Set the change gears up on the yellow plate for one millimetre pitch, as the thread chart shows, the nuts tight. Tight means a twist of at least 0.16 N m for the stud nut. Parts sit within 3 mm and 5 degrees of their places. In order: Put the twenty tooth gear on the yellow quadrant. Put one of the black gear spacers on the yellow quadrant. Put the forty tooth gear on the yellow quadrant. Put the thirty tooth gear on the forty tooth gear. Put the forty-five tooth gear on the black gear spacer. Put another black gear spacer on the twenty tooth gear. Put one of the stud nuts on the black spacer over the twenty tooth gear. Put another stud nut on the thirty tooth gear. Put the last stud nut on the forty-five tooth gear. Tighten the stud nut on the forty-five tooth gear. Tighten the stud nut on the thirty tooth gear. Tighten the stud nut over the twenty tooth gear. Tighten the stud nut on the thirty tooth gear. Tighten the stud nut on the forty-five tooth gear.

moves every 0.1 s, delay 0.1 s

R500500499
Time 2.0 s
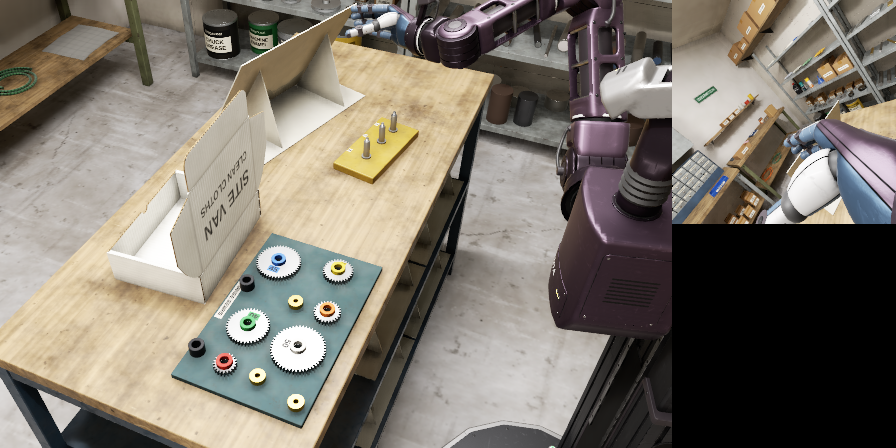C543 R510635520402515510511507599081t513490603i518589604m503590605r489590602l476588586e609618518

B499500503
B498500512
R500499498 B496499525
B493499538
B491498549
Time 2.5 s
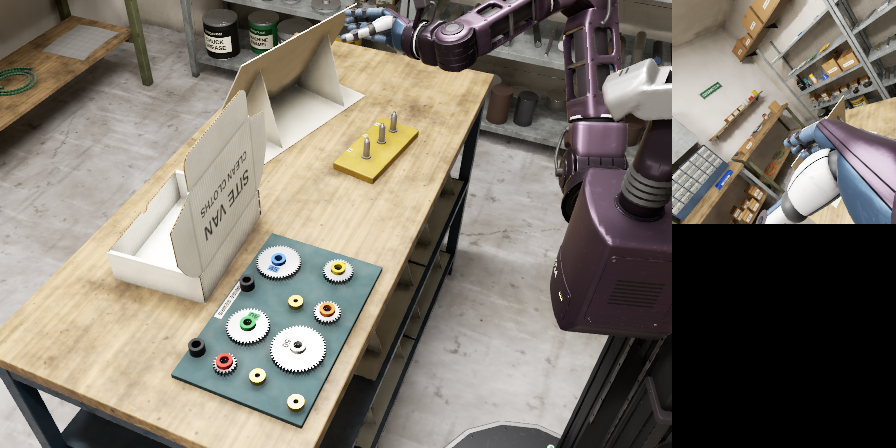C543 R505636512401515503504507600081t513490603i518589604m503590605r489590602l476588586e605618517

B490498559
B488497567
B487497573
B487497577
B486497579
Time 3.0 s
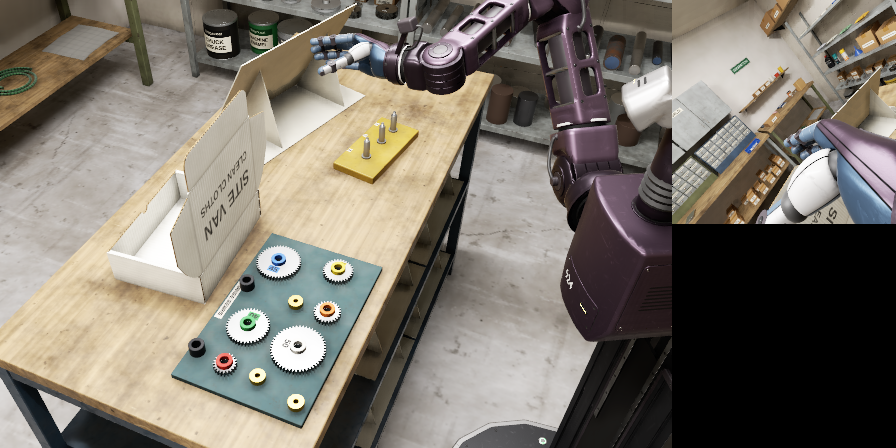C543 R494635482403515479480507598081t513490603i518589604m503590605r489590602l476588586e589618510

B486497580
B486497577
B488497571
B489498564
B490498558
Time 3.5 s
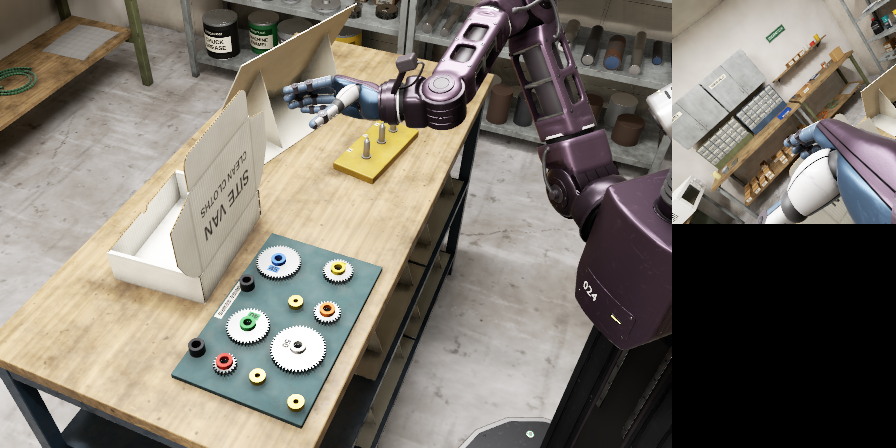C543 R490635446413515454455507589081t513490603i518589604m503590605r489590602l476588586e574618499

B491499547
B494499536
B496499523
hold
hold
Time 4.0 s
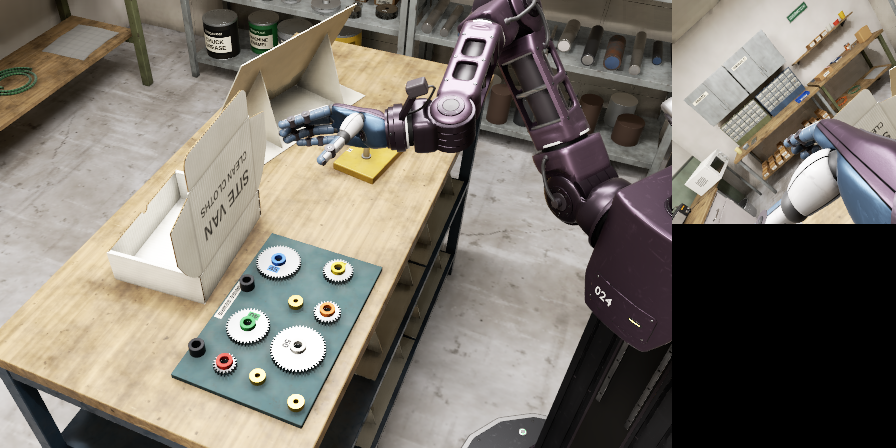C543 R491635430418515444445507583081t513490603i518589604m503590605r489590602l476588586e568618493

hold
hold
hold
Ri499500500m500496500r500499500
Ri498500500m500476497r500485501l500495502
Ri496500500m501455480r501459492l502472506
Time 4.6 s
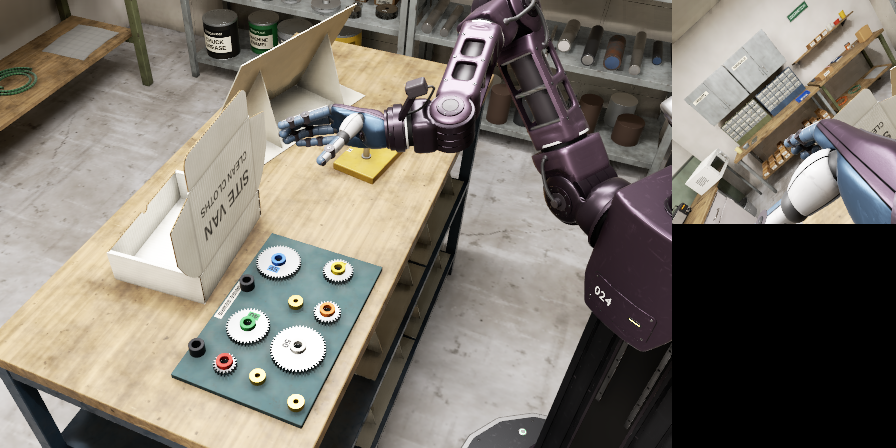C543 R491635431418515444445507583081t513490603i517589604m503581605r489586603l476586587e569618493

Ri496500500m502456466r502448467l506450491
Rm501474463r502463457l506453467
Rm501491476r501486467l502475462
Rr501498486l501495476
Rr500499494l501501490
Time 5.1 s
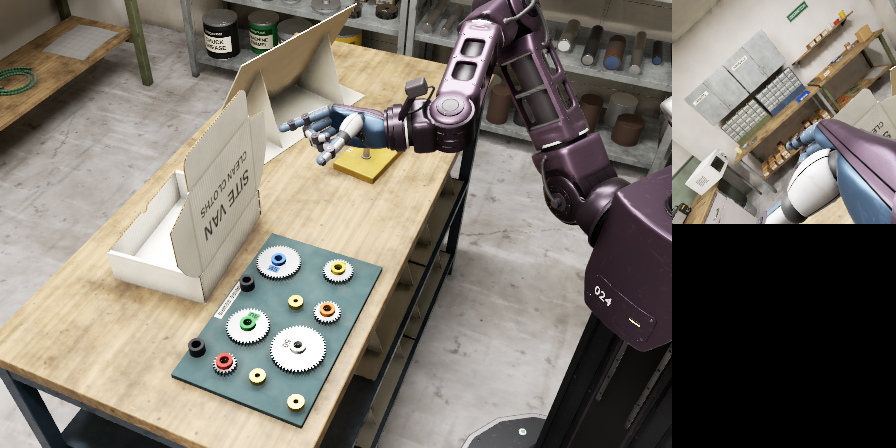C543 R491635431418515444445507583060t513489603i513588604m505537563r491534560l482532554e569618493

Rr500500496
R500501501499500499500r500500498l500500498
R498504505497501497500r500500499l500500499
R495508512493502493500r500500499e502505510
R493513520487502489500e504508515
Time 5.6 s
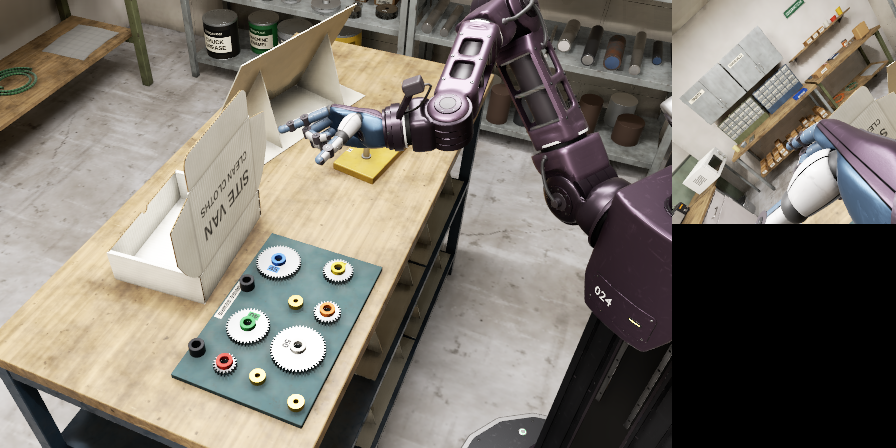C543 R490637432418516444446511583060t513489603i513588604m505537563r492533556l482532550e568619494

R492518525482503486500e505513521
R492524528477503483500e505518524
R492528528471502480500e505522527
R492530525464501479500e504527530
R493531520457501478500e502532530
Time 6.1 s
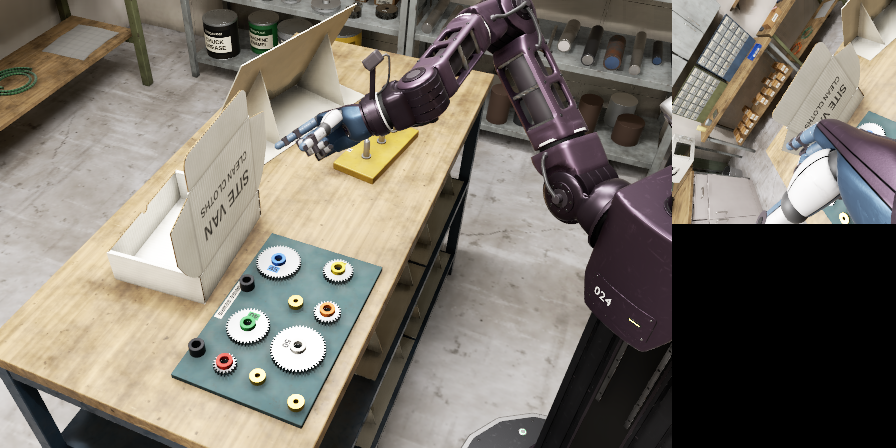C543 R486649446421516440459559570060t513489603i513588604m505537563r492533556l482532550e571626505

R492530515451501478500e500539529
R490525509445502479500e498543526
R487519504441503480500e494547522
R482514501438504481500e490549517
R475512501435506481500e485553511
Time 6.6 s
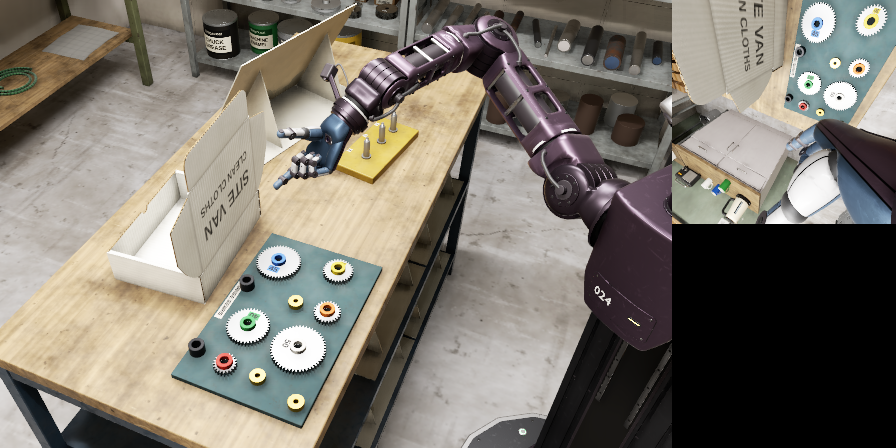C543 R479661453419482444496596473060t513489603i513588604m505537563r492533555l482532550e569652521

R468512502435509481500e480553503
R462515502436513479500
R458523500440516477500
R456533496444518475500
R457543489450519472500
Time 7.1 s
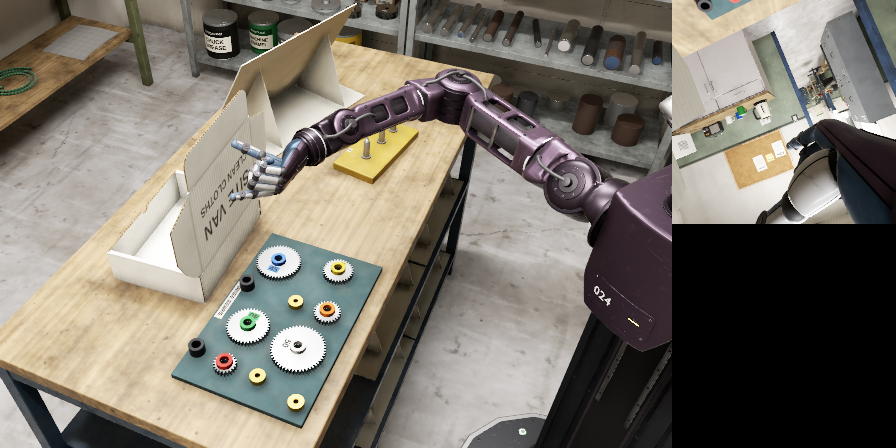C543 R460670456403477490504524403060t513489603i513588604m505537562r492533555l482532550e559672519

R461549480458519470500
R469554471465519468500e465516463
R479558466473519467500e468511461
R488552463480517468500e471502461
R498549462486516469500e474496461
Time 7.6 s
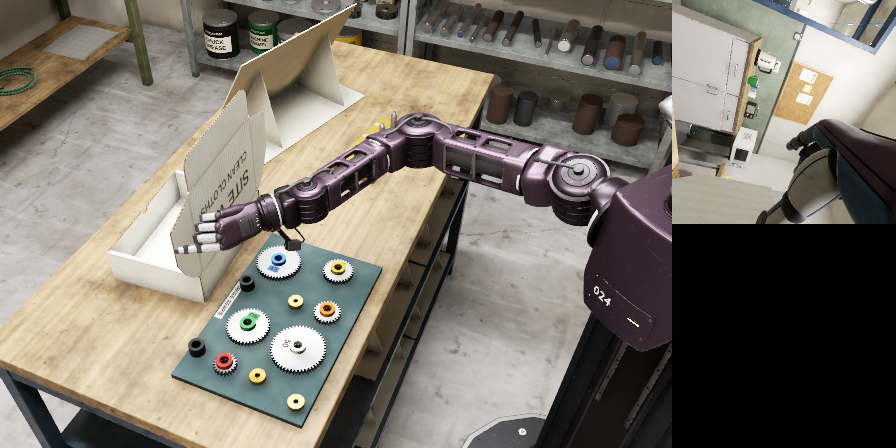C543 R443703442413543523461467414060t513489603i513588604m505537562r492533555l482532550e539686498

R505540464492515472500e478493462
R511533467496513474500e482490465
R514525473499511477500e484487467
R515517478501510480500e487486470
R515510483503509484500e491487475
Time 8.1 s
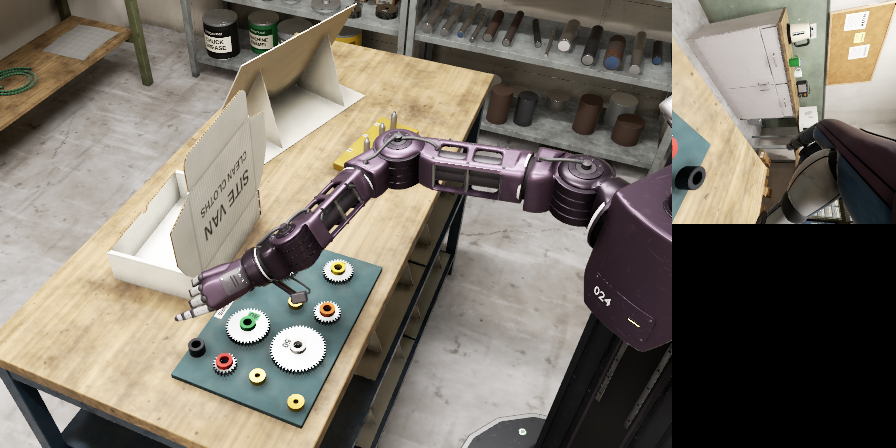C543 R447720428444575535433484428060t513489603i513588604m505537562r492533555l482532550e531682483

R514506488503507488500e493489480
R512503491502506491500e495489486
R508502494502504494500
R505500497501502497500
hold
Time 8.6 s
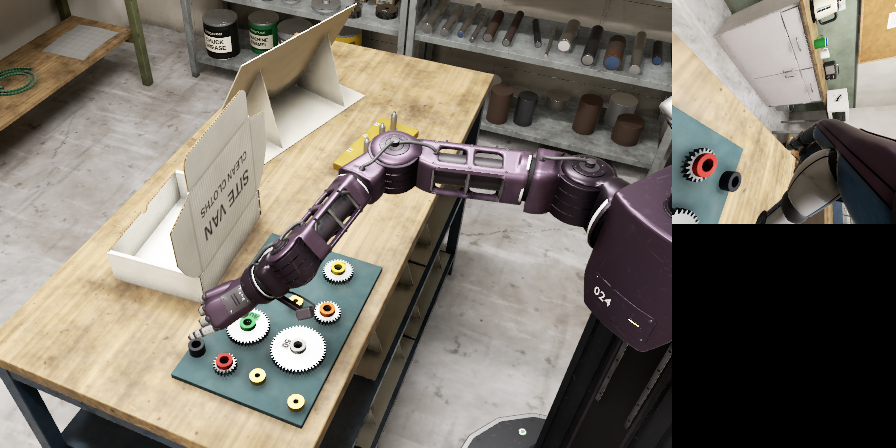C543 R453723423463582543424500435060t513489603i513588604m505537562r492533555l482532550e527676473

hold
hold
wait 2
R502498499
hold
hold
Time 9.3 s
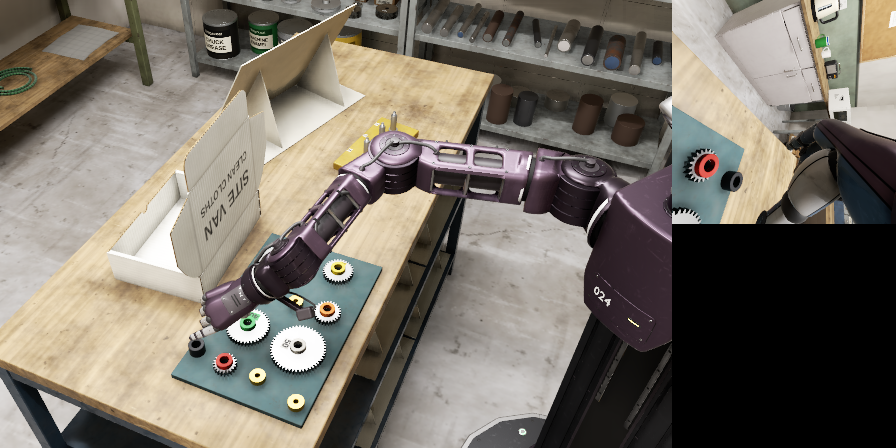C543 R454723423463582543424500435060t513489603i513588604m505537562r492533555l482532550e527676473

R502499500
hold
R502501500500499500500t500508501i500492501
R502506500500496500500t500512501i500488501
R502513499500491500500t500514501i500488500
R502521499501487500500t500512500
R503526500501484500500t500510500i500493499
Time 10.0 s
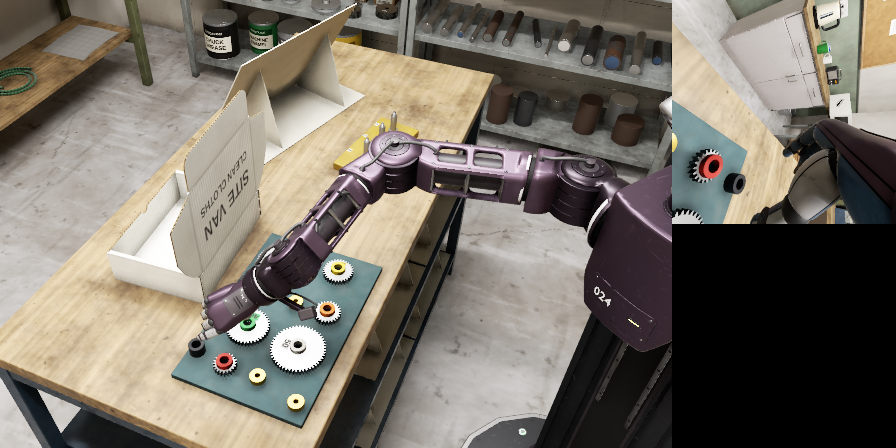C543 R454727423459582540430500429040t513503605i513574606m505537562r492533555l482532550e528678475

R503528500500482500500t500509500i500493500m500500499
R503528500499482500500t500501500i500498500m501500500
R502528501500483500500t500509499i500490499m500500499
R502525501500485500500t500499500i499500500m500500501
R501519500t500499500i500501500e500503498
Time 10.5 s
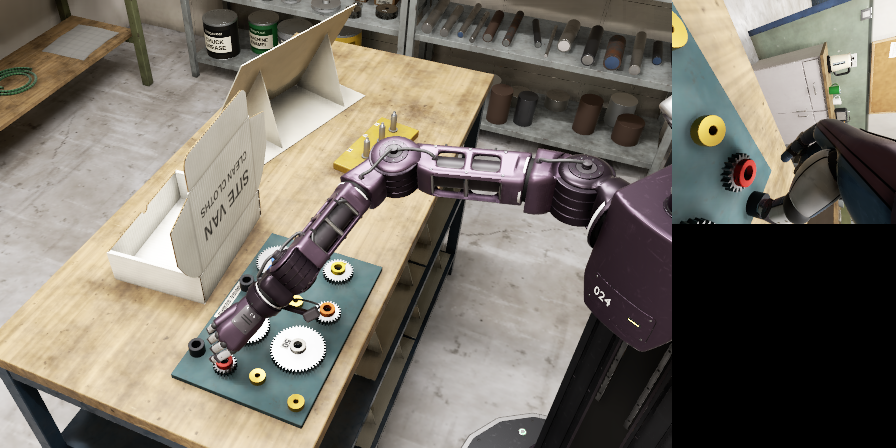C543 R454740423450582528453501412028t513512604i513567605m506537562r492533555l482532550e529683478

R501512500e500503498
R502504499e500502499
R502501500500500500500
hold
hold
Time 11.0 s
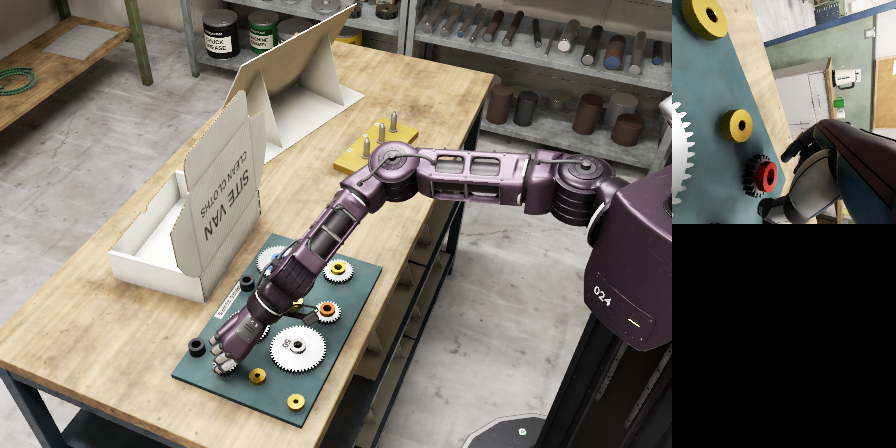C543 R454746423448582524459500409029t513511604i513568605m505537563r492533555l482532550e529685478

R501504499t500505500i500495500
R500509499
R500508499499499500500t500505500i500495500
R501504499t500504500i500495500
R501500499500500501500t500504500
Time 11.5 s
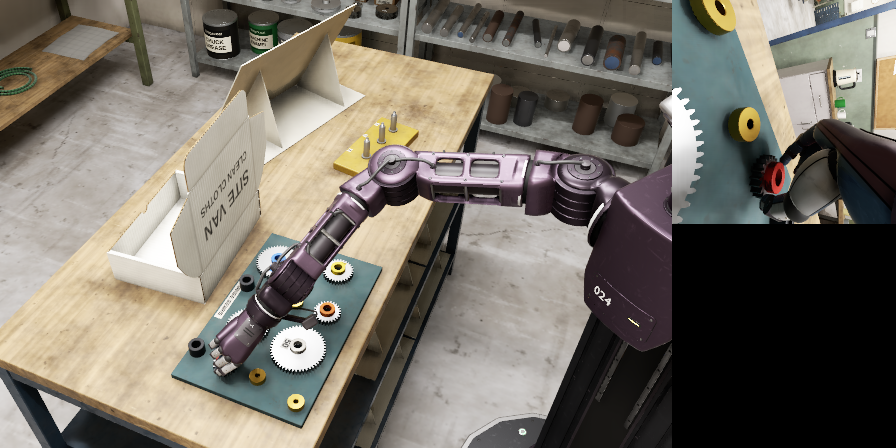C543 R454749422448583523460500408021t513516605i513562605m505537563r492533555l482532550e529687477

Rt500504500i500496500
Rt500504500i500496500
R502499500t500505500i500495500
Rt500505499i500496499m500500499
Rt501512497i501488497m500500497r500501498l500501498
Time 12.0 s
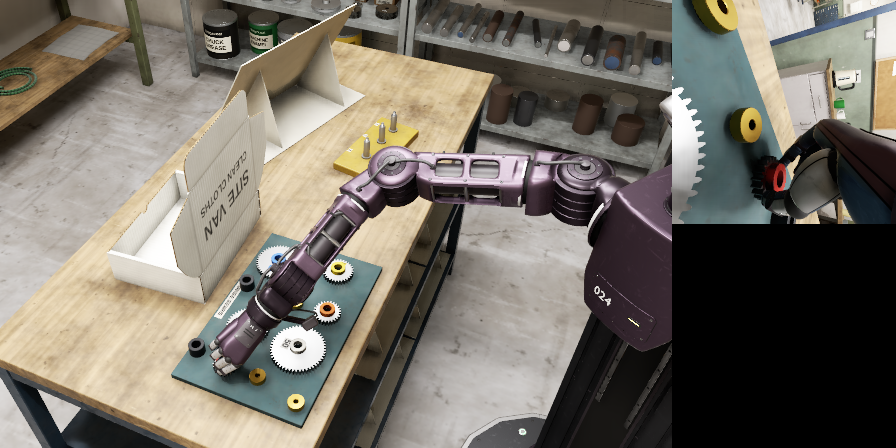C543 R454749422448582523459500409016t513519605i513559606m505537563r492533555l482532550e529687477

Rt502519494i503480493r500500497l501500498
Rt502520494i503480493m500500497l501500498
Rt502521494i503479493m500500497r500500498l501500498
Rt502521493r500500498l500500498
R501498500m500500497r500500498l500500498
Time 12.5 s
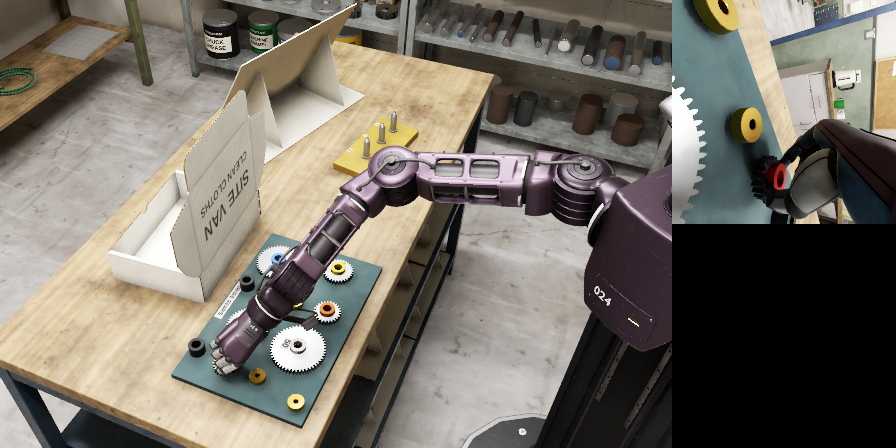C543 R454749422448582523459500409014t513521605i512557605m505537558r492533552l483533547e529687477

R501492500r500500498l500500498
R502482500500501500500
R504468505500505500500m500500498r500500498l500501498
R508458512500509500500
R513458525500511500500
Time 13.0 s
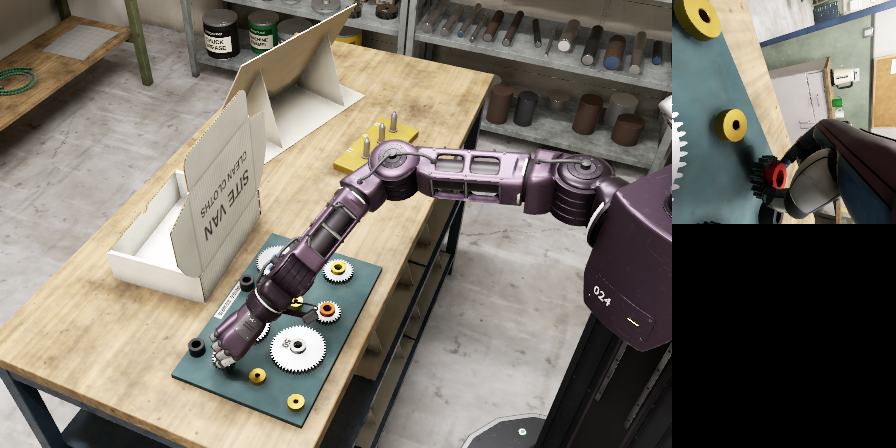C543 R454740424449582525455500411014t514521604i512558605m506537555r492533549l482534544e530682482

R519466536500511500500t500520494i504479493m500501498r500501499l500501499
R522477545500512500500
R524485548500512500500
R524492550500512500500
R525496550500512500500t501521493r500501499
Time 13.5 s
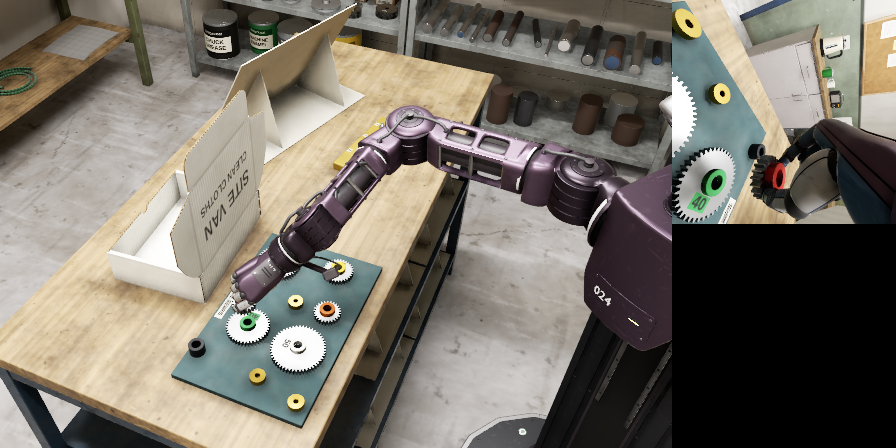C543 R465727445455582535438499422014t512521604i514557605m506538553r492534548l482535543e541678502

R525499550500512499500
R525500551500512499500
R525500551500512499500
R525500550501512500500t503521493r499501499
R524500550501512500500
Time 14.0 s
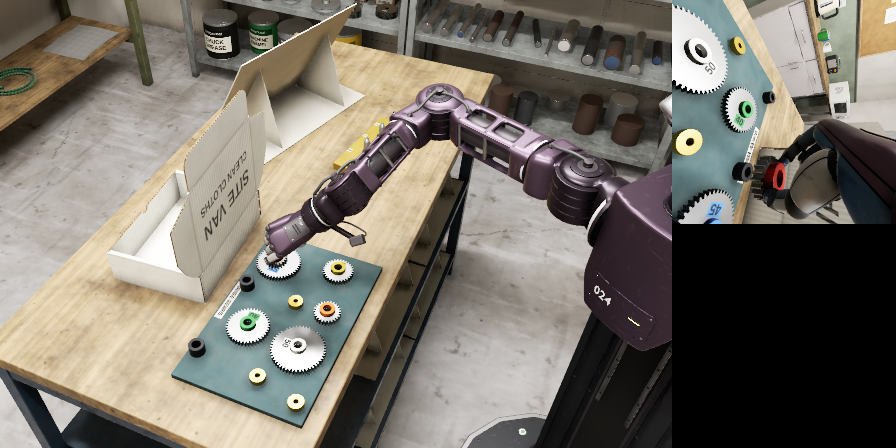C543 R477727472464583543423499437014t512521604i515557605m506538553r492535547l482535543e557677518

R524499550500512500500
R524499550500512499500
R524500549500512499500
R524500549500512500500
R524499549501512500500
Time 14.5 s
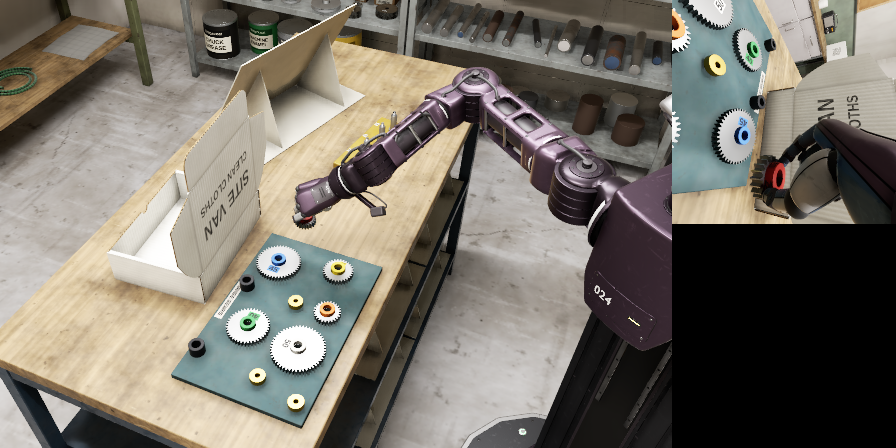C543 R490727500474583550411499455014t513521604i515557605m506538553r491536547l482535543e576675528

R524499550501513500500
R523499550500512500500
R523500550500512500500
R524500549501512499500
R524499549501512499500
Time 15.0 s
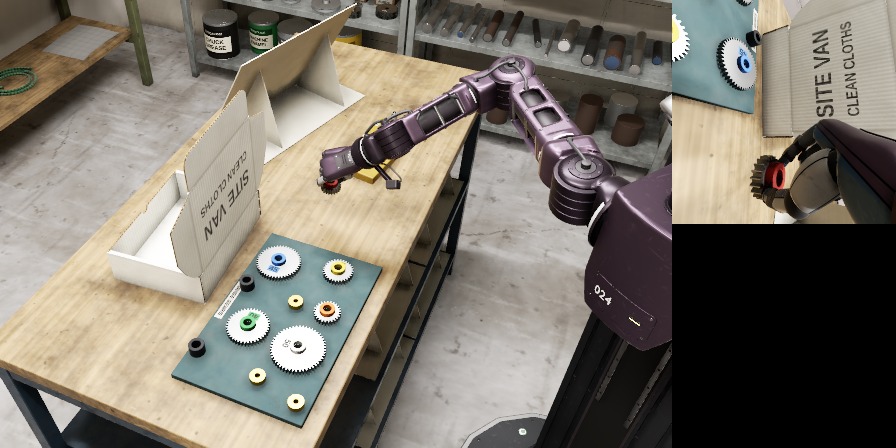C543 R501727524484582554404499474014t513521604i515557605m506538553r491536547l482535543e590672532

R523499550500512500500t503521493
R523499550500512500500e528525503
R523499549500512500500e525527502
R524500549500512500500e518512500
R524499550501512500500e512498500
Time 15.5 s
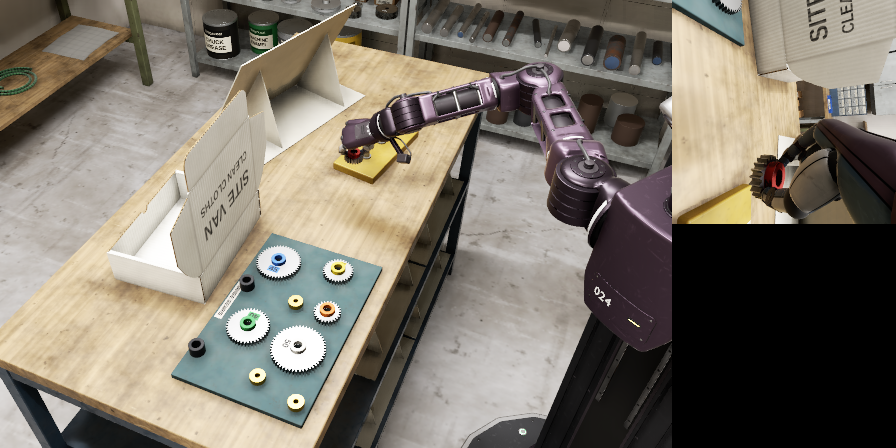C543 R515727554498583556400500497014t514521604i514557605m506538553r491536547l482535543e606676533

R523499549501512500500e508499500
R522499549501512500500e504498499
R523499550500512500500e500499500
R523499549500512500500
R523499550501512500500
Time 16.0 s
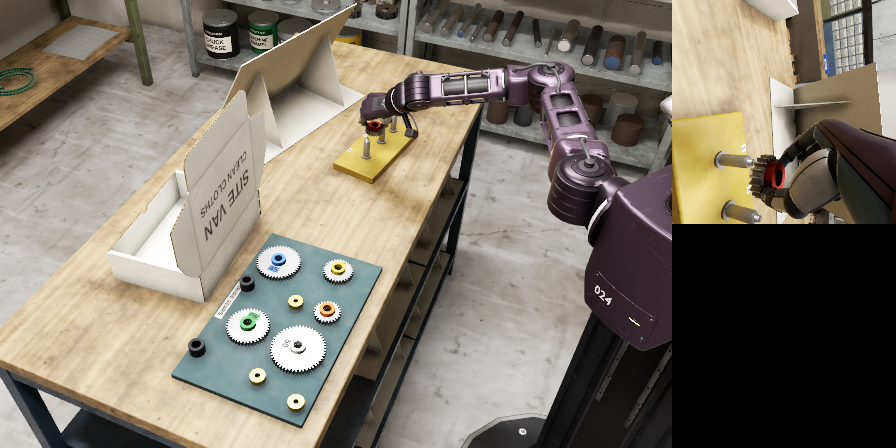C543 R528727581510583555402500519014t514521604i514557605m506538553r491536547l482535543e608676533

R522499548501512500500
R519501542501510500500
R516504534501508500500
R510507521501506500500
R504508509
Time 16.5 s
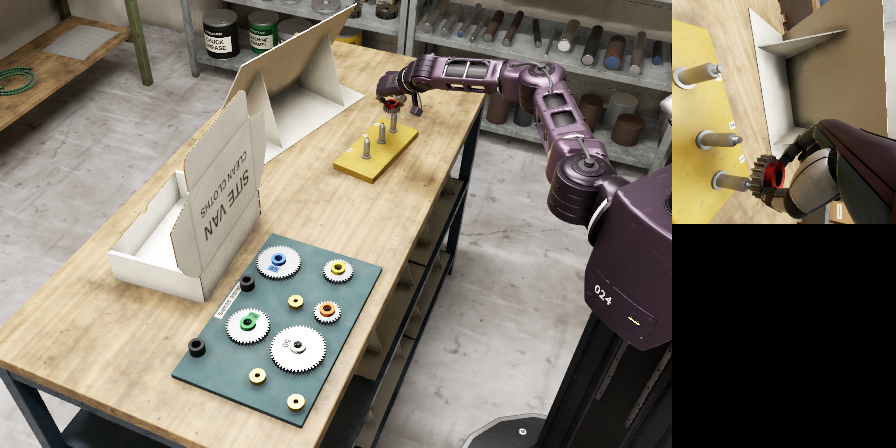C543 R538728603520583553407500535014t514521604i514557605m506538553r491536547l482535543e604676533

R500505501
R499501498
hold
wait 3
R498499497
R498499496
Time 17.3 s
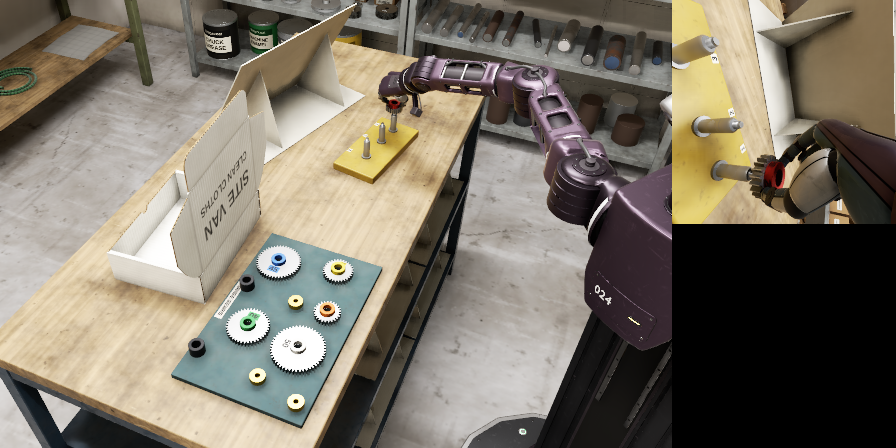C543 R539731605521582553407500538014t514521604i514557605m506538553r491536547l482535543e602678533

hold
R500499498500501500500
hold
hold
R501500498500499500500
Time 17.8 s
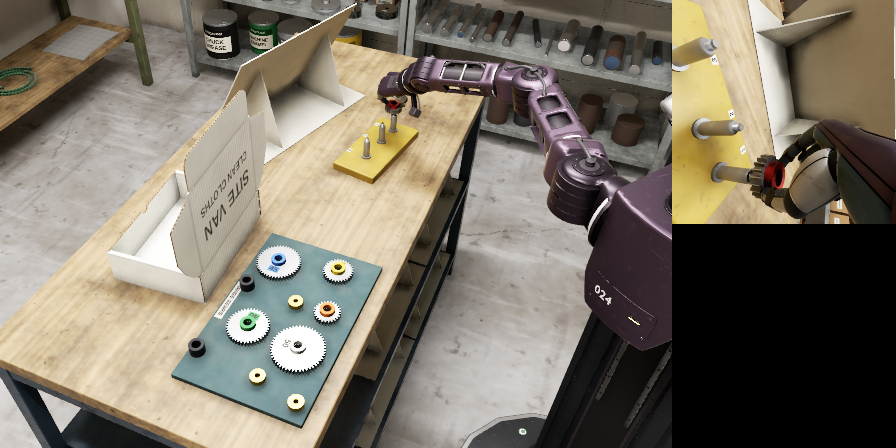C543 R539731605522582552408500539014t514521604i514557605m506538553r491536547l482535543e602678533

R502502498500498500500
R503504498500498500500
R502506498
R500511498
R499515498
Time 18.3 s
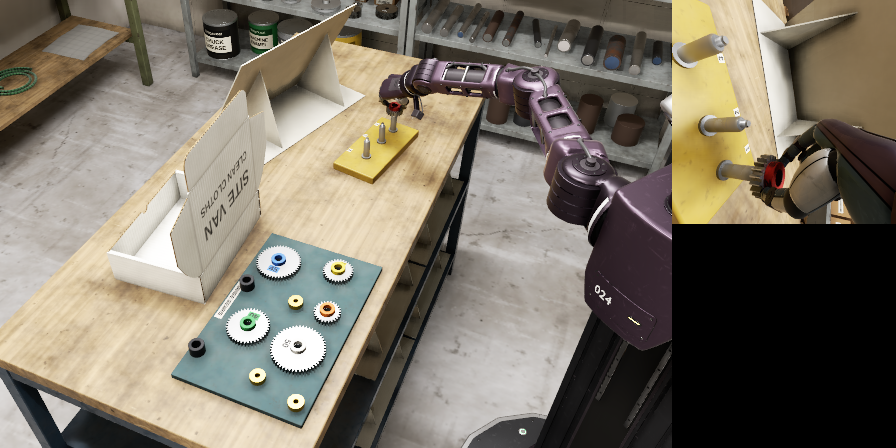C543 R540734605520582553407500536014t514521604i514557605m506538553r491536547l482535543e602680533

R500518498
R500519498
R500517498
R500514498
R500509498
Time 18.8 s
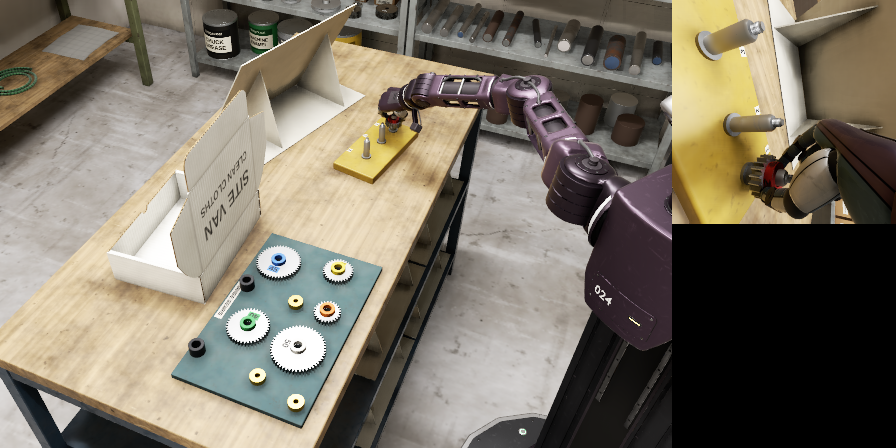C543 R540743605520582553407500536014t515521604i514557605m506538553r491536547l482535543e600685532

R500505498
R500503498
hold
hold
Rt502515496i501485496
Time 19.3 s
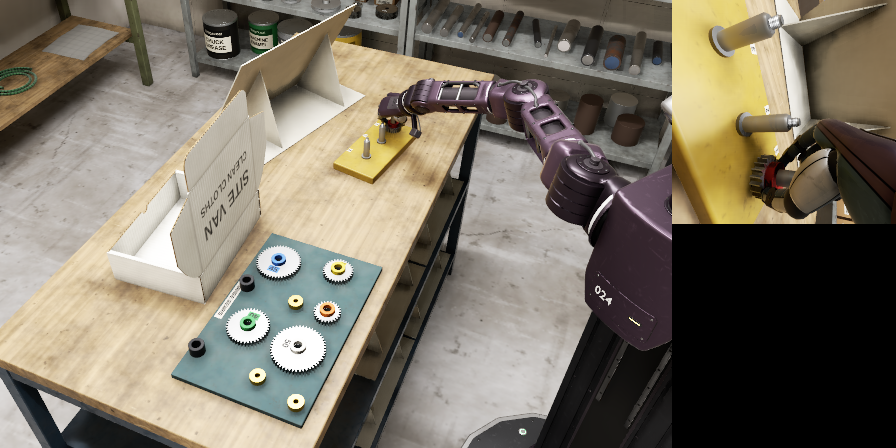C543 R539746605520582553407500536014t514521604i514557605m506538553r491536547l482535543e599686532

Rt500504499i500496499
Rt500499500i500501500
Rt500497500i500503500
Rt500494500i501505500r500500501
Rt500489500i500510500m500499504r500498502l500499503
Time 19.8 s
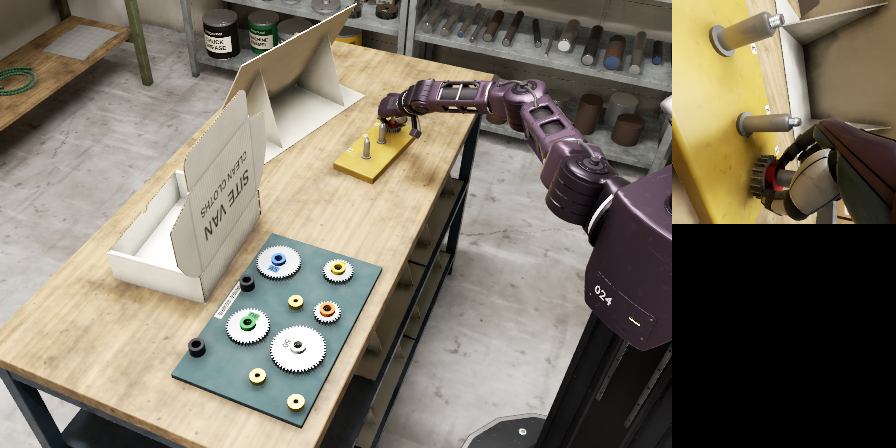C543 R540746605520582553407500536019t514518604i514561605m506538553r491536547l482535543e599686532

Rt499489500i499510500m500498506r500499505
Rt499494500i498506500m500499506r500499503l500499505
Rt499500500i499500500m500500505r500501504
Rm500501505r500500504l501499503
Rt500502500i500498500m499501506
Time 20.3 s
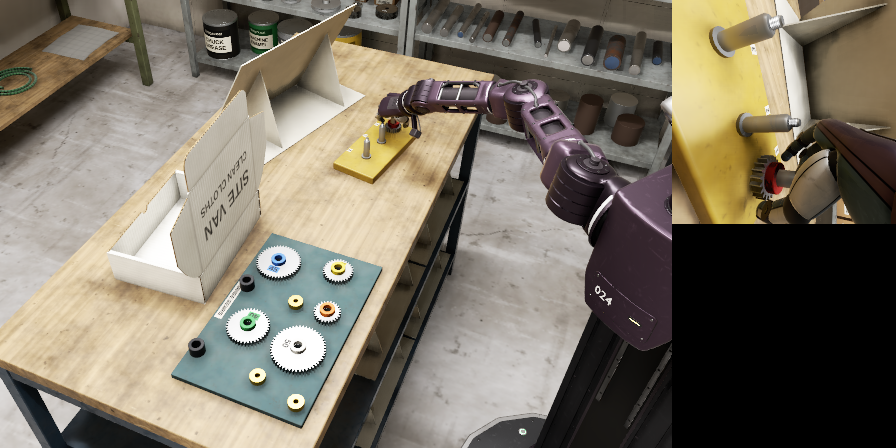C543 R539746605520582553407500536030t513510604i513568605m506536559r491535553l482533549e599686532

Rm499501505r500499502
Rm499501505l500500501
Rm500501506r500500501
R500500500
R500493500
R500485499500499499500
R497473492500496500500m500501502
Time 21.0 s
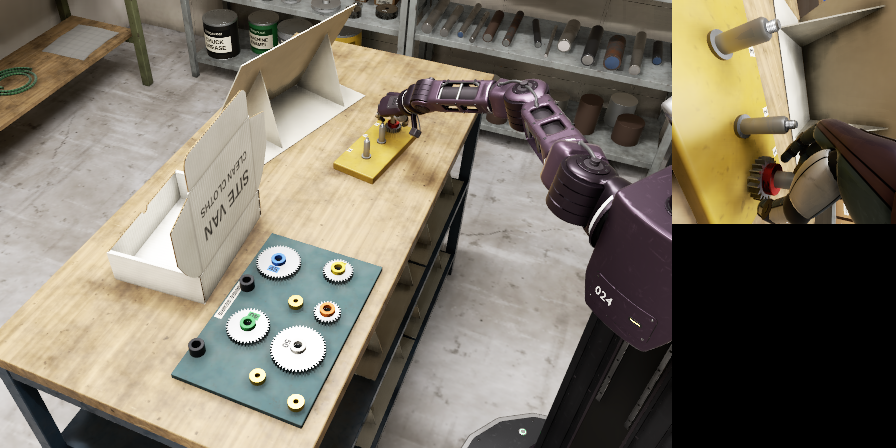C543 R539744605520582553407500536029t513511604i513568605m505537564r491534555l482533550e599685532

R491466481500492500500m500500499e514483501
R483472467500487500500m500500497e514488501
R476484456500484500500m500499497
R472494452500484500500
R472498451499484500500
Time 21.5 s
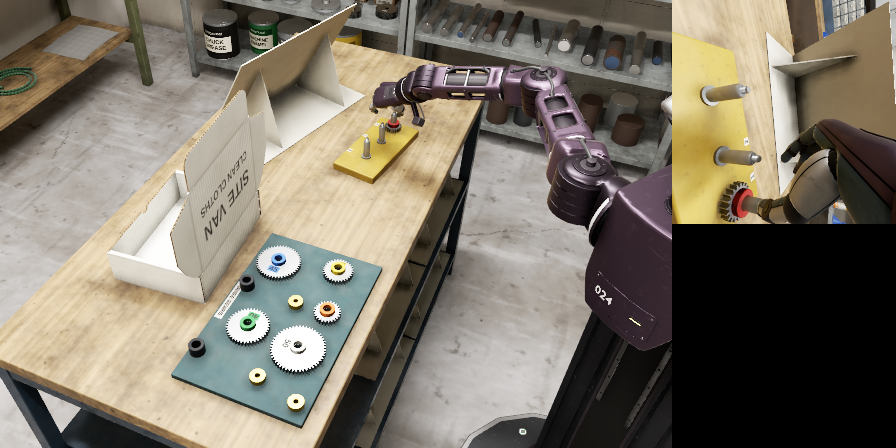C543 R531732591510582556401500517029t513511604i513568605m505537563r491534556l482533550e607677533

R471499450499483500500m500500499
R472499450499483500500
R472500451500483500500e492500501
R472501452500483500500e489502500
R472500452499483500500e486500501
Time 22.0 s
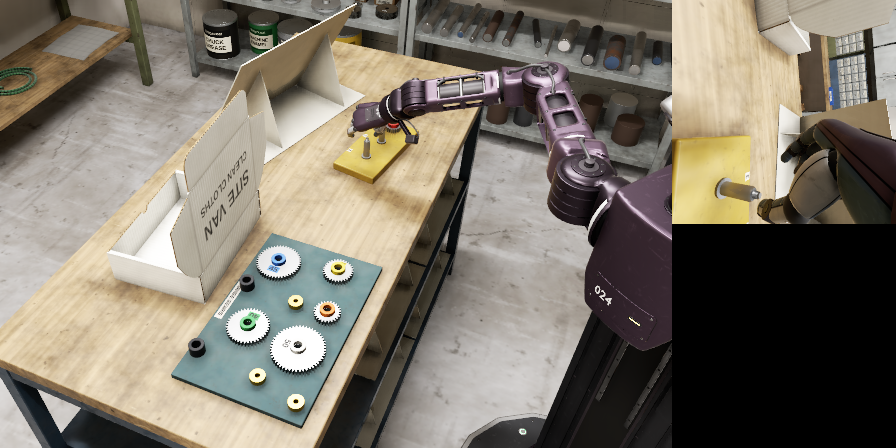C543 R518731568494582557401500490029t513511604i513568605m505537562r491534556l482533550e606676533

R472500451499483500500e483499500
R473500451500484499500e481499500
R472500451500484500500e478499499
R472500452499483500500e475500499
R472500452499483500500
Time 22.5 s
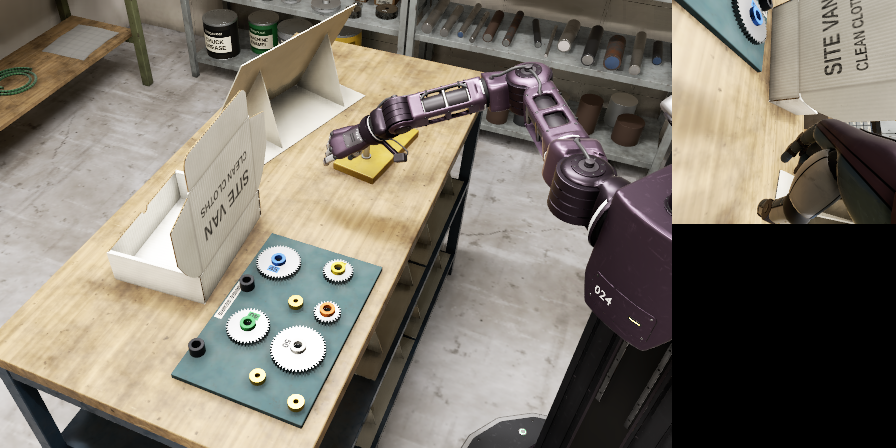C543 R501731541477583551409500458029t513511604i513568605m505537562r491534556l482533550e594676532

R473500452500483500500
R473499452500483500500
R472499452499484500500
R472500453499484500500
R473500453500484500500
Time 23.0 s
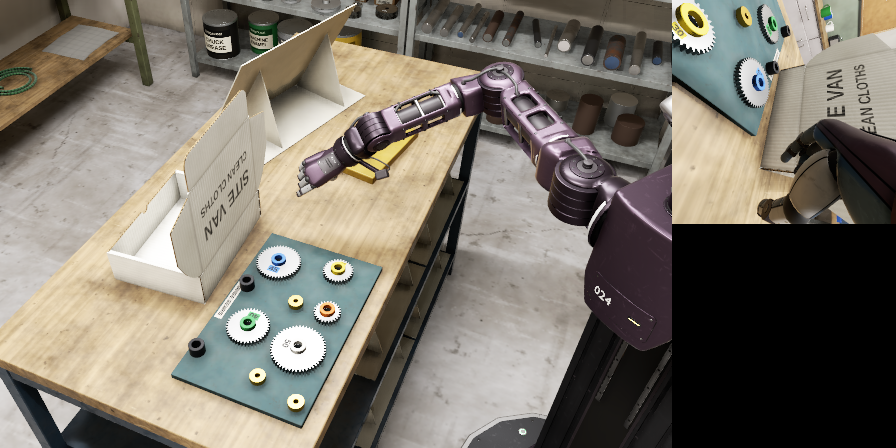C543 R486731516463583541426500433029t513511604i513568605m505537562r491534556l482533550e579675529

R473500452500483500500
R473499453500483500500
R473500453500484500500
R473501453500484500500
R473504453500483500500
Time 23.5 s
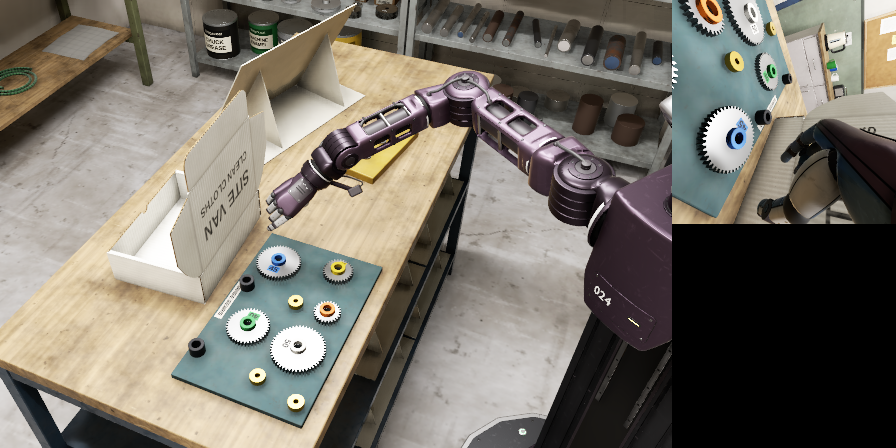C543 R471732491453583528449501414029t513511604i513568605m505537562r491534556l482533550e560677520

R474511455500483501500
R477518459499484501500
R484525472500487500500
R492528485500490500500e483510481
R498523494
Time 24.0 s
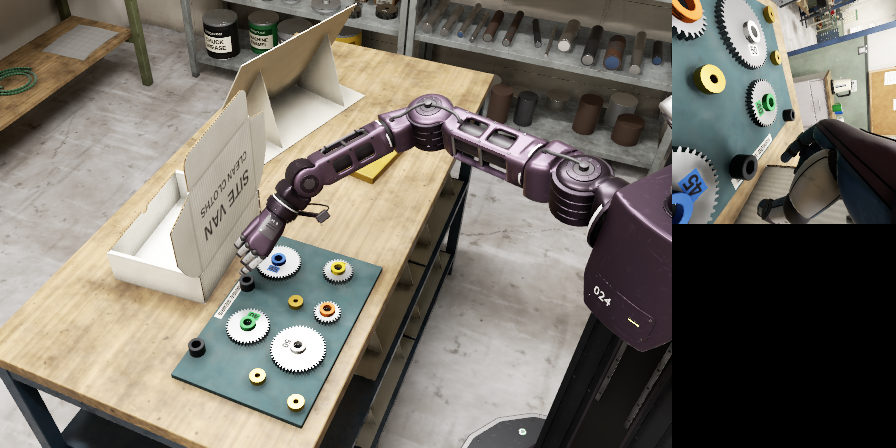C543 R459741472447584514475500403029t513511604i513568605m505537562r491534556l482533550e545683507

R500514498500498501500
R502507499
hold
hold
hold
hold
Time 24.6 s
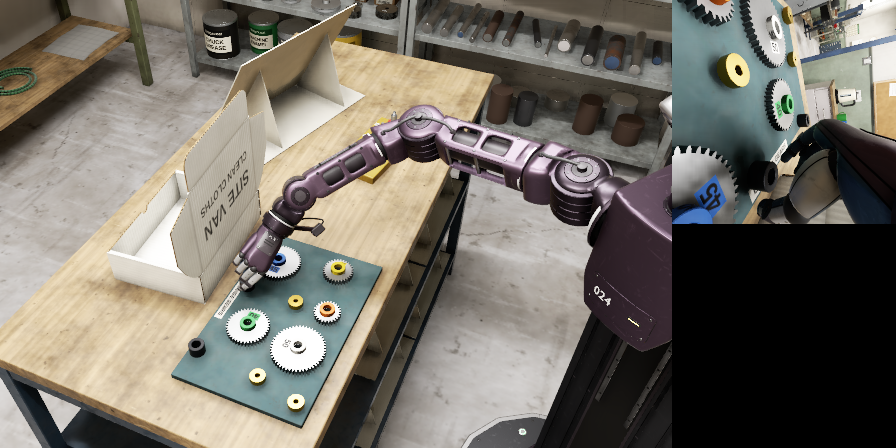C543 R459747471446583512478500402029t513511604i513568605m505537562r491534556l482533550e544684505

R502499500
R503498500
hold
hold
hold
R501505498t500505500i500495500
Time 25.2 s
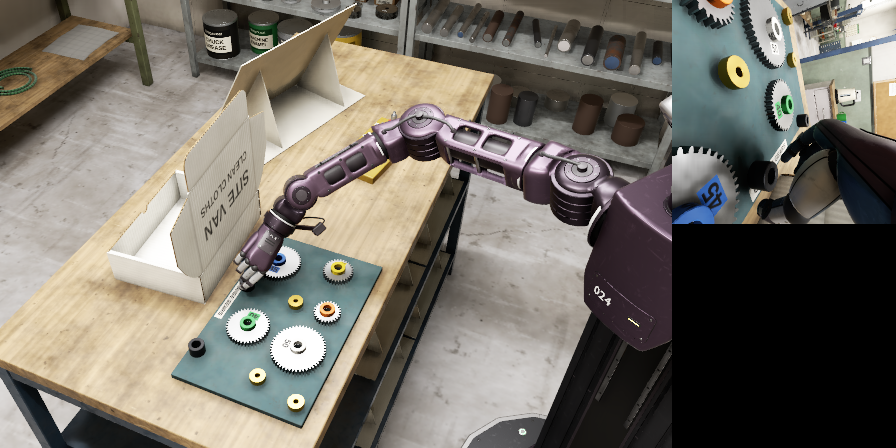C543 R459747471446583512478500402029t513511604i513568605m505537562r491534556l482533550e545684506

R500510498500500501500
R500509499t500505500i500495500
Rt500504500i500495500
Rt500504500i500495500
Rt500504500i500494500
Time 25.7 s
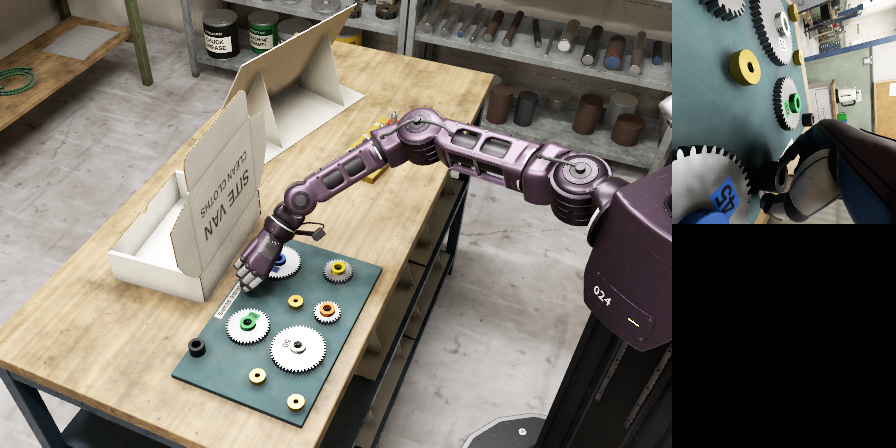C543 R459750471446583512478500402019t513517604i513560606m505537562r491534556l482533550e544686505

Rt500504500i500496500
Rt500504500i500500499
Ri500494498
Rt501510498i502486497m500500498r500500498l500500498
Rt501517495i502480494m500500497l501500498
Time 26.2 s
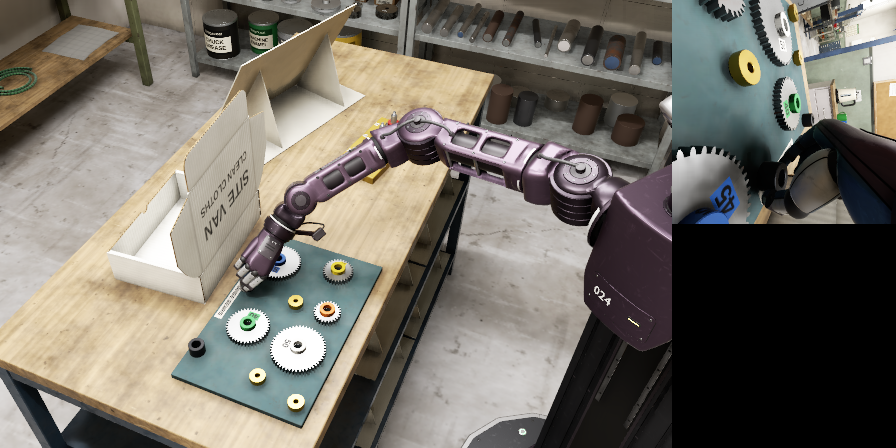C543 R459750471446583512478500402016t513519605i513558605m505537562r491534555l482533550e544686505

Rt502519494i503480494r500500497
Rt502520494i503480494m500500497l501501498
Rr500500498
R501498498m500500497r500500498l500500498
R501492499r500500498l500500498
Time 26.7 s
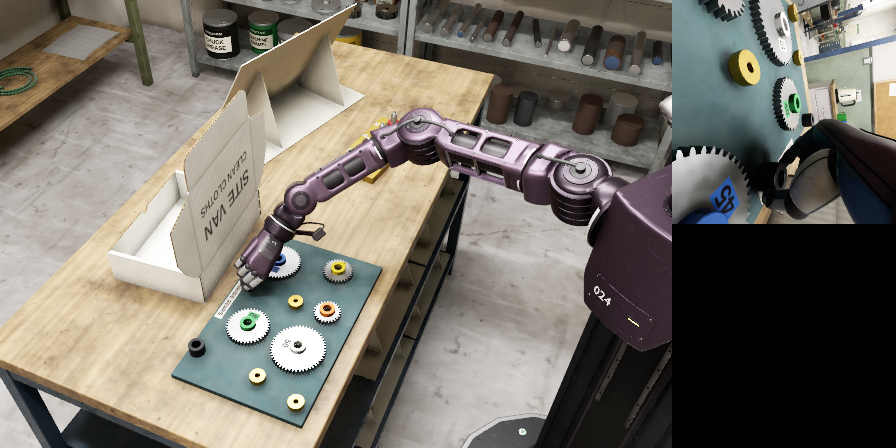C543 R459750471446583512478500402014t513520604i513556606m505537557r492534552l482533547e544685505

R502484500500501500500
R504470503500507500500i502480493m500500498r500500498l500500498
R508460509500512500500
R515460520500516500500
R521466530500517500500m500501498r500501498l500501499
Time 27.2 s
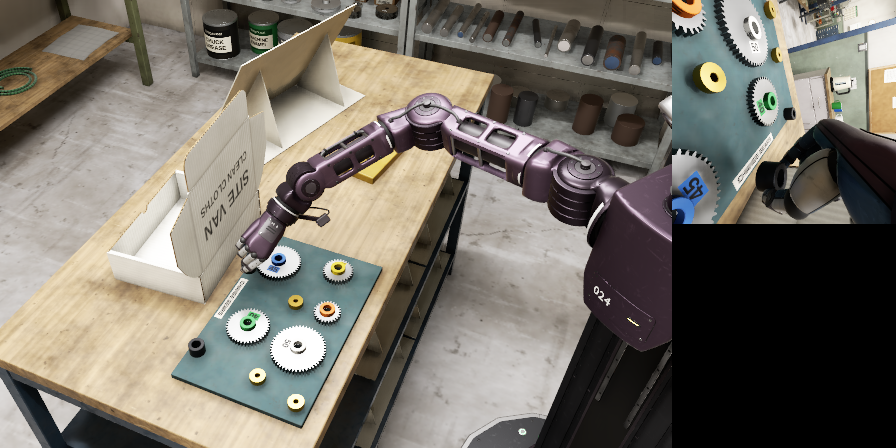C543 R462735476448583520464500407014t513520604i512556605m505537554r492534549l482533544e550679512

R524476538500518500500
R526484542500518500500
R527491543500518500500
R528495544500518500500
R528498544500518500500
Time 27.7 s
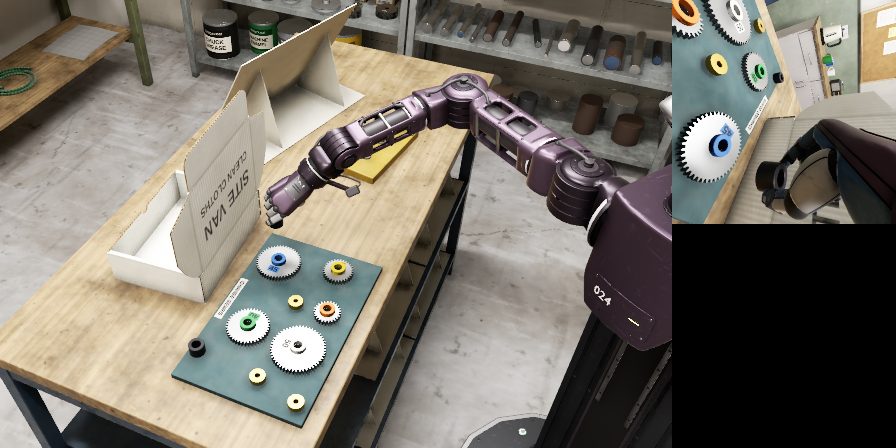C543 R475727498457583536436500423014t513520604i512556605m505538553r492535548l482534543e568677525

R528499545500518500500
R527500544500518499500
R527500545500518499500
R527500544501517500500
R528499544501517500500t500519494r500501499l500501499
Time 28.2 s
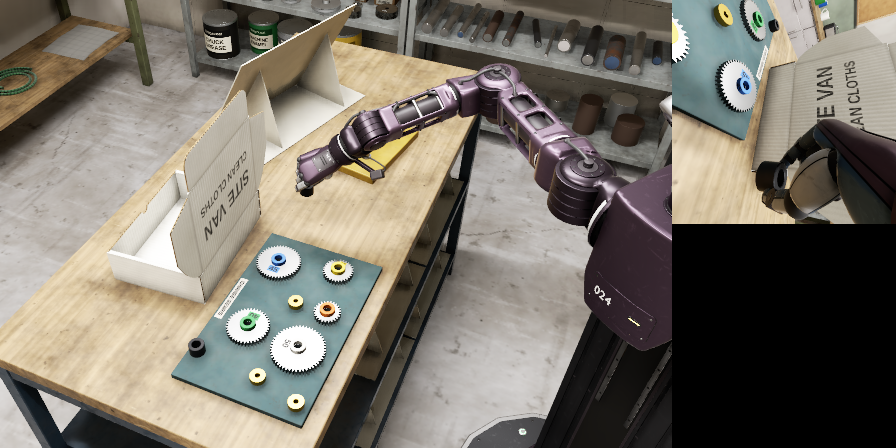C543 R490727523471583547415500448014t513520604i512556605m505538553r492535548l482534543e585676531

R527499544500518500500
R526499544500518500500
R526500544500518500500
R527500544500518499500
R526499544500517499500
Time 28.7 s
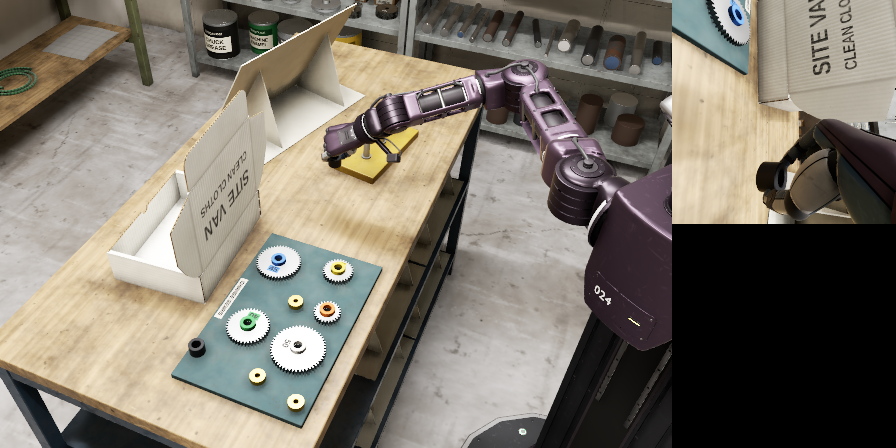C543 R503727545486583553403499475014t512520604i512556605m505538553r492536547l481535543e596675533

R526499545501517500500
R526499545501518500500
R526500544500518500500
R523502538500515500500
R518504530501512500500
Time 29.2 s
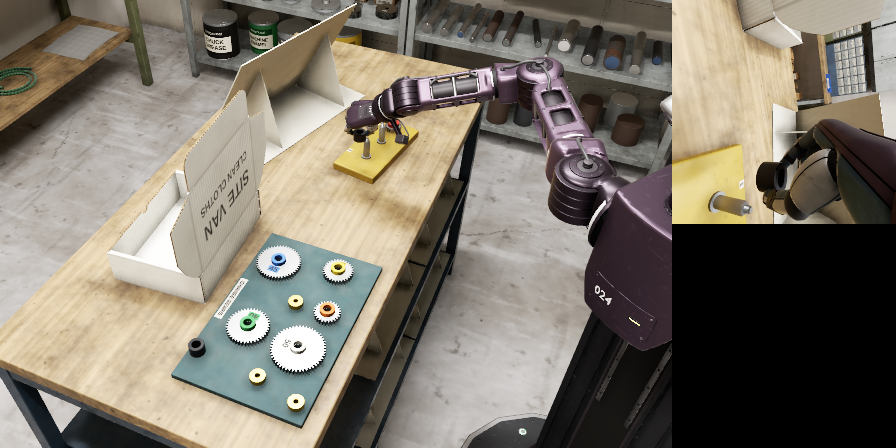C543 R517728569503584555400500507014t512520604i512556605m505538553r492536547l481535543e603674533

R511507518501508500500
R505508507501505500500
R501506501
Re502532499
hold
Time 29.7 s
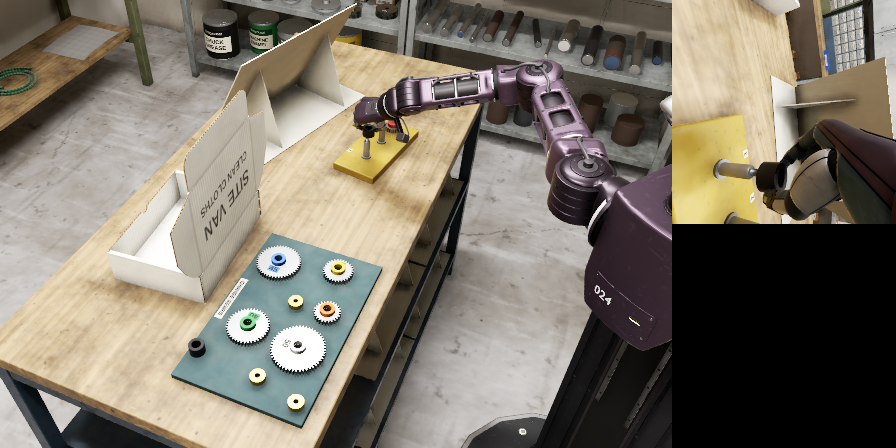C543 R522731577509583555401500517014t512520604i512556605m505538553r492536547l481535543e603675533

hold
hold
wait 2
R499499498
hold
R499499498
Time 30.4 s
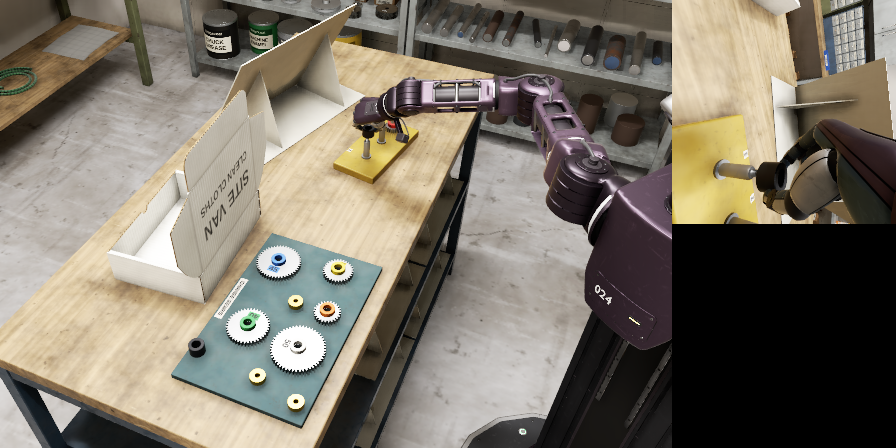C543 R521731576509583555401499517014t512520604i512556605m505538553r492536547l481535543e605683533

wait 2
R499501499499500501500
R499504499
R499506499499500501500
R499509499
R500514499
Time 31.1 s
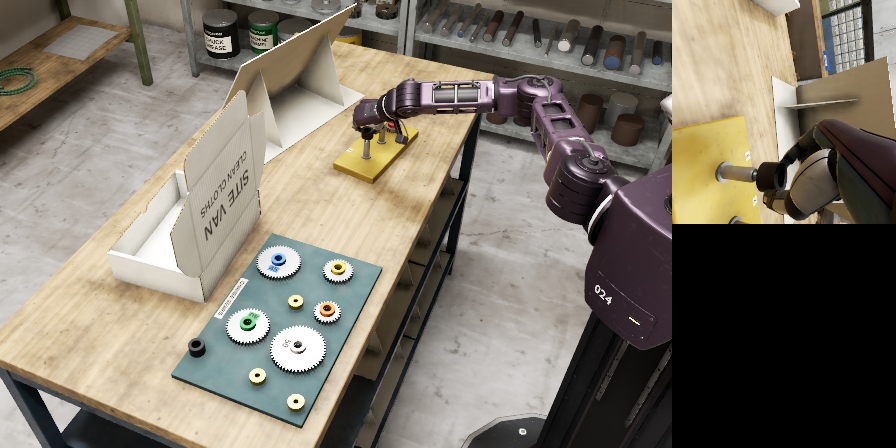C543 R521733577508584554401498517014t512520604i512556605m505538553r492536547l481535543e604684533

R500518498
R500519498
R500519498
R500517498
R500514498
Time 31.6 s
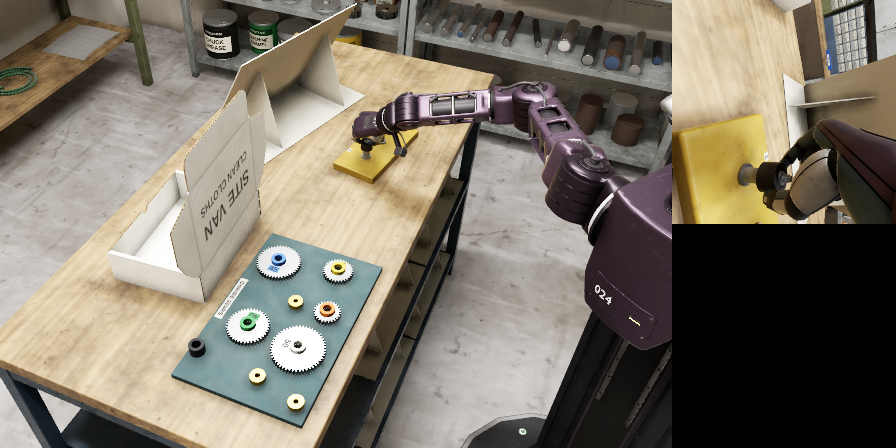C543 R521743577508584554402498517014t512520604i512556605m505538553r492536547l481535542e603688532

R500509498
R500505498
hold
hold
Rt501515496i502485495
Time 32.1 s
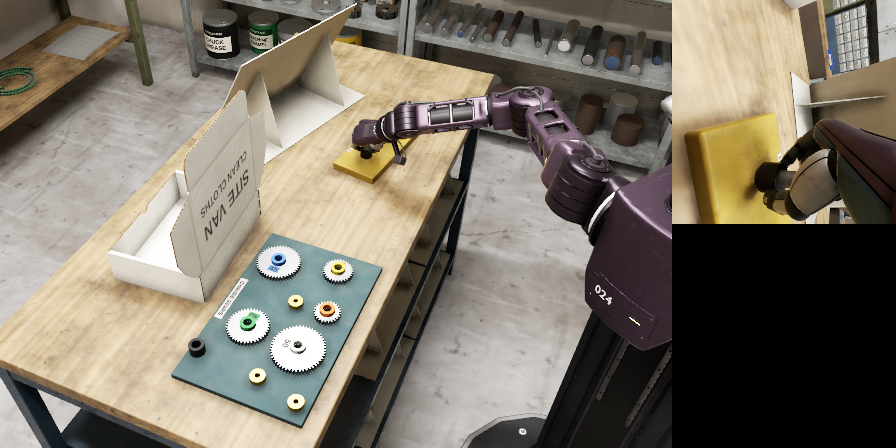C543 R521746576508584554402498517014t512520604i512556605m505538553r492536547l481535542e602689532

Rt500505499i501495499
Rt500499500i500501500
Rt500497500i500503500
Rt500495500i500505500
Rt501490500i501512500m500499504r500499504l500499503
Rt501493500i500509500m500500505
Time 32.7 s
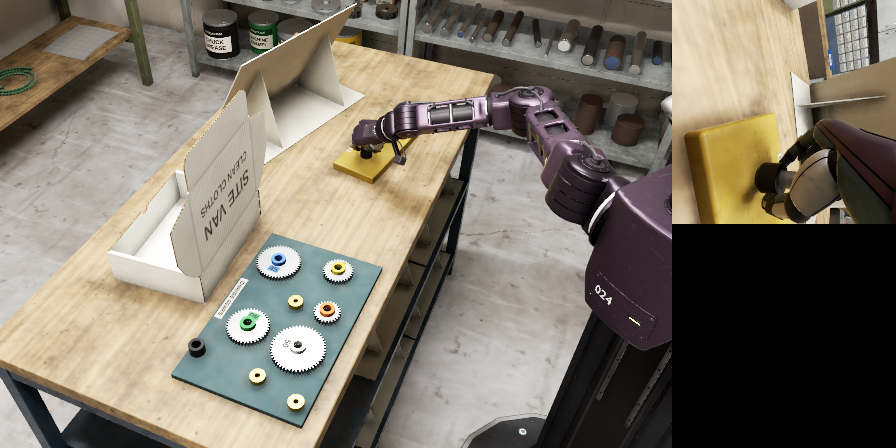C543 R521746576508584554401498517024t512514604i512563606m505537553r492535547l481535543e602689532

Rt501497500i500505500m500499507r500498508l501498505
Rm500500505r500499507l500499502
Rm500501505r500500507l501498503
Rm500500505r500500506l501499502
Rm500500505r499501506
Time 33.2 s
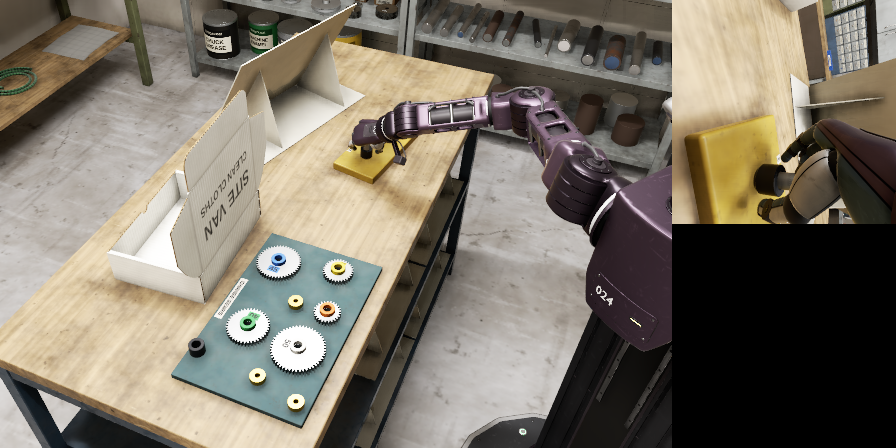C543 R521746576507584554401498517030t513511604i512568606m505537560r492533554l482532548e602689532

Rm500500506r499501506l500500501
Rm499501506
R501503502r500501504
R501498503l500501501
R500490503e501496501
R500476500m500501503r500501500e505492501
R499465494m500500502r500500498
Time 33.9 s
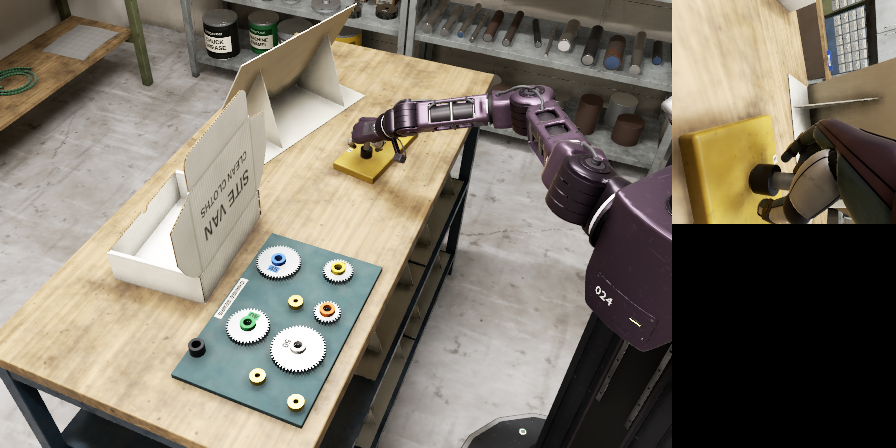C543 R521744576508584554401498517029t513511604i512568606m505537566r491534560l482533550e602688532

R495468483m501500500r500500497
R490480476m500500498
R489490479m500499498r500500498
R492496486m500500496
R497499492m500500498
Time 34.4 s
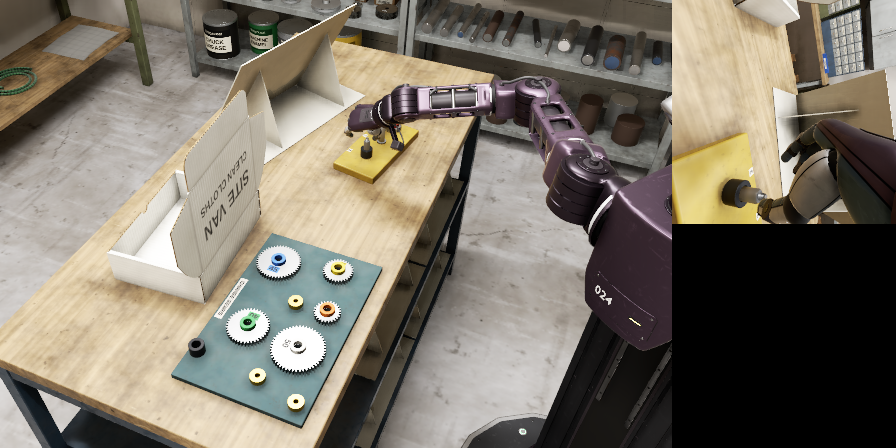C543 R518732569508584554401498517029t513511604i512568606m505537565r491534557l482533550e603684533

Rm500500498r500499499
hold
hold
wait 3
Rt500495501i500506501
Rt500487501i500514500
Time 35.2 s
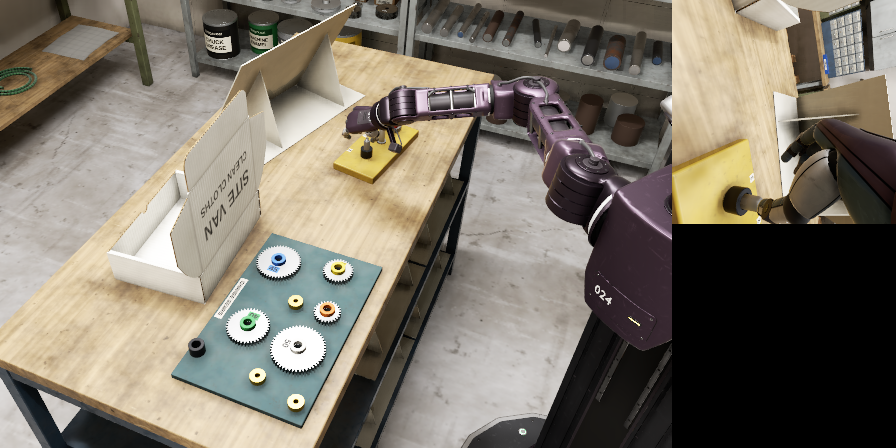C543 R517732568508584554402498517031t513510605i512570606m505536562r491533556l482533550e602684533

Rt500482499i500518498
Rt500484498i500514497
hold
hold
hold
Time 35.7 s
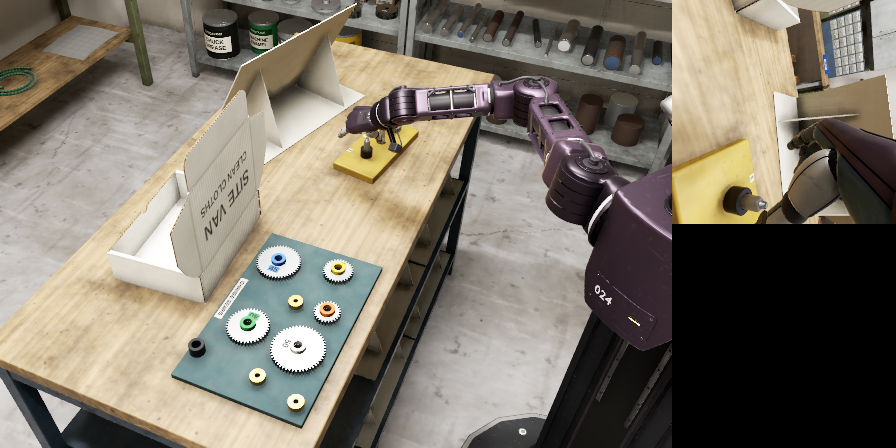C543 R517732568508584554402498517061t513489603i512589604m505536562r491533556l482533550e602684533

hold
R496499491500498500500t500508501i500490499
R492499482500495500500t500512497i500483490
R487500469501492500500t500513493i501483487
R482500458501489500500t500512487i501489489
R479499451501487500500t500511489i500497496e488504499
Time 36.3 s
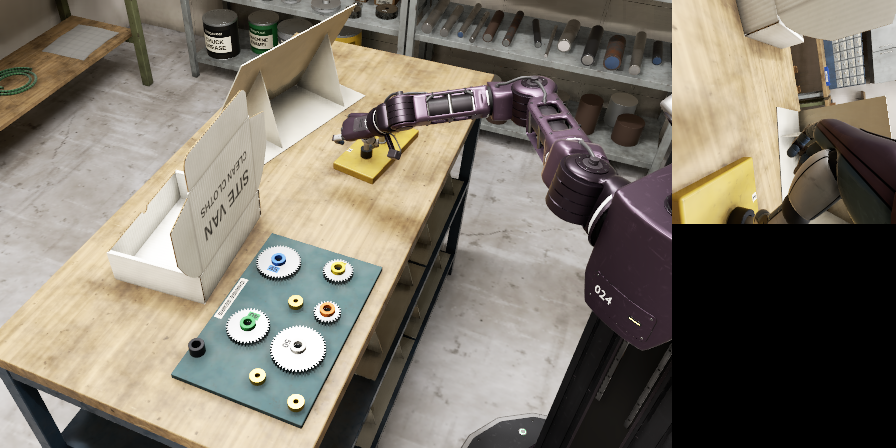C543 R512732556502584555400498506035t513505597i513569592m505536562r491533556l482533550e600683533

R477499448501486501500t500504494i500498500
R476500447501486501500t500503498i500499500
R477500447501486500500
R477500447501486500500
R477500447501486501500e472500495
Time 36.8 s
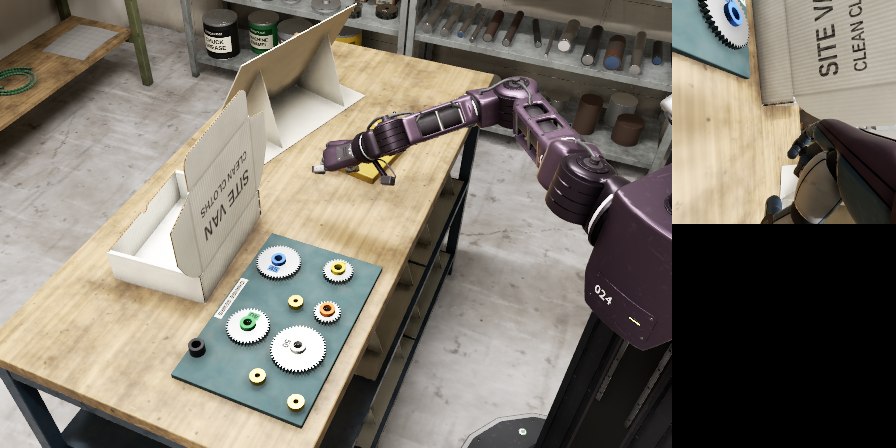C543 R499731529487582556402498481028t513511591i513567591m505536562r491533556l482533550e590683532

R478500448501486501500e472500494
R477499447501485500500e468496492
R477499447501485500500e467496490
R478500448501486500500
R478500448501486501500
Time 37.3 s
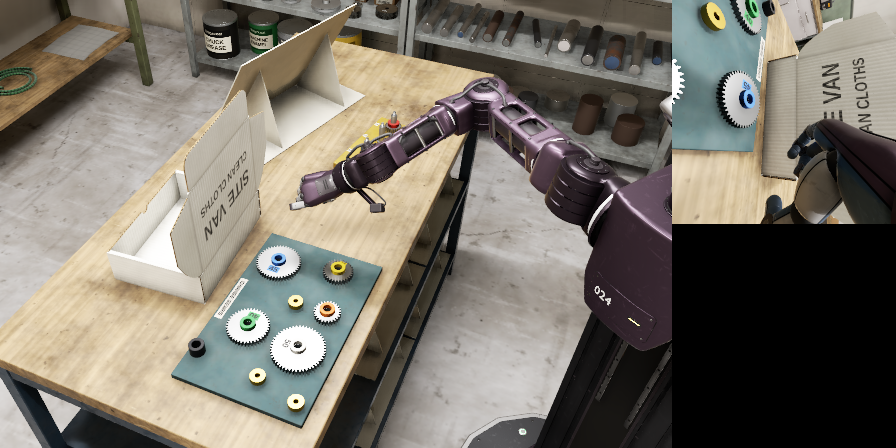C543 R487731502473581552410498456028t513511591i513567591m505536562r491533556l482533550e573682527

R478500448501486501500
R477499448501486501500
R478500449501486500500
R478500448501485500500
R478500448501485501500
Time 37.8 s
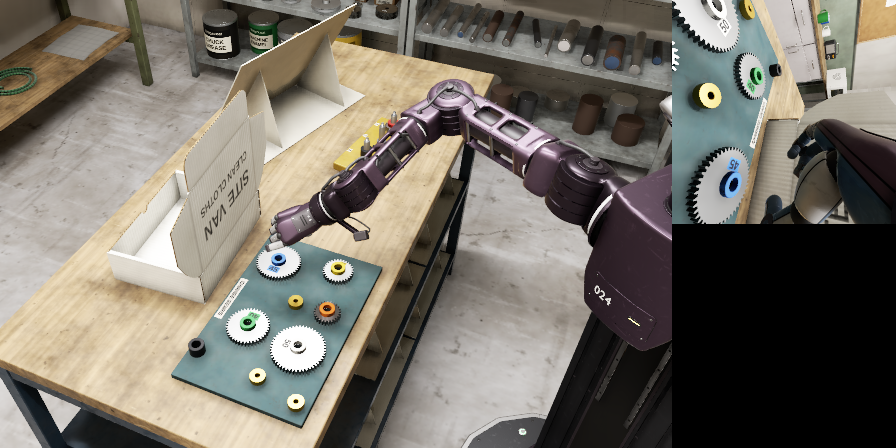C543 R474732475460579545424498435028t513511591i513567591m505536562r491533556l482533550e555678516

R478502448501486501500
R478505450501486501500
R479512452501486501500
R481521456501486501500e473501466
R488529469501488500500
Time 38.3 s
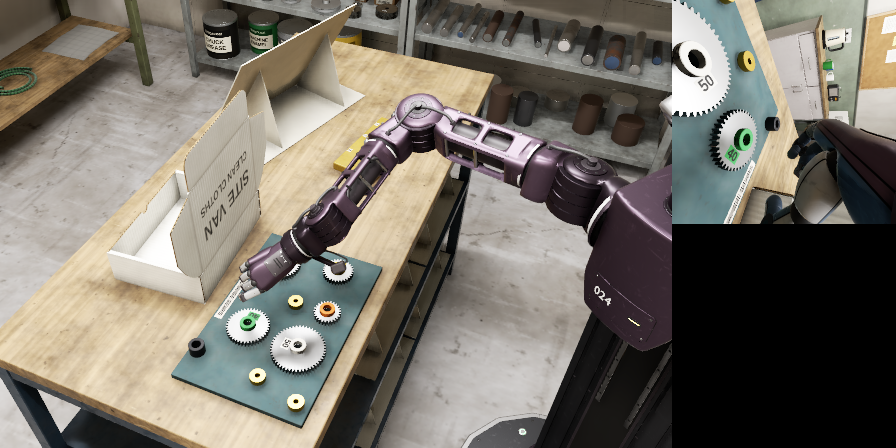C543 R462737449448578535443500418028t513511591i513567591m505536562r491533556l482533550e539677499

R494532483501490500500
R499527495
R501517499
R501508500
hold
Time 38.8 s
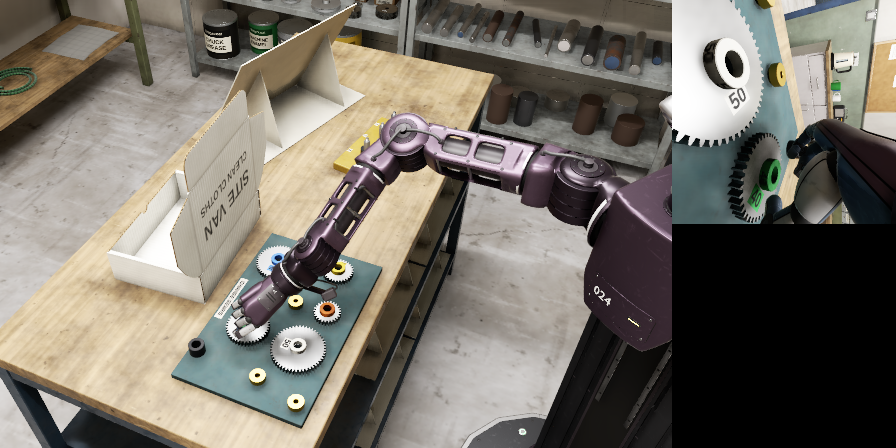C543 R460749444446578531450500413028t513511591i513567591m505536562r491533556l482533550e535681493

R501499500500499501500
hold
R501499500500500500500
hold
hold
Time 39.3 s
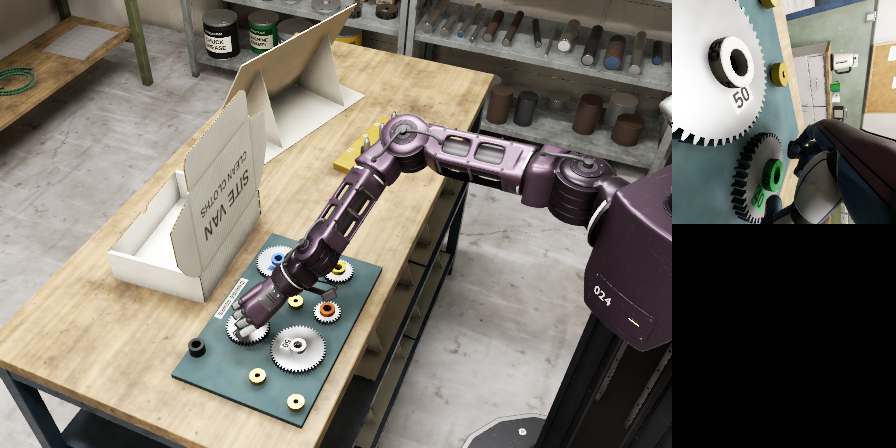C543 R460749444445578531451500413028t513511591i513567591m505536562r491533556l482533550e535681493

hold
hold
R502499500
R503499501
hold
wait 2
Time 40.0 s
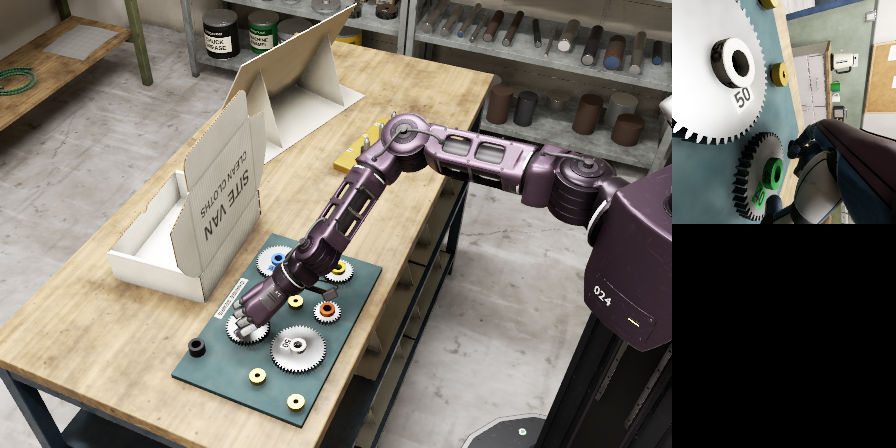C543 R461749445445578531451500413028t513511591i513567591m505536562r491533556l482533550e536681494

R500505500t501505499i501495500
R500510500
R500509500i501495500
R501503499t500502500i500495500
Ri500495500
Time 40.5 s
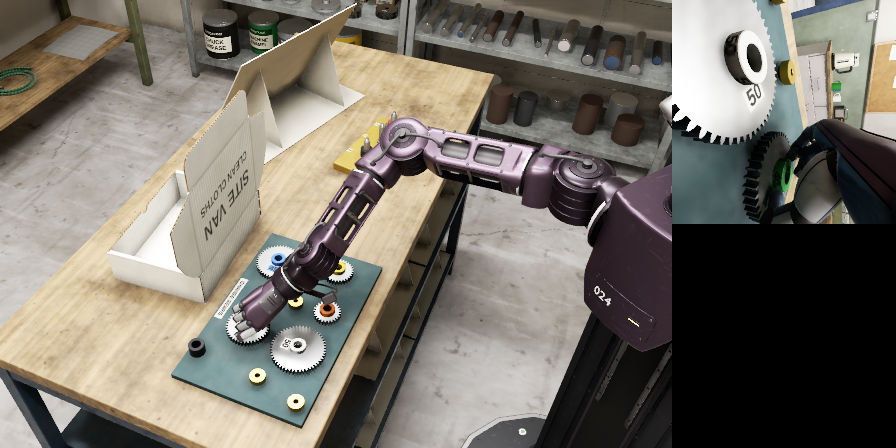C543 R460752445445578531451500413020t513516590i514561591m505536562r491533556l482533550e535683493

Rt500499500
Rt500498500i500499500
Rt500506499i501493498m500500499r500500498l500500499
Rt501514496i502486494m500500497l500500498
Rt502520494i504482491r500500497l501500498
Rt502517494m500500497l501500498
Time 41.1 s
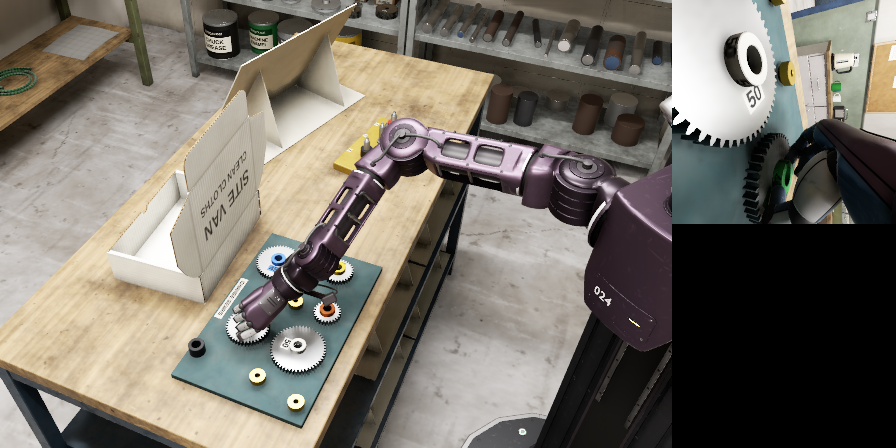C543 R460752445445578531451500413015t514520590i515557591m505536560r491533554l482533549e535683493

R501501500500500500500t502519493i503481491m500500497r500500498l501501498
R503504500i499481490r500500498
Rm500500497r500500498l500500498
Rr500500498l500500498
R500500501
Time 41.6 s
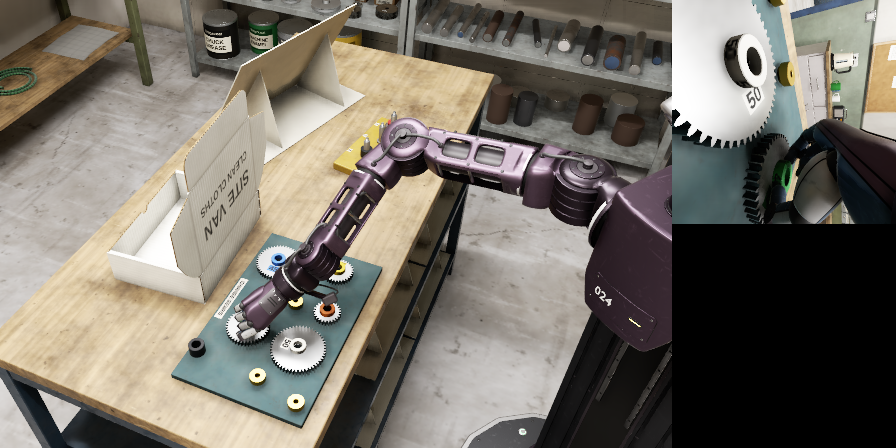C543 R461752444445578531451500413014t513520591i514557591m505537556r492533551l482534546e535683493

R500494501t504518491m500500498r500501498l500500498
R501484501500501500500
R504468505500506500500
R508456511500510501500t501519491m500501499r500501498l500501499
R514455522500513501500
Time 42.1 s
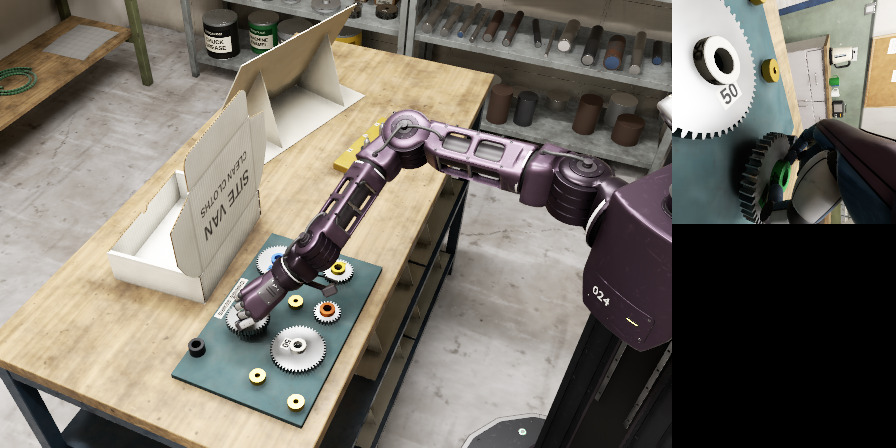C543 R461744447447578534446500416014t515520591i514557591m505537554r492534549l482534544e537680495

R519463534500514500500
R522474543500514500500
R524483548500514500500
R525490549500514500500
R525494549500514500500
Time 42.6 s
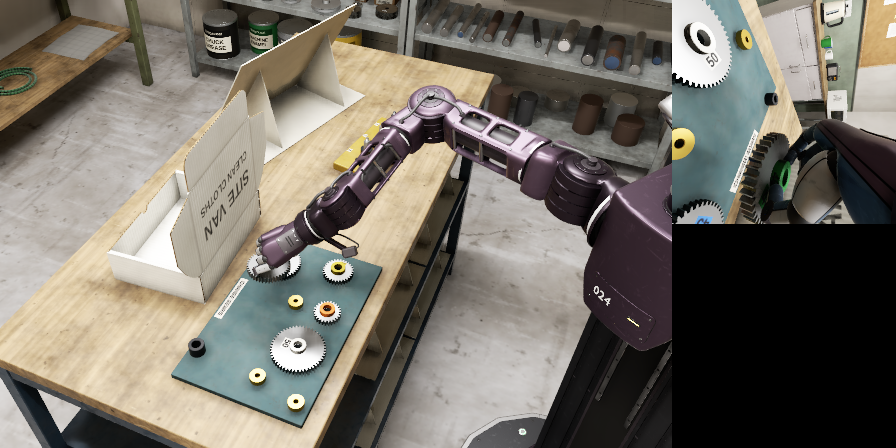C543 R471730467457578546427500431015t515520592i514557591m505538553r492535547l482535543e548677510

R525497549500515500500
R525498550500515500500e534507522
R525498550500514500500e537510521
R525498550500514500500
R526498550500515500500
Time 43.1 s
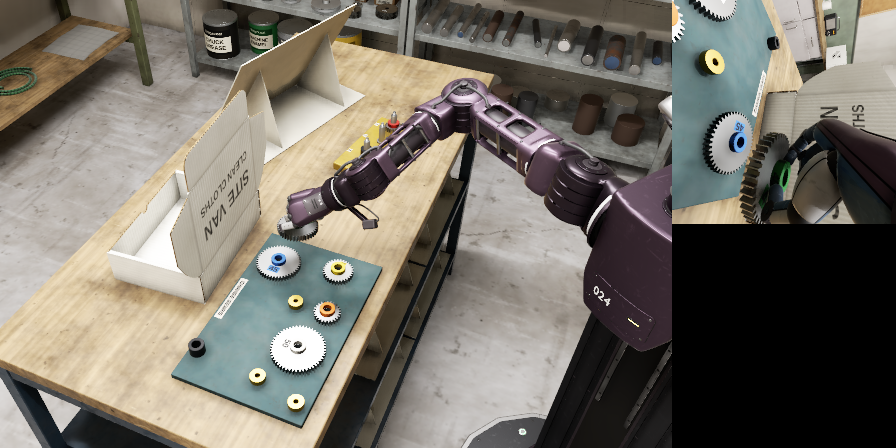C543 R484729494470578555412499452015t515520592i514557591m505538553r492535547l482535543e566680523

R525499549501515500500
R524498548501514500500t500519490m500500499r500501499e533506511
R524498549500514500500e533507509
R524498549500514500500e531506507
R524499550500514500500e528504505
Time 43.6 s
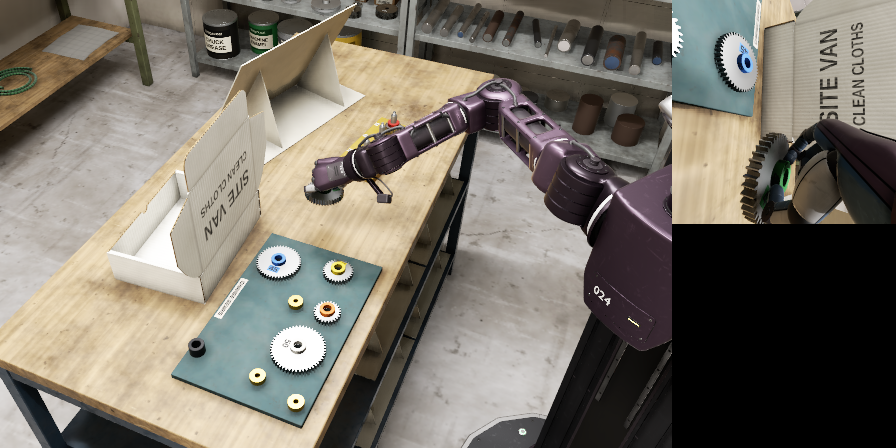C543 R497729521485578561403499476015t514520592i515557591m505538552r492536547l482535543e584684530

R525499549501514499500e527503504
R524498549501515500500e522504502
R524498549500515500500
R524499549500514500500
R524498548500514500500
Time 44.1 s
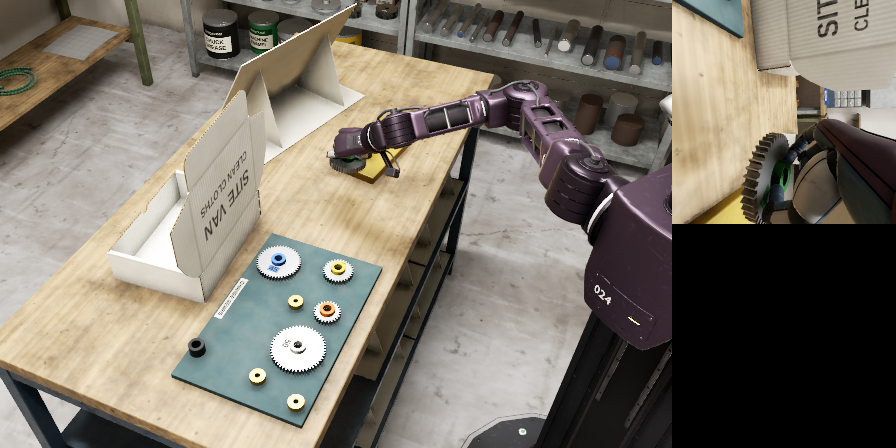C543 R512729551503578562400500505015t514520592i515557592m505537552r492536547l482535543e600685532

R523498549501514500500
R524498549501514500500e508502500
R524498549500514500500e505502500
R523498549500514500500e500502500
R522498547501514500500
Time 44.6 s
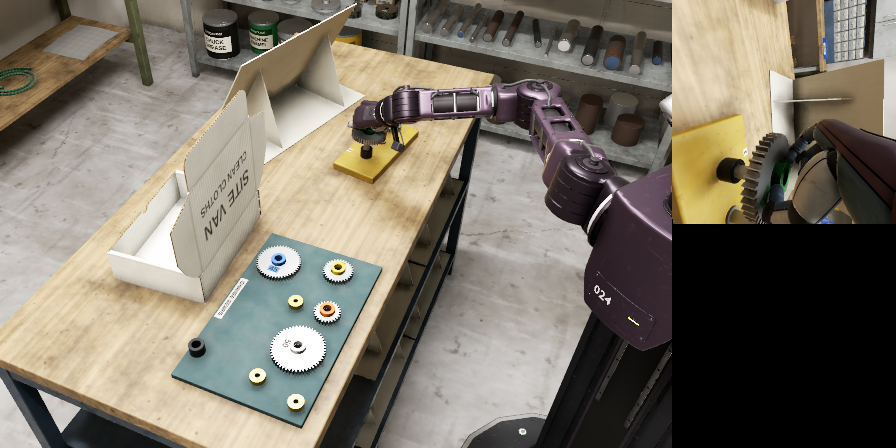C543 R525730578519578559405500530015t514520592i515557592m505537552r492536547l482535543e604686532

R520500542501512500500
R517503535501510500500
R510506520500507500500
R504507507
R500504500501501500500
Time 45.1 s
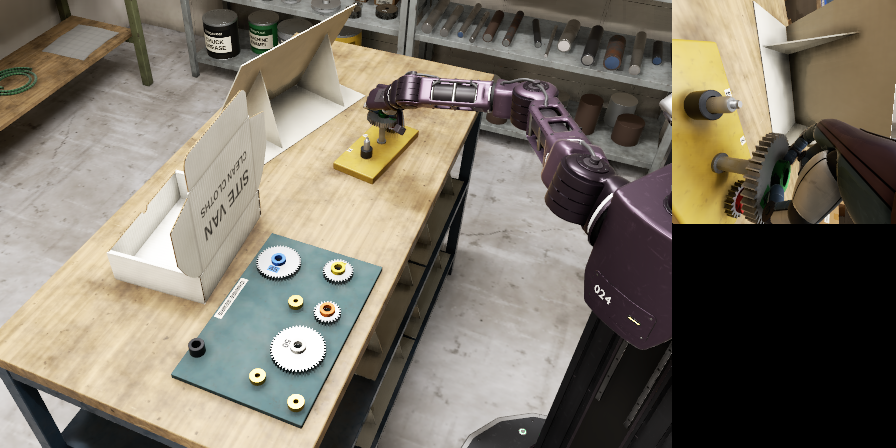C543 R532733594528578555411500545015t514520592i515557592m505537552r492536547l482535543e602686532

hold
hold
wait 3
R498498497
hold
R499498497
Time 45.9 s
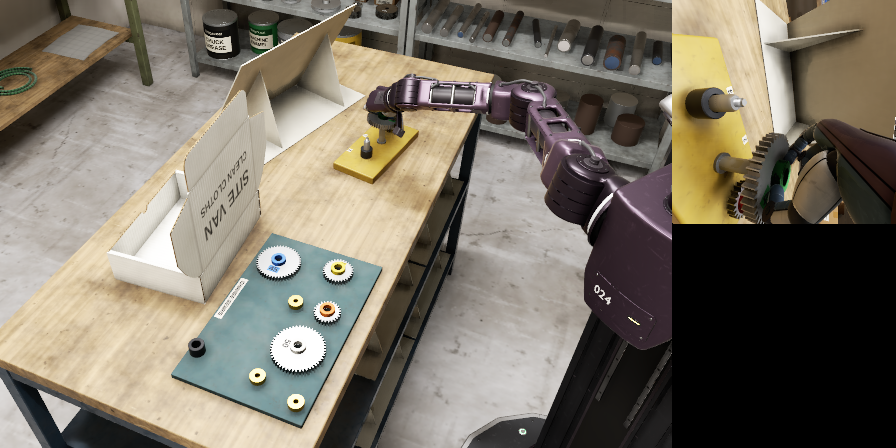C543 R532733594528578556411500545015t514520592i515557592m505537552r492536547l482535543e602686532

hold
hold
R500500497503499497500
R499503497505498494500
R498505497504499496500
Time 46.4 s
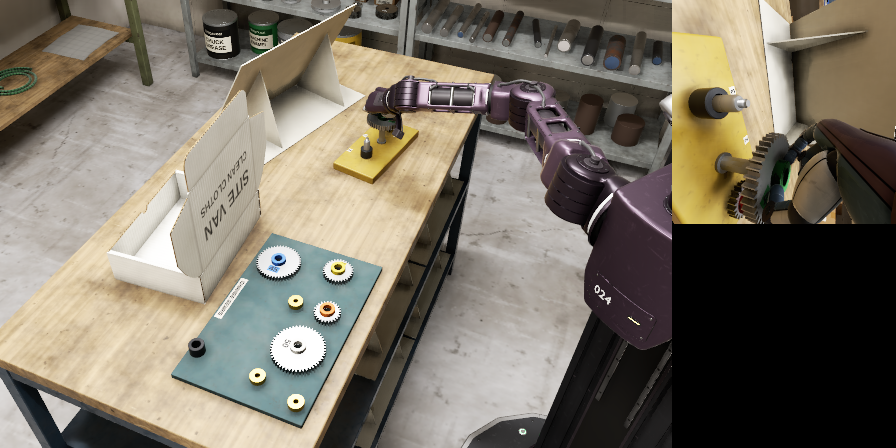C543 R532734594530576558410501544015t514520592i515557592m505537552r492536547l482535543e601686532

R499506497
R500510498501500500500
R501513498502500499500
R500515498505500497500
R500515498508500496500
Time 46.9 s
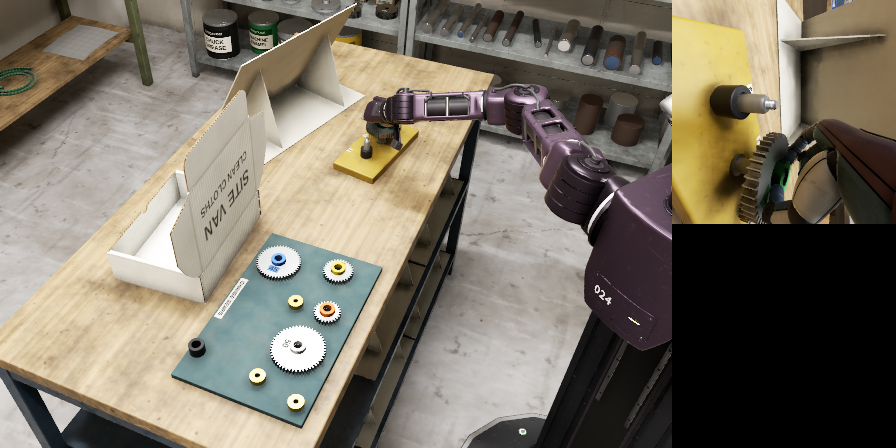C543 R532741594532571563410502544015t514520592i515557592m505537552r492536547l482535543e599689532

R500514498507500497500
R500510498505500498500t500519489i503481491
R501506498
R500503498
hold
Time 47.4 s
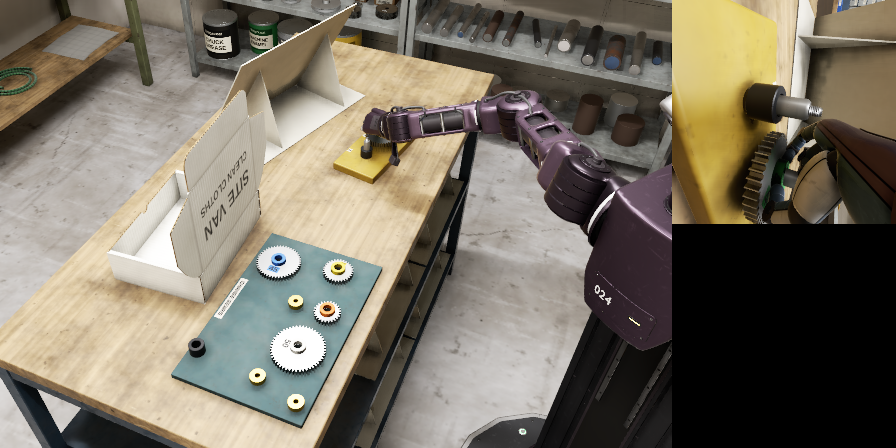C543 R532746594534565568410501544014t514521591i517557592m505537552r492536547l482535543e597691531

hold
R500500499
hold
R500501499t501515493i501485493
Rt500505498i500494498e499504499
Rt500499500i500501500
Rt499497500i499503500
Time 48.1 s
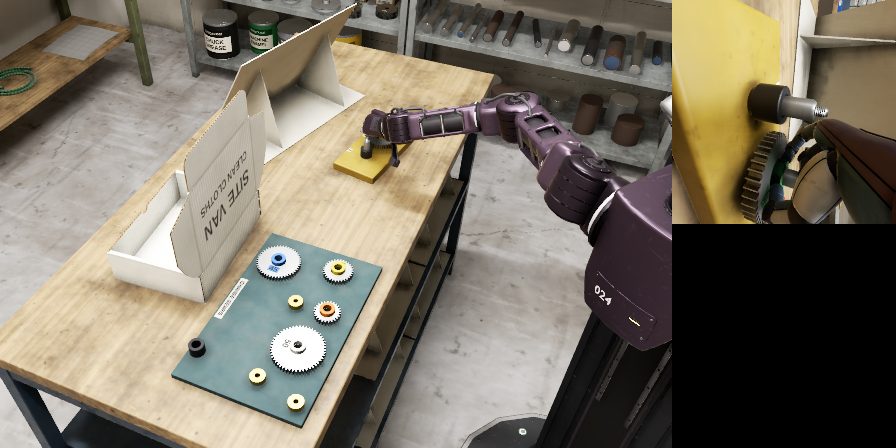C543 R532747594534565568410502544015t515520592i517557593m505538552r492536547l482535543e597692531

Rt499494501i500506500
Rt497490500i498510499m500499504r500499503l500500501
Rt499494499i498507499m500499507l501498504
Ri497504499m500499507r500499506l500499503
Ri498500500m500501505r500499503
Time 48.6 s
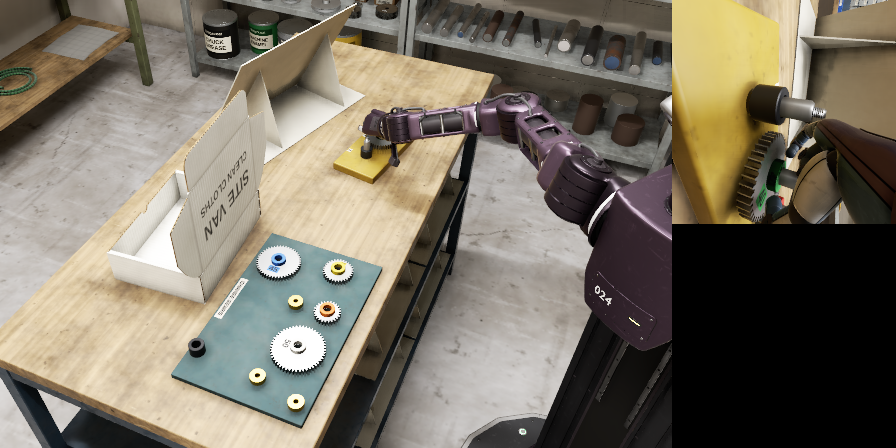C543 R532746593534565568410502544028t513511591i514567592m505536557r492535550l482533546e597692531

Rm500500504l500500501
Rt500501499m500500505r500500502l500500502
Rm500501505
R502499501m500501506r500500502
R502494501m500501507r500500502l501500501
R502486500500499499500l501499502
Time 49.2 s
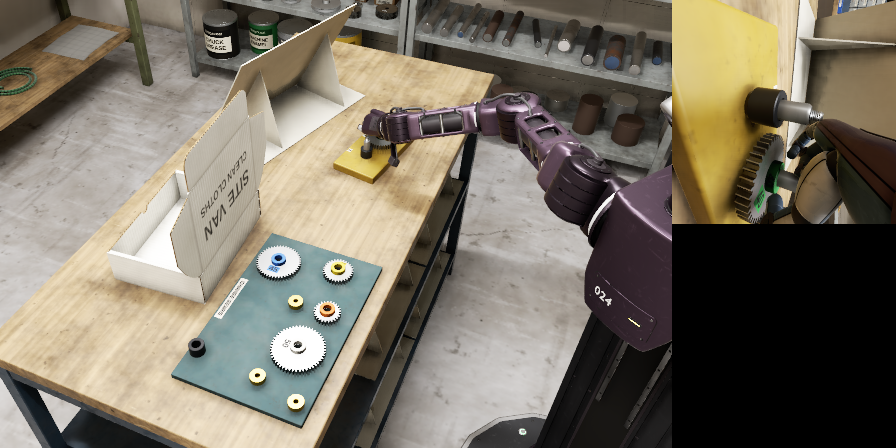C543 R531745593534565568410502544027t513512590i513567592m505536563r492534554l482534548e597692531

R501474494499496499500m500501505l500500501
R498466484498492500500m500500501l500500501
R494471468497488500500m500500497
R490482455497485499500m500499496
R488491448497483499500e515496500
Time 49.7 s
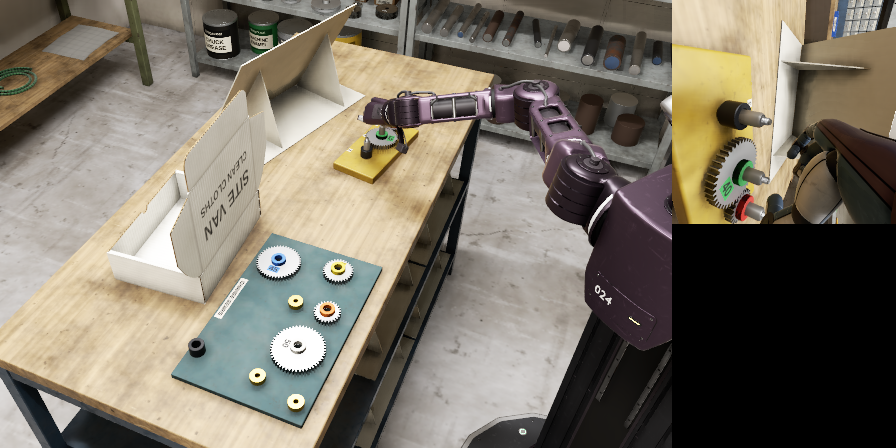C543 R529732582524567571404504528027t513512590i513567592m505537564r492534555l482533550e605685532

R487496447496482499500m500500498e511497500
R487498446495482499500e507497500
R488499446495482499500e504496500
R487500446496482499500e501497500
R487500445496482499500e497499500
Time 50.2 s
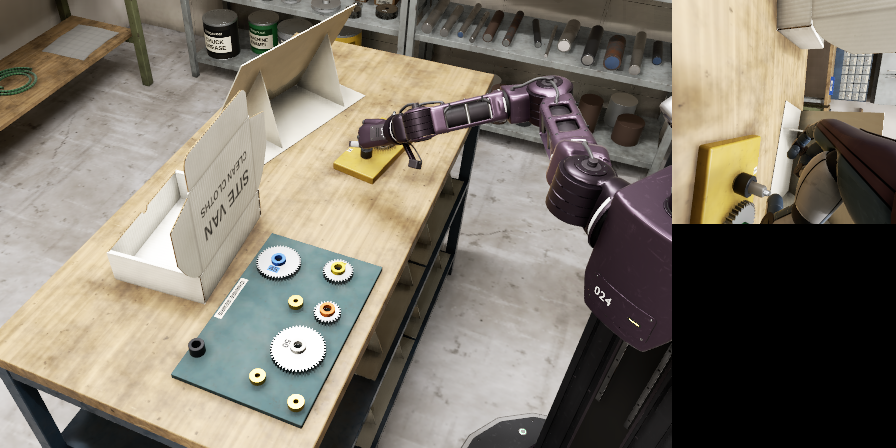C543 R523731557504571570400507499027t513512590i513567592m505537562r492534555l482533550e609683532

R487500447495483499500
R487500447495482499500
R487500447495482499500
R488500447496482499500
R488500447496482499500e484501500
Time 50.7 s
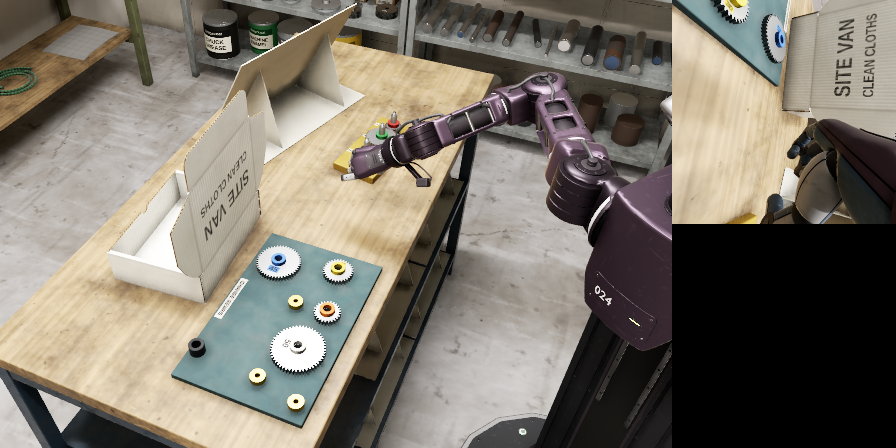C543 R515731527482577562407507464027t513512590i513567592m505537562r492534555l482533550e605681533

R487500447495482499500
R487500447495483499500
R487501448496483499500
R487504448496482499500
R487507449496482499500
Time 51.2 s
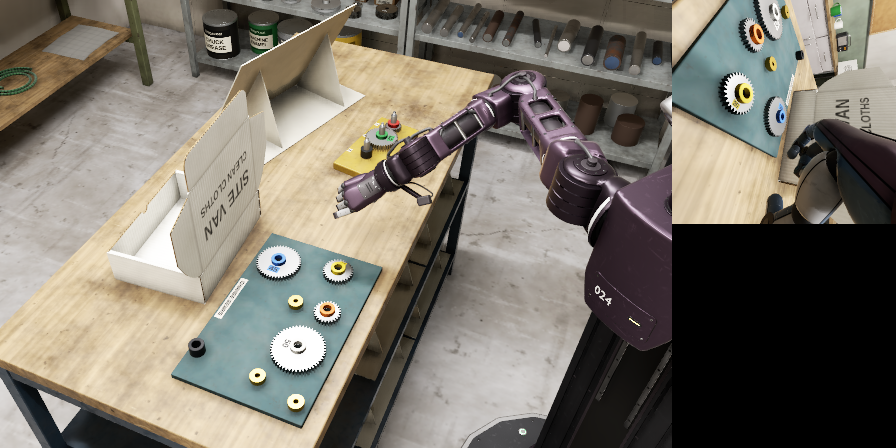C543 R508732499466581547423505436027t513512590i513567592m505537562r492534555l482533550e593680532

R489515452495482499500
R490523457495483499500e471504493
R493529471496485500500e479507494
R497531485497489500500e485504495
R500525494498494500500e491502497
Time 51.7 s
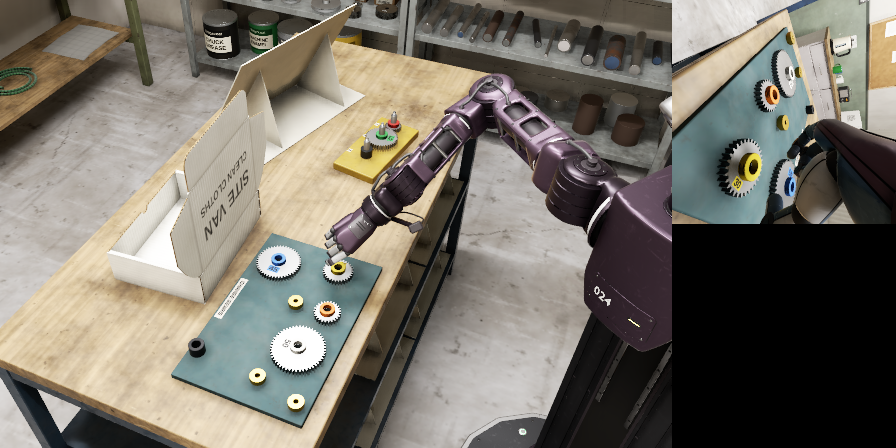C543 R503745481456584530444500417027t513512590i513567592m505537562r492534555l482533550e580682529

R501516498e495503498
R501508499500499500500
hold
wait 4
R500500500
hold
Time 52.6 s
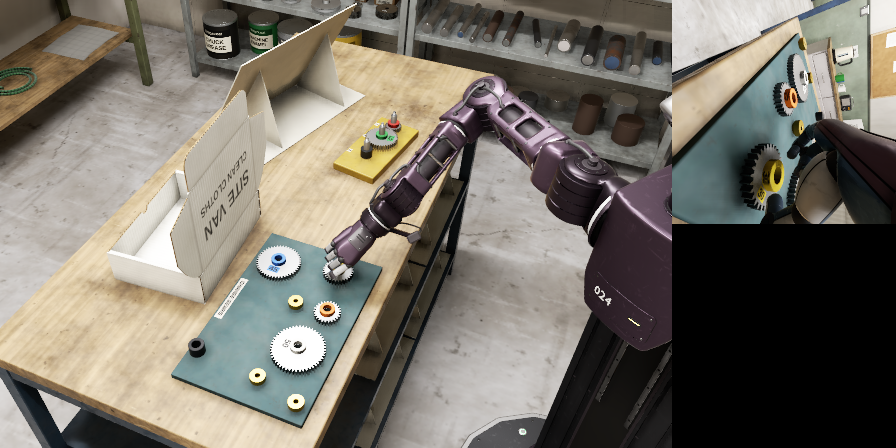C543 R503749480455585529446500416027t513512590i513567592m505537562r492534555l482533550e579682529

hold
hold
R501505499t501504500i501495500
R501510499
R500508499i501495499
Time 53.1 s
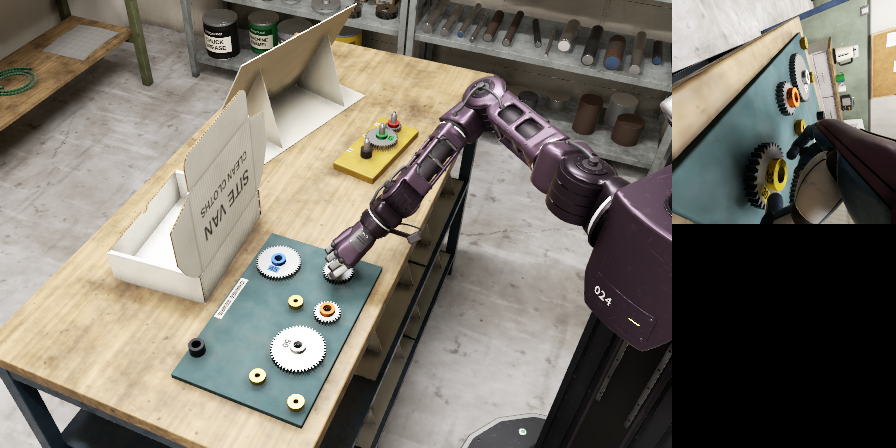C543 R504751481455585529446500416024t513514590i514564592m505537562r492534555l482533550e579683529

Rt500502500i500495500
R500502500t500502500i500495500
Rt500499500i500495500
Ri500499500
Rt500504499i501495498m500500499r500500499l500500499
Rt501511498i502489496m500500497r500500497l500500498
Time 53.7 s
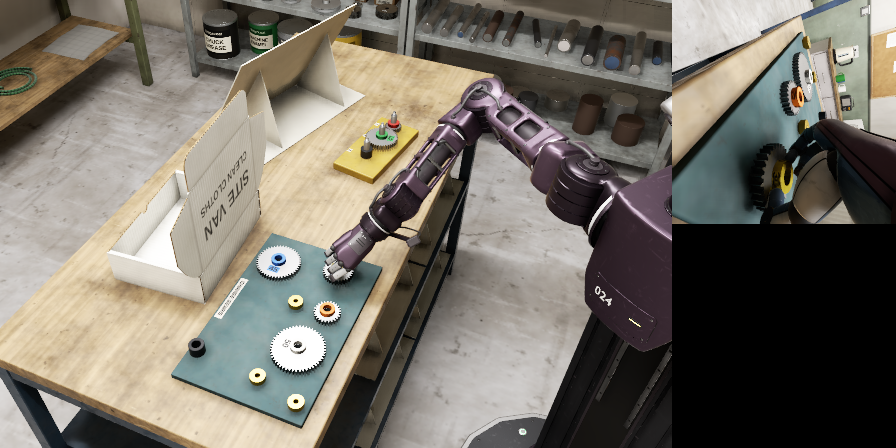C543 R503752480455585529446500416019t513516590i514559591m505537562r492534555l482533550e578683528

R501501500t502515496i503485494l501500498
Rt501512496m500500497l501500498
Rt502515495i503484493m500500497r500500498l501501498
Rr500500498l500500498
Rm500500497r500500498l500500498
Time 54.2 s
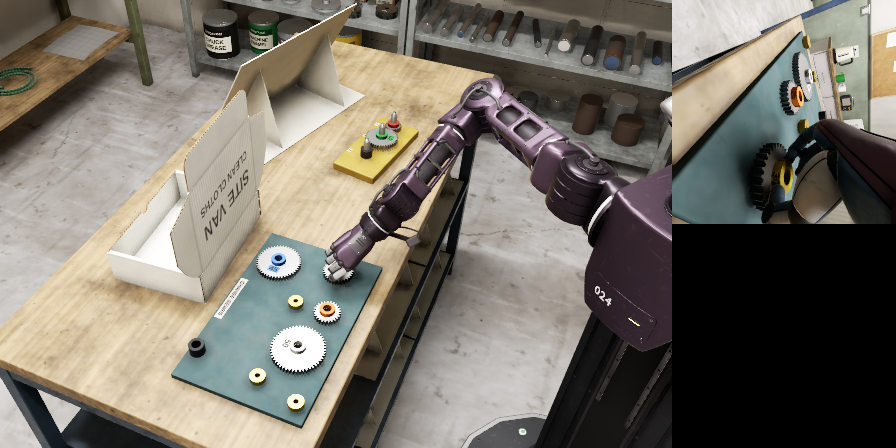C543 R503752481455585529446500416015t514520590i515557591m505537558r492534552l483534547e578683528

R501501500r500500498l500500498
R501494500501500500500
R501485501501501500500i502483492m500500498r500500498l500501498
R502469504500507501500
R504458510500513500500t501513494i501486493m500501498r500501498
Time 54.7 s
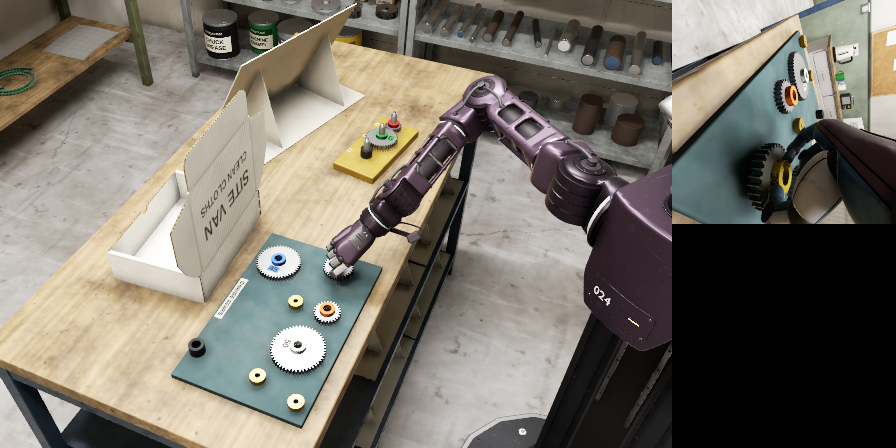C543 R504746482456584531442500418015t514520591i516557592m505537554r492534549l482534544e580682529

R507458524500516500500t501515493i502485492l500501499e527498507
R510466536500517500500i502484492
R512475546500518500500r499501499
R513484550501519500500
R513491552501519500500e530501502
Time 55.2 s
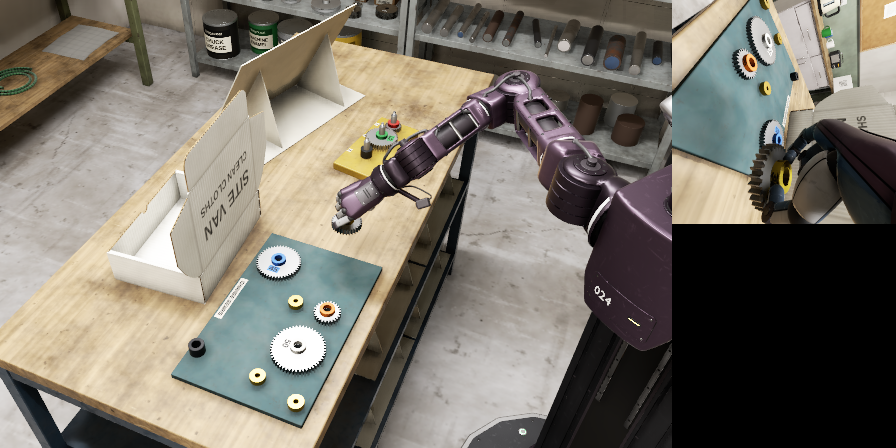C543 R509730502468585543420500440015t514520591i515557592m505538553r491535547l482535543e596680533

R513495553500519500500
R513497553500518500500
R513499552501518500500
R513499551501518500500e518503499
R513499552501519500500
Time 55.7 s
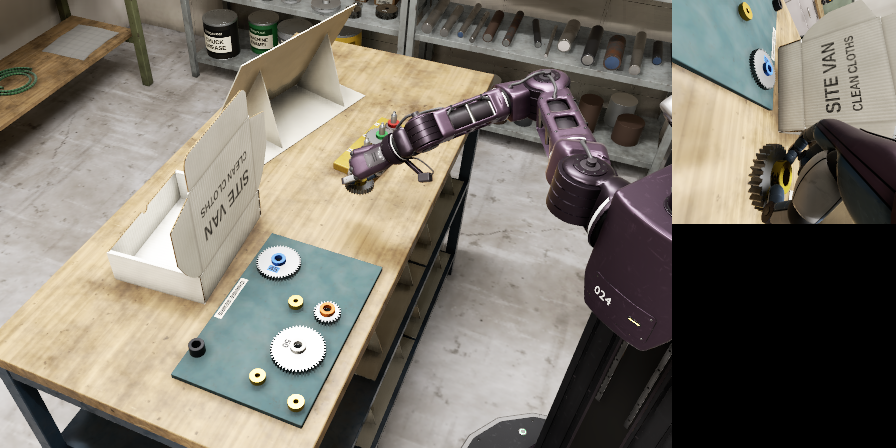C543 R516729530484585551405500469015t514520591i514557592m505538553r491536547l482535543e609680533

R513499553500519500500
R513498553500518500500
R512498553501518500500
R512499552501519500500e498503500
R512499552501519500500e497504500
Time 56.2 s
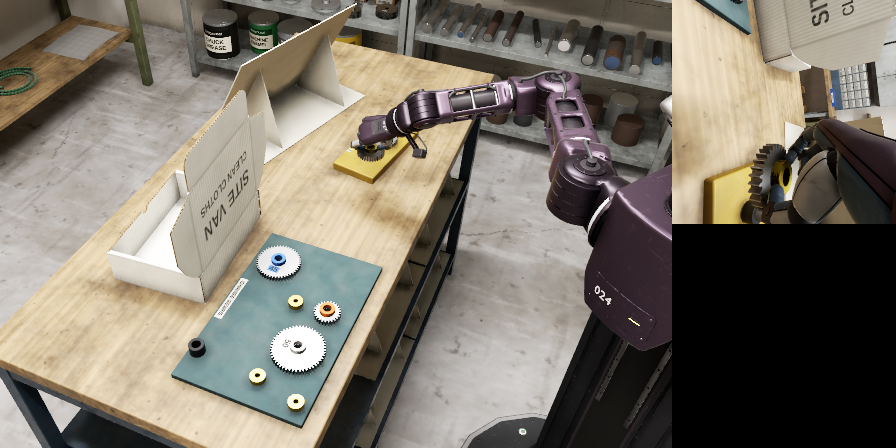C543 R523729557500585553400500499015t514520591i514557592m505538553r491536547l482535543e612680532

R512498552501518500500e494503500
R512498552501518500500
R512499551501518500500
R511501545501516500500
R508503536501513500500
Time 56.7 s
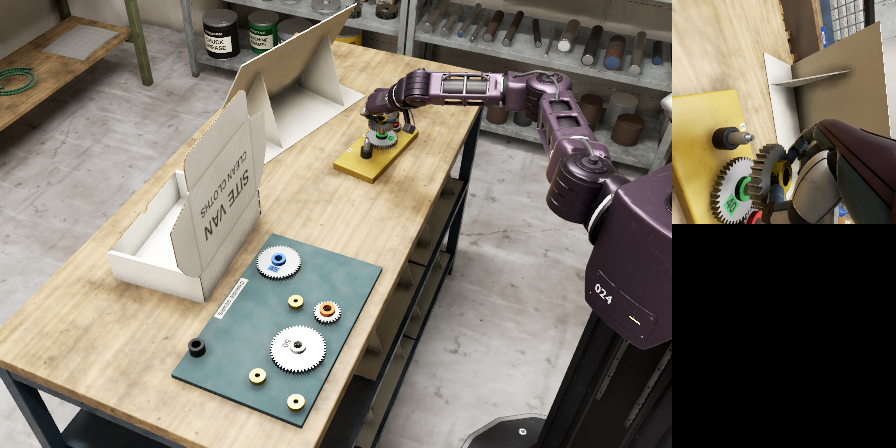C543 R531729587519585550406500535015t514520591i514557592m505538553r491536547l482535543e607681533

R504506522501508500500
R501508509501504500500
R499505501
hold
hold
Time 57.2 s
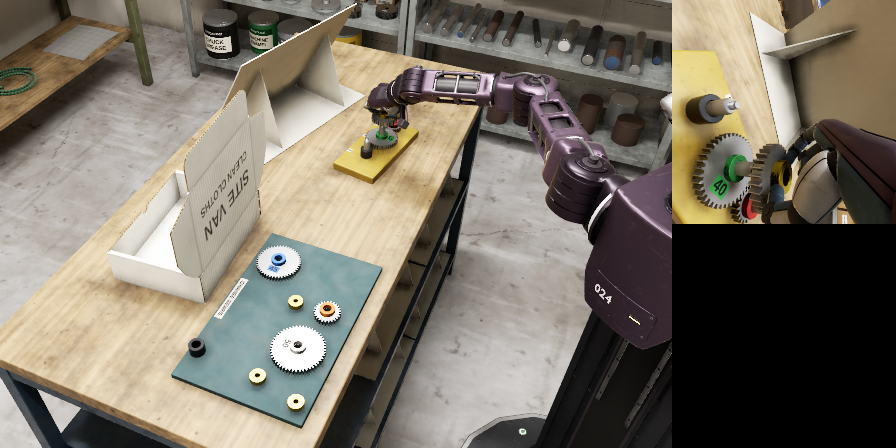C543 R532733594523584549409500542015t514520591i514557592m505538553r491536547l482535543e603682533

hold
hold
hold
R499498497
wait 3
R499501498500500499500
R498503499501500498500
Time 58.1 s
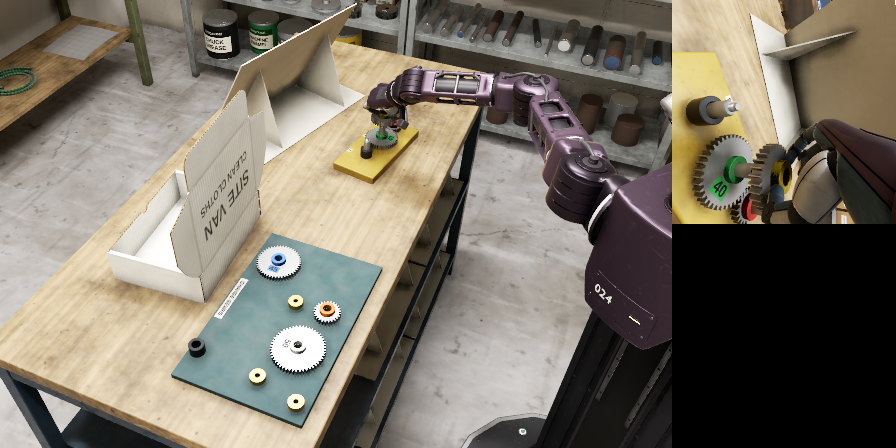C543 R532733594523584549409500542015t514520591i514557592m505538553r491536547l482535543e602682533

R498505499
R499507498
R500511498
R500513498
R500513498
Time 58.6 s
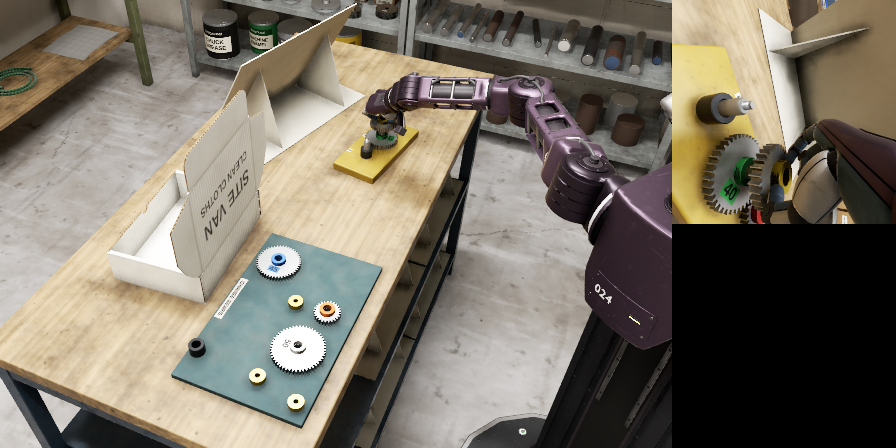C543 R532738594524584549409501542015t514520591i515557592m505538553r491536547l482535543e600684532

R500512498
R500509498
R500505499
R500501499
hold
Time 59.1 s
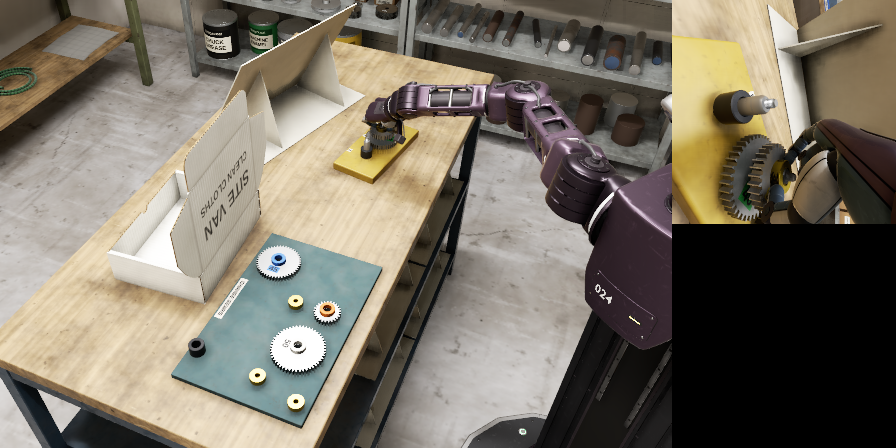C543 R532742593524583550409501542015t514520591i514557592m505538553r491536547l482535543e599686532

hold
R500501499t500508497i502491496
Rt501500500i500499500
Rt500498500i500502500
Rt499495500i499504500
Rt499491500i499510500m500499502r500500501l500500501
Rt497490500i498511500m500499505r500499505l501497503
Rt497492499i498510500m500498506r500499504l500499503
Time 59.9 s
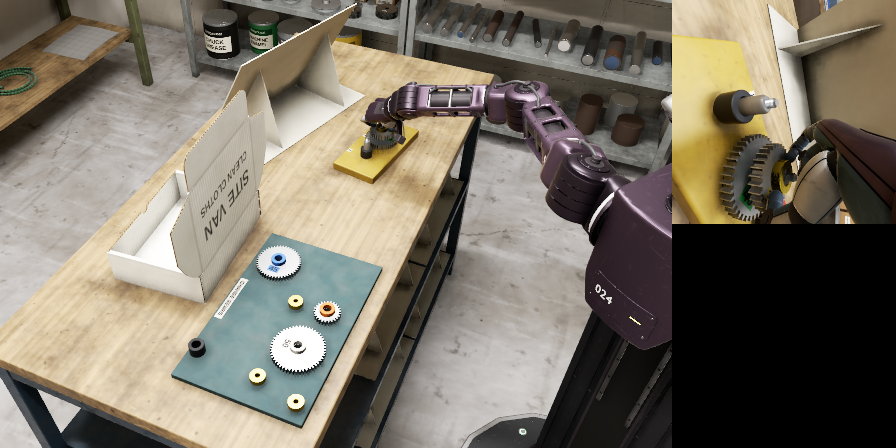C543 R532743594524584550409501542024t513513591i514563591m505537554r491535547l482535543e599686532

Rt500497499i499507500m500499506l500498505
Rt502502500i500502500m500500504r500498503
Rt502503500m500501503l501499503
Rt501503500i500497500r500499503
Ri500497500m500500502l501500501
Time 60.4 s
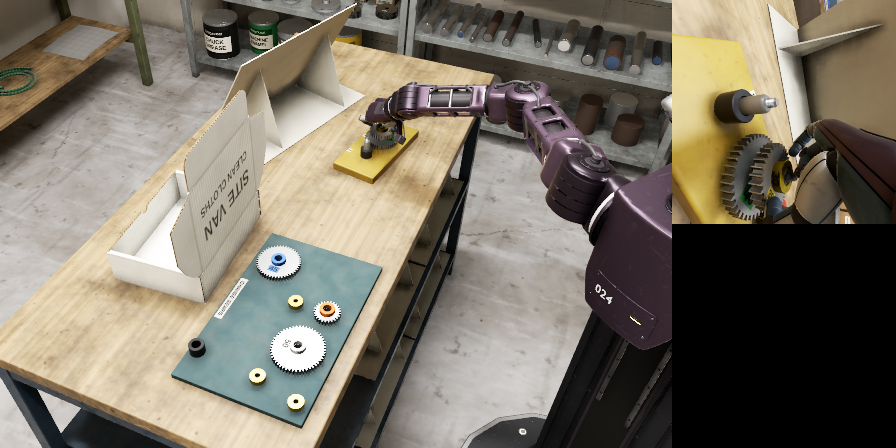C543 R532743594524584549409501542030t513511591i513570591m505537561r491533554l482532549e599686532

R499496499i500497500m500500502
R500489499r500501501
R497481492500498500500
R491474480500493500500e509492501
R484476468500489500500e508493501
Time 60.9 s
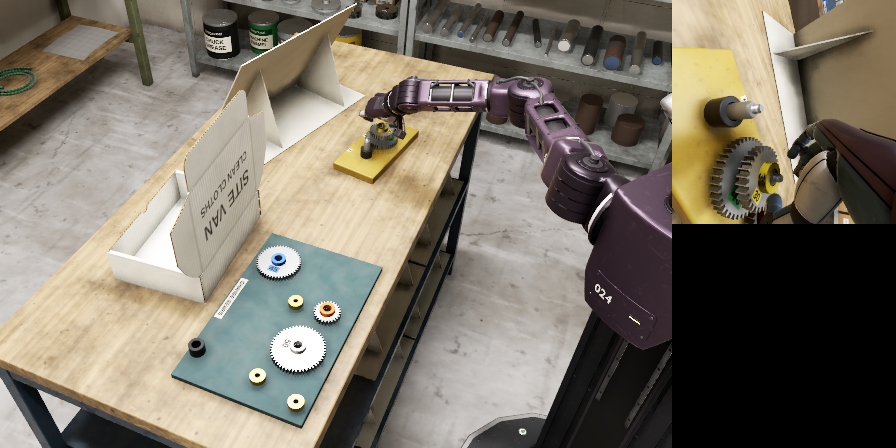C543 R530736590522584550408501538027t513512591i513567591m505537563r491534555l482533550e602683533

R478483458500487500500e506496500
R475492453500486500500
R474497452500486500500
R474500452500486500500
R474500450500486500500
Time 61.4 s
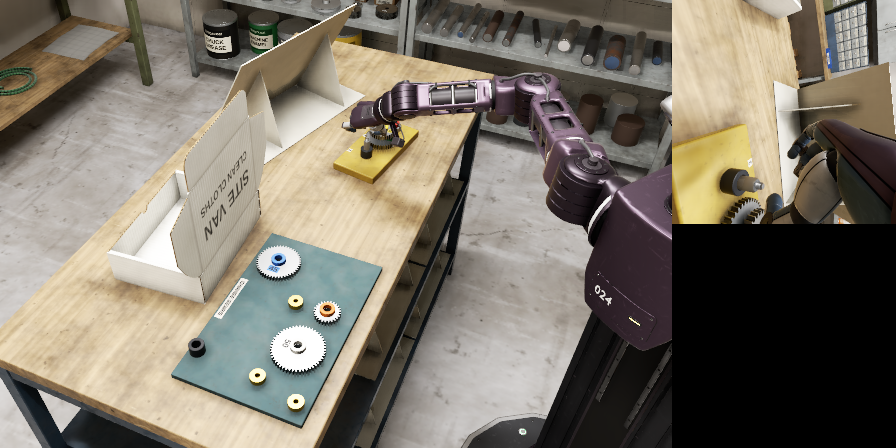C543 R517731567509583555401501514027t513512591i513567591m505537563r491534555l482533550e602682533

R474500450499486500500e487503499
R474499451499486500500
R473500451499486500500
R474500452500486500500
R474500451500485501500
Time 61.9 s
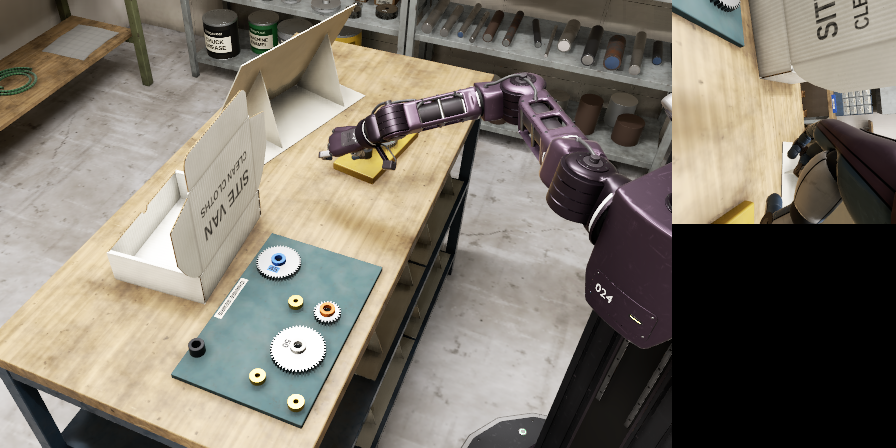C543 R504731545496584555400501491027t513512591i513567591m505537563r491534555l482533550e596682532

R474500451500486501500e475502496
R474499451500486500500
R474499451499486500500
R475499451499486500500
R475500451500486500500
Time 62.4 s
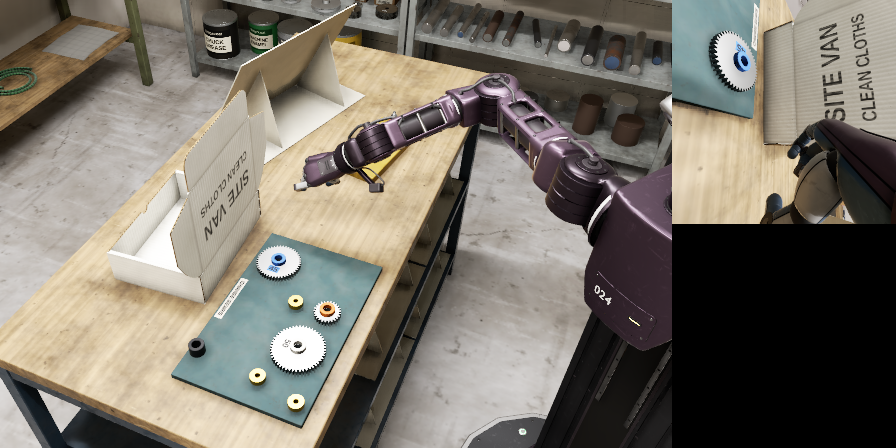C543 R490731519482584551406500466027t513512591i513567591m505537563r491534555l482533550e582681530

R475501452500486500500
R475504453500486500500
R475511454500485500500
R477519457500486501500
R483526466499487501500
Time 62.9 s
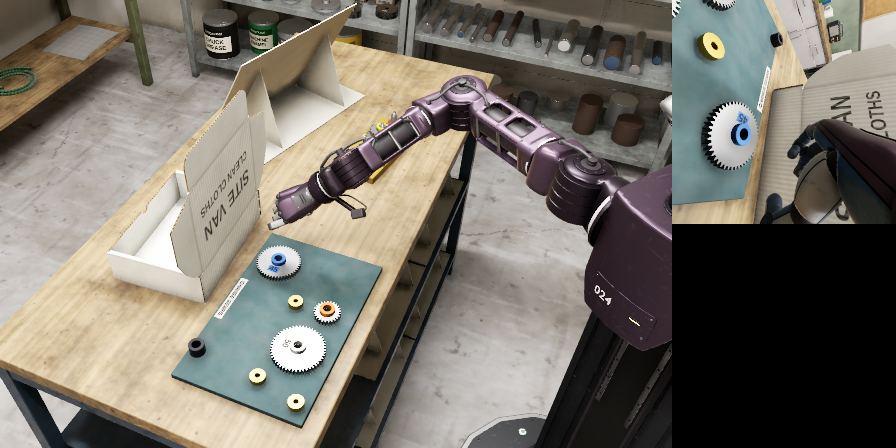C543 R476735495469584545418501443027t513512591i513567591m505537563r491534555l482533550e565678523

R490531479499489500500
R496529491500493500500
R500522497500497501500
R501512499
hold
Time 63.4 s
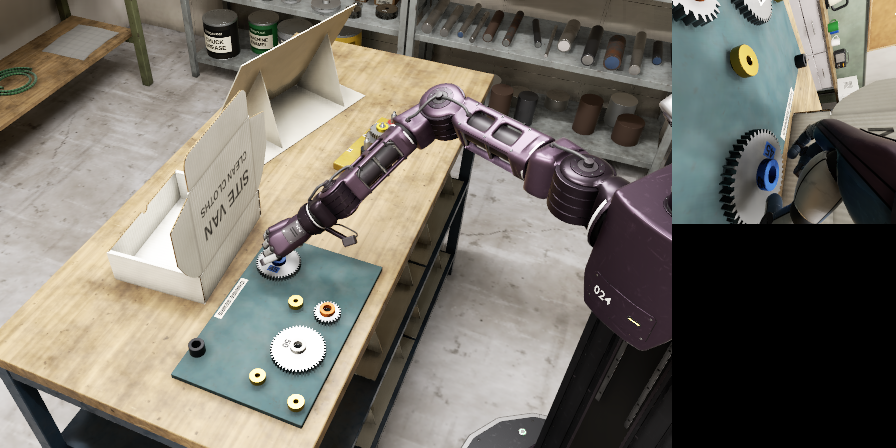C543 R472749487463584540426500433027t513512591i513567591m505537563r491534555l482533550e555679516

R501500499
hold
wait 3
R502499501
hold
hold
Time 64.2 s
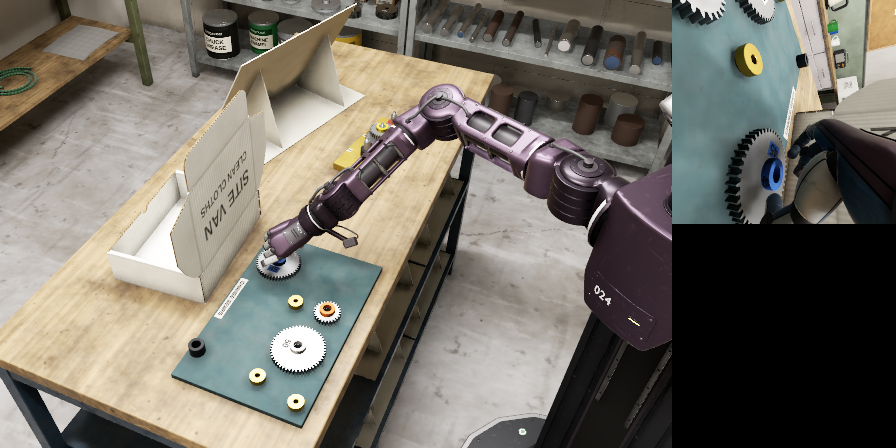C543 R473749487463584540426500433027t513512591i513567591m505537563r491534555l482533550e555679517

hold
R501506498500499499500t501505500i501495500
R501511498
R500509499t500504500i500495500
Ri500495500
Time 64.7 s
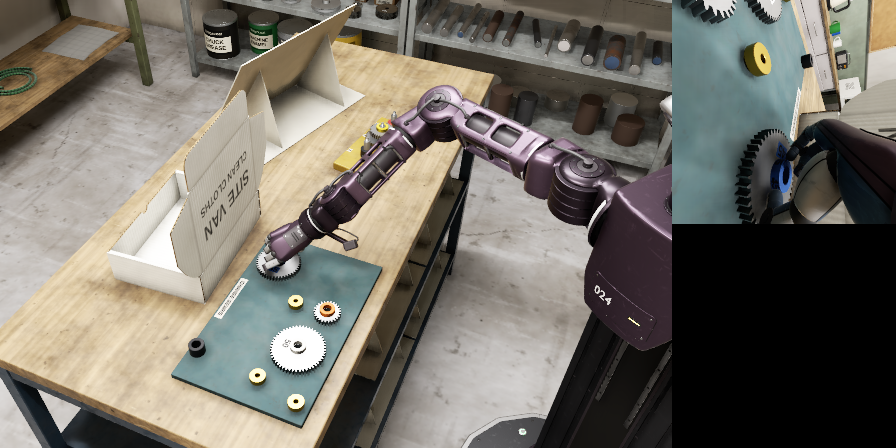C543 R473752487463584540427500432021t514516591i514563591m505537563r491534555l482533550e554680516

Ri500495500
Rt500498500i500495500
Rt500496500i500495500
Rt501502499i501497499m500500499
Rt502512497i502491496m500500498r500500498l500501499
Rt502520494i503485492m500500497l500500498
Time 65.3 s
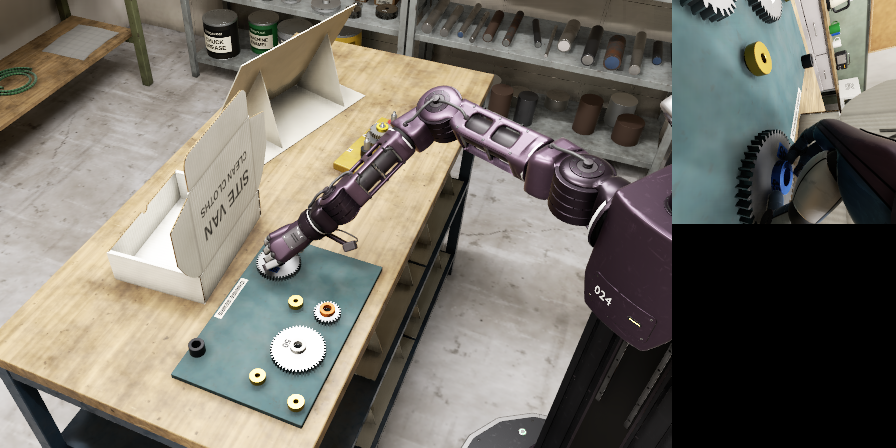C543 R472752486463584540427500432019t513515590i514557591m505537563r491534555l482533550e554680515

R502501500t502519493i503483491m500500497r500500497
Rt502519493i504481490m500500497l501500498
Rm500500497r500500498l501501498
Rr500500498
R501500500m500500497r500500498l500500498
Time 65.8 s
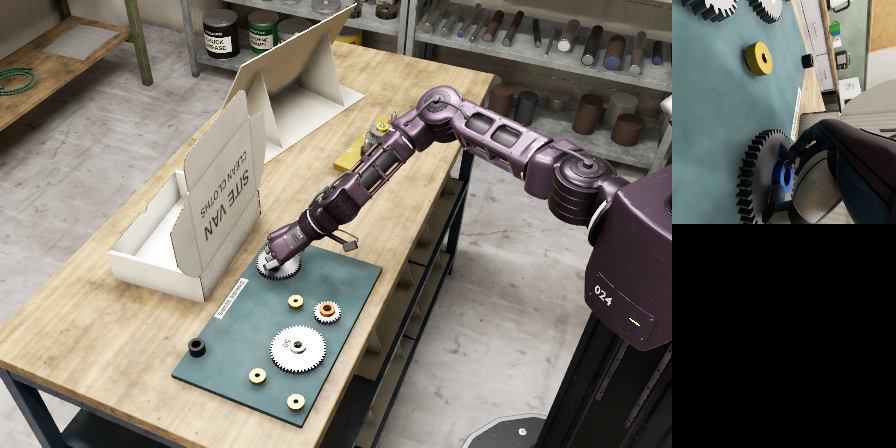C543 R473752486463584540427500432014t514520590i514557591m505537557r492534551l483534546e554680515

R501494500
R501485501501501500500i504480489m500500498r500500498l500500498
R503468504500505501500m500500498r500501498
R507456510500509501500
R514455521500511500500t500519491m500501498r500501499l500501499
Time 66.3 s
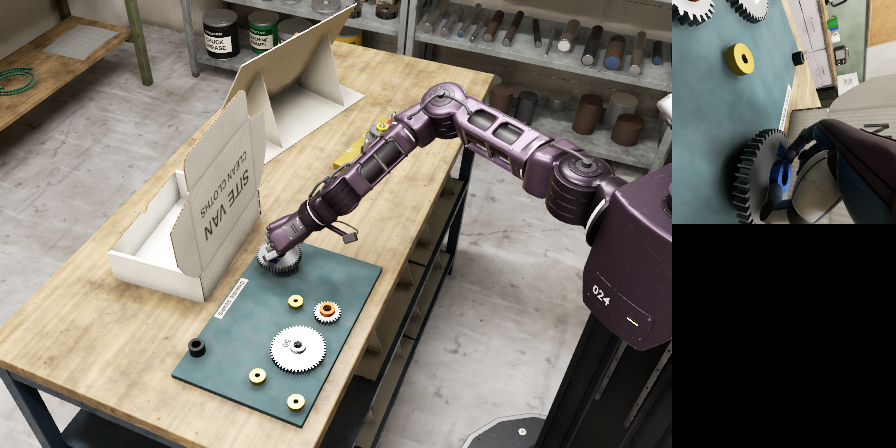C543 R473742489466584543422500437014t516520591i516557592m505537554r492534548l482533544e559679519

R520461532500512500500e532503518
R524472541500513500500e536507519
R525483545500513500500
R526490547500513500500r500501499l500501499
R527494547501513500500
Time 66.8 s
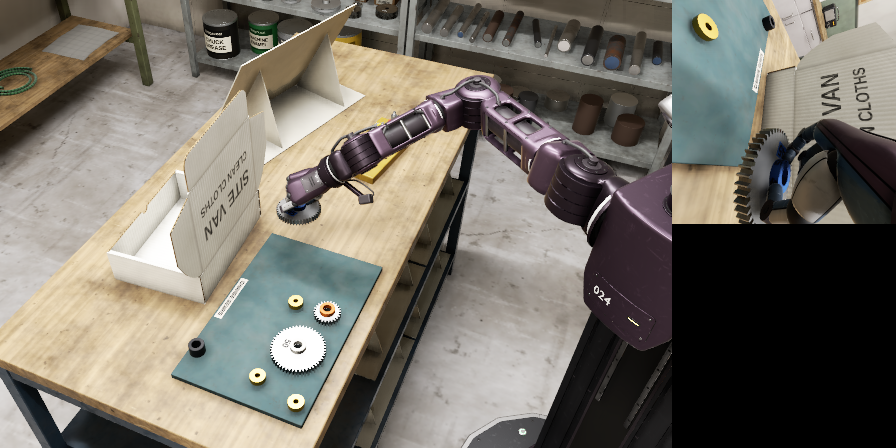C543 R485729511476584549410500456015t516520591i516557592m505538553r492535548l482535543e576680528

R527496547501513500500
R527497548500513500500e529506507
R526498547500513500500
R526498547500513500500
R526498547501513500500
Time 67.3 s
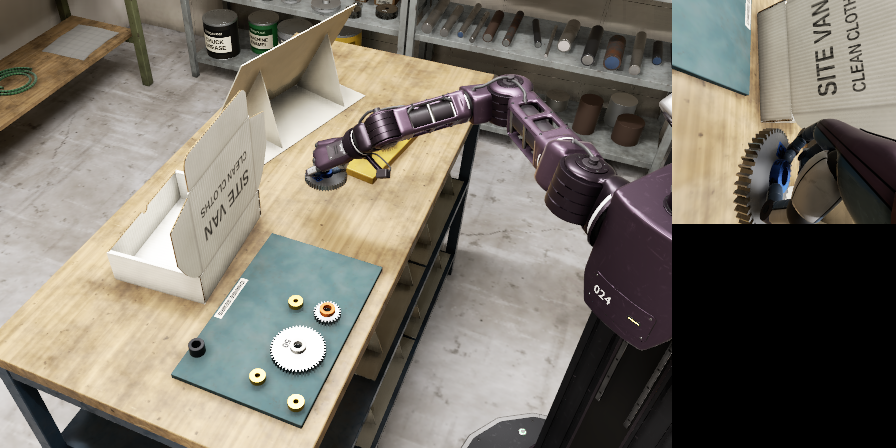C543 R499729537488584553402500478015t516520591i516557592m505538553r492535547l482535543e592682532

R526497547501513500500
R526497546500513500500e519503501
R526498546500513500500
R526499547501513500500
R525498545501512500500
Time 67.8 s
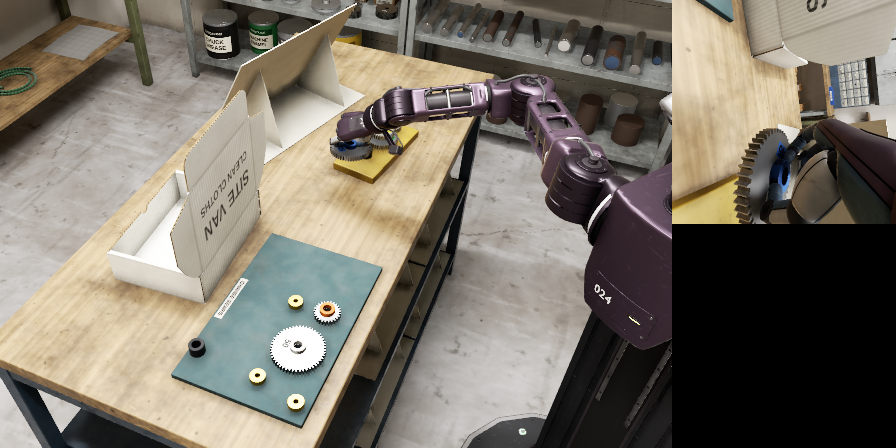C543 R512729560500584555400500500015t516520591i516557592m505538553r492535547l482535543e601683533

R522499540500511500500
R518502532500509500500
R511506519501506500500
R505507507501503500500e497507500
R500504500
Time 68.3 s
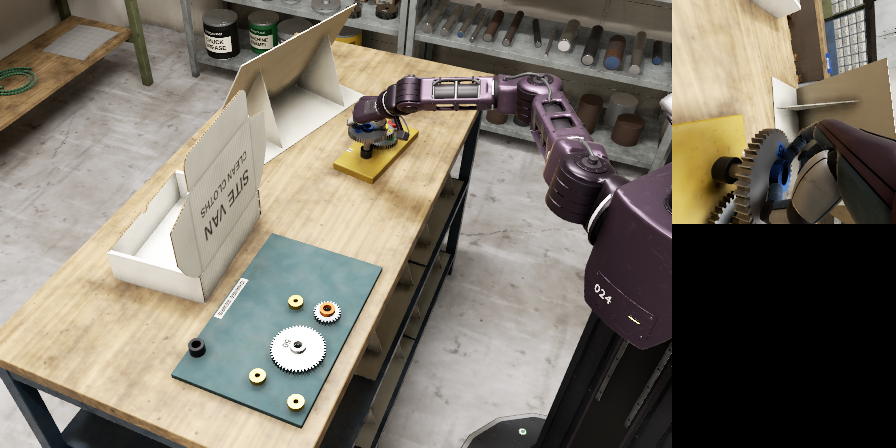C543 R521732578509584554401500516015t516520591i516557592m505538553r492535547l482535543e604683533

hold
hold
hold
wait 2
R500497496
hold
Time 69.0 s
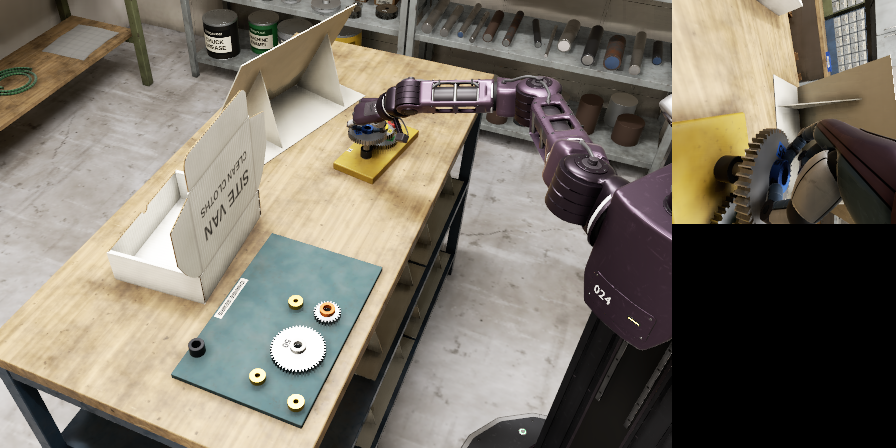C543 R521733578509583554401500516015t516520591i516557592m505538553r492535547l482535543e604684533

hold
hold
R500500497503500499500
R500503497505499498500
R500505497504499498500
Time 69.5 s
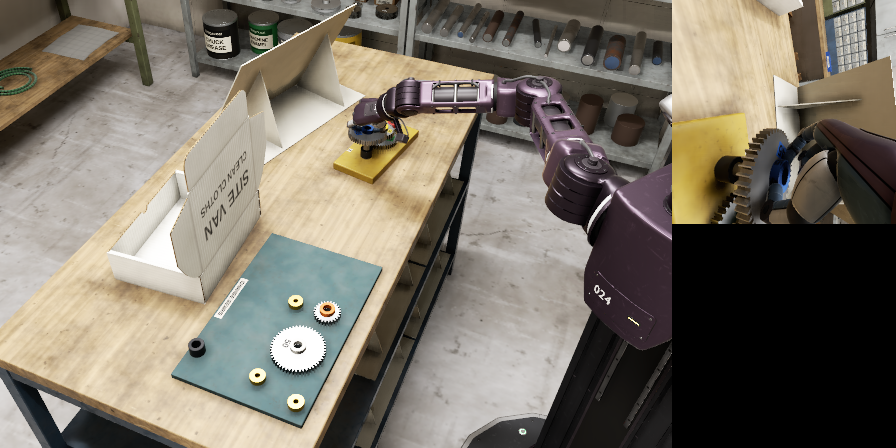C543 R521733578509583556401500516015t516520591i516557592m505538553r492535547l482535543e604684533

R500506497
R500509497
R500511498t499519490i503480487r499501500
R500512498
R500510497
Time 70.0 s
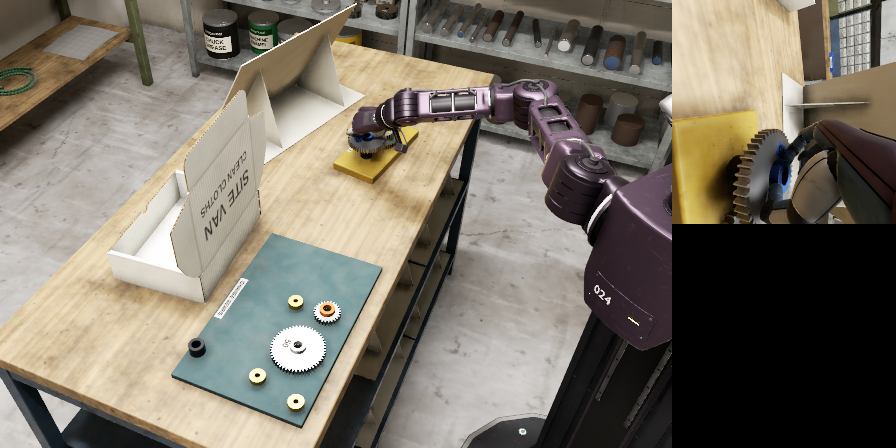C543 R521738578510580559401502515015t515520591i515557592m505538553r492536547l482535542e603686532

R500506497
R501503498
hold
hold
R500498498
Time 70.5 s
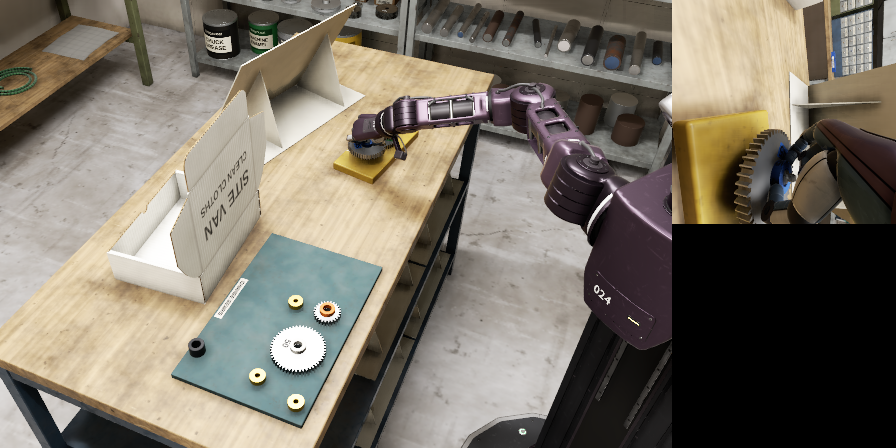C543 R521742577510580558401502515015t515520591i514557592m505538553r491536547l481535542e603687532

hold
R500499498t499514493i503484491
Rt499505498i501494498
Rt500499500i500501500
Rt500496500i500503500
Rt499494501i499505500
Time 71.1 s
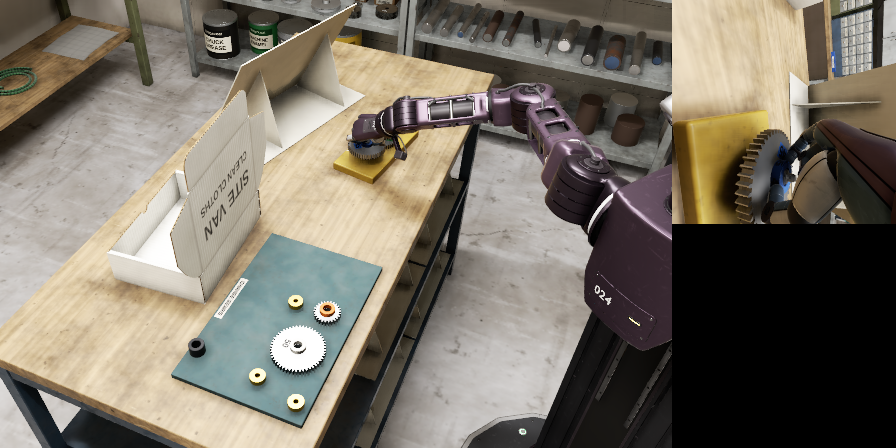C543 R521742577510580559401502515016t515519591i514558593m505538553r491536547l481535542e602687532

Rt498490500i499510499m500499504r500498502l500499503
Rt499495499i499508499m500500505r500499503
Ri500504499m500500506r500498505l501498505
Rm500500505r500500504l500499502
Rm500499504l501498503
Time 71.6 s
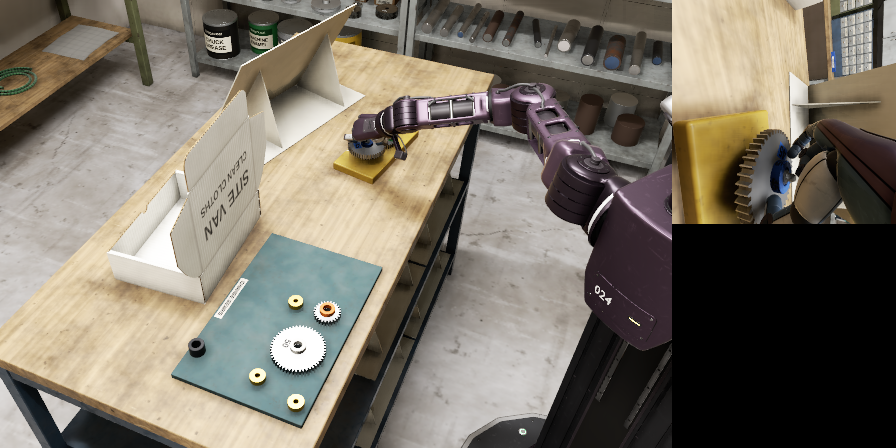C543 R521742577510580558401502515028t513511591i513567591m505537559r491534552l482533547e602687532

Rr500500502l501499502
Rm500500502
R500499499r500500502l500500501
R500494499
R500488498r500500501
R498480494l500501501
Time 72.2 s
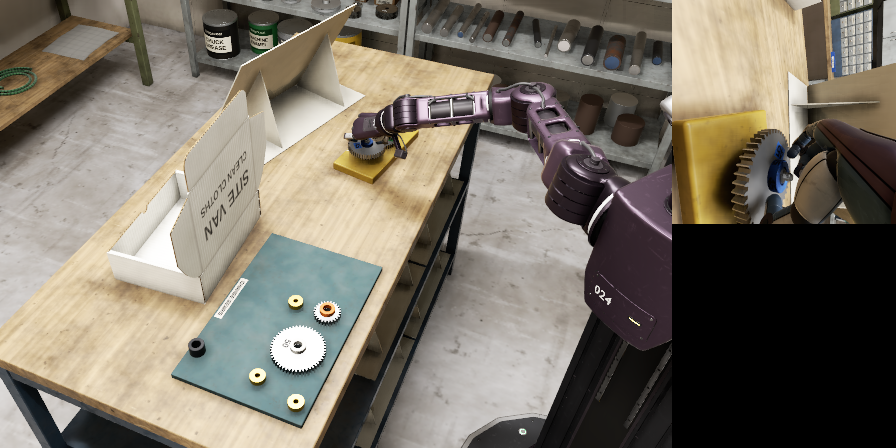C543 R521740577510580559401502515028t513512591i513567591m505537562r491534555l482532549e603686532

R495475489
R491479483e498498500
R488487480l501500500e493500500
R490494483e492501500
R494498488501500500500
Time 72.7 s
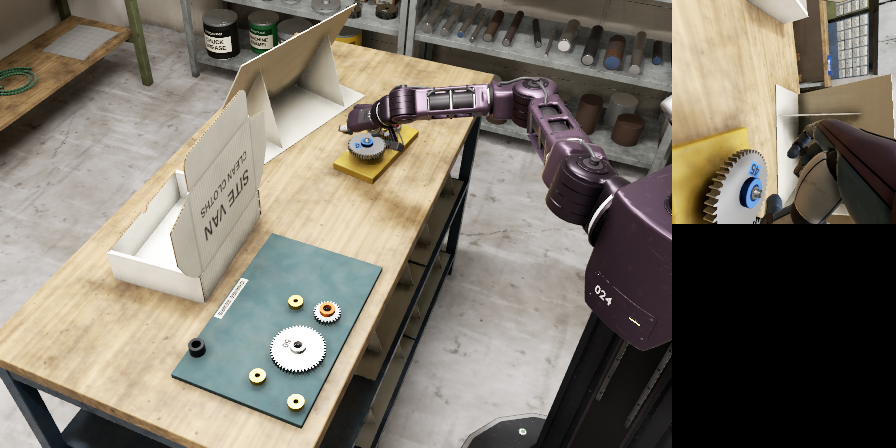C543 R517732570510580559401502515028t513512591i513567591m505537563r491534555l482533550e602684533

R497499493
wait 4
Rt500500501i500500502
Rt501497506i499505507
Rt502490512i499513512
Rt502482511i500517510
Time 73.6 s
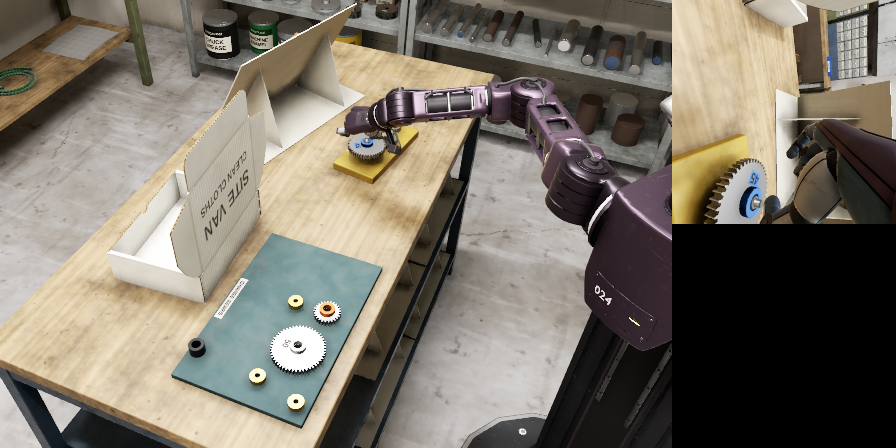C543 R517731569510580559401501515032t514510595i513571597m505537563r491534555l482533550e601684533

Rt499482506i501513505
Ri501508500
Rt498495500
hold
hold
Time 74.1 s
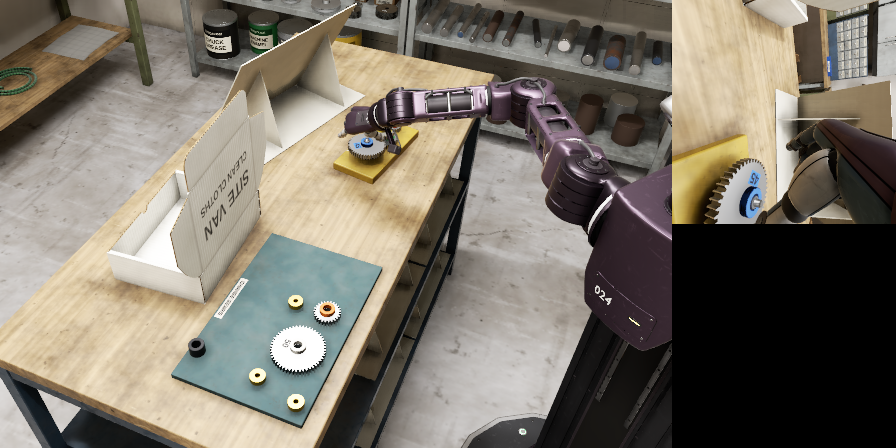C543 R517731569510580559401501515060t513490603i513586605m505537563r491534555l482533550e601684533

hold
R496499492500499500500t500504501i500499500
R491499483500497500500t500513501i500488500
R484499471500495500500
R479500461500493500500t500511500i500492499
R475500454500491500500t500509499i500497499
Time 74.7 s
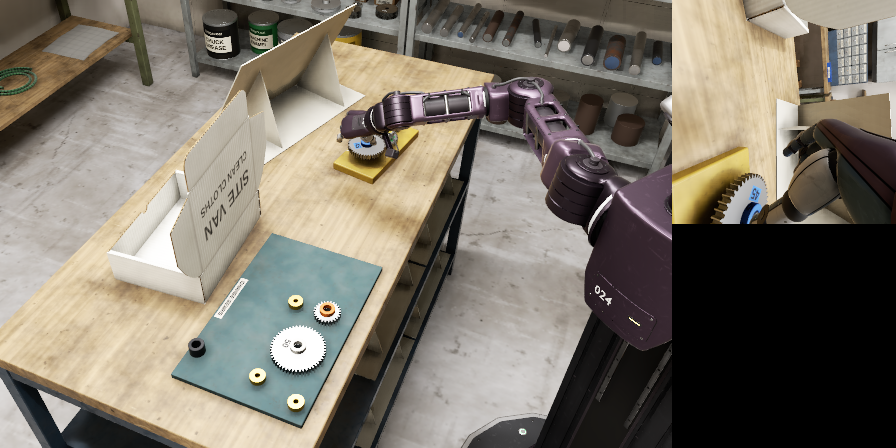C543 R513731563507580559401501511043t513501605i513575606m505537563r491534555l482533550e599684532

R474499451499491500500t500504500i500494500e479500498
R473499450499491500500t500504500e474502496
R473499450499491500500t500503500i500495500e472500495
R473499450500490500500t501518498i501483498m500500498r500500499l500500499e471498494
R474500450500490500500t500505500i500493500m500500499r500499500l500500499
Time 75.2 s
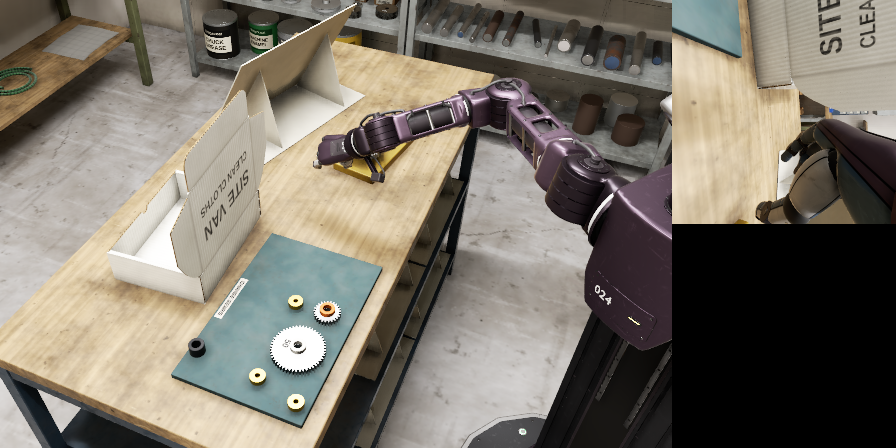C543 R499731538498581559400501495031t513509605i513568605m505537563r491534555l482533550e587684531

R474499450499490500500t499498500i499504500m500500501l500500501
R473499450499490500500i499510501m500500501r500500501l500500501
R473500450499491500500
R473500450500491500500
R474499451500490500500
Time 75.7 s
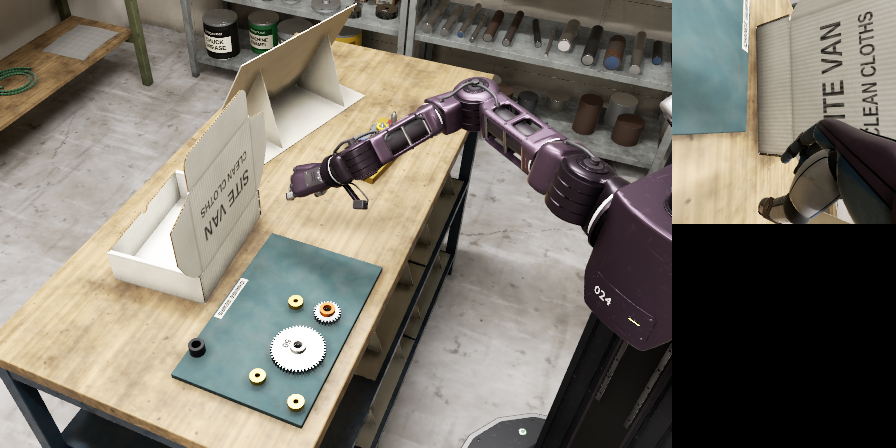C543 R483731509487581557403501476028t512511604i513567605m505537562r491534556l482533550e566680523

R474499451499490500500
R474499451499490500500
R474499451500490501500
R474499450500491501500
R474499451499491500500
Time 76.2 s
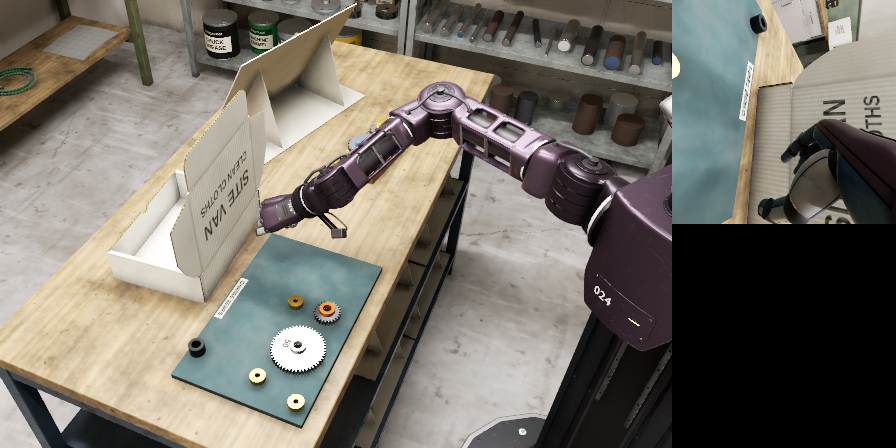C543 R470731486478581554408501460029t512511604i513568605m505537562r491534556l482533550e551677513

R474499451499490500500
R474499451499490501500
R475499452500490501500
R475499452500490501500
R475500452499491500500
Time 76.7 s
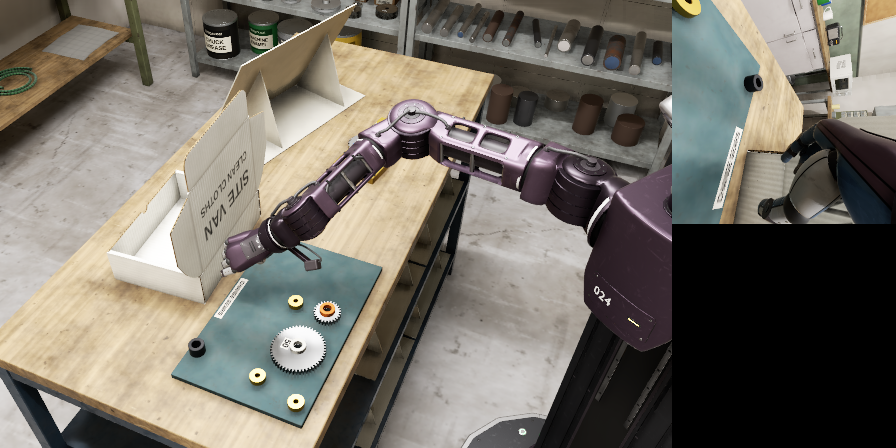C543 R456731460469582549416501445029t512511604i513568605m505537562r491534556l482533550e536676495

R475503452499491500500
R475509453500490501500e482499450
R477516457500491501500e486505448
R483522469500492501500e493515460
R492529483500493501500e497522475
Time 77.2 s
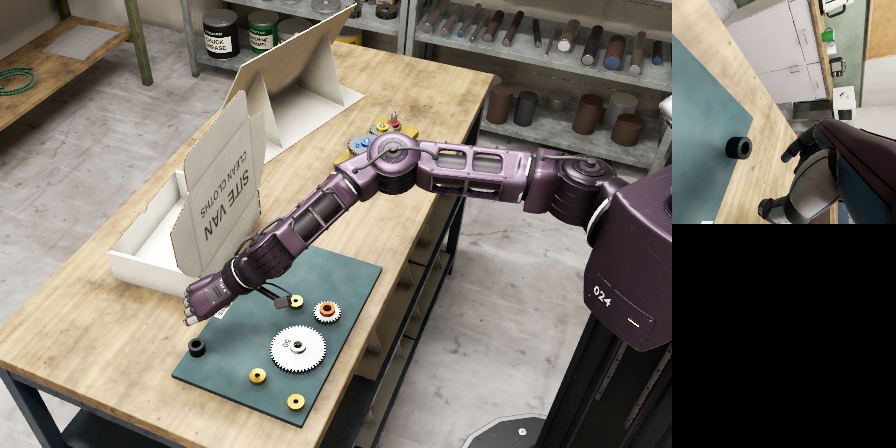C543 R442735435462582542427501432029t512511604i513568605m505537562r491534556l482533550e527678470

R497524494e500517486
R500517499e501511492
R501508500
hold
hold
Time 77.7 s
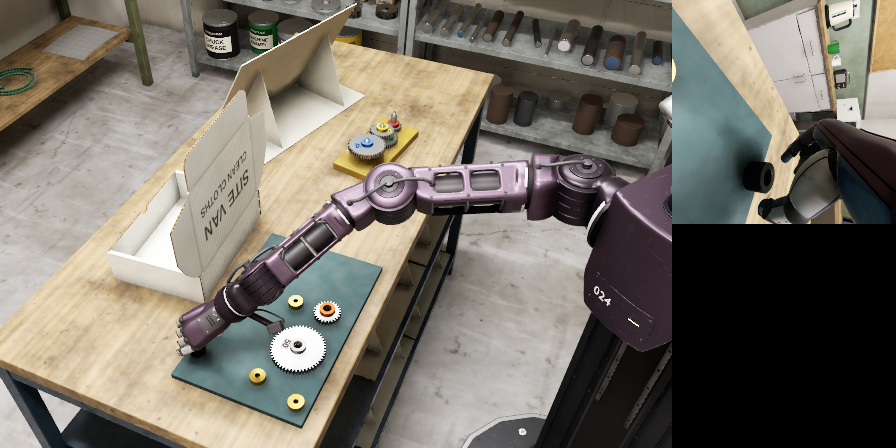C543 R439746430458582540431500428029t512511604i513568605m505537562r491534556l482533550e526685462

hold
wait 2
R503498501
R504498502
hold
hold
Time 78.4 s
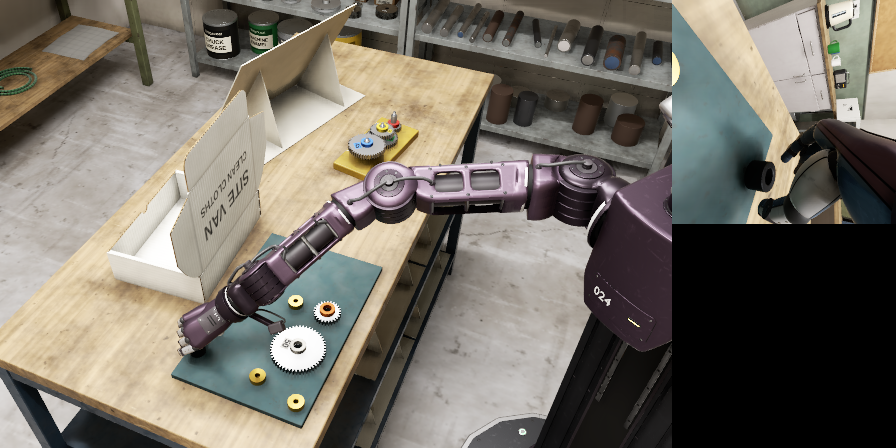C543 R439746431458582540431500428029t512511604i513568605m505537562r491534556l482533550e526684463

hold
R502506498t500506500i500495500
R502511498499500500500
R502509499i500495500
R501503500t500504500i500495500
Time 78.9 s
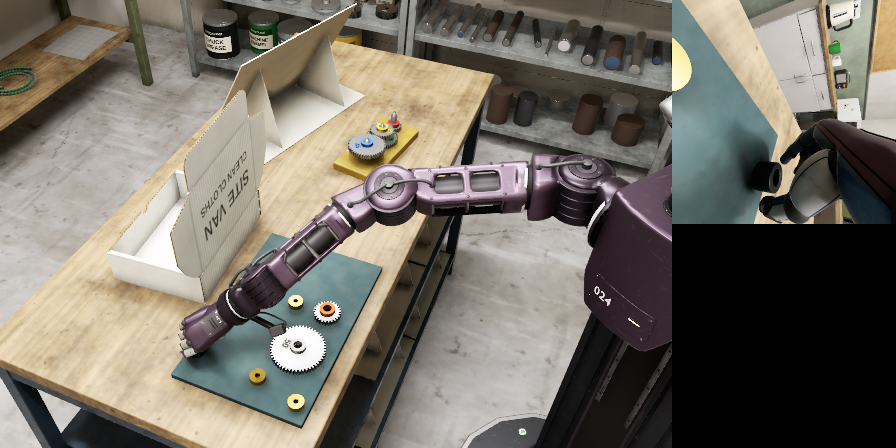C543 R440749431459582539431500428022t512516604i513563605m505537562r491534556l482533550e526687462

Rt500504500i500495500
Rt500504500i500495500
Rt500504500i500494500
Rt500501500i500498500
Rt501508498i501491498m500500499r500500499l500500499
Rt501515496i502485495m500500497r500500497l501500498
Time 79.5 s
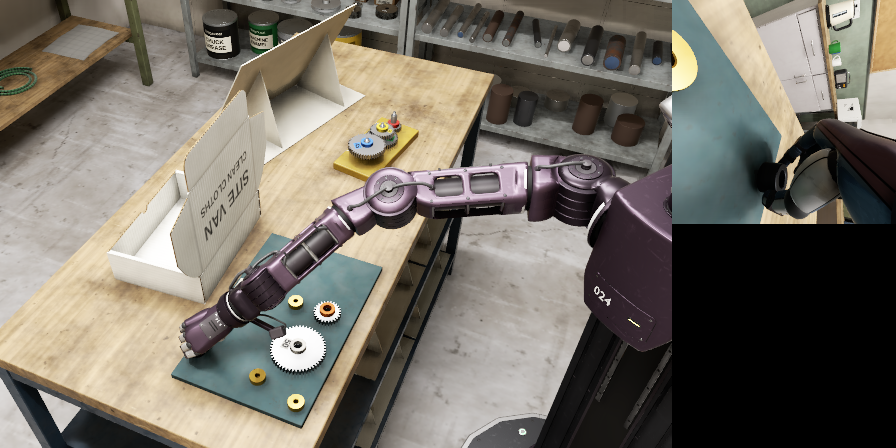C543 R440750431459582539431500428016t512519605i512558606m505537562r491534556l482533550e526687462

Rt502520494i503481493
Rm500500497l501500498
Rt502520494i503481494m500500497r500500498l501500498
Rr500500498
R502498499m500500497r500500498l500500498
R502491499
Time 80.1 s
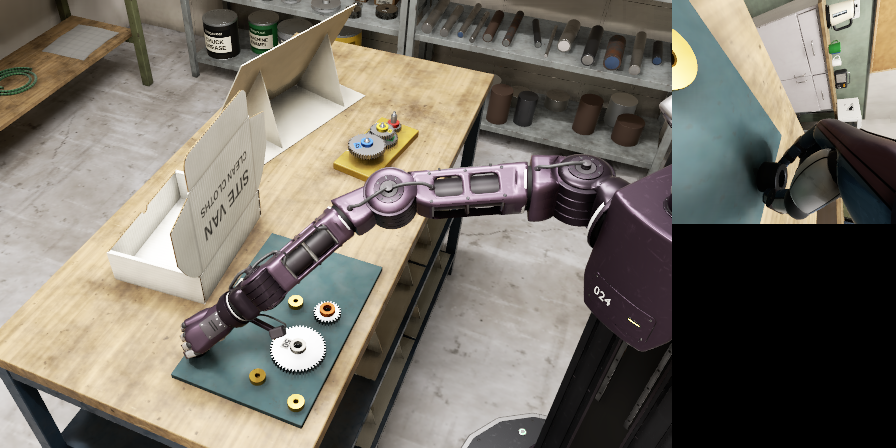C543 R440750431459582539431500428014t513521604i513557605m506537557r492534552l483533547e526687462

R502482500m500500498r500500498l500500498
R505468505500503500500m500500498r500500498
R509459512500507500500
R515458524500510500500m500501498r500501498l500501499e505472534
R521466535500510500500e509476540
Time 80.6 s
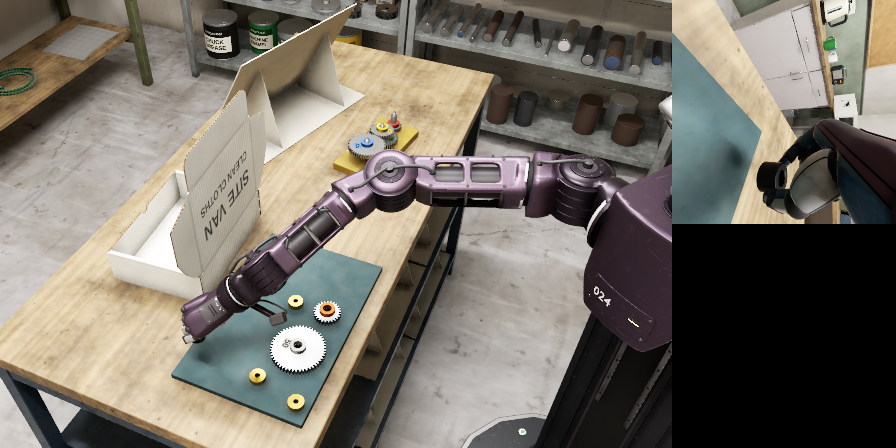C543 R441739433460582541428499431013t513521604i513557605m506537554r492533549l482533545e527680468

R526477543500510500500
R528485547500511499500
R529492548501511499500r500501499l500501499
R529496548501511499500
R529499548500510500500
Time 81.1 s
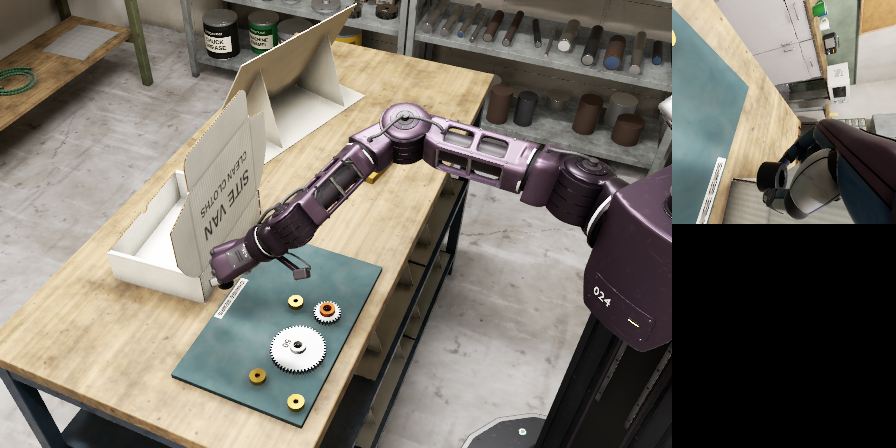C543 R454728455469582548416499446014t513521604i513557605m506538553r492535548l482534544e534673491

R529499548500510500500
R529500549500511499500
R529500549501511499500
R529500548501511500500
R528499548500511500500
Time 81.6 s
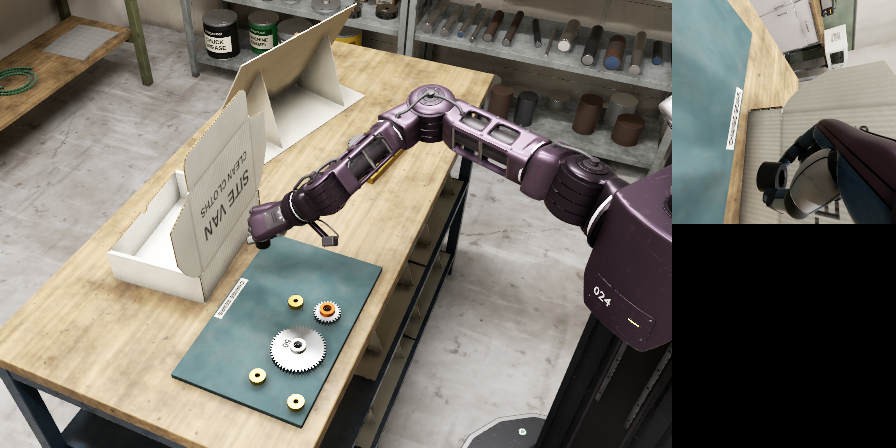C543 R470727484479582553407500464014t513521604i513557605m506538553r492535547l482535543e552677514

R528499548500510499500
R528500548501510499500
R528500548501510500500e535511519
R528500547500511500500e535512517
R528500547500511500500e536512515
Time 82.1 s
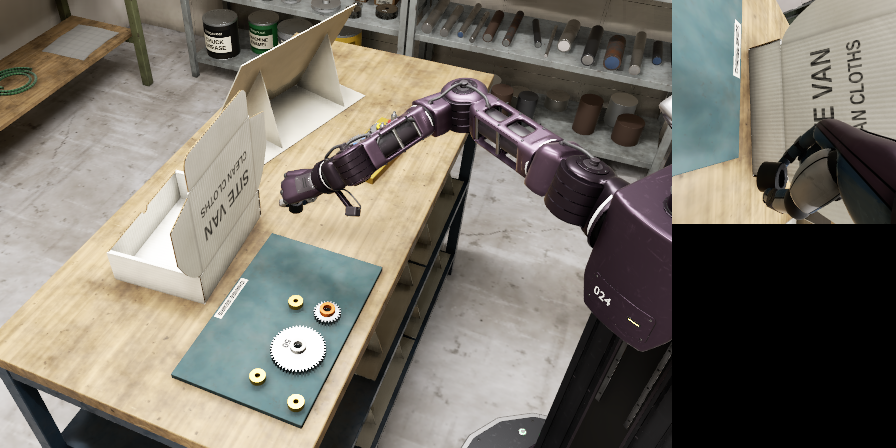C543 R485727510489582556402500482014t513521604i513557605m506538553r492535547l482535543e571682526

R528500548500510500500
R528499548501510500500
R528499548501511499500
R528500548500511499500e530507506
R528500548500510500500e527508504
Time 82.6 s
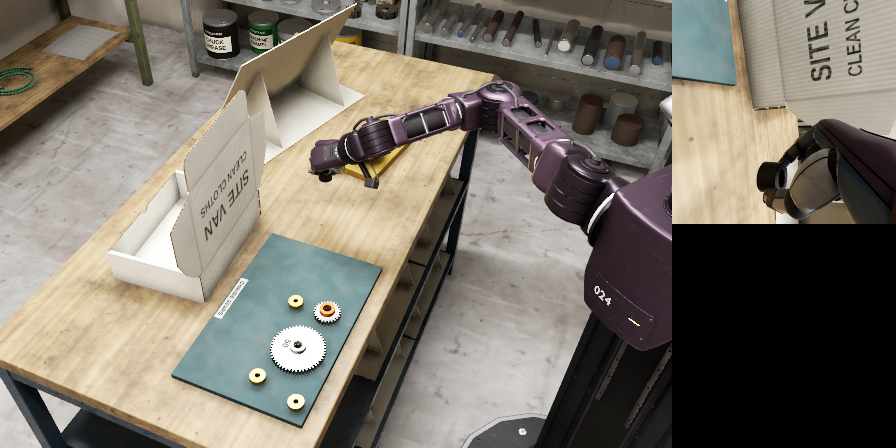C543 R500728535501582557400500501014t513521604i513557605m506538553r492535547l482535543e588686531

R528499548501510500500e526505503
R527499547501510500500e522502502
R527500547500511500500e520502501
R527500547500510500500e517500501
R528499548501510500500e513499501
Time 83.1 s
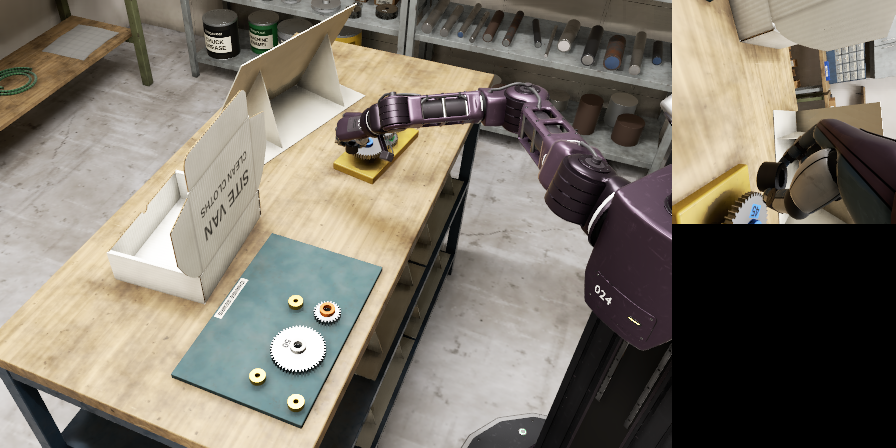C543 R514728561511583555402500519014t513521604i513557605m506538553r492535547l482535543e601687532

R527499547501510500500e511501500
R527499547501510500500e507500500
R527499547501511500500e503499500
R528499547501511500500e500500500
R526500545500510500500
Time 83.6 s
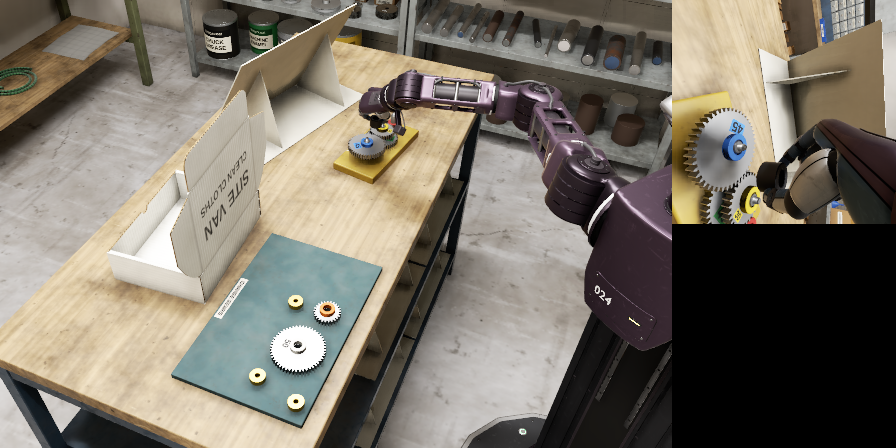C543 R529728587521582553407500538014t513521604i513557605m506538553r492535547l482535543e604687532

R523502540500509500500
R519504533501507500500
R511506520501504500500
R505508508501503499500
R501505501
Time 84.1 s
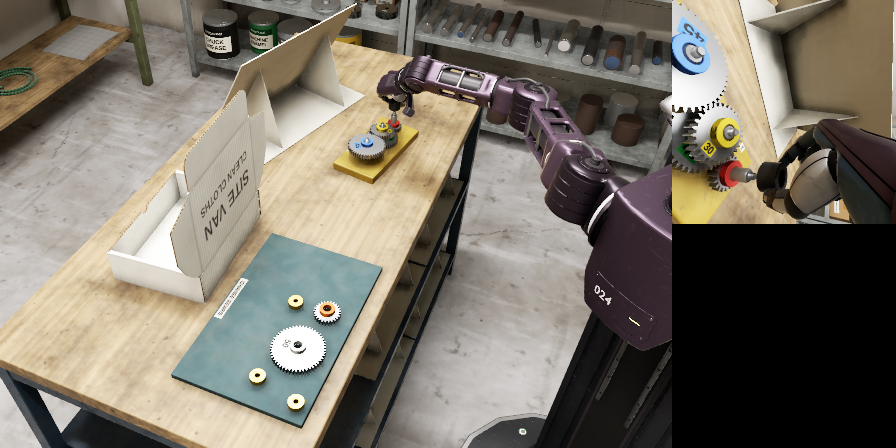C543 R539730605528583549413500549014t513521604i513557605m506538553r492535547l482535543e602687532

R499501498501500500500
R499499498
R500499498
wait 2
R499499497
R498499497
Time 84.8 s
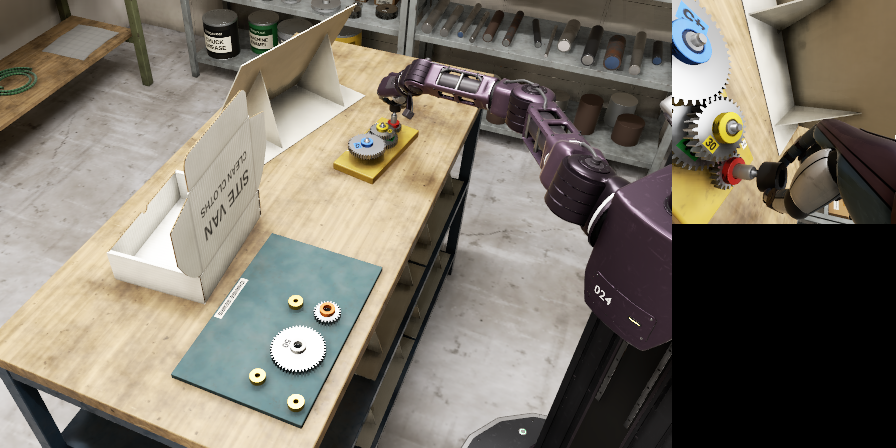C543 R540732605528582550413500549014t513521604i513557605m506538553r492535547l482535543e601688532

R498499497
hold
hold
R500500498
R501501499500500501500
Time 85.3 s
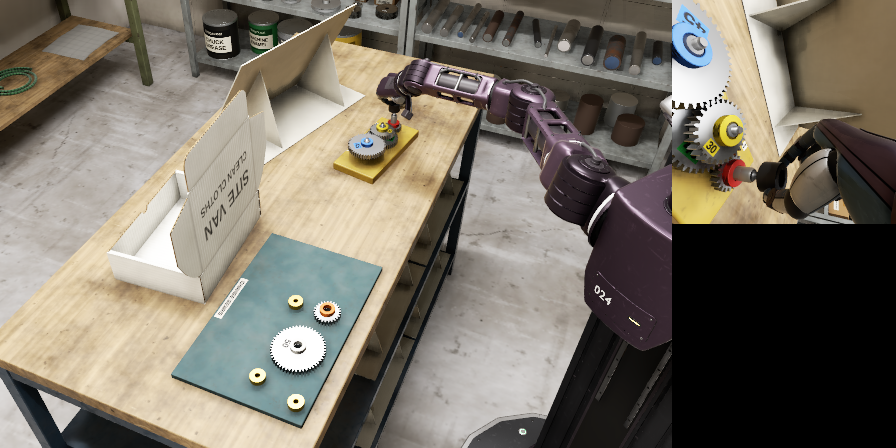C543 R539732605528582550413500549014t513521604i513557605m506538553r492535547l482535543e601688532

R501503499501500502500
R501505499
R500507498
R500510498
R500513498
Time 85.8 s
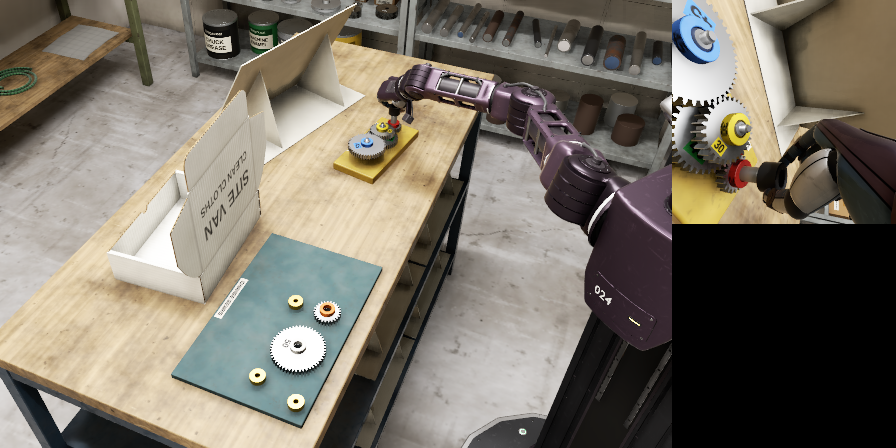C543 R539736605527582550413498549014t513521604i513557605m506538553r492535547l482535543e601690532

R500513498
R500511498
R500507499
R500504499
hold
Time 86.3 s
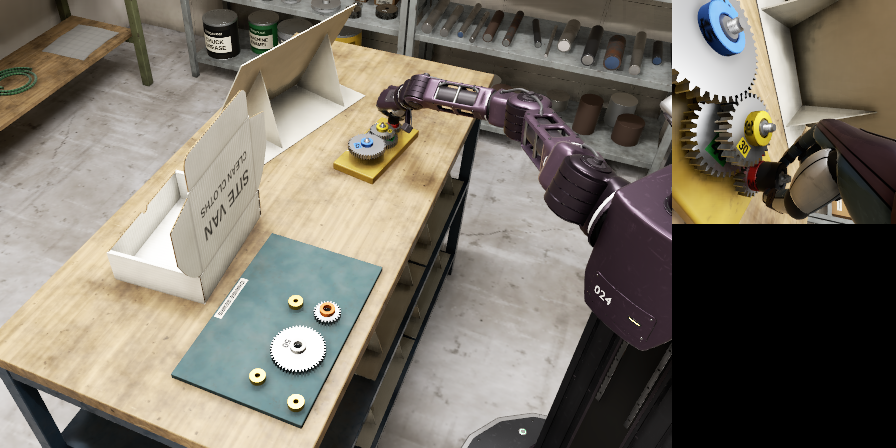C543 R539741605527582550413498549014t513521604i513557605m506538553r492535547l482535543e600692531

hold
R500501499t502515496i502485495r500501500
Rt500505499i500495499
Rt500499500i500501500r500499500
Rt500497500i500503500r500499500
Rt500495500i500505500
R500499498t500490500i500510500m500499504r500500503l501498502
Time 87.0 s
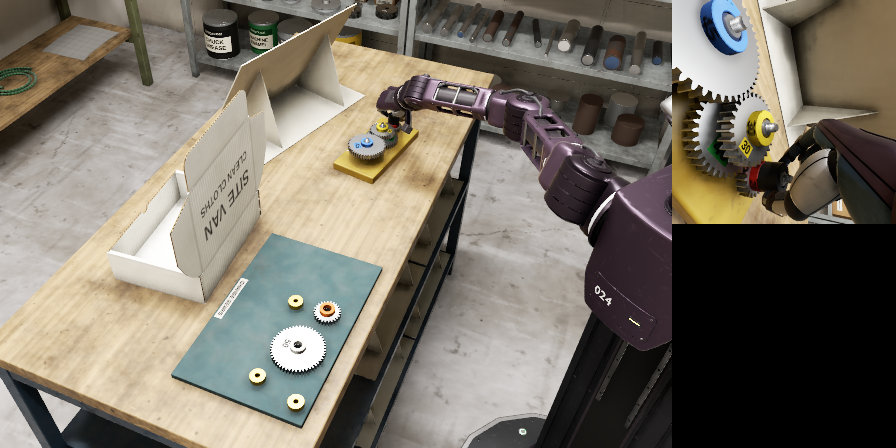C543 R539741605527582550413498549018t512518604i513560605m506538553r492535547l482535543e600692531

Rt500492500i500508500m500500505r500499503l500498505
Rt500496500i500504500m500500505r500499506l500498504
Rm500500505
Rm500499504l501500501
Rm500499503r500500502l501500501
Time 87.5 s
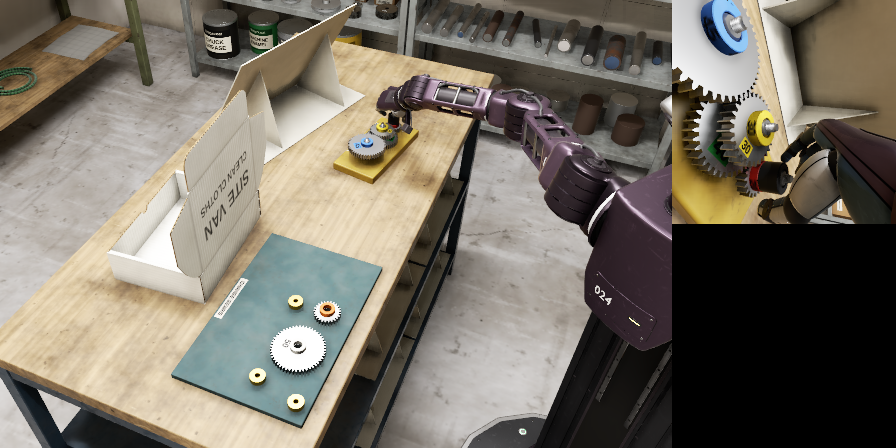C543 R539741605527582550413498549029t512511604i513568605m506537560r492534553l482532547e600692531

Rm500500502l501500501
Rr500500502l500500502
hold
R500498498
R500492498
R499485496500499500500
R494480483500495500500
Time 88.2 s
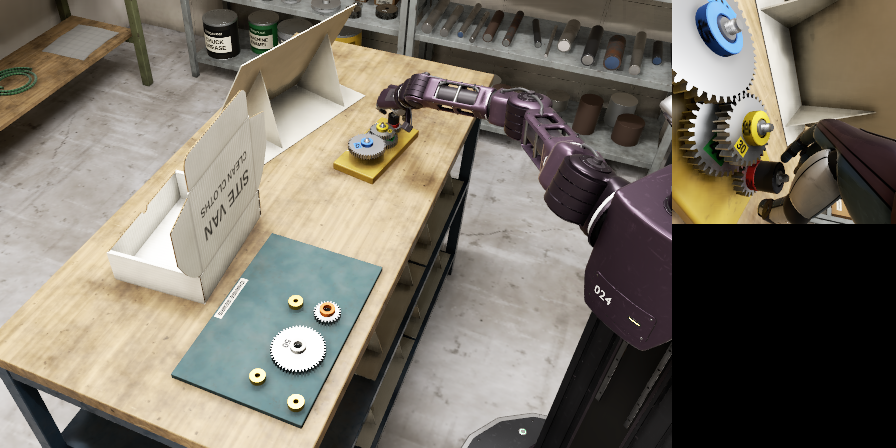C543 R539738605527582550413498549029t512511604i513567605m506537562r492534556l482533550e601691532

R489478469500491500500
R485483457500488500500
R483490451500487500500e516501499
R481496448499487500500e512505498
R480499447499487500500
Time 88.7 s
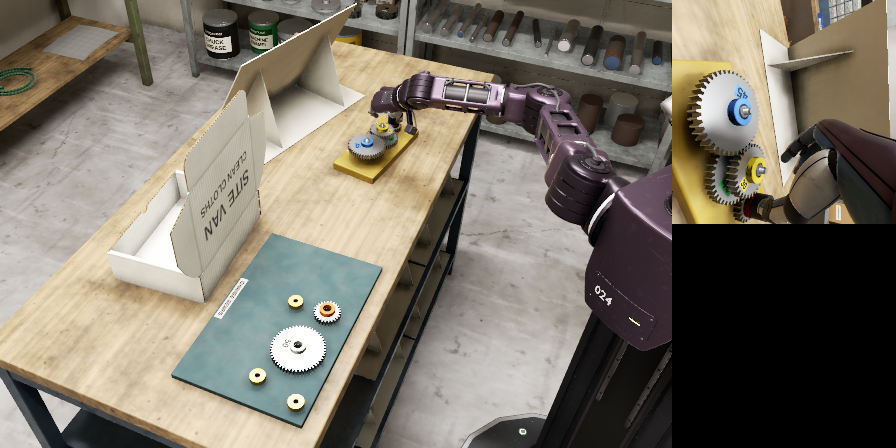C543 R531731584516582555405498530029t512511604i513567605m506537562r492534556l482533550e610689532

R481500447499487500500
R481500447499487499500
R481500447499487499500
R480500447499487500500e493503500
R480500448499487500500e490504500
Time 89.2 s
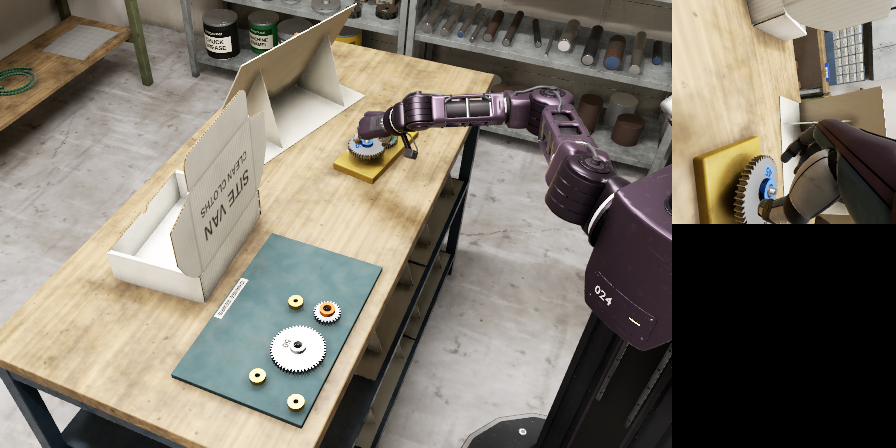C543 R521731557503582557400499508029t512511604i513567605m506537562r492534556l482533550e610690531

R480500448500487500500e488501501
R481500448500487500500e484500501
R481500447499487499500e482500501
R481500447499487499500e478500500
R481500448499487500500
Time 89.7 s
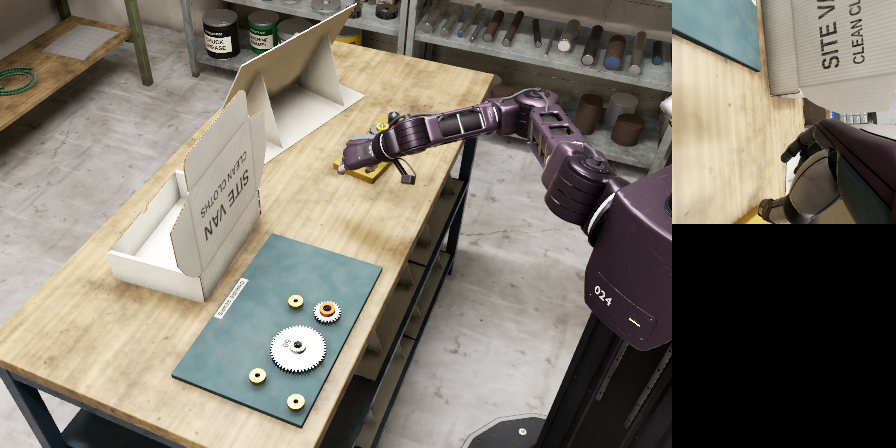C543 R512731533492583556401499486029t512511604i513567605m506537562r492534556l482533550e604690532

R481500448500487500500
R481500449500488500500
R481500449499487500500e468495496
R481499449499487500500e467496494
R482499450500487500500e465494492
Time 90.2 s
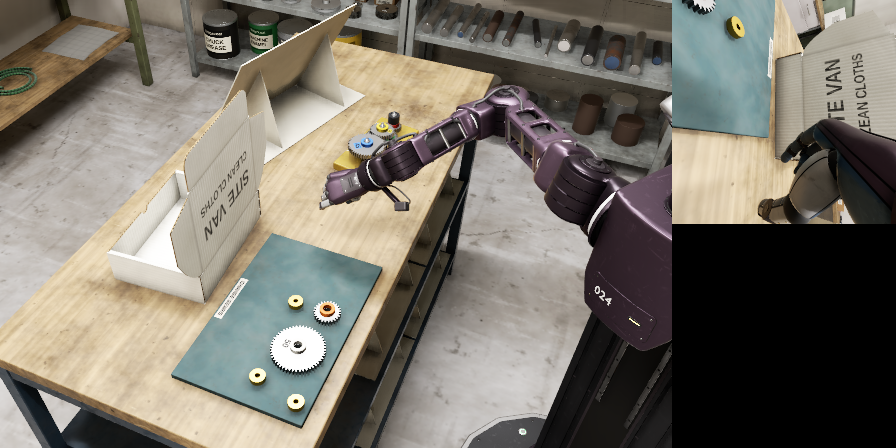C543 R502732506479583552407499464029t512511604i513567605m506537562r492534556l482533550e589688531

R482499449500487500500e463490490
R482500448499487499500e461488487
R482500449499487499500e462487485
R482502450500487500500
R482506451500488500500
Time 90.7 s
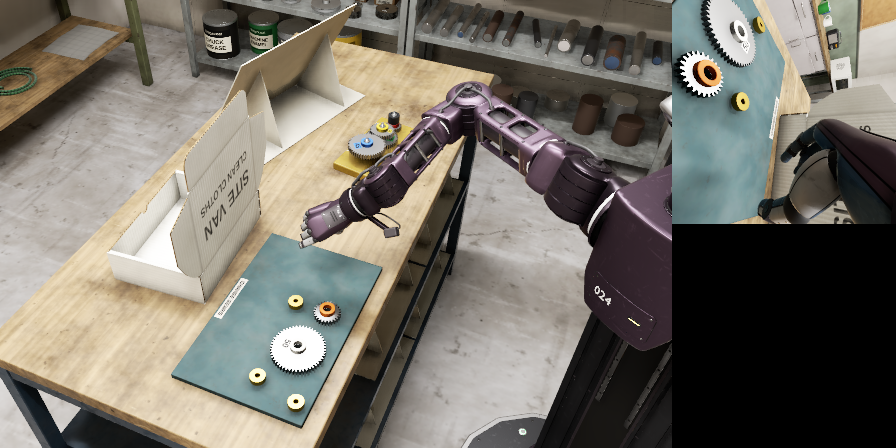C543 R492732479468583546418500443029t512511604i513567605m506537562r492534556l482533550e569683525

R483514453499488500500
R485521457499487500500
R490528470499489500500
R495531484500491500500
R499526495
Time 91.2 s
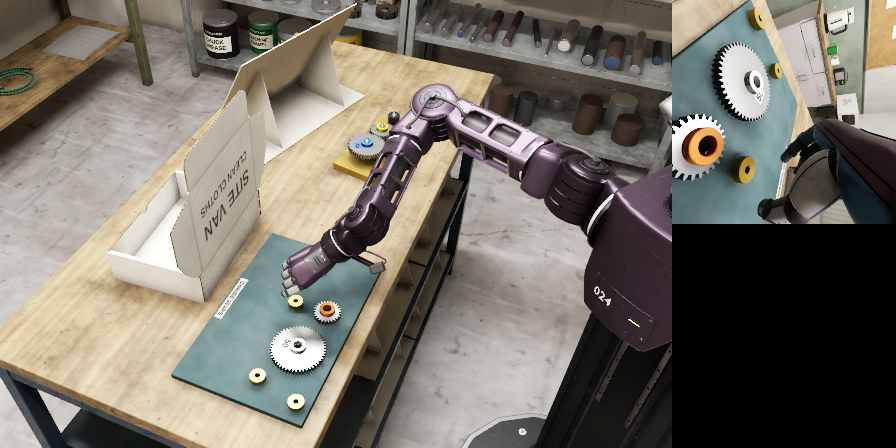C543 R483744458460583538432501426029t512511604i513567605m506537562r492534556l482533550e549677511

R501516499e499507497
R501507500
R501502500
hold
hold
hold
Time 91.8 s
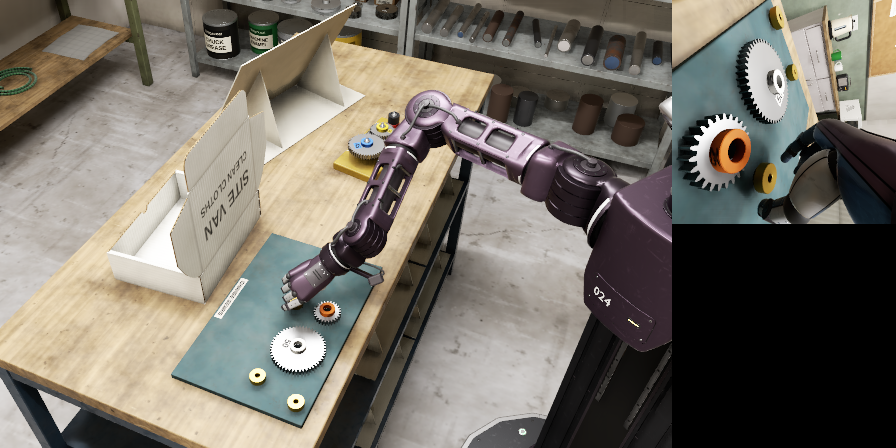C543 R483748458459583537433500426029t512511604i513567605m506537562r492534556l482533550e548679510

hold
R501499501
hold
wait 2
R502506499t501505500i500495500
R502511499499499500500
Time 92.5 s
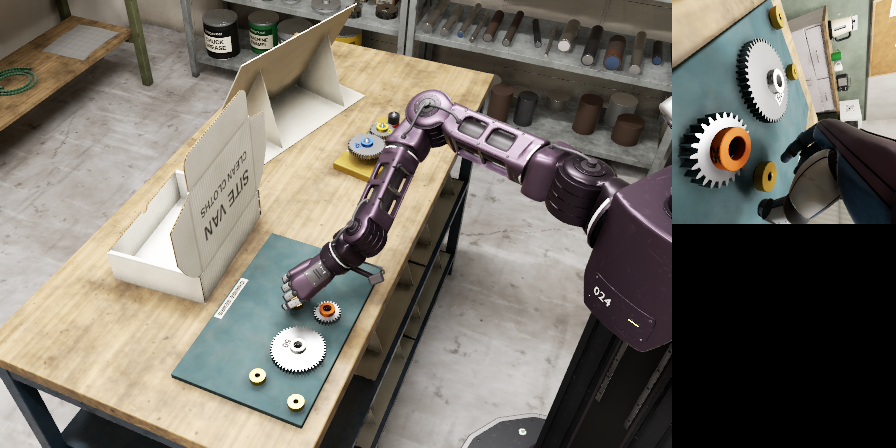C543 R484748459459583537433500426029t512511604i513567605m506537562r492534556l482533550e548679510

R502509499t500505500i500495500
R501504499t500504500i500495500
Rt500504500i500495500
Rt500504500i500495500
Rt500504500i500494500
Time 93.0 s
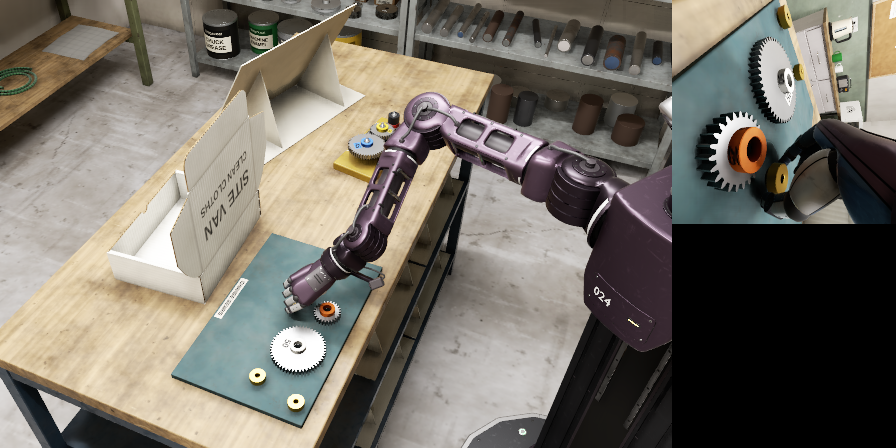C543 R484752458459584536434500425018t513517604i513560606m506537562r492534556l482533550e547680509

Rt500504500i500499500
Ri500495498
R501500500t501511497i502487496m500500498r500500498l500501499
Rt501517495i503480494m500500497l501500498
Rt501519494i503481494r500500497l501500498
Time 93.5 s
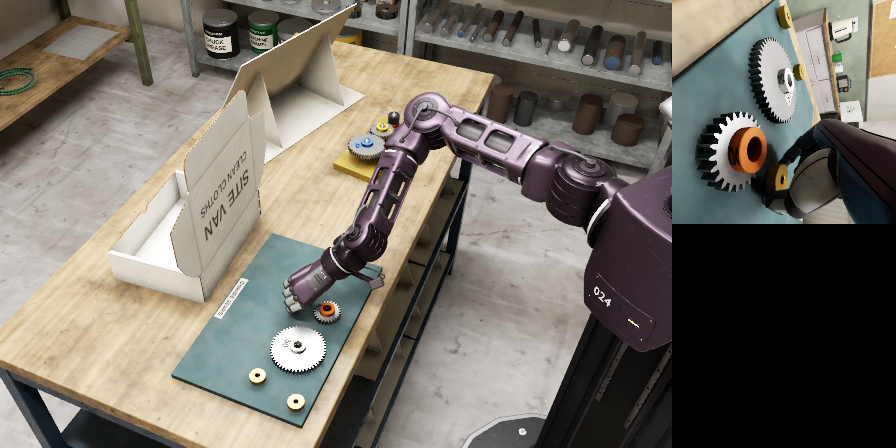C543 R484752458459584536434500425014t513520604i513557605m506537561r492534554l482533549e548680510

Ri502481494m500500497l501500498
Rr500500498l500500498
R501498499m500500497r500500498l500500498
R501492499r500500498l500500498
R501484500500501500500
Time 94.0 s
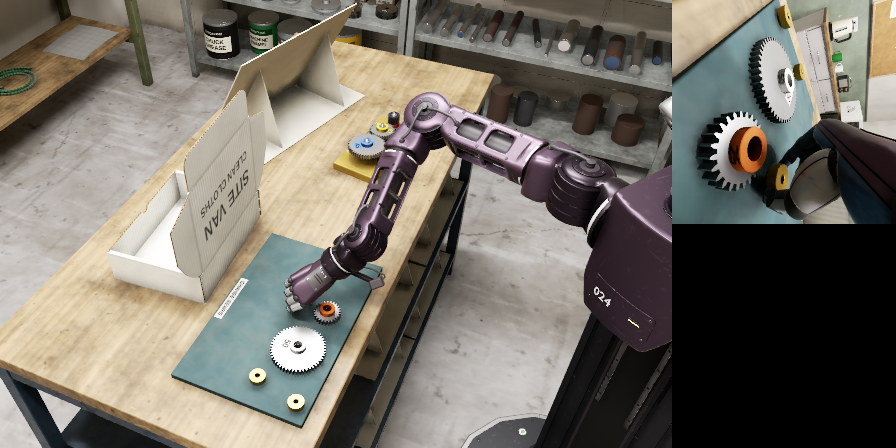C543 R484751459459584536434500425014t513521604i512557605m506537557r492534551l483533546e548680510

R502471504500505500500m500500498r500500498l500500498
R505461510501509500500
R510460522501512500500m500500498r499500498l500501499
R514467534500514500500
R516476543500514500500m500501498r500501499l500501499
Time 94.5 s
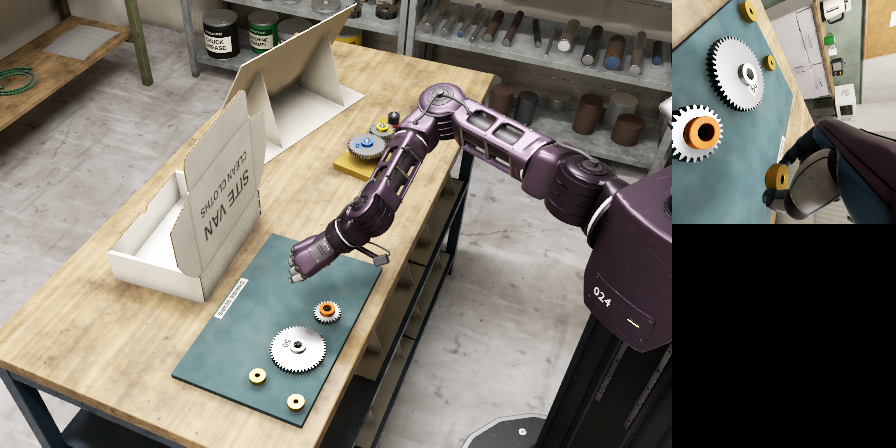C543 R488734468465584542422500437014t513521604i512556605m506537554r492534549l482534544e557679518

R518484547500514500500
R519491549501514500500
R519496549501514500500
R518498548501514500500r499501499l500501500
R519499549500514500500
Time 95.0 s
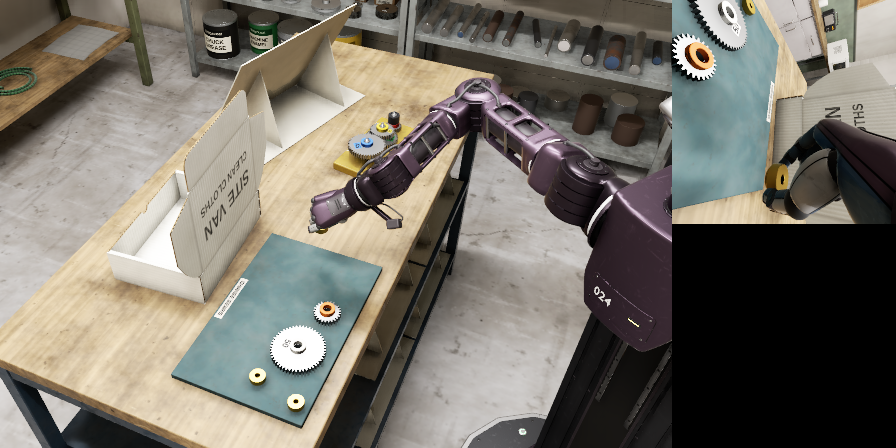C543 R497729494477584550409500458014t513521604i512557605m506538553r492535548l482534543e576682528

R519500550500514500500e537508510
R519500550501514500500e535507508
R519500549501514500500e531506505
R518500549501514500500e529504504
R518499549500514500500e528502503
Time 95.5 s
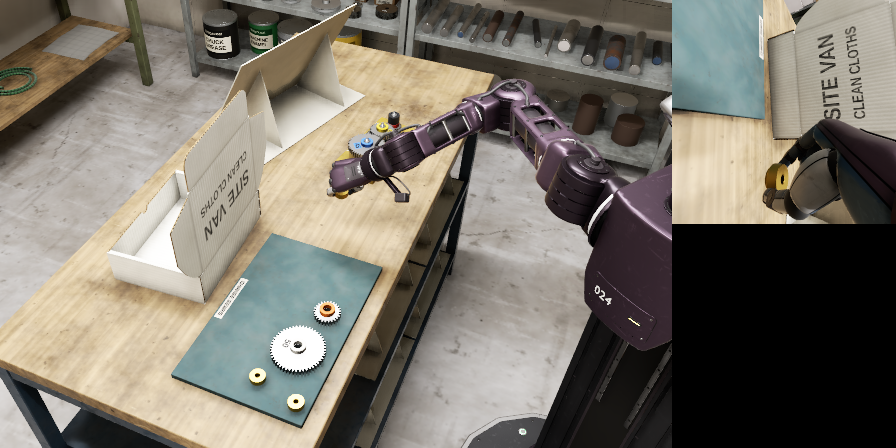C543 R507729521490584554402499482014t513521604i512557605m506538553r491535547l482535543e594685532

R518499548500513500500e523503501
R518499548501513500500
R518500549501514500500
R519500550500514500500
R518499548500514500500e512502499
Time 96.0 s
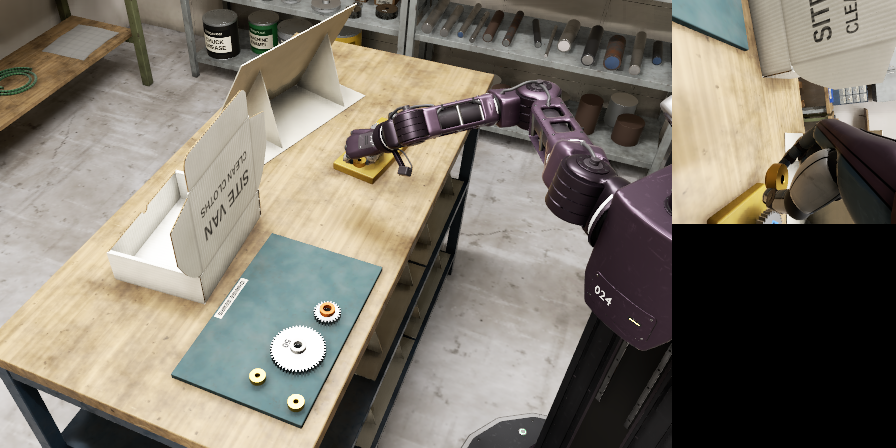C543 R517730547503584554400500507014t513521604i512557605m506538553r491535547l482535543e605685532

R518499549501514500500
R518499549501514500500
R518499549501513499500
R518499549500513500500
R518499548501514500500e496503500
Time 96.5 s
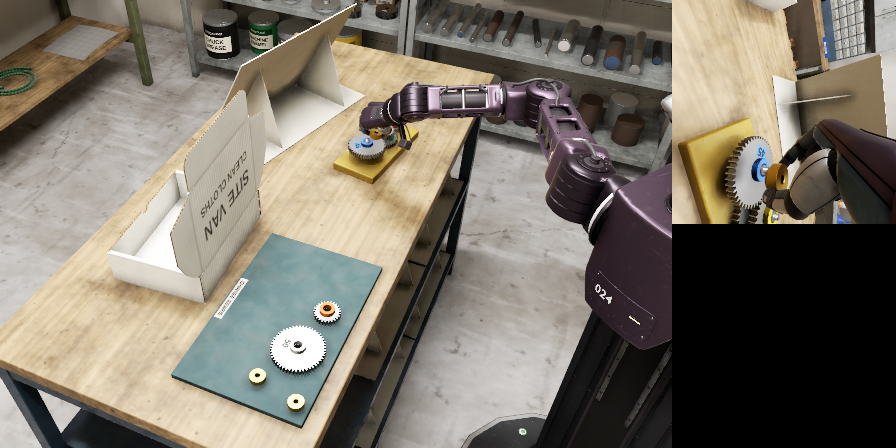C543 R528729574517584552405500531014t513521604i512557605m506538553r491535547l482535543e608685532

R518499549501514500500
R517499549501513500500
R517500547501513500500
R515502540501512500500
R511504532501510500500
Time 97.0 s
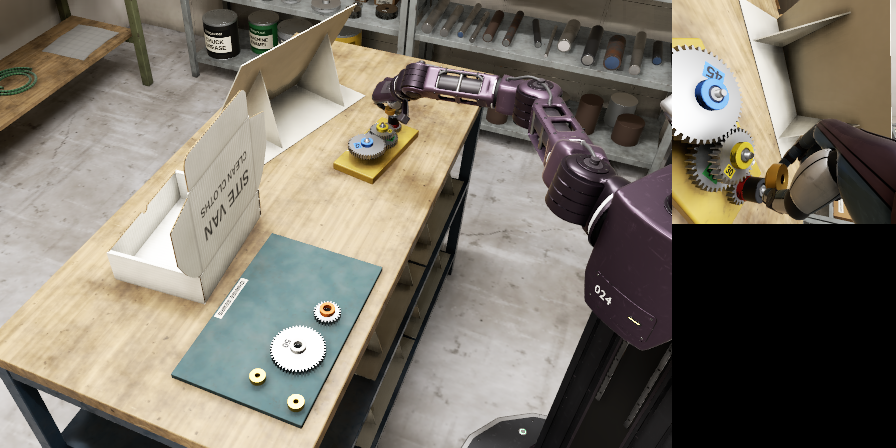C543 R538730600529584546415500553014t513521604i512557605m506538553r491535547l482535543e602685532

R506506519501506500500
R502507508501503500500
R500505501
hold
hold
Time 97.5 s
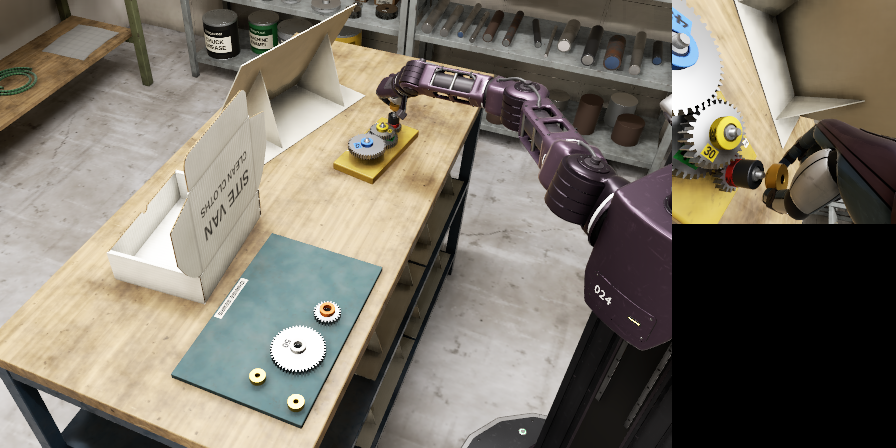C543 R539733606532584545419500558014t513521604i512557605m506538553r491535547l482535543e598686532

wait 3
R499499497
hold
R499499497
hold
hold
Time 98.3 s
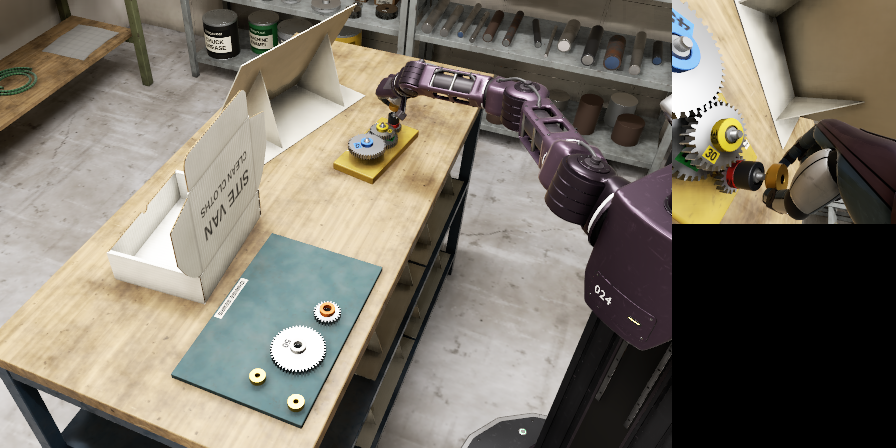C543 R539733605532584545419500558014t513521604i512557605m506538553r491535547l482535543e598686532

R500501498500500501500
R500503498500500502500
R501504498500500502500
R500504498
R500504498
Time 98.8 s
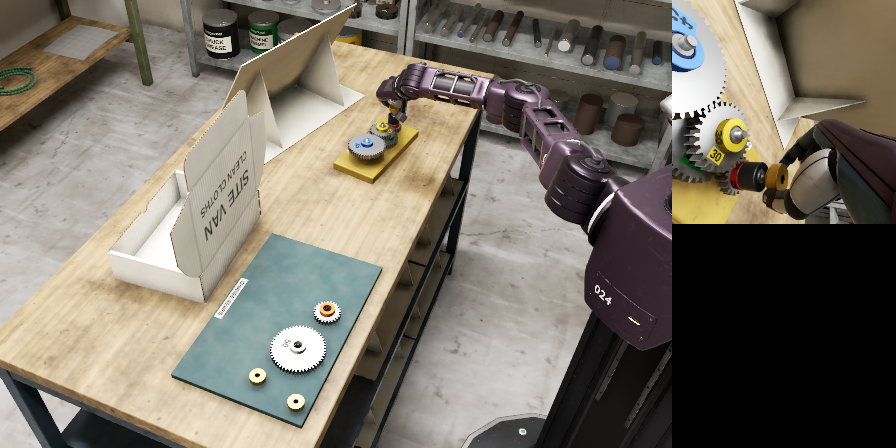C543 R539735605530584544419498558014t513521604i512556605m506538553r491535547l482535543e598687532

Rt500519494r500501499
R500501499
R500502499
hold
hold
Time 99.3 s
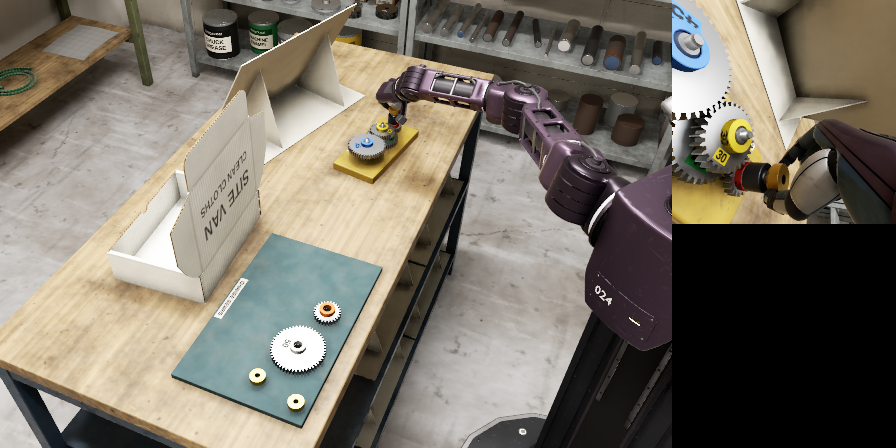C543 R539736605530584545419498558014t512521604i512557605m506538553r491536547l482535543e598688532

Rt501514497i503485496
Rt500505499i501495499
Rt500499500i500501500
Rt500497500i499503500
Rt500496500i500505500
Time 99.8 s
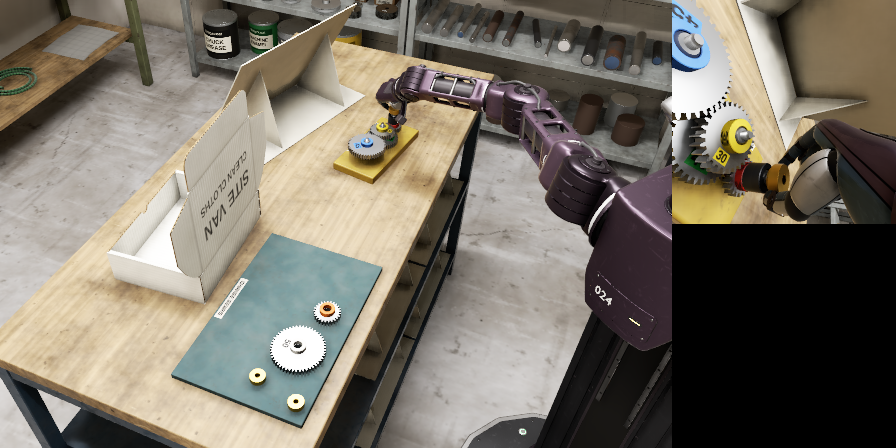C543 R539736605530584545419498558017t511518604i512558605m506538553r491536547l482535543e598688532

Rt501491500i500511500m500499504r500499504l500498502
Ri500508500m500498506r500499503l501498503
Rt501496500m500499507r500498506l500498505
Rm500500505r500500503
Rm499500504r500500503l500499502
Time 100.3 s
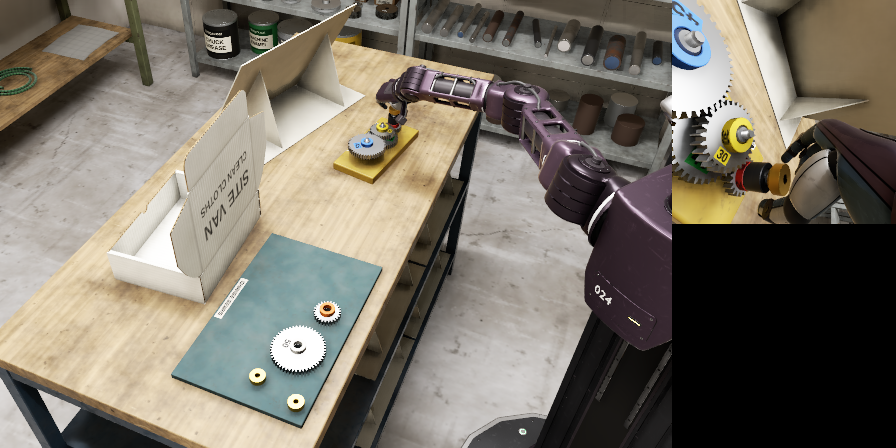C543 R539737605530584545419498558029t512511604i512568605m506536559r491534552l482533547e598688532

Rr500500502l501500501
Rm500500501l501500501
hold
Rr500500501l500500501
R500498498
R500491498501499500500
R498485494501497500500
R493482479500492500500
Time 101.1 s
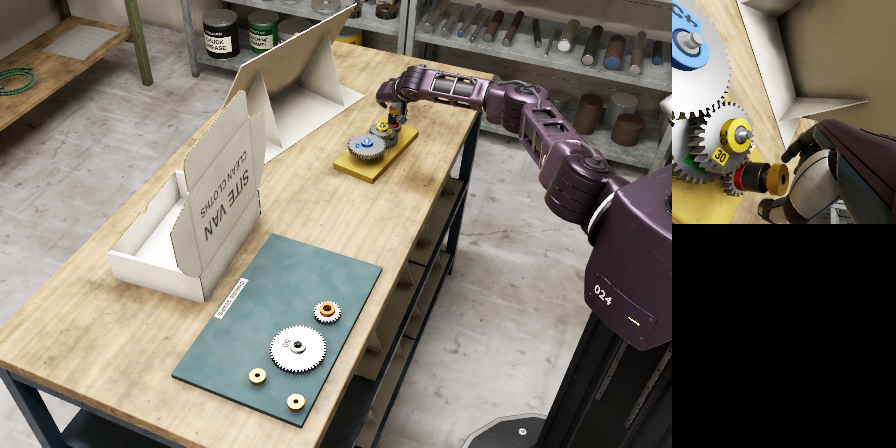C543 R539735605529584545418498558029t512511604i512568605m505536562r491534555l482532549e599687532

R488483463500487500500
R484488452500483500500e524500499
R482495446500482500500
R481499444500481500500
R481500445500481499500
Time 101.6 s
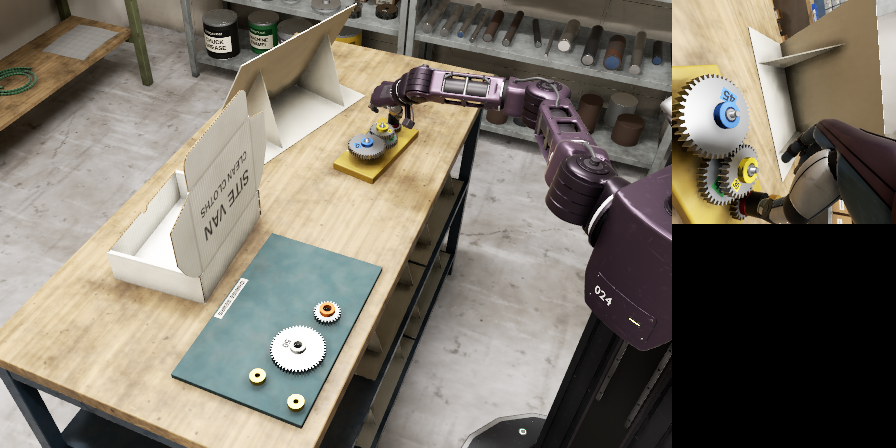C543 R532728587518584551407497537029t512511604i512568605m505536562r491534555l482532550e609686532

R481500445500481500500
R480500445500481500500e501500500
R481500444499481500500e498501500
R481500445499481499500e495502500
R481500445500481500500
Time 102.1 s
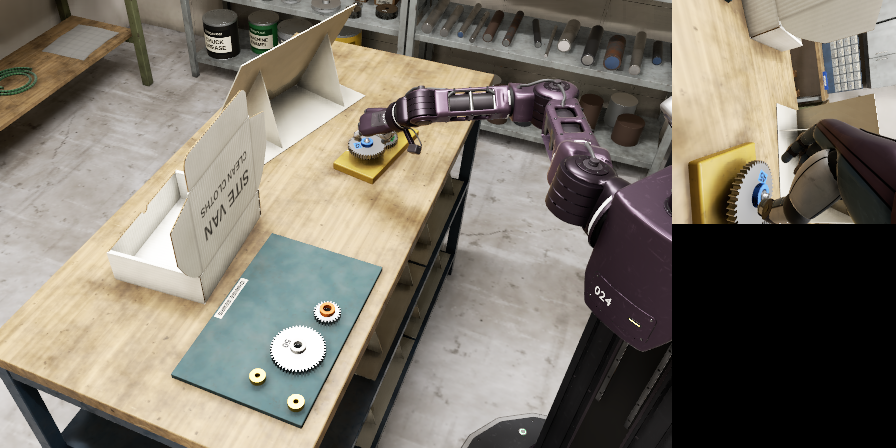C543 R521728556498584555400497500029t512511604i512568605m505536562r491534555l482532550e611685532

R480501445500481500500
R480501444500481500500
R481500445500481500500
R481500446500482500500e479499501
R481500446500481499500e475500500
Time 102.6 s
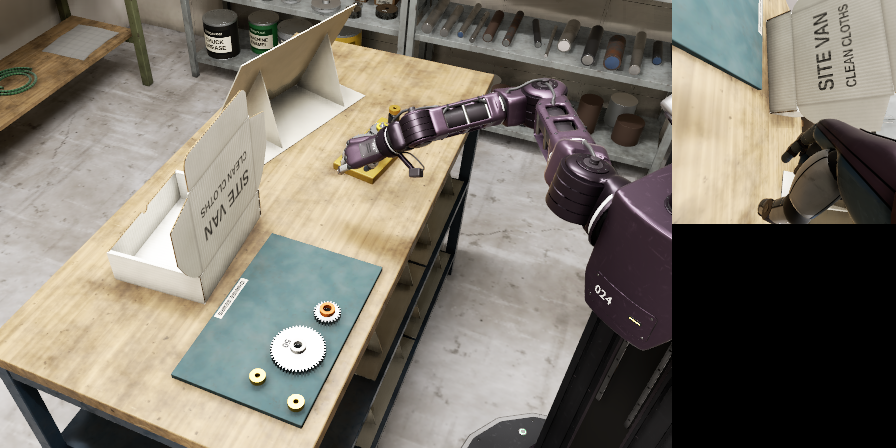C543 R511728528480583552406498467029t512511604i512568605m505536562r491534555l482532550e603684533

R481499446500481499500
R481499446500481500500
R481500446499481500500
R481500446499481500500
R481500447500482500500e465497493
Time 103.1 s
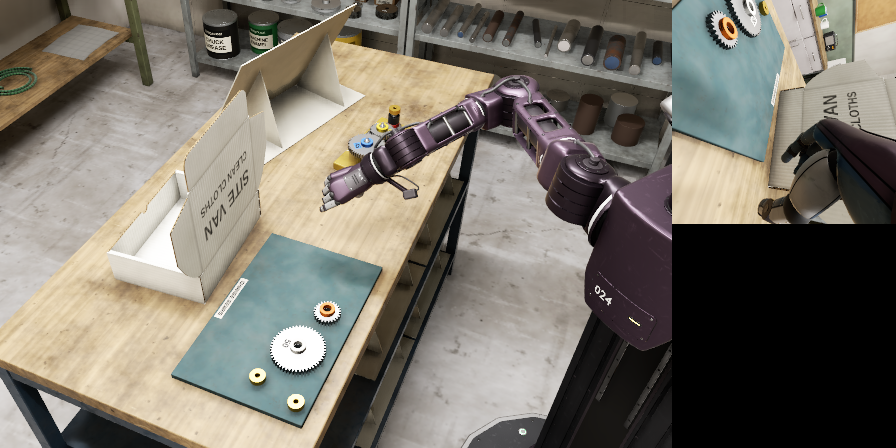C543 R500728499464583542422498437029t512511604i512568605m505536562r491534555l482532550e587682531

R481500446500482500500e461498489
R481499447500481500500e463497488
R481499447500481500500
R481499447500481500500
R481500446500481500500
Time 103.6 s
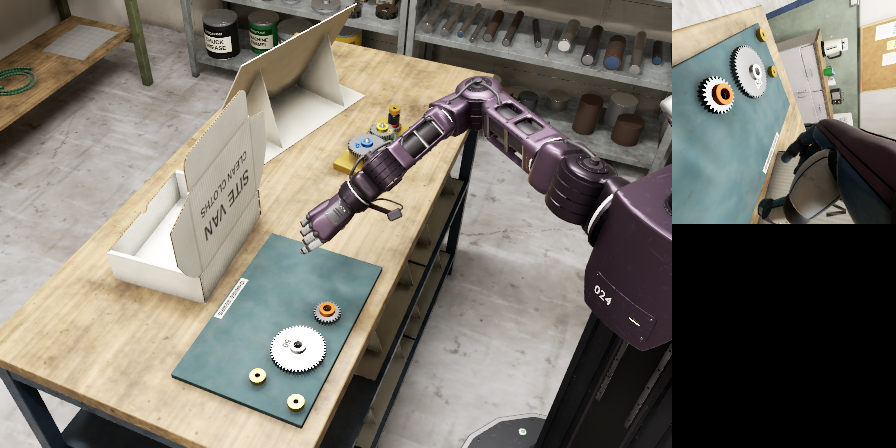C543 R490728471452583528448499415029t512511604i512568605m505536562r491534555l482532550e566679524

R481500447500482500500
R481500447500482501500
R481499447500481501500
R482500448500481500500
R482503447500481500500
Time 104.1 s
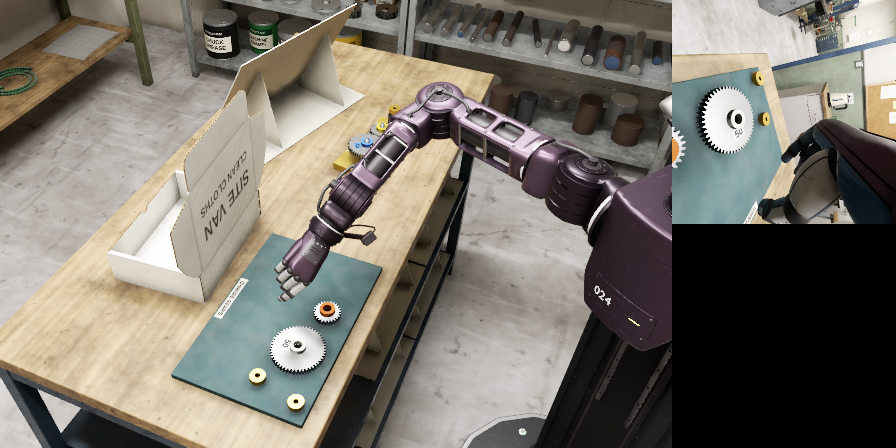C543 R479729443446583511479500402029t512511604i512568605m505536562r491534555l482532550e546676508

R482508448500481500500
R483517452500481501500
R485526459500482501500
R490533472500485500500
R496535485500488500500
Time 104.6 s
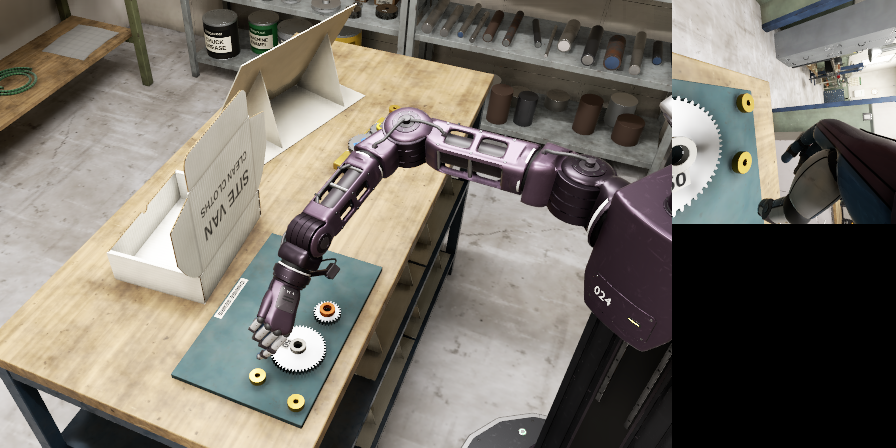C543 R470738418445583493513500401029t512511604i512568605m505536562r491534555l482532550e533682488

R500528495500493501500
R501518499500497501500
R501508501
hold
hold
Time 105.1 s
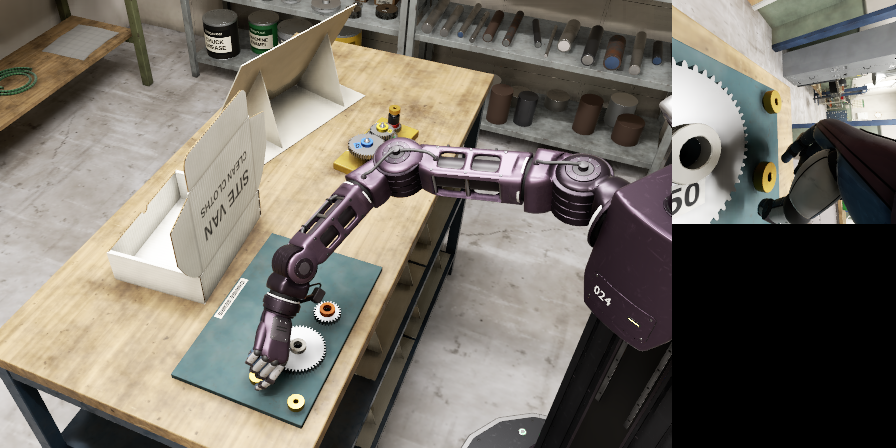C543 R469748416446583488521500402029t512511604i512568605m505536562r491534555l482532550e532688485

hold
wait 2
R503498500
hold
R503499500
hold
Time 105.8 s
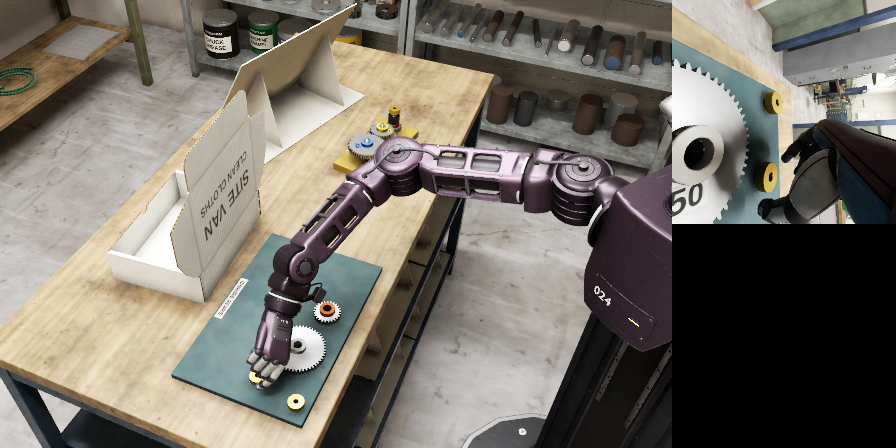C543 R469748416446583488521500402029t512511604i512568605m505536562r491534555l482532550e532688485

hold
R500505500t500502500i500498500
R500510500t500505500i500495500
R500508500
R501503499t500505500i500494500
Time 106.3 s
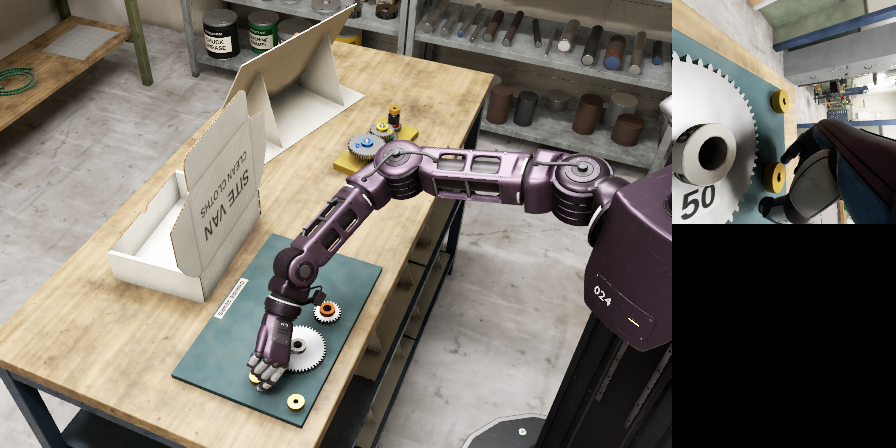C543 R469751416446583488521500402024t513514604i512565605m505536562r491534555l482532550e532689485

Rt500504500i500494500
Ri500494500
Rt500503500i501494500
Rt500504500i501500500
Rt500501500
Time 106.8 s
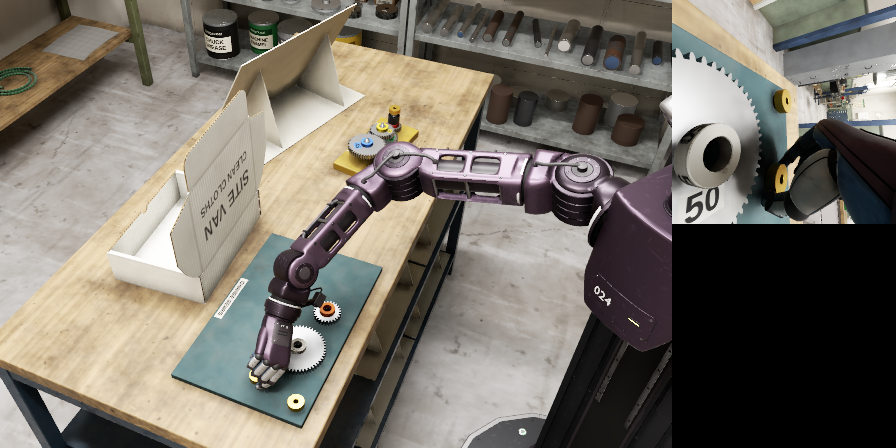C543 R469752416446583488521500402017t513518604i513558606m506536562r491534555l482532550e532690484

Rt501506499i501491498
Rt501513497i502483496m500500498r500500498l501501498
Rt502519495i503478493m500500497
Ri502481494r500500498
Rt501520494i502481493m500500497r500500498l500500498
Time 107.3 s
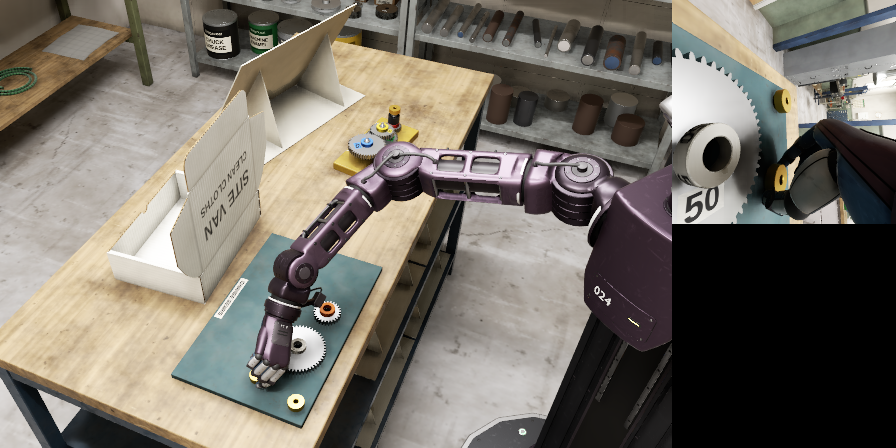C543 R469751416446583488521500402014t513519604i514556605m506536560r492534553l483533548e532690484

R501498500r500500498
R501492500m500500497r500500498l500500498e500493502
R501482500500501501500e500486505
R504469505500507501500m500500497r500500498l500501498e502475513
R507459512500513500500e506466521
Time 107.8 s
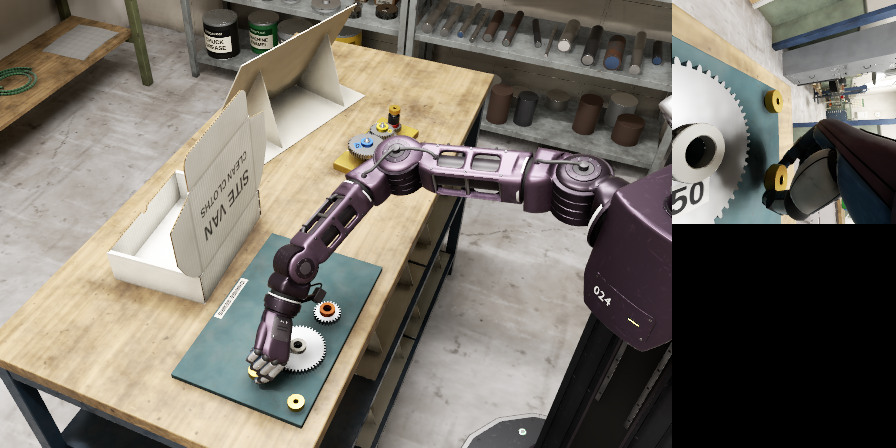C543 R469745417445583491517500402014t512520604i512556605m506536556r492534550l482533545e532684487

R511459525499517500500
R515467536500518499500m500501498r500501498l500501499
R519477544500519499500
R520486548500519500500
R519492550500519500500
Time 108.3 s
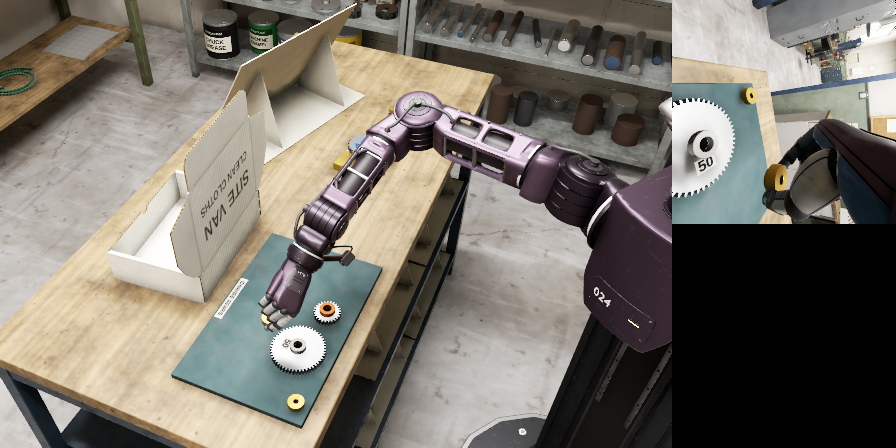C543 R477730437444583508485500401014t512520604i512556605m506537553r492535548l482535543e544675505

R519496551500519499500r500501499l500500499
R519499551500519499500
R520500551501519500500
R519500551501519500500
R519500552500520499500
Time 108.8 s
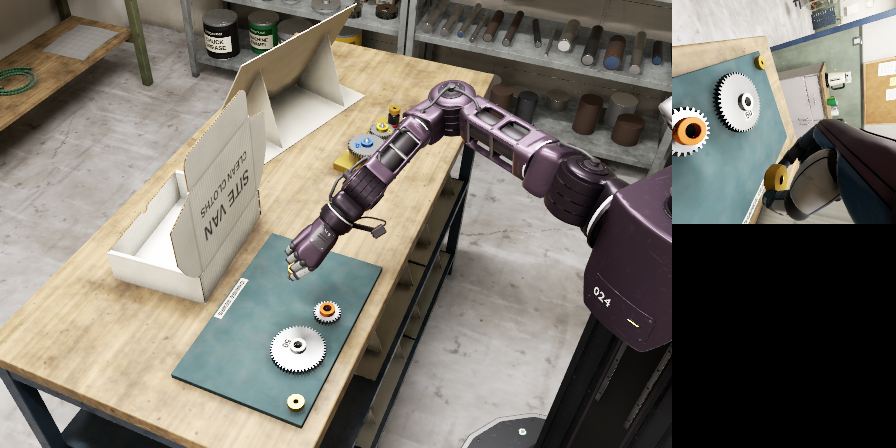C543 R485729462449583524456499410014t512520604i512556605m506537553r492536547l481535543e559679519

R519500552500519499500
R519500550501518500500
R518500550501519500500
R518500551501519500500e536511510
R518500551501519499500
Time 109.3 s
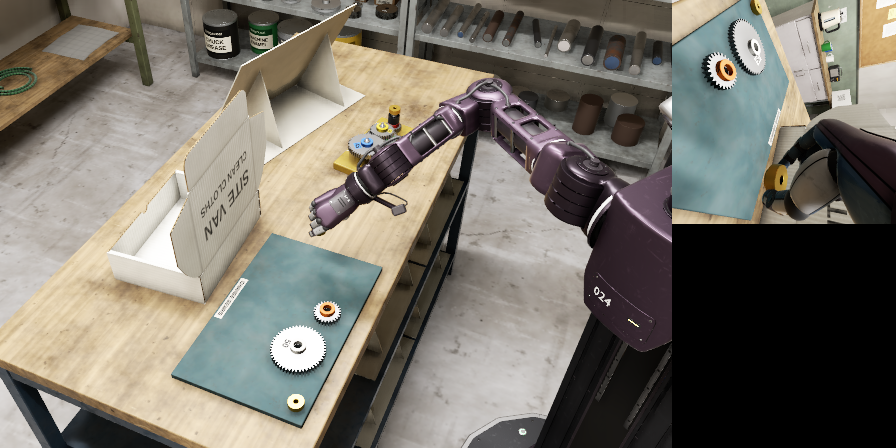C543 R496729492462583541426499433014t512520604i512556605m506537553r492536547l481535543e583684530

R518500551500519499500
R518500550500519500500
R518499550501519500500e528505503
R518499551501519500500e525507501
R518500551500519500500e522506500
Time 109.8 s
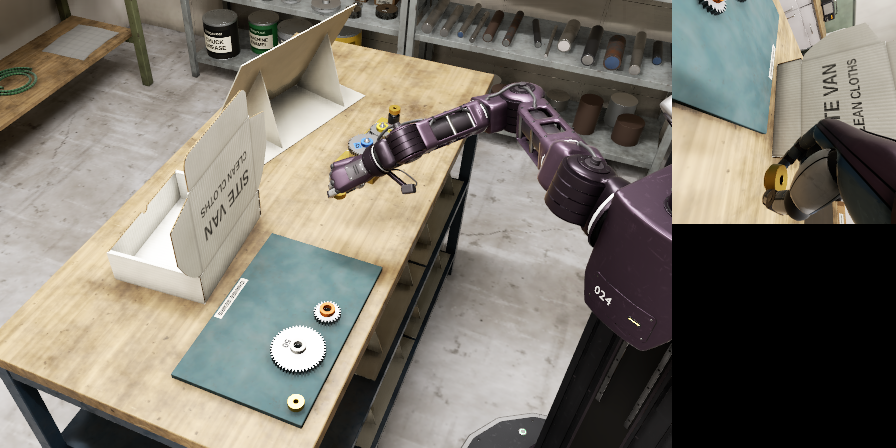C543 R505729518477583550409500459014t512520604i512556605m506537553r492536547l481535543e596687532

R517500551500518500500e519503500
R517499551501519500500e516501500
R517499550501519500500e511503499
R518499551501519500500e509502499
R518500551501518499500e506500500
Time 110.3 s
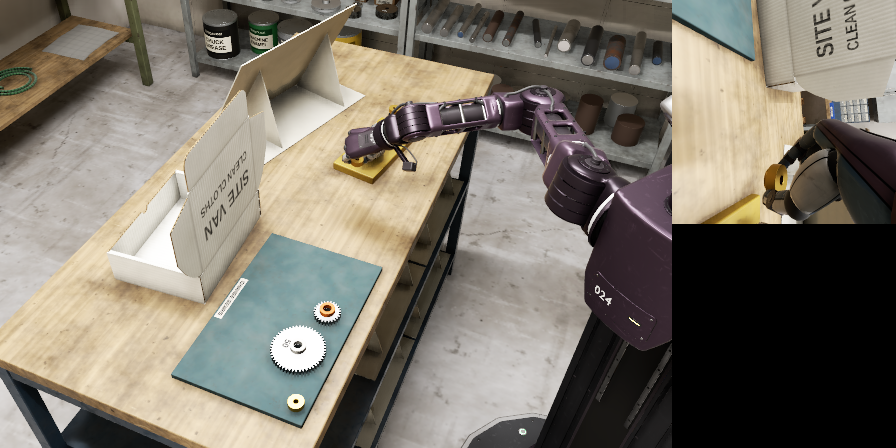C543 R516729548497583555400500495014t512520604i512556605m506537553r492536547l481535543e607689532

R518500551501519499500e503500500
R516499551500519500500e498500500
R516498551500519500500e495500500
R517499551501518500500e493501500
R516500550501518500500
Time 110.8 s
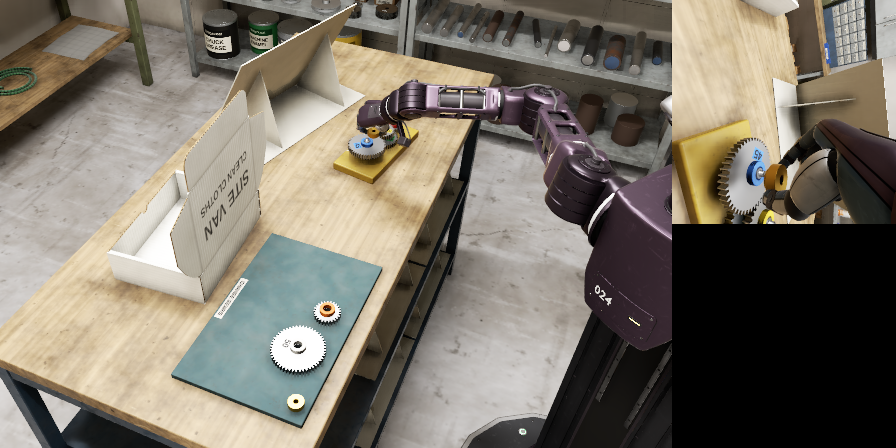C543 R526729576516584552404501529014t512520604i512556605m506537553r492536547l481535543e607689532

R514502544501516500500
R511503536501514500500
R507506521501509500500
R502508508501504500500
R500505501
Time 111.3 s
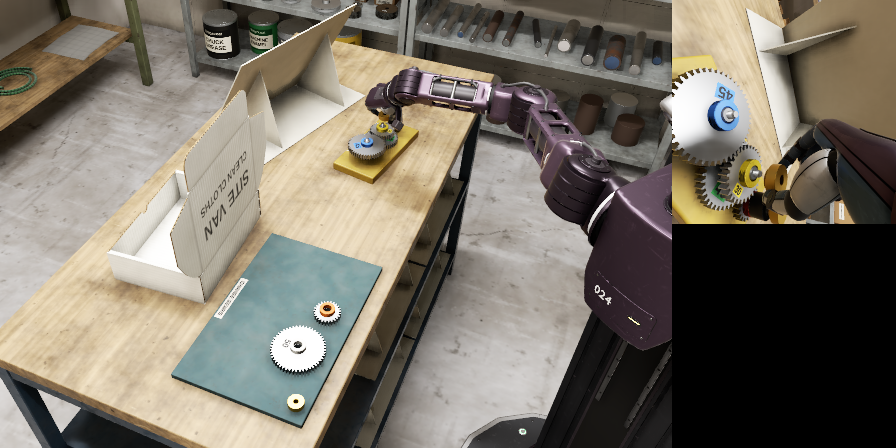C543 R532733592527583548412501548014t512520604i512556605m506537553r492536547l481535542e601689532

R499501499501500500500
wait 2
R500499498
hold
R499500498500500501500
R498502499500500503500
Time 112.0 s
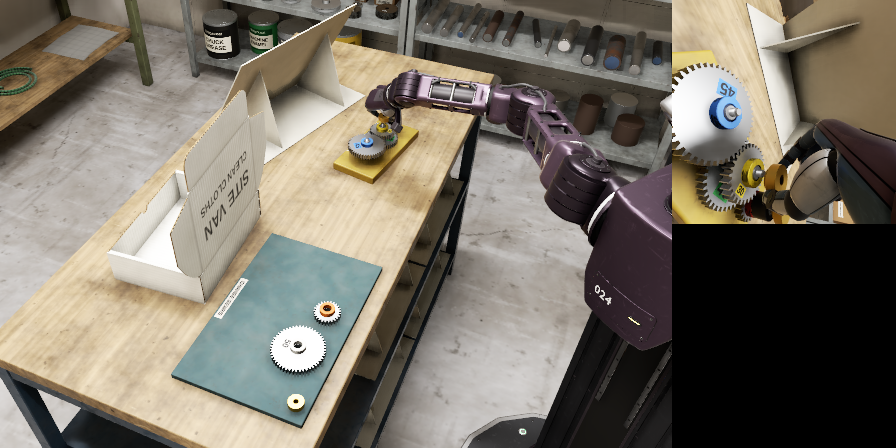C543 R532733592526583548412500548014t512520604i512556605m506537553r492536547l481535542e601689532

R498504499
R498505499
R499504498
R500503498
R500503498
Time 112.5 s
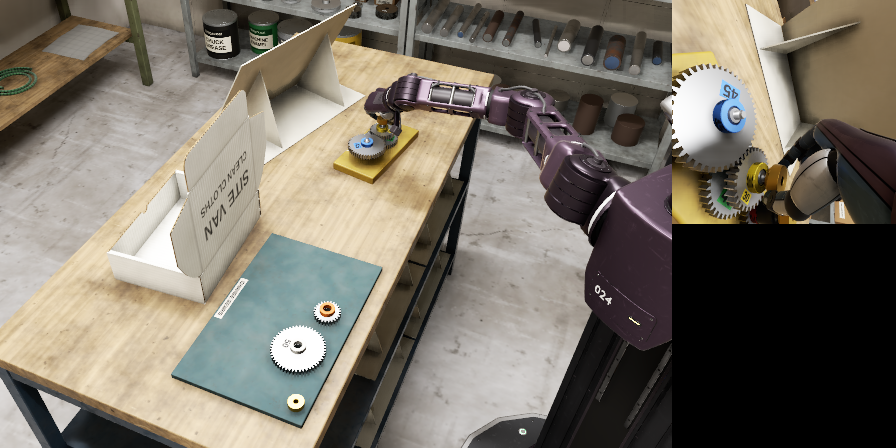C543 R531736592525584548412498548015t512519604i512555605m506537553r492536547l481535542e601691532

R500502499
R500502499
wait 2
Rt502515496i503486496
Rt501505499i501495499
Rt500499500i500501500
Rt500497500i499503500
Rt500495500i500505500
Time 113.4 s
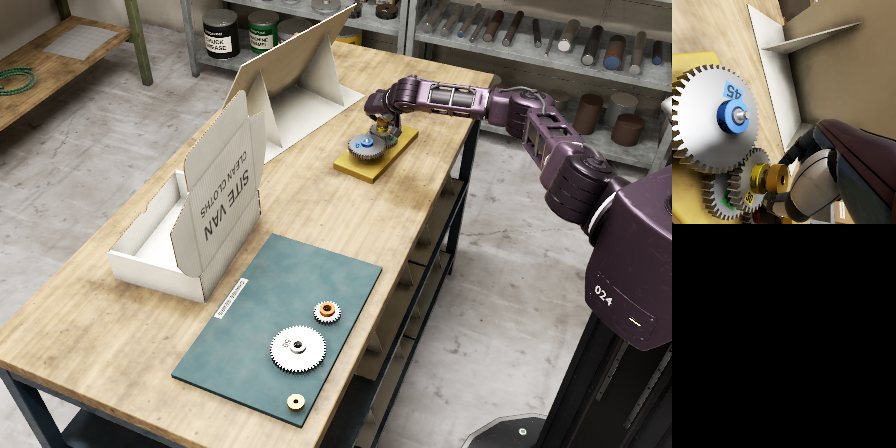C543 R531736593525584548412498548018t511517604i512557605m506537553r492536547l481535542e601691532

Rt501491500i500512500m500499504r500498502l500499503
Rt501494500i500509500m500498506r500498505
Rt501497500m500499507r500500504l501499505
Rt501500500m500500505r500500503l501499502
Rm500501504l500500501
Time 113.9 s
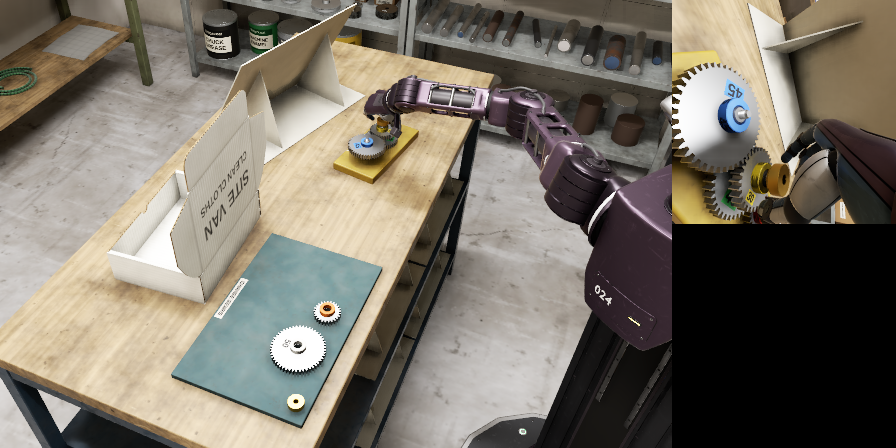C543 R531736593525584548412498548029t512510604i512567605m506536559r492535551l482534547e601691532

Rr500500502l500500501
Rr500500502
hold
Rr500500502l500500501
R500498499l500500501
R500492498l500500501
R499486494500498500500r500499501
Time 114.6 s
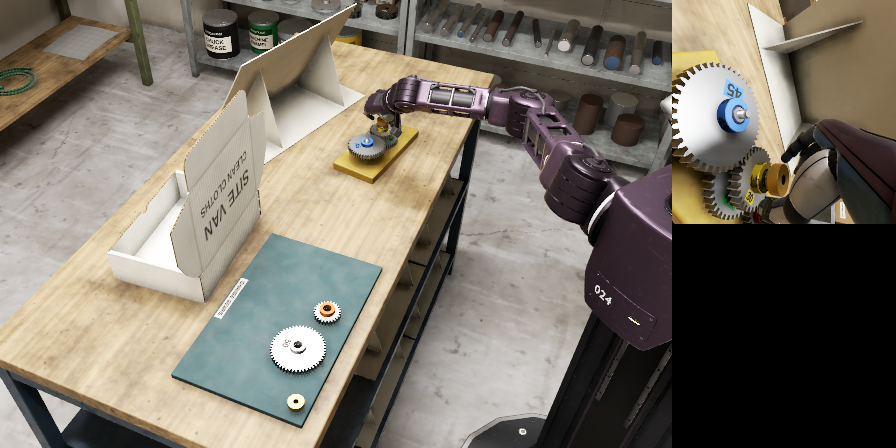C543 R531736593525584548412498548029t512510604i512568605m506537562r492535555l482533549e601691532

R496482480500493500500l501500501
R492483464500489500500
R489488452500486500500e516502499
R488495446500485500500
R488499445500485500500
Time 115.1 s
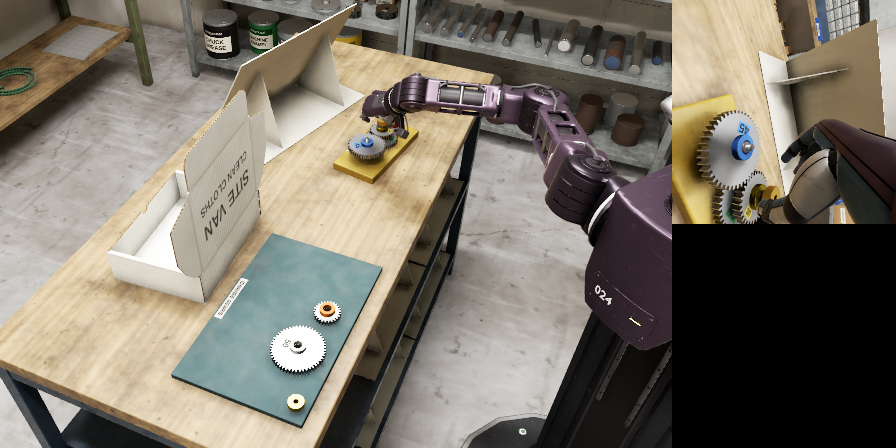C543 R527729574514584553405497530029t513511604i512568605m506537562r492534556l482533550e608690532

R488500444500484500500
R488500445500484499500
R487500444500484499500e498502500
R487501444499484500500e495502500
R487500444499484500500e493502500
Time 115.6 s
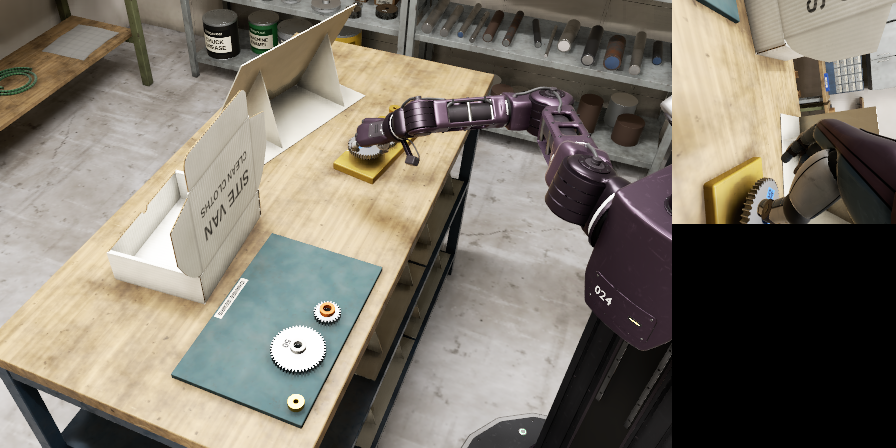C543 R521729549501583555400498505029t513511604i512568605m506537562r492534556l482533550e610689531

R487500444500484500500e490500501
R487500444500484499500e485500501
R488500444500484499500
R488500445499485500500
R488501445499485500500
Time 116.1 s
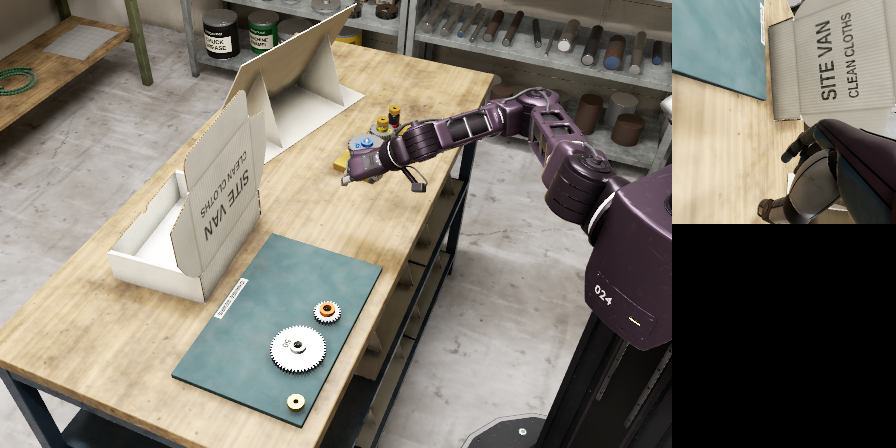C543 R514729520486583554403499476029t513511604i512568605m506537562r492534556l482533550e604690532

R488500446500484500500e472499498
R488500446500484499500
R488500446500484499500
R488500445500484500500
R488500445500485500500
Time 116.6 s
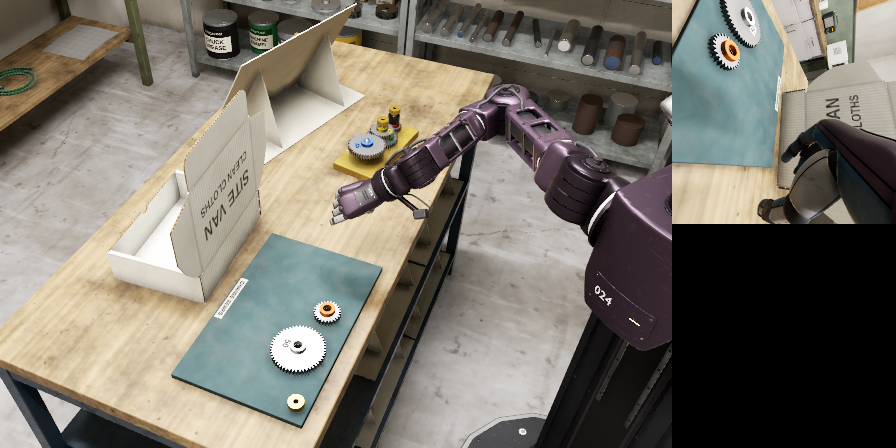C543 R507729492472583548413499450029t513511604i512568605m506537562r492534556l482533550e589687531

R488500445499485500500
R488500446499484500500
R488500446500484500500
R488500446500484499500
R488499446500484500500
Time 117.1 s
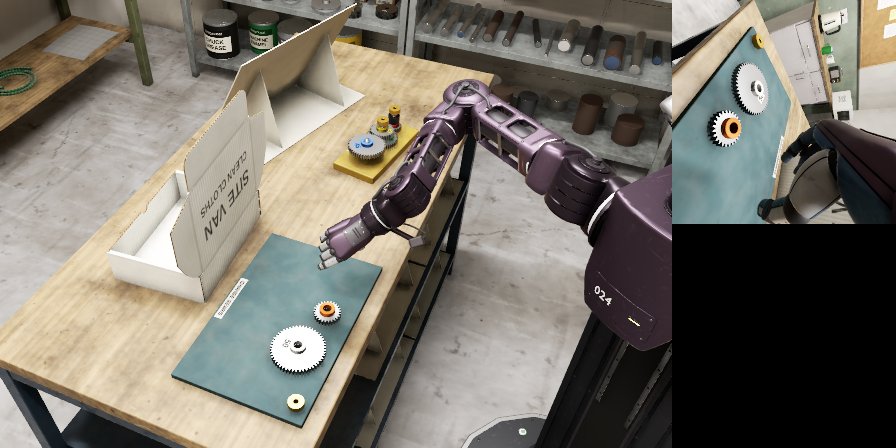C543 R500729461459583537433500426029t513511604i512568605m506537562r492534556l482533550e562679521

R488499447500484500500
R488500447500484500500
R488500447499485500500e467487467
R489500447499485500500e469487466
R489500448500484500500e472488464
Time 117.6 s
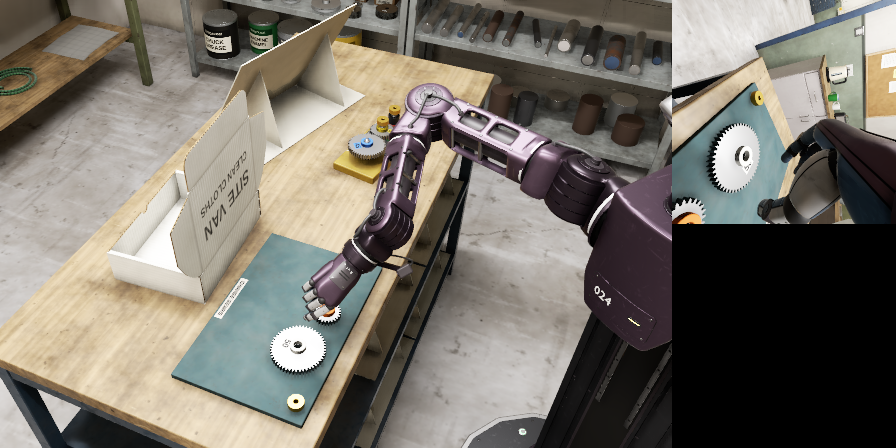C543 R494729435451584526453500412029t513511604i512568605m506537562r492534556l482533550e546674508

R488504447500484500500e474491463
R488509449500484500500e477495462
R489518452500484500500e479501460
R491527459500485500500e483508464
R495532473499487500500e489514475
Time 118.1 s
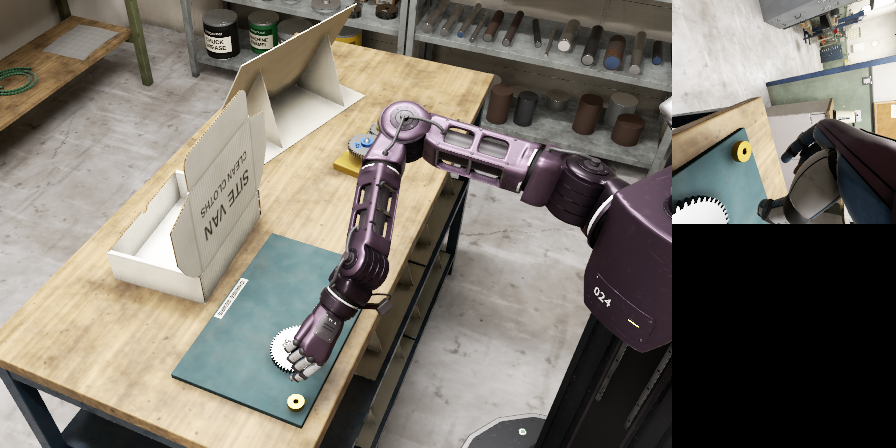C543 R487737407447584510483501401029t513511604i512568605m506537562r492534556l482533550e531671483

R498534487499490500500e494517486
R500526497499494501500
R501517500
R501508500
hold
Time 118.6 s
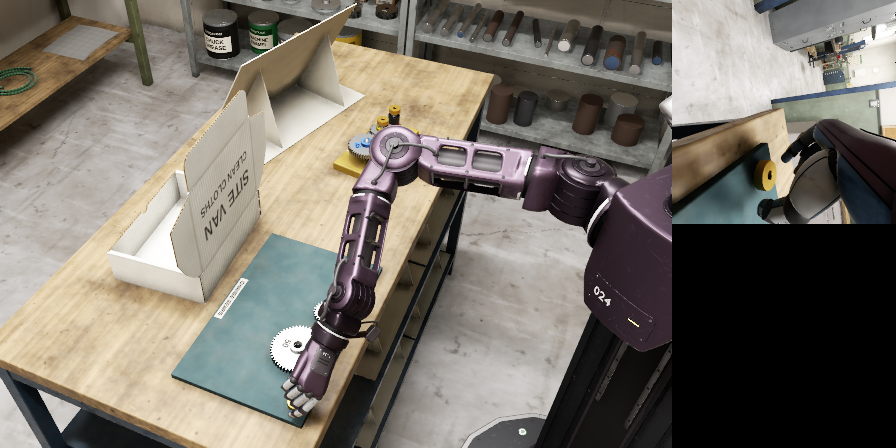C543 R486749403446584504493500400029t513511604i512568605m506537562r492534556l482533550e529678479

hold
hold
R503504501t500505500i500495500
R504507501
R503506500t500505500i500495500
Rt500504500i500495500
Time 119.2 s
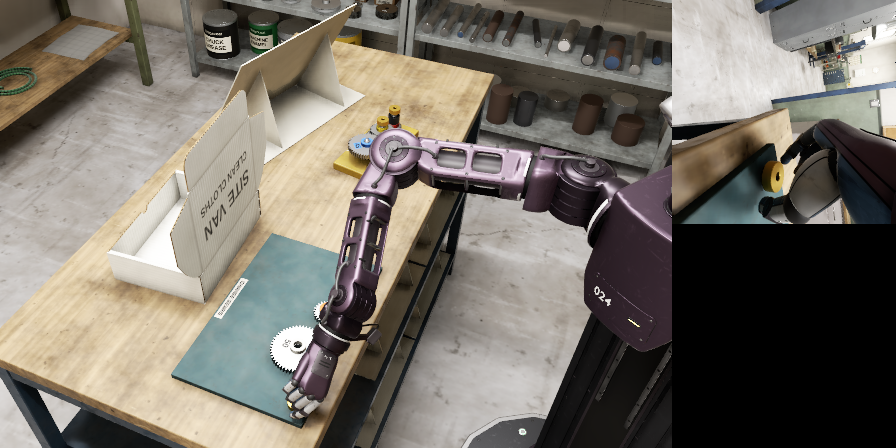C543 R487751403446584504493500400023t513514604i512563605m506537562r492534556l482533550e529680479

Rt500504500i500495500
Rt500504500i500495500
Rt500504500i501500500
Rt500504500i500501500
Ri501494499r500500499
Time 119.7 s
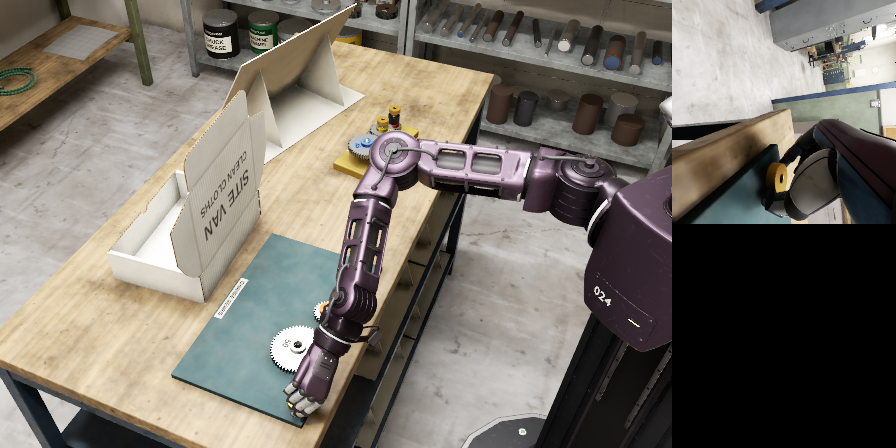C543 R487751403446584504493500400017t513519604i512559606m506537562r492534556l482533550e529680479

Rt501510498i502486497m500500498r500500498l500500498
Rt502517495i503480494m500500497r500500497
Rt501519494i502481494l500500498
Rt502520494i502481494m500500497r500500498l500500498
Rt501516495i502484495r500500498
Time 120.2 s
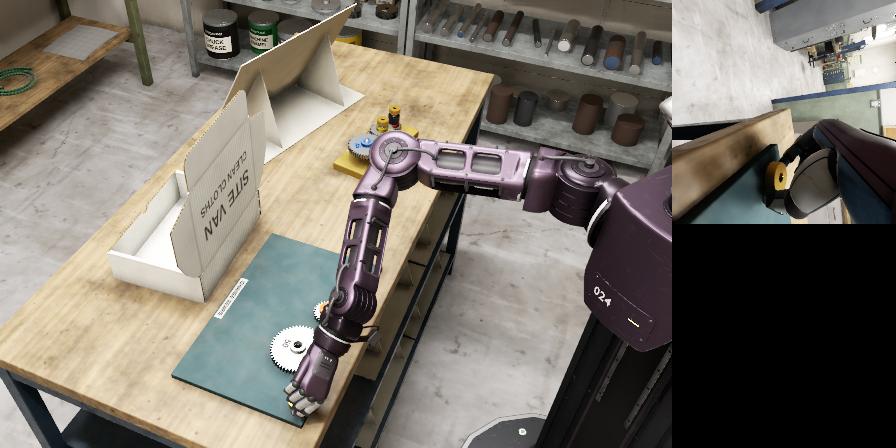C543 R487751403446584504493500400014t513521604i513557605m506537560r492533553l482533548e529680479

R501498500t500508498i501491498m500500497r500500498l500500498
R501492500r500500498
R501483500500501500500m500500497r500500498l500501498
R503469505500505500500r500500498
R504459513500510500500
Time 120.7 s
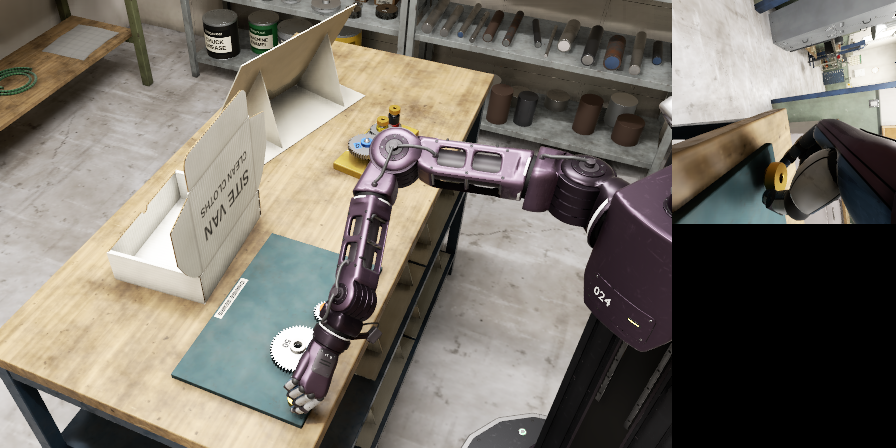C543 R487747403446584505492500400015t513520604i512557605m506537555r492533550l482534545e530676481

R507459527500513500500t501510498i502490498m500501498r500501498l500501498
R510467539501515500500t501512497i502488497e517486535
R511477547501515500500t501514497i502486497e521493538
R511485551500515500500t501516496i502484496r499501499e526501542
R512493553500515499500t501518495i502483494
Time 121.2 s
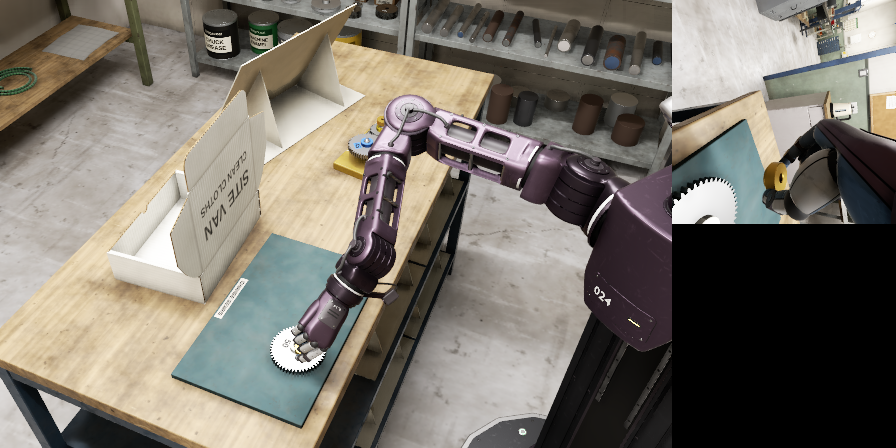C543 R490730422448584518468500405015t513520604i512557605m506538553r492534548l482535543e539671499

R512497554501515500500t501519494i503480493
R512499555501515500500r500501500
R512499555500515500500i503481494
R512499554500515500500
R511500554501515500500
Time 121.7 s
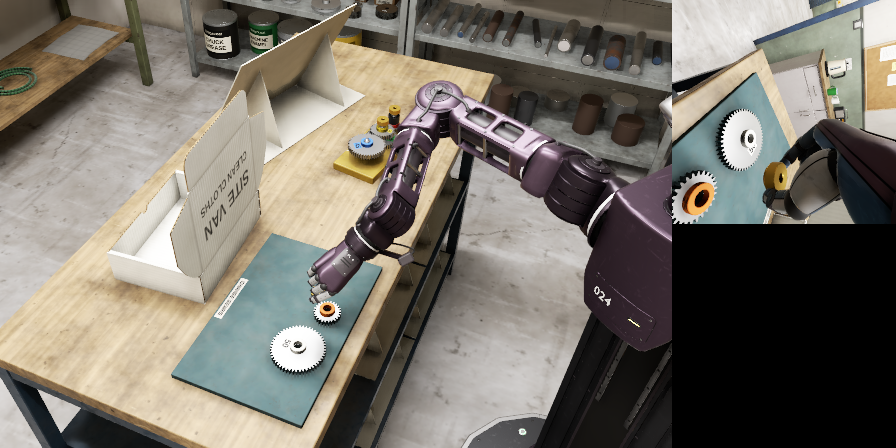C543 R497729451455584530444499417014t513521604i512557605m506538553r492536547l482535543e558678519

R511500553501514500500
R511500554501515500500e544518521
R512499554501515500500
R512500554500515500500
R511500554500515500500
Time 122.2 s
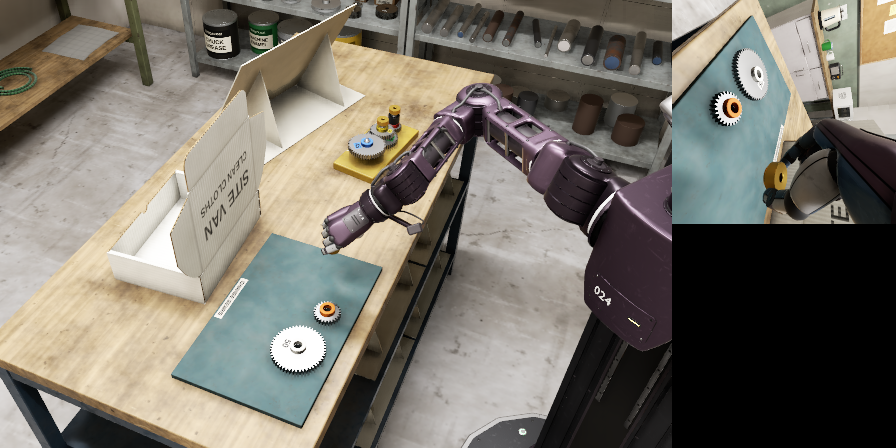C543 R503729480464584541424500435014t513521604i512557605m506538553r492536547l482535543e581686529

R510499553501515500500
R510499554501515499500e534508505
R511499554501515500500e532508503
R511499552501514500500e528505502
R511500553501514500500e525503501
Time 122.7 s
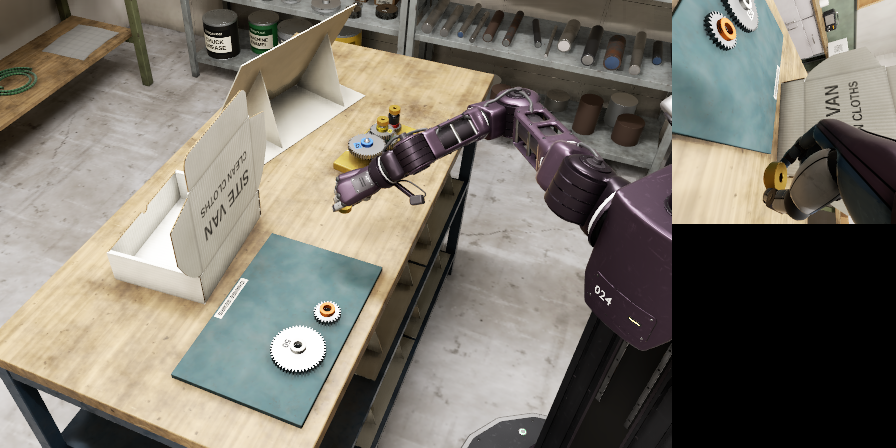C543 R508729510477584549410500457014t513521604i512557605m506538553r492536547l482535543e599690532

R510499553500514500500e521502500
R510499554500515500500e518500500
R510499553501515500500e513499500
R510500554501515500500e510499500
R510499553501515500500e506502499
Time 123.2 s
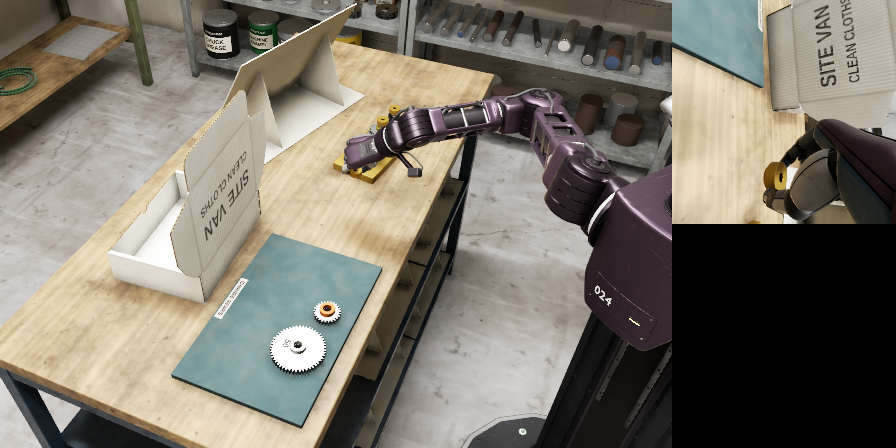C543 R514729539490584553402500482014t513521604i512557605m506538553r492536547l482535543e607690532

R510499552501514500500
R510499552501514500500
R510500552501514500500
R508501546501513500500
R506504538501511500500
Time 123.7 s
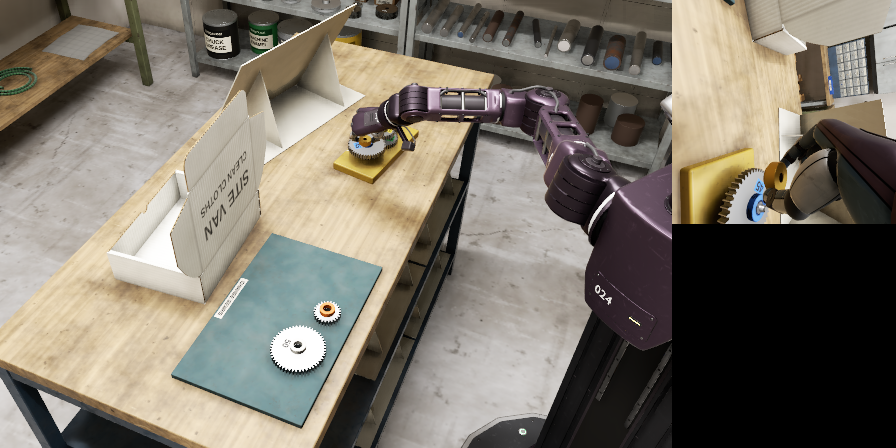C543 R520729568505584554400500508014t513521604i512557605m506538553r492536547l482535543e607689532

R504507523501507500500
R501508509501503501500e496508499
R500505501
R499502498500501500500
hold
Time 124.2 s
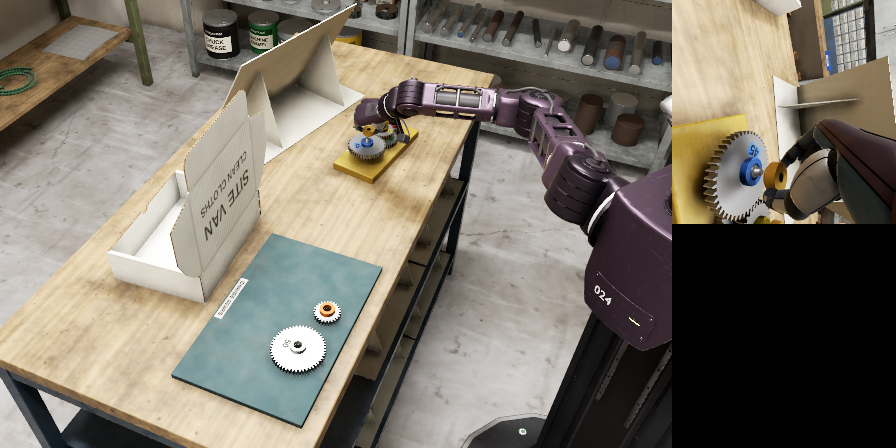C543 R522732577509584554401500517014t513521604i512557605m506538553r492536547l482535543e605691532

R499499498
hold
hold
R499499498
R498499497
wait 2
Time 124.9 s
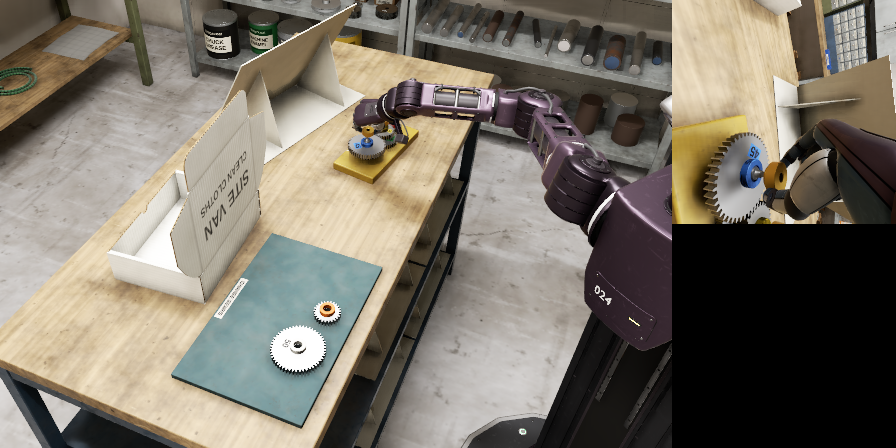C543 R521732576510584554402500518014t513521604i512557605m506538553r492536547l482535543e605691532

hold
R499501500500500501500
R499503501499500502500
R499505501
R500506499t500518495
R500506498
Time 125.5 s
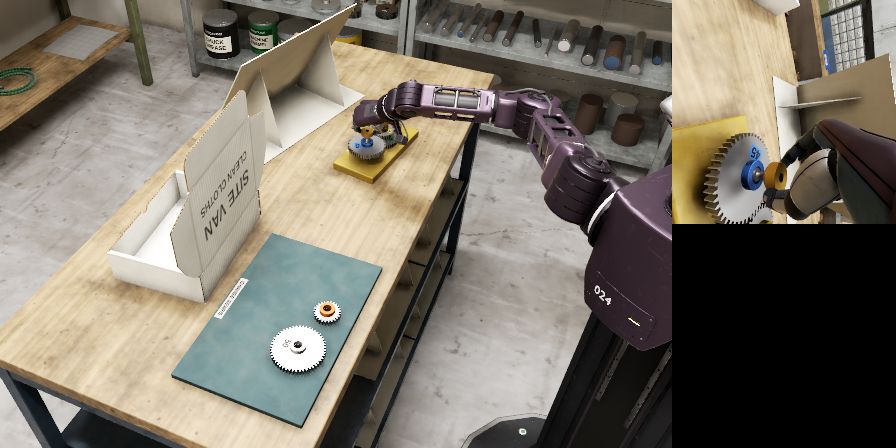C543 R521734577508585553402498518014t513521604i512557605m506538553r492536547l482535543e605692531

R500504498
R500503499
hold
R500501498
hold
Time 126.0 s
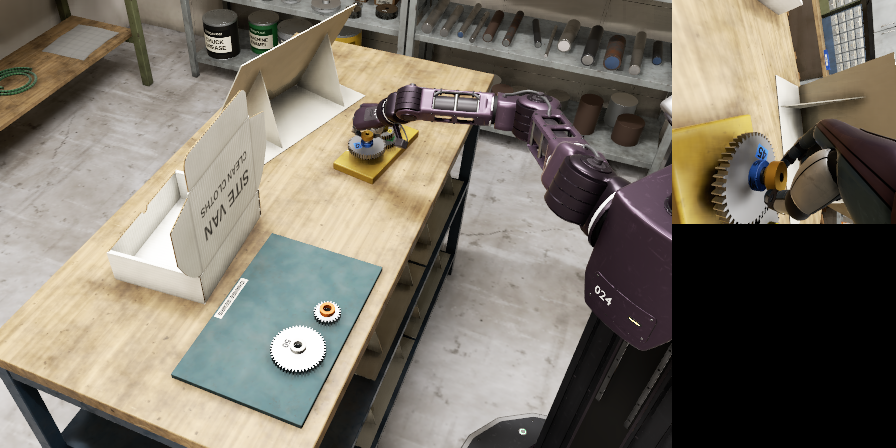C543 R521736577508584553402498517013t511521604i512556605m506538553r492536547l482535543e605692531

hold
Rt502510498i502490498
Rt501500500i500499500
Rt500498500i500502500
Rt500496500i500504500
Rt500490500i500510500m500499502r500500501l500500501
Rt501491500i500510500m500500505r500499504l501497503
Rt501495500i500506500m500500505r500499503l500499503
Rt501499500m499500505r500499505l501498503
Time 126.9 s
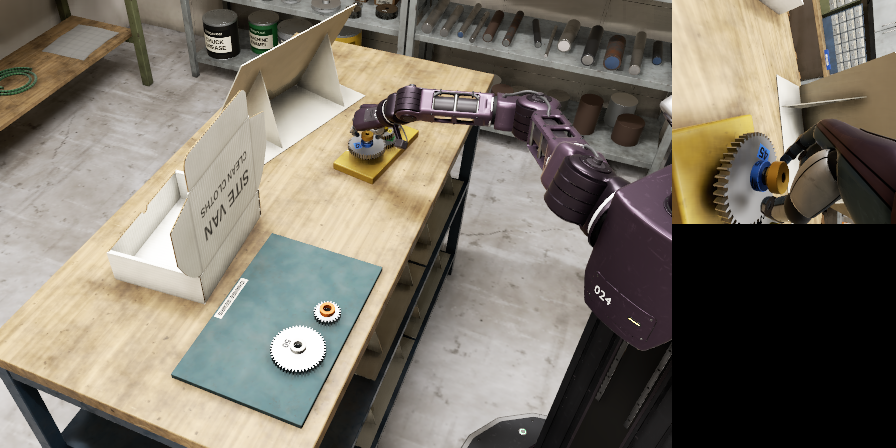C543 R521736577508584553402498517029t511511604i512567606m506537556r492535550l482534545e605692531

Rt501500500m499500504r500499504l500500504
Rm500499504r500499504
Rr500500502
Rr500500501l500500501
hold
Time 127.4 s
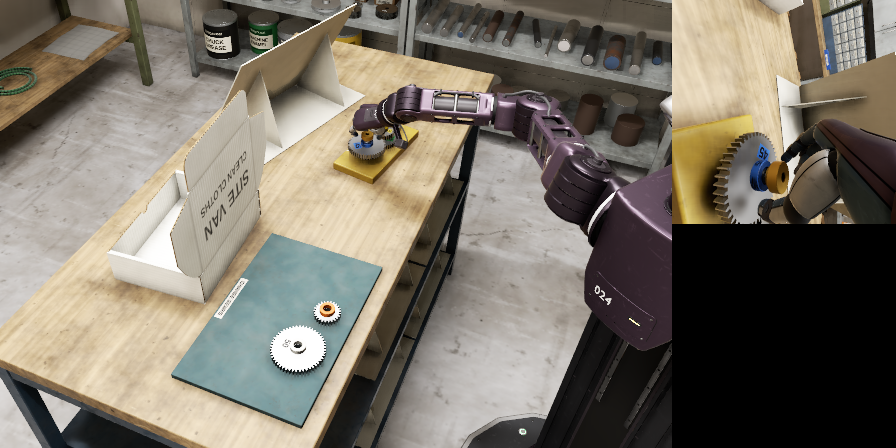C543 R521736577508584553402498518029t512511604i512568606m506536562r492534555l482533549e605692531

hold
R499497499l501500501
R499493499
R500487498
R500481498
R500482498
R500486498
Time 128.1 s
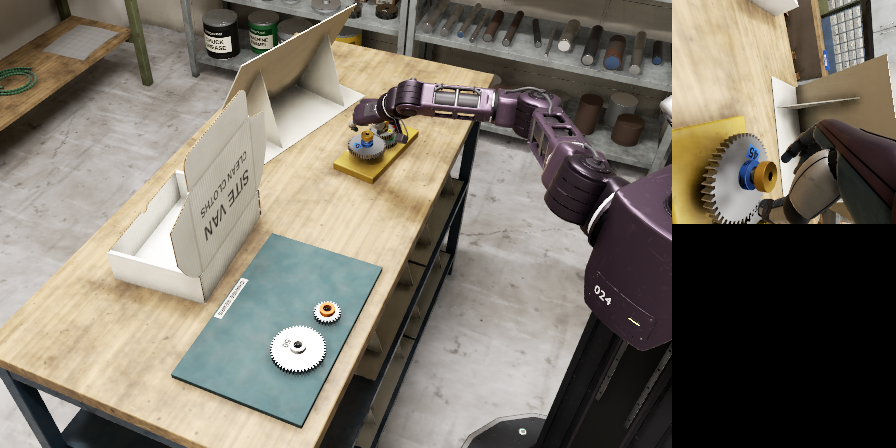C543 R521730577508584553402498517029t512511604i512568606m506536562r492534555l483533550e605690532

R500492499
R500496499
hold
hold
hold
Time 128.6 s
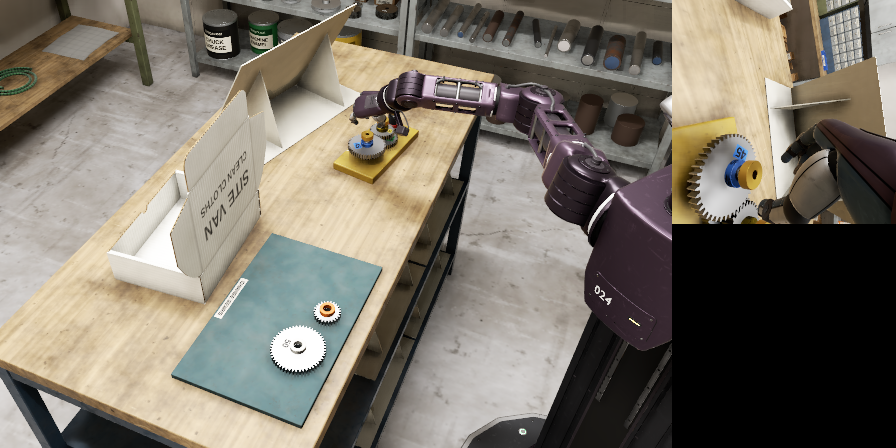C543 R521727577508584553402498517029t512511604i512568606m506536562r492534555l483533550e605689532

R498500497
R496500494500499500500 B499499498
R493499491500498500500 B499498494
R491499487500498500500 B498496491
R489500484500498500500e494504499 B498495488
R486500480500497500500 B497494486
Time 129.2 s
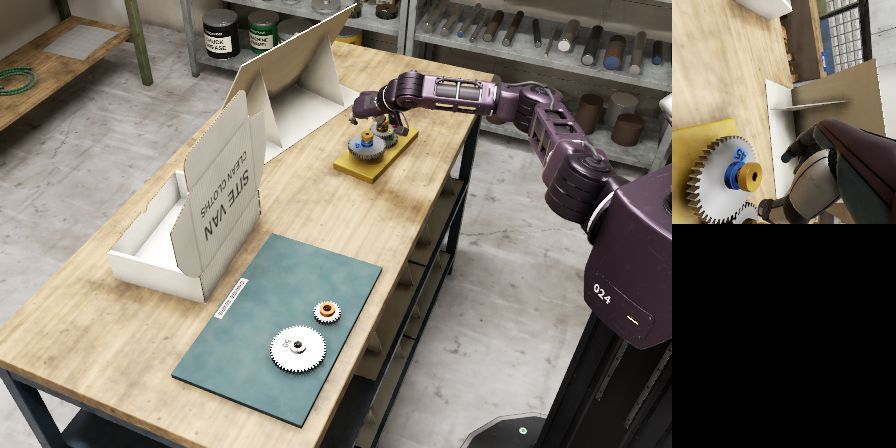C543 R521727576508584553401498517029t512511604i512568606m506536562r492534555l483533550e605689534

R483500477500496500500 B497493483
R481499473500496500500 B496492481
R480499471500496500500 B496492479
R479499470500496500500 B495491478
R478499469500495500500e485501500 B495491477
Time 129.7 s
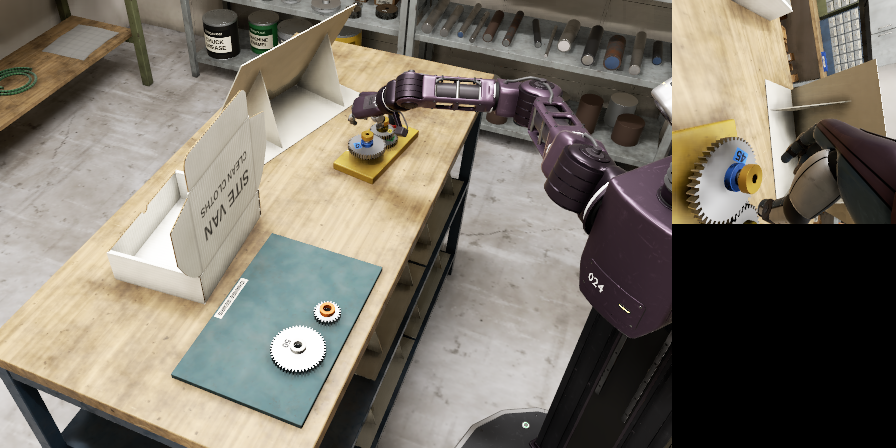C543 R520728576508584553401498517029t512511604i512568606m506536562r492534555l483533550e607689541

R478500469500495500500e483501500 B495491477
R478500468500495500500e483499500 B495491477
R478499468500495500500e483498500 B495490477
R478499469500495500500 B496491477
R480499472500496500500 B496492479
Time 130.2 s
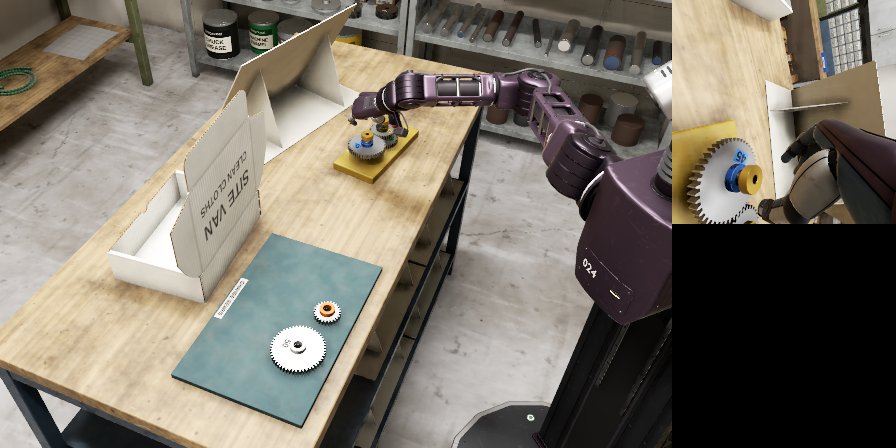C543 R520728576508584553401498517029t512511604i512568606m506536562r492534555l483533550e607688550

R481499473500496500500 B496492480
R483499476500496500500 B496492482
R485500479500497500500 B497493484
R488500482500497500500 B498495487
R490500485 B498496490
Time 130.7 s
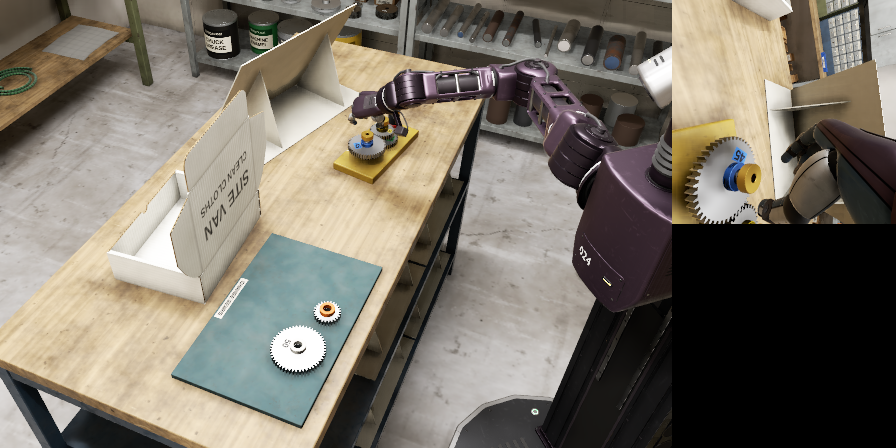C543 R520727577508584553401498517029t512511604i512568606m506536562r492534555l483533550e607686555

R493499489 B498497493
R496499494500499500500 B499498496
hold
hold
hold
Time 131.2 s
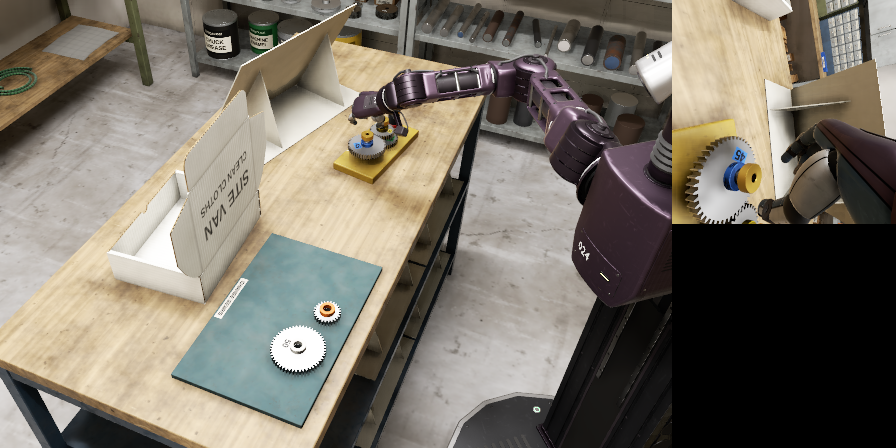C543 R520727577507584553401498517029t512511604i512568606m506536562r492534555l483533550e607685557

hold
hold
Rt502501501i500502500
Rt521512500i501512499m499500509r500499503
Rt540531491i504531493m498517534r499503523l500499508
Rt543549476i506542483m497558541r496533544l495511529
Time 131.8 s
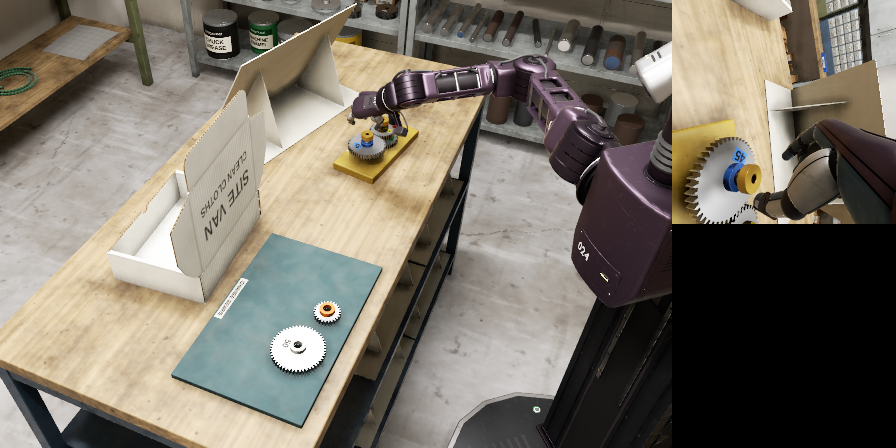C543 R520727576507584553401498517025t534522604i513582604m505537576r492532562l483532552e607685557

Rt522557464i508535480m499586515r494578529l486544535
Rt493550465i507521484m500571492r495583502l483565515
Rt487529480r497555482l486555494
Rt491511493i501503498m501509493r500514491l496525489
Rt498498503i496487512m500488508r500500499l500506495
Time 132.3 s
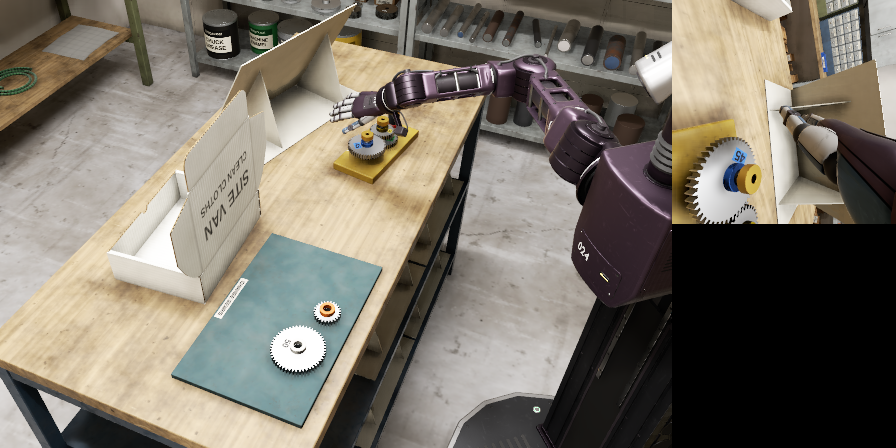C543 R520727576507584553401498517024t550585564i522618584m504624591r485619585l465597577e607685557

Rt496485509i492460523m499448514r501474514l502489507
Rt488473510i493435521m501420489r504434506l508458509
Rt478465503i497437508m502433464r506422474l514438486
Rt476468494i500460499m506467463r505446459l512451467
Rt483479494m502493479l510479468
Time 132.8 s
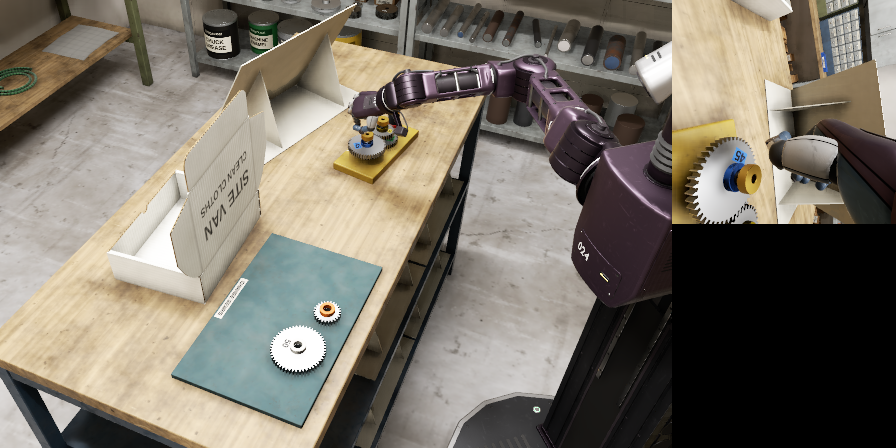C543 R520727576507584553401498517000t529550572i514545606m505538571r491536571l478535568e607685557

Rt490487498i500497499m500498492
Rt496496499i500499500r500500495l501500495
R500500500498500502500t499498499i500499500r500501496l500500497
R502501503493500507500t498498498i500498499
R503501506489501511500t499499499
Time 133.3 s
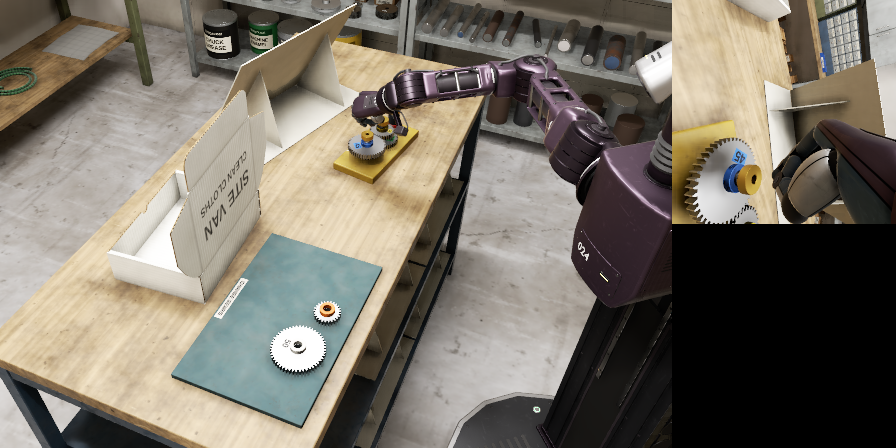C543 R520728577504587550402495517000t519538568i514541605m505537563r492534556l481532551e609686557

R504502508486501513500t498499499
R504503508485501514500t499500500i500499500
R504503509486500514500i500498500
R504503508486500514500i500499500e517514496
R504504507486501514500i500501500
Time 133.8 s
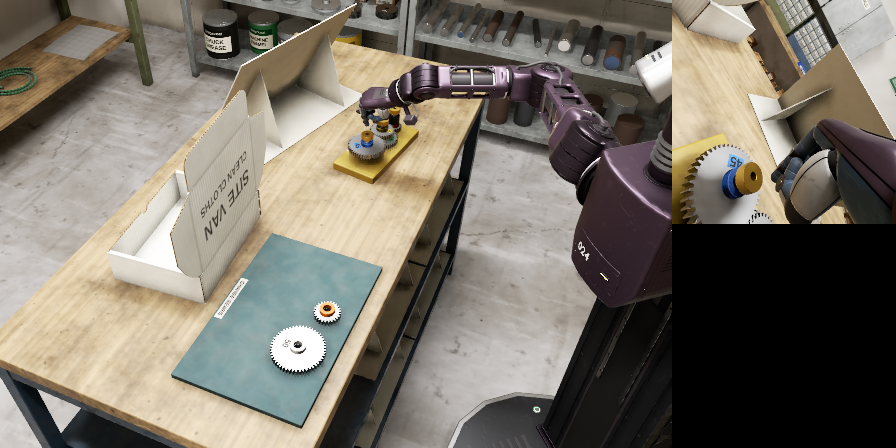C543 R522730581482595526405476522000t517537568i515539604m505537563r492534556l481532551e618691556

R503505507487501513500
R503506505489501510500i500501500
R502506503493500507500
R500503500497500504500i500501500
R500501499499500501500
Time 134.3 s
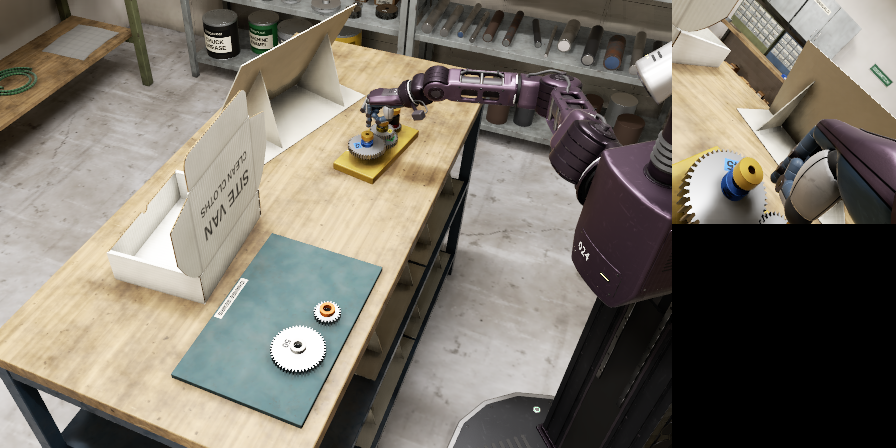C543 R522732583467594510410465528000t517537568i515538604m505537563r492534556l481532551e622695555

Ri500501500
Ri500501500
R499501498
R500505498i500501500
R503508495
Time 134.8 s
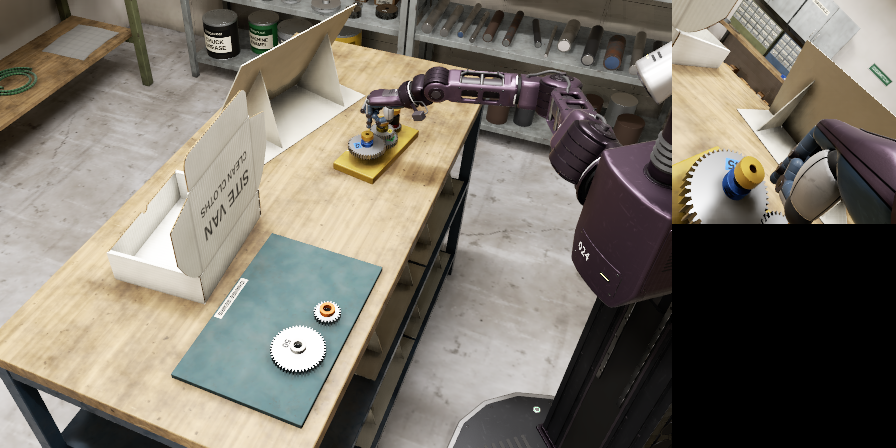C543 R522733583467594510410466527000t517537568i515538604m505537563r492534556l481532551e622695555

R509505490
R512502485i500501500
R509500482
R501500481
R493500482
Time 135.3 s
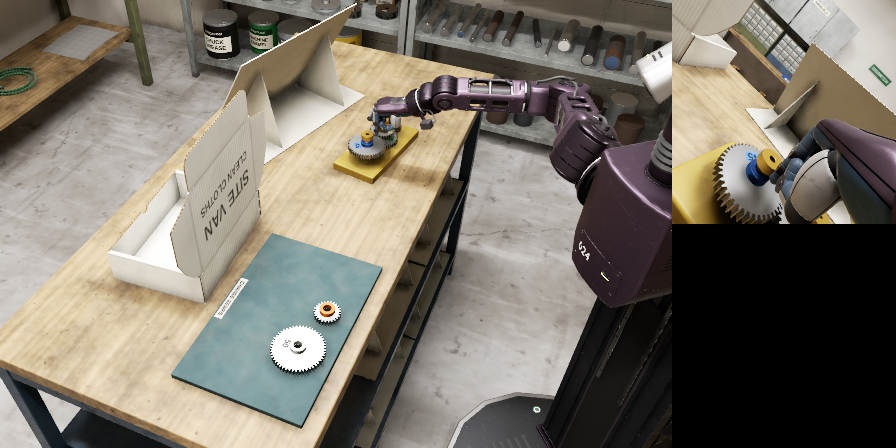C543 R527735577467594510410466528000t517537568i515537603m505536563r492534556l481532551e627698553

R487500486i500501500e491507500
R484499493e487505501
R483499500i499504502
R485500508i499505502
R489501514
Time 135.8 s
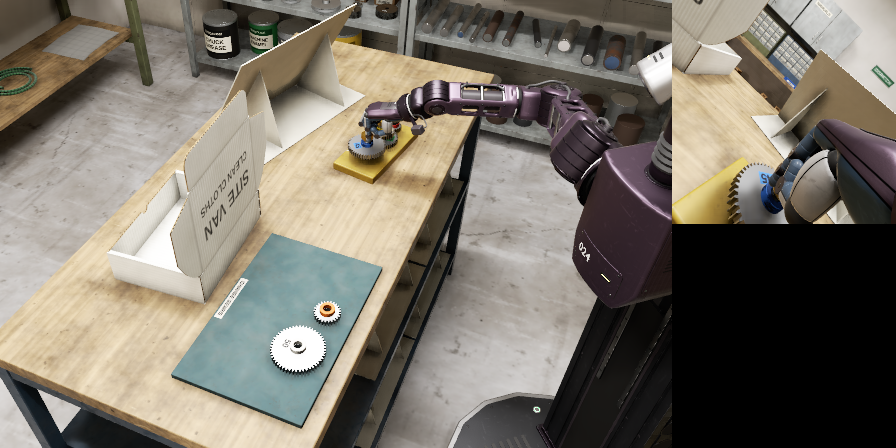C543 R519735573467594510410466527000t517536568i516533602m505537563r492534556l481532551e621699554

R497501519i498508503
R506501520i498508502
R514500514i498504501
R517499505
R517498497i499501500
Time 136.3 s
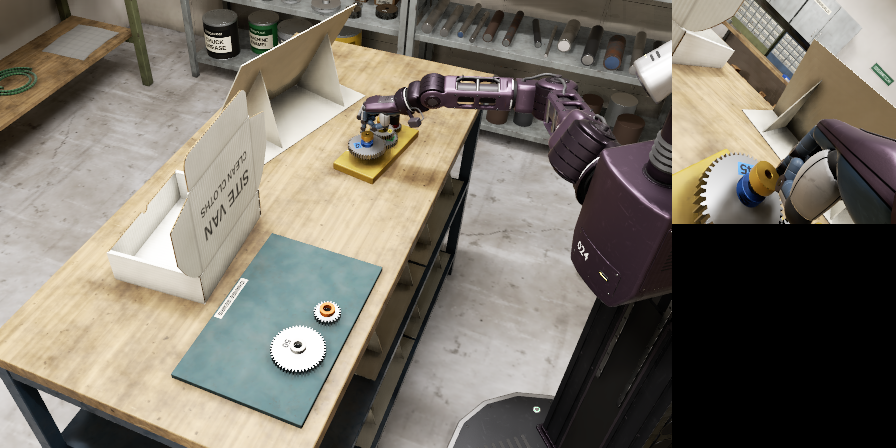C543 R522735581467594510410466528000t517537568i513546606m505537563r492534556l481532551e622696555

R513499491i500497499
R508500486
R502500481
R493500478i500497499e497509498
R485500481i499500500e490508500
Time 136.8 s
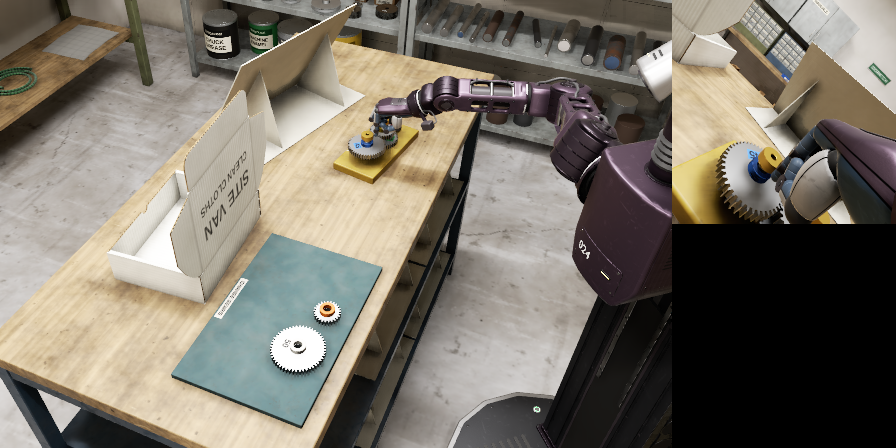C543 R526735575467594510410466528000t517537568i515538604m505537563r492534556l481532551e627699553

R482500492i499501500e485502502
R482500501
R485500509i499505502
R490500514i498510504
R497500518i497511504
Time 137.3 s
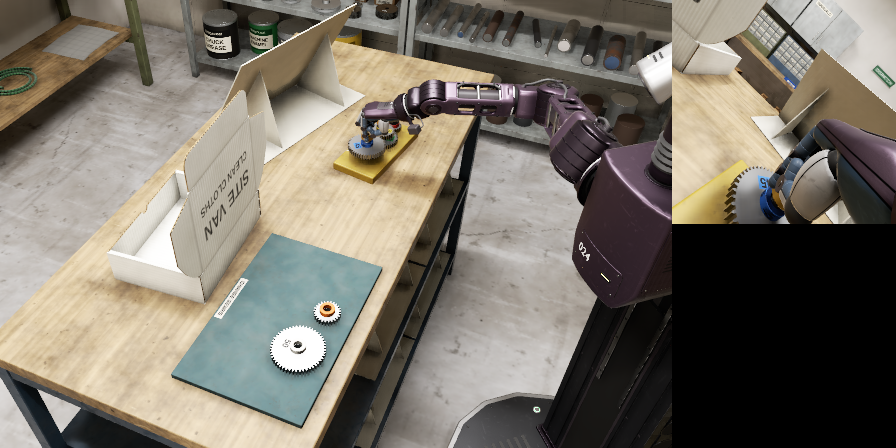C543 R518735574467594510410466527000t517537568i515536603m505537563r492534556l481532551e620698554

R506501520i498507502
R513500514i499504501
R517500506i499502500
R517499497i499500500
R514499491e514507496
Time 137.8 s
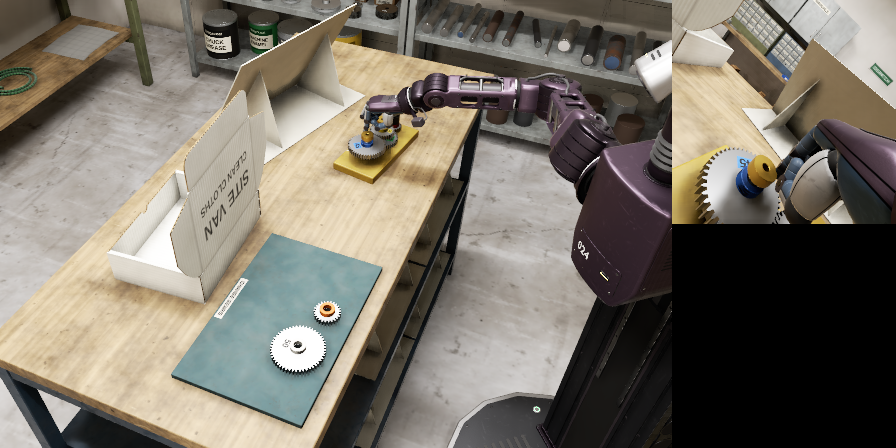C543 R523735581467594510410466528000t517537568i514545606m505537563r492534556l481532551e622696555

R508500485i500499500
R501499481
R492499479i500496499
R484499479i500497499
R479500488i499500500
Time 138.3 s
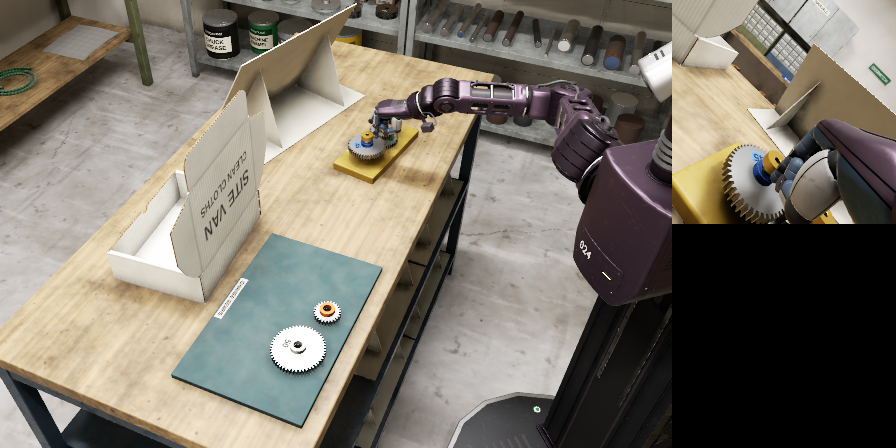C543 R525735574467594510410466528000t517537568i515536603m505537563r492534556l481532551e626700553

R481501499i499504501
R485501509
R490500514i499504501
R498500518i499506502
R506500518e500496501
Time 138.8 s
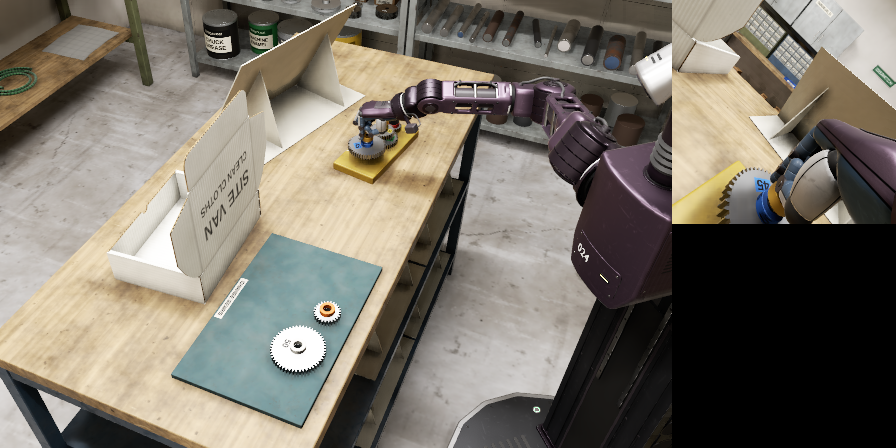C543 R518735576467594510410466527000t517537568i515539604m505537563r492534556l481532551e620698554

R513500513e507499499
R516499506e512501498
R516499498
R514499491i500497499
R509499485
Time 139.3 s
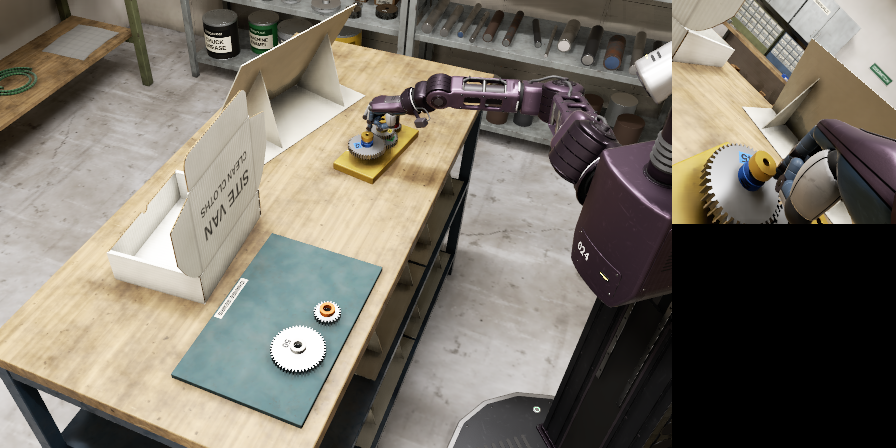C543 R525736580467594510410466528000t517537568i514544606m505537563r492534556l481532551e626698554

R502500481i500496499
R493499480
R486499484i500501500
R482500492
R482501500
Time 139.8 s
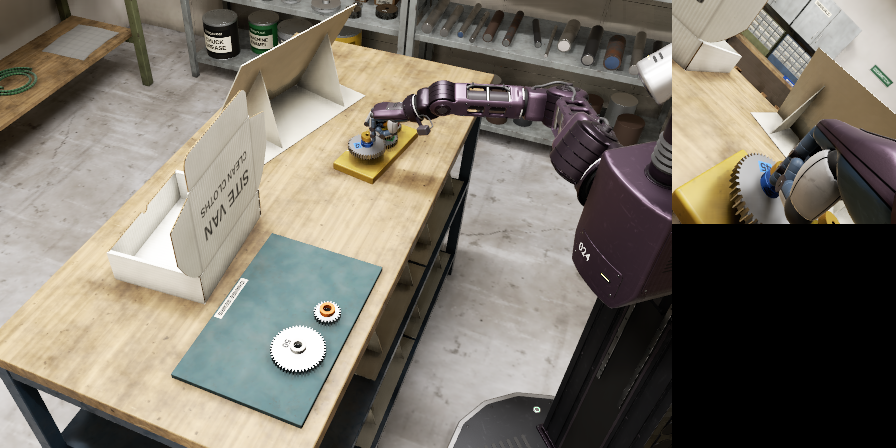C543 R523736573467594510410466527000t517537568i516534602m505537563r492534556l481532551e624700553

R485500508
R490500514i498508504
R497500519i498509504e493495502
R506501520i498508503
R513500514i499503501
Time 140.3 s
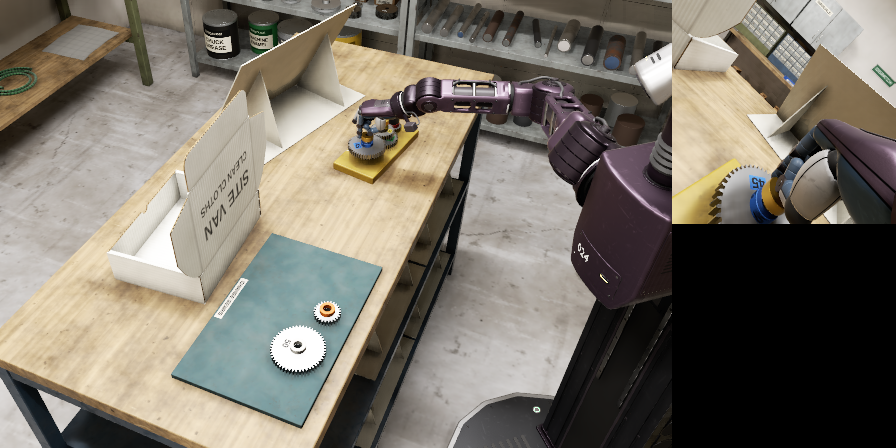C543 R519736579467594510410466528000t517537568i514543605m505537563r492534556l481532551e620697554

R514499506i499504501
R508498501
Ri499500500
Ri501495499
Ri501495498
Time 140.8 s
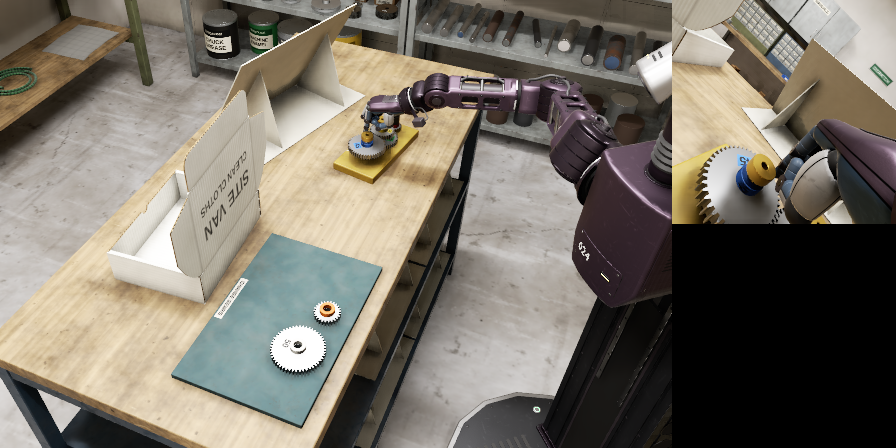C543 R522736581467594510410466528000t517537568i514545606m505537563r492534556l481532551e622697554

Ri501495499
Ri501496499
R500500497i501496499
Ri500498499
Ri500496499
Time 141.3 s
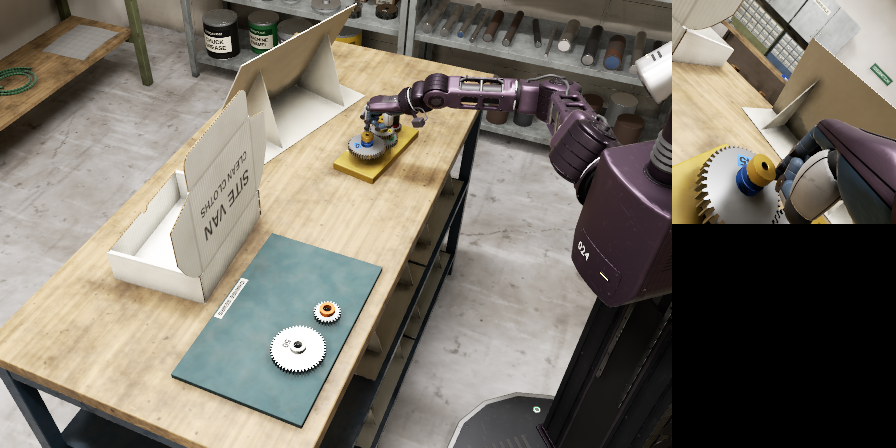C543 R522736582467594510410466528000t517537568i514542605m505537563r492534556l481532551e622697554

hold
R501500498
Ri501495498
R505500495
R511500491
R511499486
R507499482i501494498
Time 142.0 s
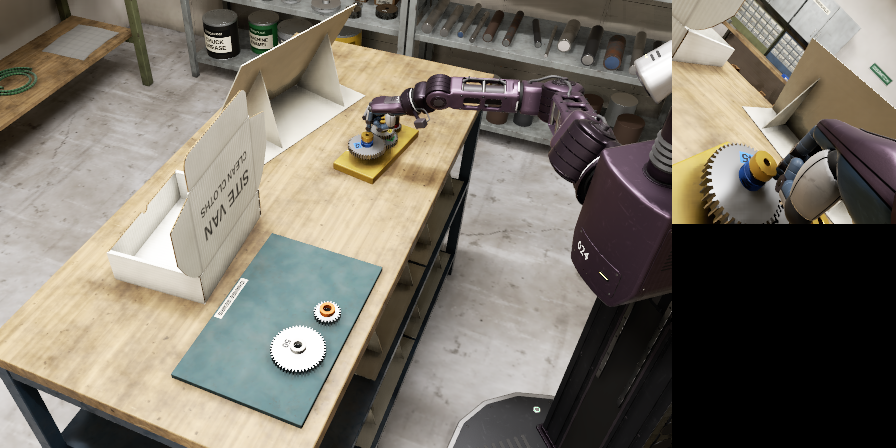C543 R525736581467594510410466528000t517537568i514544605m505537563r492534556l481532551e625698554

R497499479i501494498
R490499481i501496499
R485500488i500497499
R484500497i500501500e485503502
R485500505
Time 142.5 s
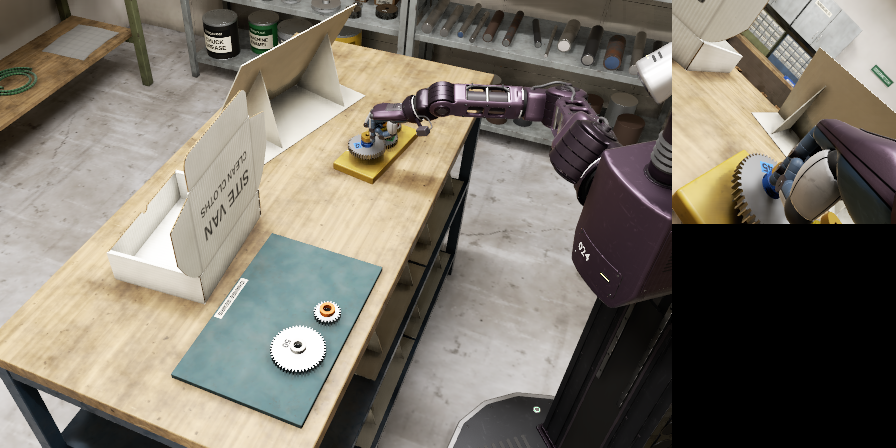C543 R522736573467594510410466527000t517537568i516534602m505537563r492534556l481532551e623701553

R487500511
R493500516i499505502
R502501520i499505502
R512501517i499503501
R517499510i499502500
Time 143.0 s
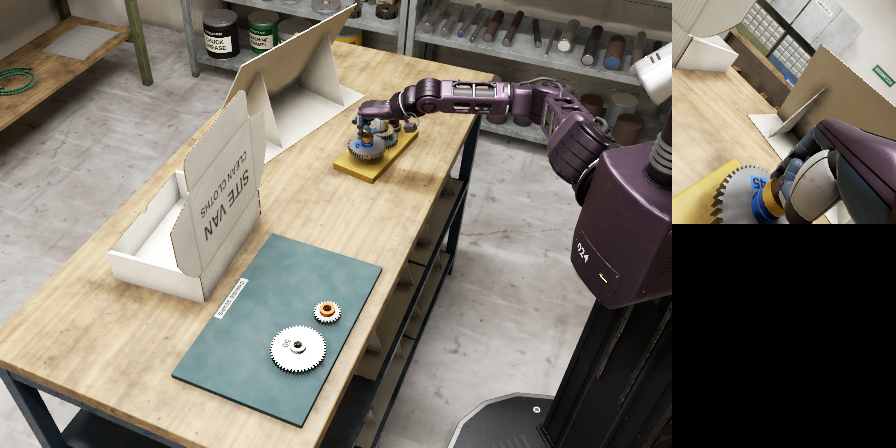C543 R518736578467594510410466527000t517537568i515541605m505537563r492534556l481532551e619698554

R518498501i500499500
R517499494
R513500487i500497499
R507500482i500496499
R498499480i500496499
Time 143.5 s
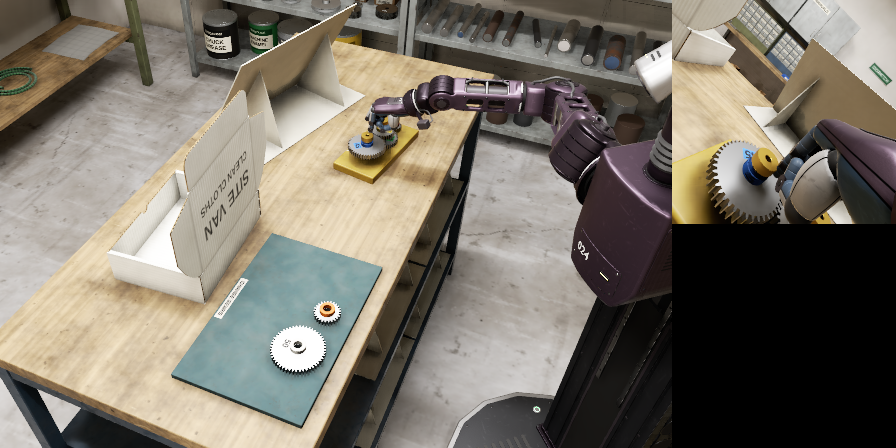C543 R526736580467594511410466528000t517537568i513546606m505537563r492534556l481532551e626698553

R489499479i500496499e493508499
R483500486i500499499e488505501
R482501495i499501500e484500503
R484501505i499504502e484496504
R488500511i498507503e486494504
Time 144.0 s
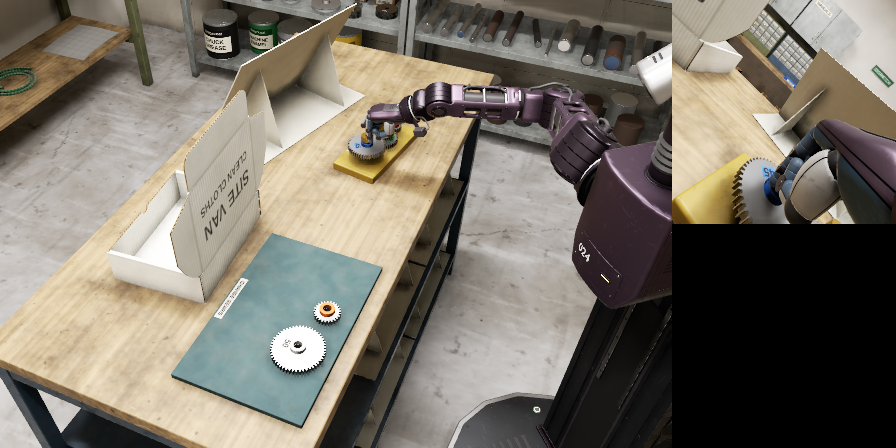C543 R522736573467594510410466527000t517537568i516533601m505537563r492534556l481532551e623701553

R494500516i498509504e491494503
R502500520
R511501518i499505502
R515499510
R512498503i500499500
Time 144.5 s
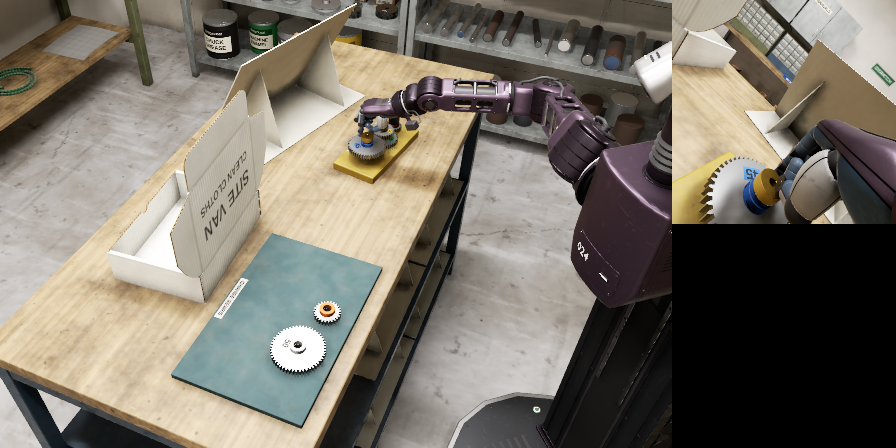C543 R520737580467594510410466528000t517537568i514543606m505537563r492534556l481532551e620698554

Ri500498499
hold
Ri500496499
hold
R504499496
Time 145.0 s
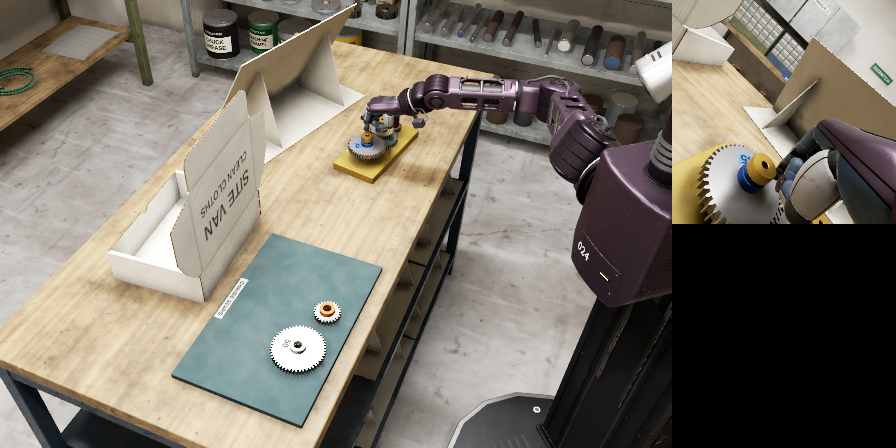C543 R523736582467594510410466528000t517537568i514543605m505537563r492534556l481532551e623697554

R508500494
R510500491i501495498
R508500488
R504500485
R499499484i500497499
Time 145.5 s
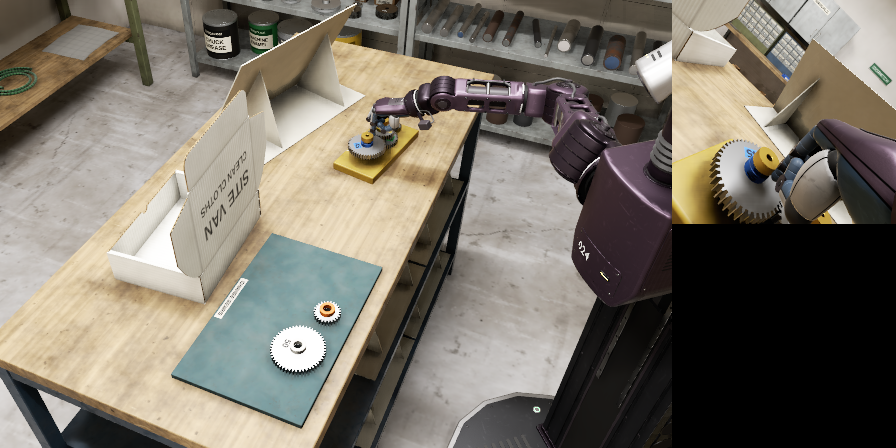C543 R526736579467594510410466528000t517537568i515539604m505537563r492534556l481532551e627699553

R499498489
R502496494i500499500
R504494497i500502501
R502491498i499503501
R498493502
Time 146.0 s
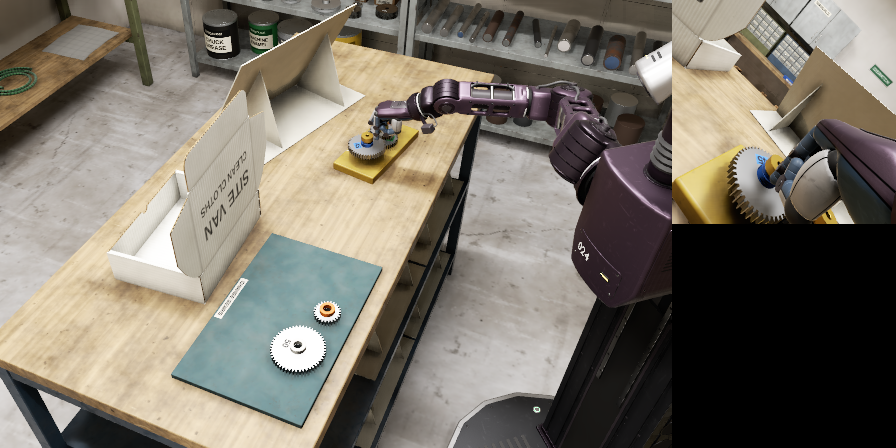C543 R527734575467594510410466528000t517537568i515538604m505537563r492534556l481532551e629699552

R495496506e493499502
R492499513
R489499517
R490499516
R493499511
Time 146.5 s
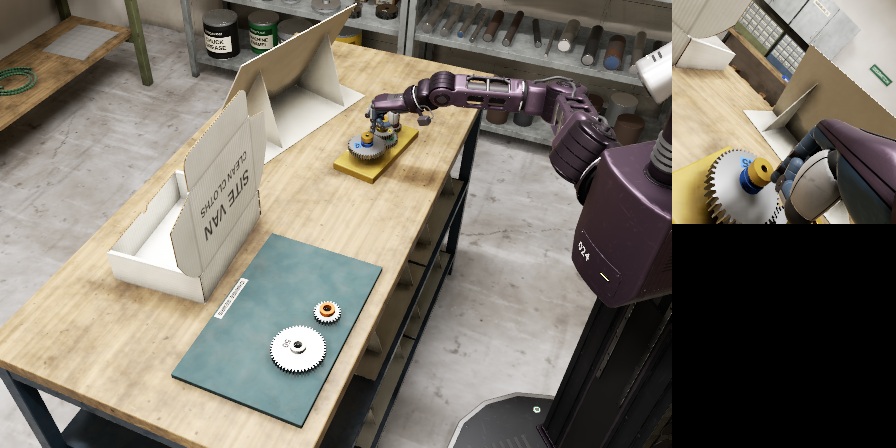C543 R524733581467594510410466528000t517537568i515539604m505537563r492534556l481532551e623696554

R496499504
hold
R500499499
hold
R500500499
R500505498
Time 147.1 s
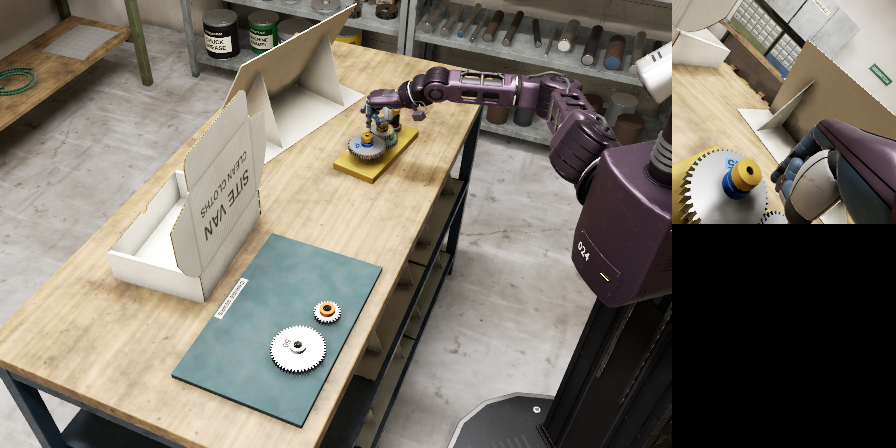C543 R523733583467594510410466528000t517537568i515539604m505537563r492534556l481532551e622696555

R500511497
R505510494
R511505490
R511501485
R507500483
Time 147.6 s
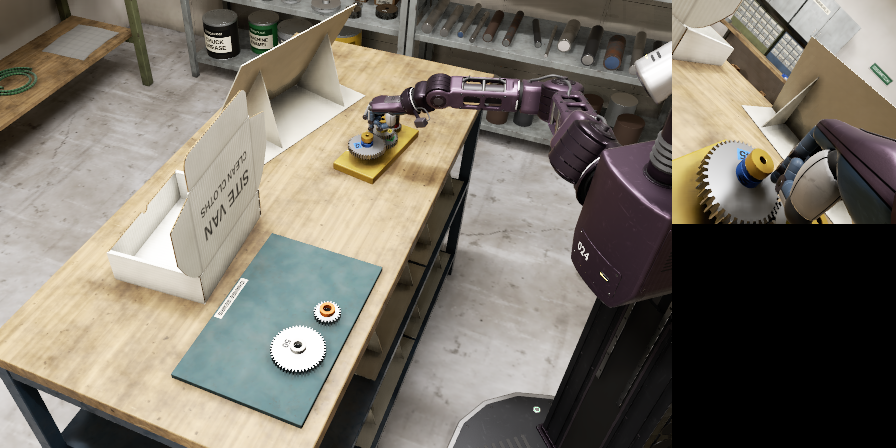C543 R525737581467594510410466528000t517537568i515539604m505537563r492534556l481532551e626698553

R500500483
R495500483
R495498487i500502501
R499495492e500503499
R502492496e502502499
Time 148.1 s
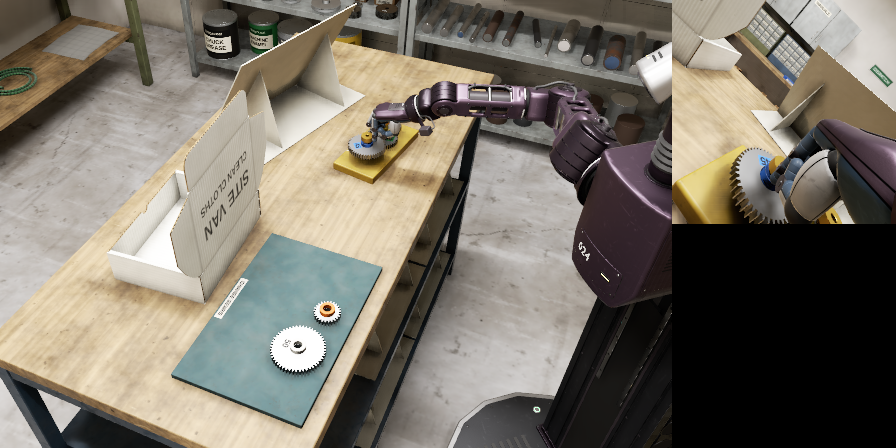C543 R526736574467594510410466528000t517537568i515538604m505537563r492534556l481532551e627700552

R502491498i499502501
R499493502i500501500
R496496508
R493499515
R491499521
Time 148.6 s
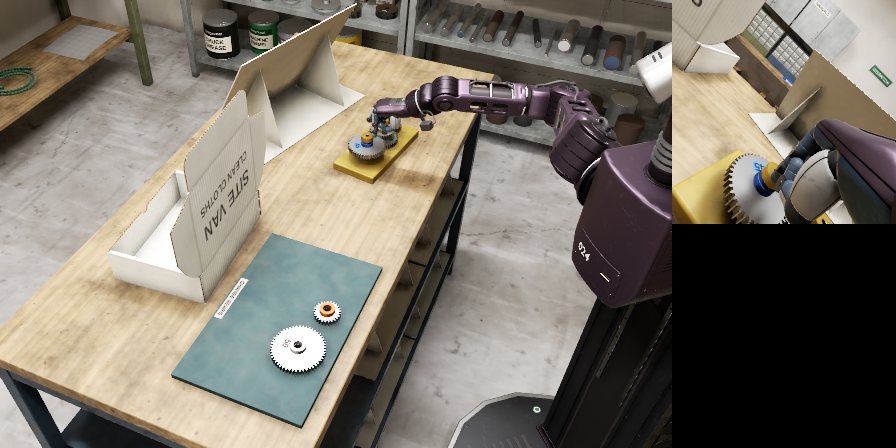C543 R525733576467594510410466528000t517537568i515539604m505537563r492534556l481532551e626698553

R492499519i499501500
R495498512
R498498505
R499499501
hold
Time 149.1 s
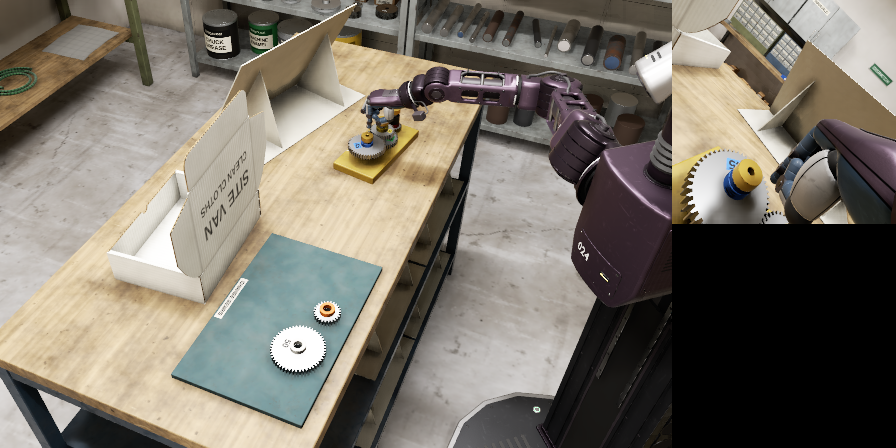C543 R523733583467594510410466528000t517537568i515538604m505537563r492534556l481532551e622695555

hold
R500507498
R501512496
R507510492
R512504487e513510495
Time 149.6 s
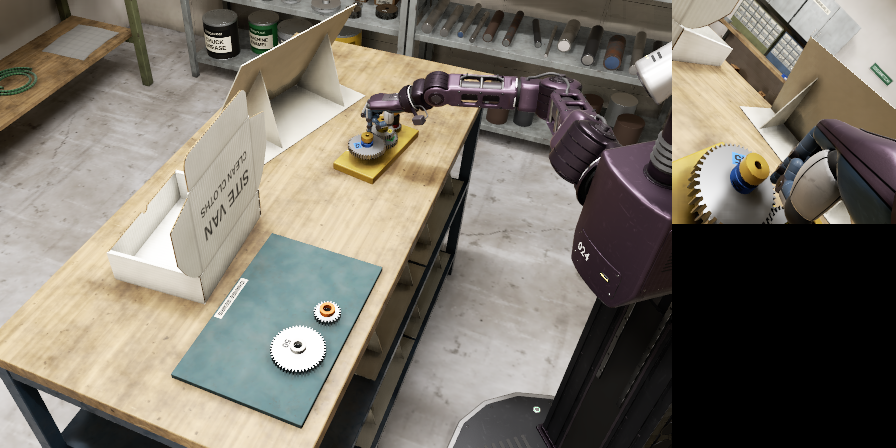C543 R524736582467594510410466528000t517537568i515538604m505537563r492534556l481532551e623696554

R510500482
R504499481
R501497486
R502495493i500502501
R503493497
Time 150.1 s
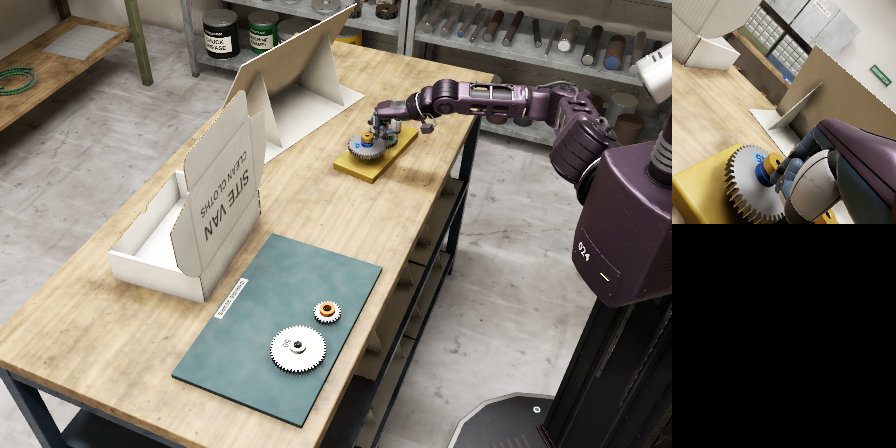C543 R527735576467594510410466528000t517537568i515538604m505537563r492534556l481532551e628700552

R502491499
R498494502i500501500
R494497507
R490499513
R488498516
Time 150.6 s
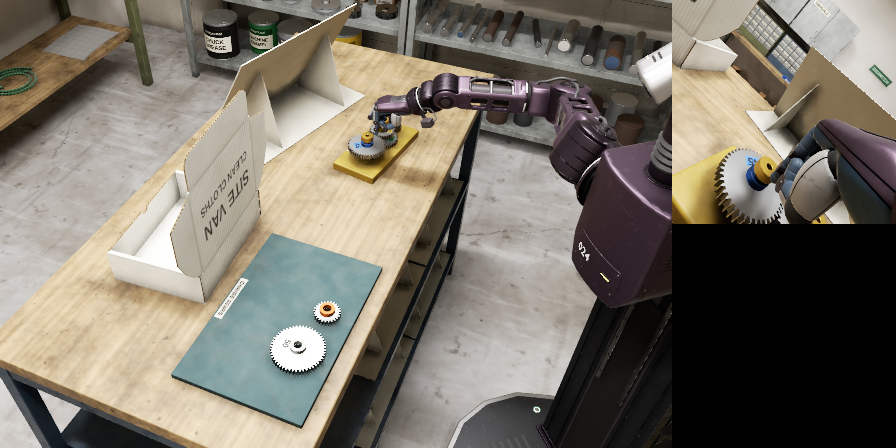C543 R525733579467594510410466527000t517537568i515538604m505537563r492534556l481532551e626697554

R490499513i500501500
R494499508
R497499503i499500500
hold
Ri500501500
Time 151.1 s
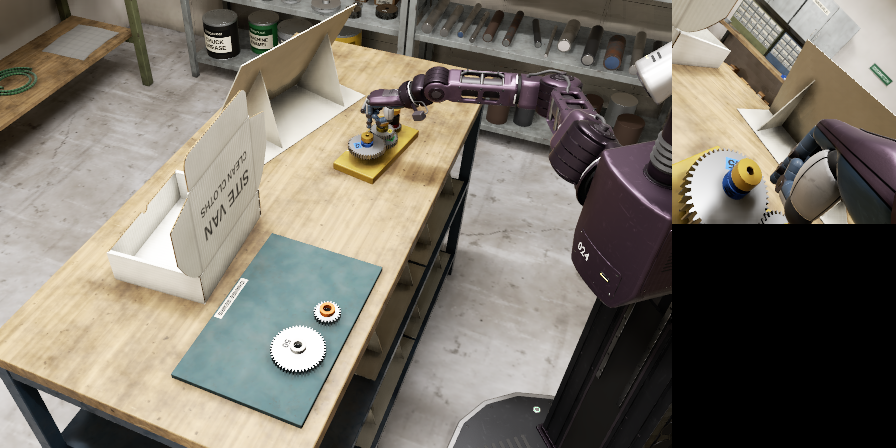C543 R523733583467594510410466528000t517537568i515538604m505537563r492534556l481532551e622695555

Ri500502501
R500501499i500501500e499504499
R500506498
R501511496i500501500
R507509491
R512504487i499503501
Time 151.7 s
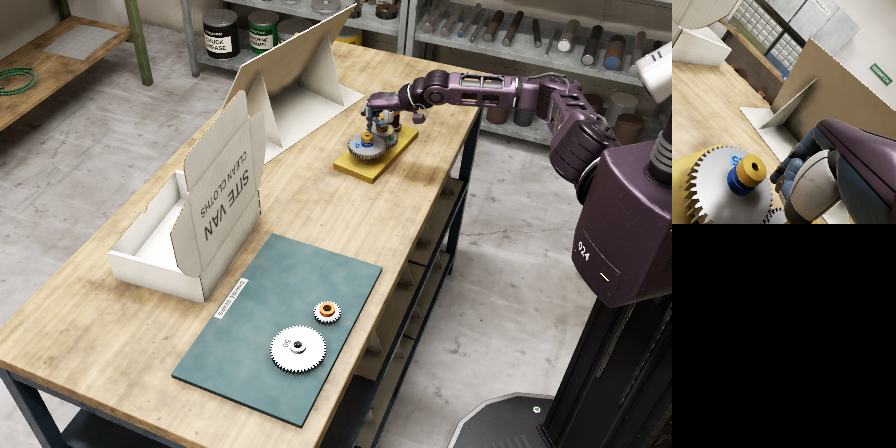C543 R523735583467594510410466528000t517537568i515538604m505537563r492534556l481532551e622696555

R510501482
R504499481i500502501
R501497486
R501495492i500502501
R502492496i499502501
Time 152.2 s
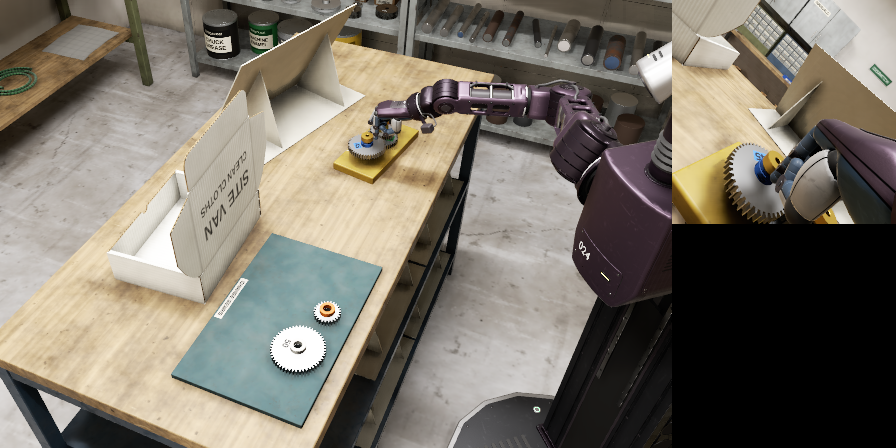C543 R527736576467594510410465528000t517537568i515539604m505537563r492534556l481532551e628699553

R502491499
R498494503
R494497507e493499502
R490499513i500499500
R488499516
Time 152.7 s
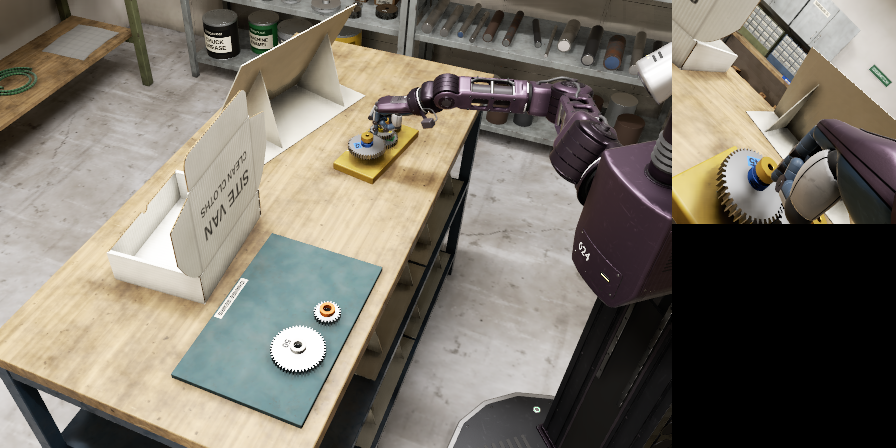C543 R526733578467594510410466528000t517537568i514541605m505537563r492534556l481532551e626697553

R490499513
R494498508
R497498503
R499499500
hold
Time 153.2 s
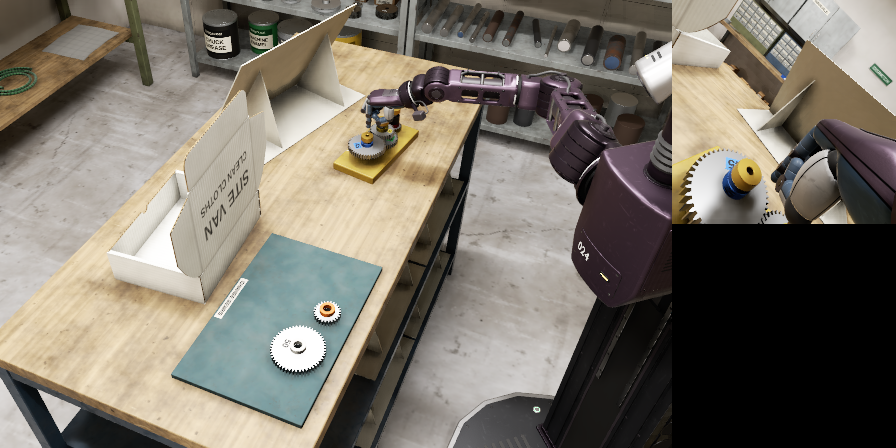C543 R523733583467594510410466528000t517537568i515540604m505537563r492534556l481532551e622695555

hold
hold
R502497503500498500500
R505494508500494500500
R510495518500490499500
R514497527500486499500
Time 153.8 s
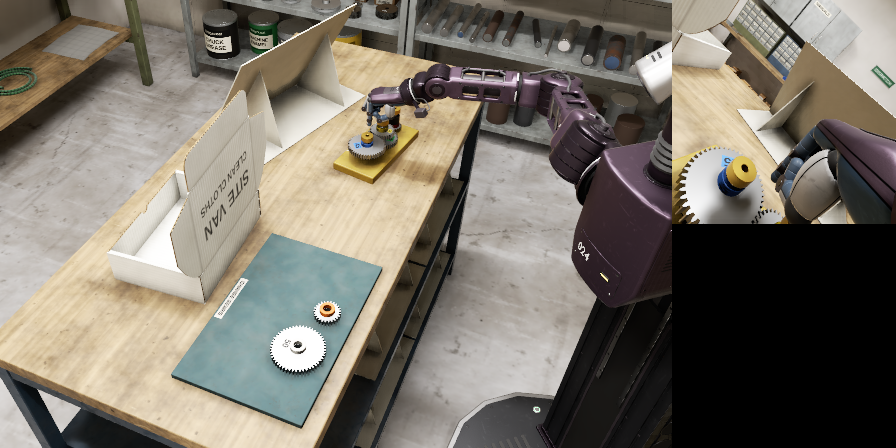C543 R524731586467594508409466522000t517537568i515540604m505537563r492534556l481532551e622693555

R515499529500485500500
R513500525500485501500
R509503516501489501500
R505505508501493500500
R502504502
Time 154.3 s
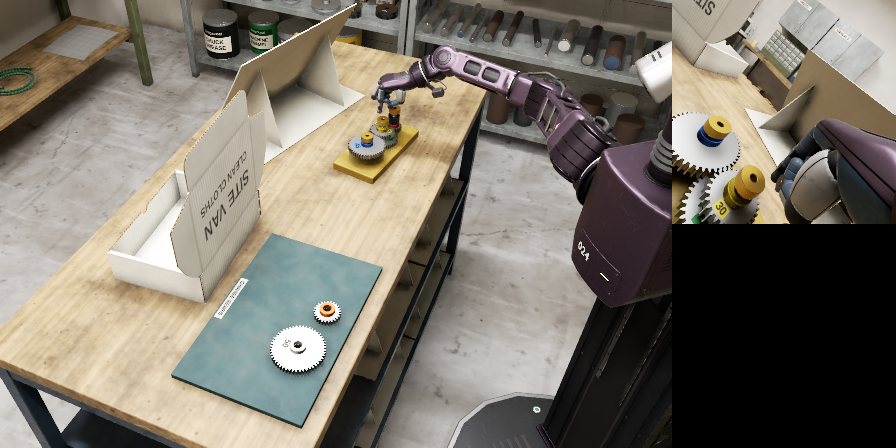C543 R530732598465594500406465502000t517537568i515540604m505537563r492534556l481532551e616698555

hold
R500499499500500500500
hold
hold
R499504498
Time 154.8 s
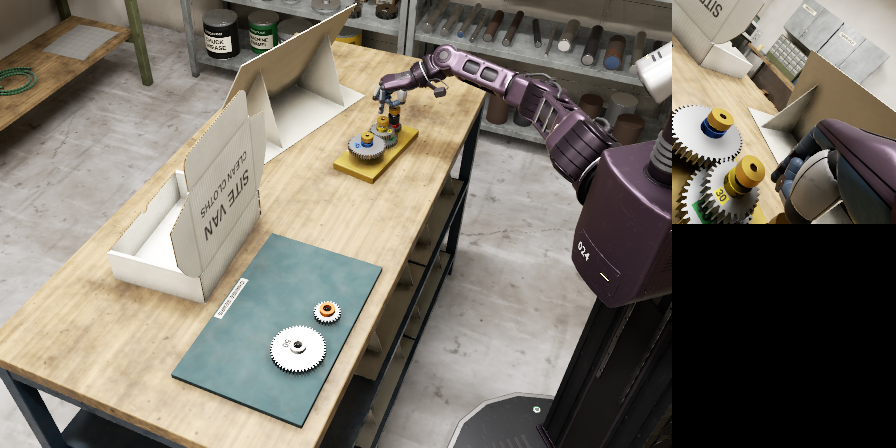C543 R531733599466594500406466500000t517537568i515540604m505537563r492534556l481532551e614698555

R501508497
R508507495
R515503492
R515500487
R509499482
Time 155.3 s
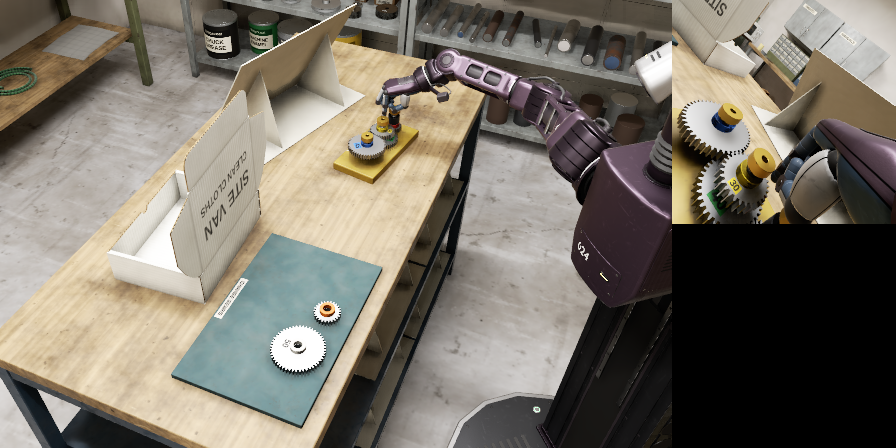C543 R535735597466594500406466500000t517537568i515540604m505537563r492534556l481532551e621700554

R500499481
R493499481i500502501
R487499485
R483500491
R481500500i499505502
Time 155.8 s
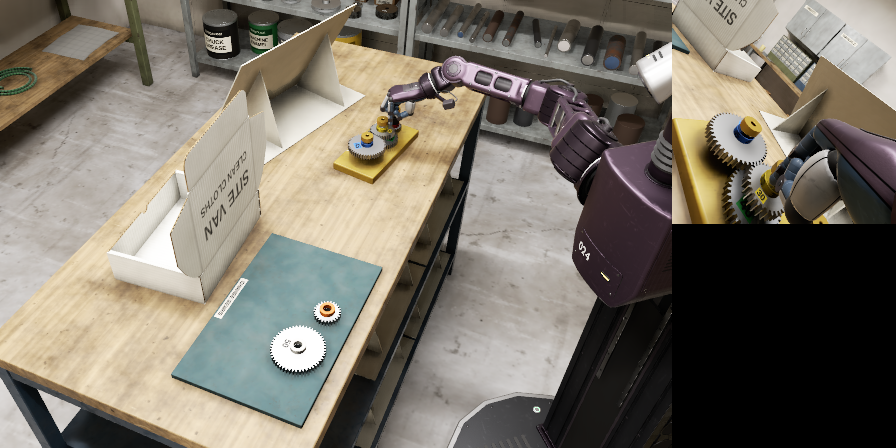C543 R535735590466594500406466500000t517537568i516534602m505537563r492534556l481532551e625700553

R483500508i499506503
R488500516i498508503
R496500521i498509503
R506501518i498507502
R513499512
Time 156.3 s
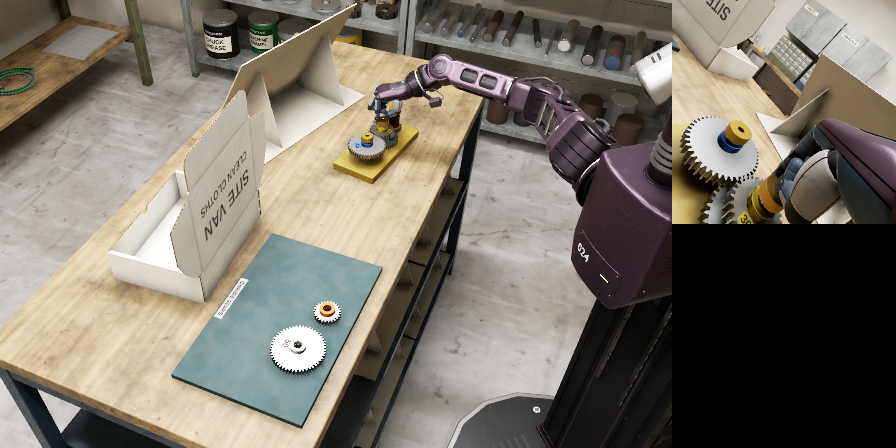C543 R528736595466594499406466500000t517537568i514542605m505537563r492534556l481532551e616699554

R516498504501500500500
R516499497i499502500
R513500491i500497499
R509500485
R502499479i501495499
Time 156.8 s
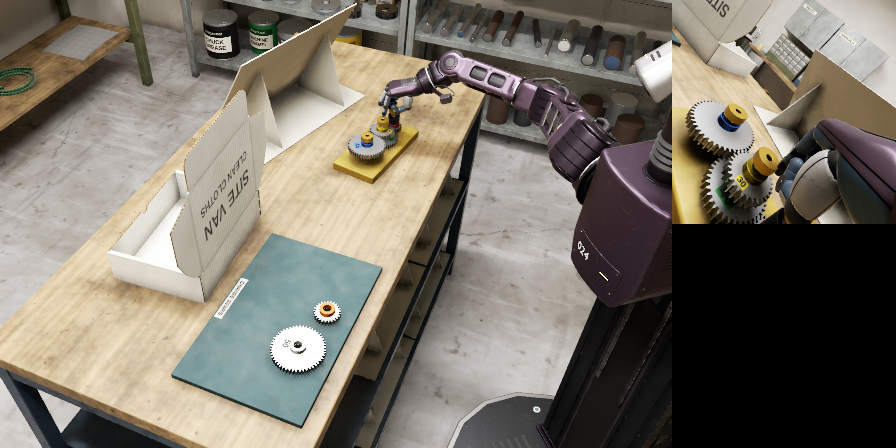C543 R535736597466594500406466500000t517537568i513548607m505537563r492534556l481532551e621700554

R494499476i500497499
R486499483i500501500
R482501492
R482501501i499506503
R483501508i498510504
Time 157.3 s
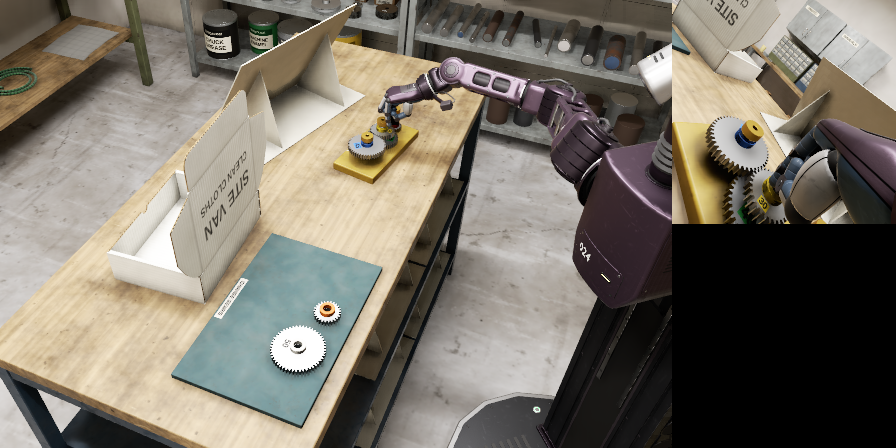C543 R532735589466594500406466499000t517537568i516531600m505537563r492534556l481532551e622700553

R488501515i497513506
R494501522i497514506
R505502522i498508503
R511499513i499503501
R515497502i500498499
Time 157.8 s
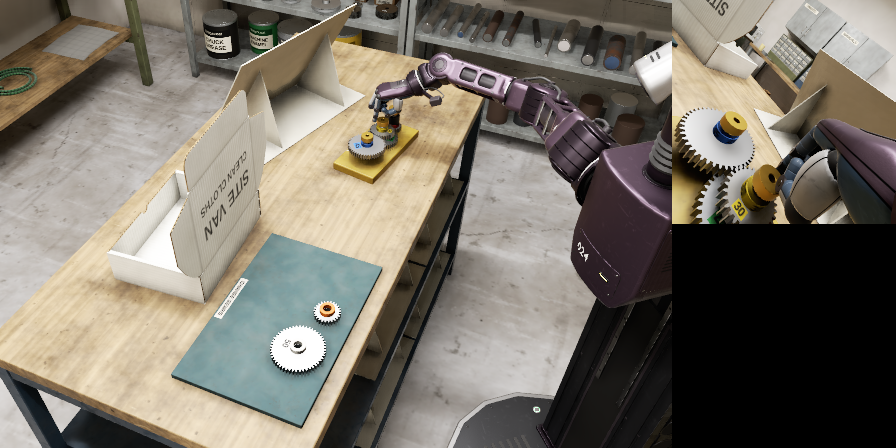C543 R530736597466594499406466500000t517537568i514545606m505537563r492534556l481532551e616700554

R515498495i501496499
R513499490i501494498
R509500485i501492498
R501499480i501493498
R493499477i501496499
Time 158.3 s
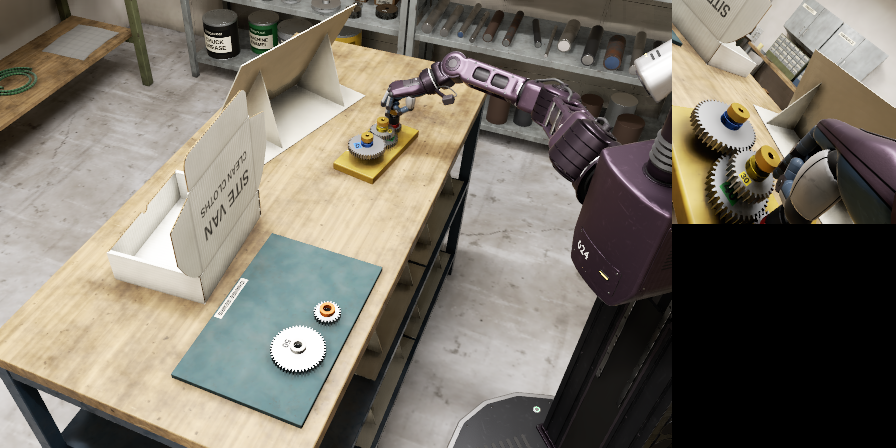C543 R537736595466594500406466500000t517537568i515539604m505537563r492534556l481532551e624701553

R487500485
R484501493
R483500502i499505502
R483500508i498508503
R488501516
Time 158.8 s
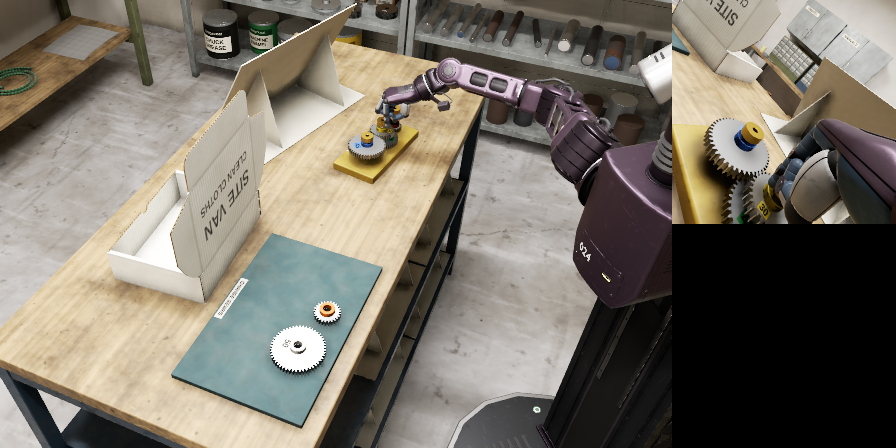C543 R531736589466594499406466499000t517536568i516532601m505537563r492534556l481532551e620700554

R496501522i498510504
R506501519i499505501
R513499511
R516498503
R516499497
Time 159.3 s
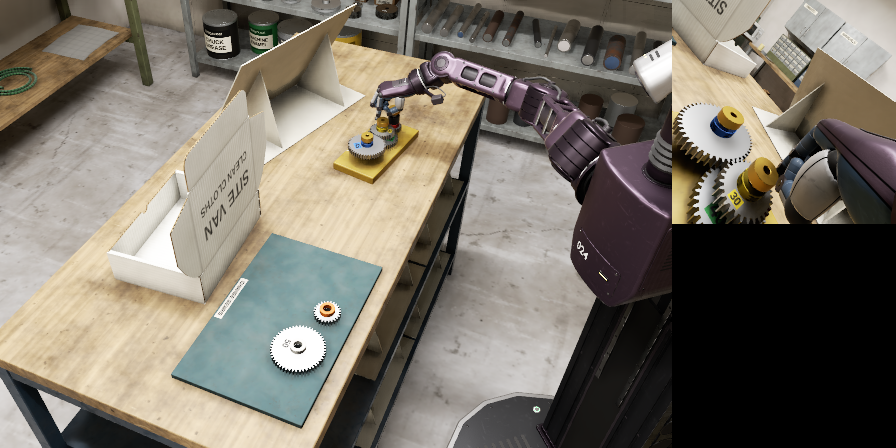C543 R531736598466594500406466500000t517537568i514544606m505537563r492534556l481532551e617700554

R513499490
R510499484i500499500
R502499480i500499500
R493499479i500501500
R486500485i499502501
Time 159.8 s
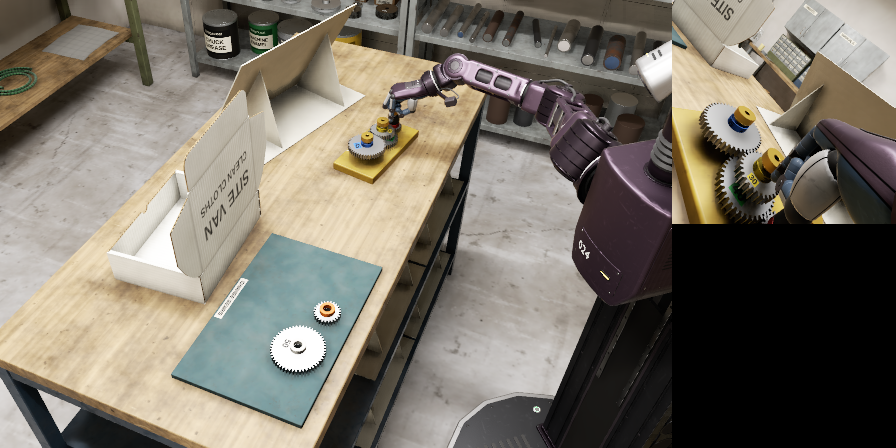C543 R537736593466594500406466500000t517537568i515538604m505537563r492534556l481532551e625701553

R482500492i499503501
R482500500
R483500507
R487500515
R492500522i497514507
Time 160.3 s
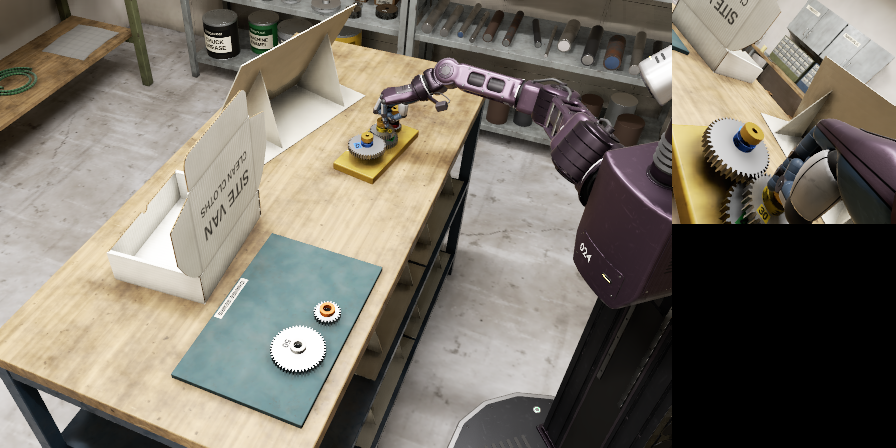C543 R530736589466594499406466499000t517536568i517528599m505537563r492534556l481532551e618700554

R503501526i497514506
R511501517i499507502
R510497505i499505501
Ri500498500
Ri501494499
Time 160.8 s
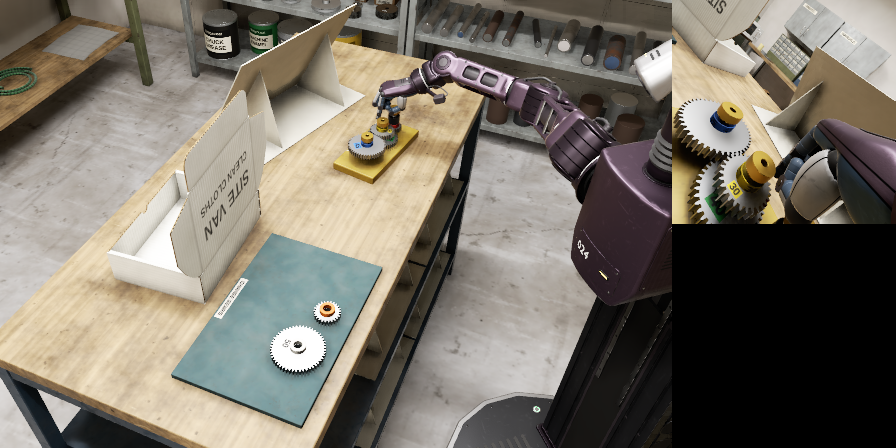C543 R532736598466594500406466499000t517537568i513547606m505537563r492534556l481532551e616700554

Ri501496499
Ri501496499
Ri500497499
R503499498i500497499
R509500497
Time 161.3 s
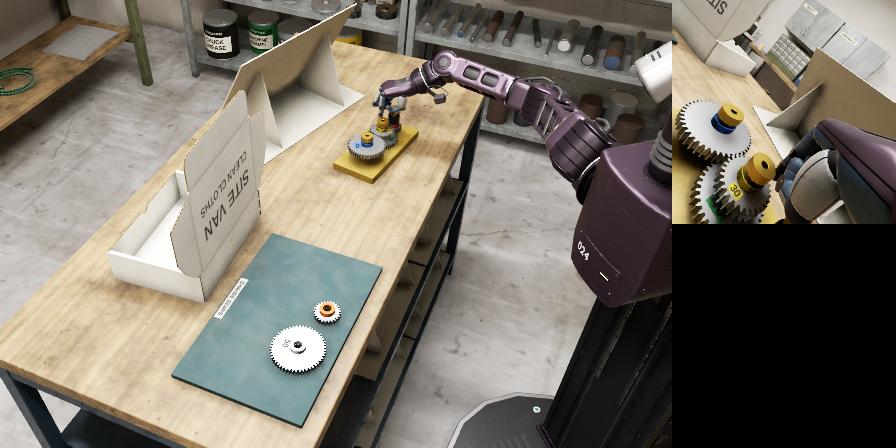C543 R531736598466594500406466499000t517537568i514542605m505537563r492534556l481532551e616700554

R513500494i501496499
R513500489
R508499485i501494498
R501498482
R495499483
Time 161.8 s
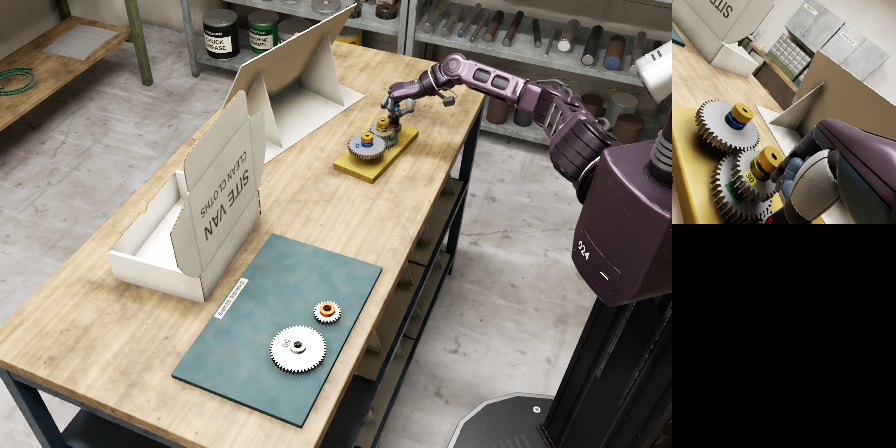C543 R537736595466594500406466500000t517537568i515538604m505537563r492534556l481532551e623701553

R491500486
R487500491
R484500497i499504502
R484500503i499507503
R485500509i498509504
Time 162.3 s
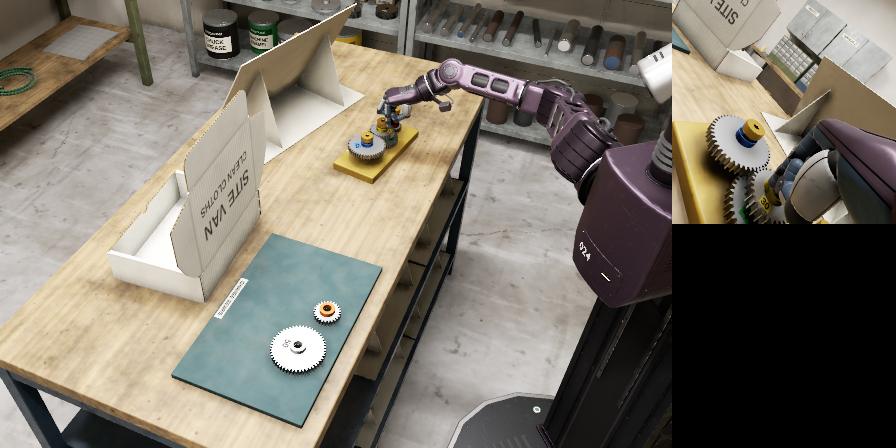C543 R532736589466594499406466499000t517536568i516530600m505537563r492534556l481532551e621700553

R489500516i498510504
R496500521i498510504
R501500516i499505501
R500495507i499503501
R498491500i500500501
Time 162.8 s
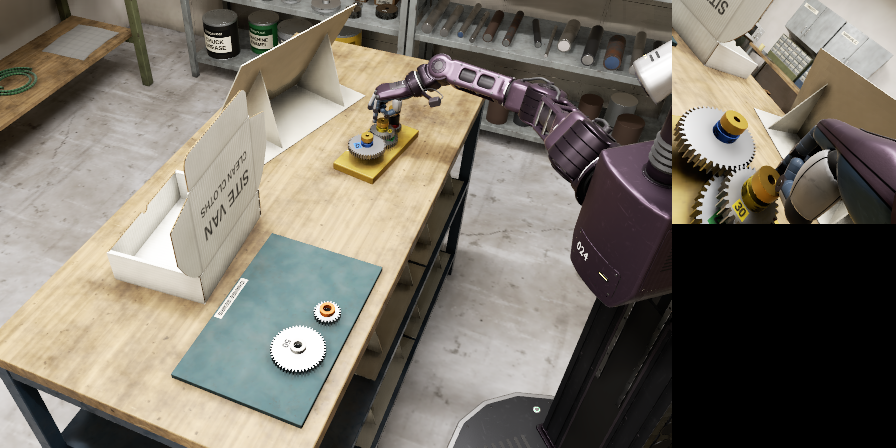C543 R528737596466594499406466500000t517537568i514543605m505537563r492534556l481532551e614700554

R497490499i500497499
R500492501i501496499
R505495504
R508498506
R508499505
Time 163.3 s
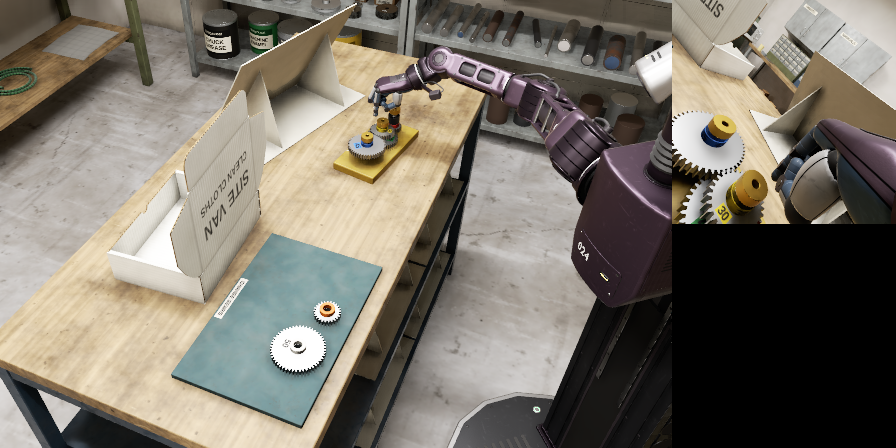C543 R529733598466594500406466499000t517537568i515541605m505537563r492534556l481532551e614698555

R505499503
hold
R500499499
hold
hold
R500506498
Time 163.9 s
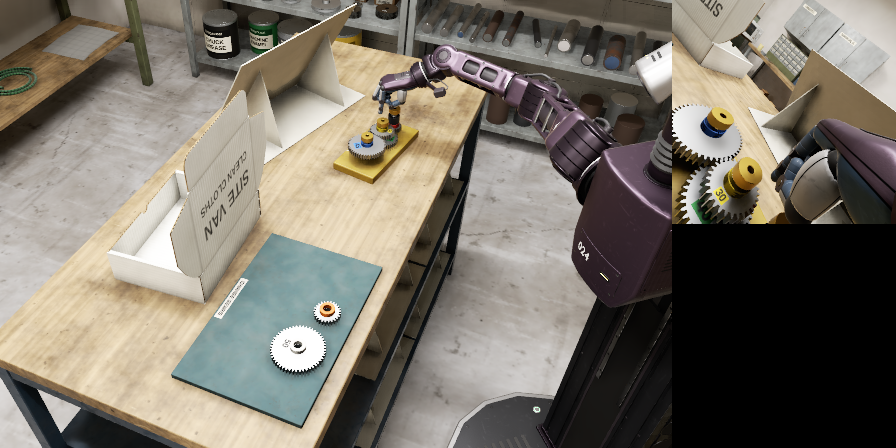C543 R531733599466594500406466499000t517537568i515540605m505537563r492534556l481532551e614698555

R501512497
R507510495
R514503492
R515499487
R510499482
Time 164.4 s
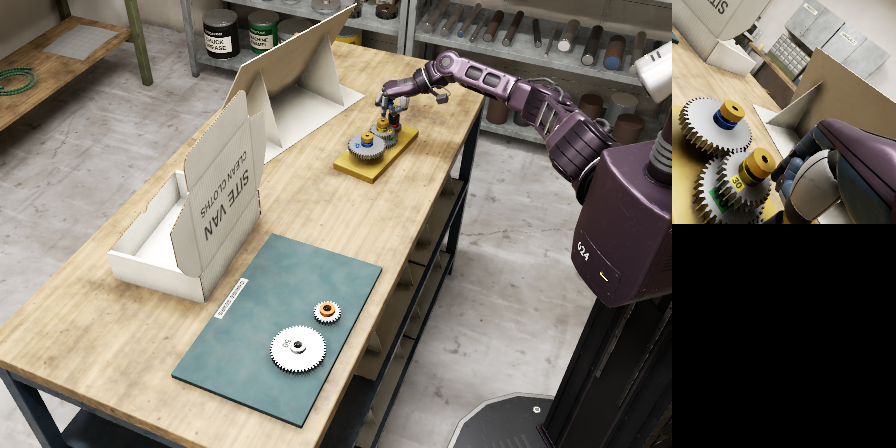C543 R534736598466594500406466500000t517537568i515540605m505537563r492534556l481532551e618701554

R501499480
R494499480
R495498486i499503501
R499495493
R501492497i499505502
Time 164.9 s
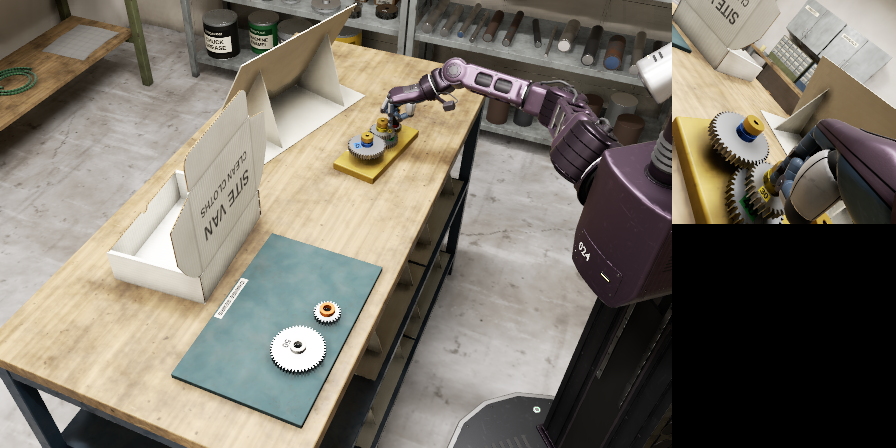C543 R536736590466594500406466500000t517537568i515537604m505537563r492534556l481532551e625701553

R500491498
R497494503i499503501
R494497509i500501500
R490499516i500499500
R488499520
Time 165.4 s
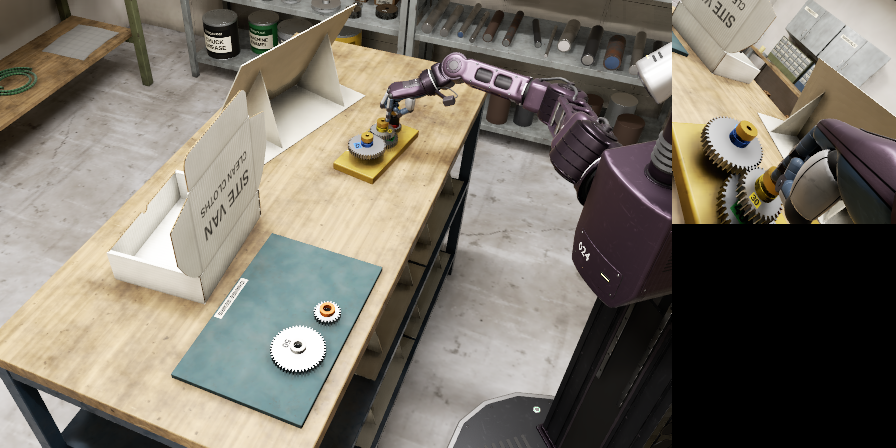C543 R535733592466594500406466499000t517537568i514542605m505537563r492534556l481532551e624699553

R490498517
R494499510
R497499504
hold
R500499499
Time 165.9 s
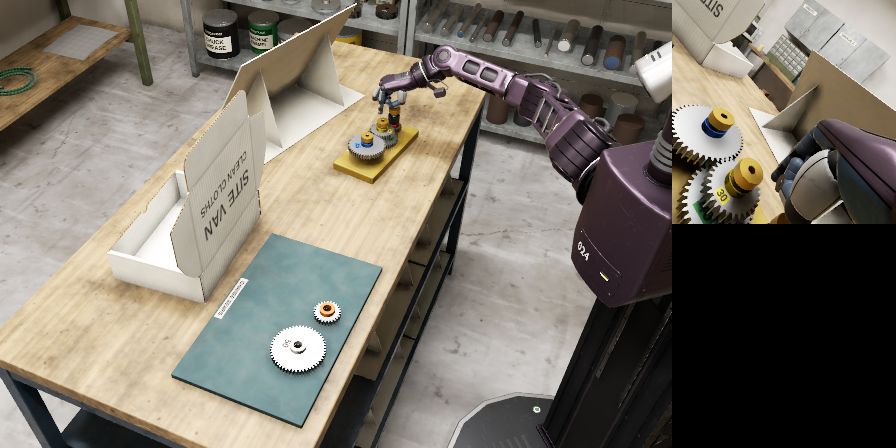C543 R531733599466594500406466499000t517537568i514540605m505537563r492534556l481532551e614698555

hold
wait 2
R500506498
R501512497
R508510495
R515504491
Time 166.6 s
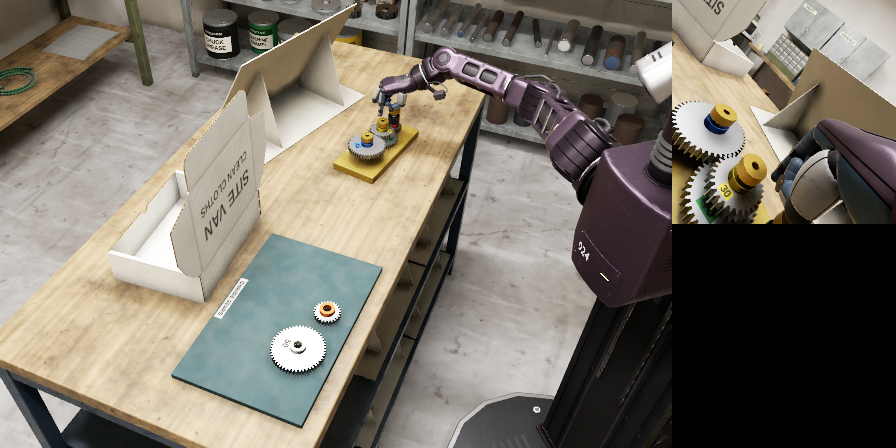C543 R531735599466594500406466499000t517537568i514540605m505537563r492534556l481532551e614699554

R515500486
R510498483
R505496487
R503494492
R502493498
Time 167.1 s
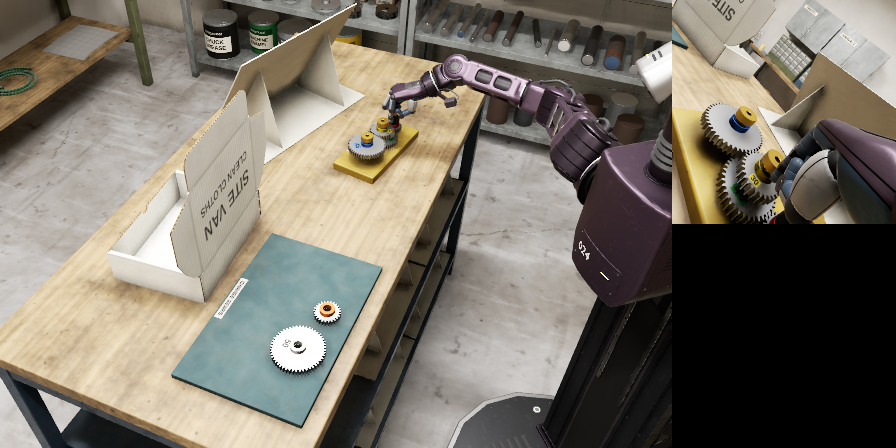C543 R537736594466594500406466500000t517537568i515540604m505537563r492534556l481532551e625701553

R501492500
R497493502
R492496504
R487498508
R484499511
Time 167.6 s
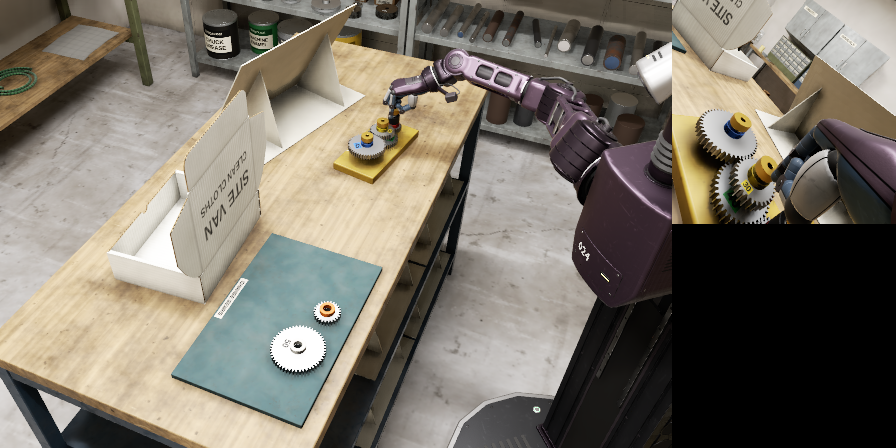C543 R536733595466594500406466499000t517537568i514540605m505537563r492534556l481532551e621699554

R486499509
R491499506
R496499502
hold
hold
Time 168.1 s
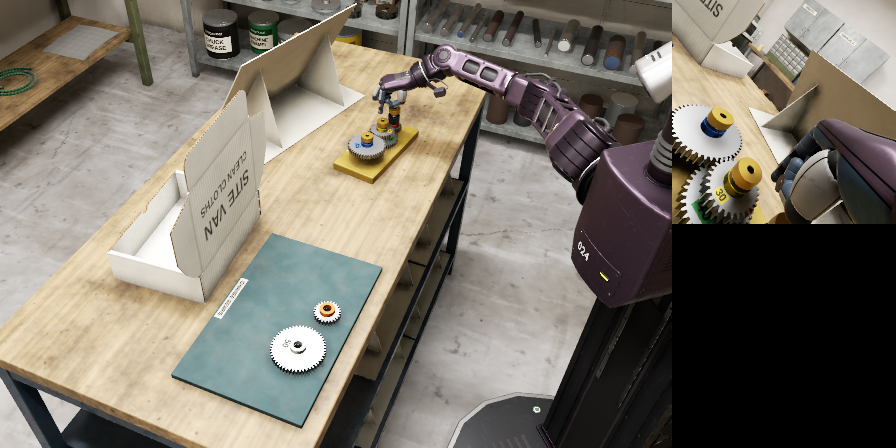C543 R531733599466594500406466499000t517537568i514540605m505537563r492534556l481532551e614698555

R502496501500502500500
R505494506500503500500
R511494514500506500500
R516497521500509500500
R518499523500510500500
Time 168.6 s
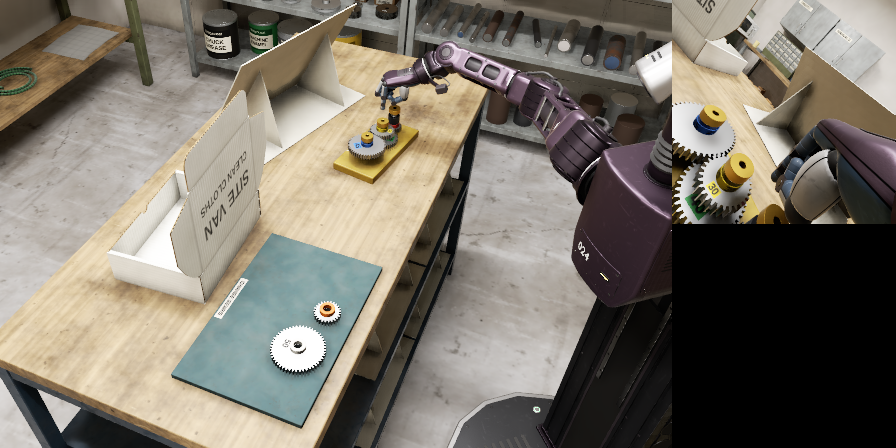C543 R534731604466594502406466505000t517537568i514540605m505537563r492534556l481532551e616697555

R516501520501509500500
R510504513501506500500
R505505506500504500500
R501503501
hold
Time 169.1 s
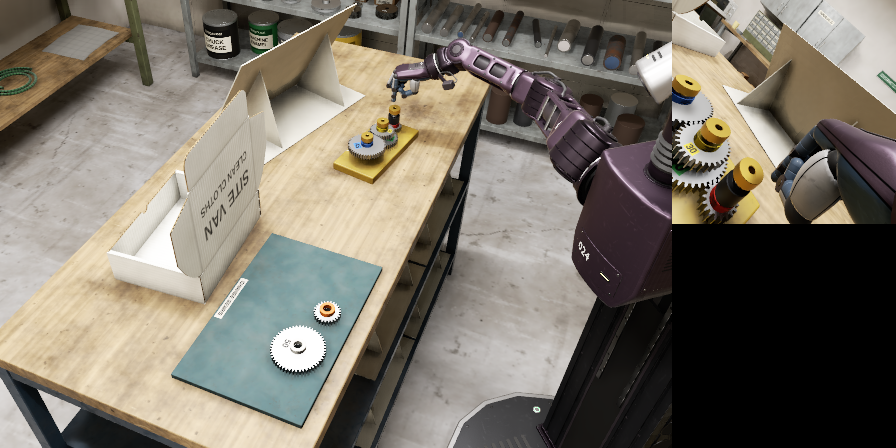C543 R540732612466594506408465516000t517537568i514540605m505537563r492534556l481532551e616697555

hold
hold
R499504498
R500508496
R507506493
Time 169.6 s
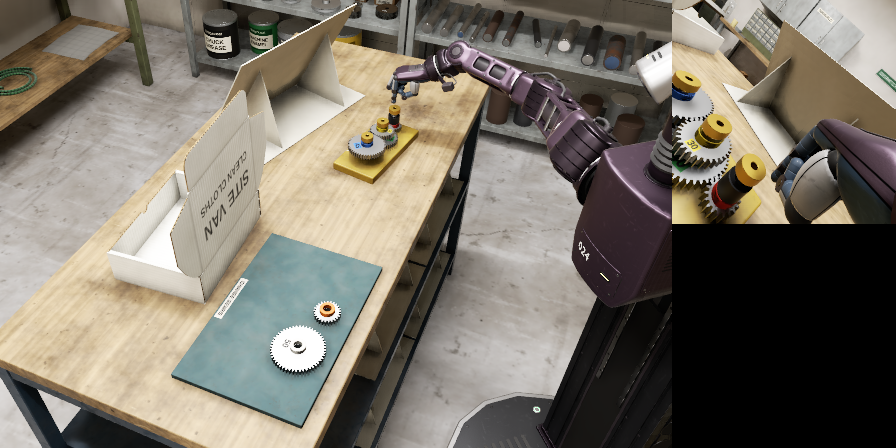C543 R540735612466594506408465517000t517537568i514540605m505537563r492534556l481532551e617698555

R514502488
R513500483
R506499481
R496499481
R489499482
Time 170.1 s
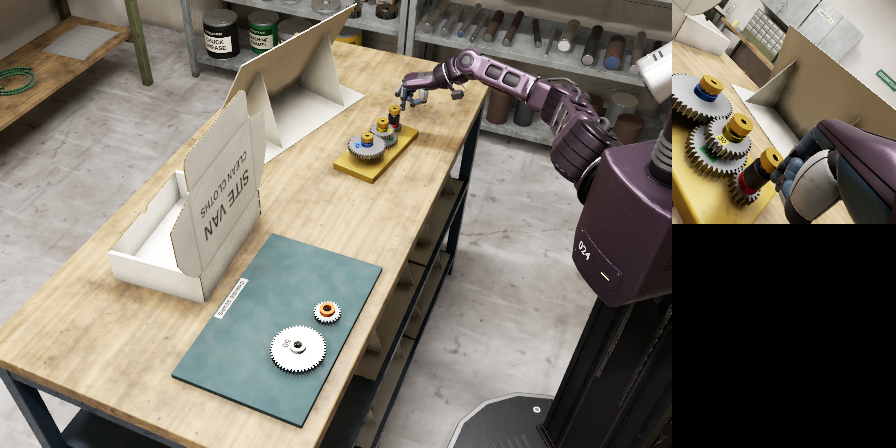C543 R545735606466594506408465517000t517537568i515538604m505537563r492534556l481532551e626700553

R485500488
R483500496i499506502
R482500504
R484500510i498512505
R491500517
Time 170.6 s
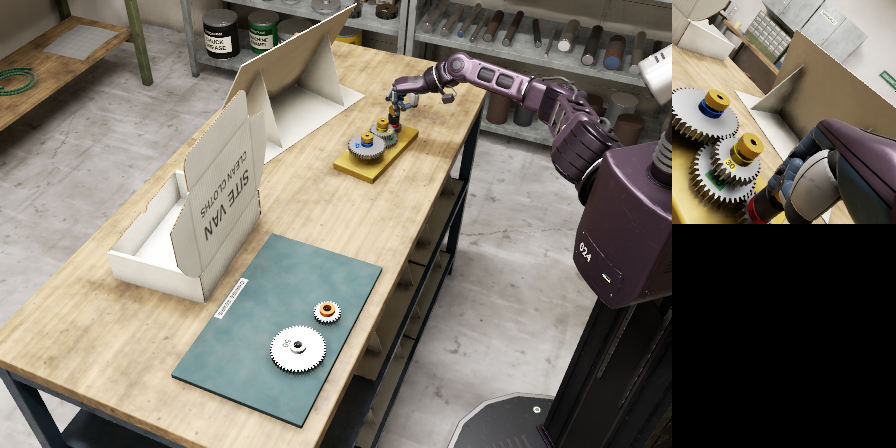C543 R538735602466594505407466516000t517537568i517529599m505537563r492534556l481532551e624699553

R500500522i497515506
R509501518i499507502
R513498509
R515497499i500498499
R515499493i501495499
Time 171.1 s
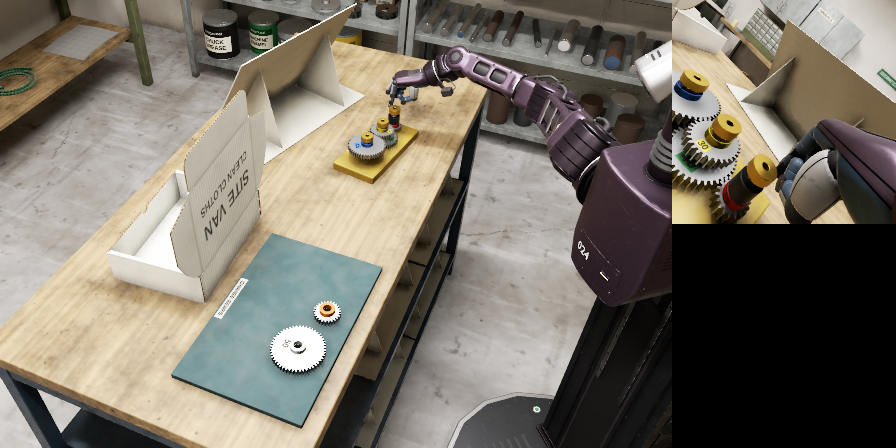C543 R541735610466594506408465517000t517537568i513546606m505537563r492534556l481532551e620699554

R511500489i500497499
R506500484i501494499
R498499480
R489499477i501494498
R482499483i500497499
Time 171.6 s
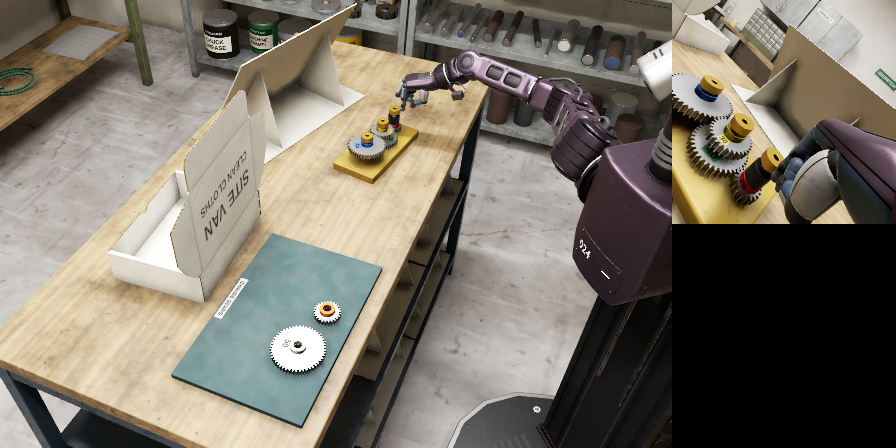C543 R544735604466594506408465517000t517537568i515536603m505537563r492534556l481532551e628700553

R481500494i500499499
R482501505i500501500
R485501511i499504502
R492501516i498511506
R498501522i497512507
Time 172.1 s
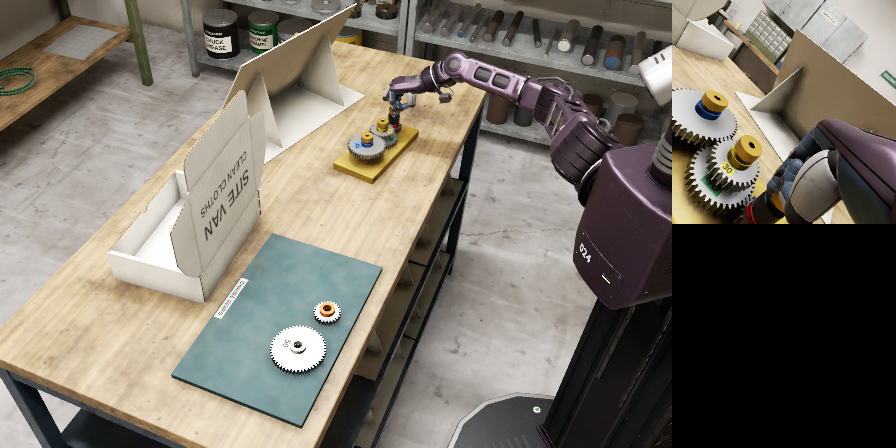C543 R536735603466594505408466516000t517536568i516530600m505537563r492534556l481532551e620699554

R509502523i498508504
R516501514i499505501
R518497501
R515496492i499505501
R510499487
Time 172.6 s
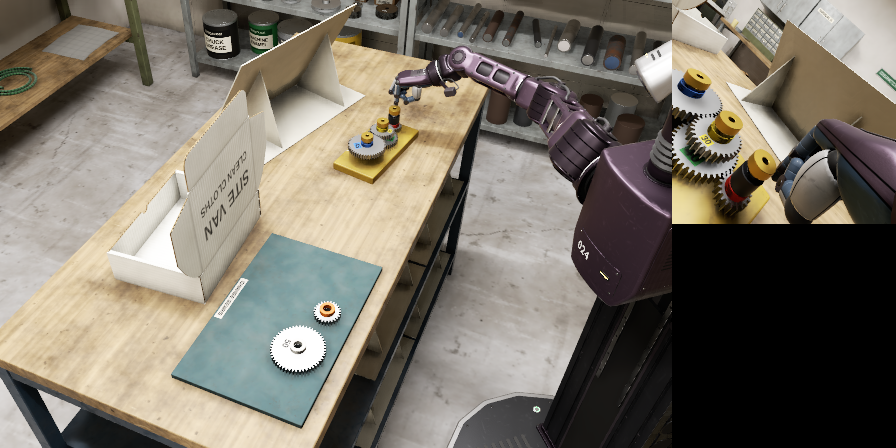C543 R543736610466594506408466517000t517537568i514542605m505537563r492534556l481532551e622700554

R505500484
R497500481
R489500481
R483500487i499505502
R481500495i499508502
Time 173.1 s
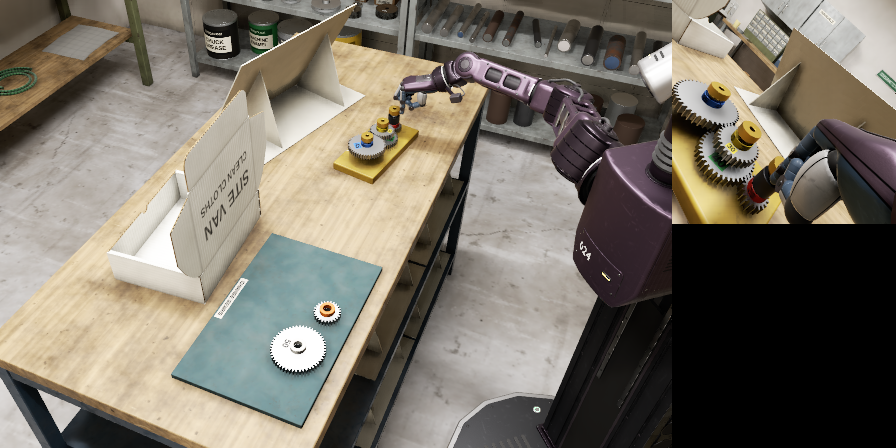C543 R543736602466594506408466517000t517537568i515535603m505537563r492534556l481532551e627700553

R481500503
R483501510
R490501517i497518508
R499501522i497519508
R508501518i498508502
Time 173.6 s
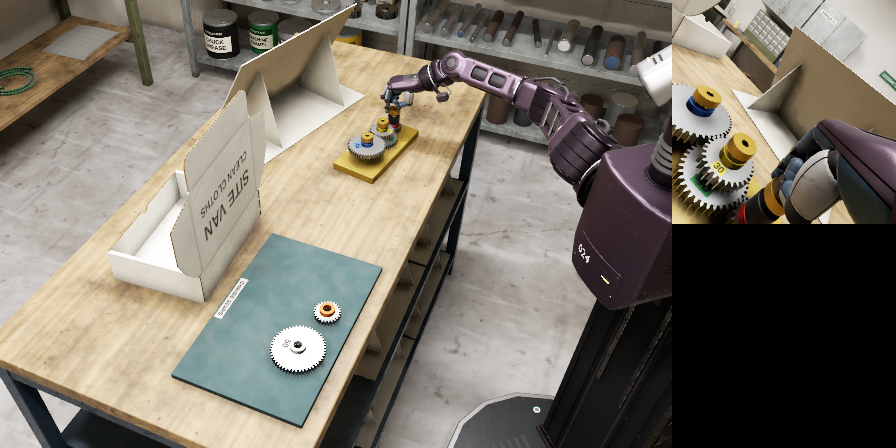C543 R537736607466594506408466517000t517537568i514547606m505537563r492534556l481532551e618700554

R513498508i500498499
R515497499i501493498
R514498494i501495499
R511500488i501497499
R506500483
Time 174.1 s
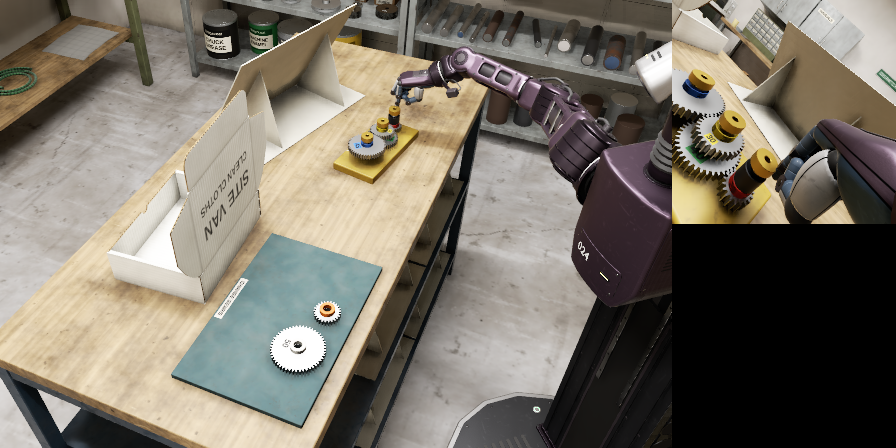C543 R543736609466594506408465517000t517537568i514543605m505537563r492534556l481532551e621700554

R498500480i501497499
R490499481
R484499487i499502501
R482500495i499504502
R482500503
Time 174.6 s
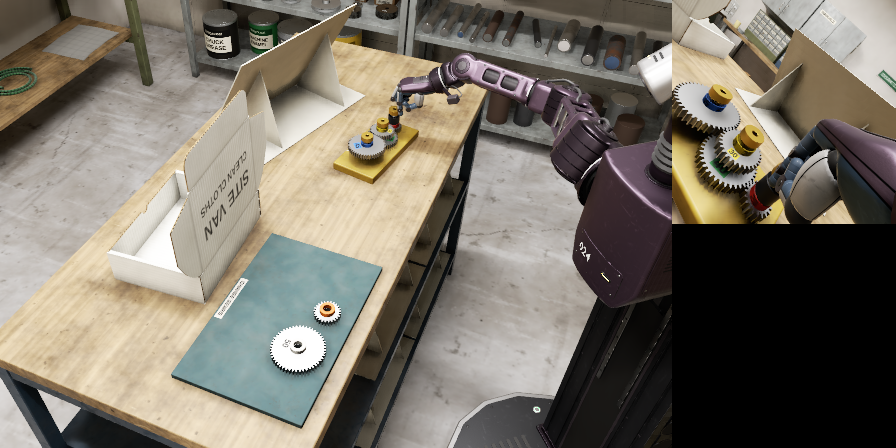C543 R541736602466594506408466517000t517537568i516531600m505537563r492534556l481532551e625700553

R484500510i499507503
R490500517i498509504
R499501522i498511505
R510502521i498510503
R514499512i499504501
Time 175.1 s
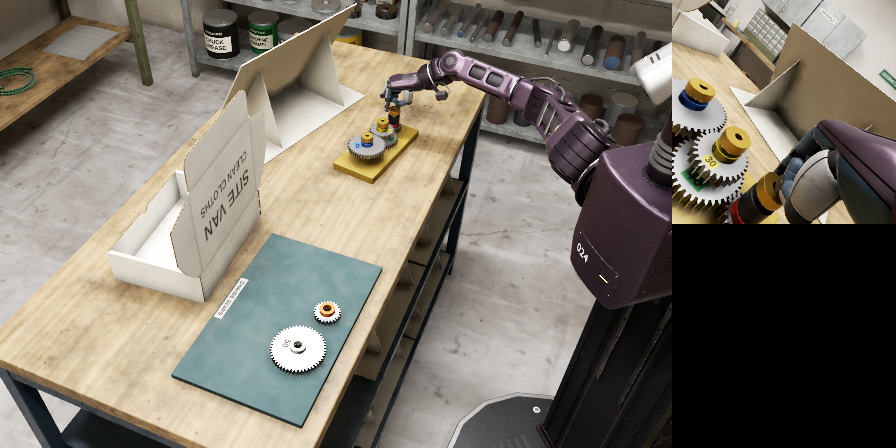C543 R538737610466594505408466517000t517537568i514543605m505537563r492534556l481532551e617700554

R509497502
Ri500499500
Ri500498499
hold
Ri500498500
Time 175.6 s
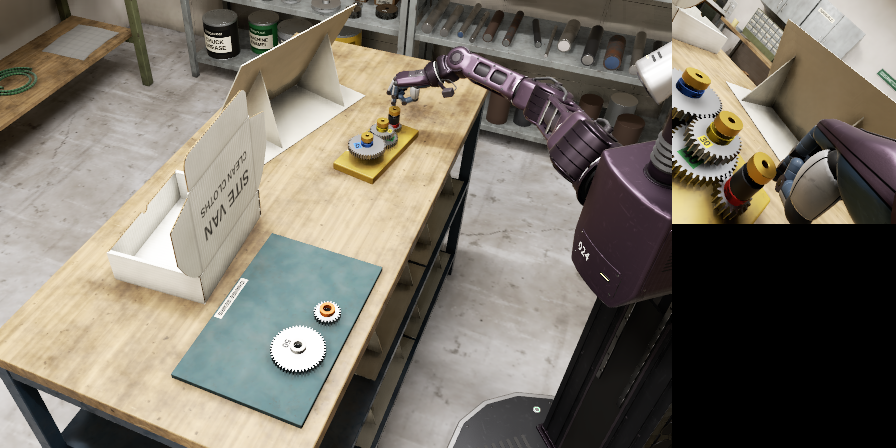C543 R540736611466594506408466517000t517537568i514541605m505537563r492534556l481532551e618700554

hold
R503498497i500498499
R510498494i500499500
R513499490
R510499484i500500501
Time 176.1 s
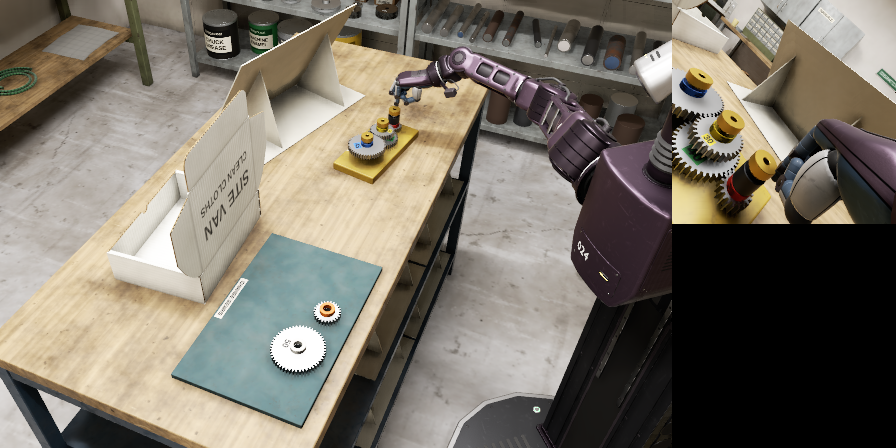C543 R543736609466594506408466517000t517537568i514540605m505537563r492534556l481532551e622700553

R503499481i500499500
R494499480
R487500485
R484500493i499505502e492495503
R483500500
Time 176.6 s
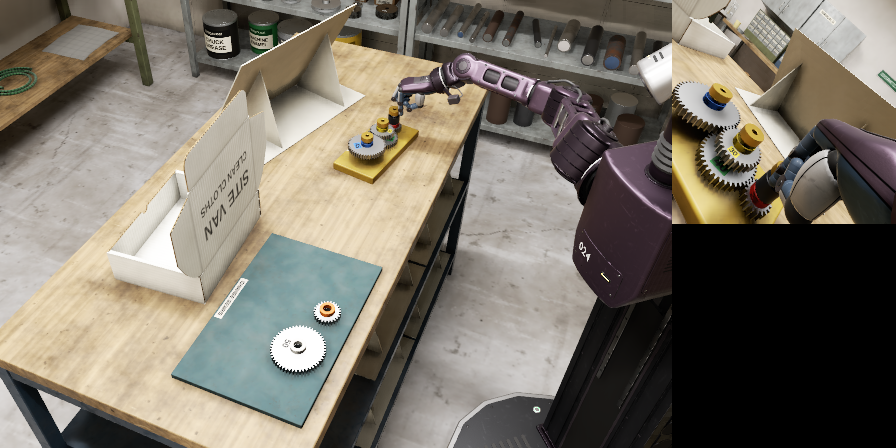C543 R541736602466594506408466517000t517537568i516532601m505537563r492534556l481532551e626700553

R483500507i499508503
R487500514
R494500521i498513506
R505501523i497515506
R513500515i498507502
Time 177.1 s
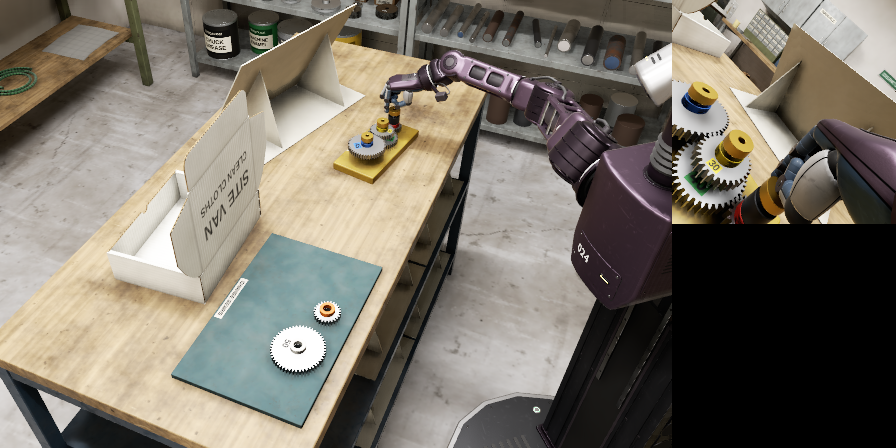C543 R537737609466594505408466517000t517537568i514543606m505537563r492534556l481532551e617699554

R512497505i499502500
Ri501496499
Ri501495499
R499500499
hold
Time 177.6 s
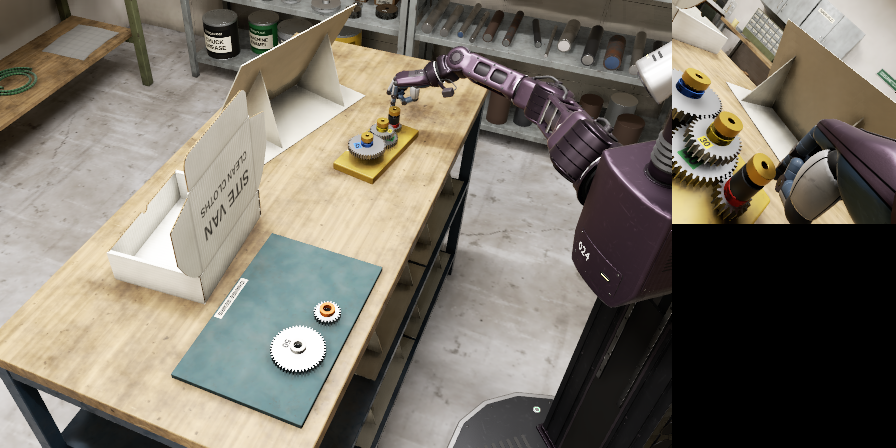C543 R540736611466594506408466517000t517537568i514542605m505537563r492534556l481532551e618699554

Ri500498499
R501499497i500497499
R506499495
R512499493i500499500
R512499488i501496499
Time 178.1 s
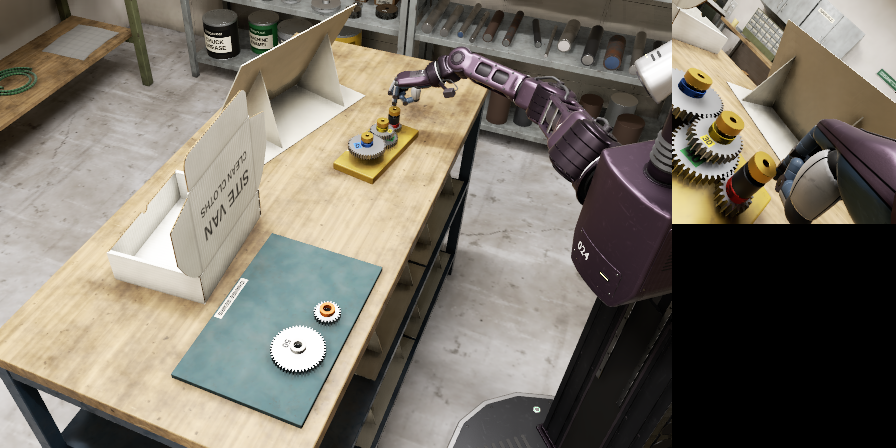C543 R542736610466594506408465517000t517537568i514543605m505537563r492534556l481532551e621700554

R507499483i501495498
R498499480
R490499481i500499500
R485500488i500500501
R483500496
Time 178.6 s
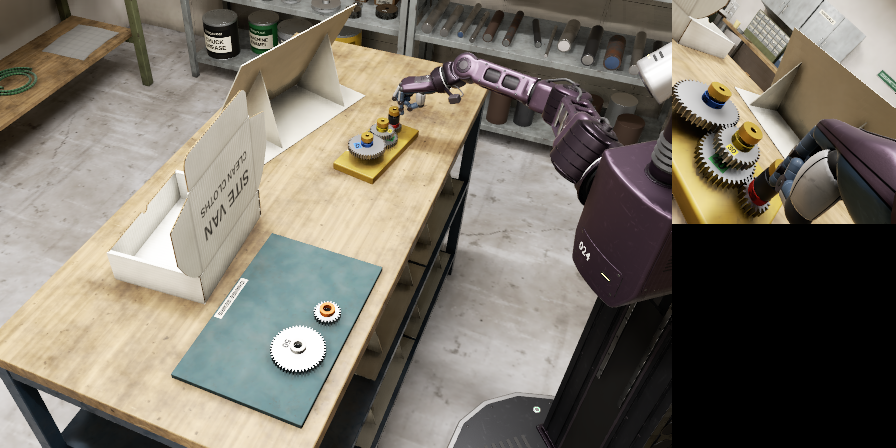C543 R542736603466594506408466517000t517537568i516533602m505537563r492534556l481532551e627700553

R484500504i499506502
R485500511i498510504
R491500518i498512505
R500501522i498509503
R510500516i499504501
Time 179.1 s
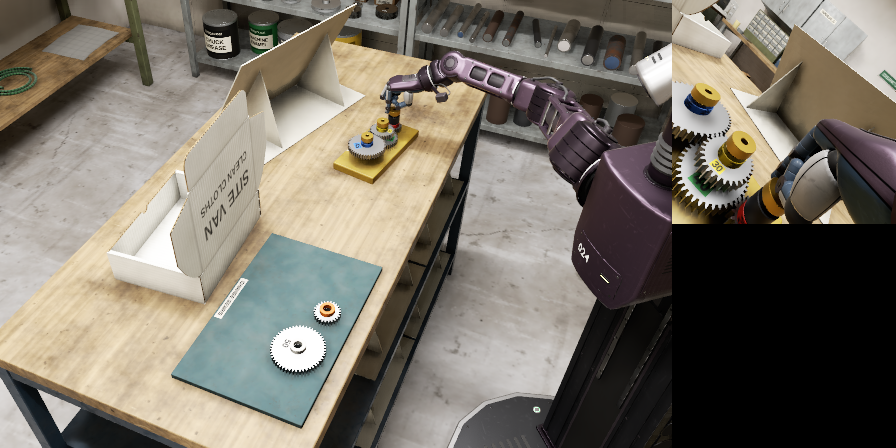C543 R536737606466594506408466517000t517537568i514542605m505537563r492534556l481532551e619699554

R513497508i499501500
R509498502i500499500
hold
hold
hold
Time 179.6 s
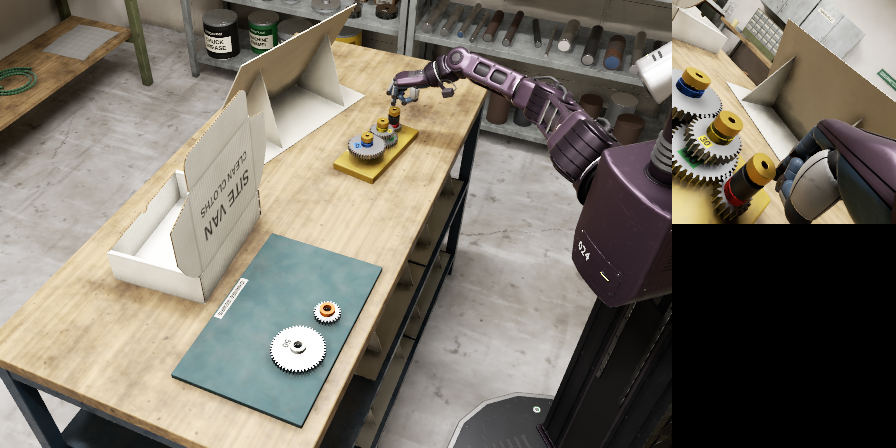C543 R540737611466594506408466517000t517537568i514542605m505537563r492534556l481532551e618699554

R506499497i500499500
R511499495i500499500
R511499491i500497499
R507499487
R503499484i501496499
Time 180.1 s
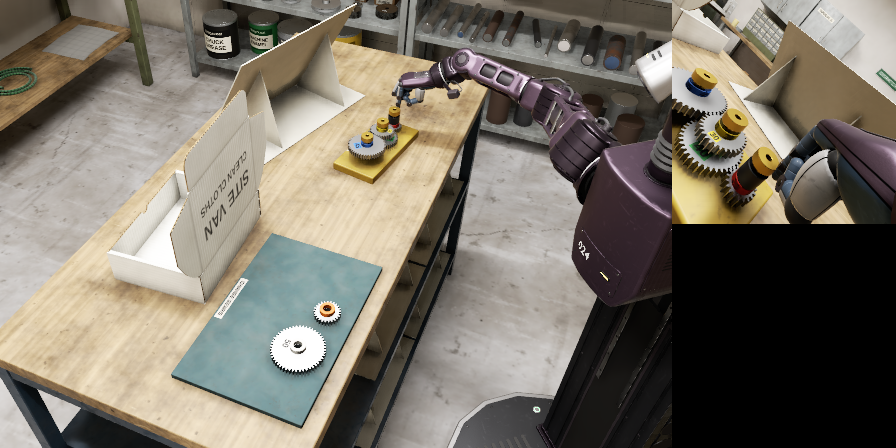C543 R544737609466594506408466517000t517537568i514541605m505537563r492534556l481532551e624700553

R498499482
R492499484
R490499488
R493497492i499503501
R497495494
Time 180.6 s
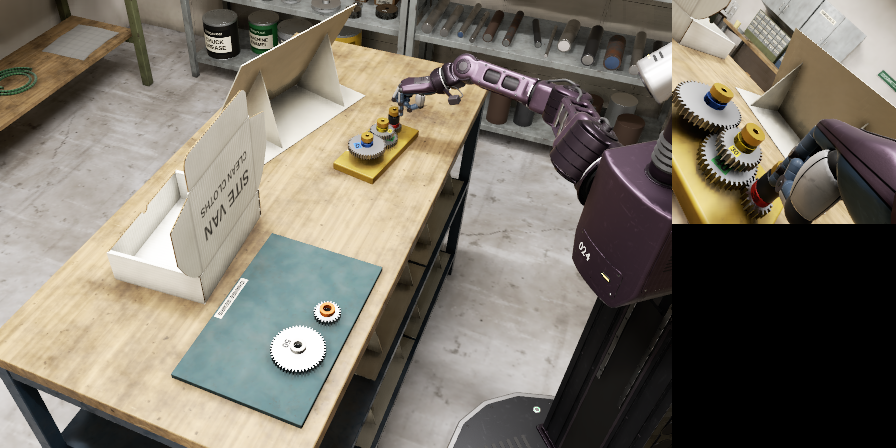C543 R542736602466594506408466517000t517537568i516535603m505537563r492534556l481532551e627700552

R499492496i499505502
R500491498
R499493504i499503501
R497497510
R494499518i500501500
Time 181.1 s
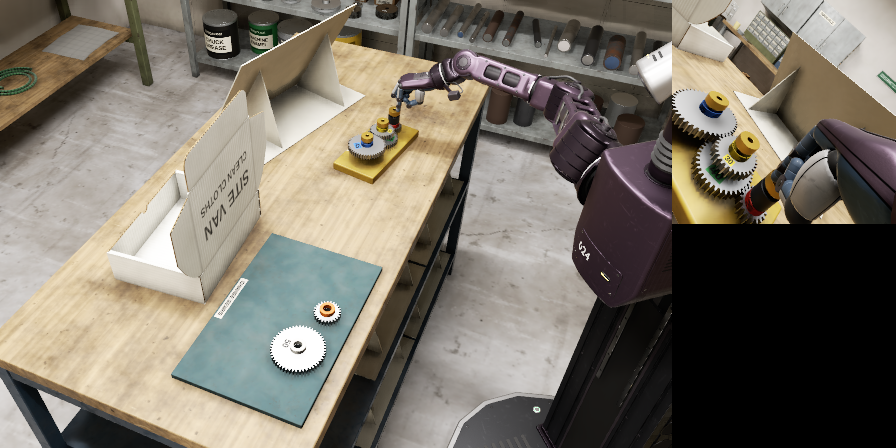C543 R542733604466594506408465517000t517537568i514541605m505537563r492534556l481532551e626698553

R494499523i500499500
R495499520
R497499512i500501500
R499499504
hold
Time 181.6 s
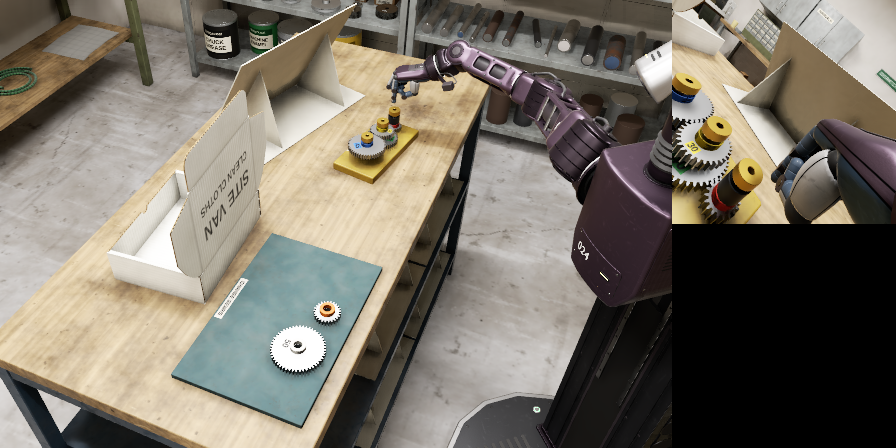C543 R540733612466594506408466517000t517537568i515540604m505537563r492534556l481532551e616697555

Ri500499500
R499499499i500498500
Ri500499500
Ri500501500
R500500498
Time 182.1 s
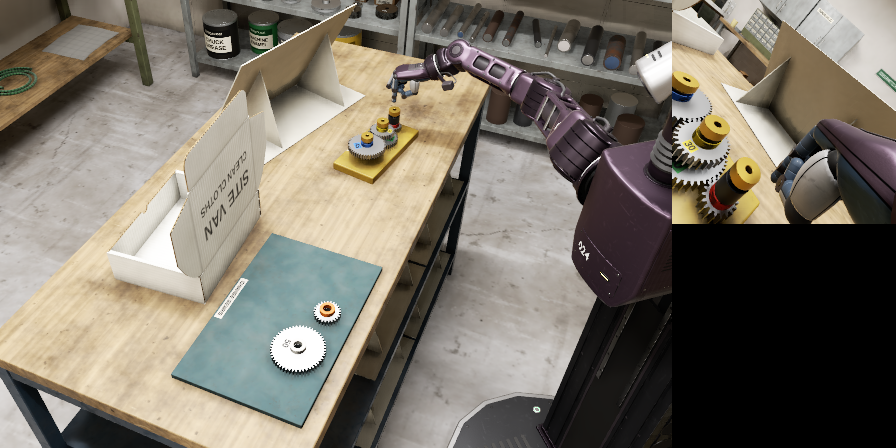C543 R540733613466594506408466517000t517537568i515540604m505537563r492534556l481532551e616697555

R500506497
R500511496
R506509494i500501500
R512503491
R512500487i500501500
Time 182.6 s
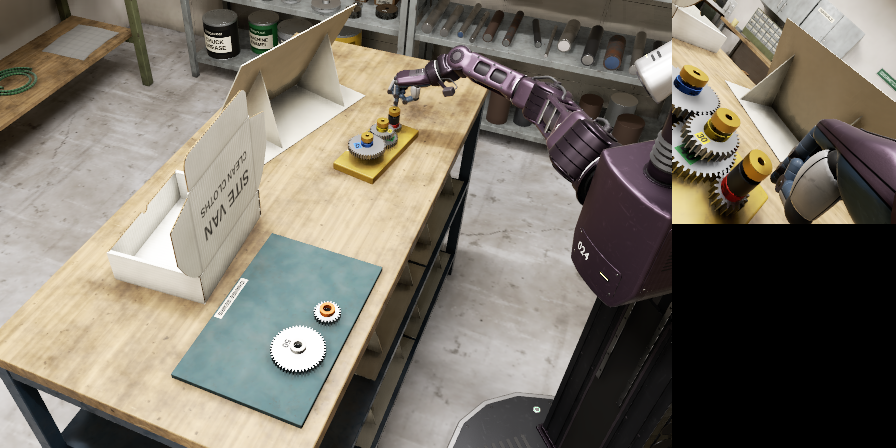C543 R542736611466594506408466517000t517537568i515538604m505537563r492534556l481532551e620700554

R508500485i500501500
R502500484
R498499485i500501500
R498497488
R501494493i499503501
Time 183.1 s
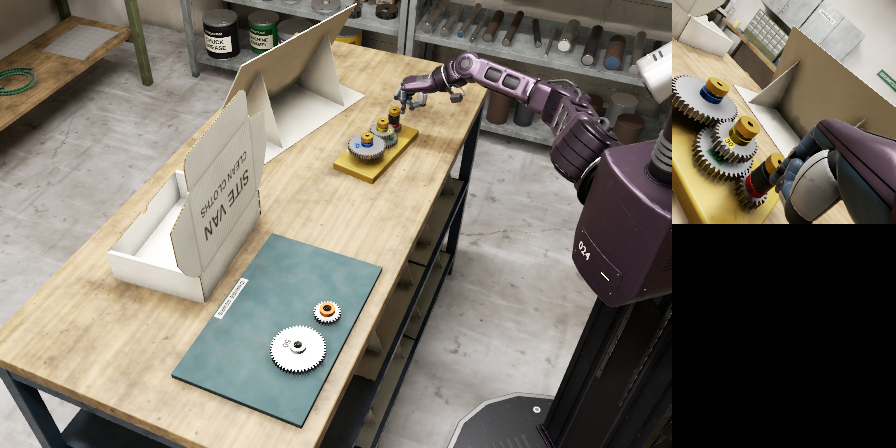C543 R544736604466594506408466517000t517537568i515536603m505537563r492534556l481532551e627700552

R503492497i499502501
R501491499
R497494503
R494497508i500502501
R490499514
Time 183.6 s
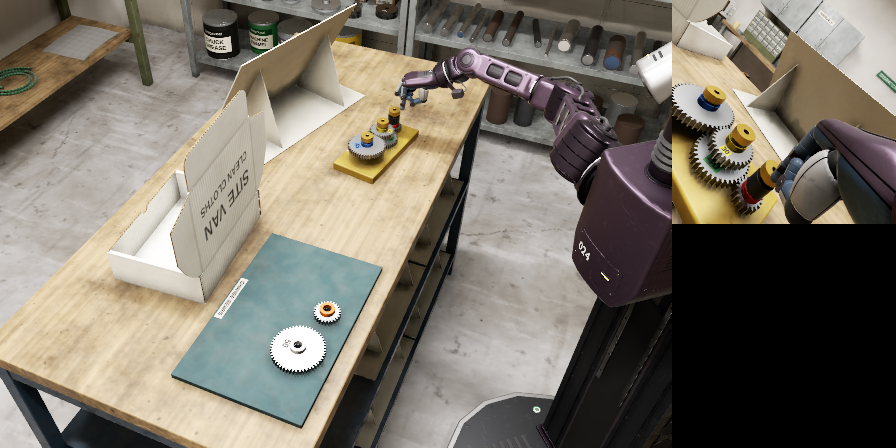C543 R544733605466594506408465517000t517537568i515539604m505537563r492534556l481532551e626699553

R488499518i500501500
R490498515
R493498509
R497499503
Ri500501500
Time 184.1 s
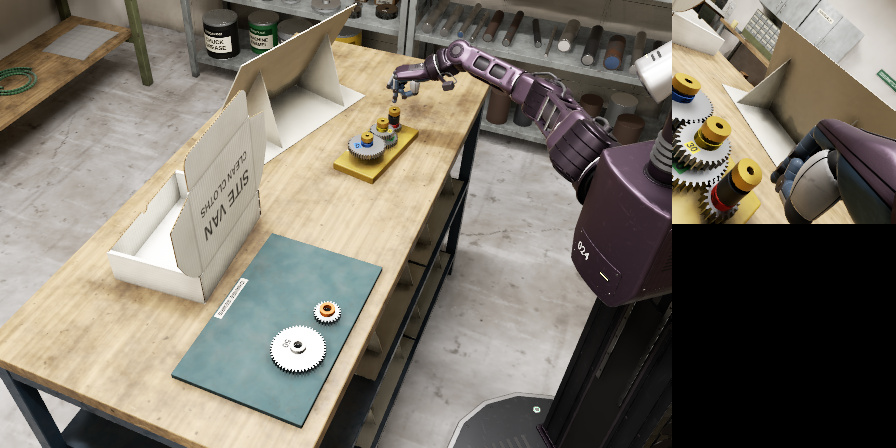C543 R540733612466594506408466517000t517537568i515538604m505537563r492534556l481532551e616697555

hold
Ri500501500
R500500498i500501500
R499506498
R500511497i500501500
R506509494
R513503491
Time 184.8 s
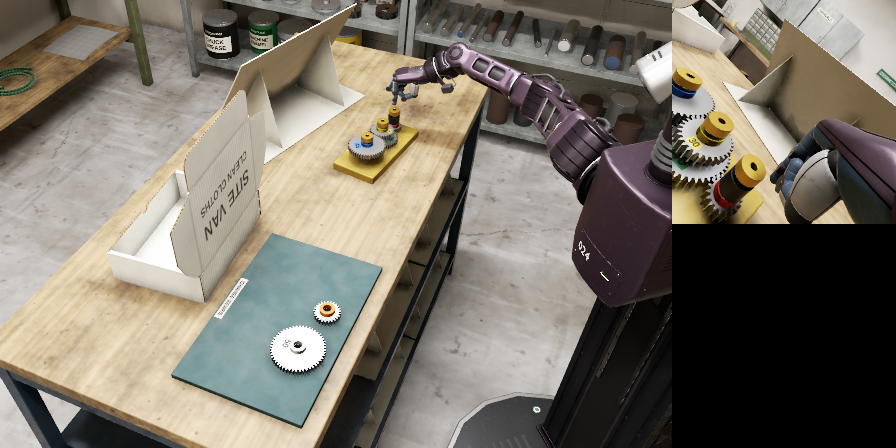C543 R540735612466594506408466517000t517537568i515538604m505537563r492534556l481532551e616699554

R513500487i499500500
R508500484
R501500484i500501501
R497499485i500502501e510496499
R498497488i499504501e508495500
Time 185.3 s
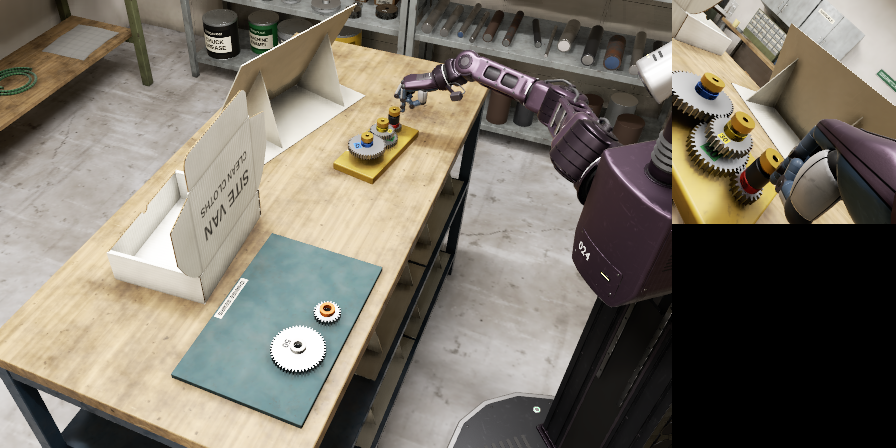C543 R544736606466594506408465517000t517537568i515536603m505537563r492534556l481532551e627700553

R501494493i499506502
R502492496
R501491498i500502501
R498494503
R494497509
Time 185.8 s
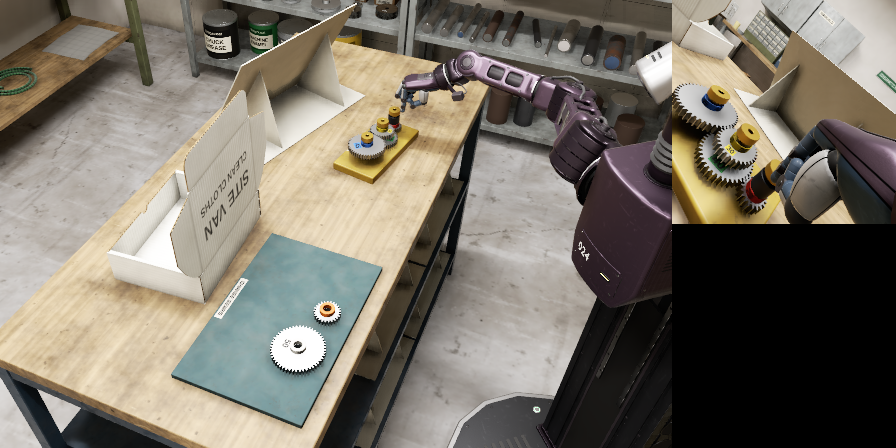C543 R545734603466594506408466517000t517537568i515539604m505537563r492534556l481532551e629698553

R490499515
R488499518
R490498515
R493498509
hold
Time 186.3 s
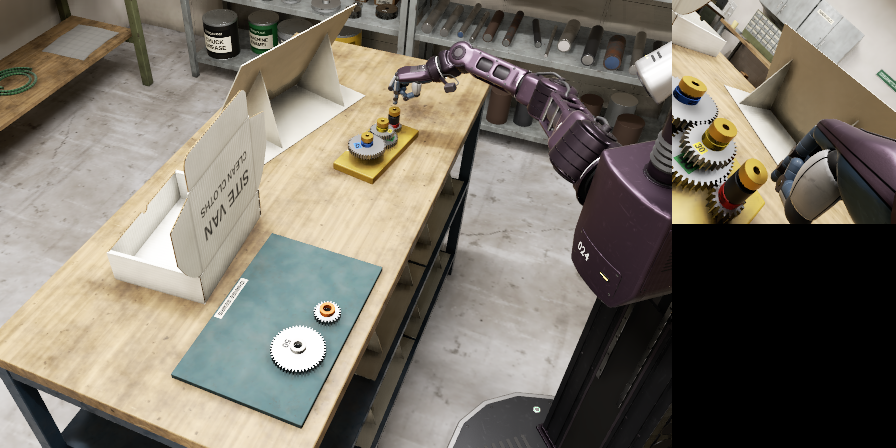C543 R540733612466594505408465517000t517537568i515540605m505537563r492534556l481532551e617697555

R499499500
hold
hold
R499506498
R501512497
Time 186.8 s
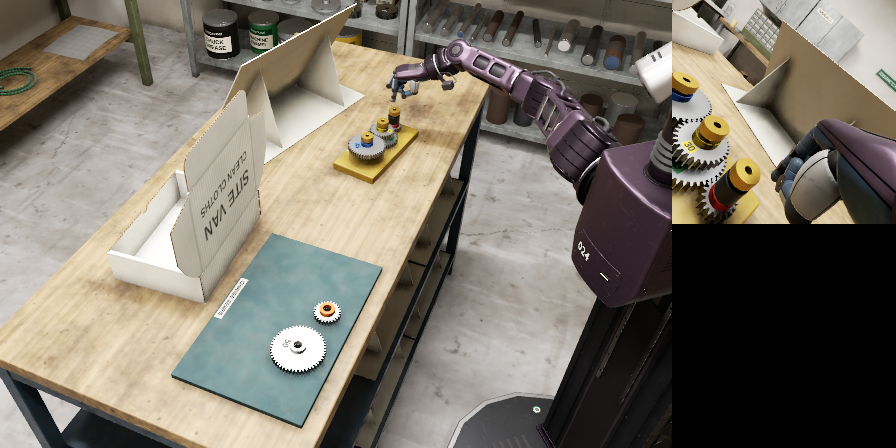C543 R540734612466594506408465517000t517537568i515540605m505537563r492534556l481532551e616697555

R507510494
R512503491
R512500488
R508499485
R502500484
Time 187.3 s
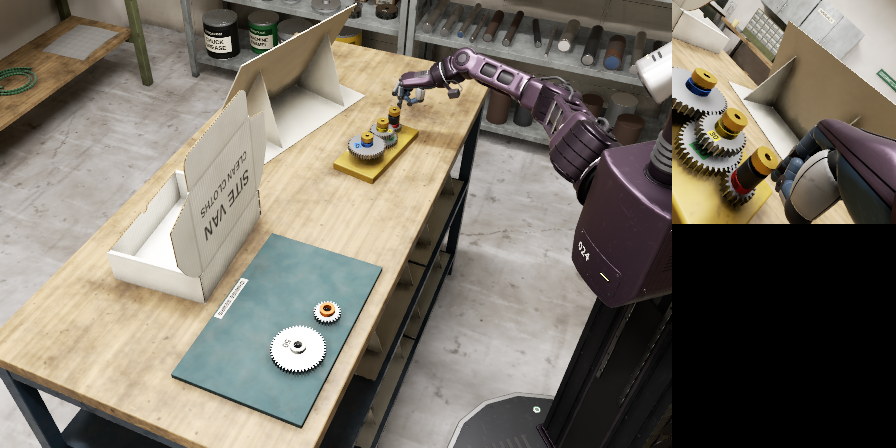C543 R544736609466594506408465517000t517537568i515540605m505537563r492534556l481532551e622699554

R497499483
R492499484
R489499487
R492497491i499505502
R497495494i499505502
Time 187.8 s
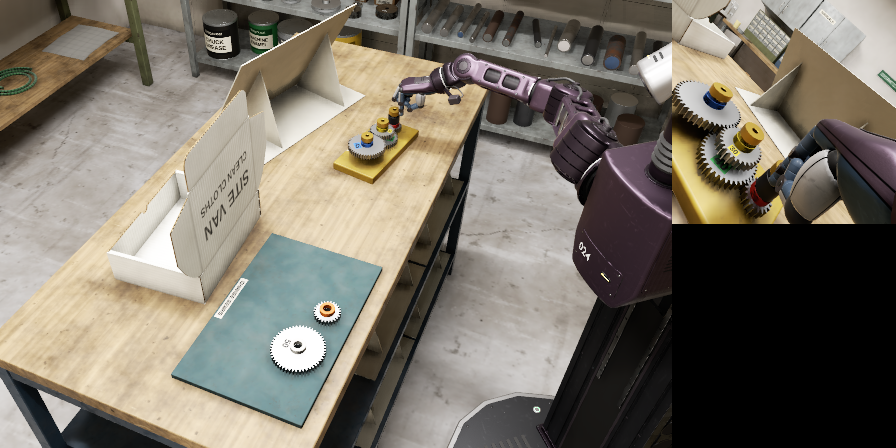C543 R542736602466594506408466517000t517537568i515535603m505537563r492534556l481532551e628699553

R499492496i498506502
R499491498i498507502
R498493504i499506502
R497497511i499503501
R495499518i500501500
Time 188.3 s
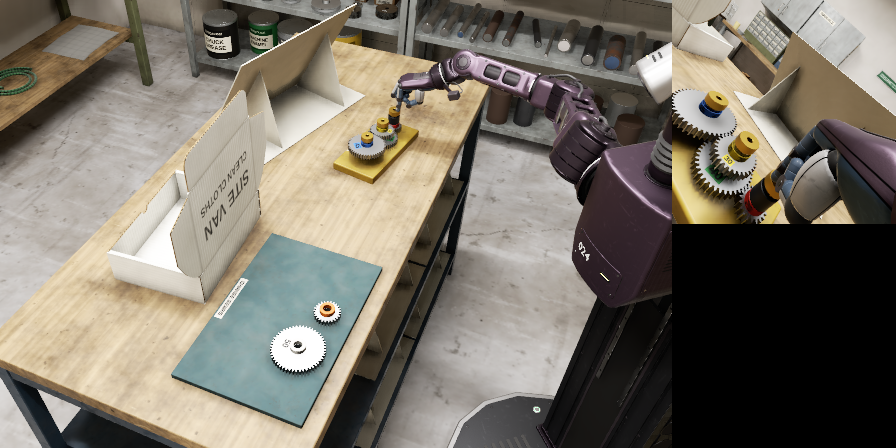C543 R542733604466594506408465517000t517537568i514542605m505537563r492534556l481532551e626698553

R494499522i500498499
R495498518
R496498512i500498500
R498499505i500498500
Ri500499500
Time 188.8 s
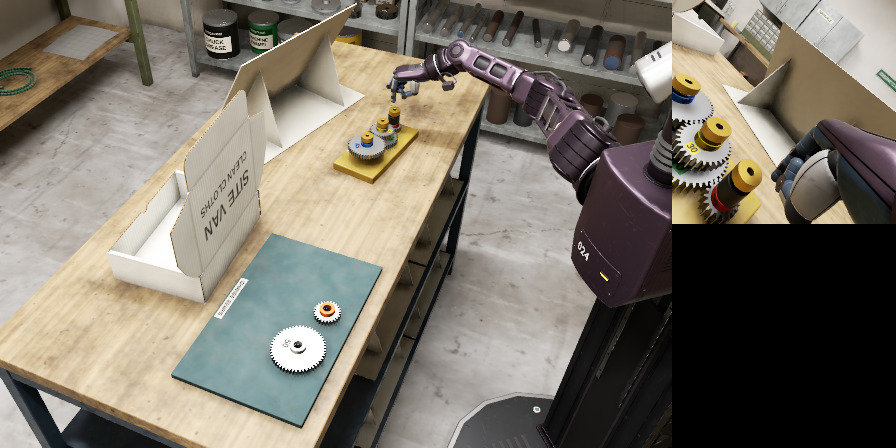C543 R540733612466594506408466517000t517537568i514540604m505537563r492534556l481532551e616697555

Ri500501500
Ri500501500
R500498498500500499500
R499496497499502496500
R498494495498504492500i500501500
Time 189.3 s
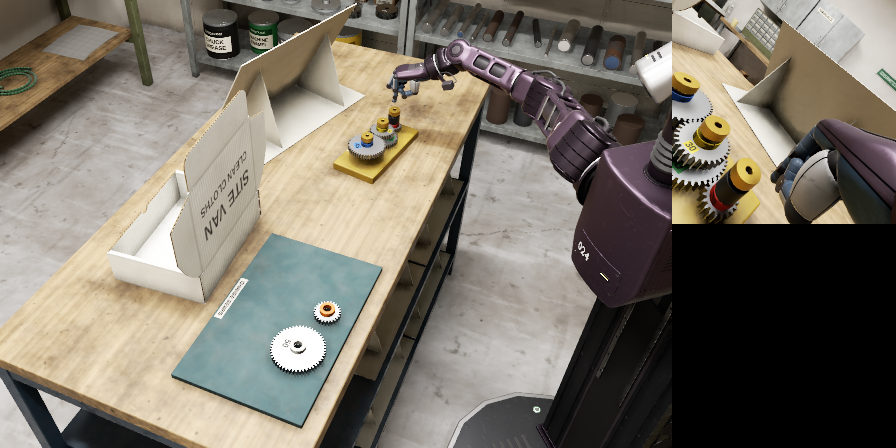C543 R540732612468595506407468518000t517537568i515538604m505537563r492534556l481532551e616696555

R498494492497506489500
R498495490497507487500i500501500
R497497488497507486500i500501500
R497499488497507486500i499502501
R497500490497506488500
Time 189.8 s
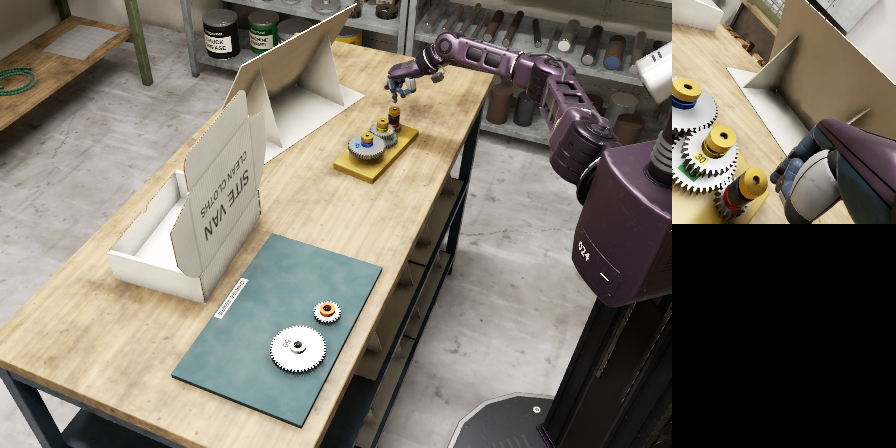C543 R540731608491600503405491530000t517537568i515538604m505537563r492534556l481532551e616685557

R498501492497505491500i500501501
Ri500501500
R500500497500501498500
hold
hold
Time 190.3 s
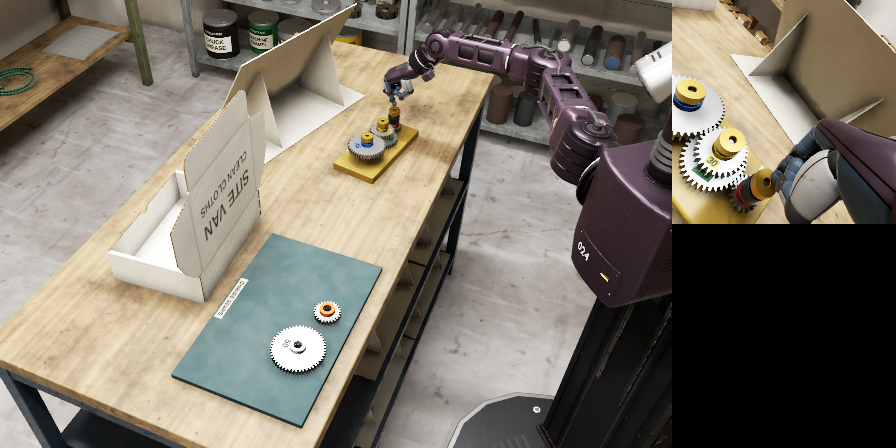C543 R539731606500600500406500535000t517537568i515540604m505537563r492534556l481532551e614682558

Ri500499500
Rt500500506i499506502m500500503
Rt499493524i500523504m499504518
Rt497472535i502538502m499524536
Rt496457528i504538499m499544536l501500500
Rt497461512i505528496m501546522
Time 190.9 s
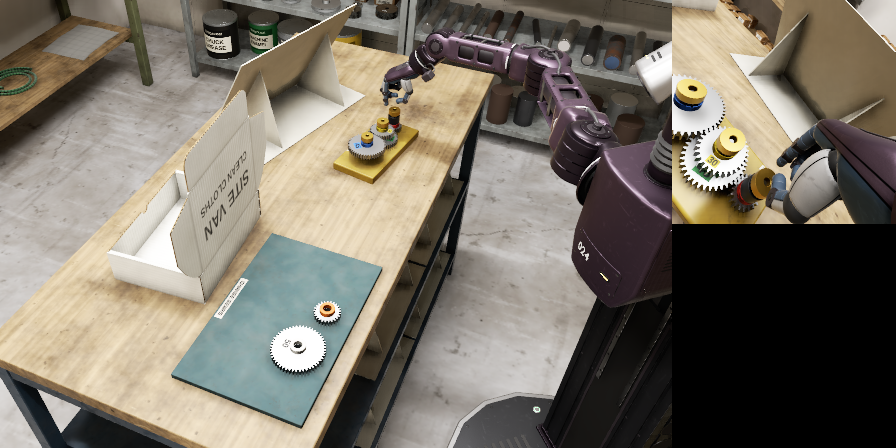C543 R539731606500600500406500535040t515514603i516575608m504558599r492534556l482532551e614682558

Rt498476500m502531506
Rm501514500
Ri501502499
Rm500502500
hold
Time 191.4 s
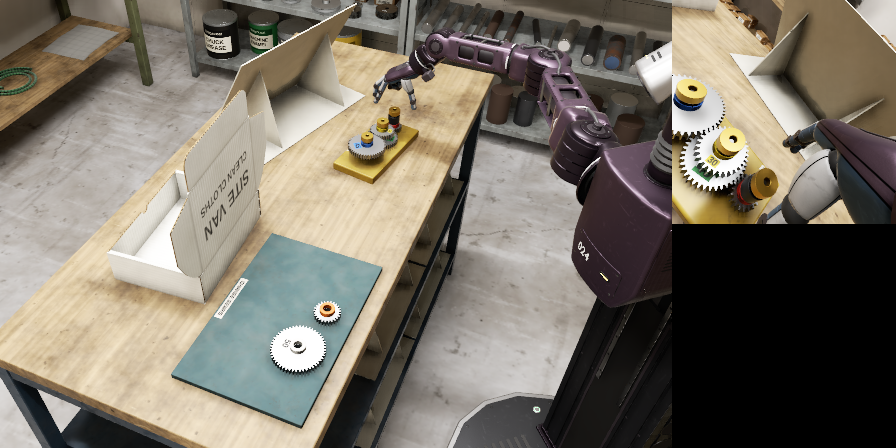C543 R539731606500600500406500535081t513490603i519587605m505589605r492534556l482532551e614682558

R499499498t500513501i501493500m500491500
R499500497499499500500t500517501i501490500m500488500
Rt500515501m500488500
R500502497t500513500i500491499m500488500
R500503497t500507500i500489500m500488500
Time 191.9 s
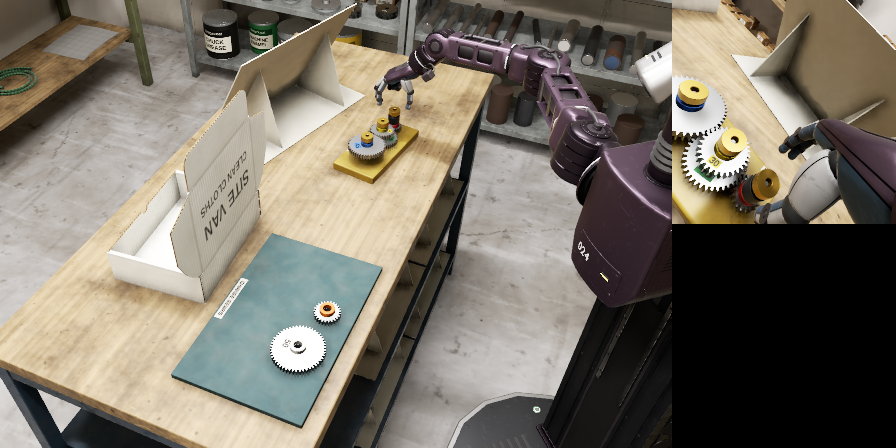C543 R539732605500600499406500534054t513508604i520574605m505575605r492534556l482532551e614682558

R500504498i499500500m500499500
R499504499t500509499i500499500m500499500r500500499l500500499
R499504499t500499500i500499500m500498500r500499500
R499504498t500505500i500494500m500494500r500500499
R500503498t500498501i500499500m500499500
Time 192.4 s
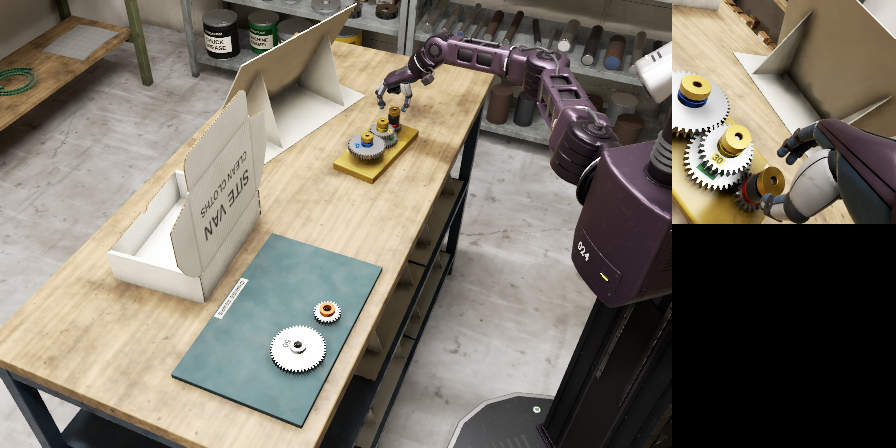C543 R539734605500600499406500534041t512514604i520568606m505568605r492534555l482532550e613683558

R500503498t500504500i500498500m500498500r499500500
Rt500498500i500498500m500498500r500500501
R500502499
R500502499
R500502498
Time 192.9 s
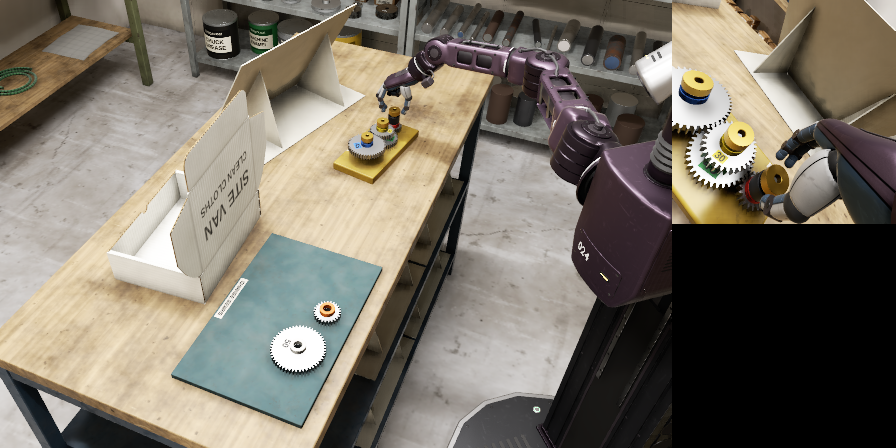C543 R539736605500600499406500534039t512514604i520565606m505565605r492534555l482532550e613683558

hold
hold
R500500499
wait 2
R500499498t500502500i500497500m500498500
R500499497501500500500t500505500i500494500m500495500
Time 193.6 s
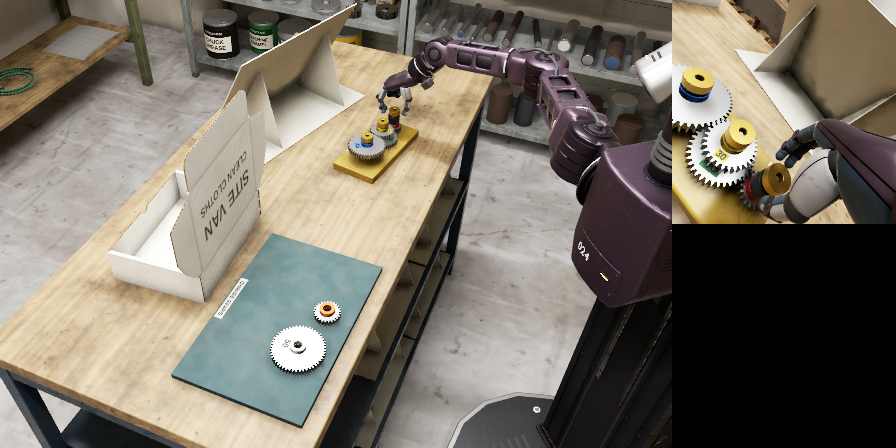C543 R539737605500600499406500534039t512514604i520565606m505565605r492534555l482532550e613683558

Rm500495500
Rt500504500i500494500m500495500
Rt500504500i500494500m500495500
Rt500504500i500494500m500495500
Rt500499500i500499500m500495500
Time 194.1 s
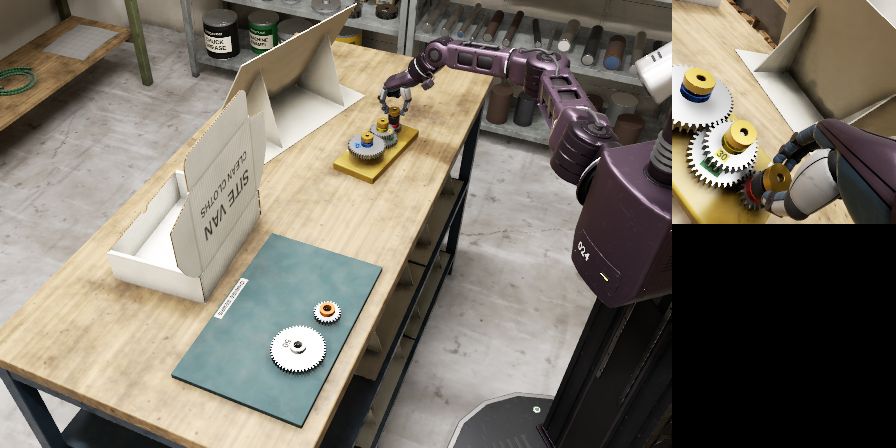C543 R539736605500600500406500534027t513518605i520557606m505558605r492534555l482532550e614683558

R500500498500501499500t501509498i499494498m500496498
R500500498500505500500t503526491i498486495m500489495r500500498l500501499
R500499498500509500500t505540482i497479492m499482491l501500498
R500499499500510500500t506542478i497478491m499480490r500500497l501500498
R500499499500511500500i496477490m499479489l501500498
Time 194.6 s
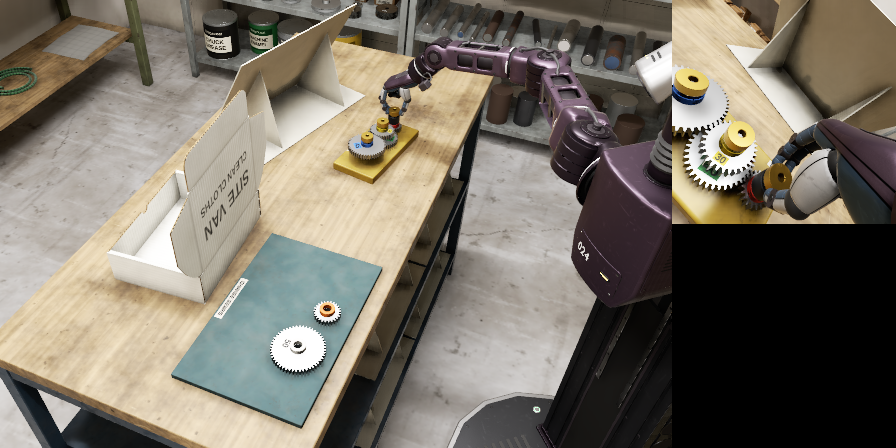C543 R539737605500600500410500544021t512522604i521555605m505556605r492534553l483533548e614682558

R499499498501511500500r500500498l500500498
R499499498501511500500t507541477i492480491m498478489r500500498l500500498
R499499499500510500500t508541477i490485493r500500498l500500498
R499499499500510500500
R499499500500511500500i493482492m501477488r500500498l500501498
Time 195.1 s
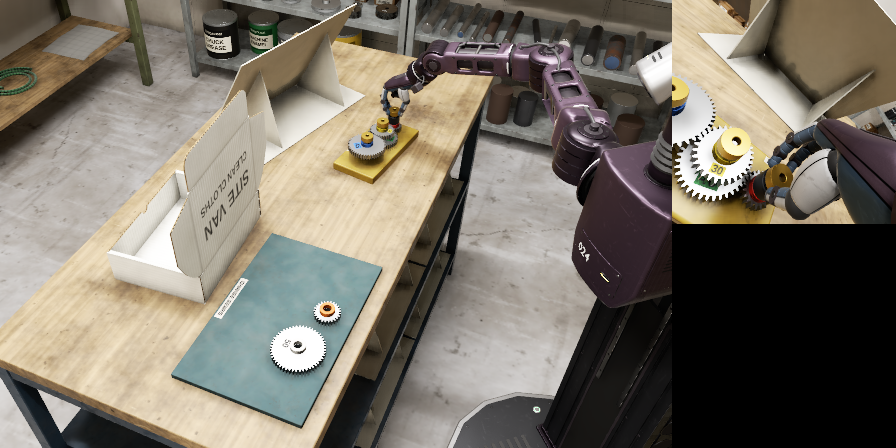C543 R539737604500600500419500558019t512523604i522552605m503556605r492534551l482533545e615679558

R500499500500511500500
R499499500500511500500
R498499499500511500500t505540478i490483492m501477488r499501498l500501499
R498499499501511500500
R499499499501510500500
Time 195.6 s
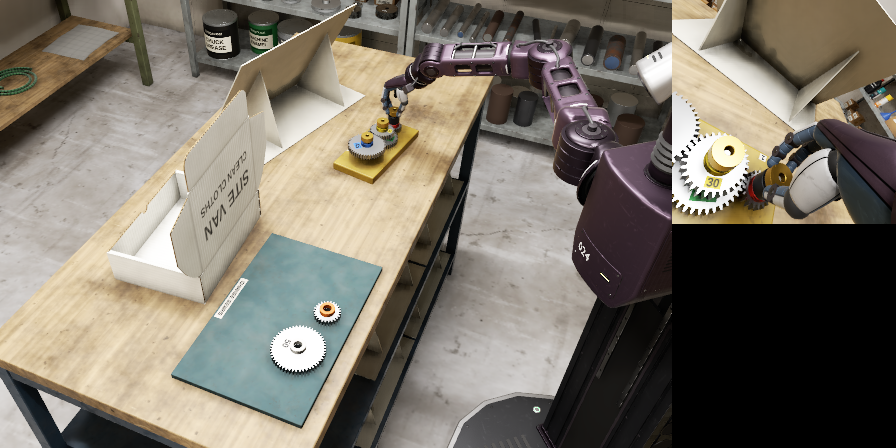C543 R539737605500600500434500575018t515523604i522551605m504556605r492535548l482534543e614677558

R500499500500510500500
R501499500500511500500
R501499499500511499500i497481491r500501499l500501500
R501499499500511499500
R501499499500511500500
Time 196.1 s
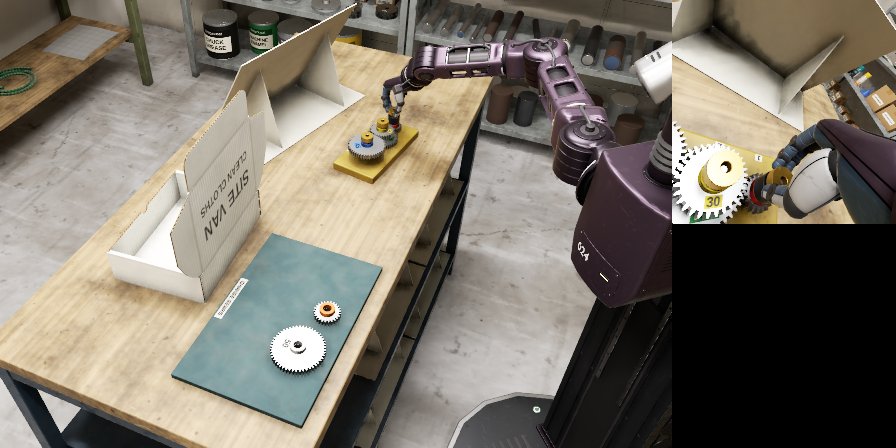C543 R537737604499600500448499586000t521539599i516548604m506554605r491535547l482535543e611676558

R506499500500511499500t498524484i500481491m498478489r500501500
R508498497500511499500t496510494m498481491
R508498496500511499500i500483493
R507499496500512499500t493512493i497482492m497479489
R507499497500512499500t493513492m497477488
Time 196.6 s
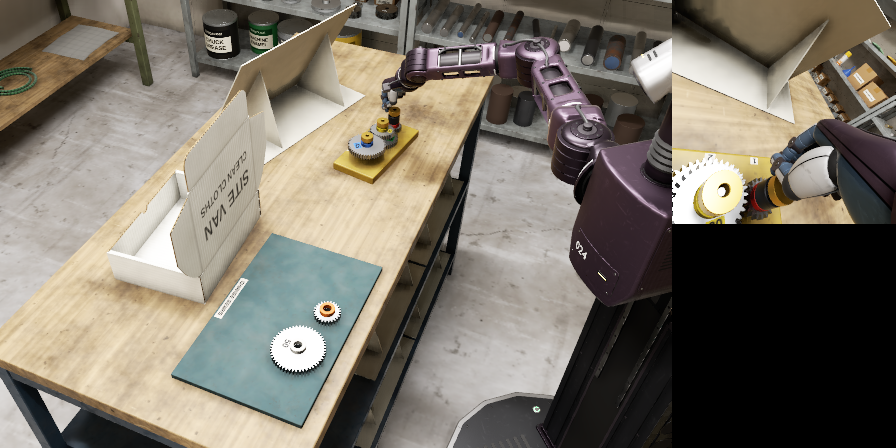C543 R537737605499600501466499594000t526549594i519544604m507552605r491536547l482536543e608676558

R507499497500509499500t493515491i496481491
Rt493515489m496476487
R507500496499502499500t492511493i496484492m497478489r500501498l500500499
Rt491504498i497489494m498482492
Rt489497503i498493496m498486494l500501498
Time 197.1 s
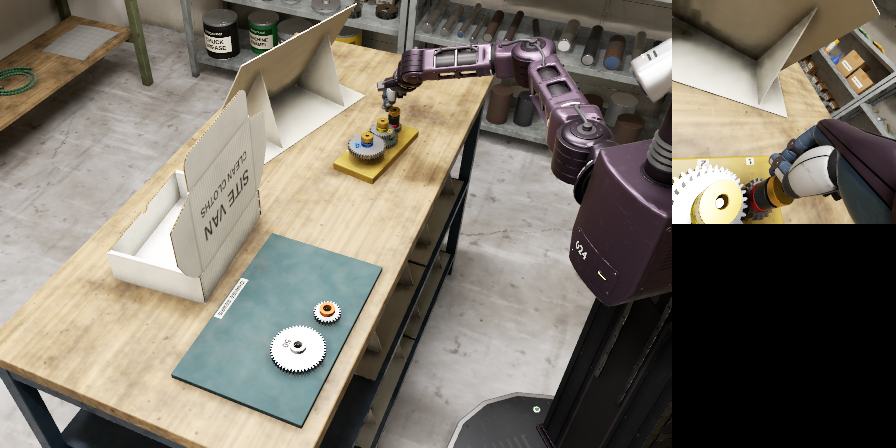C543 R537736606499600501473499596000t526549595i518544604m505552606r492537546l481536542e607676558

R503498498500500500500t489489506i500497497m500489496r500501498
Rt491481508i504501500m502493498
Rr500500501l501499502
Ri501501501r500499503l501498503
Rr500498504l501498504
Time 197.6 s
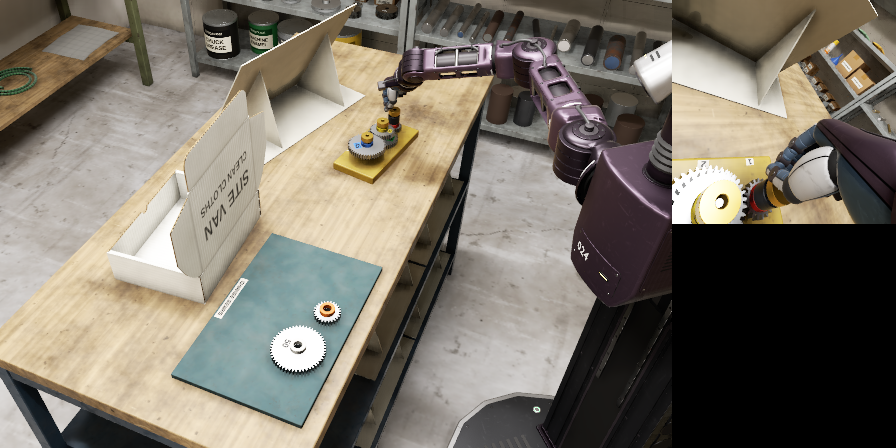C543 R537736606499600501473499596000t523539600i519547604m506553607r492537545l482536542e607676558

R503500498t493492502i499500500m499494497
Rt493487503i501506501m499500498r500499503l501499503
Rt492480503i501515501m500509498r500499503l500500503
Rt492477503i501518500m500512498r500498504l500499502
Rt491476503m499511500r500498503
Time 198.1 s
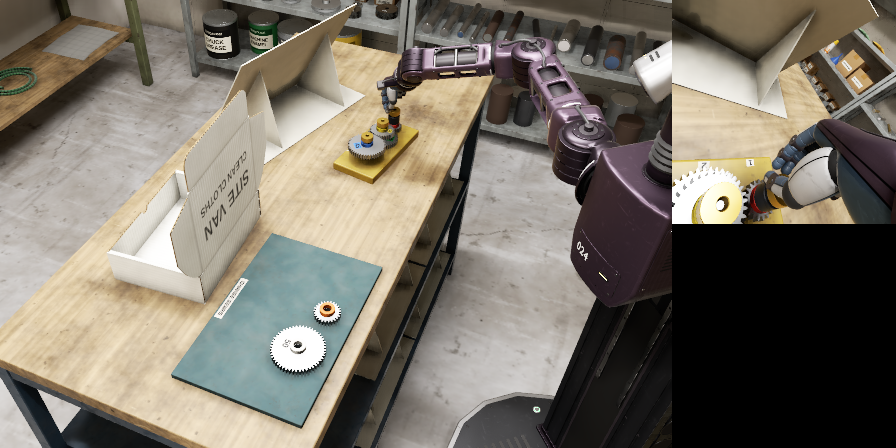C543 R537736606499600501473499596025t518522604i519560606m506560605r492534552l482534547e606676558

Rt492485500r500499502l500500501
Rt498496500r500500502l500500501
Rt500502500i501500500l500500501
Rl500500501
Rr500501501l500500501
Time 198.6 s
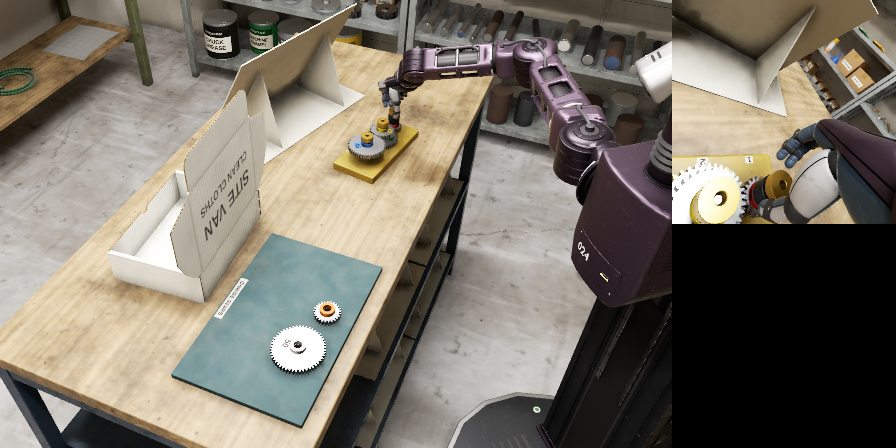C543 R538736606499600500473499596040t512513605i520566605m505565606r492533555l482533549e607676558

Rt501501500l500500502
hold
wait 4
R502500498500497500500
R506501497500488500500
R508501497500481499500
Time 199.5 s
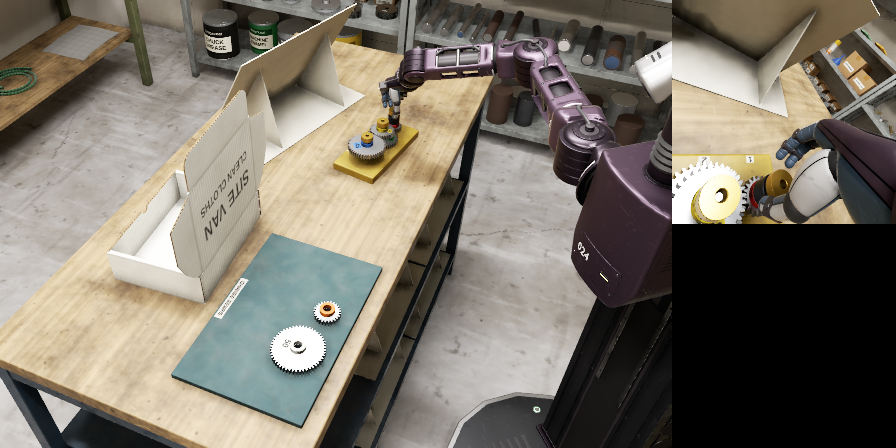C543 R539736605499600500466499594040t513513605i520565605m505566606r492534555l482533550e609676558

R506500498500477499500
R502500499500480499500
R500500499500489500500
hold
hold
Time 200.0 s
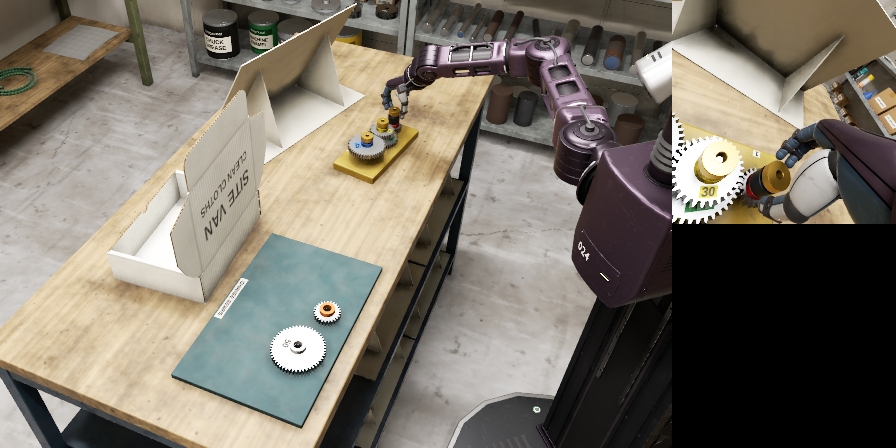C543 R540737605500600500443500582040t513513605i520565605m505566606r492534555l482533550e613675558

hold
R499499498t500505500i500495501m500495500
R498498498
Rt500505500i500495500m500494500
Rt500505500i500493500m500494500
Rt500505500i500493500m500494500
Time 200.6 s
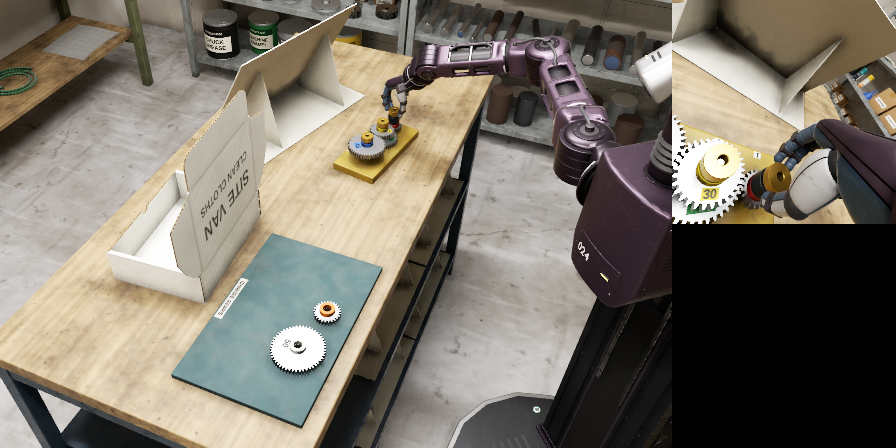C543 R540736605500600500443500582028t513519605i520559606m505559606r492534555l482533550e613675558

Rt500505500i500494500m500497500
Rt500507498i499494498m500495498
R500500498499501500500t502524491i498487495m500488494r500500498l501500498
R500500498500504500500t505538481i497479491m500481490
R500499498500508500500t506541477i496477490m499479489r500500497
R499499498500511500500m499478490l500500498
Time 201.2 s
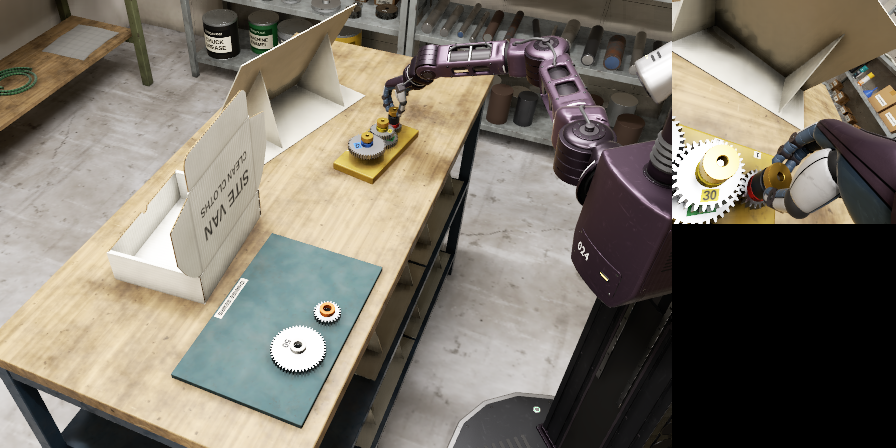C543 R540737605500600500446500584021t513522604i522555605m506556605r492534554l482533549e612675558

R499499499500511500500t506540478r500500498
R501499499500511500500i501475490m506482491r500500498l500500498
R501499499500511500500t502540478i502474490r500500498l500500498
R500499499500511499500
R498499497500511500500t500541478r500500498l500501498
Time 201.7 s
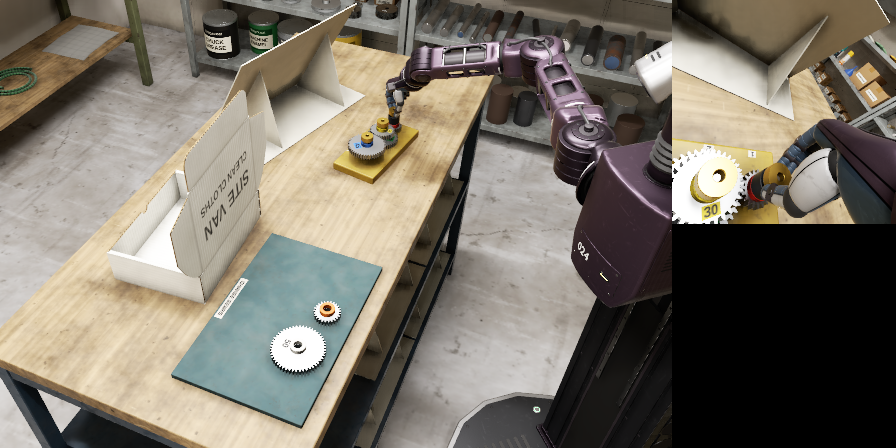C543 R540737605500600500463500593022t517522604i515557605m506555605r492534551l482533546e610675558

R499499498501511500500t501541477i498477490m496479489r500500498
R499499498500511500500
R500499498500511499500i498478491m497478489r499501499l500501498
R500499499500511500500t504535483i498480493m502482492
R500499499500510500500t505536482i496481493m502481492r500501499
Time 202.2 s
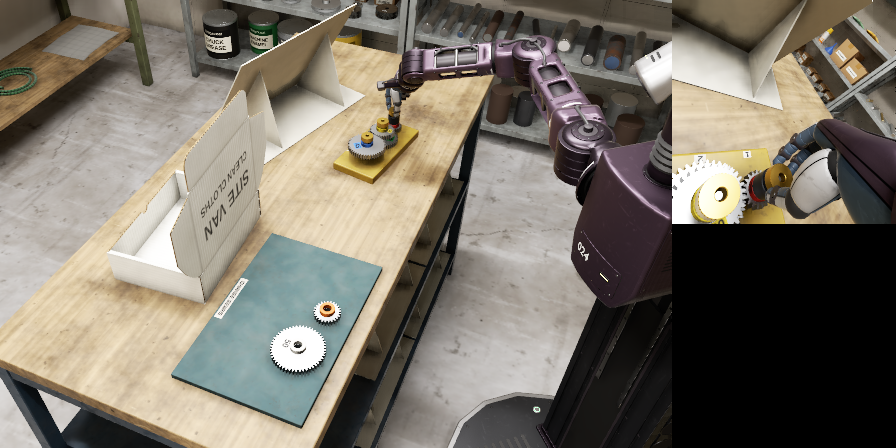C543 R539737605501600500484500599020t511523604i524553605m504556605r492534548l482535543e605675558

R499499499500510500500t506539479i493482493m500479490r500501499
R500500499500511499500t508540478i495480491m500477489r500501499
R500500499500511500500
R500499499500511500500t510540478i496479491r500501499
R501499499500510500500
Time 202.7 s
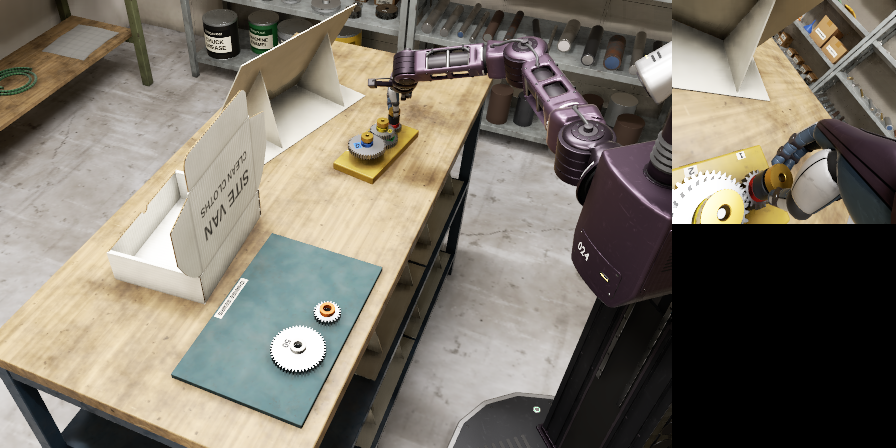C543 R539737605500600500503500600020t506523604i520553605m505557606r492535547l482535543e600676557

R501499499500507500500
Rt514540478i495481492m499476488
R501499499
Rt515540477
Rt512533485i496486494m500482492
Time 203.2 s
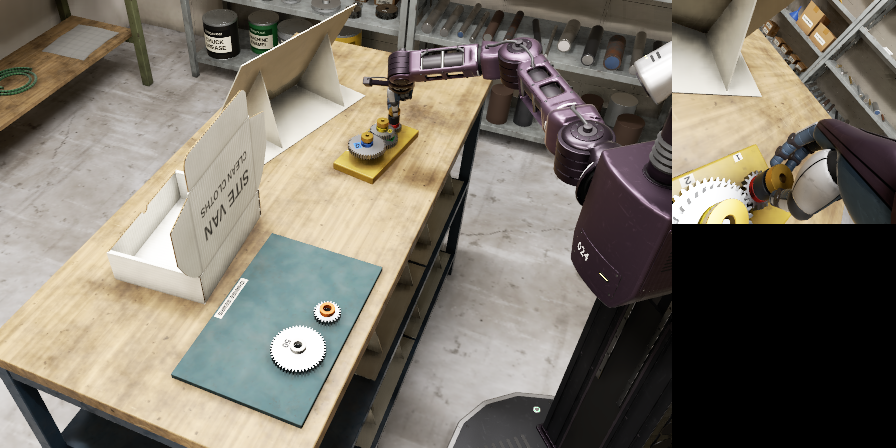C543 R539737605500600500511500599019t506523604i522552605m504557605r492536547l482535543e599676557

Rt504512497i498495498m501493498
Rt499499500i500501500m501501500
Rt499497500i500503500m500503500
Rt499496499i500505500m500505500
Rt503490500i500512500m500512500r500499503l500499503
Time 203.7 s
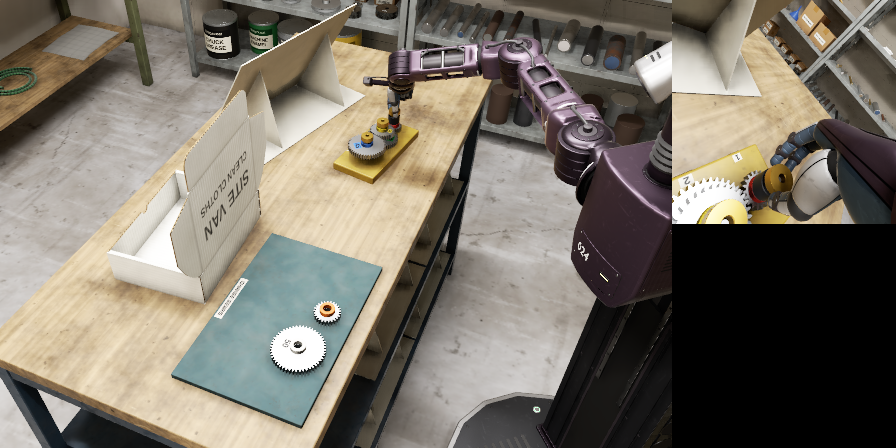C543 R539736605500600500511500599025t506520604i523555605m504560606r492536547l482535543e599676557

Rt505492501i498511500m501507500
Rt505496501i498506500m501502499r500498506l500498505
Rt504500500i498501500m501497499r500499503l500499502
Rl500500501
Rt501501500m500499500r500500502l501500501
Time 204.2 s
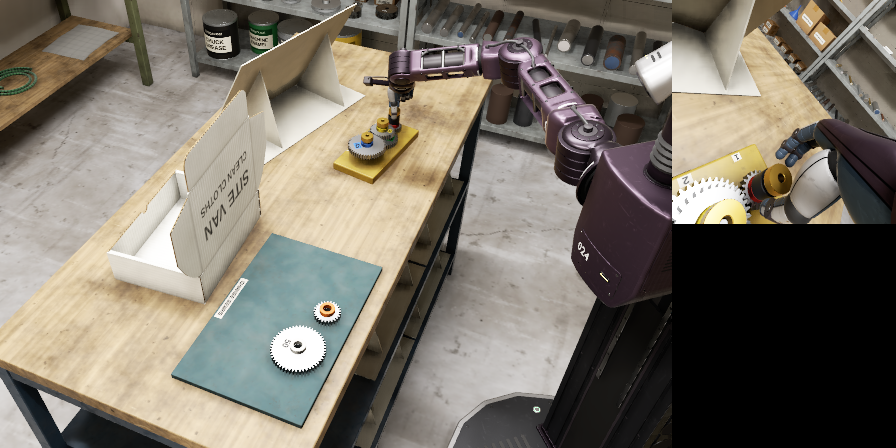C543 R539736605500600500512500599040t512513604i520565605m505565605r492534552l481533547e599676557

hold
hold
Rr500500502l500500501
Rl500500501
Rl500500502
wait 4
R501499499
hold
hold
hold
R500500499500487500500
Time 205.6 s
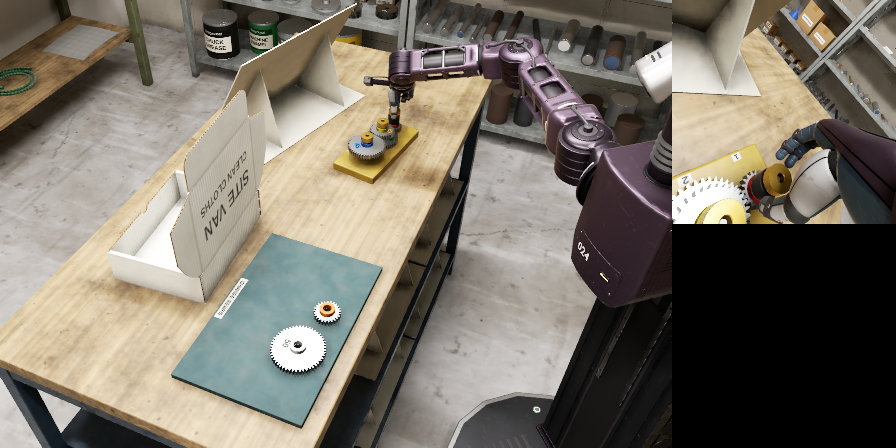C543 R539736605500600500511500599040t512513604i520565605m505565605r492534555l482533550e599676557

R501500499500475500500e520501503
R502499499501470500500
R501499499501469500500
R500500499500469500500
R500500499500472500500
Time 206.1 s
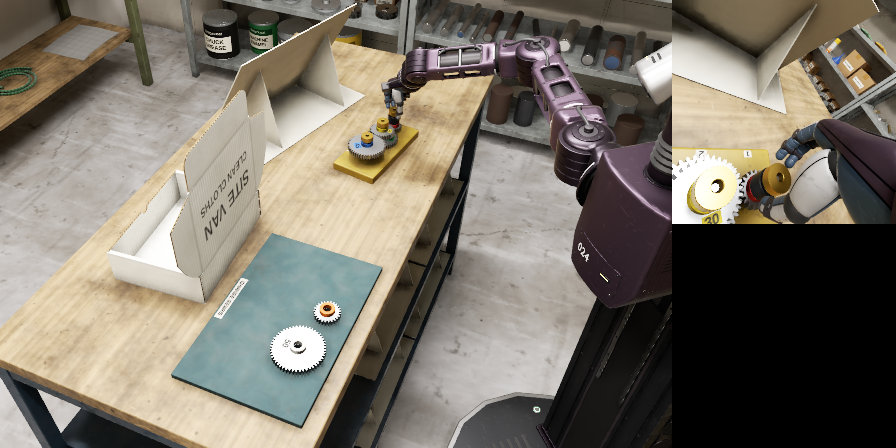C543 R540737605501600500461500592040t512513604i520565605m505565605r492534555l482533550e610675558

R501499499500482501500
hold
R500499498500499500500
hold
Rt500505500i500495500m500495500
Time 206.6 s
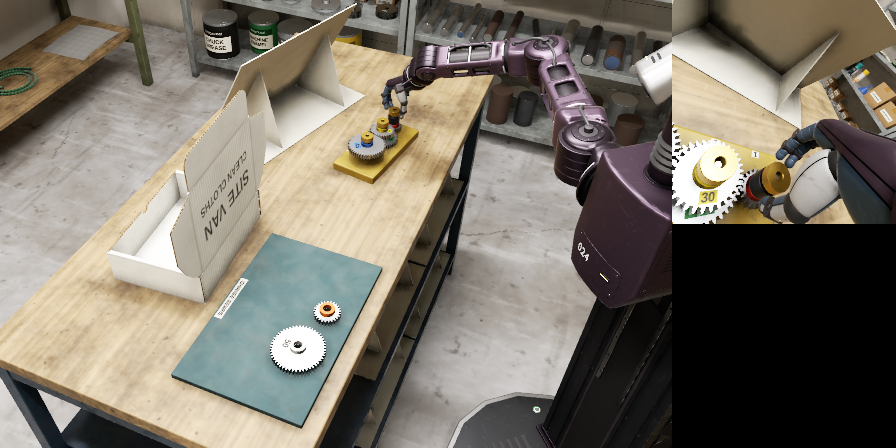C543 R540737605500600500447500585040t512513604i520565605m505565605r492534555l482533550e612675558

R499499498
Ri500495500m500495500
Rt500504500i500495500m500495500
Rt500504500i500495500m500496500
Rt500504500i500495500m500495500
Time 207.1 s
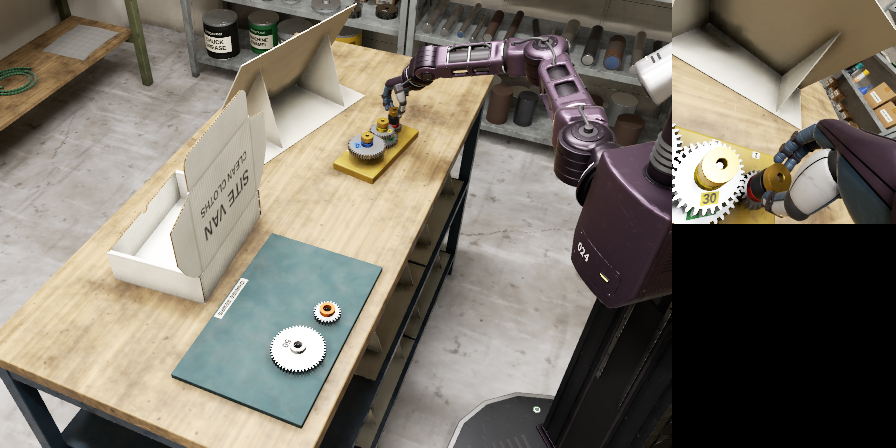C543 R540736605500600500447500585027t512519604i520558605m505558605r492534555l482533550e612675558

Rt500501500i499499500m500499500
Rt502517495i498492498m500492497r500500499l500500499
R499500498499501500500t504532487i498484495m499485493r500500497l500500498
R499500498500505500500t506541478i497478491m499480490
R499499499500509500500l501500498
R499499499500511500500t507541478i497478491m500478490r500500498l501500498
R500499499500511499500r500500498
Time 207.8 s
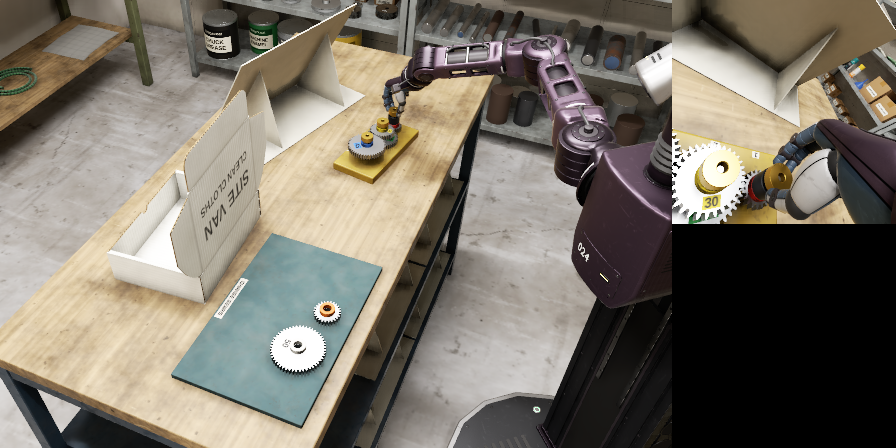C543 R539737605500600500453500588021t510522604i519555605m504557605r492534553l482533548e611675558

R500499499500511499500r500500498l500500498
R499499499500511500500
R498499499500511500500t511540477r500500498l500500498
R498499499500511500500
R498499499501511500500i492480491r500501498l500501498
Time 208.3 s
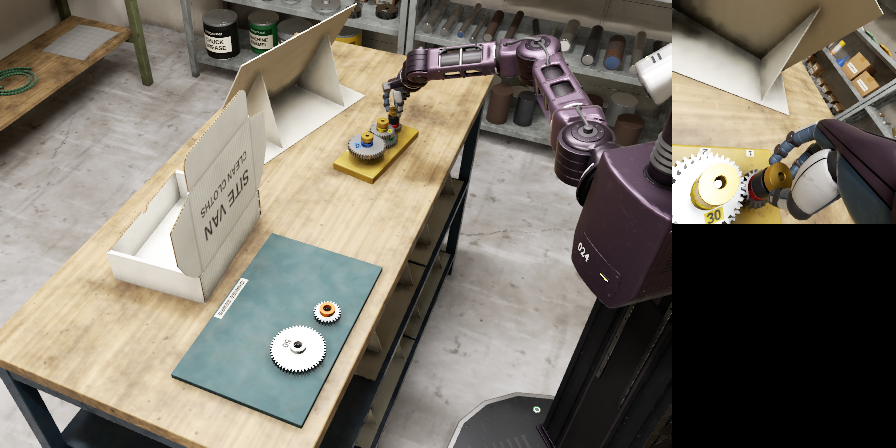C543 R539737605501600499473501596017t507524603i524552605m499553604r492534550l482533545e607675558

R498499499501511500500
R498499500500512500500t515540477i492479490m505480489
R498499500500512500500
R498499500500511500500r499501499l500501499
R497499498500510500500t516541477i493478489m499480490
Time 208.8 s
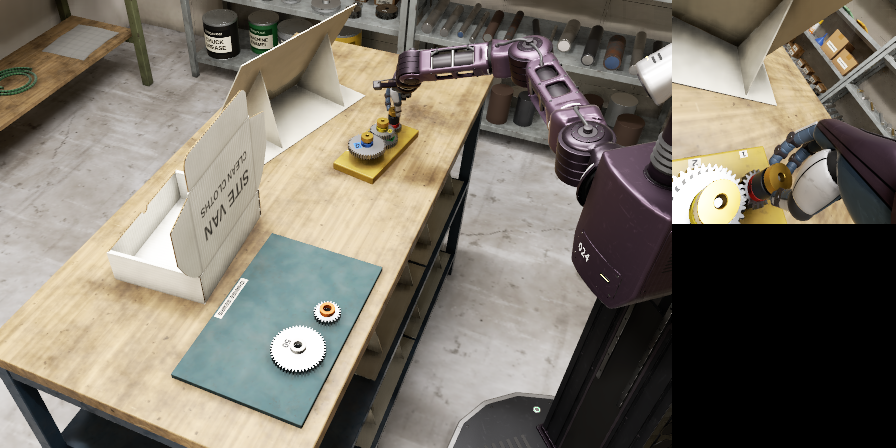C543 R540737605501600500493500600019t506523604i523553605m507555605r492535548l482534543e603675558

R496499498500511500500
R496499498500511500500
R497499498500511500500t519541476i497477490r500501500
R497499498500510500500
R497499498500507500500
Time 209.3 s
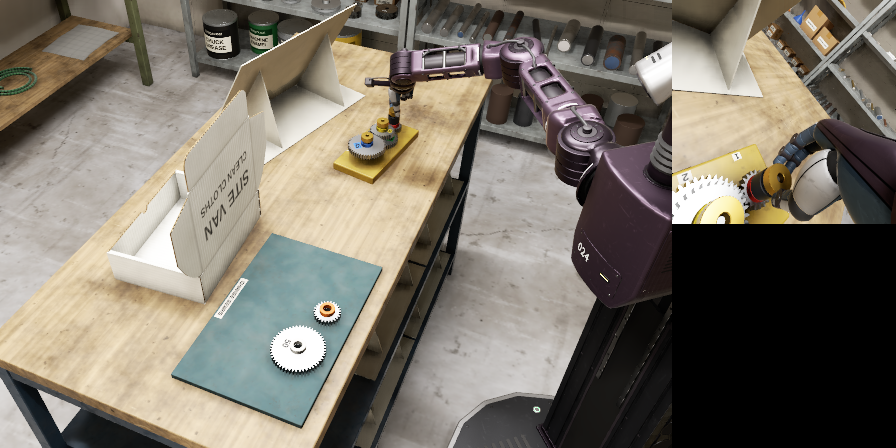C543 R539737605501600500512500599020t504523603i518555605m504555605r491536547l482535543e598676557

R497499498t521542476
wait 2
Rt516535484i501482494m500486494
Rt506512497i500494498m500495498
Rt500499500i499501500m500501500
Rt500497500i498503500m499503500
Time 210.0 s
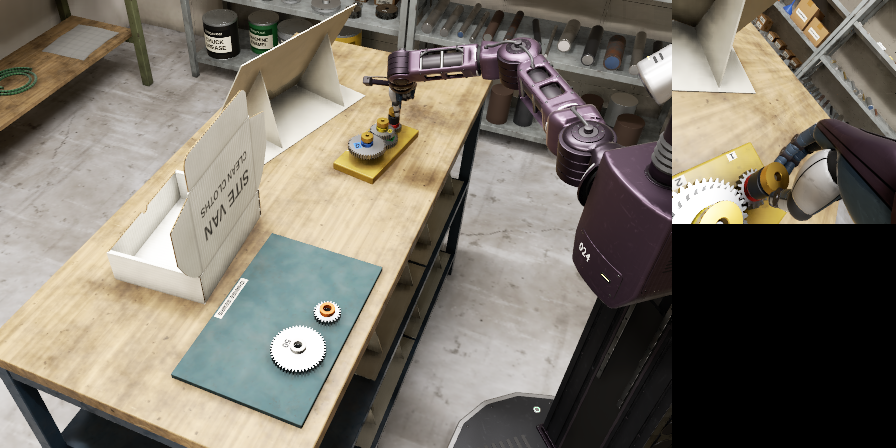C543 R540736606501600500516500599021t507522604i518556605m506554605r491536547l482535543e598676557

Rt501496500i499505500m500504500
Rt504490500i501512500m500510500r500498502l500499503
Rt505492500i502509500m500511499r500497503l500499502
Rt505496501i502503500m500507500r500499505l500498505
Rt503501501i502498500m500501500r500500504l500499502
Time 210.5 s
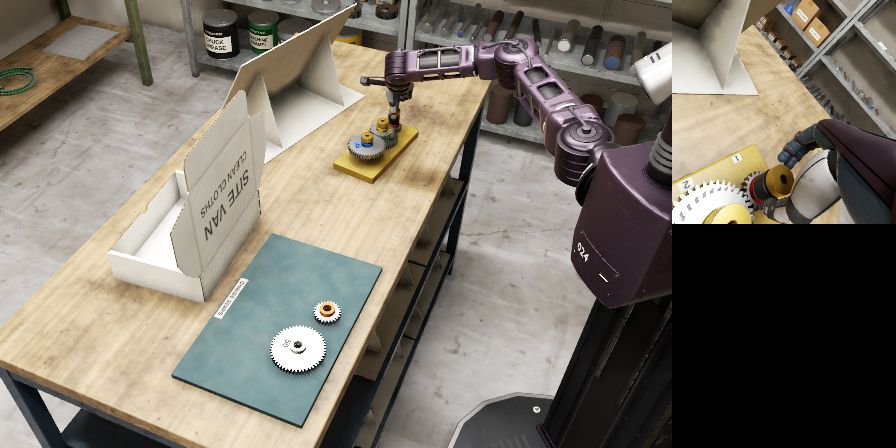C543 R539737605501600500516500599041t509512604i517567605m505565605r492534549l482534544e597676557

Ri502498500m500498500r500500503
Rr500499502l501500501
Rt501501500r500500502
Rr500500502
Rl500500501
Rl500500501
Rl500500501
Rl500500502
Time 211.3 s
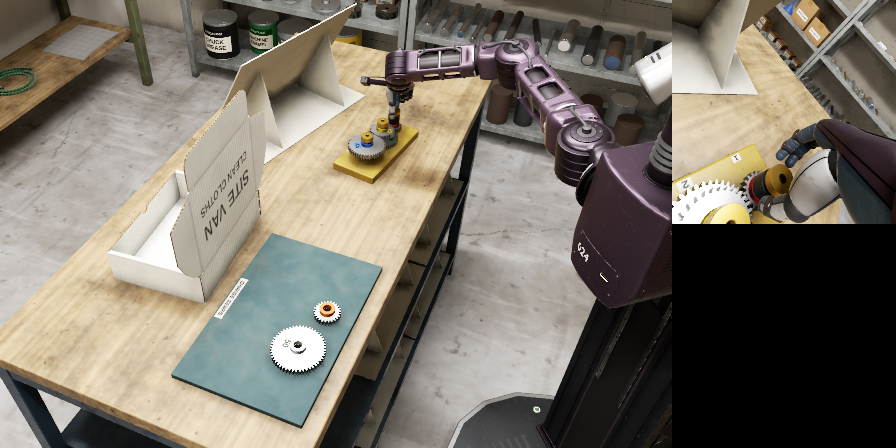C543 R539737605501600500516500599040t512514605i520565605m505566605r492534555l482533549e597676557

R500499499500498500500
R501500499500487501500
R502500498500475501500e524500504
R503499498500469500500
R502499498500468500500
R501499499500467501500
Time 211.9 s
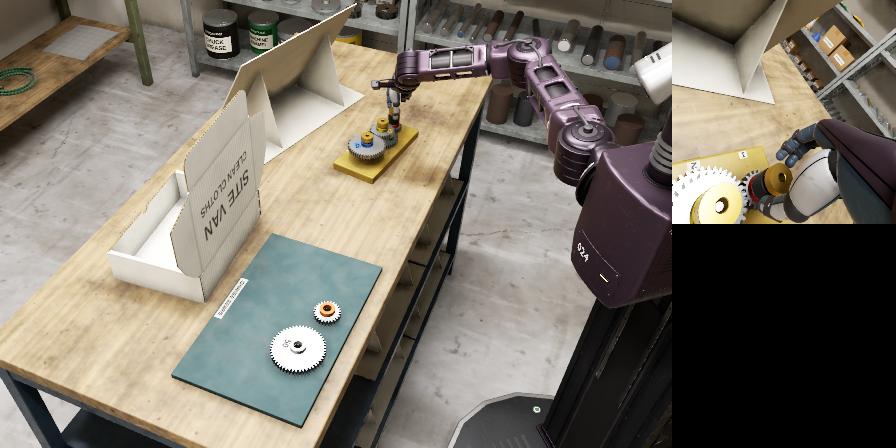C543 R540737605501600500480500598040t512514605i520565605m505566605r492533555l482533550e607675558

R500499499500470501500
R500499499500481501500
hold
R500499499500499500500
hold
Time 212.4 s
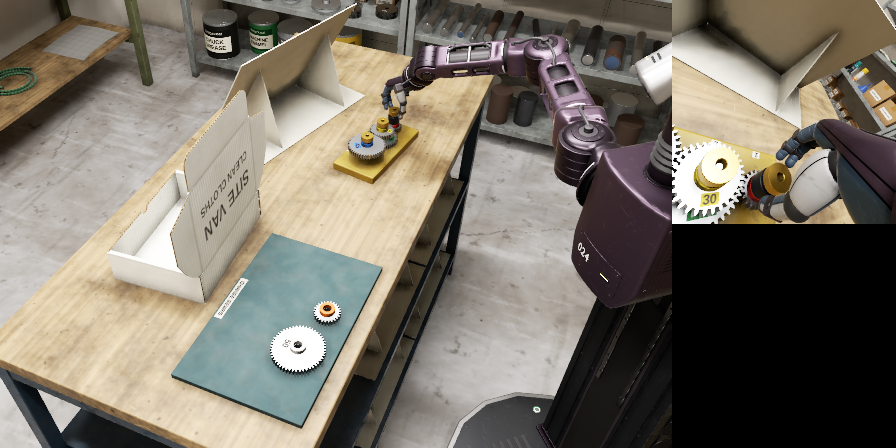C543 R540737605500600500448500585040t512514605i520565605m505566605r492533555l482533550e612675558

hold
R500500498t500505500i500495500m500496501
hold
R500500498500499500500t500505500i500495500m500495500
Rt500505500i500494500m500494500
Rt500505500i500495500m500494500
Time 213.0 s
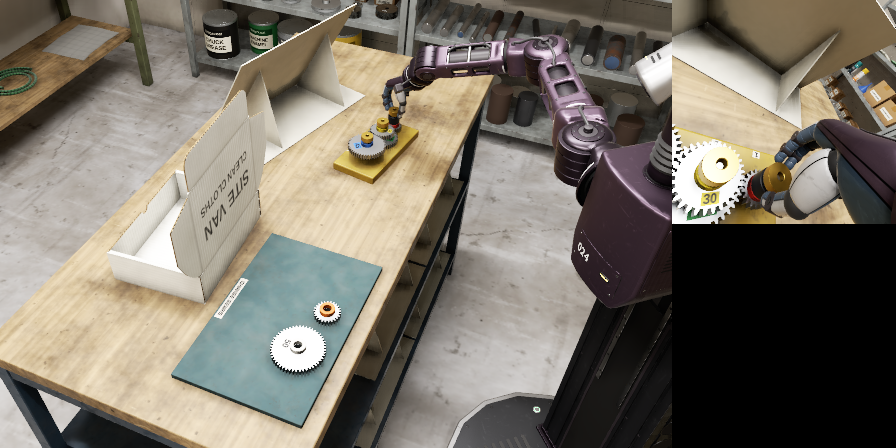C543 R540737605500600500447500585031t513518605i520560605m505562606r492533555l482533550e612675558

Rt500505500i500494500m500495500
Rt501508498i500495499m500496498
R499499498500501500500t502525491i498487496m500489495r500501498l500500498
R499499498500505500500t505539481i497480492m499482491r500500497l501500498
R499499498500509500500t506542477i497478491m499480490
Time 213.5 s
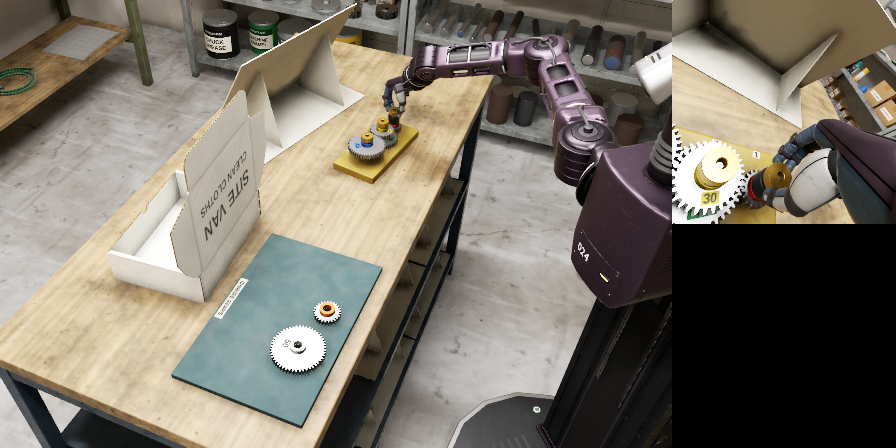C543 R540737605500600500448500586022t513522605i520556606m505557605r492534554l482533549e612675558

R499499499501510500500t506542476i497477490m500478490r500500498l501500498
R499499499501511500500r500500498
R498499499500511500500t508541476m503481491r500500498l500500498
R497499499500511500500i493478490r500500498l500500498
R497499499500511500500
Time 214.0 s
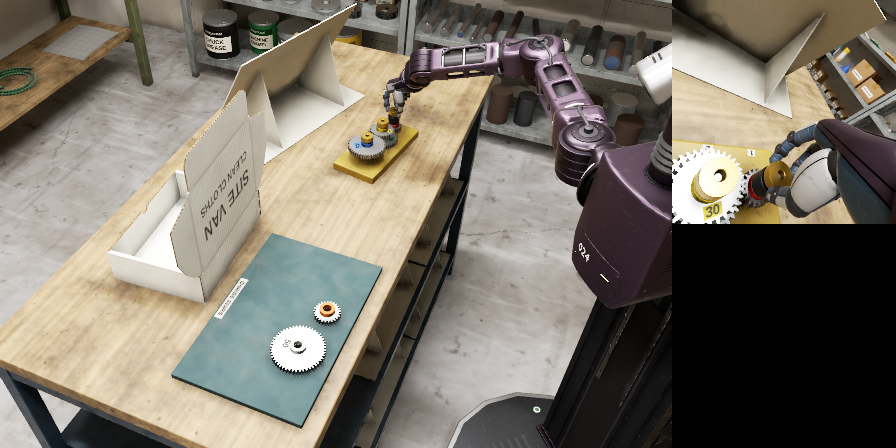C543 R540737605500600500465500594017t510524604i524554605m499553604r492534551l482533546e610675558

R497499499500511500500i492477490r500500498l500500498
R497499500500511500500
R497499500500511500500t512540476m505482490r500501498l500501498
R497499499500511500500i490478490
R496499499500511500500t513541476i490478489m503481491
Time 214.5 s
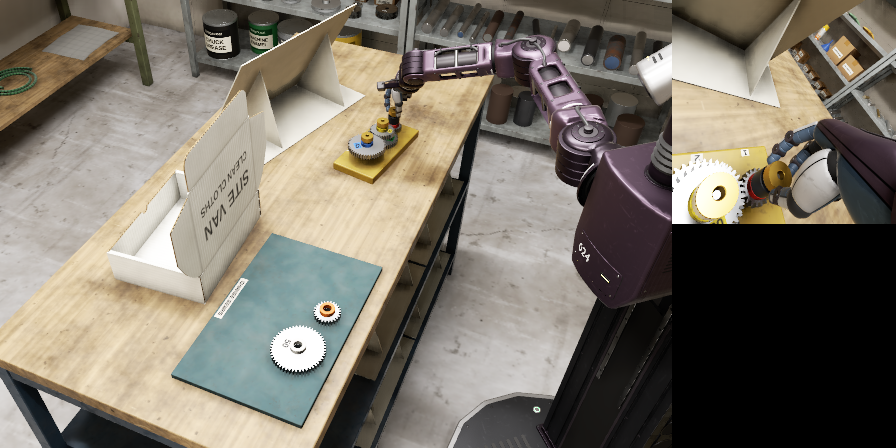C543 R540737605500600500487500599017t509524604i527553605m507555604r492534548l482534543e605675558

R494499498500510500500t512541476i489476488m497482492r500501499l500501499
R496499499500510500500
R499499500500511500500t519541476i495476489m504479489
R499499500500512500500
R496499498500511500500t520542475m500481491r499501500
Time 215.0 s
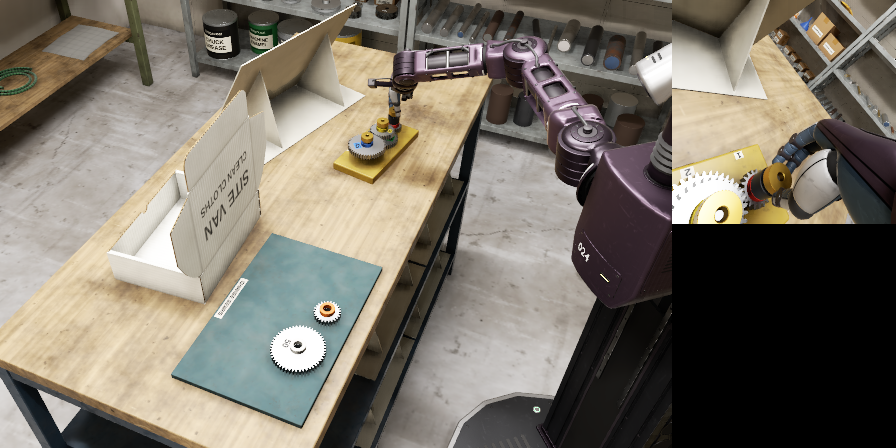C543 R540737606501600500507500600019t505523604i518555605m507554604r492535547l482535543e600676557

R494499497500510501500i498476489m497484492
hold
R494499498500502500500
Rt518542474i495473487m501488494
R492499498500500501500
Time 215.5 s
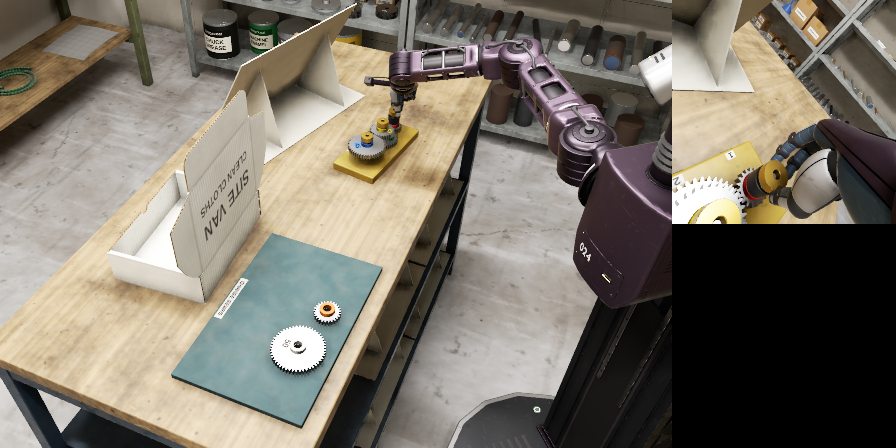C543 R541737605501600500516500599016t507524604i522555605m504550603r491536547l482535543e598676557

hold
Rt510540477i497478490m499486492
Rt508533485i498483493m499489494
Rt503511497i500494498m499496498
R490498497t505494502i501502501m499502501
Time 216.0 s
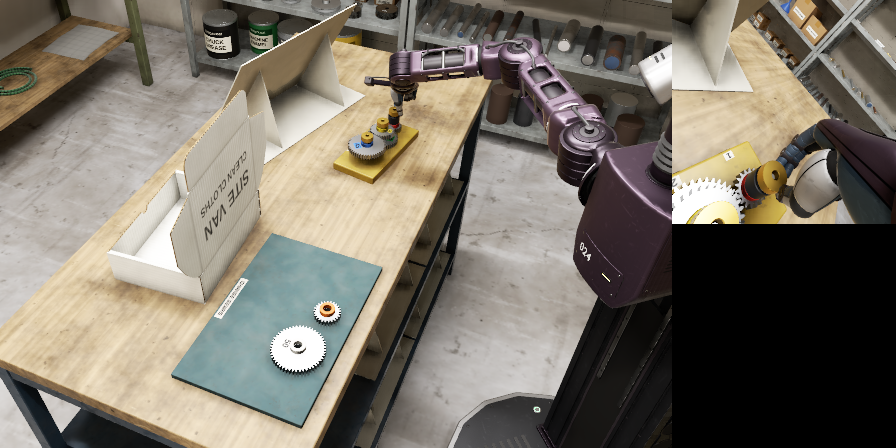C543 R541737606501600500517500598006t500533600i518554605m506548603r491536547l482535543e598676557

Rt507488503i501505501m500505501
Rt508488503i501506501m501507501
Rt511484501i501513499m500513500r500500501l500499503
Rt511488501i501509500m500512500r500498505
Rt506494501i501504500m499511500r500499504l501498505
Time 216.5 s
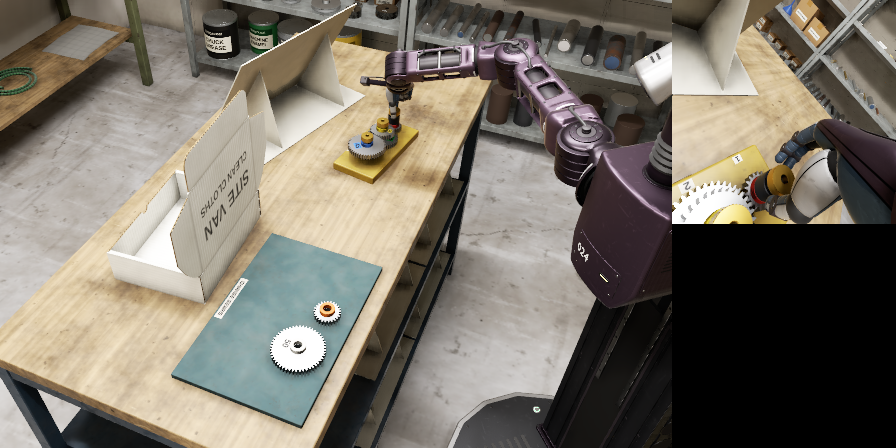C543 R538737605500600500516500599041t511512604i519566605m506565605r491535549l481534545e597676557

Rt502501500i500499500m499502500l500499502
Rm500497500r500499503l500500501
Rt499503500l500500501
Rr500499503
Rl501500501
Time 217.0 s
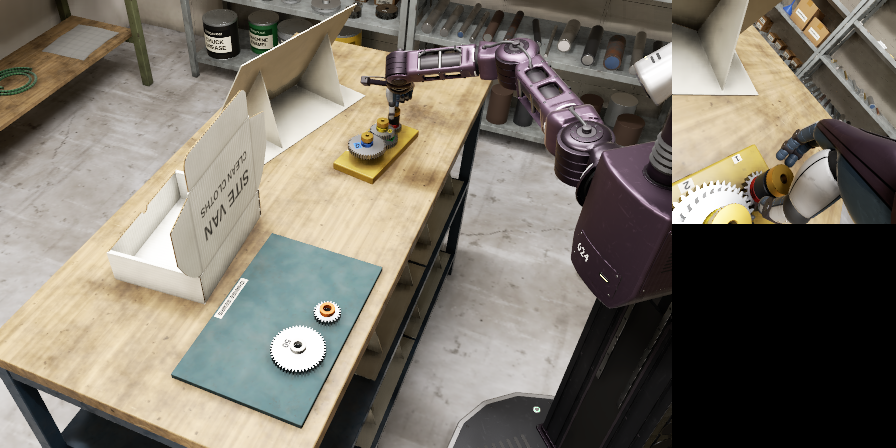C543 R539737605500600500516500599040t513513604i520566605m506565605r491533554l481533548e597676557

Rl501500501
Rr500500501l501500501
Rl500500501
Rl500500501
Rl500500501
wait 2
R501499498500487500500
R502499498500473500500e524500504
R504499498500467500500
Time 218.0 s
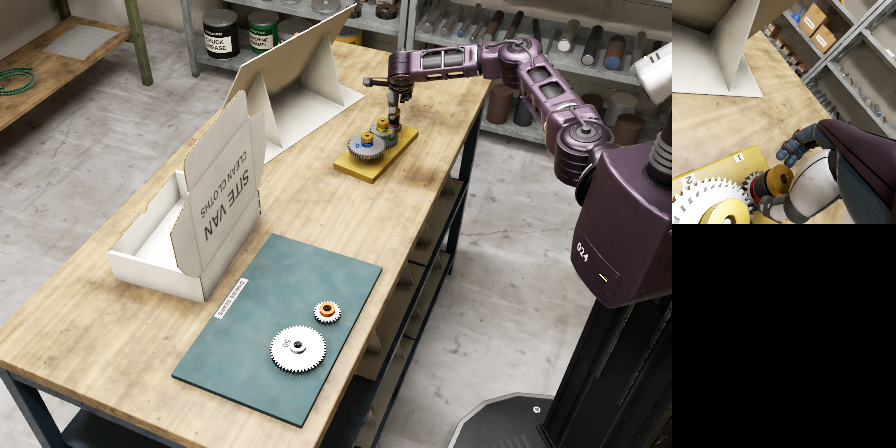C543 R539737605500600500498500600040t513513604i520566605m506565605r491533555l482533550e602676557

R503499499500467500500
R501499499500467500500
R500499499500470500500
R500499499500481500500
hold
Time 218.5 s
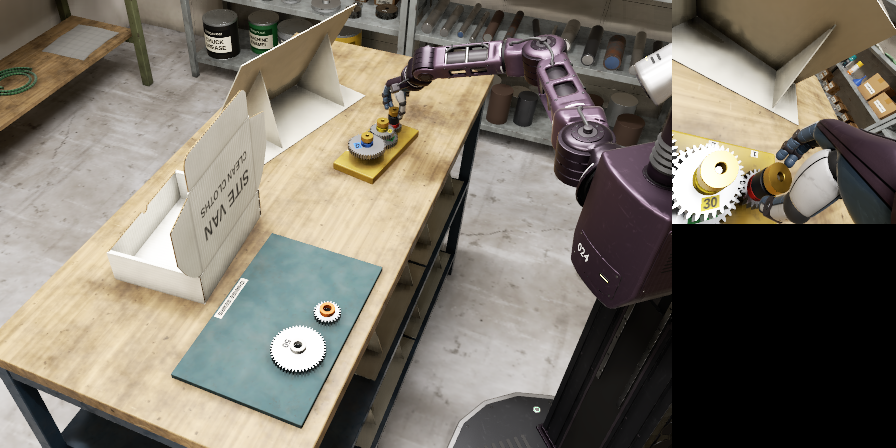C543 R540737605500600500450500586040t512513604i520566605m506565605r491533555l482533550e611675558

hold
hold
Rt500505500i500495500m500496500
R500499498500500501500
Rt500505500i500495500m500496500
Rt500504500i500495500m500496500
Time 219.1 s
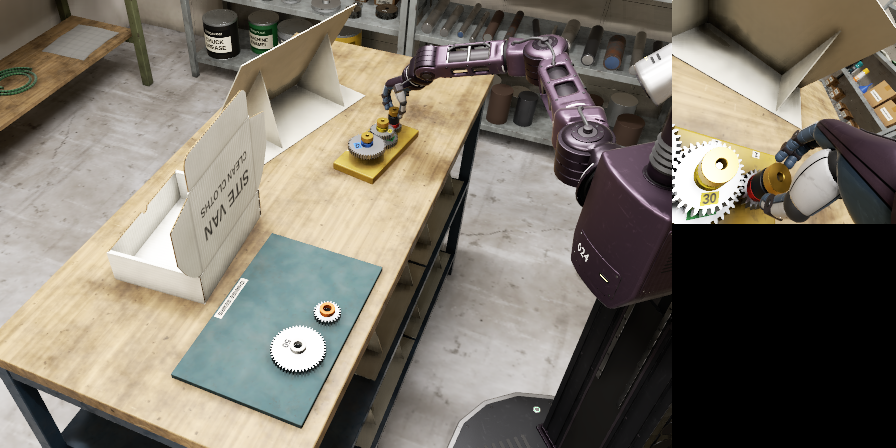C543 R540736605500600500448500585032t513517604i519561605m506562605r491533555l482533550e612675558

Rt500504500i500495500m500496500
Rt500504500i500495500m500496500
Rt500501500i500499500m499500500
Rt501517495i499492497m499493497r500501499l500500499
R499500498500504500500t504532486i498484494m499485494r500500498l501500498
R499500498501509500500t506541478i497478491m499480491r500500497
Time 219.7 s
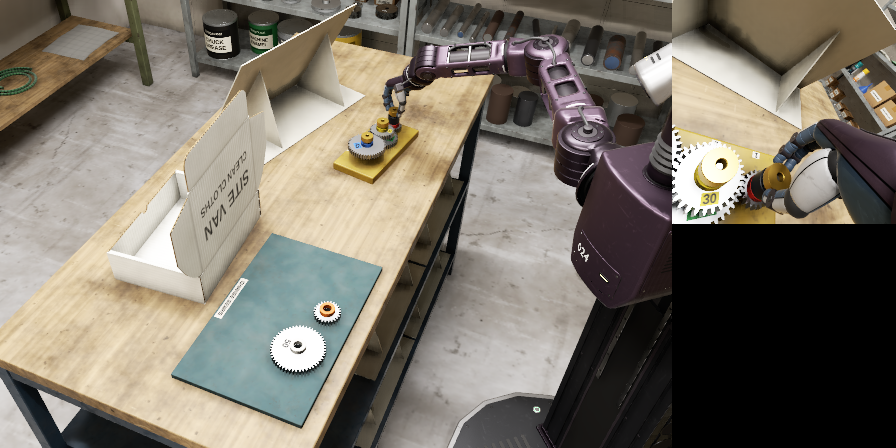C543 R540736605499600500448500585024t513521604i520557605m505558605r491534555l482533550e612675558

R499499499501511500500l501500498
R499499499500511500500i498477491m500480491r500500498l501500498
R499499500500511500500r500500498
R499499500500511500500t509539478r500500498l500500498
R498499499500511500500t510540477i493482492r500500498l500500498
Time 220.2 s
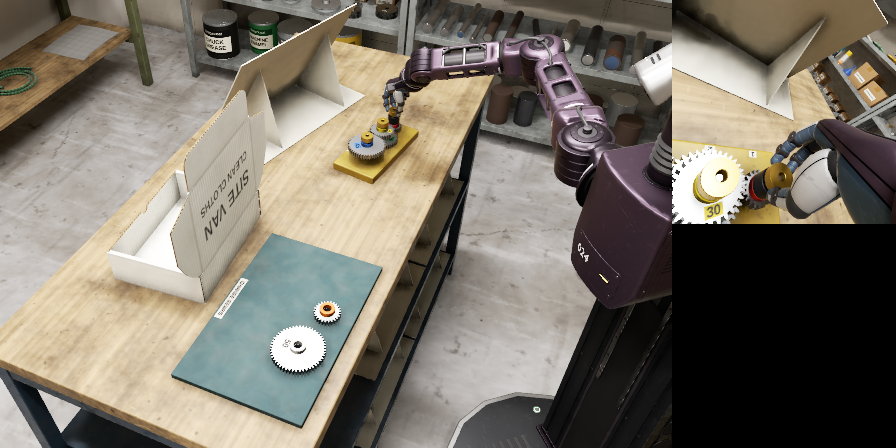C543 R539737605499600500465500594019t509523604i525552604m503557604r492533552l483533546e609675558

R497499499500511500500
R497499499500511500500t512540477r500500498l500501498
R498499500500511500500
R498499500500511500500t515540477i494482492m501479490r500501498
R499499500500512500500
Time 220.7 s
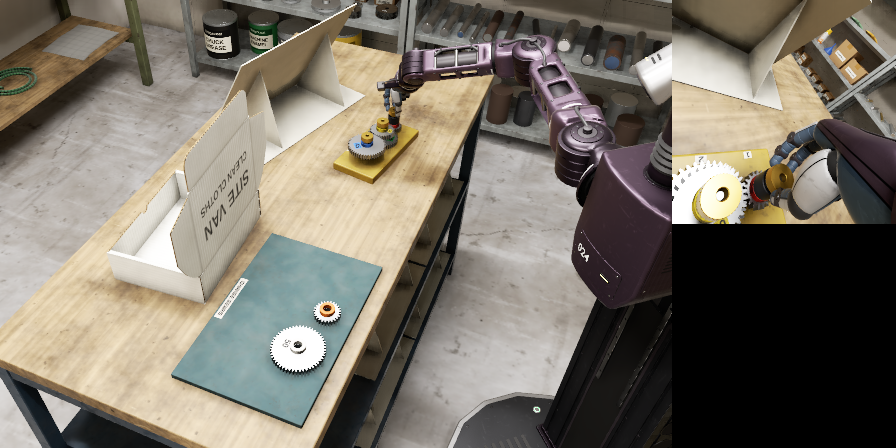C543 R539737605499600500484500599018t505524603i523551604m503557605r492533549l482534543e605675558

R499499500500512500500t518540476r500501499l500501499
R498499500500511500500i492481491r500501499
R498499500500511500500
R498499501500512500500t519539477i492480490m506480490r500501499
R498499501500512500500
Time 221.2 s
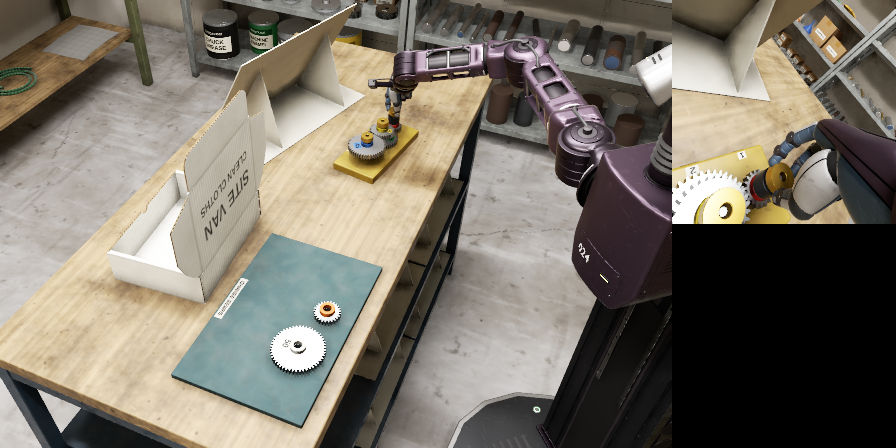C543 R539737605500600500504500600016t504525603i524551604m498555604r492535547l482535542e600676557

R499499501500511500500t520540476r499501500
R500499500500508500500
Rt523541476i496480491m506479489
hold
hold
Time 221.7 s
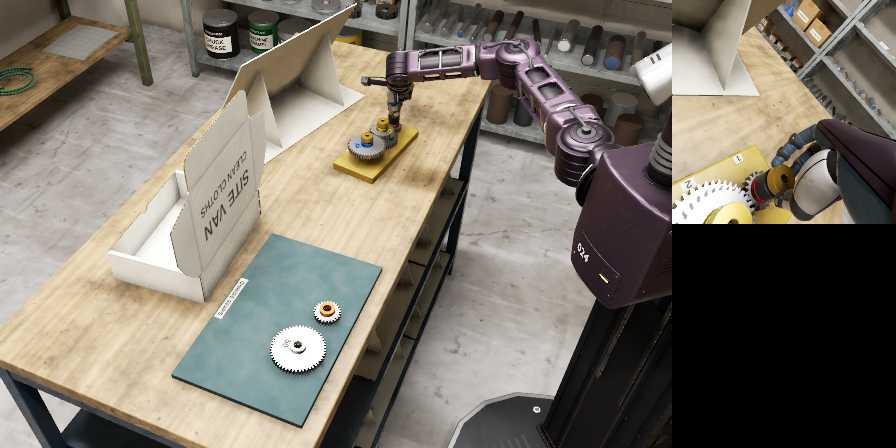C543 R539737605500600500515500599017t503524603i522552604m501556604r491536547l482535542e598676557

R498499500500501500500t518534484i494483492m503483492
Rt506512497i497494498m500494498
Rt499499500i499501500m498501500
Rt499497500i499503500m497503500
Rt501496500i500506500m498505500
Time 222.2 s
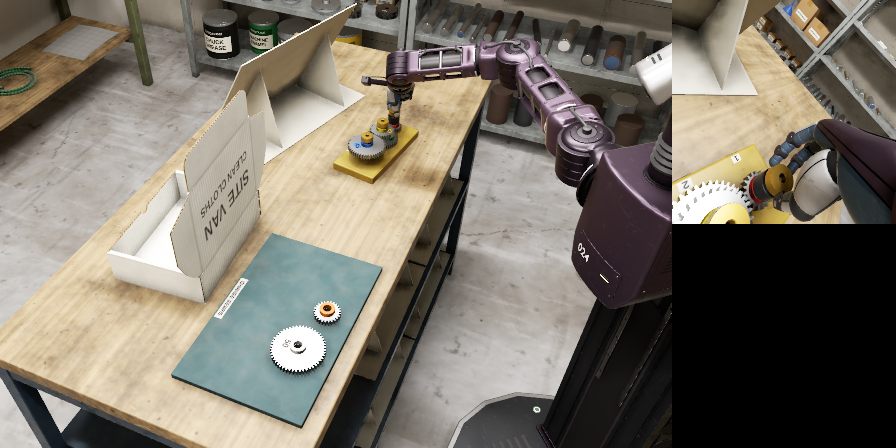C543 R539737605500600500516500599022t501521603i523553605m501558605r491536547l482535542e597676557

Rt507489500i499513500m500513500r500500503l500499503
Rt511489501i498510501m503510501r500499503
Rt508494501m504503500r500498506l501498505
Rt504500501i498502500m504497500l500499502
Rr500500503l500500501
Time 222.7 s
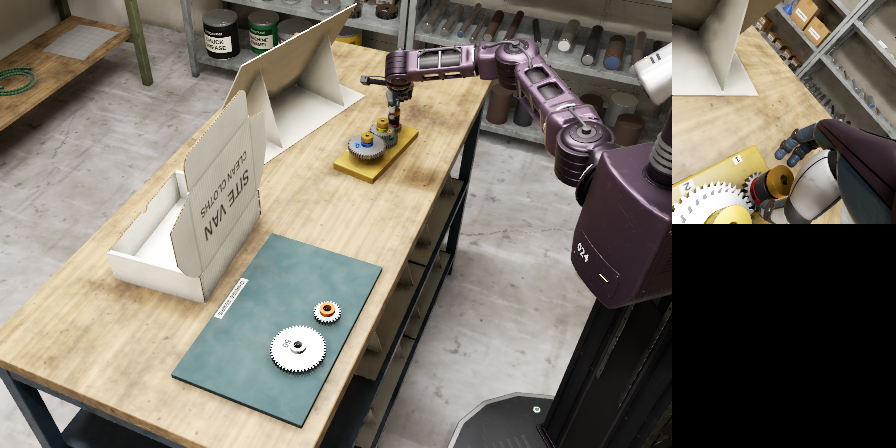C543 R538736605500600500516500599042t511511604i521565605m504567605r491534553l482533547e597676557

Rt501502500i499500500r500500502l500500501
Rl501499502
Rt501501500r500500502l501499502
hold
Rl500500501
hold
Rl500501501
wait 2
R502500499500487500500
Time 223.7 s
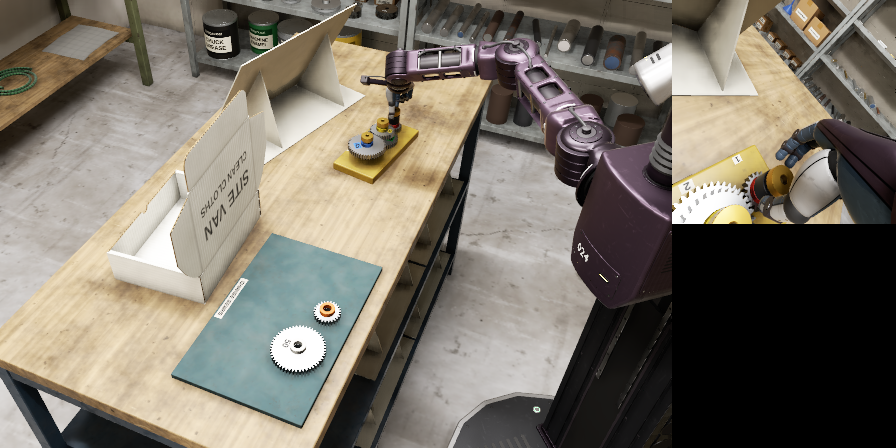C543 R538736605500600500516500599039t512513604i520565605m505565605r491534556l482533550e597676557

R503500498500473500500e525499504
R504499498501467499500
R503499498501467500500
R501499499500467500500
R500499499500469500500
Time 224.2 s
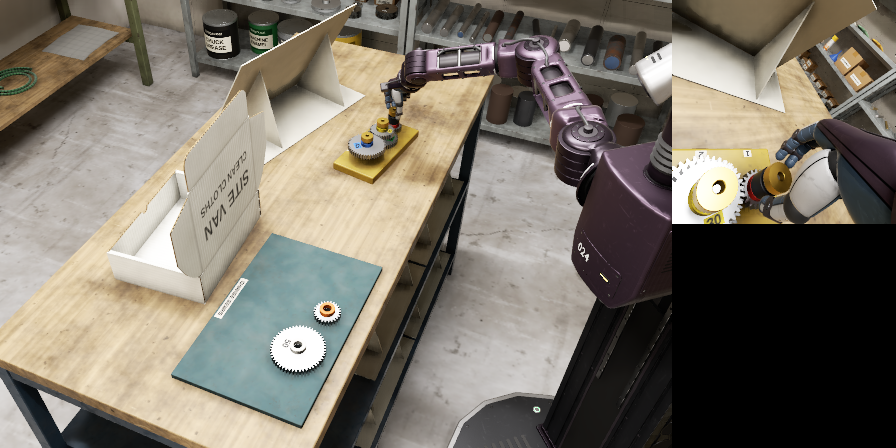C543 R540737605500600500463500593039t512513604i520565605m505565605r491534556l482533550e610675558

R500499499500481500500e510502500
R500499499500493500500
hold
hold
hold
hold
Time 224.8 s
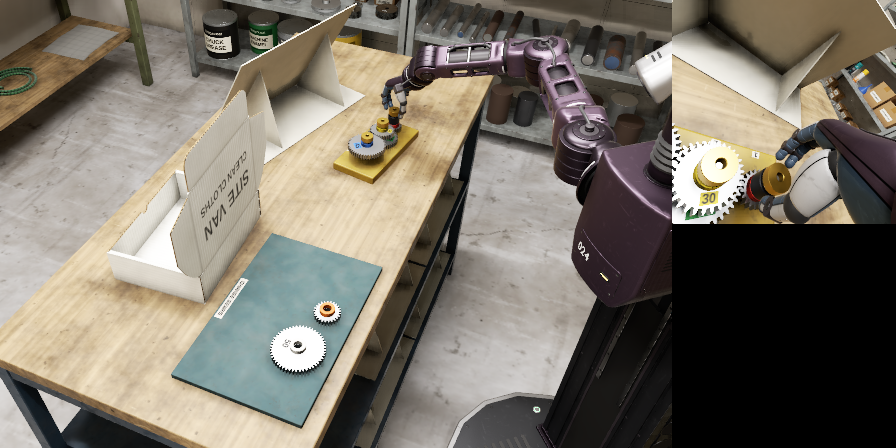C543 R540737605500600500447500585039t512513604i520565605m505565605r491534556l482533550e612675558

Rt500505500i500495500m500495500
R500500498
R500500498499500500500i500495500m500495500
Rt500504500i500495500m500495500
Rt500504500i500495500m500495500
Rt500504500i500495500m500498500
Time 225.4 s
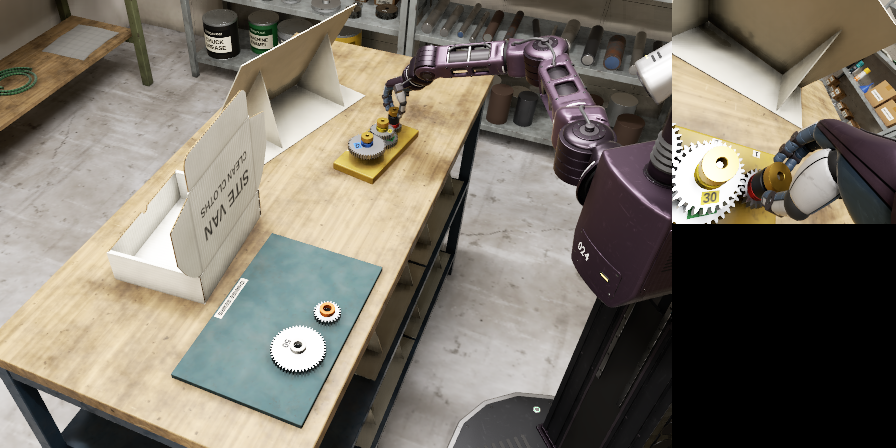C543 R540737605500600499447501585027t513519604i520558605m505559605r491534556l482533550e612675558

Rt500501500i500499500
R500499498501501500500t501517495i498492497m500492496r500500498l501500499
R499499498501504500500t503531487i497484494m500484493l501500498
R499499498500508500500r500500497
R499499498500510500500t503530488i498484495m499484494l501500498
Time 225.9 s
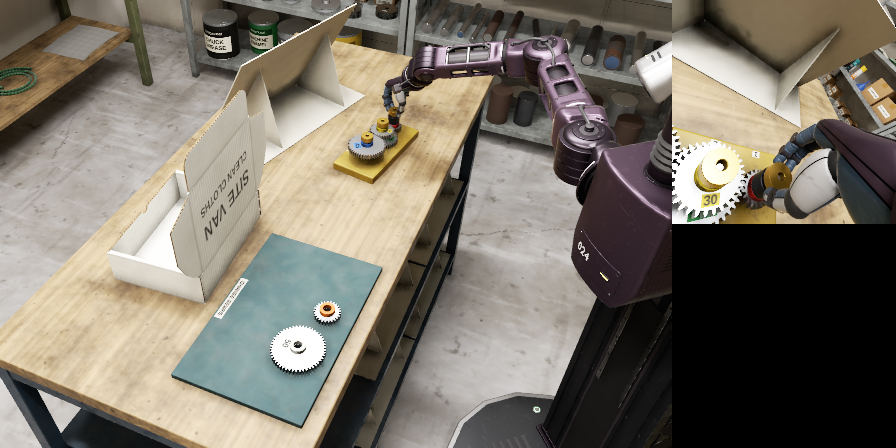C543 R539737605500600500451500587022t512522604i519556605m505557605r491534554l482533549e612675558

R499499498500510500500t504529488r500500498l500500498
R499499498500510500500r500500498l500500498
R499499499500510500500t506529487r500500498l500500498
R499499499500511500500t508533485i498482494m500482492r500500498
R498499499500511500500t510537481i497481492m500480490r500500498l500501498
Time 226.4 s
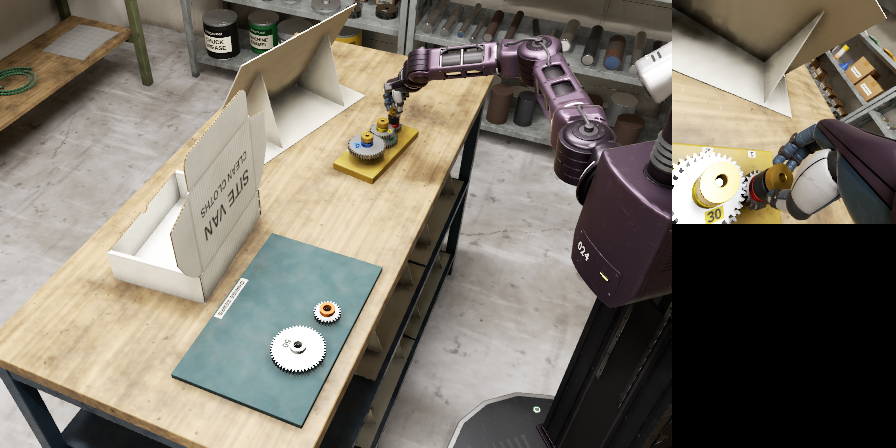C543 R539737605500600500469500595021t508522604i520555605m504557605r491534551l482533546e608675558

R498499499500510500500t511540478i497480491m501478489r500501498
R498499499500510500500m502479490r500501498l500501498
R499499499500511500500t514540478i497481492r500501498
R497499499500510500500i495481492m506483492l500501499
R496499499500510500500
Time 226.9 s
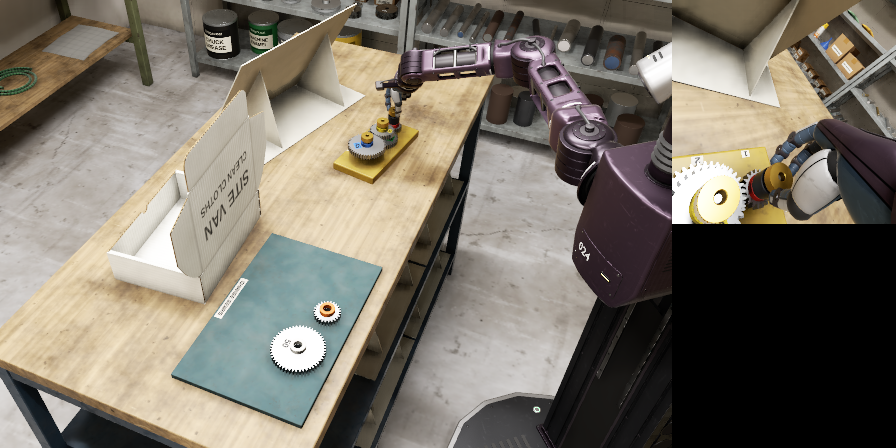C543 R539737605500600499488501599019t507523603i523554605m503555605r492535548l482535543e604675558

R496499499500509500500i494480491m501480490r500501499
R497499498501506500500t515540477
hold
Rt520541477m499479489
R498499498
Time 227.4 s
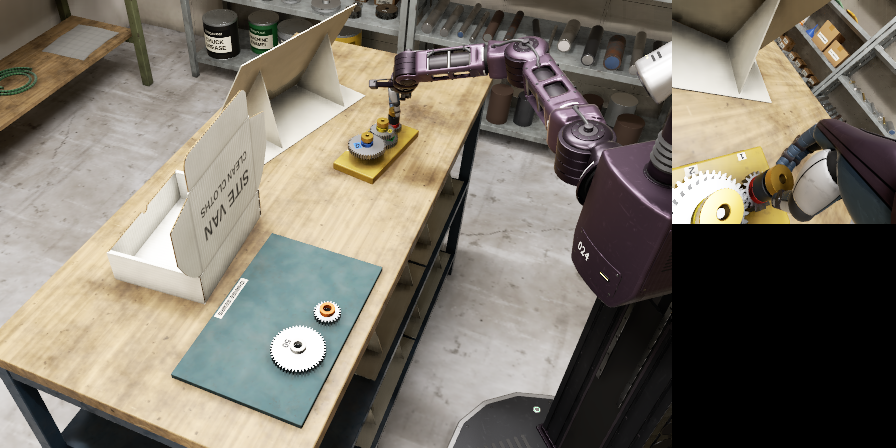C543 R539737605500600500497500600021t504522603i515555605m504556605r492536547l482535543e602675557

hold
Rt517534485i502482494m501485493
Rt506512498i501494499m501495499
Rt500499500i499501500m501501500
Rt500497500i499503500m500503500
Rt501495500i499505500m499504500
Rt506489500i501512500m500510500r500500503l501498502
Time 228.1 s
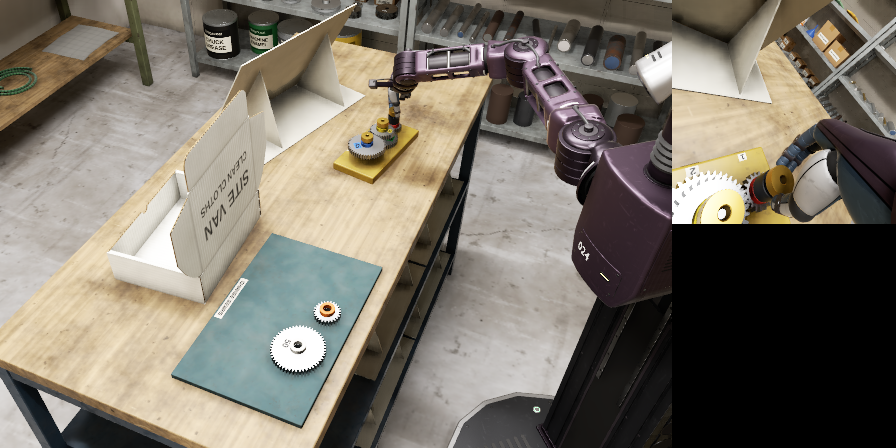C543 R538737605500600500497500600027t503519603i515558605m503559605r492536547l482535543e602675557

Rt507492501i503510500m501509500r500499503l500499502
Rt506497501i503503500m502503500r500500504l500499505
Rt504501501i503498500r500500503l500499504
Ri502497500r500500503l500500502
Rl500500501
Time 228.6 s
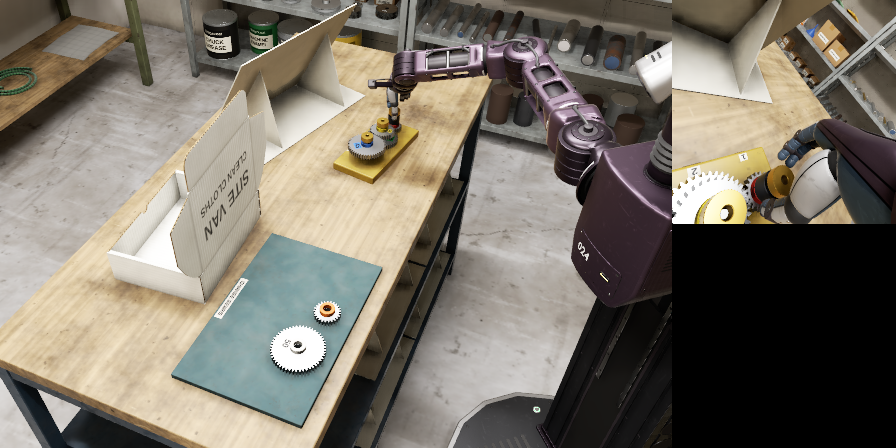C543 R538737605500600500497500600041t511512605i519566605m505566605r492535552l482533548e602676557

Rt501501500r500500502l500500501
Rl501499502
Rl501500501
Rr500499501l501500501
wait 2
R502499498500489500500
R503499498500478500500r500500501
R504498499500473500500e521501502
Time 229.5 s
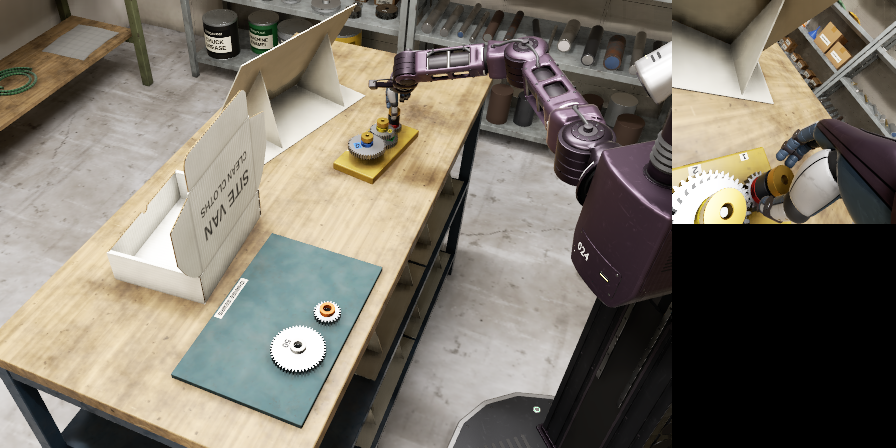C543 R539737605500600500486500599039t512513605i519565605m505565605r492534555l482533550e606675558

R503498499500472500500
R501499499500472500500
R500500499500474500500
R500499499500484501500
R500499499500494501500
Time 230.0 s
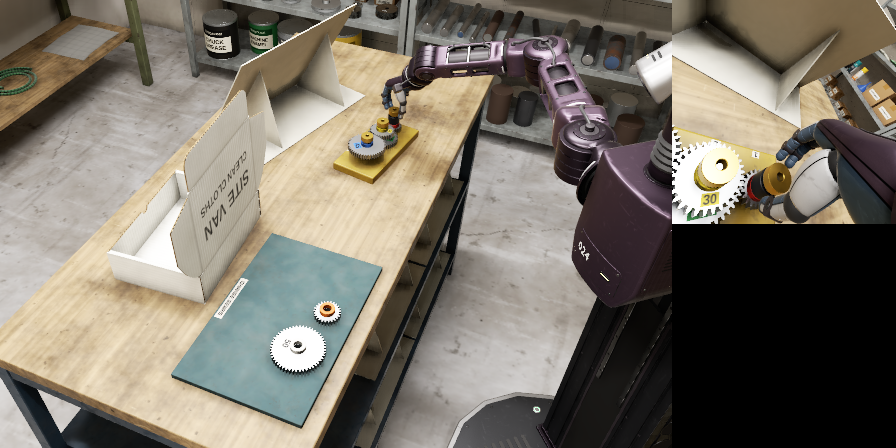C543 R540737605500600500445500583039t512513605i519565605m505565605r492534556l482533550e612675558

hold
hold
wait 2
R500500498500500499500t500505500i500495500m500495500
hold
Rt500505500i500495500m500495500
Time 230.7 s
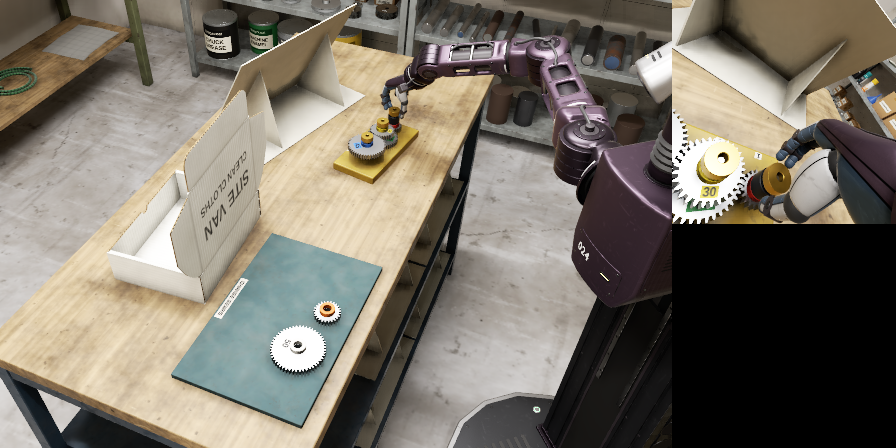C543 R540737605500600500440500580035t512516605i519562605m505563605r492534556l482533550e613675558

Rt500505500i500495500m500495500
Rt500505500m500495500
Rt500505500m500495500
Rt501509498i500496499m500496498r500500499
R500500498500501500500t503525491i499488497m500488495r500500498l500500498
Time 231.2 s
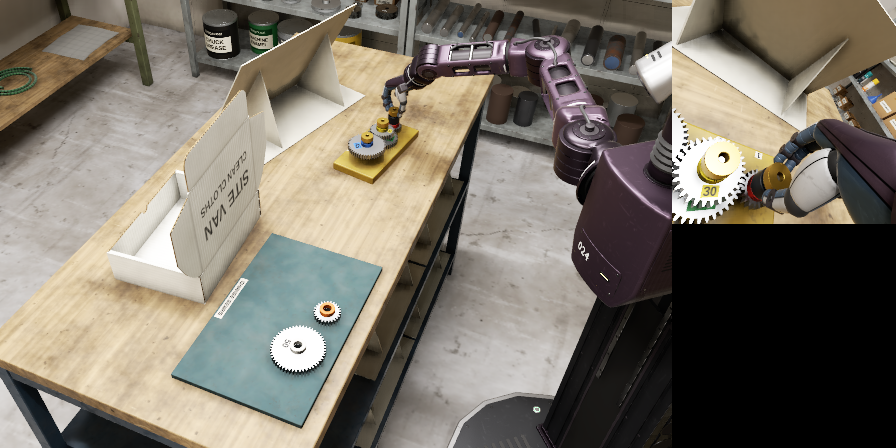C543 R540737605500600500440500580025t512520605i520558605m505558606r492534556l482533550e613675558

R499500498500504500500t505539480i498480492m500481490r500500497
R499499498500508500500t505541477i497478491m499479489
R498499498500511500500t504539480i497479492m498479490r500500498l501500498
R499499499500511500500t504535483i497482494m499481492r500500498
R499499499500511500500t506536482i498480493r500500498l501500498
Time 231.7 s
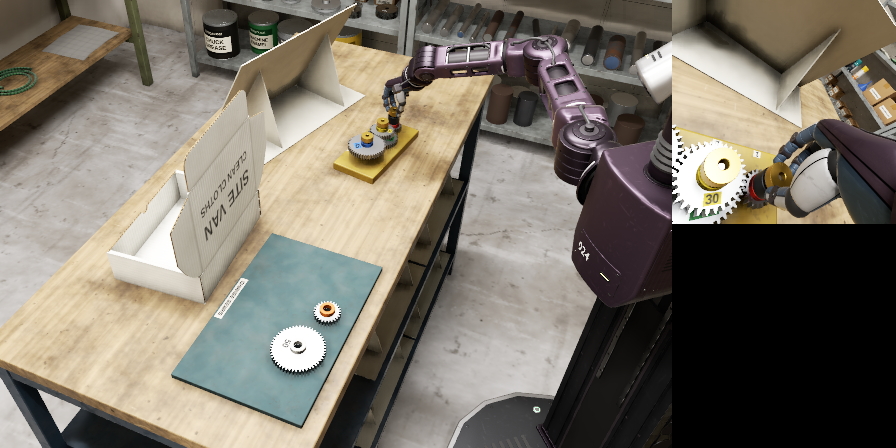C543 R539737605500600499452501588020t511523604i520556605m499554604r492534552l483533547e611675558

R498499499500511500500t507539479i497478492m505482492r500500498l500500498
R497499499500511500500t508541477i496478491m503480490r500500498l500500498
R497499499500511500500r500500498l500500498
R497500498501511499500r500500498
R497500497500511500500
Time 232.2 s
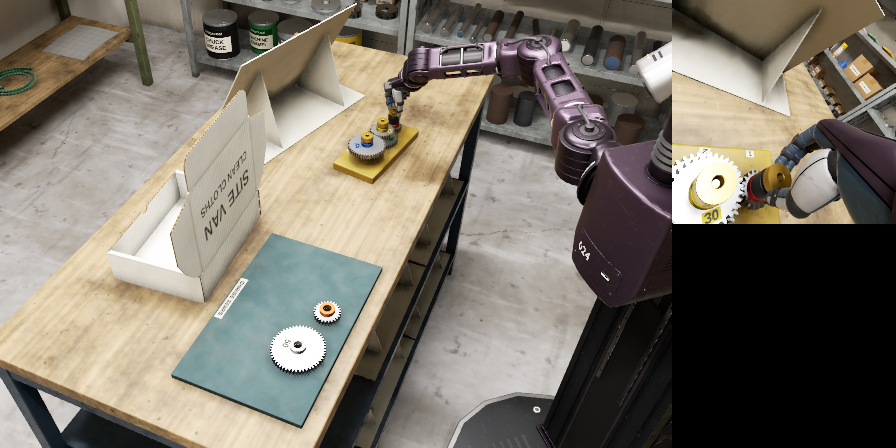C543 R540737605501600500471500596022t509522605i516556605m507555605r492534549l483533544e608675558

R496500497500510500500
R496499497500510500500t511542476i501478491m497480490r499501499l500501499
R496499497500511500500
R497500498500511500500
R497499498500511500500t515541476r500501499l500501500
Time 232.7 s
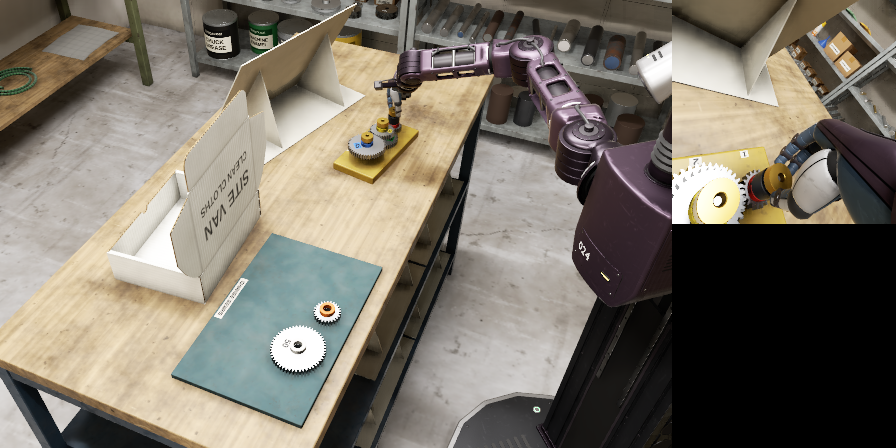C543 R540737605501600500488500599019t506523604i518556605m501553604r491535548l482534543e604675558

R496499499500511500500i498477490m504484492
R496499499500510500500
R496499499500510500500t517541476r500501499
hold
R494499498
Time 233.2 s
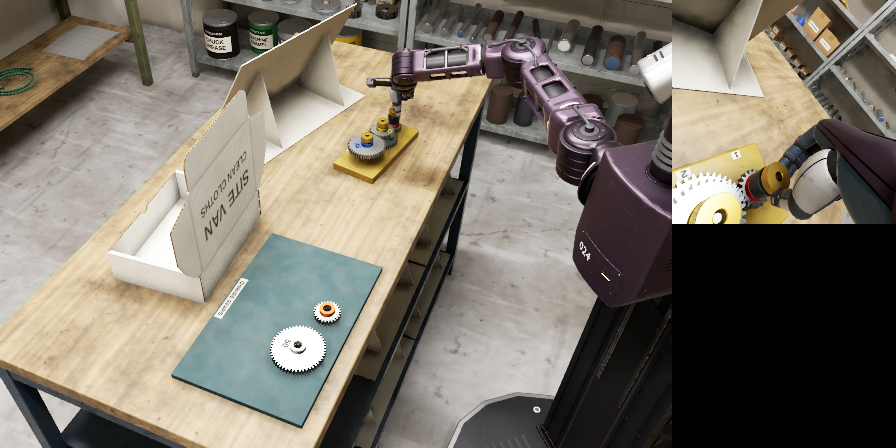C543 R540737606501600500507500600018t505524603i514556605m503553604r492536547l482535543e600675557

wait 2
Rt510523492i502487496m501492497
Rt500501500i500499500m500499500
Rt500498500i499502500m500502500
Rt501497500i499504500m499504500
Rt504489500i500511500m500510500r500500501l500500501
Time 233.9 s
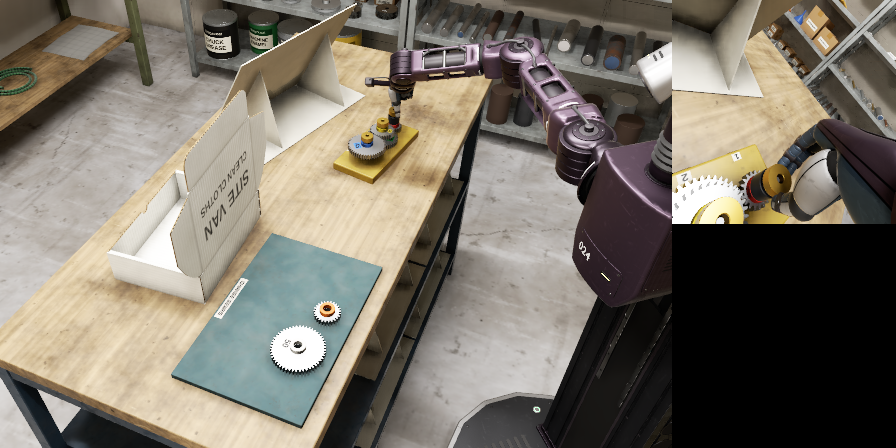C543 R539737606501600500507500600026t503520604i513559605m503557605r492536547l482535543e599676557

R498499497500500500500t508490500i503509500m501511500r500498505l500499503
Rt508493500i505503500r500499504l500499502
Rt505500500m502502500r500498504l500499504
Ri503498500m502499500r500499504
R500500499r500500504l501499503
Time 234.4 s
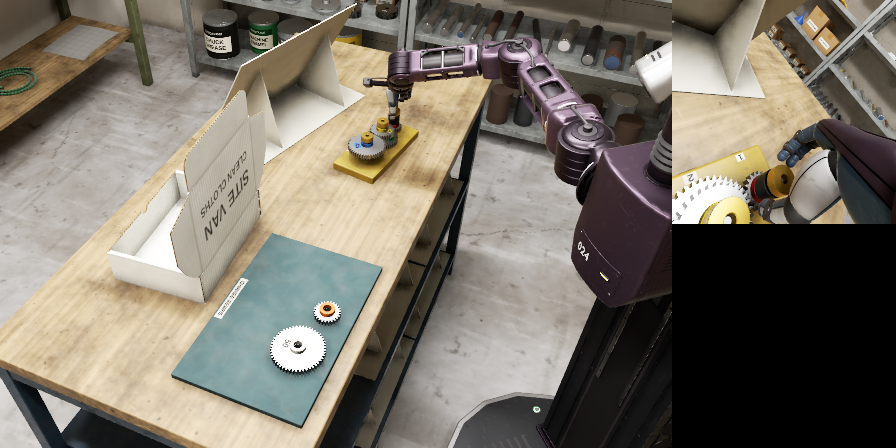C543 R538737605501600500507500600041t512512604i518565605m505566605r492533552l482533547e599676557

Ri501500500l501499502
Rl500500501
R500499499r500500501l500500501
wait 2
R500494499
R500488498500499500500
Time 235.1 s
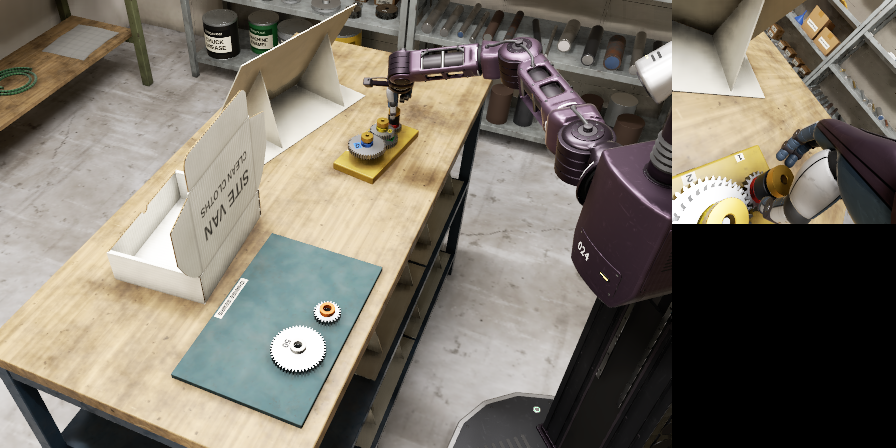C543 R538737605501600500507500600040t512513604i519565605m505566605r492534556l482533550e599675557

R500487497500490500500e512501502
R499489497500479500500
R498491495500472500500
R498493493500469501500
R497496491500468501500
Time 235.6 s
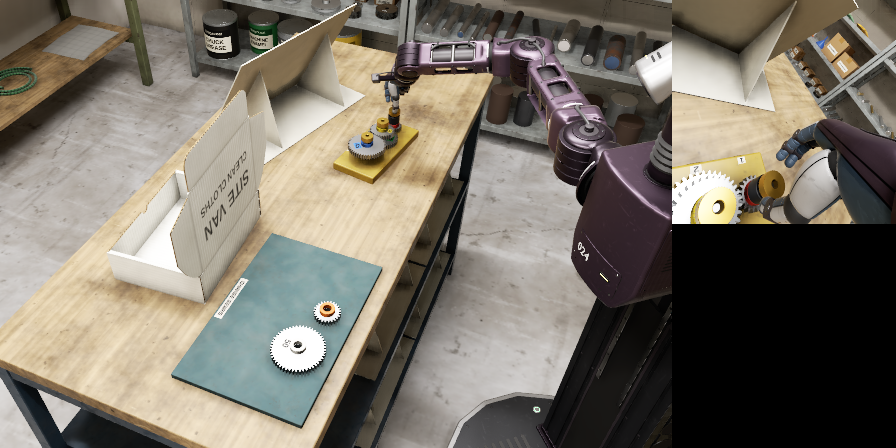C543 R538731604501600500482500598040t512513604i519565605m505566605r492534556l482533550e606675558

R496497491500467500500
R495498491500467500500
R495498490500468501500e511505500
R496499490500467501500e507509500
R496499490500467500500
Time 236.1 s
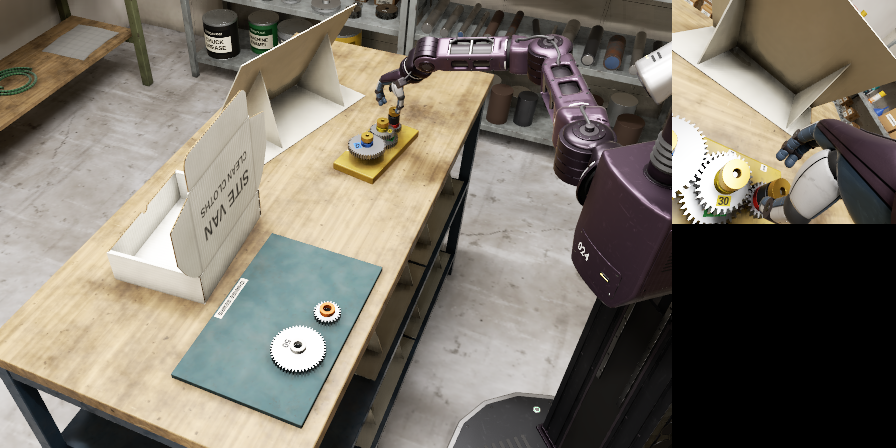C543 R535730599500600500426500567040t512513604i519565605m505566605r492534556l482533550e615676558

R495500491500468500500
R495500490500467500500
R495501490500467500500
R496501490500467500500
R496503491500467500500
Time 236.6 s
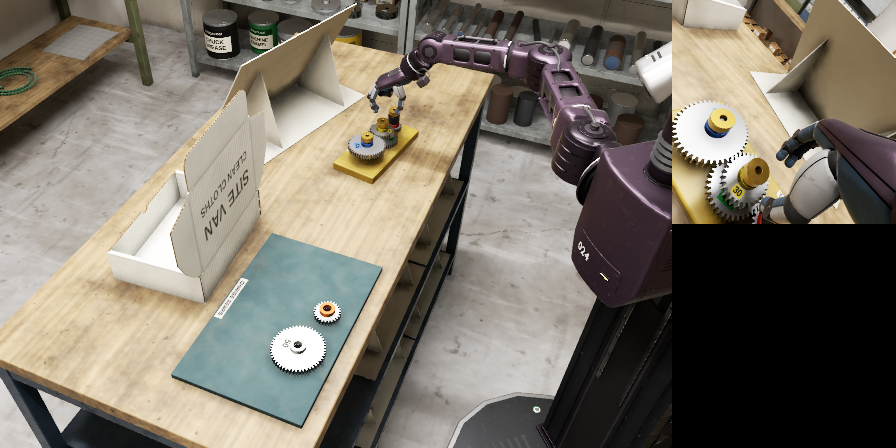C543 R533730595500600500401500514040t512513604i519565605m505566605r492534556l482533550e611681558

R496505491500467500500
R496507493500471500500
R498509495501476500500
R499510497501486500500
R501509498
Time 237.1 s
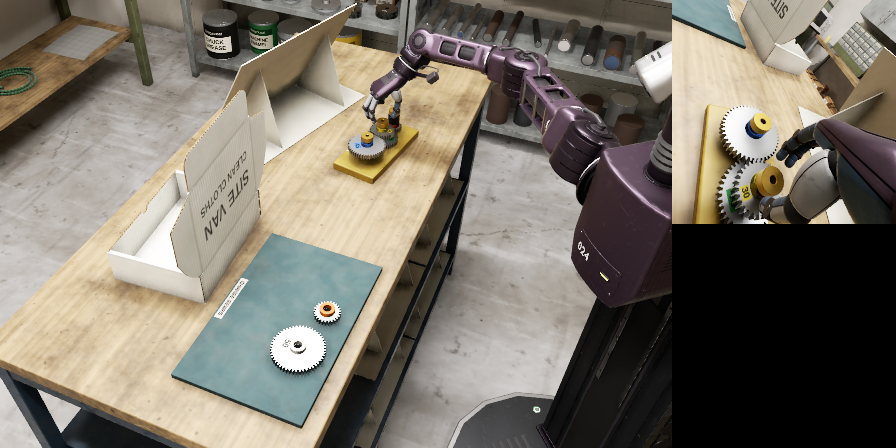C543 R532734592500600500407500464040t512513604i519565605m505566605r492534556l482533550e599683557

R501505499
R501502499500500500500
hold
hold
hold
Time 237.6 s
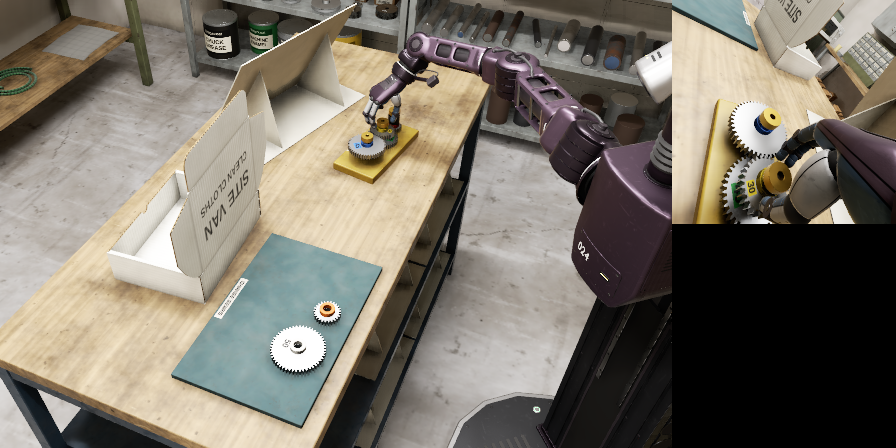C543 R532737593500600500407500462040t512513604i519565605m505566605r492534556l482533550e598683556

hold
R501499497
hold
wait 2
R500499498t500505500i501496500m500496500
R499499498500499499500
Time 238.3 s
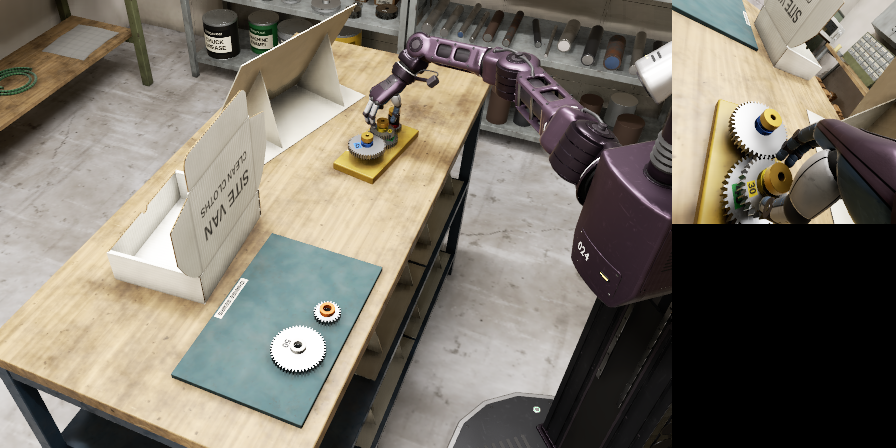C543 R532737592500600500407500462040t512513604i519565605m505565605r492534556l482533550e598683557

Ri500496500m500496500
Rt500503500i500496500m500496500
Rt500503500i500496500m500496500
Ri500496500m500496500
Rt500503500i500496500m500496500
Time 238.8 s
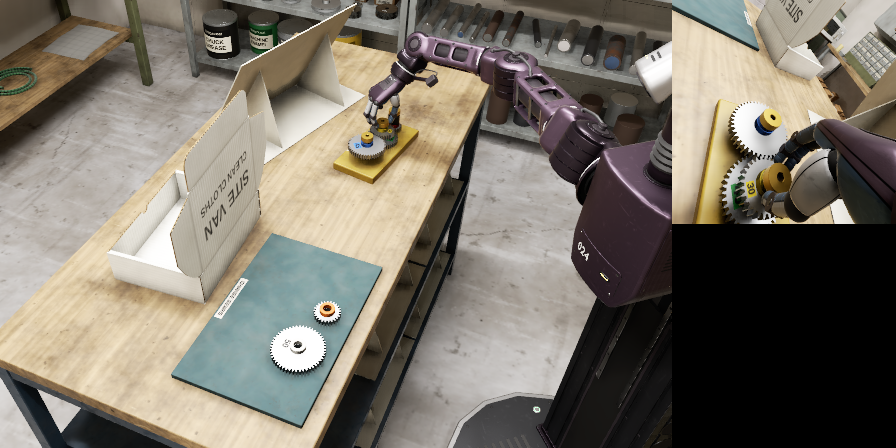C543 R531737592500600500408500462027t512519604i520558605m505558605r492534556l482533550e597683556

R501499498500502500500t500498500i500496500m500498500
R501499498501512500500t501503500i500499500
R501500498501523500500t501513497i499496498m500495498r500500498l500500498
R502499499500534500500t502522494i498491497m499491496l501500498
R501499499500540500500t503522494i498490497m499489496r500500497e528492502
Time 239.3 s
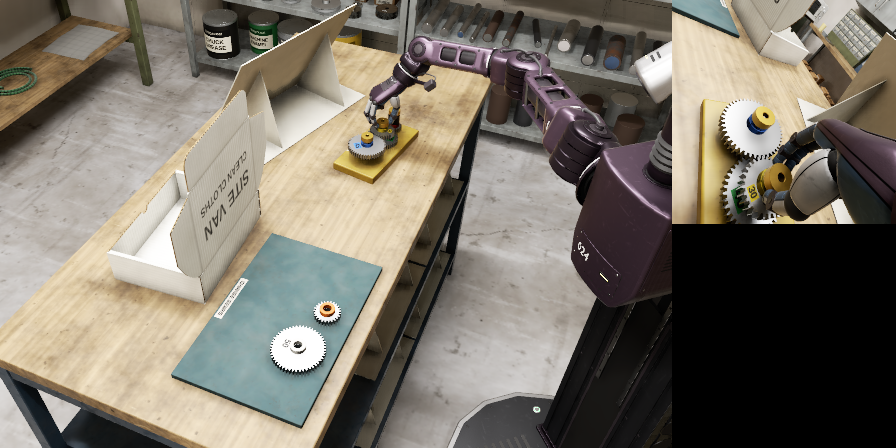C543 R532737592501600500400501491023t512521604i520556605m505557605r492534554l482533548e607682558

R500498499501541500500i498488497m499487496l501501498
R500498499501541501500r500500498
R499498498500540501500i498487496m500488495r500500498l500500498
R499498498500541501500t501520493r500500498l500500498
R499499498500540501500e491497500
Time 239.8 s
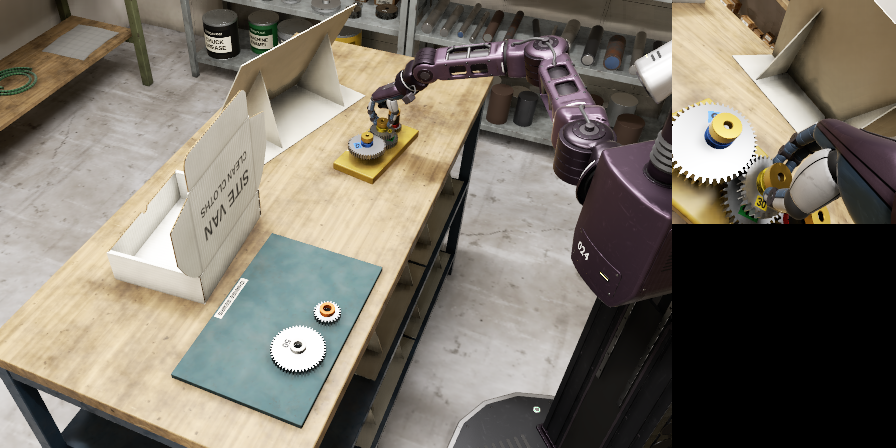C543 R531737592501600500420501560022t512521604i520556605m504556605r492534551l482533546e612674558

R500498498500537501500r500500498l500500498
R500498499500533500500
R500498499500529500500
R500498499500524500500i499489496r500501498l500501499
R500498498500520500500t503518495i499490497m500489496
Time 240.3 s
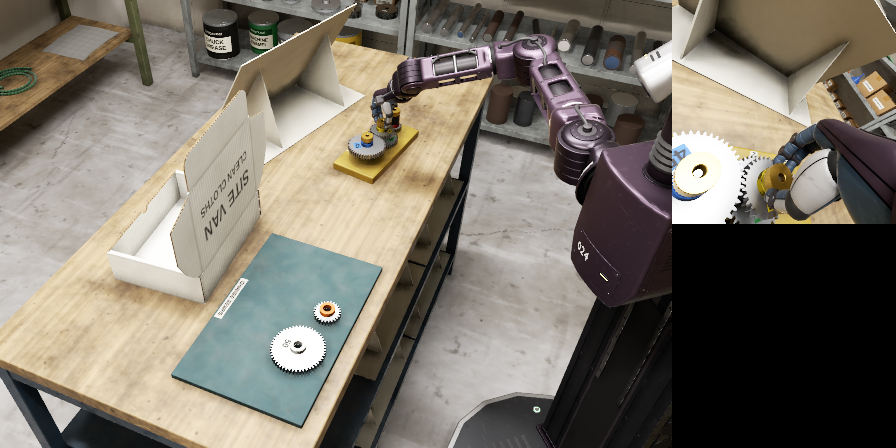C543 R531737592500600500464500593022t511521604i520555605m505557605r492534549l482534544e605674558

R500498498500517500500t503516495i499492497m500490496
R500498498500515500500t505515496i498492498m500491496r499501499l500501499
R500498498500512500500t506518495i498491498m500489496
R500498498501510499500t507520494i498490497m500488495
R500498498501509499500t507521494m500487495r500501500
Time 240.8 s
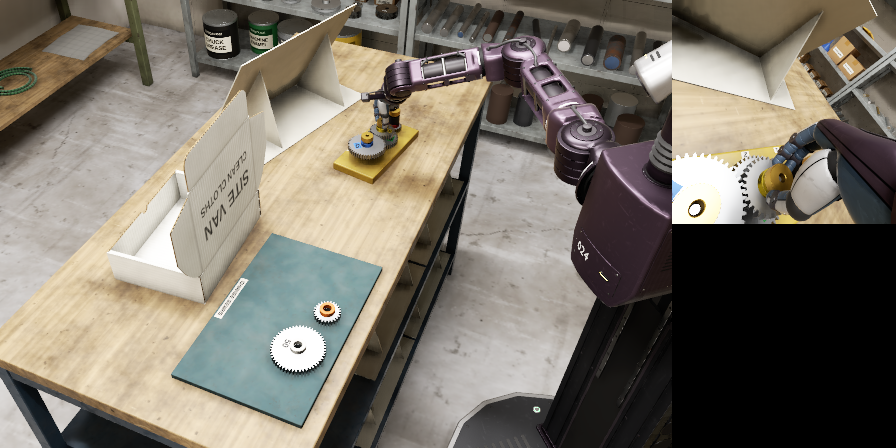C543 R531737592500600500489500599022t509522604i520555605m505557605r491535547l482535542e600675557

R500498499500509500500i498489496
R500498499500507500500
R500498498500503500500t509521493
hold
hold
Rt505511498i499495499m499493498
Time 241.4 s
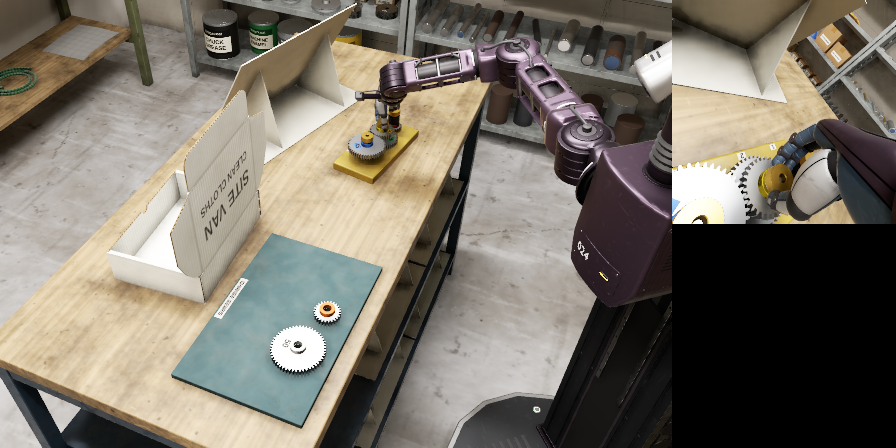C543 R531737592500600500497500600023t507521604i521555605m506558606r491536547l482535542e597675557

Rt499500500i500499500m500499500
Rt500498500i500502500m500502500
Rt500496500i500504500m500504500
Rt502492500i500509500m500507499r500500501l500500501
Rt503493500i499510500m500507499r500500503l500498504
Rt504496501i499506500m500503500r500499503l500499503
Rr500498505l501499505
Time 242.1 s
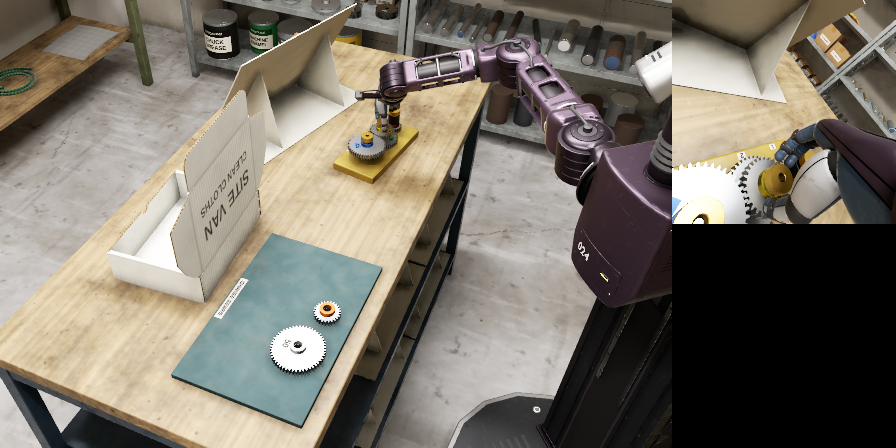C543 R531736592500600500497500600041t510513604i520565605m506566605r492536550l481534545e597675557

Rl501499503
Rt501501500r500500503l501499503
Rr500500502
Rr500500502l500500501
Rt501500500l500500501
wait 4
R500500500
hold
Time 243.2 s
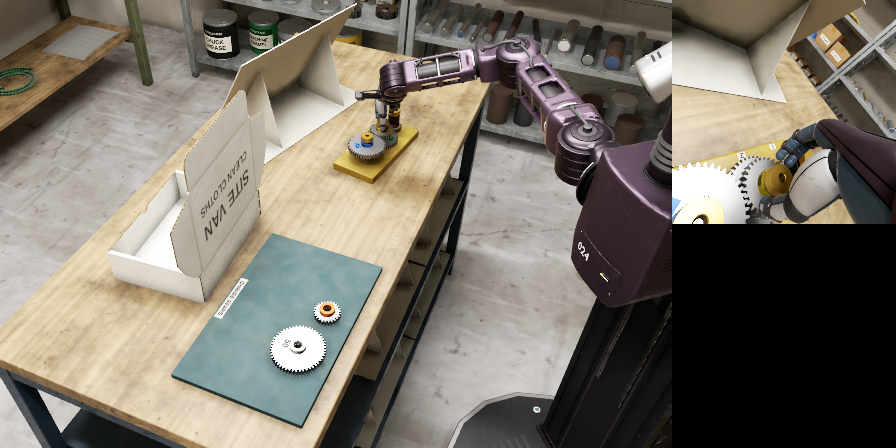C543 R531736592500600500497500600040t513514605i520566605m506566606r492534555l482533550e597675557

hold
hold
R501499499500486500500
R501499498500471500500e523500504
R502499498500464500500
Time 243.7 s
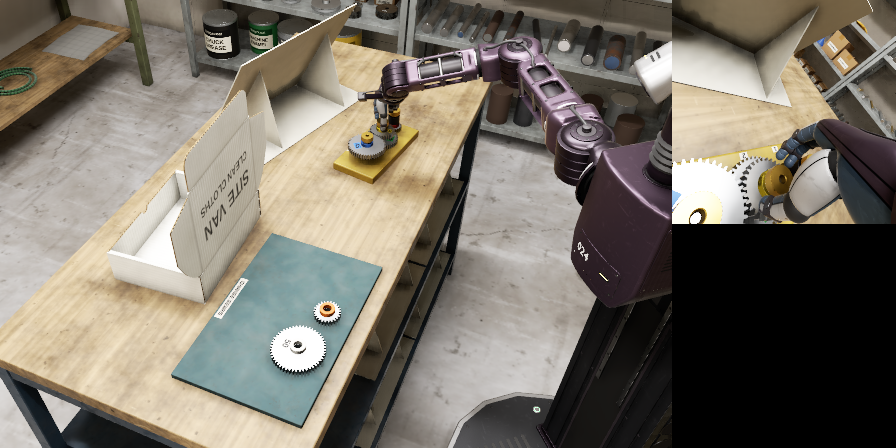C543 R531737593501600500478500597040t513514605i520566605m506565606r492534555l482533550e602675557

R502499498500464501500
R501499498500464500500
R500499498500464500500
R500499498500464500500
R501499499499464500500e507504500
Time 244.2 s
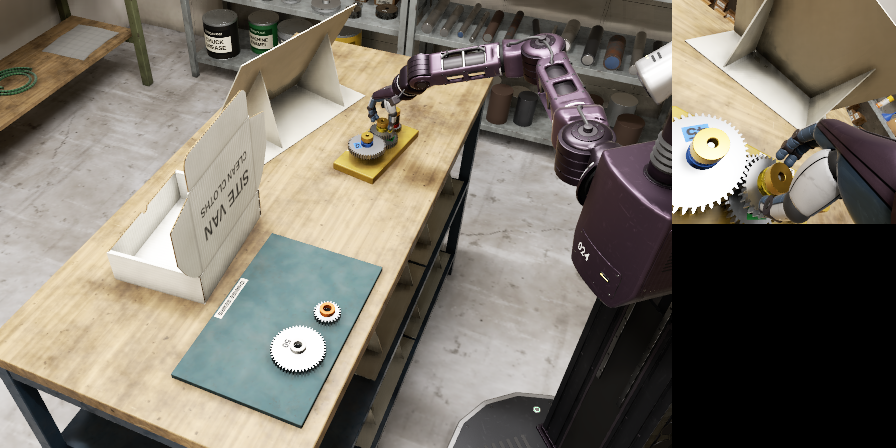C543 R531737592501600500427501569040t513514605i520566605m506565606r492534555l482533550e610674558

R501499499500464500500
R499499499500466501500
R499499499500479501500
hold
R500500498500498500500
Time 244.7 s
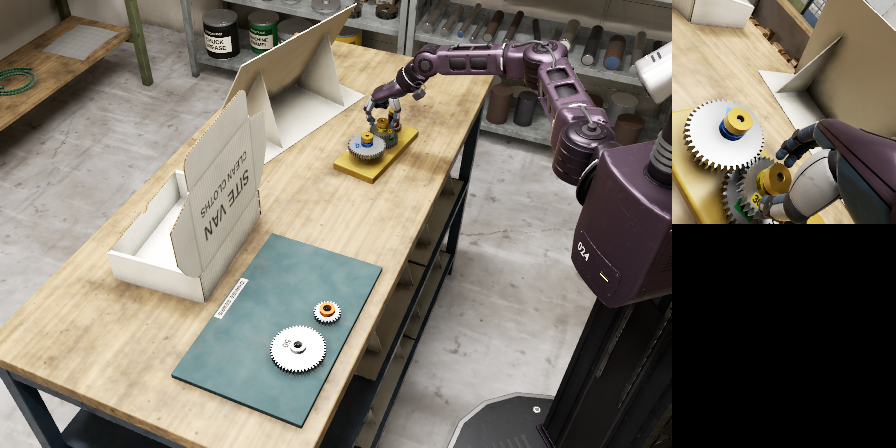C543 R531736592500600500403500524040t513514605i520566605m506565606r492534555l482533550e612678558

hold
hold
Rt500505500i500495500m499494500
R499499498
Rt500505500i500495500m500494500
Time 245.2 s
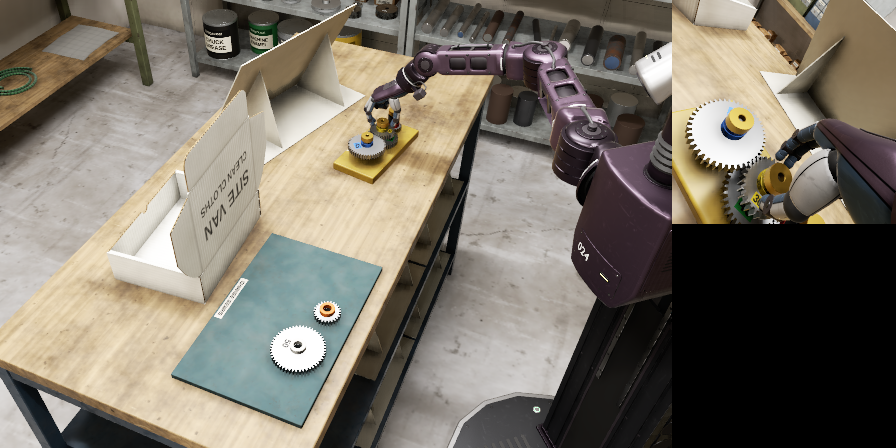C543 R531737592500600500403500523035t513516605i520563605m505562606r492534555l482533550e612678558

R500499498t500505500i500495500m500494500
Rt500505500i500495500m500494500
Rt500500499i500495500m500499500
Rt500499500i500495500
R500500498501501500500t500502500i500499500m500497499
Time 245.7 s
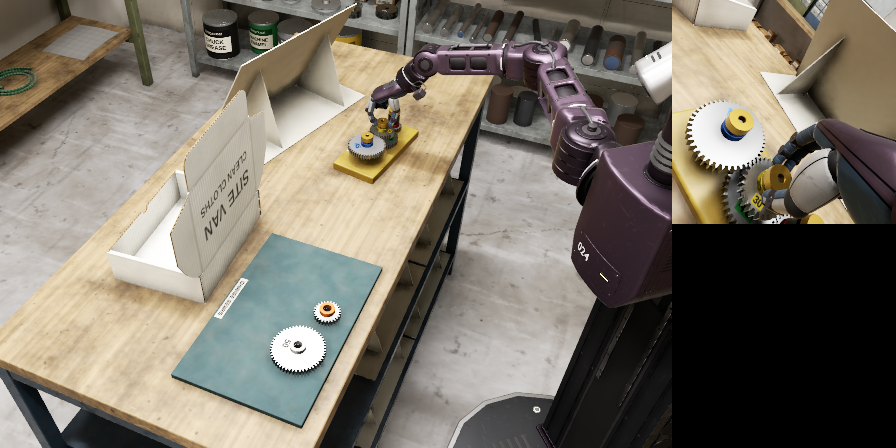C543 R531736592500600500403500523026t513519605i520556606m505559606r492534555l482533550e612678558

R500500498501505500500t501516497i499494498m500490497r500500499l500500499
R500499499500510500500t502526491i498489496m499486494r500500497l500500498
R500499499500512500500t503527491i498488496m499485494l501500498
R499499498500512500500t503527490i498488496m499484494l501501498
R499499499500512500500t505530488i498486495m500483493r500500498l501501498
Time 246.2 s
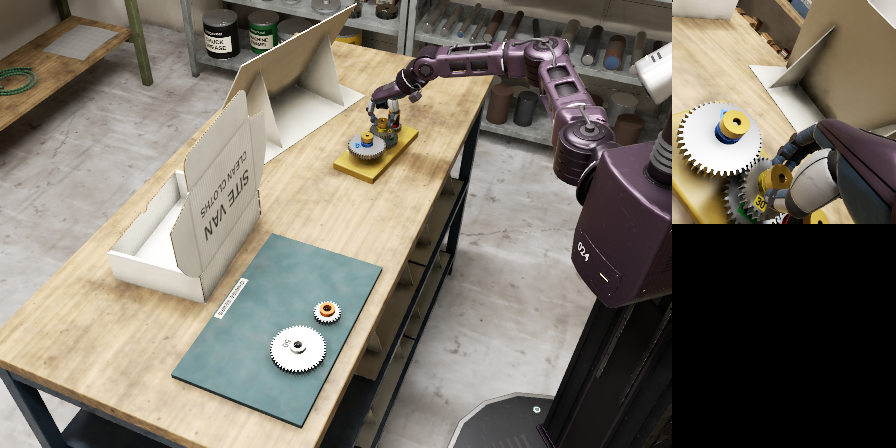C543 R531737592500600500408500538022t510521604i520554605m504557606r492534552l483533548e612675558

R499499499500512500500t507533486i497485495m500481492r500500498l500500498
R499499499500512500500t509535484i497485494m500480491r500500498l500500498
R499499499500512500500r500500498l500500498
R500499499501511500500t511535484r500500498
R500499499500510500500t512535484r500501498l500501498
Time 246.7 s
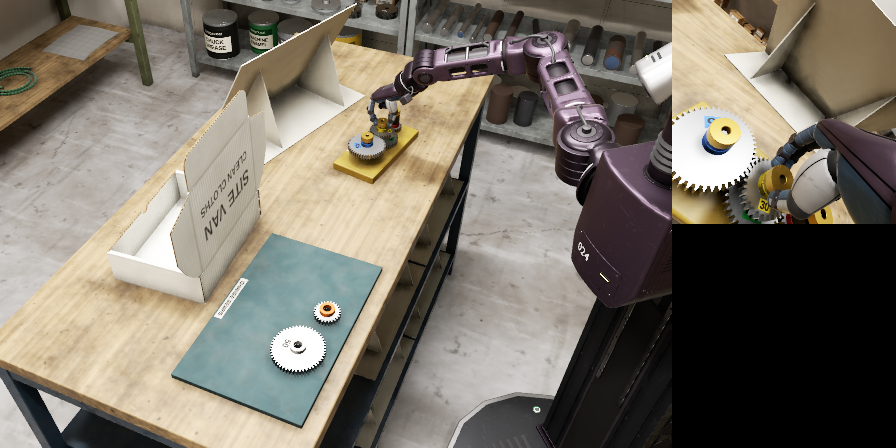C543 R531737592500600500417500555021t507521604i521552605m508557606r492534550l482533545e612673558

R500499499500510500500
R500499500500510500500t508534484i497487495m496479490r500501498
hold
hold
hold
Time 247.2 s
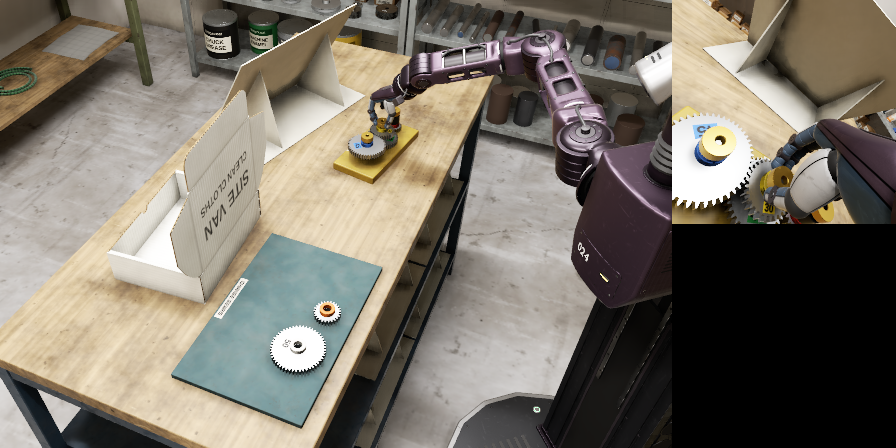C543 R531737591500600500425500566019t512522604i520551604m506557606r492535547l482534543e610672558

R501499500t503514499i500507499m497492500r499501500l500501500
Rt503515498m498487495
Rt503515498i499507499m498487495
Rt502515498i499507499m500487495
Ri501509500m500488496
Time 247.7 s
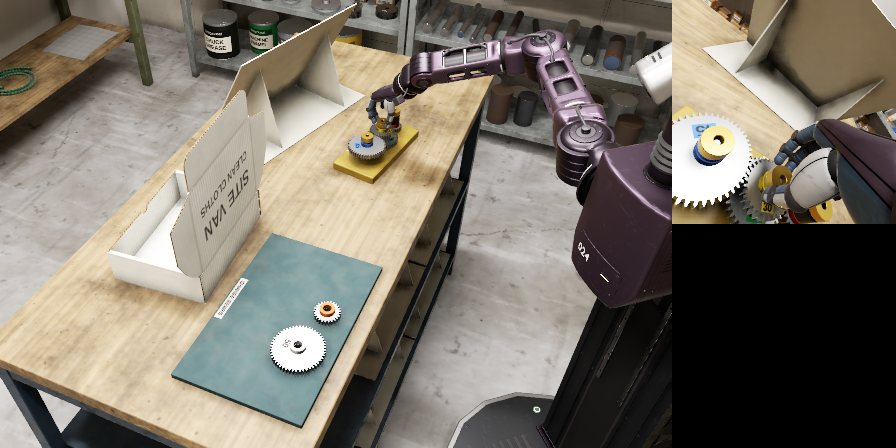C543 R531736592500600500425500566024t513522606i519559603m503557607r491536547l482535543e611672558

Rt501515498i502510501
Ri502506501m500488496
hold
hold
R500501500500505500500e499503500
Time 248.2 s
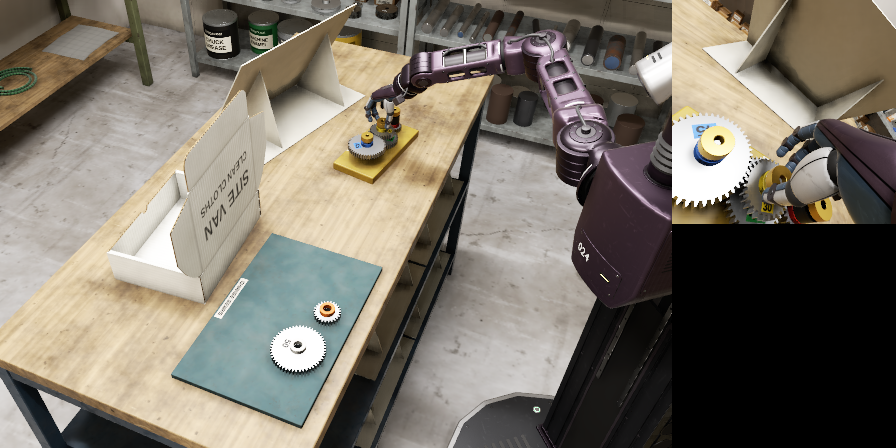C543 R531736592500600500425500566028t512522607i522568604m503558607r491536547l482535543e611672558

R500501500500509500500m500488496e498503500
R499501500501510500500t501514498
R499501500501510500500
R499501499500510500500m500489497
R498501499500510500500
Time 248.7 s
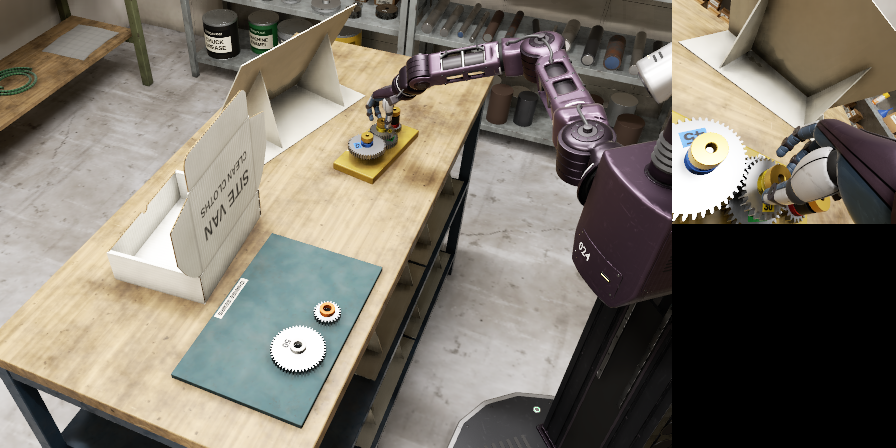C543 R531736592500600500435500576028t512522607i522568604m501556607r491536547l482535543e610673558

R498501499500510500500
R498501499501509500500
R498501499501509500500
R498501499500510500500
R498501499500510500500
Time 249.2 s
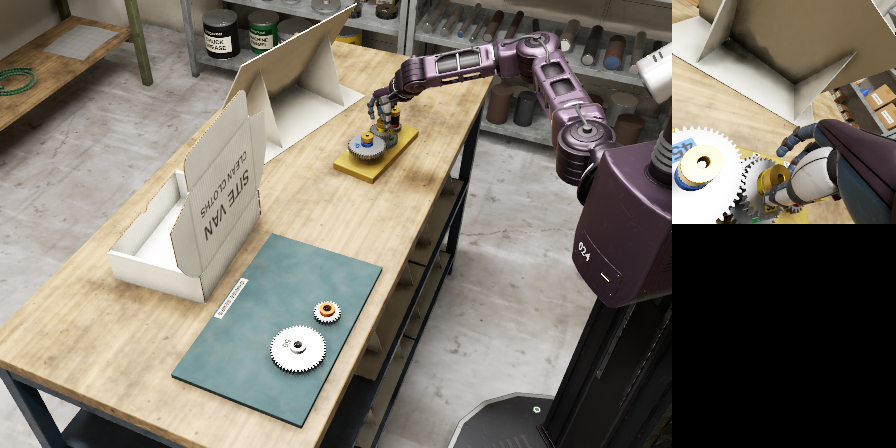C543 R531736592500600500451500587028t510521607i522568604m500555607r491536547l482535543e607673558

R498501499500509500500
R497501498500506500500
hold
hold
Rt503511499m501494498
Rt501504500m500498499
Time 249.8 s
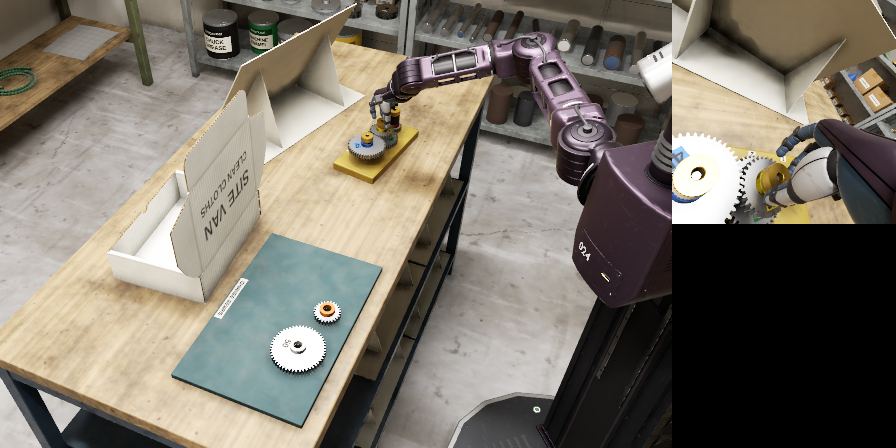C543 R531736592500600500459500591027t510521607i522568604m500554607r491536547l482535543e605673558

Rt500499500i500501500m500501500
Rt500497500i500503500m500503500
Rt501496499i500506500m499505500
Rt503484496i500513501m501513498r500500501l500499503
Rt503482498i498495501m506504497r501498508l501498507
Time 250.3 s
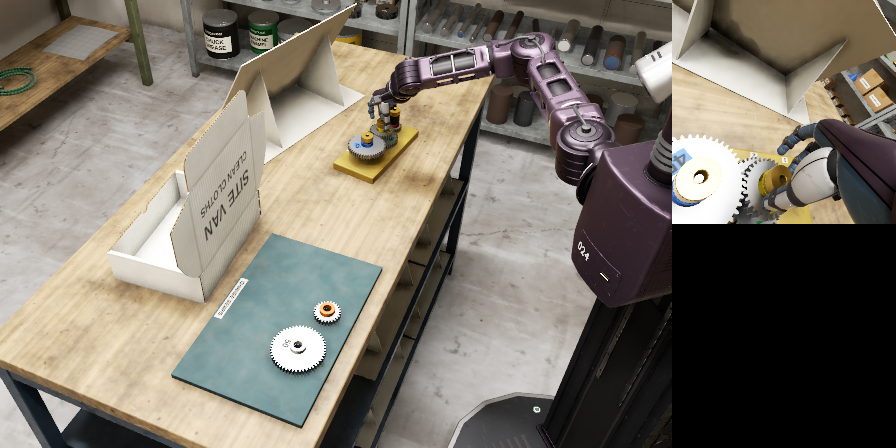C543 R530737592500600500459500591041t510515606i522575604m499561607r491536548l482535544e605673558

Rt503506500i497481499m506492495r501498506l501498505
Rt501493500i499495500m504500500r500499506l501499504
Rt501504498i500498500m501504501
Rt500498498l500500501
Rt500503498
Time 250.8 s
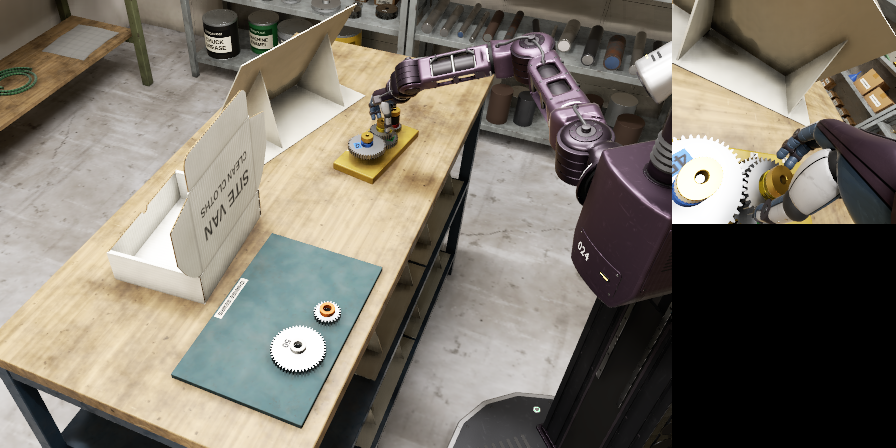C543 R530737592500600500459500591045t513508605i520567605m505564605r492534555l482533550e605673558

Rt500507499i500494499m500496499r500500499
Rt502526495i499486497m500487496r500500497l500500498
Rt500508500i500497500m500498500r500500499l500500499
Rt499496501i500506502m500506502r500500501l500500501
Rt499491501i501510502m500508502l500500501
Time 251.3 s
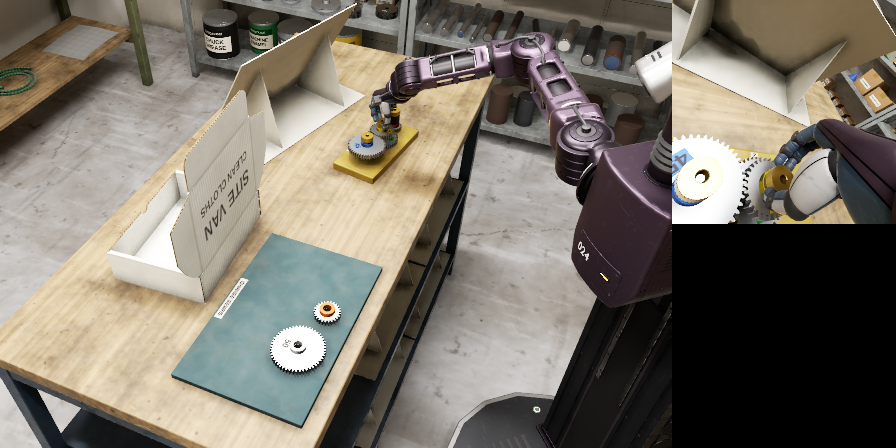C543 R531736592500600500459500591029t513519604i520560605m505561605r492534554l482533549e605673558

Ri500505501m500505501
Rt500497500i500501500m500501500
hold
Rt500501500
Rt500501500
hold
R500499499500498500500
R501499499500487500500
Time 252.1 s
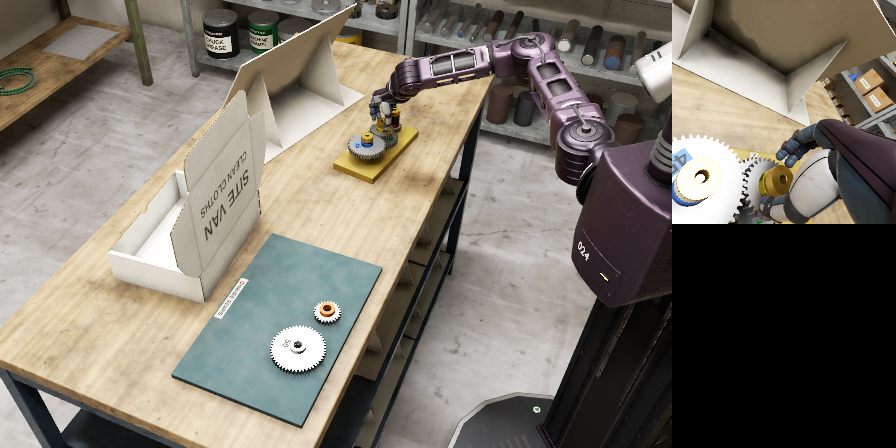C543 R531736592500600500458500591039t513514604i520565606m505566605r492534555l482533550e605673558

R502500499500476500500
R503500500500470500500e514501501
R503499500500468500500
R501499500500469501500
R500499499500469500500
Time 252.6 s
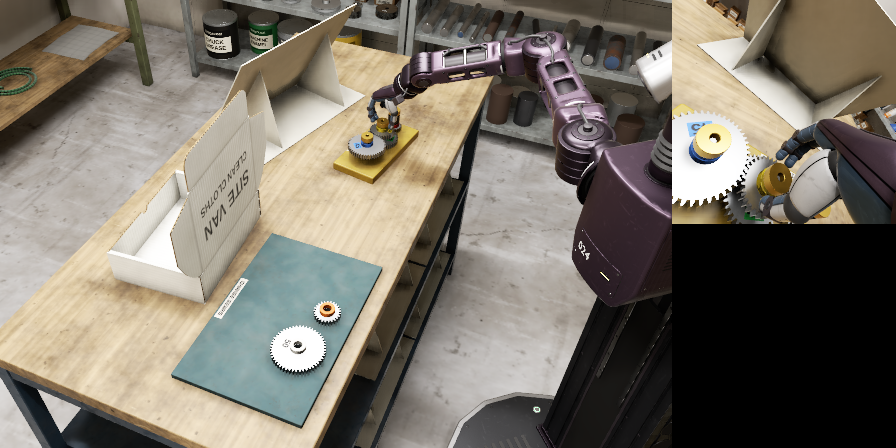C543 R532737592500600500419500559039t513514604i520565606m505566605r492534555l482533550e612673558

R500499499500469500500
R500499499500470500500
R500499498500481501500
hold
R500500498
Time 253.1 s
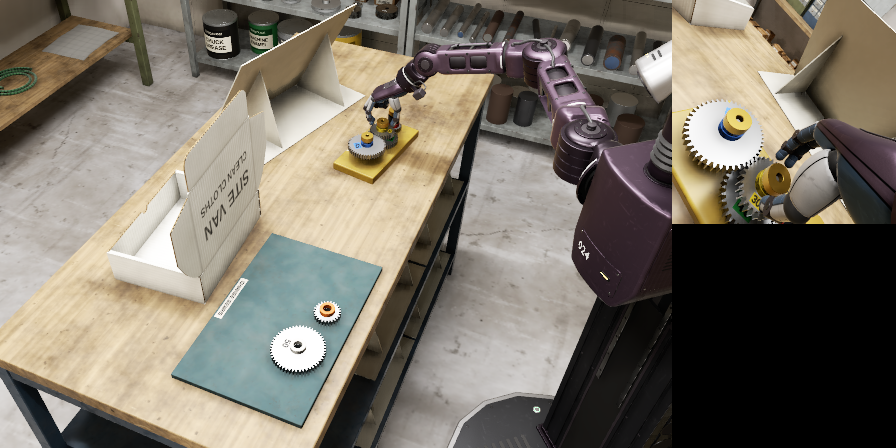C543 R531736593499600500403499524039t513514604i520565606m505566605r492534555l482533550e612676558

hold
Rt500505500i500494500m500495500
R500500499501499499500
Ri500494500m500495500
Rt500504500i500494500m500494500
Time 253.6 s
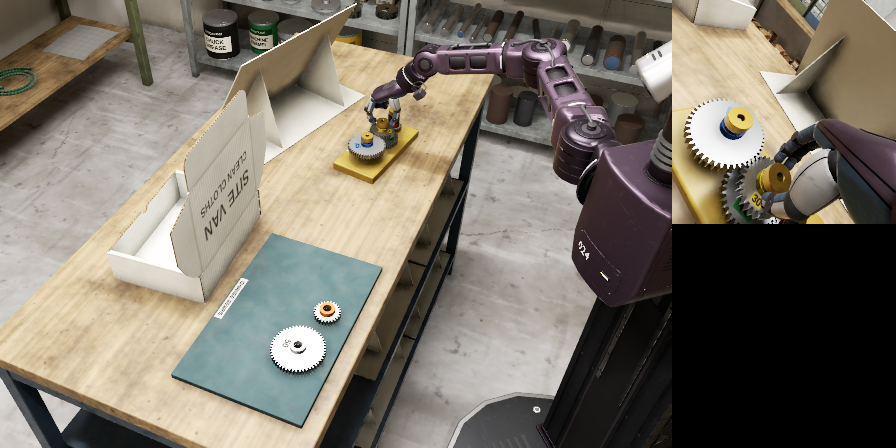C543 R531737593500600500403500523030t513518604i520559606m505561605r492534555l482533550e611676558

Ri500494500m500495500
Rt500504500i500494500m500494500
Rt501507499i499495499m500496499
R501499498t502524492i498487495m500489495r500500498l501500498
R501499498500501499500t505538482i497480491m499482490
R501499498500505500500t505541478i497477490m499480489r500500498
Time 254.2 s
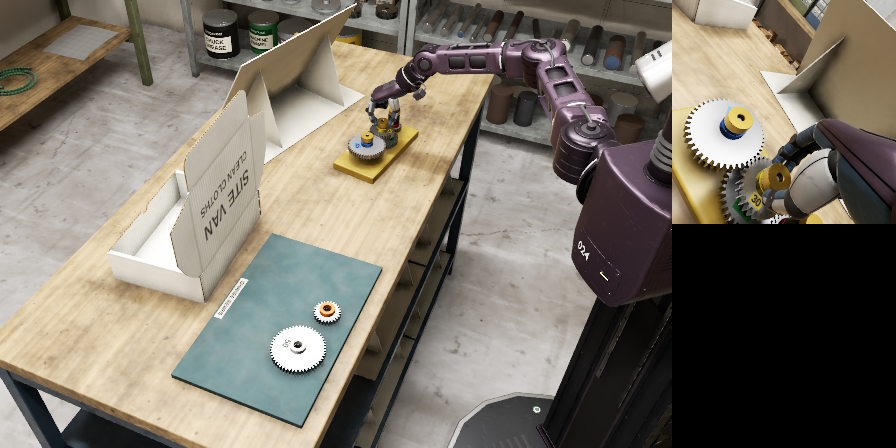C543 R531737593500600500403500523022t513521604i520556606m505556605r492534554l482533549e611676558

R500499498500508500500t505541478i497476490m499479489r500500498l501500498
R500499498501510500500i496476490m501480490r500500498e501498500
R499499497501511500500r500500498l500500498
R500499497500511500500r500500498l500500498
R499499497500511500500
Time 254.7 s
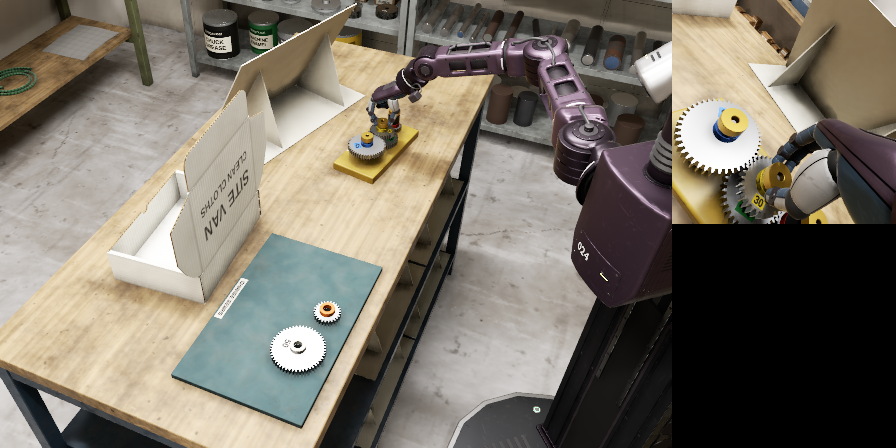C543 R532737592501600501407500537020t510522604i522554605m504556605r492534552l483533547e612675558

R499499497500511500500t510540478m501479490r500500498l500500498
R499499497500511500500
R499499498500511500500
R498499497500511500500i493477490r500501498l500501499
R498499497500511500500
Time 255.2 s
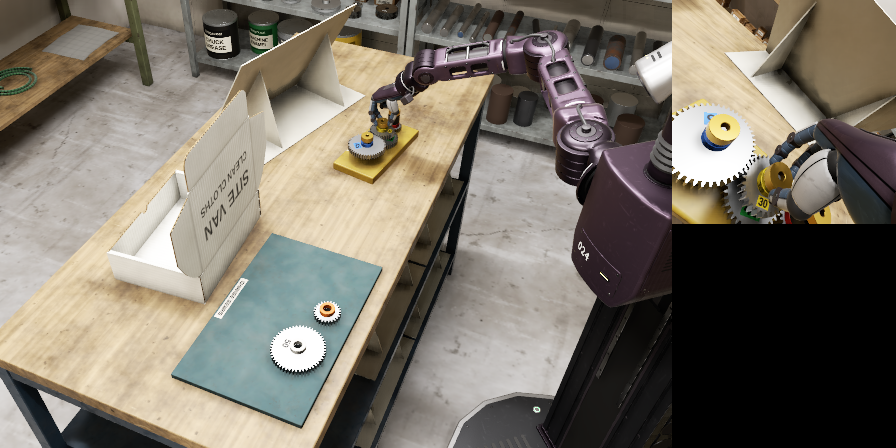C543 R532737592501600500417500556017t507523603i524553605m499553604r492534549l482533544e611672558

R497499497500511500500t514539478i493476489
R498499498500511500500
R498499498500511500500t517540477r500501499l500501499
R498499498500511500500
R498499498500511500500t518540477i495476488m505480489
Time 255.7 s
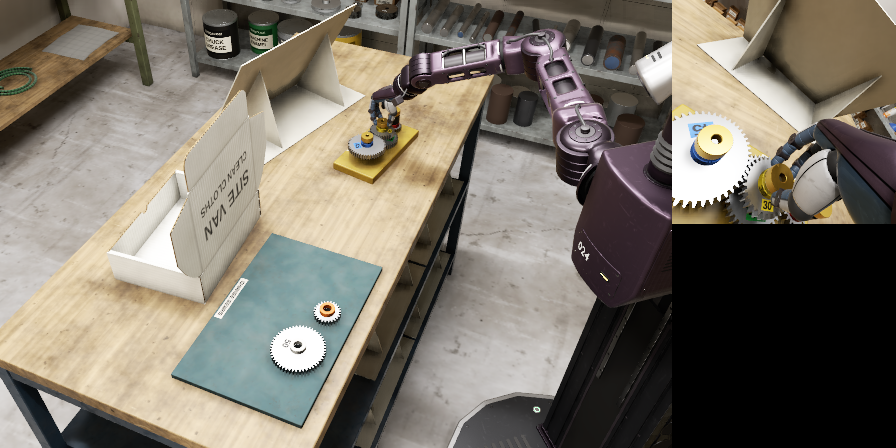C543 R531737592500600500428500569018t505523603i521553605m499553604r492535547l482534543e610671558

R498499499500512500500
R498499498500511500500
R497499496500507500500i493474487m499480490r499501500
Rt516541476m497482491
hold
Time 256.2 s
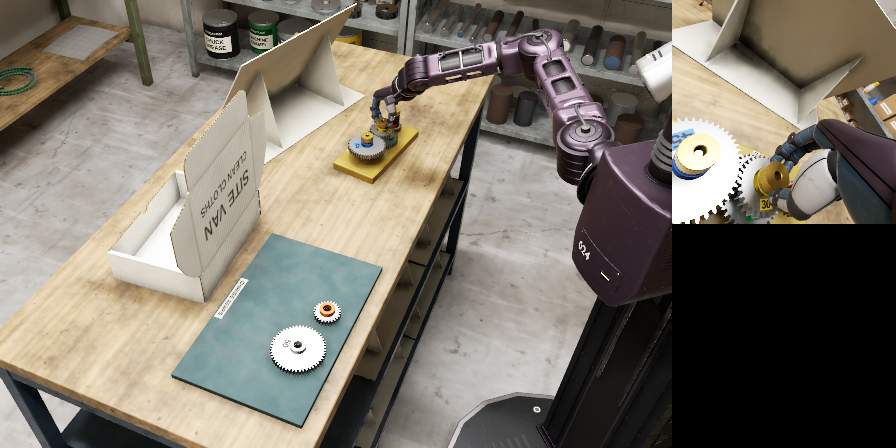C543 R532737593500600501442500582019t508522604i522554605m509553604r491536547l482535542e608672558

Rt517541476
Rt516534484i496479491m504487493
Rt506512498i498492498m503496499
Rt500498500i500501500m501503501
R495499495t499496500i500502500m500505501
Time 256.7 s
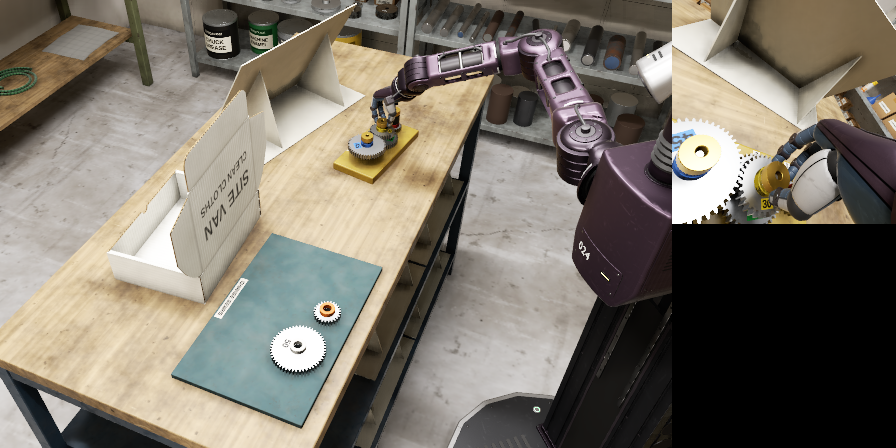C543 R532737593500600501442500582019t507522604i521556606m501552604r491536547l482535542e608672558

Rt500495500i500504500m500505500
Rt505490500i500510499m500512499r500498502l500499503
Rt507492500i499508499m503513499r500499502
Rt505496501i499505500m504510500r500498505l501498505
Rt503501500m504501500l501499502
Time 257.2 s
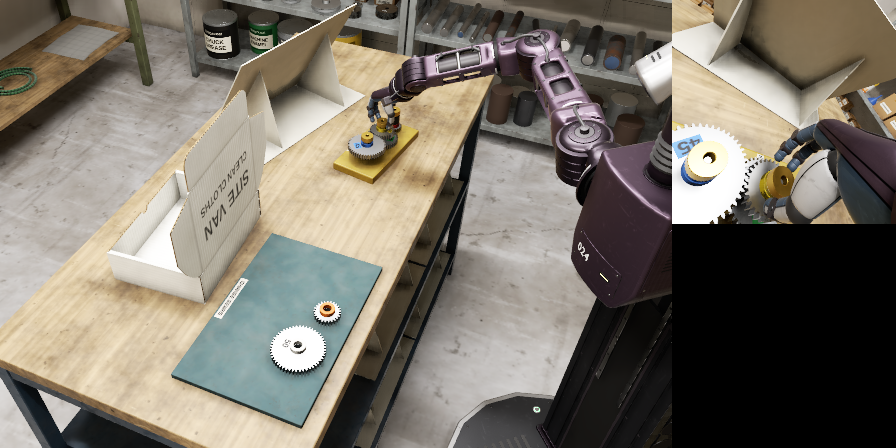C543 R530737592500600500442500581042t511512604i520565605m502567604r491535549l481534545e608672558

Rt501502500m502497500
Rm501497501r500500502l500500501
Rm500498501
R500499499500499500500r500500502
R502499500500492500500l501500501
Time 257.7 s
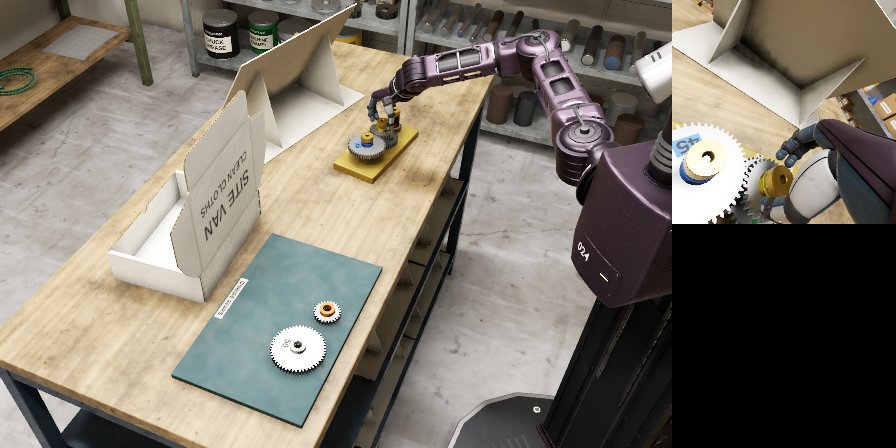C543 R531737592500600500441500581040t512513604i520566606m505565606r491534554l482533548e608672558

R503500500500486500500r500500502l501500501
R503500500500489500500l500500501
Rl500500501
Rl500500501
hold
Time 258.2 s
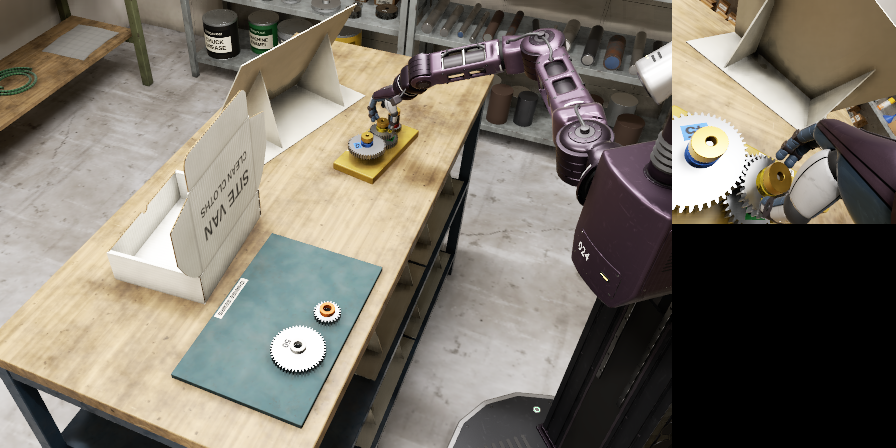C543 R532737592500600500431500572040t512513604i520566606m505565606r491534555l482533550e610671558

Rt501505501i500494500m500494500
R499499499
R499499499501501500500i500494500m500494500
Rt500505500i500494500m500494500
Rt500505500i500494500m500494500
Rt500505500i500493500m500499500
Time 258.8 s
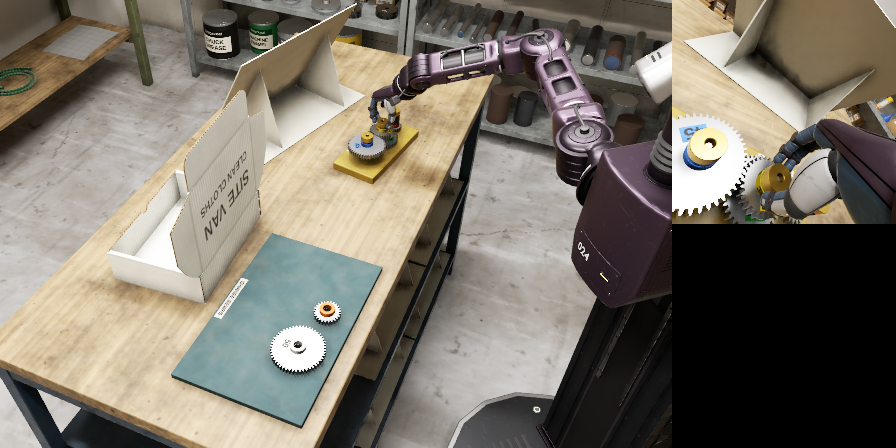C543 R531737593500600501432500573026t513519605i520557606m505557606r491534555l482533550e610671558

Rt500508498i499495499m500495498
Rt502525491i498488495m500487494r500500498l501500499
Rt503533486i497483493m499483492l501500498
R500499498500504500500i498484494r500500497
R499499498500508500500t503532487i498483494m499483493l501500498
R499499498500510500500r500500498l501500498
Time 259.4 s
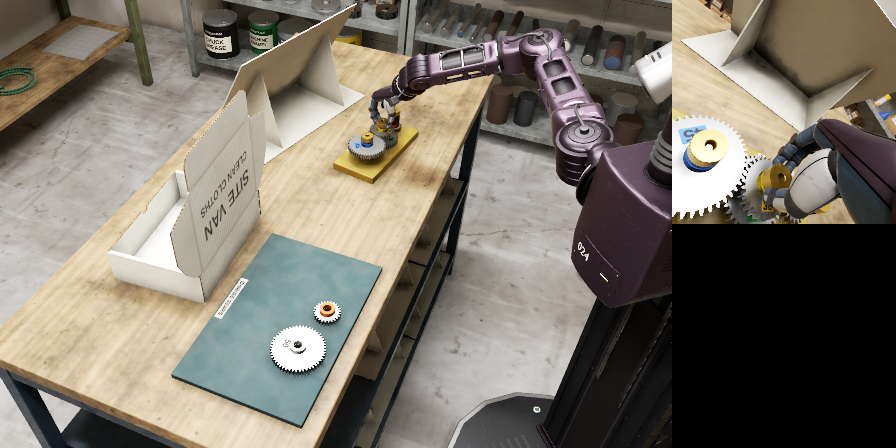C543 R531737592500600501436500577022t512521604i520555605m504556605r491534553l483533548e609671558

R499499498500510500500r500500498l500500498
R498499498500510500500
R498499498500510500500t506533485m500482492r500500498l500500498
R498499498500510500500t508535483i497483493m500481491r500500498
R498499498500511500500t510539480i497482492m500479489r500501498l500501498
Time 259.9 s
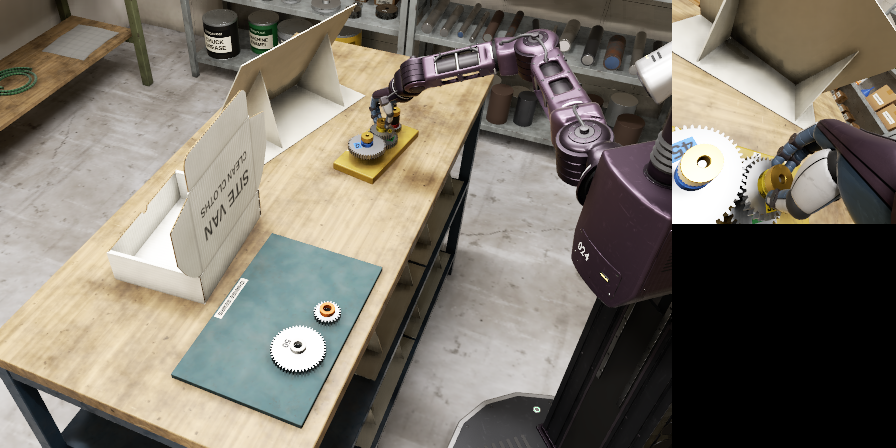C543 R531737592500600500451500587021t508521604i521553605m505556606r492533550l482533545e606672558

R498499498500511500500t511542477i496480491m499477488r500501498
R497499498500510500500t512542477m499476488
R497499498500510500500t514542477r500501499l500501499
R499498499500510500500t516543476r500501499
R500498499500511500500
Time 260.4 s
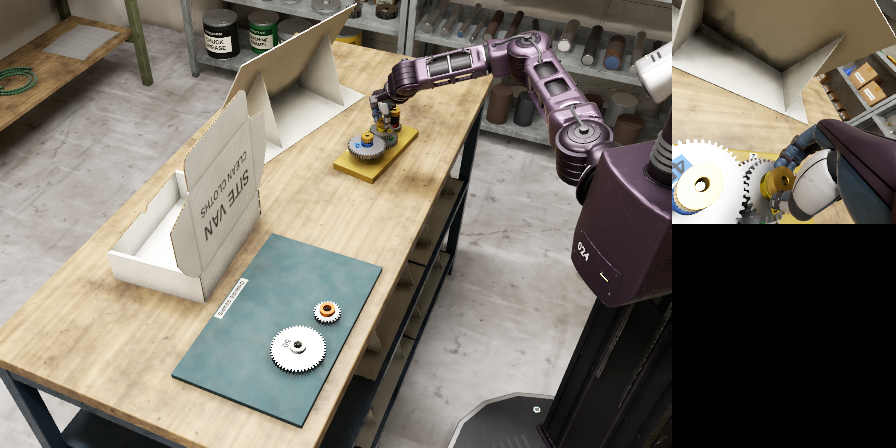C543 R530737592500600500467500594020t503522604i517552605m504556605r492535548l482535543e602673557

R500499499500511500500t519543476r500501499
R500499499500511500500
R500498499500510500500t521543475i500481492
R500498499500507500500
hold
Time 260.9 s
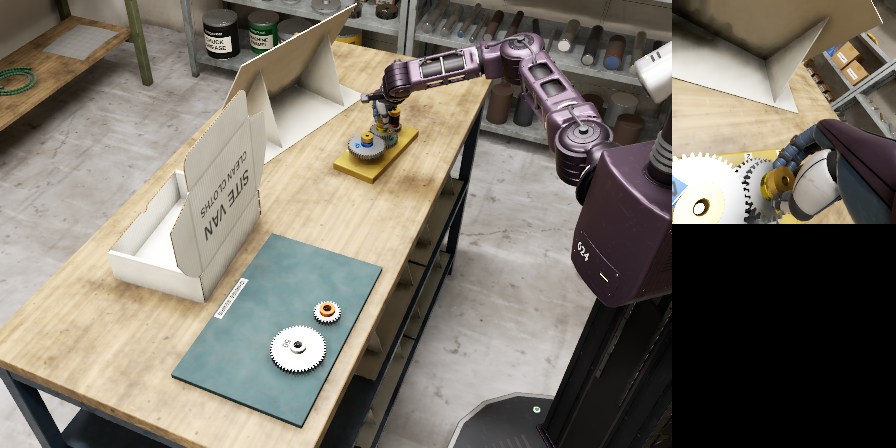C543 R530737592500600500482500598019t504522603i520551604m504556606r492536547l482535543e599673557

hold
Rt520543475m500476487
Rt517536484i496486494m500481491
Rt507513498i498495499m500493498
Rt500499500i500501500m500501500
Rt500497500i500503500m500503500
Rt501496499i501505500m500505500
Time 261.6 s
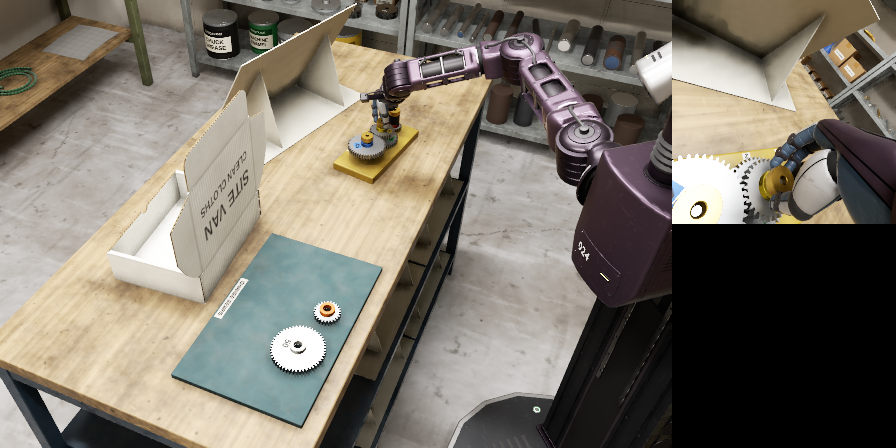C543 R530737592500600500484500599024t504519604i522552605m504559606r492536547l482535543e599673557

Rt505490499i500513500m500511499r500500503l500500502
R500500499t507492500i499511500m501509499r500499503l500499503
Rt506496501i498507501m501503500r500498506l501498505
Rt504501501m501498500r500499503l500499503
Ri499501500r500500503l500500503
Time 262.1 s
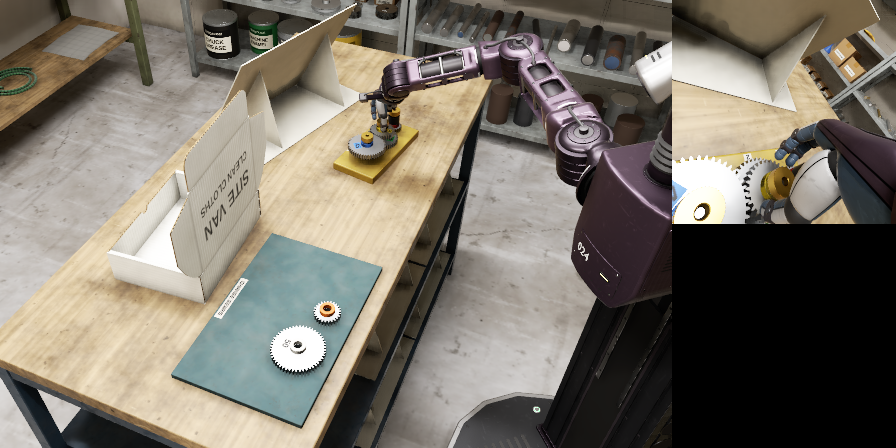C543 R530737592500600500484500599042t511511604i521565605m505567605r492534552l482533547e599673557

Rr500500502l500500501
Rl501499502
R500498499r500500502l500500501
R500493499l500500501
R500488498500498500500r500500501
R499487496500487500500e511501502
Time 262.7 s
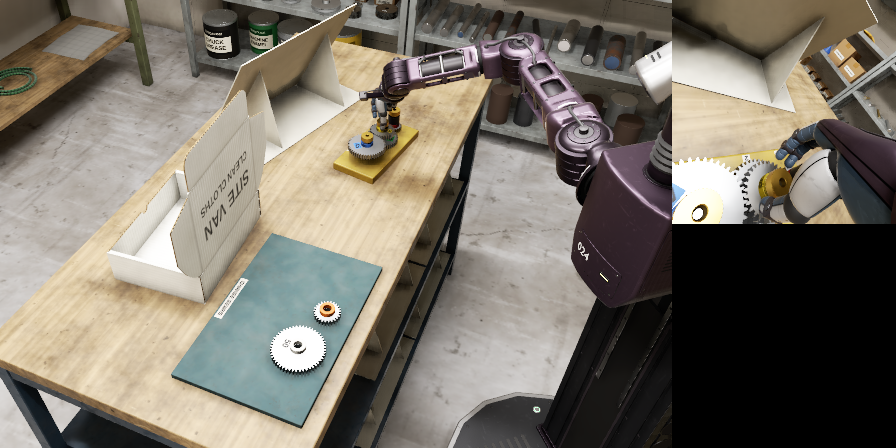C543 R530735592500600500484500599040t512513604i520565605m505565605r492534555l482533550e599673557

R498488494500476500500
R497492492500469500500
R495495490500467500500
R494497488500465500500
R494497488500465500500
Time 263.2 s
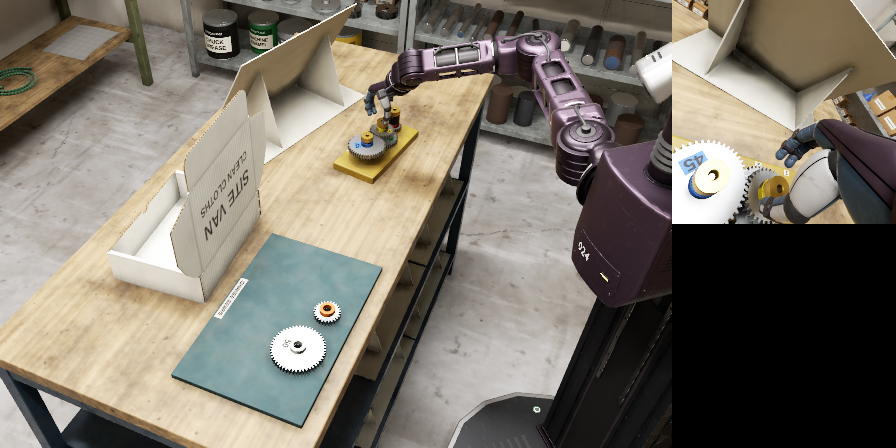C543 R528730588501600500435500576040t512513604i520565605m505565605r492534555l482533550e608672558

R494498488500466500500
R494499488500467500500
R494500488500466500500e501507500
R494500488500465500500e496513501
R494500487500465500500
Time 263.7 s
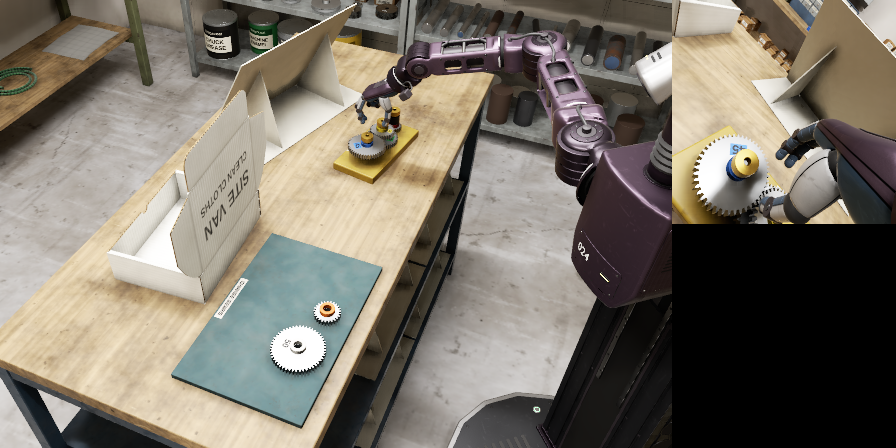C543 R525730583501600501405500530040t512513604i520565605m505565605r492534555l482533550e610672558

R494501487500465500500
R494502488500465500500
R494504488500466500500
R495507490500468500500
R497510493500472500500
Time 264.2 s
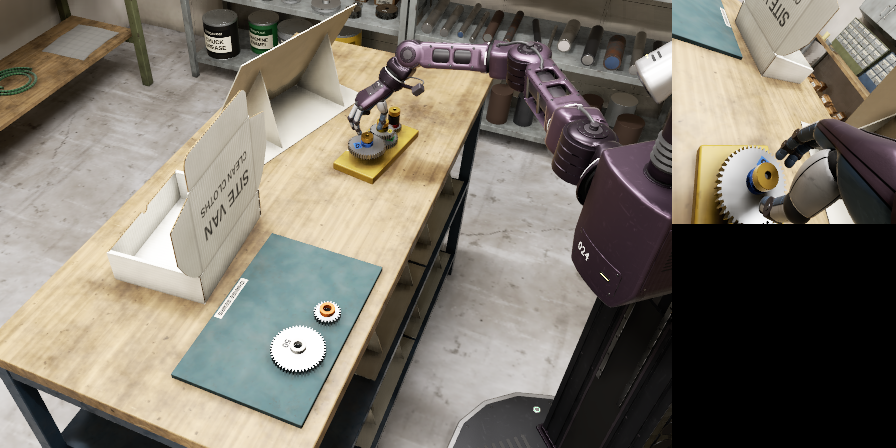C543 R522732577500600500407500464040t512513604i520565605m505565605r492534555l482533550e600679557

R499511496500483500500
R500510498
R501506499
hold
hold
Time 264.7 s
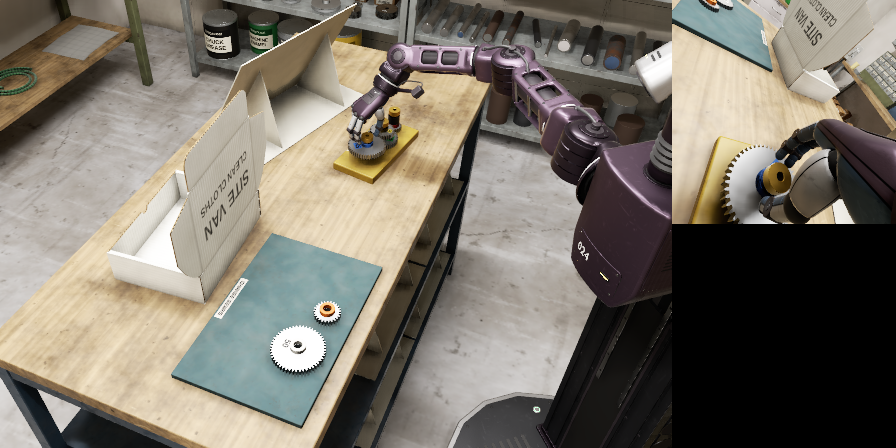C543 R521737577500600500413500450040t512513604i520565605m505565605r492534555l482533550e595679556

hold
Rt500505500i499495500m500495500
R500499498
Rt500505500i500495500m500495500
Rt500504500i500496500m500495500
Rt500504500i500496500m500495500
Rt500504500i500496500m500495500
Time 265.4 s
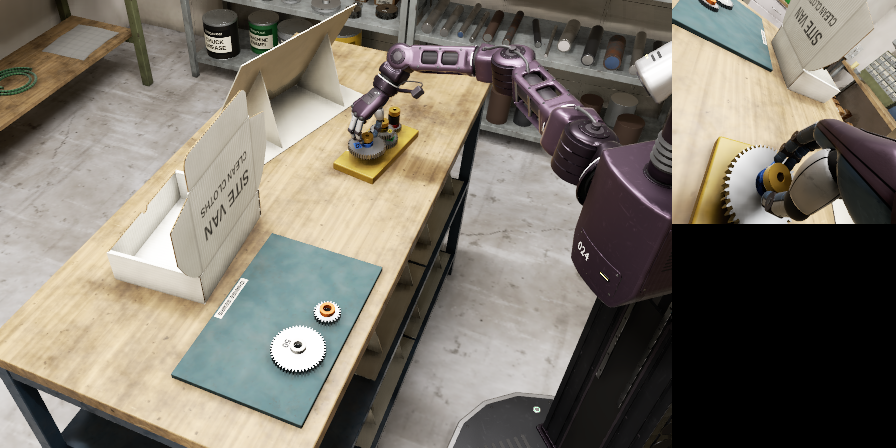C543 R521737577500600500413500450027t512519604i520559605m505558605r492534555l482533550e595679556

Rt500499500i500496500m500500499
R501500499500501500500t500504499i500499500m500497499
R501500499500511500500t501514497i499495499m500493498r500500498l501500499
R501500499501523500500t502522493i499492497m499489496l501500498
R501500499501534500500t502517496i499493498m499491497r500500497
R500499499500540500500t502517495i499492497l501500498
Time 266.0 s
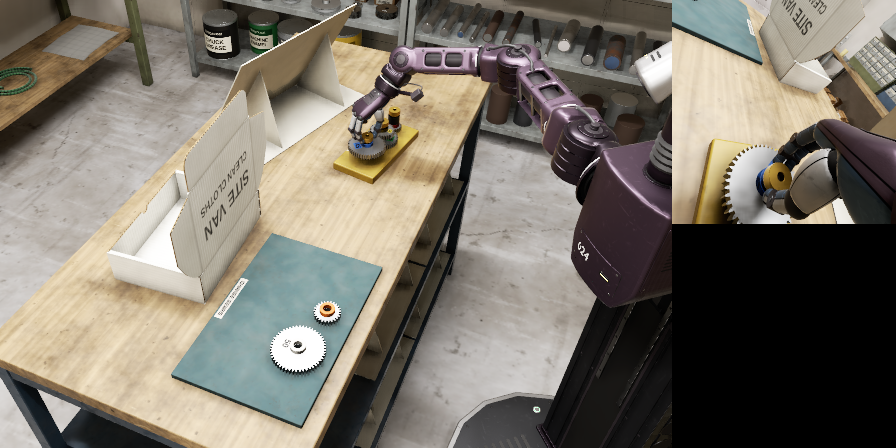C543 R521737577501600501404501471023t512522604i520556605m505557605r492534554l482533548e602678557

R500499498500541500500t503519494i498490497m500489496r500500498l500500498e514486501
R499499498500538501500t503521493i498489497m500488496r500500498l500500498
R499498498500533501500m500488495r500500498l500500498
R499499498500526501500t503522493r500500498
R499499498500515501500r500500498l500501498
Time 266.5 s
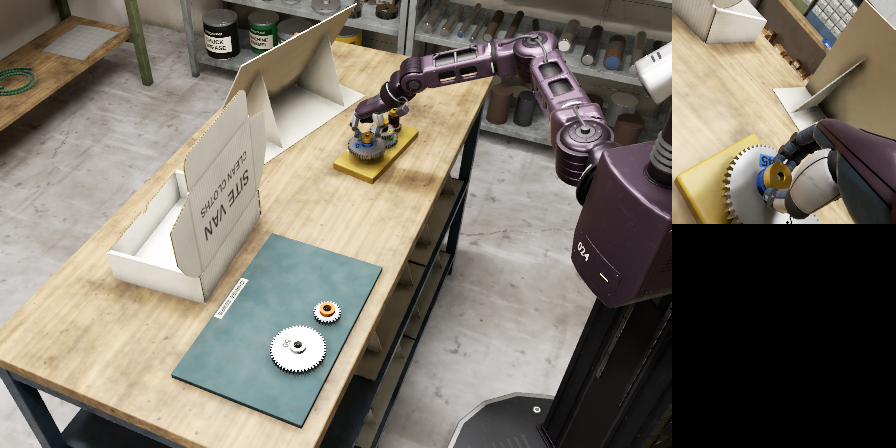C543 R521737577501600501405501531022t512522604i520556605m505557605r492534551l482533546e606672558

hold
Rr500501498
hold
R500499499500501500500
hold
R500499498500503500500t506533485i498484494m500483492r499501499l500501499
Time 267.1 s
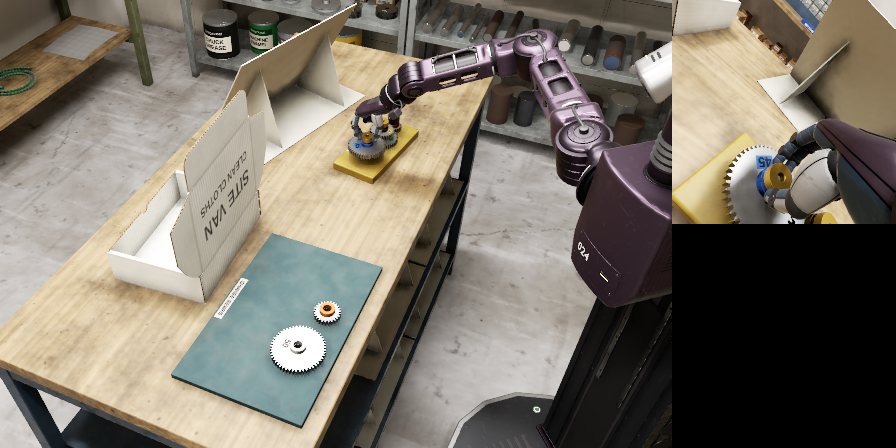C543 R521737577500600500410500544022t511521604i520556605m505556605r492535548l482534544e606672558

R500499498500506500500t508540479i497480492m500480490
R499499498500509500500t508542477i496478491m499477489
R499498497500511500500i496478491
R499499497500512500500
R500499498500511500500
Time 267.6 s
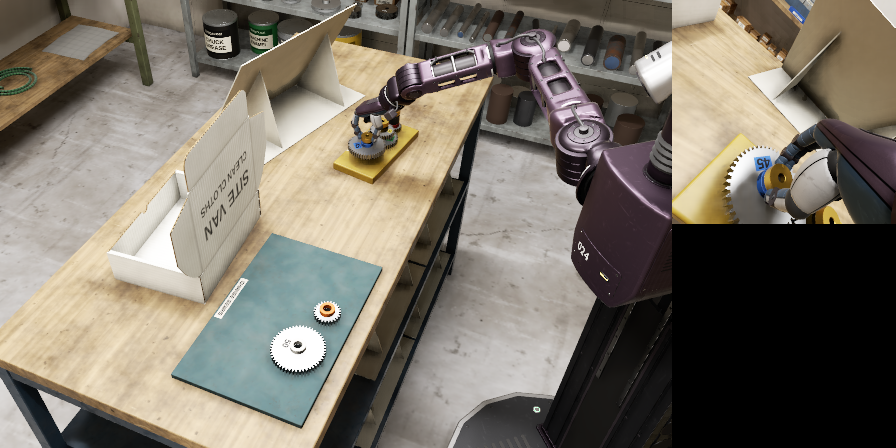C543 R521737576500600500417500556022t510522604i517555605m506557605r491536547l482535543e605672558

R499499498500511500500
R499499498500511500500
R499499498500511500500t512542476
R499499498500511500500
R499499498501511500500
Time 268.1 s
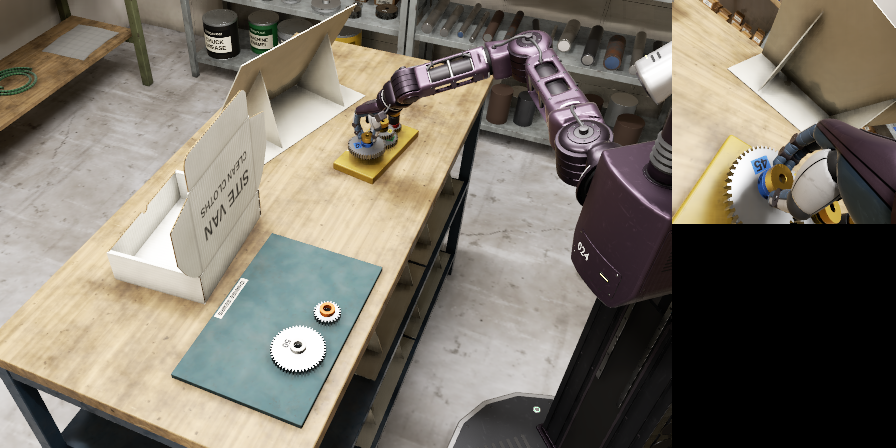C543 R521737576500600500430500571021t507522604i519554605m506557606r491536547l482535543e602672557

R499499498500511500500t515542476m498476488
R499499498500511500500
R498499498500512500500
R498499498500512499500t517542475
R498499498500511499500
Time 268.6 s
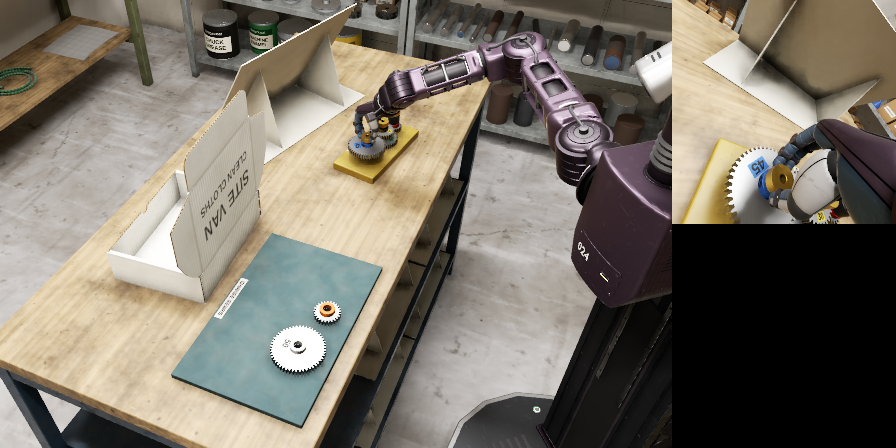C543 R521737576500600500443500582021t506522604i519554605m506557606r491536547l482535543e600673557

R498499498500511500500
R498499498500512500500t518543475m498475487
R498499498500512500500
R498499498500511500500t520543475
R498499498500512500500
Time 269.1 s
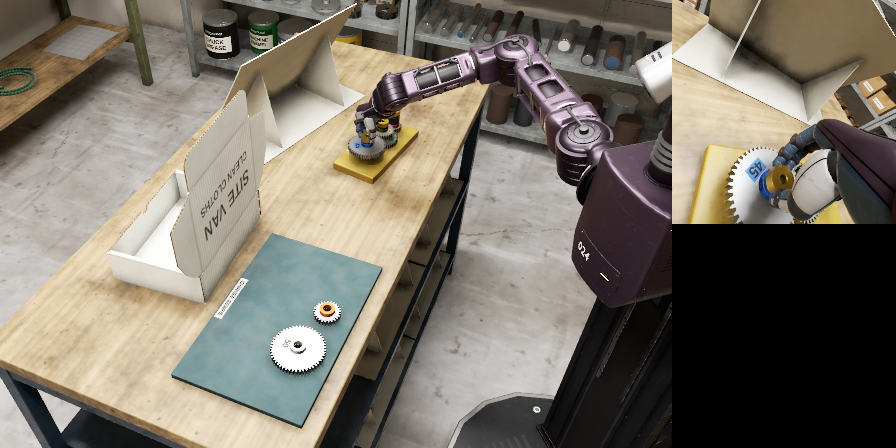C543 R520737576500600500462500593020t506522604i519553605m505557606r491536547l482535543e595674556

R498499499500512500500
R498499499500512500500
R498499499500512500500
R501499497500509499500t495522486i498482492m499476488
Rt492506498r500501500
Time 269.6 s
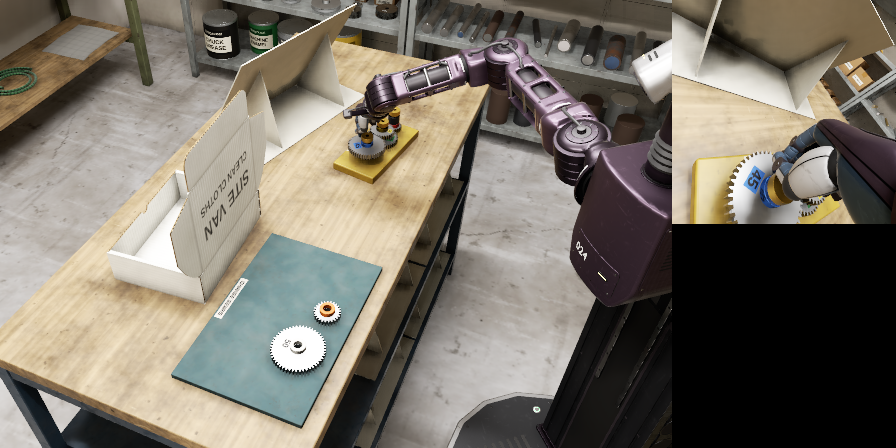C543 R519737578500600500482500598000t527555589i517545602m505550603r491536547l482535543e590676555

R503497492500501500500i499486494
Rt492507497i498485494m498479489
Rt492508495i498484492m498478488
Rt493508495
Rt493507495r500500499
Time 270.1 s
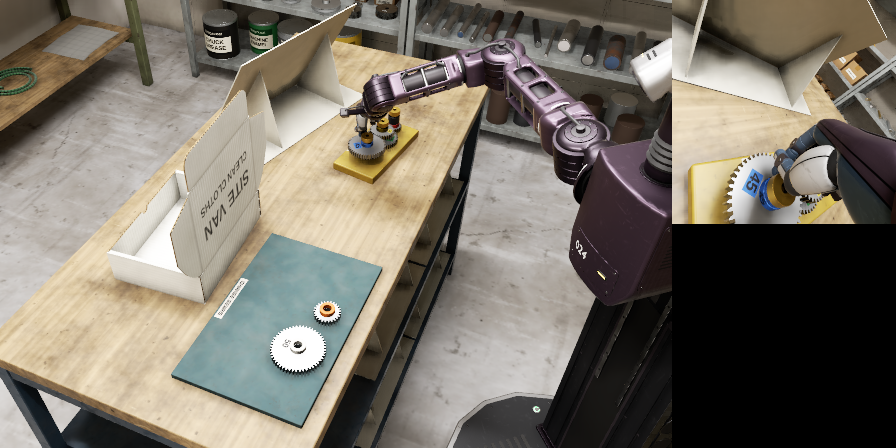C543 R519737578500600501484499599000t526555592i517545603m505550605r491536547l482535543e590676555

R502498497500500500500t492500501i499489495m499482491r500501498l500501499
Rt490493505i499494497m499486494l500501498
Rt490487508i500499499m500491496r500501498
Rt490480510i501503500m501495498l500501499
Rt490477511i502506501m500497499r499500500l500500501
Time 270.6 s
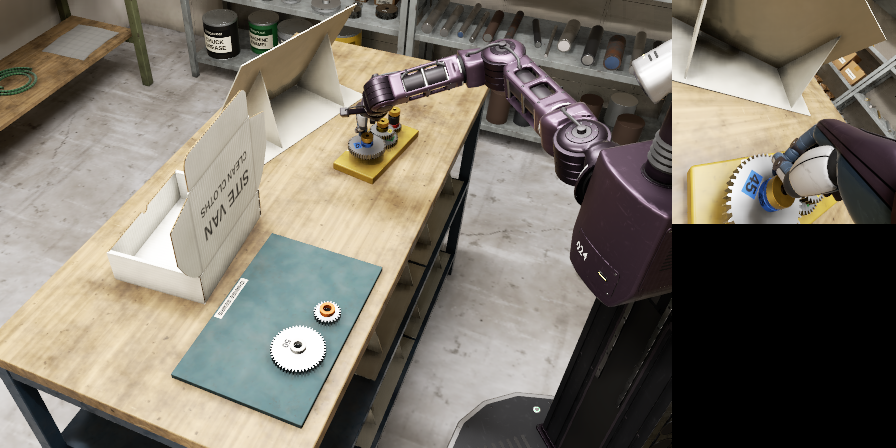C543 R519737578500600501484499599000t525549596i517546603m505550606r492537545l481536541e590676555

Rt490480509i501505501r500499502l501499502
R501499497t493486505m500495498r500499503l501498503
R502496497t493485504i500502500m500498498r500499503l501499503
R503490497t492479505i501508501m500506499r500499503l501499502
R503489497t491475504i501514501m500512499r500498505l501499505
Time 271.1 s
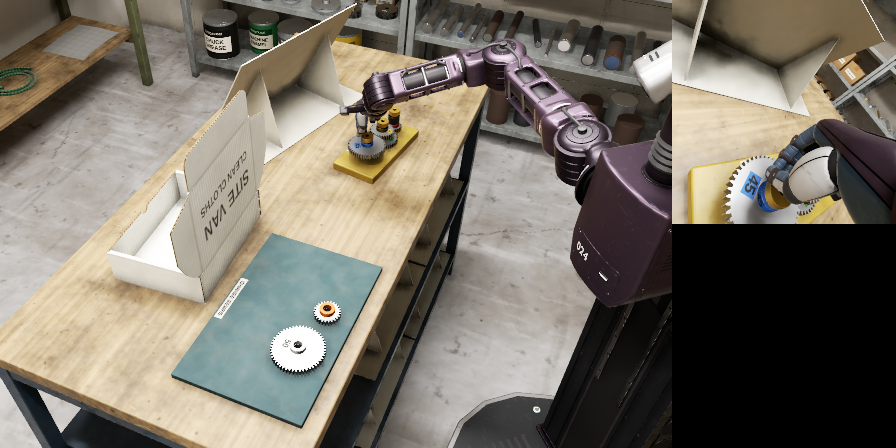C543 R519735578499600501485499599004t522536602i518552604m505552606r491536549l482535544e590676555

R503492498t492480502i501513501m500512500r500499503l500499503
R502496499500494500500t496489500
R502498499500486500500m500504500r500500502l500500501
R503499498500479500500t499499500i501500500
R504499497500473499500l500500501
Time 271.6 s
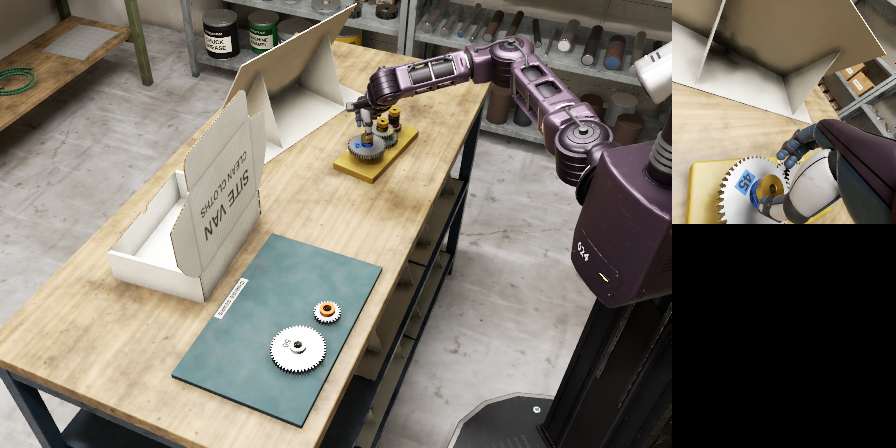C543 R520732577499600501468499595041t513513605i519566605m505565606r492534553l482533548e595674556

R504499496499470499500r500500502l500500501
R503499497499471500500t500501500l500500501
R503500497499474500500l500500501
R503501498500478500500
R502503498500485500500
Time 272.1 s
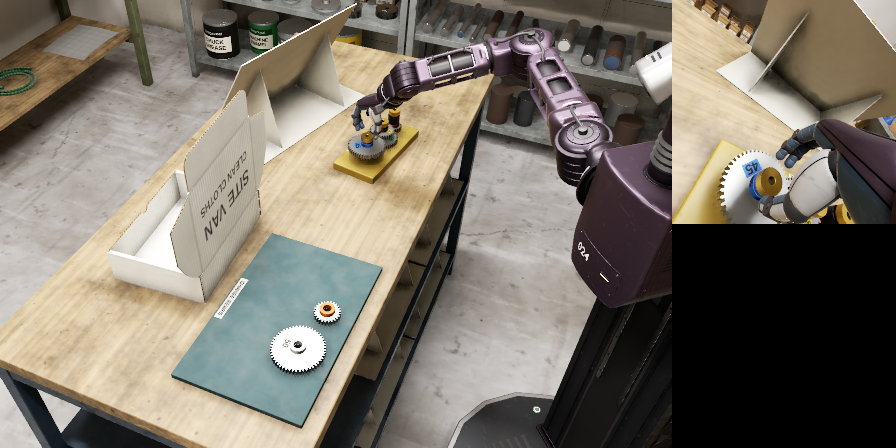C543 R522732576500600500429500571040t513513605i520565605m505565606r492534555l482533549e603671557

R501504498
R500505499
R499506499500500500500
R500505499
R500504499
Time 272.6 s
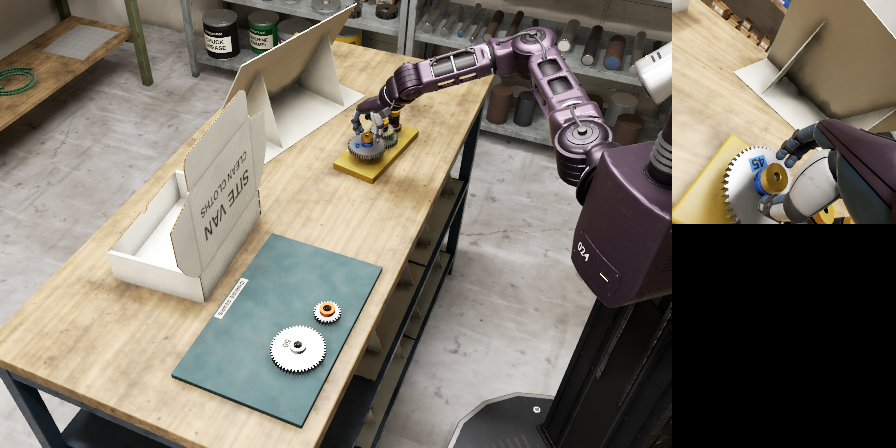C543 R522735576500600500423500564040t513513605i520565605m505565606r492534555l482533550e605670557

R500503498
hold
hold
R500500499
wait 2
R499500500t500503500i500498500m500497500
R498500500t500505500i500495500m500494500
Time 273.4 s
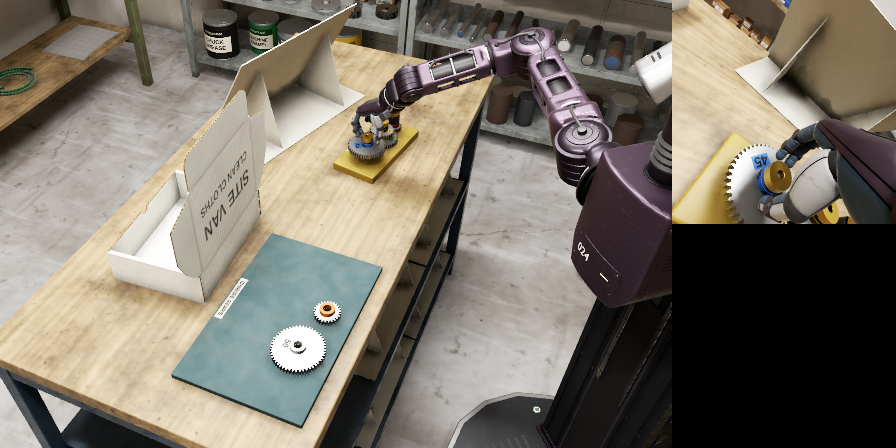C543 R522736576500600500423500564039t513514605i520565605m505565606r492534555l482533550e604671557

Rt500505500i500495500
Rt500505500i500495500m500494500
Rt500505500i500495500m500494500
Rt500505500i500495500m500494500
Rt499500500i500495500m500500499
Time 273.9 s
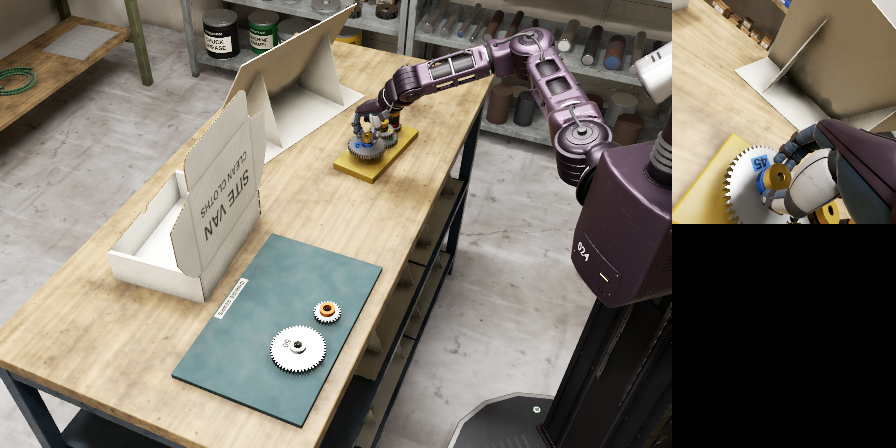C543 R521736576500600500423500564025t513520605i520558606m505558606r492534555l482533550e604671557

R500500499500501501500t500509498i499496499m500494498
R500500499500504501500t502526490i498488496m500486494r500500498l501500499
R500500498500508500500t505539481i497482493m499480491l501500498
R499499498500510500500t503532487i498486495m499484493r500500497
R499499499500510500500t503530487m499483493l500500498
R499499499500510500500t505534484i498484494m500481491r500500498l500500498
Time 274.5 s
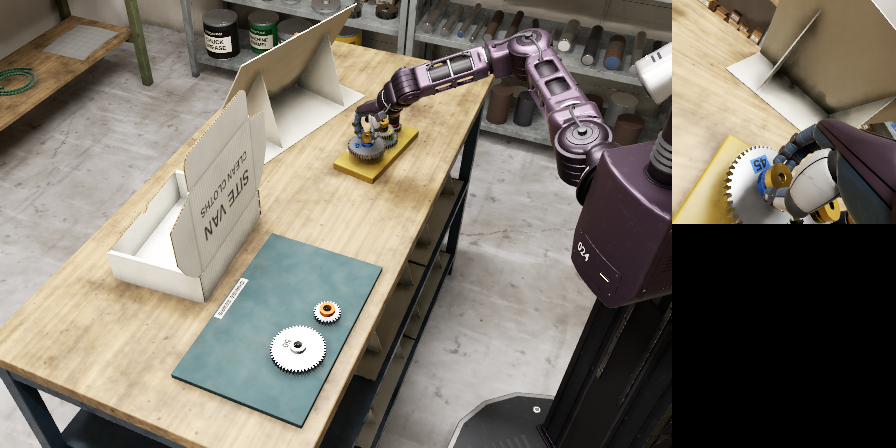C543 R521737576500600500429500571022t512522604i519556605m505557606r492534553l482533548e603671557

R499499499500511500500t507538480i498483493m500479490r500500498
R499499499500511500500t509541477i498481492m499477488r500500498l500501498
R498499498500510500500r500500498
R498499498500510500500i497483493r500500498l500501498
R498499498500510500500t512541477r500501498
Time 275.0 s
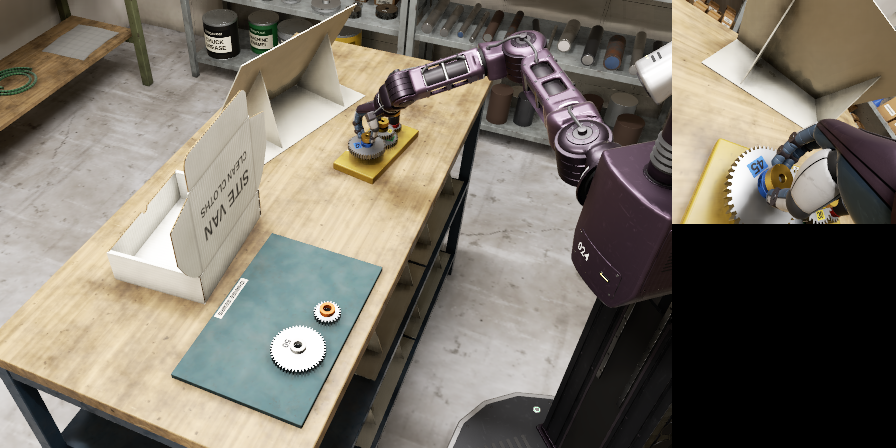C543 R521737576500600500444500583021t508522604i521553604m507557605r492534550l482534545e600672557

R499499499500511500500
R499499499500511500500
R499499499500510500500t516541476m498476488r500501499l500501499
R498499499500509500500
R498499499500506500500
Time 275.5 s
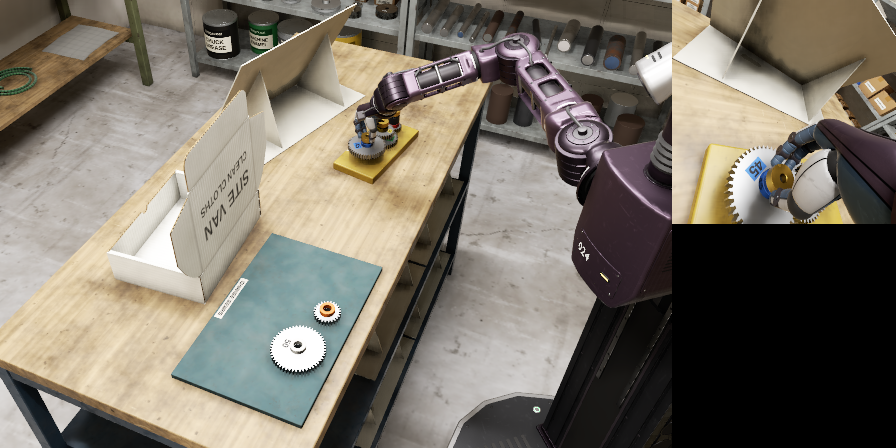C543 R521737576500600500461500592020t506523604i522552604m507558605r492535548l482535543e596673556

R498499499500503500500t517541475m496475487r500501499
hold
Rt519541475i495484493
Rt516534484i496487495m498481491
Rt506512497i498496499m499493498
Rt499499500i501501500m500501500
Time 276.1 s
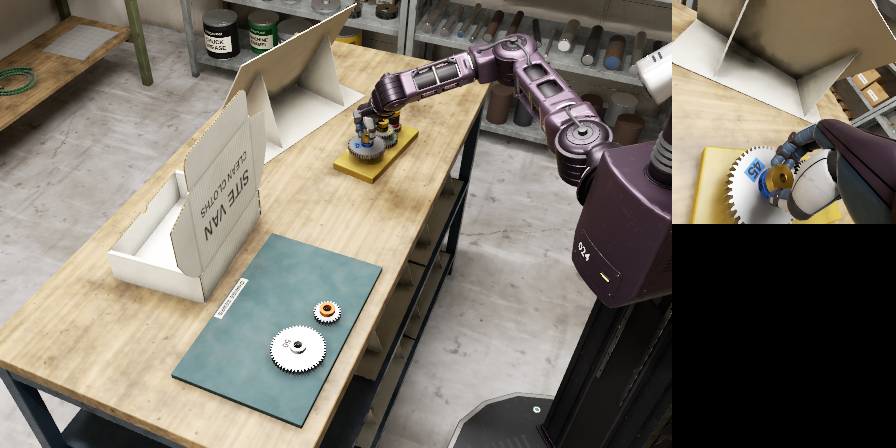C543 R521737576500600500465500594020t506523604i522552604m507558605r492536547l482536543e595674556

Rt500497500i501503500m500503500
Rt501496500i501505500m501505500
Rt505484500i500518501m500516499r500500503l500498502
Rt507478499i499519501m499517499r500498505l501497503
Rt505486500i498515500m499511499r500497504l500499503
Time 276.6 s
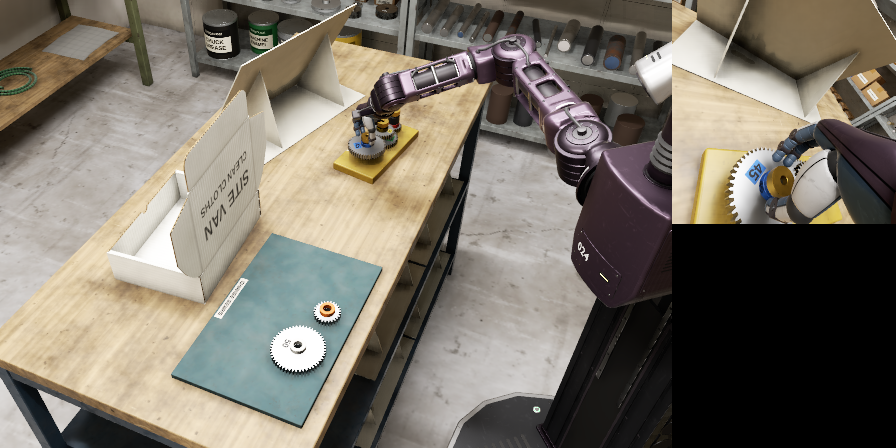C543 R520737576500600500465500594044t508511604i523565605m507569605r492536549l482534544e595674556

Rt503496500i498507500m499503500r500499504l500500502
Ri498503500r500500504l500500501
Rl500500501
Rl500500501
Rl500500501
Rl500500501
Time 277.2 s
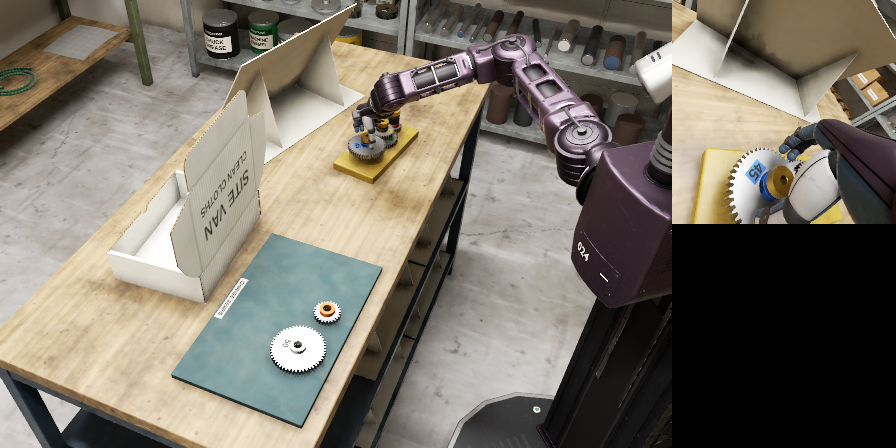C543 R520737576500600500465500594061t512503604i520576605m506576605r492534555l482533548e595674556

R500498499l500500501
R500492498l501499502
R501484498501499500500
R504476495502492498500e509499502
R507473491504485496500l500500501e517499503
R512475485505482495500e518493502
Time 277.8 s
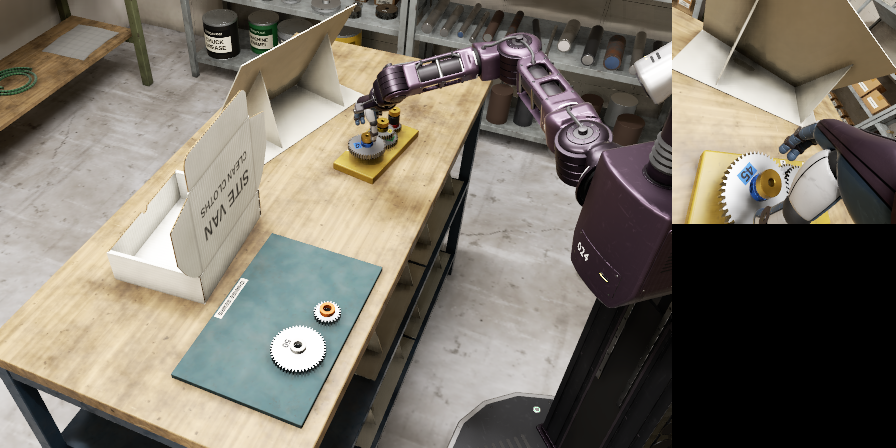C543 R522728575502600503455499589061t512503604i520576605m506576605r492534555l482532550e599673557

R516479481505482495500e521488502
R518483478504481494500e520481500
R519485477504481495500e520475498
R520488476504481495500e521477497
R520488476504482495500e521482497
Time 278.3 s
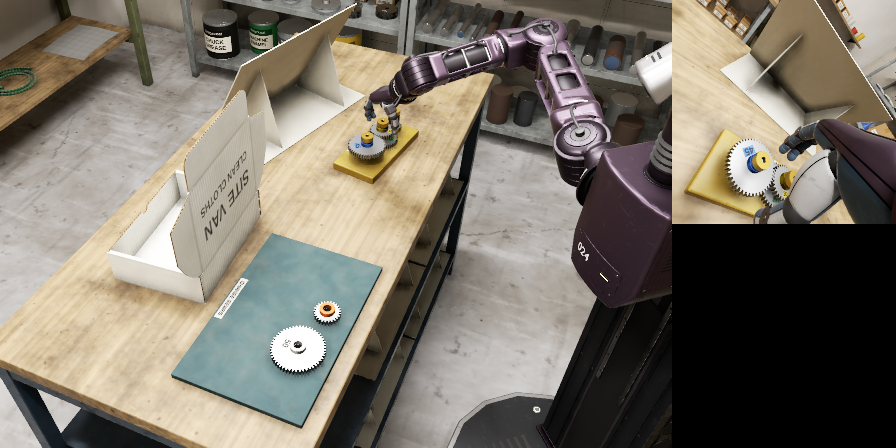C543 R530719566508599513430497571061t512503604i520576605m506576605r492534555l482533550e608665557

R520490476504482494500
R520491477504482494500
R516492481503486496500
R511495487502490497500
R505498493501495498500
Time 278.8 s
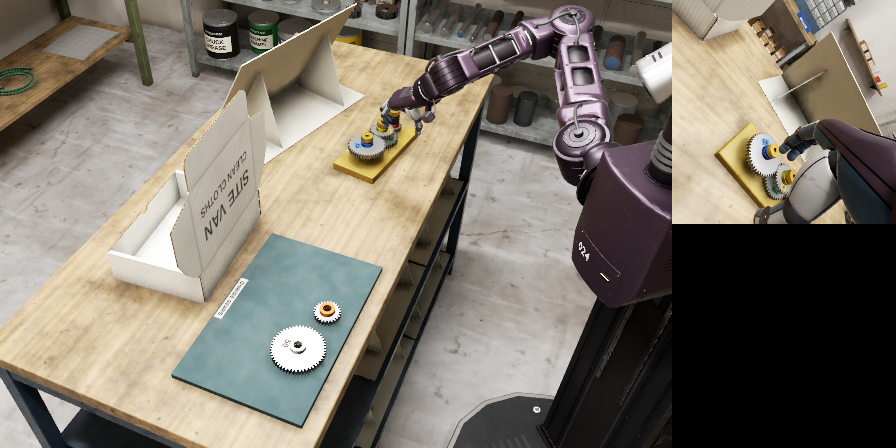C543 R540714555511597523412499547061t512503604i520576605m506576605r492534555l482533550e619658555

R501499497
hold
R499500499500500500500
hold
hold
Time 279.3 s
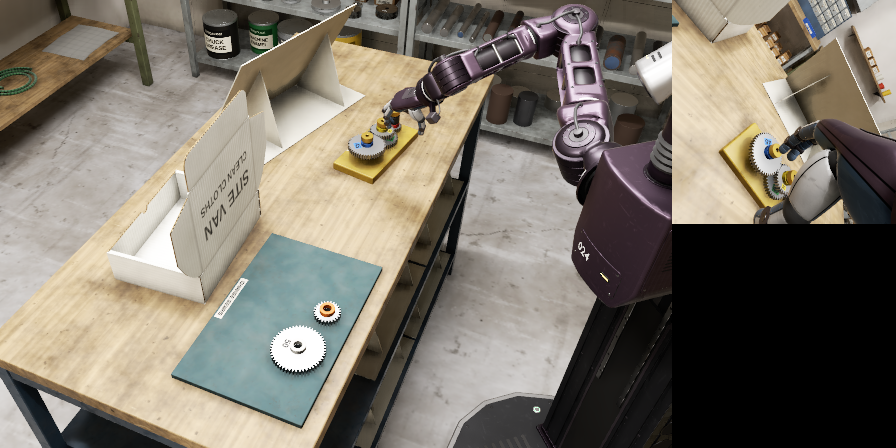C543 R541714554512596524411500545061t512503604i520576605m506576605r492534555l482533550e620657555

hold
hold
R500499498
hold
hold
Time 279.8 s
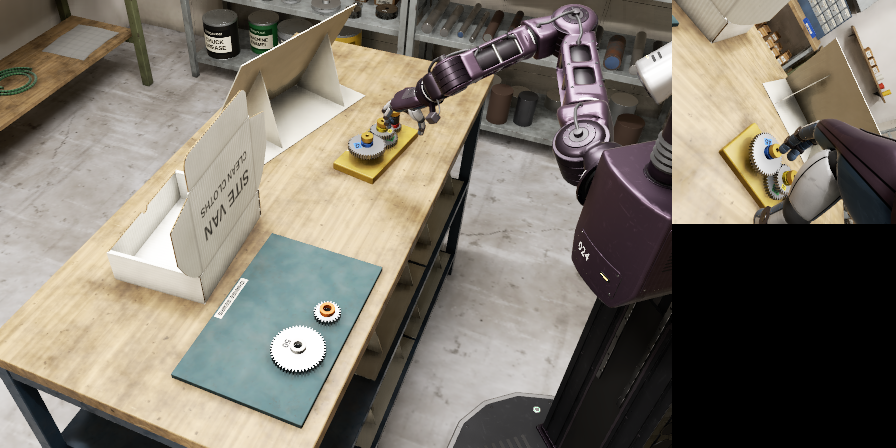C543 R541714554512597524411500545061t512503604i520576605m506576605r492534555l482533550e620657555

done
